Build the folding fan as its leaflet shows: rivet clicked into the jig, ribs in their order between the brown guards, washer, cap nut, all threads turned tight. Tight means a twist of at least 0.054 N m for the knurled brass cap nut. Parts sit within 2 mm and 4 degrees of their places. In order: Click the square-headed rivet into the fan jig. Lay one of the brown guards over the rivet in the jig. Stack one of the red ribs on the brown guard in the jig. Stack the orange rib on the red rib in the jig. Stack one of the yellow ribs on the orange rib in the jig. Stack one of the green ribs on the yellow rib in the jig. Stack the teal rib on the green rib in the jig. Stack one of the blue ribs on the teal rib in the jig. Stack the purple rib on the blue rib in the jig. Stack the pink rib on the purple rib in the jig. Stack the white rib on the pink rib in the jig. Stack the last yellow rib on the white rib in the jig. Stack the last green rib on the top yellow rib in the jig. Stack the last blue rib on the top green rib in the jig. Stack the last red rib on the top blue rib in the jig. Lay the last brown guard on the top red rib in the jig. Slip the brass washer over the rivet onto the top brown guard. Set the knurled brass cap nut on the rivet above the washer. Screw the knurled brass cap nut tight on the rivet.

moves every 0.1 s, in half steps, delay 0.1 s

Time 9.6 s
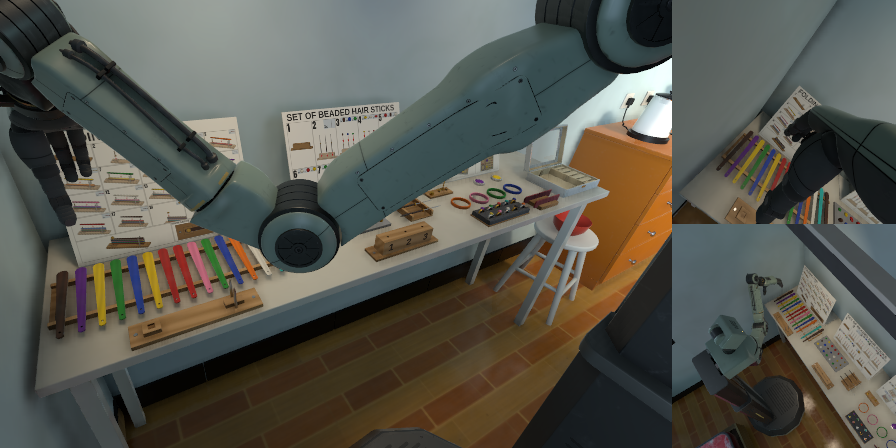C534 R404574367500600500443500582115t519487648i527625649m505626650r484626645e493569347

hold
B503500496
B509500484
B518500470
R499502509 B525499458
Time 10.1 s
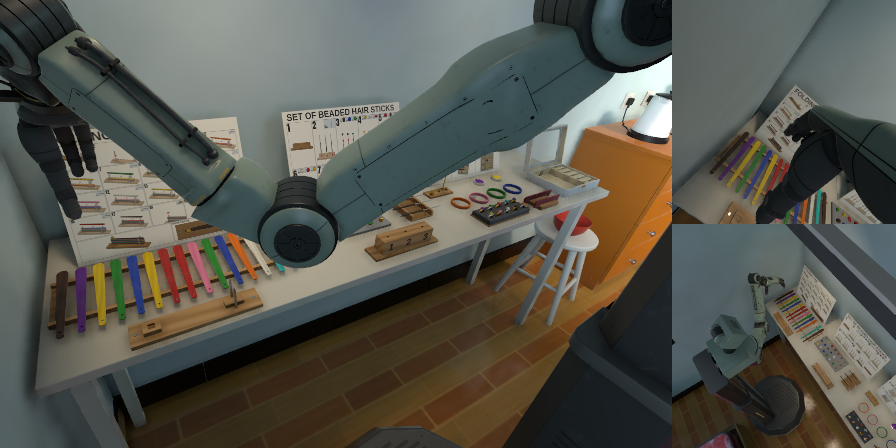C534 R404573374500600501446499584115t519487648i527625649m505626650r484626645e492569350

B530499450
R501502507 B531498448
R502498501 B529499450
B525499459
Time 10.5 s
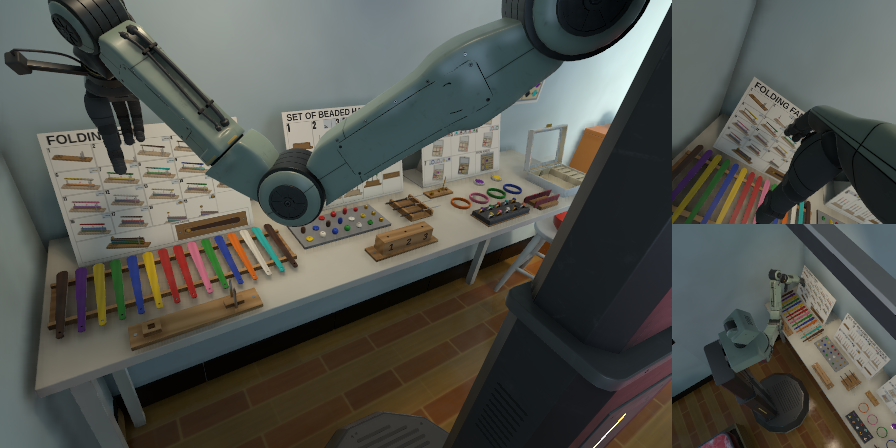C534 R405574414500600500460500592115t519487648i527625649m505626650r484626645e489569374

B518499470
R500498494 B510500483
R499498491
hold
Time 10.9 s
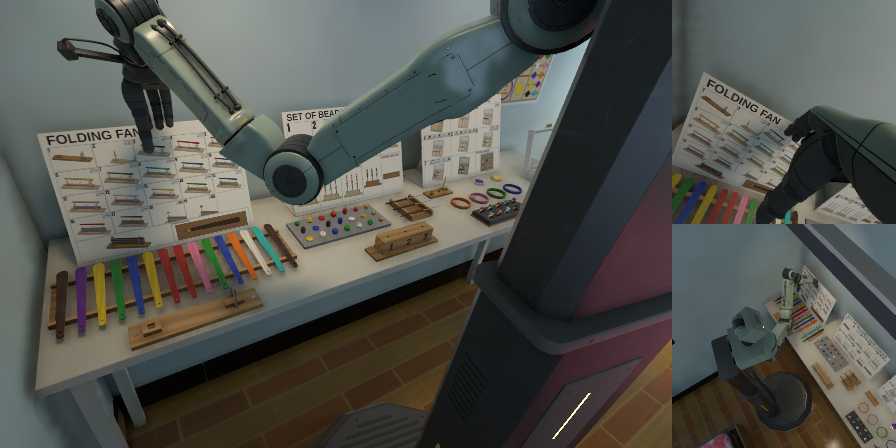C534 R408574433500600499467501594115t519487648i527625649m505626650r484626645e489569390

hold
hold
hold
hold
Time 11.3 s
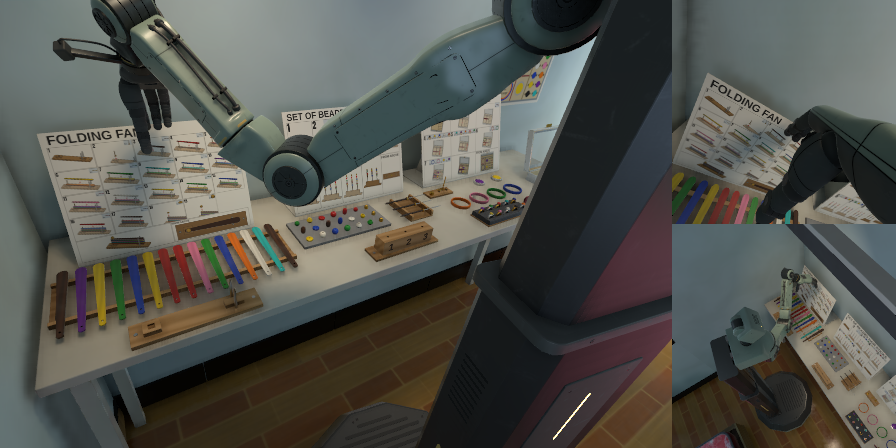C534 R408574431500600500467500594115t519487648i527625649m505626650r484626645e489569389

hold
hold
Rm500499500
Ri498500500m500482500r500490501
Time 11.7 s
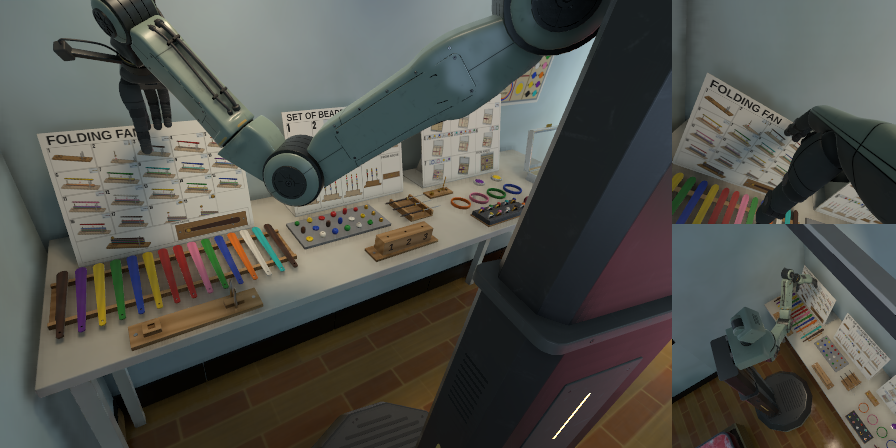C534 R408574431500600500467500594115t519487648i527625649m505626650r484626645e489569389

Ri495500500m500452485r500456495
Ri493500499m502437458r502428464
Rm503452445r503441441
Rm502479460r503473449
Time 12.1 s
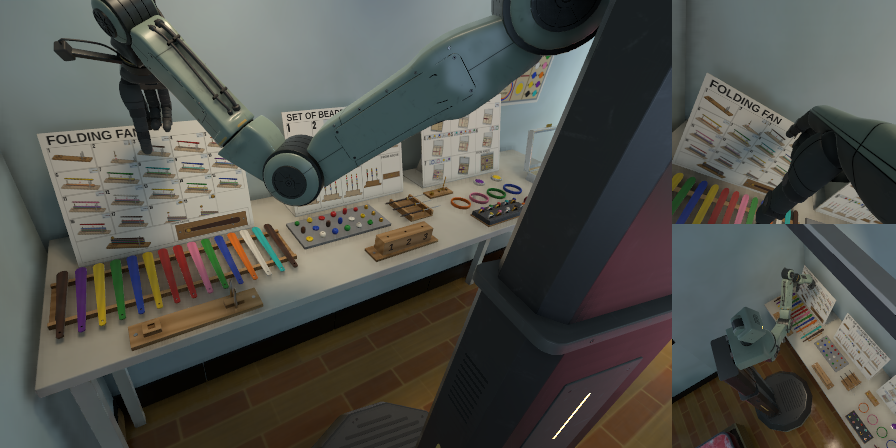C534 R408574431500600500467500594085t519487648i520625648m507558608r486552609e489569389

Rm501495482r501495475
Rm500499495r500499492
Rr500500494
Rm500500499r500501496
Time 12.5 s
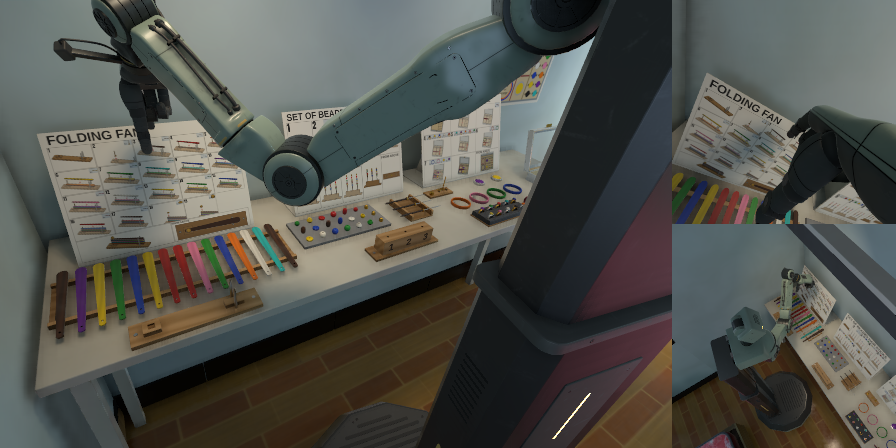C534 R408574431500600500467500594083t520487647i520625648m508553590r487548583e489569389

hold
hold
hold
R513508506500502500500t500503501i500490502
R526520515500504500500t500506501i500487502
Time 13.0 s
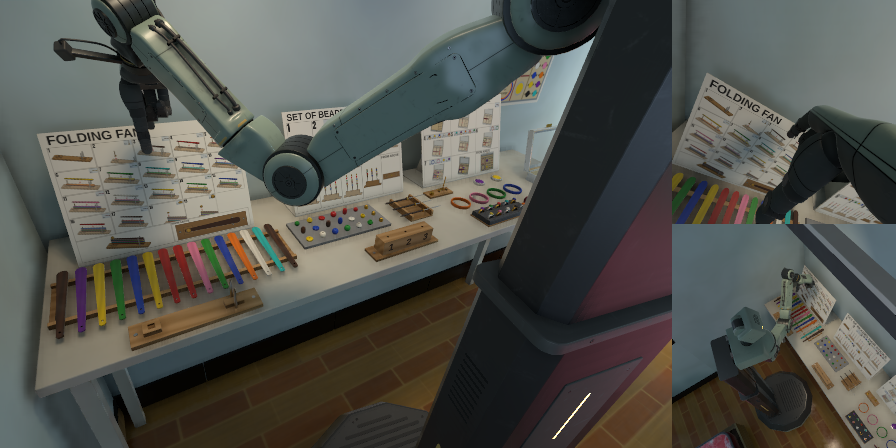C534 R408574431500600500467500594082t520487648i520625648m508553590r487549580e489569389

R548534527500506500500t500509501i500486501
R568544536502508501500t500510500i500489500
R581550542502510501500t500510500i500490500
R583548541501510498500t500510500i500490494
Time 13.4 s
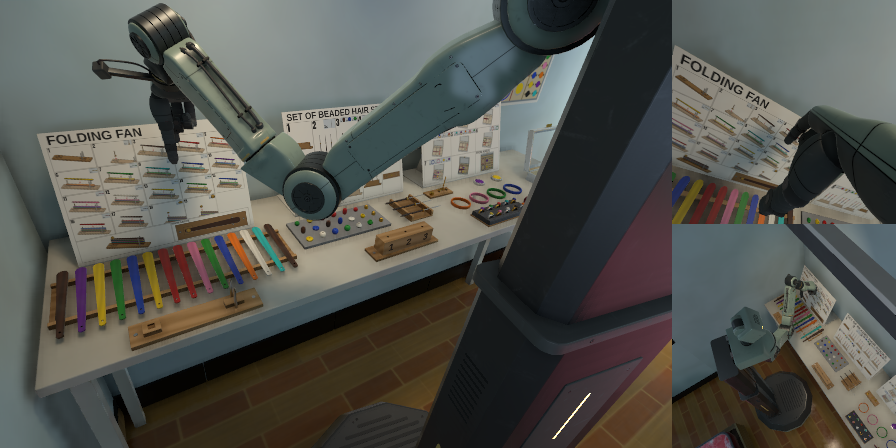C534 R421582438500600501472499596062t520499649i520606650m508553590r487549580e497576391

R588546540501508498500t500510500i500490488
R590542541503508499500t500510496i501491484
R590538539503510499500t500510490i502492487
R593536536501510498500t501510484i502491493
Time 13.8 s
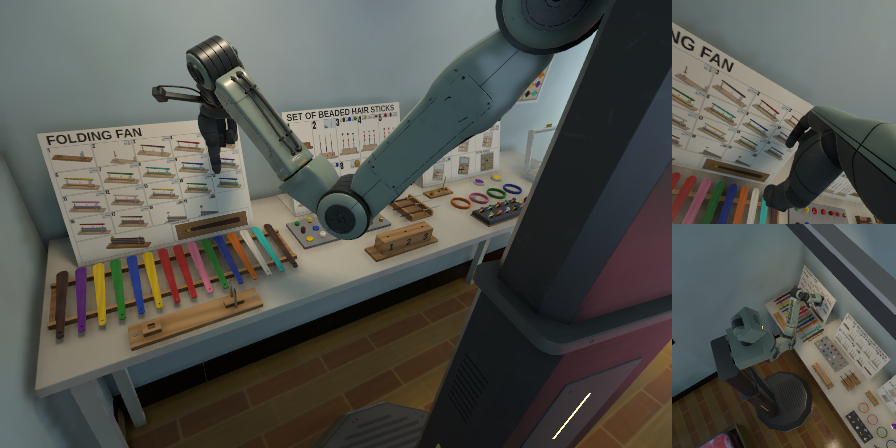C534 R440592447500600502478498598040t520512646i521592635m508553590r487549580e513587392

R596532535501510498500t502509484i502491497
R596526535503512499500t501509490i501490500
R598522533503512499500t501510496i501495500
R599520532503512499500t500509499i500495500
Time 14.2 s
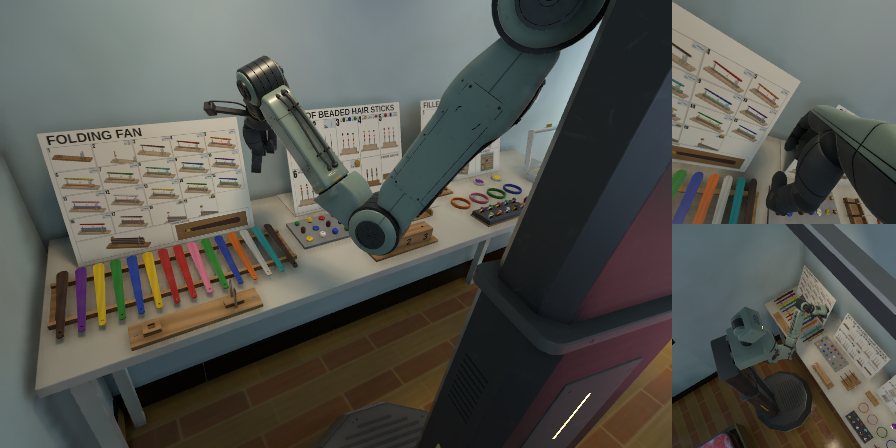C534 R462599455500600503487497599022t522525629i523580631m508553590r487549580e528594391

R600516530503512499500i500496500
R602514528503510499500t500506500
R602514528501510498500t500501500
R600514530501510498500t500502500
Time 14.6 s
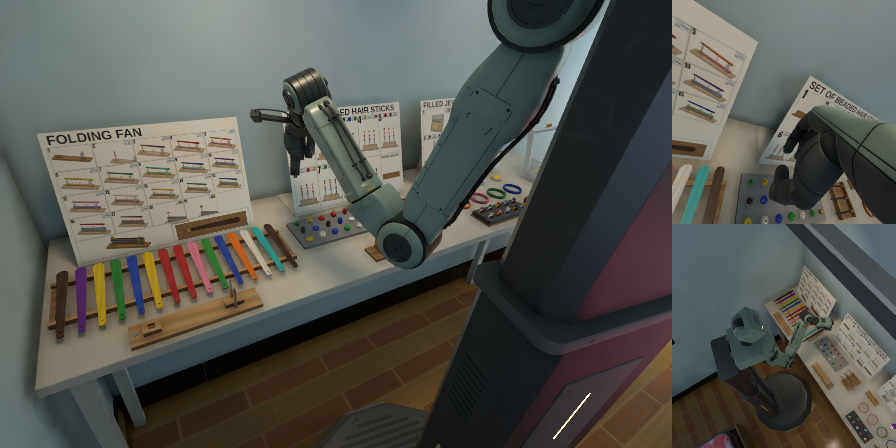C534 R488603463500600504496496600010t522534629i523576631m508553590r487549580e545599387

R600514530503508499500t500503500
R602514530503510499500t500501499i500498499r500500499
R601514532503510499500t501500500i500500499r500499500
R600514534503510499500t500501500r500499500
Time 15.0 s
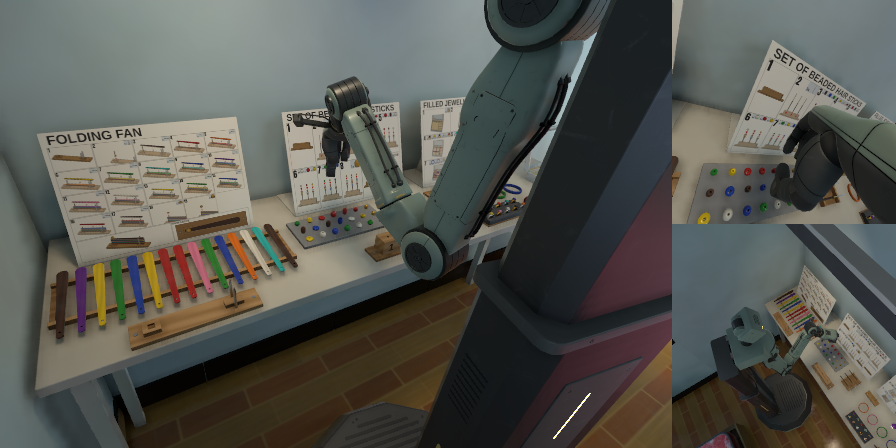C534 R507605469500600505502495600008t522536628i524575630m508553590r487549579e553601383

R598514535503510499500i500501500r500500501
R597514537503510499500r500501500
R597514539503510499500
R598516542503512499500
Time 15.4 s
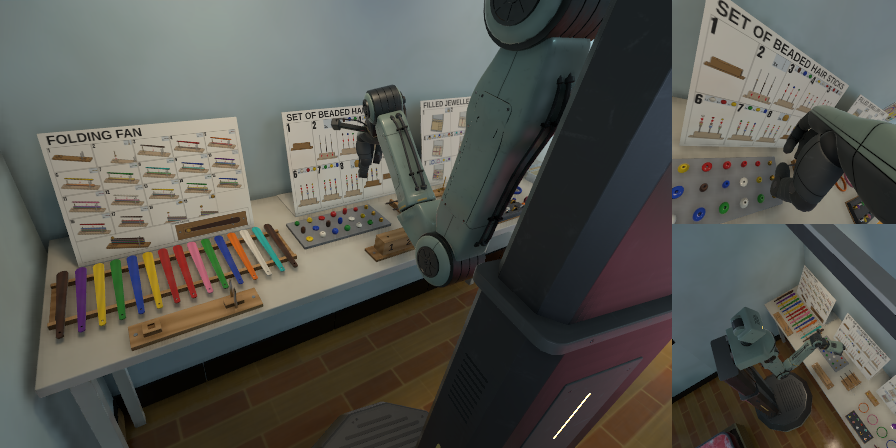C534 R530608477500600506509494599008t522537629i524576630m508553590r487548580e560601379

R597516544503510499500
R595516545501508498500
R593514549501510496500
R593516550503510497500
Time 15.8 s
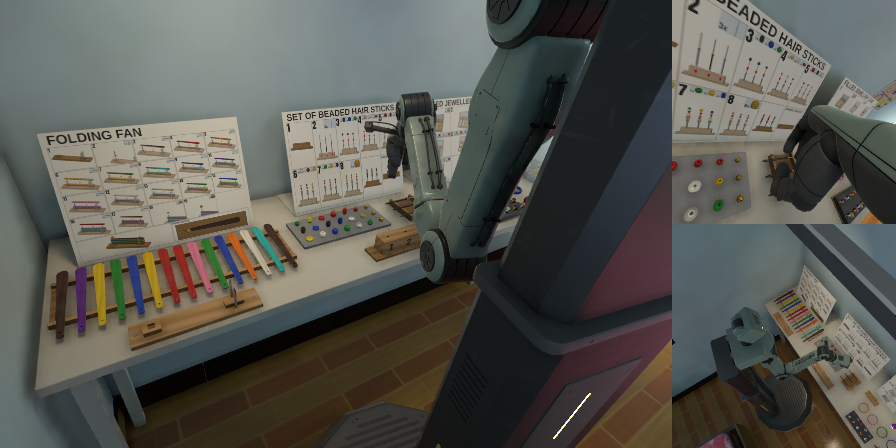C534 R551612487501600506516494599008t522537629i524576630m508553590r487549580e561601379

R590516552503508499500
R590516554503508499500
R589514555503510499500
R588516557503510499500
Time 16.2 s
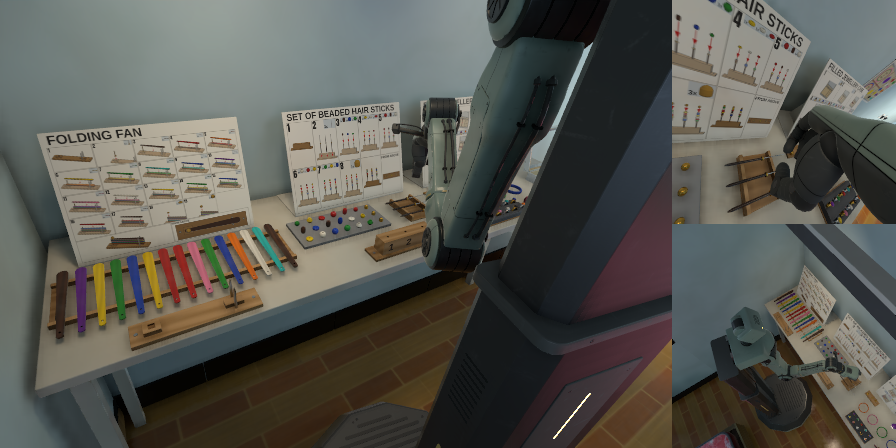C534 R572616498501600507523493597008t522537629i524576630m508553590r487549580e563601387

R588516559503510499500
R588516559503510499500
R588516559503508497500
R587516561503508497500
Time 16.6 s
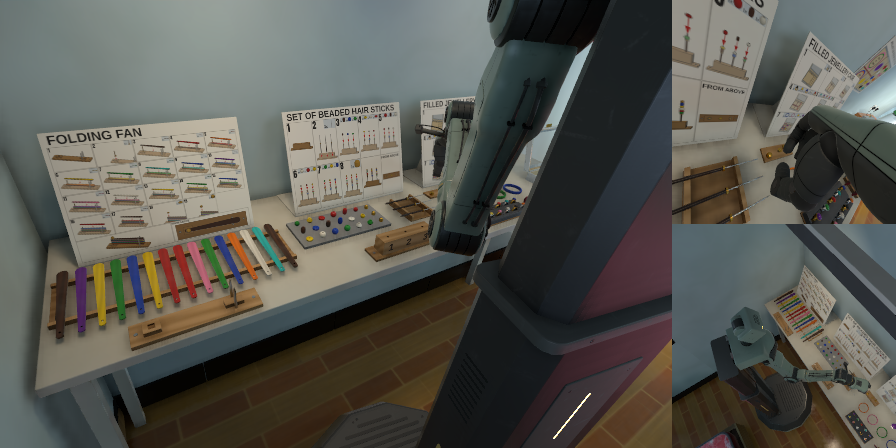C534 R592619511502600508530492595008t522537629i524576630m508553590r487549580e568598398

R584518562503510499500
R577524566503512499500
R563534570
R546542570503502499500
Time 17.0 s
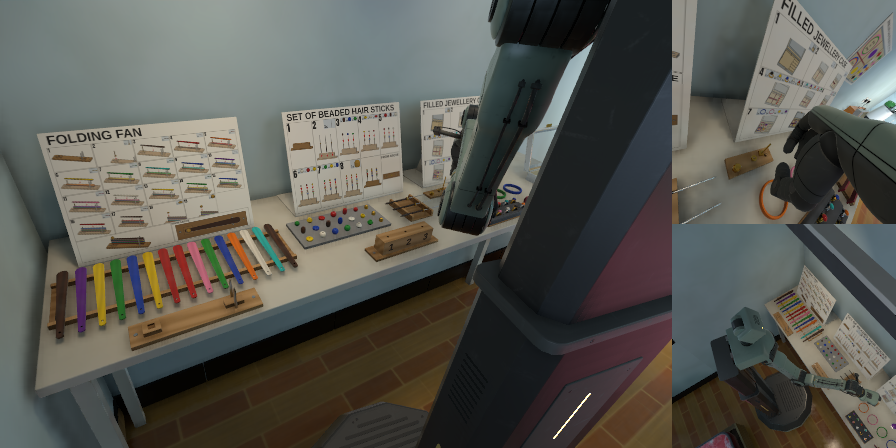C534 R612626526503600508537492593008t522537629i524576630m508553590r487549580e576592413

R524538555
R507526534
R500512519
hold
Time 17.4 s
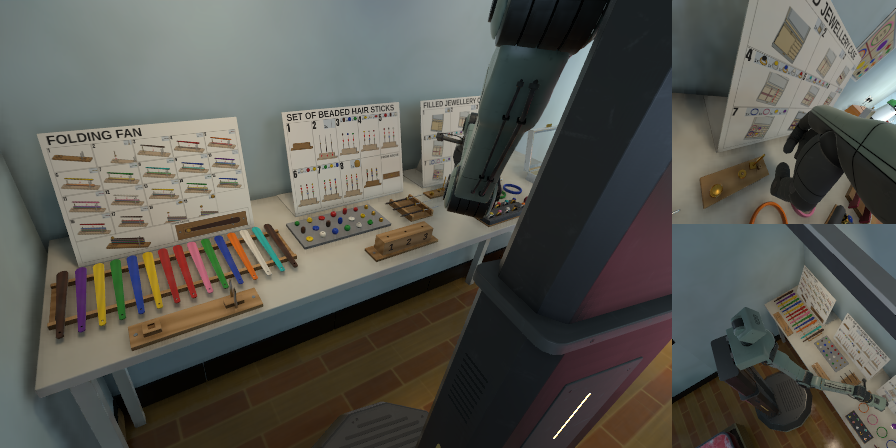C534 R616632535503600508537491593008t522537629i524576630m508553590r487549580e579589419

hold
hold
hold
hold
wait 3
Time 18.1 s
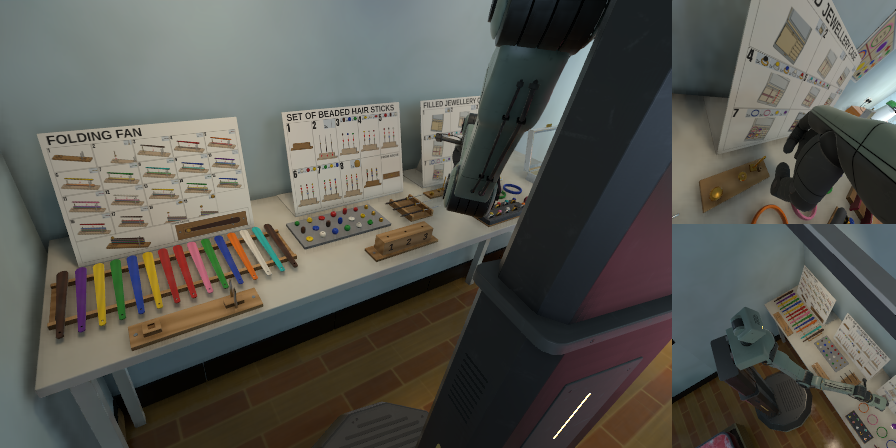C534 R615632535503600509537490593008t522537629i524576630m508553590r487549580e579589420

R486506504
R474512508500498500500
R475516506
R482518504500498500500
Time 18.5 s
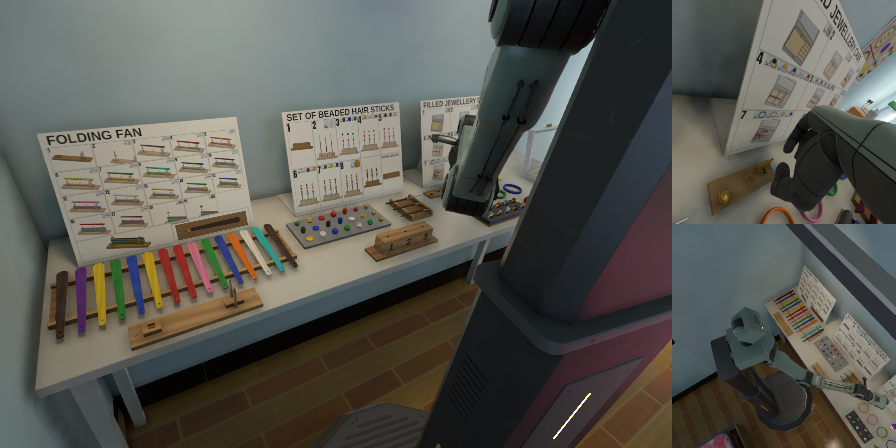C534 R612634536503600509536490593008t522537629i524576630m508553590r487549580e578589420

R490520503
R495520503
R496518501
R496516501
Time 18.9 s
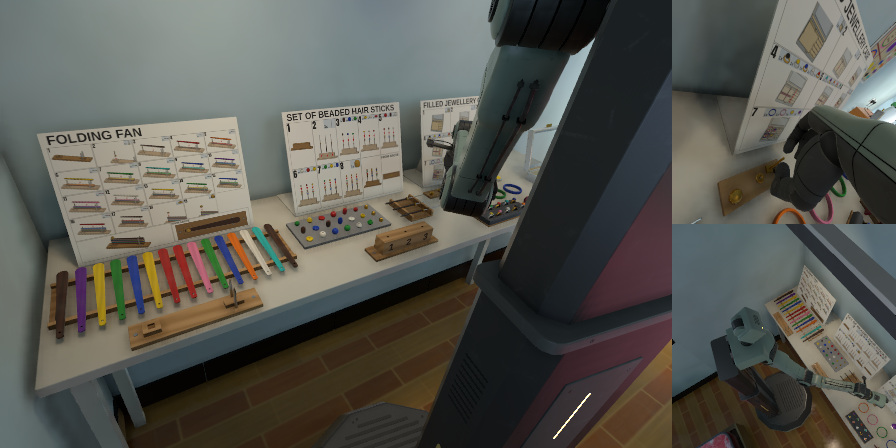C534 R610638537503600509535491593008t522537629i524576630m508553590r487549580e577589420

R497510501
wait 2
Ri500499500
Rt500504500i500496501
hold
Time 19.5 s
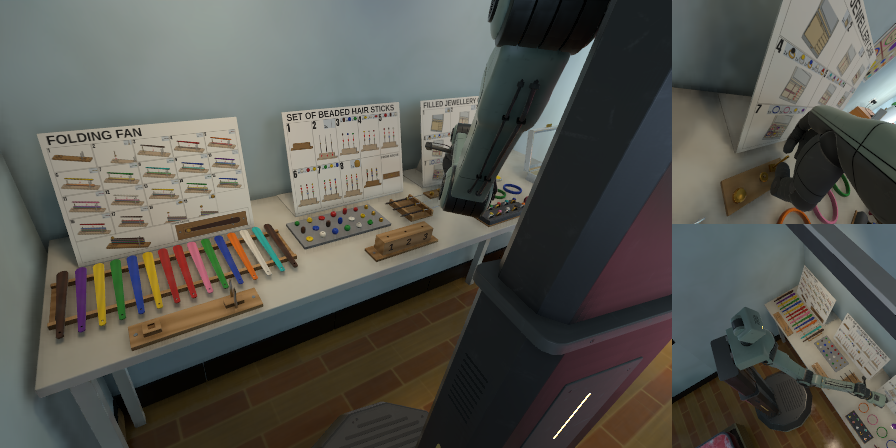C534 R609640537503600509535490593008t522537629i524576630m508553590r487549580e577589420

Ri500495500
Rt500502500i501494500
Rt500502500i501495500
Rt500503500i501495500
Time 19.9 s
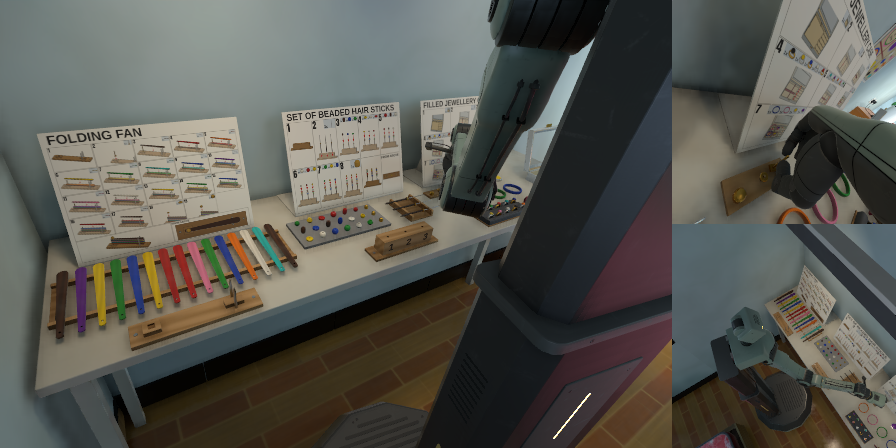C534 R609640537503600509535490593001t522541629i524570631m508553590r487549580e577589420

Rt500504500i500494500
Rt500504500
Rt500501500i500499500
Rt501501499i501498498m500500499
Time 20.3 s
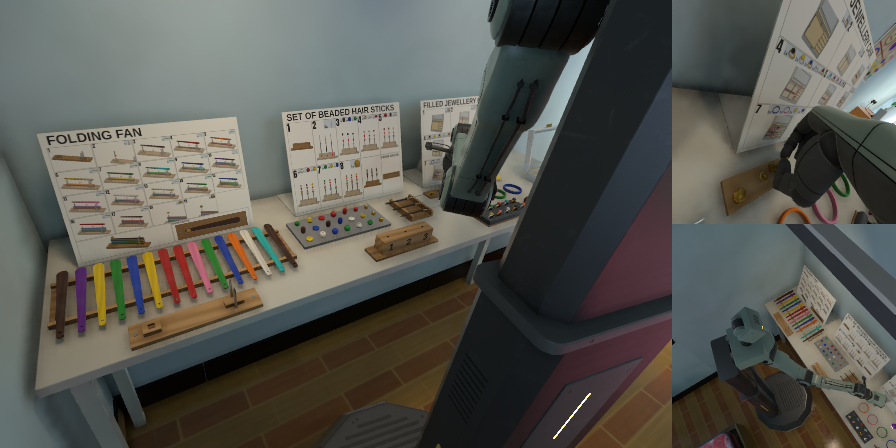C534 R609640537503600509535490593000t522544629i525564632m508553590r487549580e577589420

Rt501503497i501496496m500500497r500500497
Rt501505497i501494496m500500496r500500496
Rm500500496
Ri501495498m500500496r500500497
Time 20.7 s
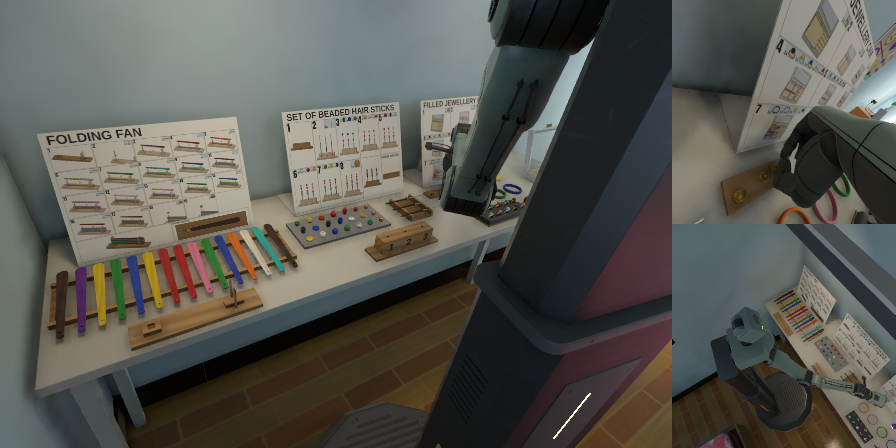C534 R609640537503600509535490593000t522545628i525563630m508553587r487549577e577589420

Rt501505498m500500496r500500497
Rm500500496r500500497
R498496499t501507497i501494497m500500496r500501497
R498484499t502514493i503488492m500500497r500501497
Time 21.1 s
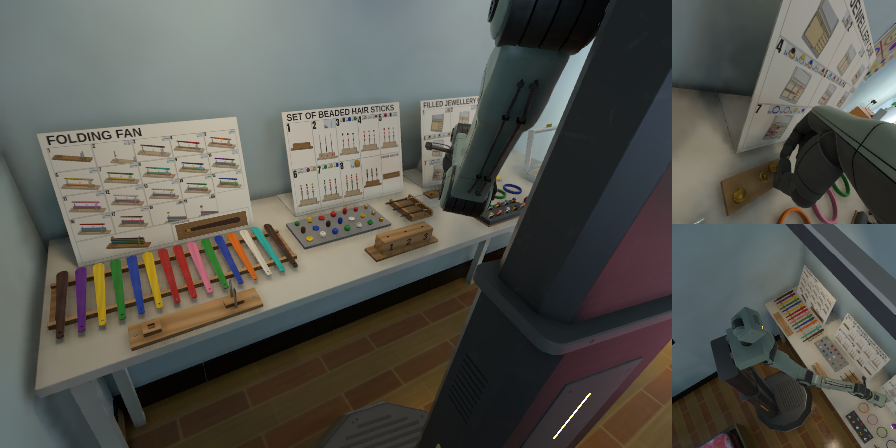C534 R609640537503600509535490593000t522545628i525563630m508553581r487549573e577589420

R496468494t503521488i504482487m500501497r500501497
R480452472500496500500i504481487r500501497
R460444449500490500500t503521487i504480486m500501498r500501498
R444448435498490499500t503519489i504482488r500501498
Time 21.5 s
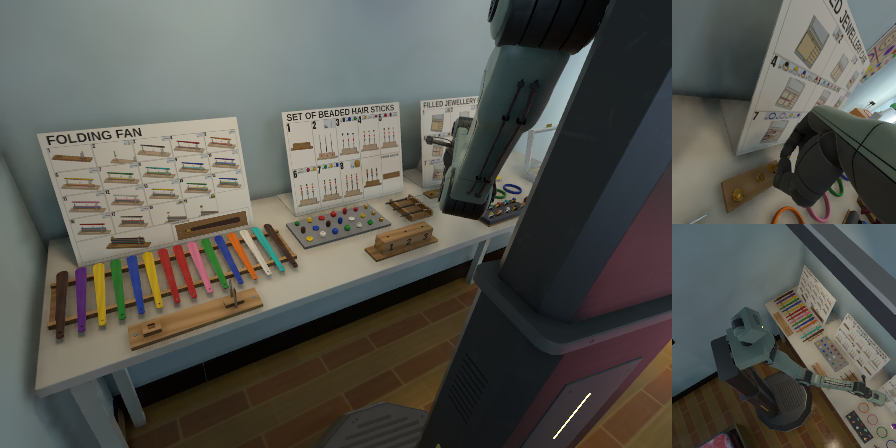C534 R607634535503600509534490593000t522546628i525563631m508554578r487550569e576590417

R433458431497490501500t503521487i504480486m500500499
R421472435496488501500r500501499
R412484441493488502500
R412488443493490502500
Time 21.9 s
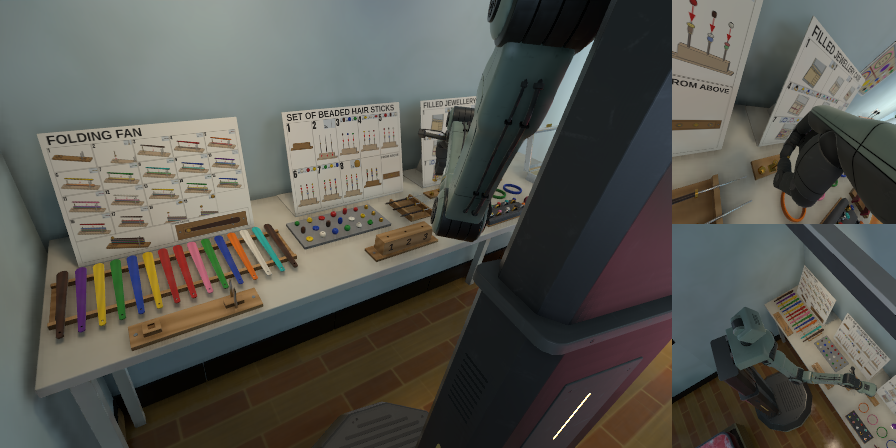C534 R593624520503600509526491596000t522546628i525563631m508554576r486551567e570596405

R410488442495490503500
R408490441495490503500
R408490441493490502500
R410490442493490502500
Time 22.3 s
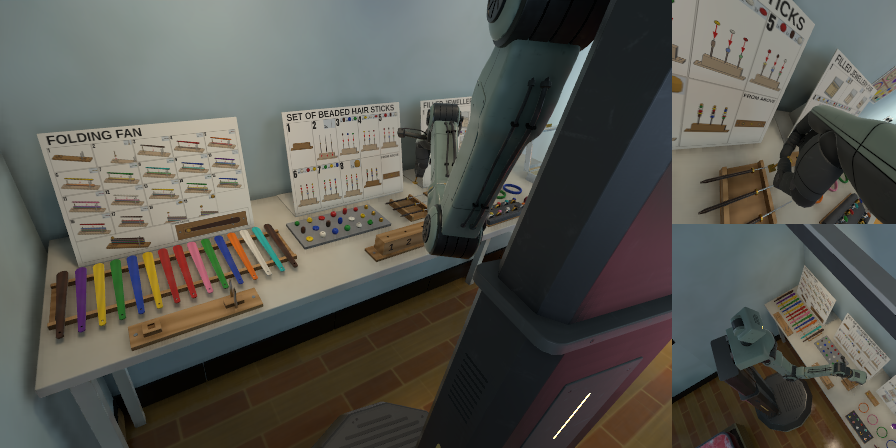C534 R573621507502600506519494598000t522546628i525563631m508554576r486552567e564599394

R409492444495490503500
R409494444495492503500
R407494443493492502500
R407494443495486503500
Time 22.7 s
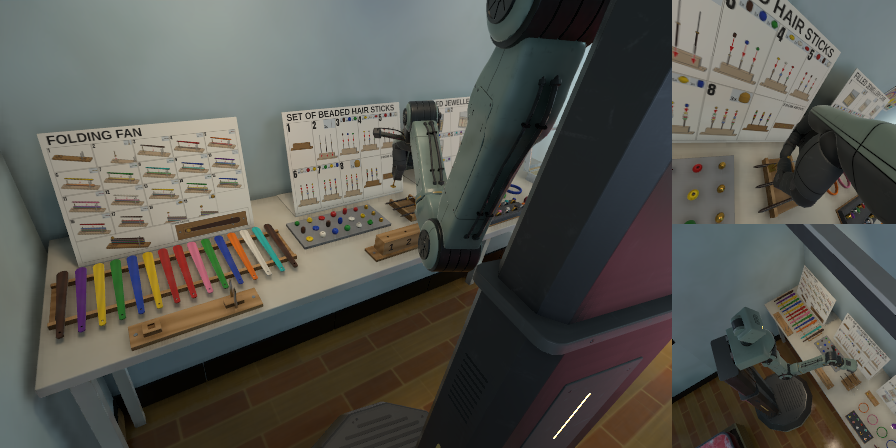C534 R553619494501600503513497599000t522546628i525563631m508554576r486552567e561601385

R407496443497482501500
R408498441497480501500
R407496443497478501500
R407498443497476501500
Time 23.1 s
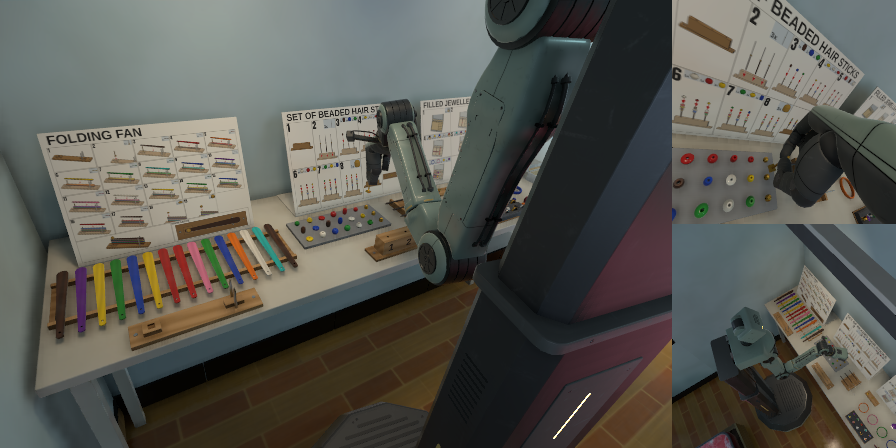C534 R532618481501600501501499600000t522546628i525563631m508554576r486552567e560602378

R405500443499476502500
R407498443499478502500
R407500443497478501500
R407500443497476501500
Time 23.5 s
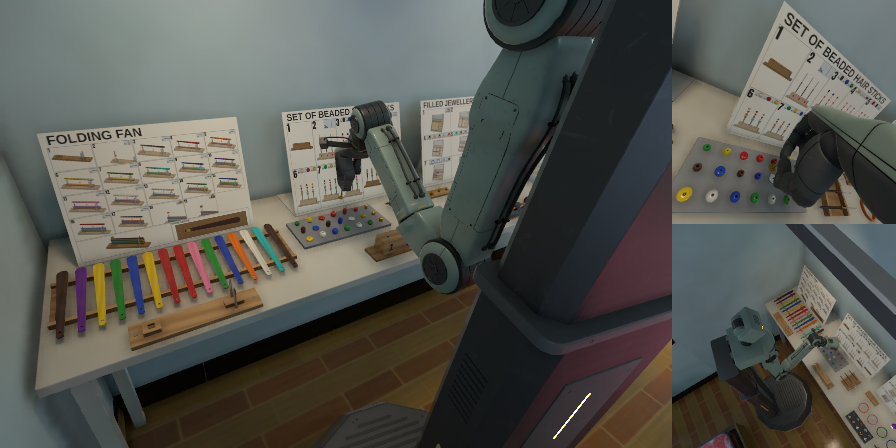C534 R512617468501600501483499599000t522546628i525563631m508554576r486552567e561602375

R408502441499476502500
R411502438499478504500
R412502434497478503500
R413502432497476501500
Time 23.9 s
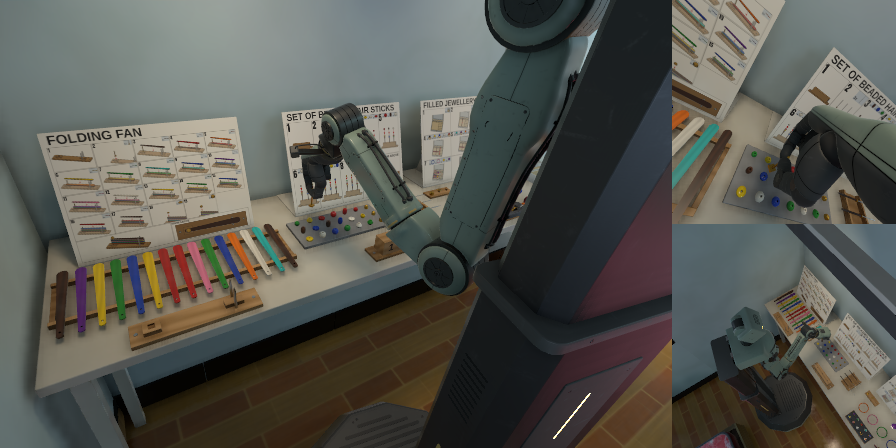C534 R492617455501600501467499594000t522546628i525563631m508554576r486552567e560602375

R416502429499474502500
R419502426499474502500
R422502425501474503500
R424502419501472503500
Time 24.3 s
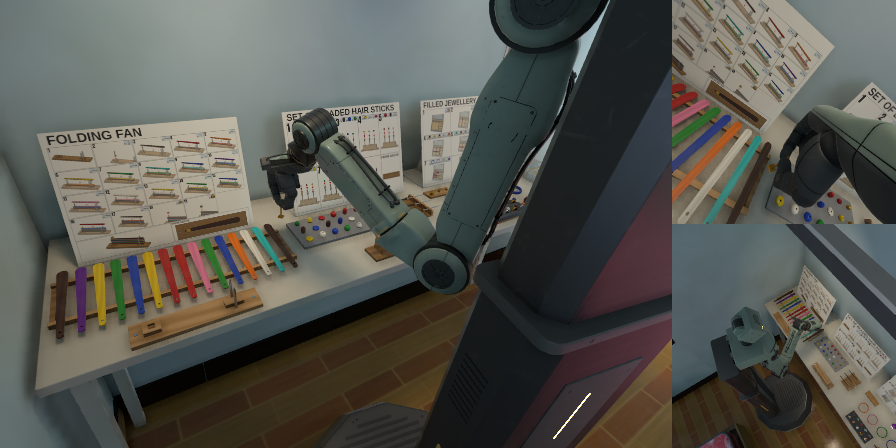C534 R471618437500600501448499585000t522546628i525563631m508554576r486552567e557601376

R427504416501472503500
R432504416503472503500
R435504412503470505500
R438502409503470505500
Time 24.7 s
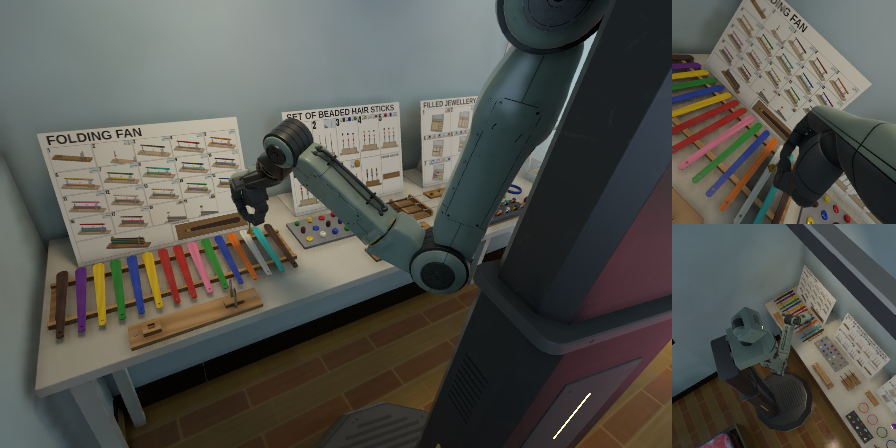C534 R458619421499600504433496574000t522546628i525563631m508554576r486552567e554601375

R441504406503470503500
R444506405503470503500
R445504405503470503500
R445504405503470503500
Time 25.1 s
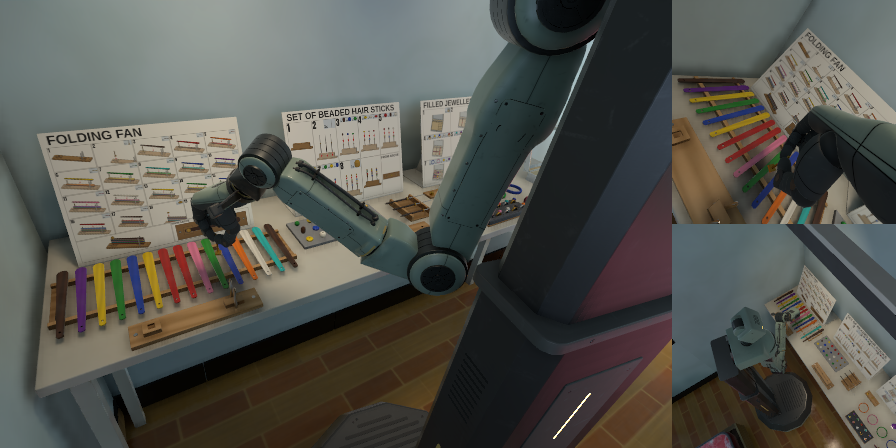C534 R443620398496600507417492555000t522546628i525563631m508554576r486552567e550601373

R445504407503470503500
R447512414503470503500
R449522421501474504500
R449542432499484502500
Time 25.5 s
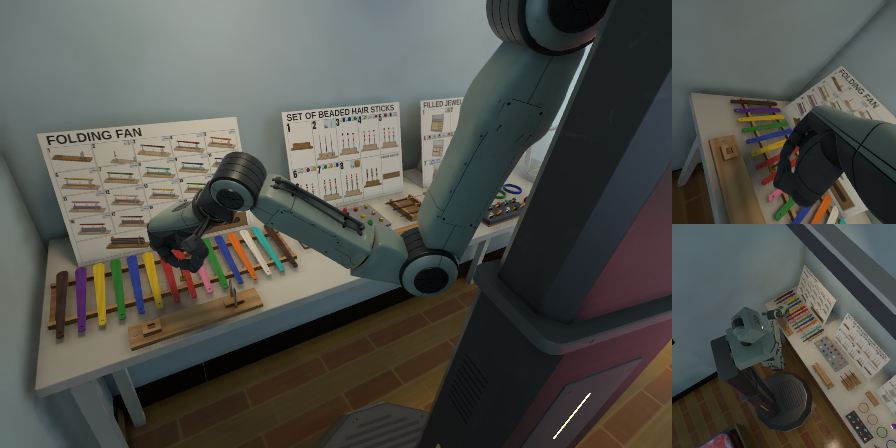C534 R433621381493599509408490537000t522546628i525563631m508554576r486552567e546600372

R451554445
R462548462
R476534477
R489518490
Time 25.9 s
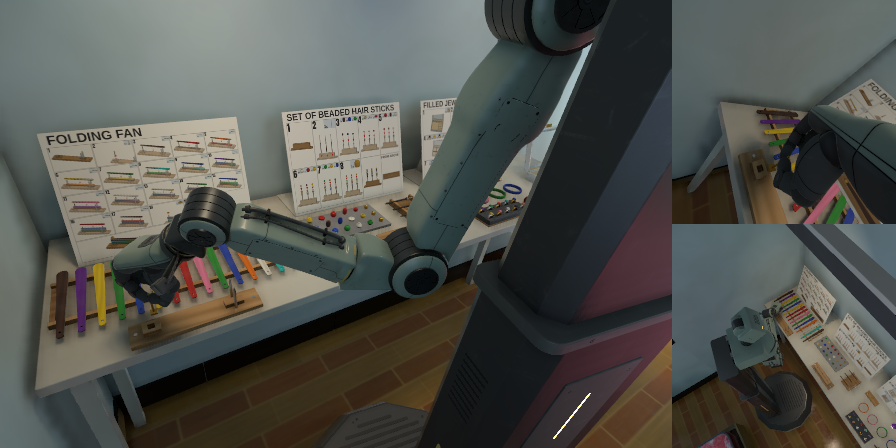C534 R423631368492599509405490531000t522546628i525563631m508554576r486552567e540599369

Rt504520488i504482487m500500499
R500498500499500502500t503518490i503483489
Rt503514493i503487492m500501498r500501499
Rt502510495i502491495
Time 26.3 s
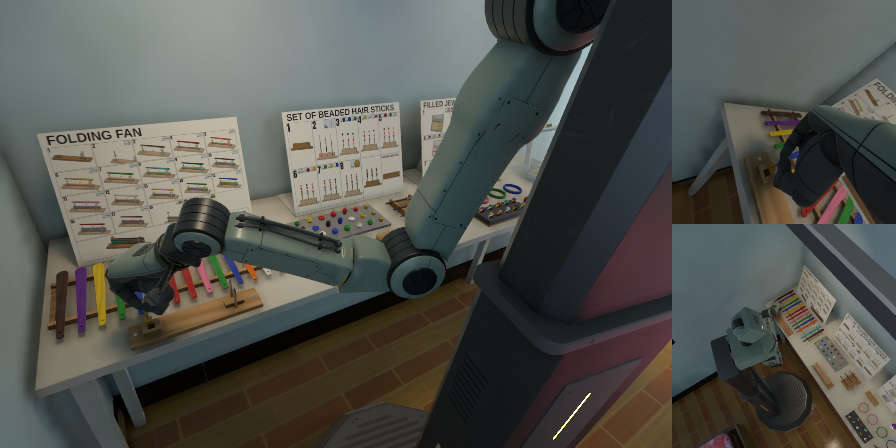C534 R421633367491599509406489531000t522546629i525563631m508554575r486552567e539599369

Ri502491494
Rm500499501r500499500
hold
Rt502510494i501490493r500499501
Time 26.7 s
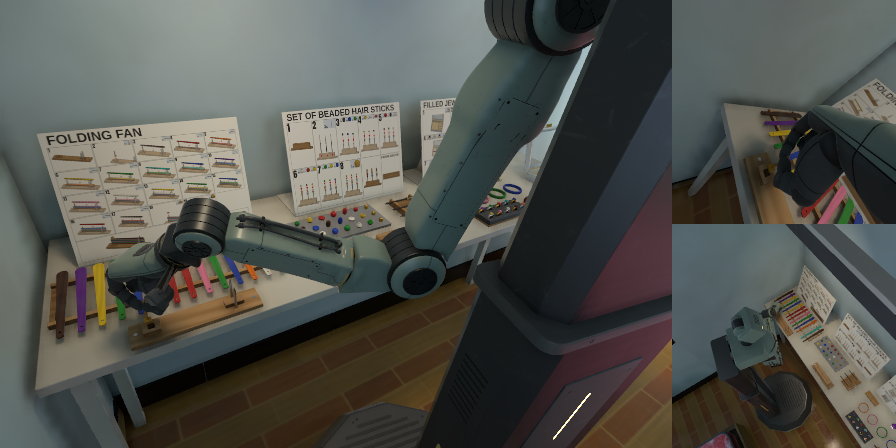C534 R421633367491599508406489531000t522546629i526563631m508555574r486553566e539599369

Rt502511494i501489493
Ri502489493
R500500500t502512494i500488493
Rt503513494i499488492
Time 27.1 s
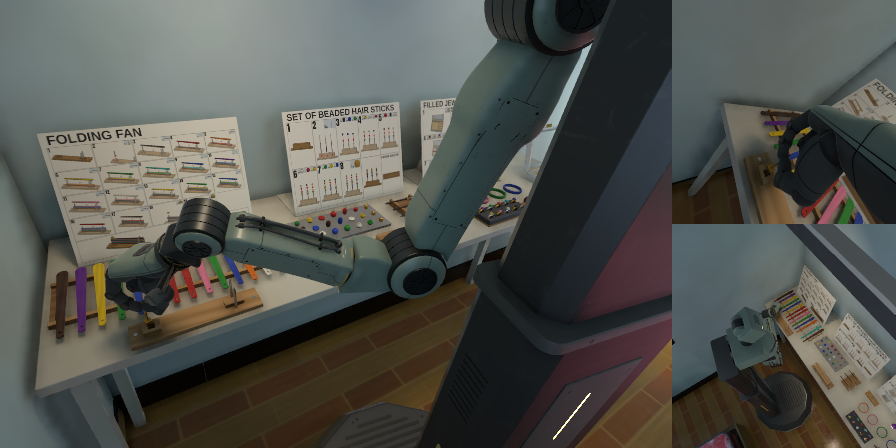C534 R421633367491599508406489531000t522546628i529562631m508554575r486552567e539599369

Rt504513493
hold
R500500500
R503506499501494503500t503510495i502489493
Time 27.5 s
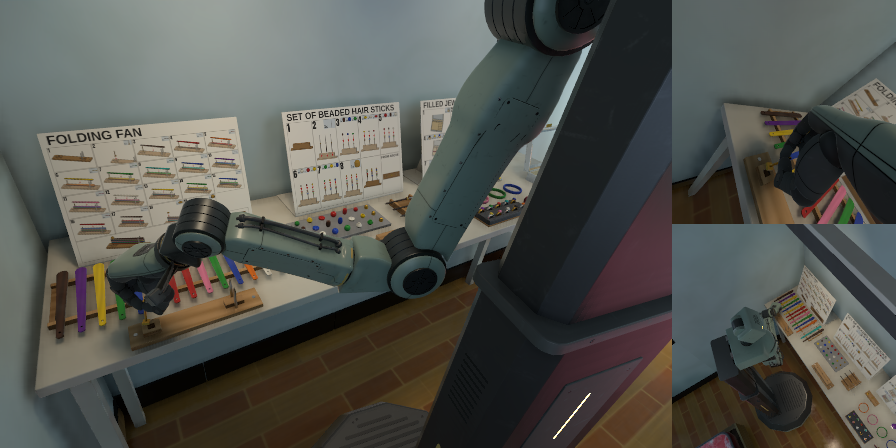C534 R421633367491599508406489531000t522546628i525563632m508554575r486552567e539599369

R503512499503488505500
R504514499502488507500
R504512499502488507500t502511494i497490492
R502510501501492504500t503512494i497489492
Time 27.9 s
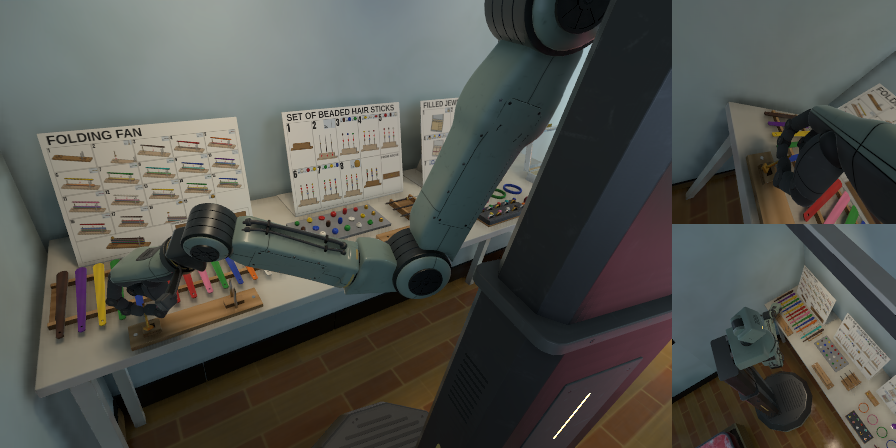C534 R422635367487599509404485523000t523546629i531561631m508554575r486552567e544600370

R499508502t503513494
R497504503
R497504503t503511494i503489492
R497504501i502490493
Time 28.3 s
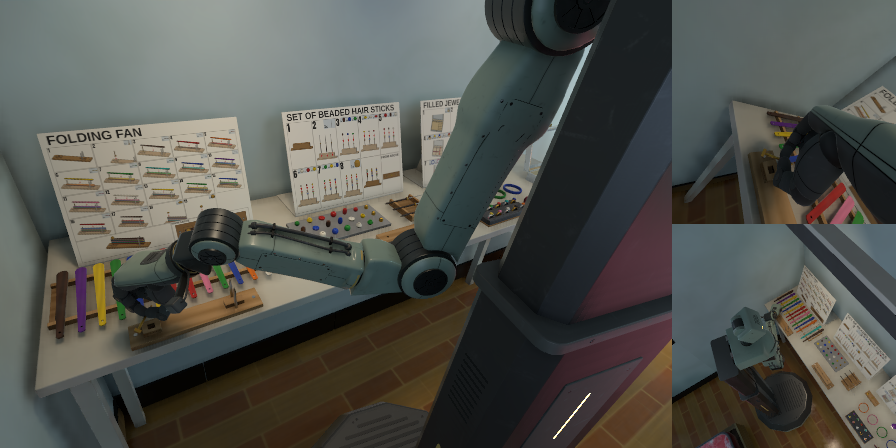C534 R422637367485598509404484521000t523547629i525562631m508554575r486552567e544600370

R498504499
R500506500
R502506501
R502504501i499489492
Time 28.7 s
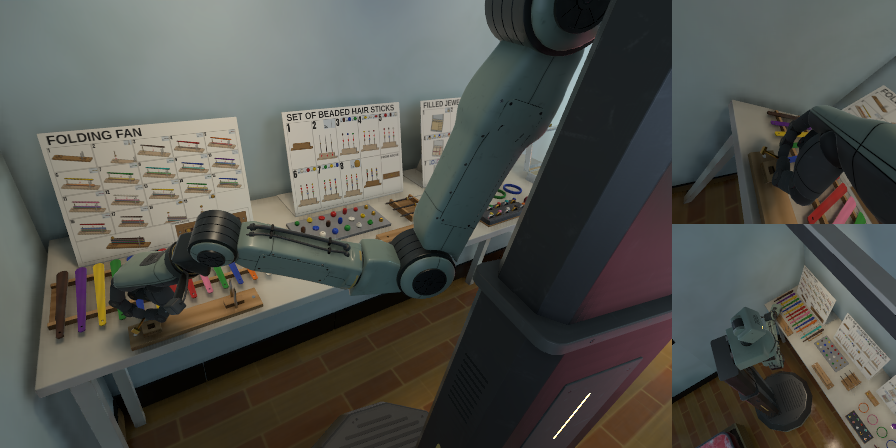C534 R421638367485598509404484521000t525547629i529562631m508554575r486552567e544600370

hold
hold
Rt502509495i502491494m500500501
hold
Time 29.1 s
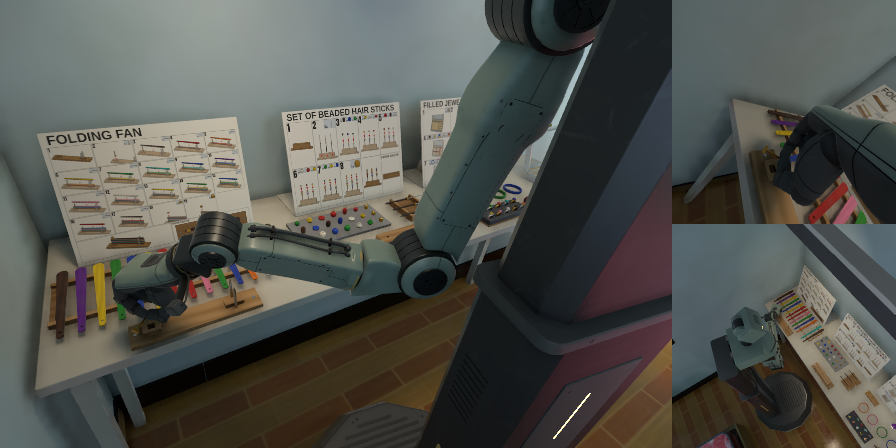C534 R421639368485598509404484521000t523547628i525562631m508554575r486552567e544600370

hold
R503498499507500498500t501511495i498489493
R504496499516500497500
R506494502527500494500t501509495i498491494r500500501
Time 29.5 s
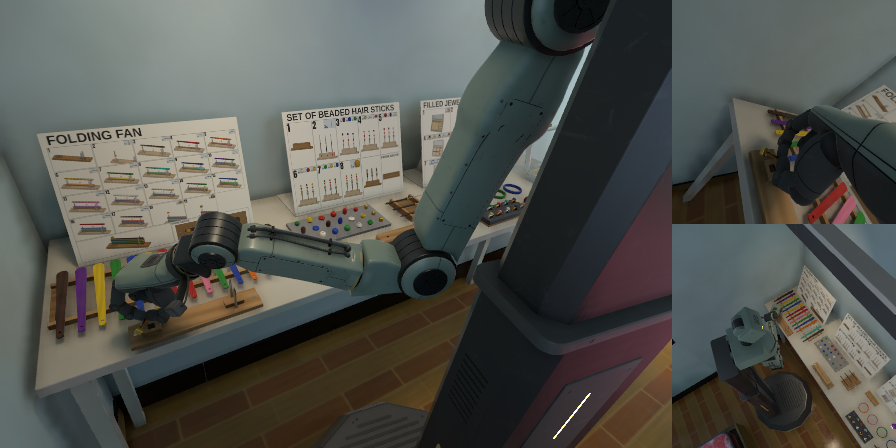C534 R422638368486598511404484521000t524547629i529561631m508554576r486552567e544600370

R508492501539498492500
R510492501546498490500
R512494502546500488500t503509495m500500501
R512494502548500489500t503510495i501490493m500499502r500499502
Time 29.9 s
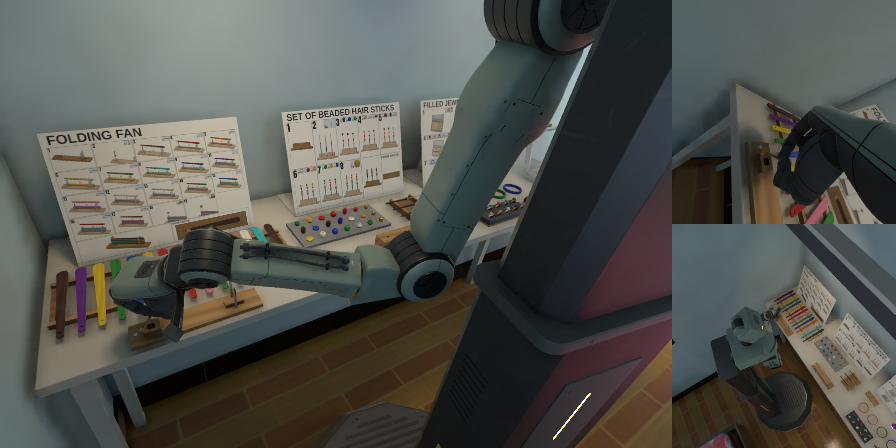C534 R424637369491592537402484515000t523547629i526562632m508554576r486552568e542600367

R512496502548498489500m500499503
R512500502548498489500t503511494i501489492
R511502504548500489500i500488491
R511502504548500489500t502512493r500500501
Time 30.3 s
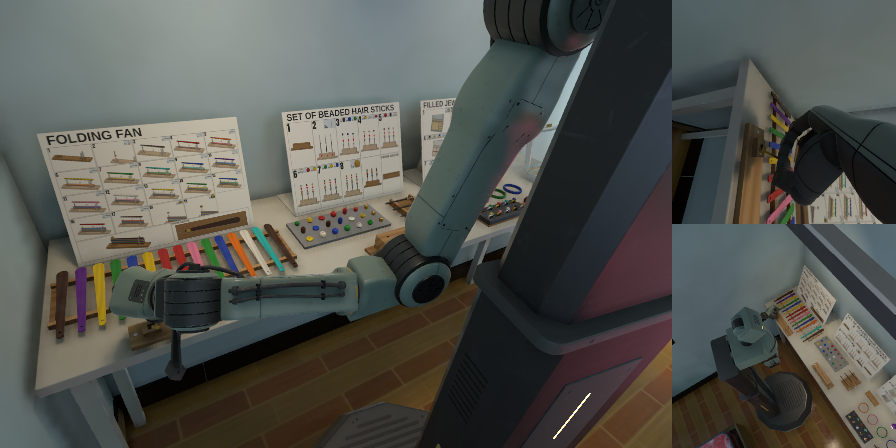C534 R427635371497573568401488509000t523547629i527562632m508553579r487551570e539599363

R511504504548500489500t503513493
R513506504548500489500i503487491m500500501
R514508503546498488500t503514492
R511508504544498489500t503515492i503486490
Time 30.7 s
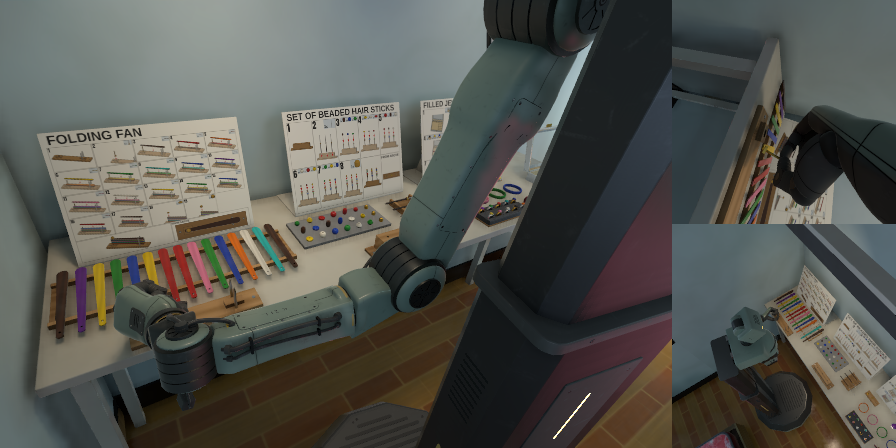C534 R430635373503538592400494505000t523547629i525562631m508553580r487551571e535597358

R509510503541500491500
R508508503530500493500t503516491i503485489m500500499
R504506501516500495500
R503508503508500496500t503517490i503484488r500500499
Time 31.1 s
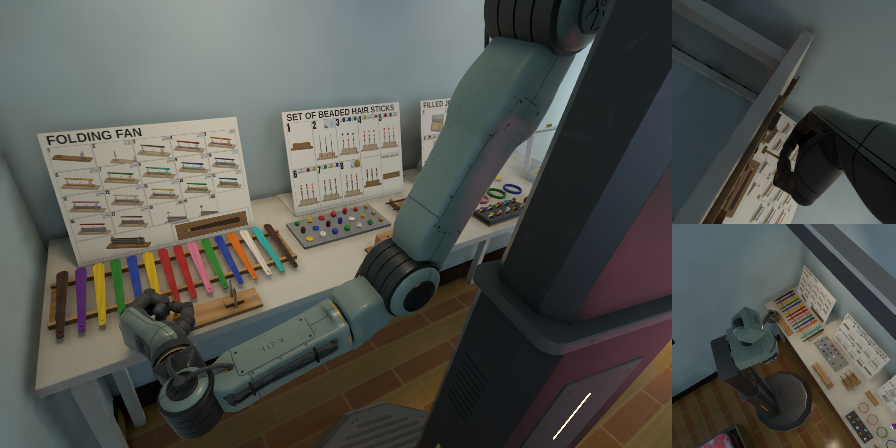C534 R432635374504512599400499504000t523547629i526562632m508553579r487551571e531595355

R503508503t503514492i503486490m500501498r500501498
R501506503t503511494i502489493m500501497r500501497
hold
Rt503511494
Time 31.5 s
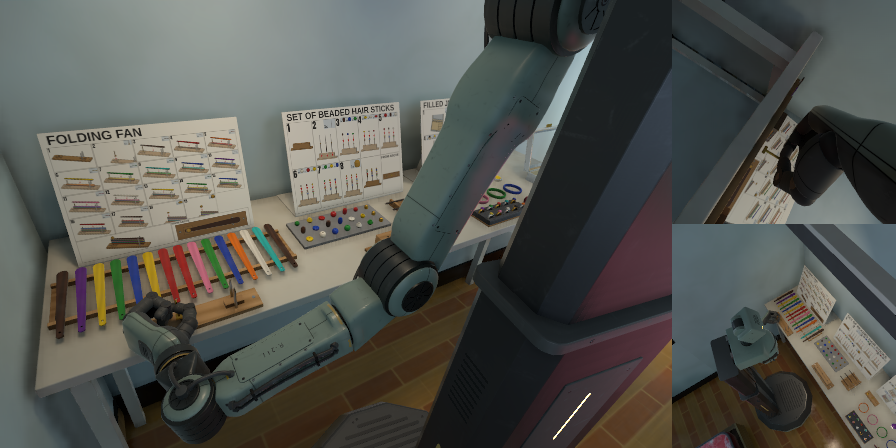C534 R432636374504510599400500504000t523547629i525562632m508554577r486552569e531595355

hold
hold
R500502500
R500504500
R500504500
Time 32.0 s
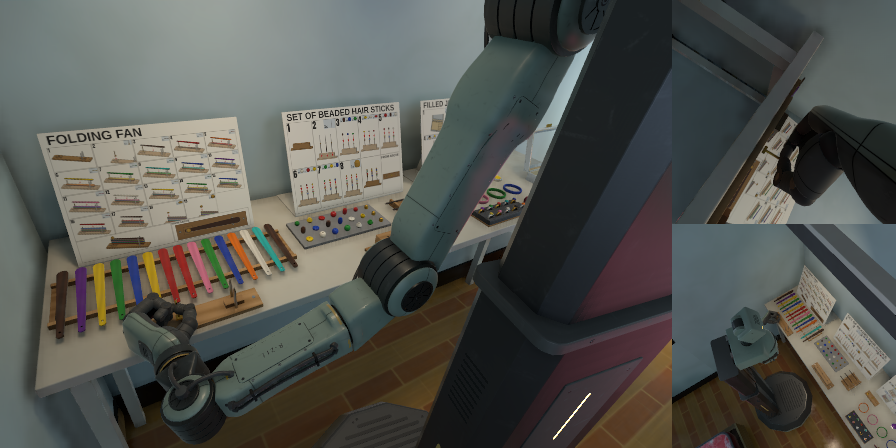C534 R432637374504510599400500504000t523547629i525562632m508554576r486552568e531595355

R500504500
hold
R501502498
hold
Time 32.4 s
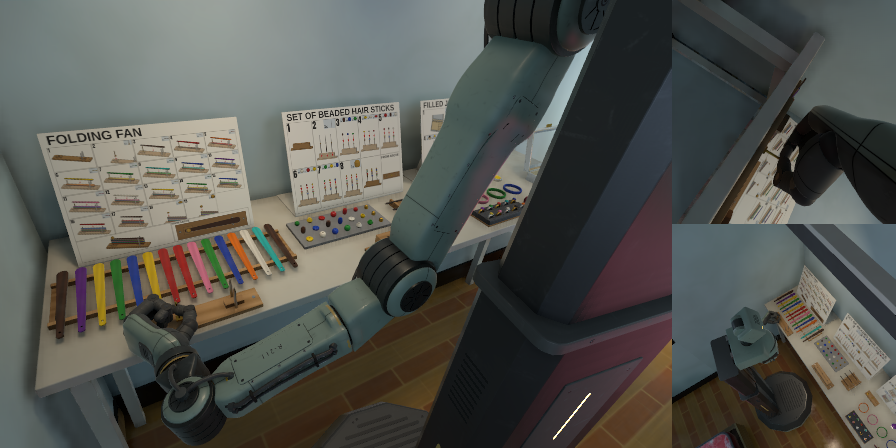C534 R432638374504510599400500504000t523547629i525562632m508554576r486552568e530595355

R500502500
hold
Rt503513493i503488491
Rt503515491i503486489
Rt504517490i504484488
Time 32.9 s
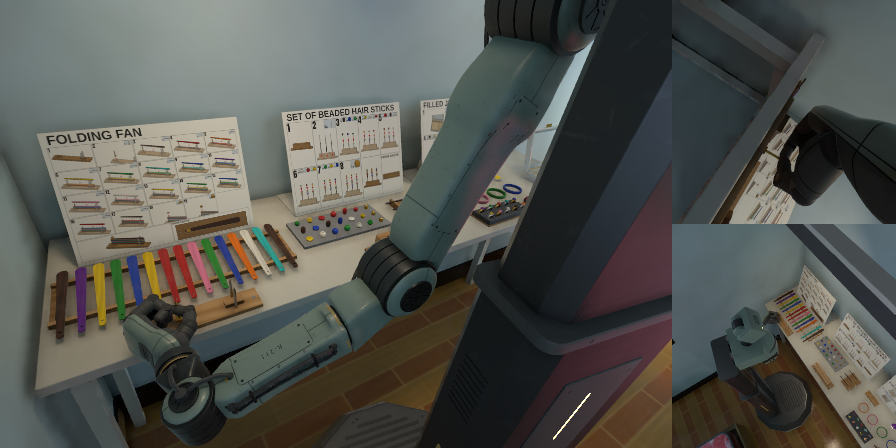C534 R432638374504510599400500504000t523547629i525562632m508554576r486552568e530595355

Rt503514492i503487491
Rt501505497i501495497
Rt500499500i500501500
hold
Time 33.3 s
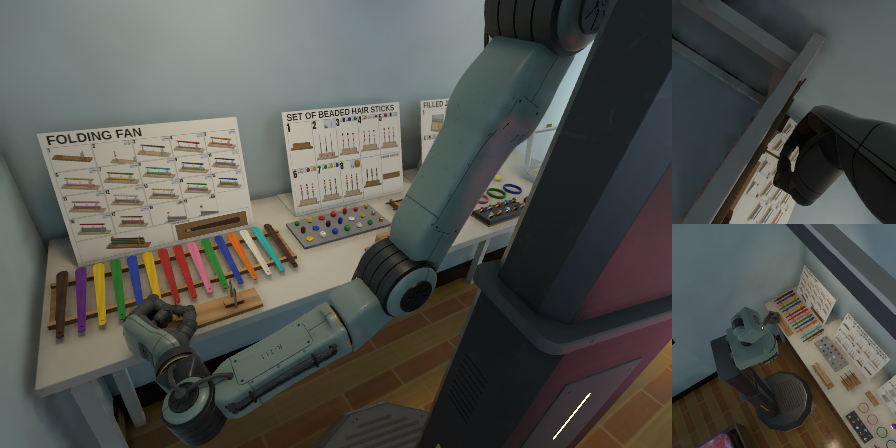C534 R432638374504510599400500504000t523546629i525562632m508554576r486552568e530595355

Rt500498500
Ri499501500
R500498500t500497500i499504500m500499503r500499502
Rt500494500i499508500m500499506r500498506
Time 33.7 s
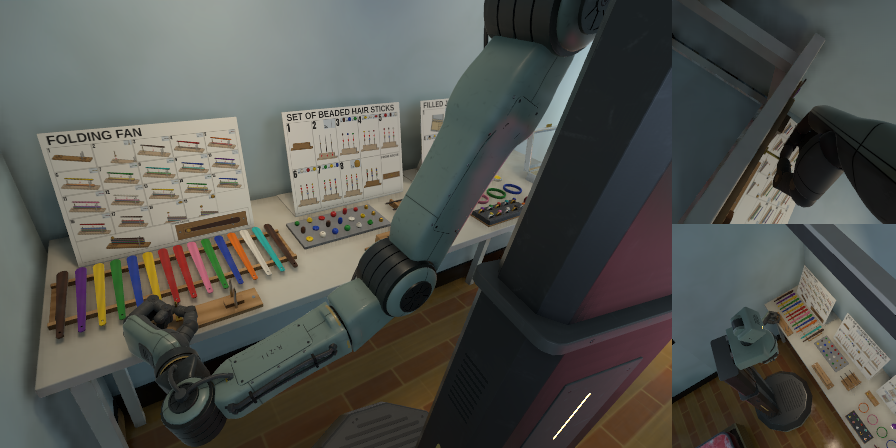C534 R432638374504510599400500504000t523545629i525563632m508554576r486552568e530595355

Rt500491500i499510499m500499504r500497508
Ri499509499m500500508r500498508
Rt500497500r500499505
Ri500502500m500500506r500500503
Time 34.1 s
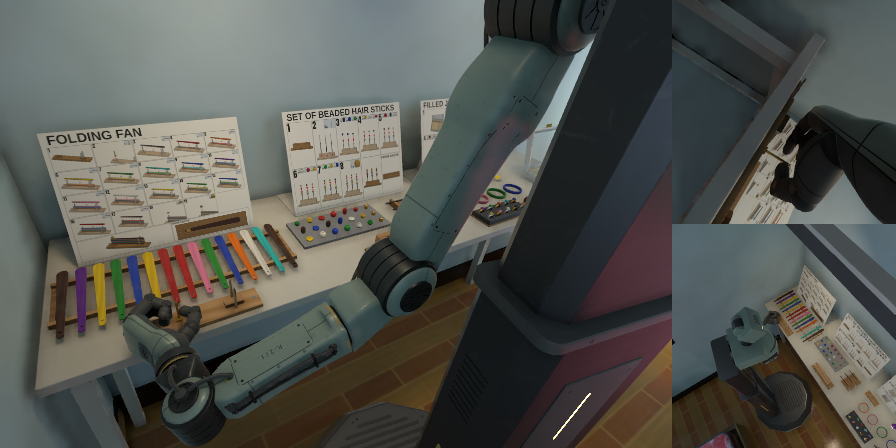C534 R432638374504510599400500504008t523536629i524575631m508552585r487548577e530595355

Rt500501500
Rm500500502r500500501
hold
hold
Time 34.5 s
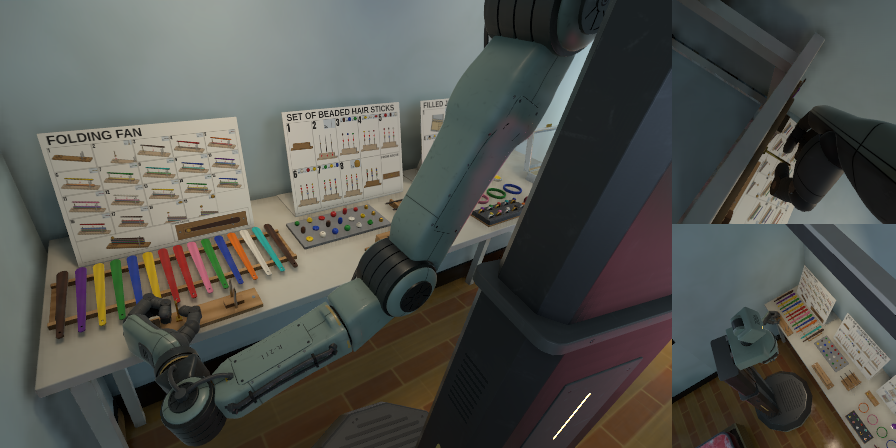C534 R432638374504510599400500504008t523537629i524576631m508552589r487548579e530595355

R501498498
R502490488
R501482479497500501500
R499478485481502506500
R501480498463504509500
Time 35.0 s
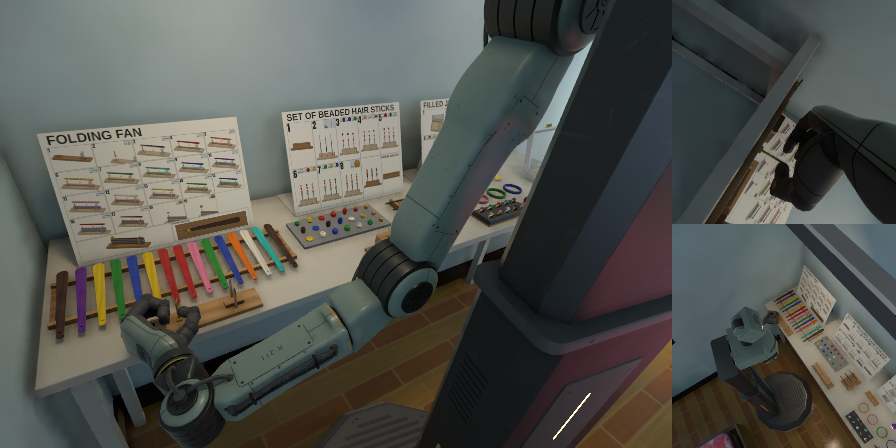C534 R432636372503511599400500504008t523537629i524576631m508552589r487548579e531595354

R501480509453506509500
R502478513450506510500
R504478514449504512500
R503480516449504512500
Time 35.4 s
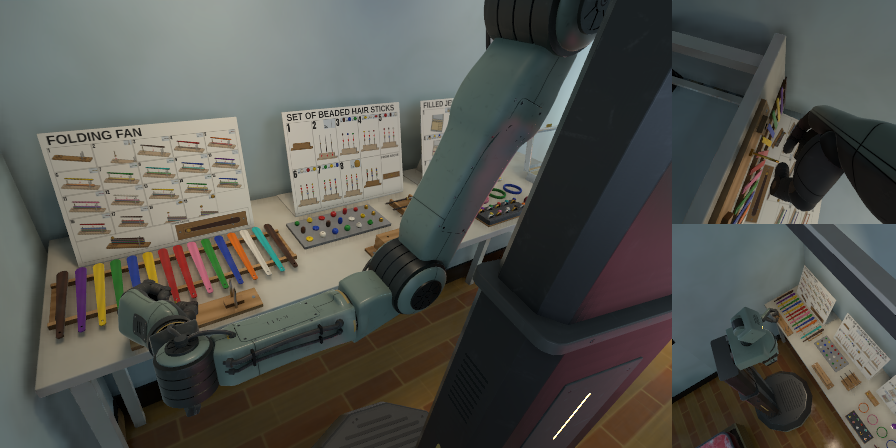C534 R432633372505544590400495508008t523537629i524576631m508552589r487548579e536597359

R503482516449506512500
R503486516449506512500
R502488518450506510500
R504492518450506510500
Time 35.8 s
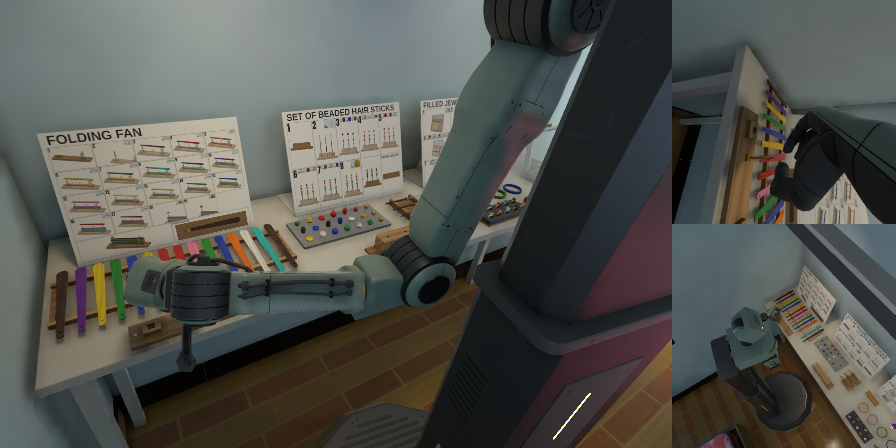C534 R433630375502576565402490515008t523537629i524576631m508552589r487548579e542599365

R502494518449504512500
R504496518449504512500
R504496518452506511500
R505500516454506510500
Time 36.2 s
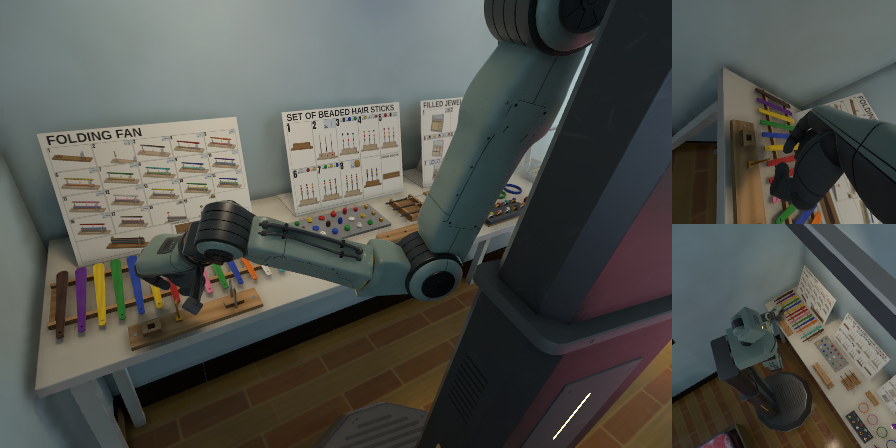C534 R433629377496595531403489523008t523537629i524576631m508552589r487548579e547601370

R502500513465504509500
R501500509477502505500
R501500503489500502500
hold
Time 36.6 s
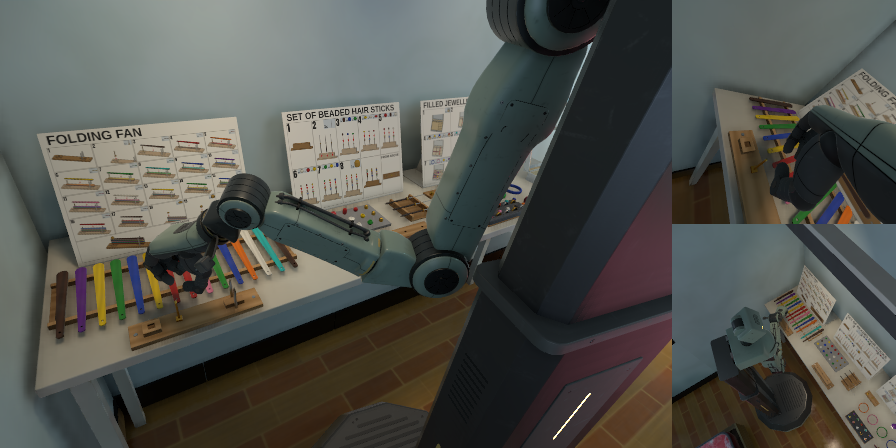C534 R434629379491600503405490529008t523537629i524576631m508552589r487548579e551601373

R500500500
hold
hold
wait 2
R496512492
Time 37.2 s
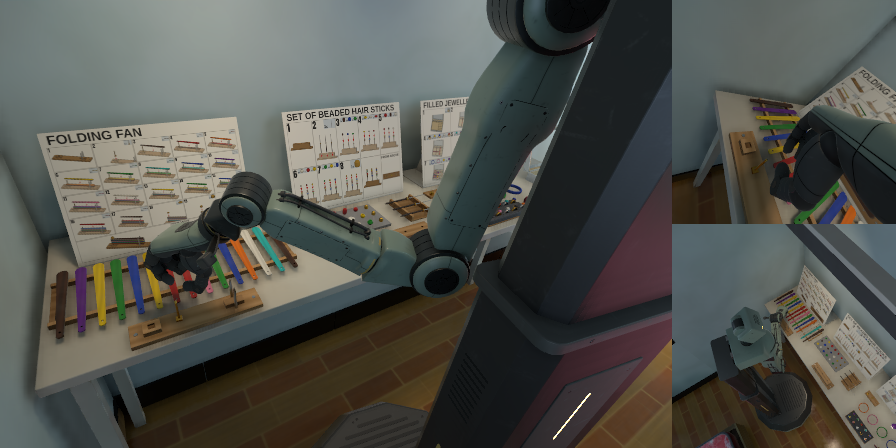C534 R434629379491600503405490529008t523537629i524576631m508552589r487548579e551601373

R494526485
R494528485
R495524490
R498520493
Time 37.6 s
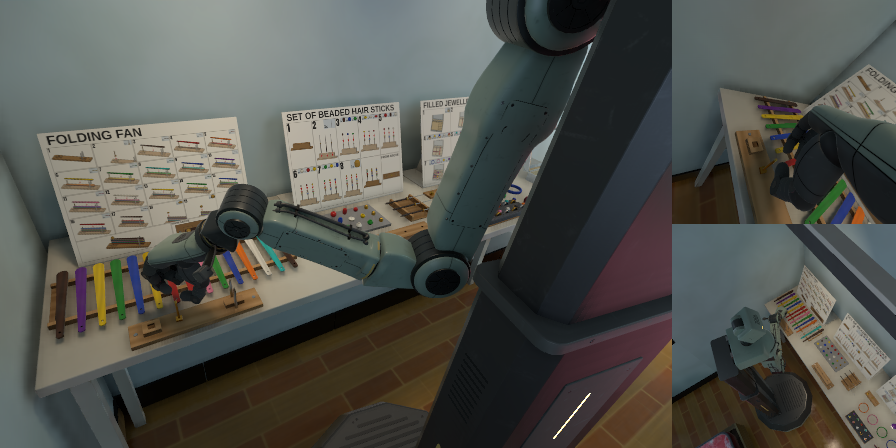C534 R433634376491600503405490529008t523537629i524576631m508552589r487548579e552601372

R499518496
R499518496
R499516496
R501510498
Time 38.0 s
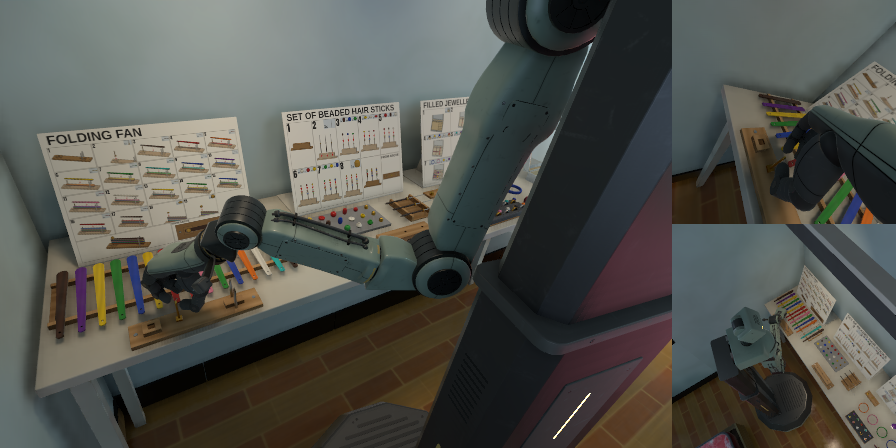C534 R432639375491600503405490529008t523537629i524576631m508552589r487548579e552601372

R500504500
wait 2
Rt500501500i500498500
Rt500504500i501495500
hold
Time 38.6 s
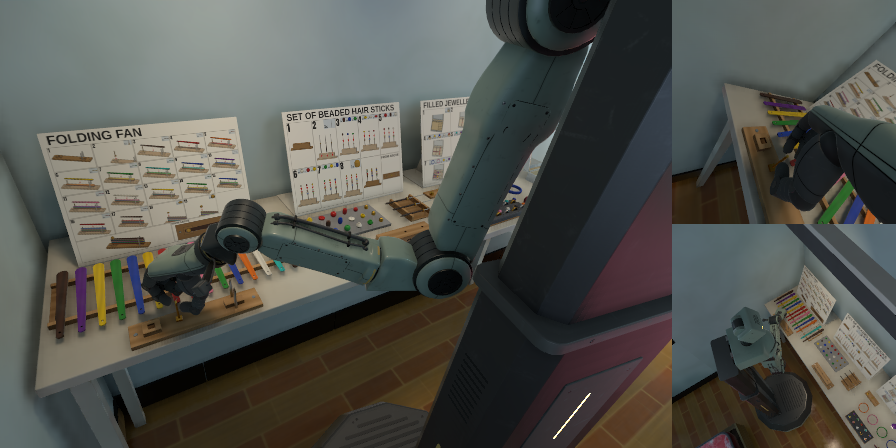C534 R432640375491600503405490529007t523537629i524575631m508552589r487548579e552601372

Ri500495500
Rt500503500i500495500
Ri500495500
Rt500504500i501495500
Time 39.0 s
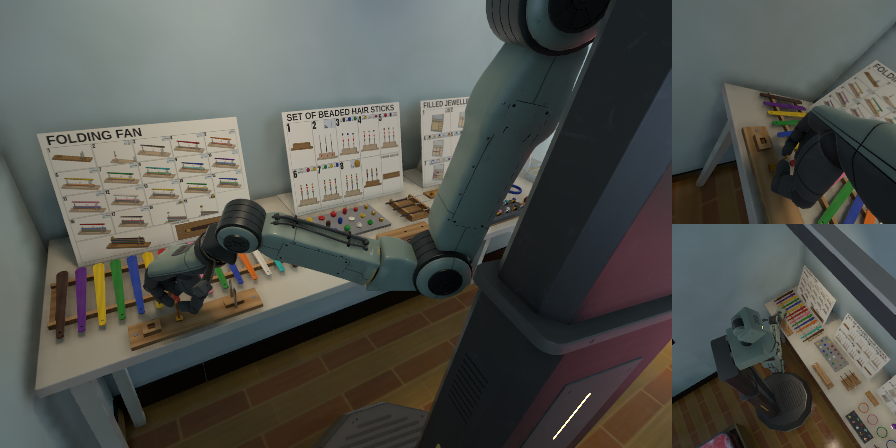C534 R432640375491600503405490529000t523541629i524569631m508552589r487548579e552601372

Rt500504500i501495500
Rt500505500
Rt500501499i500499499
Rt500502497i500497497m500500499r500500499
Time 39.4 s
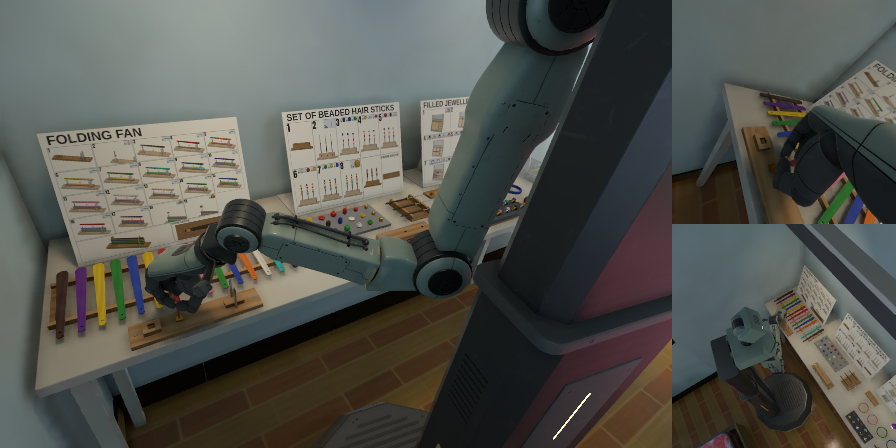C534 R432639375491600503405490529000t522545630i525564632m508552589r487548579e552601372

Rt501504496i501495496m500500496r500500496
Rt501505497i501495497
Rm500500496r500500496
Rm500500496r500500497
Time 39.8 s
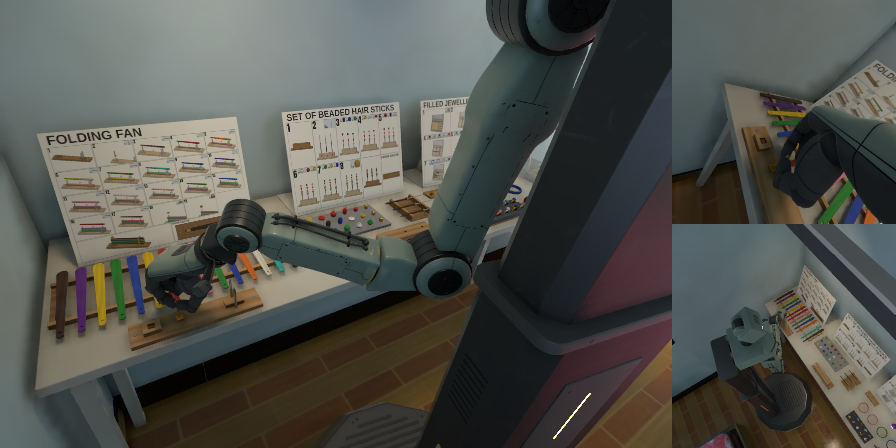C534 R432640375491600503405490529000t522545628i525563630m508552586r487548576e552601372

Rm500500496r500500497
Rm500500496r500501497
R500498500t501507497i501494497m500500496r500501497
R500486500t502514493i503488493m500501497r500501498
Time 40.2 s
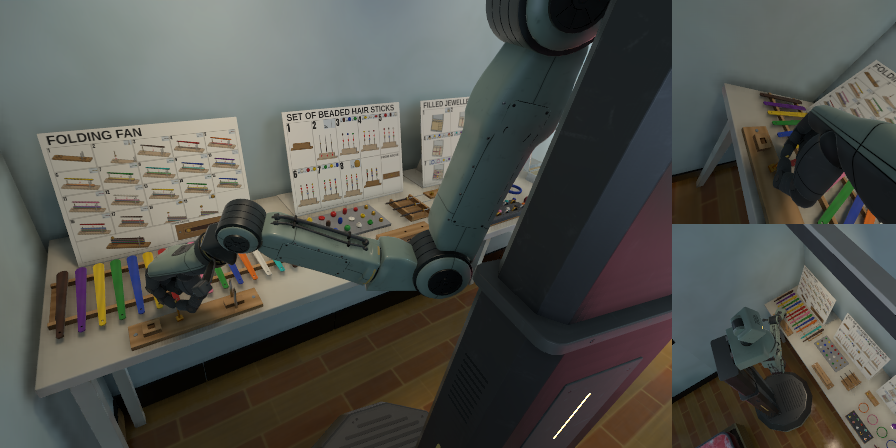C534 R432640375491600503405490529000t522545628i525563630m508553580r487549571e552601372

R495474496500502500500t503520488i504482488r500501498
R471476480502510501500t503520488m500501498r500501498
R449486464504518499500t503521488i504481487r500501498
R452496467504516499500r500502499
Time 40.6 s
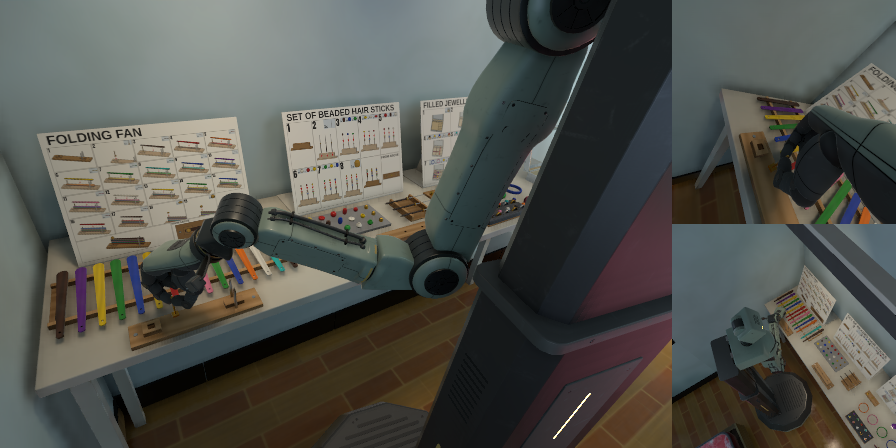C534 R428635372491599504406490534000t522546628i525563630m508554577r487550569e545600371

R465498478502510501500m500500499r500501499
R485500489
hold
R502498501500500500500
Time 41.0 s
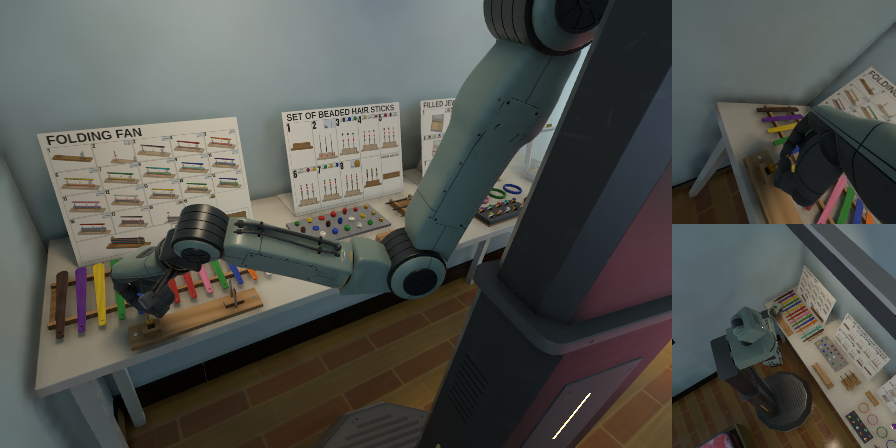C534 R422635368491599507409489540000t522546628i525563630m508554576r487551568e539599369

hold
hold
hold
hold
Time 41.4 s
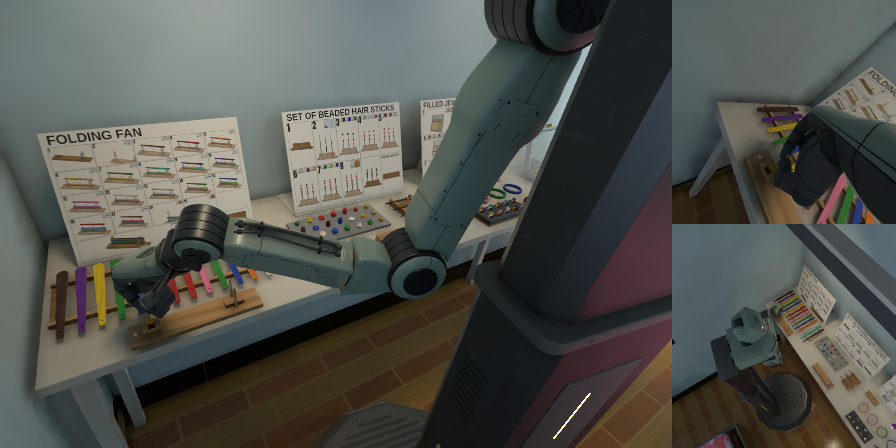C534 R422635368491599507409489540000t522546628i525563630m508554576r487551567e539599369

R501504498499504497500
R499508496497506497500
R499508497499504497500
R499506502
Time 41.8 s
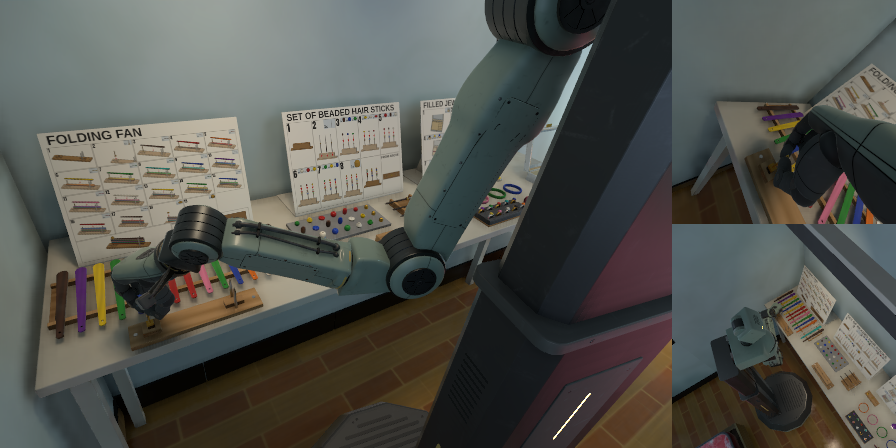C534 R422636367493600506410491542000t522546628i525563630m508554576r487551567e538599369

R499504502
R499504502
R499504502
R499504502
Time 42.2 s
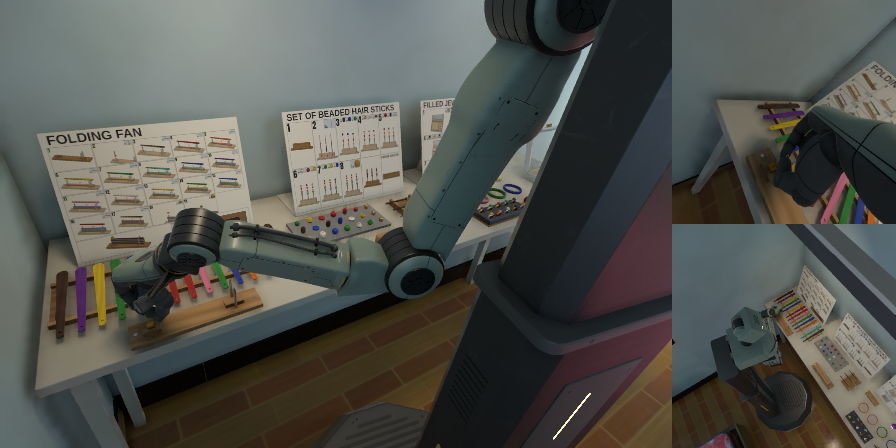C534 R422637367493600506410492543000t522546628i525563630m508554576r487551567e538599369

R500506500
R502506501
R502506501
R500506500
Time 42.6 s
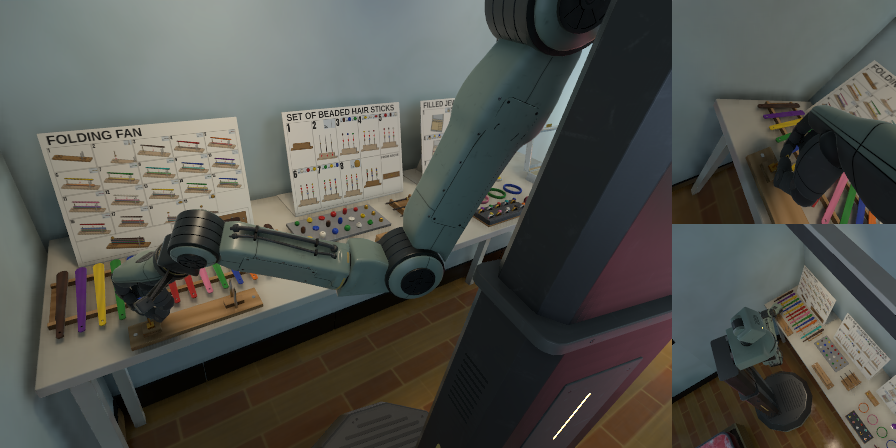C534 R422638368493600506410492543000t522546628i525563630m508554576r487551567e538599369

hold
hold
hold
R500504500
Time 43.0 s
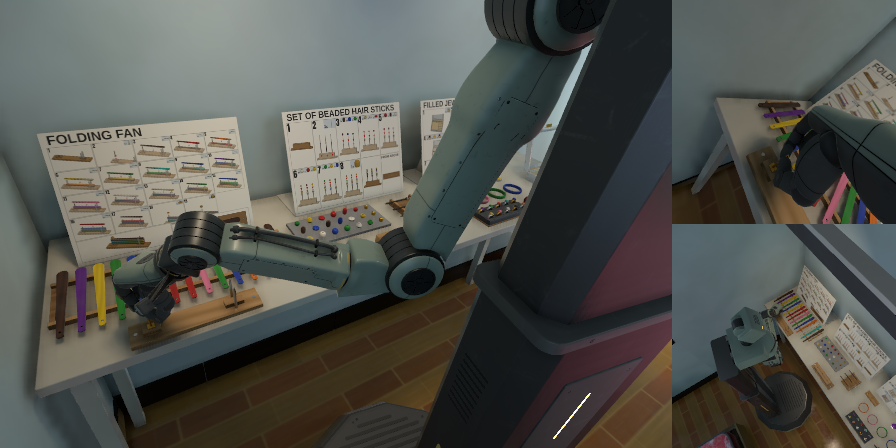C534 R422638368493600506410492543000t522546628i525563630m508554576r487551567e538599369

R500508500
R500510500
R500514500
R500518500
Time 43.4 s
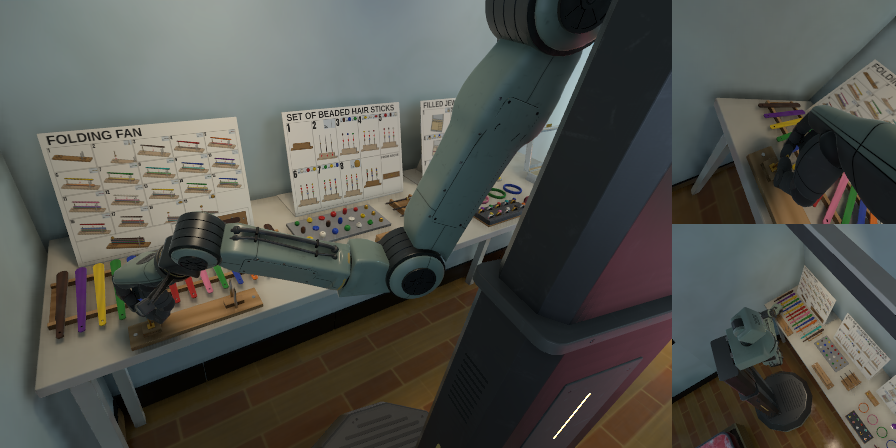C534 R422638368493600506410491543000t522546628i525563630m508554576r487551567e538599369

R502520501
R502520501t505520488
R500520500
hold
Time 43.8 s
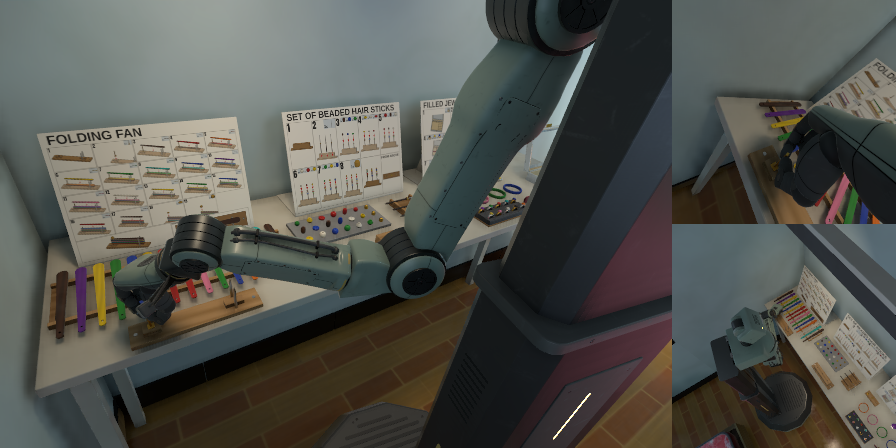C534 R422640368493600506410491543000t521547628i525563630m508554576r487551567e539599369

hold
hold
R502516501
R502512501
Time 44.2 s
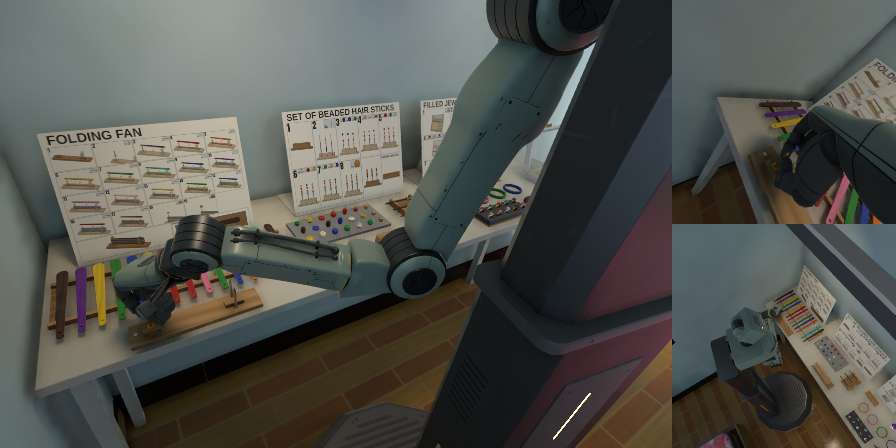C534 R422640368493600505410491543000t521546627i526563630m508554576r487551567e539599369

R500508500
R500504500
R500502500
R500502500
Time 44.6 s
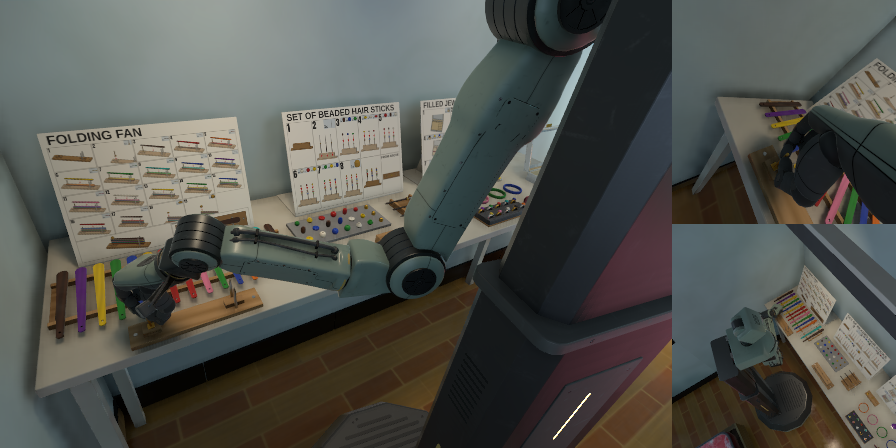C534 R422639368493600506410491543000t521547628i526563630m508554576r487551567e539599369

hold
hold
Rt502511494i502490494
Rt500500499i500499500
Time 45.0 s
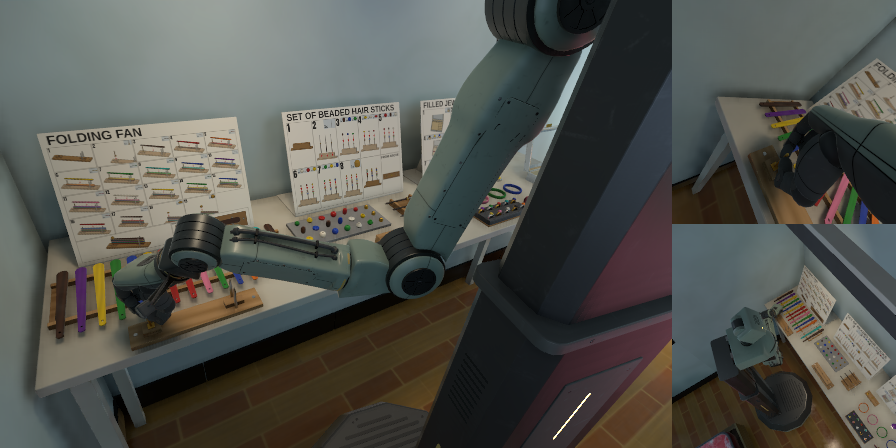C534 R422639367493600506410492543000t521546628i526563630m508554576r487551567e539599369

Rt500499500i499500500
Rt500499500i499501500
Rt500499500i499501500
Ri500502500
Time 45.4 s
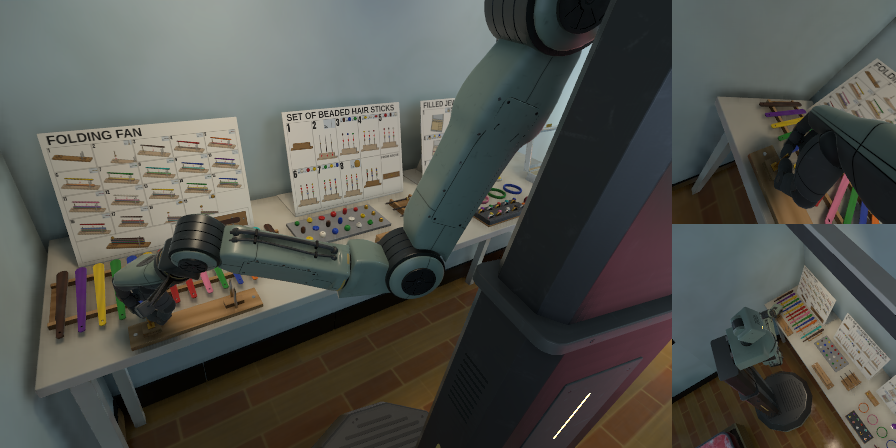C534 R422639368493600506410492543000t521545628i525564630m508554576r487551567e539599369

Rt500495500i499506500m500500501r500500501
Rt501492501i499510500m500499506r500498506
Rt501495501i499507500m500498509r500499506
Rt501499500m500499509r500499507
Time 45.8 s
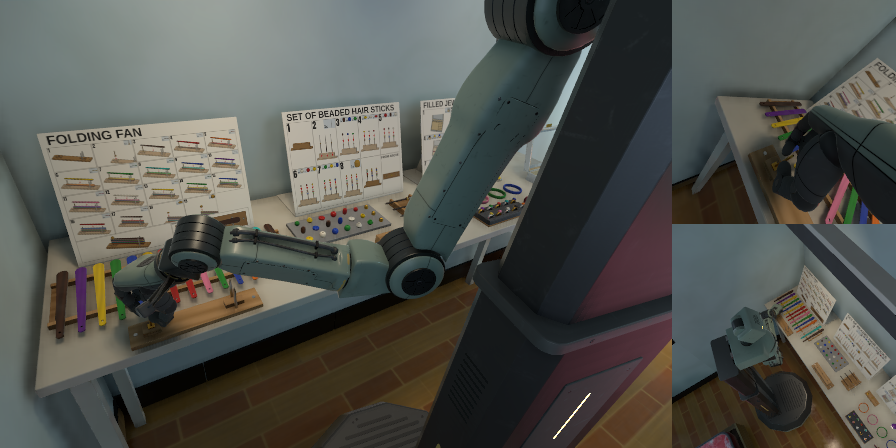C534 R422640368493600506410492543005t521539628i524572630m508553580r487550571e539599369

Rm499500507r500499506
Rt501501500r500499505
R500494500r500499503
R499488502m500500501
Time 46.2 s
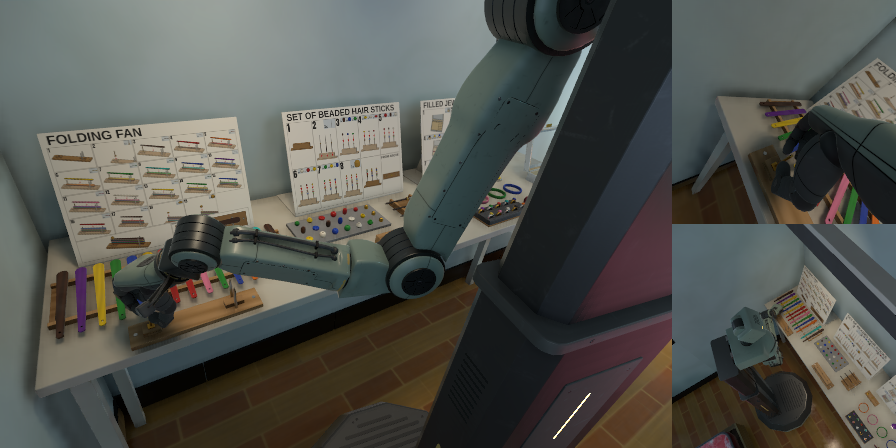C534 R422639368493600506410492543005t522539628i524574630m508552588r487549579e539599369

R499482502
R500478500
R500476500
R500480500
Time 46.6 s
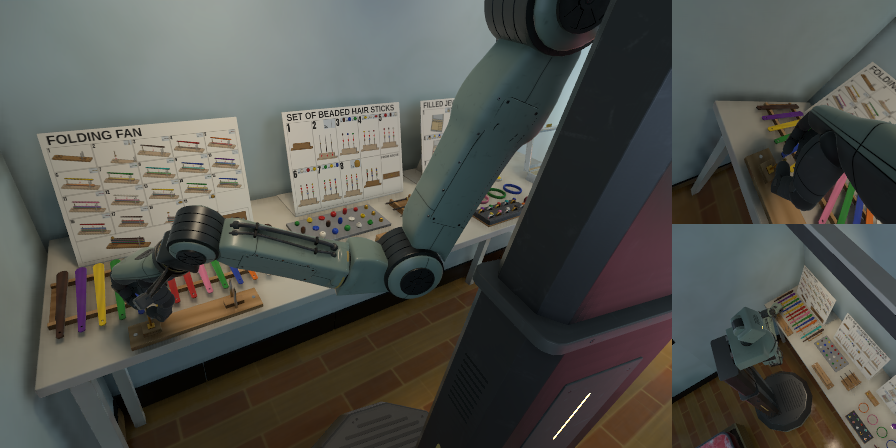C534 R422634368493600506410491543004t522539628i524574630m508552589r487548579e538599369

R502486501
hold
hold
hold
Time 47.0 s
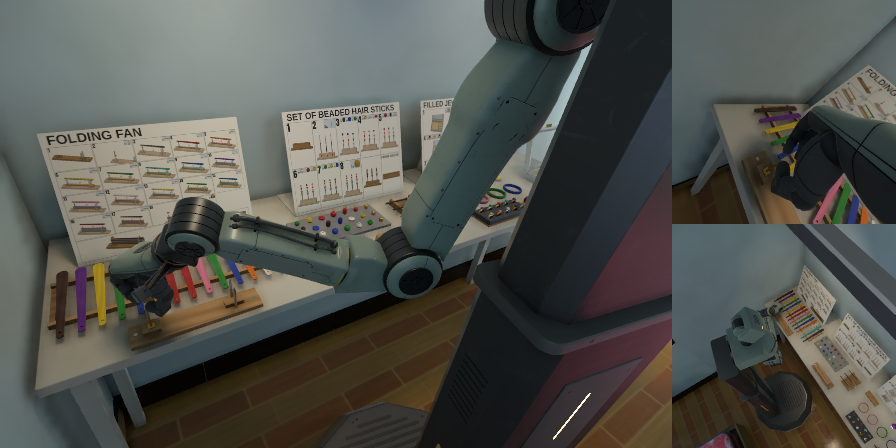C534 R422633368493600506410491543004t522539628i524574630m508552589r487548579e537599369

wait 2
Rt500503500i500497500
Rt500504500i500495500
Rt500504500
Rt500503500i501495500
Rt500503500i501495500
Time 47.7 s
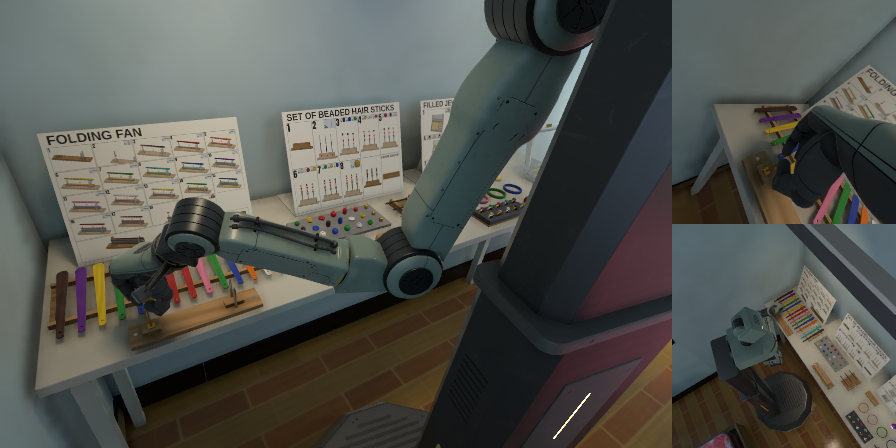C534 R422633368493600506410492543000t523543628i524569630m508552589r487548579e537599369

Rt500503500i501495500
Rt500503500i500496500
Rt500504500i500497500
Rt500504500
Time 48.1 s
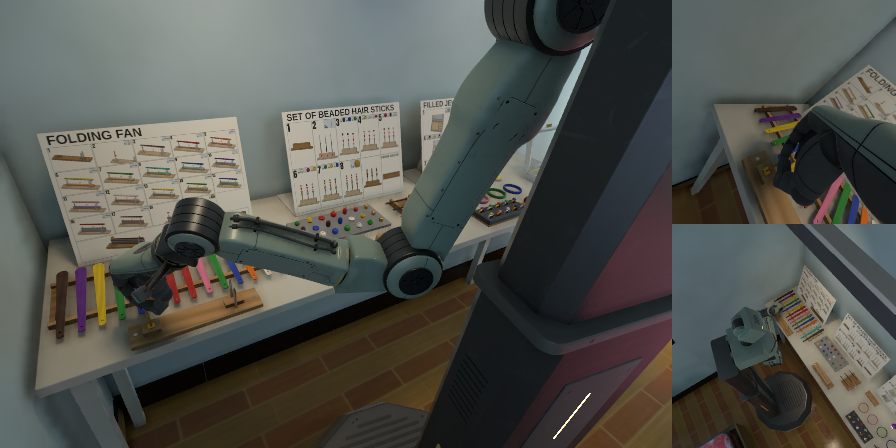C534 R422633368493600506410492543000t522547629i525564631m508552589r487548579e537599369

Rt500502499i500497499
Rm500500497r500500497
Ri501496498m500500496r500500496
Rt500502499m500500496
R500502500m500500497r500501497
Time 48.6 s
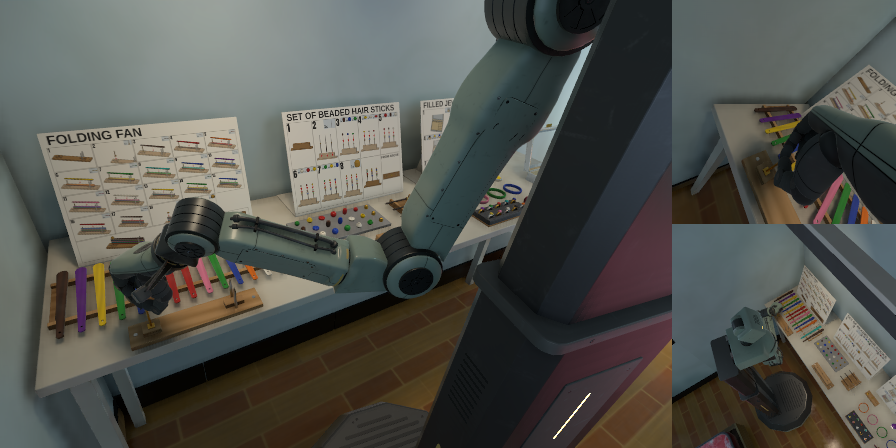C534 R422633368493600506410492543000t522547629i525562631m508552585r487548576e537599369

R500506500
R500508500m500500498
R500506500r500500499
R502506501t500502499i500498499
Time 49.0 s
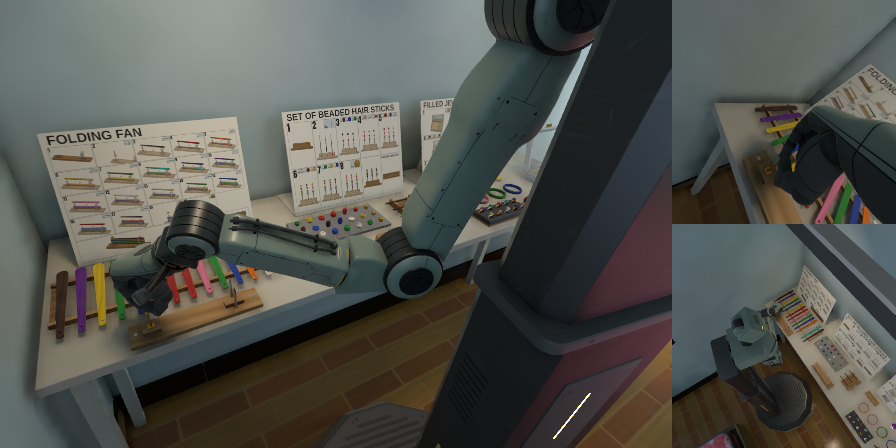C534 R422634368493600506410491543000t522547629i525562631m508552583r487549574e538599369

R502508501t501504498i501496498m500500501r500500501
R500512500m500500502
R500514500r500500502
R502514501i500496498m500500502
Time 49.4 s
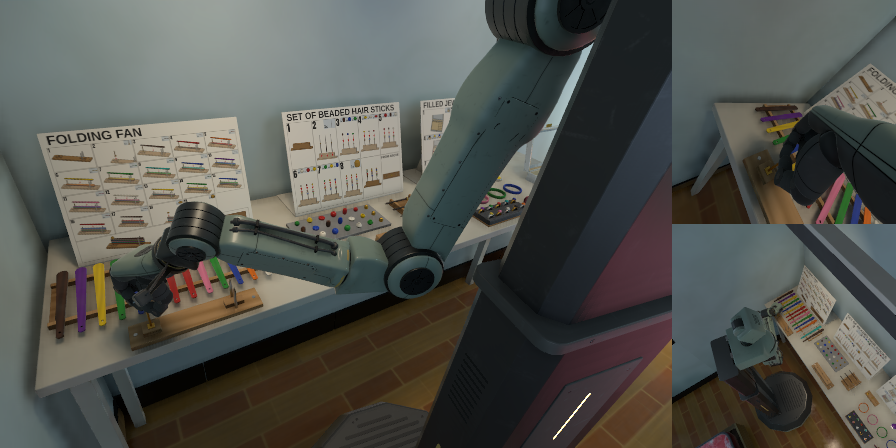C534 R422634368493600506410491543000t522549627i526563630m508552584r487549574e538599369

R502518501
R502520501
R502524501
R504526501t501502501
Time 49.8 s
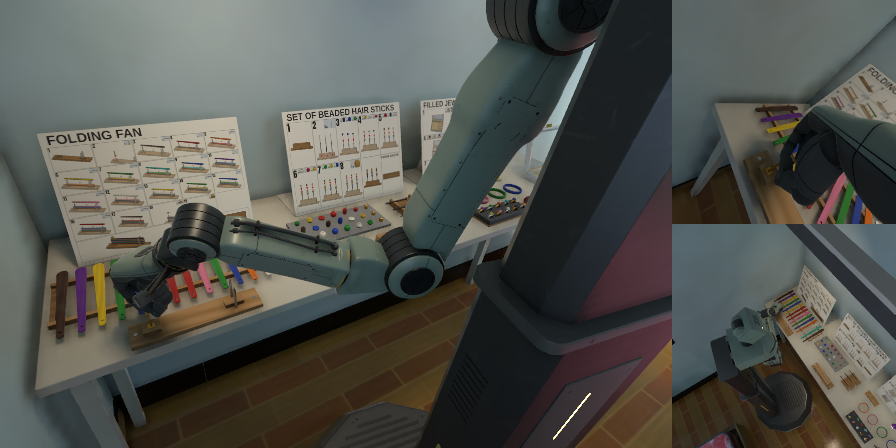C534 R421635368492600506410490543000t522549626i525563630m508552585r487549575e538599369

R504530501
R502530501
R502532501
R501534503t501503501i501494498m500500499
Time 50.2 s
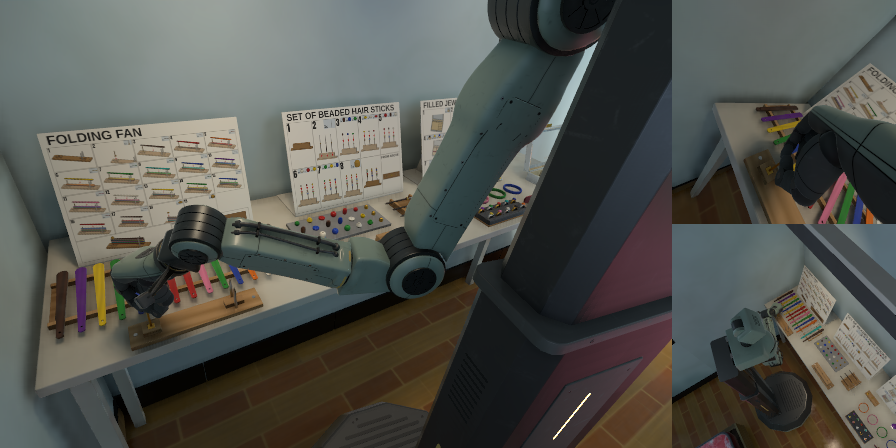C534 R422635368492599506410490543000t522549625i525564630m508552585r487549575e538599369

hold
Rt501504501i501493497r500500499
hold
Rt502505501i502491496m500500499
hold
Rt502506501m500500499r500500499
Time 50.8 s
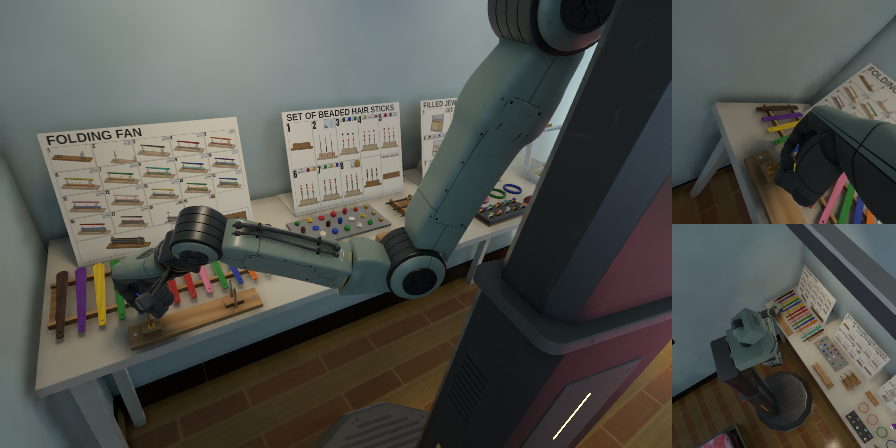C534 R422635368492599506410490542000t522549624i526564630m508552584r487549575e538599369

R500528500t502507500i501490495m500500499
R498522499
R498516499
R498510499t502508499i501488494m500501499r500500499
R498506499
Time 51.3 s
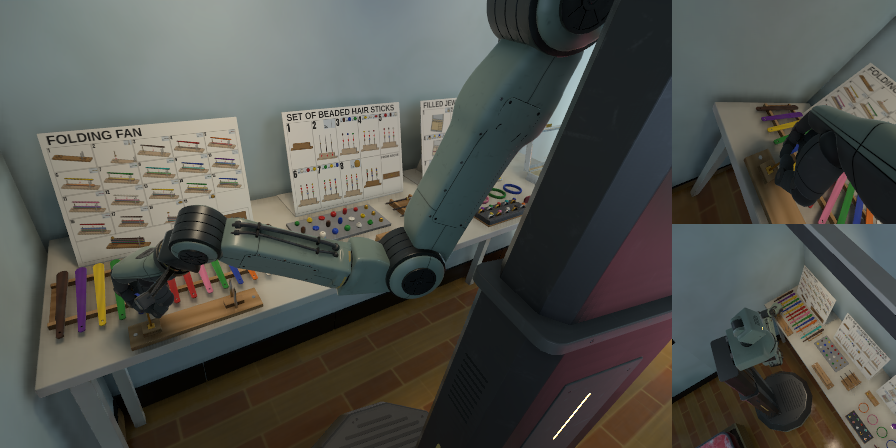C534 R422635368492600506410491543000t522550624i526563631m508552583r487549574e538599369

R498502499t502509497i501488492m500500498r500501498
R500502500t502510496i499488492
Rt502511496
Rt503511495i502487491
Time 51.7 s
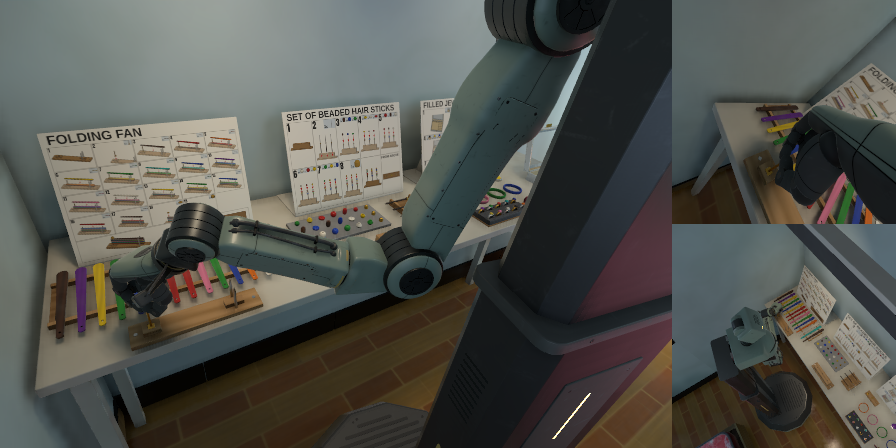C534 R421635368493600506410491543000t521550626i526562631m508553581r487550572e538599369

Rt503512495m500500499r500500499
Rt503512494i502486490
R500500500t503513494i502485490m500501499
Rt503513493
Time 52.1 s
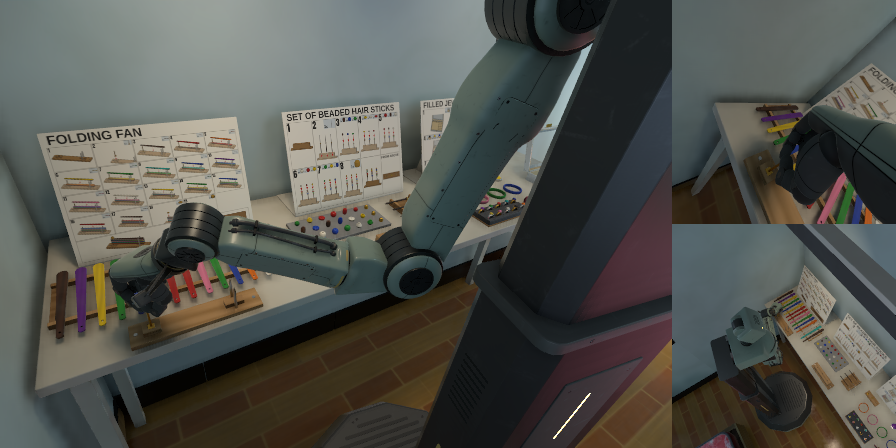C534 R421635367493600506410491543000t521550627i526562631m508553580r487550571e538599369

Rt504514493i504484489m500500499r500500499
Rt504514492m500500499
Ri503485489
Rt503506497i502493494m500500502r500499503
Rt502495500i500505498m500499506r500499507
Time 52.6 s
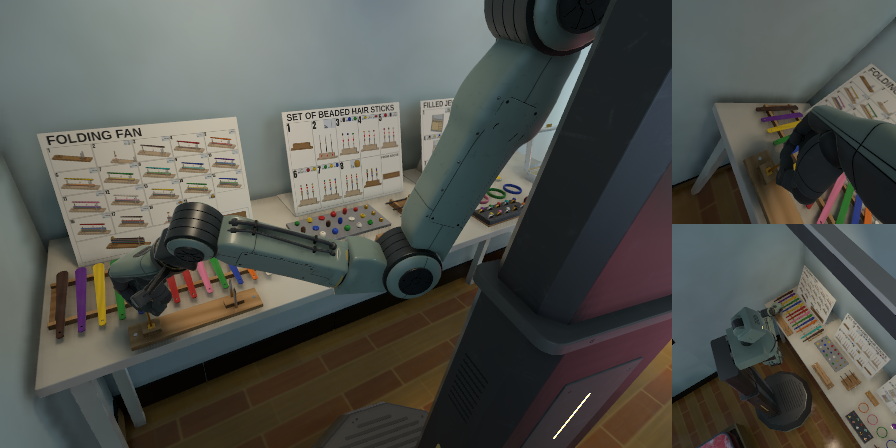C534 R421635368493600506410492543000t521550627i525562631m508553579r487550570e537598369

Rt501489502i499511500m500500507r500499507
Rm500500507r500499506
Rt500492502i499506501m500500505
Rt500498501r500500502
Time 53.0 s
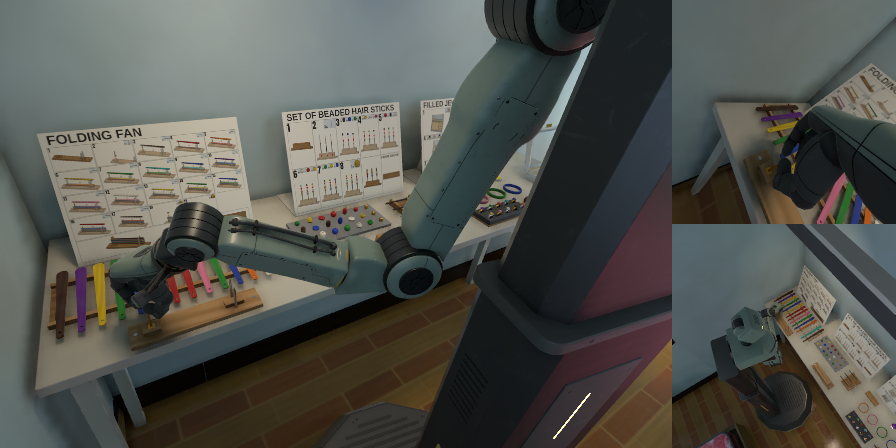C534 R421635368493600506410492543001t522542628i525572630m508553586r487549578e537599369

Ri499500500
R500502500m500500501
R502506501
R502510501
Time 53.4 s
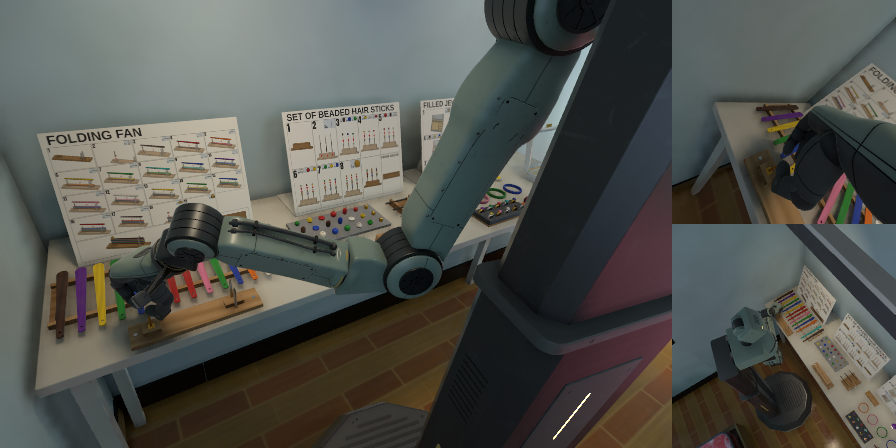C534 R421635368493600506410492543004t522540629i524573631m508552589r487549580e537599369

R500512500
R500510500
hold
Rt500501500
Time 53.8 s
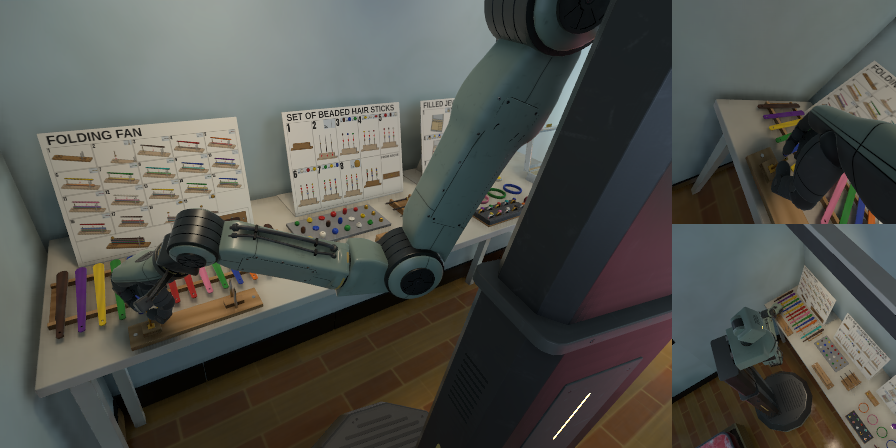C534 R422637368493600506410492543004t522540629i524573631m508552590r487549580e538599369

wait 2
Rt500502500i500498500
Rt500504500i501496500
Rt500504500i501495500
Rt500504500i500495500
Rt500503500i500496500
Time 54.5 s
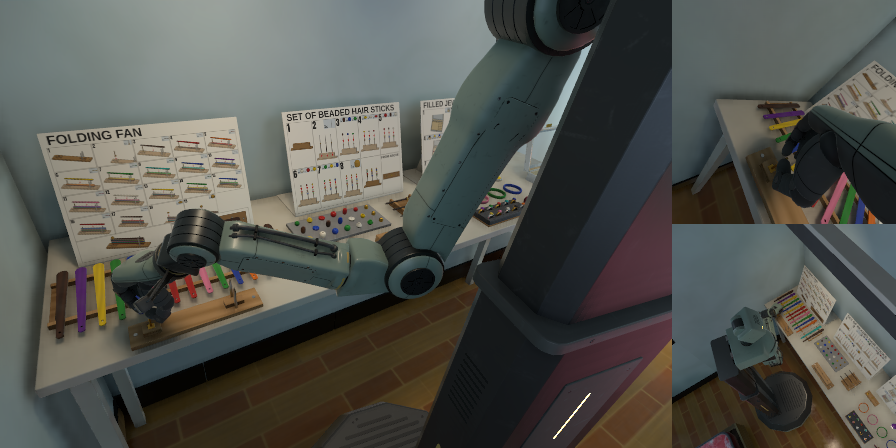C534 R422637368493600506410492543000t522544629i525570631m508552590r487549580e538599369

Rt500498500i500495500
Rt500500499i500499499
Rt501505497i501496497m500500498r500500498
Rt502510495i502492495m500499496r500500496
Rt501507496i501495497
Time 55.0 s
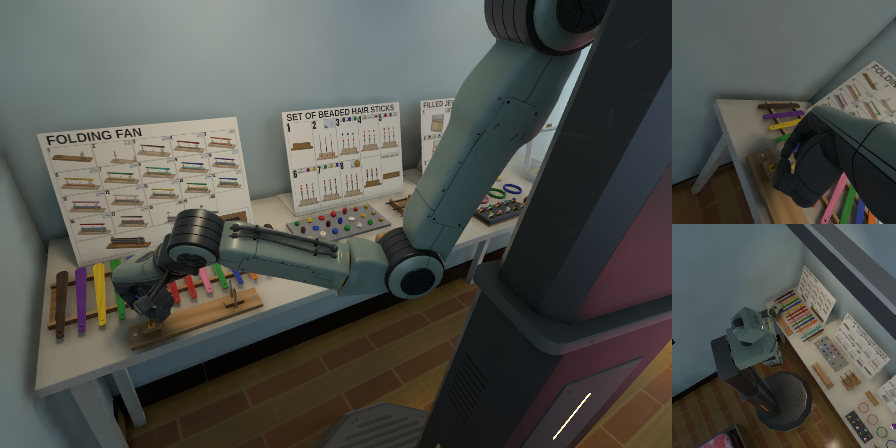C534 R422637368493600506410492543000t522545628i525565630m508552589r487549579e538599369

Rt501508496i501494497m500500496r500500496
Rm500500496r500500497
Rm500500496r500500497
Rm500500496r500501497
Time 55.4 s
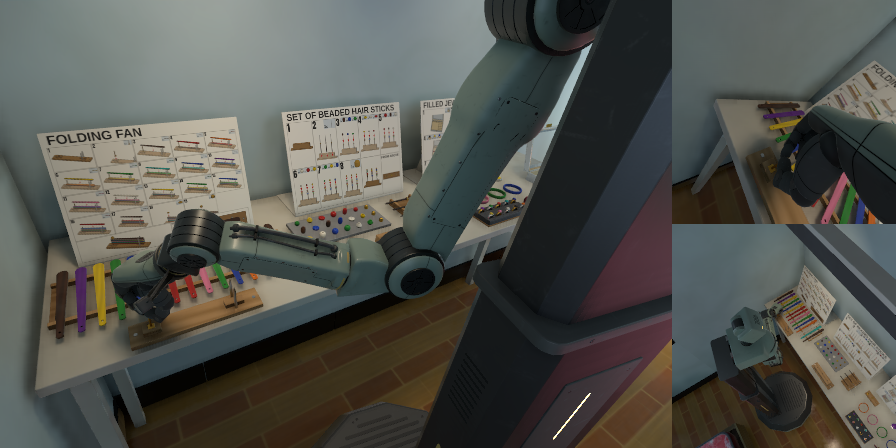C534 R422637368493600506410491543000t523546628i525564630m508552584r487549574e538599369

hold
Rm500500496r500501497
R500498500
R500496500m500501497r500501497
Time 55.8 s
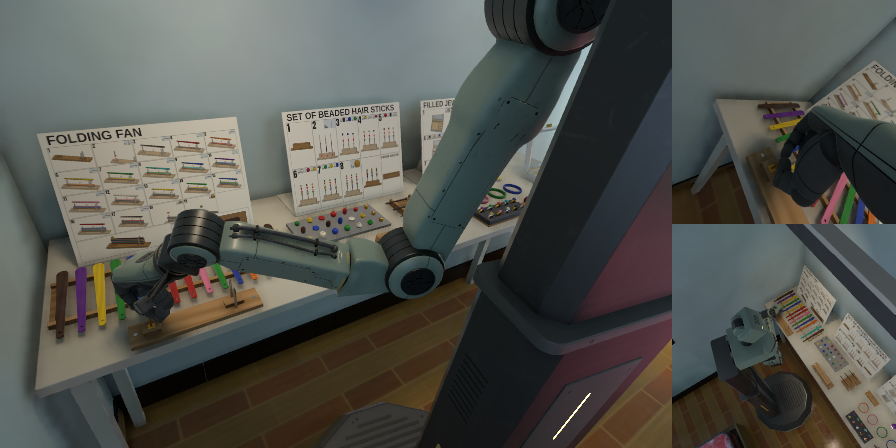C534 R422637368493600506410491543000t523546628i525564630m508552579r487550571e538599369

R500494500
Rt501509496i501492496m500502499r500502499
R499494502t501510495i502491495
Rt501512494i502490494
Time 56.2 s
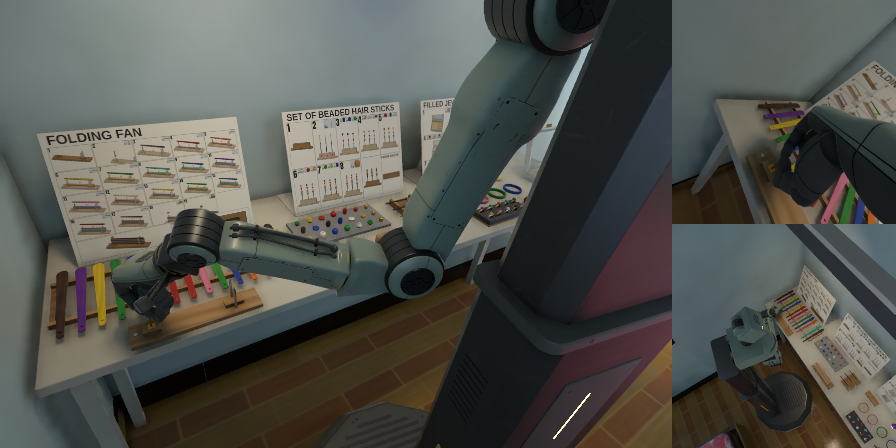C534 R422637368493600506410492543000t523546628i525564630m508553576r487551568e538599369

Rt501513492i502488492
Rt502514492
hold
hold
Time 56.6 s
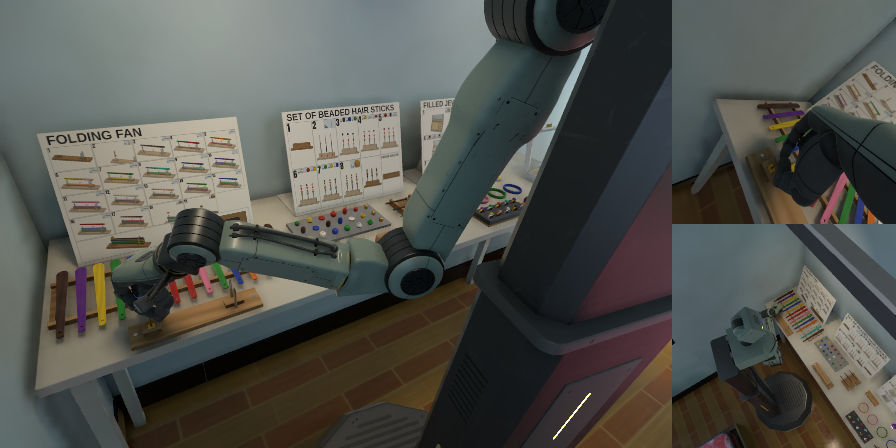C534 R422637368493600506410491543000t523546629i527563631m508554576r487552568e538599369

R498496499t501512493i501490493
R498498499t500505497i500496497
Rt500499500i498501501
hold
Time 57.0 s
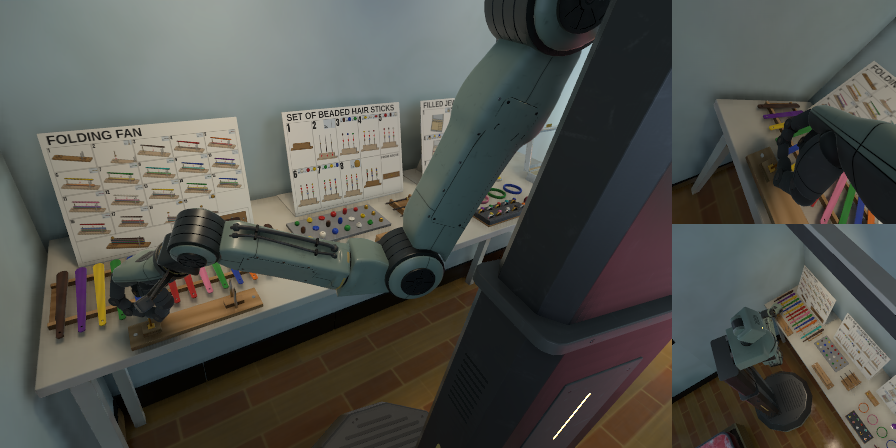C534 R422637367493600506410491542000t523547628i529560628m508554576r487552568e538599369

R499498504i499504501
R501496504499500497500t500499500
R504486506496496494500t500498499i499504500
R510476514492492491500t500494500i499508501m500499503r500499502
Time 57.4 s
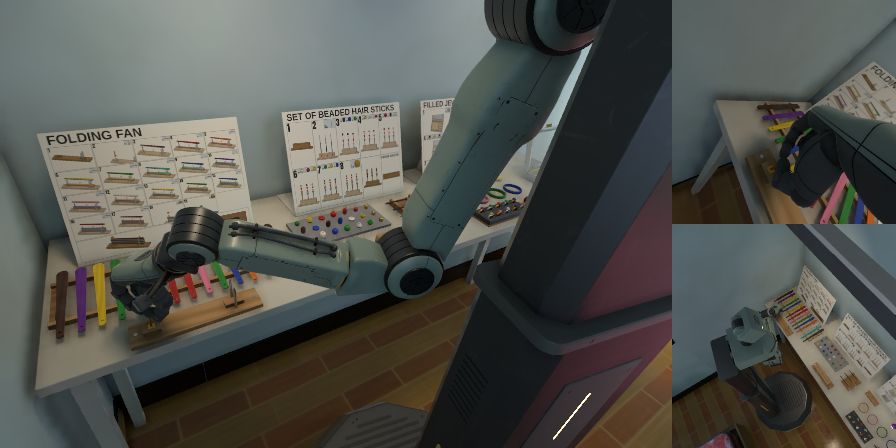C534 R422636368494600505410493542000t523544629i527565630m508554576r487552568e537598369

R528476535492482491500t499492500i498510501m500499507r500497507
R549480561494474494500t499495500i498507500m500500507r500497508
R568490580497470497500m500500507r500498507
R576494587500466500500i499501500m500499506r500499505
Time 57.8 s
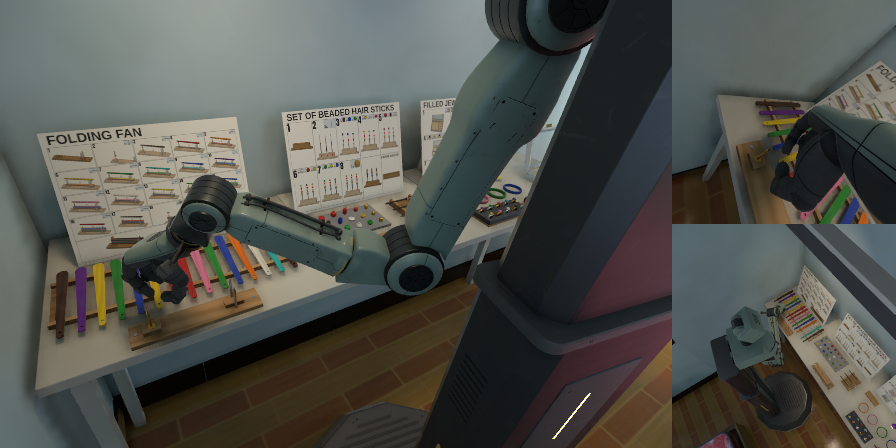C534 R428631375499600500405499531007t523537629i525574631m508553582r487549574e541599372

R573498584500468500500m500499505
R570500581500470500500r500500502
R566504579501470498500i499500500
R566506579501470498500
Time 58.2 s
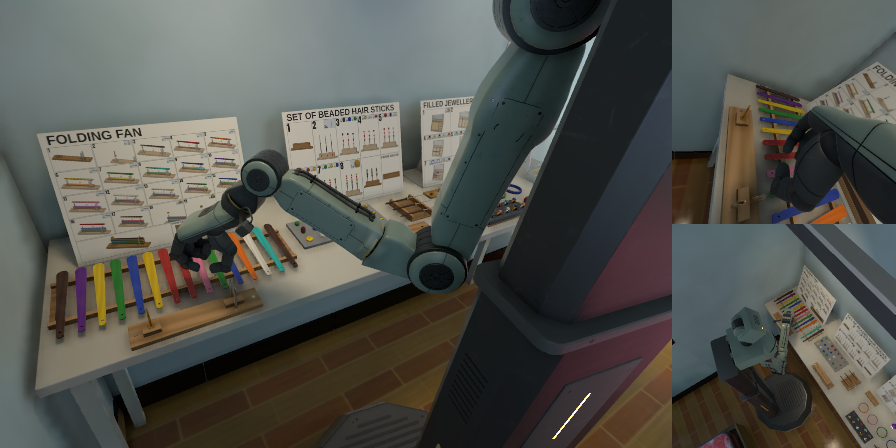C534 R444630394498600499400498506007t522537629i524575631m508552589r487548579e554601375

R568510580501470498500
R569514578503470499500
R567518578503470499500
R567522582501470498500
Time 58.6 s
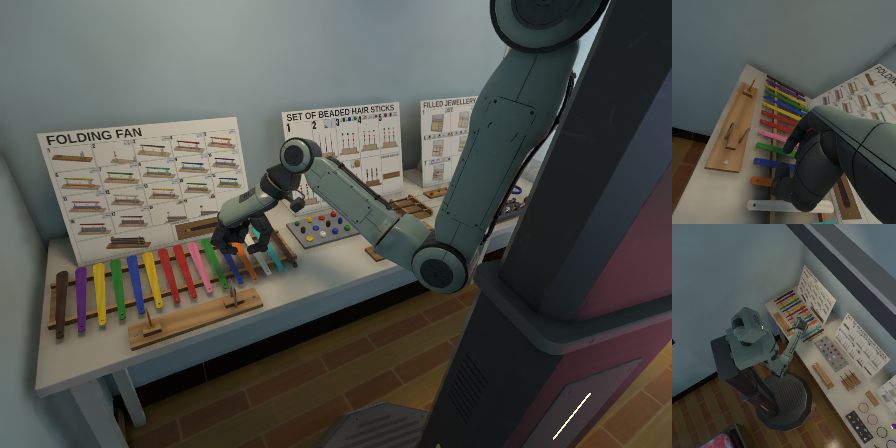C534 R459632412498600500402498483007t522537629i524575631m508552589r487548580e557601376

R568526584501468498500
R562534574501468498500
R550542559501472498500
R526542534501480496500
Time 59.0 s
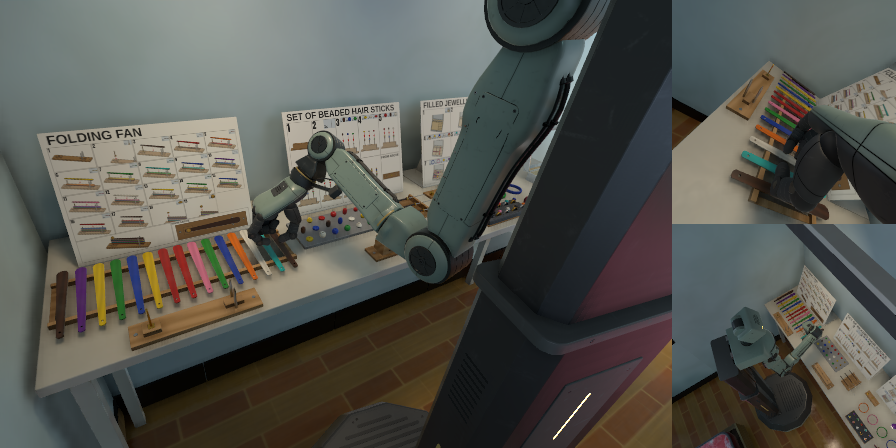C534 R475639431497600499410497457007t522537629i524575631m508552589r487548580e554601384

R508536509501488496500
R500520500
R500506500501498498500
R500500500
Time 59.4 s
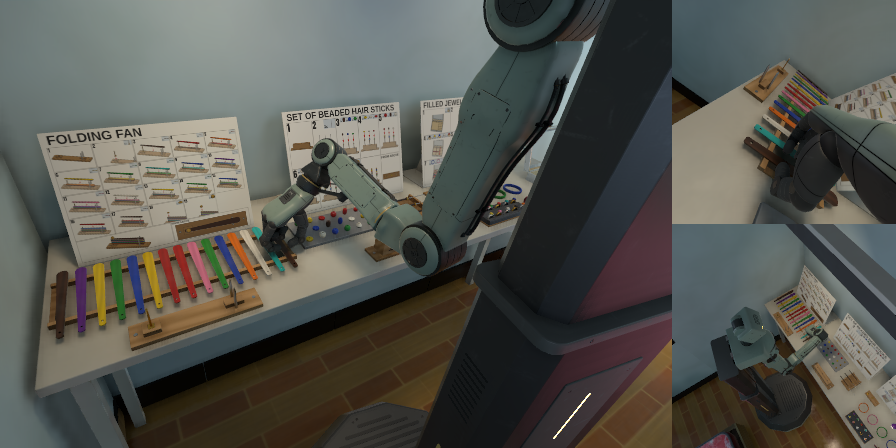C534 R478645433498600499413498450007t522537629i524575631m508552589r487548580e553600385

hold
hold
R503504499
R503508497
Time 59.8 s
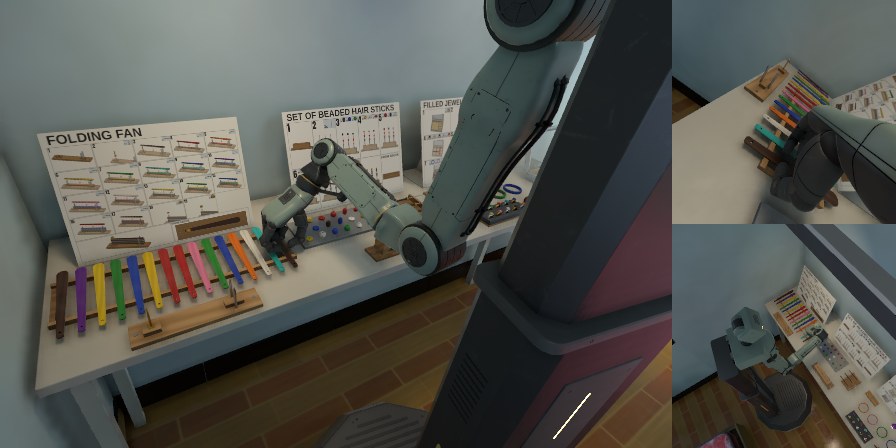C534 R478645433498600499414498450007t522537629i524575631m508552589r487548580e553600385

R503510497
R503510499
hold
hold
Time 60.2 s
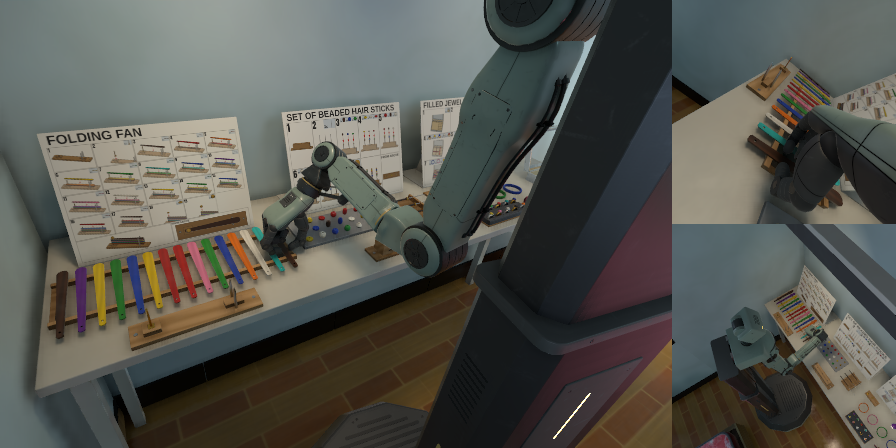C534 R478647433498600499413498450007t522537629i524575631m508552589r487548580e554601385

hold
Rt500503500i500496500
Rt500504500i501495500
Rt500504500i501495500
Rt500503500i501495500
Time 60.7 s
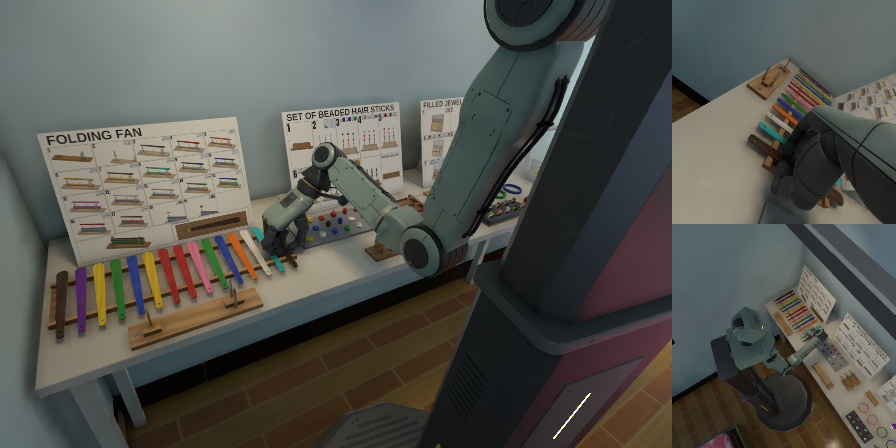C534 R478648433498600499413498450003t522539629i524572631m508552589r487548580e554601385

Rt500502500i500495500
Rt500499499i500498498
Rt501502498i501496497m500500498r500500498
Rt501505497i501495497m500500496r500500496
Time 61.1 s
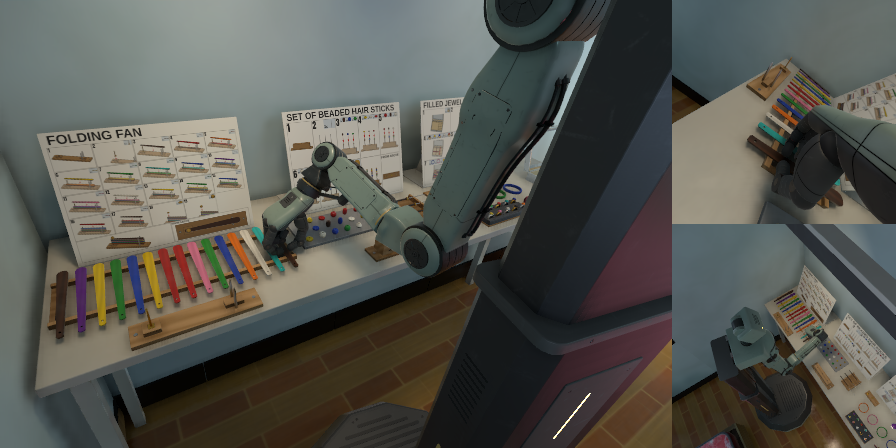C534 R478647433498600499413498450001t522540629i524569632m508552589r487548580e554601385

Ri501496498
Rt501507497i501494497m500500496r500500496
Rm500500496r500500497
Rm500500496r500500497
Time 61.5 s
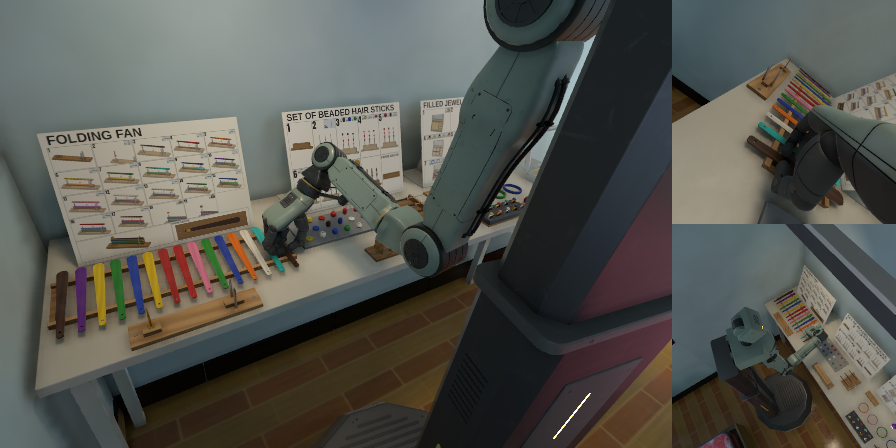C534 R478648433498600499413498450002t522540629i525569631m508552585r487548575e554601385

Rm500500496r500501497
Rr500498500
Rr499499501
hold
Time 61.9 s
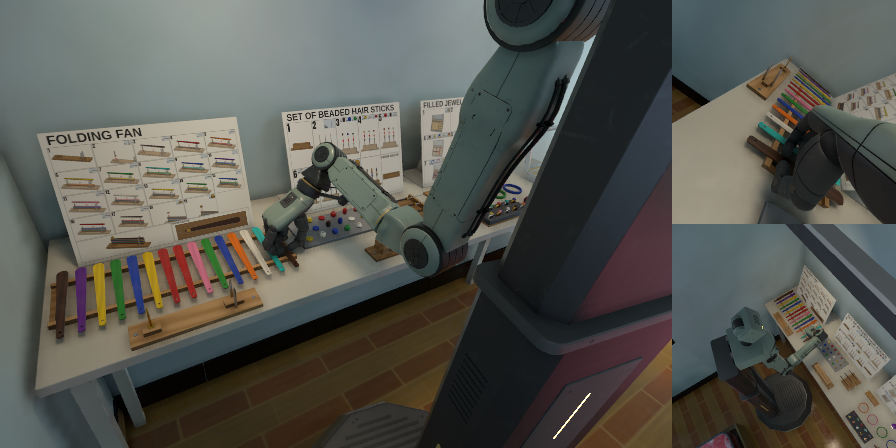C534 R478647433498600499413498450002t522540629i525569631m508552579r487548572e554601385

Rr500499501
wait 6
R500490500
R498480499
R494476494500506500500
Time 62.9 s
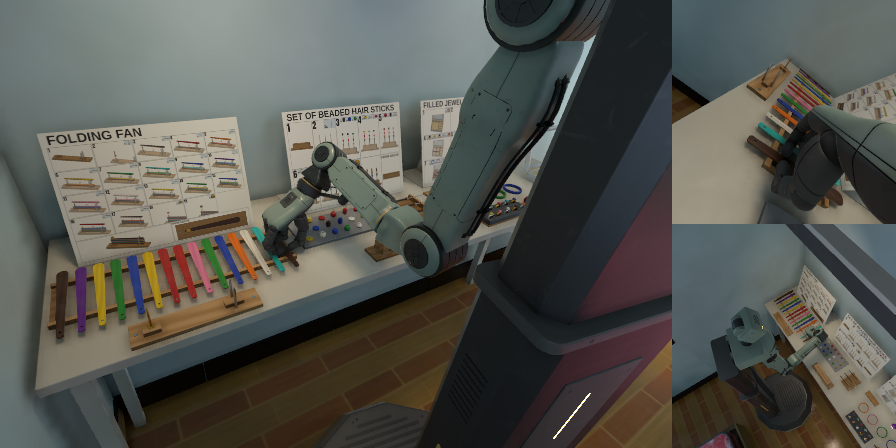C534 R478646433498600499414498450002t522540629i525569631m508552579r486546574e553601385

R488474485500516500500
R480462472500530500500
R470450458500540500500
R461448447500546500500
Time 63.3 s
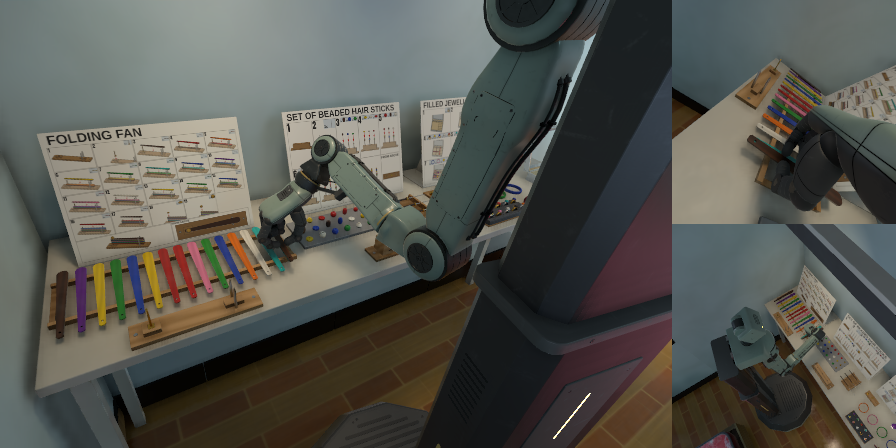C534 R475638429499600499406499465002t522540629i525569631m508552579r486546574e557601379

R455452438500548500500
R457468439500546500500
R459486446499546502500
R460496449497546501500
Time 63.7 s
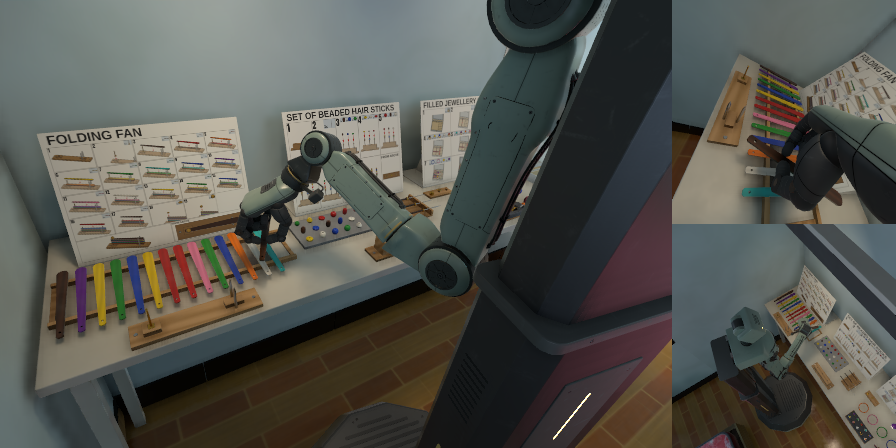C534 R466630417500600500400500496002t522540629i525569631m508552579r486546574e561602374

R460500444497544501500
R458502443500542500500
R456502443500542500500
R455502440499542502500
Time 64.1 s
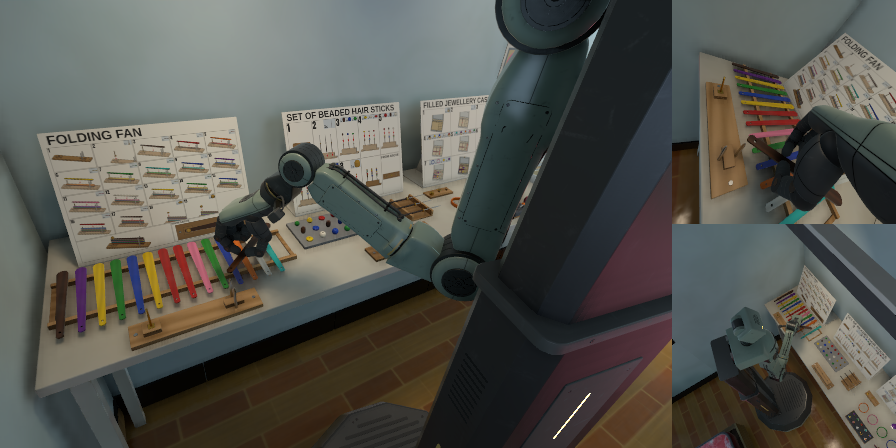C534 R457630405500600500405500530002t522540629i525569631m508552579r486546574e563602372

R457504441500542500500
R454504438500544500500
R449504432498548499500
R447504431498548499500
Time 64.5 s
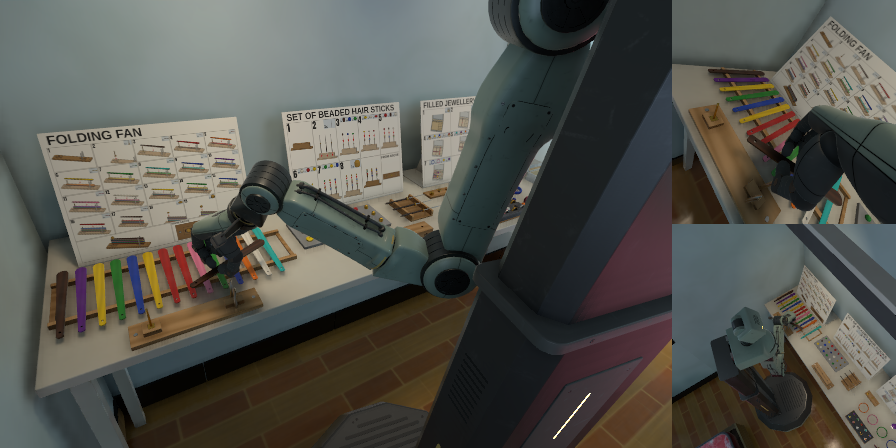C534 R447630391500600501420499560002t522540629i525569631m508552579r486546574e555601373

R448502434500548500500
R459502446500540500500
R472500463498526499500
R486500480498514499500
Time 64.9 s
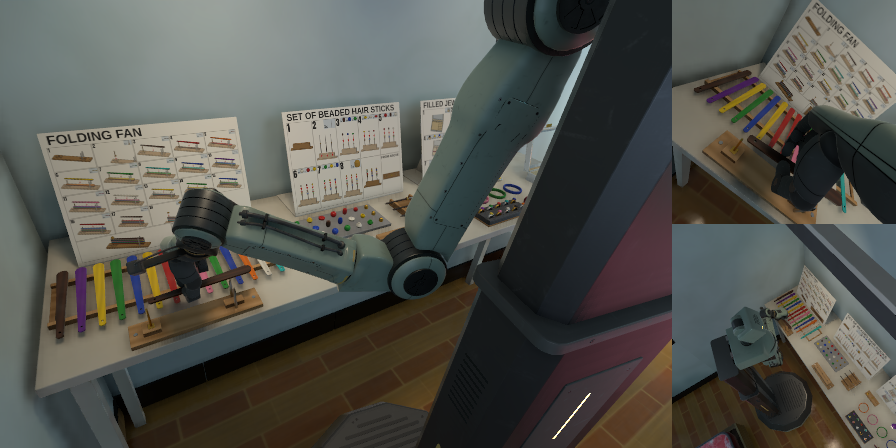C534 R436631377500600501446499584002t522540629i525569631m508552579r486546574e538599368

R496498494
hold
hold
hold
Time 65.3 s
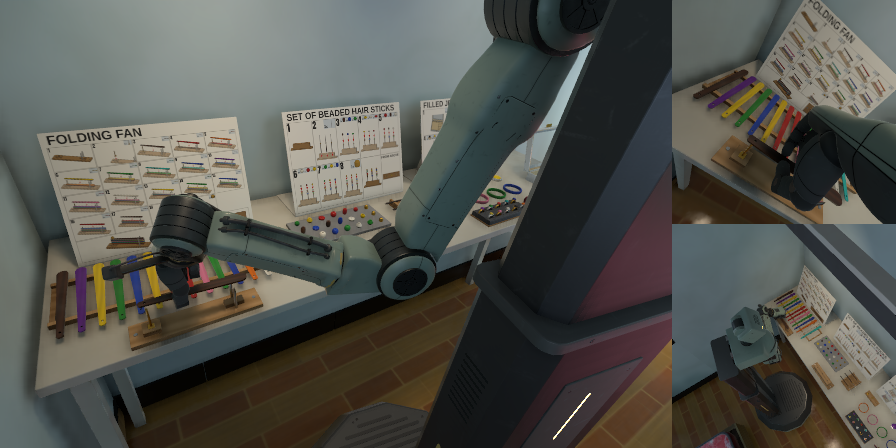C534 R434631374500600500451500587002t522540629i525569631m508552579r486546574e534597367

hold
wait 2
R501504498500498500500
R499506497503496499500
R499508497
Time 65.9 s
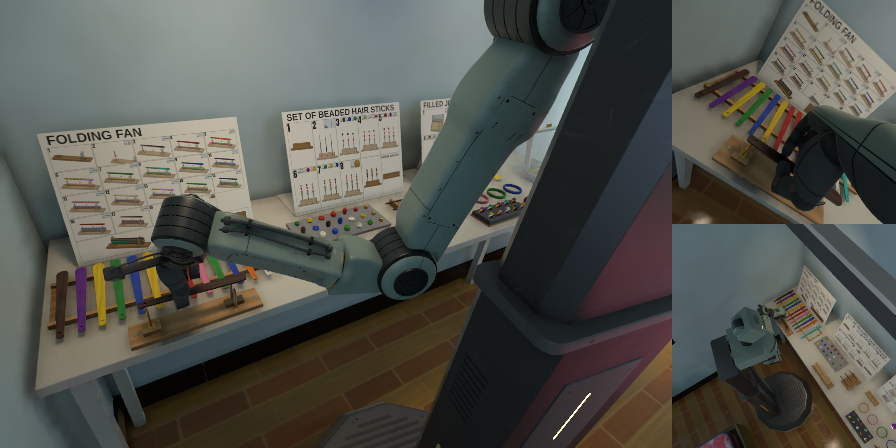C534 R434632374500600500450500587002t522540629i525569631m508552579r486546574e534598367

R500506500500500500500
R501508503
R499508502500502500500
R499508502
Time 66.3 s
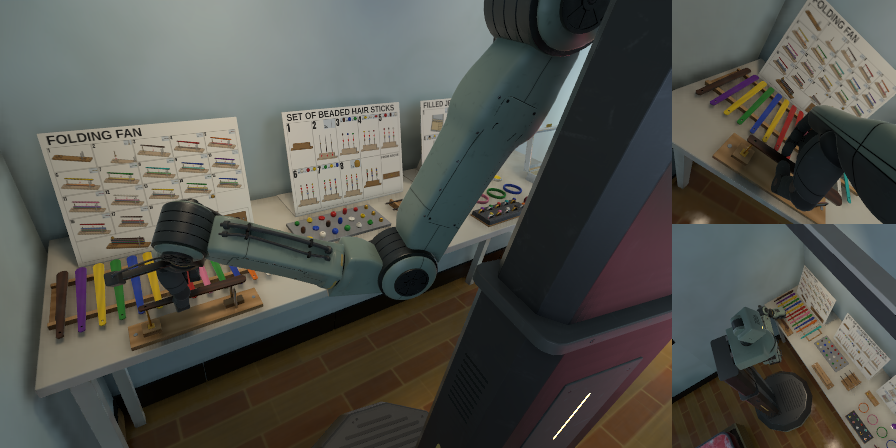C534 R434634374501600501450500587002t522540629i525569631m508552579r486546574e535598367

R500508500500502500500
R500510500
R500508500
hold
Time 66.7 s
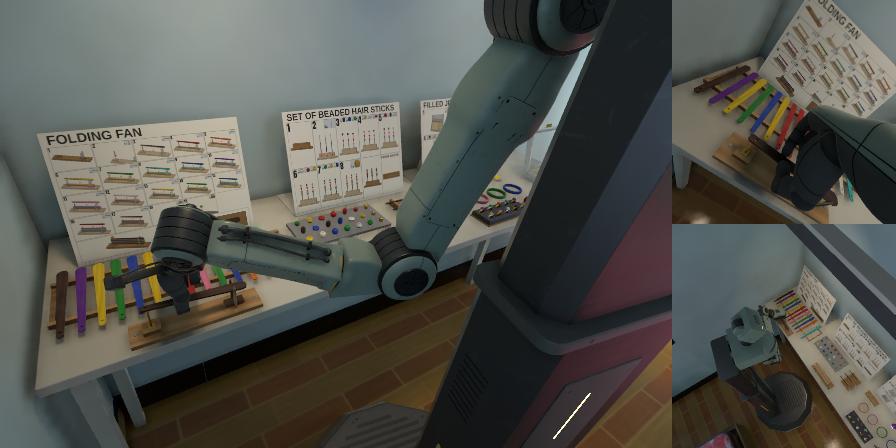C534 R434636375501600501451500587002t522540629i525569631m508552579r486546574e535598367

hold
R500500500
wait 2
R500508500
R500516500
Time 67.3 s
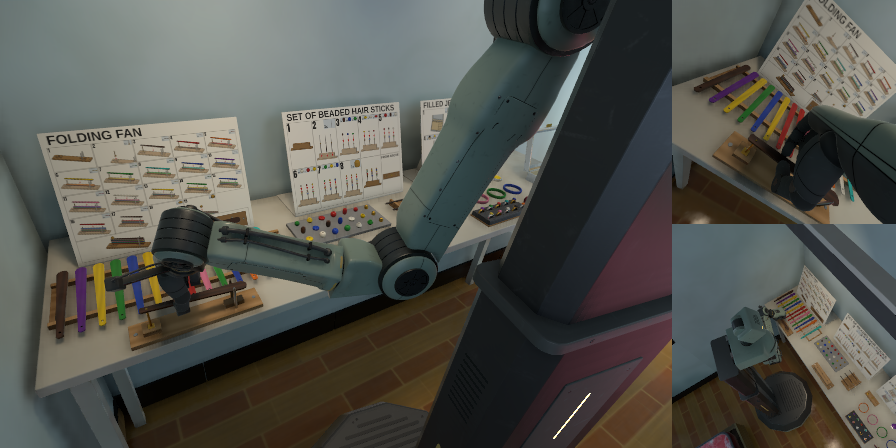C534 R434636375501600501451500587002t522540629i525569631m508552579r486546574e535598367

R500520500
R500522500
R500524500
R500524500
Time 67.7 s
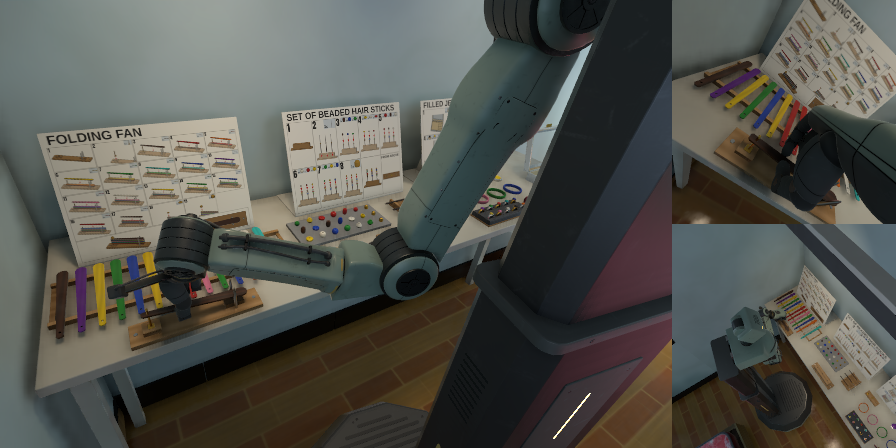C534 R434641375501600501451500587002t522540629i525569631m508552579r486546574e536598367

R502520501
R500516500
R500510500
hold
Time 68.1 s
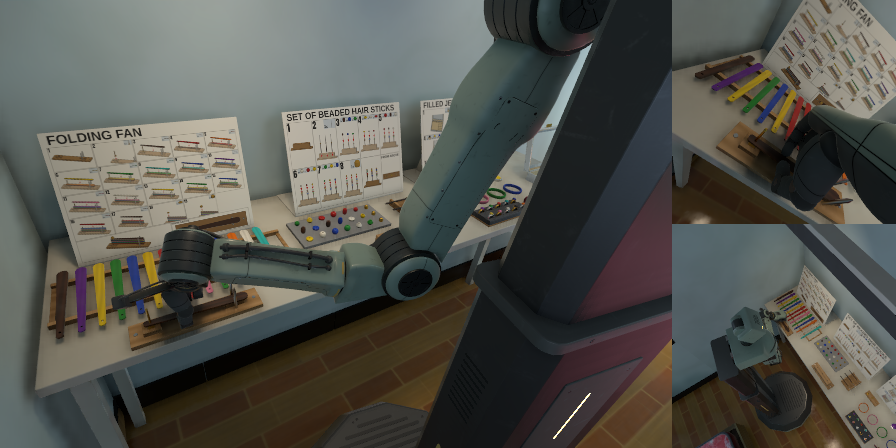C534 R434645375501600501451500587002t522540629i525569631m508552579r486546574e536598367

hold
hold
Rt500504499i500497499
Rt500501500i500499500
Rt500499500i500501500
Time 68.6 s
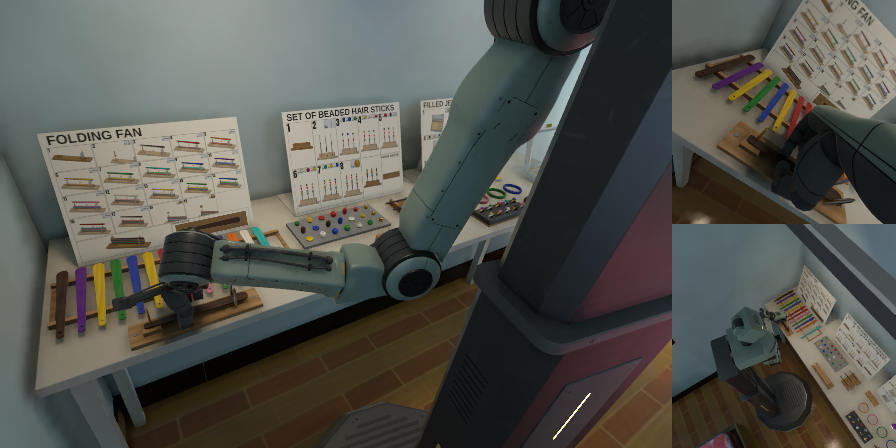C534 R434645375501600501451500587002t522540629i524569631m508552579r486546574e536598367

hold
Rt500498500i500502500
Rt500496500i499506500m500500504r500501503
Rt500498500m500500507r500501504
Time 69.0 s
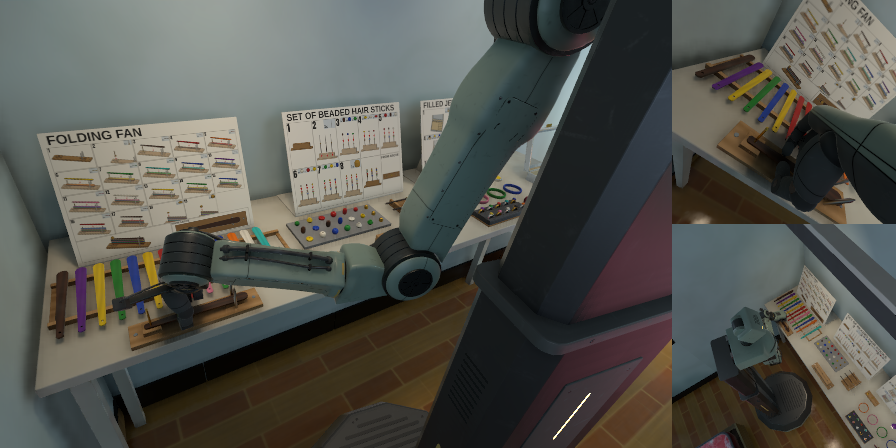C534 R434645375501600501451500587004t522538629i524571631m508552579r486546574e536598367

Rm500500507r500501504
Rt500501500m500500506r500501503
hold
R500498500
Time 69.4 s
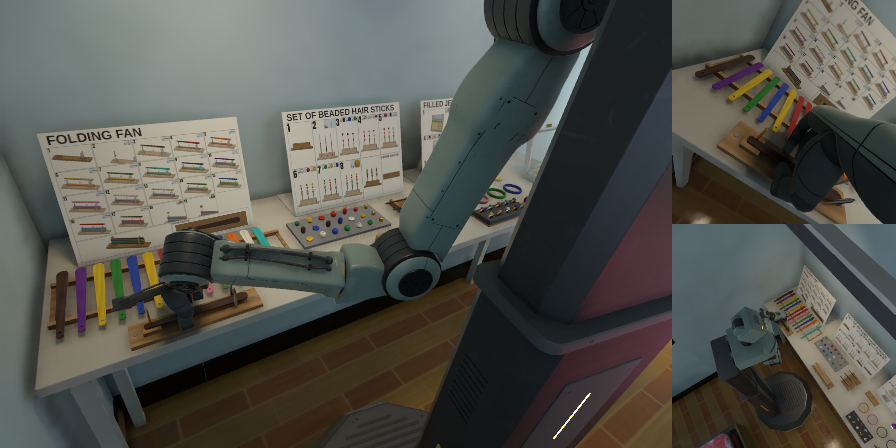C534 R434645375501600501451500587007t522537629i524575631m508552588r486548579e536598367

hold
R500494500500496500500
R500486500500490500500
R500474500499478502500
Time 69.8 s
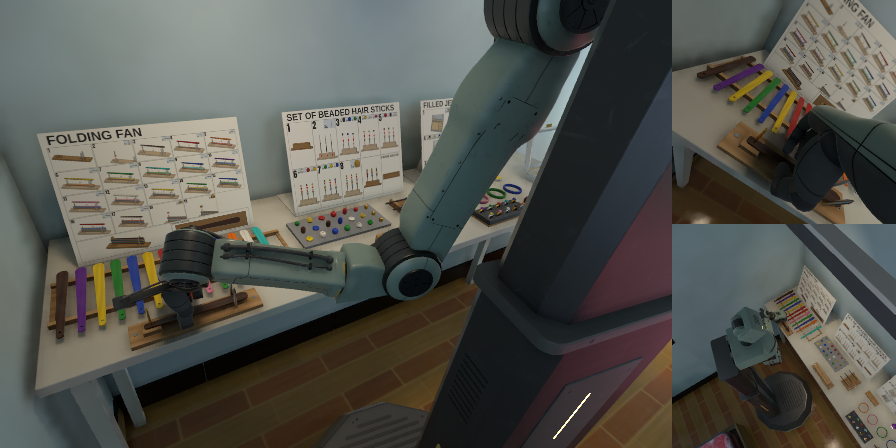C534 R434644375501600501449500586007t522537629i524575631m508552589r486548579e536598367

R501462503499464502500
R502452507499454502500
R498448512499448502500
R494460525499446502500
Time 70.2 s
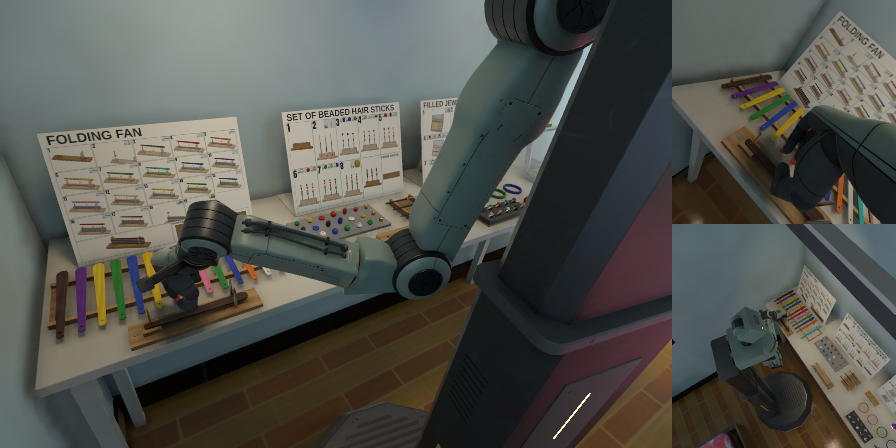C534 R434634376499600500423499563007t522537629i524575631m508552589r486548579e543600370

R488480540499448502500
R486494552499448502500
R485500556499448502500
R485506556501448503500
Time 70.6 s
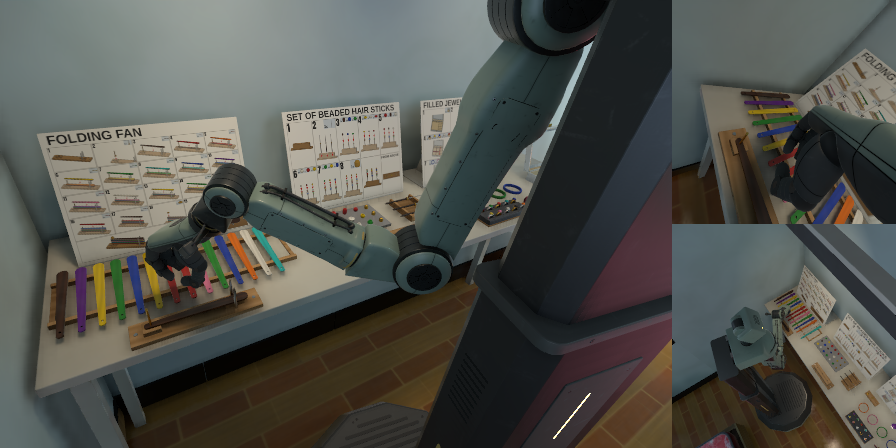C534 R431631385499600500405499532007t522537629i524575631m508552589r486548579e544600373

R486514554501450503500
R485520552501450503500
R486526548499448502500
R488530547499446502500
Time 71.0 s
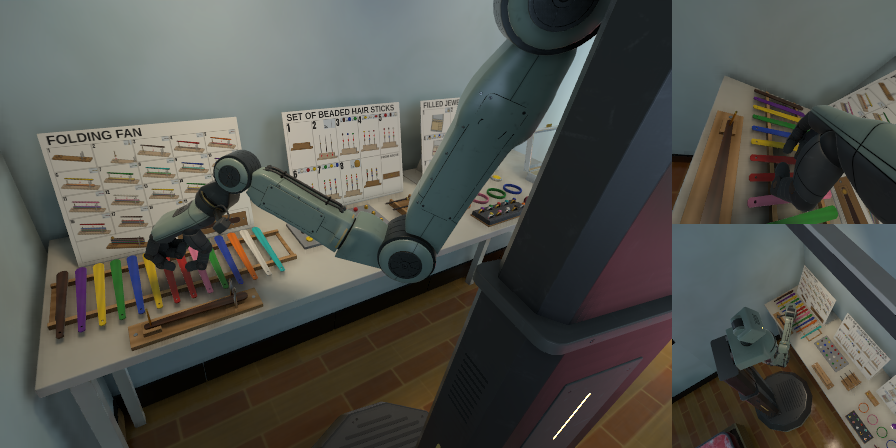C534 R428634397497600499400497493007t522537629i524575631m508552589r486548579e540599379

R492538537501450503500
R494546523501454503500
R496540511499464502500
R499526504499478502500
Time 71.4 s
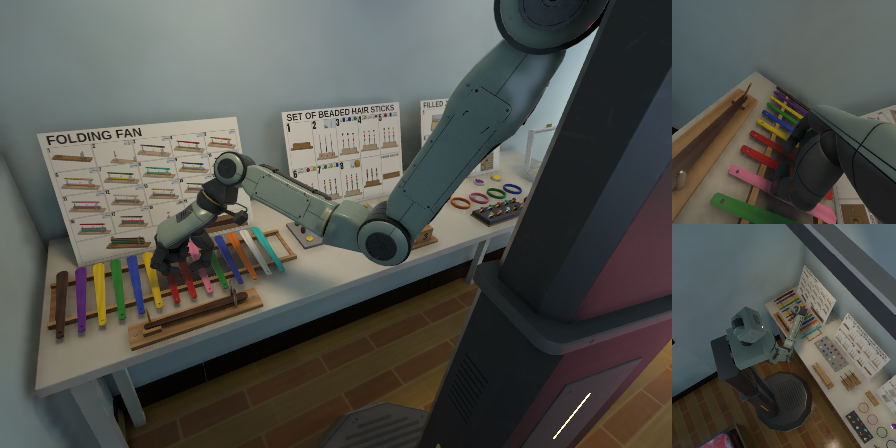C534 R426643404496600498410496457007t522537629i524575631m508552589r486548579e532596386

R502514501502490501500
hold
R501498498500500500500
hold
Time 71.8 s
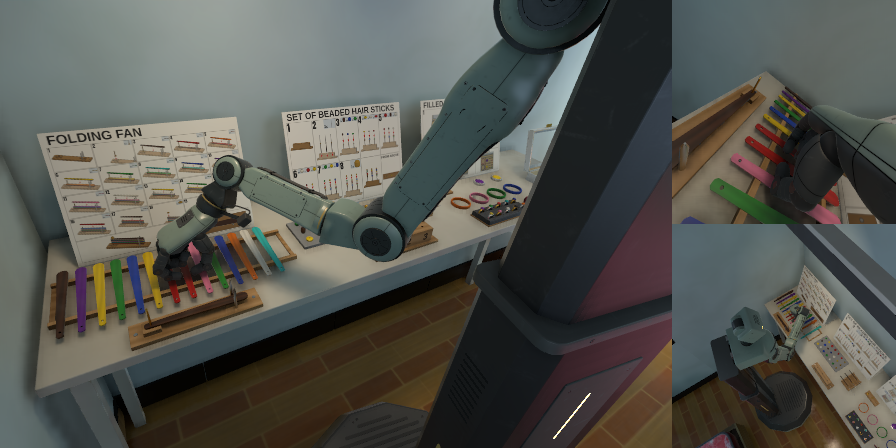C534 R426646404496600498413495450007t522537629i524575631m508552589r486548579e530595388

R500500500
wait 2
R500508500
R500516500
R500512500
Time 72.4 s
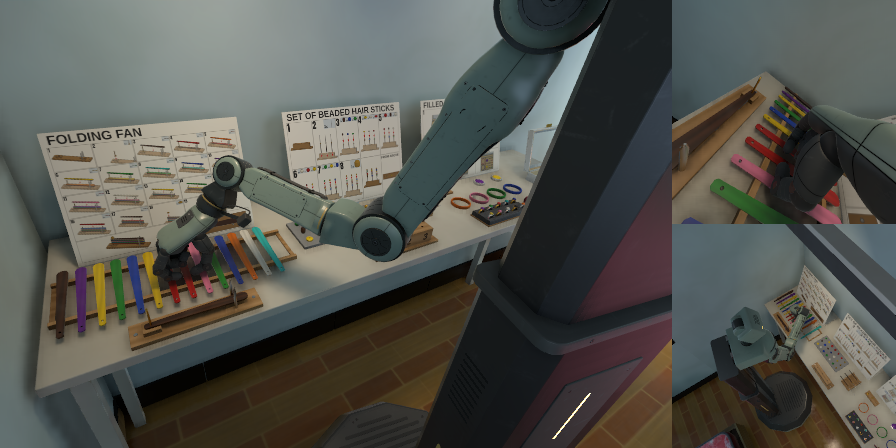C534 R426647404496600498413496450007t522537629i524575631m508552589r486548579e530595388

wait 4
Rt500499501
Ri500499500
Rt500503501i501496500
Rt500504500i501495500
Ri501495500
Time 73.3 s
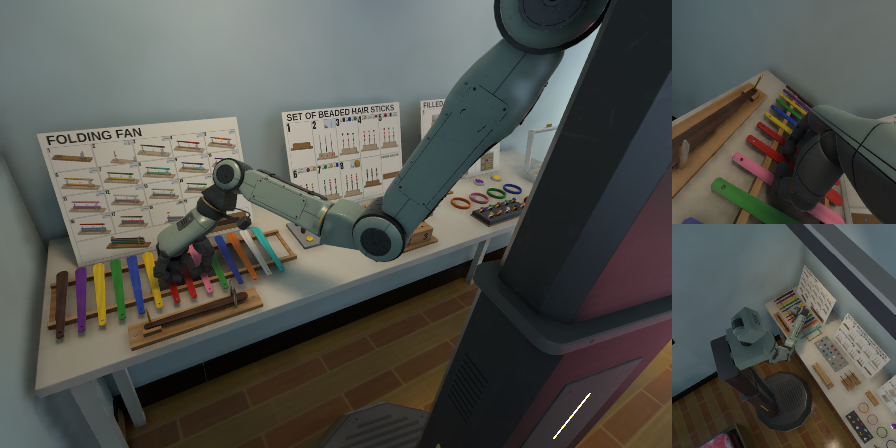C534 R426648404496600498413496450004t522540629i524573631m508552589r486548579e530595388

R500504500t500503500i500495500
Rt500498500i500499499
Rt500501499i500497498m500500499r500500499
Rt501503498i501496497m500500496r500500497
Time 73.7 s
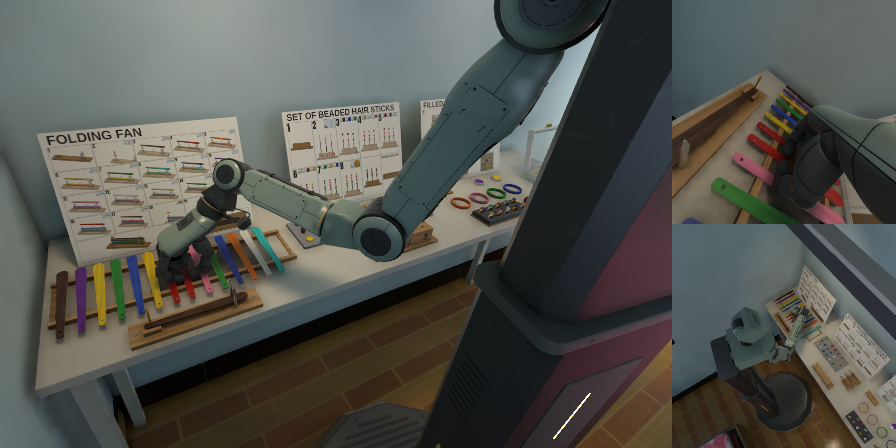C534 R426648404496600498413496450001t522541628i524570631m508552589r486548579e530595388

Rt501504498i501495497r500500496
Rt501505498i501494498m500500496r500500496
Rm500500496r500500497
Rm500500496r500500497
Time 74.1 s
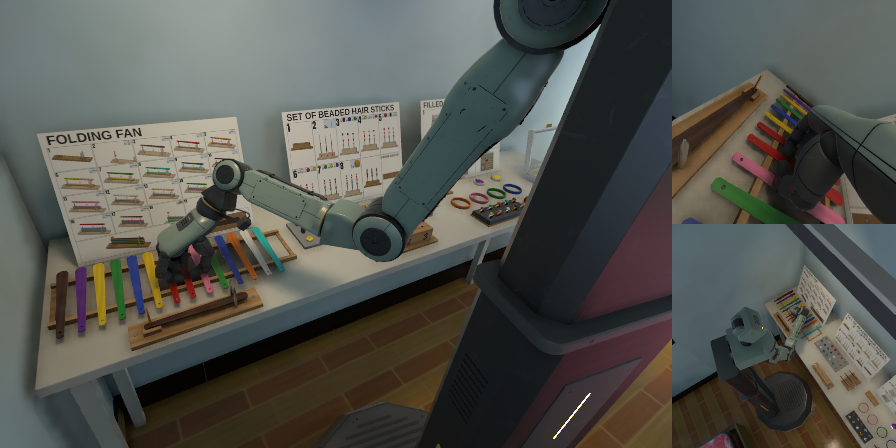C534 R426648404496600498413496450001t522541628i524570631m508552584r486548575e530595388

Ri501494497m500500496r500501497
Rm500500497r500498500
Rr500499501
Rr500499501
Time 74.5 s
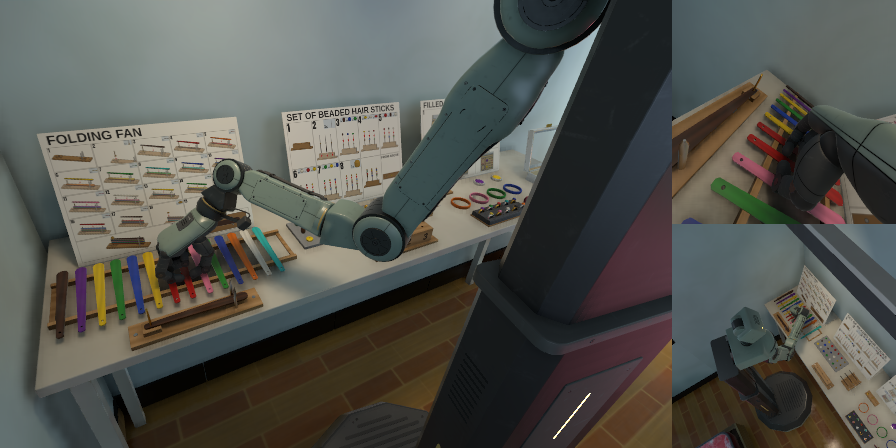C534 R426648404496600498413496450001t522540628i524570631m508552579r486547573e530595388

Rr500499501
hold
Rr500499501
Rr500499501
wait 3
R502492501
R502482501
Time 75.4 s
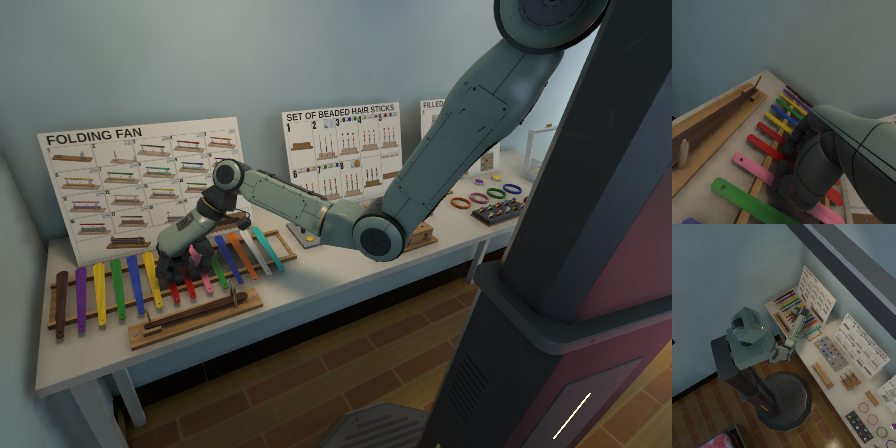C534 R426648404496600498413496450001t522540628i524570631m508552579r487545575e530595388

R501480498500506500500
R502484494500514500500
R504478487500528500500
R506468483499540497500
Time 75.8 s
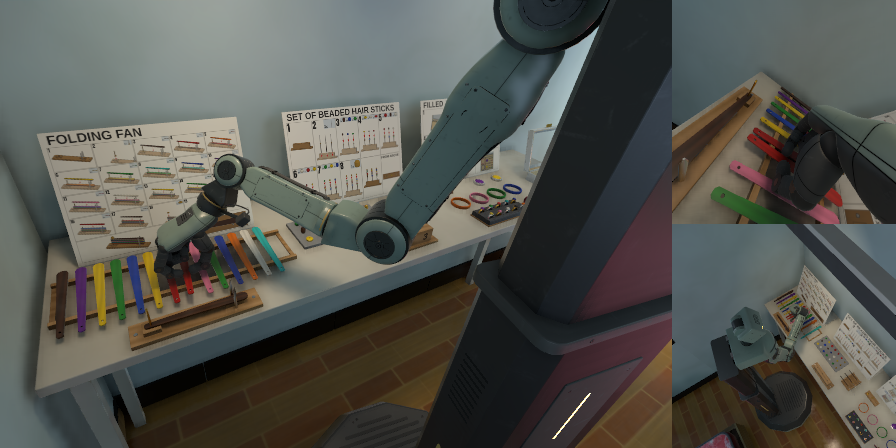C534 R427643402496600498408496461001t522540628i524570631m508552579r487545575e533597385

R505462479499548497500
R506462475501554498500
R508464471501556498500
R508468469500554500500
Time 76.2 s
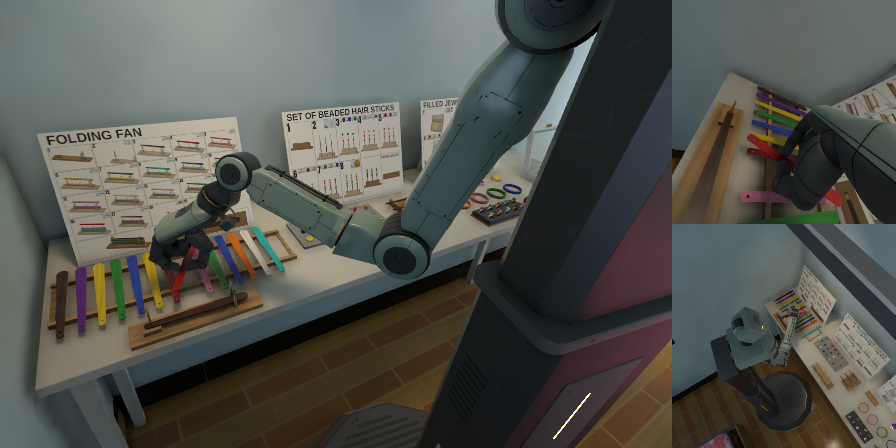C534 R428634397497600499400497500001t522540628i524570631m508552579r487545575e540599379

R509476467500552500500
R510484465499554497500
R510490463499554497500
R512494460499554497500
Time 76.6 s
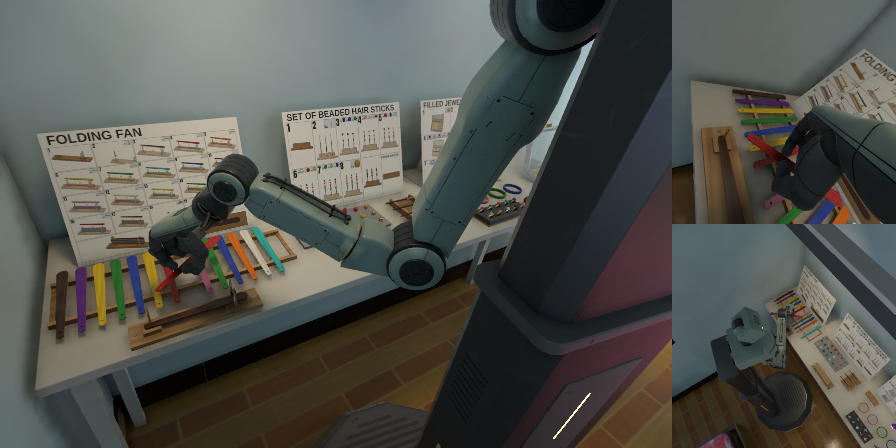C534 R430630390498600500407498536001t522540628i524570631m508552579r487545575e543600375

R511498455501556498500
R512504453501556498500
R513506456499552497500
R512504460499546496500
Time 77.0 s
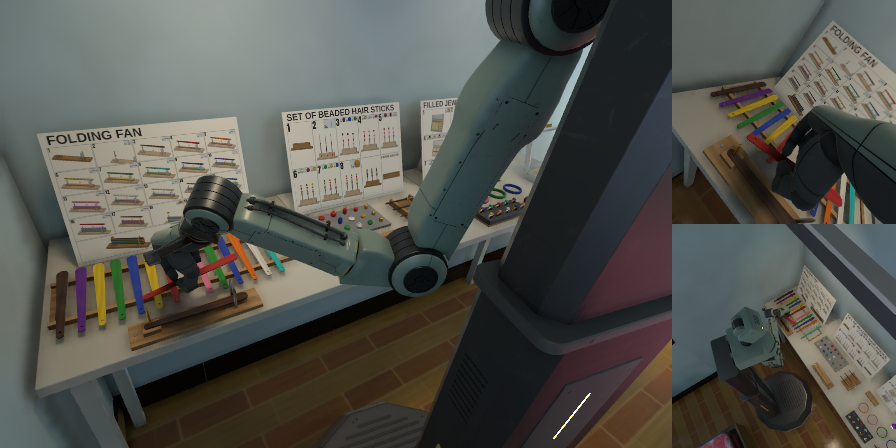C534 R433630381498600500430498572001t522540628i524570631m508552579r487545575e541599371

R508504469499534496500
R505504480499522497500
R503502491499512497500
hold
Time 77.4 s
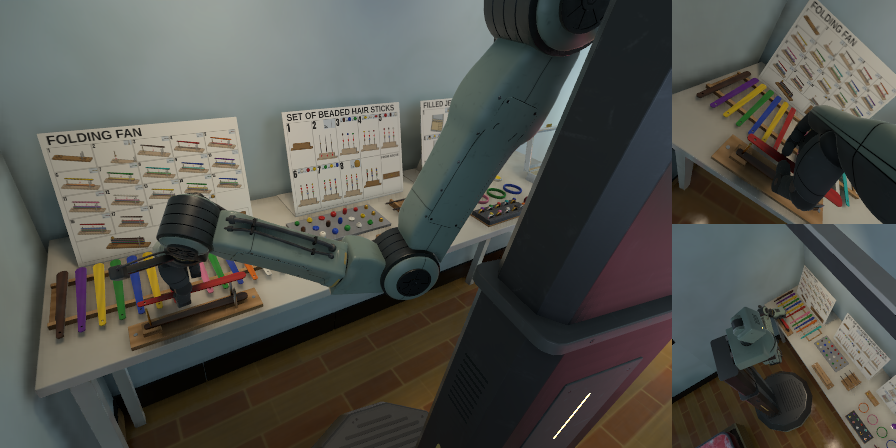C534 R435631375500600500449500586001t522540628i524570631m508552579r487545575e535598367

hold
R499500502500498500500
hold
hold
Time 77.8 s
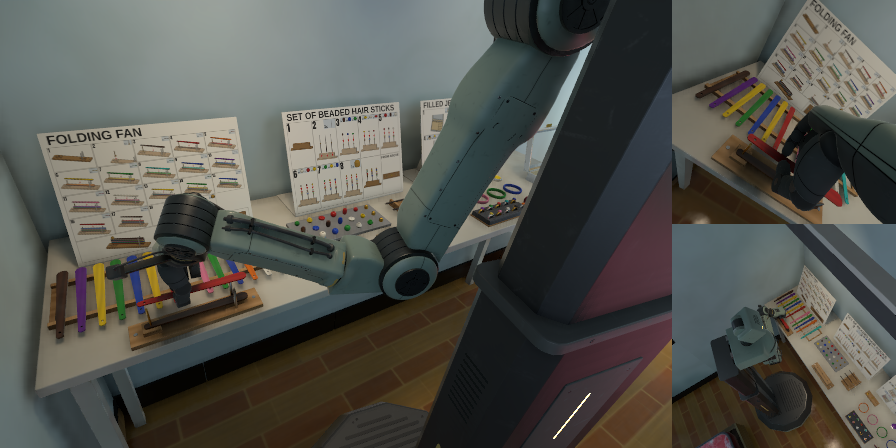C534 R435631375500600500449500586001t522540628i524570631m508552579r487545575e535598367

R501502498500498500500
R501506496500496500500
R501508496
R501508498
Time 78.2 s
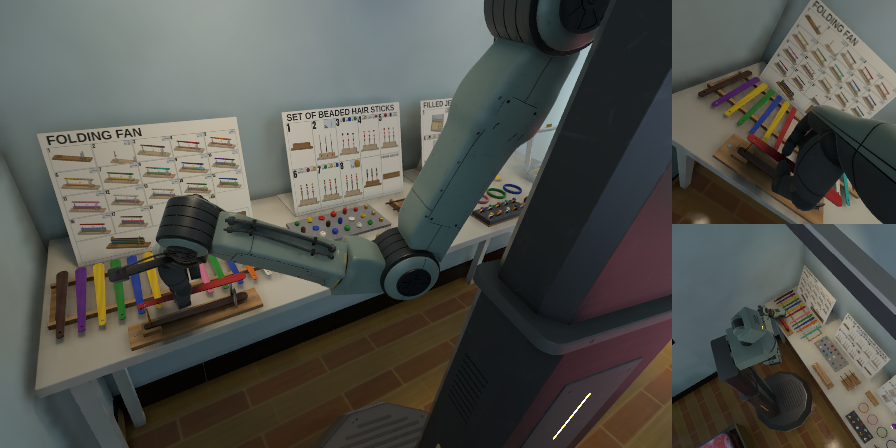C534 R435632374500600500447500585001t522540628i524570631m508552579r487545575e536598367

R500508500
R499508502500502500500
R499508502
R499506502500502500500
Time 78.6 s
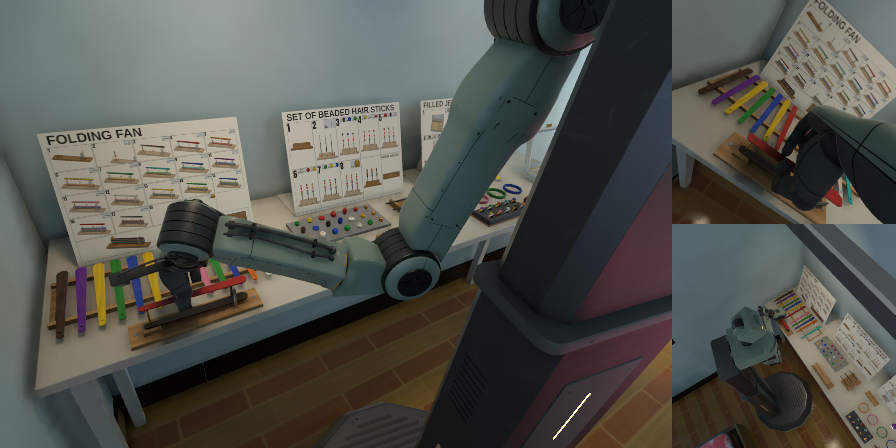C534 R435634374500600500448500586001t522540628i524570631m508552579r487545575e536598367

R499508502
R500510500
R500510500
R500510500
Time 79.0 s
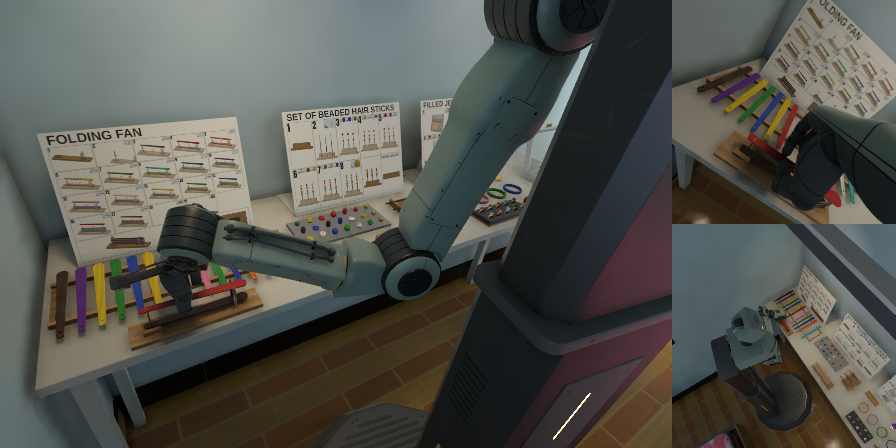C534 R435636374500600500449500586001t522540628i524570631m508552579r487545575e536598367

R502510501
R500510500
R500510500
R500510500
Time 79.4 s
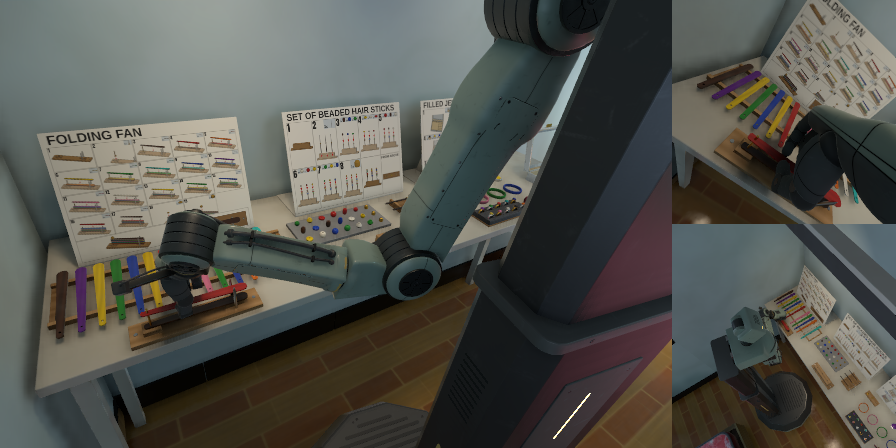C534 R435638375500600500449500586001t522540628i524570631m508552579r487545575e537598367

R500510500
R500510500
R502510501
R500510500
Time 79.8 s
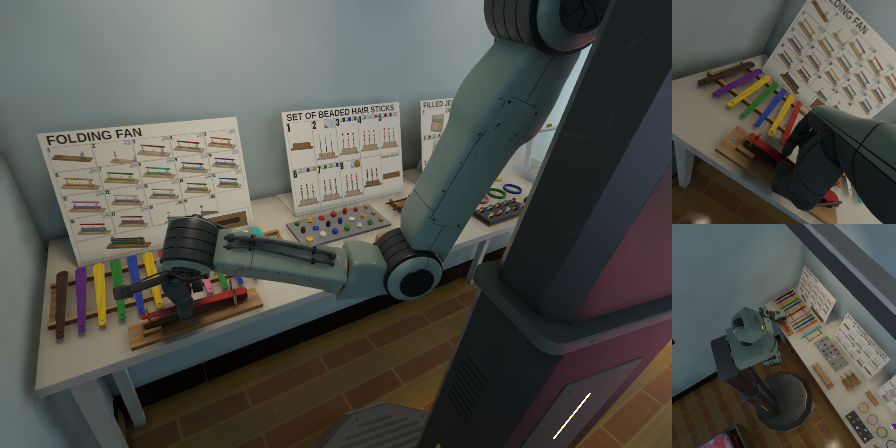C534 R435641375500600500449500586001t522540628i524570631m508552579r487545575e537598367

R500510500
R500510500
R500512500
R500510500
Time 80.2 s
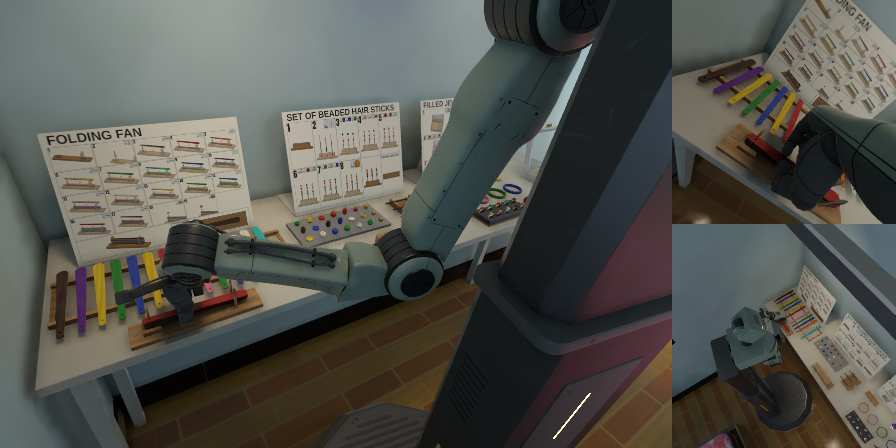C534 R435643375500600500449500586001t522540628i524570631m508552579r487545575e537598367

R500508500
R500506500
R500504500
hold
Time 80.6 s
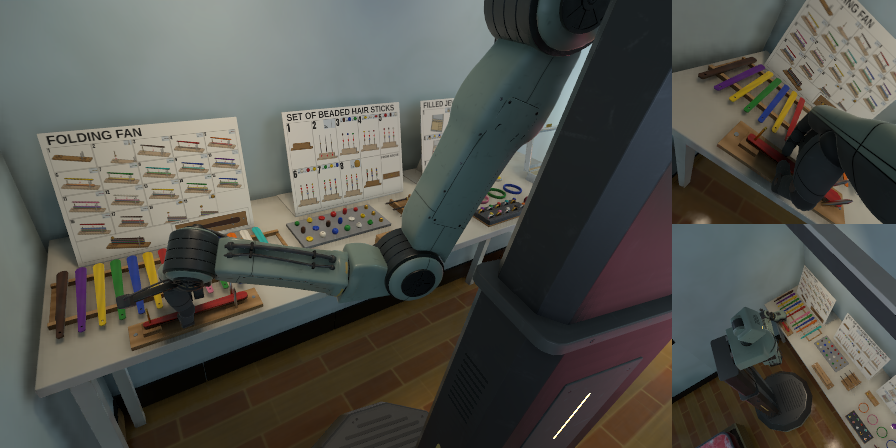C534 R435644375500600500449500586001t522540628i524570631m508552579r487545575e538598367

hold
Rt501505498i501495498r500499501
Rt500502499i500498499
Rt500499500i500501500r500501500
Rr500501499
Rt500499500
Rt500496500i499505500m500500504r500501502
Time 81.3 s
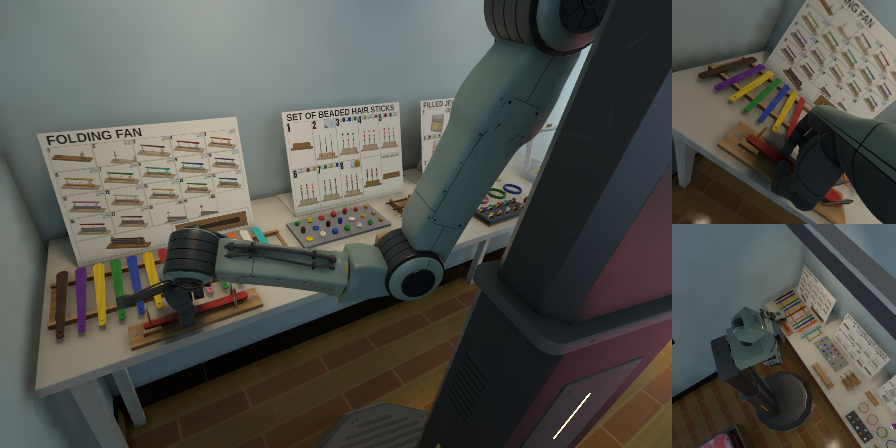C534 R435645375500600500449500586002t522540628i524570631m508552579r487545575e538599367

Rt500497500m500500507r500502503
Rt500499500m499500507r500502504
Rm499500506
R502498501m500500503r500501502
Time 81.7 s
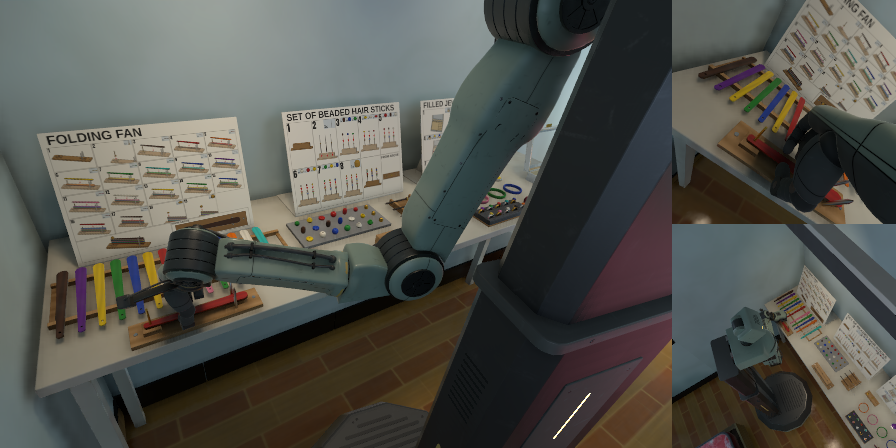C534 R435645375500600500449500586007t522537628i524575631m508552586r487547578e538598367

R502496501m500501502
R500490500500494500500
R500480500500486500500m500500501
R503462503499474502500m500500501
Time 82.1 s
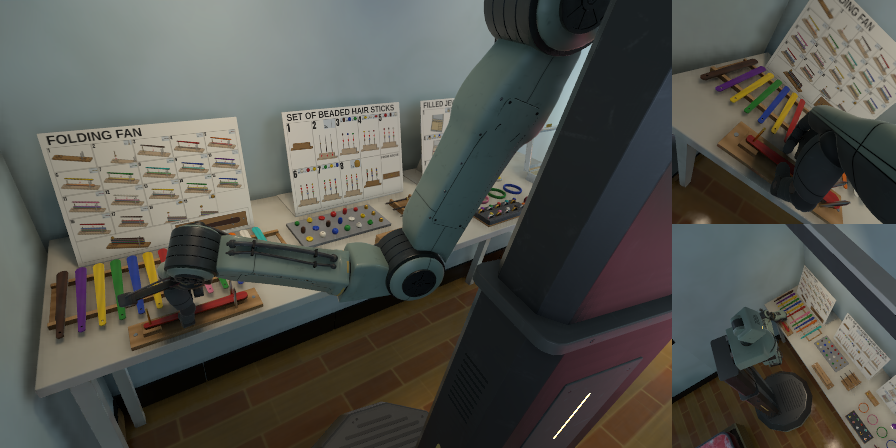C534 R435643375500600500446500584007t522537628i524575631m508553589r487548580e538599368

R504444508499462502500
R511448525500454500500
R521464545501450503500
R527480558501450503500
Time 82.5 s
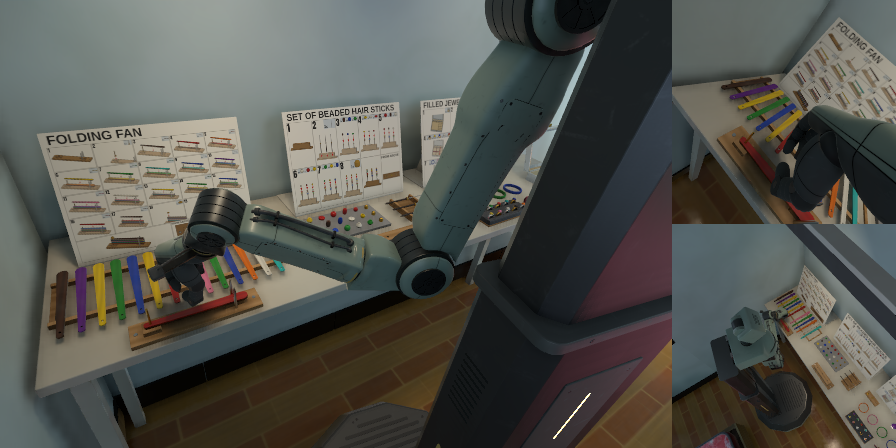C534 R436632378499600500423499564007t522537628i524575631m508552590r487548580e544600370

R531492565499452502500
R530498567499454502500
R529502565501454503500
R529506563502454501500
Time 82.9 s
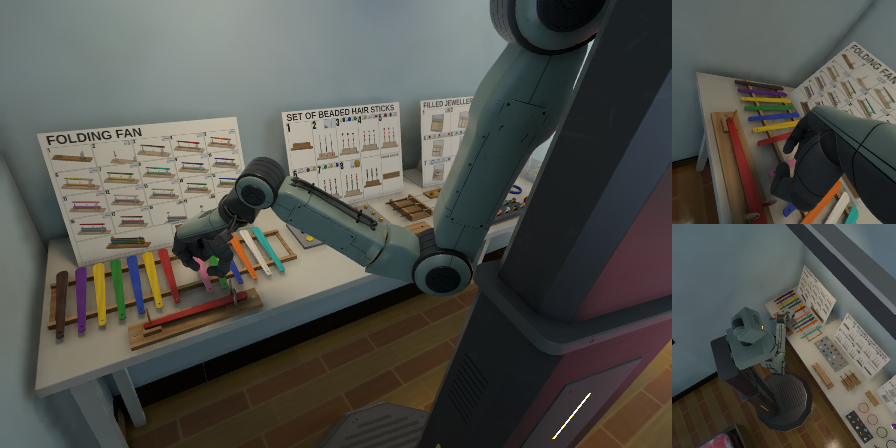C534 R443631393498600499405498531007t522537628i524575631m508552590r487548580e554601374

R529512563502456501500
R529516563500456500500
R529520565500454500500
R528522567501454503500
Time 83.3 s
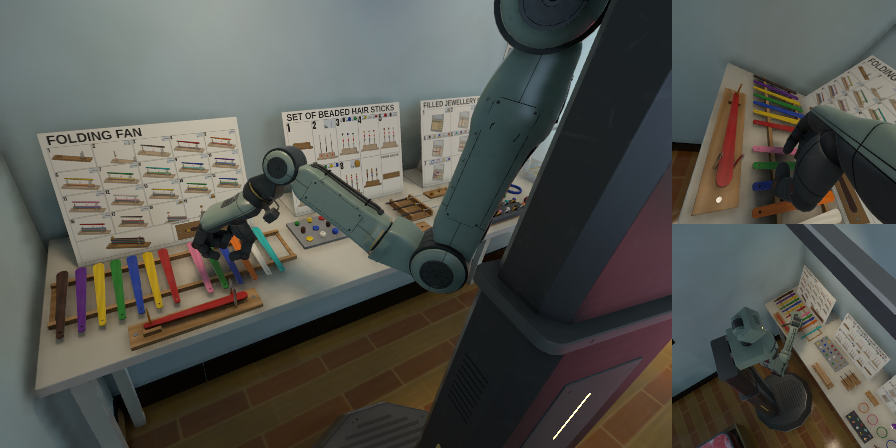C534 R449633407497600499400497497007t522537628i524575631m508552590r487548580e555601376

R527528564501452503500
R523538550502454501500
R516544535502458501500
R507538517500468500500
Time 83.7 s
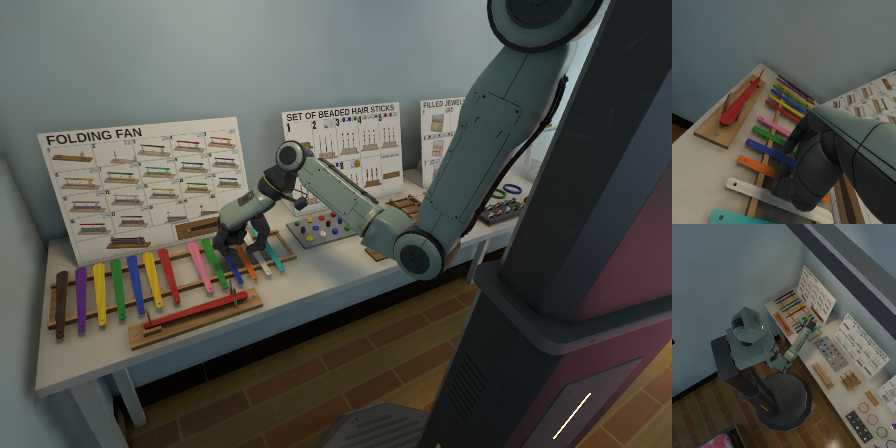C534 R455642420495600498409495458007t522537628i524575631m508552590r487548580e548600384

R503528505501482498500
R502516501503492499500
R500504500
R500500500500500500500
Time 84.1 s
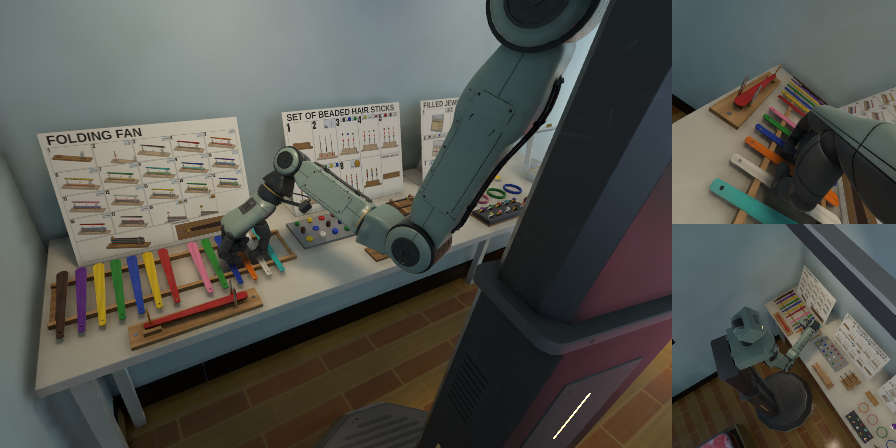C534 R456646421496600498413495450007t522537628i524575631m508552590r487548580e547600386

hold
hold
R501504498
R503508497501500498500
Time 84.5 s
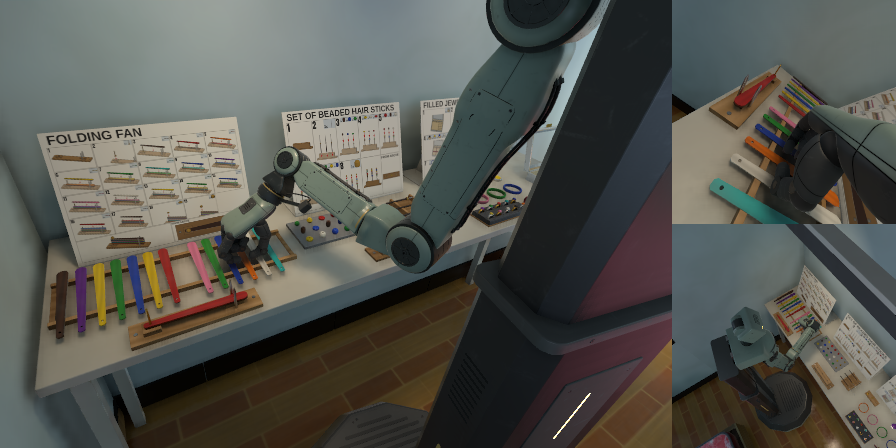C534 R456646421496600498413495450007t522537628i524575631m508552590r487548580e547600386

R503510497
R501510498
hold
hold
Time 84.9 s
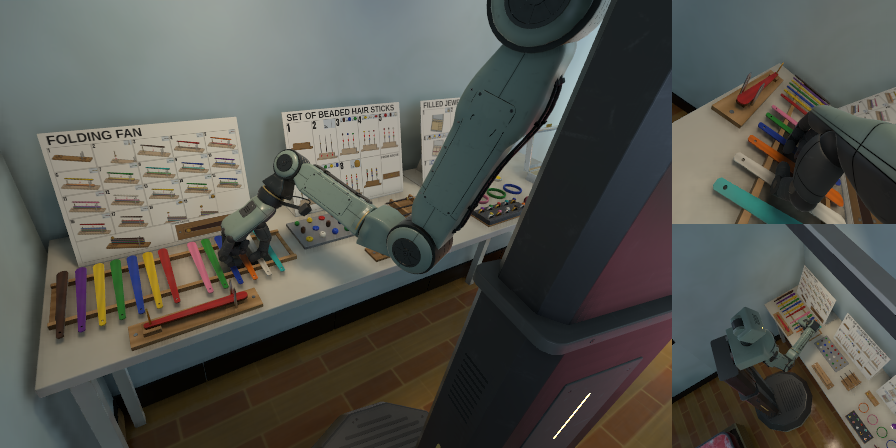C534 R456648420497600498413496450006t522538628i524575631m508552590r487548580e547600386

Rt500499501
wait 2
Ri500501500
Rt500499501i500499500
Rt500503501i500496500
Ri501495500
Rt500503500i501495500
Rt500503500i501495500
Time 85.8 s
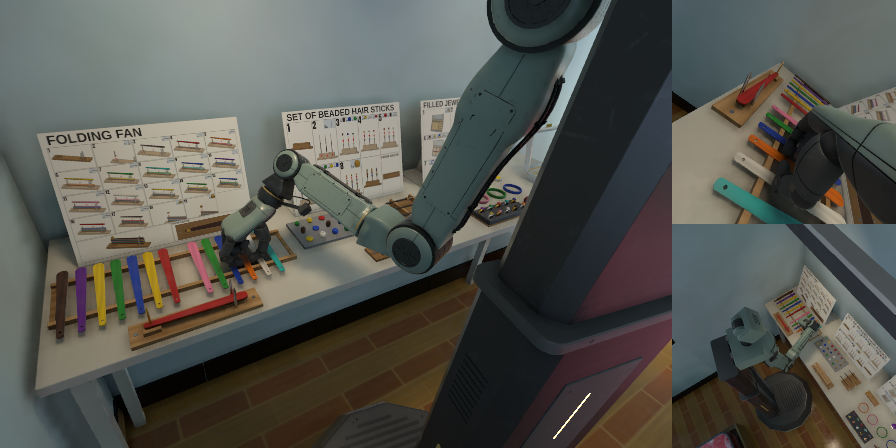C534 R456648420497600498413497450001t522541628i524571631m508552590r487548580e547600386

Rt500498500i500499500
Rt500500499i500498498m500500499r500500499
Rt501503498i501496497m500499496r500500496
Rt501504498i501495497
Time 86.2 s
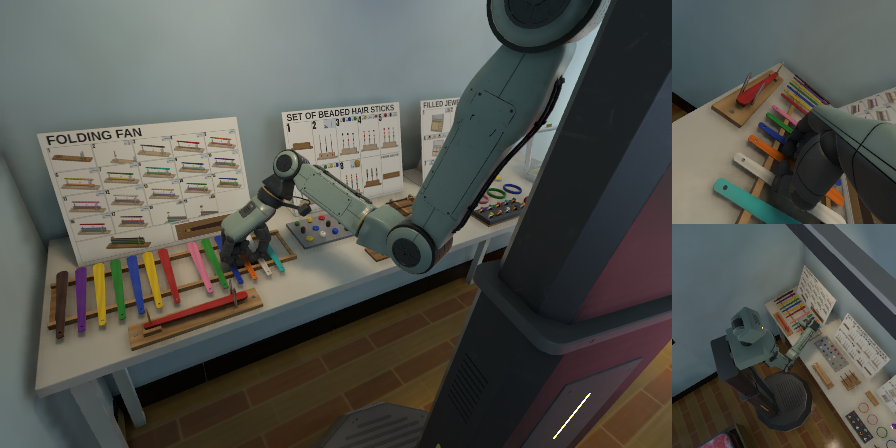C534 R456648420497600498413496450001t522540628i525570630m508552588r487548578e547600386

Rm500500496r500500496
Rt501505498m500500496r500500497
Ri501494498m500500496r500500497
Rm500500496r500501497
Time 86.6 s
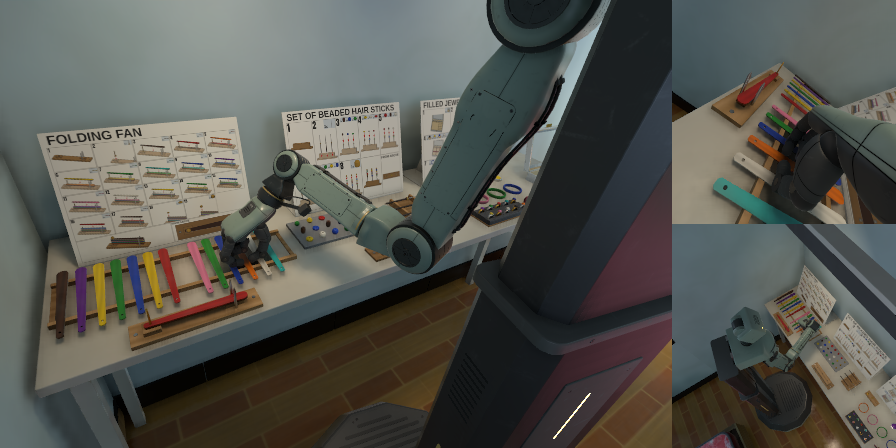C534 R456648420497600498413496450001t522541628i525570630m508552583r487548574e547600386

Rm500500497r500498500
Rr500499501
Rr500499501
Rr500499501
hold
hold
Rr500499501
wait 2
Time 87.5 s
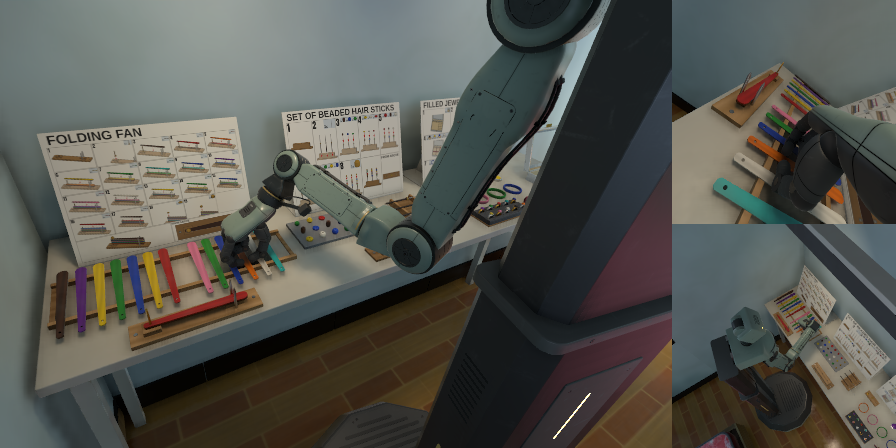C534 R456648420497600498413496450001t522540628i525570631m508552580r487545575e547600386

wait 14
R500492500
R500482500
R499478496500506500500
R497478490500516500500
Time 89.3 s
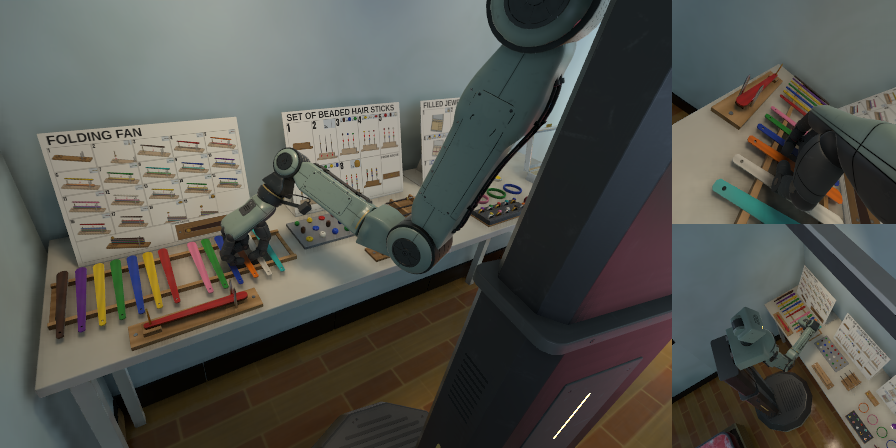C534 R456646420497600498413496450001t522540628i525569631m508552580r487545575e547600386

R491466482500528500500
R488454473500540500500
R483450463500548500500
R479452457499552497500
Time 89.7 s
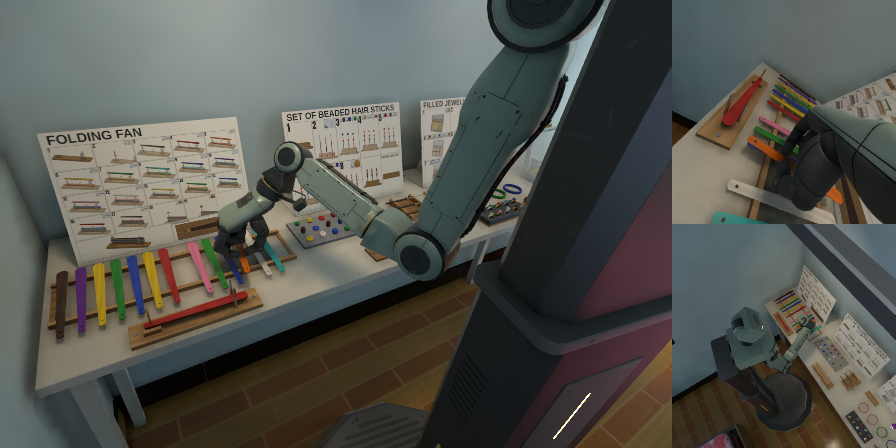C534 R454639416497600499405497469001t522540628i525569631m508552580r487545575e551601381

R477464454499552497500
R479476457500550500500
R479488455500548500500
R477494450500548500500
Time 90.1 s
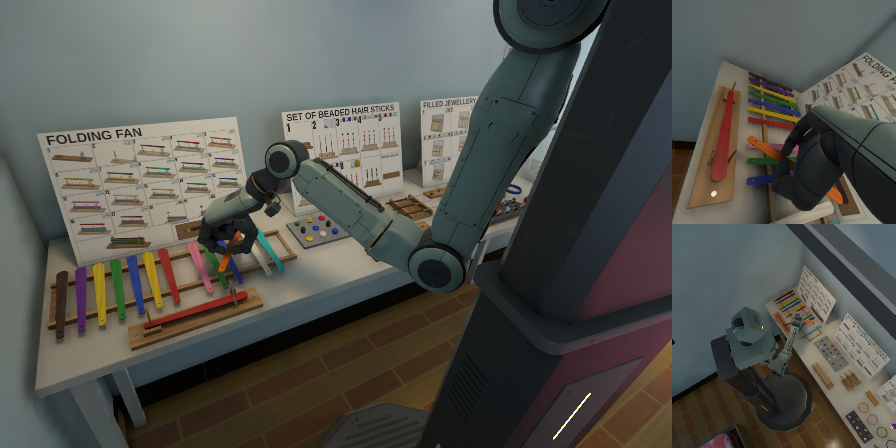C534 R450630407498600500400498509001t522540628i525569631m508552580r487545575e555601376

R476500447500548500500
R474502447498548499500
R474504445498548499500
R471504442500550500500
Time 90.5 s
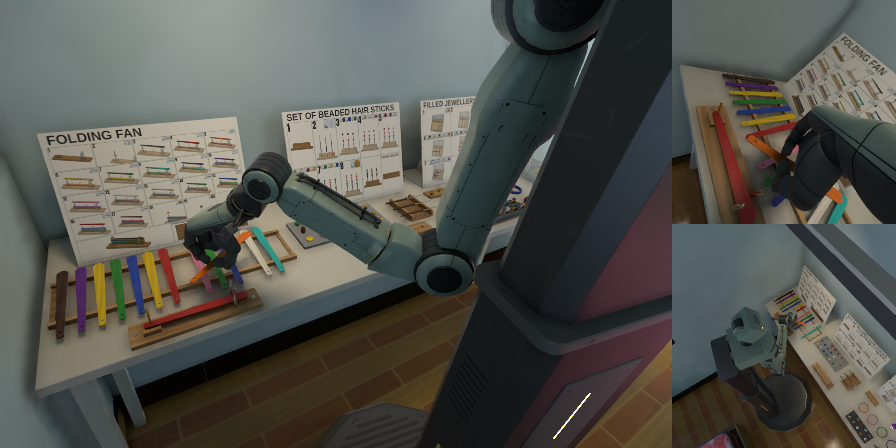C534 R443630394499600500413499549001t522540628i525569631m508552580r487545575e553601373

R471504437501552498500
R470502439499550497500
R471502444498548499500
R477502454498540499500
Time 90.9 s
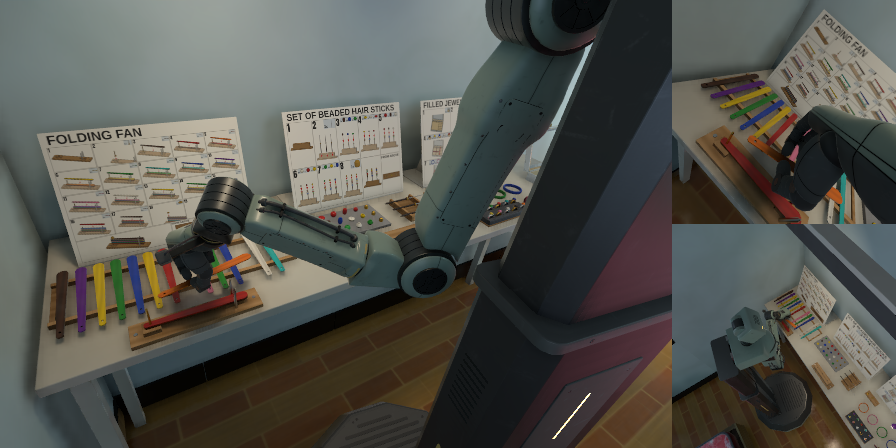C534 R438631382499600500434499575001t522540628i525569631m508552580r487545575e543600370

R487502470499526497500
R494502485500512500500
R499500497500504500500
hold
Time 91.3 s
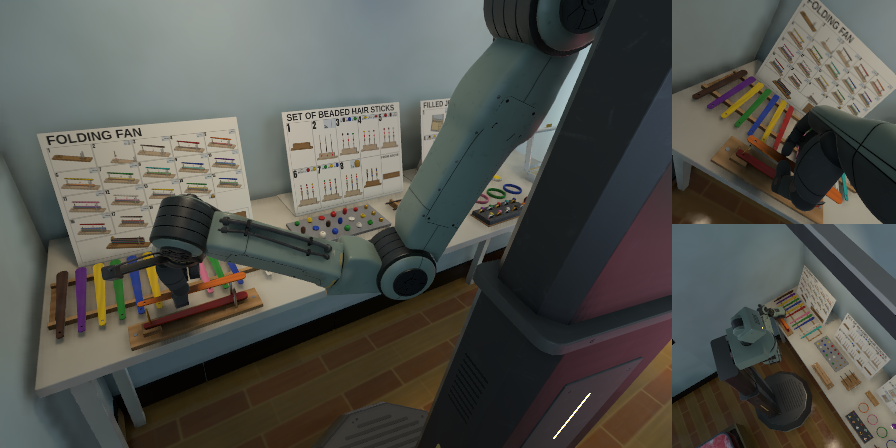C534 R434631374500600500452499588001t522540628i525569631m508552580r487545575e534597366

hold
hold
R501502498500498500500
R501504496500496500500
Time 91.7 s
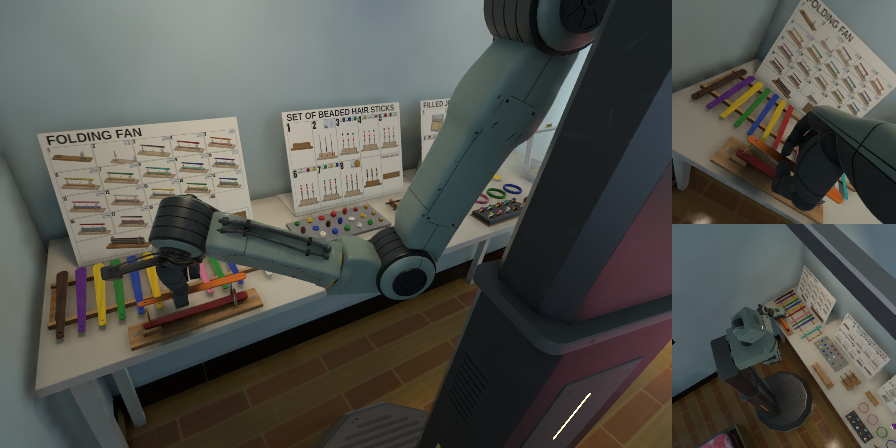C534 R434631374500600500452500588001t522540628i525569631m508552580r487545575e534597366

R501506496
R501508498
R500508500
R499508502
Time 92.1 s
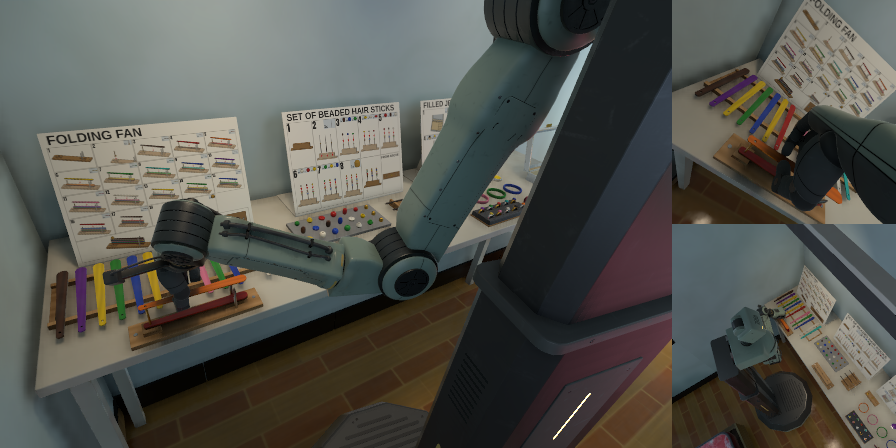C534 R435633374500600500451500587001t522540628i525569631m508552580r487545575e535598367

R499508504500502500500
R499508502
R500510500
R500510500
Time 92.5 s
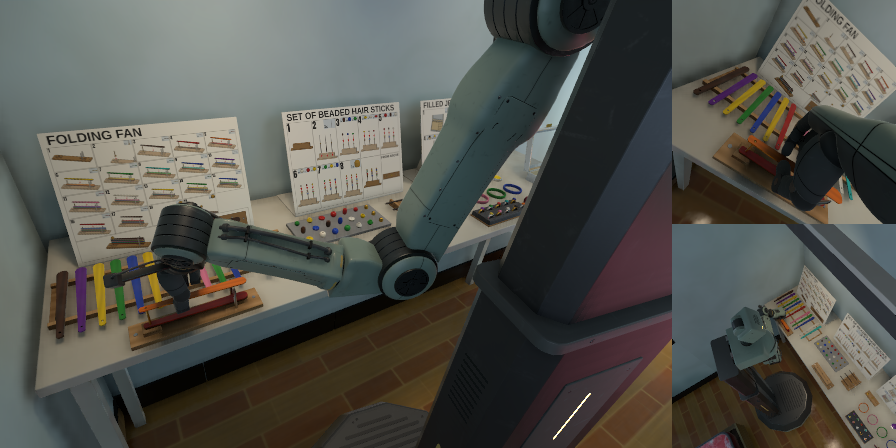C534 R434635374500600500452500588001t522540628i525569631m508552580r487545575e535598367

R500510500
R500510500
R502510501
R502510501
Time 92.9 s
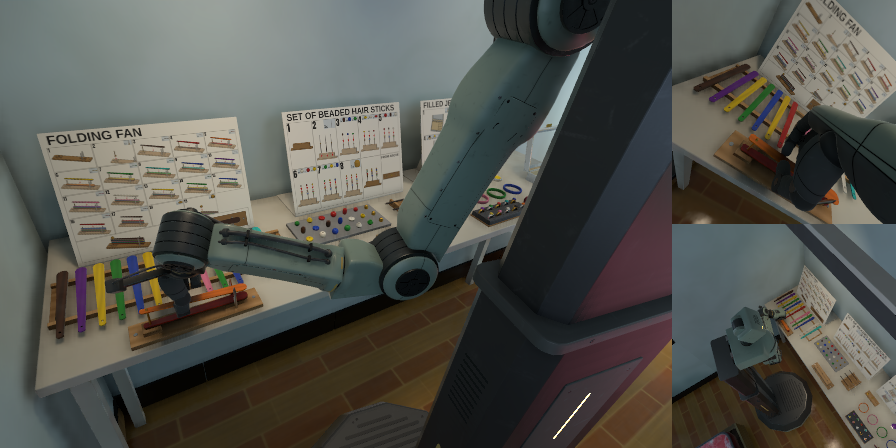C534 R434637374500600500452500588001t522540628i525569631m508552580r487545575e535598367

R500512500
R500512500
R500510500
R500510500
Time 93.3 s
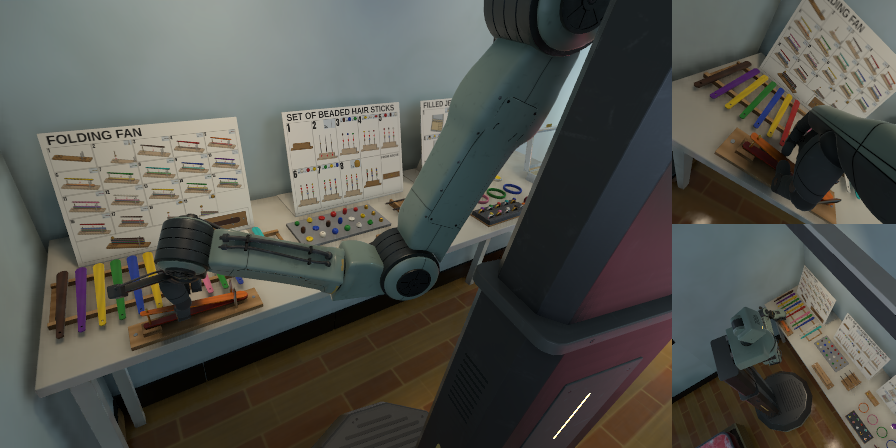C534 R434640374500600500452500588001t523540628i525569631m508552580r487545575e535598367

R500510500
R500510500
R500510500
R500510500
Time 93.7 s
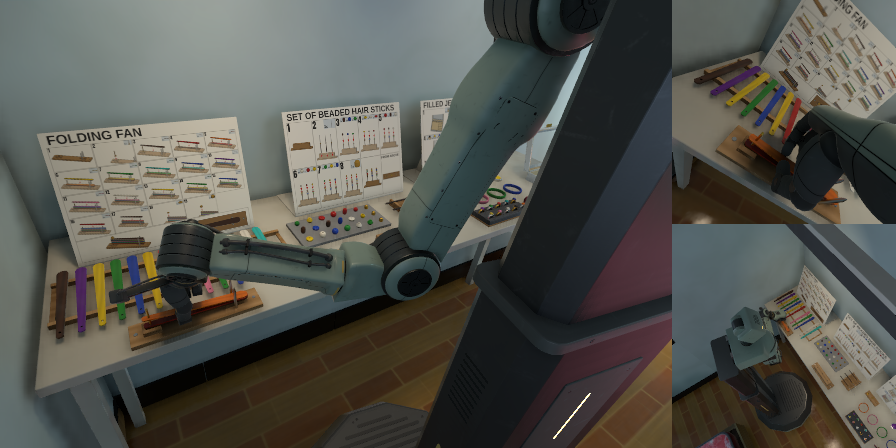C534 R434642374500600500452500588001t523540628i525569631m508552580r487545575e536598367

R500508500
R500506500
R500504500
hold
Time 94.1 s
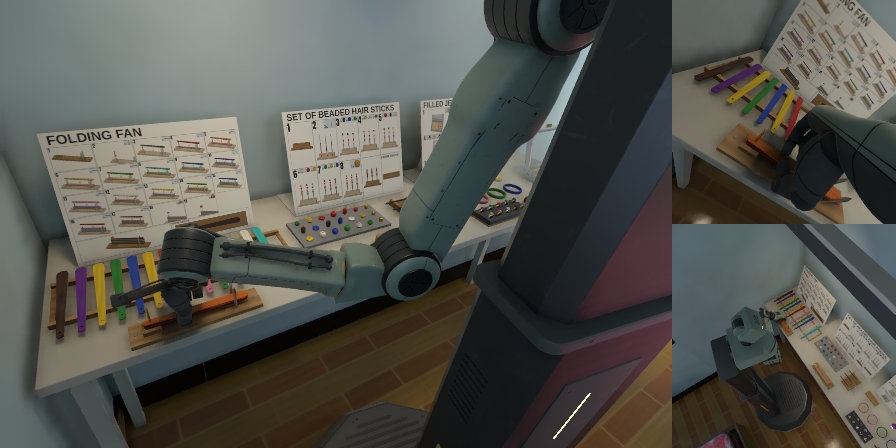C534 R434644374500600500452500588001t523540628i525569631m508552580r487545575e536598367

hold
Rr500499501
Rt500502499i500497499
Rt500499500i500501500r500501500
Rr500501499
Rt500499500
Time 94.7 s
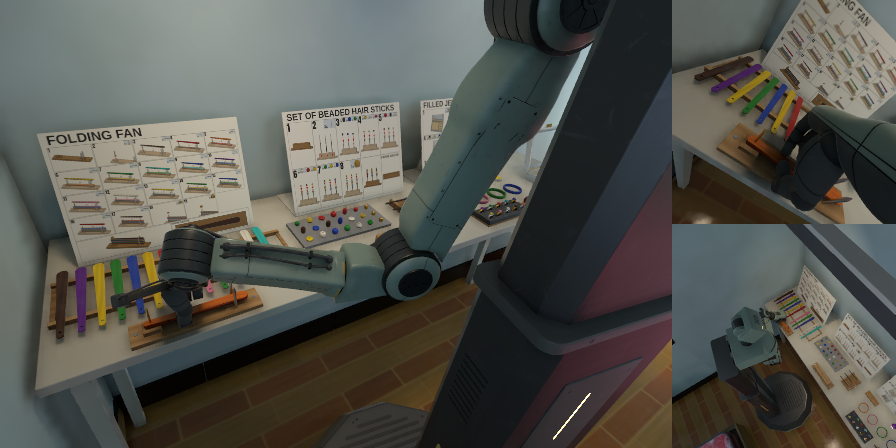C534 R434644374500600500452500588001t523540628i525570631m508552580r487545575e536598367

Rt500497500i499505500m500500503r500501502
Ri499505500m500500506r500502503
Rm500500507r500502504
Rt500500501m500501506
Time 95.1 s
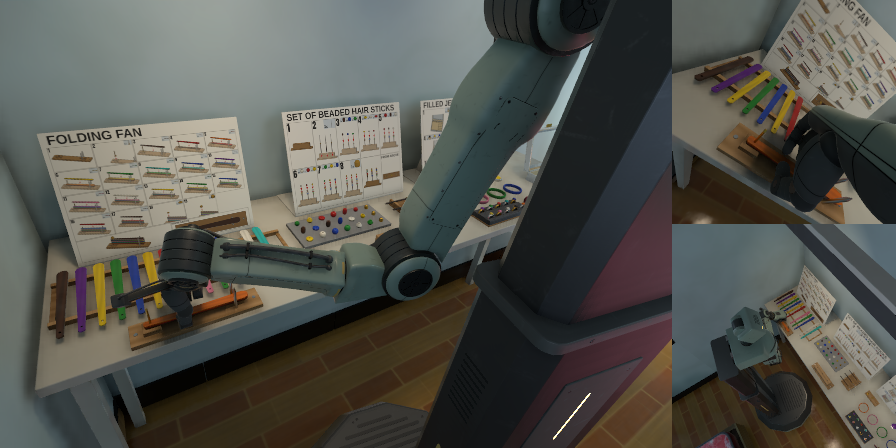C534 R434644374500600500452500588006t522537628i524575631m508552584r487547577e536598367

hold
R500498500
R500492500500496500500m500500501
R500482500500490500500
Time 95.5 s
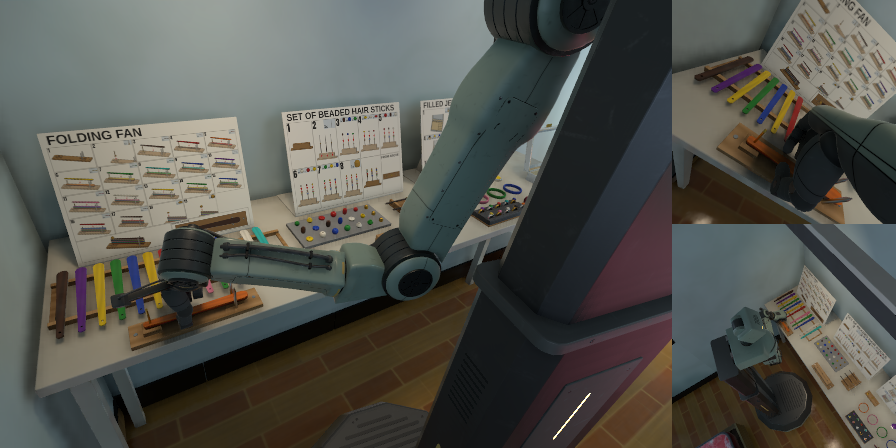C534 R434644374500600500452500588007t522537629i524575631m508553589r487548579e536598367

R500468500499476502500
R497450501499462502500
R482448504500454500500
R459460507499448502500
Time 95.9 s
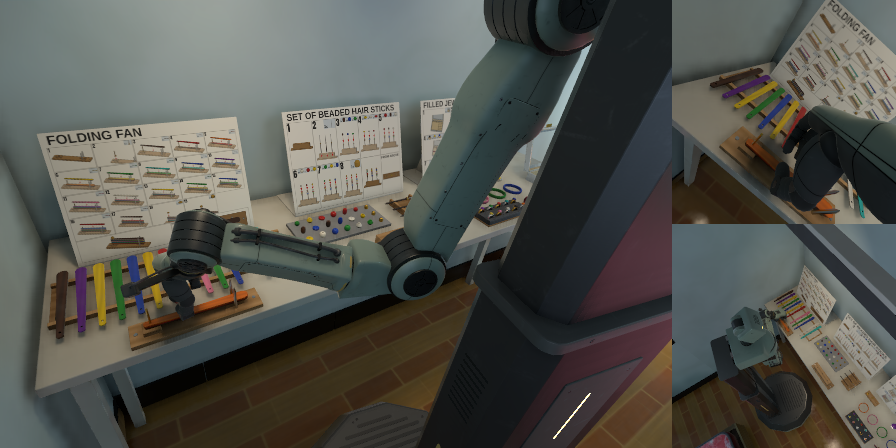C534 R433635374499600500433500575007t522537629i524575631m508552589r487548579e539599369

R439478513501444503500
R425492515501442503500
R421500515499444502500
R423504516499444504500
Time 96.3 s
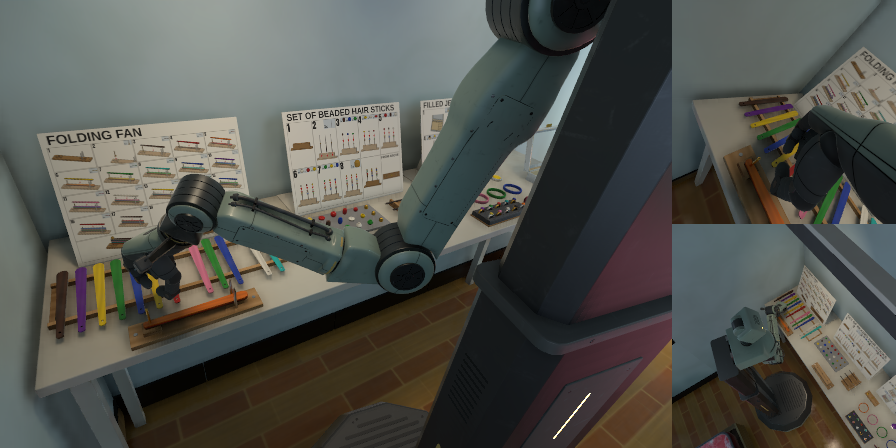C534 R419631377499600500408499539007t522537629i524575631m508552589r487548579e531597372

R423510514499442504500
R423518514499444504500
R428522514499448504500
R437524512499452504500
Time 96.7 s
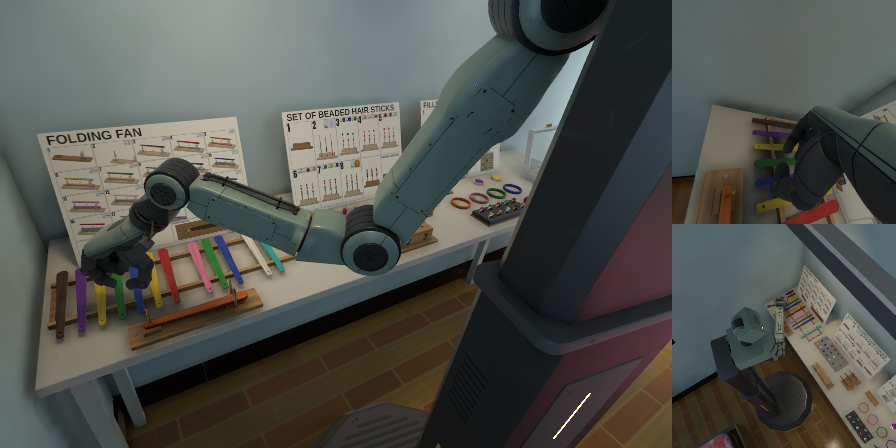C534 R402634380498600499400498497007t522537629i524575631m508552589r487548579e516590378

R444526510499456504500
R457534509499458502500
R470542507499460502500
R482540502499468502500
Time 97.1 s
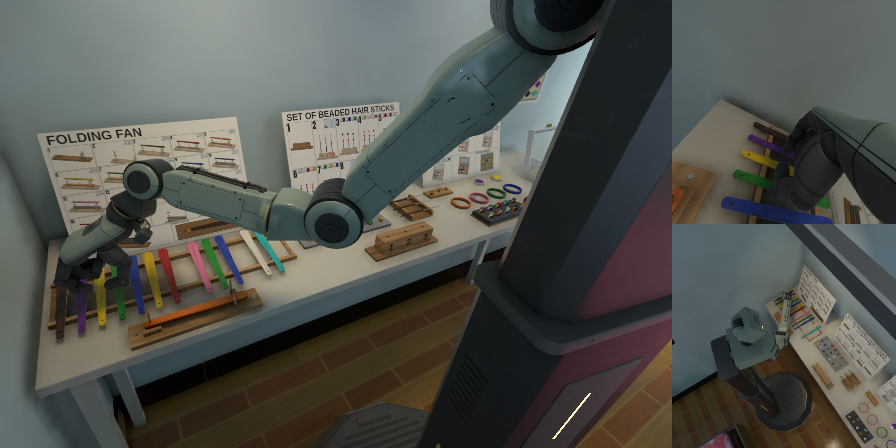C534 R391639382497600499406497467007t522537629i524575631m508552589r487548579e505583383

R496532501499478502500
R503520499
R503508499500496500500
hold
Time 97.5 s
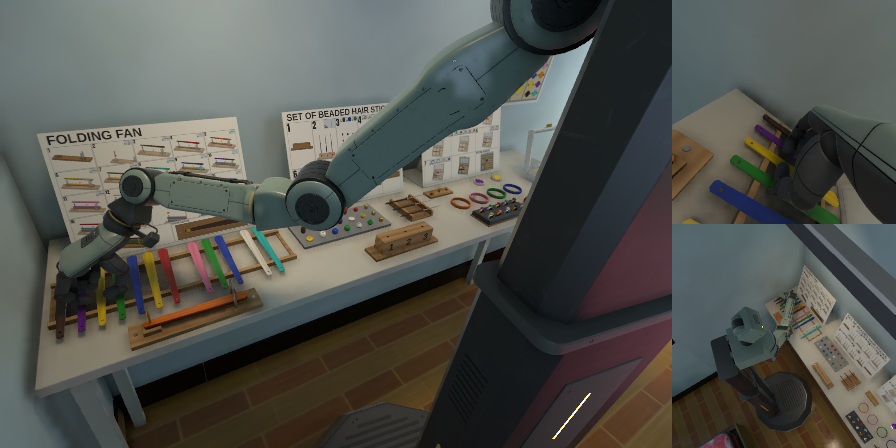C534 R389646383496600498413496450007t522537629i524575631m508552589r487548579e499578386

hold
hold
hold
R502508501
R502514501
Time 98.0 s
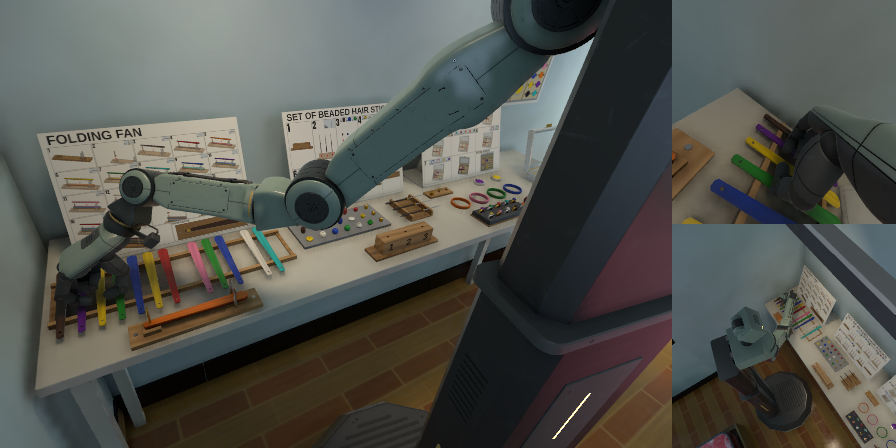C534 R389646382496600498414496450007t522537629i524575631m508552589r487548579e498578386

R500510500
hold
R500504500
Rt500499500
Ri499500500
hold
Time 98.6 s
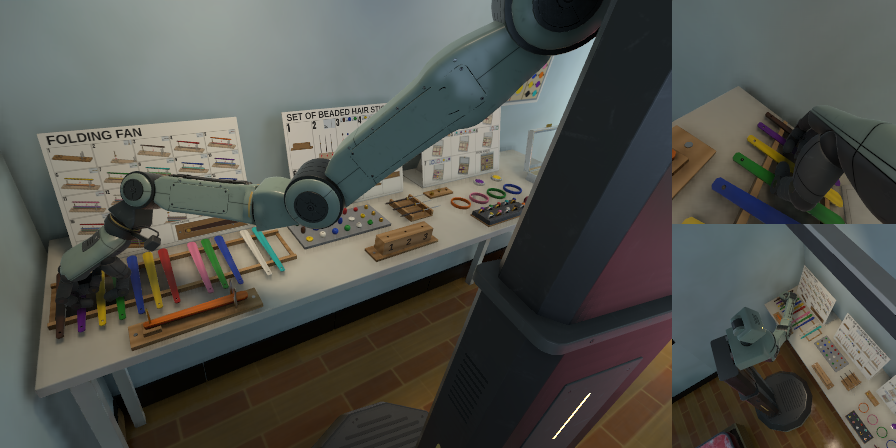C534 R389648382496600498414496450006t522538628i524575631m508552589r487548579e498578386

Ri499501500
Rt499499501
Rt499501501i500498500
Rt500504500i501495500
Rt500504500
Rt500503500i500495500
Ri500495500
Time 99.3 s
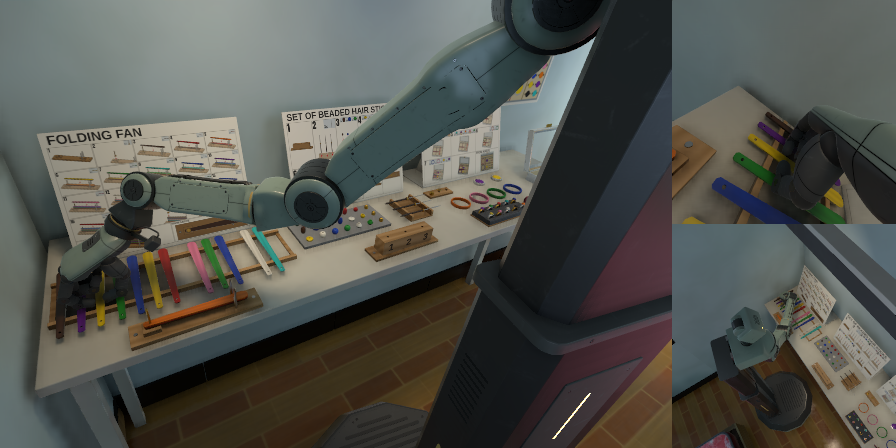C534 R389648382496600498414496450001t522541628i524571631m508552589r487548579e498578386

Rt500499500i500499499
Rt501502498i501497497m500500498r500501498
Rt501505498i501494497m500500496r500500496
Rt501503499i501496499
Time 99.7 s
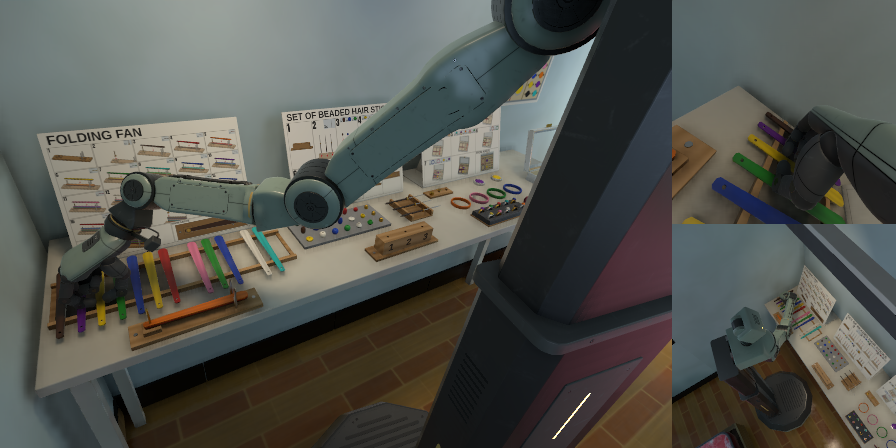C534 R389648382496600498414496450001t522541628i524570630m508552589r487548579e498578386

Rt500503499m500500496r500500497
Rm500500496r500501497
hold
hold
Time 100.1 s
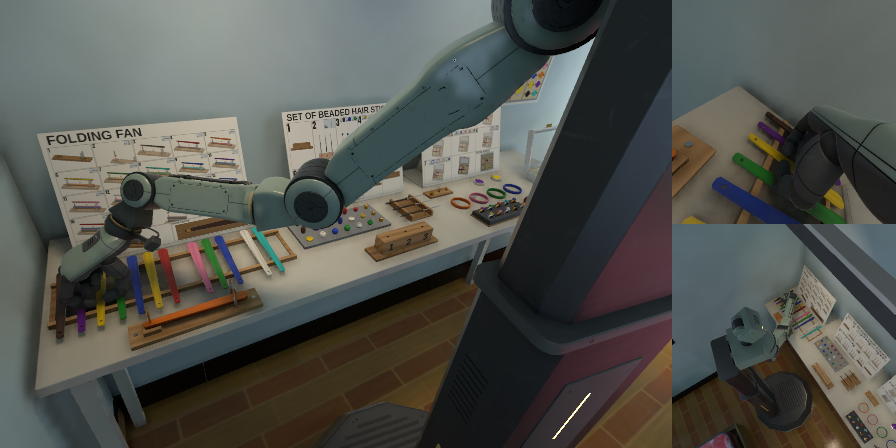C534 R389648382496600498414496450001t523541628i525569631m508553583r487549574e498578386

Rm500500499r500498500
hold
hold
Rr500499501
hold
Rr500499501
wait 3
R500492500
R502482501500502500500
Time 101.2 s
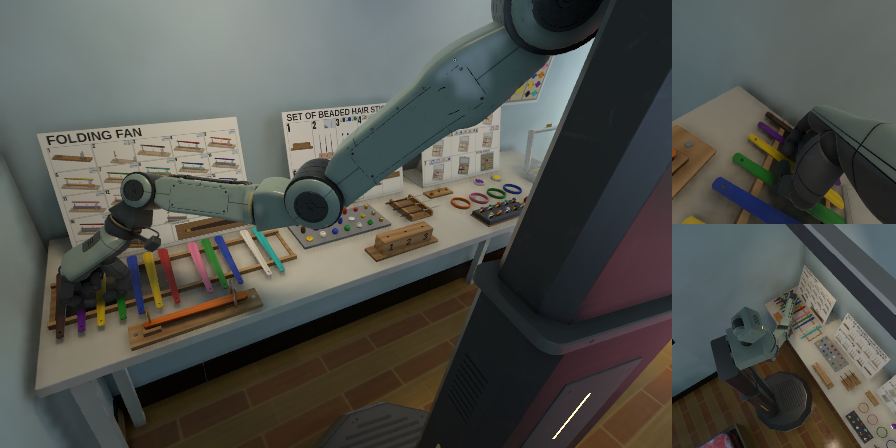C534 R389648382496600498414496450001t522541628i525569631m508553581r487546574e498578386

R504476499500510500500
R514478496500516500500
R523472495500528500500
R530464493500538500500
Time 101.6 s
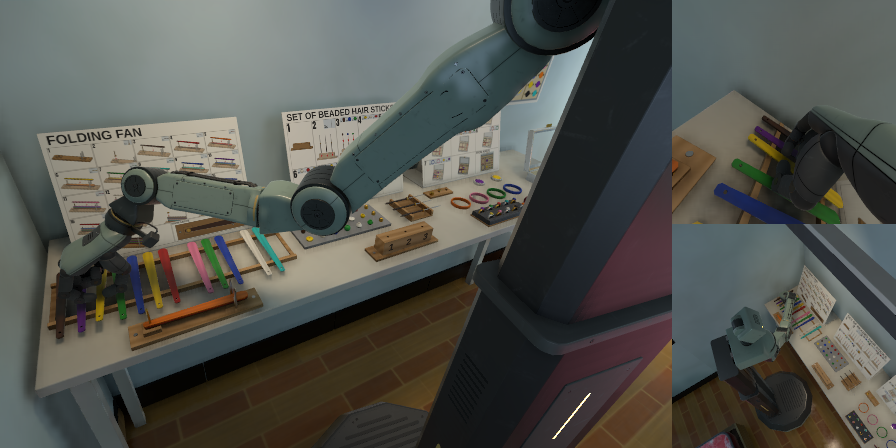C534 R391643382496600498409496458001t522541628i525569631m508553581r487546574e505583383

R536460493499544497500
R541458493499548497500
R546460490501552498500
R552468490501556498500
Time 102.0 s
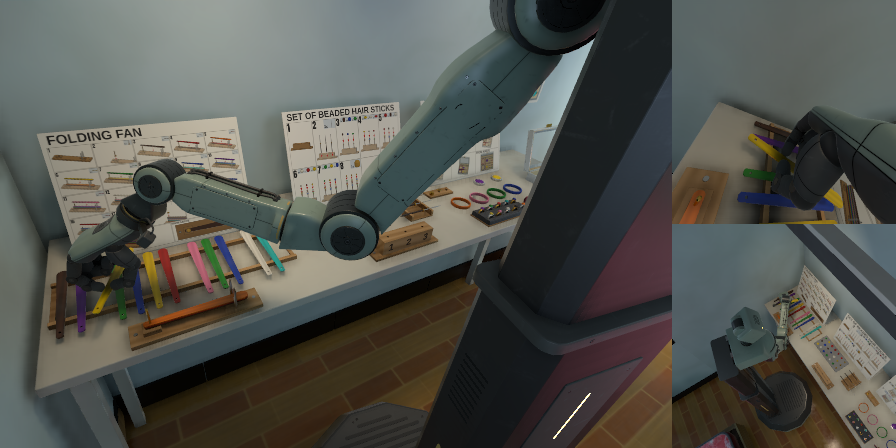C534 R399635381496600498401496488001t522541628i525569631m508553581r487546574e514590379

R558478490501558498500
R563490488499560496500
R568498487499560496500
R570504488501562496500
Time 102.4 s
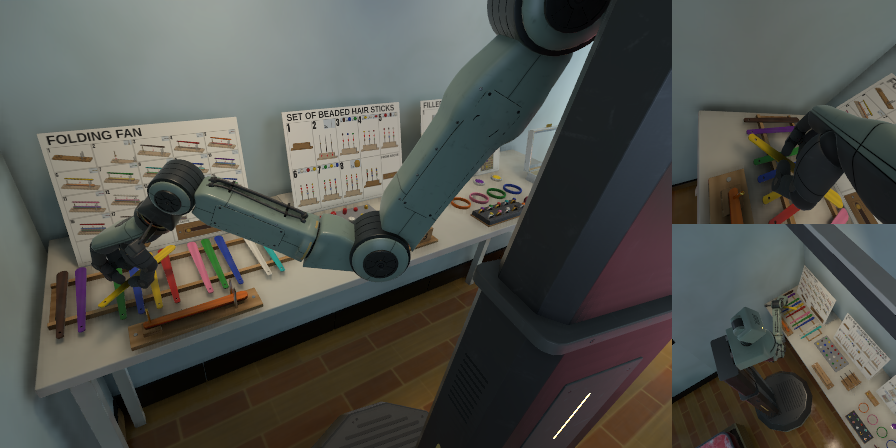C534 R411630378497600499405497532001t522541628i525569631m508553581r487546574e526595373

R572506486501562496500
R570506486499558496500
R563506490499552496500
R545506492501538496500
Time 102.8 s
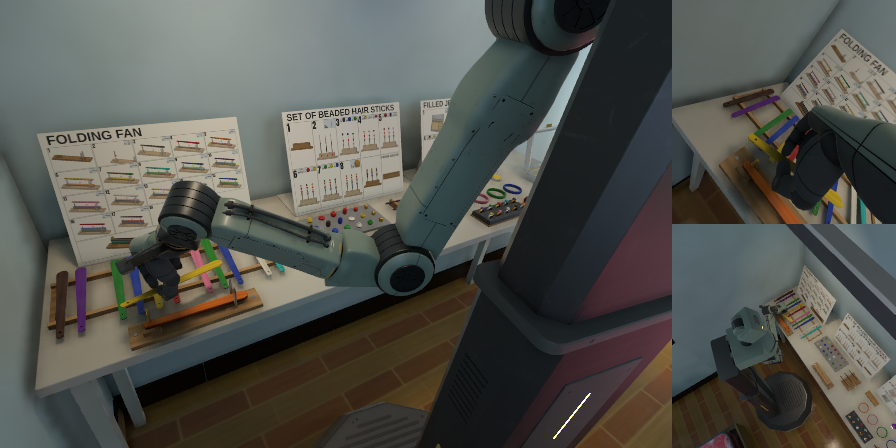C534 R427630376498600499430499571001t522541628i525569631m508553581r487546574e535598369

R527504494501524496500
R514502496499512496500
hold
hold
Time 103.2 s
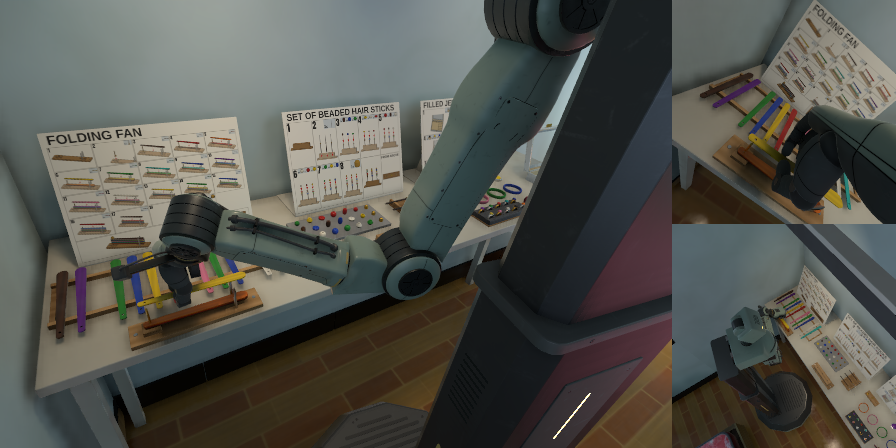C534 R435631375499600500446500584001t522541628i525569631m508553581r487546574e536598367

hold
R500502500
R501504498
R501506498
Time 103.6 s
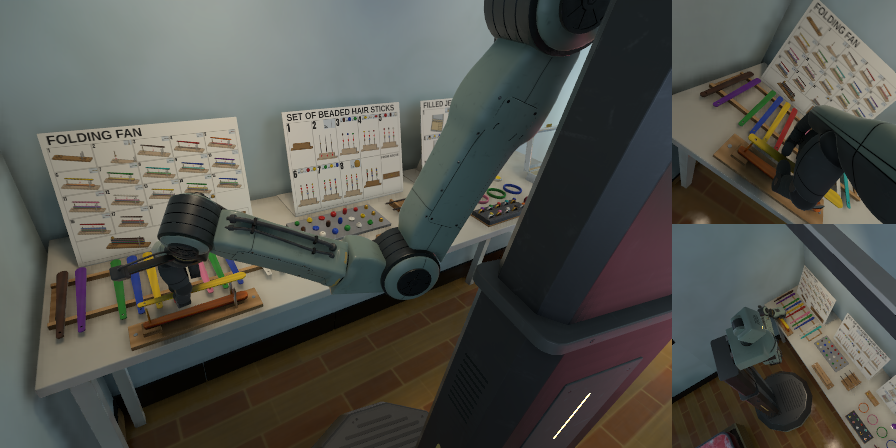C534 R435631374500600500446500584001t522541628i525569631m508553581r487546574e536598367

R501508498
R500508500500502500500
R500508500
R499508502500502500500
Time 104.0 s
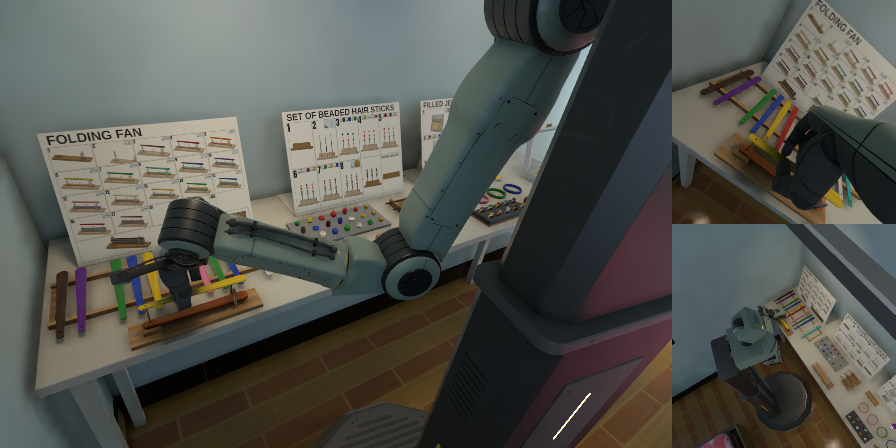C534 R435633374500600500447500585001t522541628i525569631m508553581r487546574e536598367

R499508502500502500500
R499508502500502500500
R500510500
R500510500
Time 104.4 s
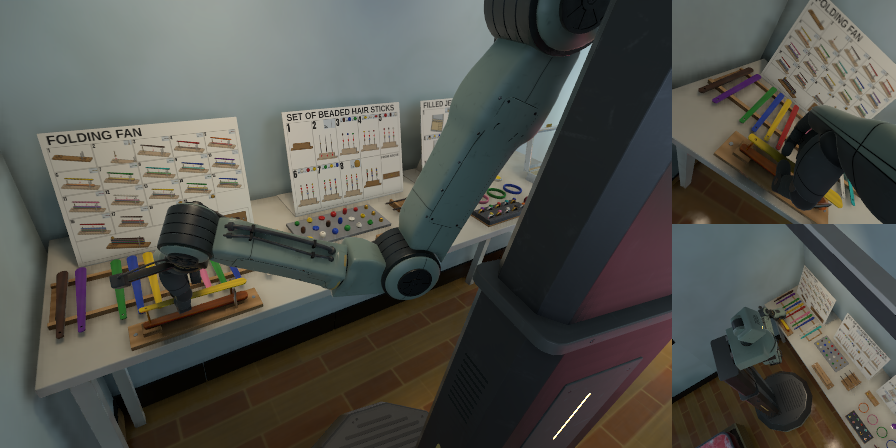C534 R434635374500600500448500585001t522541628i525569631m508553581r487546574e536598367

R500510500
R500510500
R500510500
R500510500
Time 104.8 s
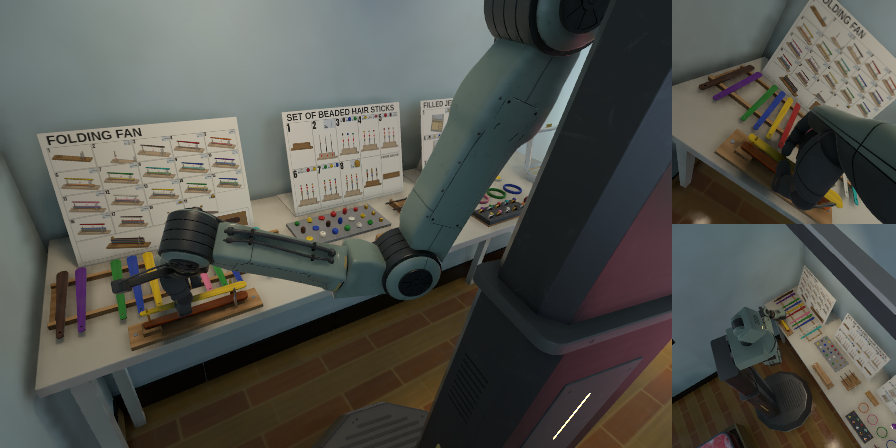C534 R434637374500600500448500585001t522541628i525569631m508553581r487546574e536598367

R502510501
R502510501
R500510500
R500510500
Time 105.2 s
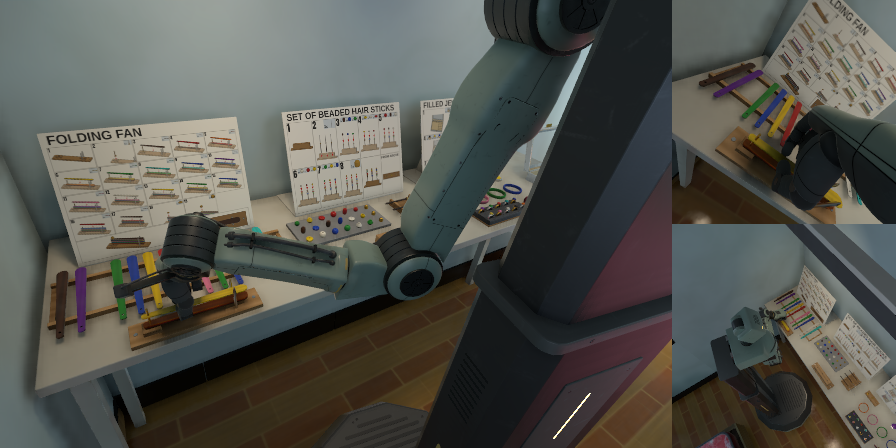C534 R435640374500600500448500585001t522541628i525569631m508553581r487546574e537598367

R500510500
R500510500
R500510500
R500510500
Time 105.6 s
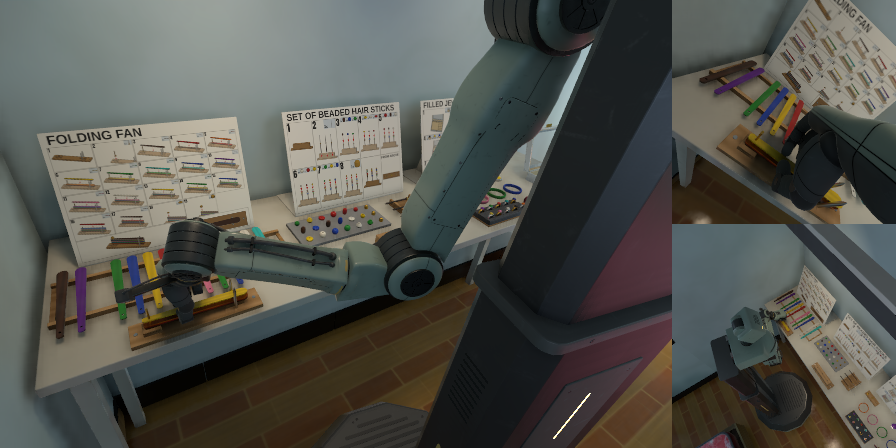C534 R434642374500600500448500585001t522541628i525569631m508553581r487546574e537598367

R500508500
R500504500
R500502500
hold
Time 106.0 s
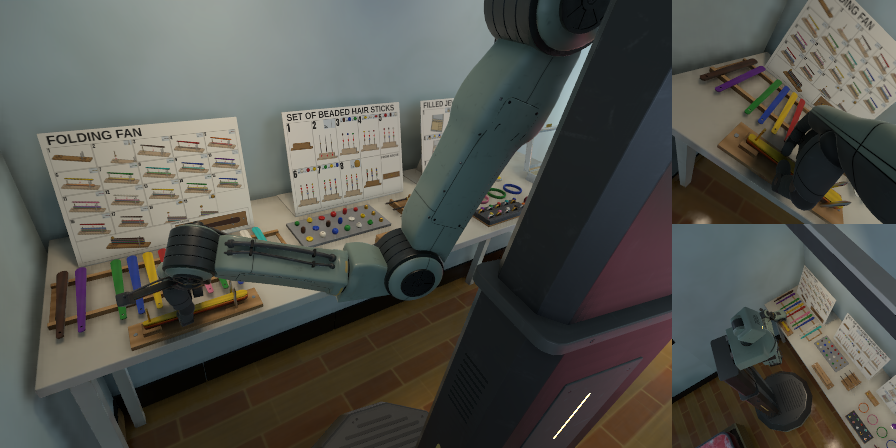C534 R434644374500600500448500585001t522541628i525569631m508553581r487546574e537598367

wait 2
Rt500502499i500498499
Rt500501500i500499500
Rt500499500i500501500
hold
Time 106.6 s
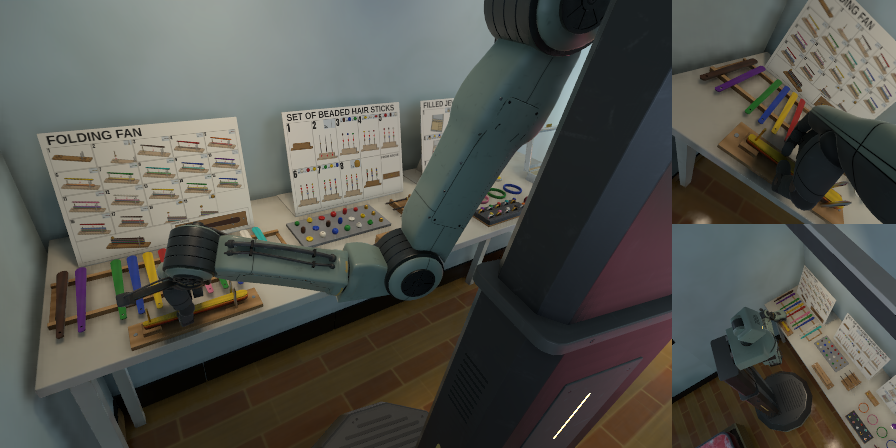C534 R434644374500600500448500585001t522541628i525569631m508553581r487546574e538598367

Rt500498500i500502500
Rt500498500i500502500
Rt500496500i499505500m500500503r500501502
Rt500498500m500500505r500502503
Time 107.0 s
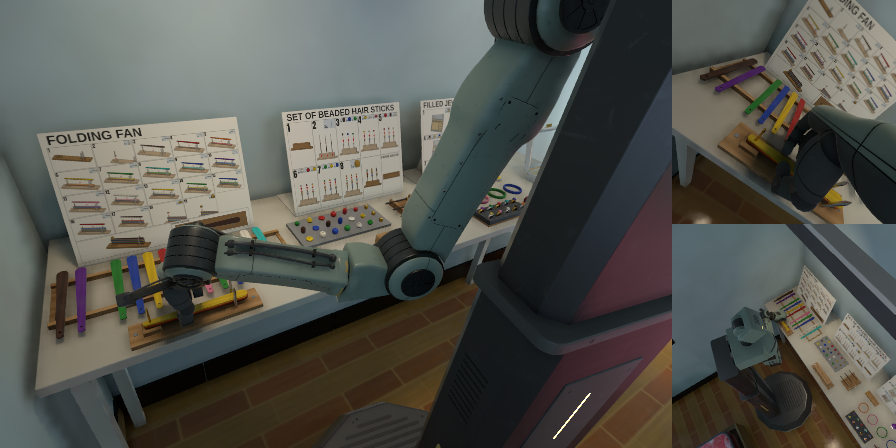C534 R434644374500600500448500585004t522539628i525572631m508552581r487546574e538598367

Rm500500506r500502504
Rm500500505r500501503
R502498501
hold
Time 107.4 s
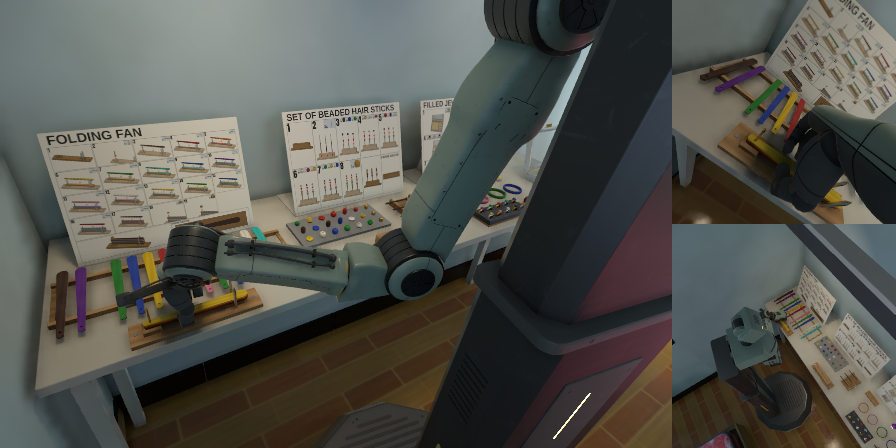C534 R434643374500600500448500585007t522537628i524576631m508552589r487548579e538599367

R500492500500494500500
R498482499500486500500
R497466501500474500500r500500501
R495448503501460498500
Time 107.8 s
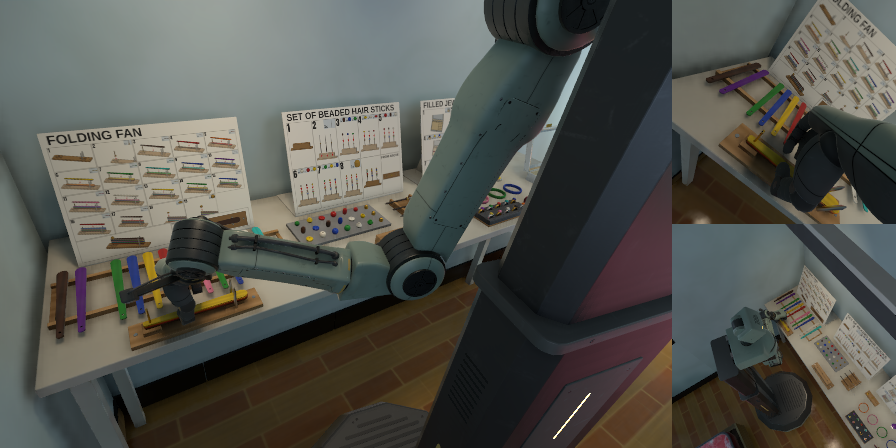C534 R434640374500600500441500581007t522537628i524576631m508552589r487548579e538599368

R481448506499448497500
R457464515498440499500m500500501
R435482522500438500500
R424494525500438500500
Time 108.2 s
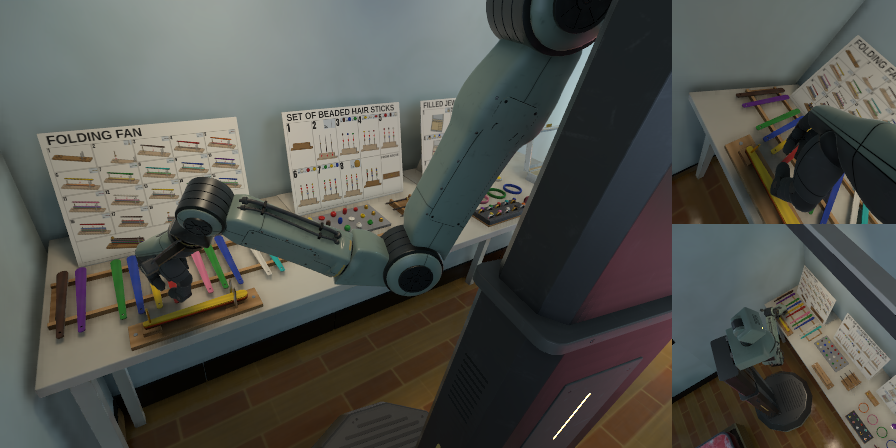C534 R428631377502600500414501550007t522537628i524576631m508552589r487548580e538599370

R424504525498438499500
R426512526498440499500
R428518524500442500500
R433524522500444500500
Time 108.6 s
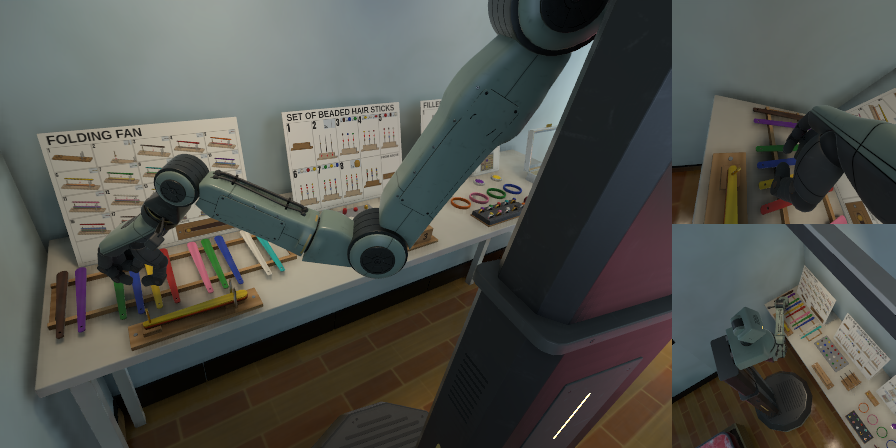C534 R411632382503600501400503505007t522537628i524576631m508552590r487548580e525595376

R440532520498446499500
R452538516497450501500
R466542512497454501500
R481540506498464499500
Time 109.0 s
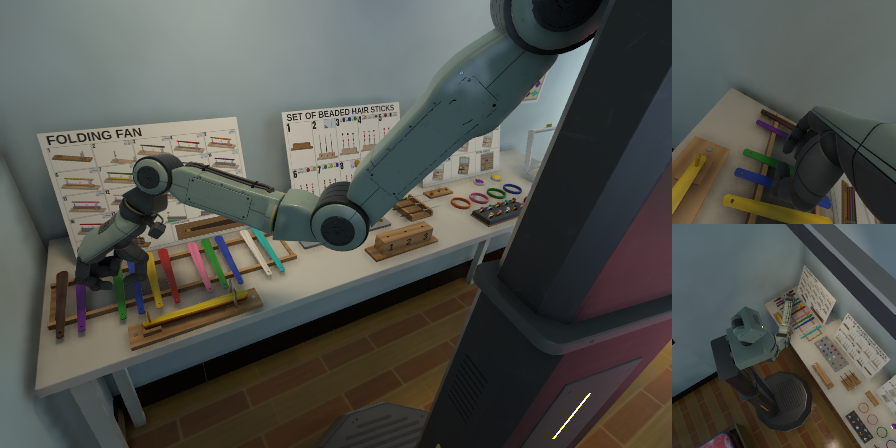C534 R398641387503600502408504461007t522537628i524576631m508552590r487548580e506584384

R493534502500474500500
R500522500500486500500
hold
R500500500499500502500
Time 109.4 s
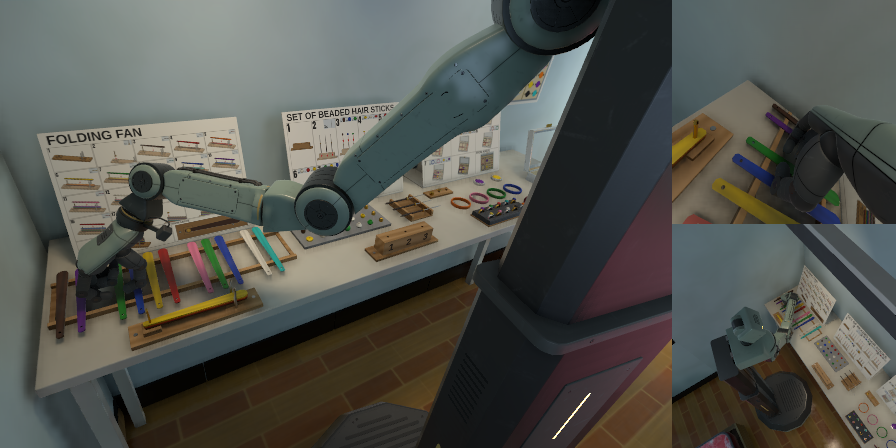C534 R397646387504600502414504450007t522537628i524576631m508552590r487548580e502581386

hold
hold
R499504502
R499508504
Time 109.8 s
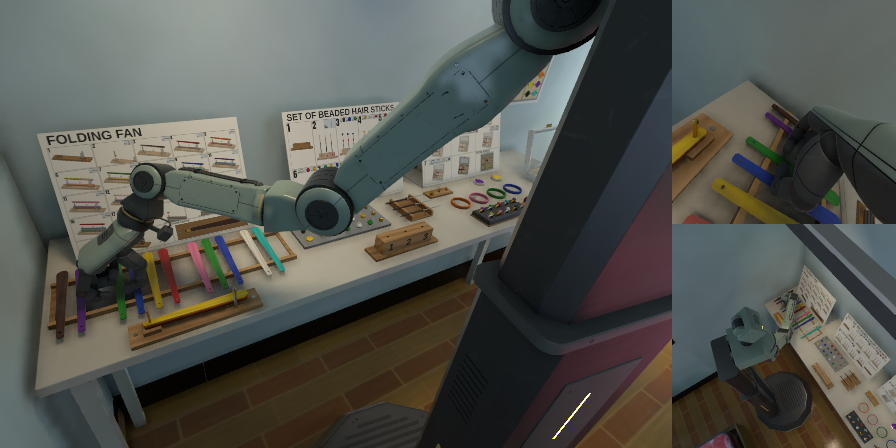C534 R397646387503600502414503450007t522537628i524576631m508552590r487548580e503581386

R497510501
R498508499
R500506500
hold
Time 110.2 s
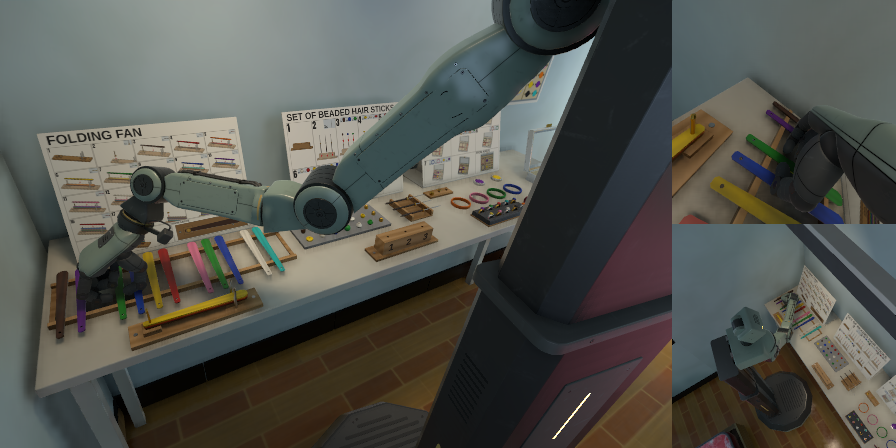C534 R397648387503600502414503450007t522537628i524576631m508552590r487548580e502581387

hold
Rt500500501
Rt500501501i500498500
Rt500504501i500494500
hold
Rt500503500i501494500
Rt500498500i501494500
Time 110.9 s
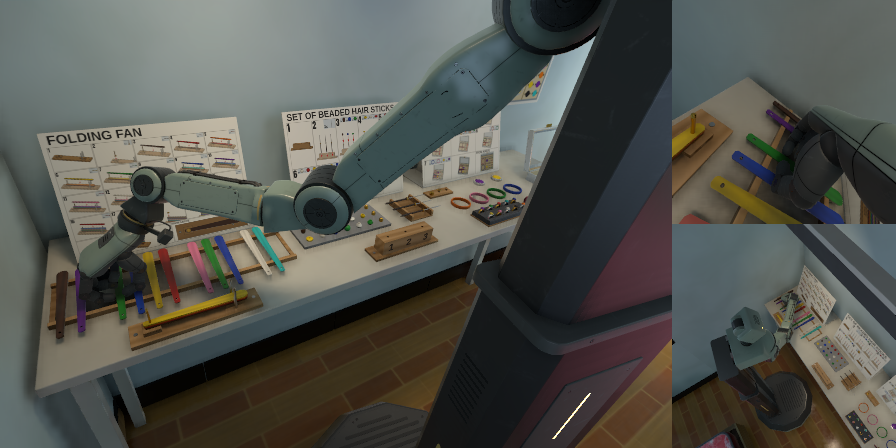C534 R397648387503600502414503450002t522541629i524571631m508552590r487548580e502581387

Rt500499499i500498498m500500499
Rt500503498i500497497m500500497r500501497
Ri500499498m500499496r500500496
Rt501505499i501497499m500500496
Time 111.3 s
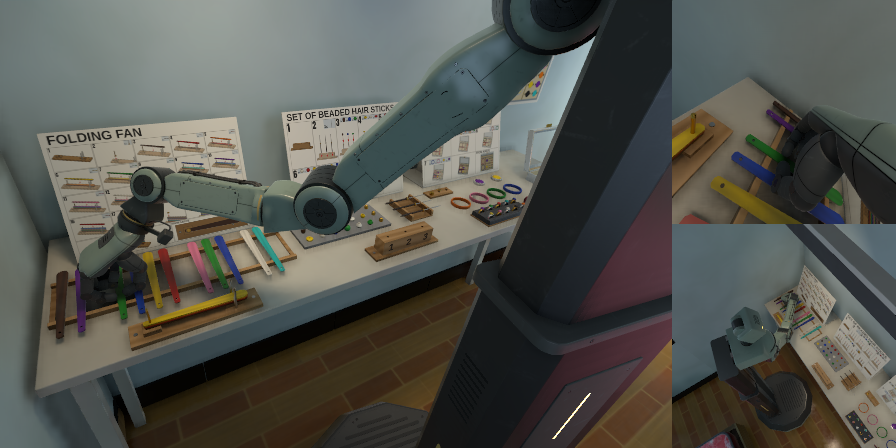C534 R397648387503600502414503450001t522540628i525568630m508552589r487548579e502581387

Rm500500496r500500497
Rm500500497r500501497
Ri500497499m500501497
Rr500501498
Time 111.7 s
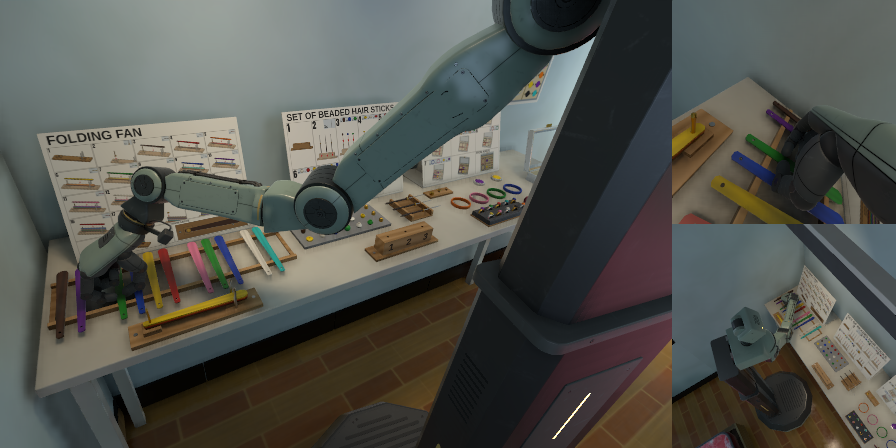C534 R397648387503600502414503450001t522540629i525568631m508552583r487549574e502581387

Rr500498500
Rr500498500
hold
Rr500499501
hold
Rr500499501
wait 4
R500490500
R501480498
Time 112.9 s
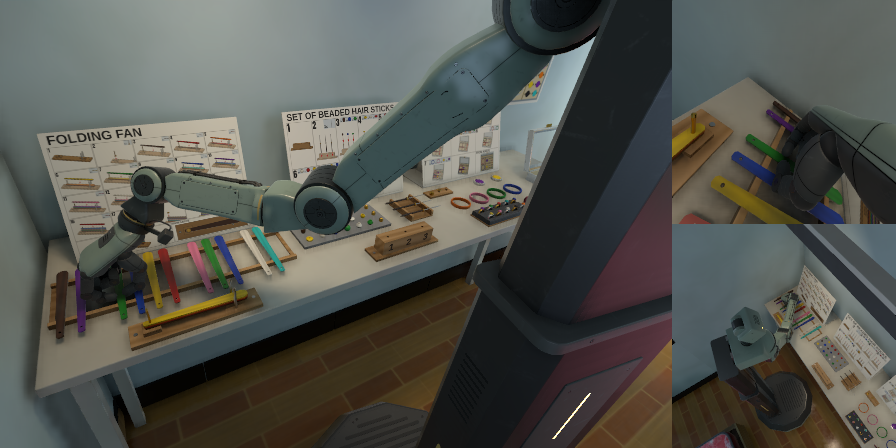C534 R397648387503600502414503450001t522540629i524568631m508553582r487546575e502581387

R504480499500506500500
R510482497500516500500
R517474493500528500500
R524464491500540500500
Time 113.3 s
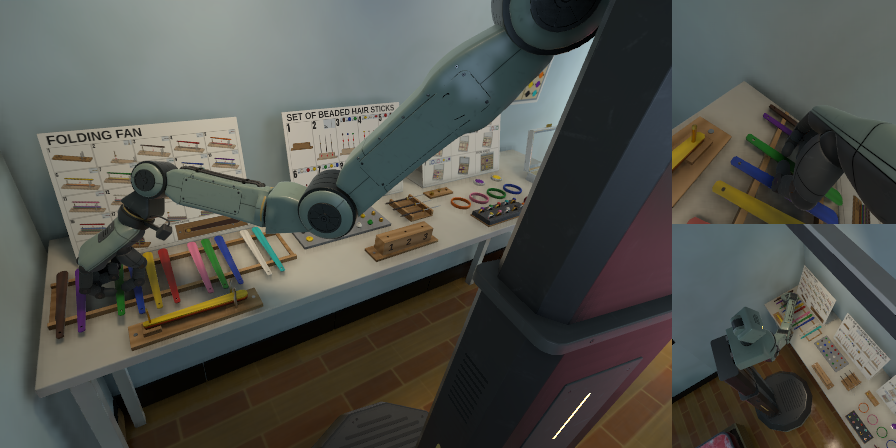C534 R398643387503600501409503458001t522541629i524569631m508553582r487546575e507585384

R530458491502550501500
R536456487502554501500
R542462487499556502500
R545468486500558500500
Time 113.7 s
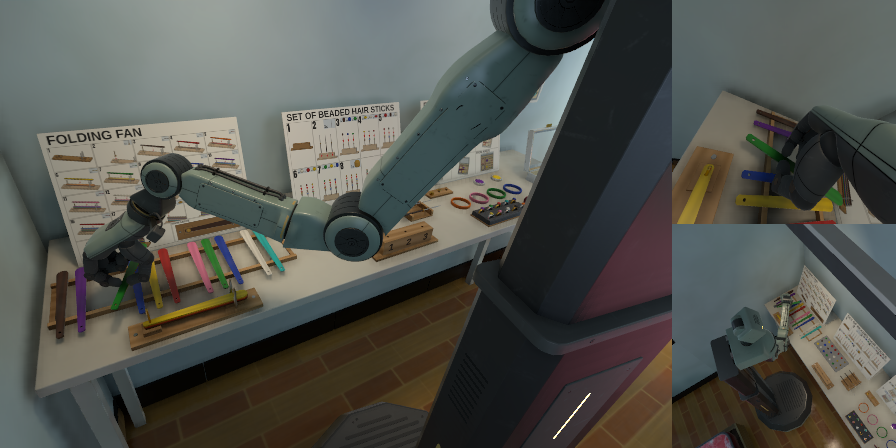C534 R404635385503600501401503490001t522541629i524569631m508553582r487546575e516591380

R546478484502556501500
R546488484502556501500
R548496483501558498500
R553502482501558498500
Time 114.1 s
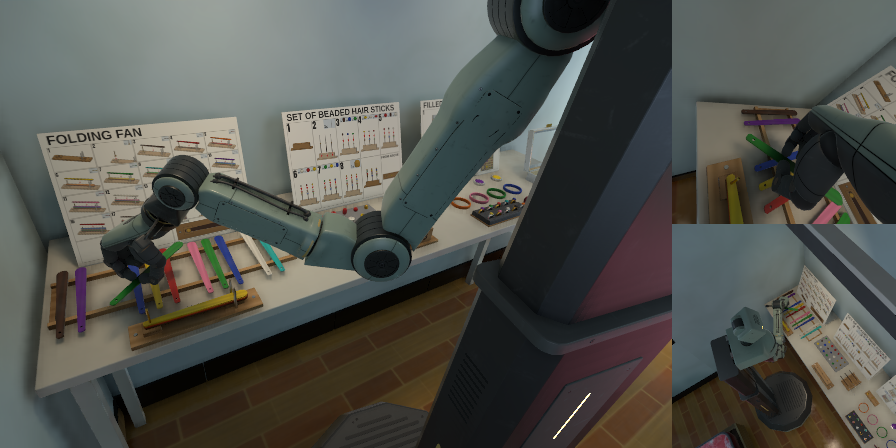C534 R415630381501600500406501533001t522541629i524569631m508553582r487546575e527595374

R555506481502556501500
R555506481502556501500
R553506482501552498500
R548506484501546498500
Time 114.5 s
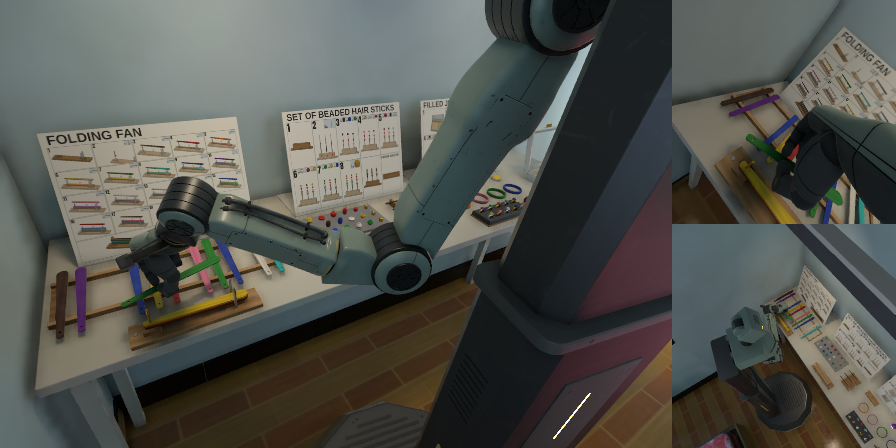C534 R427630377499600500429500571001t522541629i524569631m508553582r487546575e534597369

R534504488501532498500
R520504492501520498500
R510502497
hold
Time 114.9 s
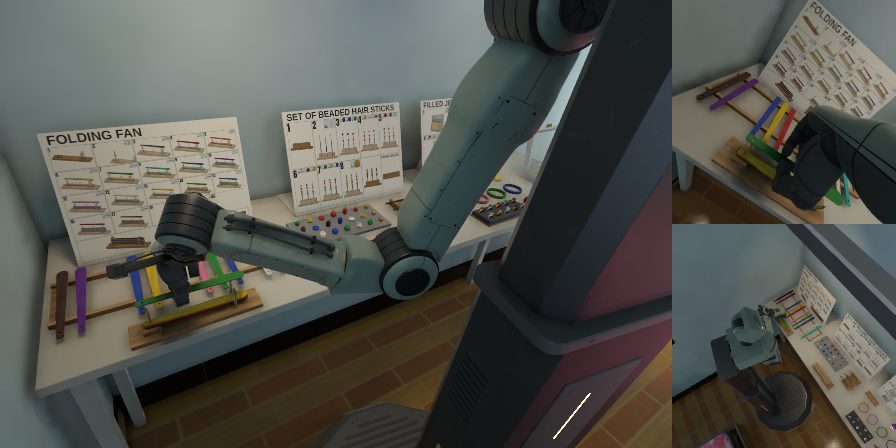C534 R435631375499600500451499587001t522541629i524569631m508553582r487546575e535598367

hold
R498500499501500498500
hold
hold
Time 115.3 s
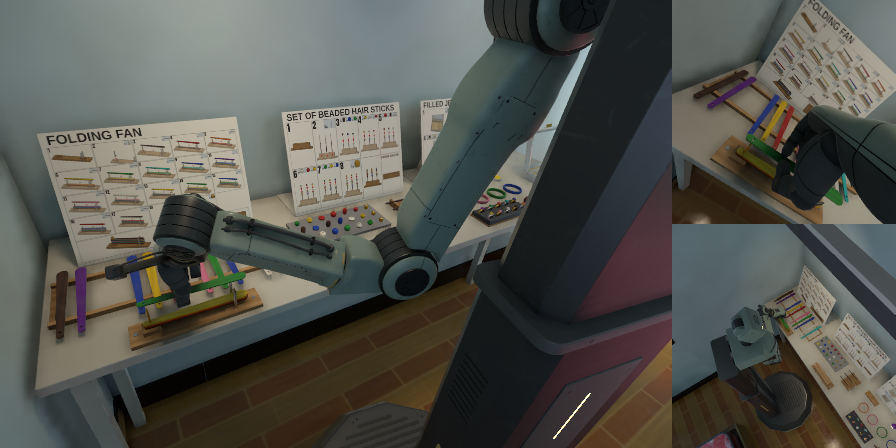C534 R435631375500600500451500587001t522541629i524569631m508553582r487546575e535598367

R503504499500498500500
R504506499500494500500
R504508499
R502508501
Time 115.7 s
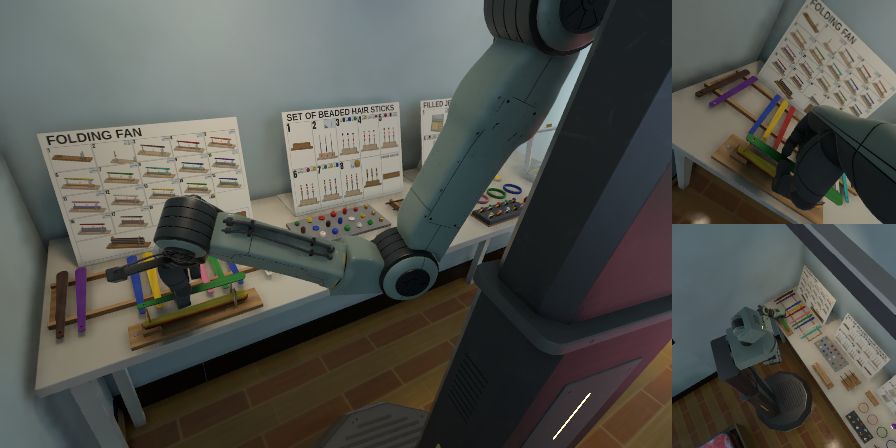C534 R435632374500600500449500586001t522541629i524569631m508553582r487546575e535598367

R499508502500502500500
R499508502
R499508502500502500500
R499508502
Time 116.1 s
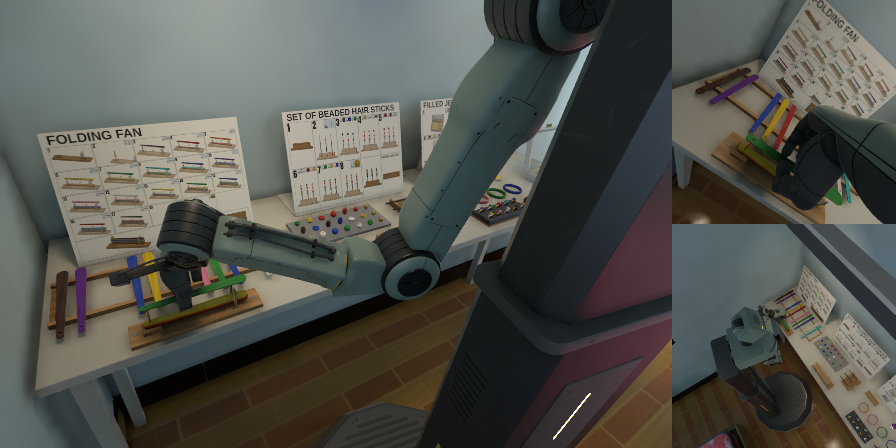C534 R435634375500600500449500586001t522541629i524569631m508553582r487546575e536598367

R500510500
R500510500
R500510500
R500510500
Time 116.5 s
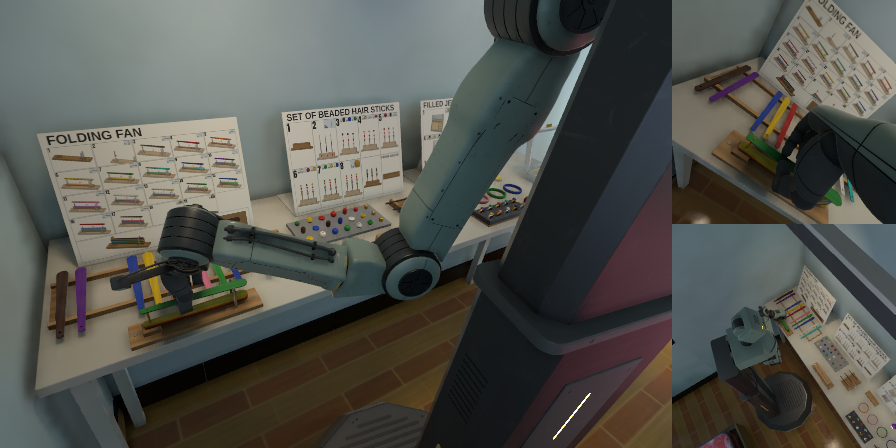C534 R435636375500600500450500586001t522541629i524569631m508553582r487546575e536598367

R500512500
R500512500
R500510500
R500510500
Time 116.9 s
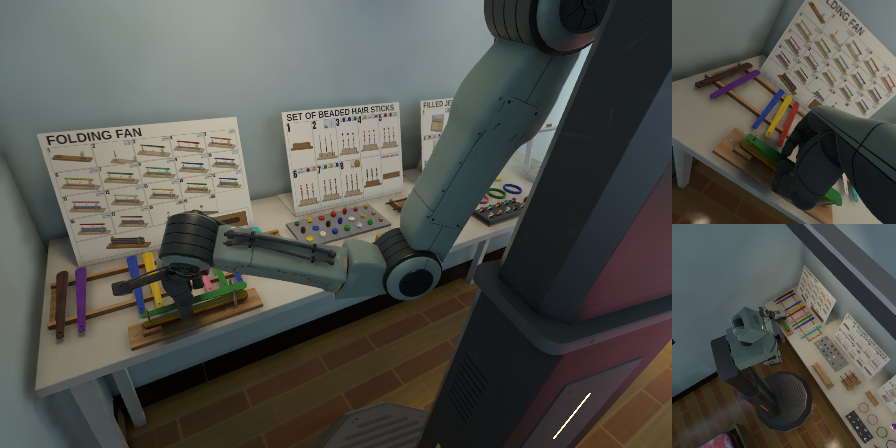C534 R435638375500600500450500586001t522541629i524569631m508553582r487546575e537598367

R502510501
R502510501
R500510500
R500510500
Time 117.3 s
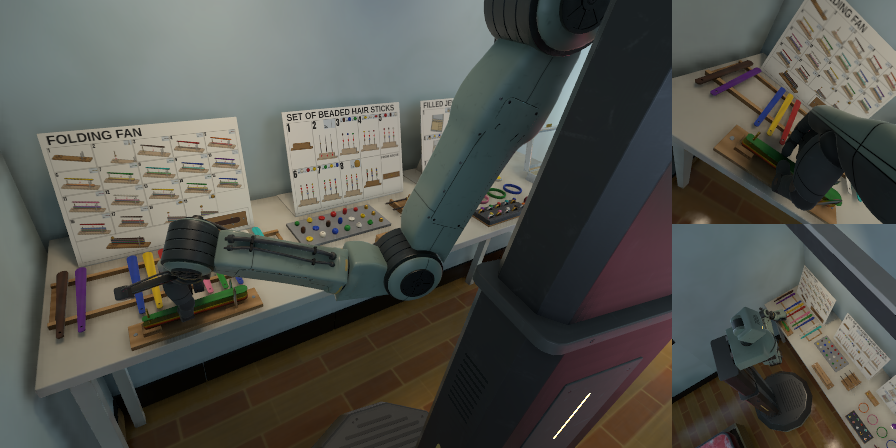C534 R435641375500600500450500586001t522541629i524569631m508553582r487546575e537598367

R500510500
R500508500
hold
hold
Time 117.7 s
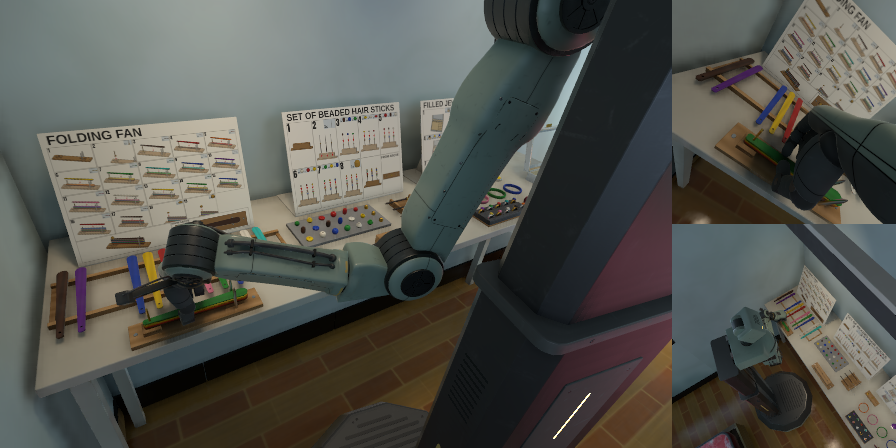C534 R435643375500600500450500586001t522541629i524569631m508553582r487546575e537598367

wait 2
Rt500502499i500498499r500499500
Rt501500500i500499500r500500501
Rt500499500i500501500r500501500
Rt500499500r500501500
Rt500498500i500502500
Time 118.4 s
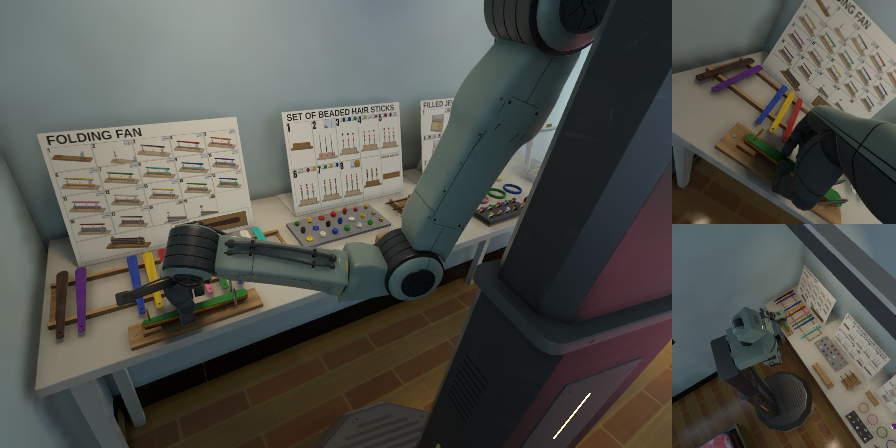C534 R435643375500600500450500586001t522540629i524569631m508553582r487546575e537598367

Ri500502500
Rt500496500i499506500m500500503r500500502
Rt500498500m500499505r500501503
Rm500499506r500501504
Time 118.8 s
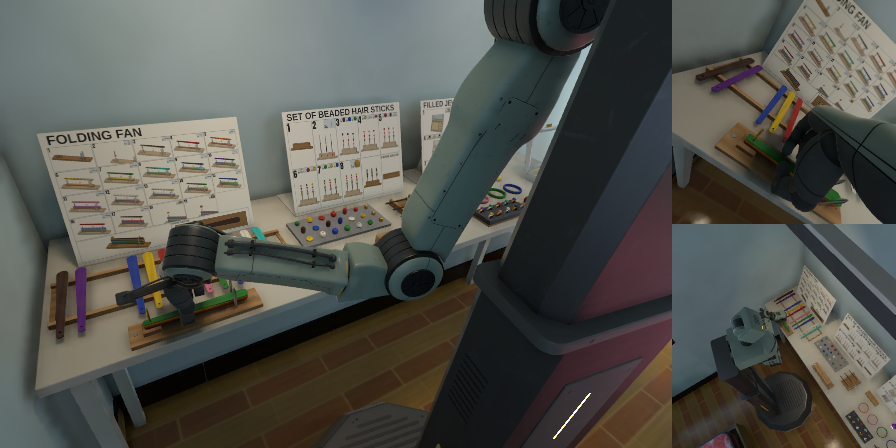C534 R435643375500600500450500586006t522538629i524572631m508553582r487547575e537598367

Rt500501500r500501503
Rm500500503r500501502
R500498500
R502490501500496500500
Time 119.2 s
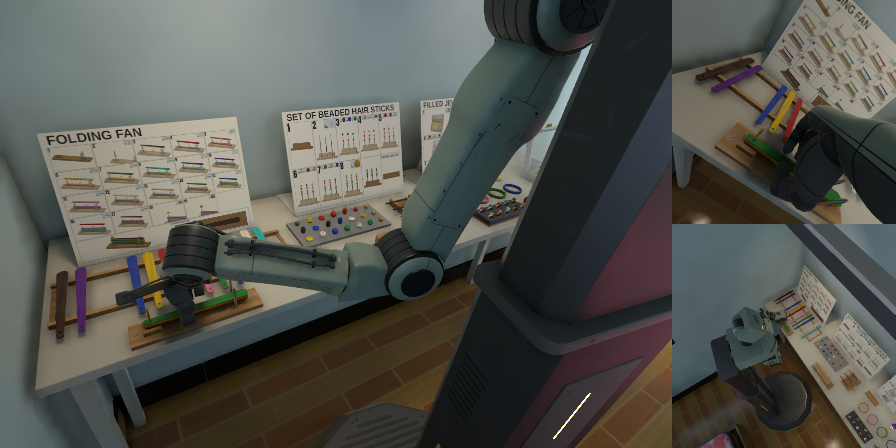C534 R435643375500600500450500586007t522537629i523576631m508552589r487548580e537598367

R502480501499490502500
R506464506499478502500
R510444514501466503500
R521448532501456503500
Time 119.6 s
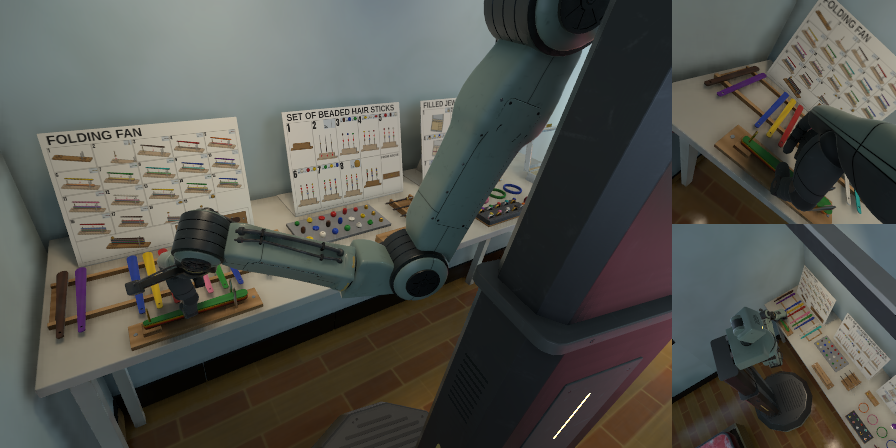C534 R436636376499600500439499579007t522538629i523576631m508552589r487548580e540599368

R536472555499450502500
R545490568499450504500
R546498570501454504500
R545500568503458505500
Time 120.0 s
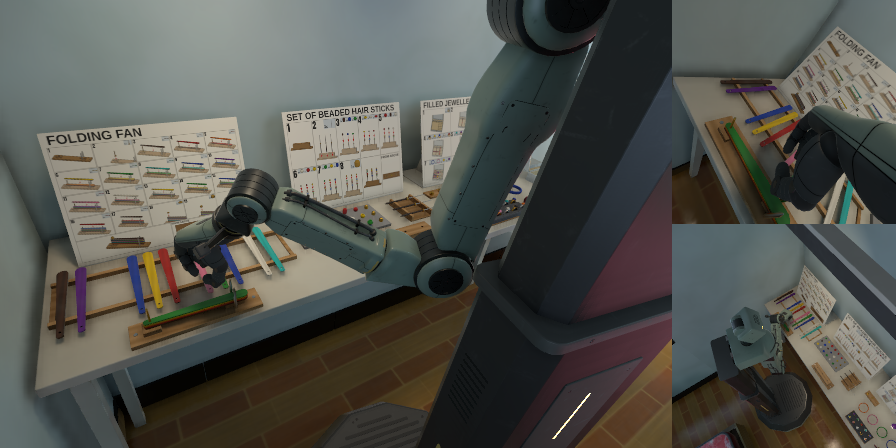C534 R445631390497600499412497548007t522538629i523576631m508552589r487548580e557602373

R542502563501460504500
R541504560501460503500
R539506560501460503500
R538510562501460503500
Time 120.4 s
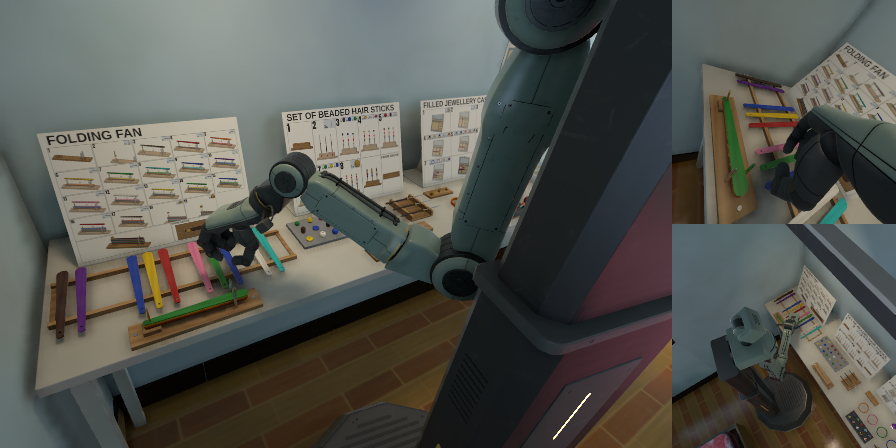C534 R453631402494600499403495522007t522538629i523576631m508552589r487548580e563602372

R538514562501460503500
R539516560501460503500
R542520563501458503500
R545524568504454501500
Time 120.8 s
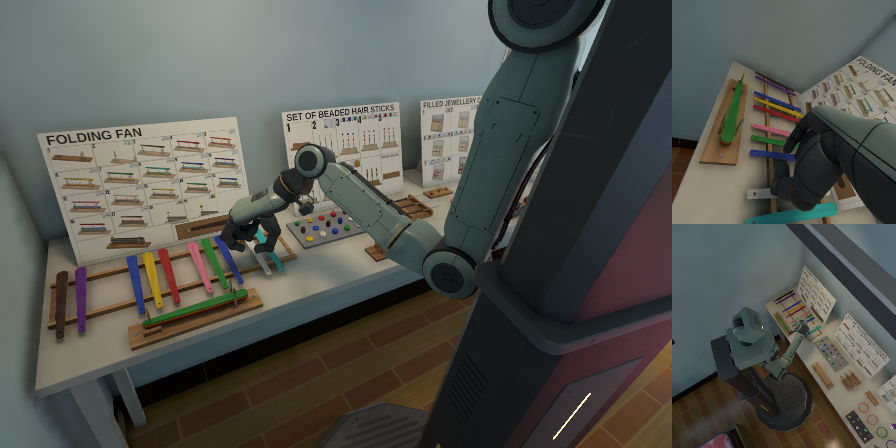C534 R462634416492600497401492491007t522538629i523576631m508552589r487548580e562602373

R539528564503454503500
R531538553501456503500
R521542532502464501500
R508538513501476498500
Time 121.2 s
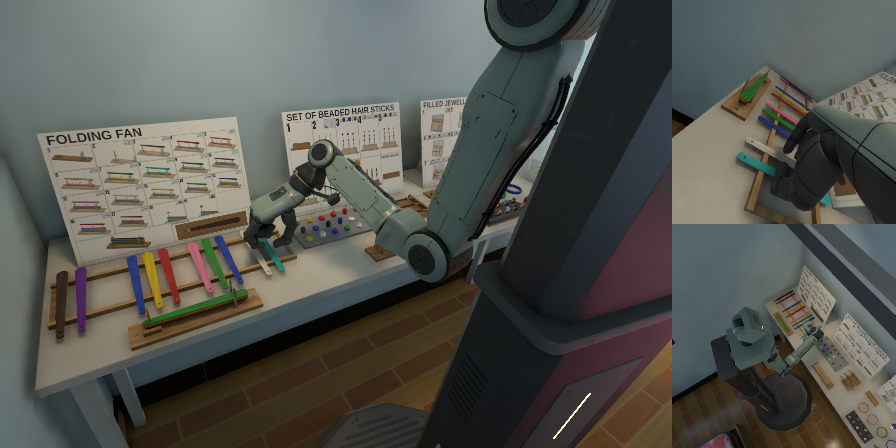C534 R470642428490599495410489458007t522538629i523576631m508552589r487548580e555601381

R501526503501486498500
hold
hold
hold
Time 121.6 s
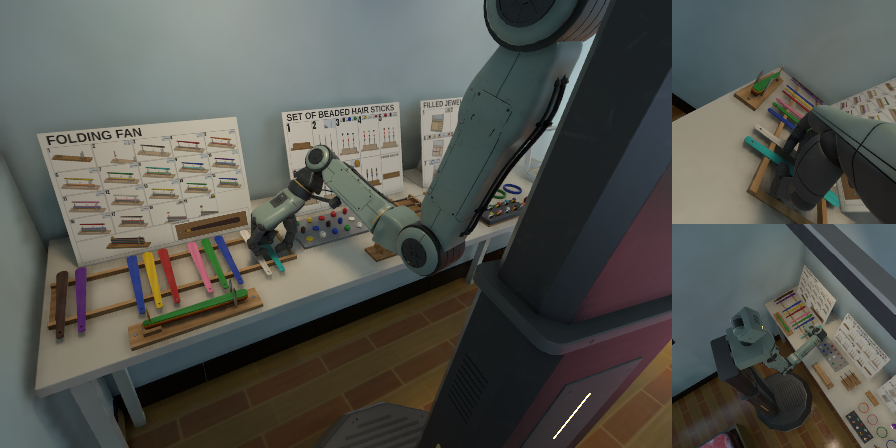C534 R470646429491599494414489450007t522538629i523576631m508552589r487548580e552600385

hold
hold
R500510500
R500516500
R501512498
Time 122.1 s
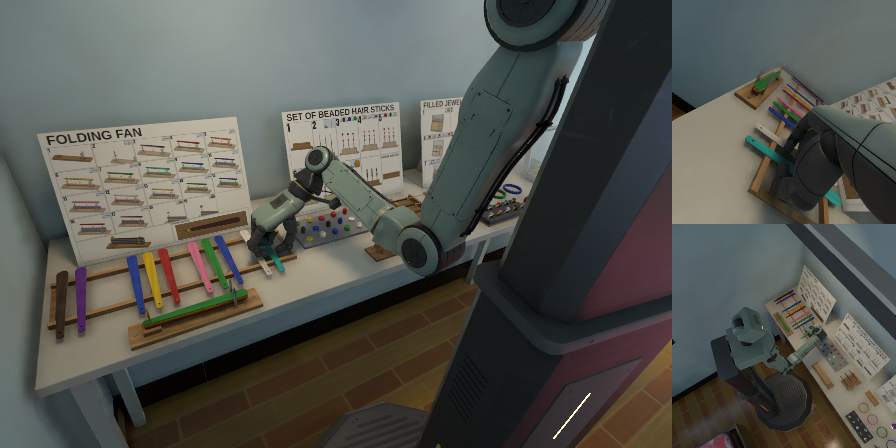C534 R470648429491599495414490450007t522538629i523576631m508552589r487548580e552600385

hold
hold
hold
Rt500502500i500497500
Rt500504500i501495500
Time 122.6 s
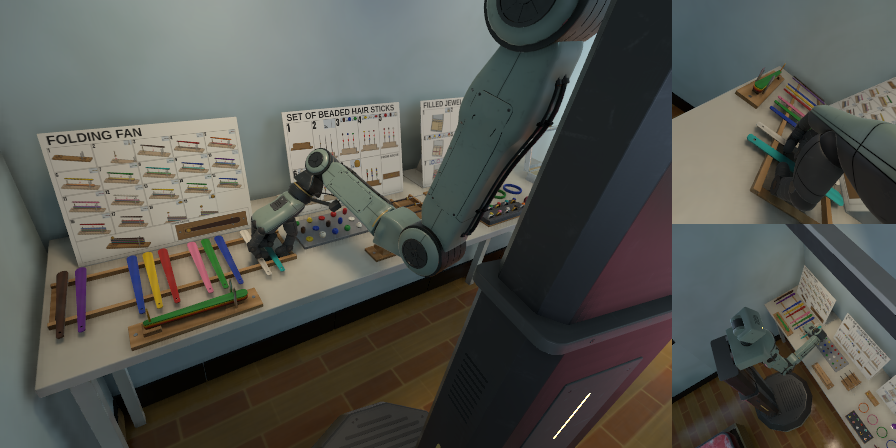C534 R470648429491599494414489450006t522538629i524575630m508552589r487548580e553600385

hold
Rt500503500i501495500
Rt500499500i499500500
Rt500500499i500499499r500500499
Rt500502498i500497498m500500497r500500497
Rm500499496r500500496
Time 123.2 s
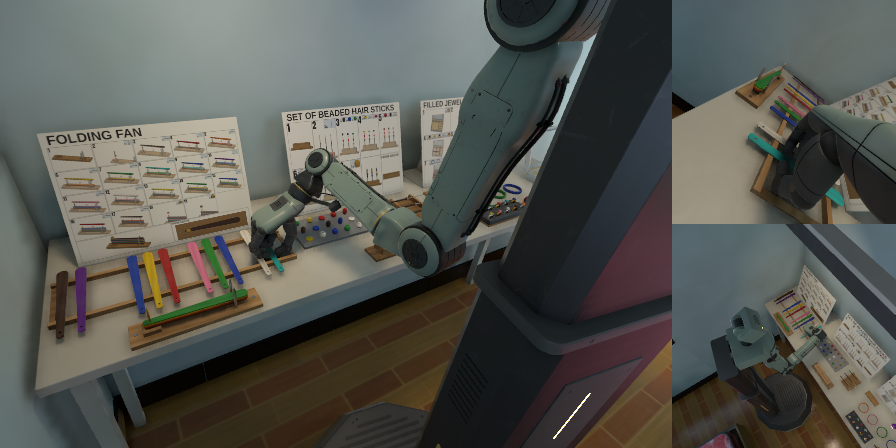C534 R470648429491599495414490450002t522540628i524570630m508552589r487548579e553600385

Rt500503499i500496499m500500496r500500496
Ri501496499m500500496r500500497
Rt501504499i501495499m500500496r500500497
Rt501505499i501495498m500500496r500501497
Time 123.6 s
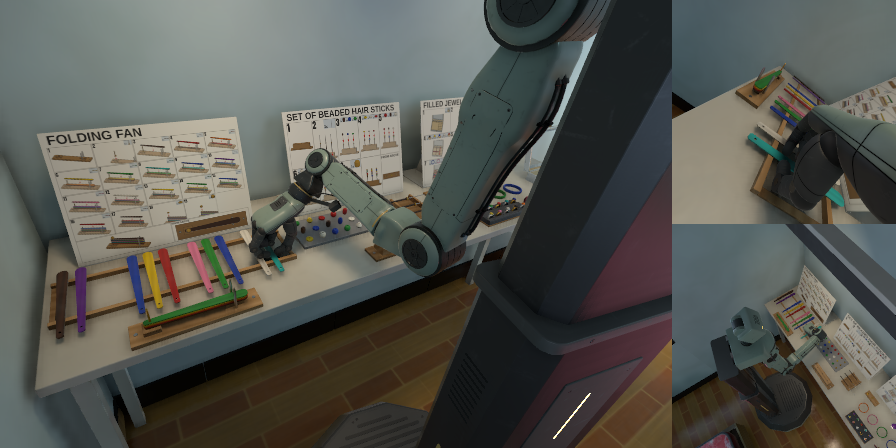C534 R470648429491599495414489450001t522541628i524570630m508552584r487548574e553600385

Rt501505498i501494497m500500496r500501497
Rr500499500
hold
hold
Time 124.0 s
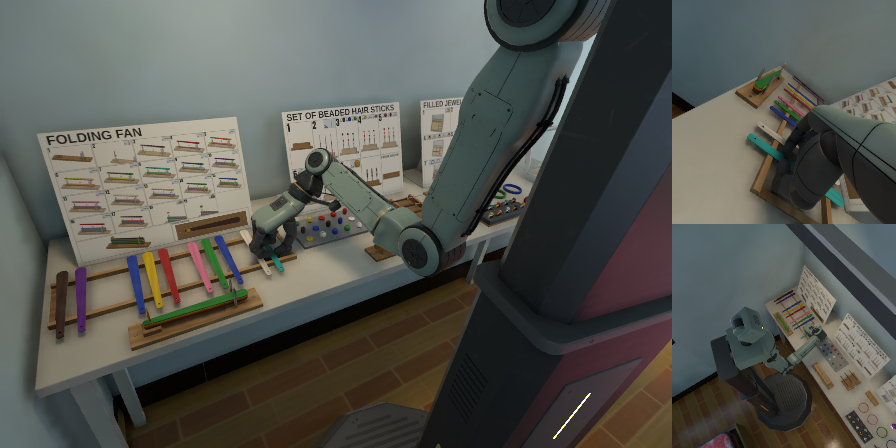C534 R470648429491599495414490450000t523542628i524570631m508552579r487548572e553600385

Rt500504499r500499501
hold
Rr500499501
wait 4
R502492501
R500480500
R494474494500508500500
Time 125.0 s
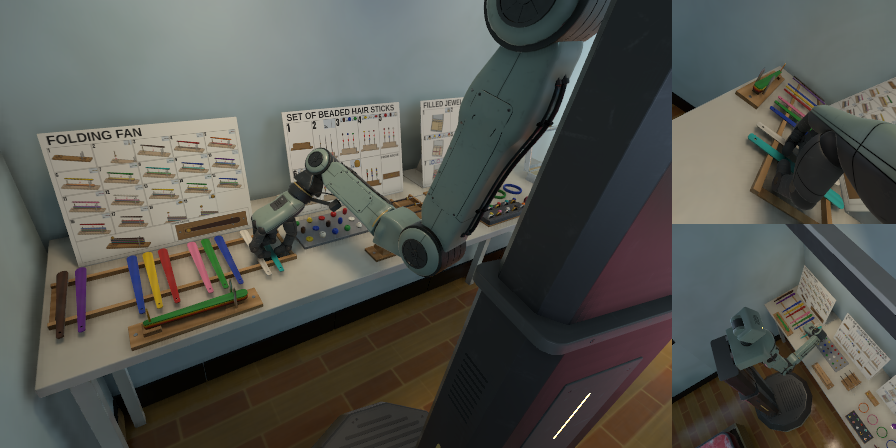C534 R470647429491599495414490450000t522541628i525569631m508552579r487546574e553600385

R489472483500518500500
R481456468499534497500
R472440457499548496500
R467446449499550497500
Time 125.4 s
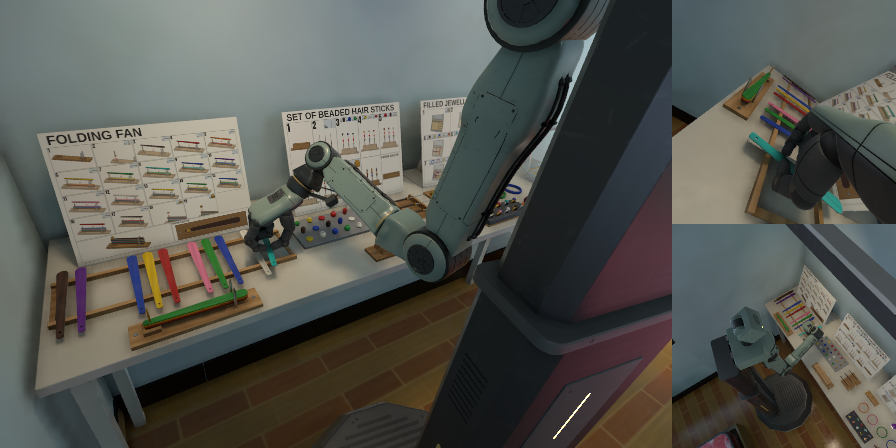C534 R468640425492600496407491464000t522541628i525569631m508552579r487546574e555601381

R466460446499546497500
R466472446499544497500
R465484448499544497500
R465494448499544497500
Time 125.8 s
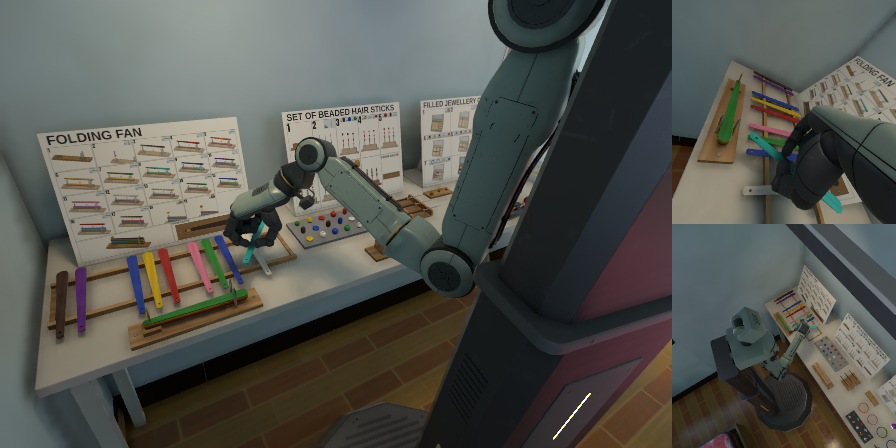C534 R460630414494600498400494500000t522541628i525569631m508552579r487546574e561602373

R466500446498544499500
R464502444500542500500
R462502443499540497500
R460502442499542497500
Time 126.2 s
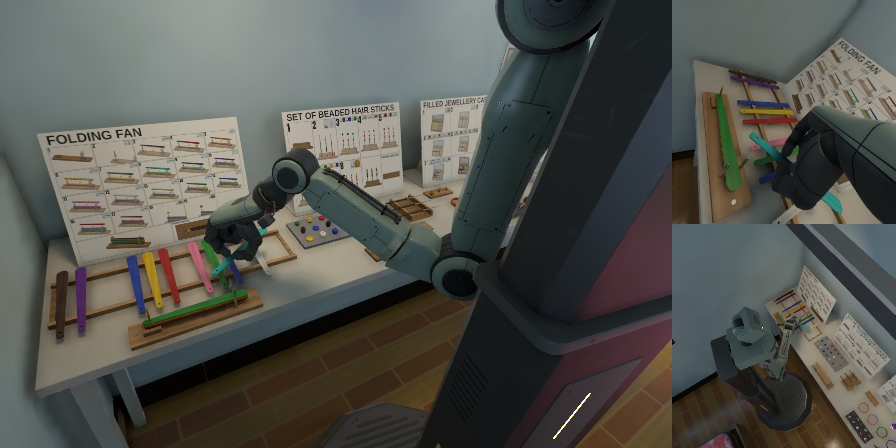C534 R452630400496600500407496537000t522541628i525569631m508552579r487546574e562602373

R459504440499544497500
R456504437499546497500
R455502432499550497500
R453502427499552496500
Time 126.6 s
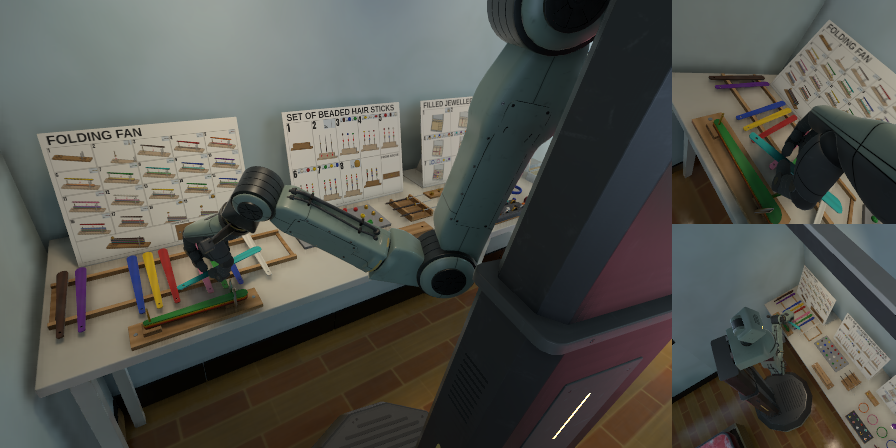C534 R442631386498600500425498567000t522541628i525569631m508552579r487546574e548601371

R459502440499542497500
R473500461499528497500
R489500483499514497500r500499501
R497500495498504499500
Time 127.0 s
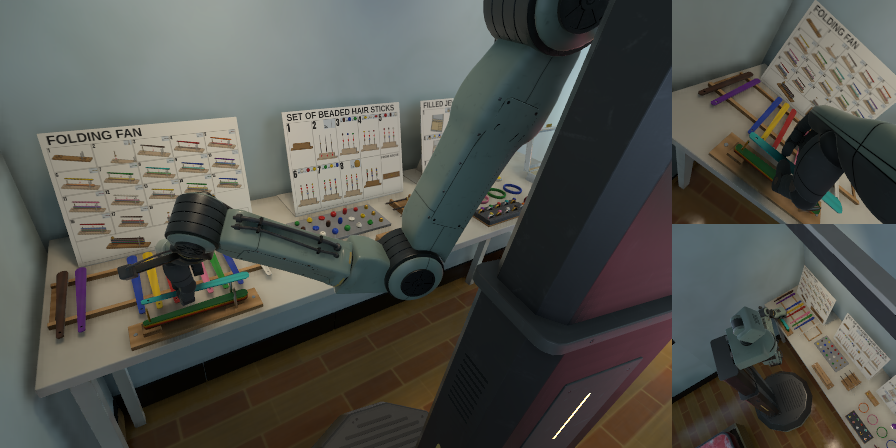C534 R435631375500600501447499585000t522541628i525569631m508552579r487546574e535598367

hold
Rt500503499r500499501
hold
R500502500500494500500r500499501
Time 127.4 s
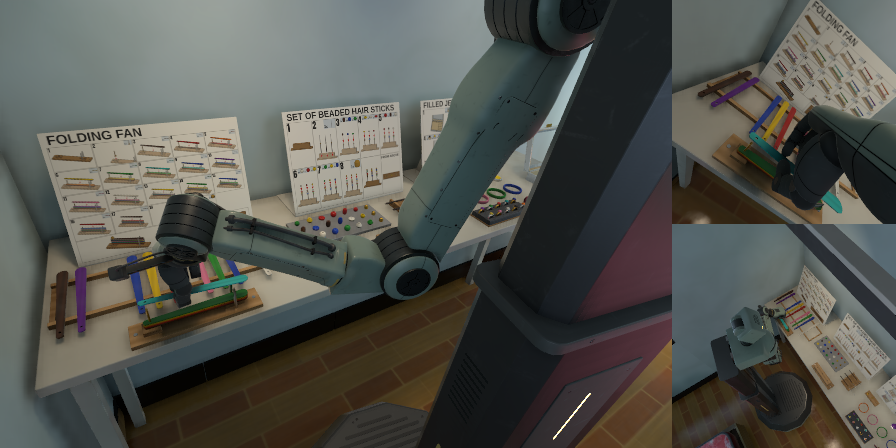C534 R435631375500600500448500585000t522541629i525569631m508552579r487545575e535598367

R501504498500488500500
R501506498500488500500
R500506500
R499508502
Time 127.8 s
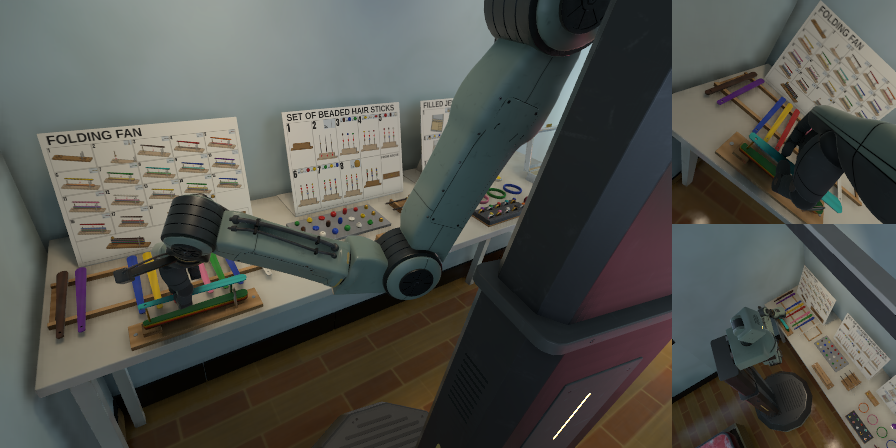C534 R435632374500600500442500581000t522541629i525569630m508552579r487544576e537598367

R499510502500502500500
R499508502
R499506502500504500500
R499508502
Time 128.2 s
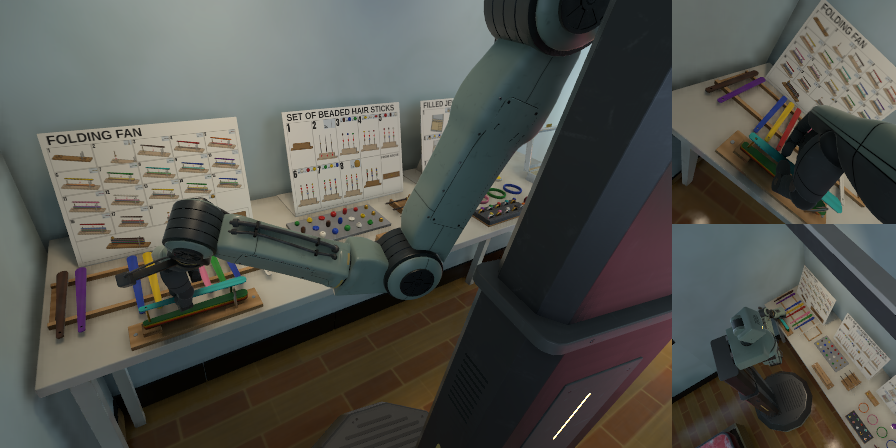C534 R435634374500600500442500582000t522541629i525569630m508552579r487544576e537598368

R500510500500500500500
R501510498
R500510500
R500510500
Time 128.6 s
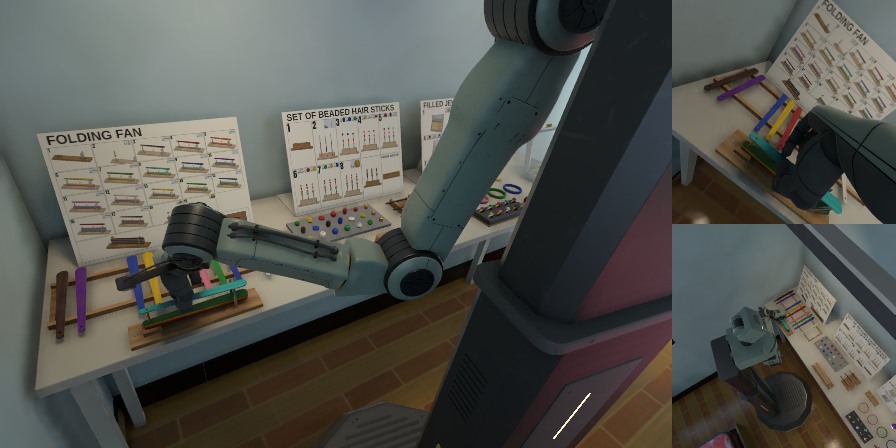C534 R434636375500600500443500582000t522541629i525569630m508552579r487544576e537598368

R500510500
R500510500
R502510501
R502510501
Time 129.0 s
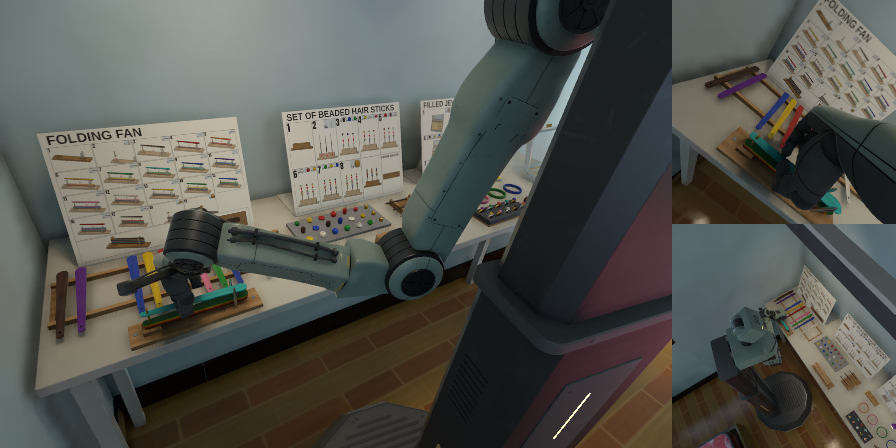C534 R434638375500600500443500582000t522541629i525568630m508552579r487544576e538599368

R500510500
R500510500
R500510500
R500510500
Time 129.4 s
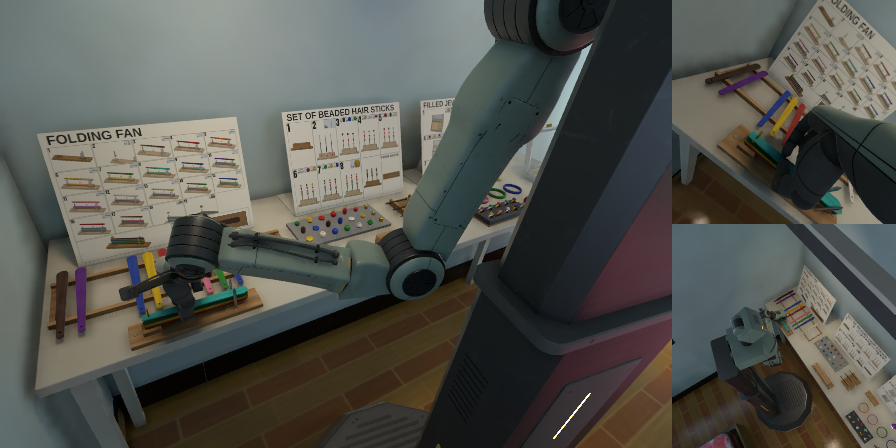C534 R435641375500600500443500582000t523541629i525568630m508552579r487544576e538599368

R500508500
hold
hold
Rr500499501
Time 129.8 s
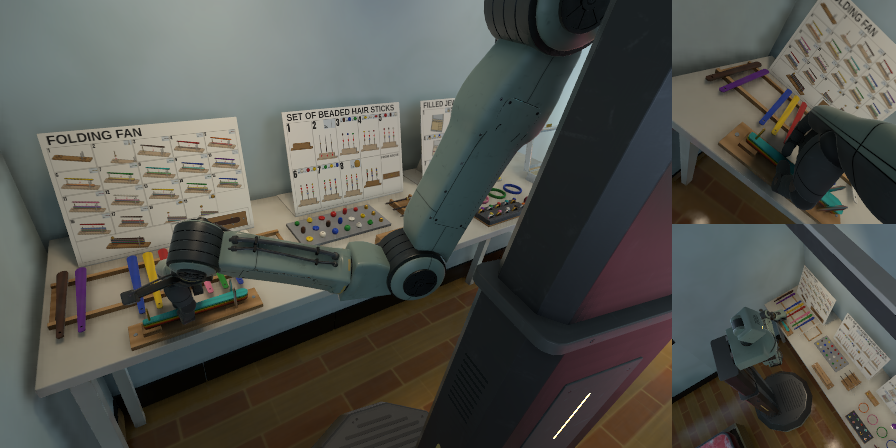C534 R435642375500600500443500582000t523541629i525568630m508552579r487544576e539599368

Rt500501499i500498499
Rt500499500i500501500r500501500
Rr500501499
Rt500499500
Rt500498500i500502500
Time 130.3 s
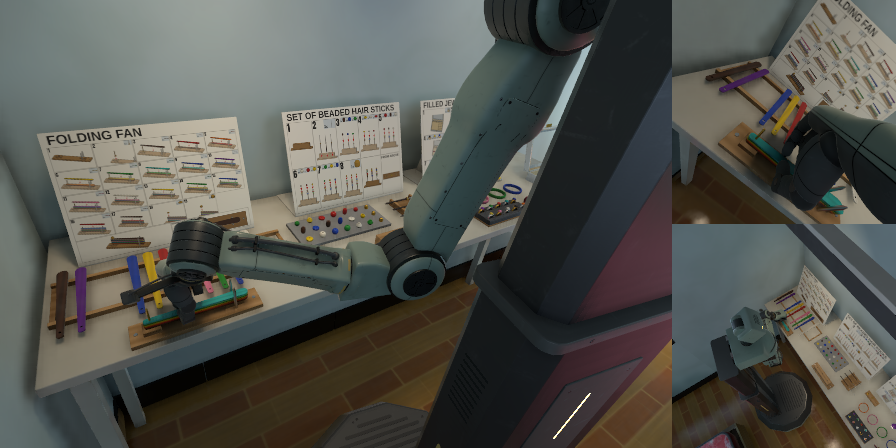C534 R434642375500600500443500582001t522540629i525569630m508552579r487544576e539599368

Rt500497500i500503500
Rt500497500i499505500m500500503r500501501
Ri499504500m500500507r500502503
Rm500500508r500503503
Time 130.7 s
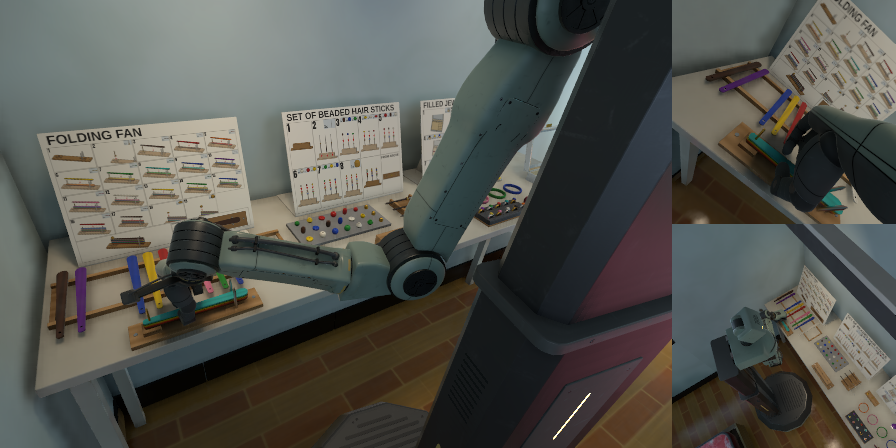C534 R434642375500600500443500582006t522537629i524573630m508552581r487545576e539599368

Rm500501506
R500498500r500502501
Rt500501500m499501502r500501501
R500492500500494500500
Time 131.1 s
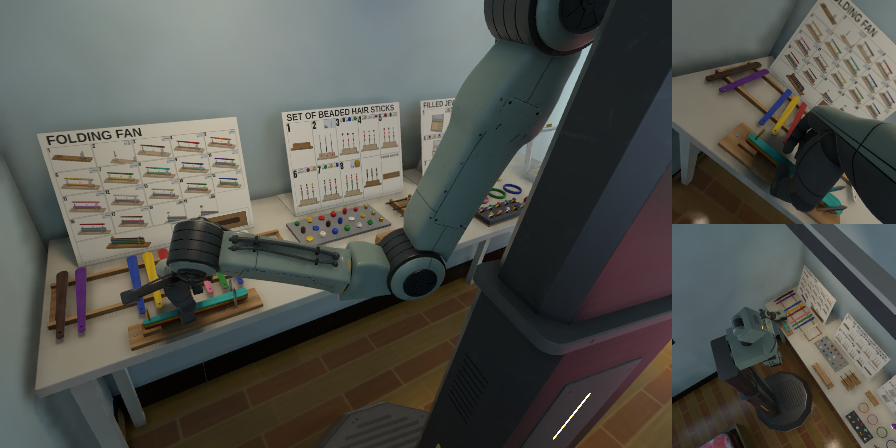C534 R434642375500600500443500582008t522537629i524575630m508552588r487548579e539599368

R500482500500486500500m500500501
R497466501500472500500
R495450503500458500500
R481456513498448499500
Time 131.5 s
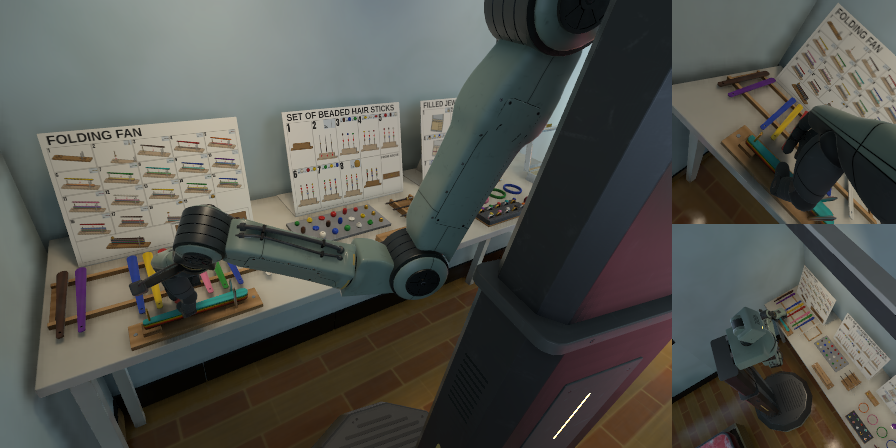C534 R434636375500600500430500572007t523538629i524575630m508553589r487548580e540599369

R461472523499442497500
R445486530499440497500
R438496534498440499500
R438506534500442500500
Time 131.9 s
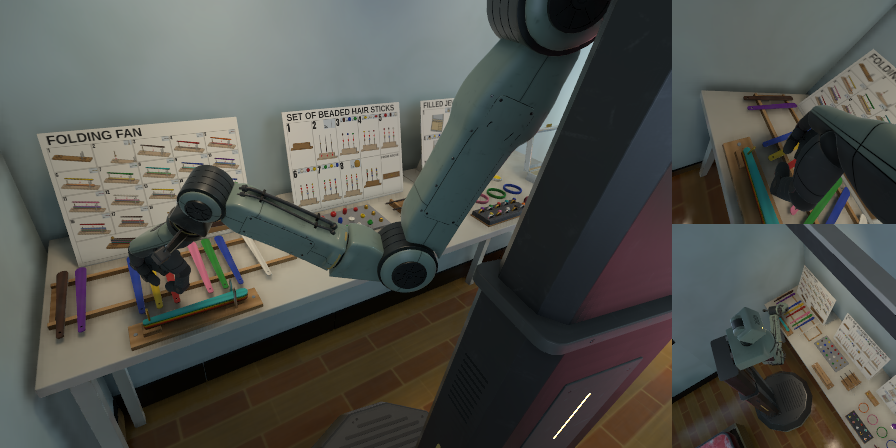C534 R425631380502600500406502535007t522538629i524575630m508553589r487548580e537598372

R440512533500442500500
R442520533497442501500
R443528531497442501500
R451538528500444500500
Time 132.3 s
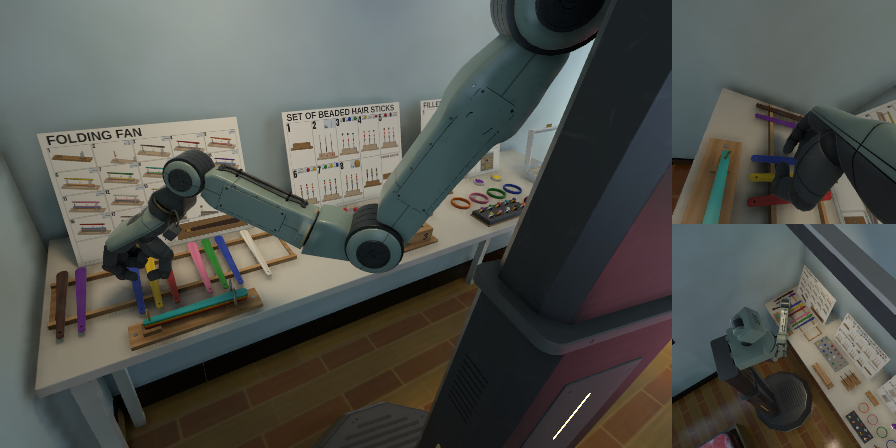C534 R410635388503600501401503484007t522538629i524575630m508553589r487548580e520592381

R463548521500446500500
R479548512498454499500
R492538504498470499500
R500524500500484500500
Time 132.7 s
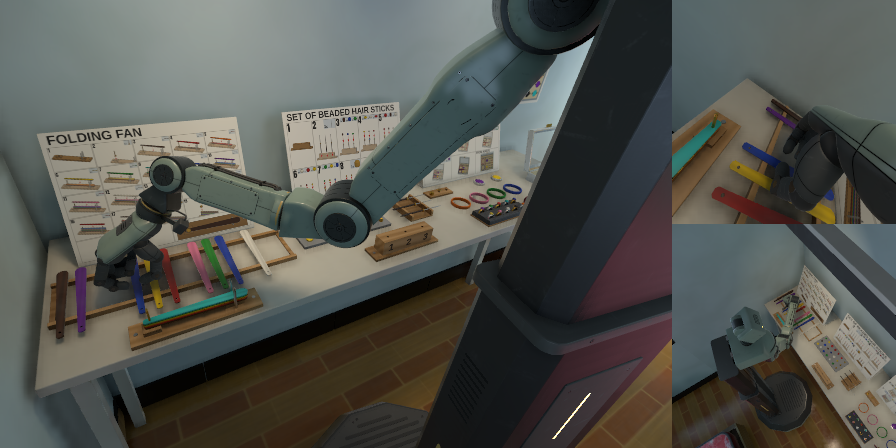C534 R404645391503600502412504452007t522538629i524575630m508553589r487548580e510586387

hold
R503502499499498502500
hold
hold
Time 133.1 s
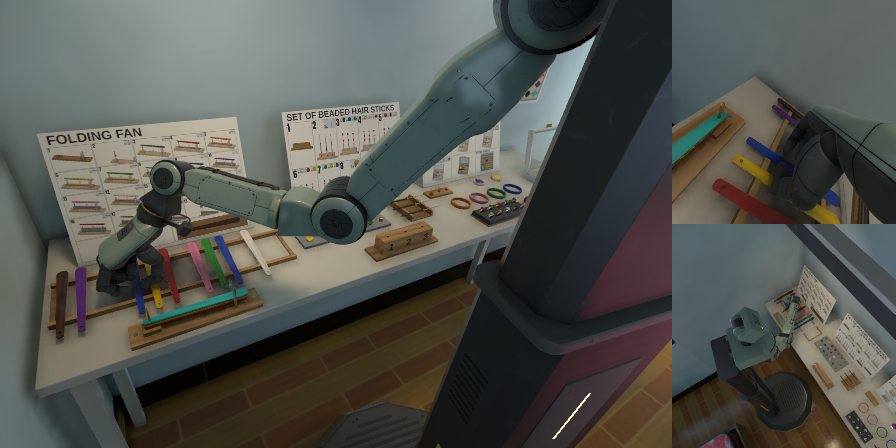C534 R405646391502600502414503449007t522538629i524575630m508553589r487548580e510586387

hold
R500508500
R500516500
R500512500
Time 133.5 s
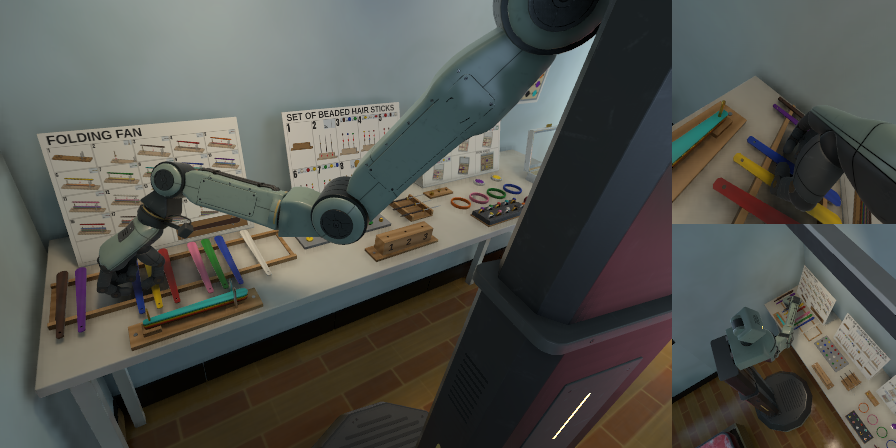C534 R405647391503600502414503449007t522538629i524575630m508553589r487548580e510586387

hold
R500502500
Rt500499500
Rt499500500i500498500
Rt500504500i501495500
hold
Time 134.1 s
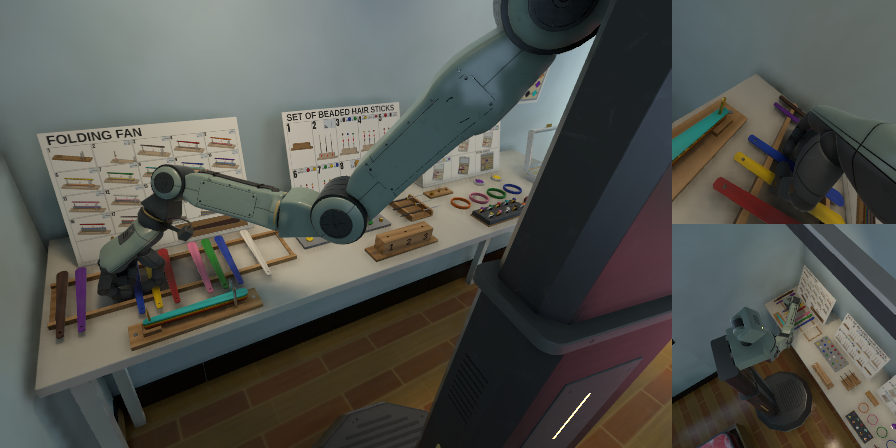C534 R404648391503600502414503450006t522538628i524574630m508553589r487548580e509586387

Ri500495500
Rt500502500i500495500
Rt500499500i500499500
Rt500501498i500498498m500500498r500500498
Rt500502498m500500496r500500496
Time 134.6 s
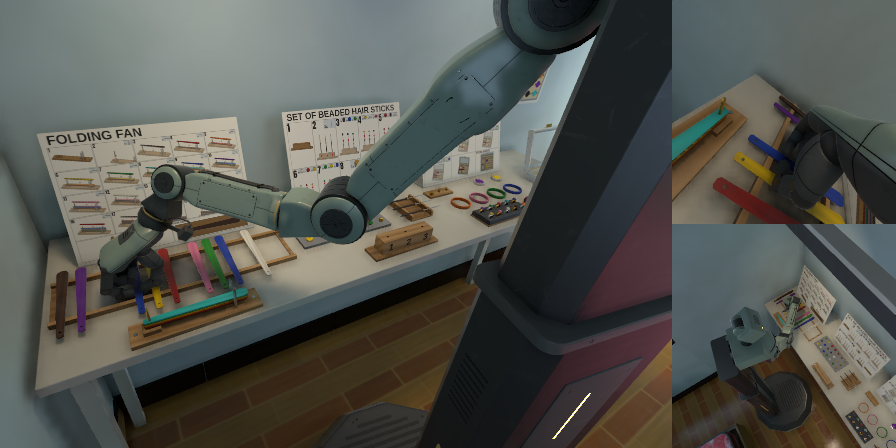C534 R404648391502600502414503450001t522541629i524569631m508553589r487548580e509586387

Rt501504499i501496499
Rt500504499m500500496r500500497
Rm500500496r500501497
hold
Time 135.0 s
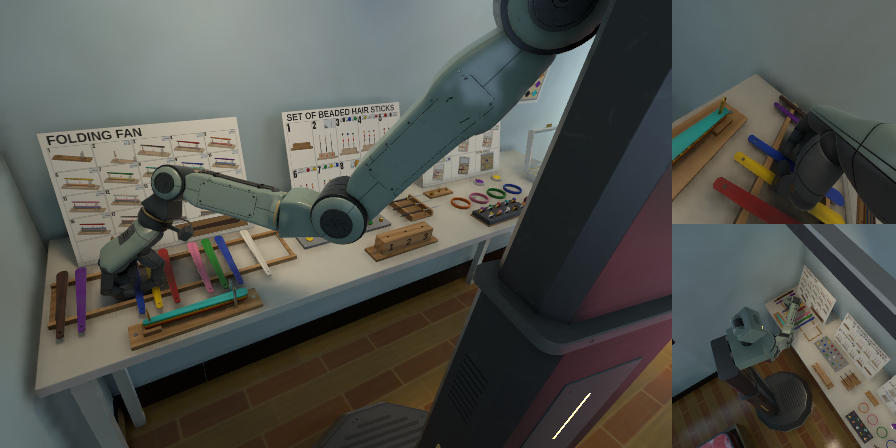C534 R404648391502600502414503450001t522541628i525569631m508553585r487548575e509586387

Rm500500498r500501498
Rr500498500
Rt500503499r500498500
hold
Rr500499501
hold
Rr500499501
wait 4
R500490500
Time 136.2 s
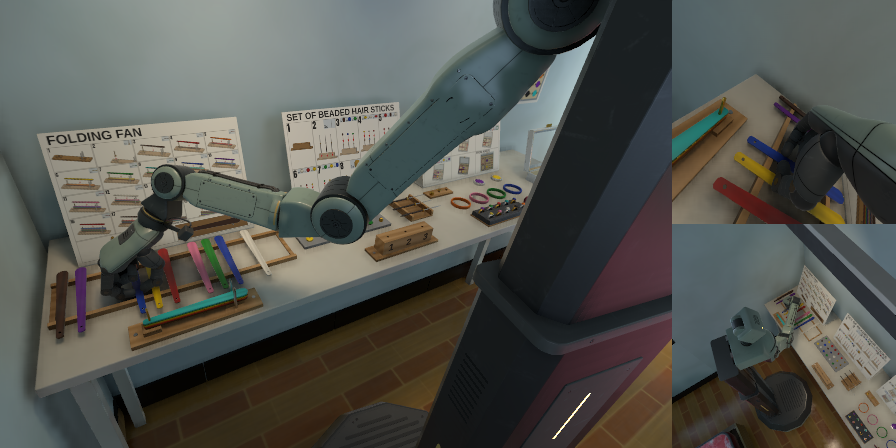C534 R404648391502600502414503450001t522541629i525568631m508553581r487546574e509586387

R500480500
R503480499500506500500
R508482496500516500500
R513476492500530500500r500499501
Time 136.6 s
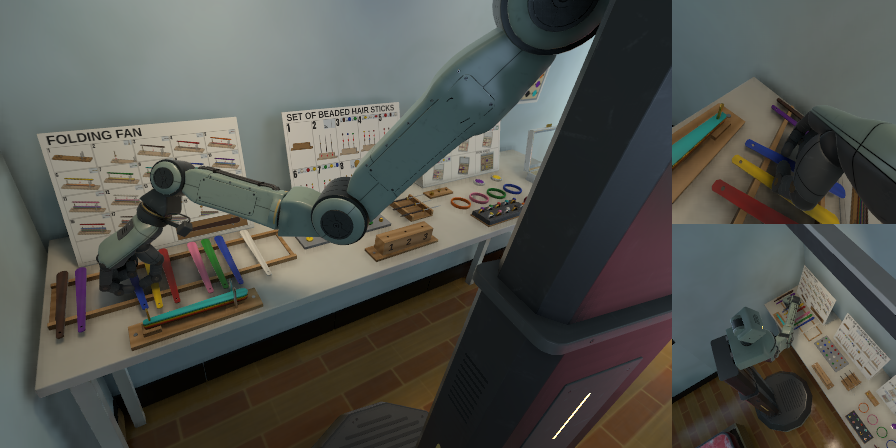C534 R405645391503600502412503453001t522540629i525568631m508553581r487546574e512587386

R518466489500542500500
R523460487500550500500r500499501
R526458486502554501500r500499501
R529464484502556501500
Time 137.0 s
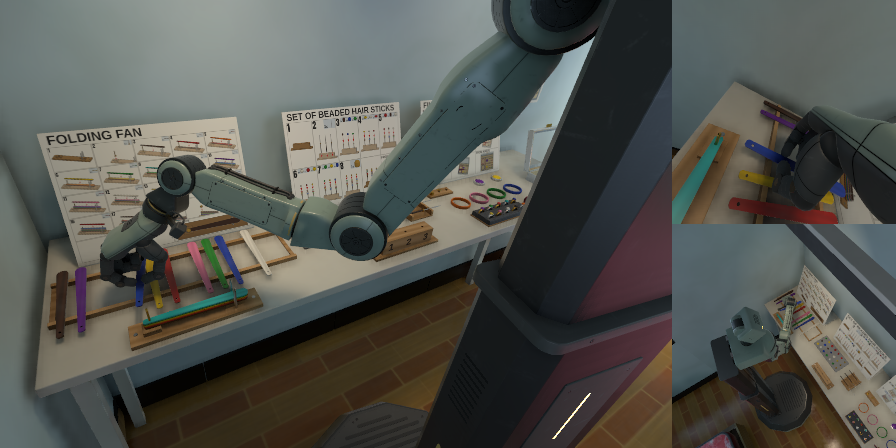C534 R410637388503600500401503485001t522540629i525568631m508553581r487545575e522593380

R532470481502558501500r500499501
R534478480500558500500
R537484479500556500500
R539492477502556501500
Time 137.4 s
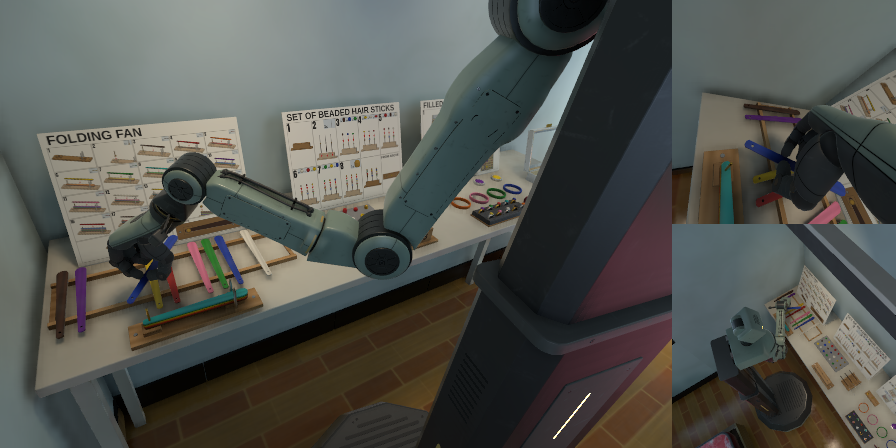C534 R416631385502600500403502524001t521540629i525568631m508553581r487544576e528596375

R542498476502558501500
R545504473500558500500
R545506473501556498500
R544506475501552498500
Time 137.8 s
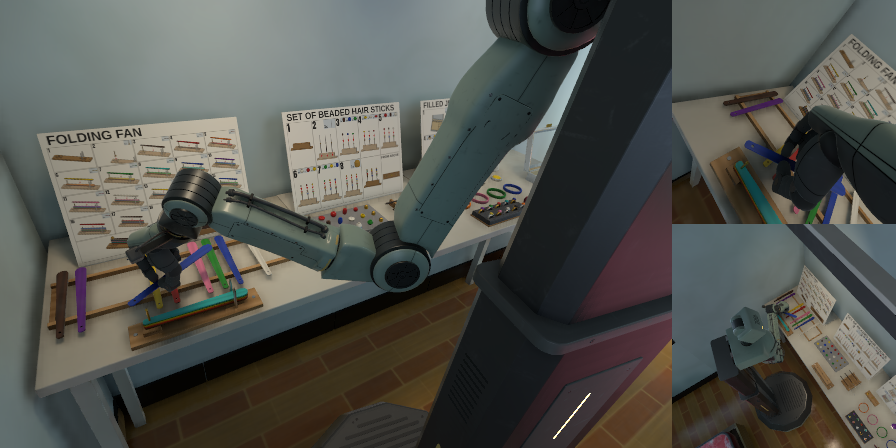C534 R426630379500600499426500568001t521540629i525568631m508553581r487544577e534598369

R539506477501546498500
R527504484501534498500
R516504491501520498500
hold
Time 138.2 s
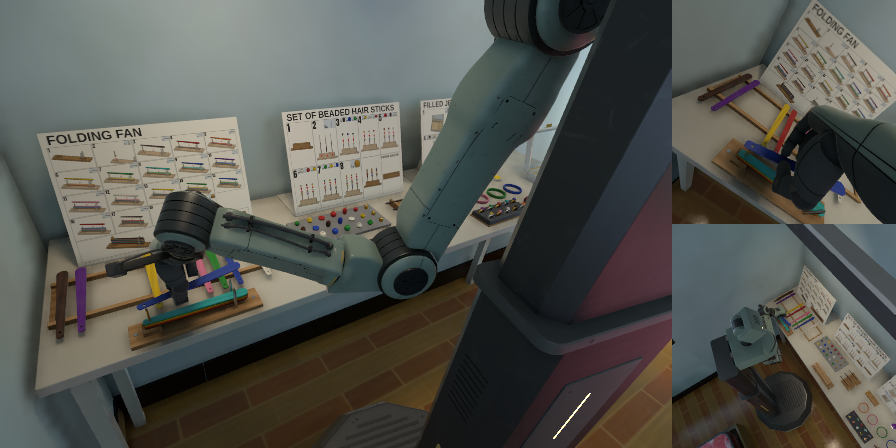C534 R434631375499600500451500587001t521540629i525568631m508553581r487544577e534598367

R503502499501502498500
hold
hold
hold
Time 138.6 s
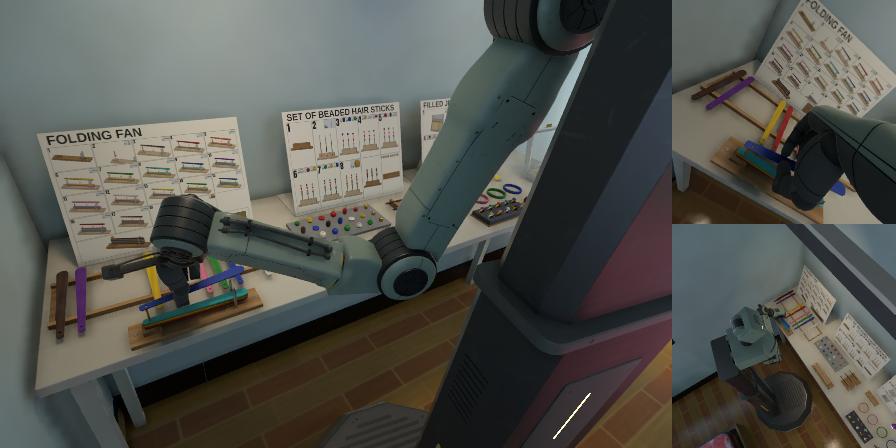C534 R434631374499600500453500588001t521540629i525568631m508553581r487544577e534597367

R498502499497508501500
R499506497496516505500
R501508498496512505500
R500508500
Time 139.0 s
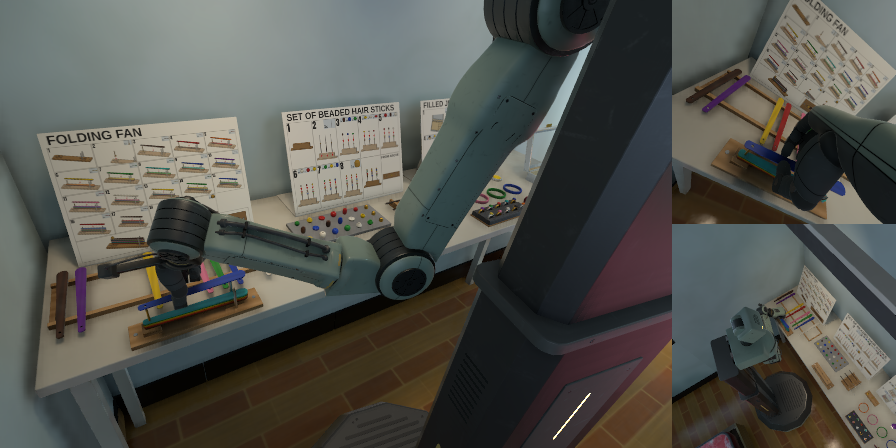C534 R434632374497600498460500591001t521540629i525568631m508553581r487544577e534597366

R499508502500502500500
R499508502500504500500
R499508502
R500508500
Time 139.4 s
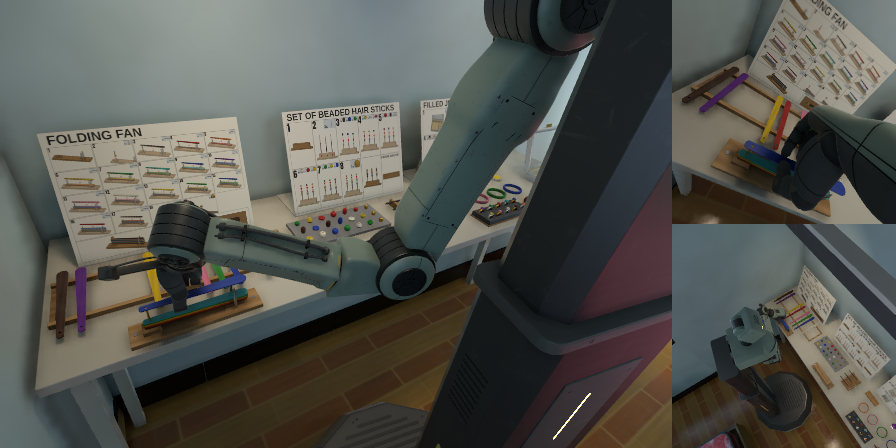C534 R434634374497600498461501592001t521540629i525568631m508553581r487544577e533597366

R502510501
R502512501
R500512500
R500510500
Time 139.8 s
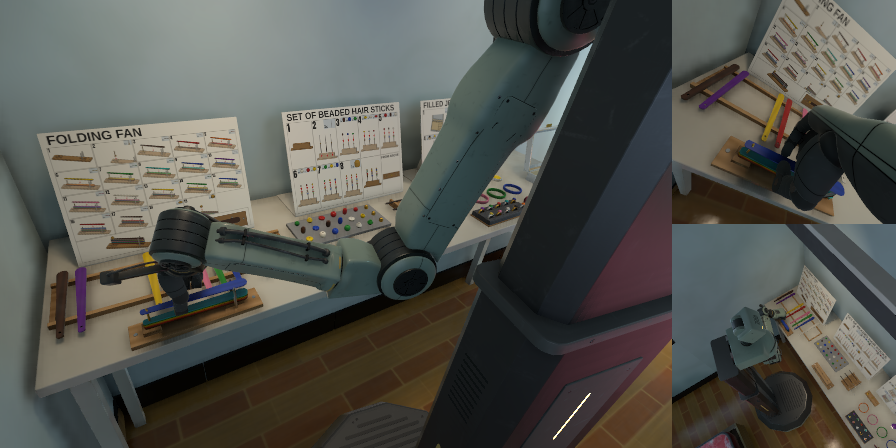C534 R434636374497600498461501592001t521540629i525568631m508553581r487544577e534597366

R500510500
R500510500
R500510500
R500512500
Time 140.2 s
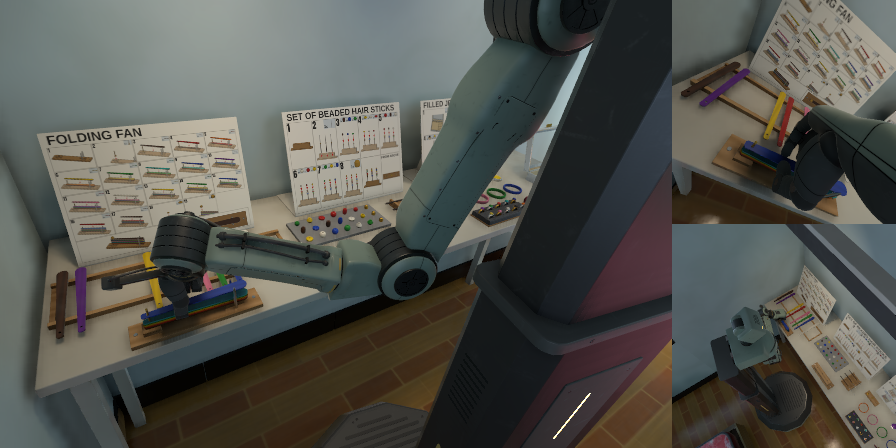C534 R434638374497600498461501592001t521540629i525568631m508553581r487544577e534598367

R502512501
R502510501
R500508500
R500506500
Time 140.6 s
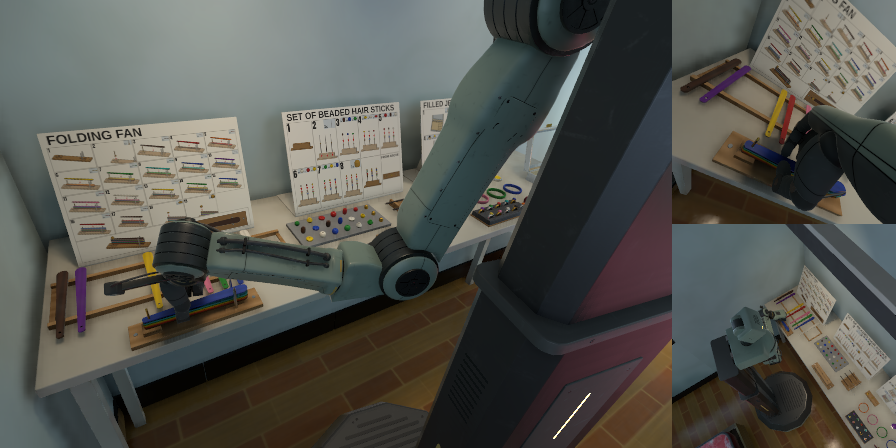C534 R434641374497600498461501592001t521540629i525568631m508553581r487544577e535598367

hold
hold
hold
Rt500502499i500499499r500499500
Rt500500499i500499500r500500501
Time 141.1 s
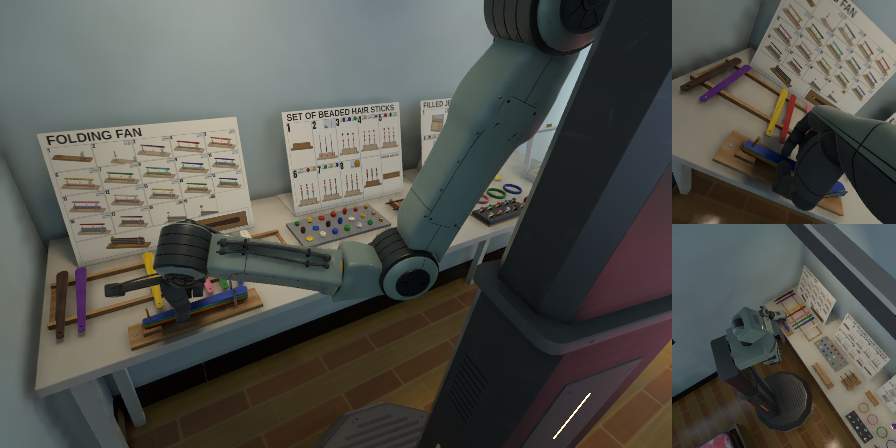C534 R434642374497600498461501592001t521540629i525568631m508553581r487544577e535598367

Rt500499500i500501500r500501500
Rt500499500r500501500
Rt500499500i500502500
Rt500497500i499504500m500500502
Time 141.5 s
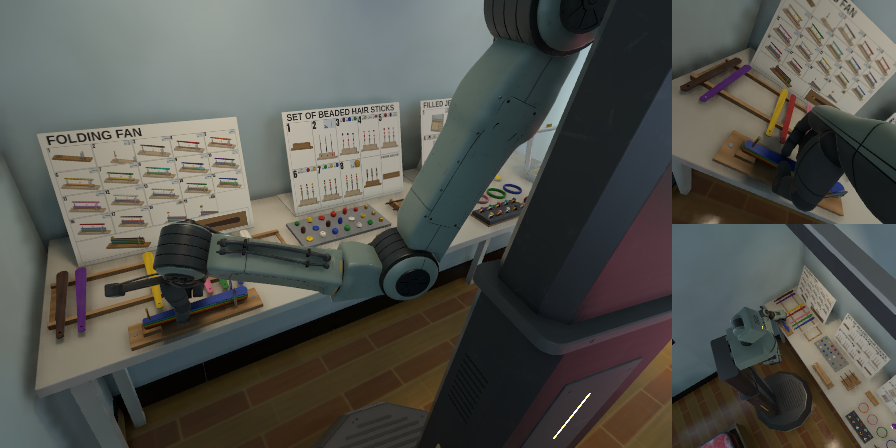C534 R434642374497600498461501592002t521539629i525569631m508553581r487544577e535598367

Rt501496500i499506500m500500505r500502502
Rt501498500i499505500m500500506r500503502
Rt501500500m500500505r500503502
Rt500501500
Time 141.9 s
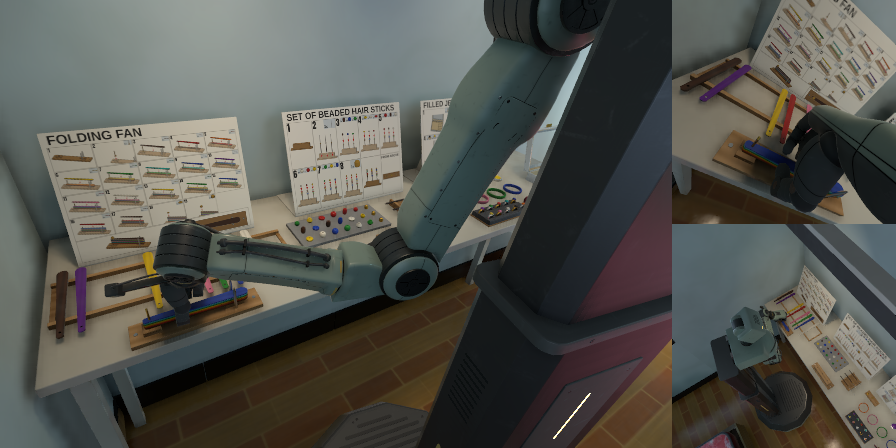C534 R434642374497600498461501592008t522536629i524575631m508552587r487547579e535598367

Rm500500502r500501501
R500498500
R500492500500496500500
R498482499502488501500
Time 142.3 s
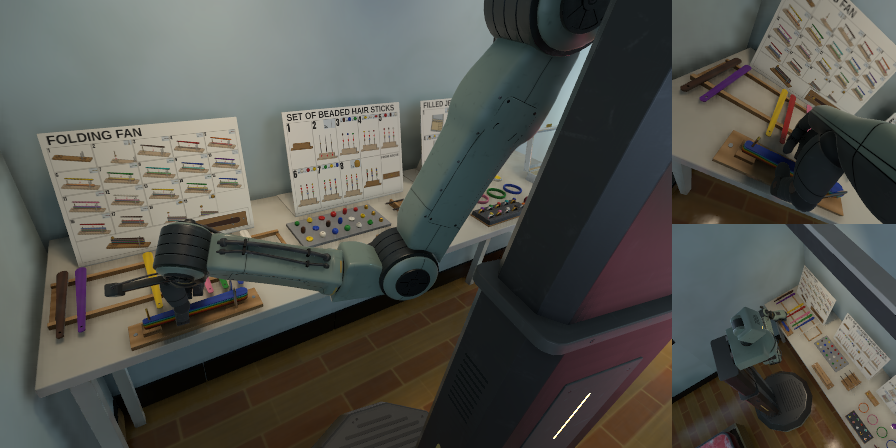C534 R434641374497600498461501592007t522537629i524575631m508552589r487548580e535598367

R494468500503476499500
R487450500505462497500
R468452502504450499500
R444474504503444503500
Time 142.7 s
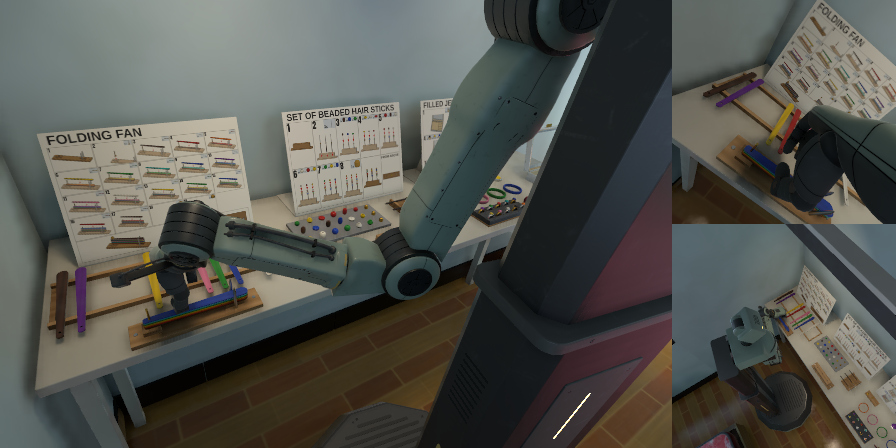C534 R430632375498600500436499577007t522537629i524575631m508552589r487548580e536598368

R428490507501442504500
R420498507501440504500
R415502507500440506500
R417504508499440508500
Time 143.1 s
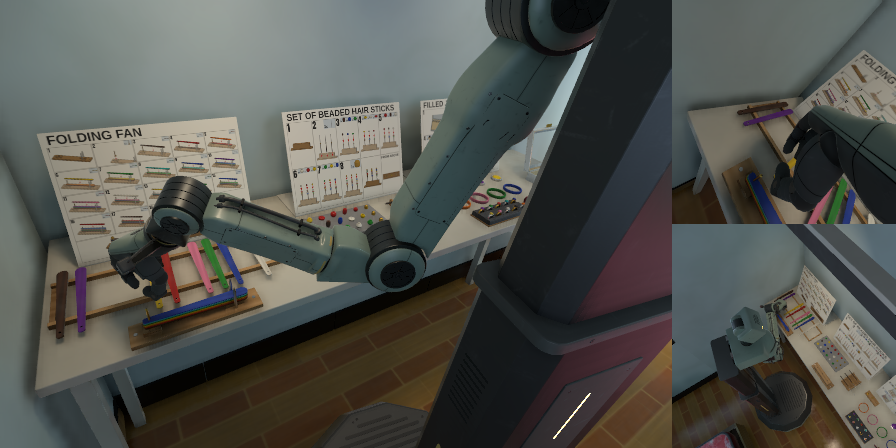C534 R415631376496600500411497546007t522537629i524575631m508552589r487548580e531597370

R420510507499440508500
R422516507500444506500
R426520507500448506500
R432522507500452506500
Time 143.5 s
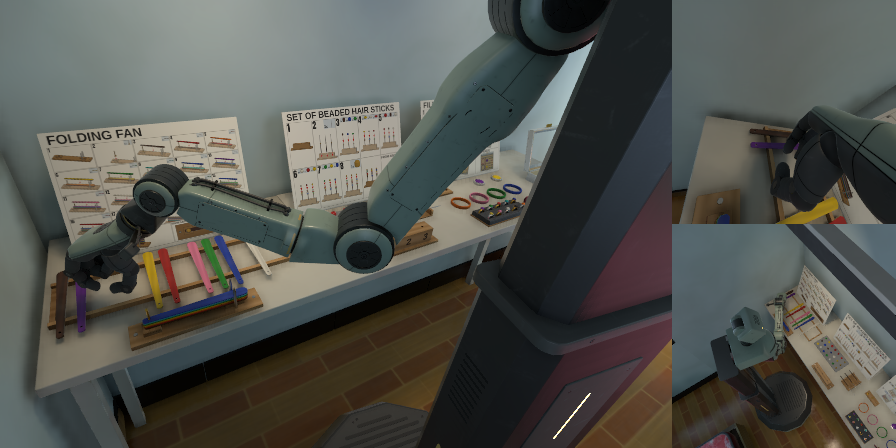C534 R396634377493600498400493498007t522537629i524575631m508552589r487548580e515590377

R439522507500454506500
R450526504499458504500
R465532503499464504500
R474534502499466504500
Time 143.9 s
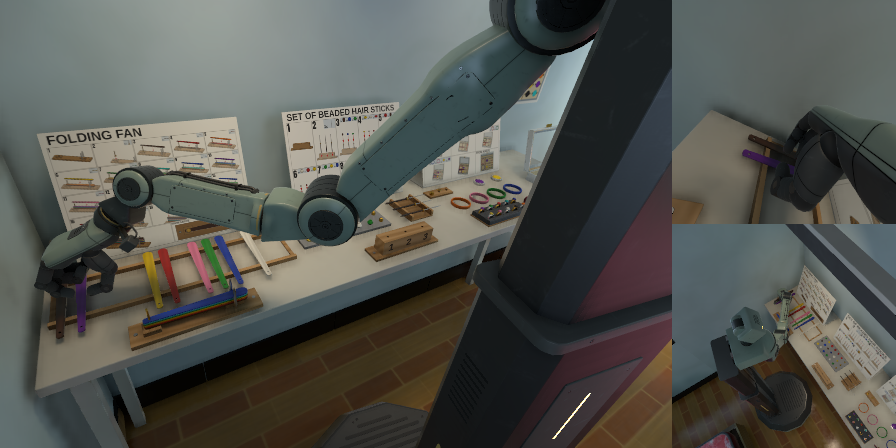C534 R385639378491600496405490469007t522537629i524575631m508552589r487548580e503583381

R484532503499472504500
R493528502499480504500
R502522501499488502500
hold
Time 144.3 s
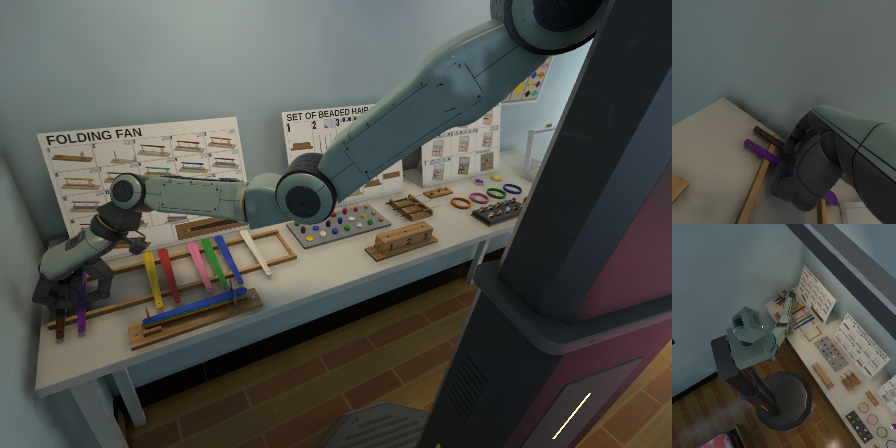C534 R382646378490599494413488451007t522537629i524575631m508552589r487548580e495575385

hold
hold
hold
R500510500
R500516500
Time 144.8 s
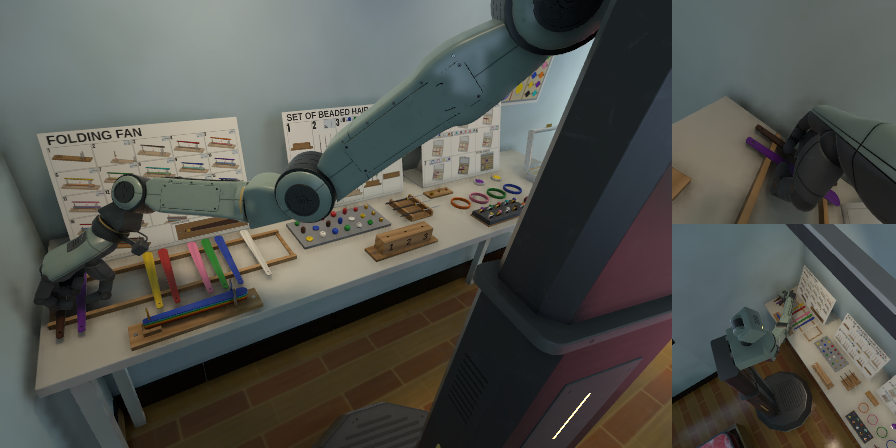C534 R382646378490599494414488451007t522537629i524575631m508552589r487548580e494574386

R500510500
hold
hold
Rt500503500i500497500
Rt500504500i500495500
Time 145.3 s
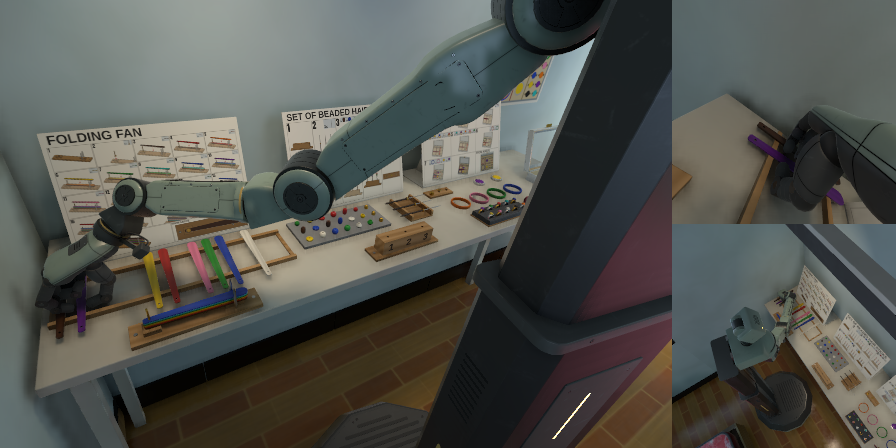C534 R382648378490599494414488451007t522537629i524575630m508552589r487548580e493574386

R500502500
Rt500503500i500495500
Ri500495500
Rt500499499i500499499
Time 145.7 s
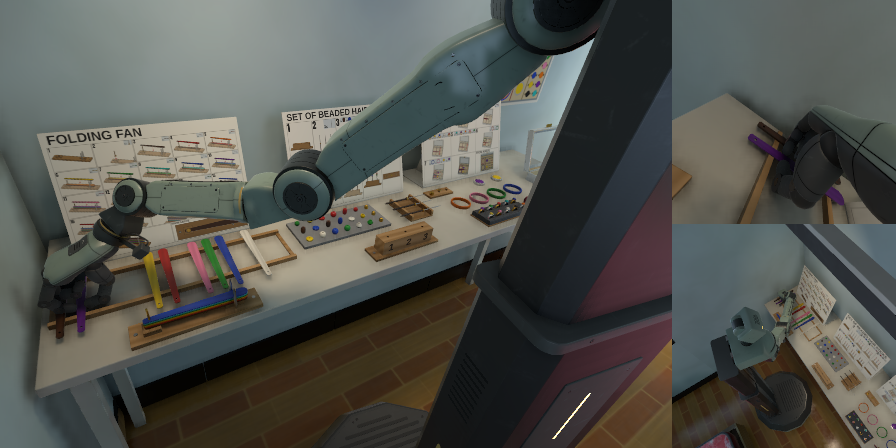C534 R382648378490599494414488451001t522541629i524570631m508552589r487548580e493574386

Rt501501498i501498498m500500498r500501498
Rt501504497i501496497m500499496r500500496
hold
Rt500505499i501494498m500500496r500500496
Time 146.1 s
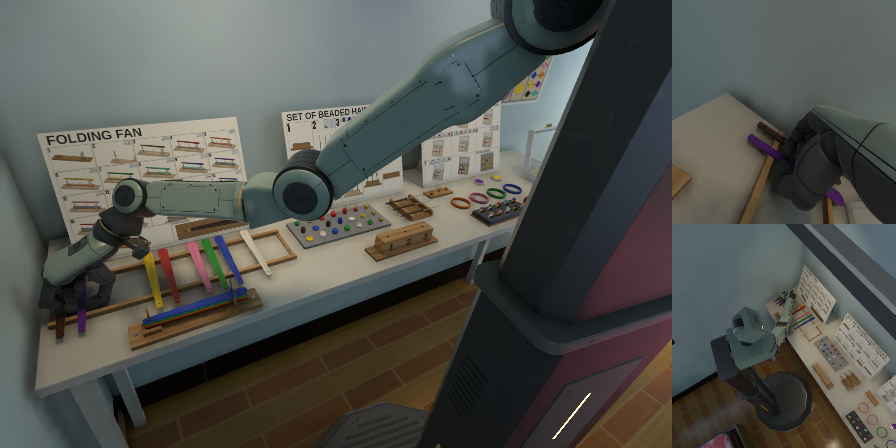C534 R382648378490599494414488451001t523541628i525570630m508552587r487549578e493574386

Rm500500496r500500497
Rm500500496r500500497
Rm500500496r500501497
Rr500498500
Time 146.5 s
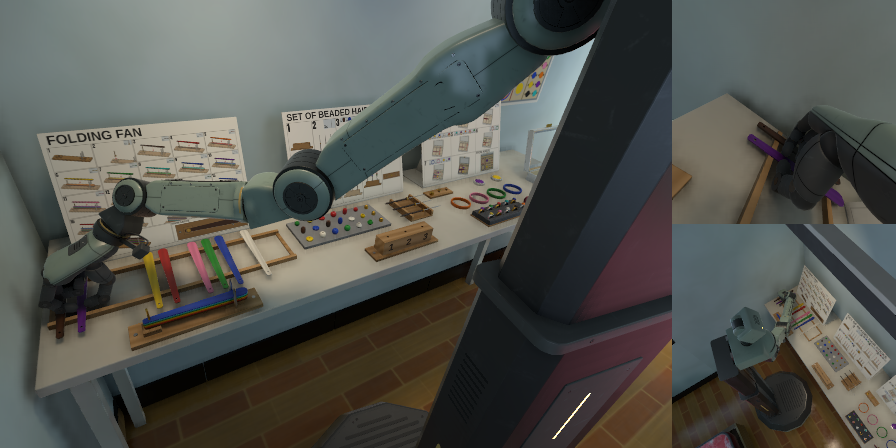C534 R382648378490599494414488451000t523541628i525569631m508552582r487548573e493574386

Rr500499501
hold
Rr500499501
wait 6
R500492500
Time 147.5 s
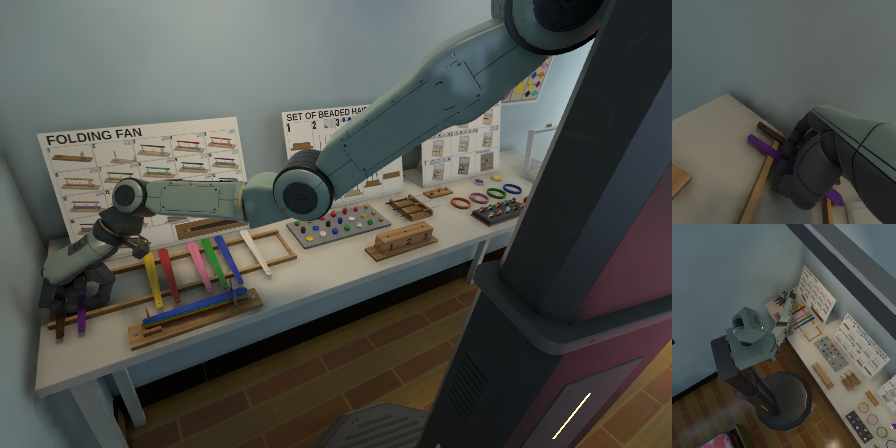C534 R382648378490599494414488451000t523541628i525569631m508552580r487546574e493574386

R503482499
R507478498500508500500
R515478499501516498500t500504498r500499501
R524472498501524498500
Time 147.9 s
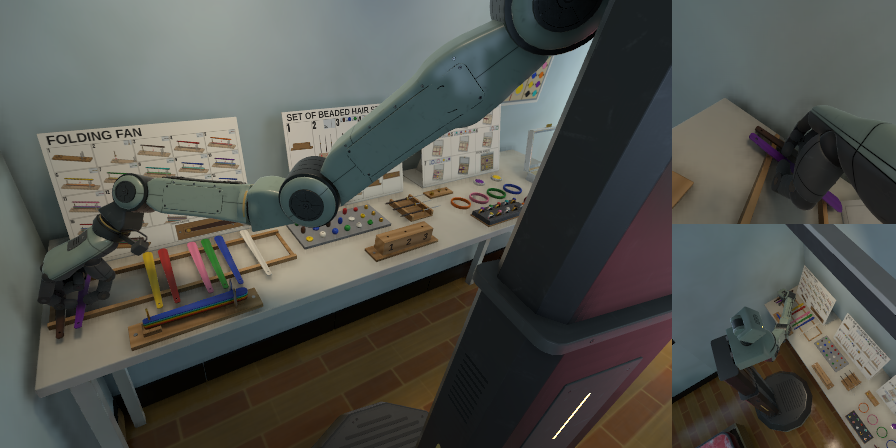C534 R383645378490599494412488454000t523541628i525569631m508552580r487546574e496576385

R528468497499532497500r500499501
R533466496499536497500r500499501
R540462495499540496500
R548460495499546496500t500503499r500499501
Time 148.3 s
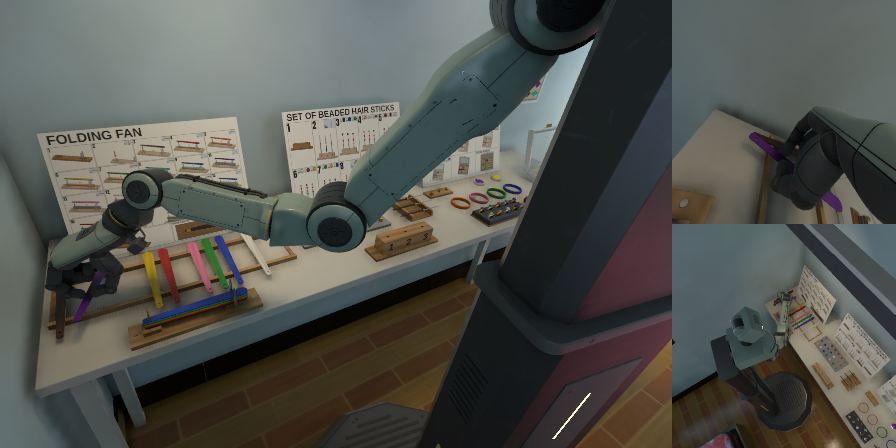C534 R390637378491599496403490478000t523541628i525569631m508552580r487545575e507585380

R554464495499552496500
R561474495500554494500
R565484495500556494500
R571494495500560494500
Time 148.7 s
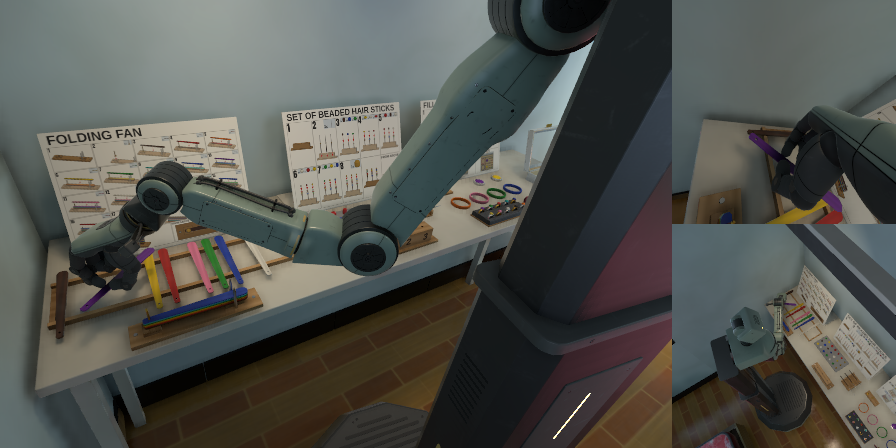C534 R405630377493600499403493524000t523541629i525568631m508552580r487544576e523594373

R578502493500562494500
R583506492499562491500
R580506493499562491500
R576506494501558492500
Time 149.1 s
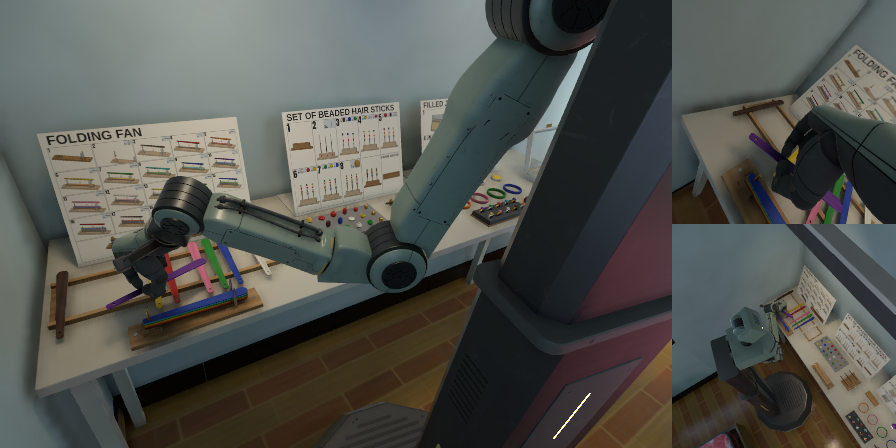C534 R421630376496600499421497561000t523541629i525568631m508552580r487544576e531597370

R567506495500550494500
R548506495500536494500
R528504497500522494500
R511502498
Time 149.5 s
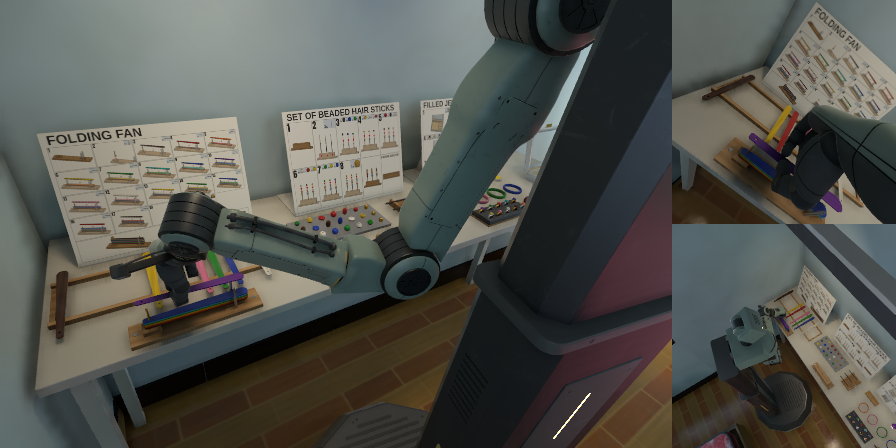C534 R434631375499600500446499584000t523541629i525568631m508552580r487544576e536598367

hold
R500500500501500498500
R500500500
R500502500500498500500
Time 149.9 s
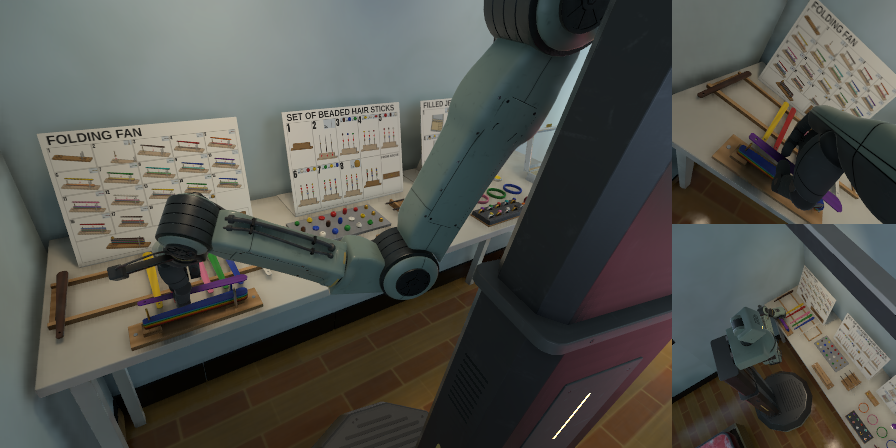C534 R435631375500600500448500585000t523541629i525568631m508552580r487544576e535598367

R498504499500492500500
R499506497500490500500
R501506498
R500508500
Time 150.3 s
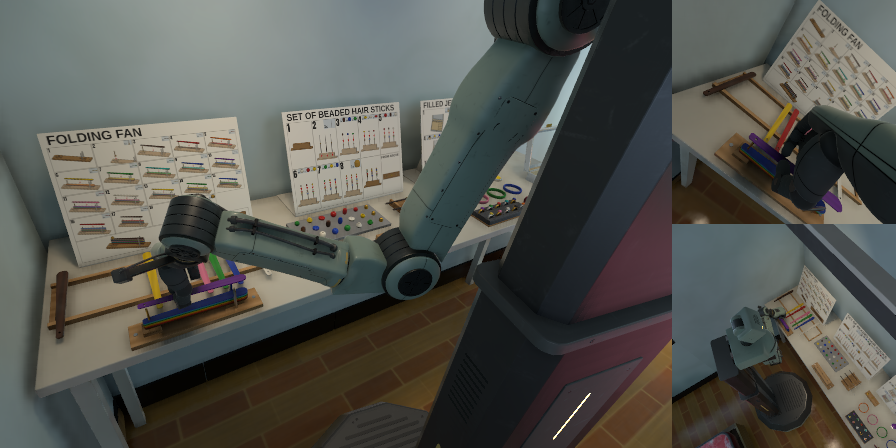C534 R434632374500600500444500583000t523541629i525568631m508552580r487544576e536598367

R499508502
R499508502
R499508502500502500500
R501508503
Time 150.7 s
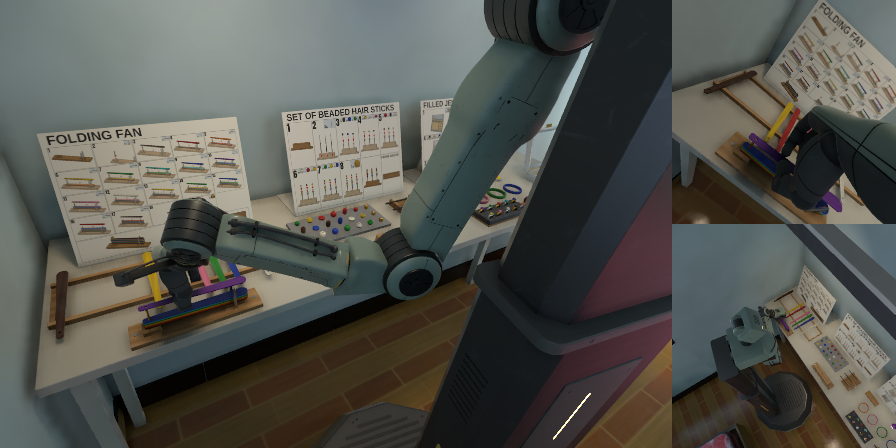C534 R434634375500600500444500583000t523541629i525568631m508552580r487544576e537598368

R500508500
R500510500
R500510500
R500510500
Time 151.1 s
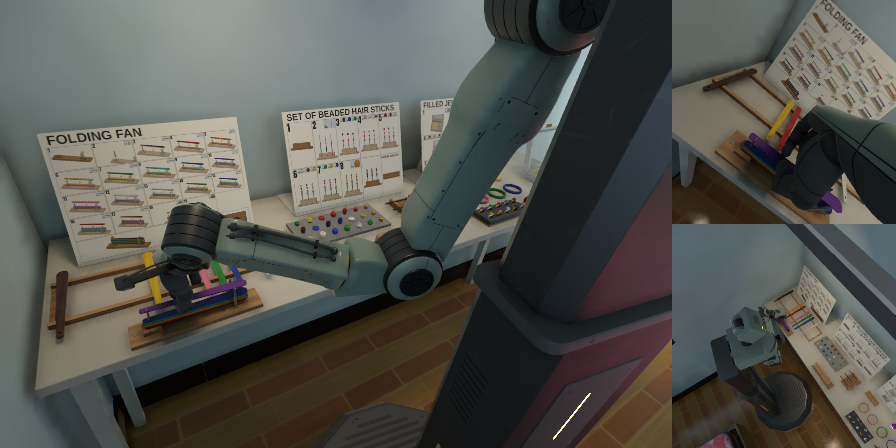C534 R434636375500600500444500583000t523541629i525568631m508552580r487544576e537598368

R500510500
R502510501
R500512500
R500512500
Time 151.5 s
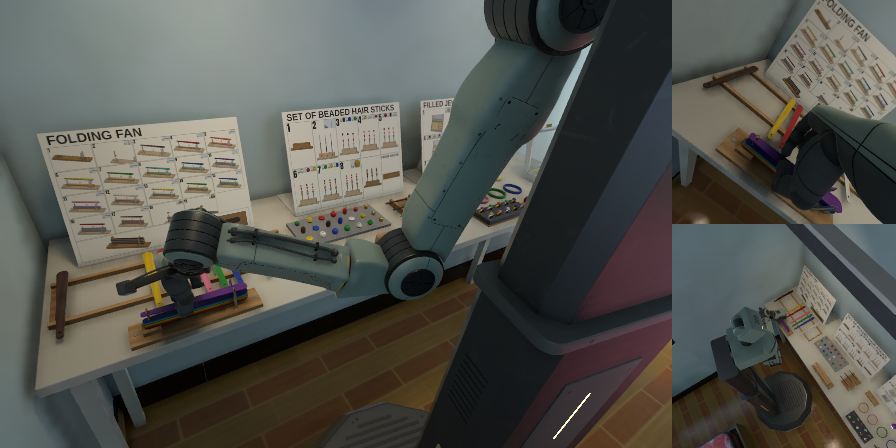C534 R434638375500600500444500583000t523541629i525568631m508552580r487544576e538599368

R500510500
R500508500
R500508500
R500506500
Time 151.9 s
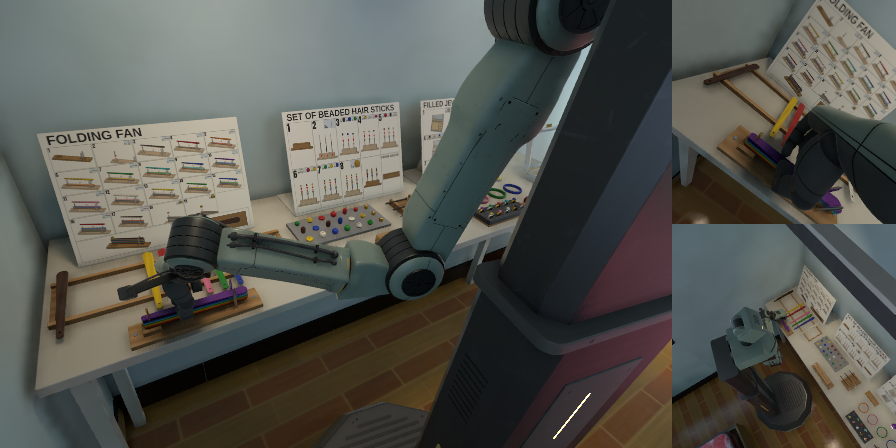C534 R434641375500600500444500583000t523541629i525568631m508552580r487544576e538599368

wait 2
Rr500499501
Rt500501499i500498499
Rt500499500i500501500r500501500
Rr500501499
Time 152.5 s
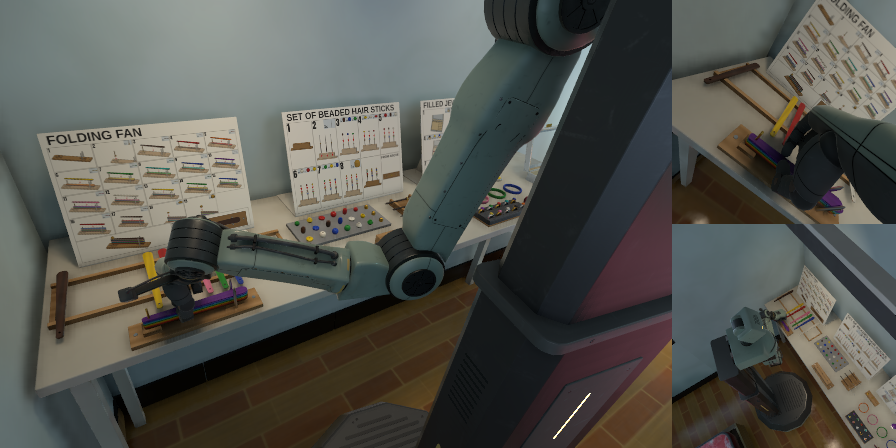C534 R434641375500600500444500583001t523540629i525568631m508552580r487543577e538599368

Rt500499500
Rt500498500i500502500
Rt500497500i500503500
Rt500496500i499505500m500500502r500501501
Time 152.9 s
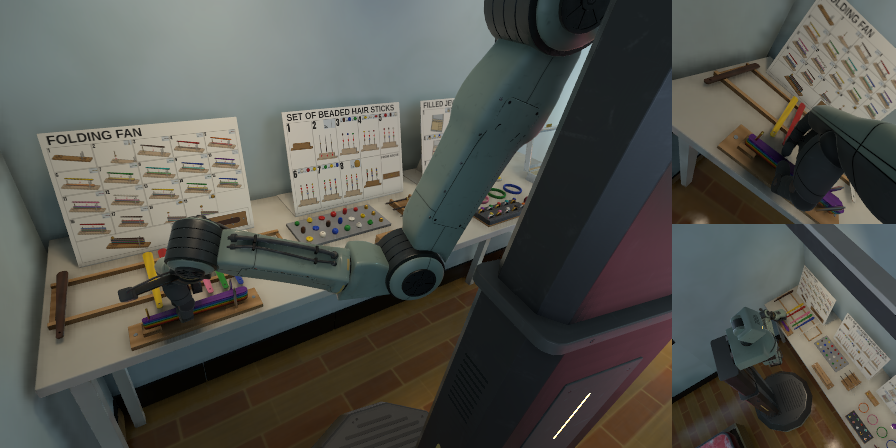C534 R434641375500600500444500583002t522539629i525570631m508552580r487544576e538599368

Rt500498500i499505500m500500505r500502502
Rt500501500i499503500m500500507r500503503
Rt500501500m500500506
Rm500501504r500502501
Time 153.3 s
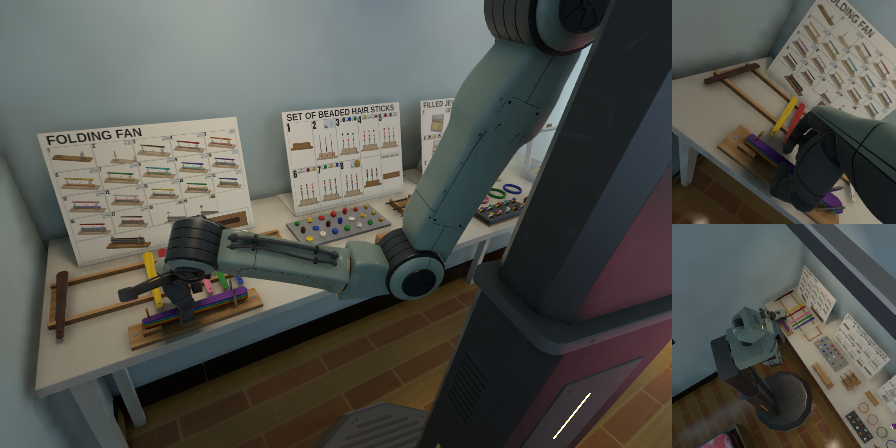C534 R434641375500600500444500583007t522537629i524575631m508552586r487547579e538599368

R502498501m499501503r500501501
R502490501500494500500
R500482500500486500500m500500501
R499470504500474500500
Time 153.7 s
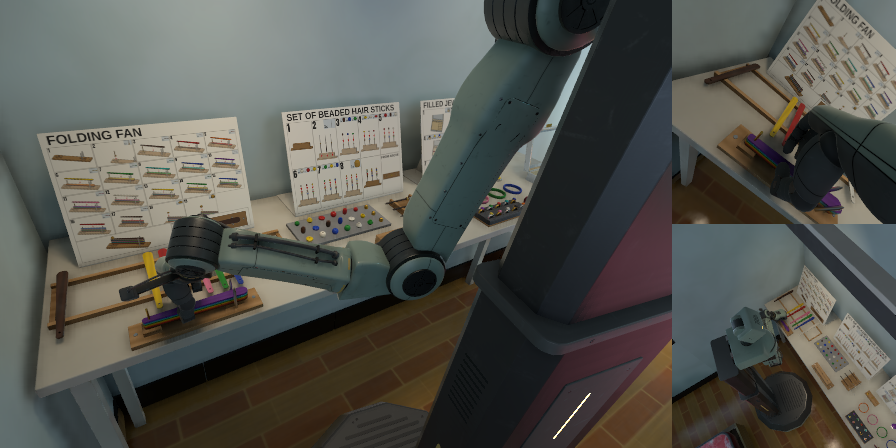C534 R434640375500600500443500582008t522537629i524576631m508553589r487548580e539599368

R499454508498458499500
R501458523498448499500
R500476542500446500500
R498490554500448500500
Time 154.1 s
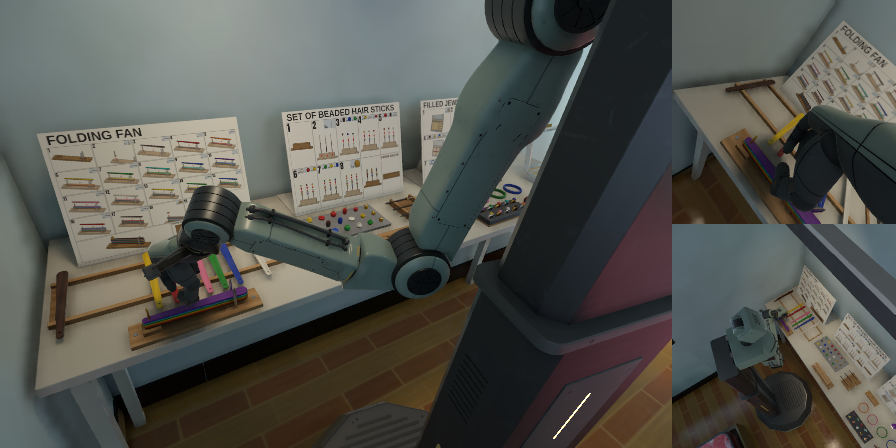C534 R434632377501600500421501562008t522537629i524576631m508552589r487548580e542600370

R499498559500450500500
R497502558500450500500
R498508556500448500500
R500514557500448500500
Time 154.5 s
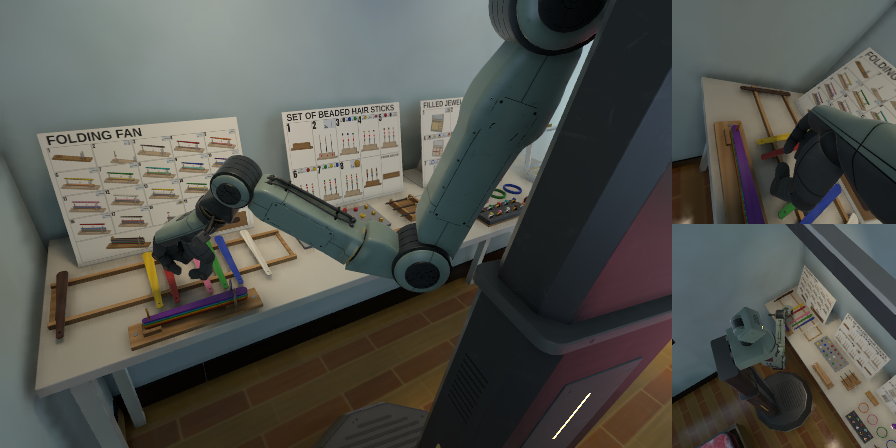C534 R434631390501600500403501526008t522537629i524576631m508552589r487548580e544600375

R500522555501448498500
R498528554501448498500
R498534550500448500500
R498542537500448500500
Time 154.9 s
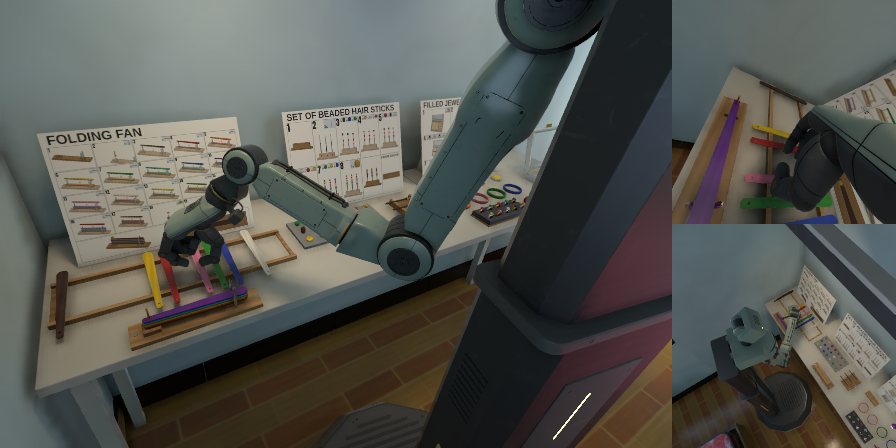C534 R434636402502600500401502485008t522537629i524576631m508552589r487548580e539599381

R501544523500454500500
R501538511500466500500
R501524503500480500500
hold
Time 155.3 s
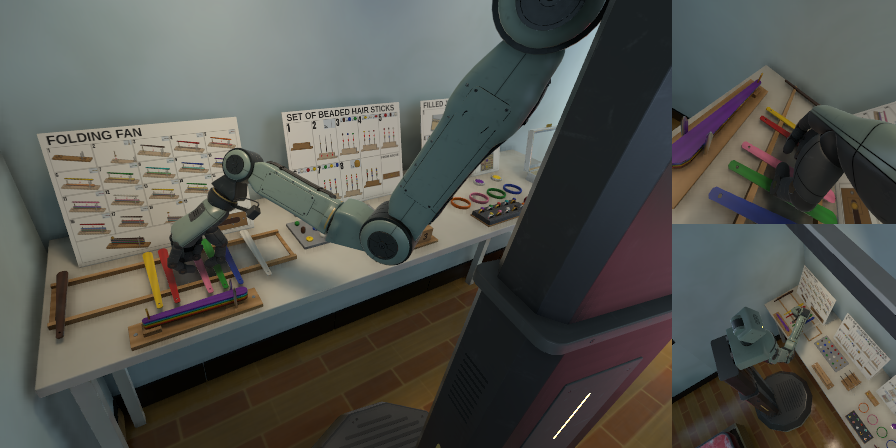C534 R433645408502600500412502453008t522537629i524576631m508552589r487548580e533596388

hold
hold
hold
hold
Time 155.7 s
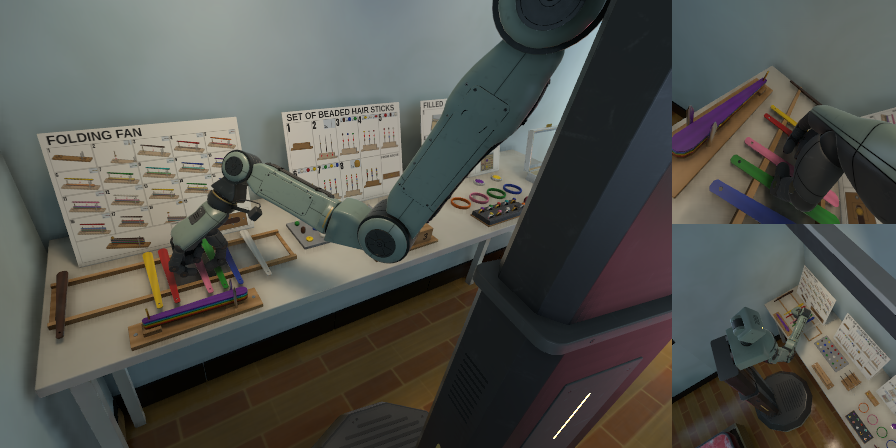C534 R433646408502600501413502450008t522537629i524576631m508552589r487548580e532596388

R500510500
R500518500
R500512500
hold
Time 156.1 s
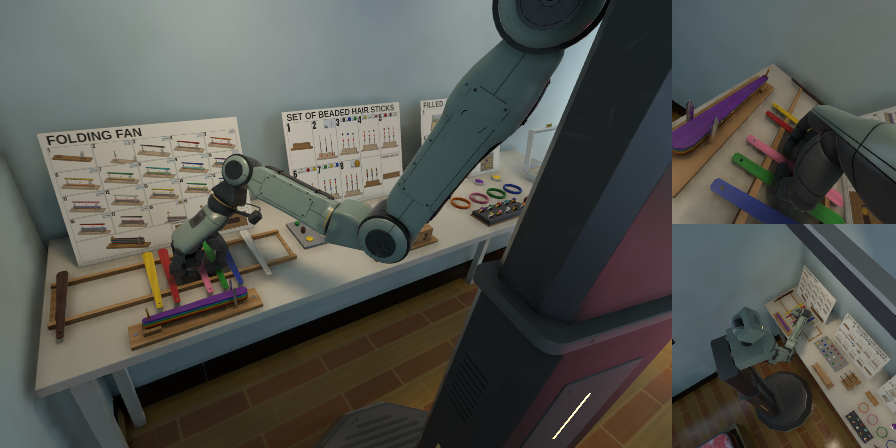C534 R433648408502600500413502450007t522537628i524576631m508552589r487548580e532596388

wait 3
Rt500502501i501496500
Rt500504500i501495500
Ri501495500
Rt500503500i500495500
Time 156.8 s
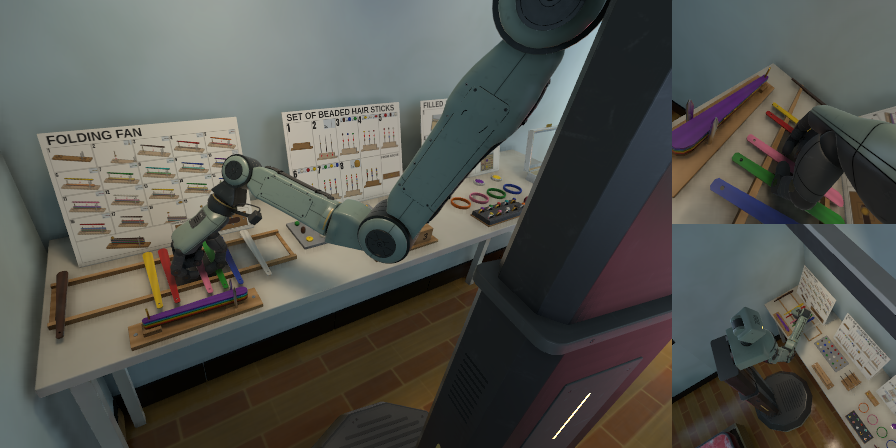C534 R433648408502600501413502450003t522540629i524571631m508552589r487548580e532596388

Rt500502500i500495500
Rt500499500i500499499
Rt500501498i501497497m500500498r500501498
R500502500t500502498m500499496r500500496
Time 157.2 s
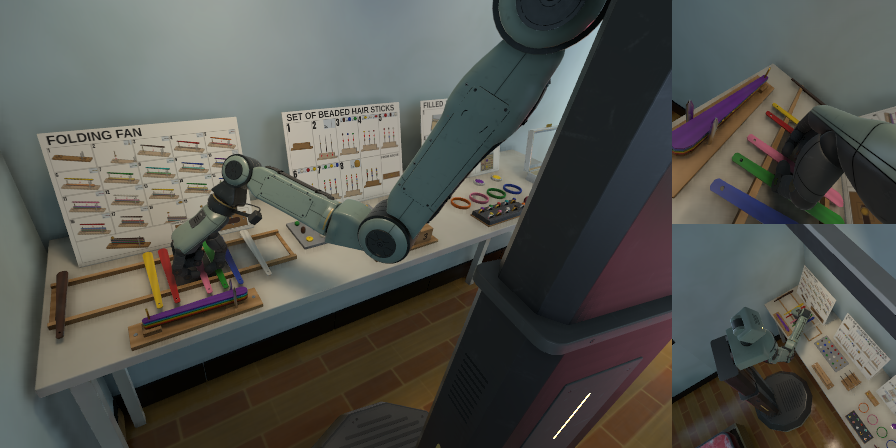C534 R433648408502600501413502450001t522540628i525569630m508553589r487548579e532596388

Rt500504499i500496499
Rt500504499m500500496r500500496
Rm500500497
Rm500500497r500501497
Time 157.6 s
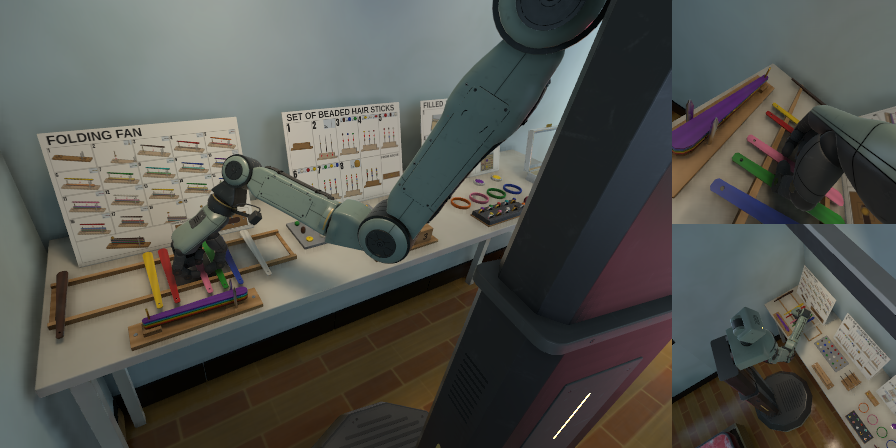C534 R433648408502600501413502450001t522540629i524568631m508552584r487548575e532596388

Rm500501498
Rr499498500
Rr499498500
hold
Rr500499501
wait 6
R500490500
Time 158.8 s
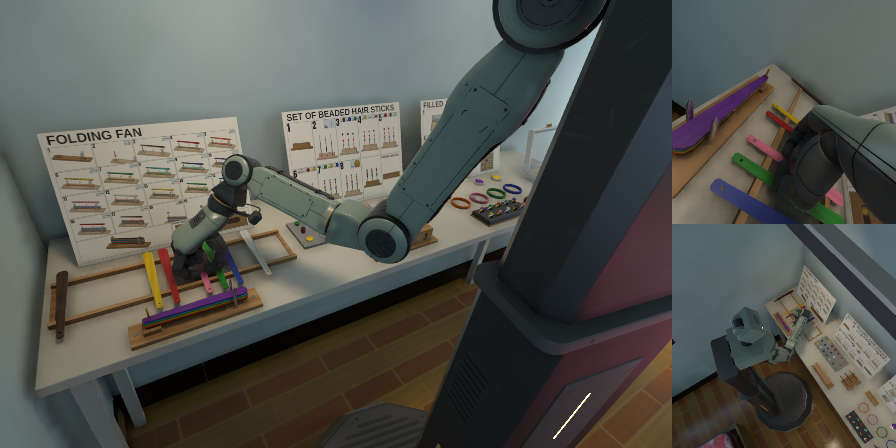C534 R433648408502600501413502450001t522540629i524568631m508553582r486546574e532596388

R500480500
R499480497500506500500
R500484494500516500500
R501476485502528501500
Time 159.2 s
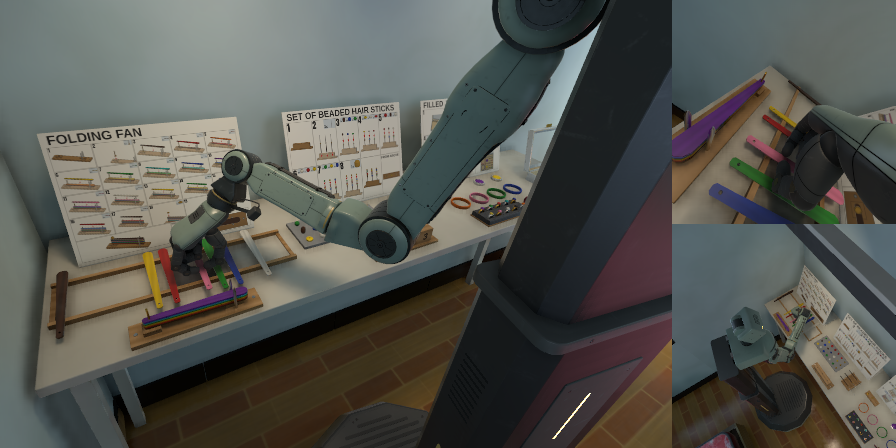C534 R433645407502600500412502453001t522540629i524568631m508553582r486546574e533596388

R501466479502540501500
R503462473500548500500
R501460471499554502500
R501462466499556502500
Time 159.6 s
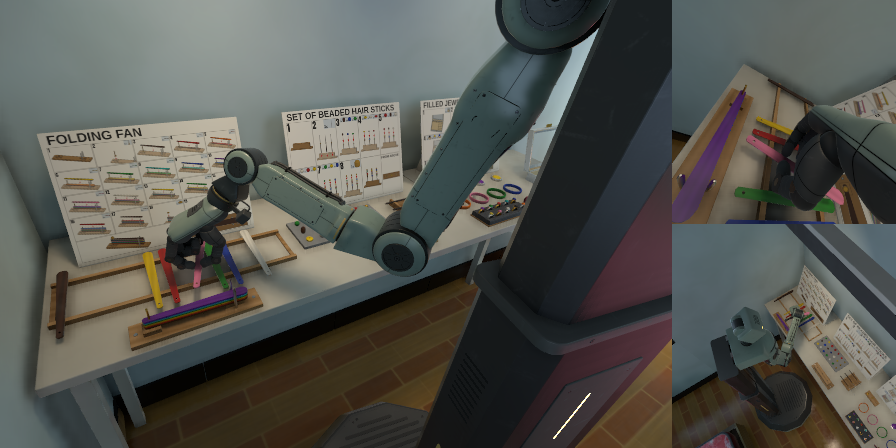C534 R434637403502600500401502484001t522540629i524568631m508553582r486546574e539598382

R502468463500556500500
R501476460500556500500
R500484458502556501500
R503492454500556500500
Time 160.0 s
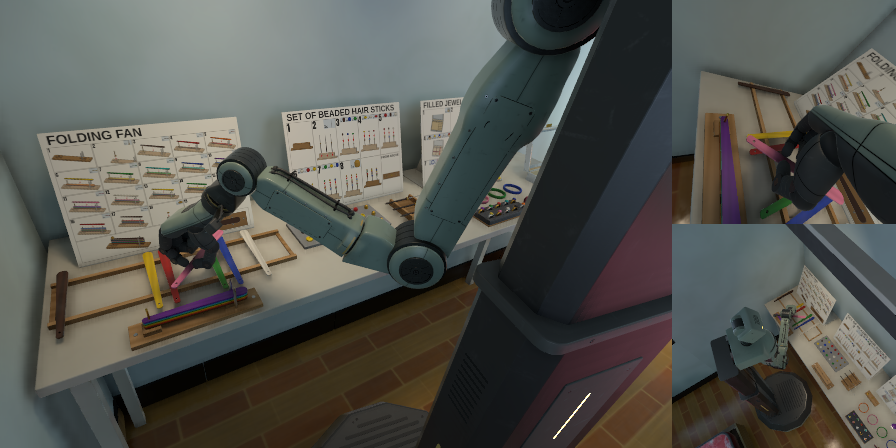C534 R434631394501600500404501528001t522540629i524568631m508553582r486546574e544600376

R502498452500556500500
R502502450500556500500
R500504449500556500500
R500504451500552500500
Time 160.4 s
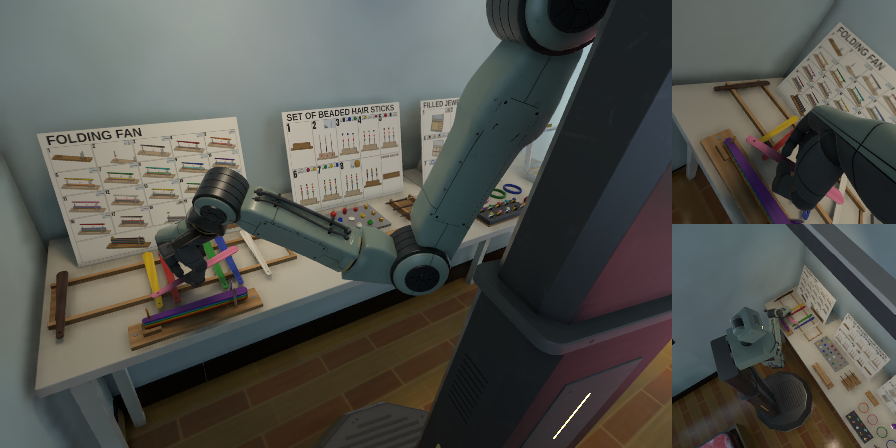C534 R435630383500600500425501566001t522540629i524568631m508553582r486546574e542600372

R500504458500544500500
R501504471500532500500
R502502482500520500500
R501500492
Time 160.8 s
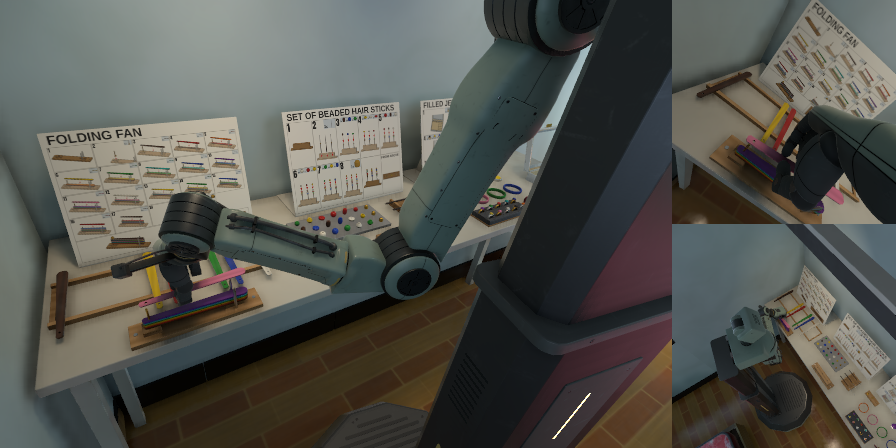C534 R435631375499600500448500585001t522540629i524568631m508553582r486546574e536598368

hold
hold
R500500500
R501504498
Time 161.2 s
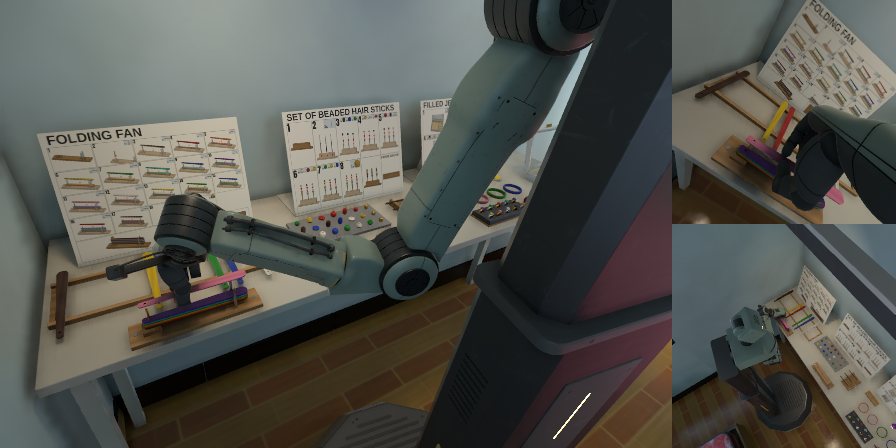C534 R435631375500600500449500586001t522540629i524568631m508553582r486546574e535598367

R501506498500502500500
R501508498
R500508500
R499508502500502500500
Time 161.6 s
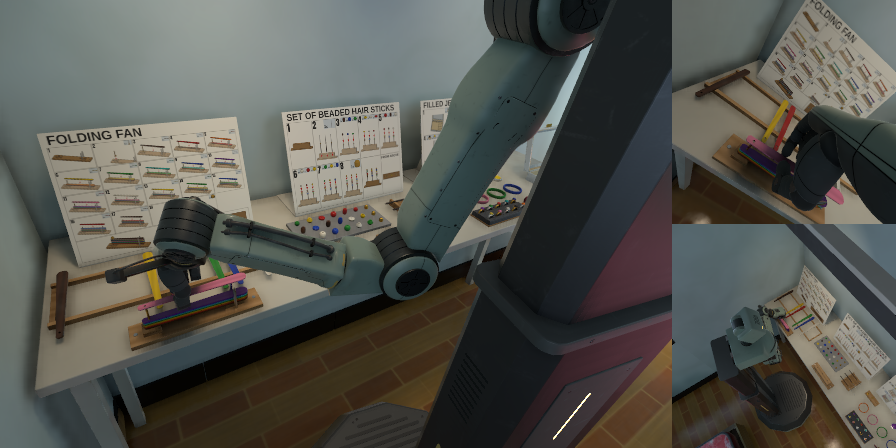C534 R435632374500600500450500587001t522540629i524568631m508553582r486546574e535598367

R499508502
R499508502
R502510501
R502510501
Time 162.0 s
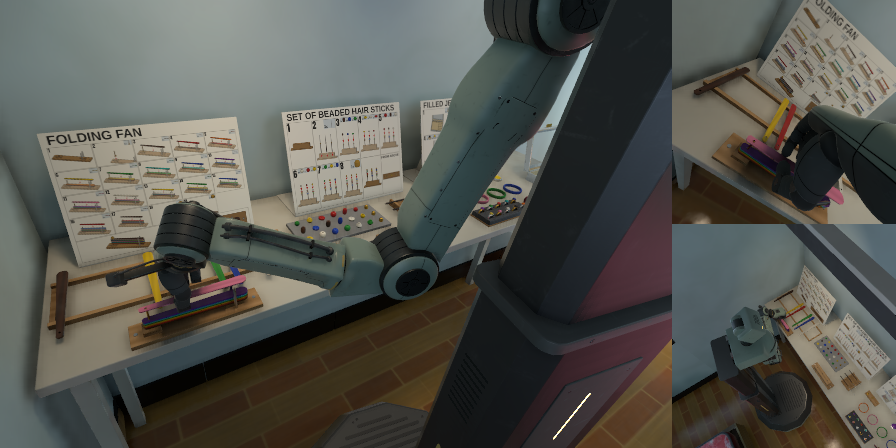C534 R435635375500600500451500587001t522540629i524568631m508553582r486546574e535598367

R500510500
R500510500
R500510500
R500510500r501499501
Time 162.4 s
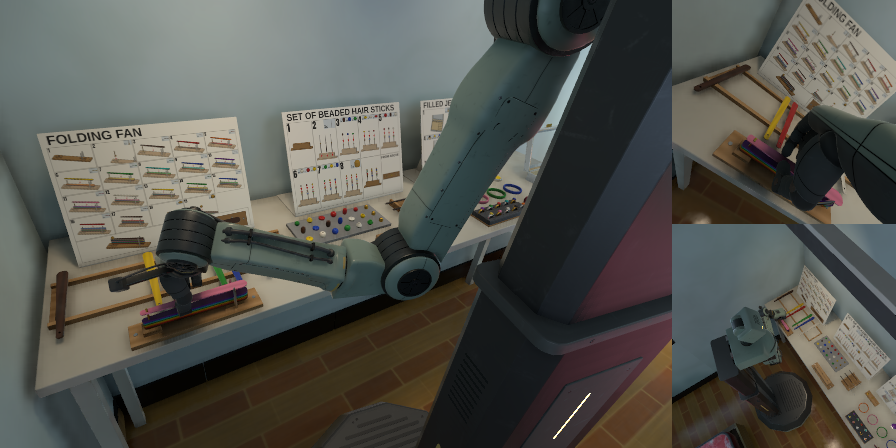C534 R435637375500600500451500587001t522540629i524568631m508553582r486546574e536598367

R500510500
R500510500
R500510500r500499501
R500510500
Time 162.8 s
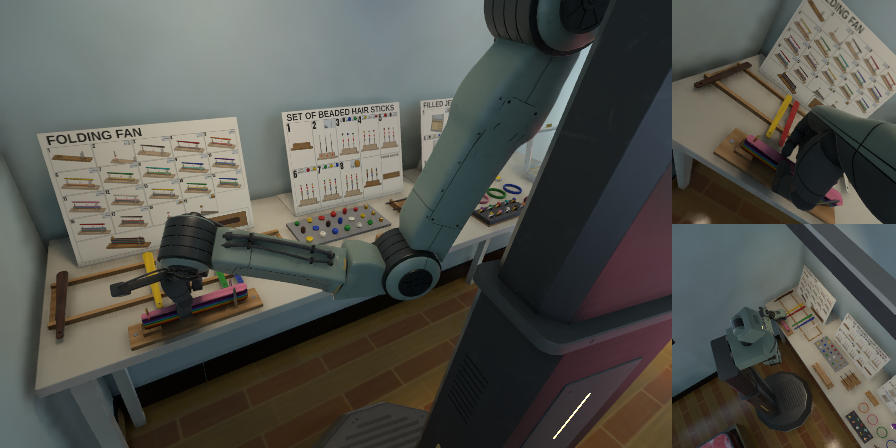C534 R435639375500600500451500587001t522540629i524568631m508553582r487545575e536598367

R500506500r500499501
R500502500
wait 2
Rt500502499i500498499
Rt501500500i500499500
Rt500499500i500501500
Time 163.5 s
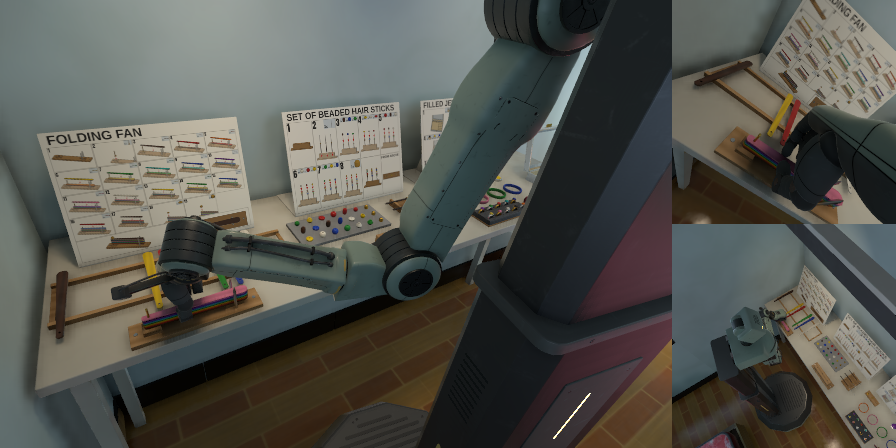C534 R435640375500600500451500587001t522540629i524568631m508553582r487544576e536598367

Rt500499500
Rt500498500i500502500
Rt500497500i499504500m500500502r500501501
Rt500496500i499506500m500500504r500502502
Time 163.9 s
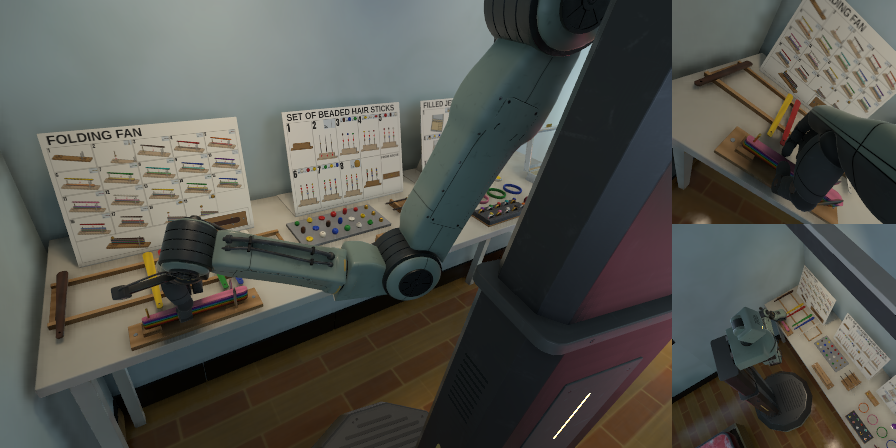C534 R435640375500600500451500587004t522539629i524570631m508553582r487544576e536598367

Rt500498500m500499504r500503503
Rt500501500m500499504
Rt500501500m500500503r500502501
Rm500500503
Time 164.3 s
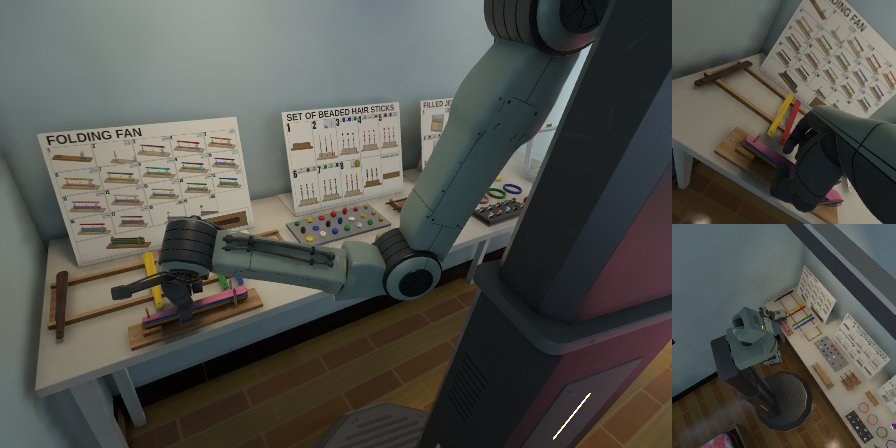C534 R435640375500600500451500587008t522536629i524575631m508552586r487547579e536598367

R500498500
R502492501500498500500
R502482501500490500500
R504470508500478500500
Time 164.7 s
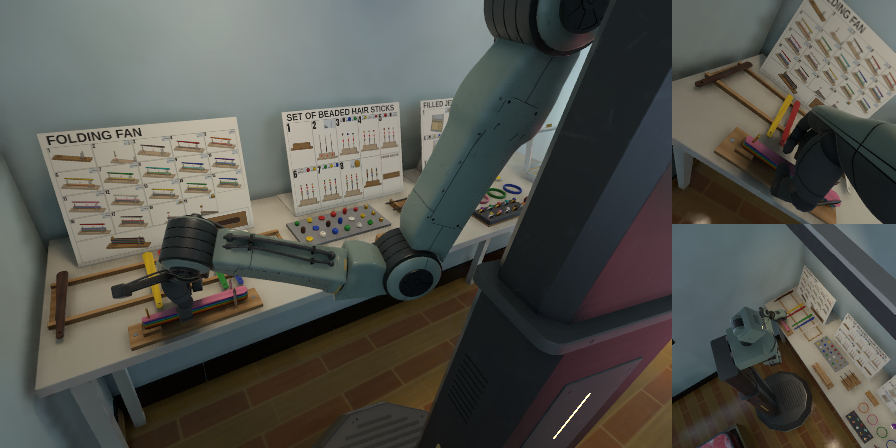C534 R435639375500600500449500586007t522537629i523575631m508552589r487548579e537598367

R509456516500466500500
R521460532500456500500
R532478555499450502500
R539494566499450502500
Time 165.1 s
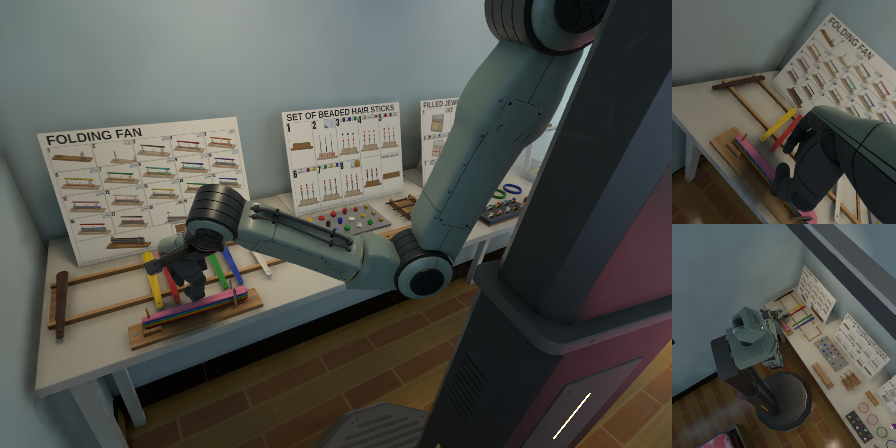C534 R439631382500600500424500564007t522537629i523576631m508552589r487548579e547600371

R539498566499452502500
R538500563502454501500
R536502563502456501500
R534506560499456502500
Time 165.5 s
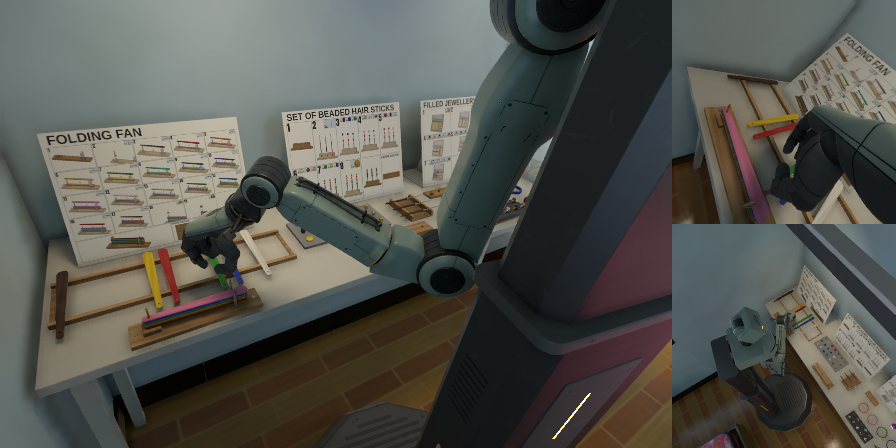C534 R447631396499600500406499533007t522537629i523576631m508552589r487548579e557602374

R534508560500456500500
R534512560502456501500
R534516560502456501500
R536520561500456500500
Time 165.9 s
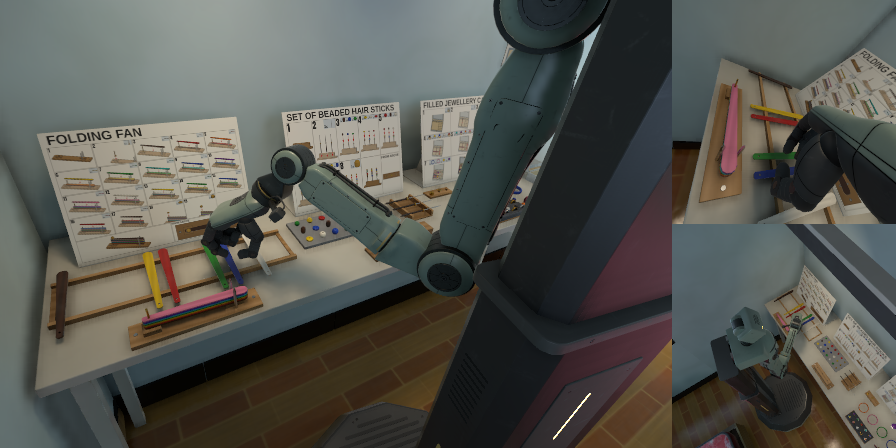C534 R455633410498600499400498499007t522537629i523576631m508552589r487548579e558602375

R537522565500452500500
R534528560502452501500
R526538547502454501500
R519544532501460498500
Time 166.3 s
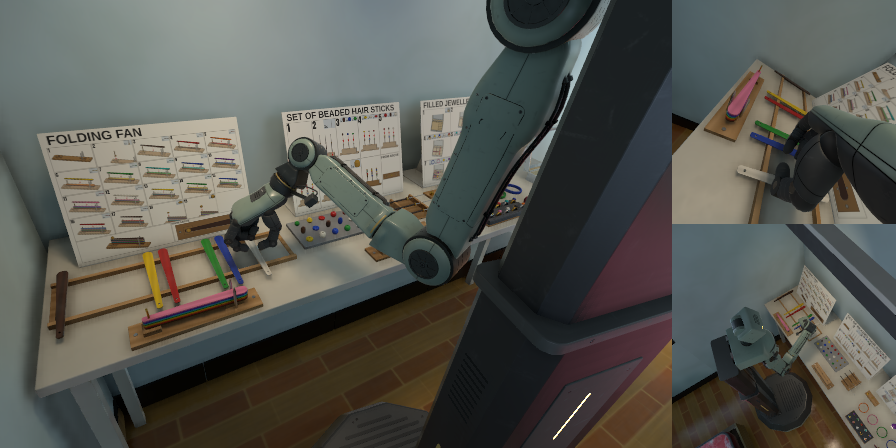C534 R462639422497600499405497468007t522537629i523576631m508552589r487548579e554601380

R509538516501472498500
R501526504500484500500
R500510500500492500500
hold
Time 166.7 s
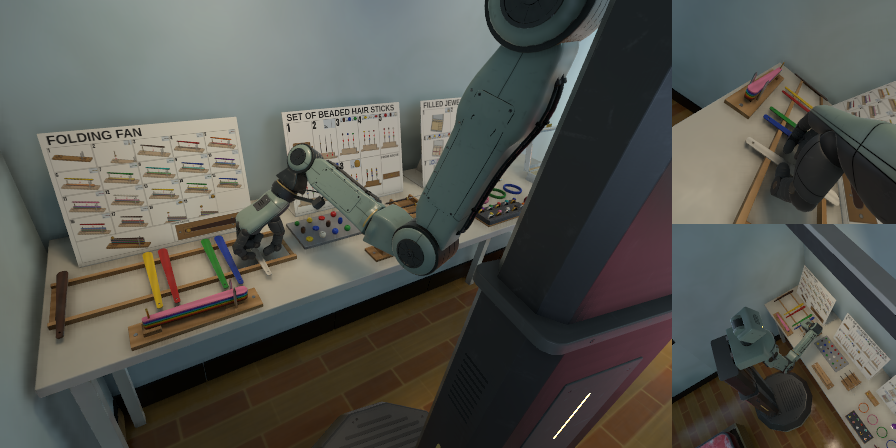C534 R463646425497600498413497450007t522537629i523576631m508552589r487548579e549600386

R501500498
hold
hold
R500508500
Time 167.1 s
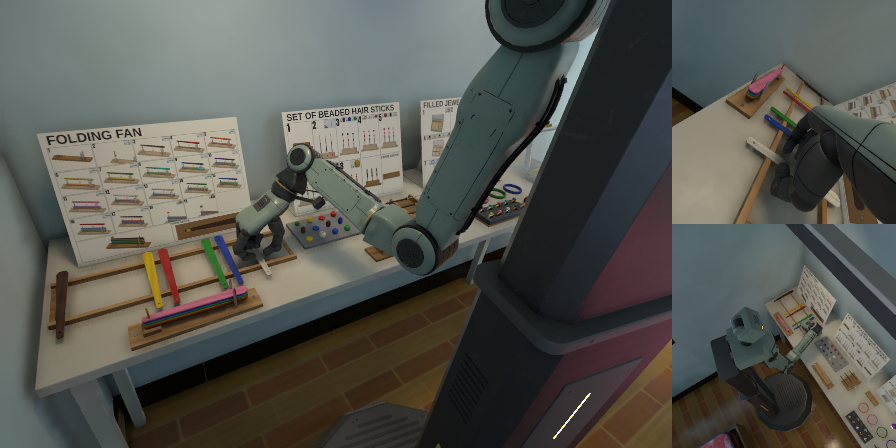C534 R464646424498600498413497450007t522537629i523576631m508552589r487548579e549600385

R500516500
R500512500
hold
hold
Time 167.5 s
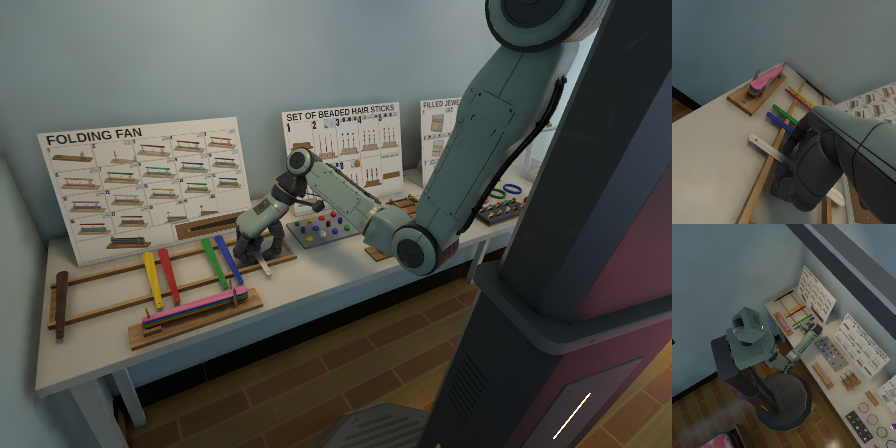C534 R464648424498600498413497450007t522537629i523575631m508552589r487548579e549600385

Rt500501500i500498499
Rt501504500i501494500
hold
Rt500503500i501495500
Rt500502500i501494500
Rt500498500i500499499
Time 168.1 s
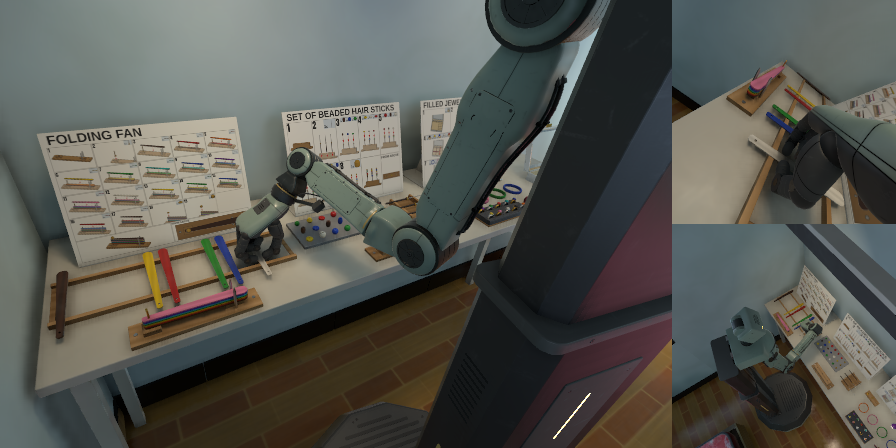C534 R463648424498600498413497450001t523541629i524570631m508552589r487548579e549600385

Rt500500499i500498498m500500499r500500499
Rt500502498i500498498m500500497r500500497
Rt500504499i500496499m500500496r500500496
Rt500504499m500500496r500500496
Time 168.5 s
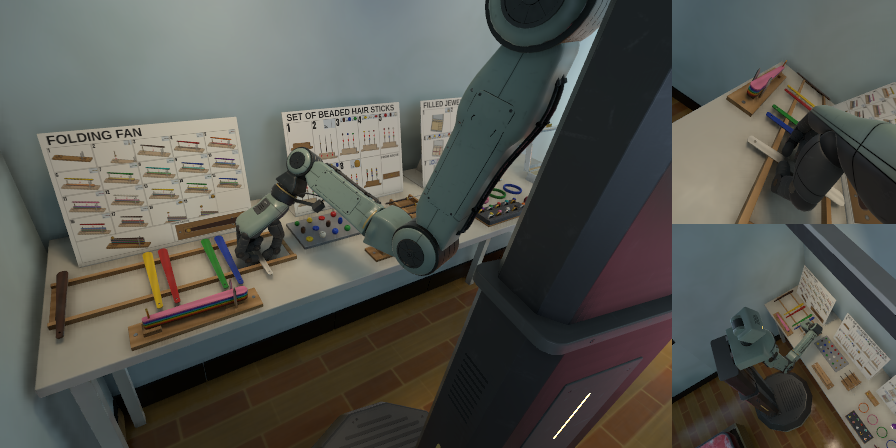C534 R463648424498600498413497450001t522540628i524568630m508552587r487548577e549600385

Rm500500496r500501497
Ri501496498m500500497
Rm500501497r500501498
Rr499498500
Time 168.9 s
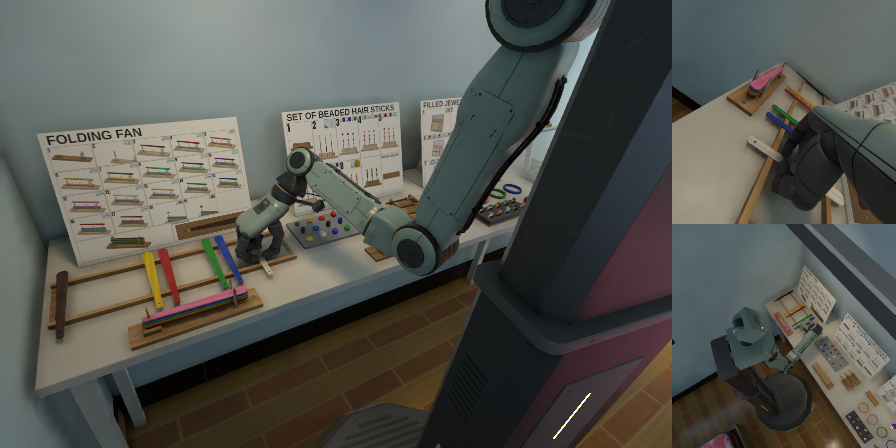C534 R464648424498600498413497450001t522540629i525568631m508553582r487549573e549600385

Rr499498500
hold
Rr500499501
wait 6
R500490500
R500480500500502500500
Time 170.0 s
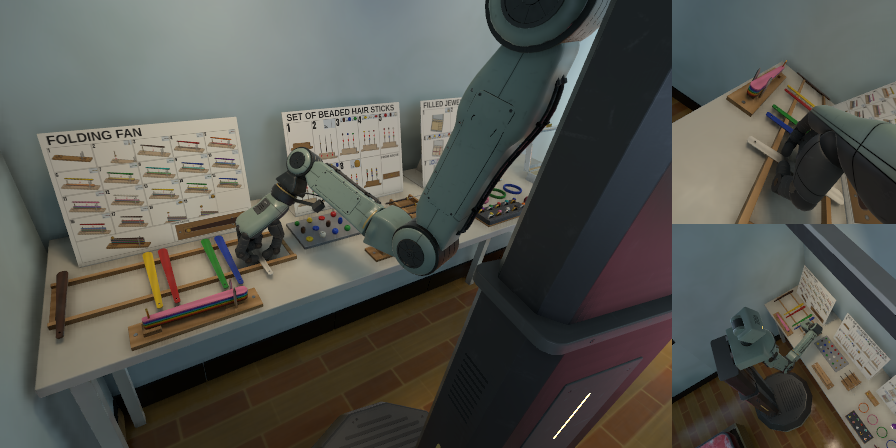C534 R464647424498600498413497450001t522540629i525568631m508553581r486547574e549600385

R497478497500506500500
R495478490500514500500
R488466479501528498500
R482452466501542498500
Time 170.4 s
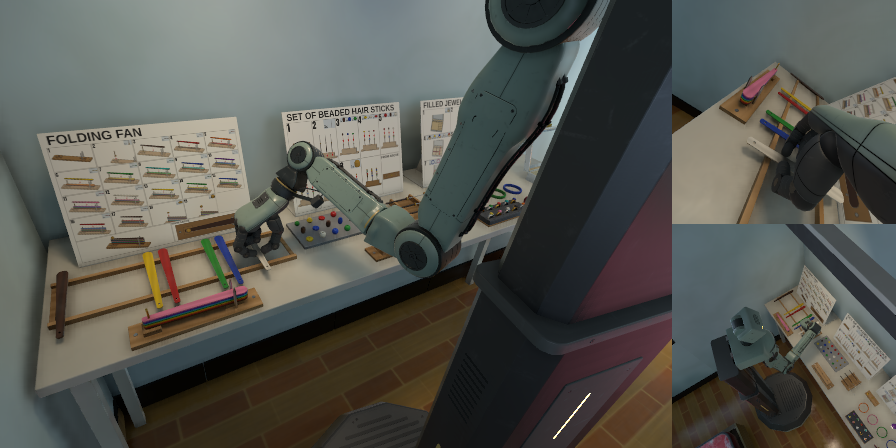C534 R463642423498600498409497458001t522540629i525568631m508553581r486547574e550600384

R477448456500548500500
R471450450500548500500
R471462450500548500500
R472480452500550500500
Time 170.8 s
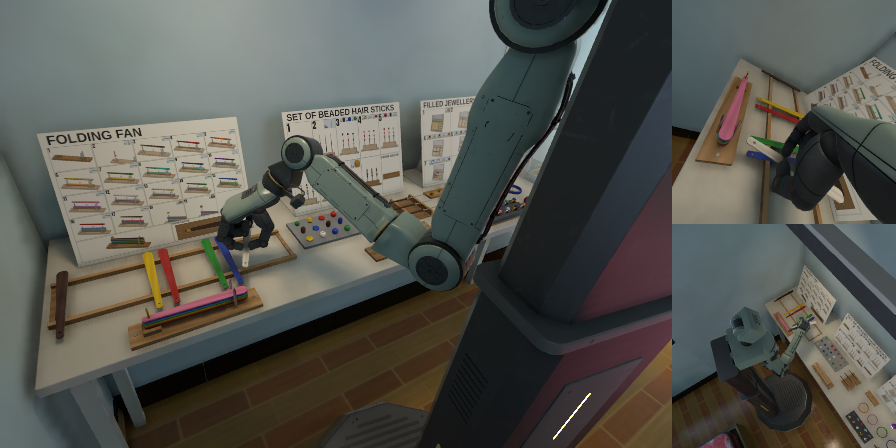C534 R457631413499600500400499493001t522540629i525568631m508553581r486547574e556601377

R472490452500550500500
R471496448500546500500
R468500445499546502500
R466504444497546501500
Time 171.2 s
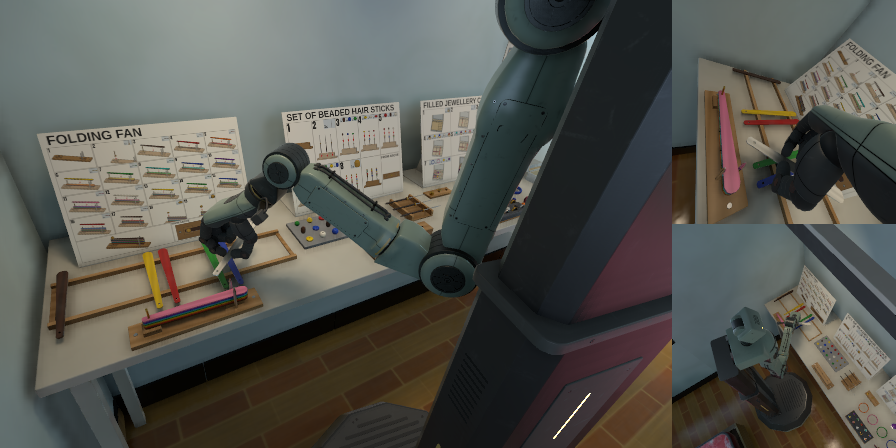C534 R450629400499600500406499534001t522540629i525568631m508553581r486547574e558602374

R466504444498544499500
R465504442500546500500
R464504437500550500500
R462504437499550497500
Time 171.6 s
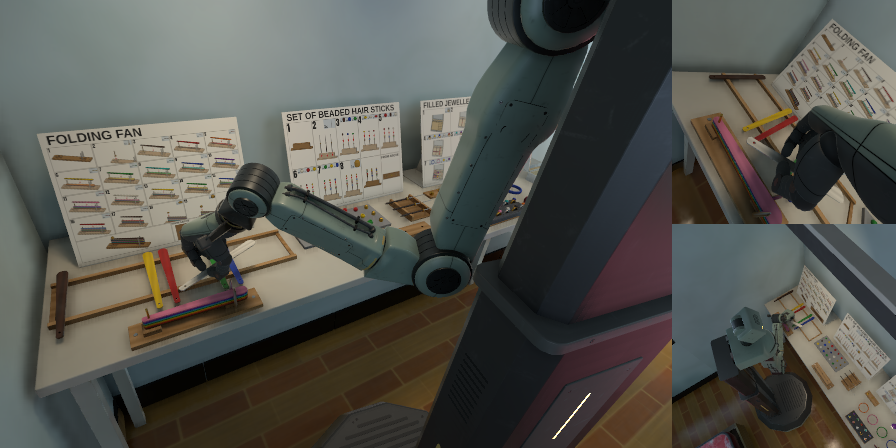C534 R442630387499600500425499566001t522540629i525568631m508553581r486547574e550601372

R464504439499548497500
R467502447498544499500
R477500461500530500500
R488500479500518500500
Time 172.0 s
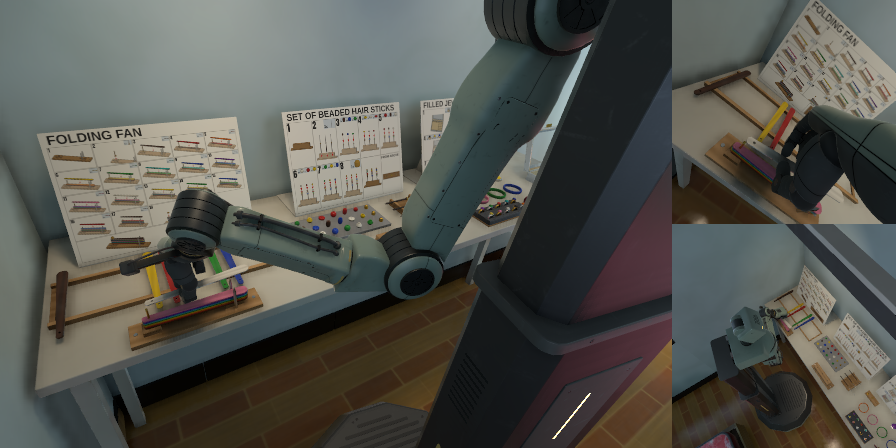C534 R435631375500600500449500586001t522540629i525568631m508553581r486547574e536598367

R496500492
hold
R500500500
hold
hold
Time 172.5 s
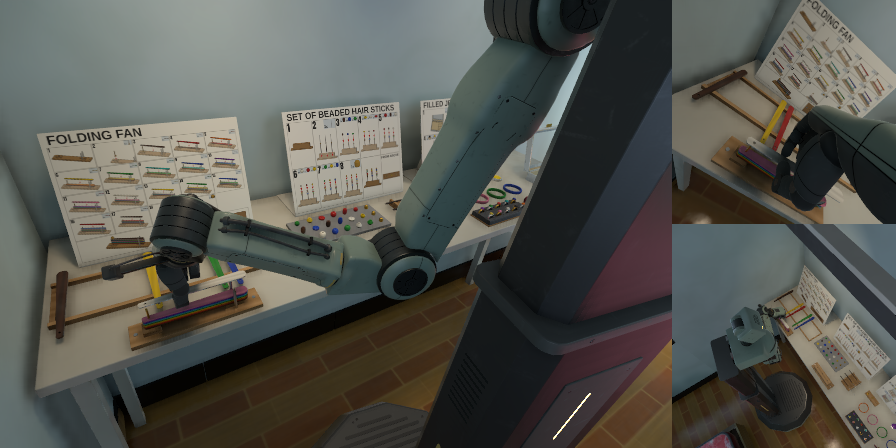C534 R434631374500600500452500588001t522540629i525568631m508553581r486547574e534597367

R500504500500502500500
R501506498
R501506498
R500508500
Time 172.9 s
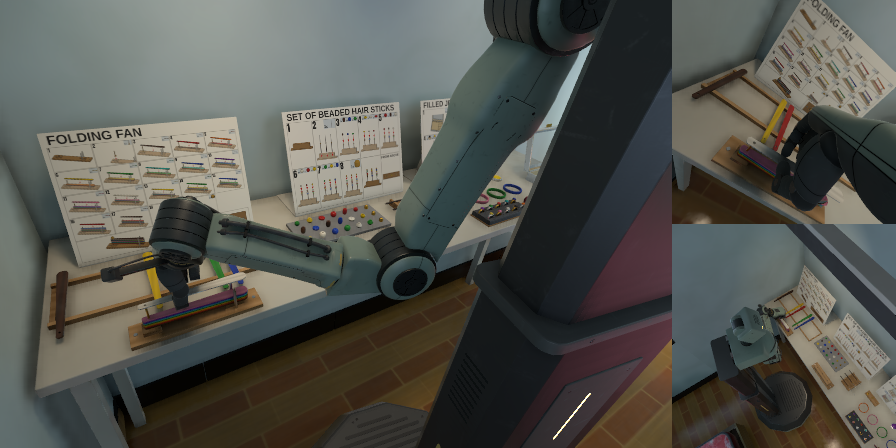C534 R434632374500600500453500588001t522540629i525568631m508553581r486547574e534597366

R499508502500502500500
R499508502
R499508502500502500500
R499508502
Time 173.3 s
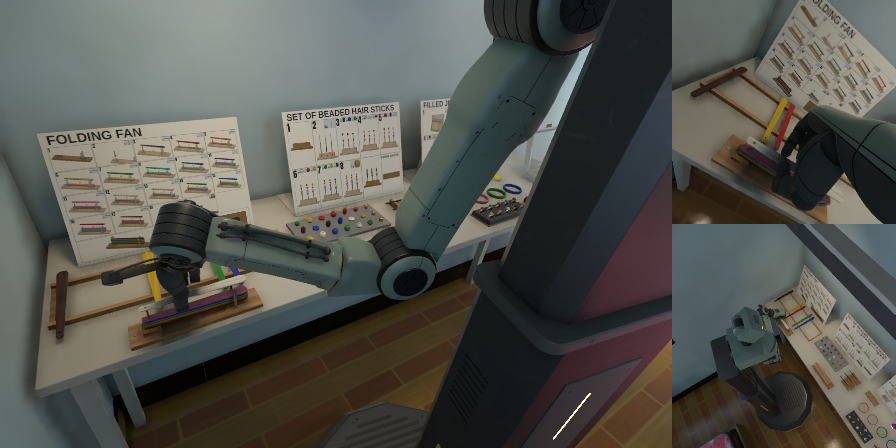C534 R434634375500600500454500589001t522540629i525568631m508553581r486547574e534597366

R500508500
R501510498
R501510498
R500510500
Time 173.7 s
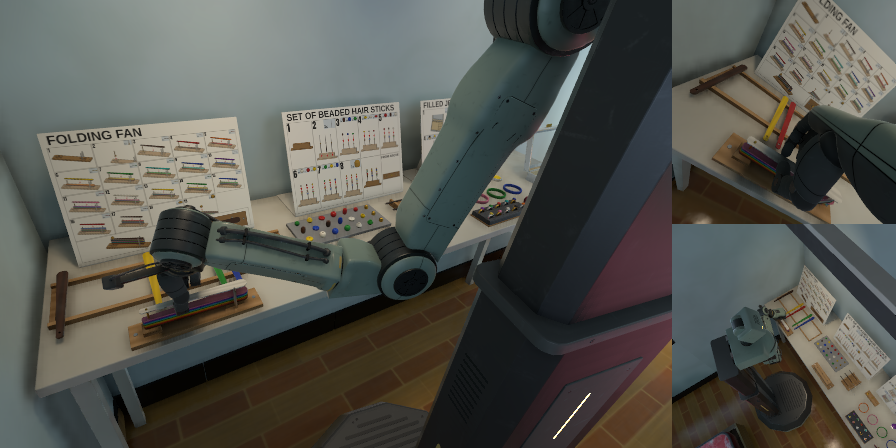C534 R434636374500600500454500589001t522540629i525568631m508553581r486547574e534598367

R500510500
R500510500
R500510500
R500510500
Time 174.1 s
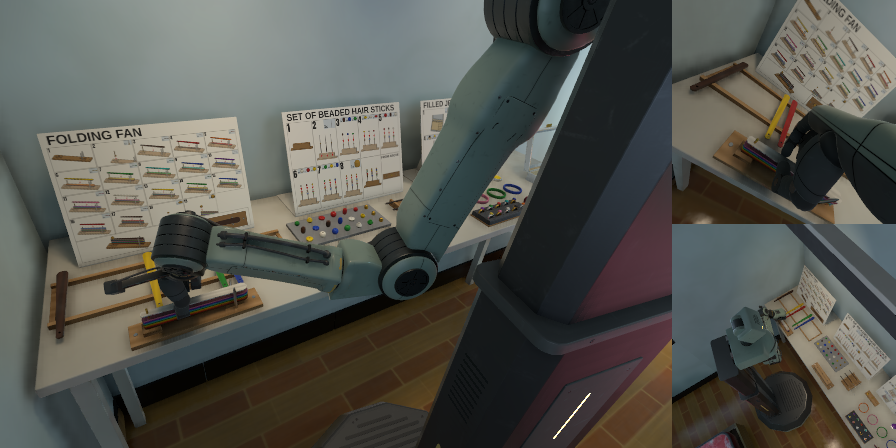C534 R434638374500600500454500589001t522540629i525568631m508553581r486547574e535598367

R500508500
R500506500
hold
hold
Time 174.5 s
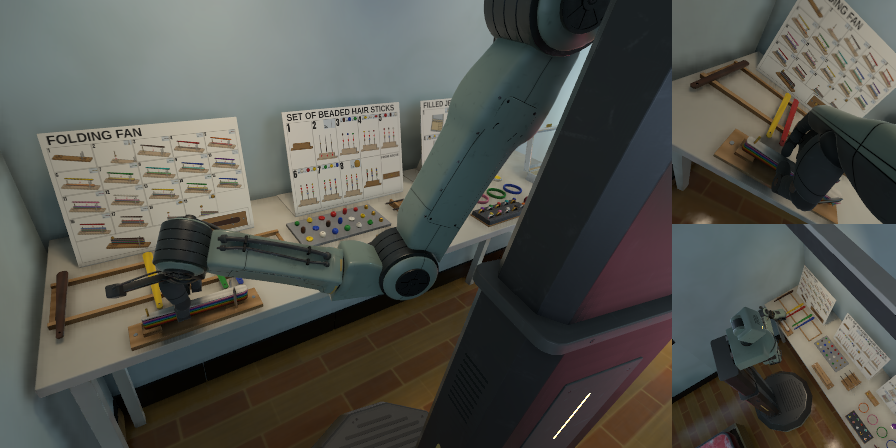C534 R434640375500600500454500589001t522540629i525568631m508553581r486547574e535598367

Rr500499500
Rt500501499i500498499
Rt500499500i500501500r500501500
Rr500501500
Rt500499500
Rt500498500i500502500
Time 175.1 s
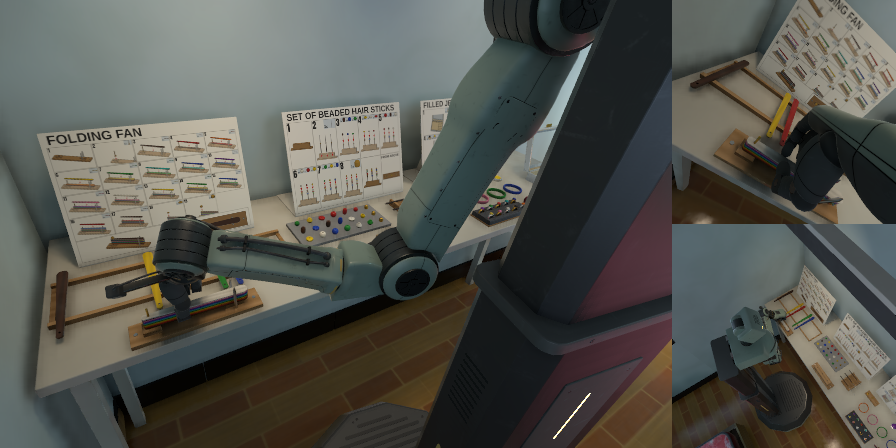C534 R434640374500600500454500589002t522539629i525568631m508553581r486547574e535598367

Rt500496500i499506500m500499504r500500502
Rt500497500i499506500m500499506r500501504
Rt500499500m500500506r500501504
Rt500501500m500500504
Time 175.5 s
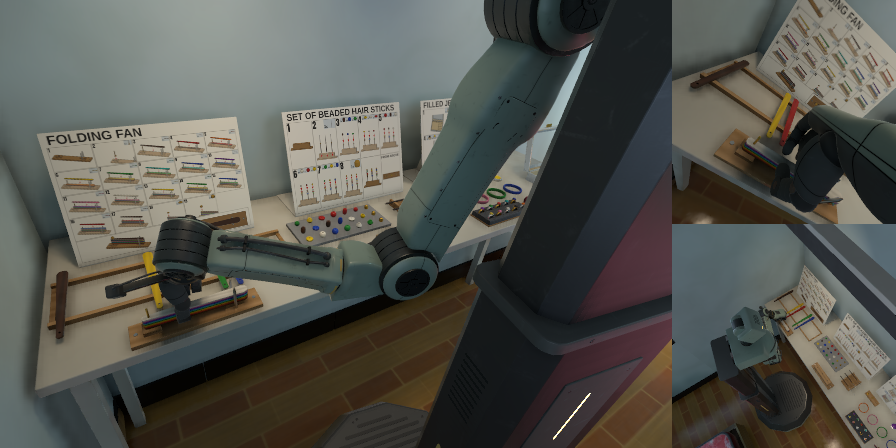C534 R434640374500600500454500589008t522536629i524574631m508552585r486547576e535598367

Rr500501502
hold
R502498501m499500501
R502492501500494500500
R500486500500488500500
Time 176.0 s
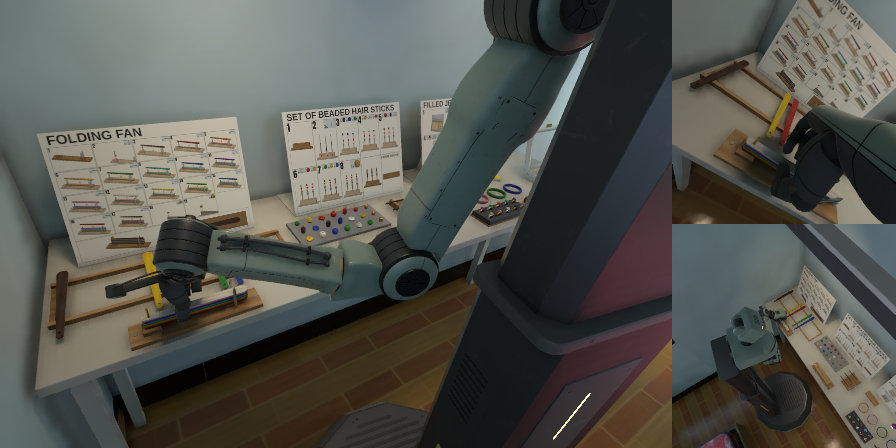C534 R434640375500600500454500589007t522537629i524575631m508552589r486549580e535598367

R497476501500476500500
R494464504500462500500
R487464513499450497500
R477474524499444497500
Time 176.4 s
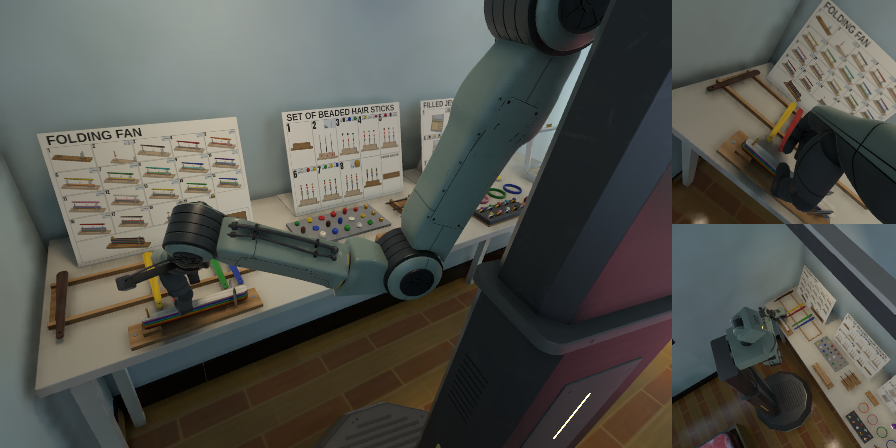C534 R434634375500600500438500579007t522537629i524575631m507552589r486549580e538599368

R466486533500444500500
R458494536499444502500
R457502538499442502500
R459508539500442500500
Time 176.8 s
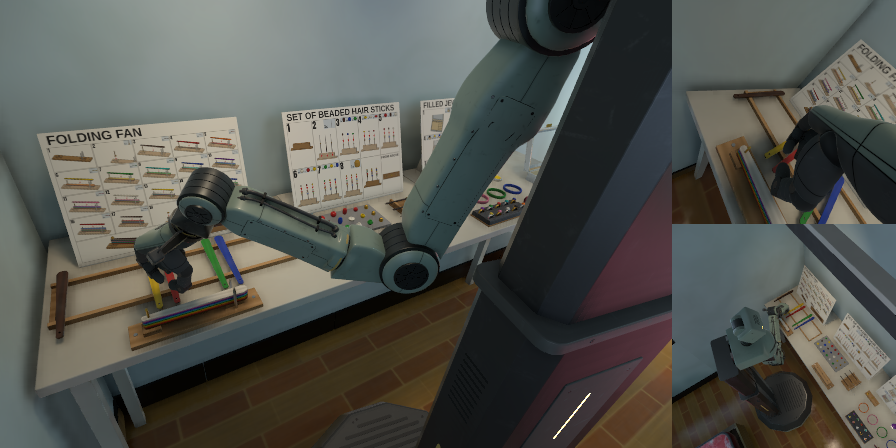C534 R427630381501600500411501545007t522537629i524575631m507552589r486549580e537598372

R459516539498444499500
R460522537498442499500
R463526534499442502500
R466530531499444502500
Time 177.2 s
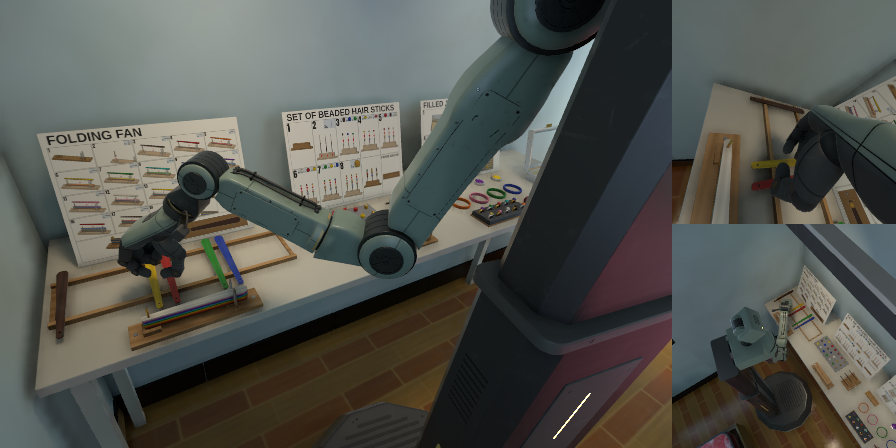C534 R418634390502600500400502501007t522537629i524575631m507552589r486549580e529596379

R473538523498446499500
R482544515498450499500
R493540508499462502500
R499528502499476502500
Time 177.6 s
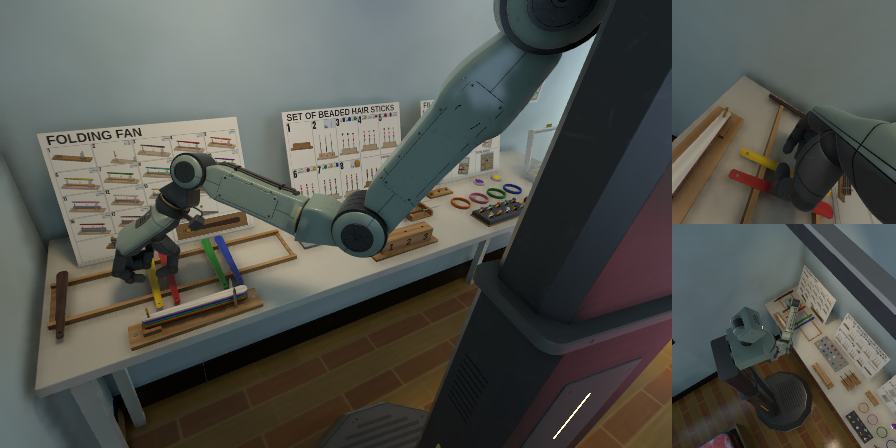C534 R411642395502600501408502460007t522537629i524575631m507552589r486549580e518591386

R500514500500488500500
hold
hold
hold
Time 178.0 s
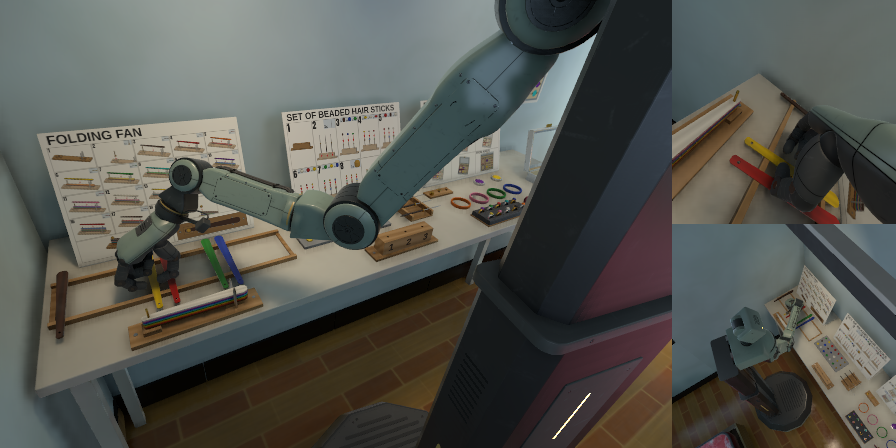C534 R411646395502600501413502450007t522537629i524575631m507552589r486549580e515589388

hold
R502508501
R502516501
R500512500
hold
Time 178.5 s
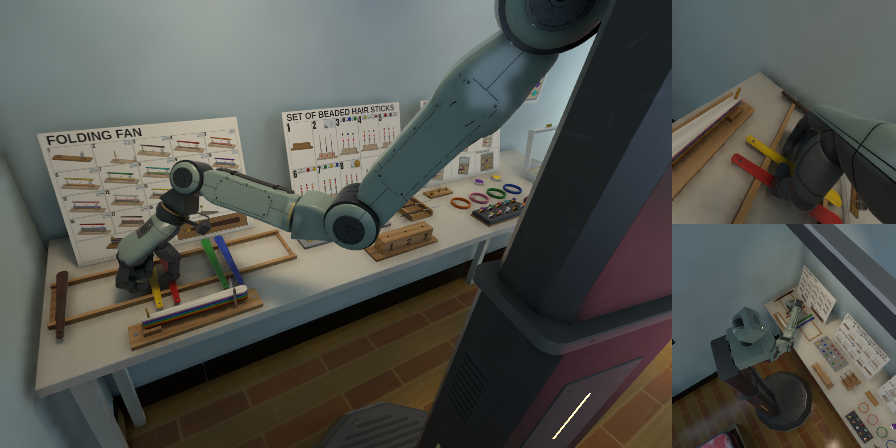C534 R411648395502600501413502450007t522537629i524575631m507552589r486549580e516589388

hold
hold
Rt500503500i500496499
Rt500504500i500495499
Ri500495500
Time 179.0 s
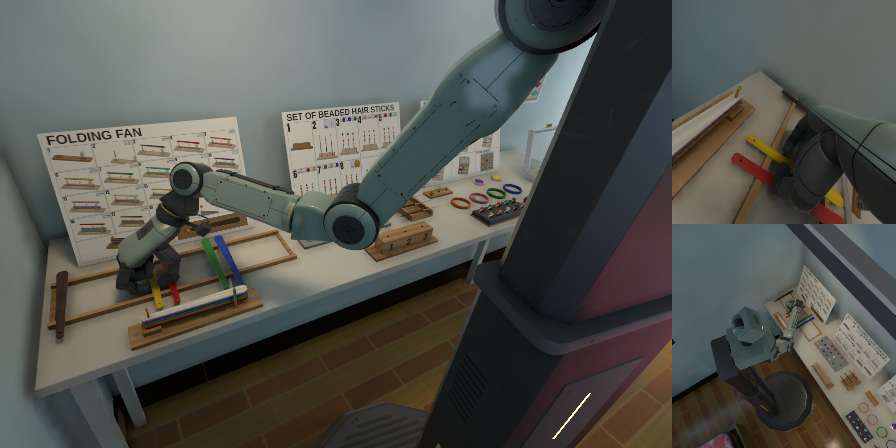C534 R411648395502600501413502450005t522539628i524573631m507552589r486549580e516589388

Rt500503500i500495500
Ri500495500
Rt500499499i500499499
Rt501501498i501497498m500500498r501500498
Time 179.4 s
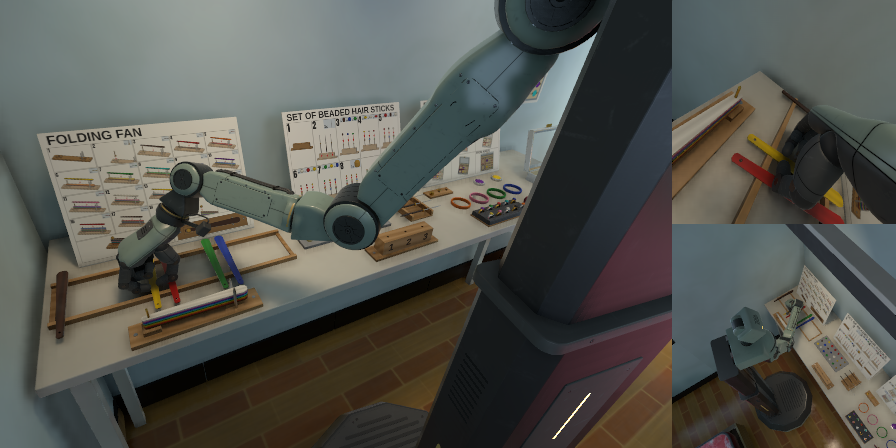C534 R411648395502600501413502450001t522540629i524569631m507552589r486549580e516589388

Rt501502498m501500496r501500496
Rt501504499i501497499
Ri500497499m500500496r500500496
Rm500500497
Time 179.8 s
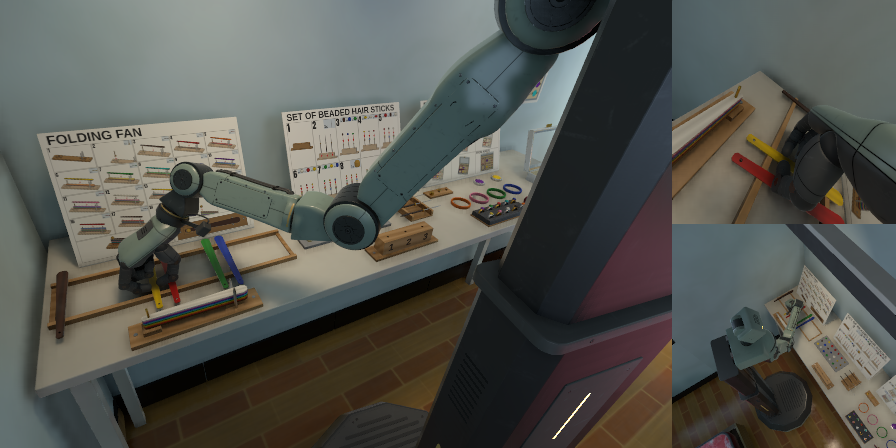C534 R411648395502600501413502450001t522540628i525569631m508552585r487549575e516589388

Rm500500497r500501497
hold
Rm500501499r499498500
Rr499498500
hold
Rr500499501
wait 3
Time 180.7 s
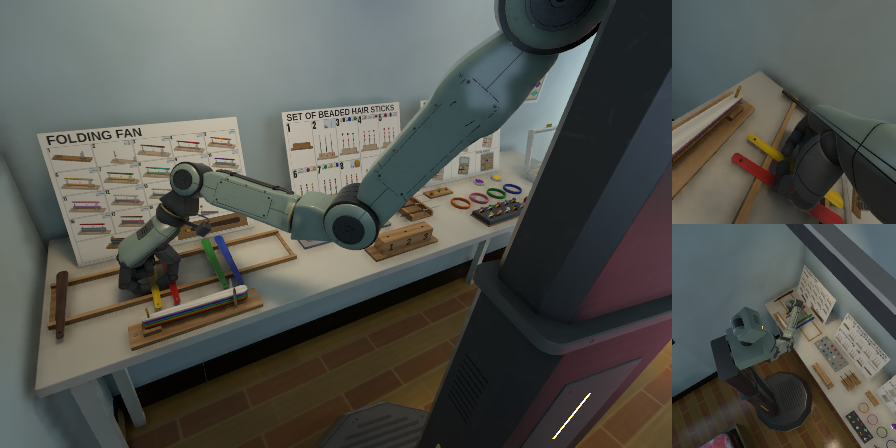C534 R411648395502600501413502450001t522540628i524569631m508553582r486547574e516589388

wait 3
R500490500
R503480499500502500500
R503478497500508500500
R506482494500516500500
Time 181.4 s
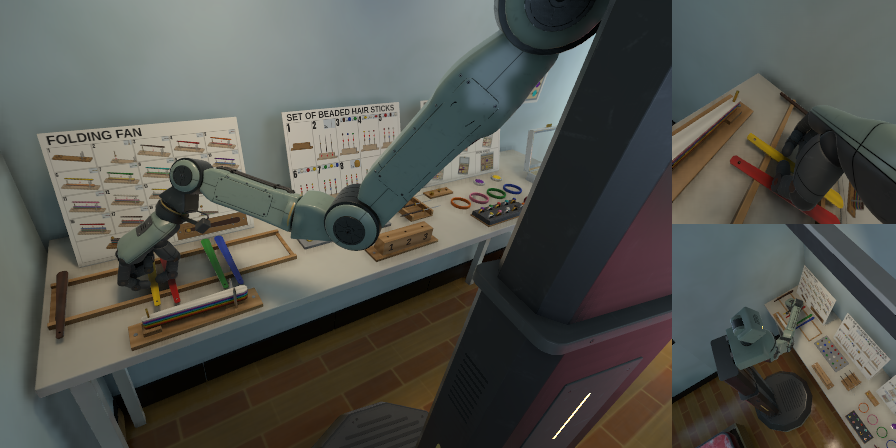C534 R411645395502600501413502451001t522540628i524569631m508553582r486547574e516589388

R511472491500532500500
R518462485500548500500
R522458480502556501500
R524458481502558501500
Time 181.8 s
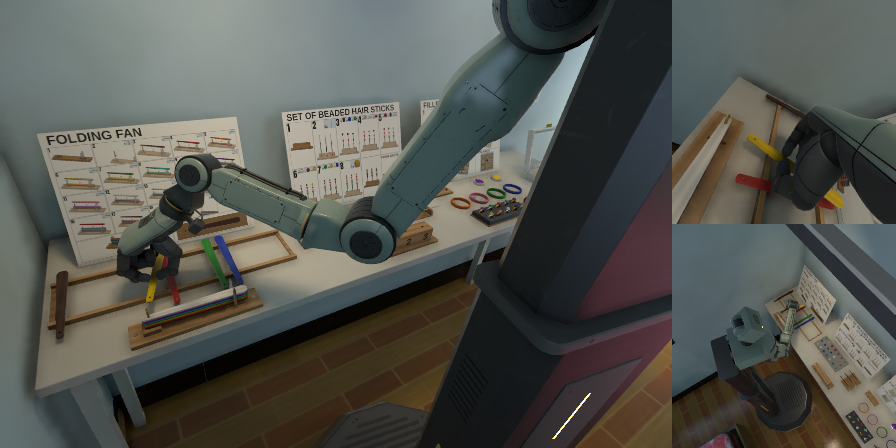C534 R415637392502600500401502484001t522540628i524569631m508553582r486547574e526594381

R527464477500558500500
R528474474500558500500
R531482472500558500500
R533488471502558501500
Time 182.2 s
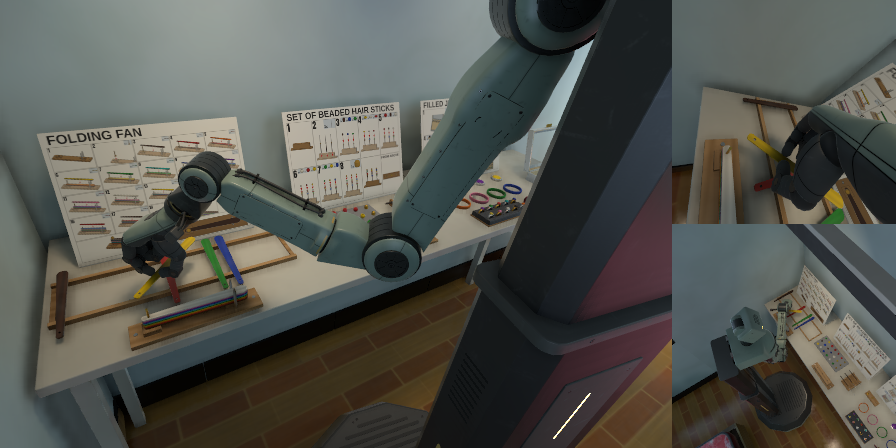C534 R420631387501600500403501524001t522540628i524569631m508553582r486547574e532597377

R536494468502560501500
R539502465501562498500
R540506463501560498500
R538506464501554498500
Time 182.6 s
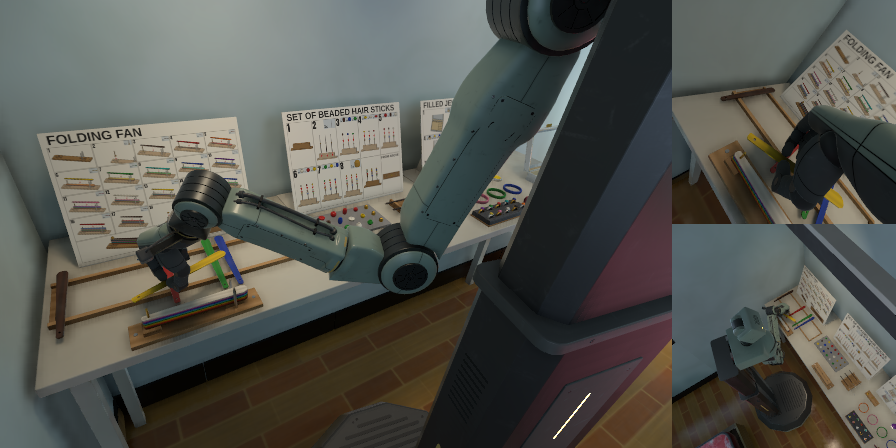C534 R430630379499600500428500569001t522540628i524569631m508553582r486547574e537598370

R531506472501542498500
R518504483501528498500
R510504491499514497500
R503502497499504497500
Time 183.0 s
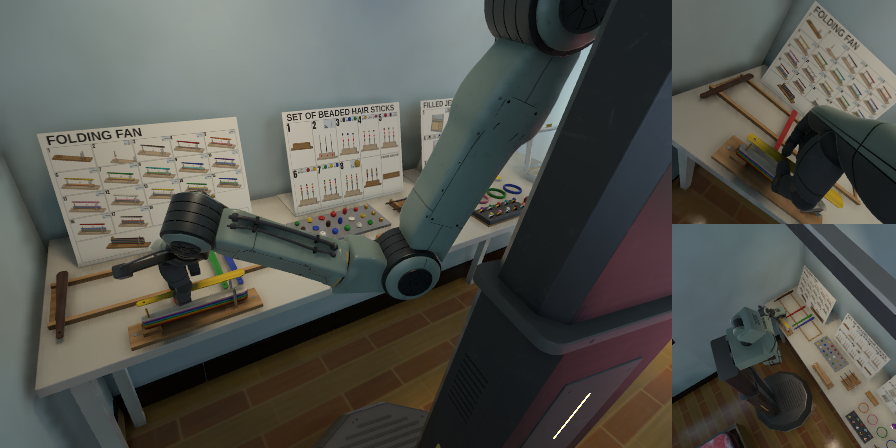C534 R435631375499600500446499584001t522540628i524569631m508553582r486547574e536598368

hold
R500500500
hold
R501502498
R501506498
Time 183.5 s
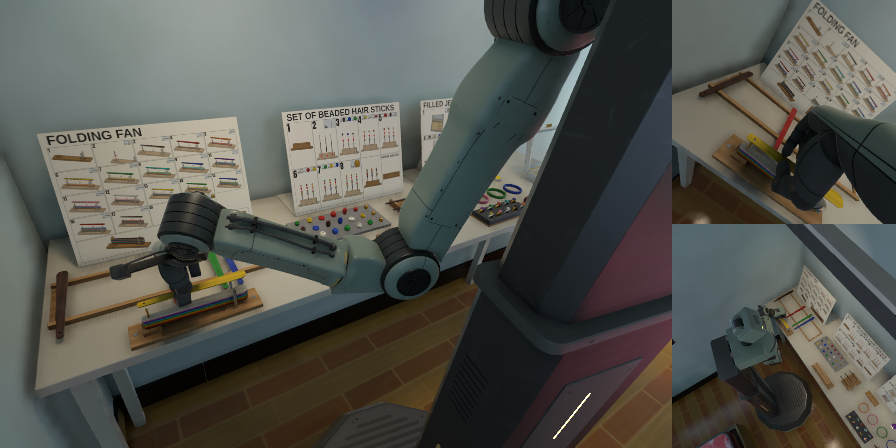C534 R435631375500600500446500584001t522540628i524569631m508553582r486547574e536598367

R501508498
R500508500
R500508500
R499508502500502500500
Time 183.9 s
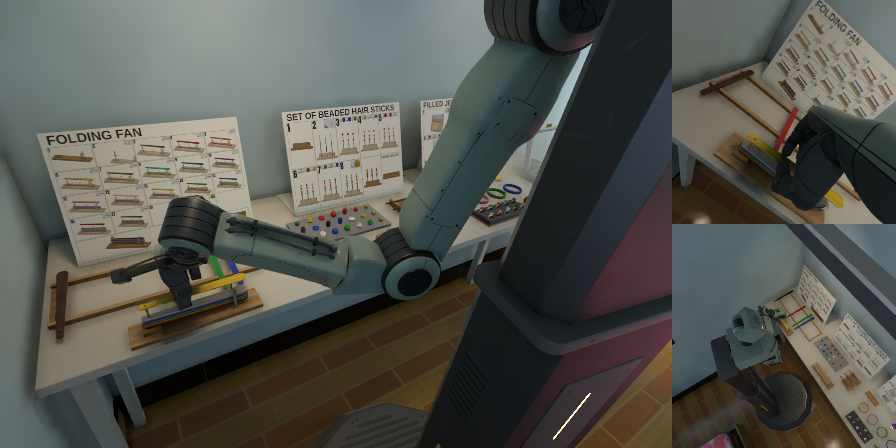C534 R435633374500600500446500584001t522540628i524569631m508553582r486547574e536598367

R499508502
R499510502500502500500
R502510501
R502510501
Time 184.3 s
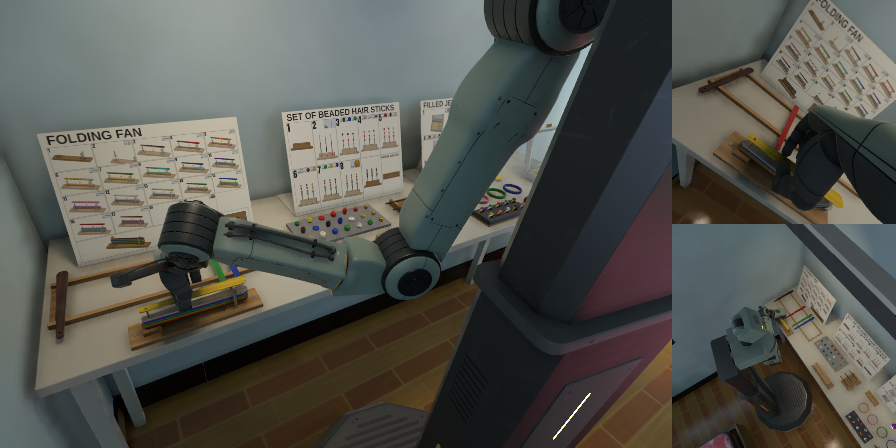C534 R435635375500600500447500585001t522540628i524569631m508553582r486547574e536598367

R500510500
R500510500
R500512500
R500512500
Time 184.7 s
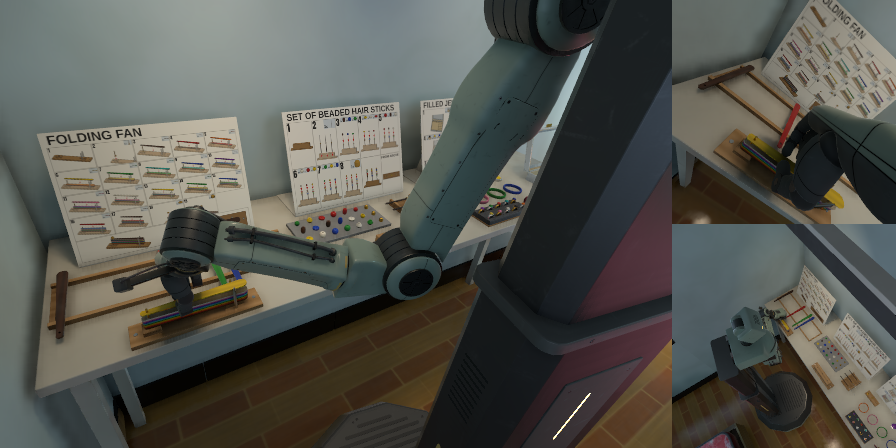C534 R435637375500600500447500585001t522540628i524569631m508553582r486547574e537598367

R500510500
R502508501
hold
R500502500
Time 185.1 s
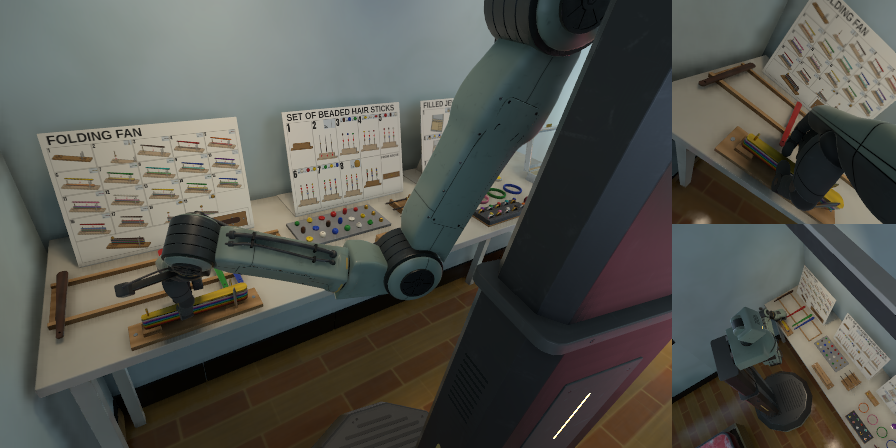C534 R435639375500600500447500585001t522540628i524569631m508553582r486547574e537598367

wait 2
Rr500499501
Rt500501499i500499499
Rt500499500i500501500r500501500
Rr500501499
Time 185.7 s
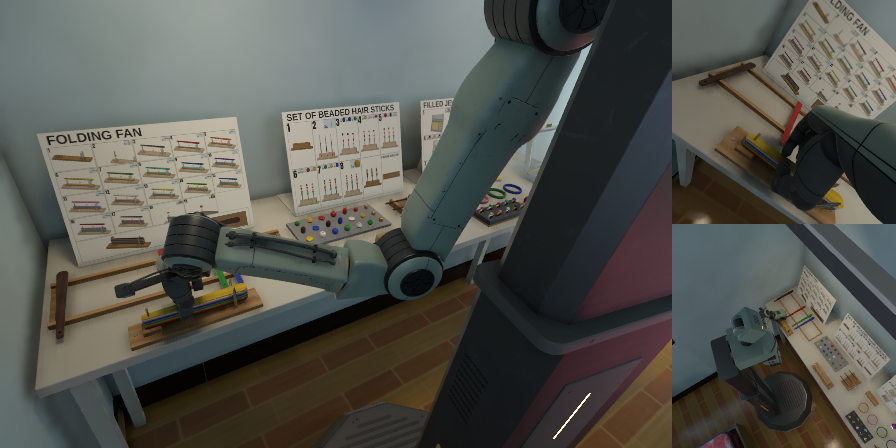C534 R435639375500600500447500585002t522540628i524569630m508553582r486546575e537598368

Rt500499500i500501500
Rt500498500i499504500m500500502r500500501
Rt500496500i499506500m500499504r500501503
Rt500498500m500499504r500501504
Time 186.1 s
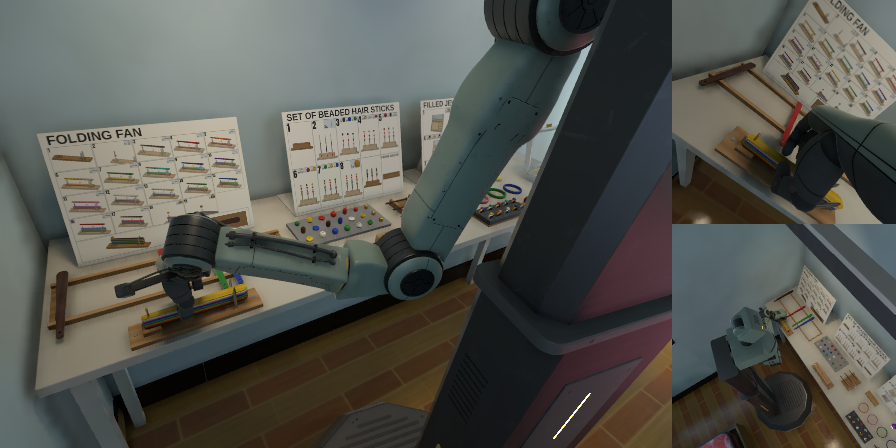C534 R435639375500600500447500585006t522538628i524573631m508553584r486547575e537598368

Rm500499504r500501504
R500498500m500500504
R500496500
R500490500500494500500
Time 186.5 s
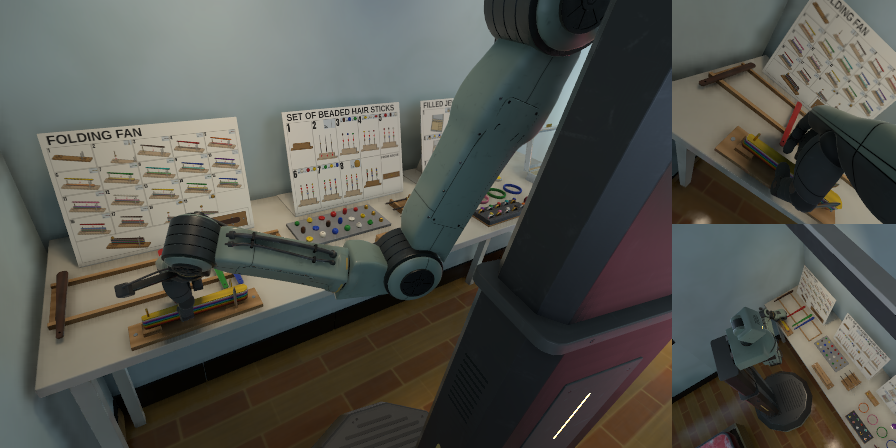C534 R435639375500600500447500585007t522537628i524576631m508552589r486548579e537598367

R501484503500486500500
R503470510500472500500
R502458518500456500500
R506466534500448500500
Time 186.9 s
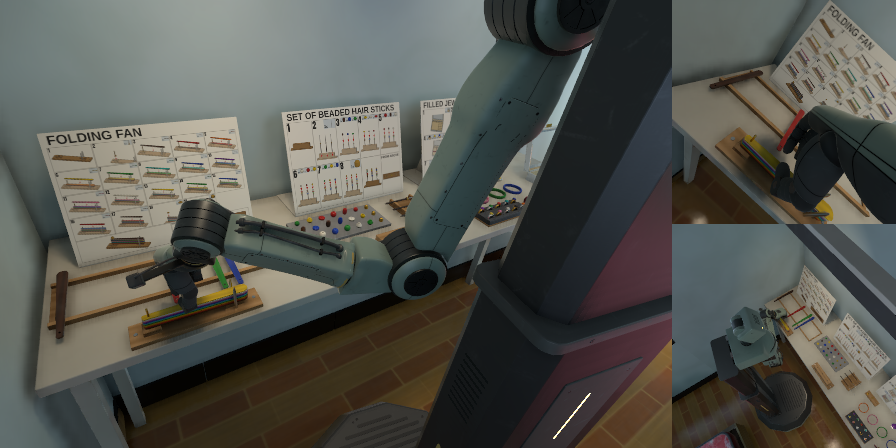C534 R435633377500600500430500572007t522537628i523576631m508552589r486548579e541599369

R510484552500446500500
R509496560500446500500
R509500560500448500500
R510504558500450500500
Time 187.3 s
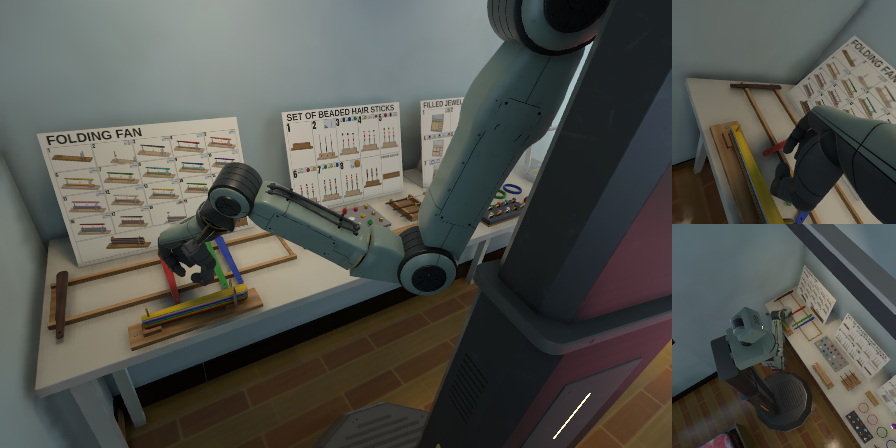C534 R437631387501600500409501542007t522537628i523576631m508552589r486548579e546600373

R510508556500450500500
R510514556500450500500
R508518558500450500500
R509524556501450498500
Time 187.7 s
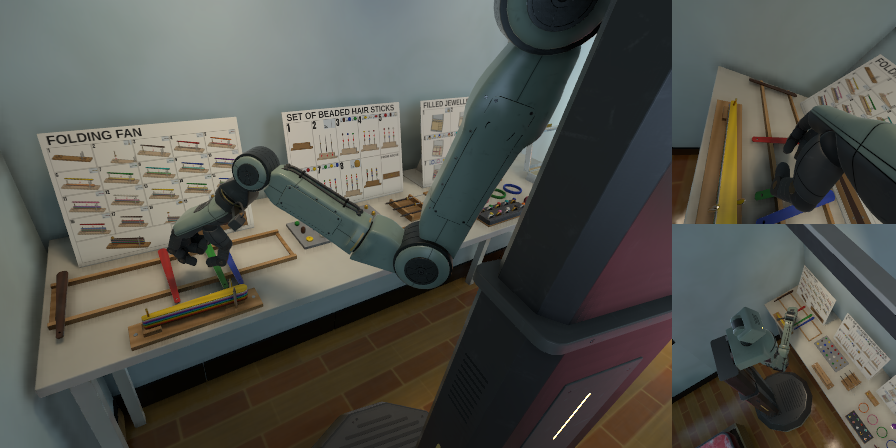C534 R439633400501600500400501504007t522537628i523576631m508552589r486548579e547600377

R509528554501448498500
R506538544500448500500
R504546533500450500500
R503542516501462498500
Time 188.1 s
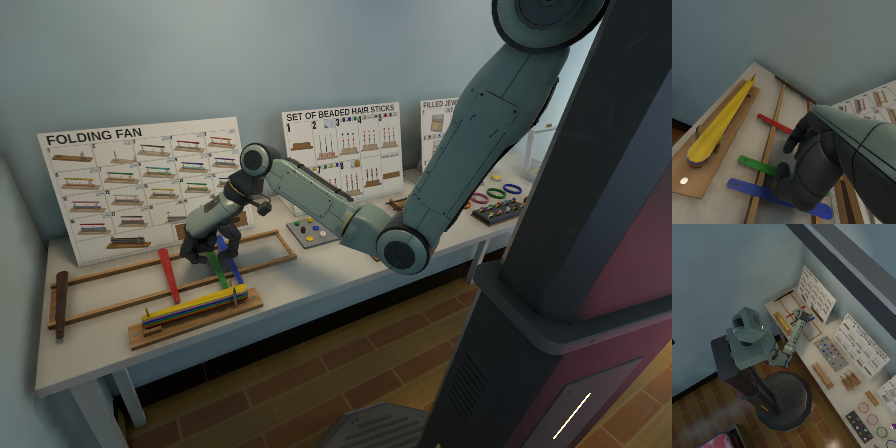C534 R441642412501600500408501460007t522537628i523576631m508552589r486548579e539598386

R503528505501476498500
R502514501500488500500
hold
hold
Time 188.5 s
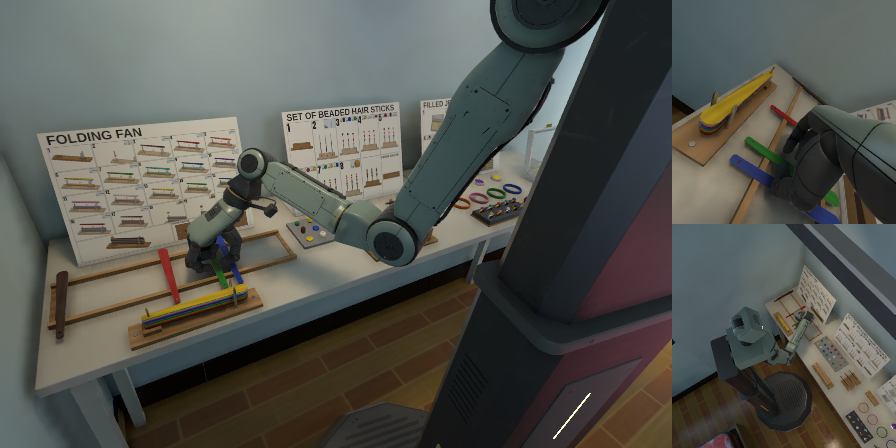C534 R441646412502600500414502450007t522537628i523576631m508552589r486548579e537597388

hold
hold
R501510498
R501516498
R500512500
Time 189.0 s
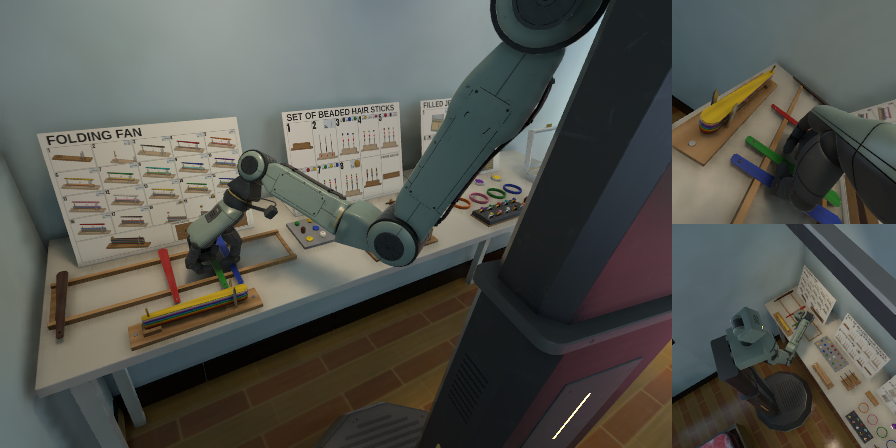C534 R441647412502600501413502450007t522537628i523576631m508552589r486548579e537597388

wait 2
Rt500500501
hold
Rt500501501i500498500
Rt500504500i501495500
hold
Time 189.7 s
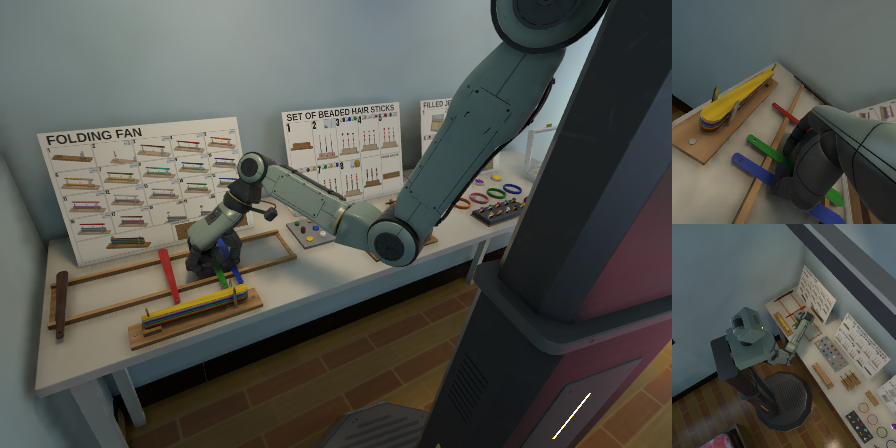C534 R441648412502600501413502450006t522538629i524575631m508552589r486548579e537597388

Rt500503500i501495500
Rt500502500i500495500
Rt500498500i500499500
Rt500500498i500498498m500500499
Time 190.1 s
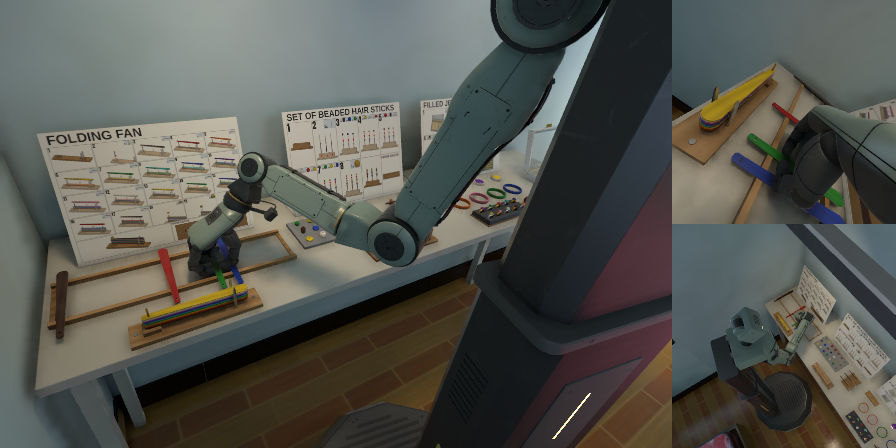C534 R441648412502600501413502450001t522541629i524570631m508552589r486548579e537597388

Rt500502498i500497498m500500497r500501497
Ri500498499m500500496r501500496
Rt500504499i500497499m500500496
Rm500500496r500501497
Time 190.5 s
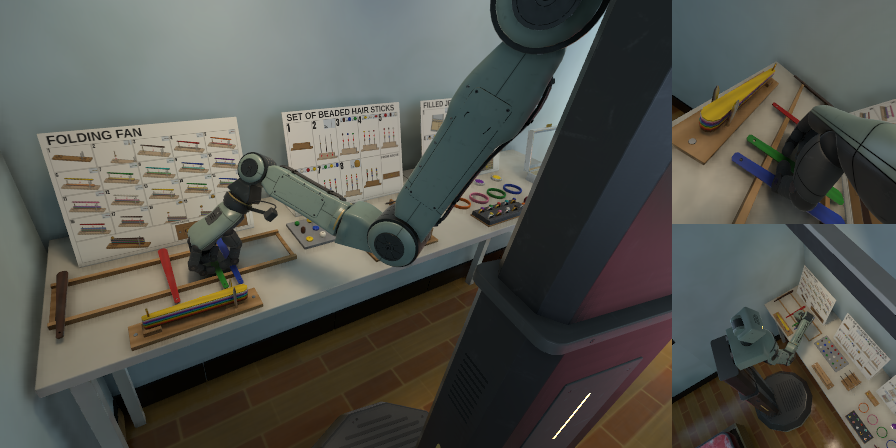C534 R441648412502600501413502450001t522540628i524569630m508552585r487548576e537597388

hold
Rm500501498r500501498
Rr500498499
Rm500500499
hold
Rr500499501
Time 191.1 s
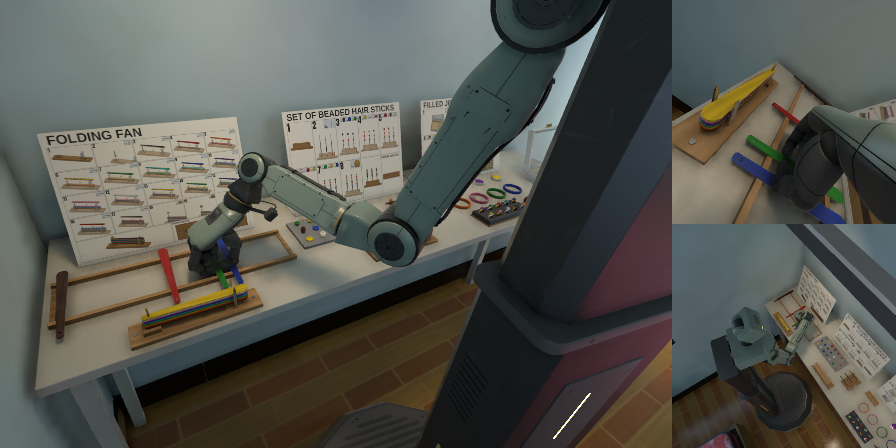C534 R441648412502600501413502450001t522541628i524569630m508553581r486547573e537597388

Rr500499501
Rr500499501
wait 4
R500490500
R500480500
R499478496500506500500
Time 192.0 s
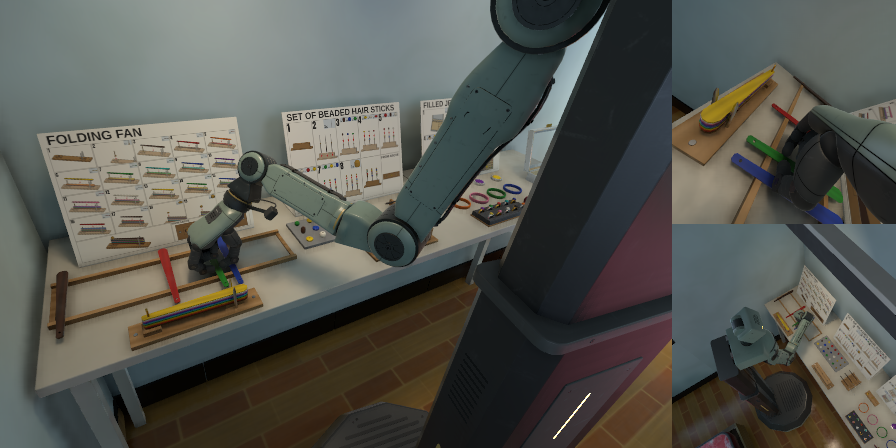C534 R441646412501600501413502450001t522541628i524569630m508553581r487546574e537597388

R499482491500516500500
R498476482500528500500
R498466476500542500500
R495458471502550501500
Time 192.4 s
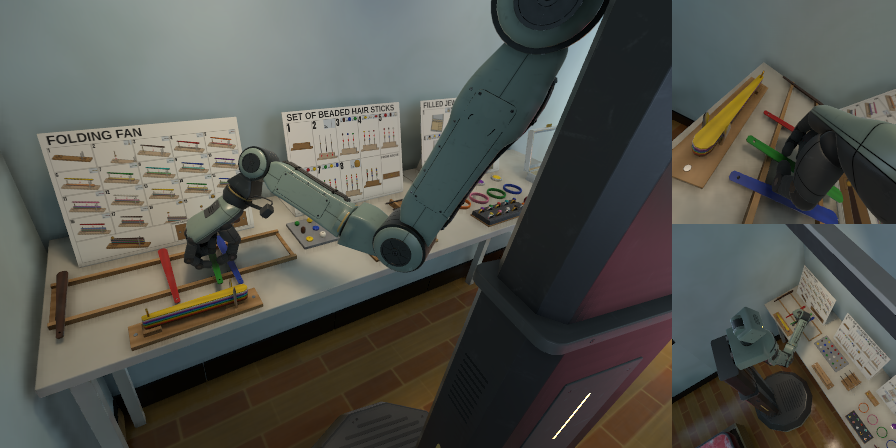C534 R440640409502600500405502470001t522541628i524569630m508553581r487546574e541599383

R495458465502554501500
R495462460500556500500
R493468458499554502500
R491478457499554502500
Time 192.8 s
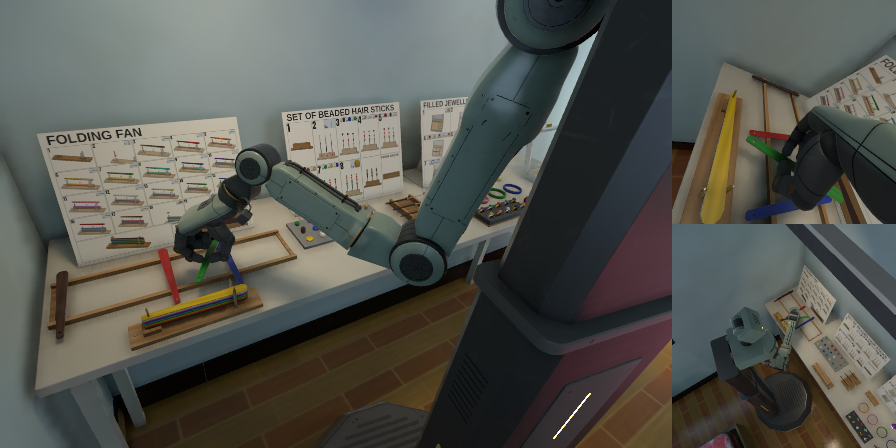C534 R439632400501600500401501512001t522541628i524569630m508553581r487546574e547600377

R491486457500554500500
R493494453500554500500
R491500451500554500500
R493504447500556500500
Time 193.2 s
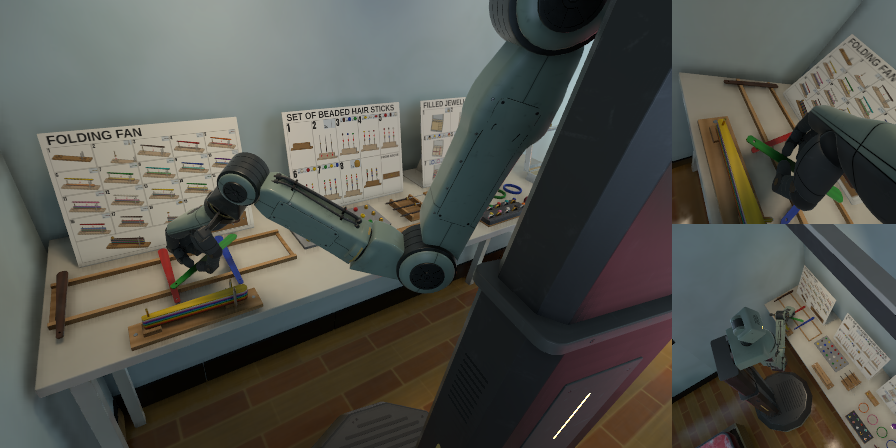C534 R437630391501600500412501547001t522541628i524569630m508553581r487546574e547600374

R491504444500556500500
R491504446502552501500
R491504451500548500500
R494502462500538500500
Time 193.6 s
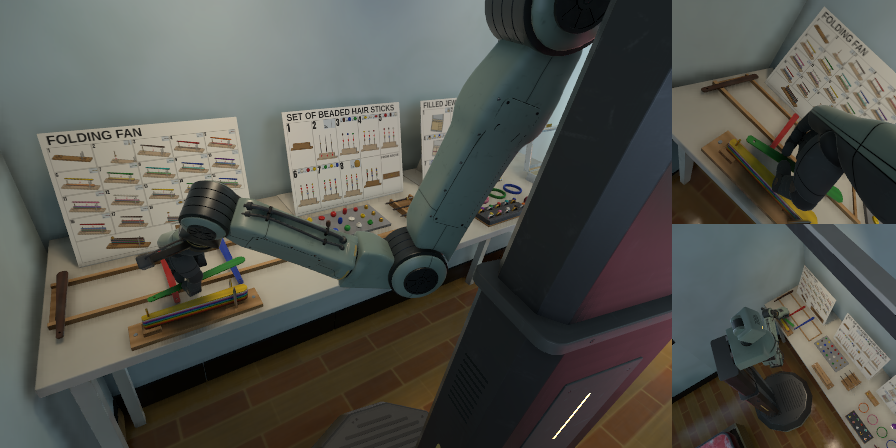C534 R436631379500600500438500579001t522541628i524569630m508553581r487546574e540599370

R496500475500524500500
R498500489500512500500
hold
hold
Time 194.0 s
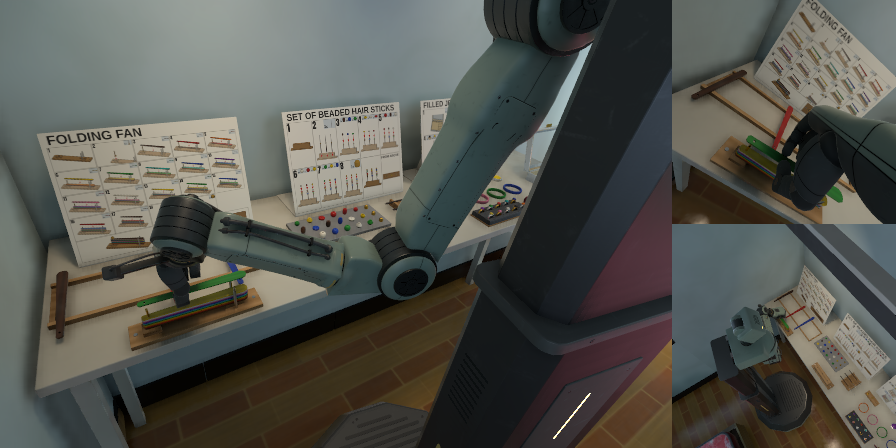C534 R435631375500600501452499588001t522541628i524569630m508553581r487546574e534598367

R500502500
R501504498
R501506498
R501508498
R500508500498500499500
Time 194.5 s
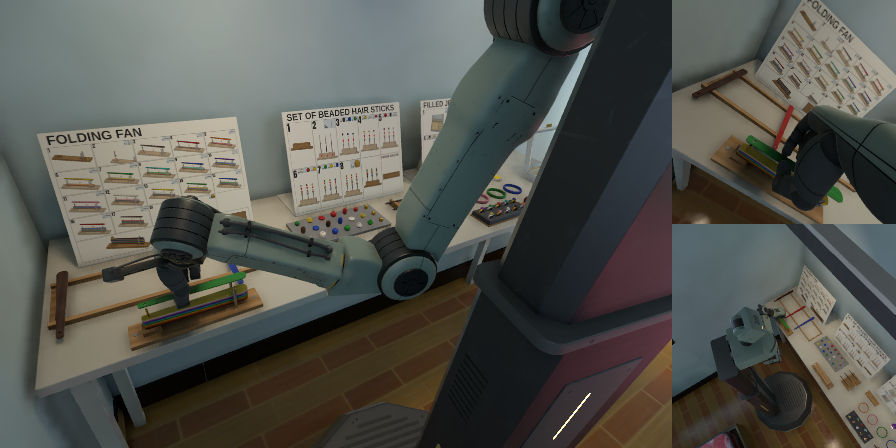C534 R435632374500600501452499588001t522541628i524569630m508553581r487546574e534598366

R500508500
R499508502
R501508503500502500500
R501508503
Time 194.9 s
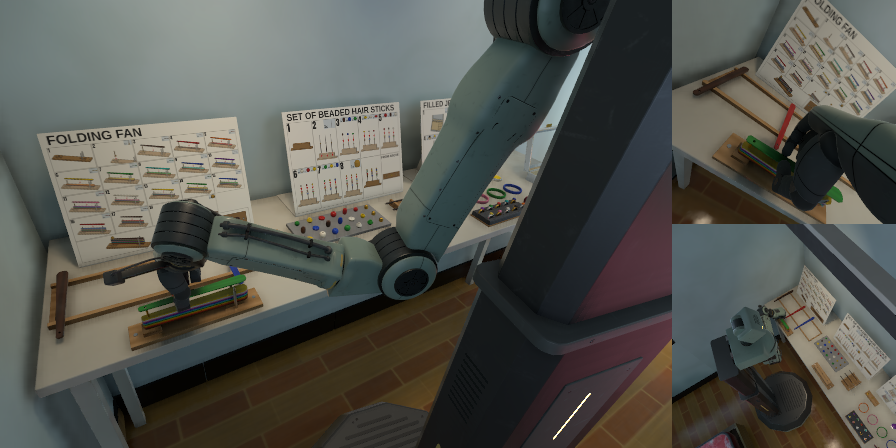C534 R435634374500600500452500588001t522541628i524569630m508553581r487546574e535598367

R500508500
R500510500
R500510500
R500510500
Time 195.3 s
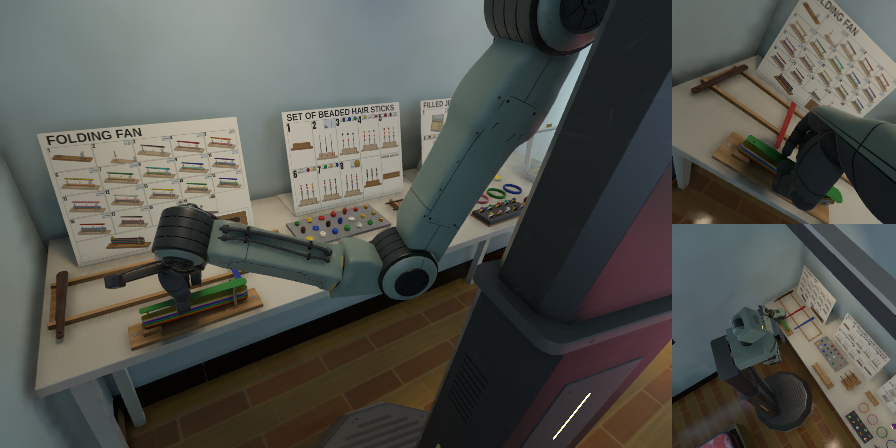C534 R435636374500600500453500588001t522541628i524569630m508553581r487546574e535598367

R500510500
R500510500
R500508500
R500506500
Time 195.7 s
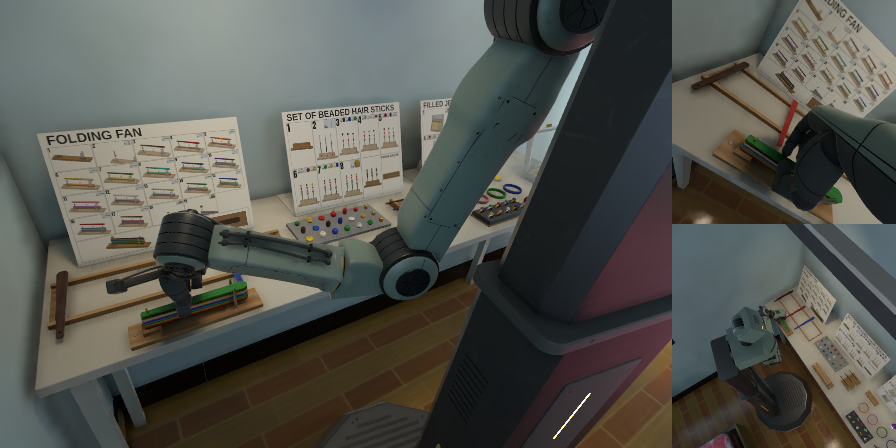C534 R435638375500600500453500588001t522541628i524569630m508553581r487546574e535598367

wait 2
Rr500499501
Rt500501499i500499499
Rt500499500i500501500r500501500
Rr500501499
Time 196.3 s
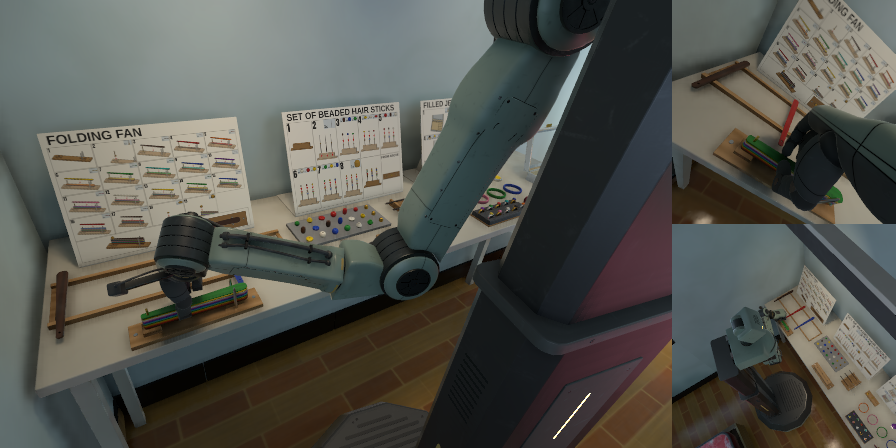C534 R435639375500600500453500588001t522541628i524569630m508553581r487545575e535598367

Rt500499500i500501500
Rt500498500i500502500
Rt500496500i499505500m500500504r500501503
Rt500498500m500500506r500501504
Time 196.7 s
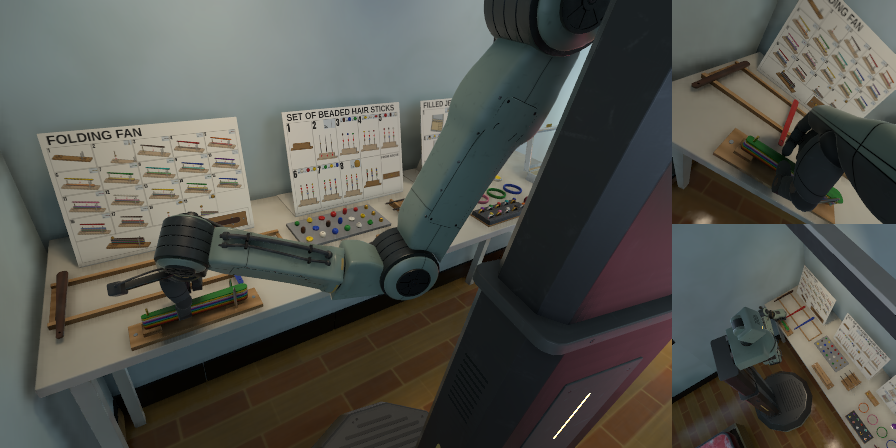C534 R435639374500600500453500588003t522540628i524571630m508553581r487546574e535598367

Rm500500506r500501504
Ri500501500r500501503
Rt501500501m499500502
hold
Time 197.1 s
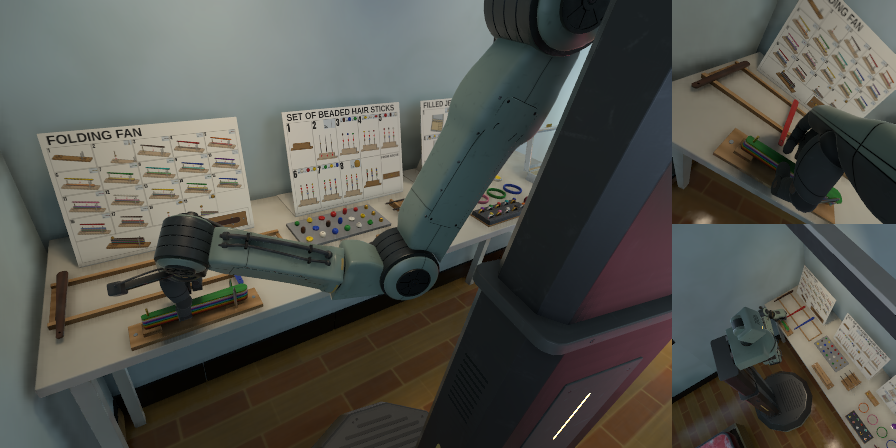C534 R435639374500600500453500588007t522537628i524575631m508552588r487548579e535598367

R502498501m500500501
R502492501500496500500
R501484503502488501500
R502472507501476503500
R505462516499462502500
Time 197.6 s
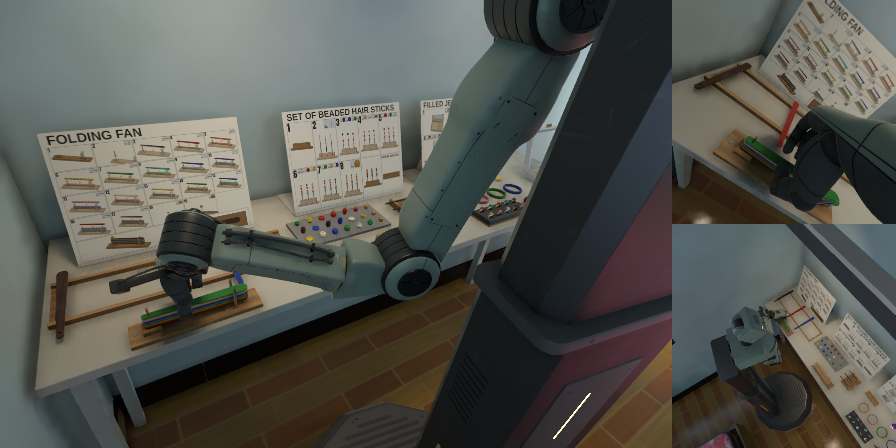C534 R435636375500600501447500585007t523537629i524575631m508552589r487548579e538599368

R512470534500452500500
R518484553500446500500
R521494562499446502500
R521498562499448502500
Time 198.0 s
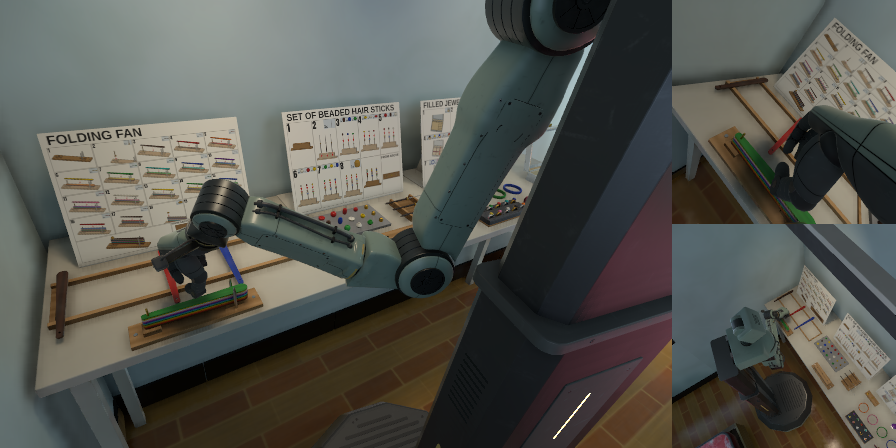C534 R438631384500600500419500559007t523537629i524575631m508552589r487548579e548601373

R520502560499450502500
R519506557501450503500
R519508557502452501500
R519514557502452501500
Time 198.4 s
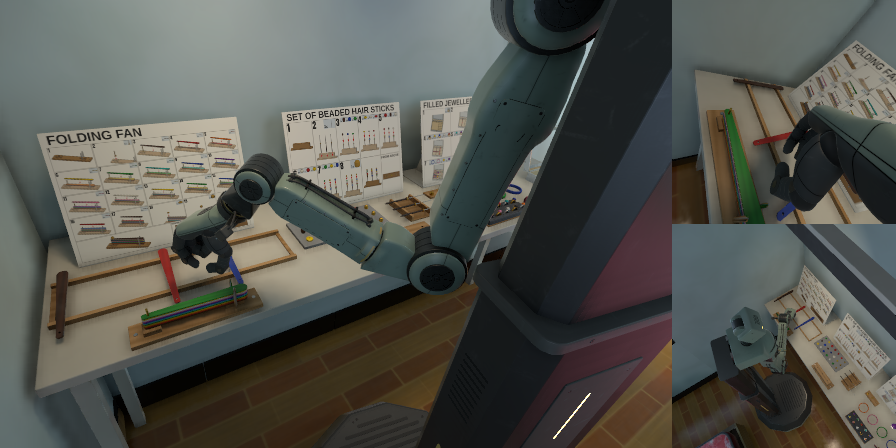C534 R441631395498600500404499528007t523537629i524575631m508552589r487548579e552601375

R517518554500452500500
R517520554500452500500
R517524556499450502500
R517532550500450500500
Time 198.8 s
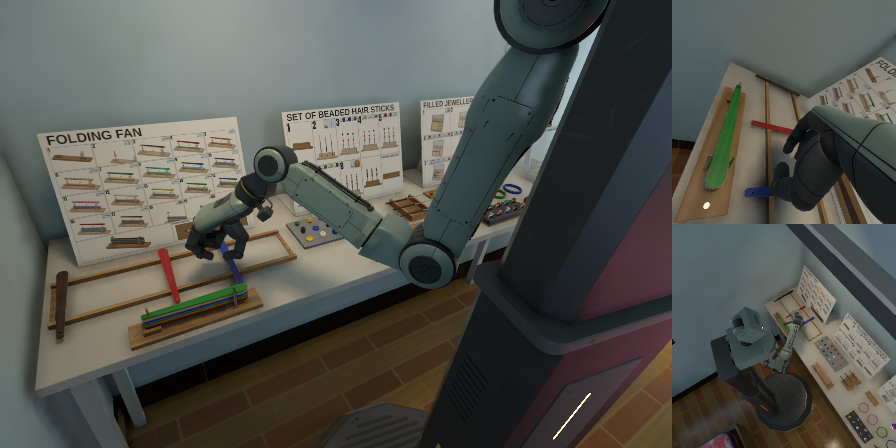C534 R445635408498600499400498491007t523537629i524575631m508552589r487548579e550601379

R511540535502452501500
R507542522502458501500
R503534510500472500500
R501520503500486500500
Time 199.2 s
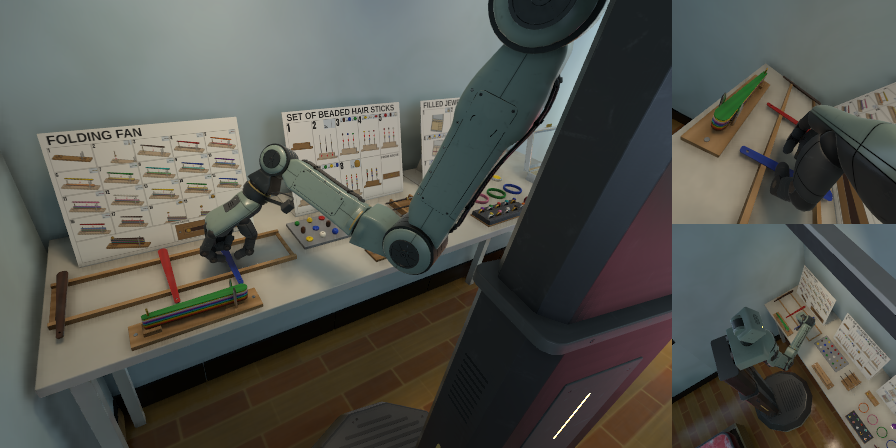C534 R448644416498600498411497454007t523537629i524575631m508552589r487548579e543599387

R500508500500494500500
hold
hold
hold
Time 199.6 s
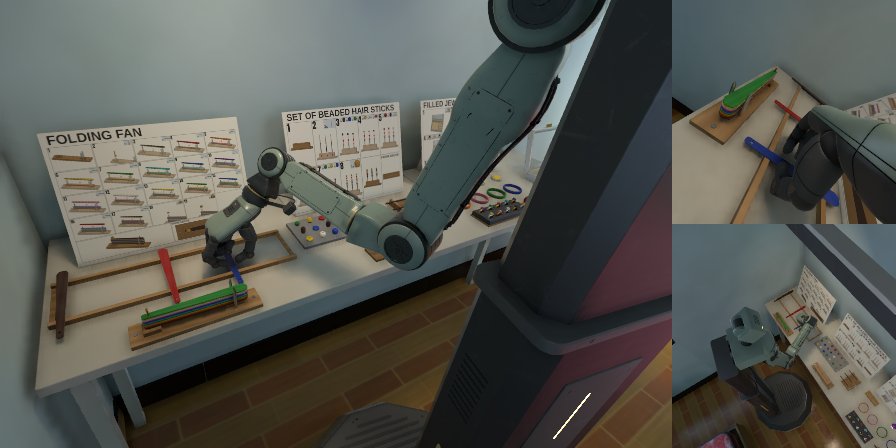C534 R448646417498600498413497450007t523537629i524575631m508552589r487548579e542599387

hold
R501508498
R500516500
R500512500
hold
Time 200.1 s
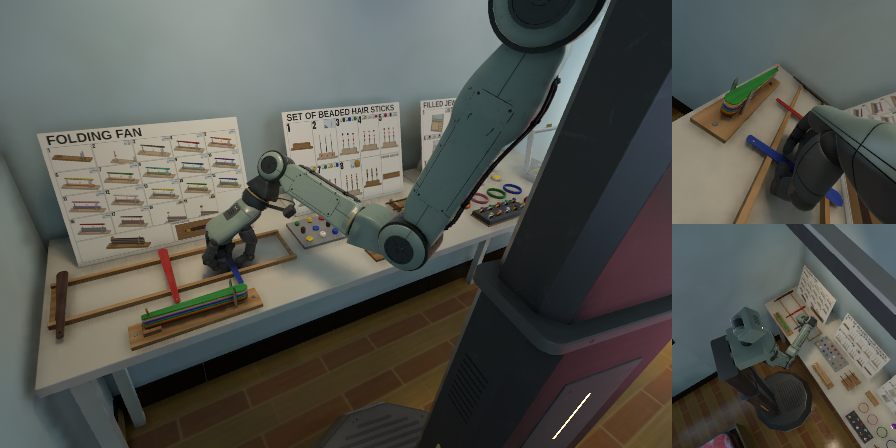C534 R448648416498600498413497450007t523537629i524575631m508552589r487548579e543599387

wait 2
Rt499503500i500497500
Rt500505500i501495500
Ri501495500
Rt500503500i500495500
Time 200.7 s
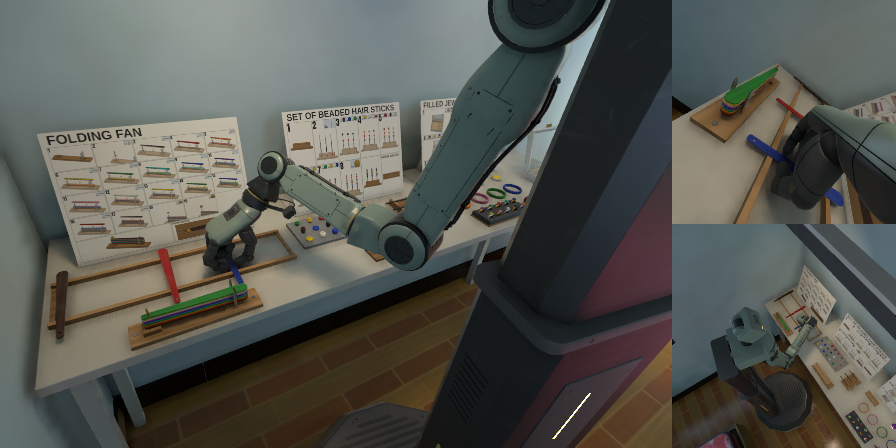C534 R448648416498600498413497450003t522540629i524573631m508552589r487548579e543599387

Rt500498500i500499500
Rt500500498i500498498m500500499r500500499
Rt501502498i501497498m500500497r500500497
Rm500500496r500500496
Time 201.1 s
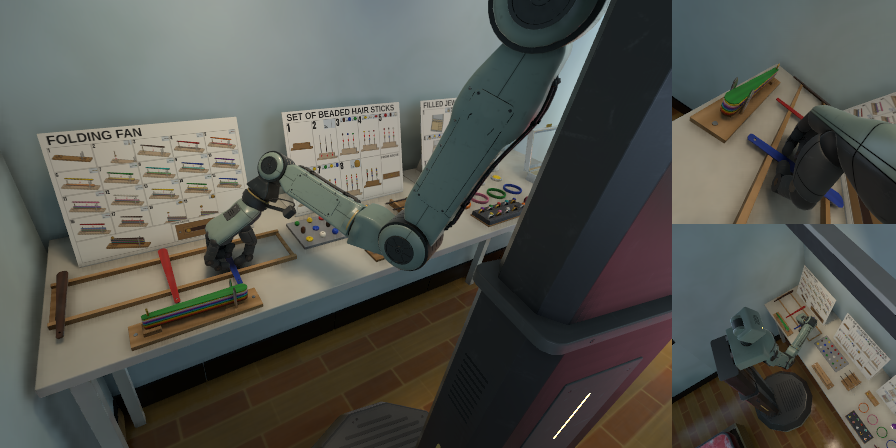C534 R448648416498600498413497450001t522541628i524570630m508552589r487548579e543599387

Rt500504499i500497499m500500496r500500496
Rm500500496r500500497
Rm500500496r500501497
Ri501496499
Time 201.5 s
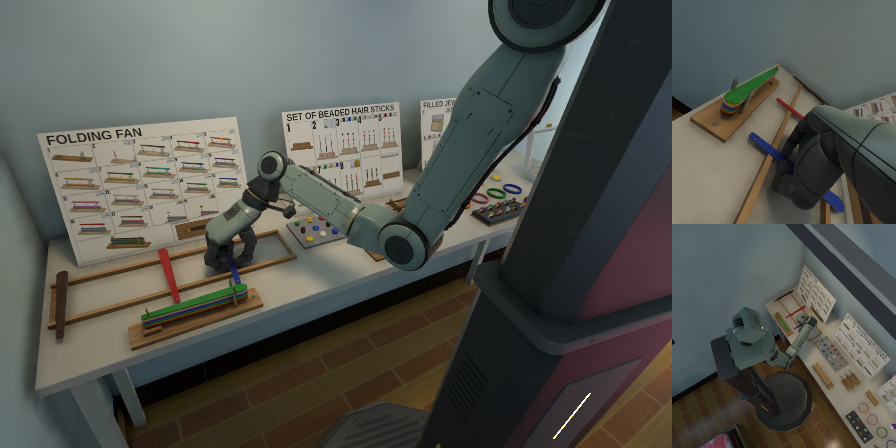C534 R448648416498600498413497450001t522541628i524570630m508552583r487548574e543599387

hold
Rr500498500
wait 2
Rr500499501
hold
Rr500499501
hold
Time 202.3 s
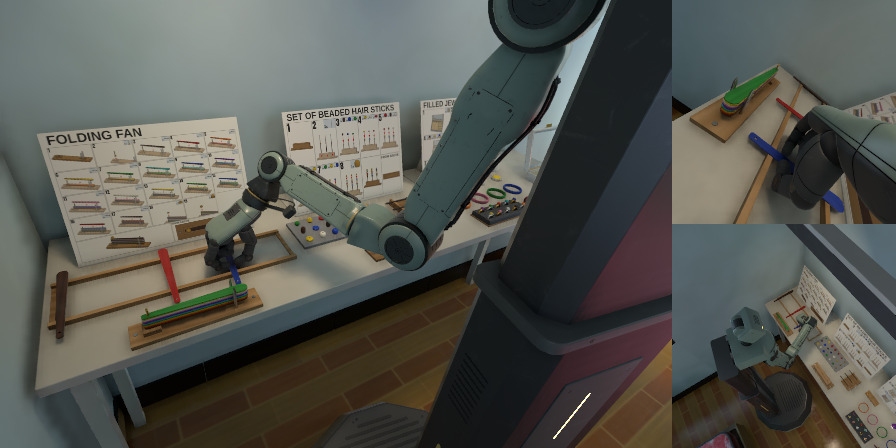C534 R448648416498600498413497450001t523541629i525569631m508552581r487546574e543599387

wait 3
R500490500
R500480500
R499478497502508501500
R497476490500518500500
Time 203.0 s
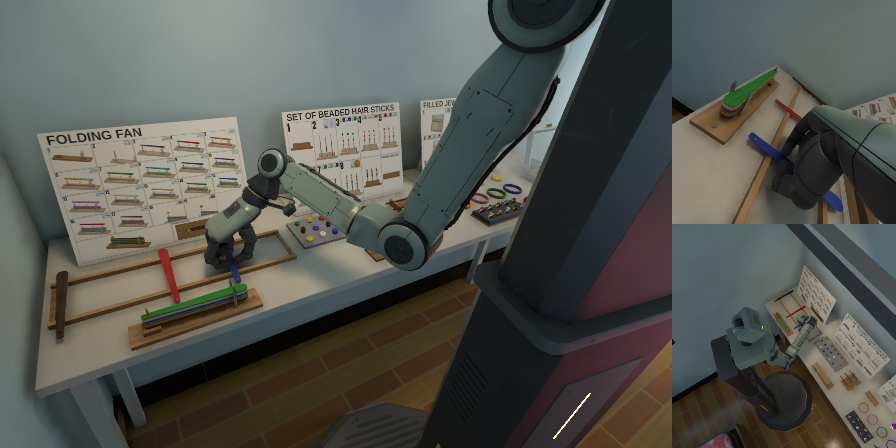C534 R448646416498600498413497450001t522541629i525569631m508552581r487546574e543599387

R494462479500532500500
R491450471501544498500
R488450462501550498500
R486454455500552500500
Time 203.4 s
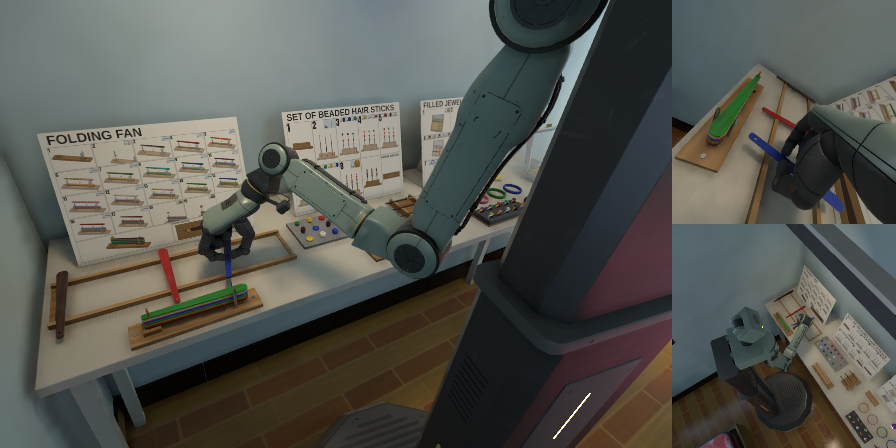C534 R447638412498600499404498472001t522541629i525569631m508552581r487546574e547600382

R484466452500552500500
R484480452498552499500
R484490452498550499500
R484498448500550500500
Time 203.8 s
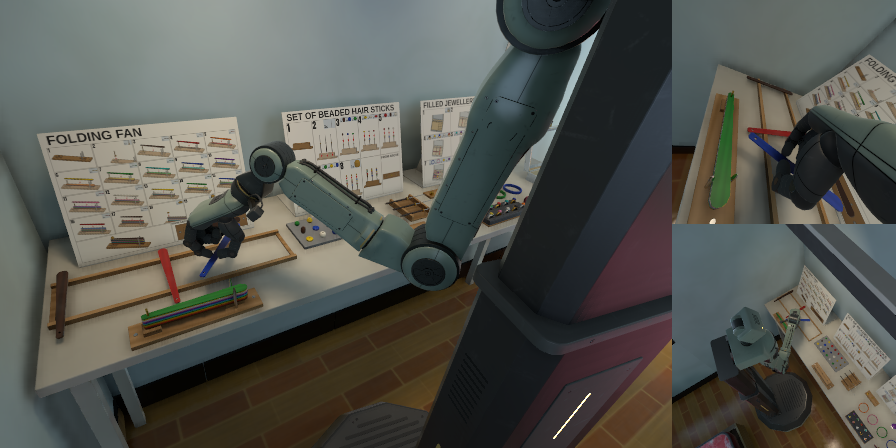C534 R443630401499600500401499517001t522541629i525569631m508552581r487546574e552601376

R481502443500548500500
R480502440500548500500
R480504440500550500500
R480506440499550497500
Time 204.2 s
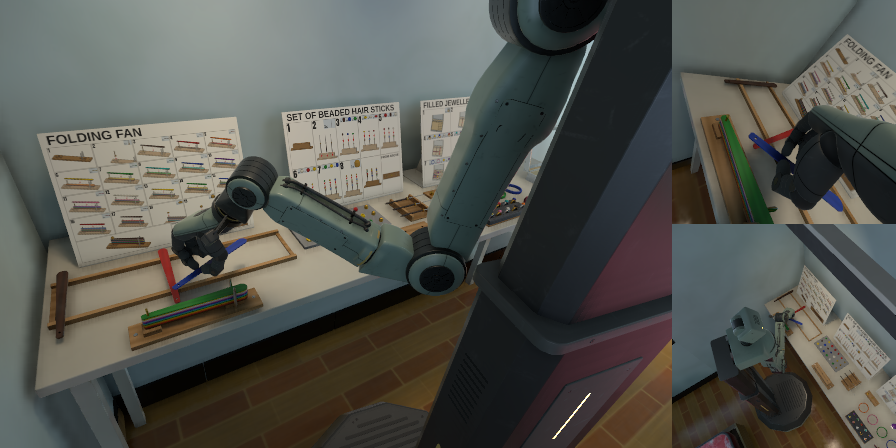C534 R440630390499600500412499548001t522541629i525569631m508552581r487546574e550601373

R478504440499550497500
R481502449498544499500
R489502465500530500500
R496502482501516498500
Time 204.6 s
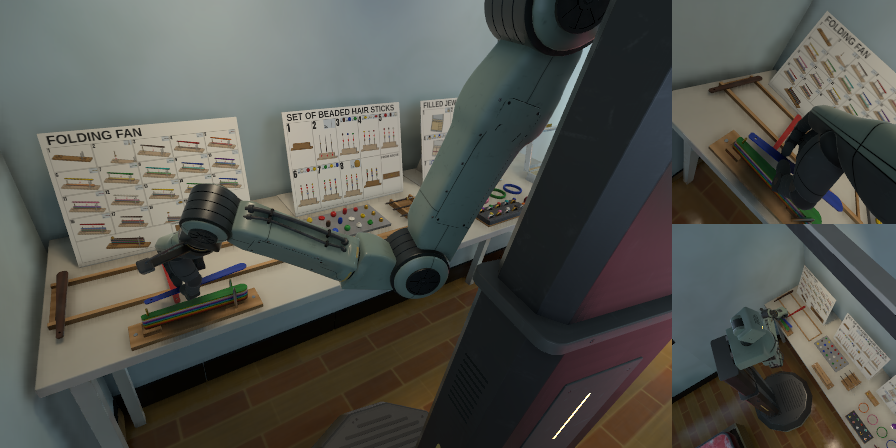C534 R435631377499600500436500577001t522541629i525569631m508552581r487546574e540599369

R498500493
R500500500498500499500
hold
hold
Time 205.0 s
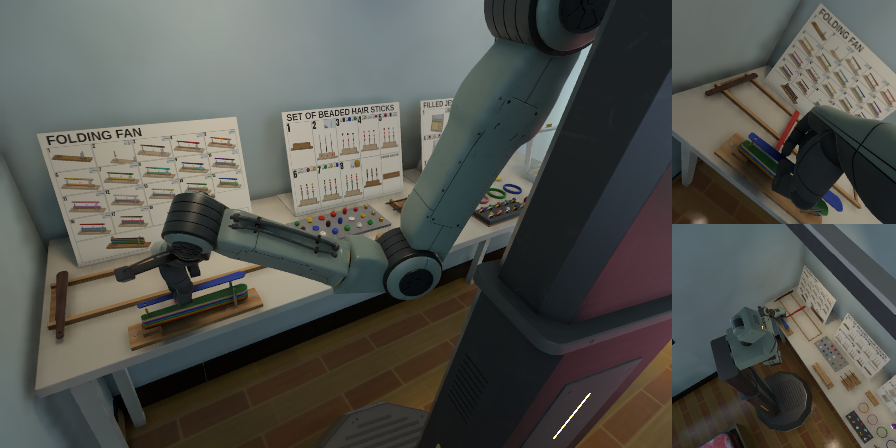C534 R435631375500600500442500581001t522541629i525569631m508552581r487546574e537598368

hold
R503504499500502500500
R503506497
R501508498500502500500
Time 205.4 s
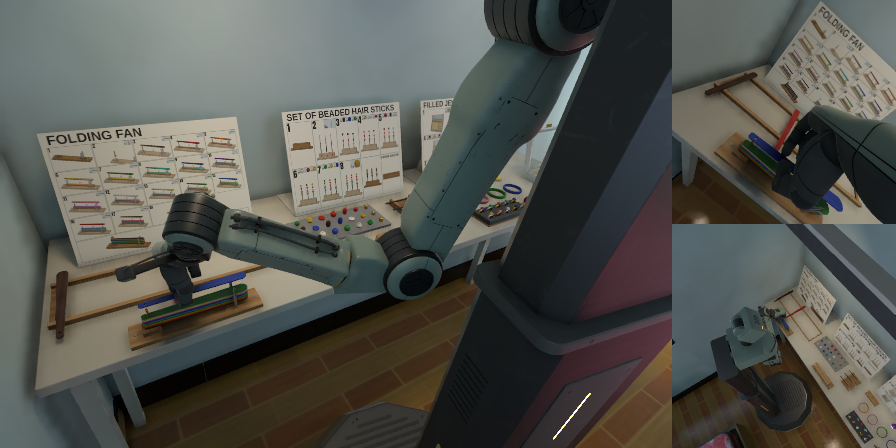C534 R435632374500600500442500582001t522541629i525569631m508552581r487546574e537598368

R500508500
R499508502500502500500
R499508502
R499508502500502500500
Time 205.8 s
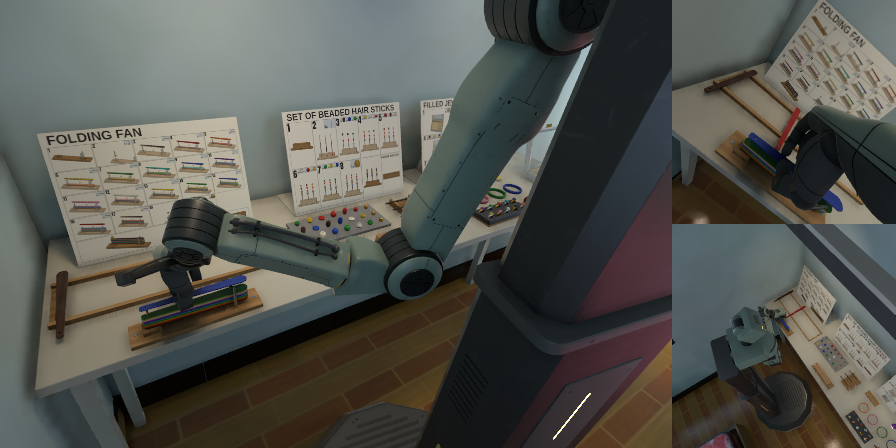C534 R435634374500600500443500583001t522541629i525569631m508552581r487546574e537598368

R499510502
R500510500
R501510498
R500510500
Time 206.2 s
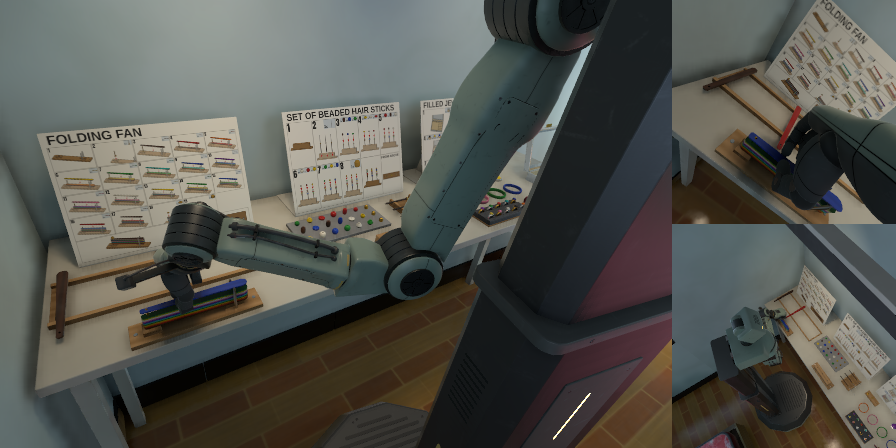C534 R435636375500600500444500583001t522541629i525569631m508552581r487546574e537598368

R500510500
R500510500
R500506500
hold
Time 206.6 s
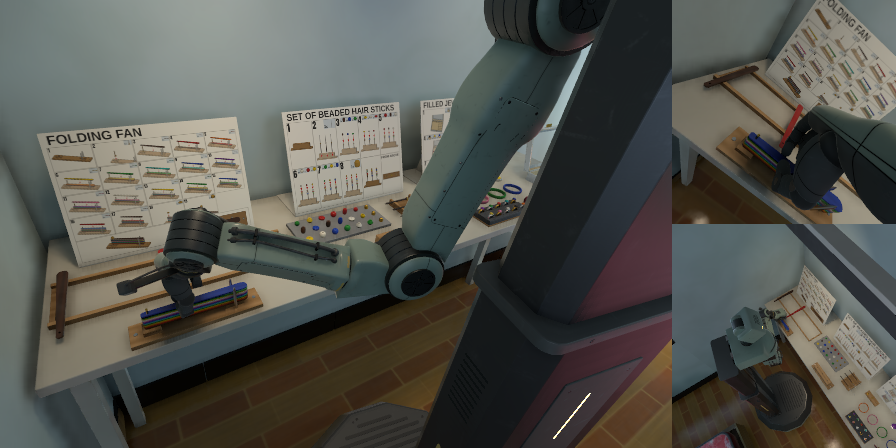C534 R435638375500600500444500583000t522541629i525569631m508552581r487546574e538599368

hold
Rt500502499i500498499
Rt501500500i500499500
Rt500499500i500501500
hold
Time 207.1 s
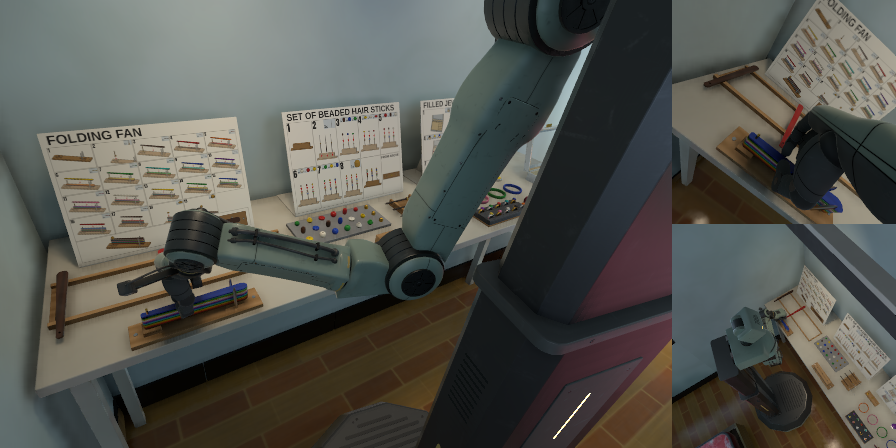C534 R435638375500600500444500583001t523541629i525569631m508552581r487546574e538599368

Rt500498500i500502500
Rt500496500i500505500m500500503r500501502
Ri499505500m500500505r500501504
Rt500498500m500500506r500502504
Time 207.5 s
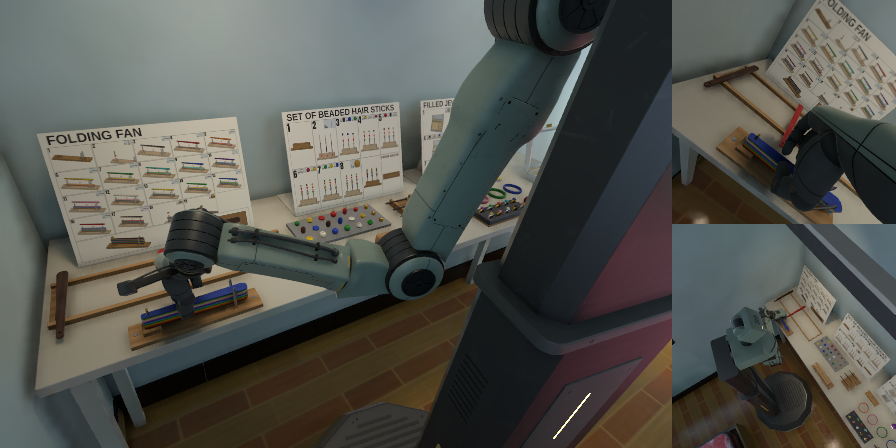C534 R435638375500600500444500583006t523537629i524574631m508552584r487547576e538599368

Ri499501499m500500505r500501503
Rr500501502
hold
R500498500
R500494500500496500500
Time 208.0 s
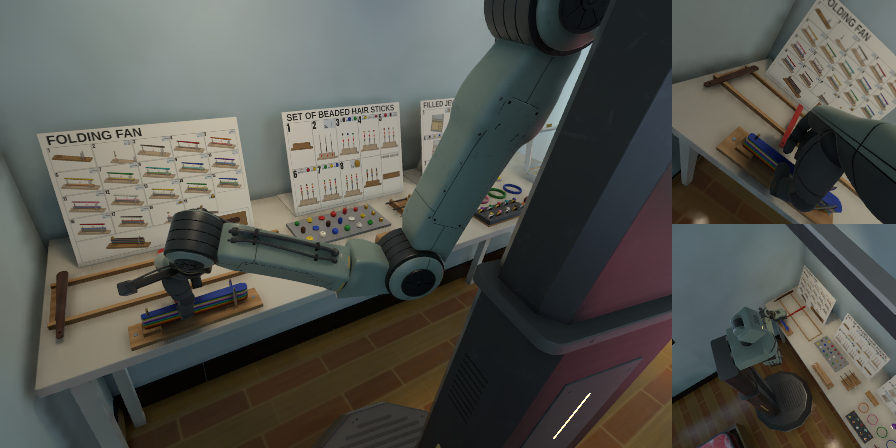C534 R435638375500600500444500583008t523537629i524575630m508552589r487548579e538599368

R500488500500488500500
R498478506500476500500
R494466513499460502500
R486468523499448502500
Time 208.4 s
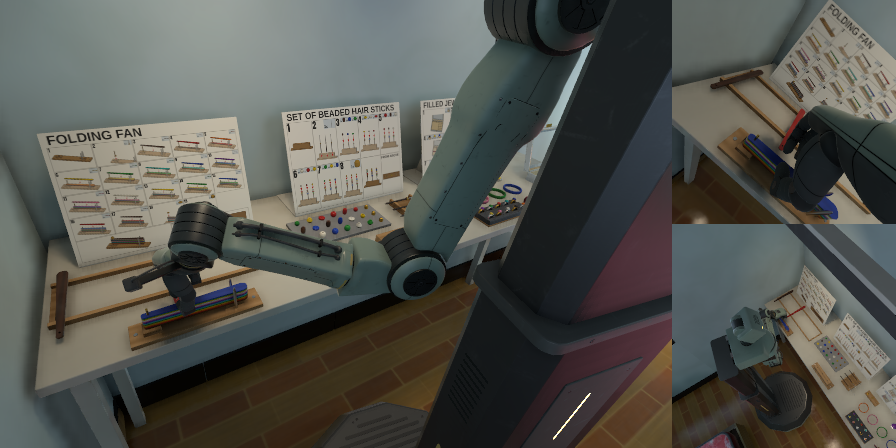C534 R434635375500600500436500577008t523537629i524575630m508552589r487548579e539599369

R480482535501444503500
R473494543501444503500
R471502547499446502500
R471506547499446502500
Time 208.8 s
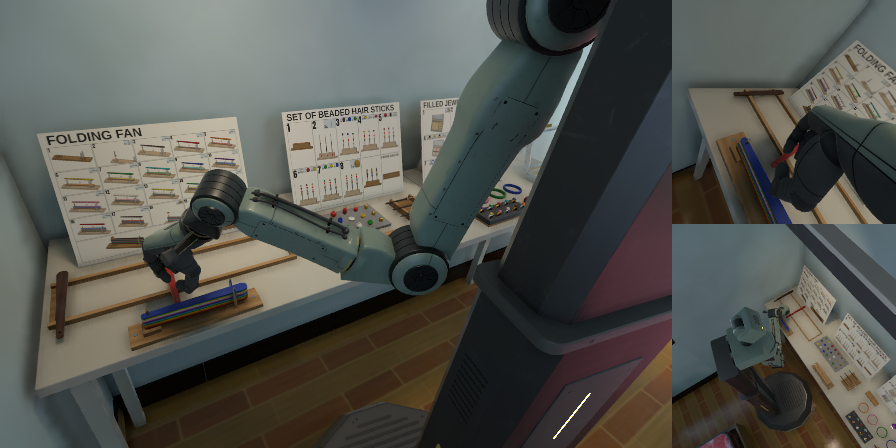C534 R430631382499600500410499544008t523537629i524575630m508552589r487548579e541600373

R473512543499446502500
R473518542499448502500
R474522540499448502500
R476528538499446502500
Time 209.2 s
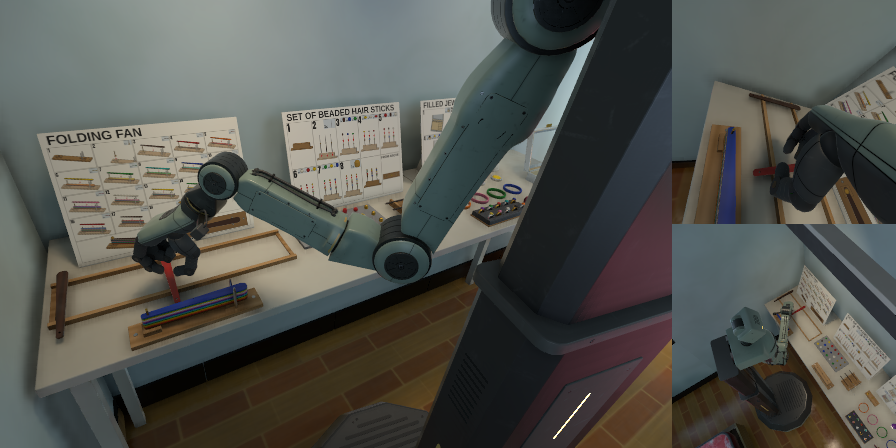C534 R424633392499600500400499504008t523537629i524575630m508552589r487548579e536598378

R480536533501446503500
R485546525501446503500
R494542513499456502500
R499530504499472502500
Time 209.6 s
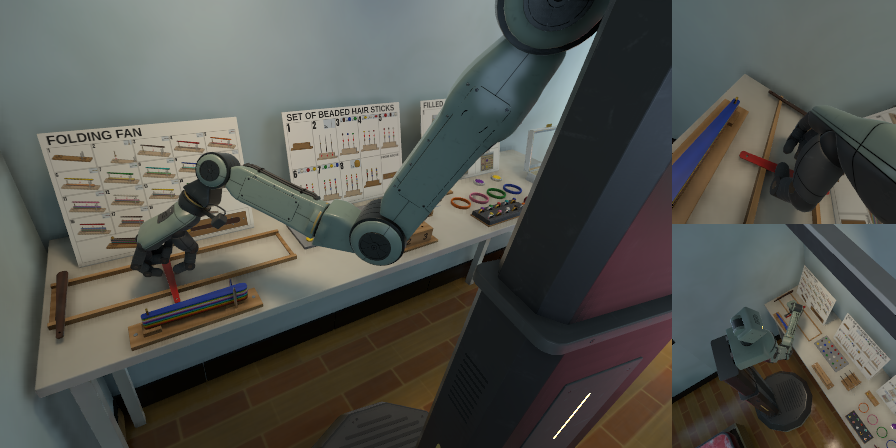C534 R419643399498600499409498459008t523537629i524575630m508552589r487548579e525593387

R500516500500486500500
R502506501
hold
hold
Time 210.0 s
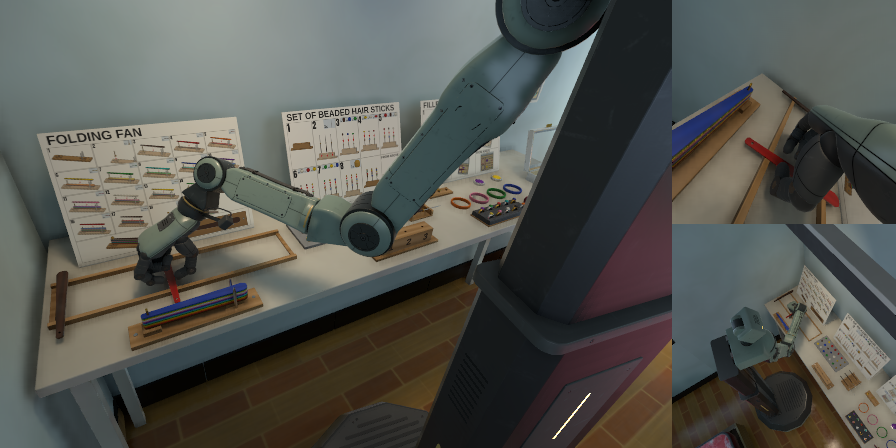C534 R419646399498600498413497450008t523537629i524575630m508552589r487548579e523593388

hold
R503504499
R504510499
R503512499
R500508500
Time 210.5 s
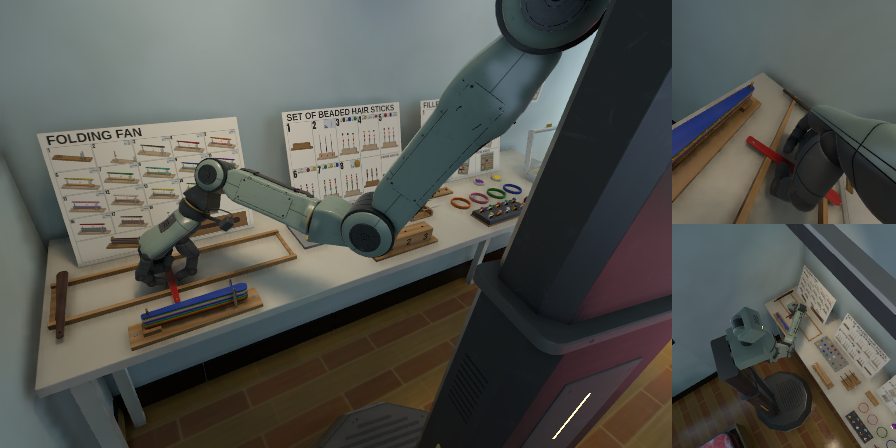C534 R419647399498600498413497450008t523537629i524575630m508552589r487548579e524593388

R500504500
hold
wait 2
Rt499503500i500497500
Rt500505500i501495500
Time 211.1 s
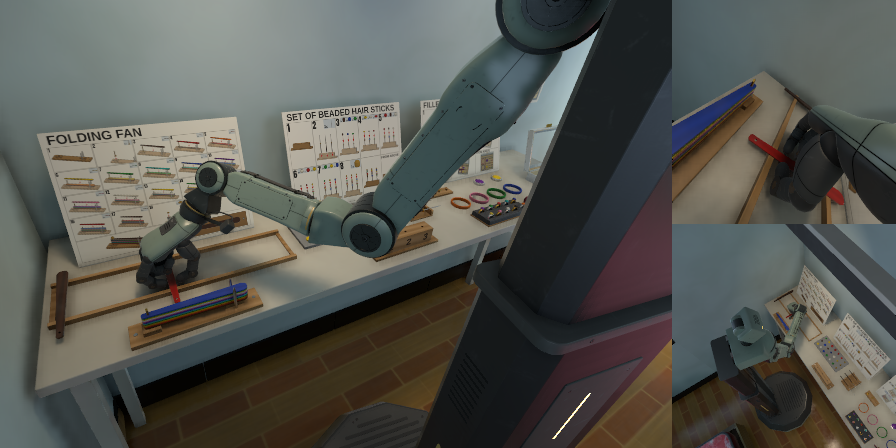C534 R419648399498600498413497450007t523537629i524575630m508552589r487548579e524593388

Rt500504500
Rt500503500i500495500
Rt500502500i500495500
Rt500498500i500499500
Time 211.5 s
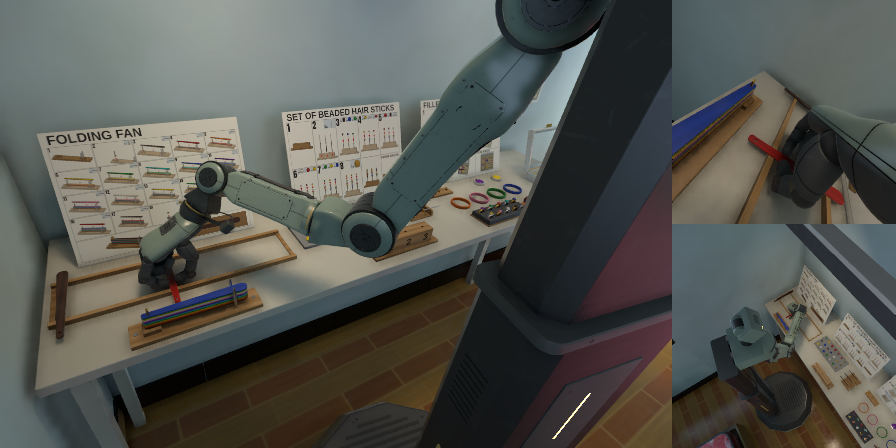C534 R419648399498600498413497450001t522541629i524570631m508552589r487548579e524593388

Rt500501498i500498498m500500499r500500499
Rt501503497i501496497m500500496r500500496
Rt500503499i500498499
Rt500504499i501496499m500500496r500500496
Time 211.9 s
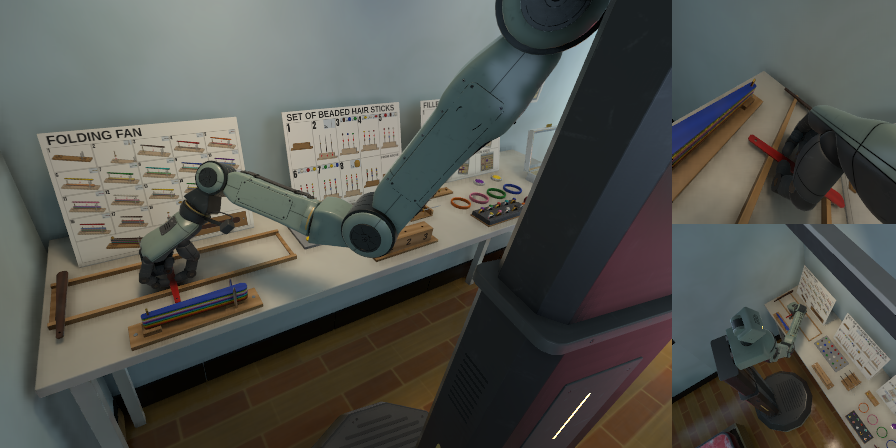C534 R419648399498600498413497450001t523541628i524569630m508552586r487548577e524593388

Rm500500496r500500497
Rt500504499m500500496r500500497
Rt500505499i501495498m500500497r500501497
Rm500501497
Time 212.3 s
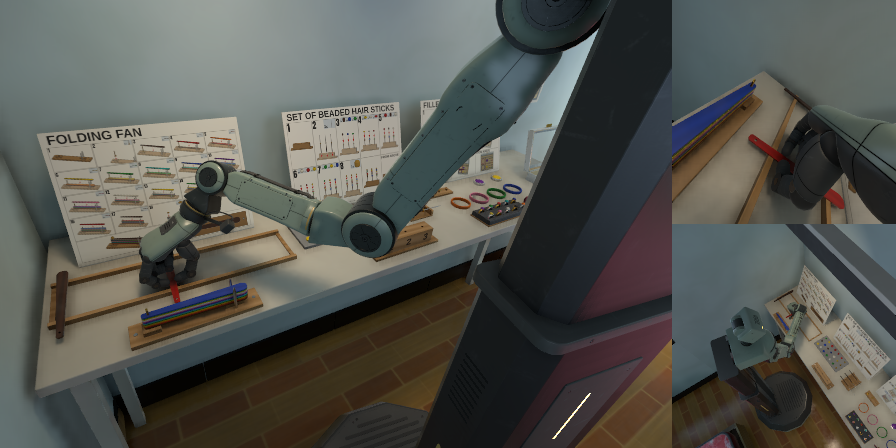C534 R419648399498600498413497450001t523541629i525569631m508552581r487548573e524593388

hold
Rt500504498r500499501
hold
hold
Rr500499501
hold
Rr500499501
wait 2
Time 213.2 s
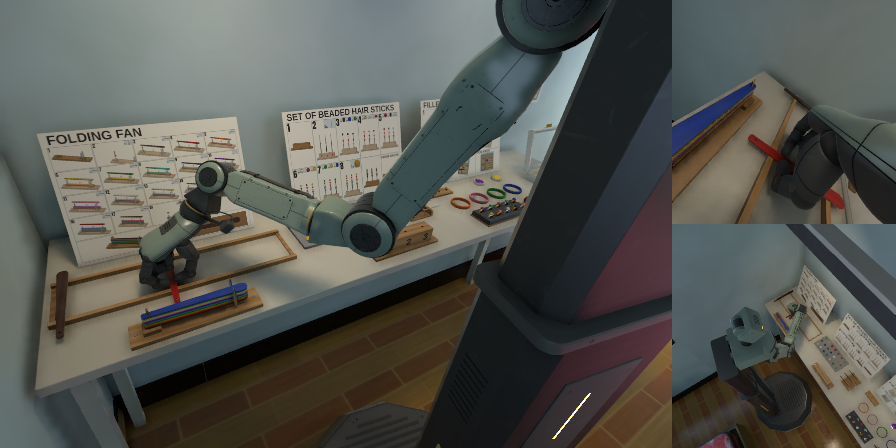C534 R419648399498600498413497450001t523541629i525569631m508553579r487547573e524593388

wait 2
R500490500
R500480500
R501480498502508501500
R504482493500518500500
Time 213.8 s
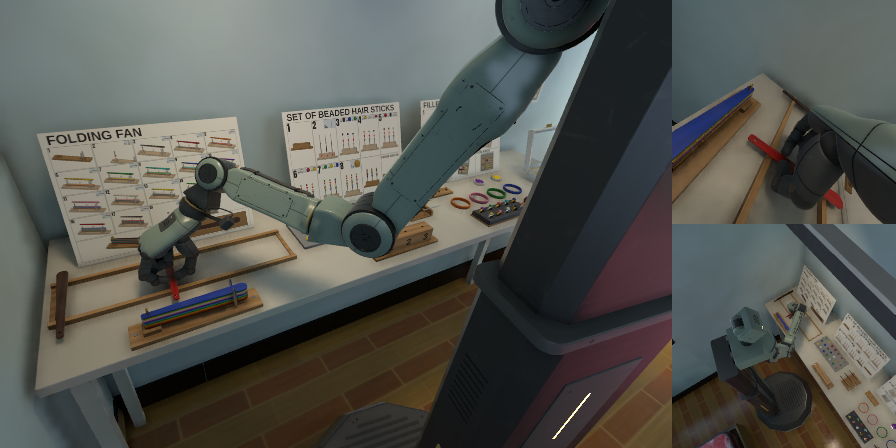C534 R419645399498600499413497451001t523541629i525569631m508553579r487547573e524593388

R508472488500532500500
R510462482500548500500
R514460477501554498500
R514462477501556498500
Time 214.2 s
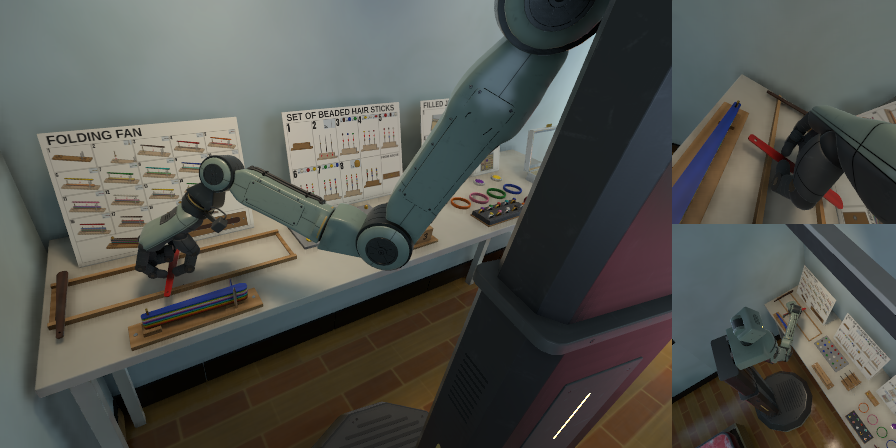C534 R421639396498600499402498479001t523541629i525569631m508553579r487547573e531596383

R515466474501556498500
R517472470500556500500
R517480468498556499500
R520486467499556497500
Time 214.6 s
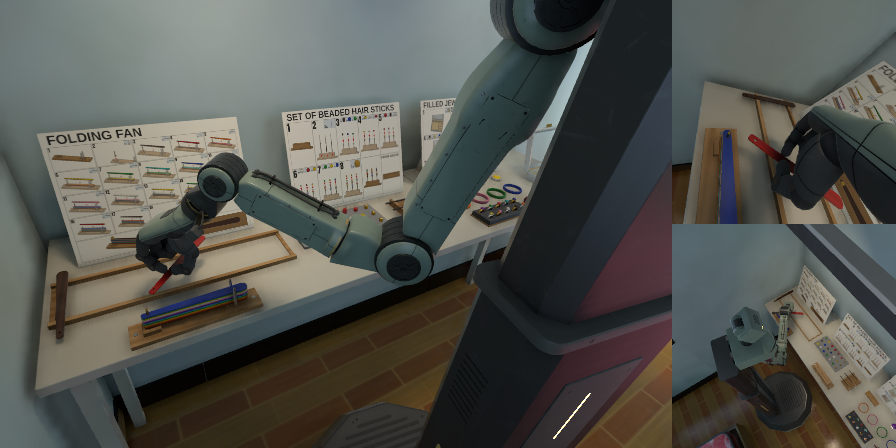C534 R426631389498600499404498527001t523541629i525569631m508553579r487547573e539599376

R521492463501556498500
R522500459501558498500
R525504458499558497500
R525506458499556497500
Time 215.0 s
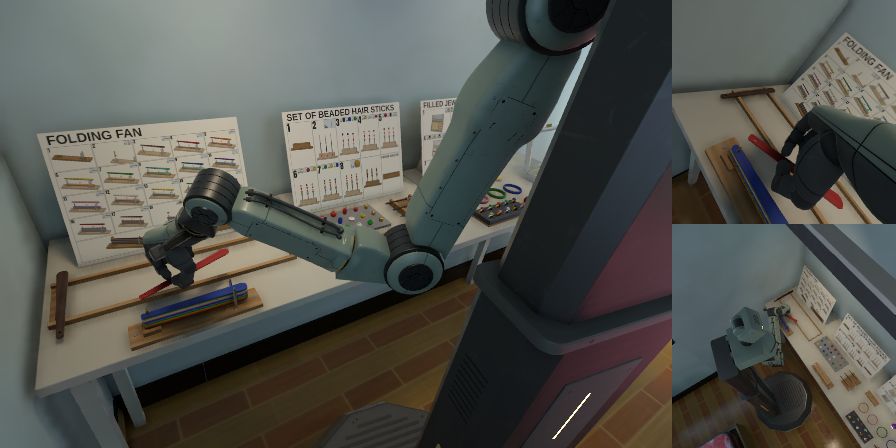C534 R431630381499600500425499566001t523541629i525569631m508553579r487547573e539599371

R521506463501548498500
R513504473499532496500
R508502484499518496500
R503502492499508497500
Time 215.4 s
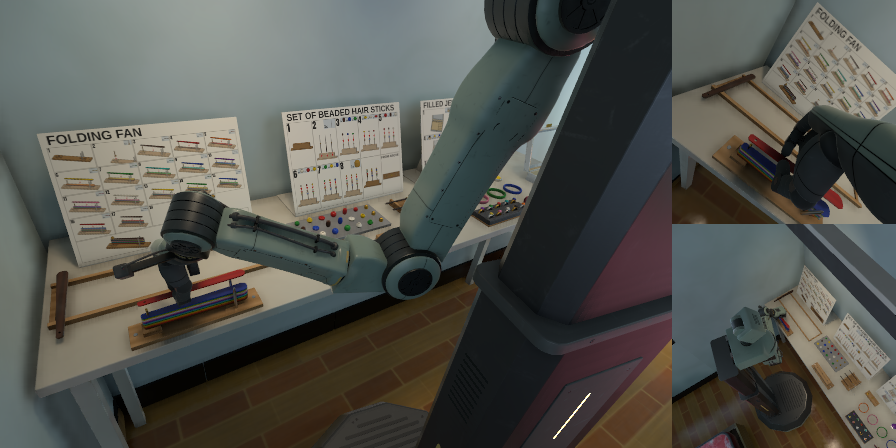C534 R434631375499600500445500583001t523541629i525569631m508553579r487547573e536598368

hold
hold
hold
R502502501
R503506499
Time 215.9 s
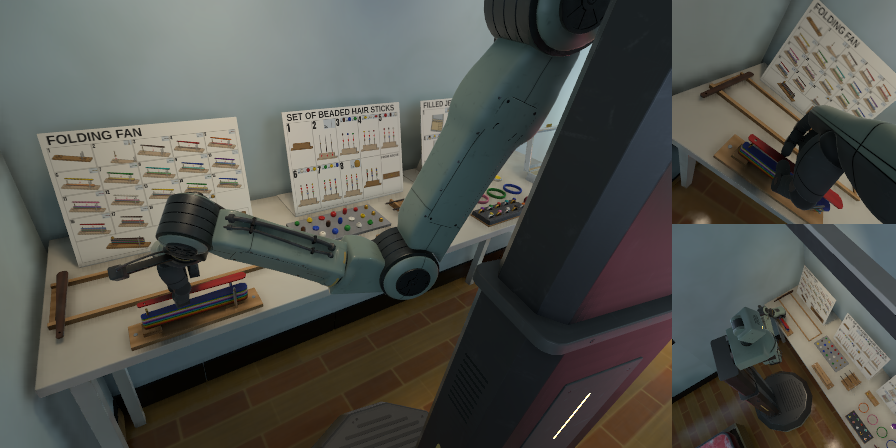C534 R434631374500600500446500584001t523541629i525569631m508553579r487547573e535598367

R501508498
R500508500
R500508500
R499508502500502500500
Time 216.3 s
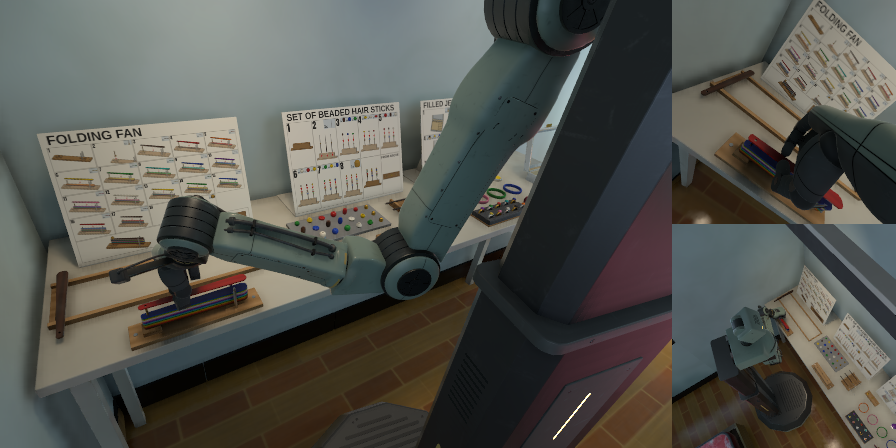C534 R435632374500600500446500584001t523541629i525569631m508553579r487547573e536598367

R499506502
R499506502500502500500
R500508500
R500508500
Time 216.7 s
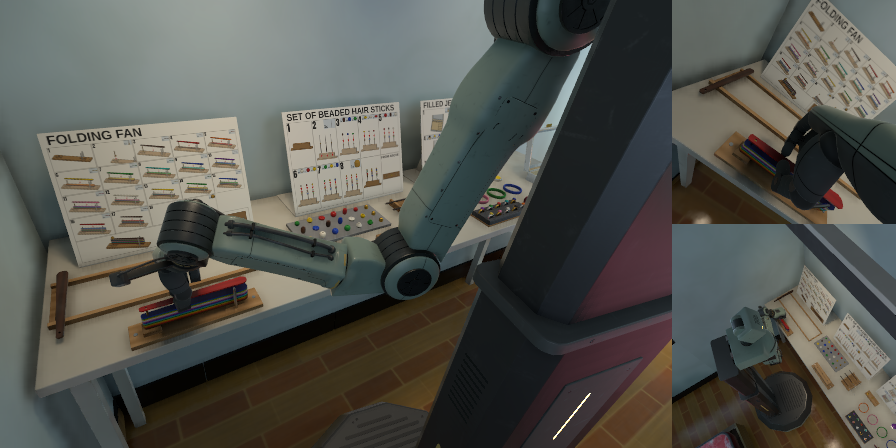C534 R434634374500600500447500585001t523541629i525569631m508553579r487547573e536598367

R500510500
R500510500
R500510500
R500508500
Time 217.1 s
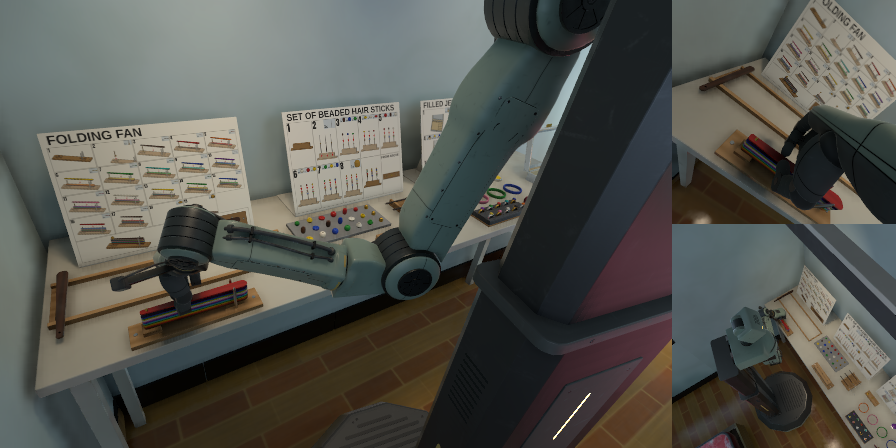C534 R434636374500600500447500585001t523541629i525569631m508553579r487547573e536598367

R500504500
hold
hold
Rt500502499i500497499r500499500
Rt500501500i500499500r500499500
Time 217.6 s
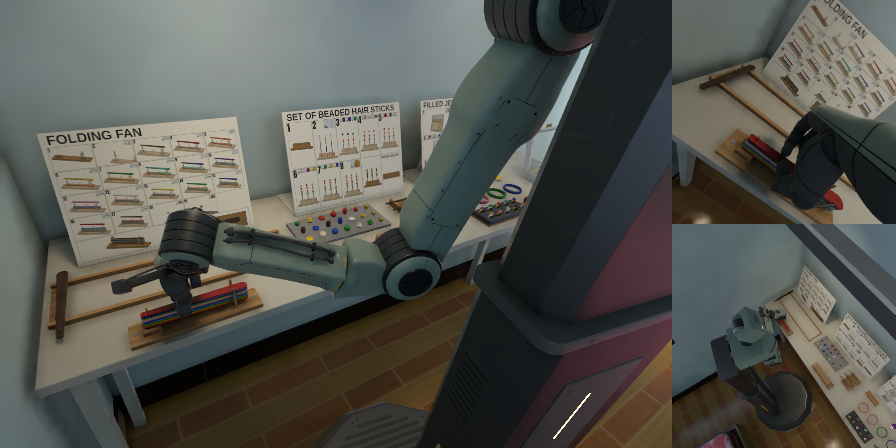C534 R434638374500600500447500585001t523541629i525569631m508553579r487547573e536598367

Rt500499500i500501500r500501500
Rr500501500
Rt500498500i500502500
Rt500497500i499505500m500500503r500500502
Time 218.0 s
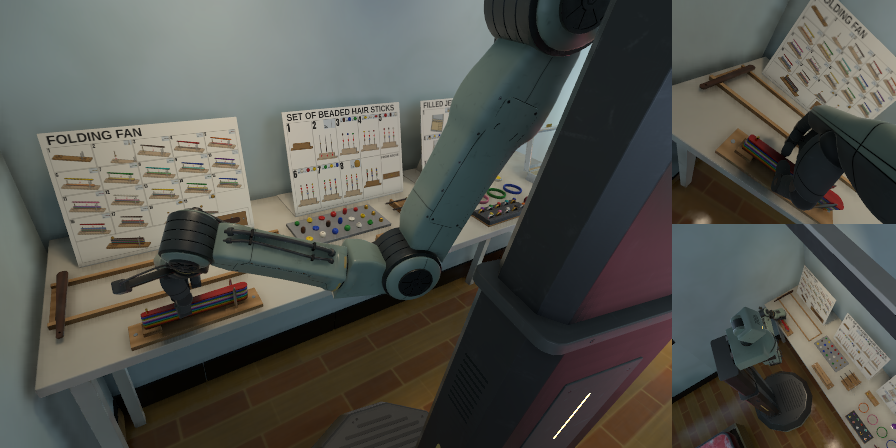C534 R434637374500600500447500585002t523540629i525569631m508553579r487547573e536598367

Rt500496500i499506500m500499506r500500504
Rt500498500i499504499m500500507r500501505
Rm500500506
Rm500500504r500501502
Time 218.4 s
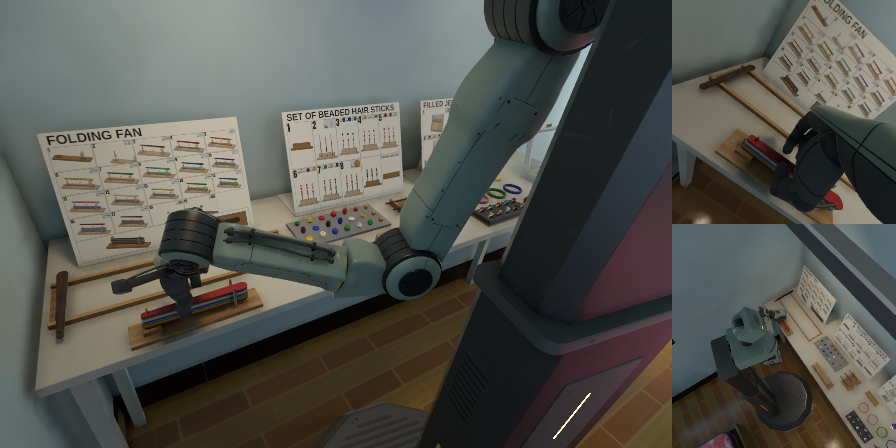C534 R434637374500600500447500585008t522537629i524575631m508553586r487548578e536598367

hold
R500498500m499500502r500500501
R500492500499500502500
R497480501499500504500m500500501
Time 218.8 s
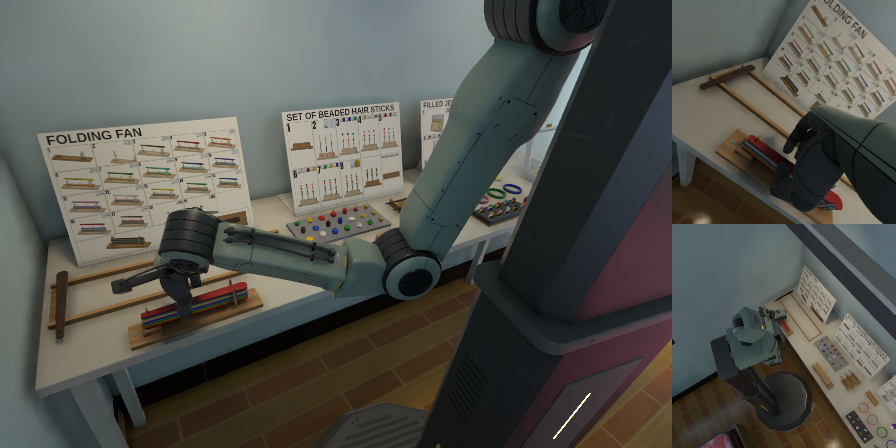C534 R434637374500600500447500585008t522537629i524576631m508552589r487548579e536598367

R482472504495502509500
R447472507490502516500
R416478512487502521500
R396490515486502523500
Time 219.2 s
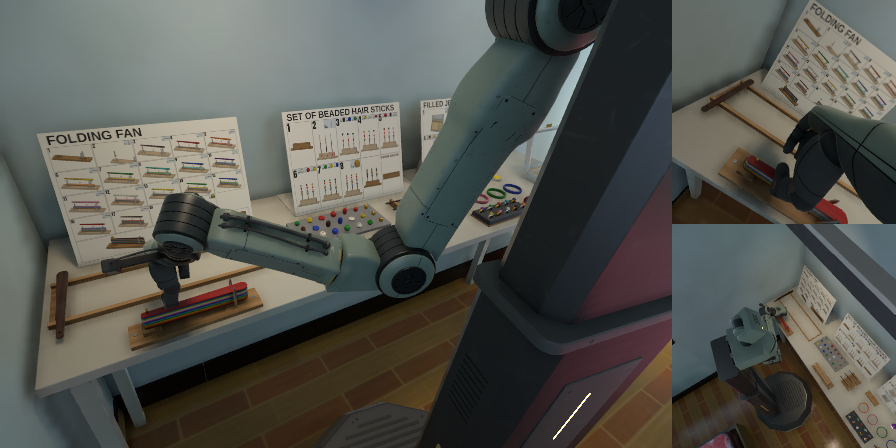C534 R426631375491599494448500586008t522537629i524576631m508552590r487548580e534597368

R385500514486504523500
R384506513485504525500
R389514511487504525500
R394524508489502521500
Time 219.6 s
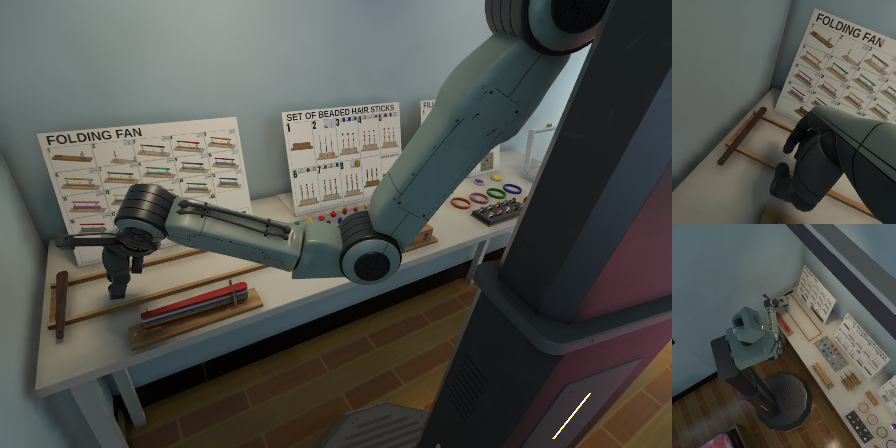C534 R400632378474595484450501587008t522537629i524576631m508552590r487548580e520592369

R401530505489502520500
R415530503492502518500
R427528503493502515500
R434528503493502515500
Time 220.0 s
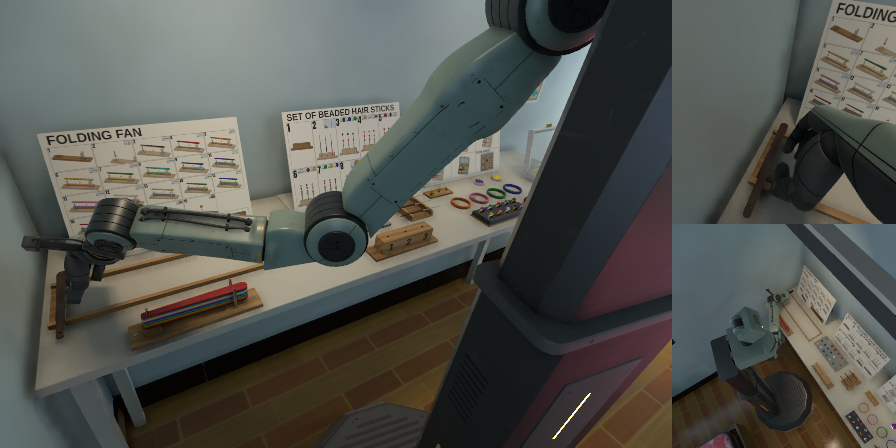C534 R378638379462590477451502587008t522537629i524576631m508552590r487548580e506585370

R442526502494502513500
R453524501494502511500
R468520500
R485518499
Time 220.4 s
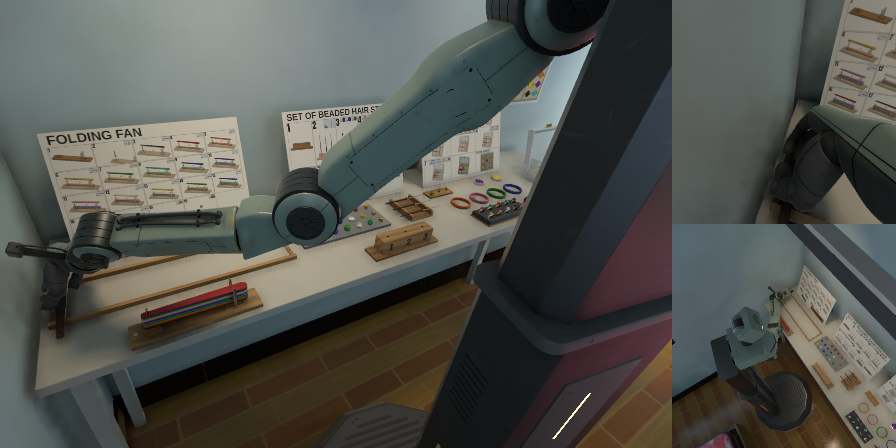C534 R366643379455585474452502588008t522537629i524576631m508552590r487548580e494575371

R496516499
R503518499
R506518502
R511514506
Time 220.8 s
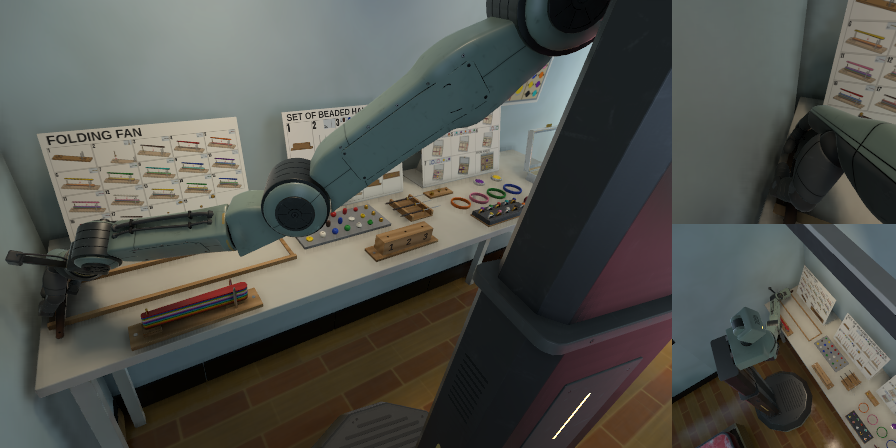C534 R365647379454585474452502588008t522537629i524576631m508552590r487548580e490571371

R520506511
R526500515
R525494515502496501500
R516486510506490502500
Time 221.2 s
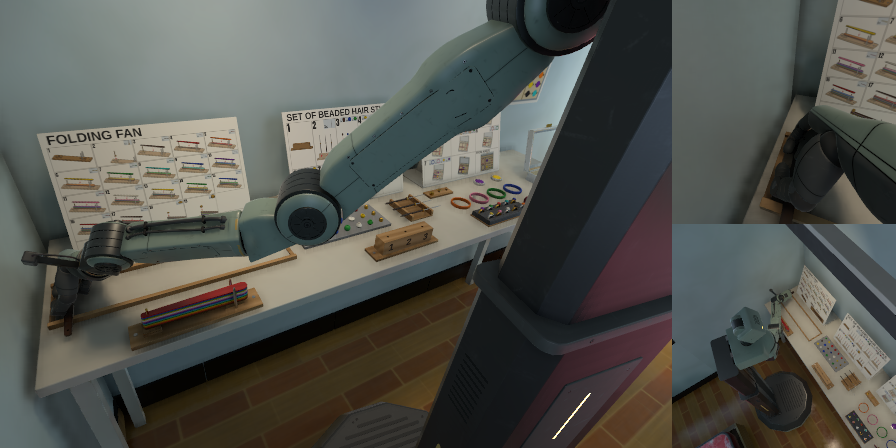C534 R369648381455585474452501588008t522537629i524576630m508552590r487548580e495576372

R509482503509484503500
R507482498514476503500
R506486496518466502500
R506492494522458503500
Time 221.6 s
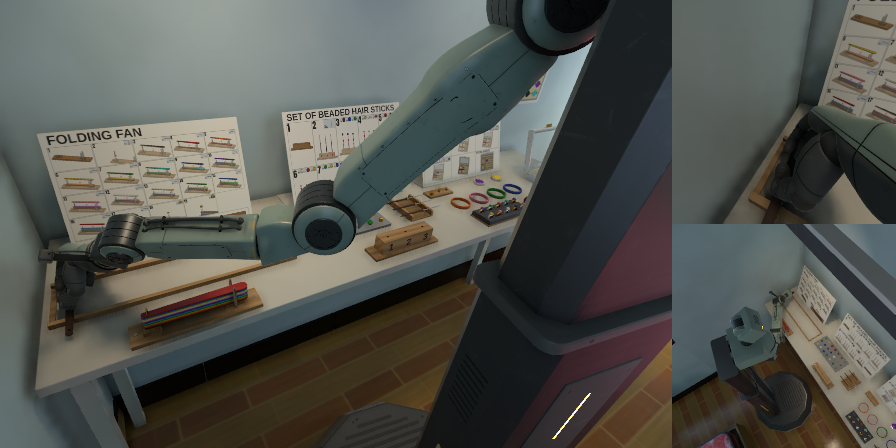C534 R371644382457587475439493579008t522537629i524576630m508552590r487548580e501581373

R508498494522458503500
R510498495522460503500
R511498493520462503500
R511500493521462501500
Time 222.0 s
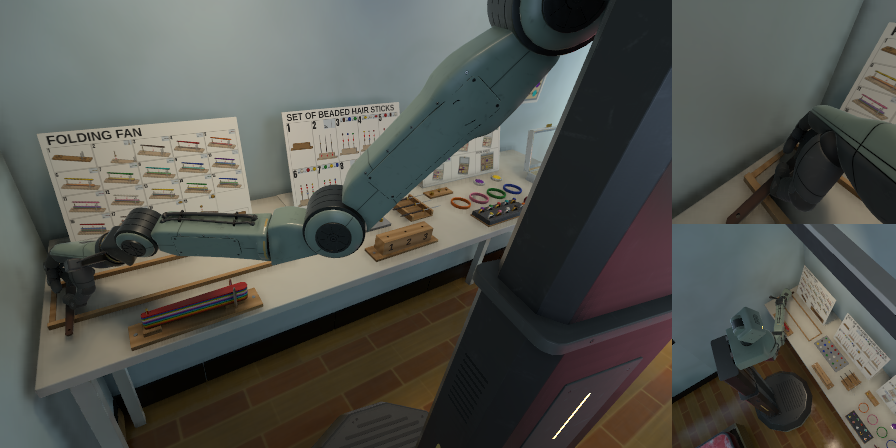C534 R374644380463590478418480553008t522537629i524576630m508552590r487548580e506584376

R508498494521462501500
R508498494518462496500
R508498494518460491500
R506496494519458487500
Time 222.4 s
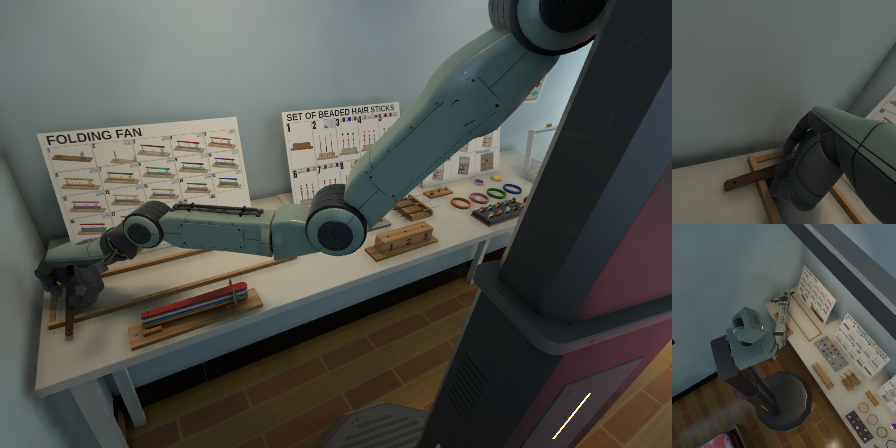C534 R376644379471594482406476524008t522537629i524576630m508552590r487548580e507585378

R507498492520456484500
R508500490521452482500
R507498492522452484500
R506500494520452486500
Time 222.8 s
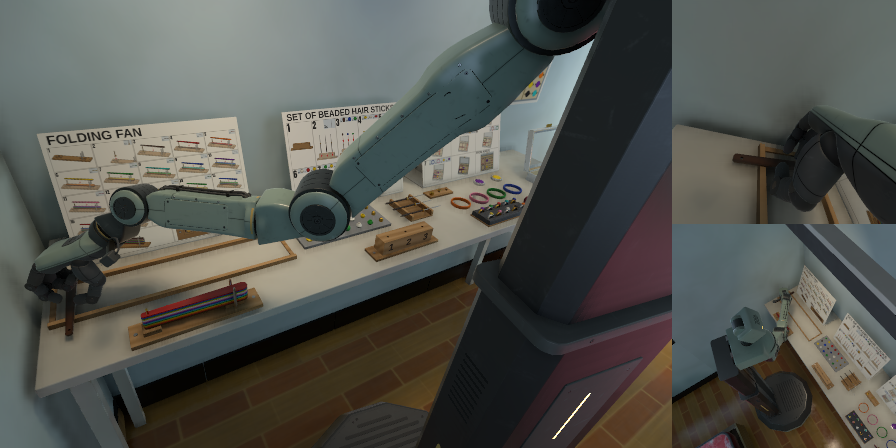C534 R378643378487599490402486486008t522537629i524576630m508552590r487548580e500580381

R504506493515452486500
R503506497510460491500
R502506501506472494500
R500504500503484497500
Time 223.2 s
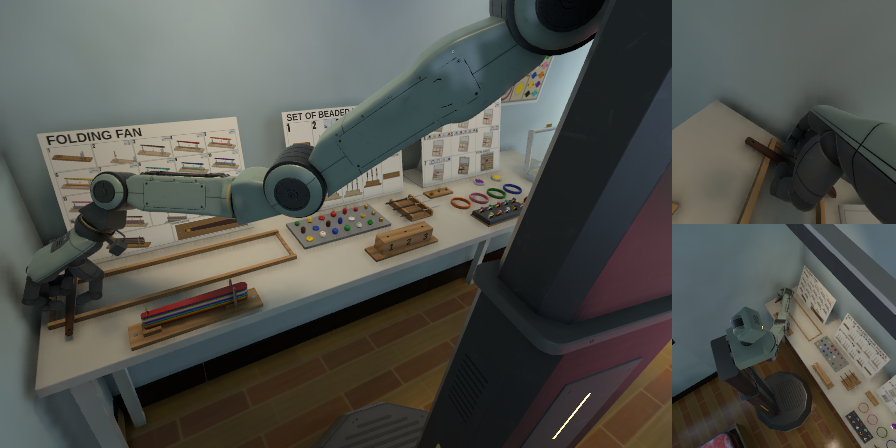C534 R380645377498600499412498453008t522537629i524576630m508552590r487548580e488569384

R500500500501494498500
hold
hold
hold
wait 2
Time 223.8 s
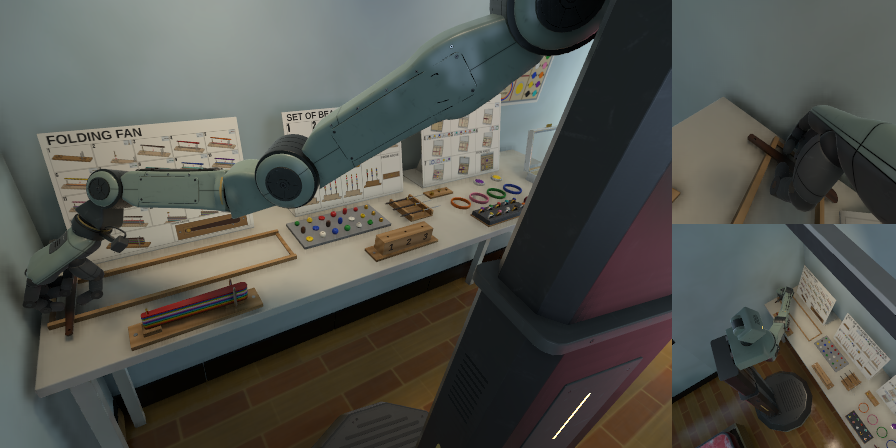C534 R380645377499600499413499450008t522537629i524576630m508552590r487548580e486567384

R500498500497506501500
R502496501493514502500
R501492503489526502500
R501488504487540502500
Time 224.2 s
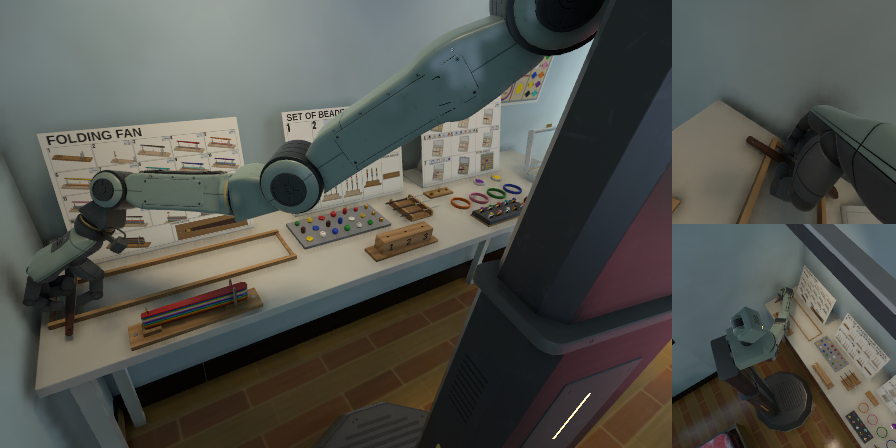C534 R380644377498600496410496457008t522537629i524576630m508552590r487548580e488569384

R500490506482548502500
R497490508480550504500
R497492508482550504500
R499496508482552504500
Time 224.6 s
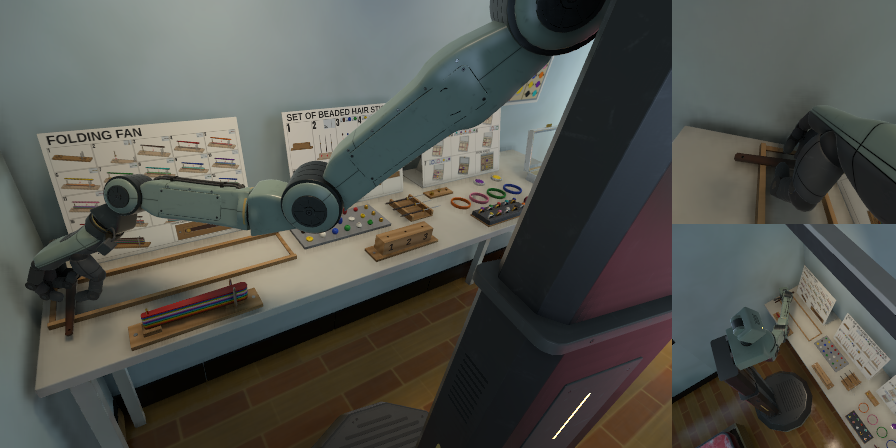C534 R379642378491598483400490499008t522537629i524576630m508552590r487548580e499579381

R499500510482552504500
R497500509481550506500
R497500509481548506500
R498502512482548504500
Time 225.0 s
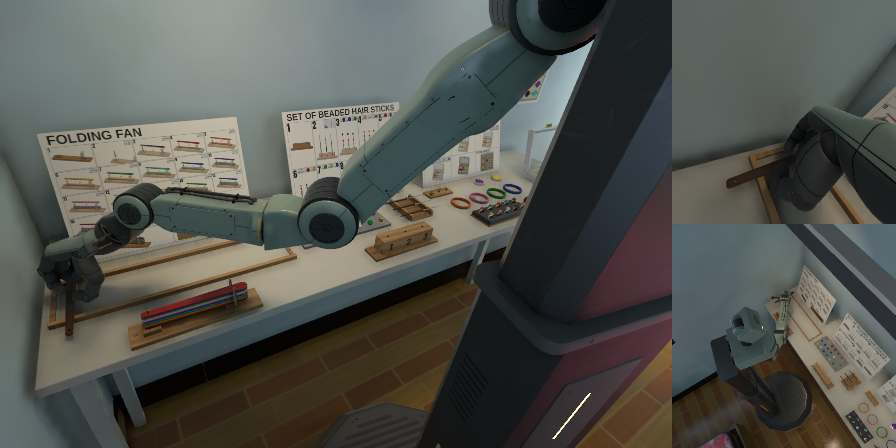C534 R378642380478594474408490538008t522537629i524576630m508552590r487548580e505584379

R496502511482546504500
R495504509482546504500
R495502509484548505500
R496502507484546505500
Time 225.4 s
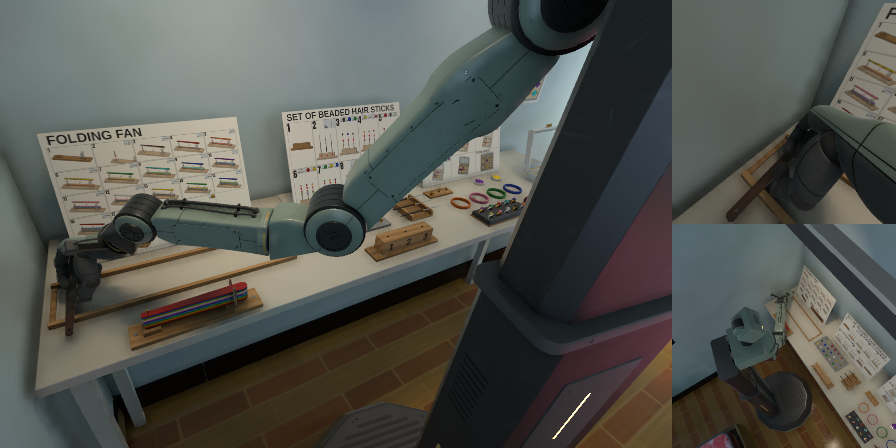C534 R377642382467590471425494566008t522537629i524576630m508552590r487548580e506585377

R490502503484544503500
R479504499487536502500
R470508494490526503500
R472510490495516503500
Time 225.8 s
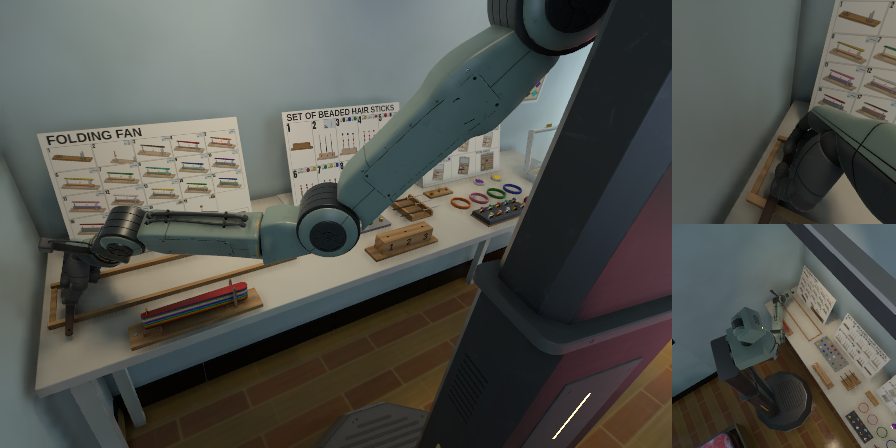C534 R372643383455585473450501587008t522537629i524576630m508552590r487548580e501581373

R479512489
R489516494
R498516499
R504516501
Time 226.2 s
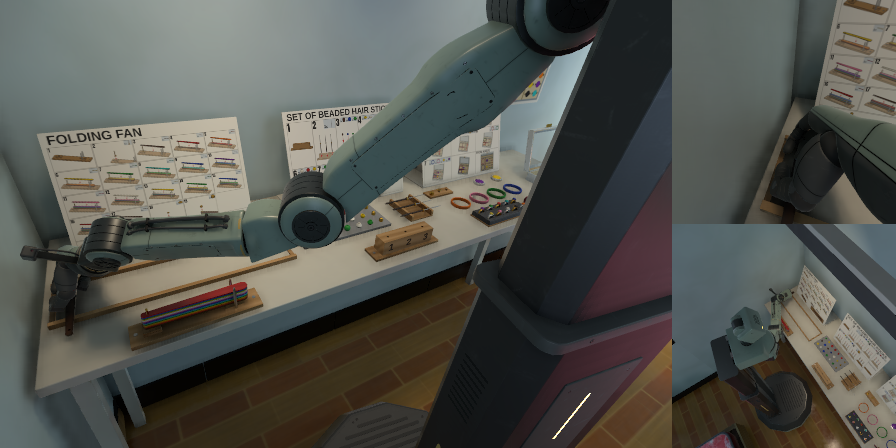C534 R369646381454585474452502588008t522537629i524576630m508552590r487548580e496577372

R505512504
R510500508502496501500
R515488507506490500500
R512480502510484501500
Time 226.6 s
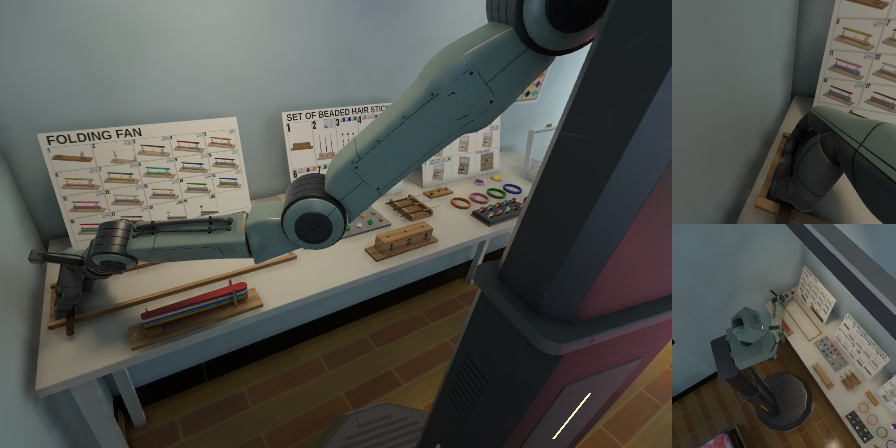C534 R370647382454585474450500587008t522537629i524576630m508552590r487548580e497578372

R505478497514476503500
R506488494520464503500
R508496494522458503500
R508498494522458503500
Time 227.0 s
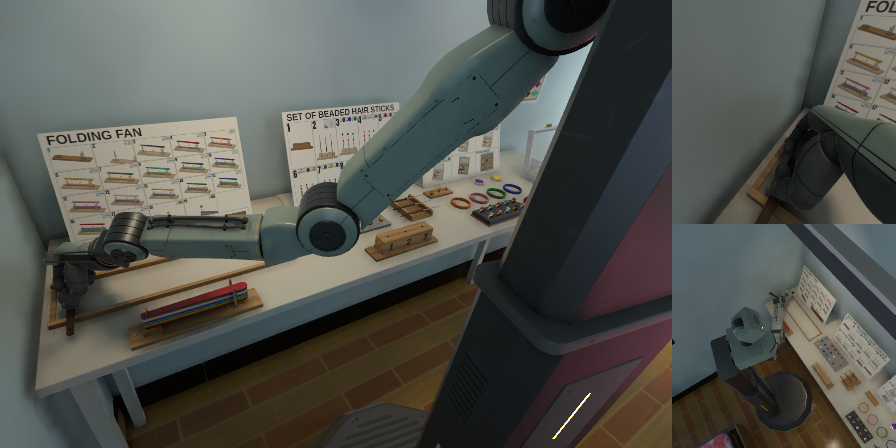C534 R372644381459588475432489573008t522537629i524576630m508552590r487548580e503583374

R508496494522460503500
R511498493520460503500
R509498492520462503500
R509498492521462501500
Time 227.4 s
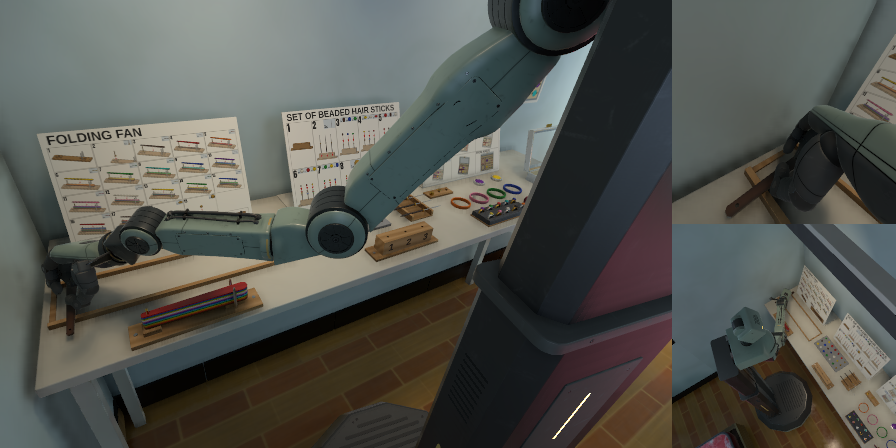C534 R375643380465591479413476542008t522537629i524576630m508552590r487548580e507585377

R509500492518462496500
R508498496517462489500
R506498494518460485500
R507498492520456486500
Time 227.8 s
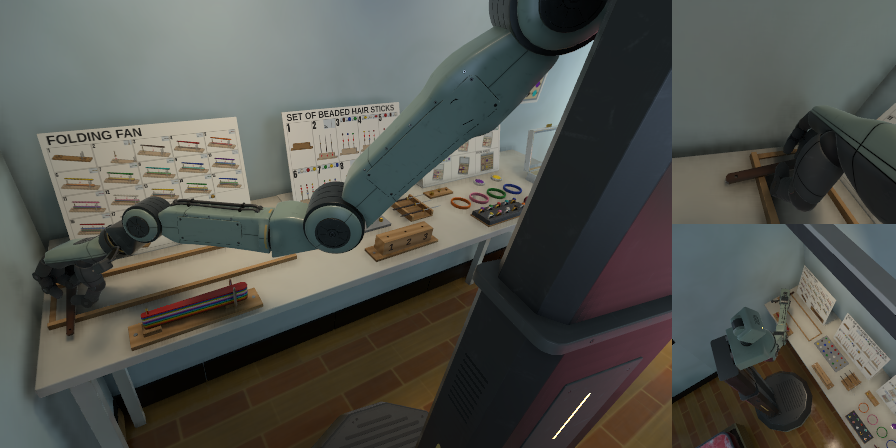C534 R377643378477596484403478511008t522537629i524576630m508552590r487548580e504583379

R509500492522452484500
R507496492522450484500
R505500491520452484500
R504506493515454486500
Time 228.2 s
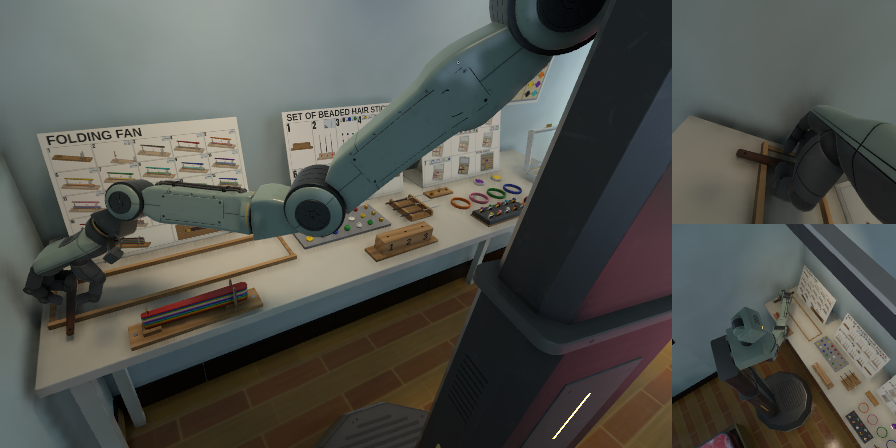C534 R379643377491599493403489476008t522537629i524576630m508552590r487548580e498578381

R503508497510462491500
R500506500506476494500
R500504500503486497500
hold
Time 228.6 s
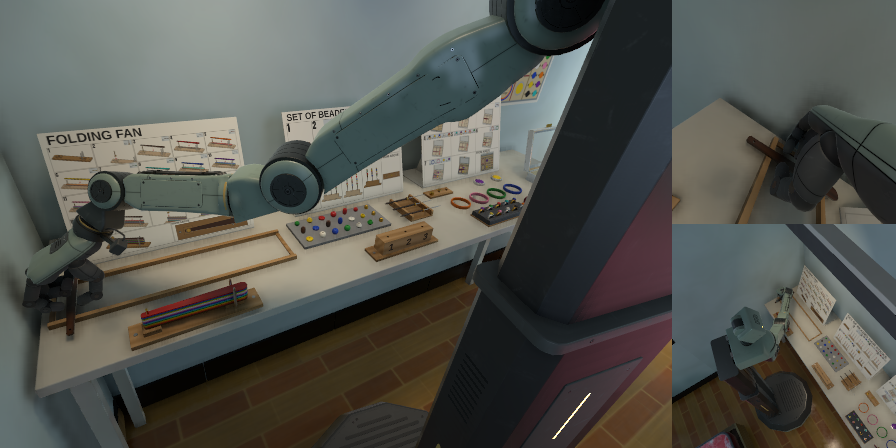C534 R380645377498600499412498453008t522537629i524576630m508552590r487548580e488569383

hold
hold
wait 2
R494504498
R491508495500498500500
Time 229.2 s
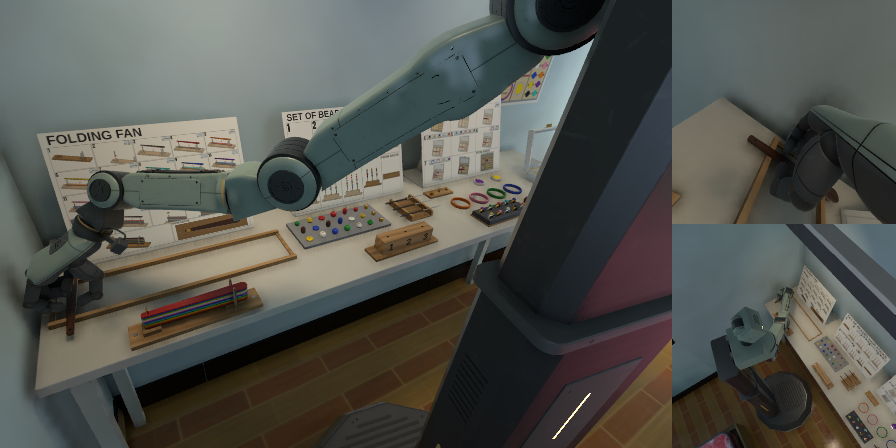C534 R380645377498600499412498452008t522537629i524576630m508552590r487548580e487568384

R495508496
R498508499
R502506501
hold
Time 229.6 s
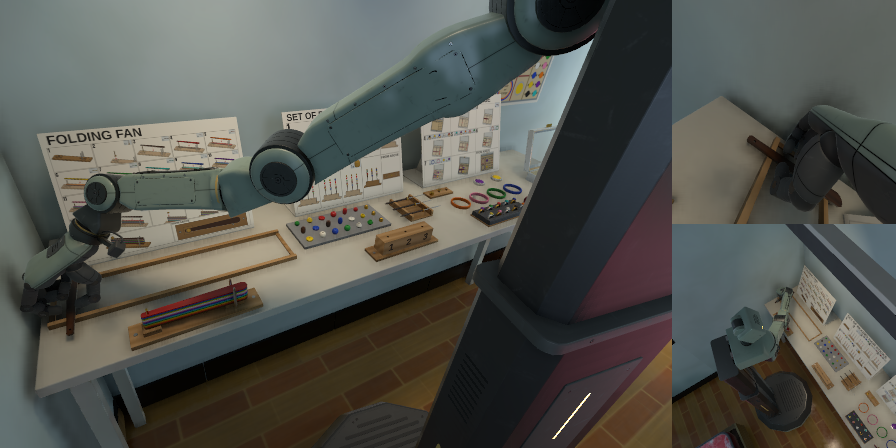C534 R378647376499600499413498451008t522537629i524576630m508552590r487548580e484565384

hold
hold
Rt500501500i500498500
Rt500504500i501495500
R500500500t500504500
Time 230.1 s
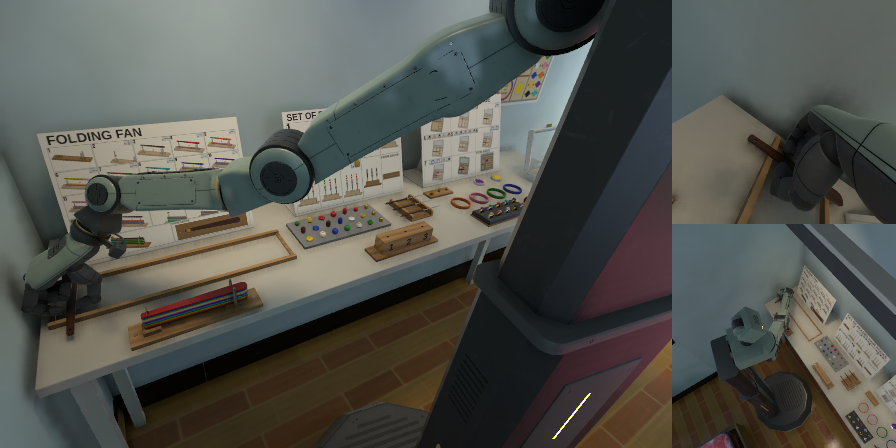C534 R378647376498600499413498451007t523537629i524575631m508552590r487548580e485565384

Ri501495500
Rt500503500i500495500
Ri500495500
Rt500500499i500499499m500500499
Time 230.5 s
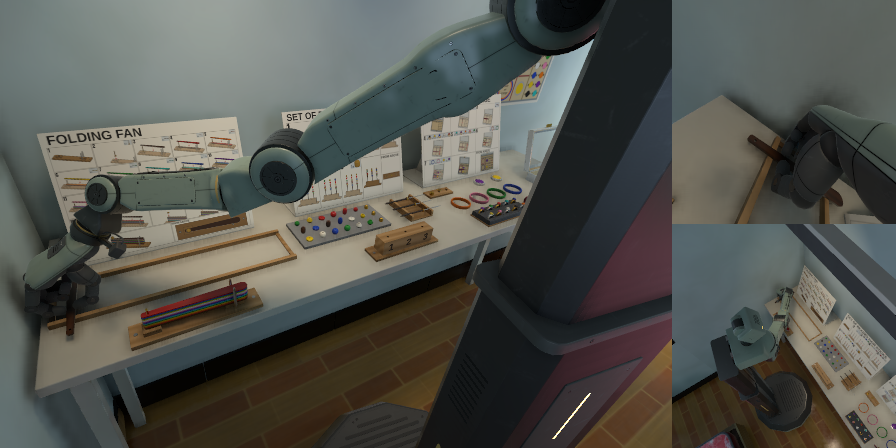C534 R378647376498600499413498451001t522540630i524570631m508552590r487548580e484565384

Rt500503497i501497497m500500497r500500498
Rt501505496i501495496m500499496r500500496
Rm500500496
Rt501507498i501494498m500500496r500500496
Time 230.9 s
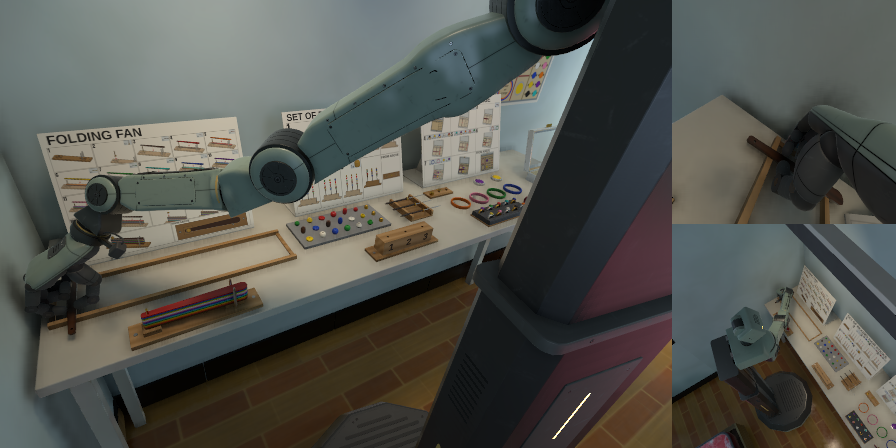C534 R378648376498600499413498451001t522540629i524569630m508552586r487548577e484565384

Rm500500496r500500497
Rm500500496r500500497
Ri501494497m500500496r500501497
hold
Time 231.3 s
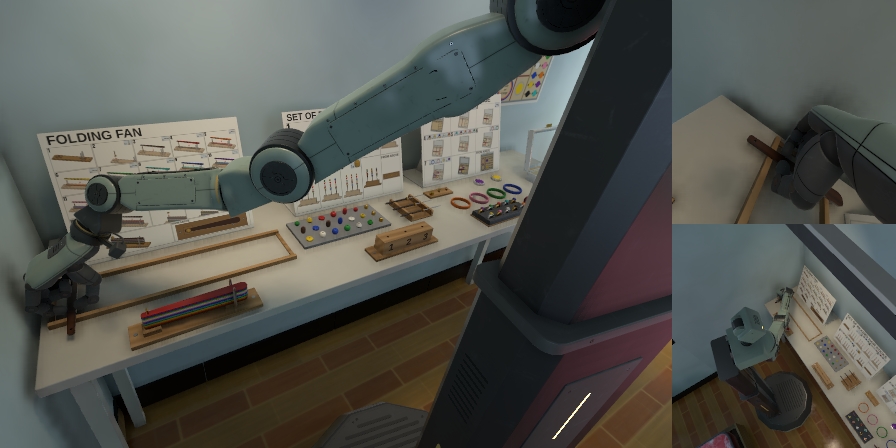C534 R378647376498600499413498451001t523540629i525569631m508552580r487549572e484565384

Rt500506497m500500497r500499501
Rr500499501
hold
Rr500499501
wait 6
R500490500
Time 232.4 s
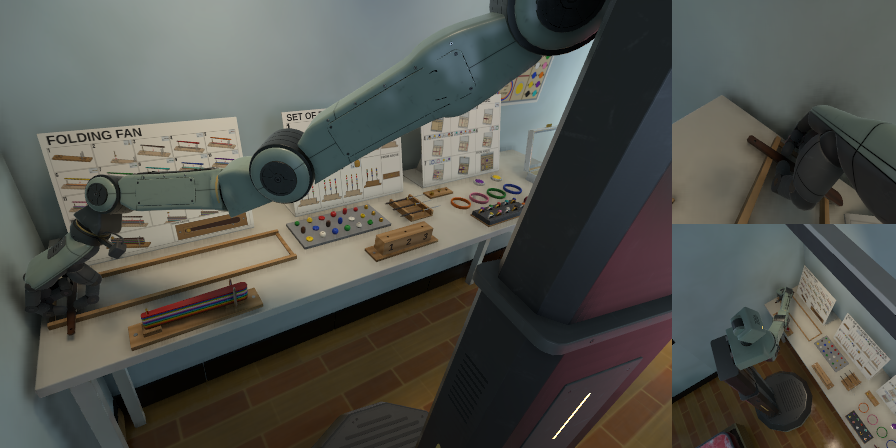C534 R378647376498600499413498451001t522540629i524569631m508552577r487547573e484565384

R500480500
R506478500500506500500
R513480500500514500500
R522480497498520499500
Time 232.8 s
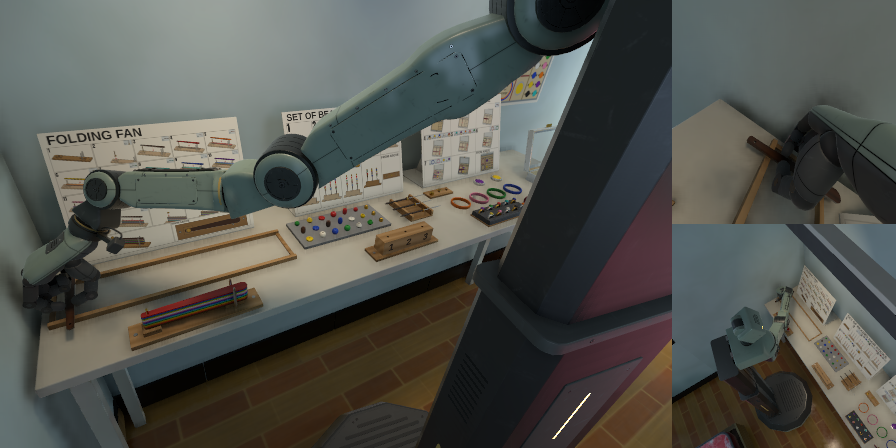C534 R379644376498600499412498453001t522540629i524569631m508552577r487547573e487568383

R527476496498526499500
R530474500501528498500
R534470499501532498500
R540466499500538500500
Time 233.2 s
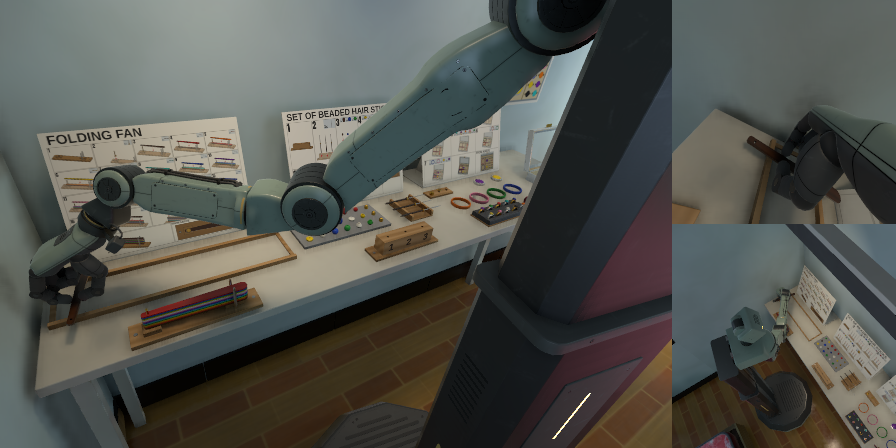C534 R385639376499600499405498470001t522540629i524569631m508552577r487547573e498579380

R545466498500540500500
R556470498501546498500
R565476497501552496500
R568486498501556498500
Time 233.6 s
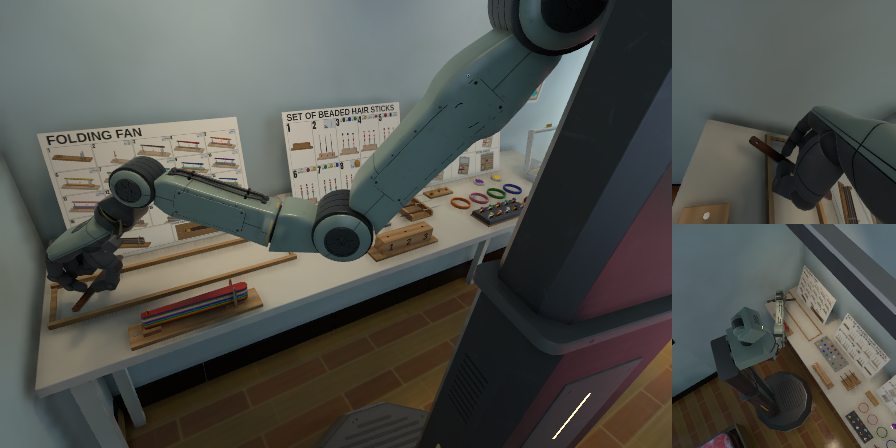C534 R395631376498600499400498502001t522540629i524569631m508552577r487547573e511588375

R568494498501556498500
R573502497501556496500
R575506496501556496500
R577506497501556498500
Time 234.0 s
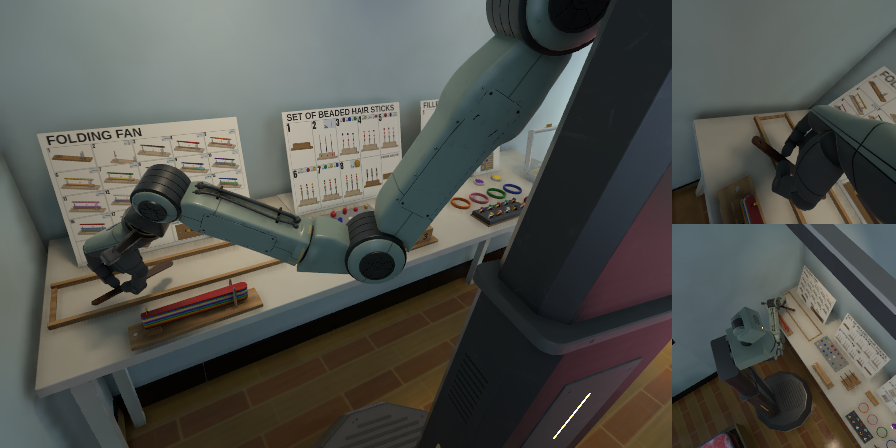C534 R411629375498600500410499544001t522540629i524569631m508552577r487547573e524594371

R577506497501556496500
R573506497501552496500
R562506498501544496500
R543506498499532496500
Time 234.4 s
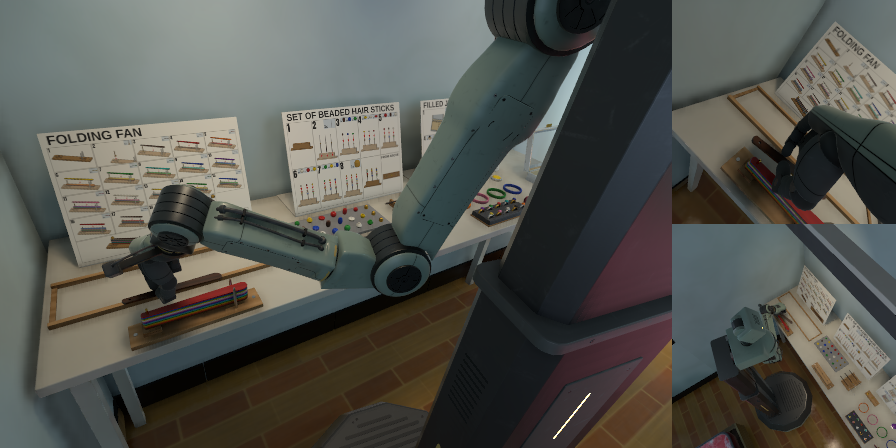C534 R428630375498600500436499577001t522540629i524569631m508552577r487547573e533597368

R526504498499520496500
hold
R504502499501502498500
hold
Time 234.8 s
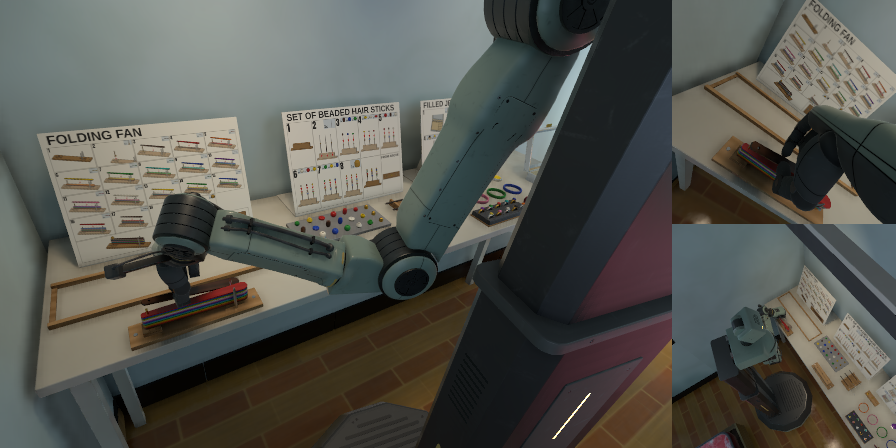C534 R434631374500600500450500587002t521539630i525568630m508552577r487547573e535598367

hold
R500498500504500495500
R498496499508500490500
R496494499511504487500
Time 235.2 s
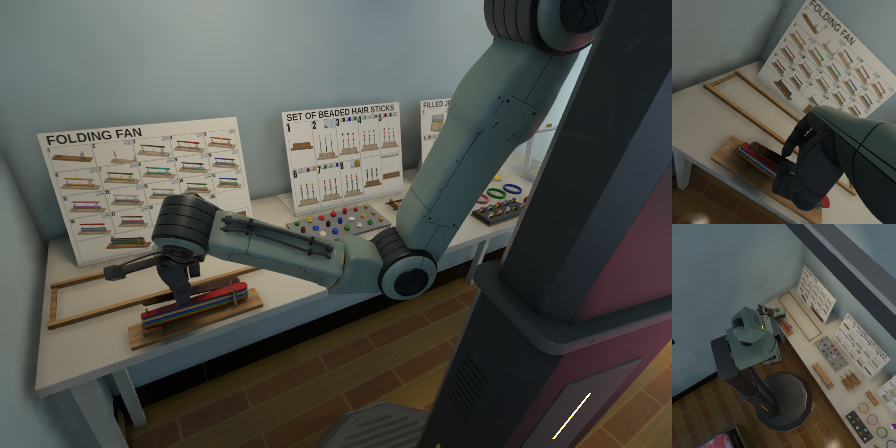C534 R435631375501600501450499587002t521539630i525568630m508552577r487547573e534597366

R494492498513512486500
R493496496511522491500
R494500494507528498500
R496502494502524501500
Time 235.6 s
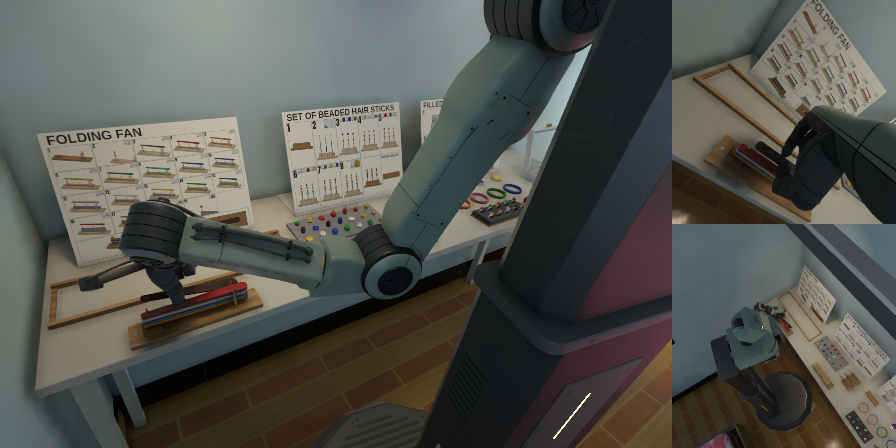C534 R434630375510599510458496591002t521539630i525568630m508552577r487547573e526594363

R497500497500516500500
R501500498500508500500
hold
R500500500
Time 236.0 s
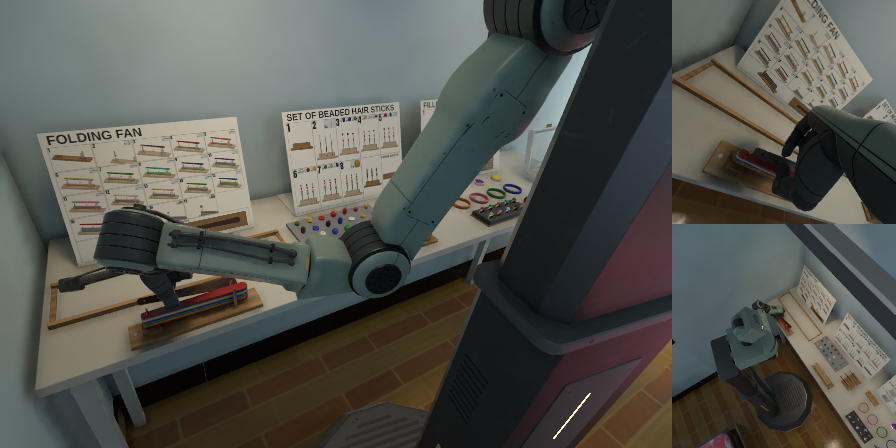C534 R433630374511599509470494595002t521539630i525568629m508552577r487547573e521592362

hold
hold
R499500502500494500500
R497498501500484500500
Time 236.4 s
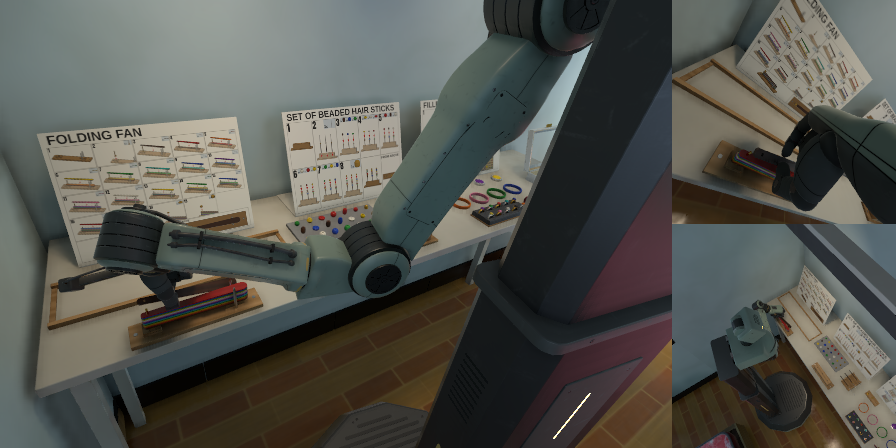C534 R433630374511599510468494595002t521539630i525568629m508552577r487547573e522593362

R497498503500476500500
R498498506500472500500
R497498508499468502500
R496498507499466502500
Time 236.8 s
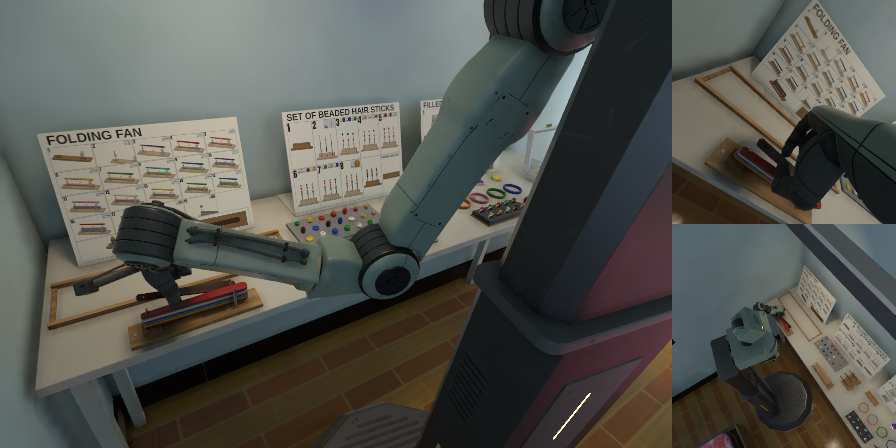C534 R432629375510599512452494587001t522540629i525567630m508552577r487547573e526594363

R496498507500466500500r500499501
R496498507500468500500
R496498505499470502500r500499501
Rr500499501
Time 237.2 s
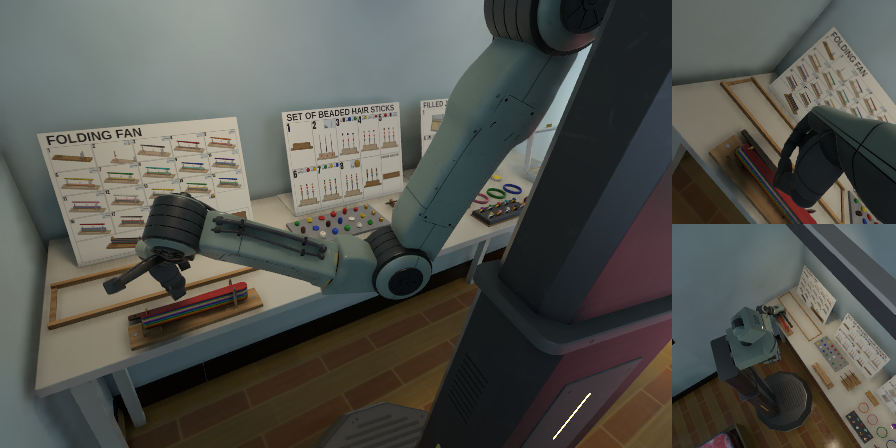C534 R431629376506599513431495572000t523546626i525563628m508552577r487546574e532597366

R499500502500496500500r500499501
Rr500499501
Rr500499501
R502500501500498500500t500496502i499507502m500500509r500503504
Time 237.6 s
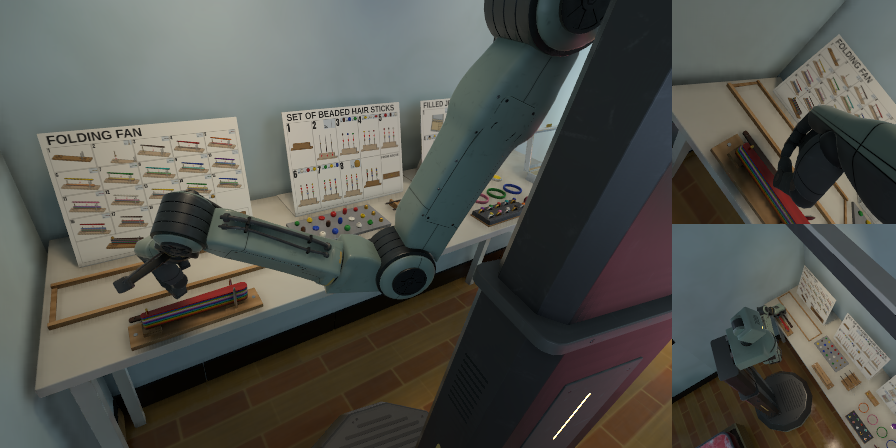C534 R431629377506599514427495569000t523546626i525563628m508552577r487545575e534597367

R506498506498490499500t499493502i498510502
R513498513496480499500t500492502i499510502r500503503
R522498522494468500500i499506501m500500503
R528496529492456499500m500500503
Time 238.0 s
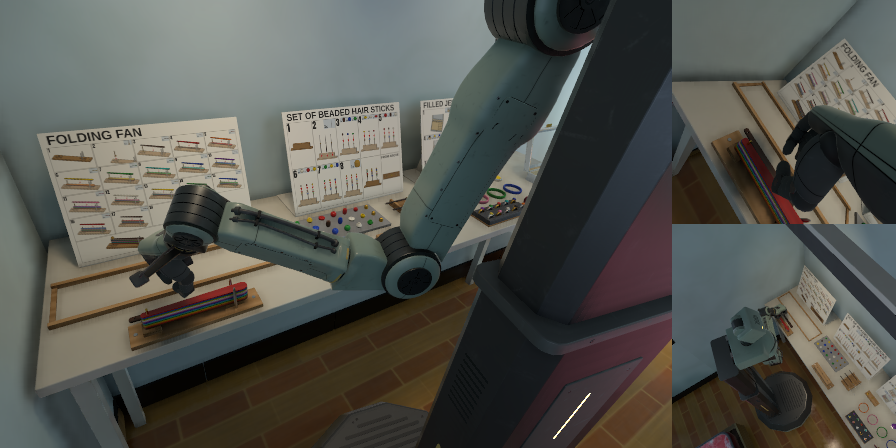C534 R433629379504599512418497557006t522538629i524575631m508552587r487548580e540599370

R533496532490448499500m500500503
R533496532490446499500
R533498532490448499500
R533500534490448499500
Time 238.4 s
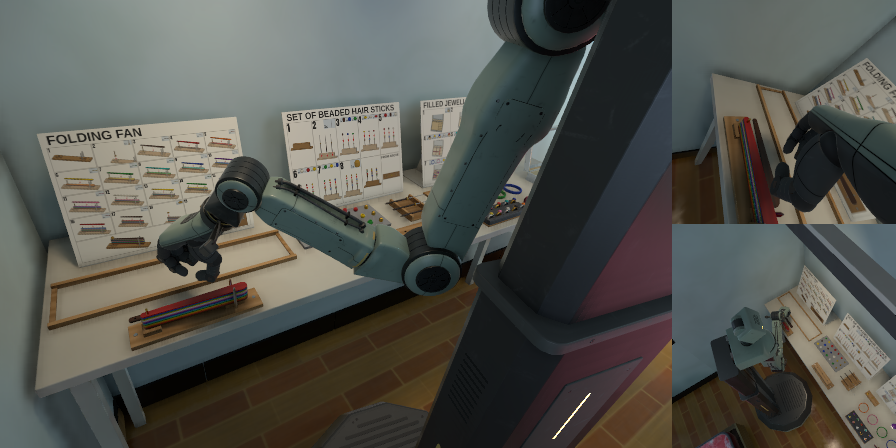C534 R440628385502600506403501524007t522537629i523576631m508552589r487548580e548601373

R534502537490446499500
R536504538490446499500
R538506538491446497500
R538508538491446497500
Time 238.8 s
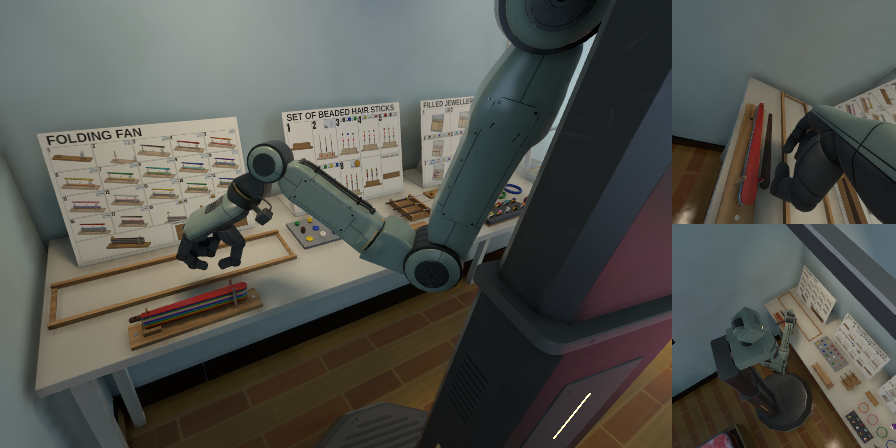C534 R448629393502600500401502483008t522537629i523576631m508552589r487548580e552601376

R538510538491446497500
R534520537491450497500
R526540530492462497500
R519560519497476497500
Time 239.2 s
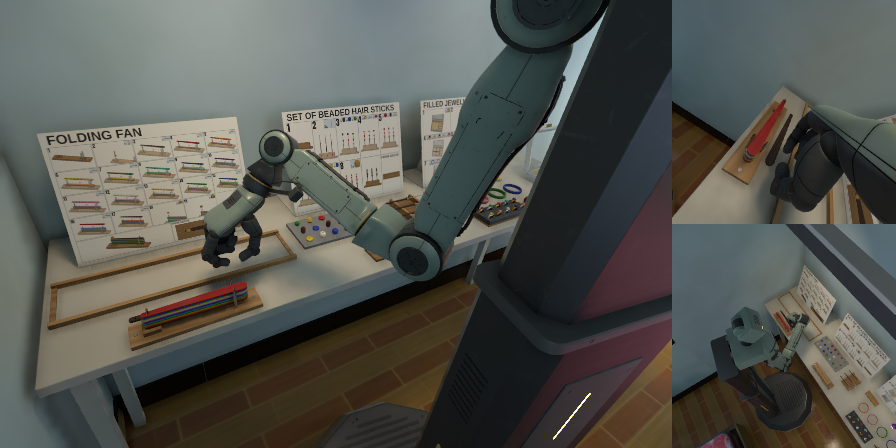C534 R456632401504600494415500447008t522537629i523576631m508552589r487548580e547600382

R510572508499488497500
R504568501
R502546501
R500526500
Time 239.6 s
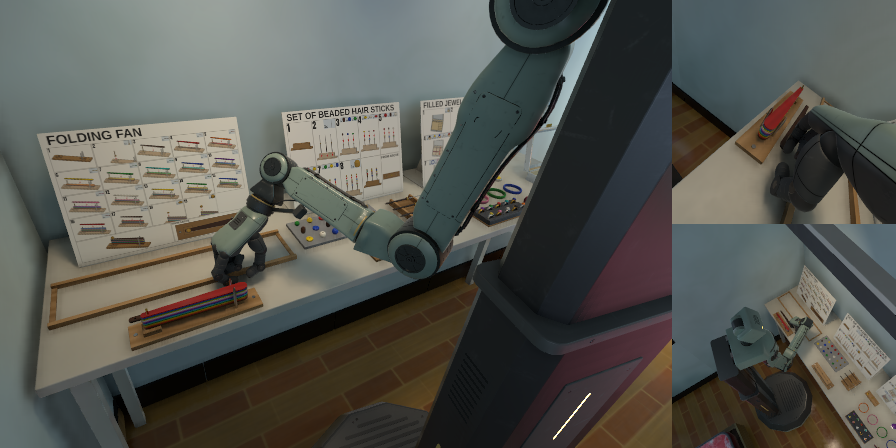C534 R458648403506600492420500440008t522537629i523576631m508552589r487548580e547600383

R500518500
R500514500
hold
hold
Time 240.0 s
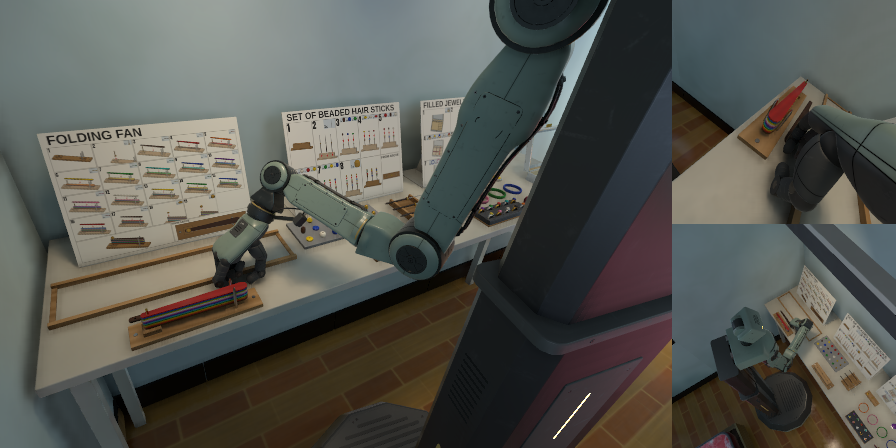C534 R458651403505600493420500440007t522537629i523576631m508552589r487548580e547600382

hold
R499498496
R496498492
R492500491
R490500492
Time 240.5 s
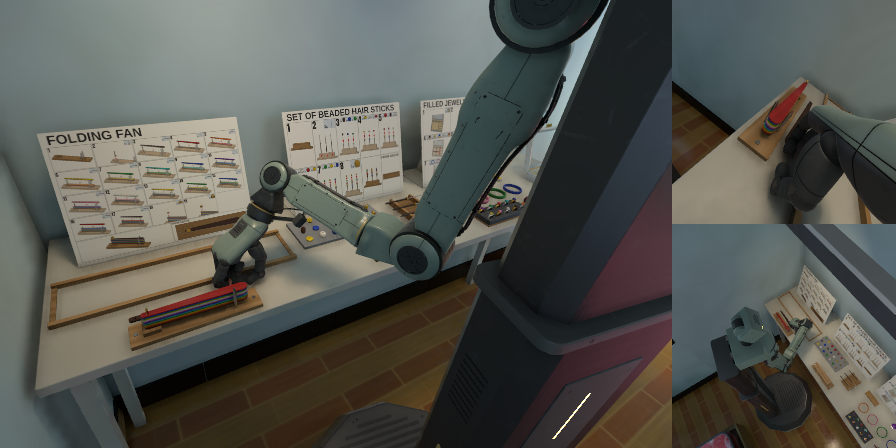C534 R457650402505600493420500440007t522537629i523576631m508552589r487548580e547600382

R485500493
R480500491
R479500489
R477500486
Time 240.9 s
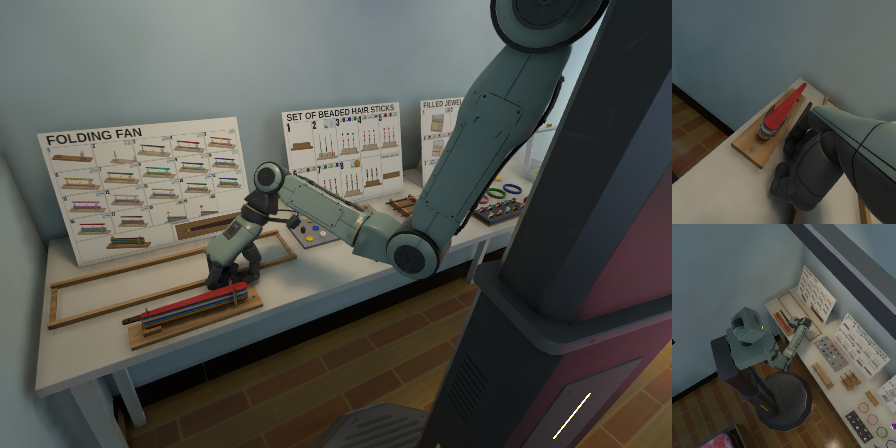C534 R454650400505600493420500440007t522537629i523576631m508552589r487548580e546600383

R474500485
R472500484
R474500485
R473500487
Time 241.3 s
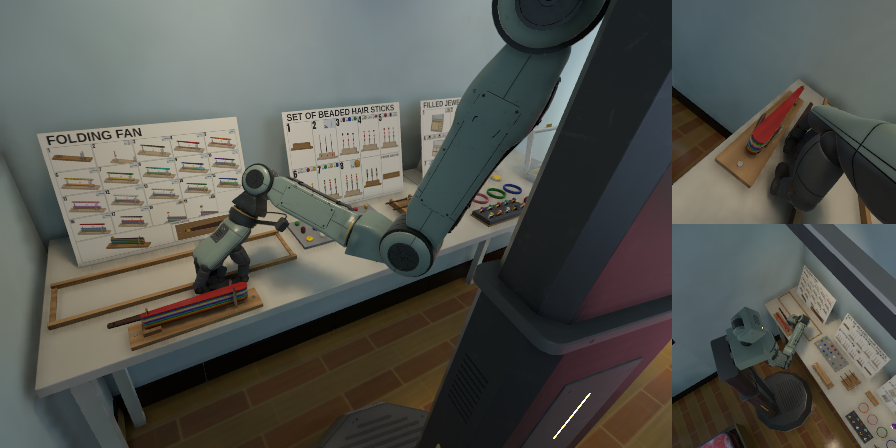C534 R448650397506600493420500440007t522537629i524576631m508552589r487548580e542599383

R473500487
R474500485
R474500485
R475500487
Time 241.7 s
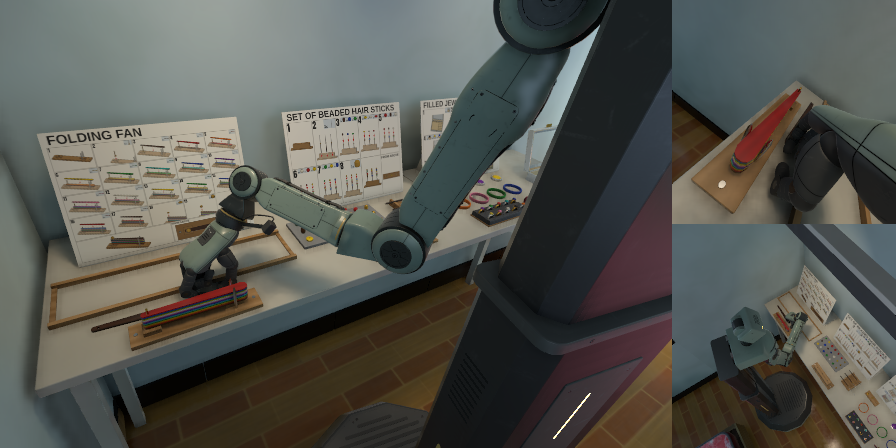C534 R442650394506600493420500440007t522537629i524575631m508552589r487548580e538598384

R479500489
R482500490
R486500491
R489498494
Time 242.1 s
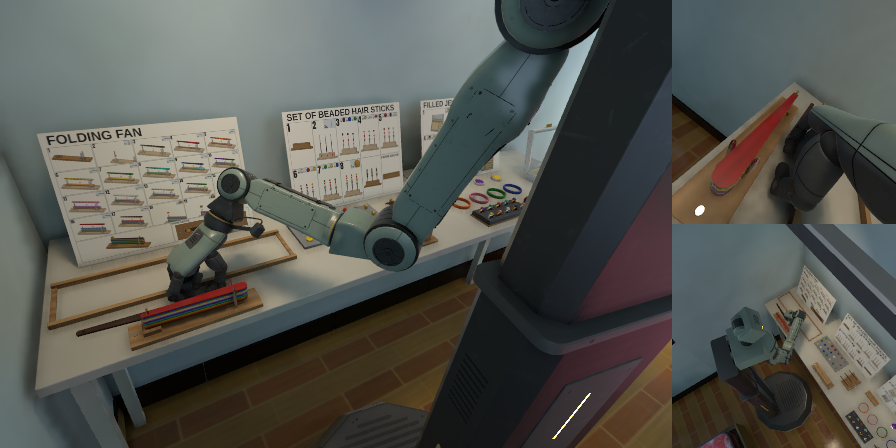C534 R437650391506600493420500440007t522537629i524575631m508552589r487548580e534597384

R488484498
R482470498500502500500
R460464488500512500500
R432464475502522501500
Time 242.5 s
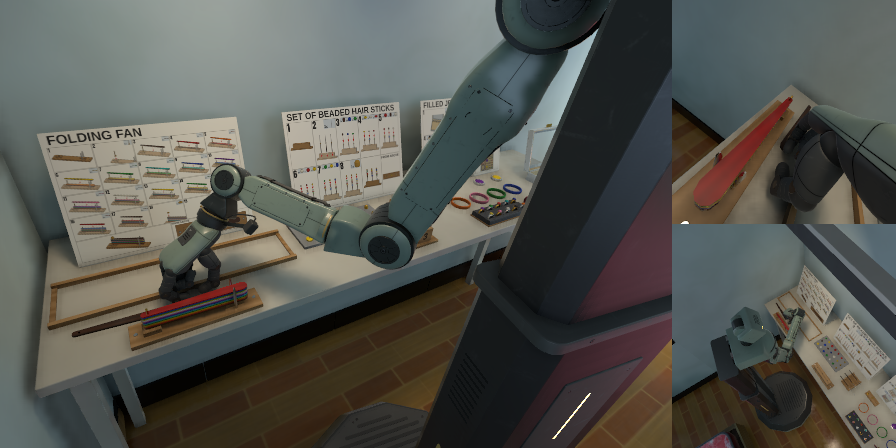C534 R433646390505600493419500442007t522537629i523576631m508552589r487548580e530596385

R415470463502530501500
R409478458502536501500
R419484460504544501500
R434488465504550501500
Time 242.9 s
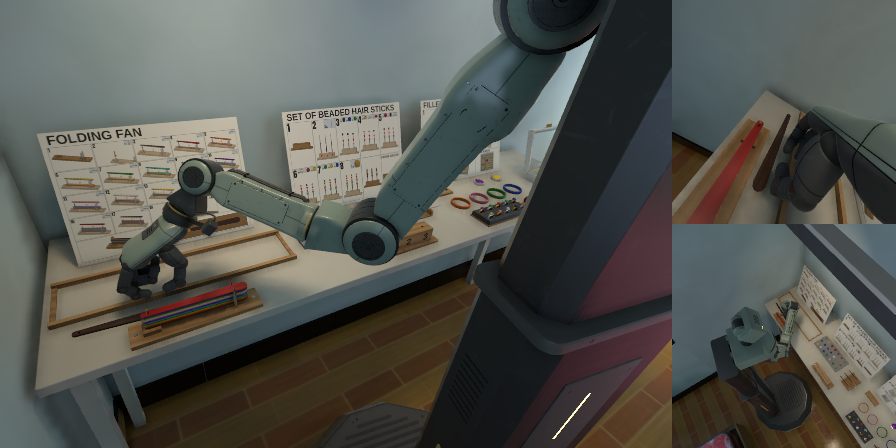C534 R414640382504600493407502463007t522537629i523576631m508552589r487548580e521592381

R457494473504554501500
R477498482504556501500
R486502487505556504500
R487504487506556502500
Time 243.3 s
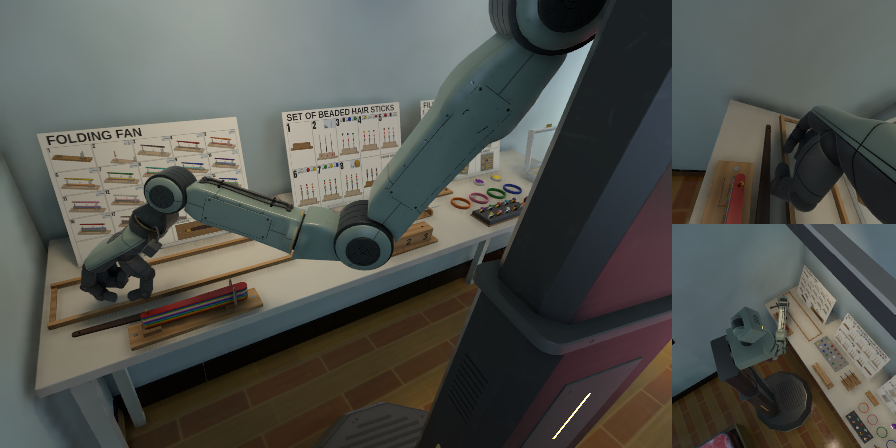C534 R406639377503600494400503499007t522537629i523576631m508552589r487548580e519592377

R490504486504556501500
R490504486504556501500
R492506487504558499500
R491506489504560499500
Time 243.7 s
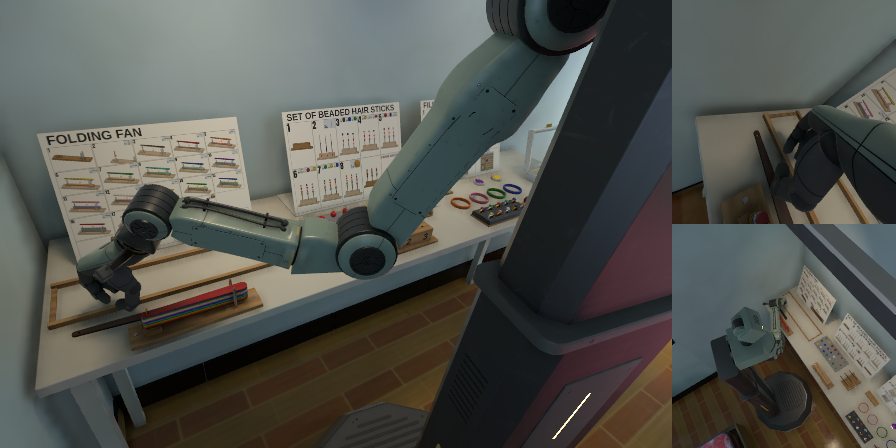C534 R403640373499600497411501546007t522537629i523576631m508552589r487548580e517591369

R495514490504560499500
R504526489504558499500
R510530491504550499500
R508522494504536499500
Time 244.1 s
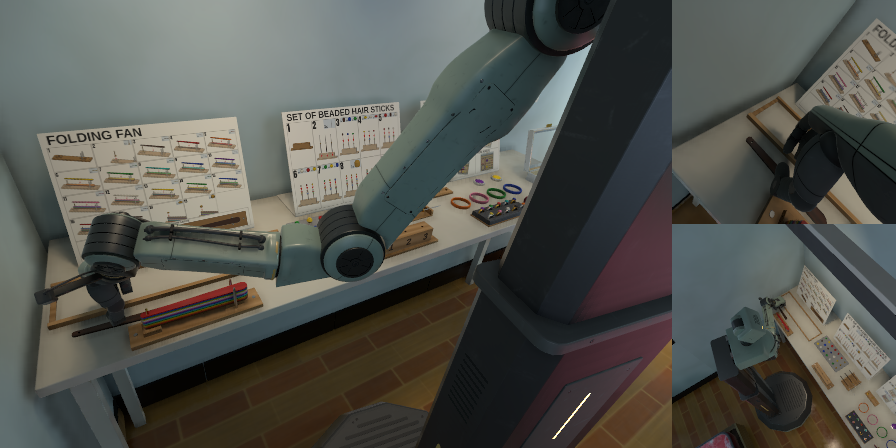C534 R402643371499600499437500577007t522537629i523576631m508552589r487548580e511587364

R504512499503520499500
R502506501501508498500
R500500500
R500498500500500500500
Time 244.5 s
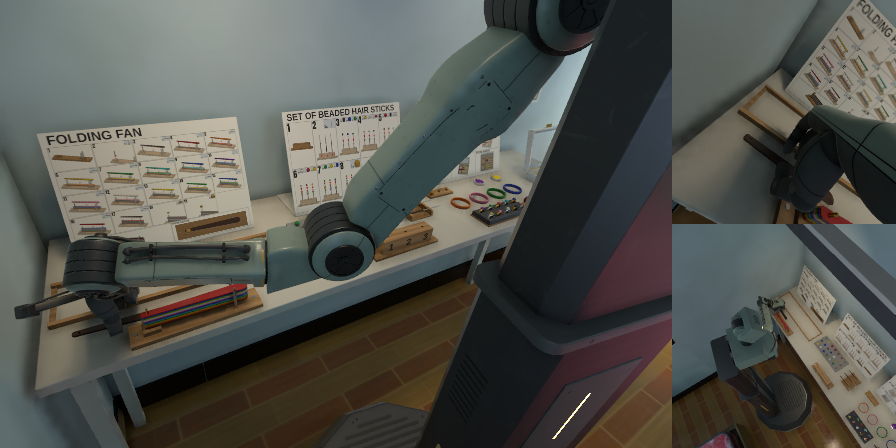C534 R403647371499600502452498588007t522537629i523576631m508552589r487548580e507584362

hold
hold
R497508503500504500500
R492514504500506500500
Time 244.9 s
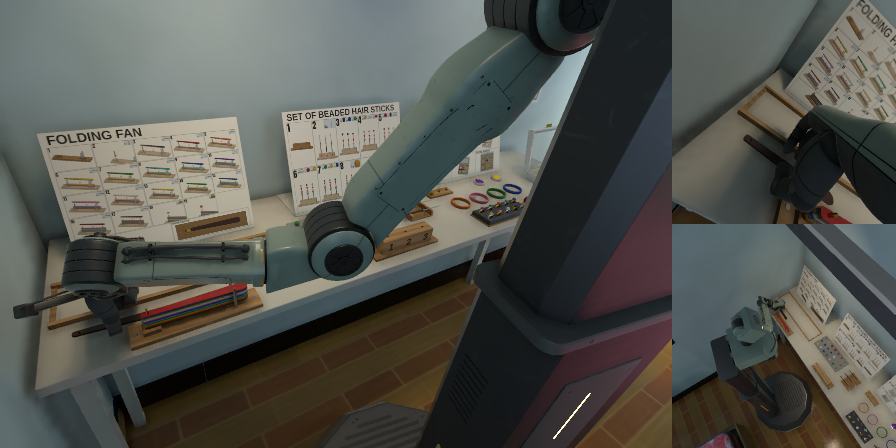C534 R403647371499600502452498588007t522537629i523576631m508552589r487548580e506584362

R493514502500504500500
R497512501500502500500
R500508500
R503510499
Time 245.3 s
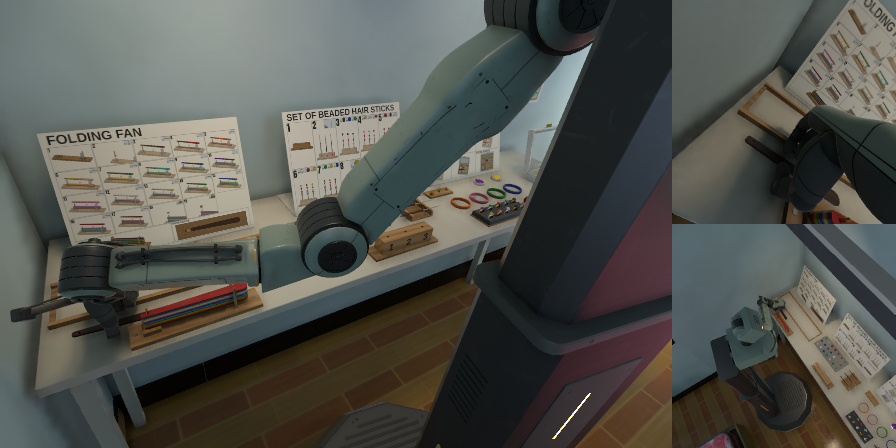C534 R402649371499600502455498589007t522537629i524575630m508552589r487548580e504583361

R500512500
hold
hold
R503510499t500502500i500499501
Rt500505500i501496501
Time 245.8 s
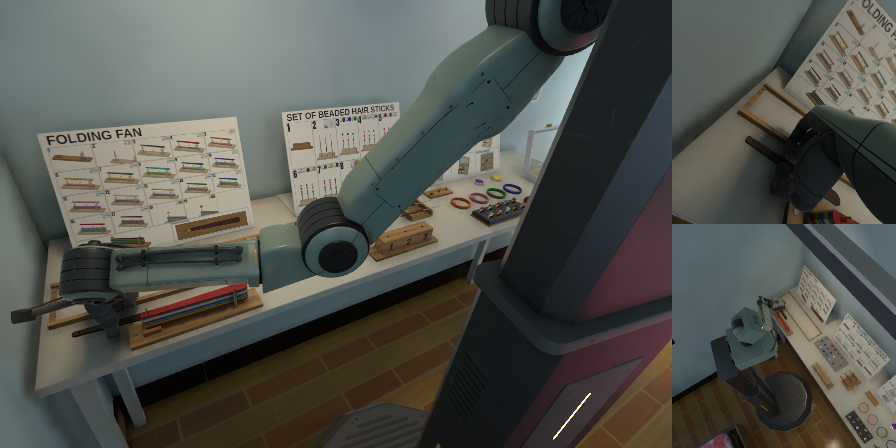C534 R402649371498600503455497589007t522537629i524575630m508552589r487548580e504582361

hold
Ri501495500
Rt500502500i501494500
Rt500502500
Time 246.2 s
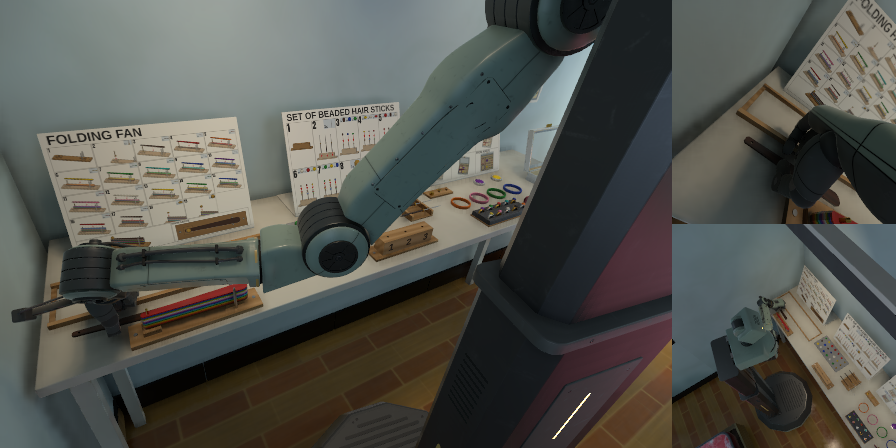C534 R402649372498600503455497589001t523542629i524573631m508552589r487548580e504583361

Rt500503500i501494499
Rt500503500i501493499
Rt500504500
Rt500504500i501494499
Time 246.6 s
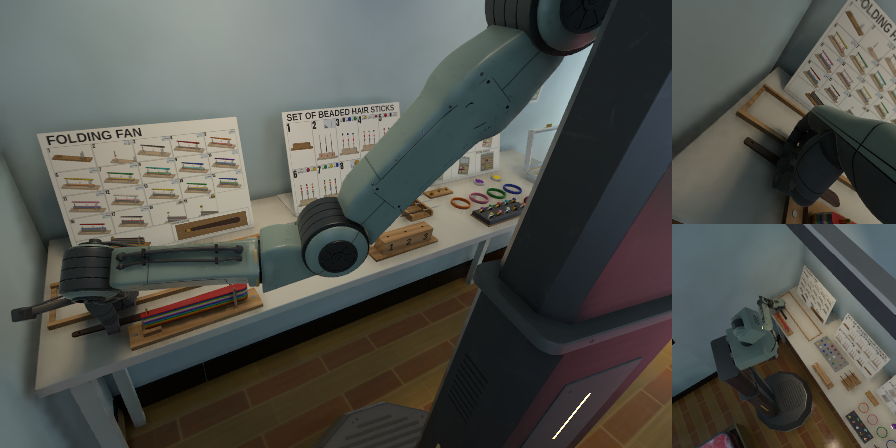C534 R402649372498600503455497589000t523545629i524570632m508552589r487548580e504583361

Rt500504500i501494499
Rt500499499i500498499
Rt500502498i500498498m500500499r500500499
Rt501505497i501495498m500500497r500500497
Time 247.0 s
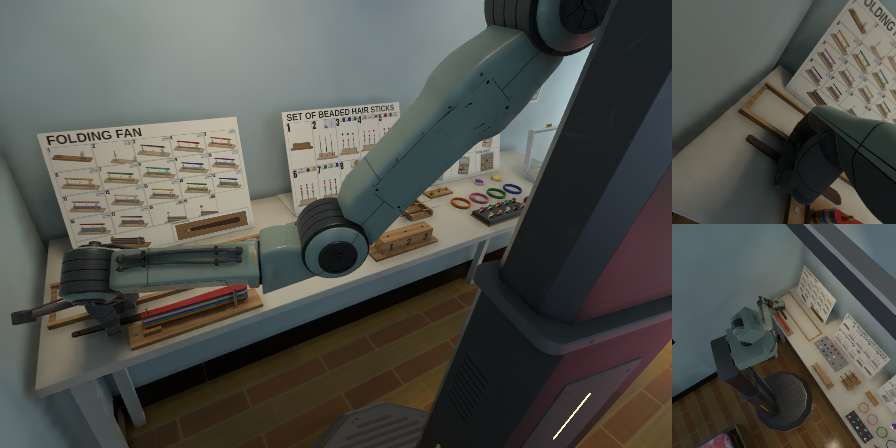C534 R402650371499600502455498589000t522547628i525565630m508552589r487548580e504583361

Rt501508497i501493498m500500496r500500496
Ri501494498m500500496r500500496
Rm500500496r500500497
Rm500500496r500500497
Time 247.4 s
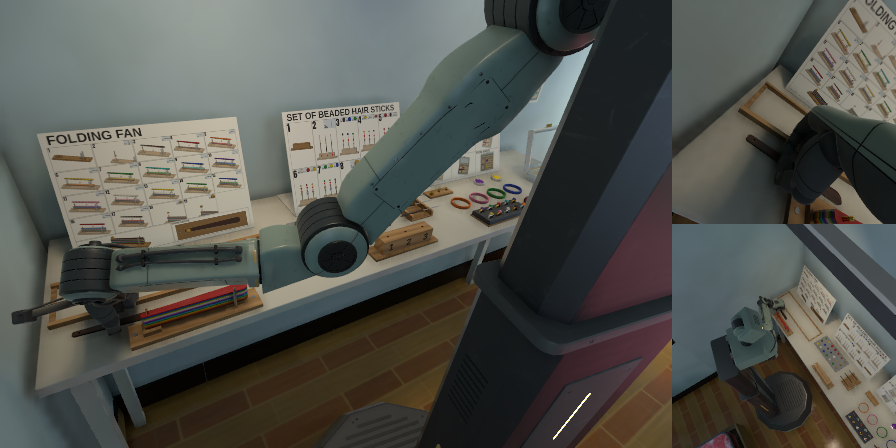C534 R402650371499600502455498589000t523549628i525563630m508552584r487548575e504583361

R500506500m500500496r500500497
R500508500m500500496r500501497
Rm500500496r500501497
Rr500501497
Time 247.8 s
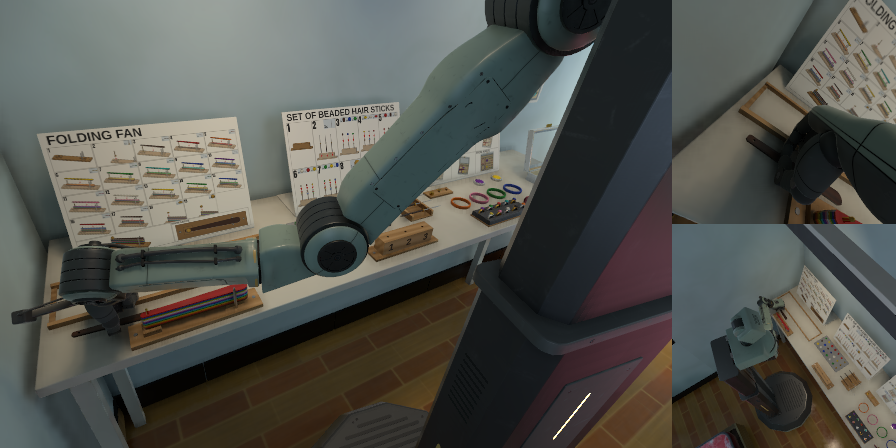C534 R402650371499600502455498589000t522549628i525563629m508552579r487549571e504582361

Rm500501498
Rm500501498r500501498
Rm500501498r500502499
R502510501m500501499r500502499
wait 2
R503508499
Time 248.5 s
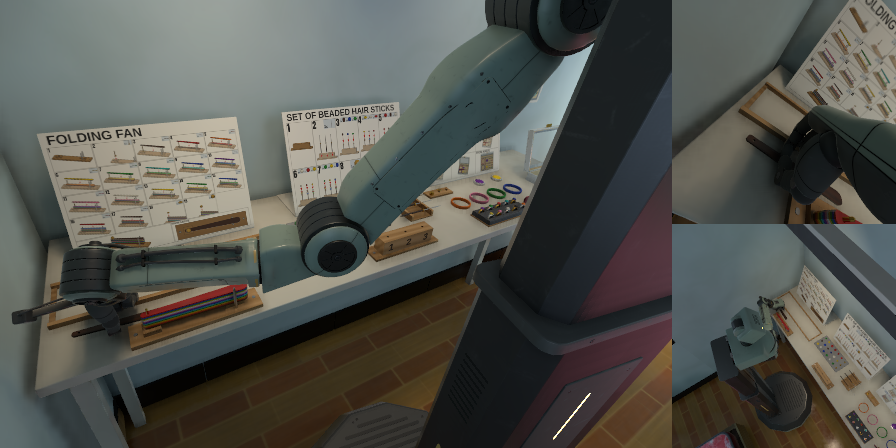C534 R402650371499600502455498589000t522549628i525563629m508554576r487552568e504582361

R503506497
R506506496
R507506492
R507506492
R506506494
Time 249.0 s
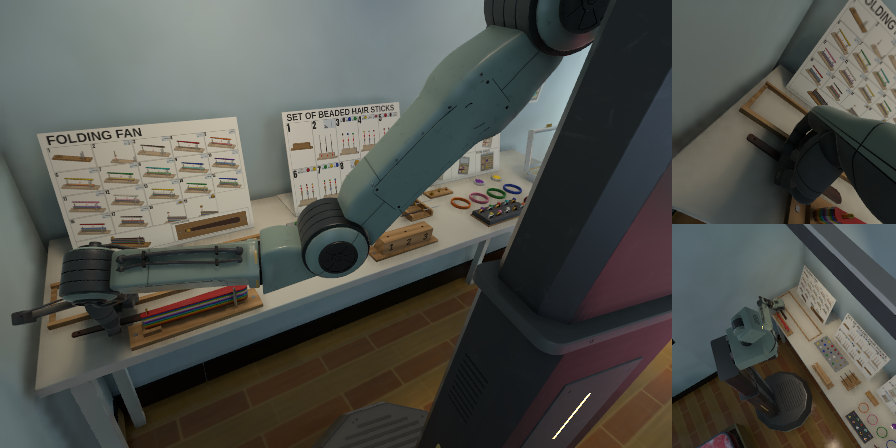C534 R402650370499600502455498589000t522549628i525563629m508554576r487552568e504583361

hold
hold
R503500499
R503496499t500502498i500499499m500499503r500499502
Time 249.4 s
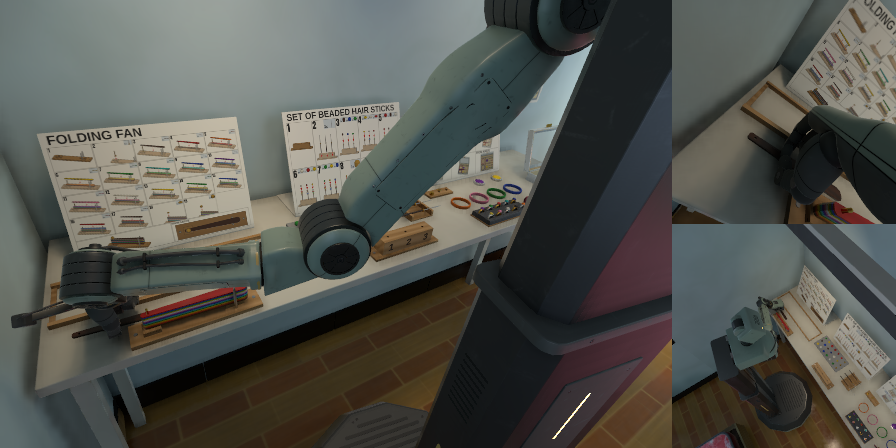C534 R403650370499600502455498589000t522549628i525563629m508554576r487552568e505583361

R501492498t500494500i499507500m500498508r500499506
R500488500t500489501i498512501m500499508r500497510
R500488500t500489501m500500506r500497508
R500490500r500499506
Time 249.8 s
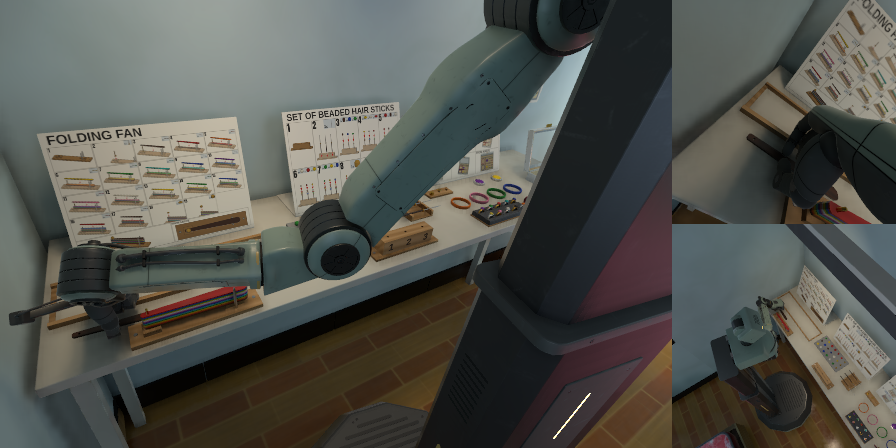C534 R403648370499600502455498589001t522542628i524572630m508552584r487549576e505583361

Rm499500505r500500503
hold
hold
hold
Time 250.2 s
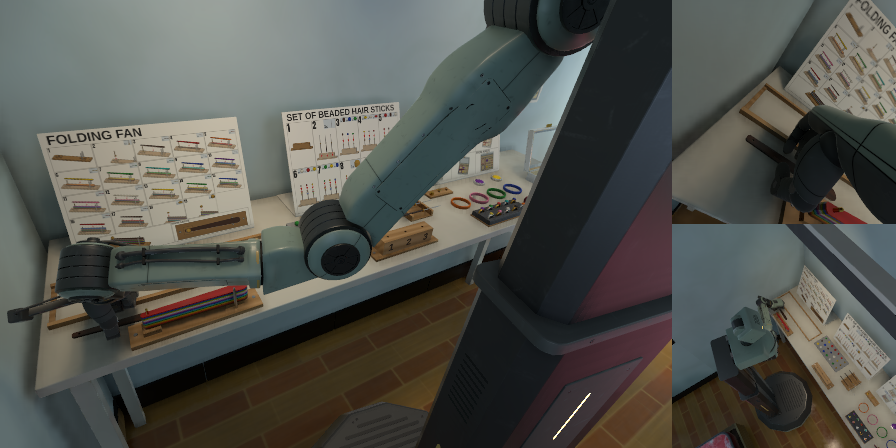C534 R403647370499600502455498589008t522537629i523576631m508552589r487549580e505583361

Rm500500501
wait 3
R504504508
R506508515500498500500
R502510511
R501510504
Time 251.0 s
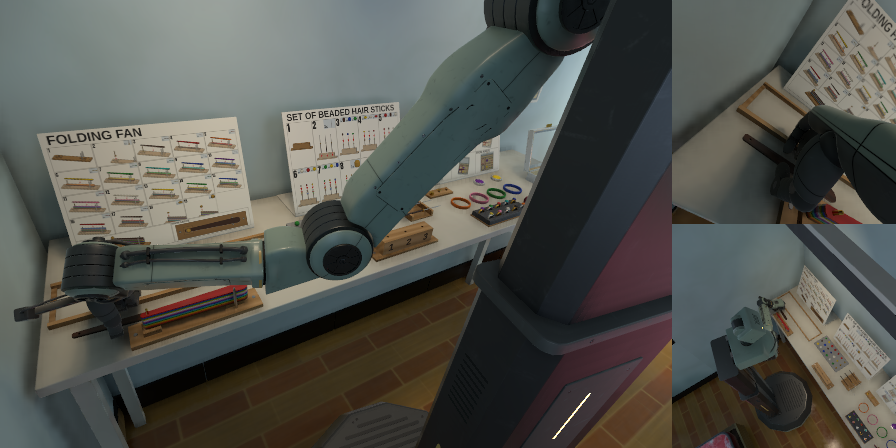C534 R404649372499600502454498589008t522537629i523576631m508552589r487549580e506584362

R503508499
R503508497
R503510497
R504512495
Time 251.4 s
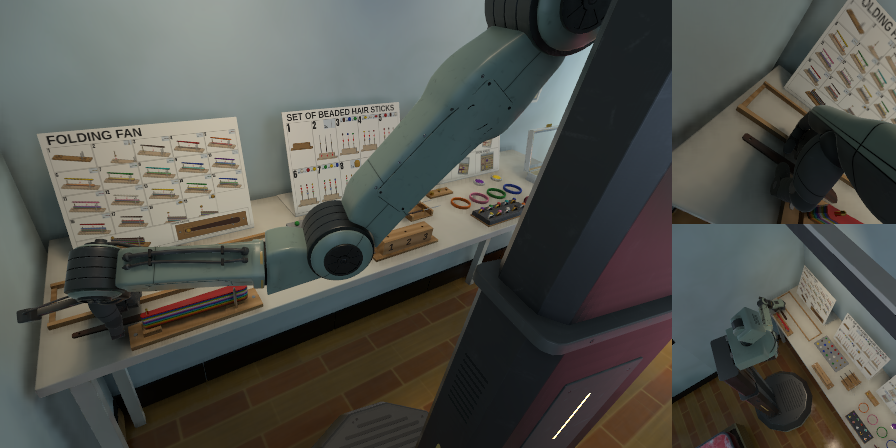C534 R404649371499600502454498589008t522537629i523576631m508552590r487549580e506584361

hold
hold
Ri500498499
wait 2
Ri500497500
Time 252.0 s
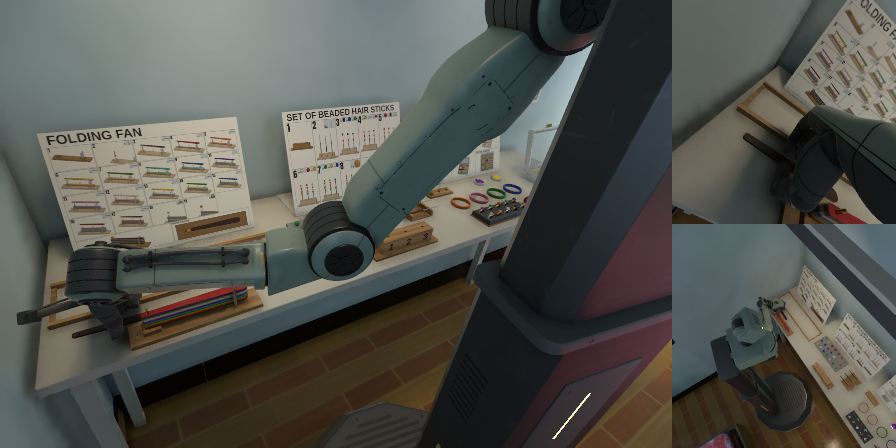C534 R404649371498600503454497589008t522537629i523577630m508552590r487549580e506584361

Rt500497500i500501500
R503502497t500493501i499505500
R503494499t500491501i499509500
R502484501t500490500i499512500
R501478498t499490504i498511504
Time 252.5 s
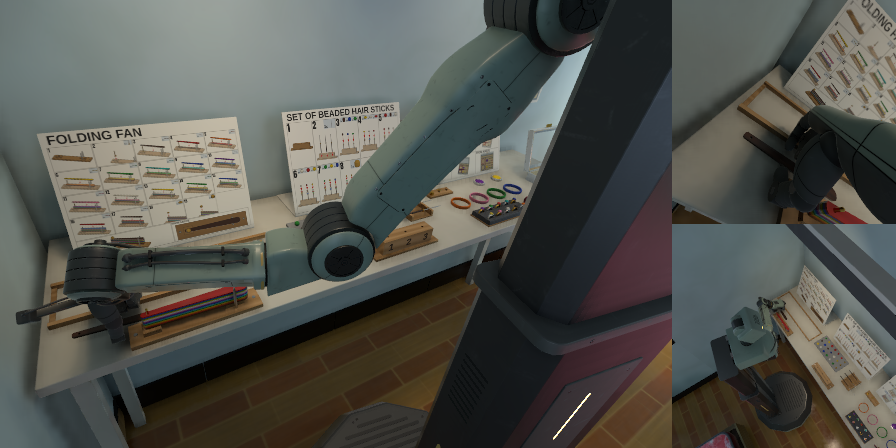C534 R404648371499600502454498589020t522529629i523584630m508552590r487549580e506584361

R505476491498494499500t497492505i498508506
R507476485496490499500t498495504
R505482485498490499500t499497502
R504490489498492499500
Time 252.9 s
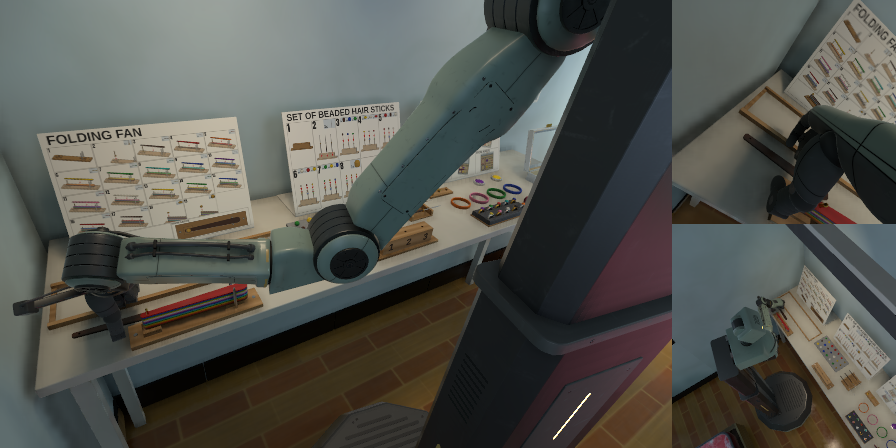C534 R405643369499600500450500587035t520519634i520594636m508552590r487549580e508586361

R504498495t500500501
Rt501500501
hold
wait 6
R497512497
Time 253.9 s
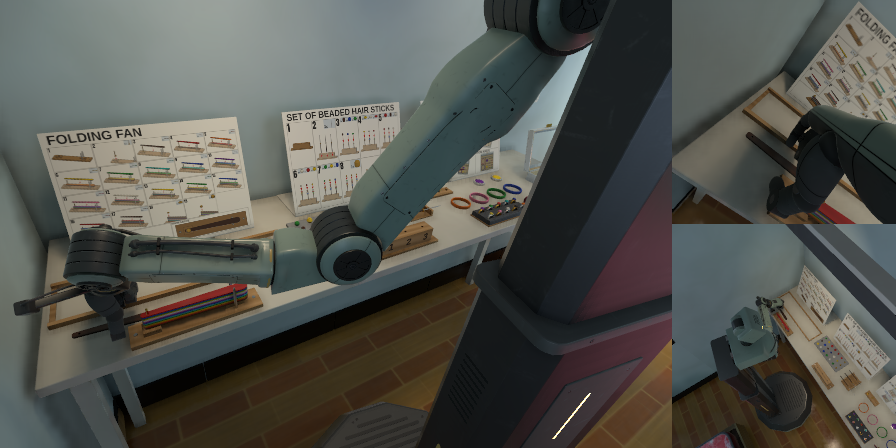C534 R406642368500600500448500585035t521518636i520594636m508552590r487549580e510586361

R496522494
R496524494
R496522494502500501500
R499518496
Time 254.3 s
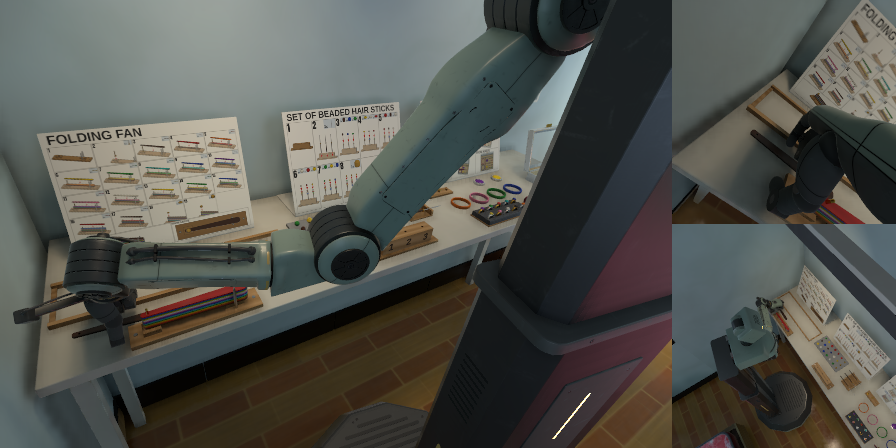C534 R405647366500600500448500585035t521518636i520594636m508552590r487549580e508585361

R502510494
R504504493
R506504489
R506502487t500499500
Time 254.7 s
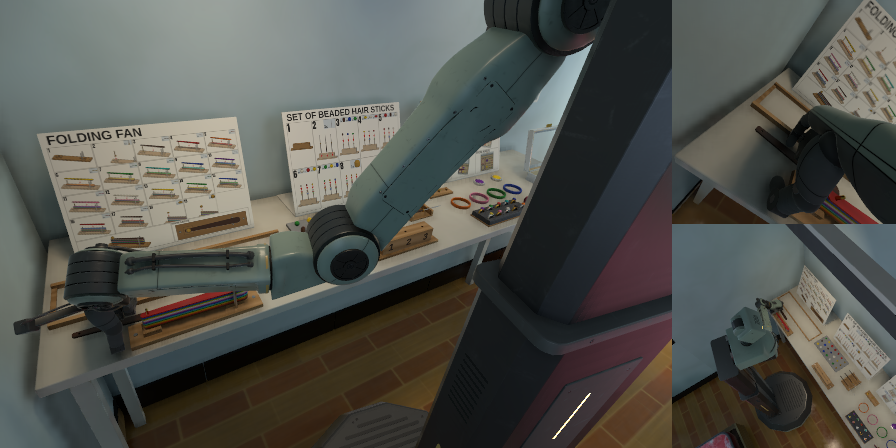C534 R405649365500600500448500585034t521520635i520594636m508552590r487549580e508585360

R508502488t500498500
R508502490
R505502491
R504502495t500498501i500499501
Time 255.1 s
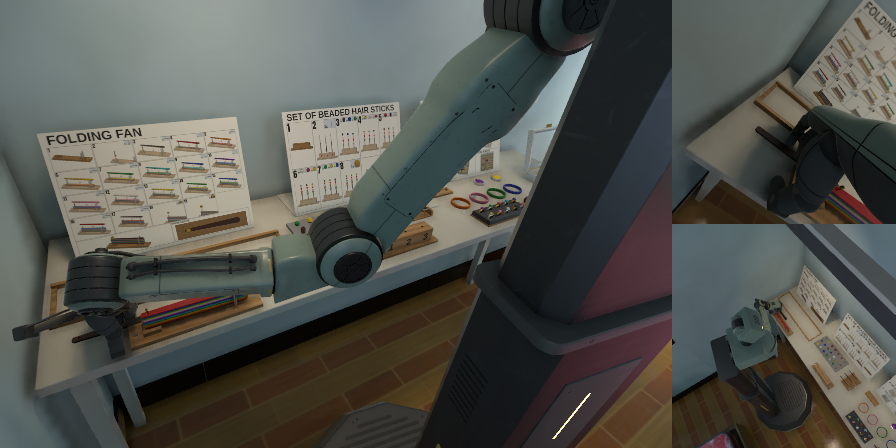C534 R406649363500600500448500585035t521519635i520594636m508552590r487549580e509586359

hold
hold
hold
R503502497
R504502495i500499500
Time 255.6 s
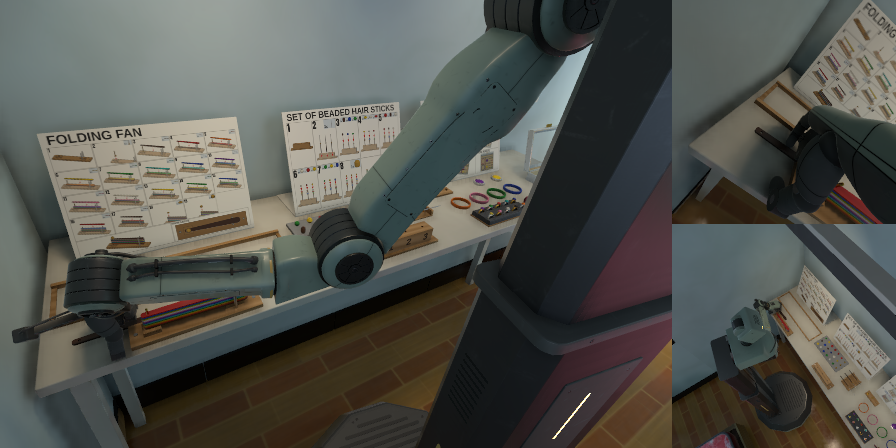C534 R406649362500600500448499585035t521519635i520594637m508552590r487549580e510586359

R504500495
R503496497
R500492500t499498500
R497488501t499500500
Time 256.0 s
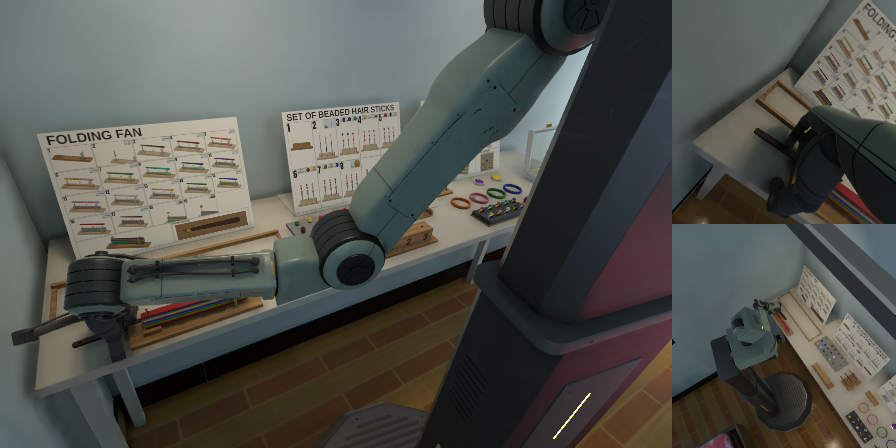C534 R407648361500600500448500585036t521518636i520593637m508552590r487549580e510586359

Rt500501500
Ri500501500
hold
hold
R501500509500498500500t501503494i501497494
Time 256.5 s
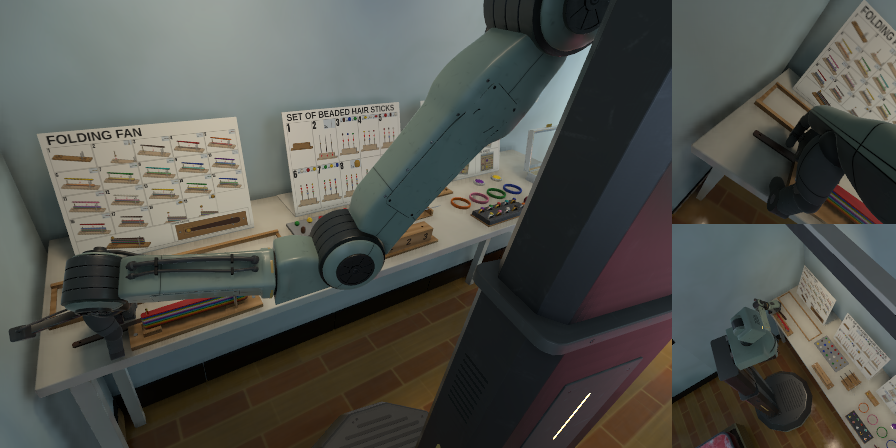C534 R407647361500600500448500585035t520518636i520594637m508552590r487549580e510586359

R501498515500496500500t502507493i502493493
R501500517500496500500t502509494i502491495
R501500517502496501500t501510498i501491499
R500500513502496501500i501490500
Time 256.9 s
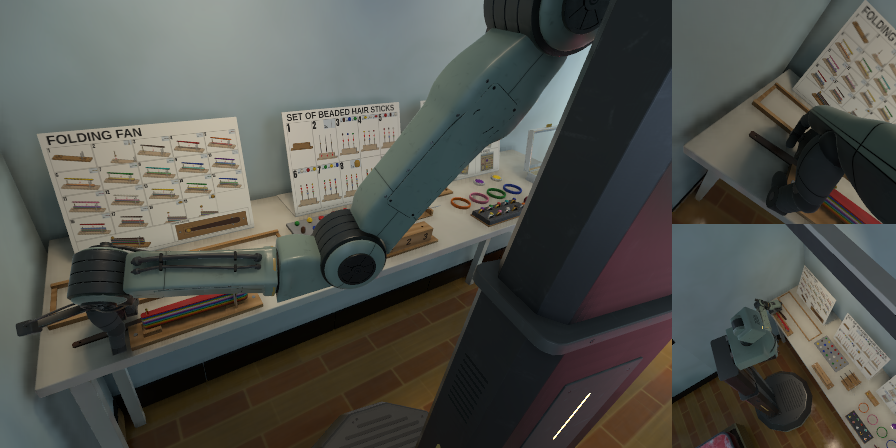C534 R407647364500600500446500584025t522525629i522587631m508552590r487549580e511587360

R497502509i501495500
R496502507500498500500t500504500i501495500
R496502507t500499500i500499500
R496502507t500499499i500496499m500500498r500500498
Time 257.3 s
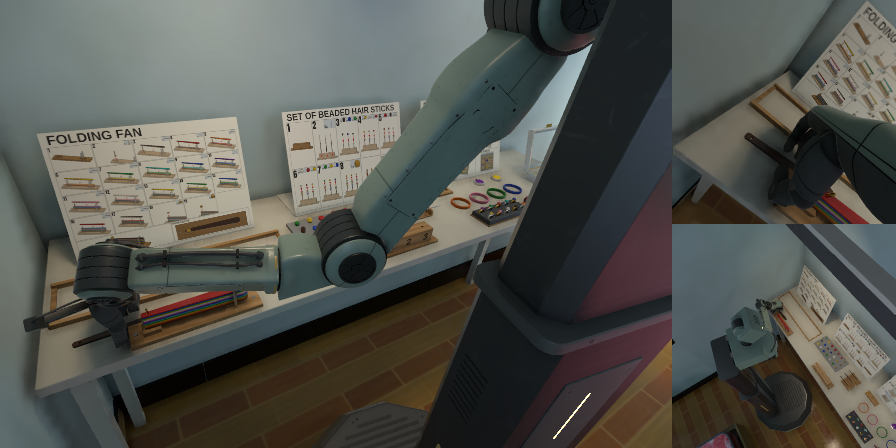C534 R406647366500600501444499583012t522534629i524577631m508552590r487549580e511587361

R497502508502498501500t500499500i500499500m501500500r500500499
R498500506t500504500i500499500m500500501r500500501
R496502505r500500501
Rt500501499i500498499m500501500
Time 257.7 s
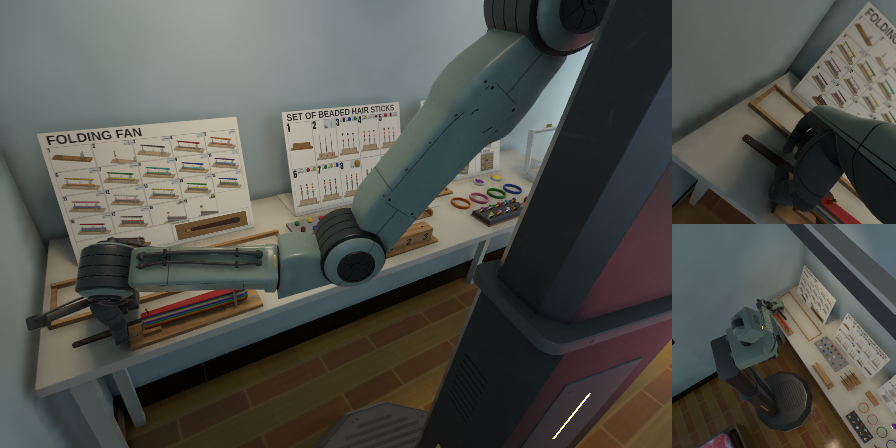C534 R406648368500600502443498582011t522533629i524576631m508552589r487548579e511587362

Rt500502499i500496499m500500497r500500497
Rt500501500i500501500m500501500r499500500
Rt500501500i500499500m500500501r499500500
Rt500501501i500502501r500500501
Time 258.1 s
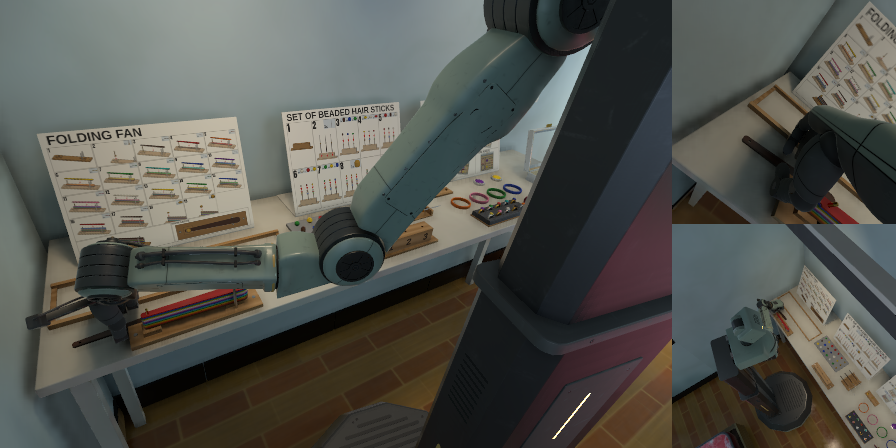C534 R405648368499600502443498582008t522536628i524575630m508553589r486548579e511587362

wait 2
R501504498499502502500
R501510496499504502500
R501512496
R501510498
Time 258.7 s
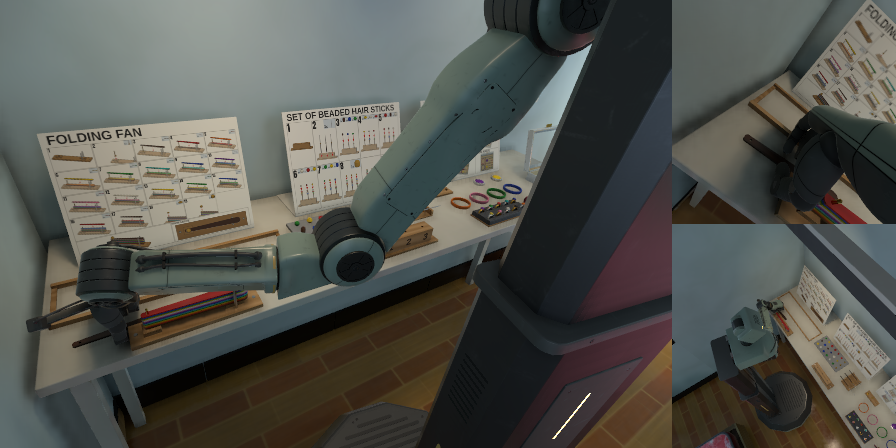C534 R405649368499600502444498583008t522537629i524576631m508553589r486548579e511587362

R500506500
hold
hold
Rt500501500i500498500
Rt500505500i500495500
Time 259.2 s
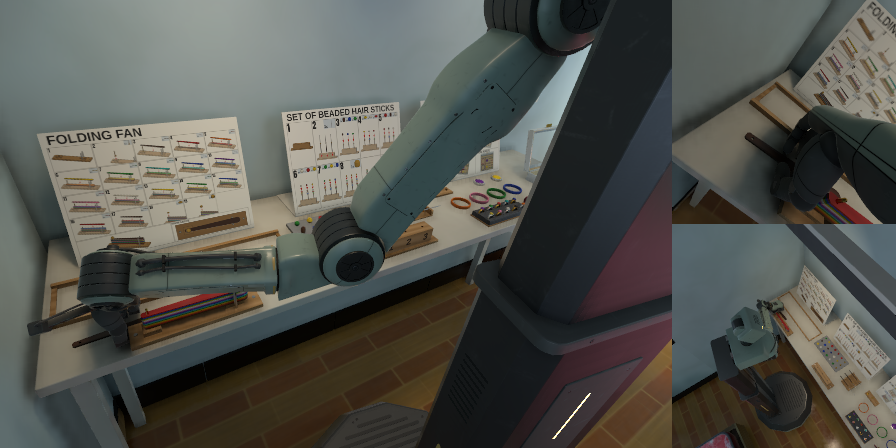C534 R405650368499600502444498583007t522537629i524575631m508553589r486548579e511587362

Ri500495500
Ri501495500
Rt500502500i501495500
R500500500t500499499i500498499
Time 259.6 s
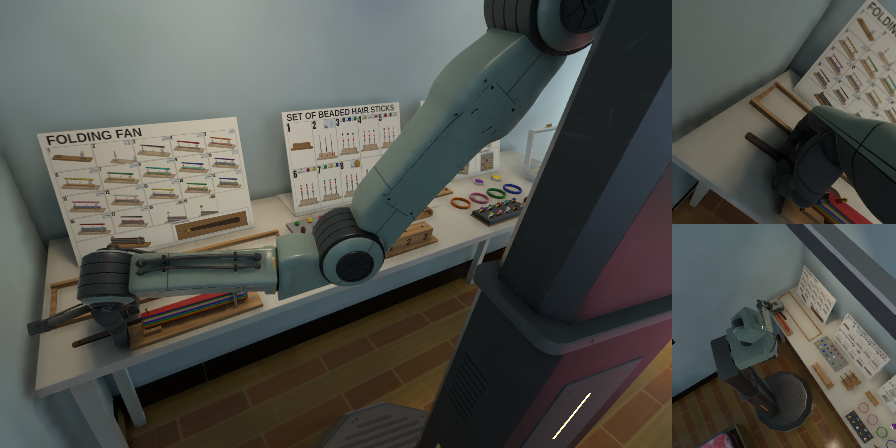C534 R405650368499600502444498583001t522541629i524571631m508553589r486548579e511587362

Rt500502497i500496497m500500498r500500498
Rt501505496i501495496m500500496r500500496
Rt501506497
Rt501508497i501494497m500500496r500500497
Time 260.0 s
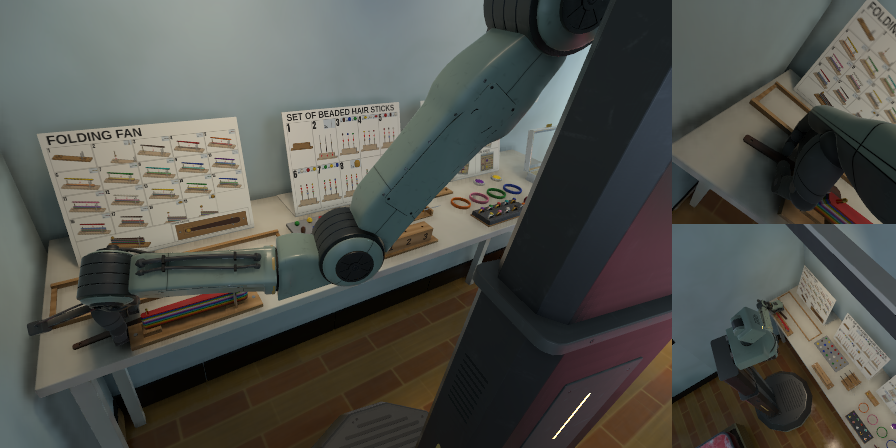C534 R405650368499600502444498583002t522540628i525569630m508553586r486549576e510587361

Rm500500496r500500497
Rm500500496r500500497
Rm500500496r500501497
Rr500498500
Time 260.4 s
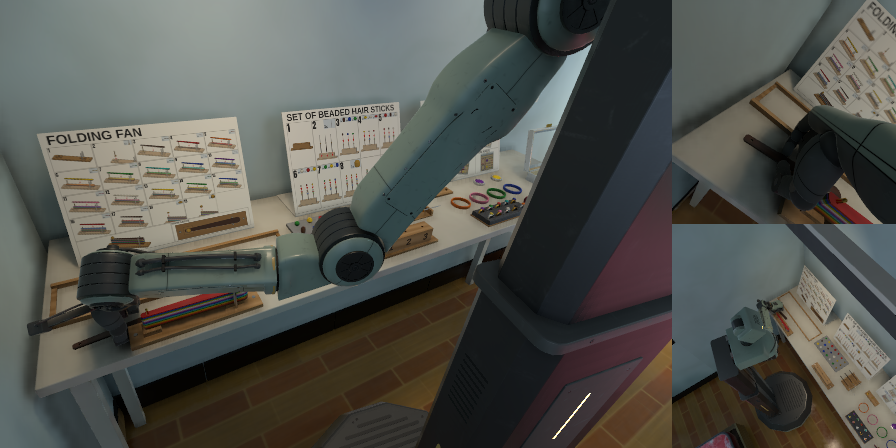C534 R405650368499600502444498583002t522540629i524570631m508553582r486549572e510587361

Rr500499501
Rr500499501
Rr500499501
hold
Rr500499501
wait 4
R499494502
R499488502
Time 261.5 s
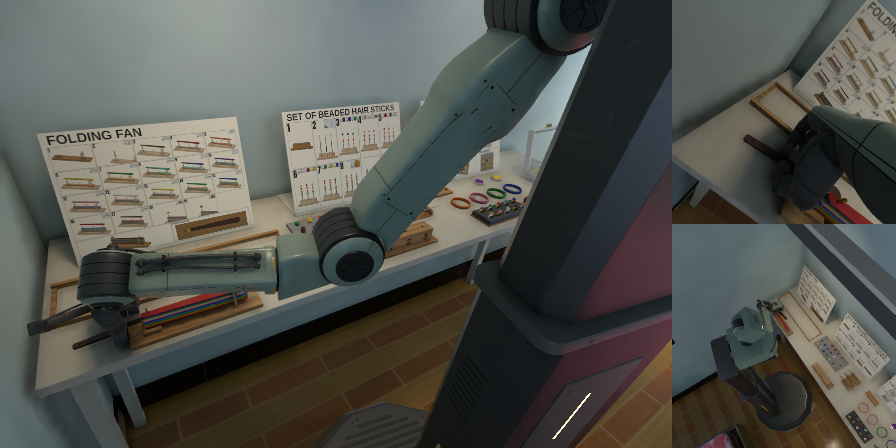C534 R405650368499600502444498583002t522540629i524570631m508553580r487546574e510587361

R499484502
R499482502
R499474502
R500464500
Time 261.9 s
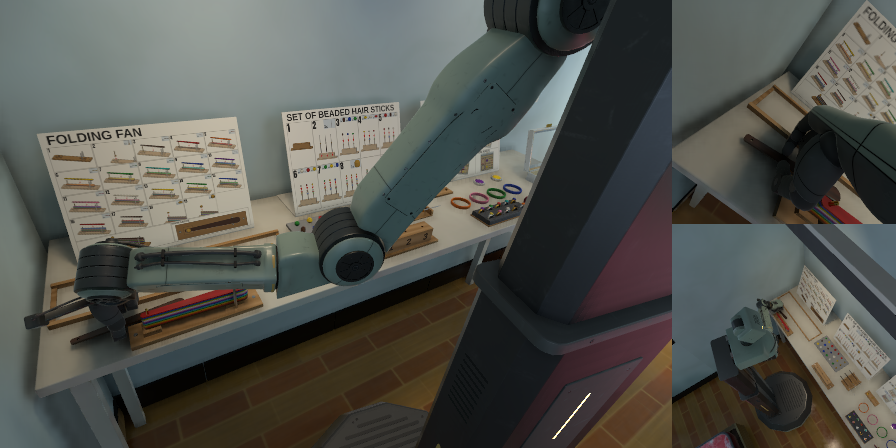C534 R405647368499600502444498583002t522540629i524570631m508553580r487546574e511587362

R500458500
R500458500
R499456502
R499458502
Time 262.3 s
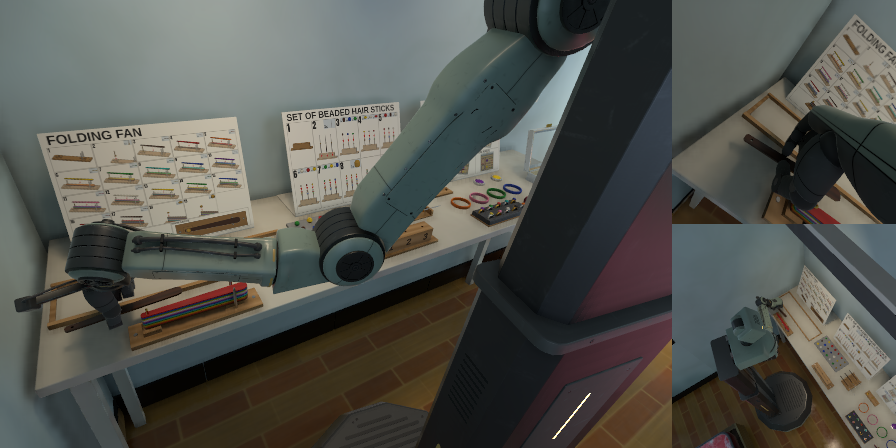C534 R405639368498600502444498583002t522540629i524570631m508553580r487546574e511587362

R500464500
R500472500
R500484500
hold
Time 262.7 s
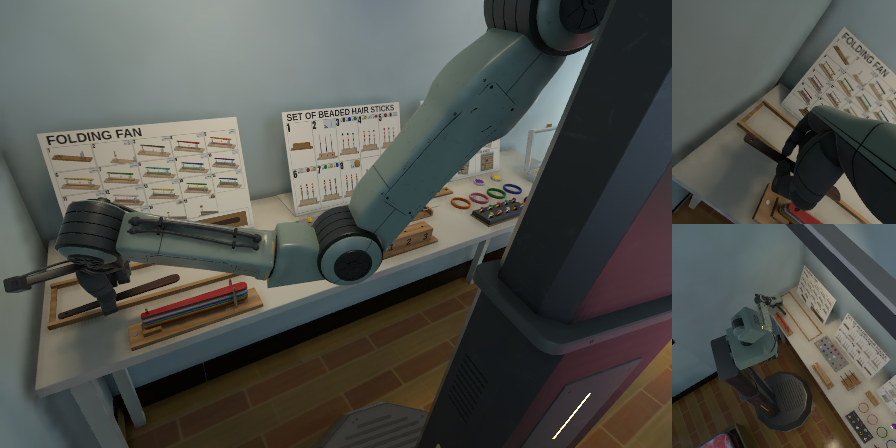C534 R405630368498600502444498583002t522540629i524570631m508553580r487546574e510586362

R500500500
hold
hold
R514498503499502497500
R527496507
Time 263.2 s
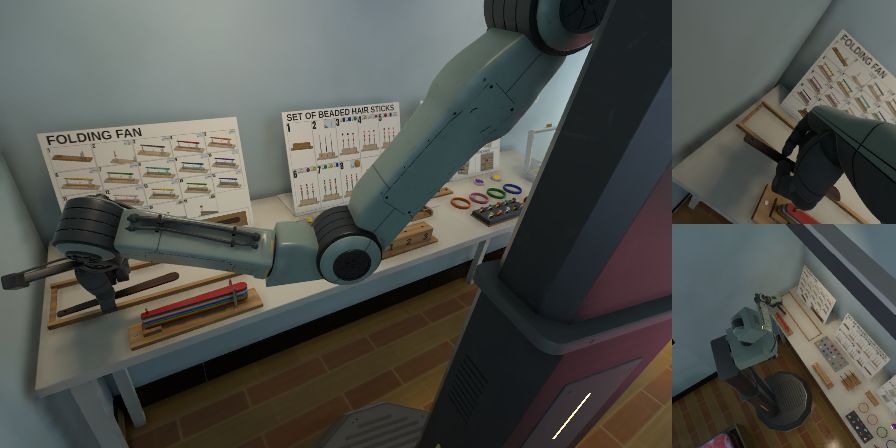C534 R405630368499600502445498583002t522540629i524570631m508553580r487546574e510586362

R541494510498504499500
R551492513498504499500
R555494512497504497500
R555498512497506497500
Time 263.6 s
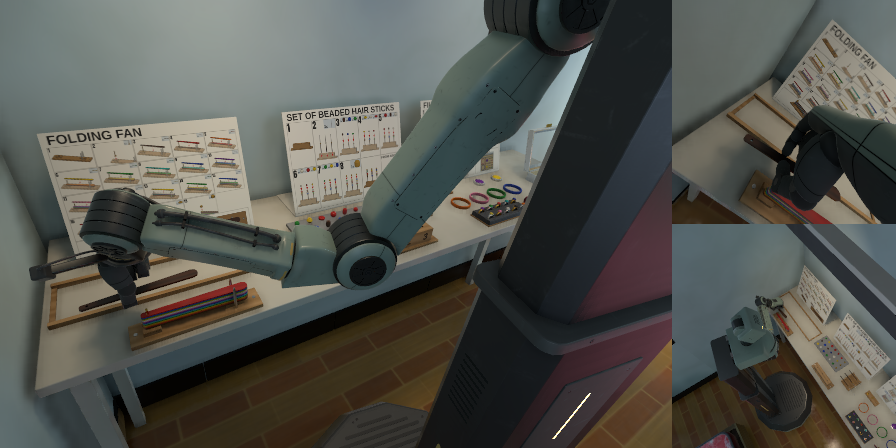C534 R415628371500600500447500585002t522540629i524570631m508553580r487546574e516590363

R552502514497506497500
R552504514497504497500
R553506512499504497500
R551508511499506497500
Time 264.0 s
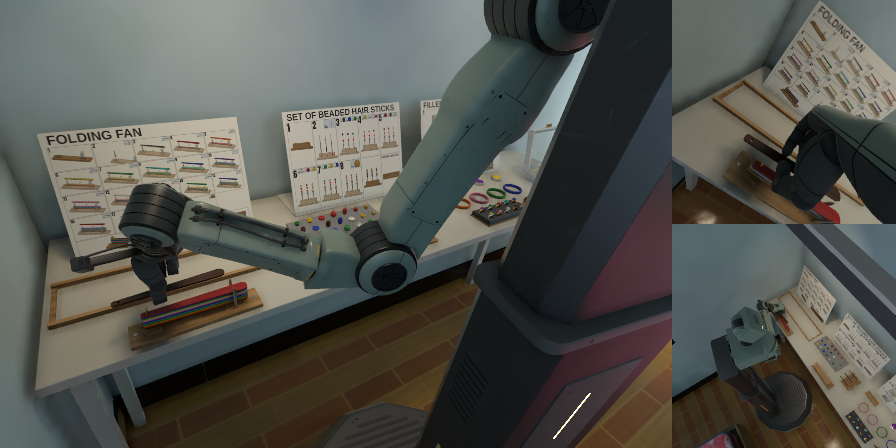C534 R427629373501600497450503587002t522540629i524570631m508553580r487546574e525594365

R543508510
R531506508499502497500
R516504503
hold
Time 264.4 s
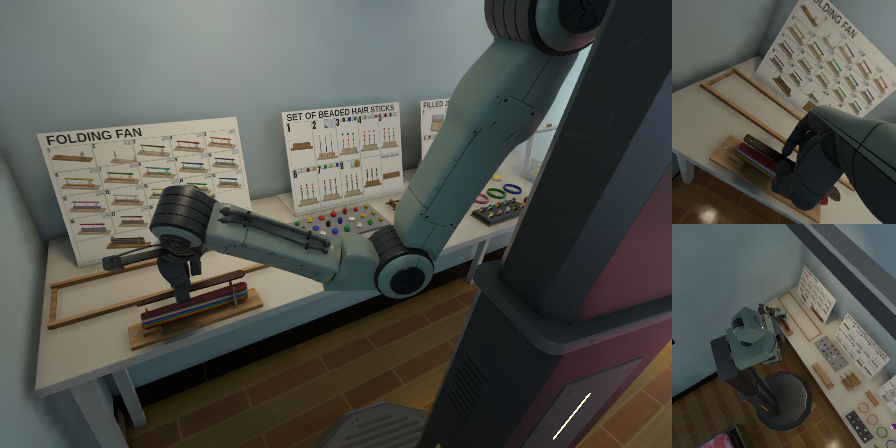C534 R436630375502600496452504588002t522540629i524570631m508553580r487546574e533597367

hold
R500500500
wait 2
R501502498501500503500
R501504496505500504500
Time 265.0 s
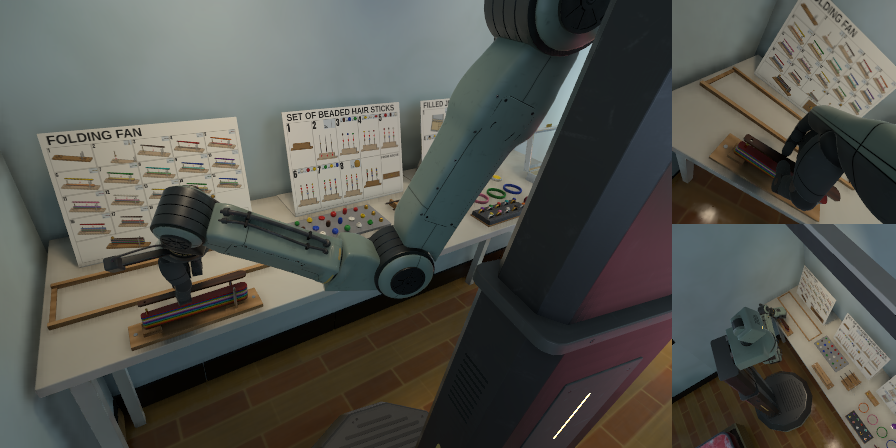C534 R436630375503600496453504588002t522540629i524570631m508553580r487546574e533597367

R501506496507500504500
R501508498
R502510501
R499510502
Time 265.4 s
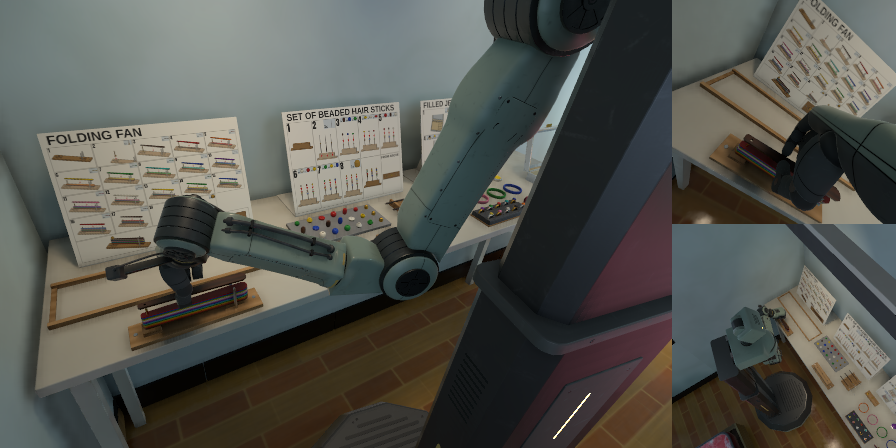C534 R436632375500600500452500588002t522540629i524570631m508553580r487546574e535598367

R499508502500502500500
R499508502
R500508500500502500500
R500510500
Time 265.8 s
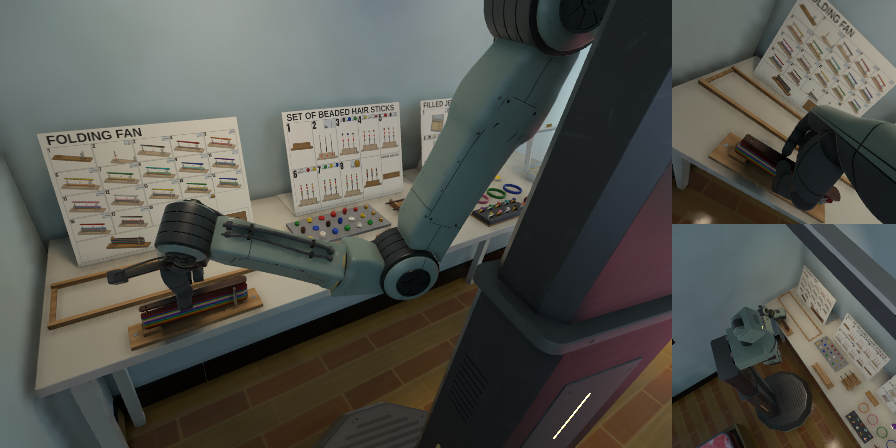C534 R436634375500600500453500588002t522540629i524570631m508553580r487546574e535598367

R500510500
R500510500
R500508500
hold
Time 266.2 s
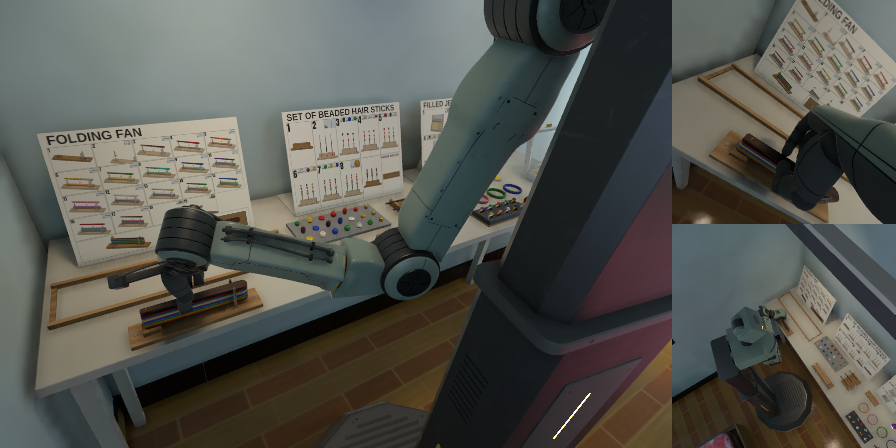C534 R436636375500600500454500589002t522540629i524570631m508553580r487546574e536598367

hold
hold
Rt501504498i501497498
Rt501500500i500499500
Rt500499500i500501500
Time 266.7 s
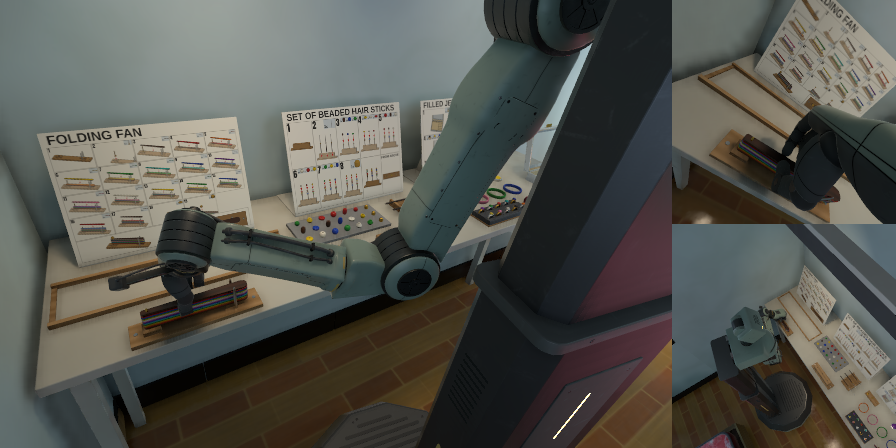C534 R436637375500600500454500589002t523540629i524570631m508553580r487546574e536598367

hold
Rt500498500i500502500
Rt499497500i499505500m500500504r500501503
Rt500498500m500500507r500501504
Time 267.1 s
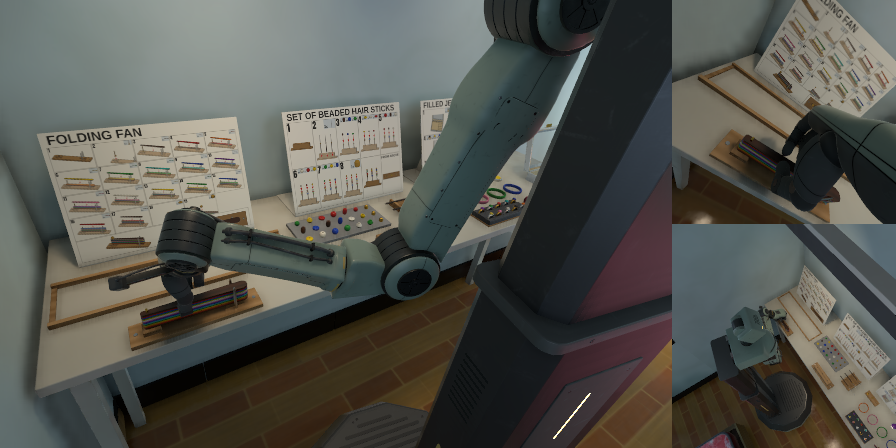C534 R436637375500600500454500589004t522539629i524571631m508553580r487546574e536598367

Rm500500507r500501504
Rm500500505r500501503
hold
Rm500500502
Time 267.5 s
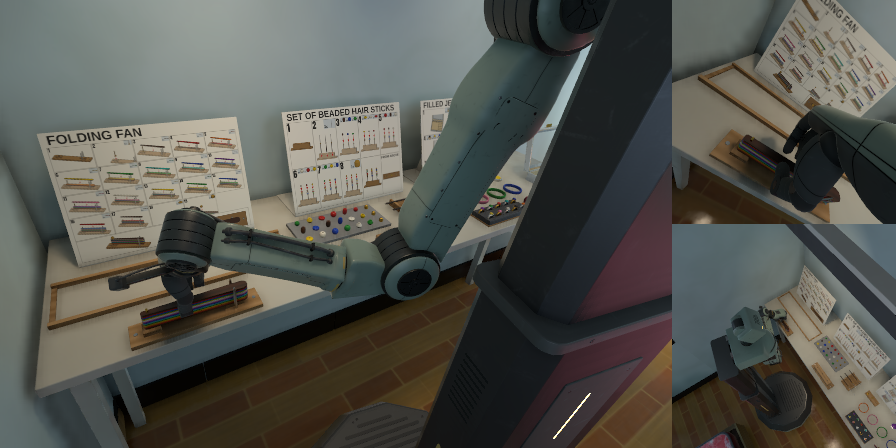C534 R436637375500600500454500589007t522537629i524575631m508552588r486548579e536598367

R500498500
R502488501
R502474501
R511468518500502500500
R525468551500510500500
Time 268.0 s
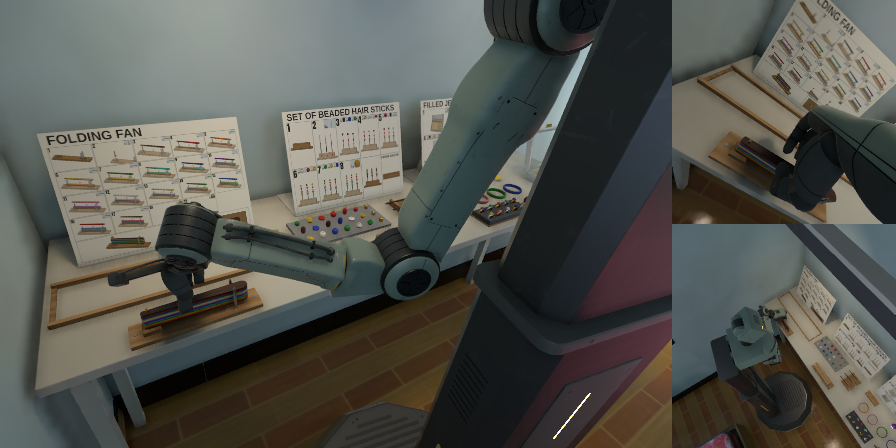C534 R436633376500600500454500589007t522537629i524575631m508552589r486548579e536598367

R539476577500516500500
R546486589500518500500
R549492593501520498500
R548492594501522498500
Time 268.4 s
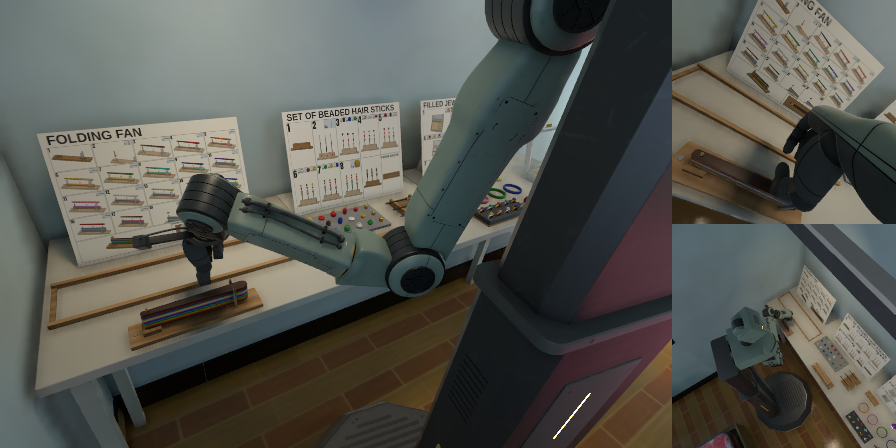C534 R443628390500600499463500593007t522537629i524575631m508552589r486548579e540599371

R548494594503522499500
R550494595503520499500
R555494595502520501500
R558492591502520501500
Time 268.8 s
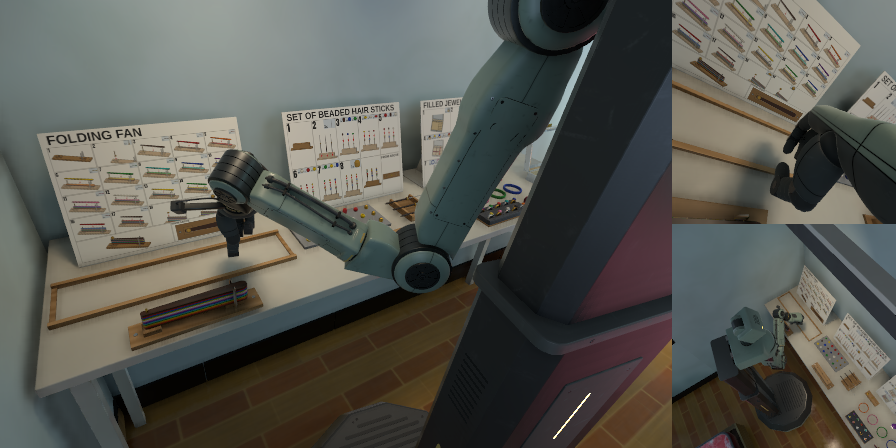C534 R456627414500600499480501598007t522537629i524575631m508552589r486548579e546600375

R561494588503520499500
R562496584503522499500
R567496584503520499500
R572496581501518498500
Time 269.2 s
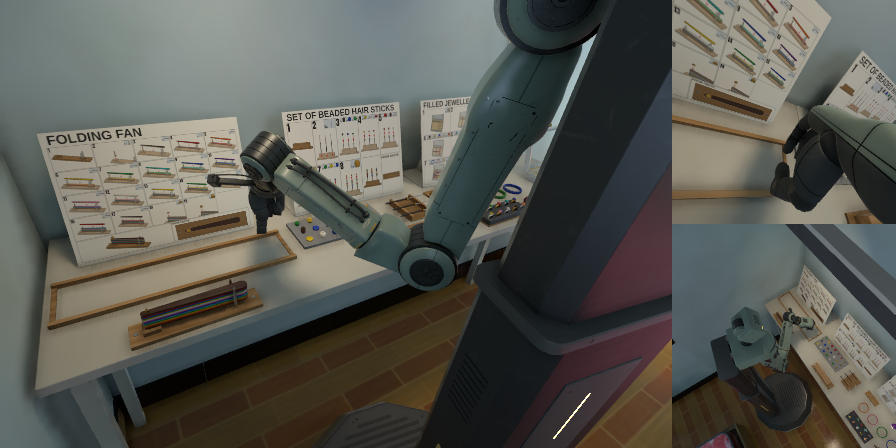C534 R468625431499600499494501600007t522537629i524575631m508552589r486548579e550601377

R575496576501516498500
R579496573503514499500
R579498571503514499500
R582500568503512499500
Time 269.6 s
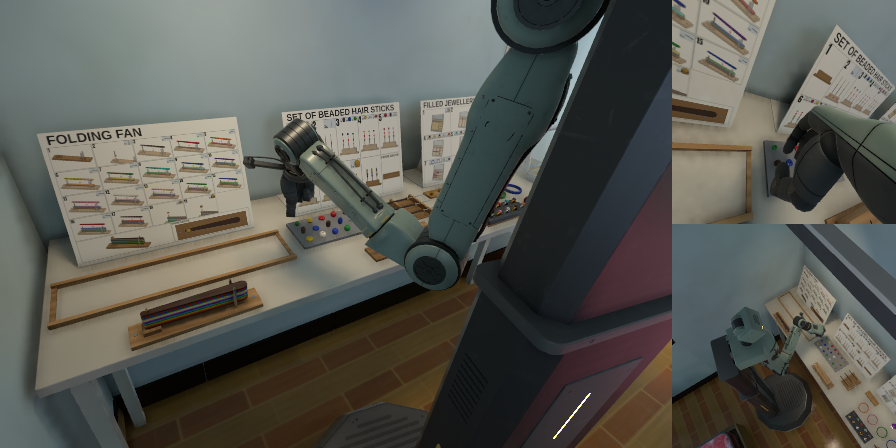C534 R487624450500600499508501600007t522537629i524575631m508552589r486548579e555601377

R586498565503512499500
R588500559503512499500
R592500559503512499500
R592500559503512499500
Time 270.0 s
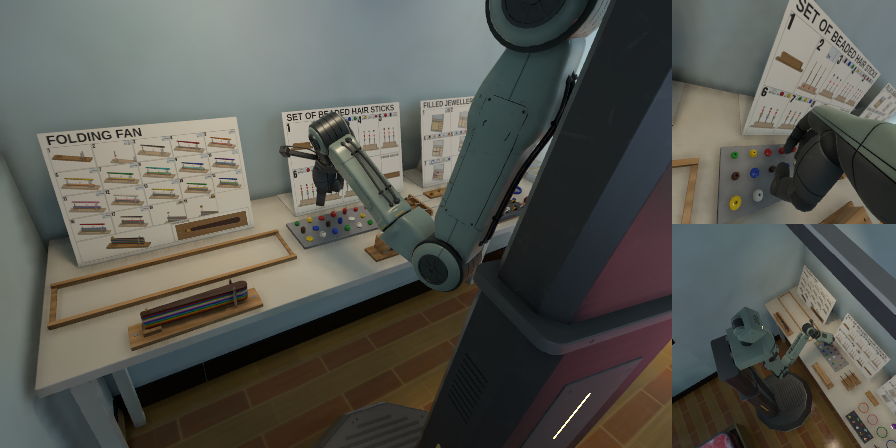C534 R506624464500600499517501599007t522537629i524575631m508552589r486548579e559602376

R590502558503514499500
R591502556501514498500
R591502556501512498500
R593504557503512499500
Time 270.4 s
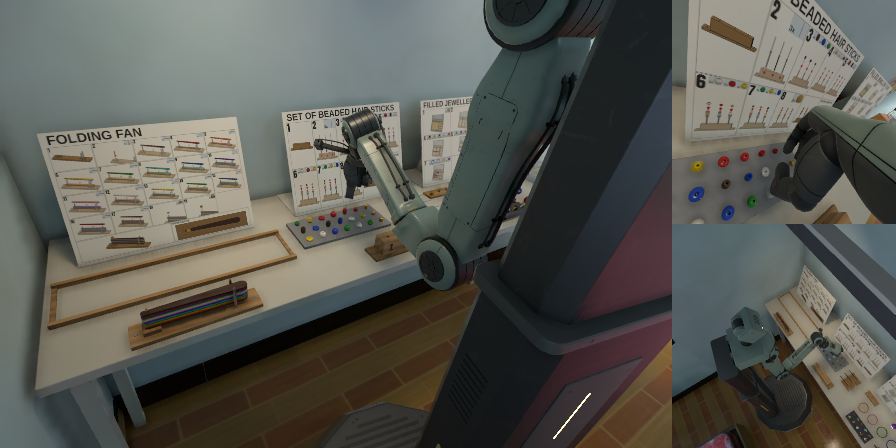C534 R524624475499600499525501597007t522537629i524575631m508552589r486548579e560602377

R593504557503510499500
R593506557501506498500
R593506557
R591506554
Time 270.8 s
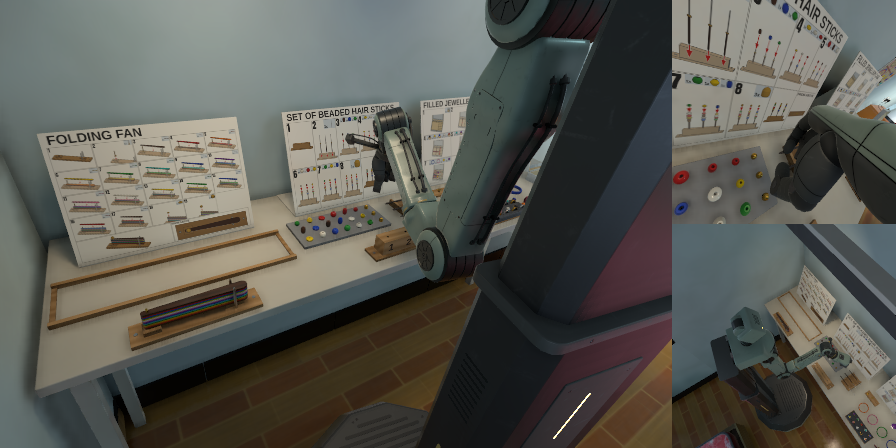C534 R545625488499600499532501595007t522537629i524575631m508552589r486548579e560601382

R591508554503500499500
R593510555
R593510555
R593510555
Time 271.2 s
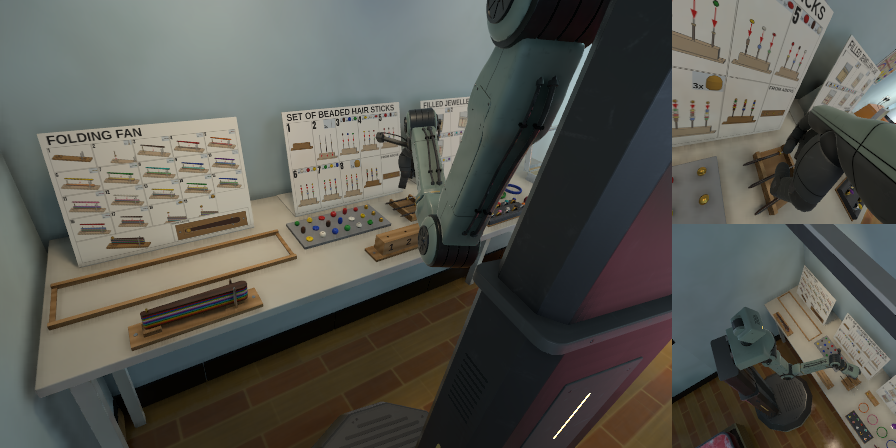C534 R565627500499600499532501595007t522537629i524575631m508552589r486548579e562600390

R593512555501498498500
R591512556
R590518558503500499500
R584526562503502499500
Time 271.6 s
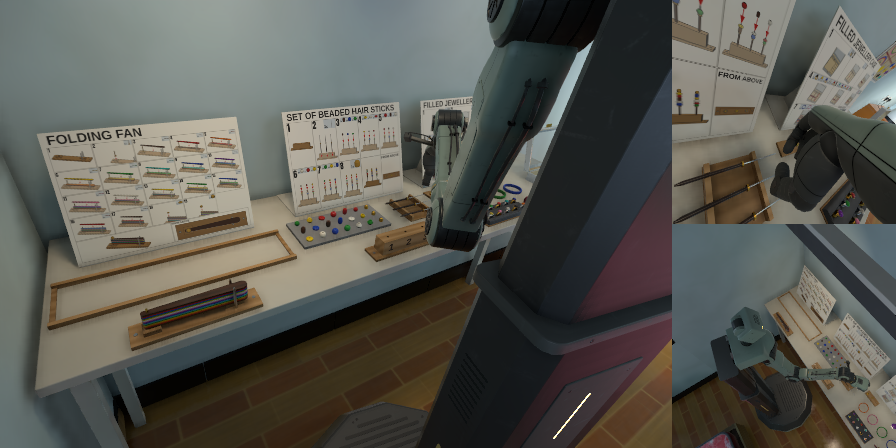C534 R589630514499600499531501595007t522537629i524575631m508552589r486548579e569596405

R574536563503504499500
R564544566503506499500
R548542557
R531530540503504499500
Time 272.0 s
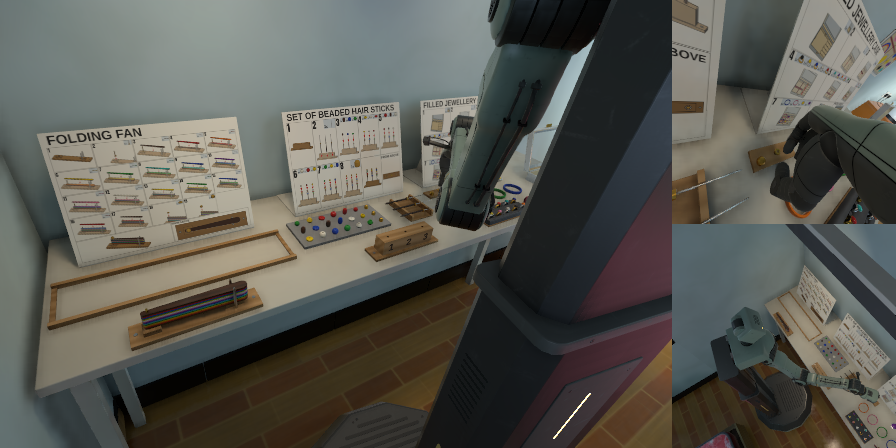C534 R603637526499600499533501594007t522537629i524575631m508552589r486548580e575592414

R514518522
R503508510
R499502502501500498500
hold
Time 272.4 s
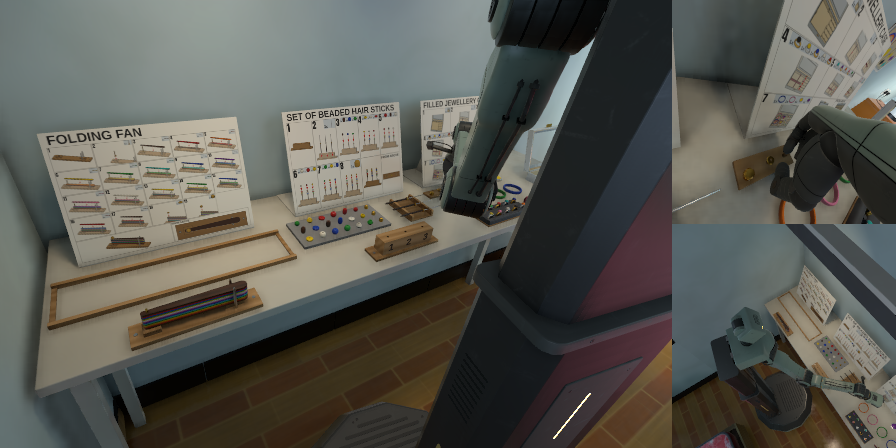C534 R608642531499600500535500594007t522537629i524575631m508552589r486548580e577589419

hold
hold
hold
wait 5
R490508503
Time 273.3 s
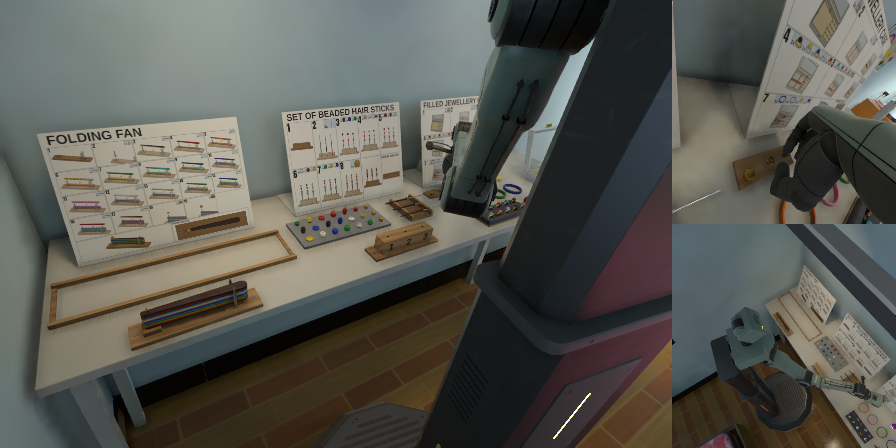C534 R608642531500600500535500594007t522537629i524575631m508552589r486548580e577589419

R482516504
R484518503
R491516501
R496514501
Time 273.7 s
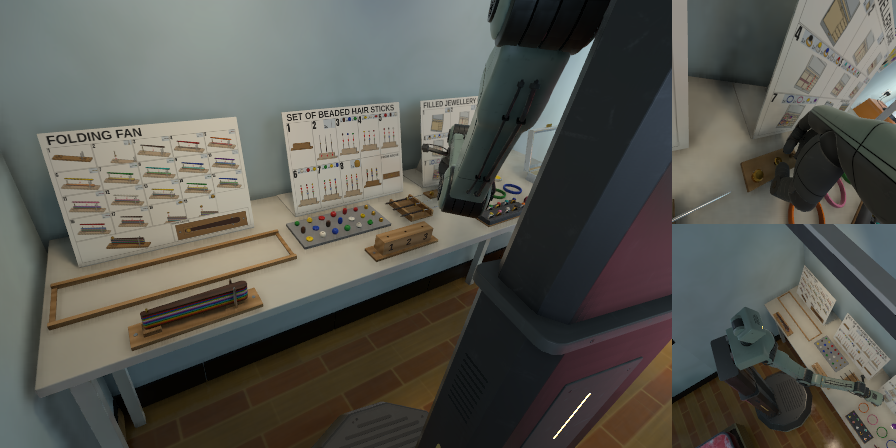C534 R605645532500600500535500594007t522537629i524575631m508552589r486548580e576589419

R500512500
R500508500
hold
hold
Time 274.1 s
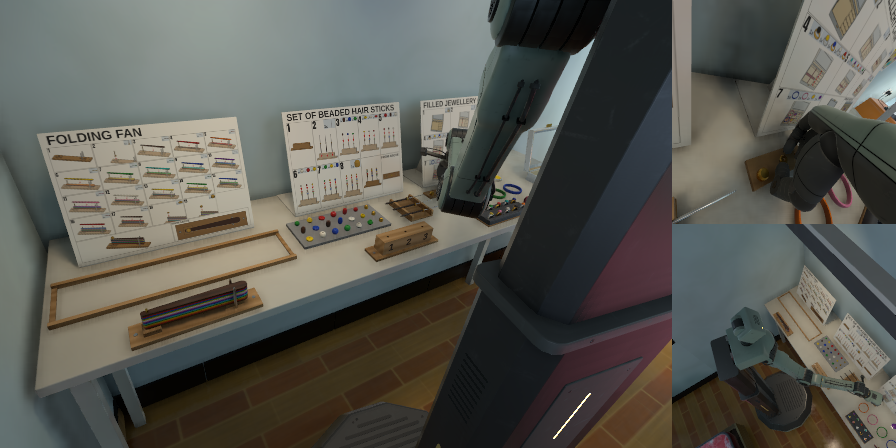C534 R605647532500600500535500594007t522537629i524575631m508552589r486548580e576589419

hold
Rt500503500i501496500
Rt500504500i501495500
Rt500504500i501495500
Ri500495500
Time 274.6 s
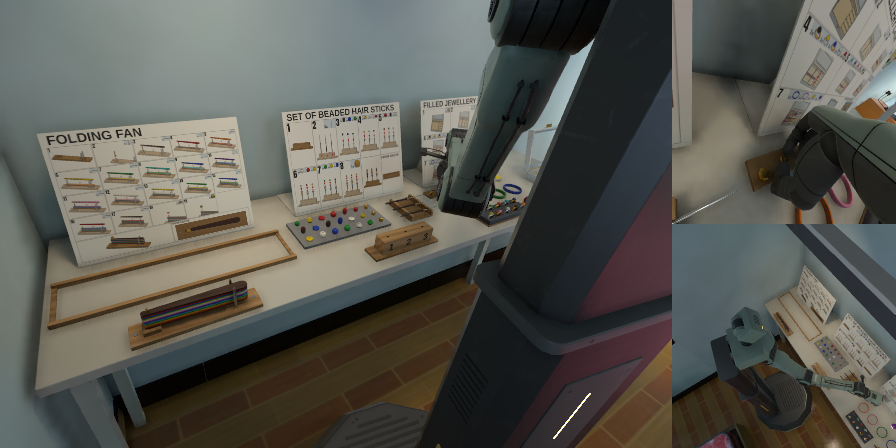C534 R605647532500600500535500594003t523540629i524572631m508552589r486548580e575589419

Rt500502500i500495500
Rt500499499i500499499
Rt500502498i501498498m500500497r500501497
Rm500500496r500500496
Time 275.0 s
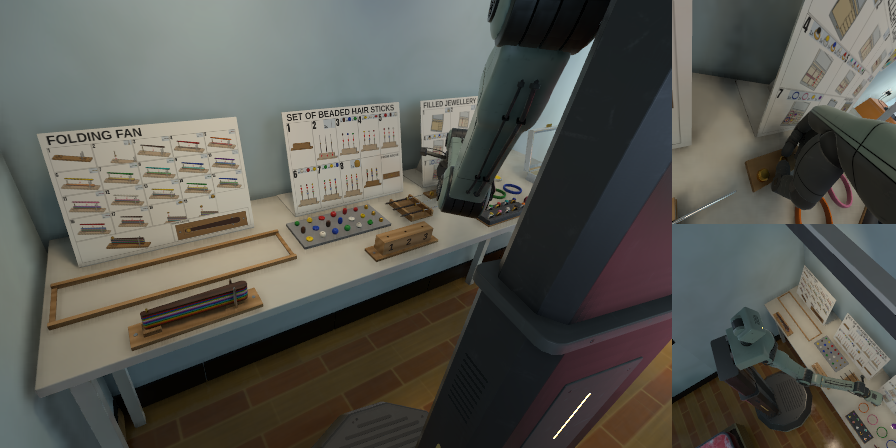C534 R605647532500600500535500594001t522540629i524569631m508552589r486548579e575589419

Rt500504499i500496499m500500496
Rm500500496r500500497
Rm500500496r500500497
Rm500500496r500500497
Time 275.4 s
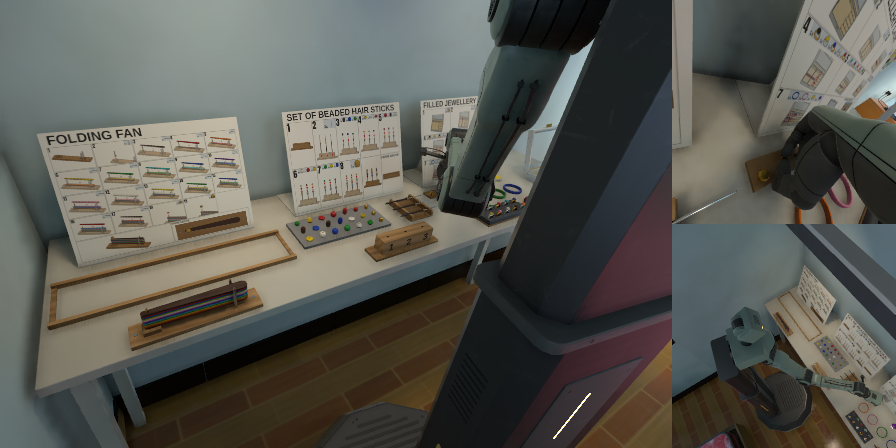C534 R605647532500600500535500594000t522542628i524568631m508553583r486548574e575589419

Rm500500496r500501497
Rr500499500
hold
Rr500499501
Rr500499501
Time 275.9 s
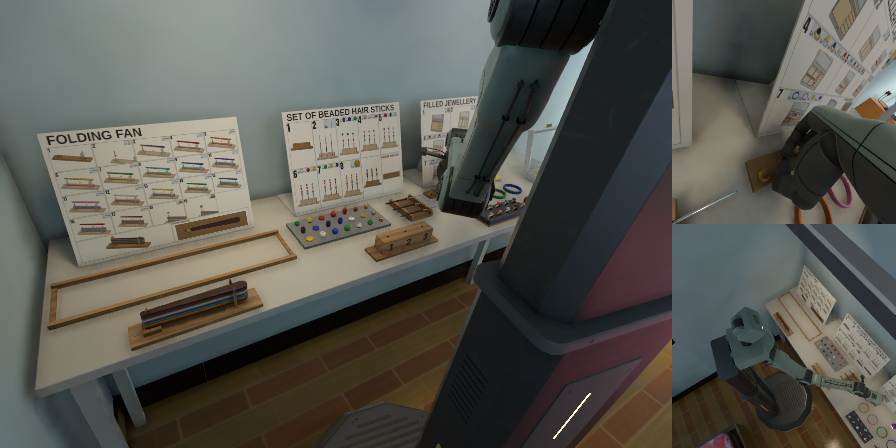C534 R605647532500600500535500594000t522542628i524568631m508553579r487547573e575589419

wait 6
R500498500
R501494498
R499482497
R492468491
R475454468500494500500
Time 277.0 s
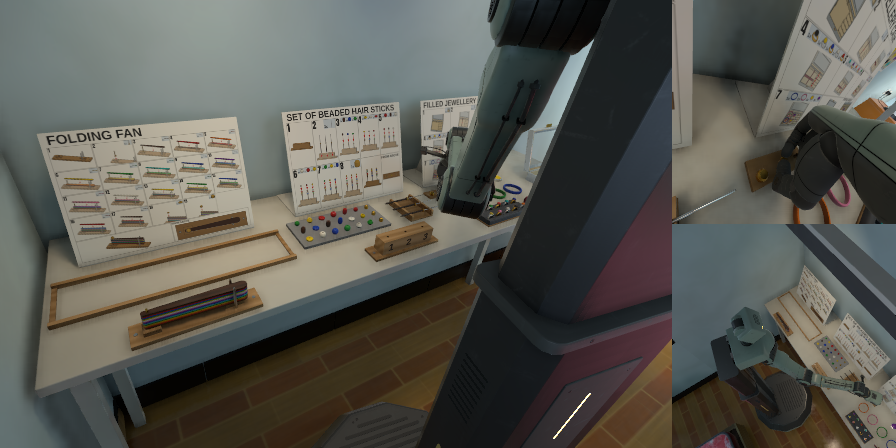C534 R605646532500600500535500594000t522542628i524568631m508553579r487547574e575590419

R457450445500488500500
R440454433500488500500
R428460433500492500500
R417472438497496501500
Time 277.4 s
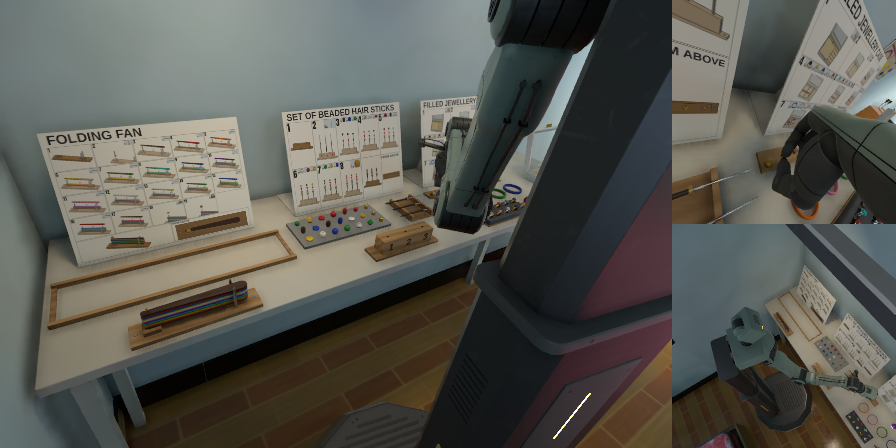C534 R596635521500600501529499596000t522542628i524568631m508553579r487547574e571595409

R409480444497498501500
R409482446
R409482446
R407482445
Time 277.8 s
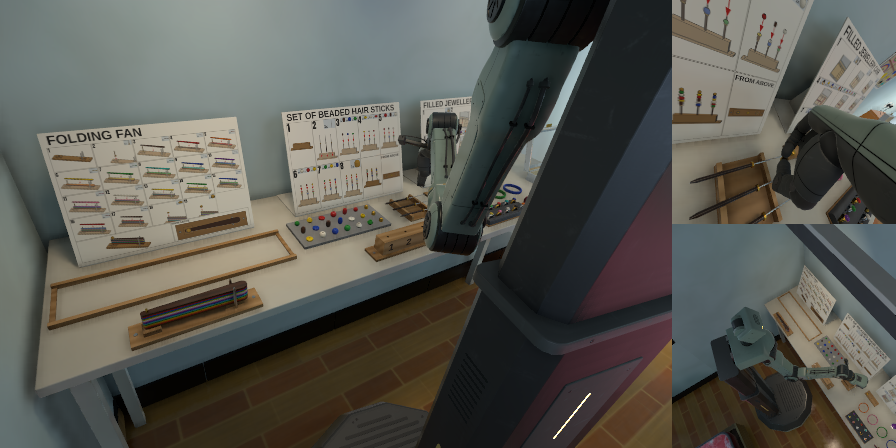C534 R577629508500600501527499596000t522542628i524568631m508553579r487547574e565599396

R407484445
R407486445
R407488445
R409488446
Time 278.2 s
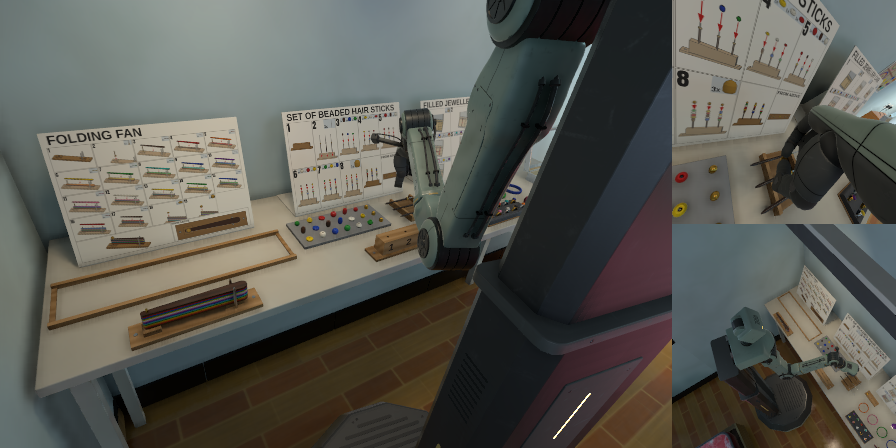C534 R556626496501600501527499596000t522542628i524568631m508553579r487547574e561601386

R407490443497498501500
R407492443497494501500
R407494445499488502500
R407494445499486502500
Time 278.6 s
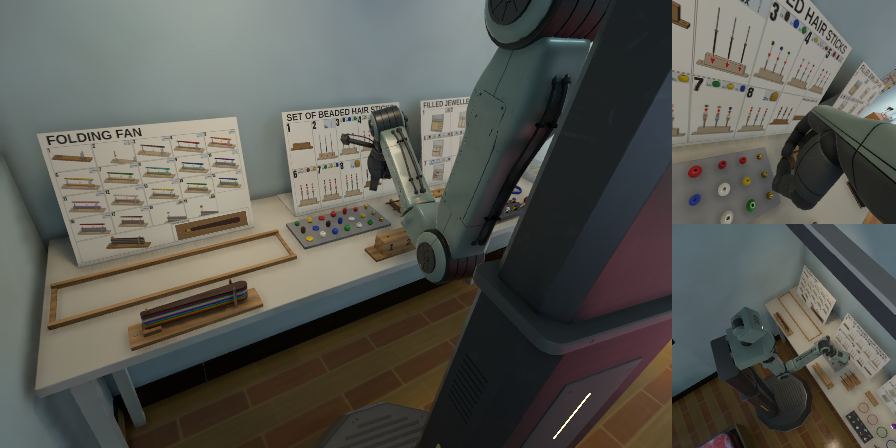C534 R536623483501600500526499597000t522542628i524568631m508553579r487547574e560601379

R407496443497486501500
R407498443497486501500
R405498444499486502500
R405500444499486502500
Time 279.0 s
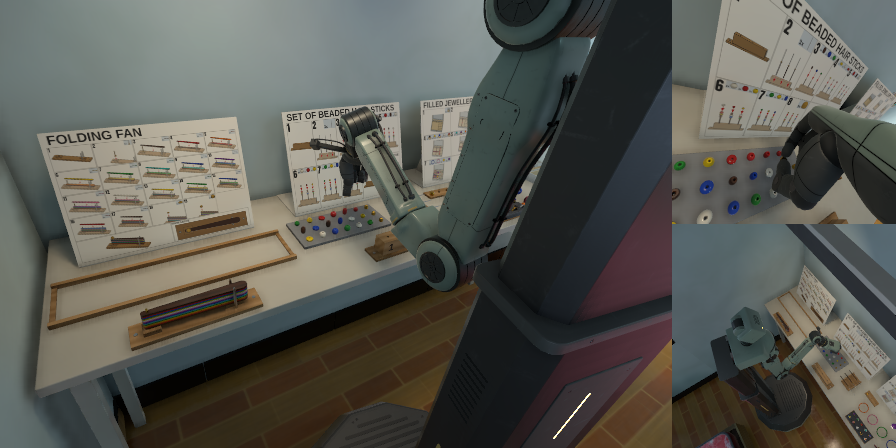C534 R513622469501600501514499599000t522542628i524568631m508553579r487547574e560602376

R407500443497486501500
R408500441497486501500
R409500439499486502500
R412502434499486502500
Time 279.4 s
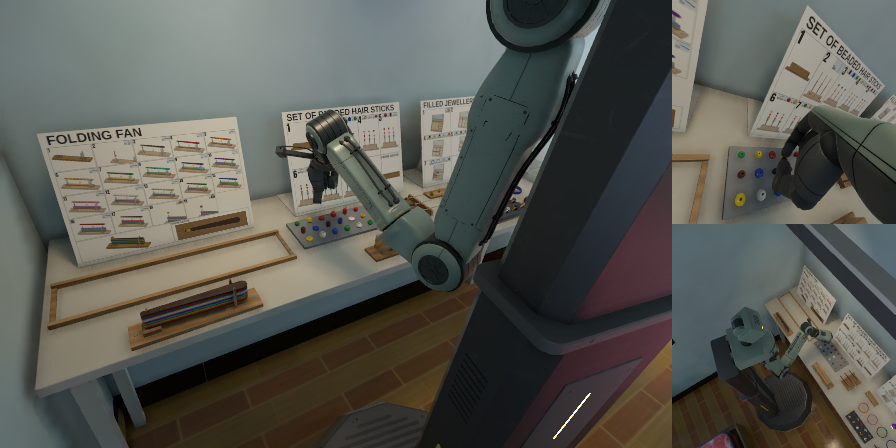C534 R495622458501600501505499600000t522542628i524568631m508553579r487547574e557601377

R416502431497486501500
R416502429497486501500
R419502426497484501500
R423502423497482501500
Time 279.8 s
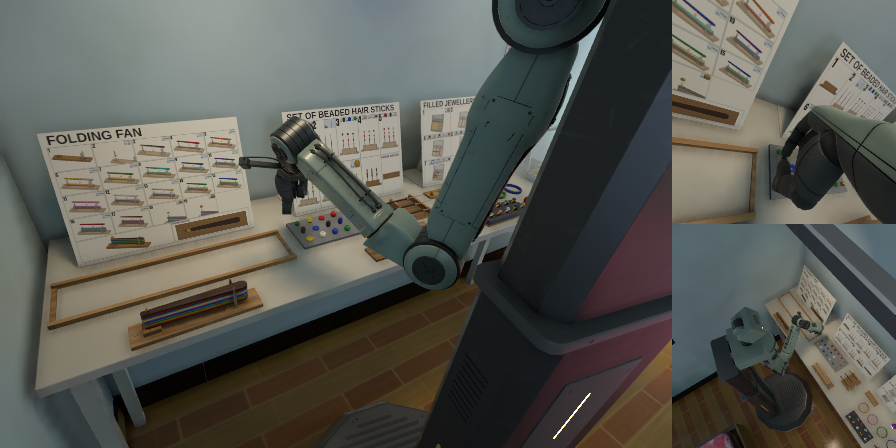C534 R474622441501600501493499600000t522542628i524568631m508553579r487547574e551601377

R426502420499480502500
R429502417499478502500
R432502414497478501500
R437502411497478501500
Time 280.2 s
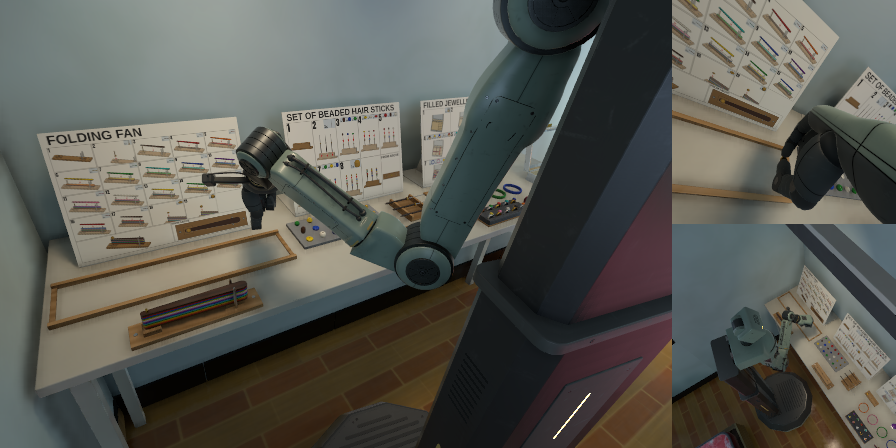C534 R460623425500600501480499598000t522542628i524568631m508553579r487547574e547600376

R440504410497478501500
R443504407497478501500
R445504405498478499500
R446502404499478502500
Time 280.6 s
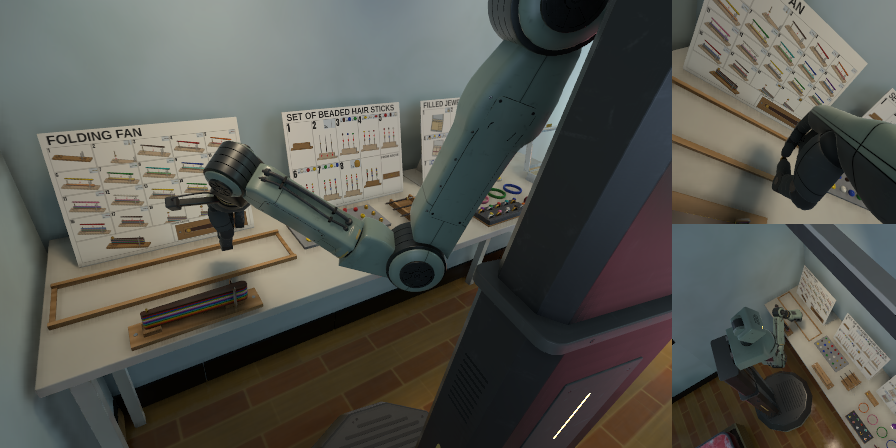C534 R447623405500600501464500593000t522542628i524568631m508553579r487547574e541599374

R446502404499478502500
R447504408497476501500
R447510412497474501500
R445522420498484499500
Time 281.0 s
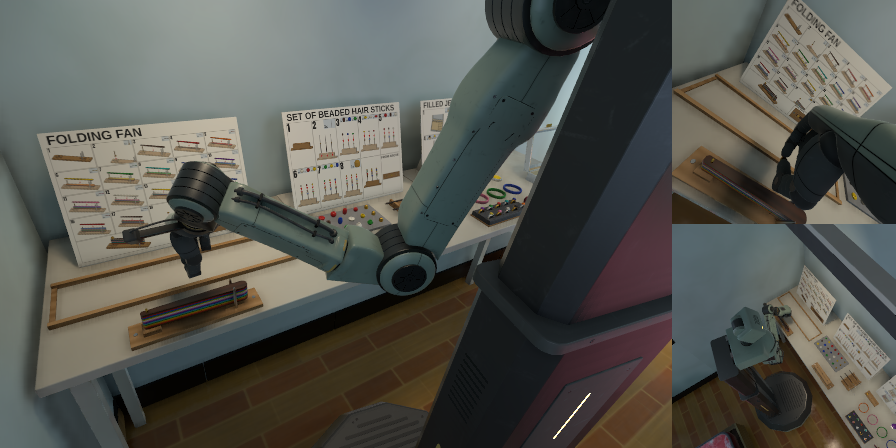C534 R436624384500600501449499586000t522542628i524568631m508553579r487547574e535598369

R445532431498494499500
R455528451
R471522473
R487512489
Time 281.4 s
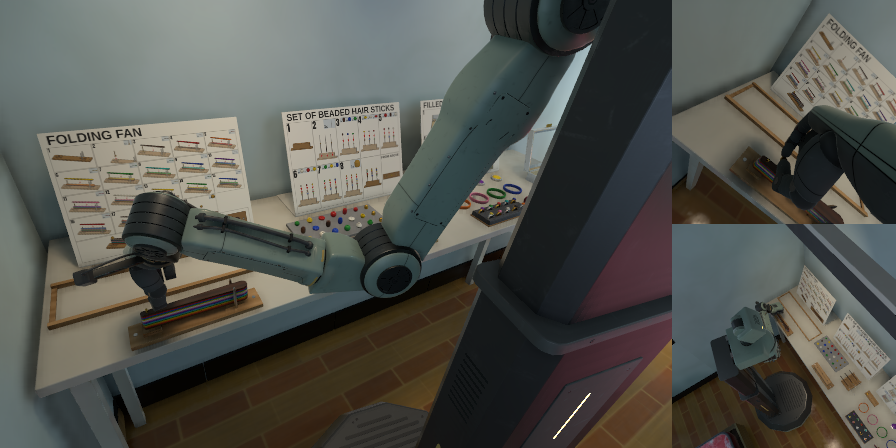C534 R424630369501600501443500582000t522542628i524568631m508553579r487547574e526595364

hold
R500498500499500502500
hold
hold
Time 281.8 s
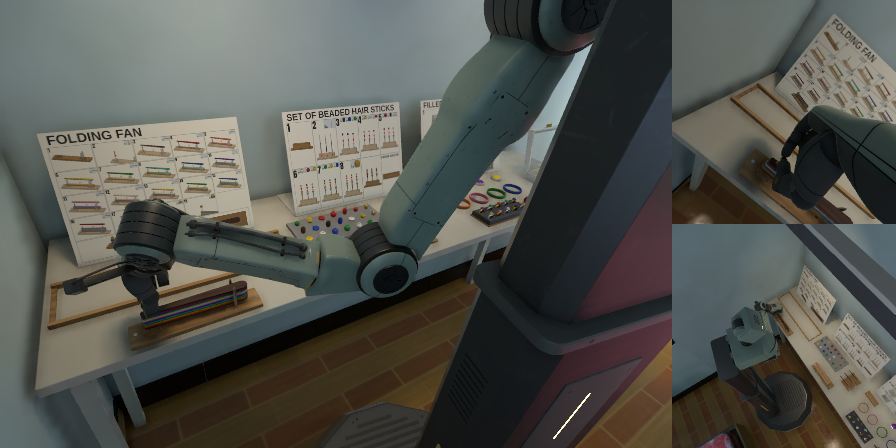C534 R423631368500600500443500582000t522542628i524568631m508553579r487547574e525594364

hold
hold
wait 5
R500502500
R498504499
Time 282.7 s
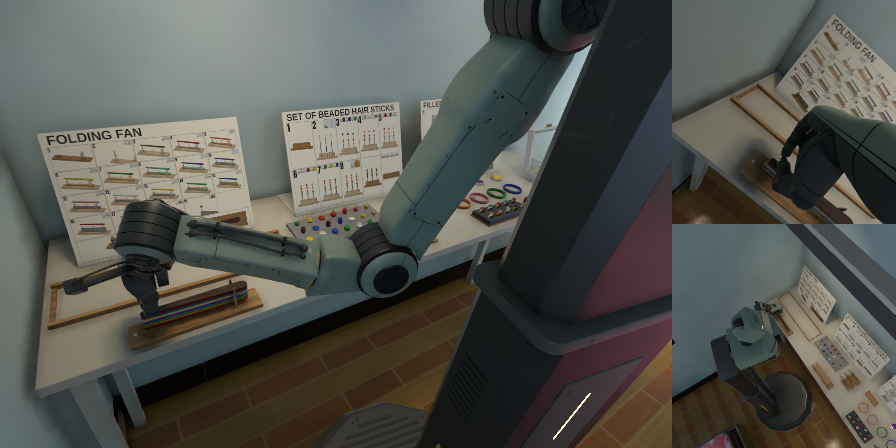C534 R423631368500600500443500582000t522542628i524568631m508553579r487547574e525594364

R498506499
R498506499
R498508499
R498508499
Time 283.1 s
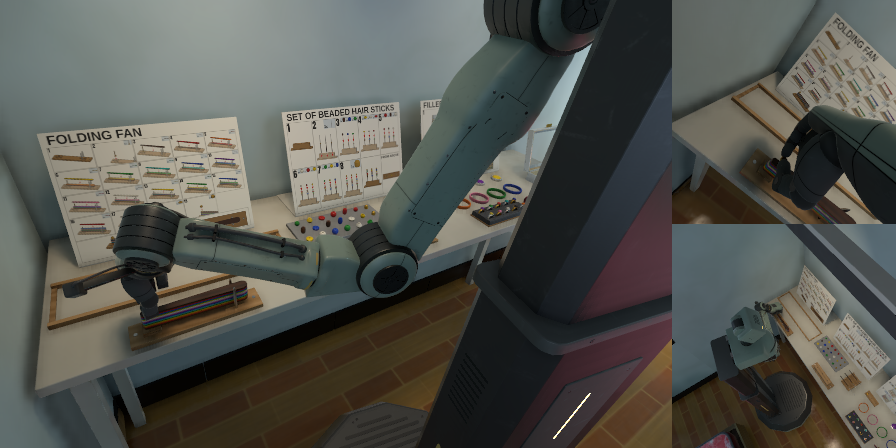C534 R422633367500600500443500582000t522542628i524568631m508553579r487547574e525594364

R500510500
R500510500
R500510500
R500508500
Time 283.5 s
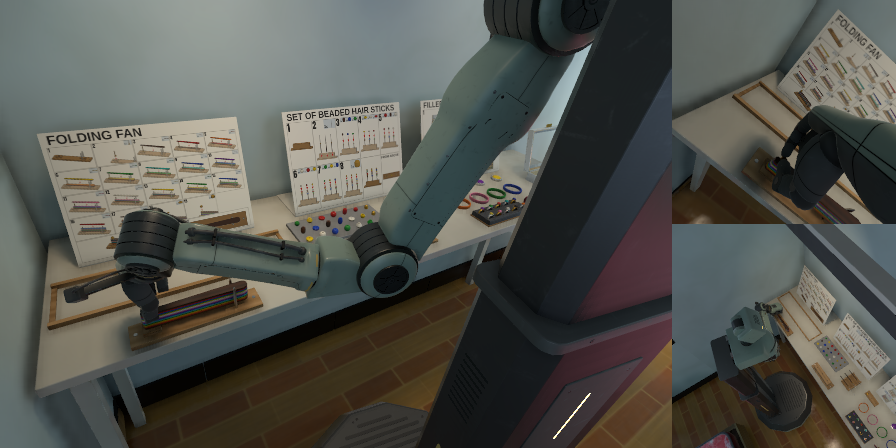C534 R422635367500600500442500582000t522542628i524568631m508553579r487547574e525594364

R502506501
hold
hold
R500500500
hold
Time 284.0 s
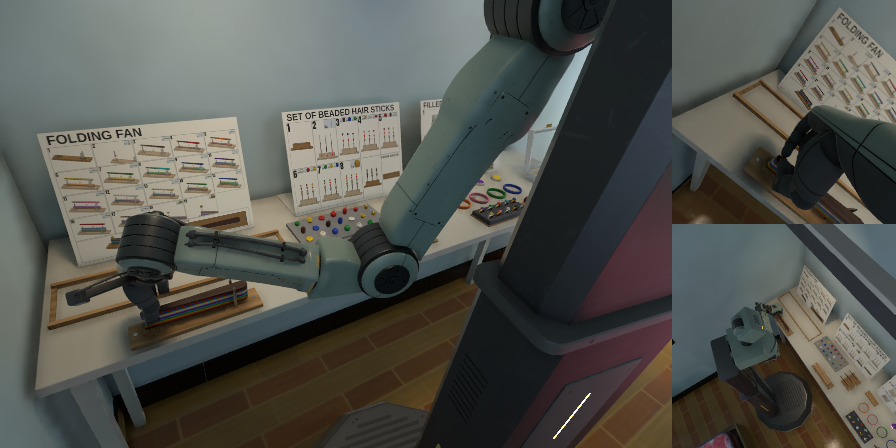C534 R422636367500600500442500582000t522542628i524568631m508553579r487547574e526594364

Rt500501499i500499499
Rt499500500i500499500
Rt500499500i500501500
hold
Rt501498500i500502500
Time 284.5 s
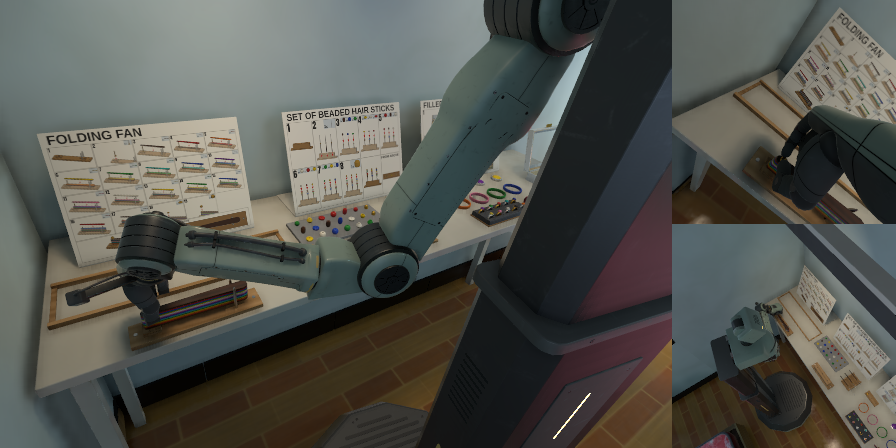C534 R422636367500600500442500582000t522541628i524568631m508553579r487547574e525594364

Rt500498500
Rt500495500i499507500m500500504r500501502
Rt500493500i499509499m500500507r500501504
Rt500495500m500500507r500501505
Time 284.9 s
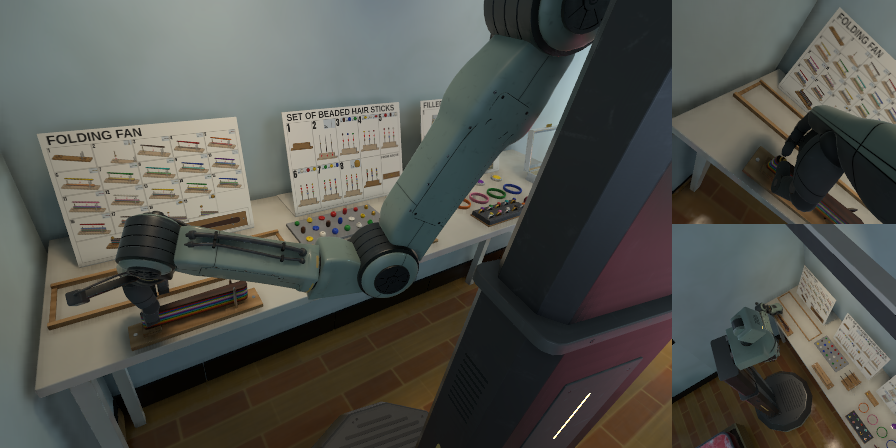C534 R422636367500600500443500582004t522538628i524571631m508552580r487547574e525594364

Rt500498500m500500506
R500498500
hold
R500488500m500500501
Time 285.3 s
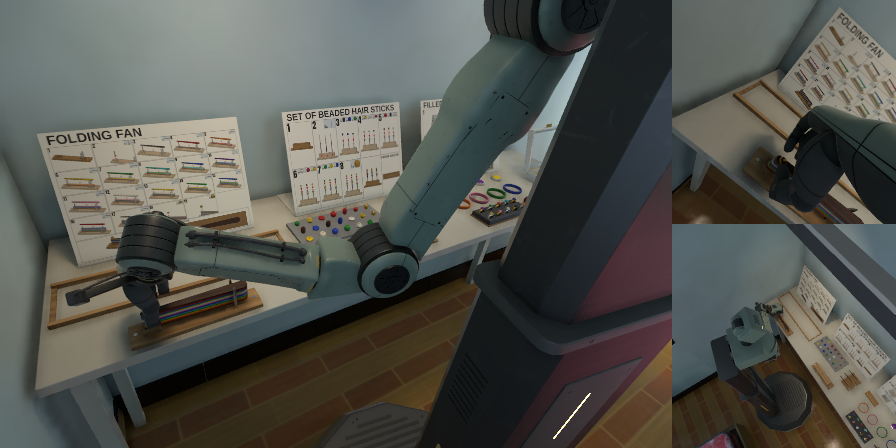C534 R422636367500600500443500582012t522534628i523578630m508552588r487548579e525594364

R501474503
R512466521500502500500r500501501
R531468553500506500500
R548478577500510500500
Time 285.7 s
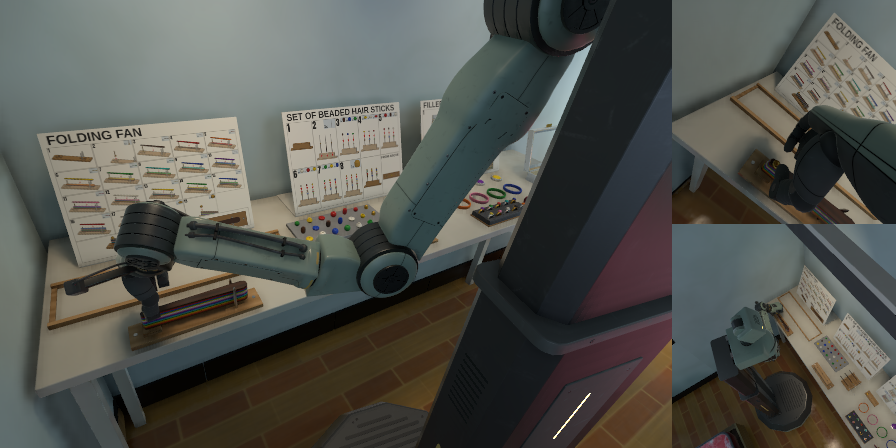C534 R423631369500600500443500582012t522534628i523578630m508552589r487548579e526595364

R554486590500512500500
R555492593500512500500
R555494593501512498500
R555494593503512499500
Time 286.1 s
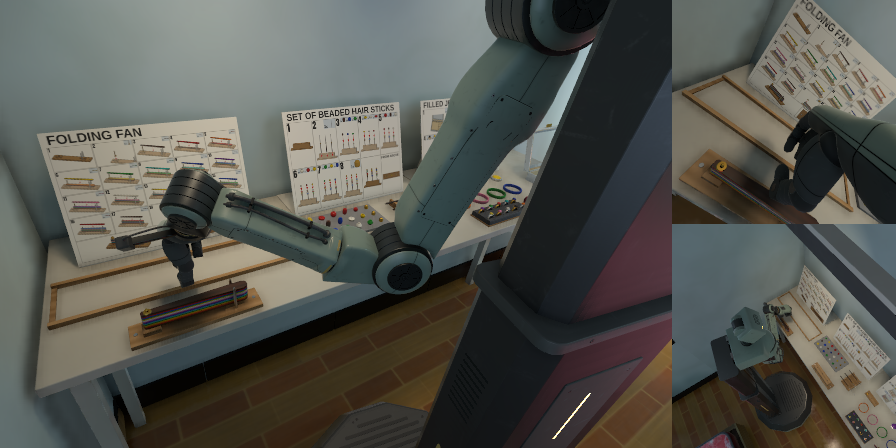C534 R434627388499600499450500587012t522534628i523578630m508552589r487549580e535598370

R556492591502512501500
R560492590500512500500
R563494589501512498500
R566496586503510499500
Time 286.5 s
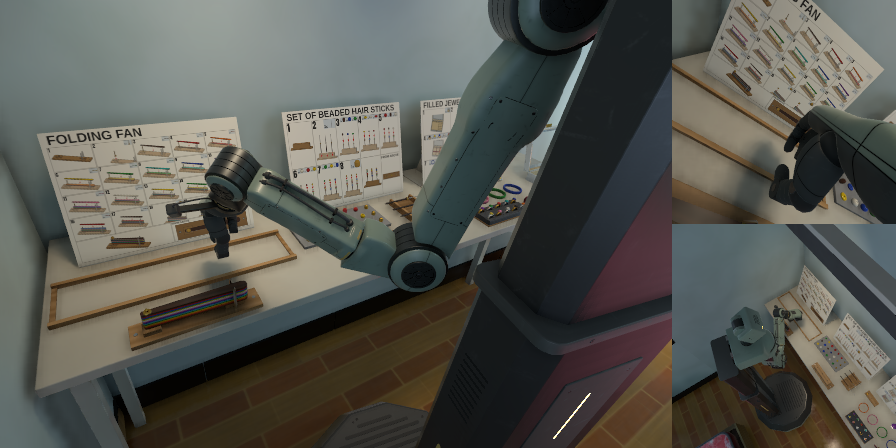C534 R447626409499600499458501591012t522534628i523578630m508552589r487549580e544600375

R569496583503510499500
R573496578503512499500
R576496574503514499500
R579496573503514499500
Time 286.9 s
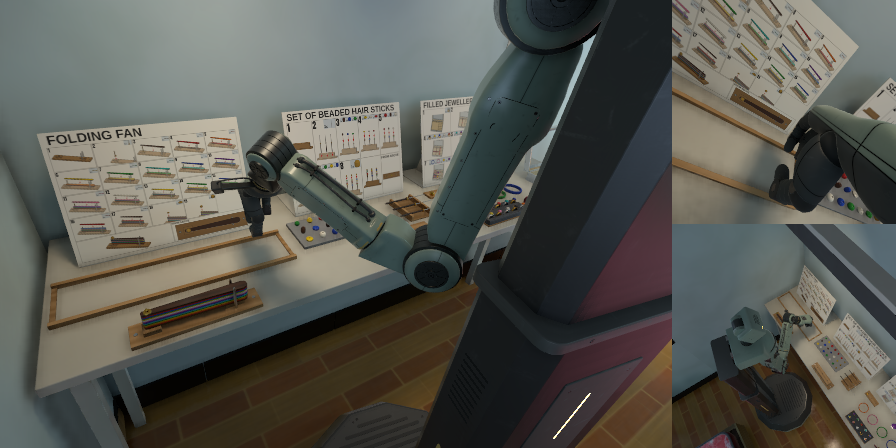C534 R463625427500600499466501594012t522534628i523578630m508552589r487549580e553601376

R581498572500514500500
R582500568500514500500
R586500565503514499500
R588498564503514499500
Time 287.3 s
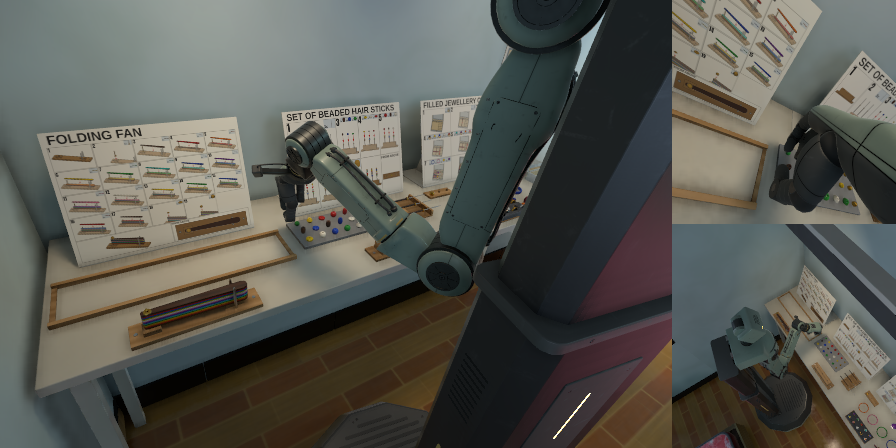C534 R481624443499600499476501597012t522534628i523578630m508552589r487549580e560602374

R589498560503514499500
R590500558503514499500
R591502556501514498500
R591502556501516498500
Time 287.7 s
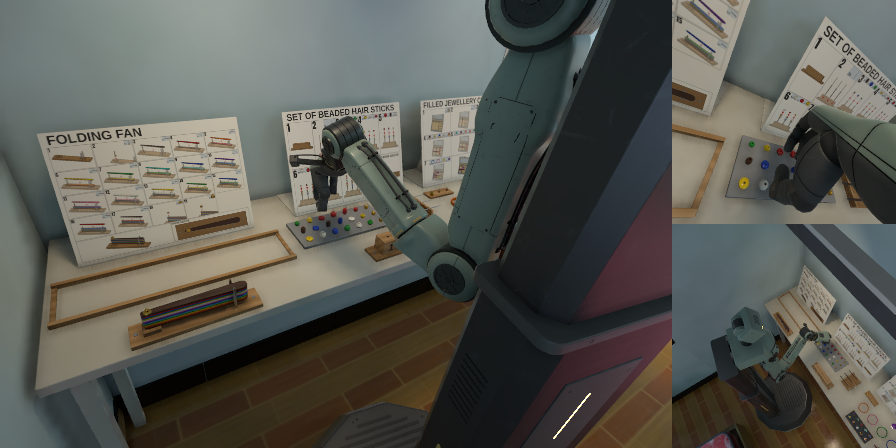C534 R501624457499600500486500599012t522534628i523578630m508552589r487549580e564602371

R592502559503516499500
R592502559503514499500
R593504557501514498500
R590506558501514498500
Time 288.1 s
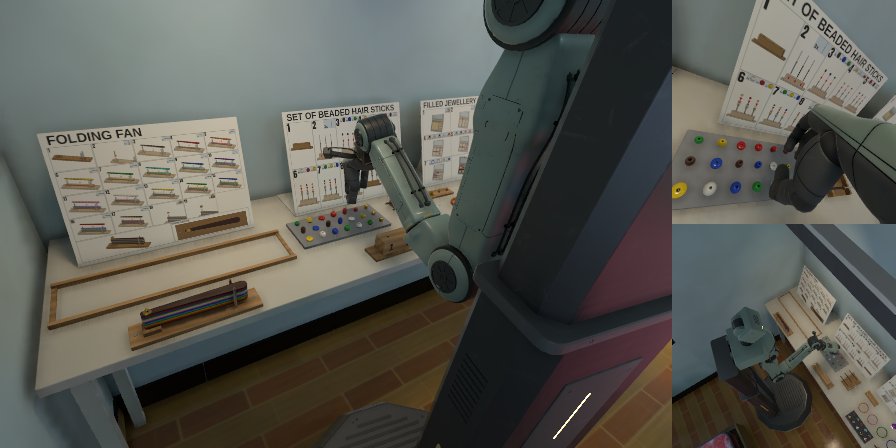C534 R522624470499600499497501600012t522534628i523578630m508552589r487549580e564602370

R590506558501514498500
R592506559501514496500
R592508559503512497500
R589508560503512499500
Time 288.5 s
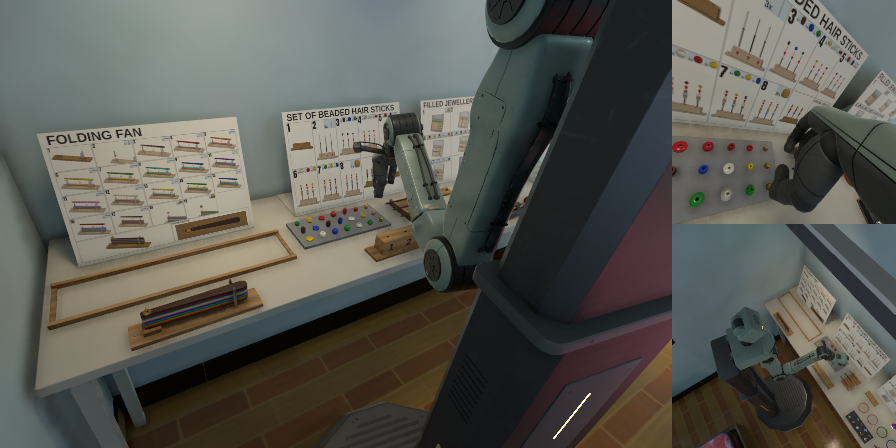C534 R545626484500600499509501600012t522534628i523578630m508552589r487549580e562602377

R589508560501514498500
R589510560501514498500
R590512558501512498500
R590512558501514498500
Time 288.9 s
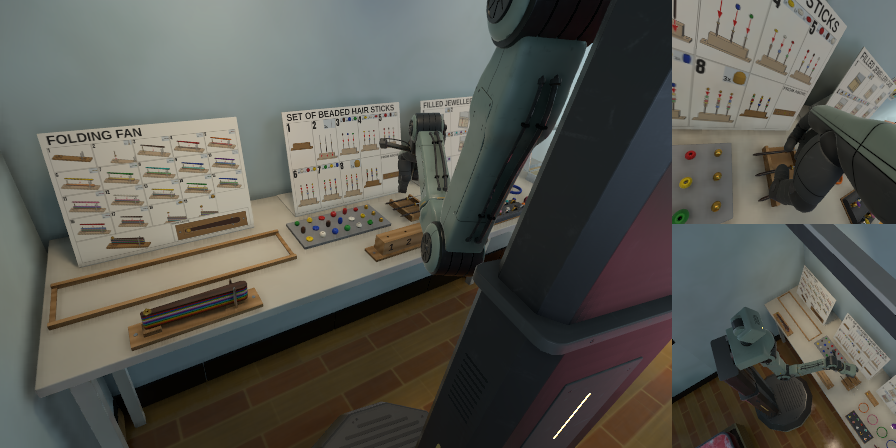C534 R563628495499600499517501598012t522534628i523578630m508552589r487549580e562601385

R589512560503516499500
R586518563503514499500
R581526566501512498500
R574536569501510498500
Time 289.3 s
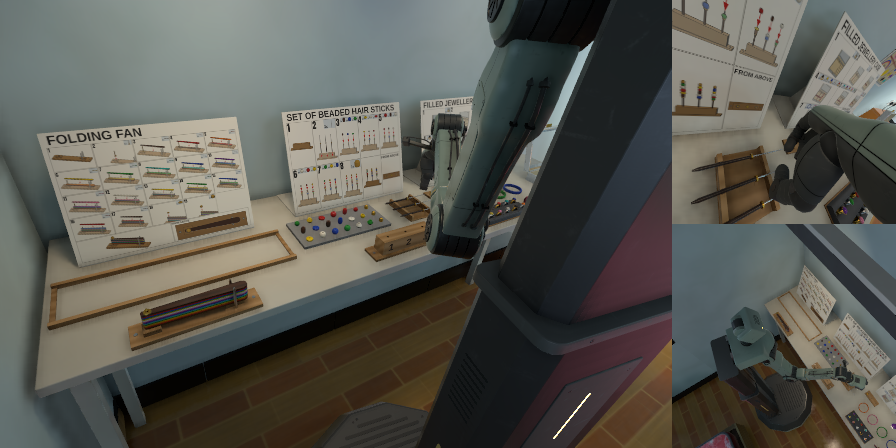C534 R583631508499600500528501596012t522534628i523578630m508552589r487549580e567599397

R564544568503510499500
R548542558
R528532541501504498500
R513518523
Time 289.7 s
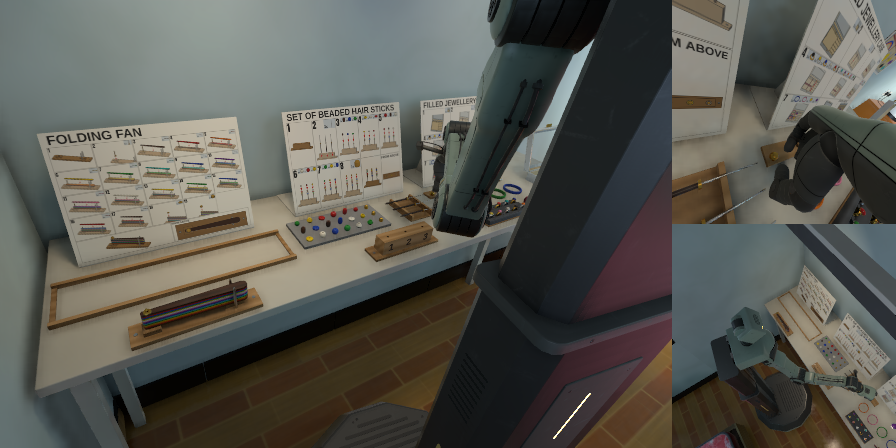C534 R598640522499600499534501594012t522534628i523579630m508552589r487549580e572594410

R503506510
R499500502503500499500
hold
R497500501
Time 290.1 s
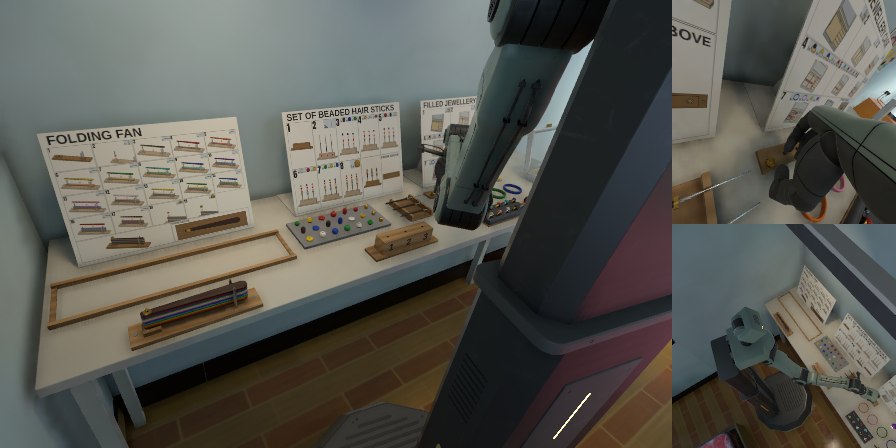C534 R600642525500600500535501594012t522534628i523579630m508552589r487549580e573593413

hold
hold
hold
hold
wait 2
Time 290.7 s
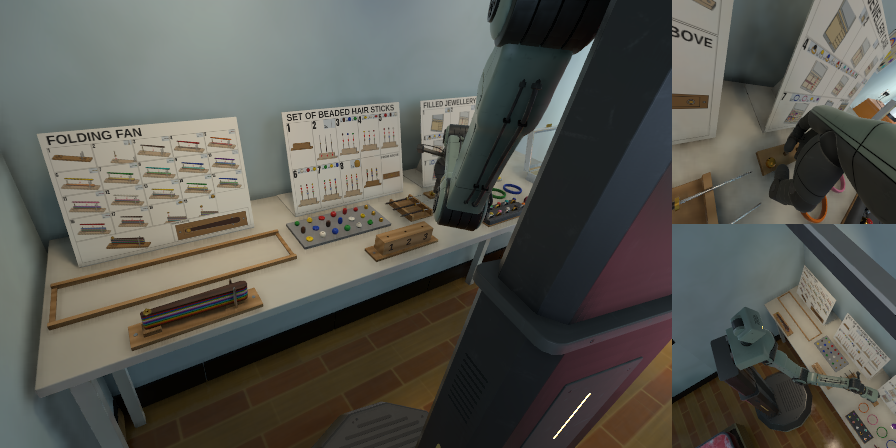C534 R600642526500600500535500594012t522534628i523579630m508552589r487549580e573593413

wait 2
R492508499
R483518501
R485520501
R494516500
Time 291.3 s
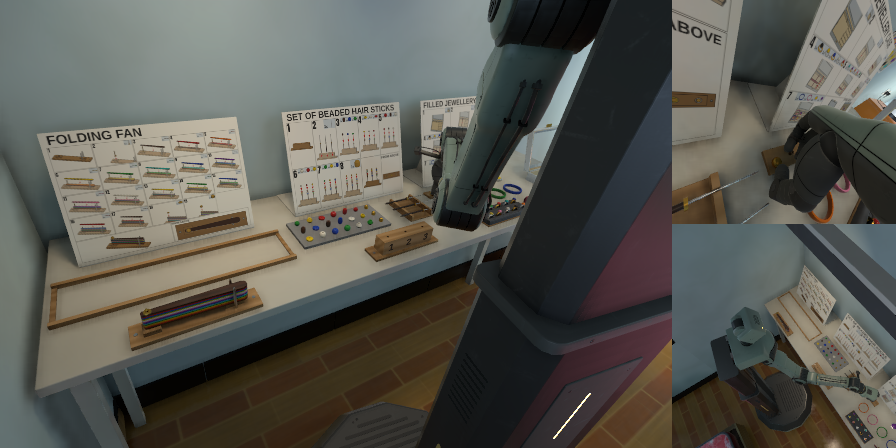C534 R597645526500600500535500594012t522534628i523579630m508552589r487549580e572593412

R498514499
R498512499
R498508499
hold
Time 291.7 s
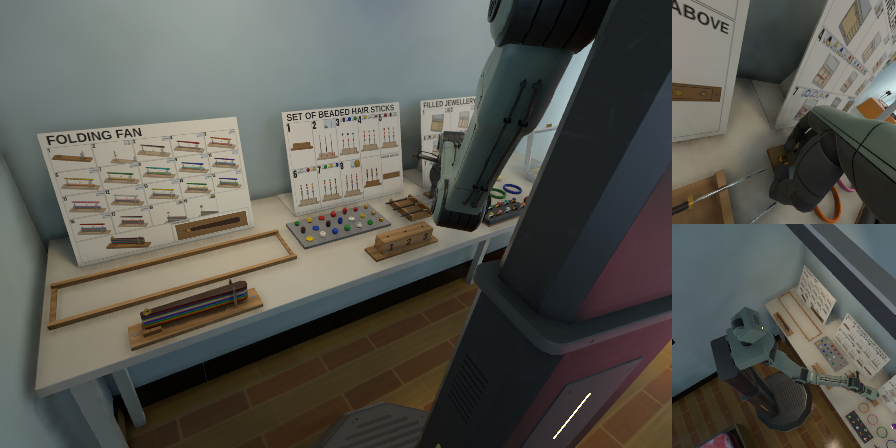C534 R597648526500600500535500594012t522534628i523579630m508552589r487549580e572593412

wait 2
Rt500503500i500497500
Rt500505500i500496500
Ri500496500
Ri500496500
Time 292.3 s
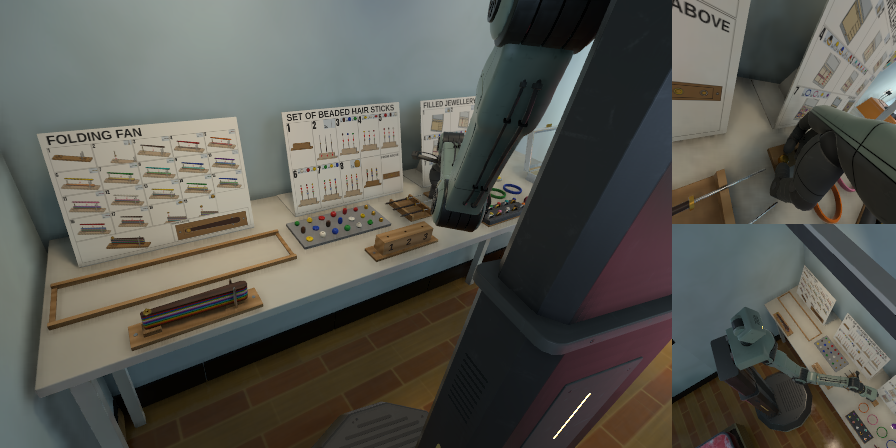C534 R597648526500600500535500594007t522537628i524575630m508552589r487549580e572593412

Ri500496500
Rt500501500i500496500
Rt500502500i500496500
Rt500503500i500496500
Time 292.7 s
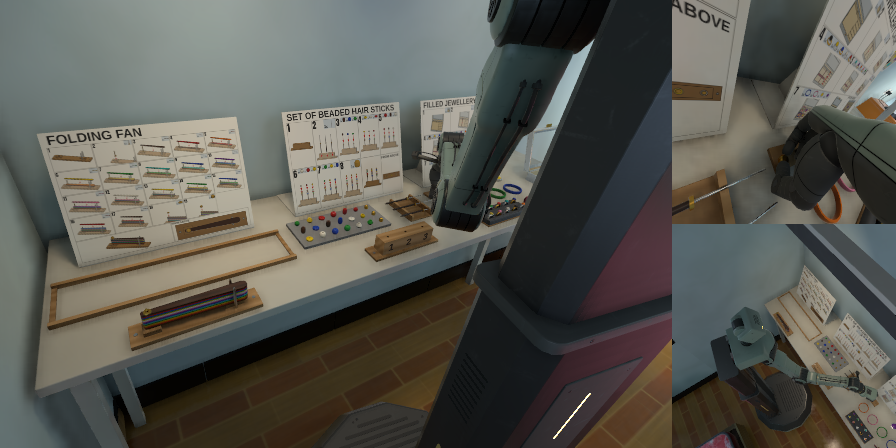C534 R597648526500600500535500594003t522539629i524570630m508552589r487549580e572593412

Rt500500499i500499500
R500500500t500502498i500498498m500500498r500500498
Rt501504497i501496497m500500496r500500496
Rt501503499i501498499
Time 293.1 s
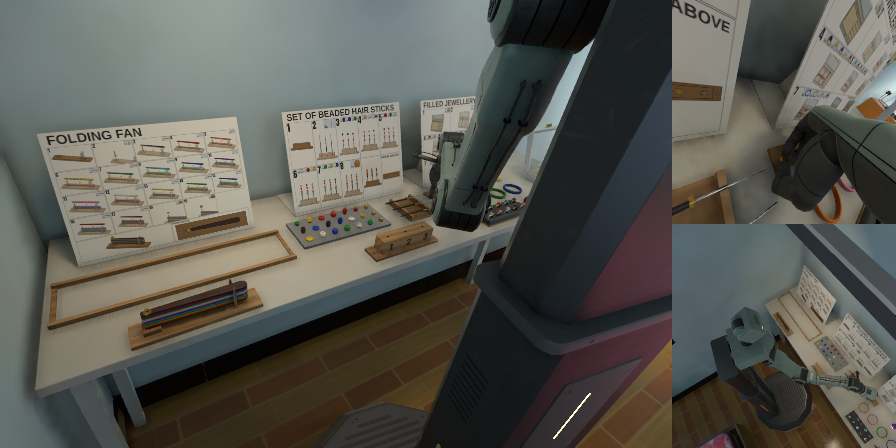C534 R597648526500600500535500594002t522540628i524569630m508552588r486549579e572593412

Ri500497499m500500496r500500496
Rt500504499m500500496r500500497
Ri500496499m500500496r500500497
Rm500500497r500501497
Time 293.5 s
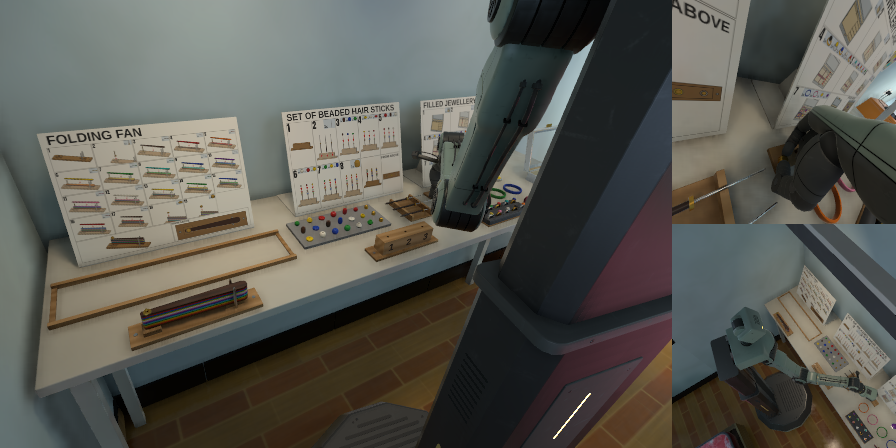C534 R597648526500600500535500594001t522540628i524569630m508552582r487549574e572593412

Rt501505499i501495498m500501497r500501497
Rr500499500
hold
hold
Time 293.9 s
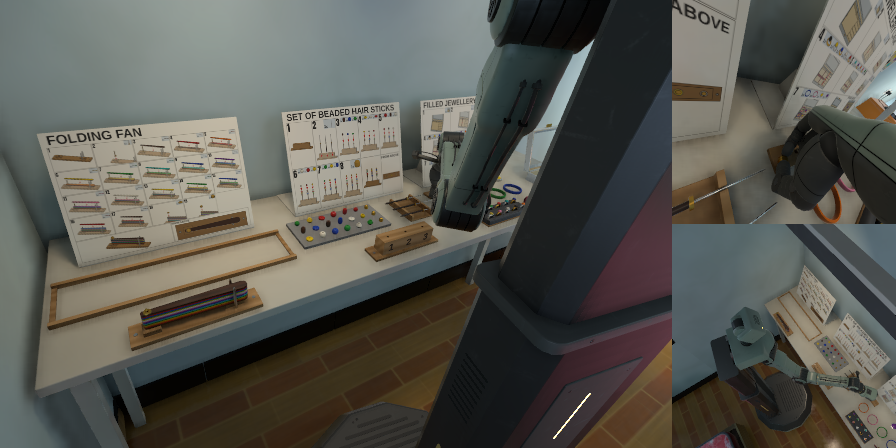C534 R597648526500600500535500594002t522540628i524569631m508553579r487549572e572593412

Rr500499501
hold
Rr500499501
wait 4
R499486497
R494468492
R477452469500494500500
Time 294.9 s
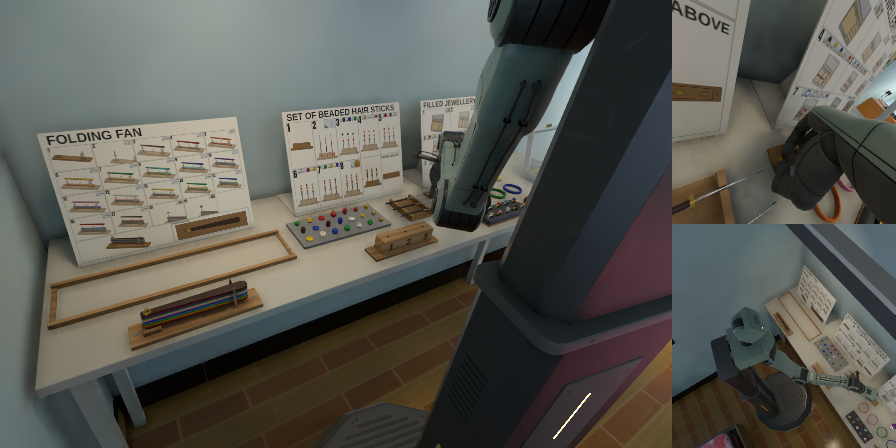C534 R597647525500600500535500594002t522540629i524569631m508553579r487547573e571593412

R458446443500488500500
R445450433500480500500
R436460434500472500500
R429472436498458499500
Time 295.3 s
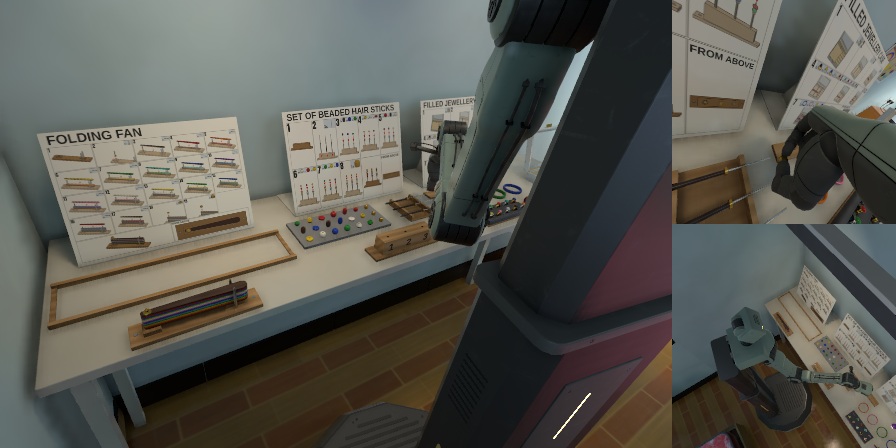C534 R587635513500600501524499597001t522540629i525569631m508553579r487547573e567598398

R424478436497446501500
R421480435497442501500
R417480434497442501500
R414480435497442501500
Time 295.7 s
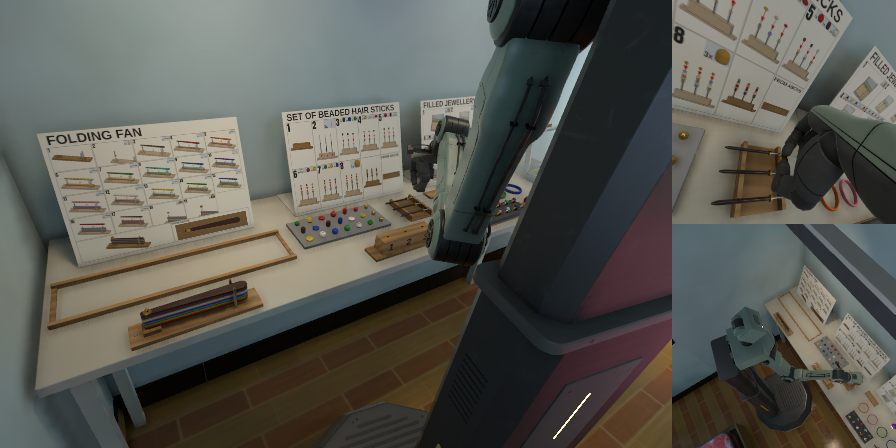C534 R570630499501600500484500599001t522540629i525569630m508553579r487547573e565600388

R412480434499442502500
R412484434499442502500
R412486436497444503500
R411486438497446503500
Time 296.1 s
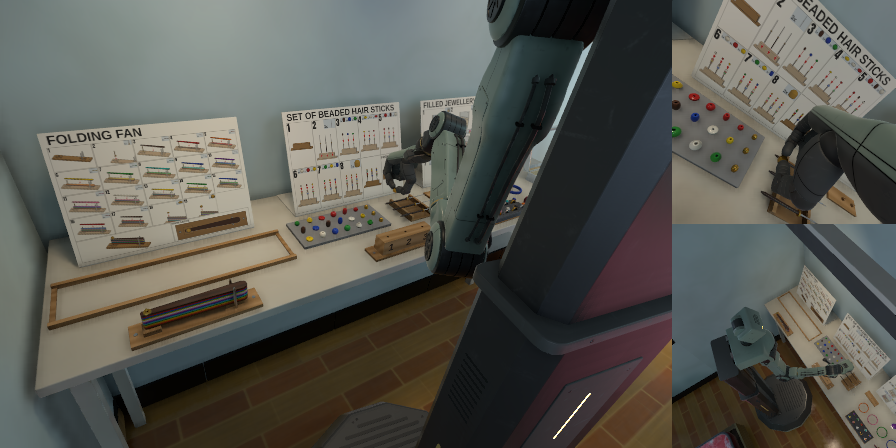C534 R550626484501600501444500583001t522540629i525569630m508553579r487547573e563601382

R411488438497446501500
R409490438497446501500
R409492438499448502500
R409494439499448502500
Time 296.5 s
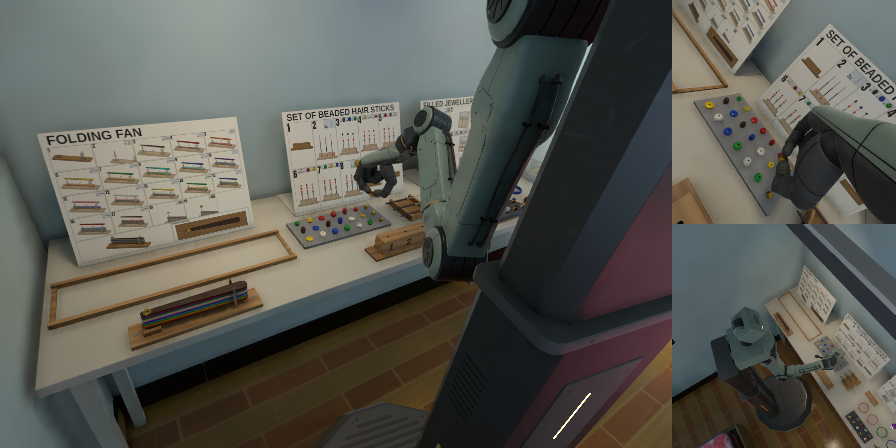C534 R533623472501600500418501558001t522540629i525569630m508553579r487547573e562601380

R406494441497450503500
R406496441497450503500
R406498441499452502500
R405498443499452502500
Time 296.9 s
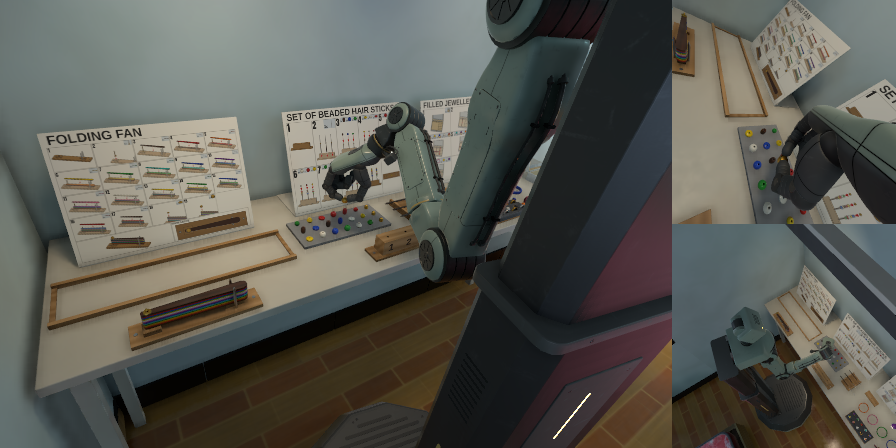C534 R513622458501600500403501523001t522540629i525569630m508553579r487547573e561601380

R406500441497452501500
R406500441497452503500
R407500439499452504500
R410500436499450502500
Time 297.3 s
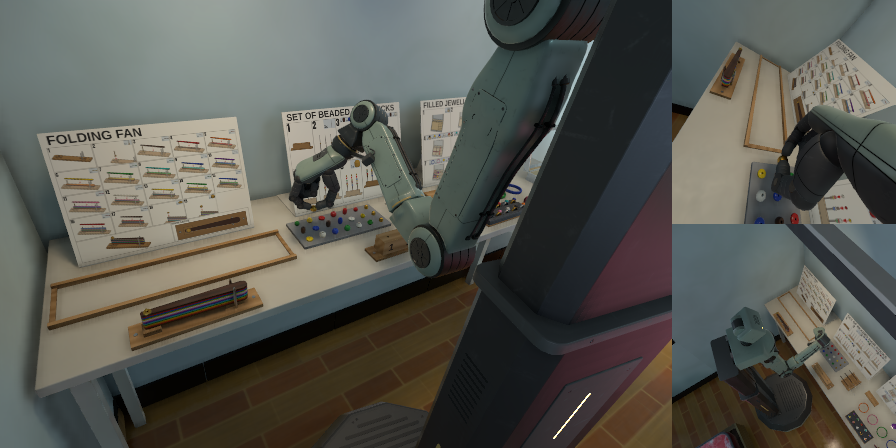C534 R492622445501600500401501487001t522540629i525569630m508553579r487547573e556601385

R411500432499450502500
R414500431497454503500
R417500427497458501500
R418500424499464502500
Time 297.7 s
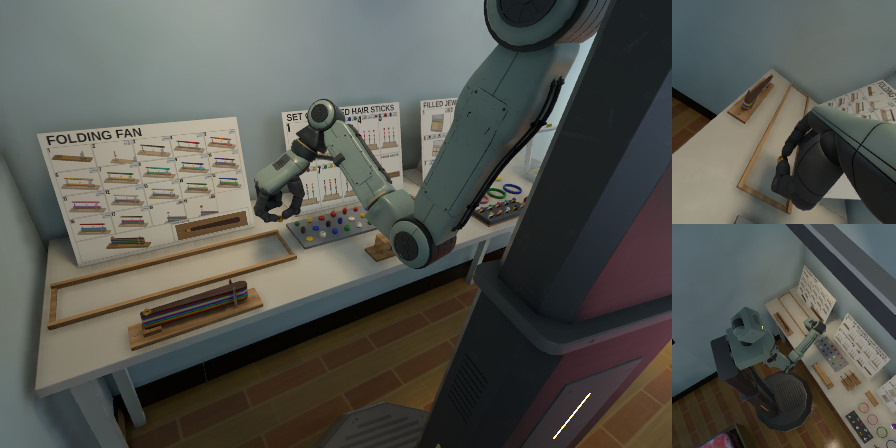C534 R473622430501600500412501452001t522540629i525569630m508553579r487547573e548599390

R419500422499468504500
R424500419497470503500
R427500416497472501500
R430500413499470502500
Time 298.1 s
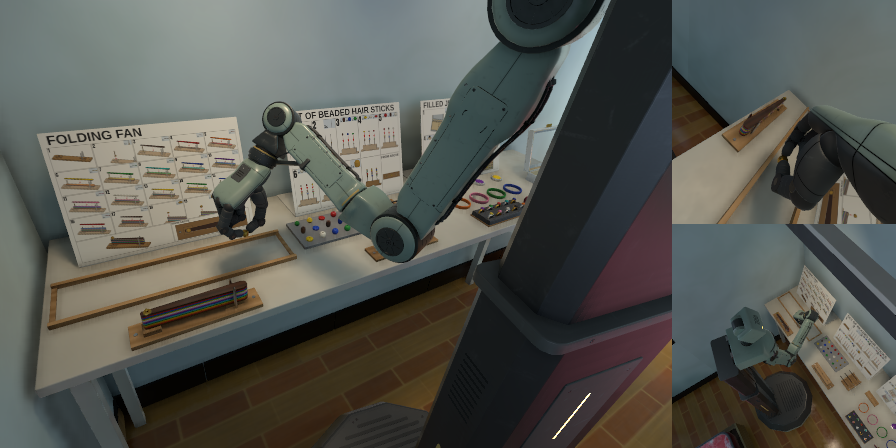C534 R456623413501600500428501431001t522540629i525569630m508553579r487547573e538597391

R433500412499470502500
R433500410499470502500
R433502410499470502500
R435504410497466501500
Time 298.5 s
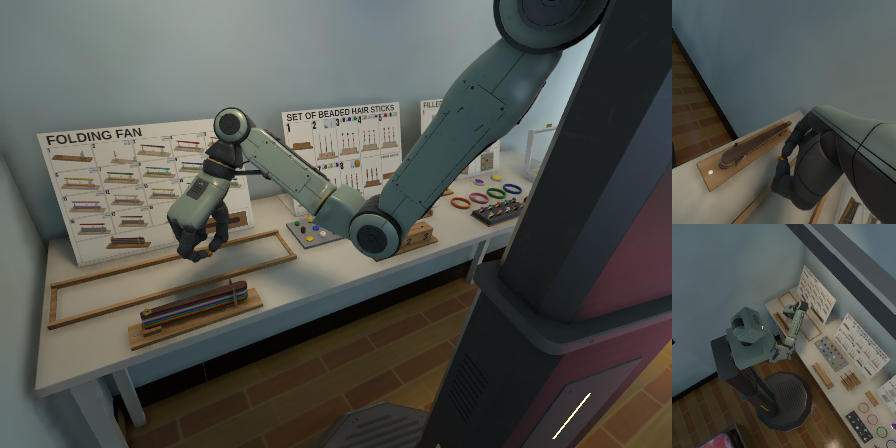C534 R439623391501600501448501415001t522540629i525569630m508553579r487547573e523593388

R435506412497462501500
R432518420497466501500
R435528429499470504500
R452528450499476504500
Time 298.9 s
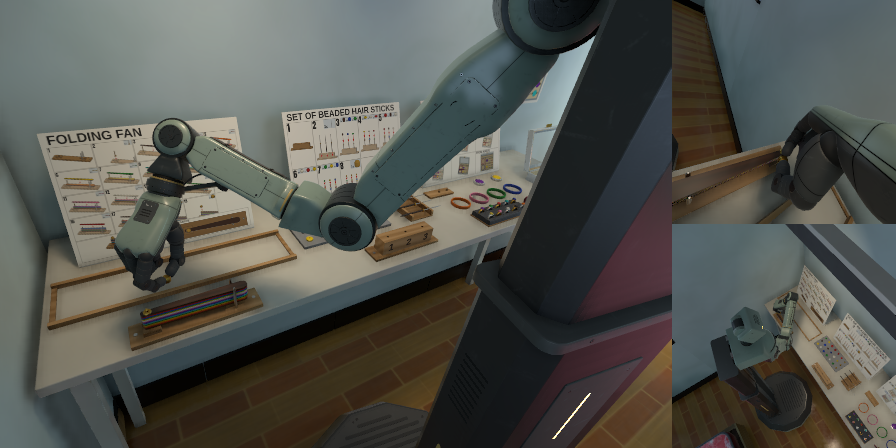C534 R426625374501600501469501405001t522540629i525569630m508553579r487547573e511587385

R470520471499484502500
R486510487499492502500
hold
hold
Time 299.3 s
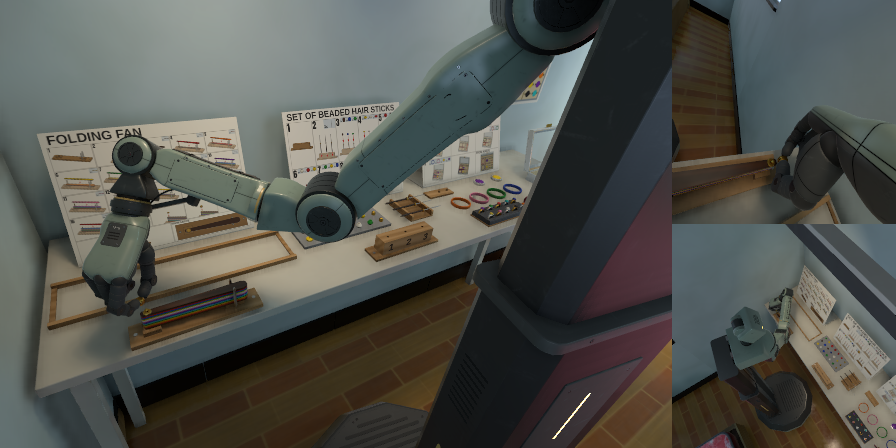C534 R419630367500600501483501402001t522540629i525569630m508553579r487547573e503582383

hold
hold
hold
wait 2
R509508499
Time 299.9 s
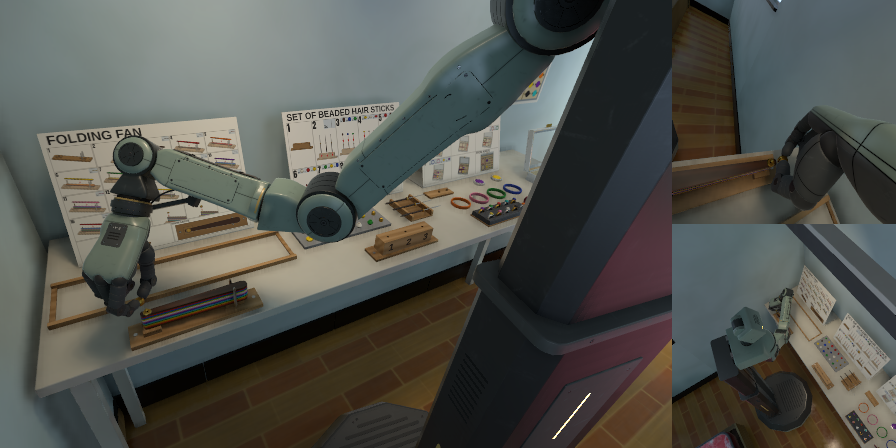C534 R419630367500600500482500402001t522540629i525569630m508553579r487547573e503582383

R516516497
R511514498
R502506501
R500504500
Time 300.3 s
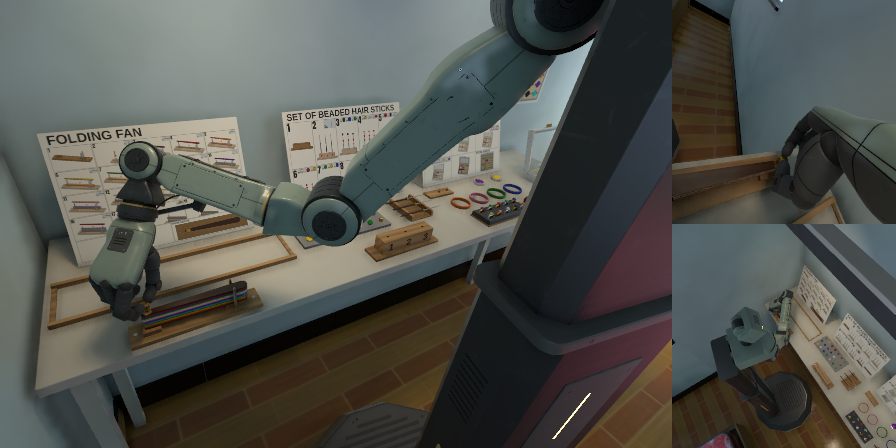C534 R421633366500600500482500402001t522540629i525569630m508553579r487547573e505584383

R500504500
R500502500500510500500
R500502500500526500500
R501502503500546500500
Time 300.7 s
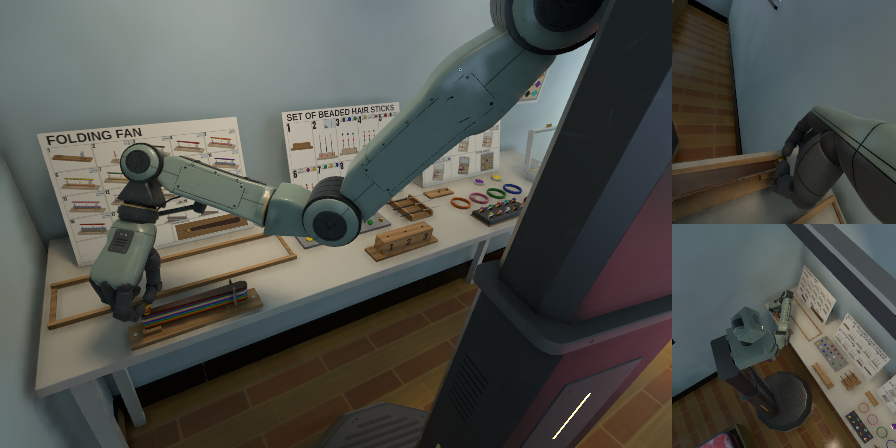C534 R421633366500600500479500402001t522540629i525569630m508553579r487547573e506584382

R501502503500564500500
R501502503500574500500
R501502503500578500500
R501502503499576502500
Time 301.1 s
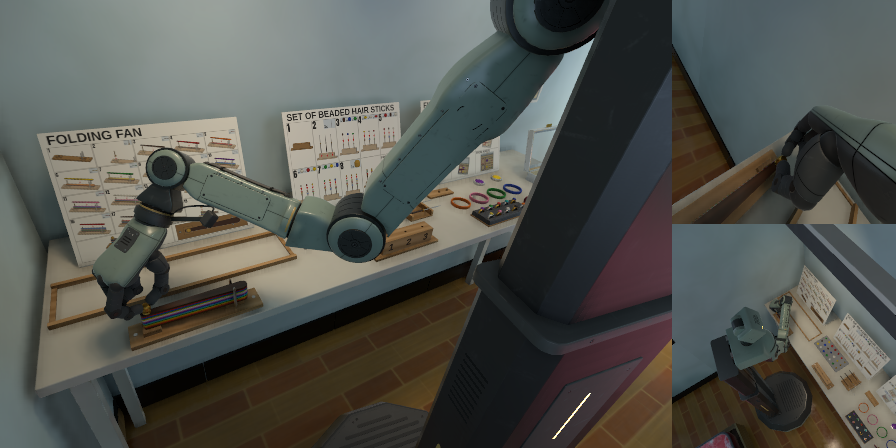C534 R421633367501600500439501421001t522540629i525569630m508553579r487547573e518591380

R501502503499572502500
R502502501500568500500
R502502501502566501500
R502502501502564501500
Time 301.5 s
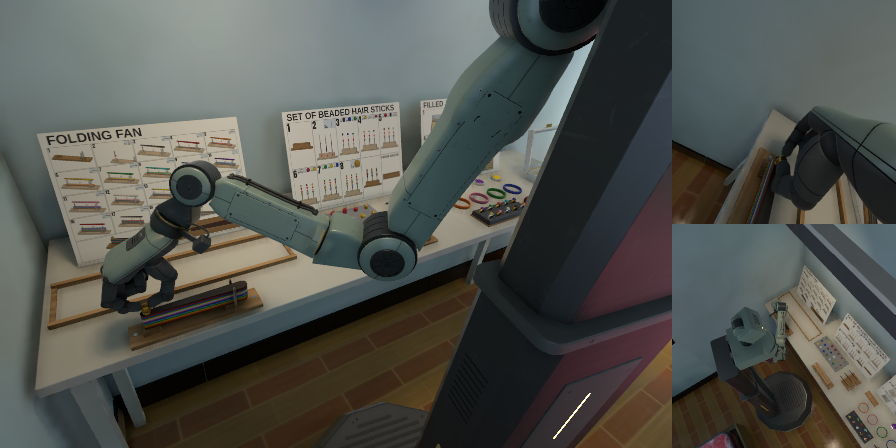C534 R421633367501600499406500465001t522540629i525569630m508553579r487547573e530596375

R502502501502564501500
R502502501500562500500
R502502501500556500500
R502502501502542501500
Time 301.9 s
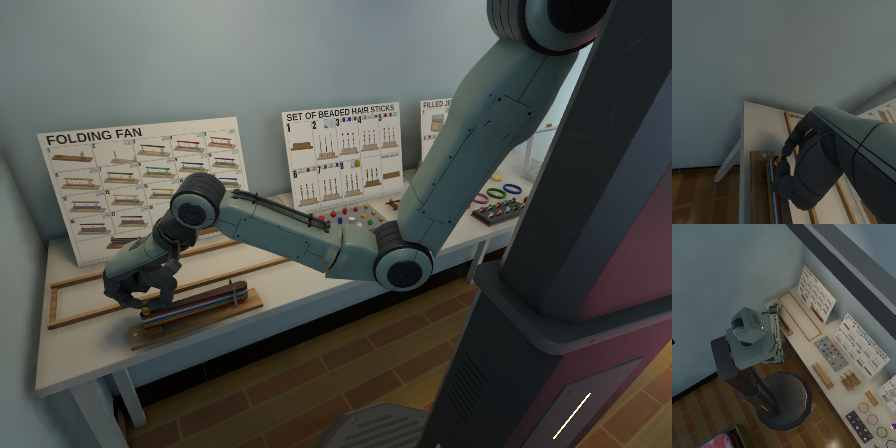C534 R421633368500600499401500513001t522540629i525569630m508553579r487547573e535598372

R500502500502526501500
hold
hold
Rt501504498i501497498r500499501
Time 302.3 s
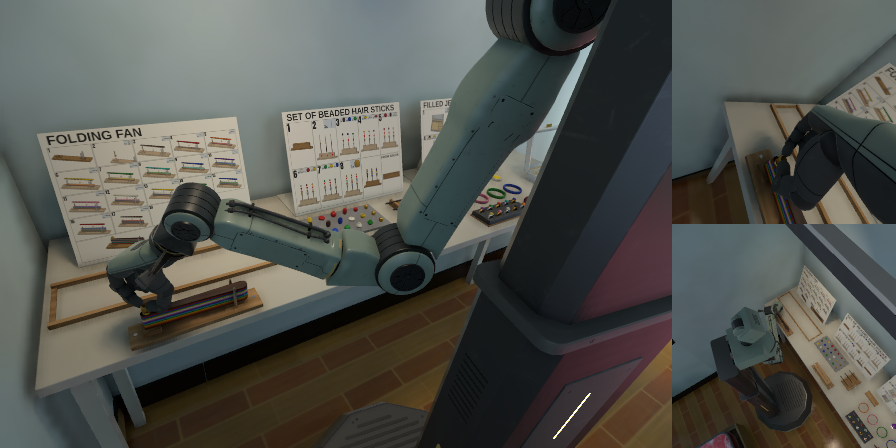C534 R422633368500600500406500534001t522540629i525569630m508553579r487547573e535598370

R500502500t500502499i500499499r500499500
Rt500499500i500501500r500501500
Rr500501499
Ri500501500
Rt500498500i500502500
Rt500496500i499503500
Rt500494500i499504500
Rt500497500i499505500m500499504r500500503
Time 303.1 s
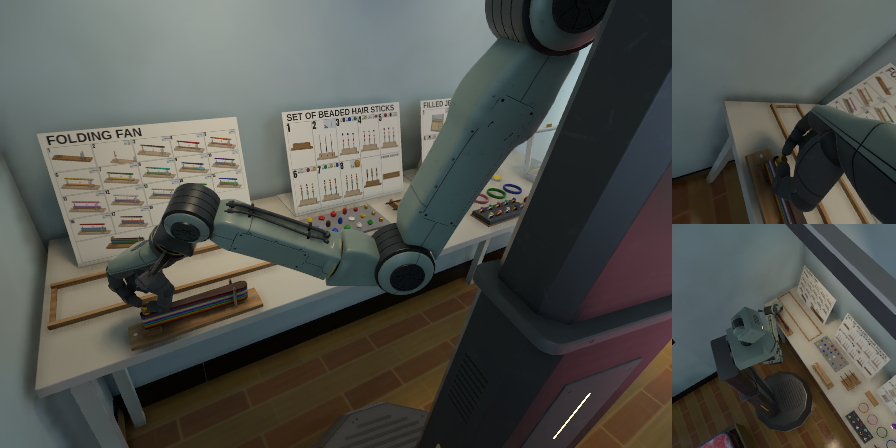C534 R422633368500600500406500534005t522538629i524571630m508553579r487547573e535598370

Rt500501500m500499506r500501504
Rm500500507r500501505
R500504500m499500506
R503508497r500500502
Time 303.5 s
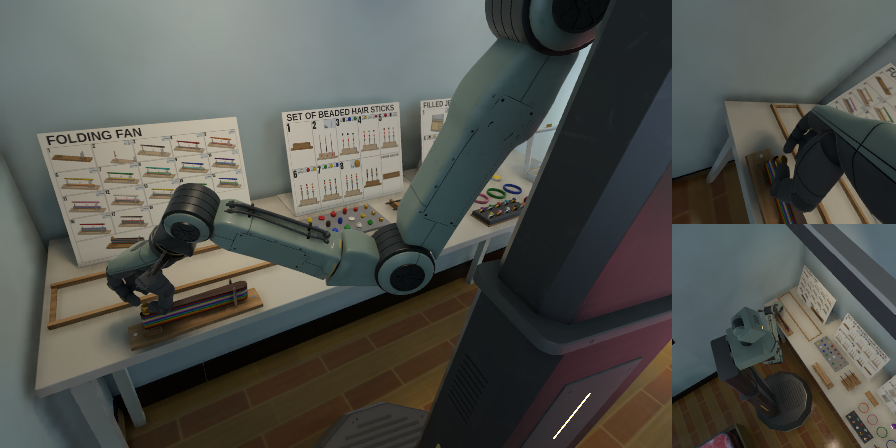C534 R422633368500600500406500534009t522536629i524576630m508552585r487548577e535598370

R513510486m500500502r500500501
R521508475m500500501
R515504486
R505504504m500500501
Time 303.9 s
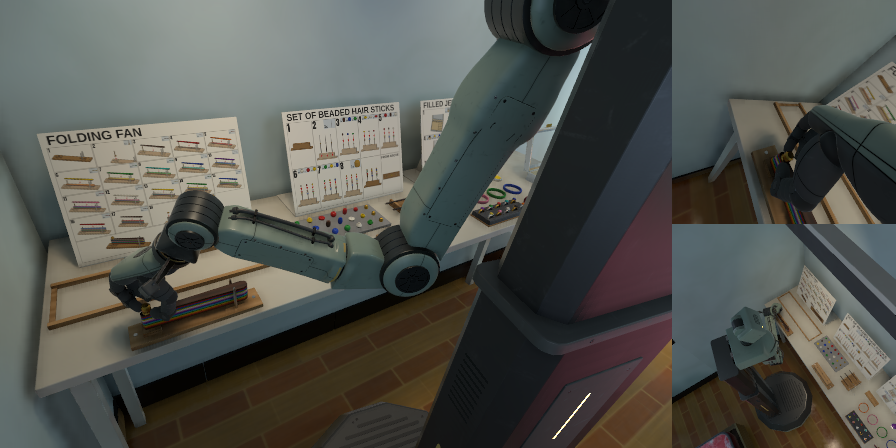C534 R424635365499600500406499534009t522537628i523578631m508552589r487548579e537598369

R502504518i500496500
R507502522i500496500
R515502518
R520502511i501495499
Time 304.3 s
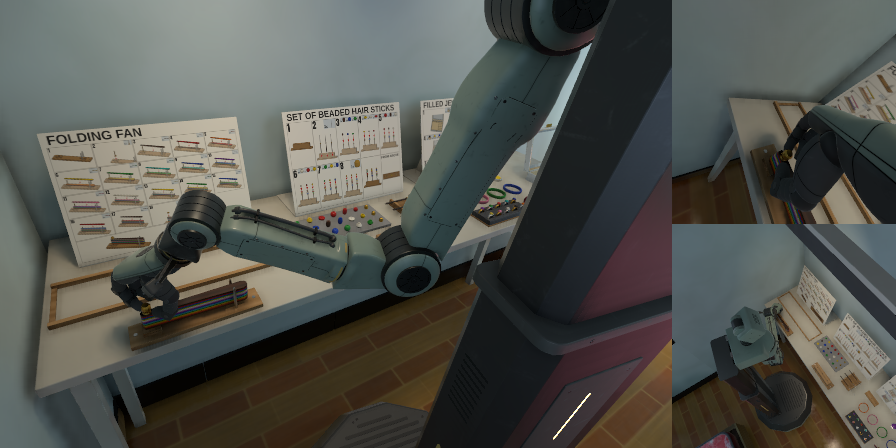C534 R424635367500600500406500534010t522537628i523579631m508552590r487548579e538599370

R522502510i501494498
R516500508i501493498
R482500511i501494498
R443500512
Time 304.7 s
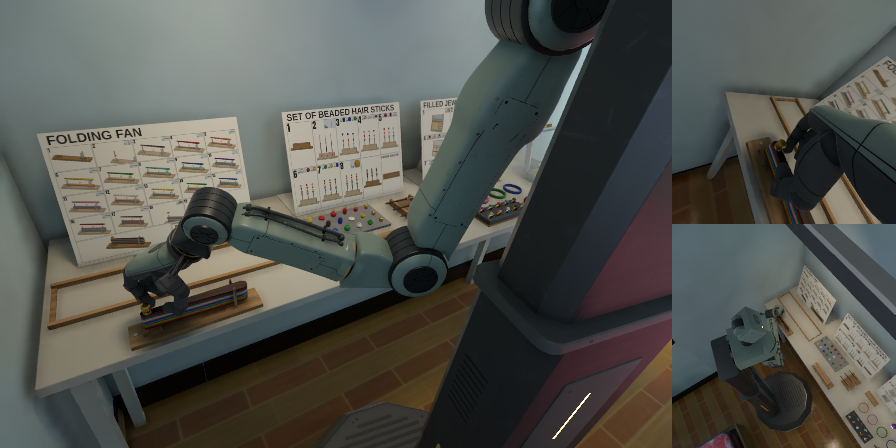C534 R428636370500600500406500534008t522537628i523576631m508552590r487548579e541599371

R453500503i500499499
R484500490i499503500
R500498481
R497500478t504501500
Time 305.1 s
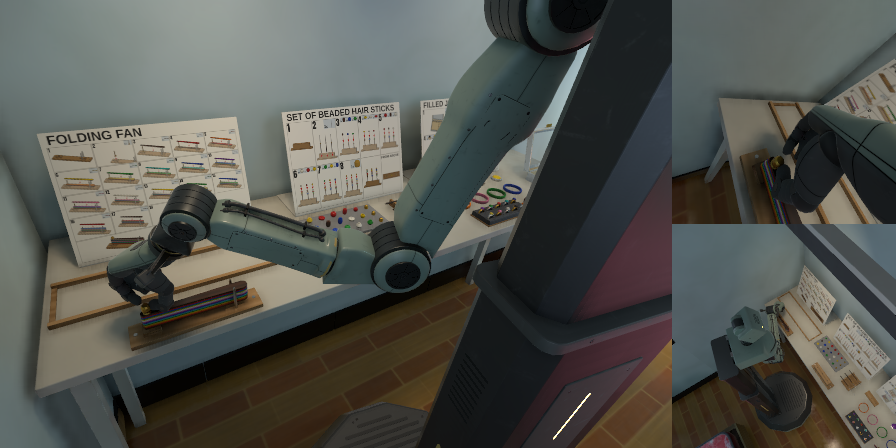C534 R420636371500600500406500534008t519536629i524573630m508552590r487548579e534598370

R486502480
R477500486t505502499
R475498492
R483498494t500504497
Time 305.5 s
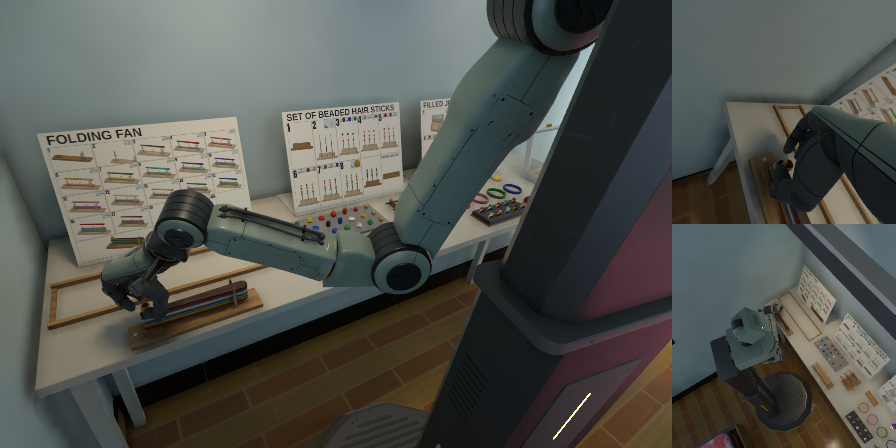C534 R419636366500600500406500534011t524534630i524576630m508552590r487548579e532597369

R522500491t499504498
R560500486
R550500496t499501500
R515498511t498499501
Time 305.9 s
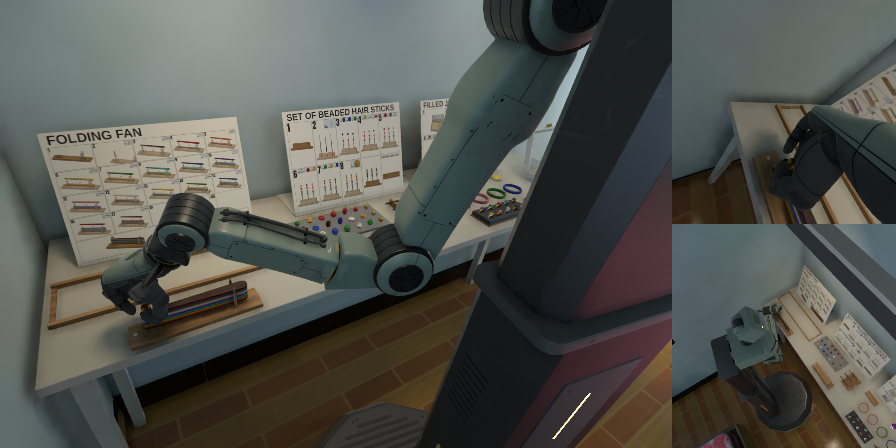C534 R423636364500600500406500534007t524538628i524576630m508552590r487548579e536598369

R501502522i500498500
R505502523
R515500518t500499500i501496499
R521500513
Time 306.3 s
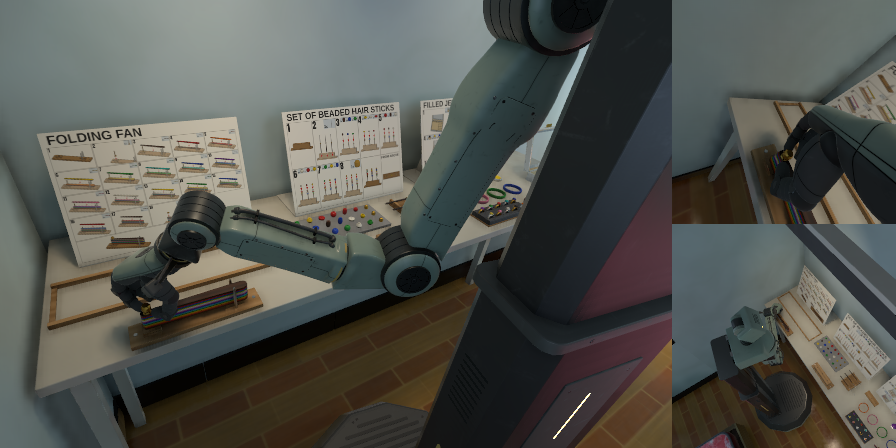C534 R424636367500600500406500534009t522537629i523579632m508552590r487548579e538599370

R520500509i501494498
R515500507
R480502510i501494497
R443500512
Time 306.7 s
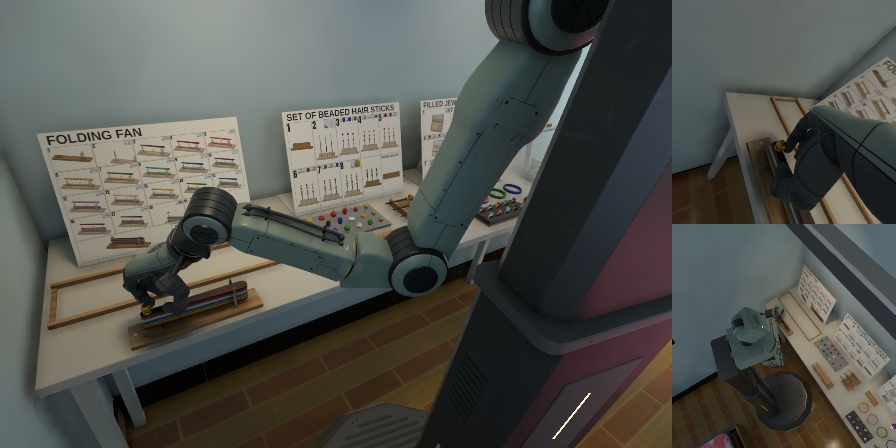C534 R427636370500600500406500534008t522536629i524575630m508552590r487548579e539599371

R453500503i500499499
R484500490i500502501
R499498483i499503502
R494500479
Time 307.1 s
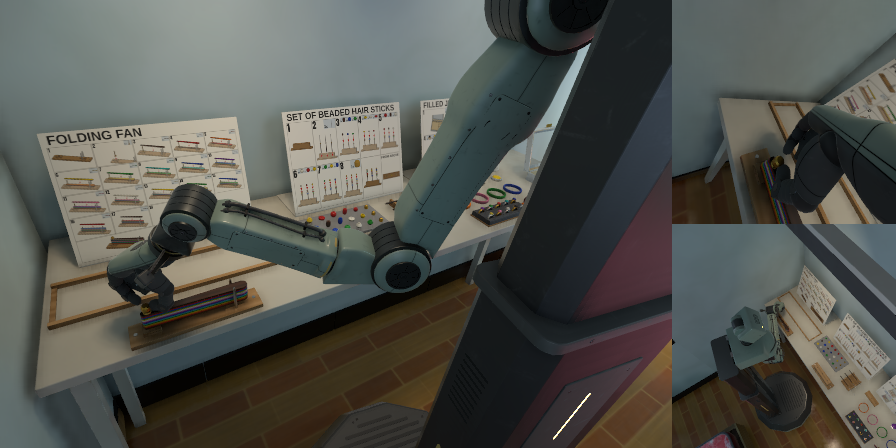C534 R420636370500600500406500534008t520535629i524574629m508552590r487548579e534598370

R486502480t504502499
R479500487
R475500492t503504498
R481500494
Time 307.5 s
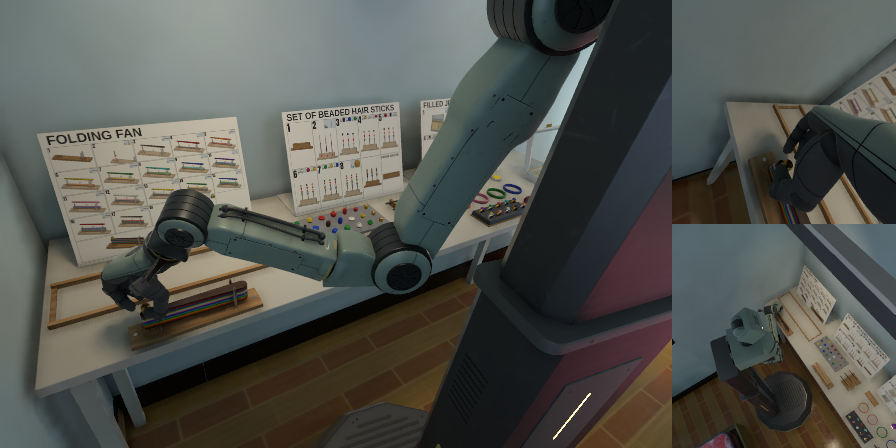C534 R419636366500600500406500534011t524534630i523576631m508552590r487548579e532597369

R520500490t499505498
R560498486
R550498496t499500500
R516498510t499498501
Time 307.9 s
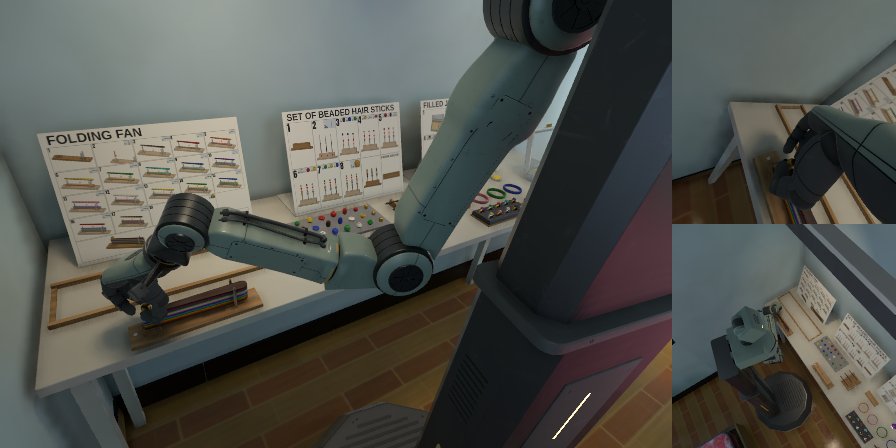C534 R422636364500600500406500534006t524539628i523576631m508552590r487548579e536598369

R499504515
Ri500496498
hold
Ri501497498
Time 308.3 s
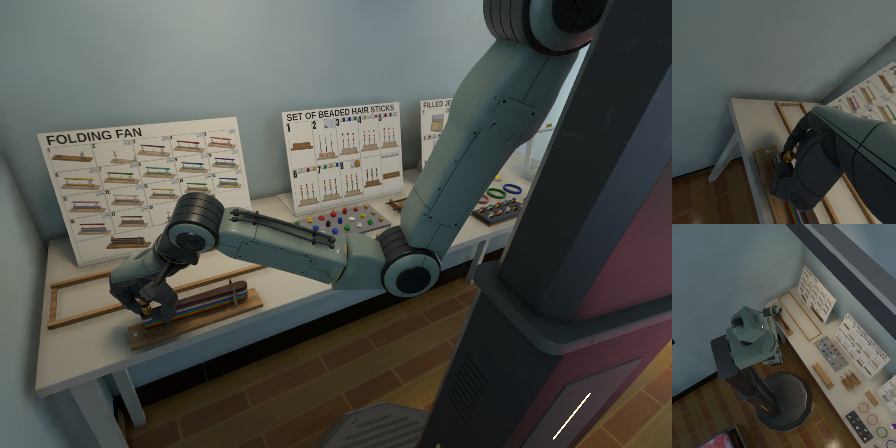C534 R424636366500600500406500534009t523537629i523578631m508552590r487548579e537599370

Ri501496498
R503500503
R505500510i500495498
R509500516i500495498
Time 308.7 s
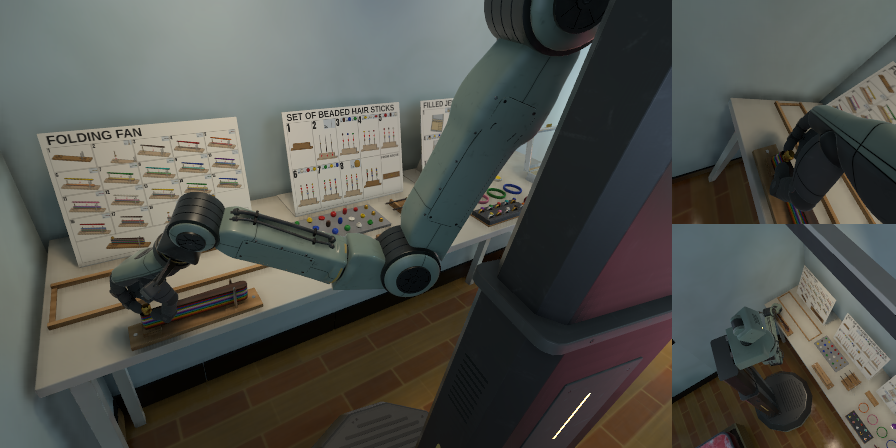C534 R424636366500600500406500534009t523537629i524578631m508552590r487548579e537599370

R516500516i500494498
R520500511
R523500508i501493498
R516500508
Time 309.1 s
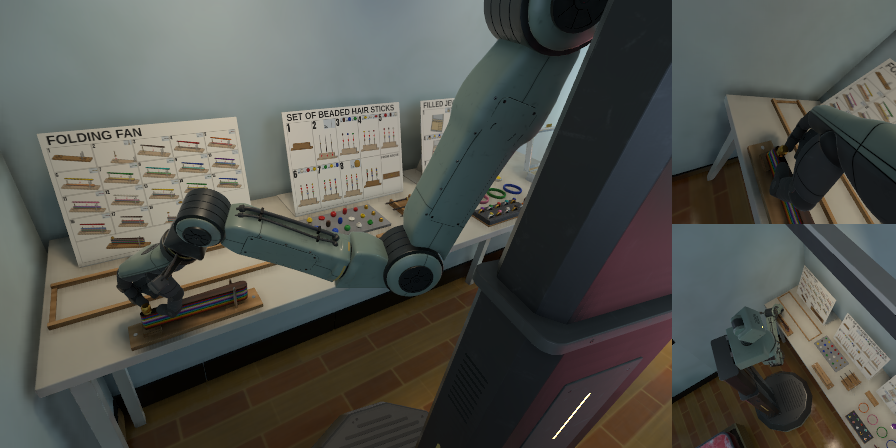C534 R426636369500600500406500534010t523537629i523579631m508552590r487548579e539599370

R482500509i501493498
R443500512i500497499
R450500504
R484500490i499503501
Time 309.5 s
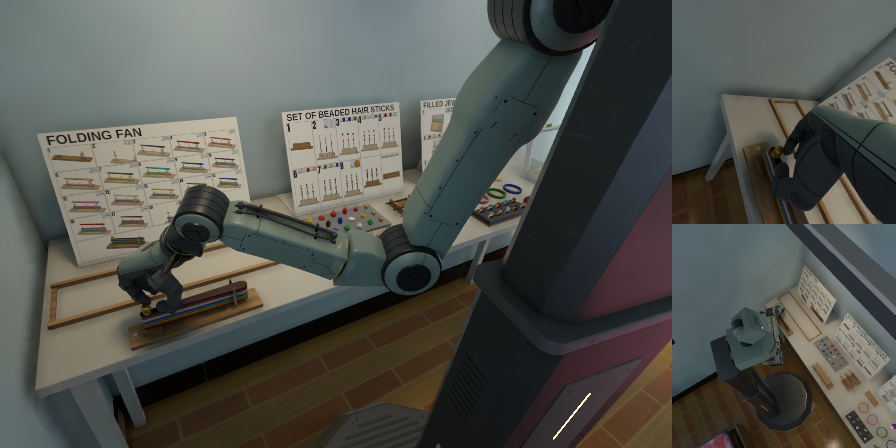C534 R420636371500600500406500534007t522536629i524571629m508552590r487548579e534597371

R500498481i499504501
R495500477i499504501
R486502480t503501499
R477502486t504502499
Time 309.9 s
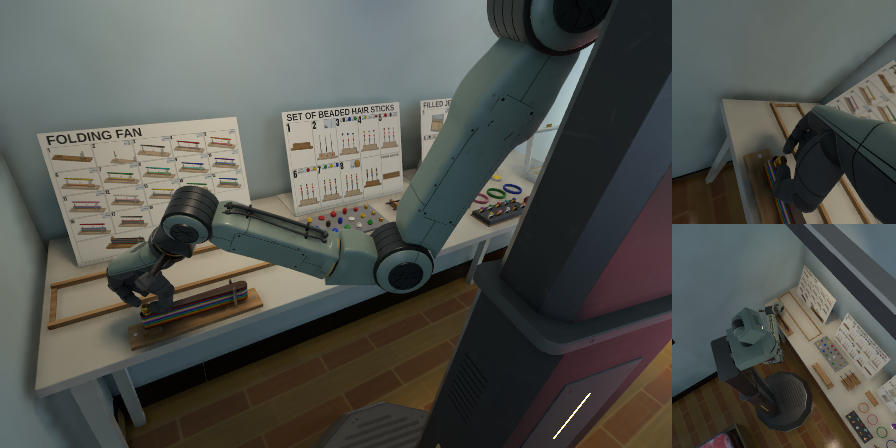C534 R421635369500600500406500534009t520535630i524575630m508552590r487548579e534598370

R475500492t503503498
R483498494
R520498490t499504497
R559498488t499503498
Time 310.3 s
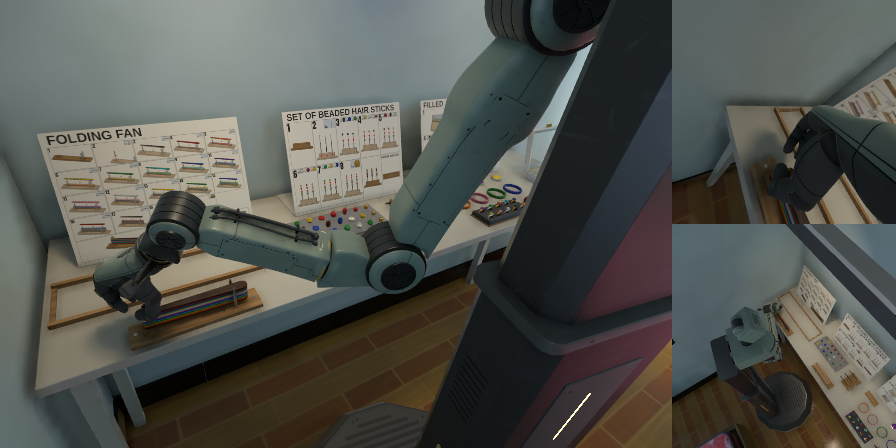C534 R416636366500600500406500534009t524536629i524576630m508552590r487548579e530596369

R549500498t499501500
R516500510t499499501
R502504520
R505504523i500496499
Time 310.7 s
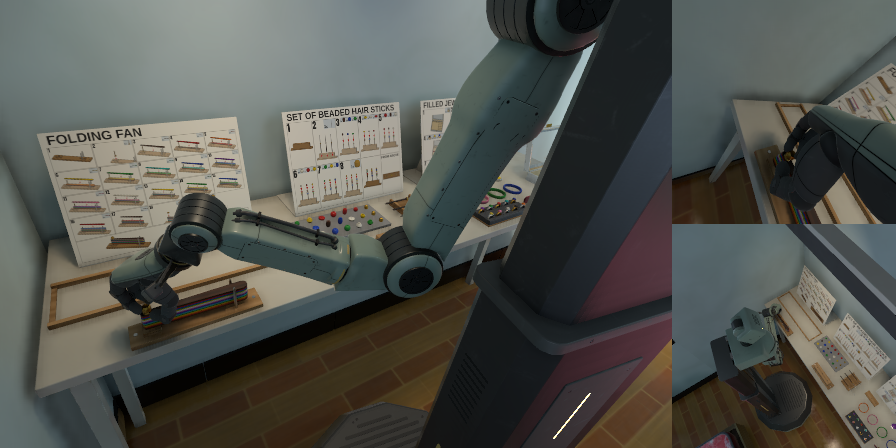C534 R424635365499600500406499534009t523538628i523579631m508552590r487548579e538599369

R514502520
R521500513i501495499
R520500509
R515500507i501494498
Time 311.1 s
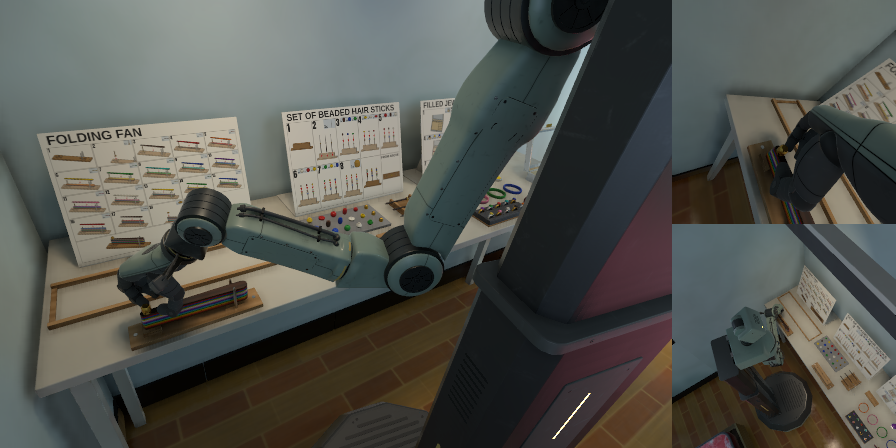C534 R426635369500600500406500534010t523537628i523579632m508552590r487548579e539599370

R480502510i501495498
R443500512i501496498
R453498503i500499499
R484500490i500502501
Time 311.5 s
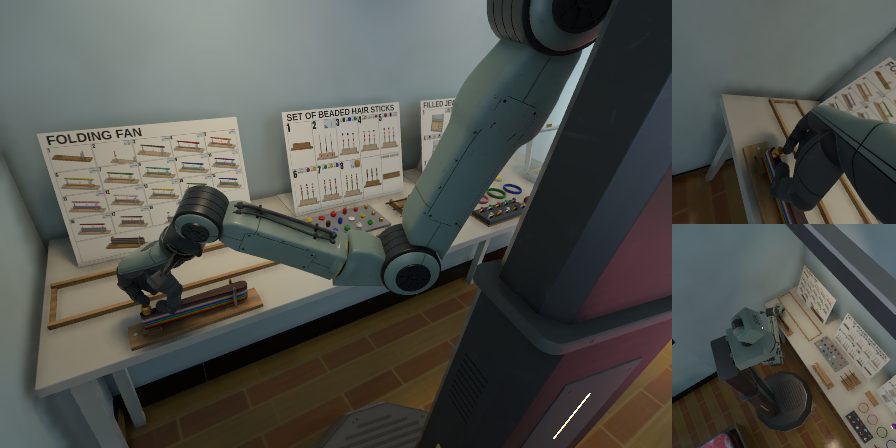C534 R422636371500600500406500534006t523537628i524573630m508552590r487548579e535598371

R498500482t501501500i499503501
R495500477t503501500
R486502480
R479502487t504502499
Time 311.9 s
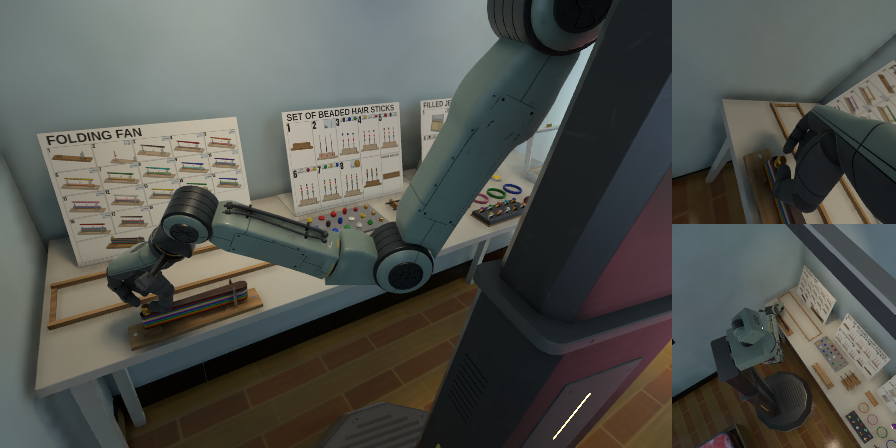C534 R421635369500600500406500534009t520535629i524576630m508552590r487548579e534598370

R476500490
R481500494t501504498
R518500491t500504498
R559500488
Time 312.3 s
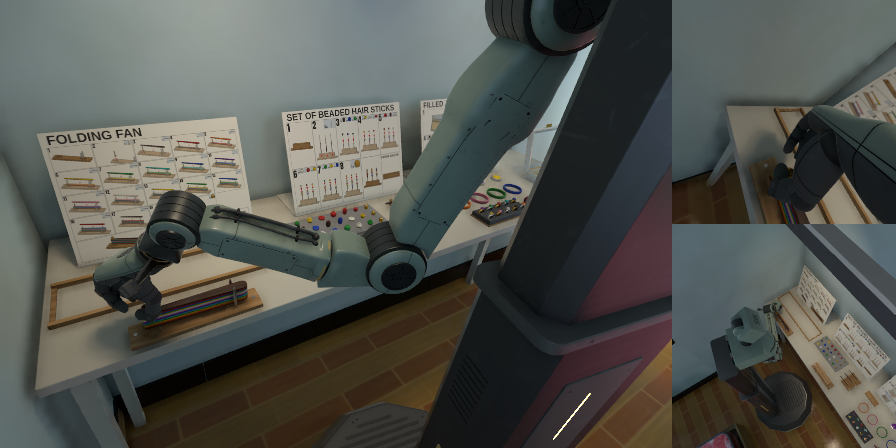C534 R417636365500600500406500534008t524537629i524576630m508552590r487548579e532597369

R550500496t499501500
R516498510t498499500
R501502522t498499501
R504504525i500496499
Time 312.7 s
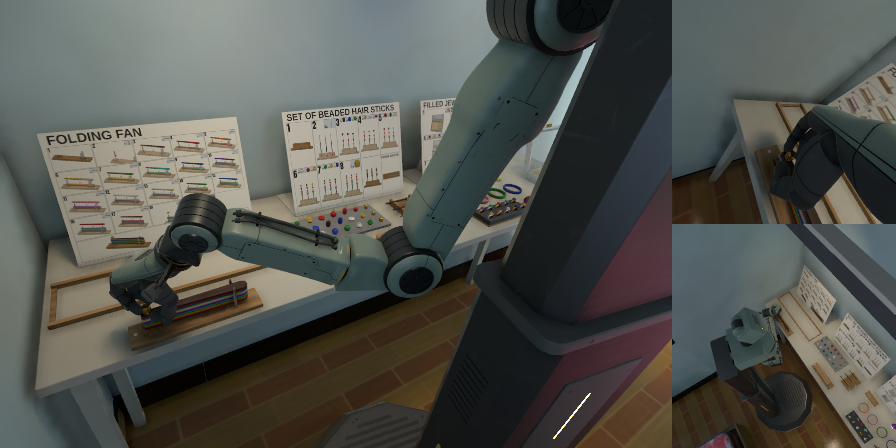C534 R424635365499600500406499534008t523538628i523579631m508552590r487548579e538599369

R515502518
R521500512i500496499
R520500509i501494498
R515500507
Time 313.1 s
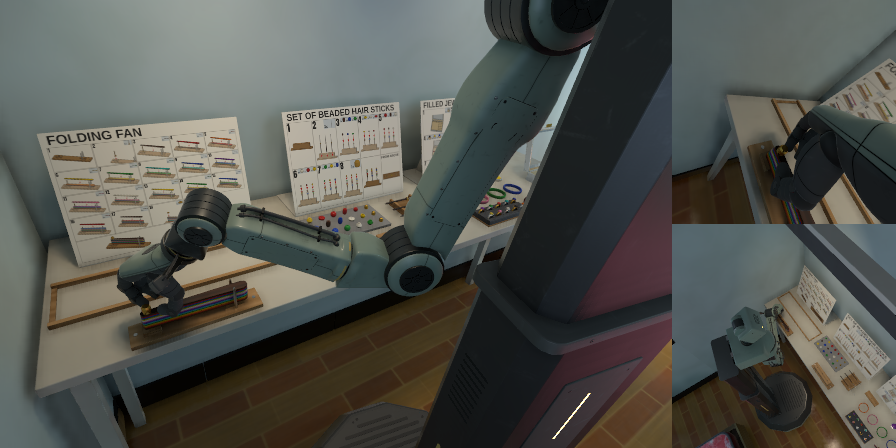C534 R426635369500600500406500534010t522537629i523580632m508552590r487548579e539599370

R480502510i501494498
R442500514
R450498511i500499500
R480500504i499502501
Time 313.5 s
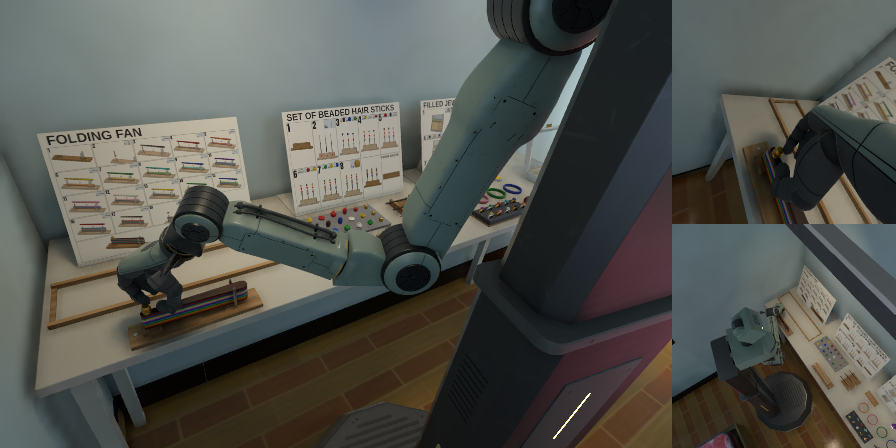C534 R422636371500600500406500534006t522537629i524573630m508552590r487548579e535598371

Rt502501499i500503501
hold
hold
R501500492
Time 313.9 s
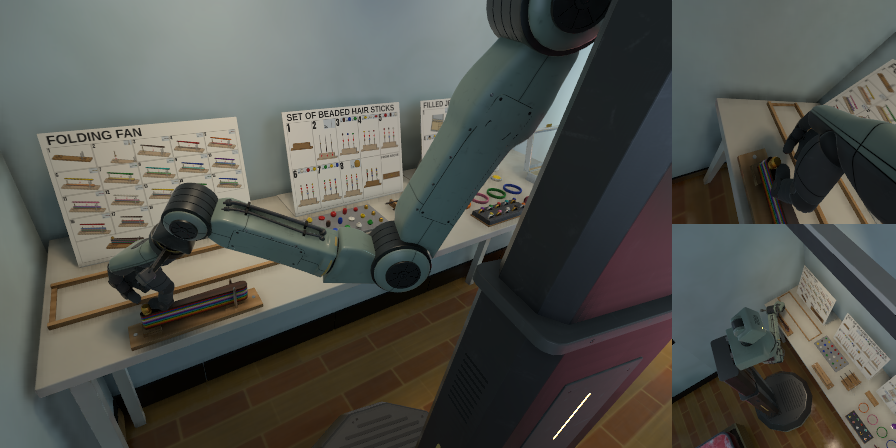C534 R420636372500600500406500534009t521536629i524576631m508552590r487548579e533597371

R503500484t503502499
R501498477
R496498475
R486500478t505502499
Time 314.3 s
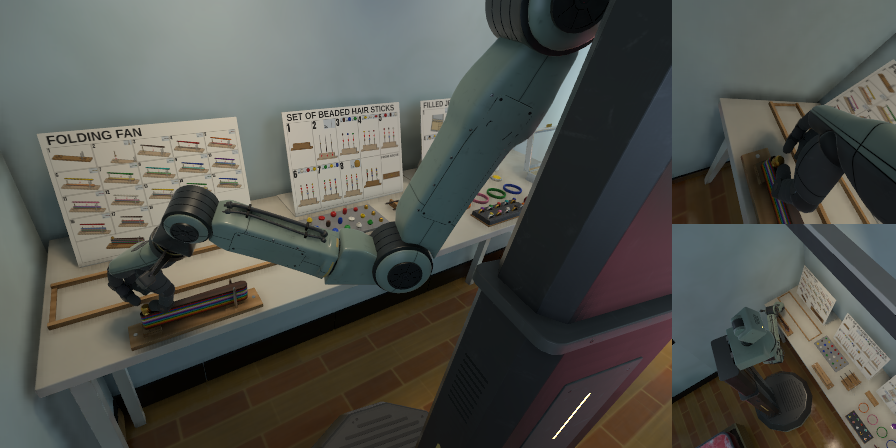C534 R420636369500600500406500534009t520535629i524576631m508552590r487548579e534598370

R480500485
R475500492t503504498
R483498494t500504498
R520498490t499504499
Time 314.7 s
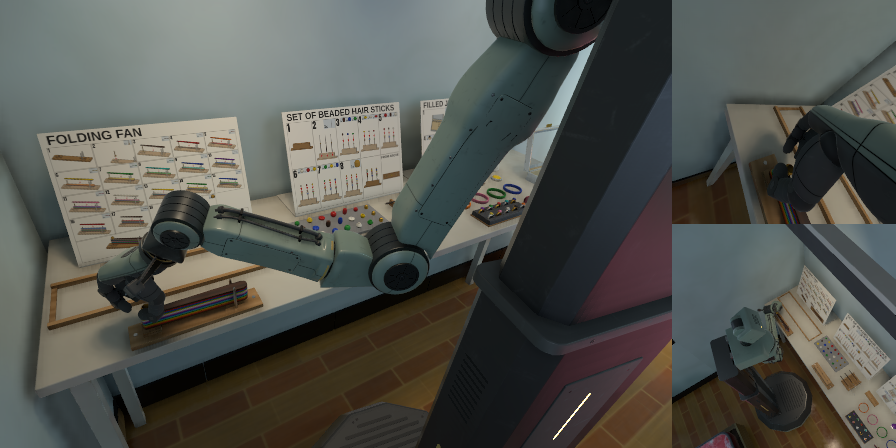C534 R417636366500600500406500534009t525536628i524576631m508552590r487548579e530596369

R560500486t498502500
R550500496t498499501
R515500511t498498501
R501502522
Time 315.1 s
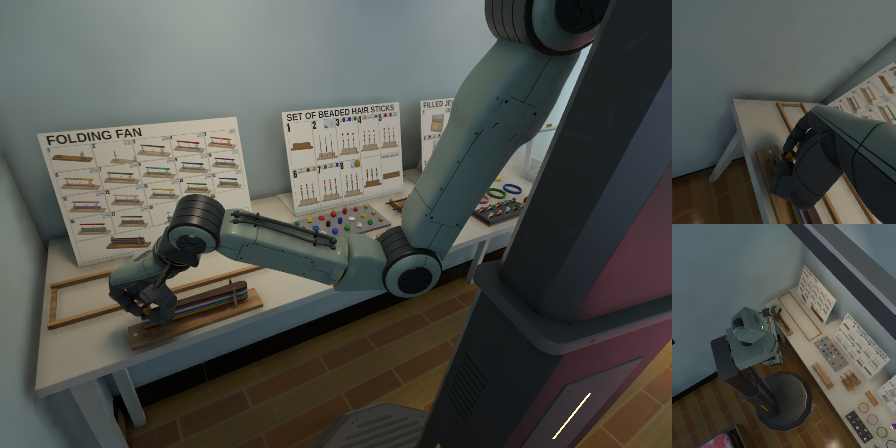C534 R424635364499600500406499534007t523538628i524578632m508552590r487548579e538599369

R504502525i499497498
R514502522i499497499
R522502516i499496499
R522500510
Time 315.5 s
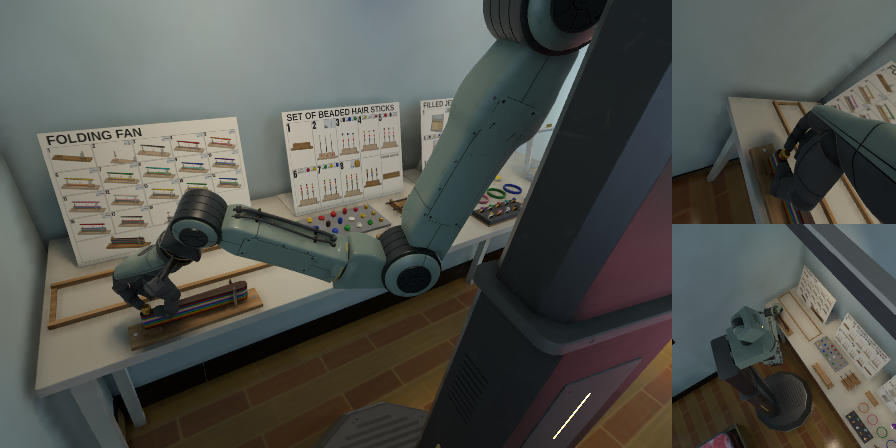C534 R425635368500600500406500534010t522537629i523579631m508552590r487548579e538599370

R515500507i501494498
R480502510i500495498
R443502512
R453500503i500499500
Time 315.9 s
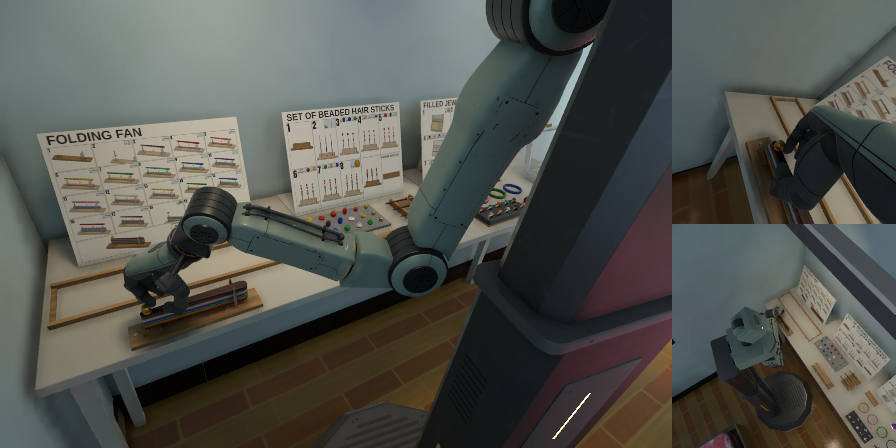C534 R426636370500600500406500534008t522536629i524574630m508552590r487548579e539599371

R484498490i500502501
R499500483
R496500480t503502499
R487500481t504502499
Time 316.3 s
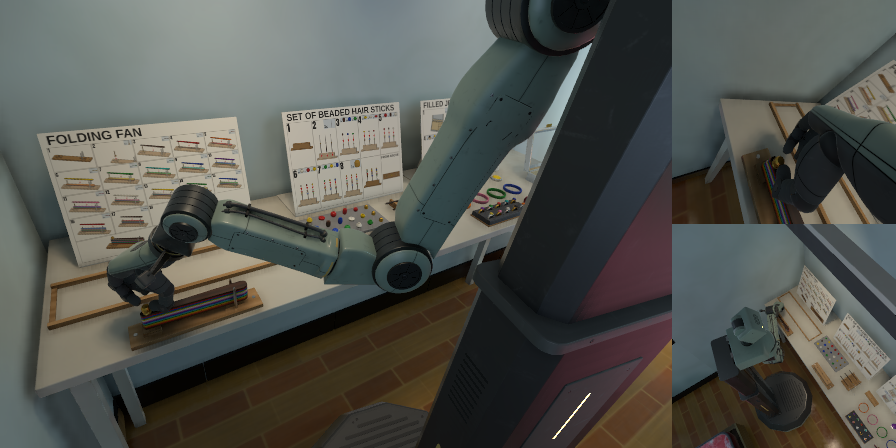C534 R420635370500600500406500534009t519536629i524575631m508552590r487548579e534598370

R479500482t505502499
R474500485t507503499
R476500483t508505498
R506500481t509507497
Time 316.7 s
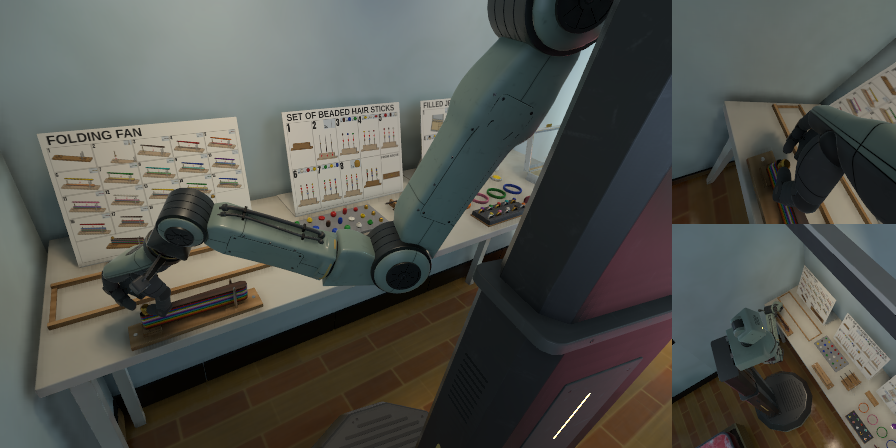C534 R419636367500600500406500534012t517532631i524576631m508552590r487548579e532597370

R545504486t504507496
R545500498t499501499
R519496513t497498501
R504498520t497498501
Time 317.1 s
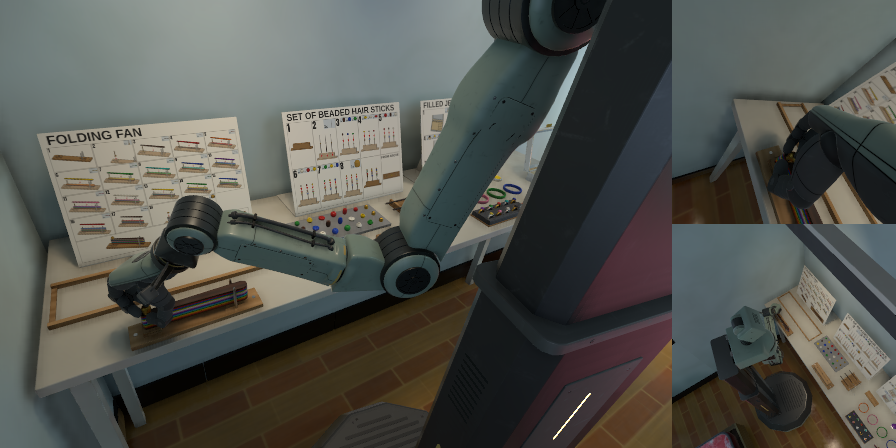C534 R424636364499600500406499534006t526539627i524577631m508552590r487548579e538599369

R504502525t498498501
R512502525
R523502518i499497498
R525500513
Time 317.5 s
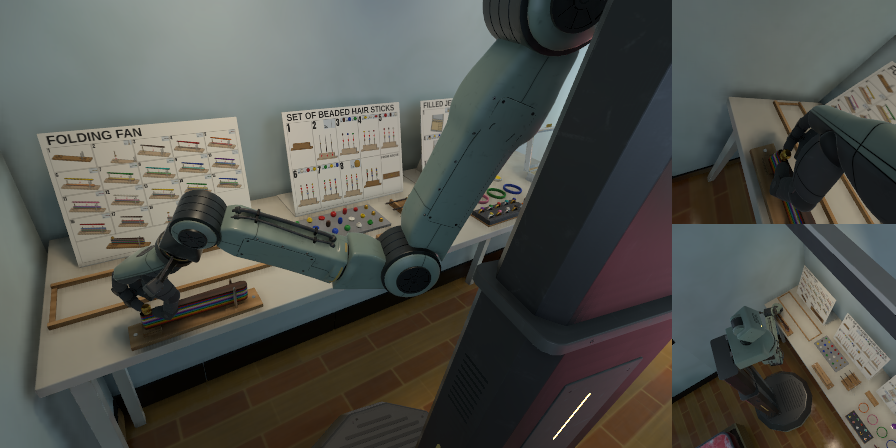C534 R424636368500600500406500534010t523537629i524579632m508552590r487548579e538599370

R516500508i500495498
R478502507i500496499
R441500512i500499500
R452498505
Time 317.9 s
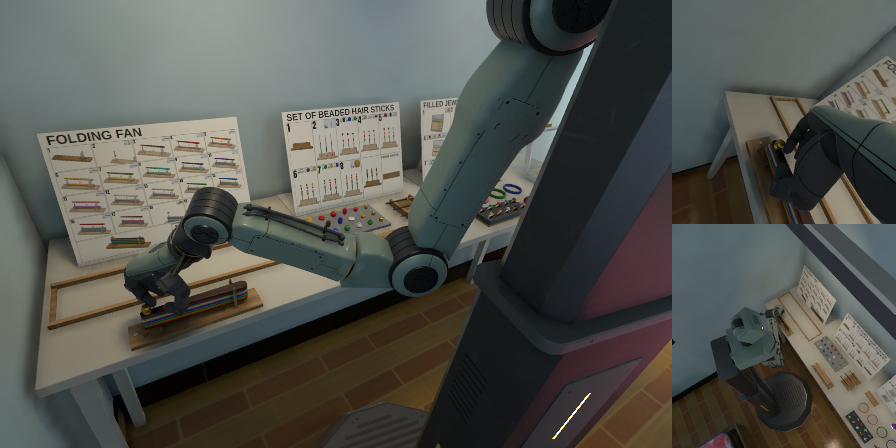C534 R426636370500600500406500534008t523536629i524575630m508552590r487548579e539599371

R486500491i500501501
R500500481t501502499
R494500479
R487500481t504502499i500501500
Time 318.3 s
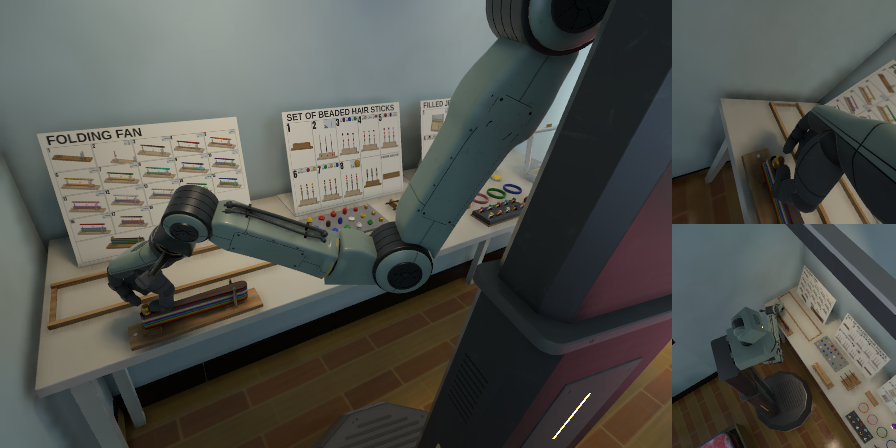C534 R421635370500600500406500534009t520535629i524575631m508552590r487548579e534598370

R482502483
R497502490t508503499
R514502496t509504499
R513504498t508504499
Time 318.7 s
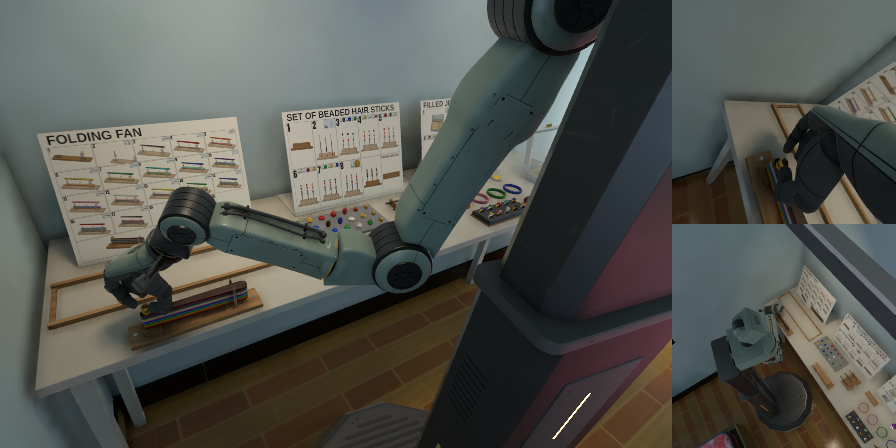C534 R420635368500600500406500534011t518534629i524576631m508552590r487548579e534597370

Rt504503499
Rt499500500
Rt497499500
Rt496498501
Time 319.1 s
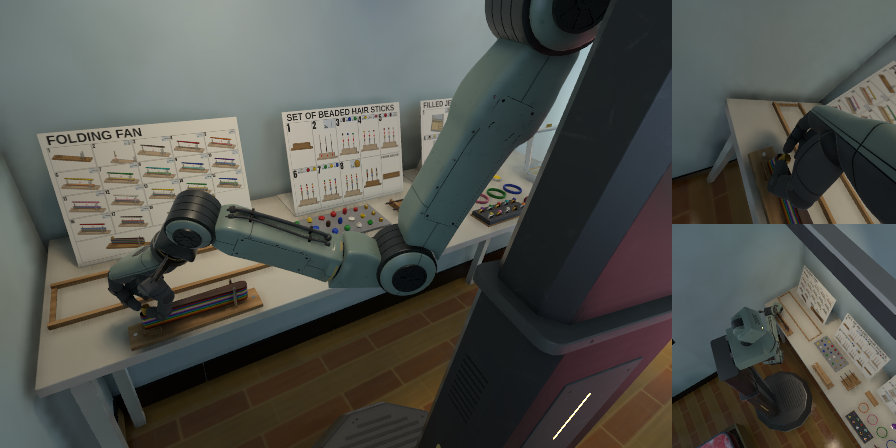C534 R422636368500600500406500534007t526538628i524576631m508552590r487548579e536598370

hold
Rt499502500i500497500
Rt499505500i500495500
Rt500504500i500495500
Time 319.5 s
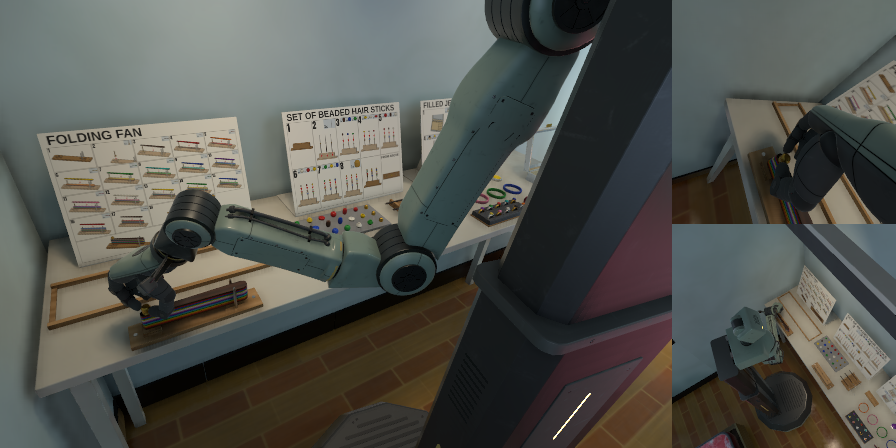C534 R422636368500600500406500534006t522538629i524575631m508552590r487548579e536598370

Rt500499500i501495500
Rt500497500i501495500
Rt501502498i501497498m500500499
Rt501508496i501493495m500500496r500500497
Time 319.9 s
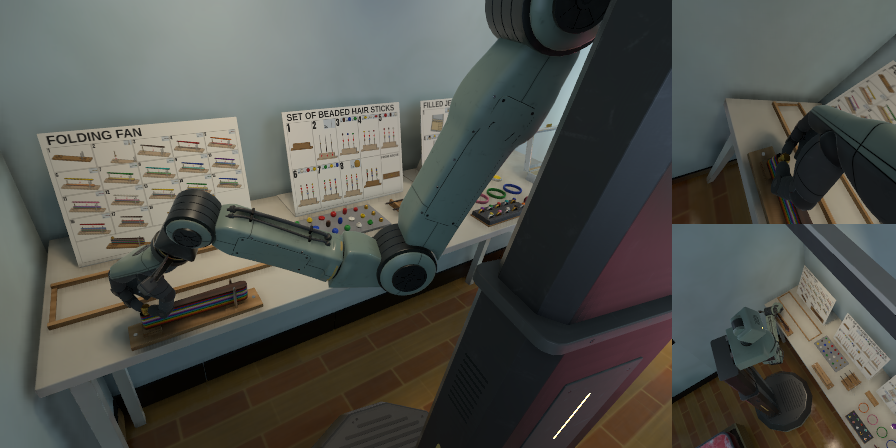C534 R422636368500600500406500534004t522538629i525570631m508552590r487548579e535598370

Rt501512494i502490493r500500496
Rt501511495m500500496
Rt501511496i502489495m500500496r500500497
Rm500500496r500500497
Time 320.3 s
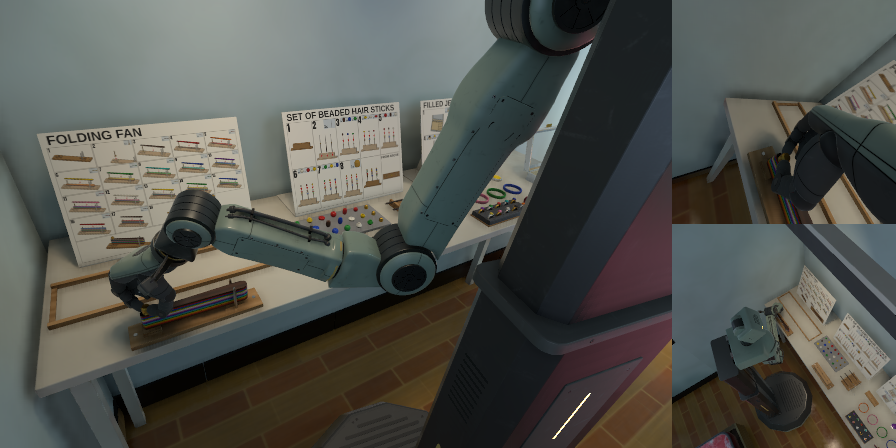C534 R422636368500600500406500534001t522541627i525569629m508552585r487548575e536598370

Rm500500496r500500497
Rm500500496r500501497
R502500501500506500500
R502500501500516500500m500500497r500501497
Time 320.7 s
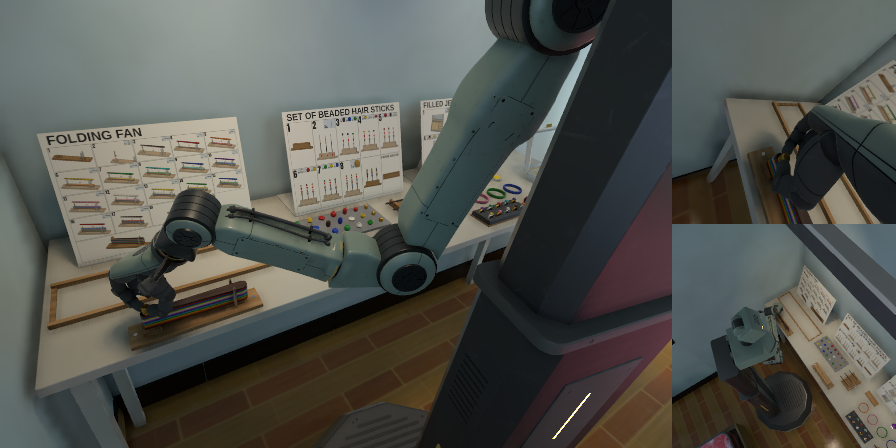C534 R422636368500600500406500535001t522541628i525569630m508552579r487549571e536598370

R503500499500530500500
R503500499500546500500m500501498r500501498
R503500499501556498500
R503500499501562498500m500501499r500502499
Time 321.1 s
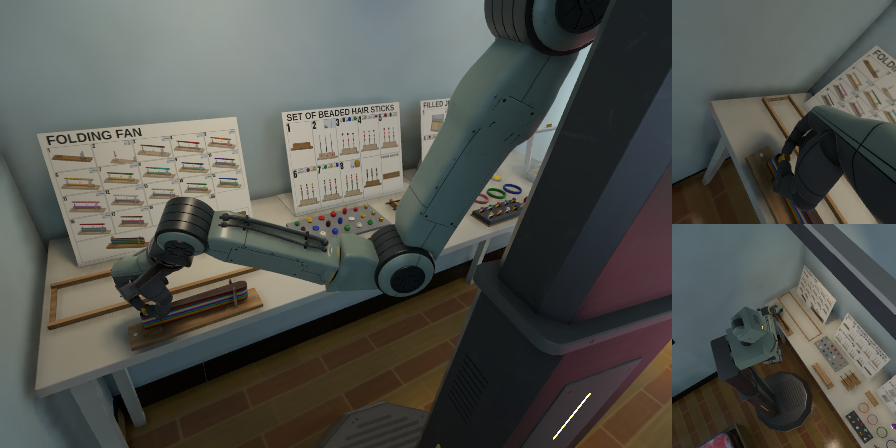C534 R422636368499600500416500555001t520541628i525569630m508553577r487550569e533597368

R503500499500564500500
R503500497500562500500
R501500496501556498500
R501500498501548498500t505511495
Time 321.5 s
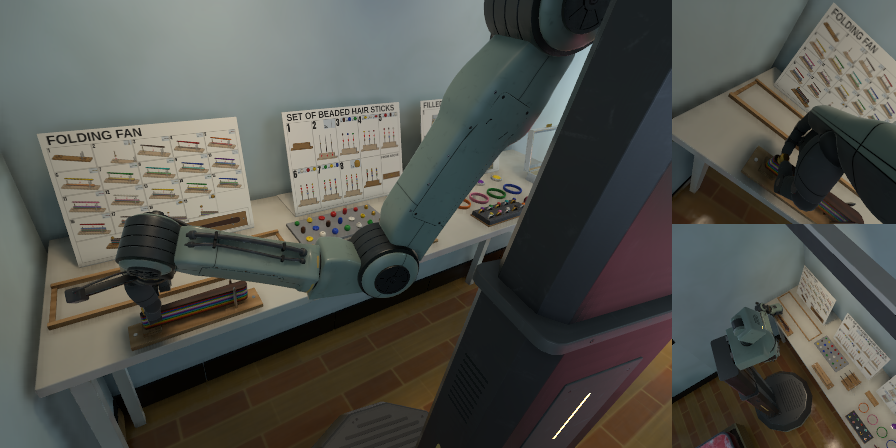C534 R423636368499600499451500587001t519541628i525569630m508554576r487552568e524594363

R501500496501538498500
R499500496501528498500
R499500497500516500500
R497500497500506500500
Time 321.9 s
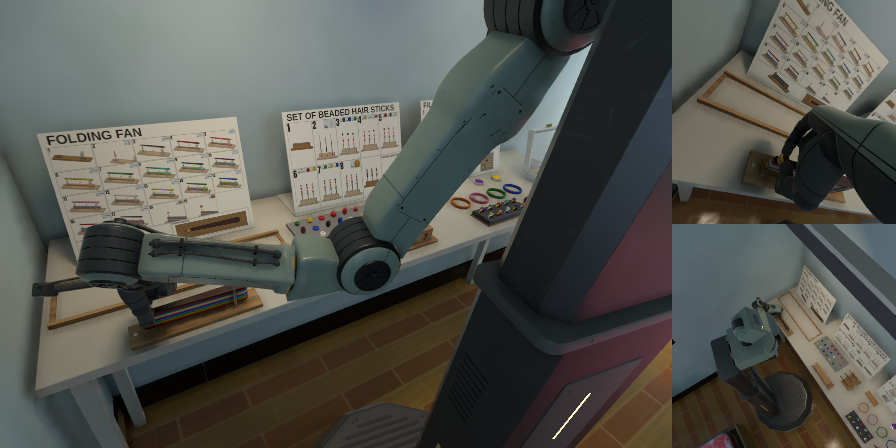C534 R423636368500600500481500598000t518541628i525568629m508554576r487552568e516589360

hold
hold
R495500496498490499500t507511495i502491496
R495500496498482499500
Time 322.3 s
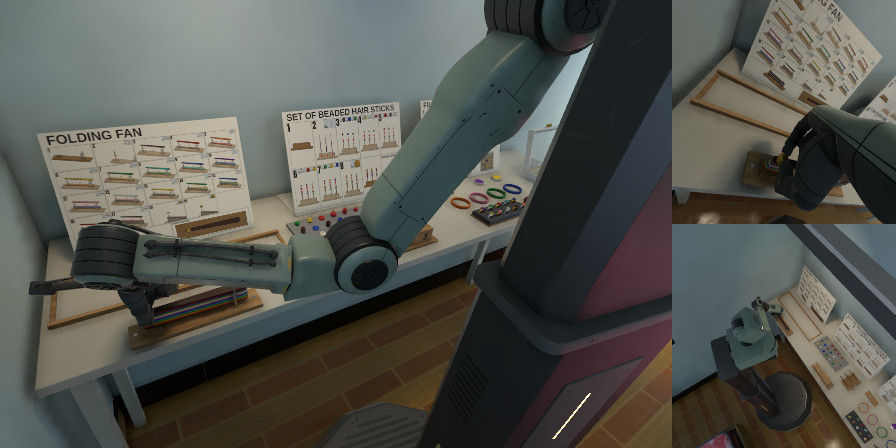C534 R423636368500600500483500599000t519542628i525568629m508554576r487552568e515589360

R495500496500478500500
R495500496500478500500
hold
hold
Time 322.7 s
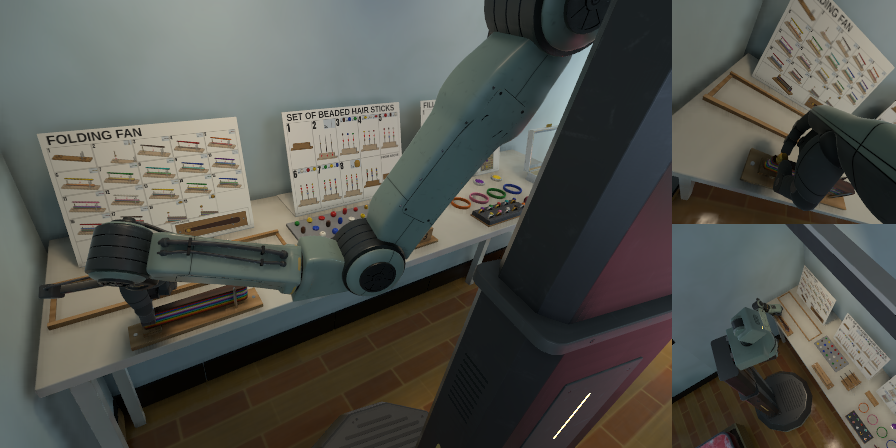C534 R423636368500600500469500595001t520541628i526568630m508554576r487552568e519591361

R498500499500500500500
hold
hold
hold
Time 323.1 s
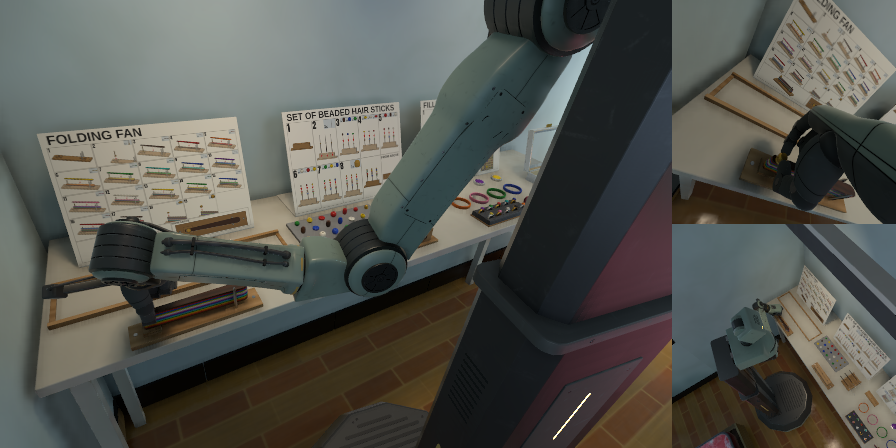C534 R424636368500600501469499595001t521541628i526568630m508554576r487552568e520592361

R495502496t504510495i500492496
R494502494498496499500t502504498i500497498
Rt500499500i501500500
Ri501500500
Rt501499500
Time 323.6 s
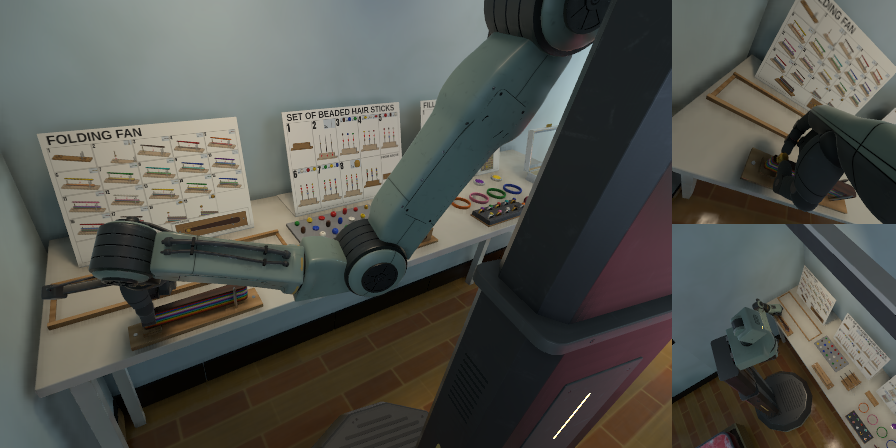C534 R423636368500600500468500595002t520540628i526570630m508554576r487552568e520592361

R497500497501494498500t501499500i500500499
R496500499500476500500t501498500i500501500
R498500499500456500500t501495500i500504499
R501500503500442500500
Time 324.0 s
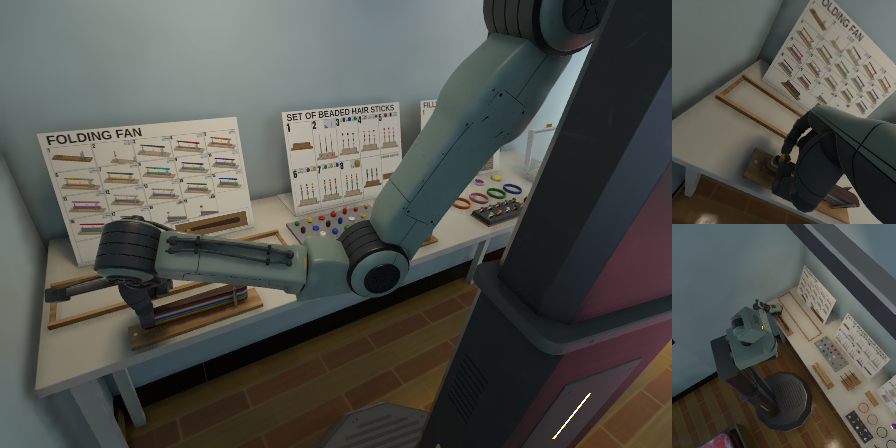C534 R422636367500600500457500590005t521538628i526571630m508554576r487552568e521592362

R499500502500432500500t500499500i500503500m500500501r500500501
R497500501499430502500i499502501m500499506r500498505
R497500501499434502500i498501501m500500507r500499506
R499500502499444502500t501501501m500500507r500499507
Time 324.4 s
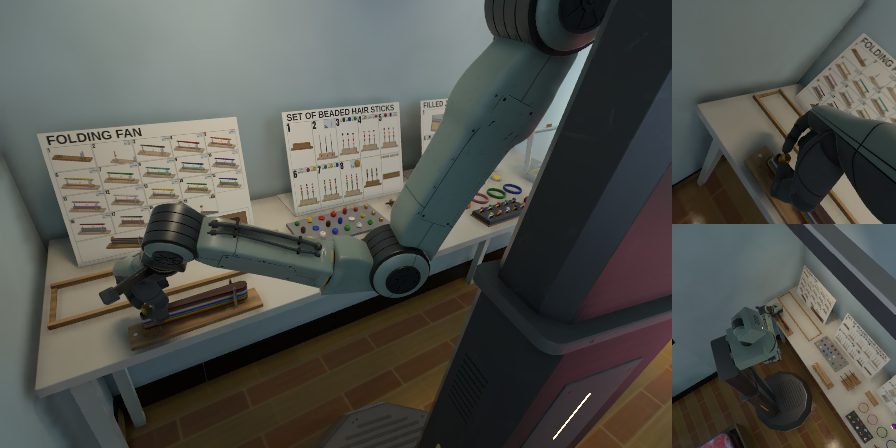C534 R422636367500600500418500558009t521536628i525575630m508553580r487550571e531597367

R499500502497456501500m500500507r500499506
R499500502498476499500m500499506r500498505
hold
hold
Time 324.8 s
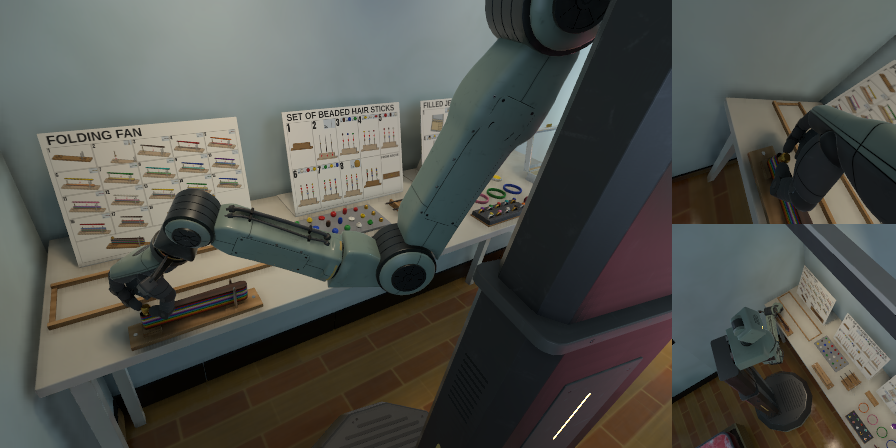C534 R422636368501600500406500534008t522537629i524576630m508552588r487548579e535598370

hold
Rt500503499i500497500
Rt500504499i500495500
Rt500504500
Rt500498500i500495500
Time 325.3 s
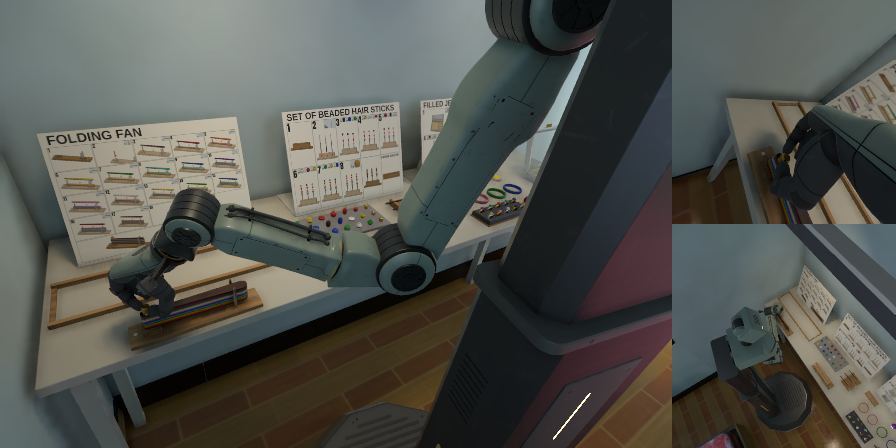C534 R422636368500600500406500534004t522539628i524573630m508552589r487548579e535598370

Rt500498500i500499500
Rt501503498i501496498m500500499r500500499
Rt501509496i502492495m500500496r500500497
Rt501512495i502490494r500500496
Rm500500496r500500496
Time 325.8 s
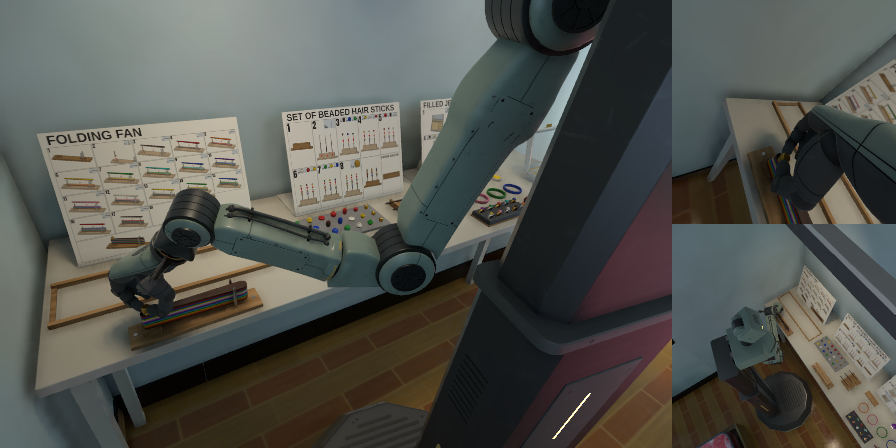C534 R422636368500600500406501534001t523540628i525569630m508552586r487548577e535598370

Rt501511495i502489495m500500496r500500497
Rm500500496r500500497
Rm500500496r500501497
Rm500500496r500501497
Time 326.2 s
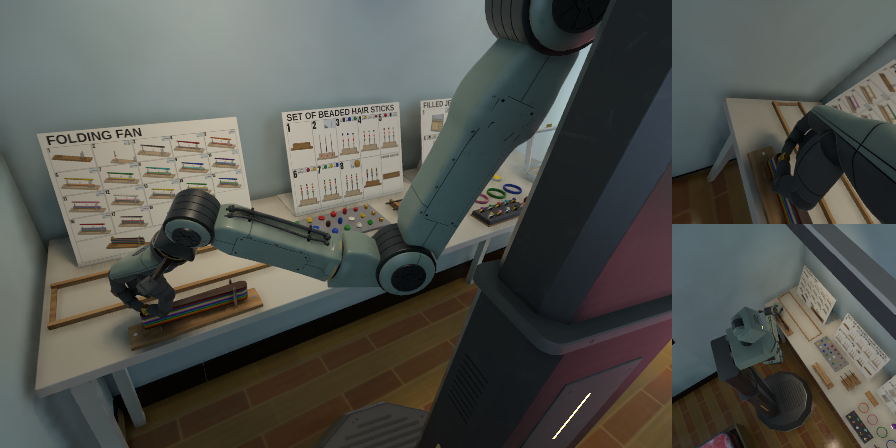C534 R422636368500600500406500534001t522541628i525569630m508552581r487548573e535598370

R500498500500506500500m500500496r500501497
R501500498500516500500
R501500498500528500500m500501498r500501498
R503500499500536500500
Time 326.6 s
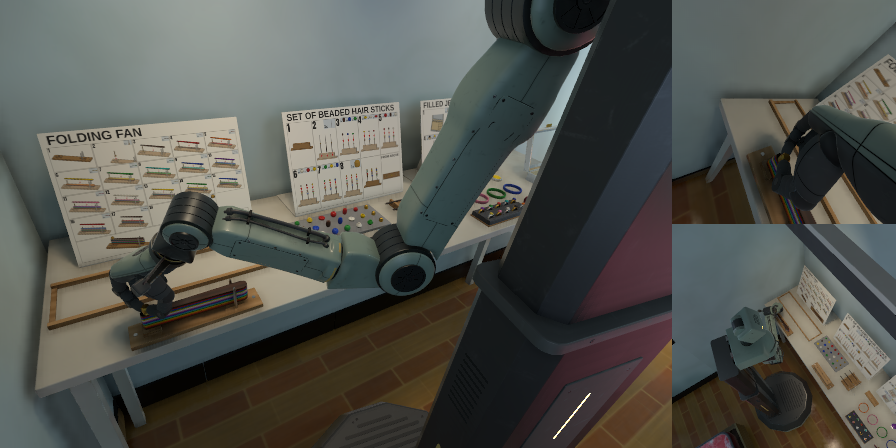C534 R422636368500600500410500543001t522541628i525569630m508553577r487550569e535598369

R503500499500536500500
R501500498500530500500r500502499
R502500501503522499500
R502500501
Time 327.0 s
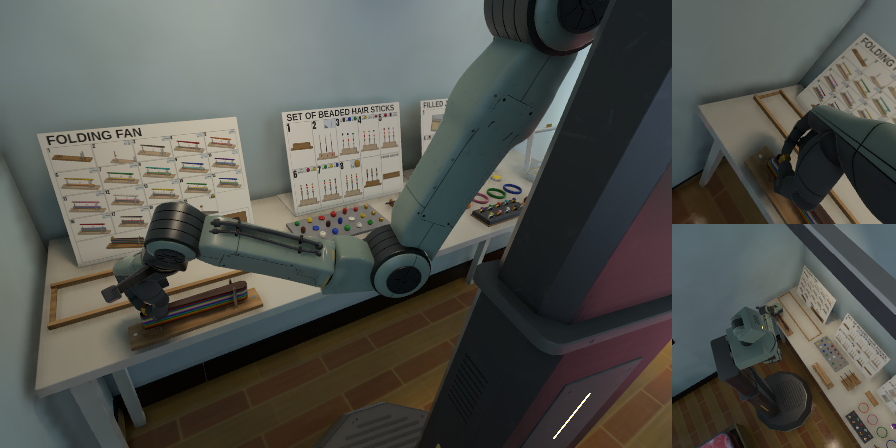C534 R422636367500600500423500564001t520541627i526569630m508553576r487552568e532597367

R502500501500502500500t505511496m500501500
hold
R502500501
Rt503506498i500495498
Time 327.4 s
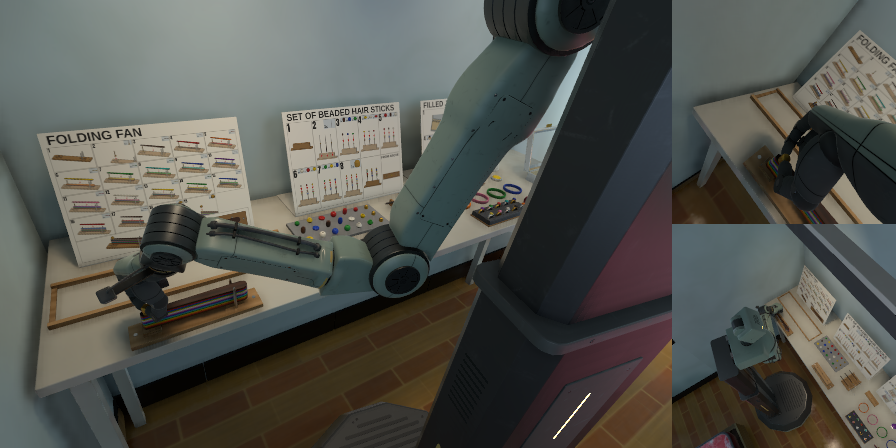C534 R422636368500600500424500565001t520541628i526569630m508554576r487552567e531597367

Rt500500499i500499500m500499500
Ri500501500
Rt500499500
Ri500500499
Rt500499500i500501499
Rt501495501i500505500m500500501r500500501
Rt502490502i498510500m500499506r500498505
Rt502489502i497513500m500498508r500499506
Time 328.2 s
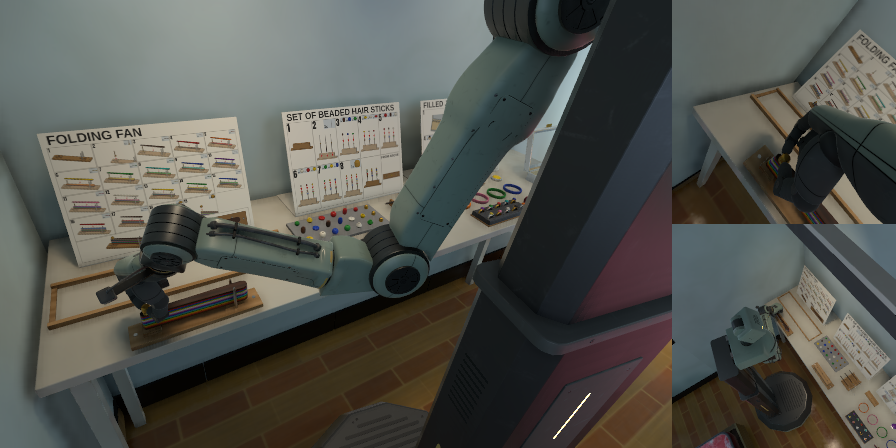C534 R422636368500600500424500565006t519538628i525573630m508553576r487552568e531597367

Rt502490501i498511500m500499509r500499506
Rt500491503i498510502m500500507r500499506
Rt500494501i499506502r500498505
Rt500498500m500501502r500498504
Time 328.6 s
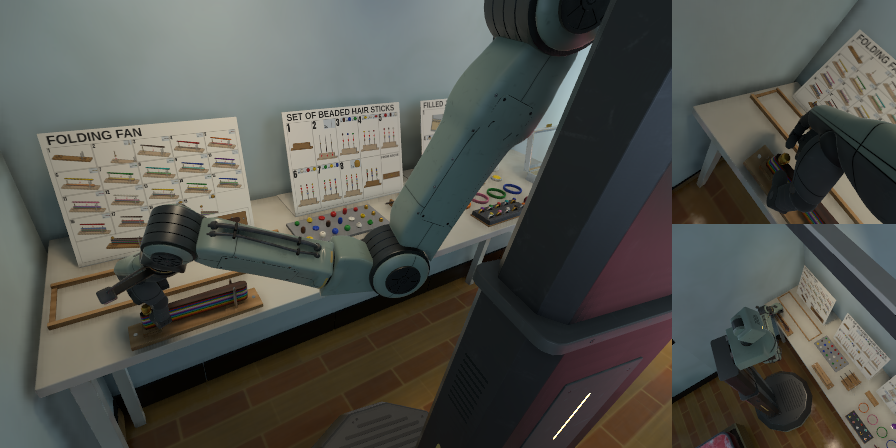C534 R422636368500600500424500566026t521524631i522588631m508552587r487550576e531597367

Rm500501501r500499502
hold
hold
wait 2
R500492500
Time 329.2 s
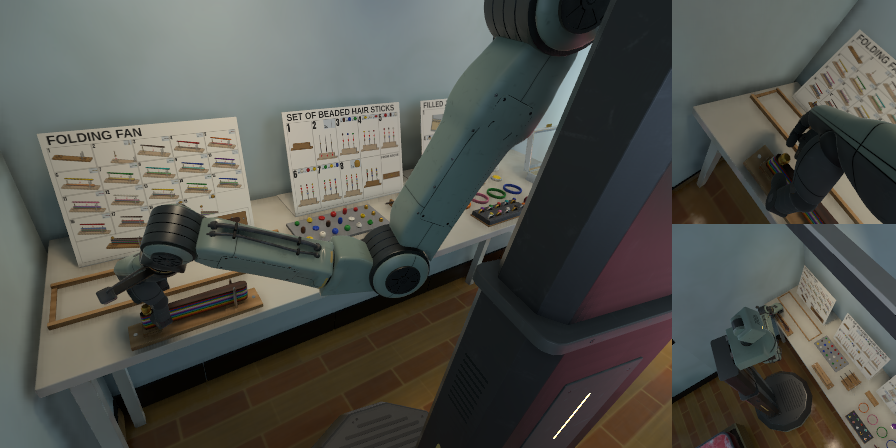C534 R422636368500600500424500565030t521522631i522591632m508553589r487548579e531597367

R500482500
R503466503
R510446508500496500500
R520432515501488498500
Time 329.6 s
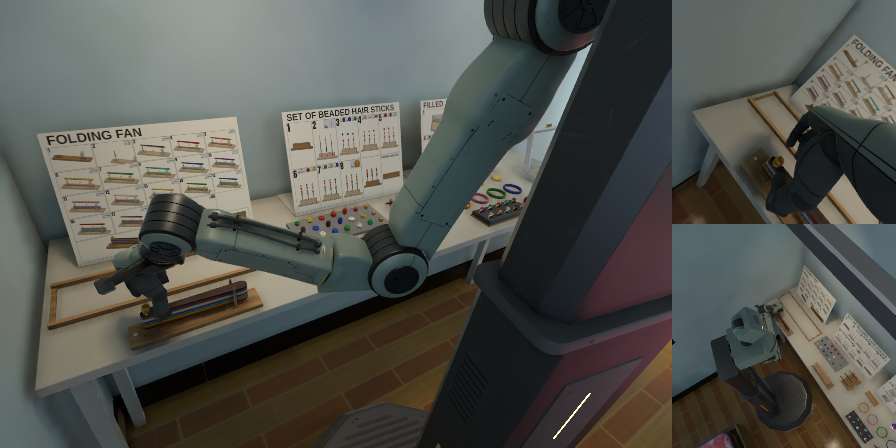C534 R423630368500600500424500565030t521522631i522591632m508553589r487548579e531596367

R531432525501480498500
R538434532500474500500
R538438532500474500500
R531450527501480498500
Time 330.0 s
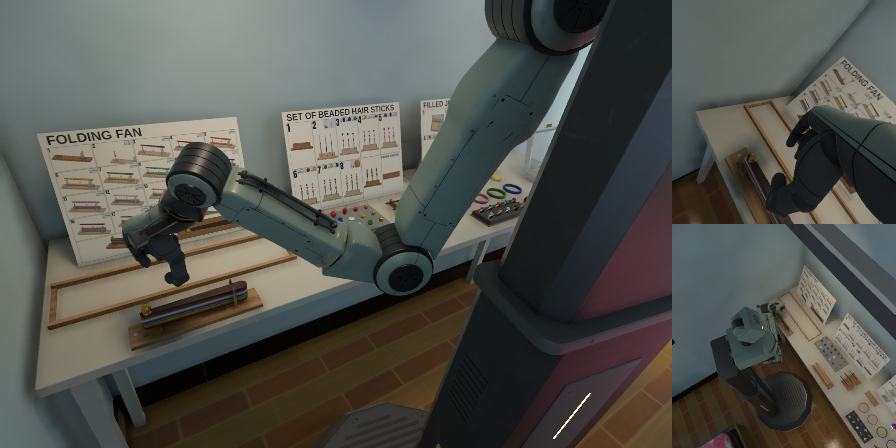C534 R430615374499600500415499552030t521522631i522591632m508553589r487548579e534598369

R521468518501488498500
R511482510500494500500
hold
hold
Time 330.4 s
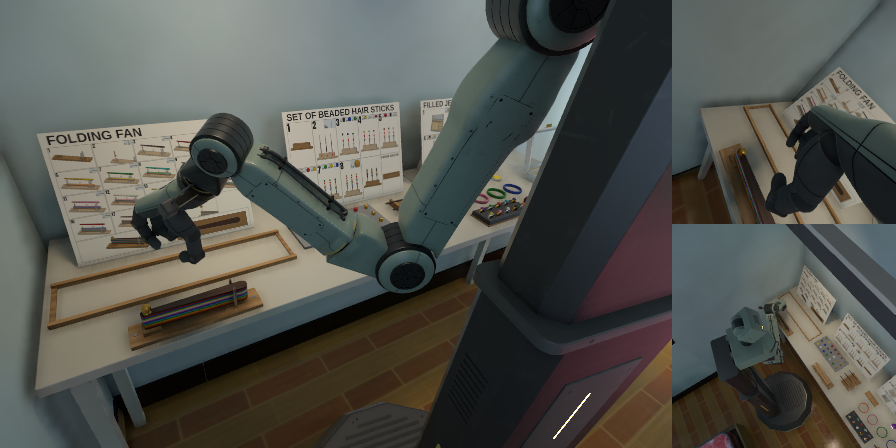C534 R434608377499600500410499544030t521522631i522591632m508553589r487548579e536598371

hold
hold
hold
hold
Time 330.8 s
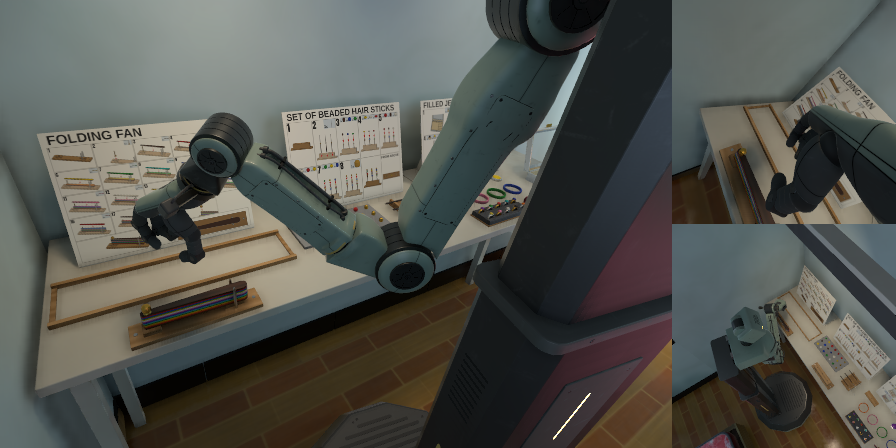C534 R434608377500600500410499545030t521522631i522591632m508553589r487548579e535598371

hold
hold
hold
hold
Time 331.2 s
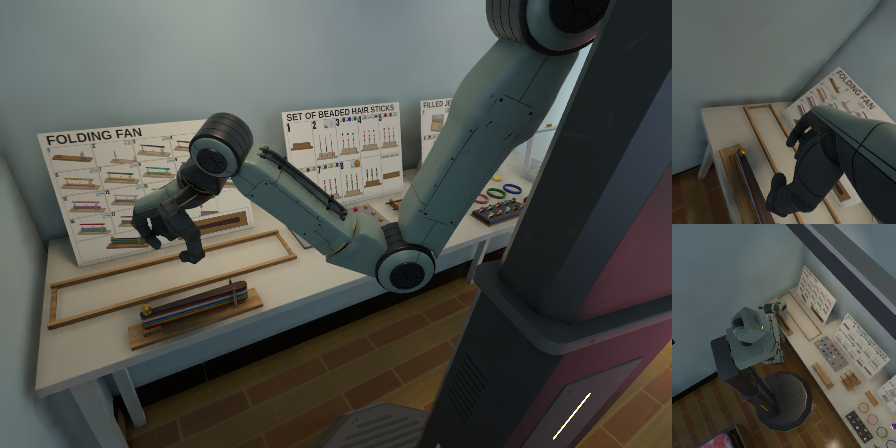C534 R434608377500600500410499545030t521522631i522591632m508553589r487548579e535598371

done
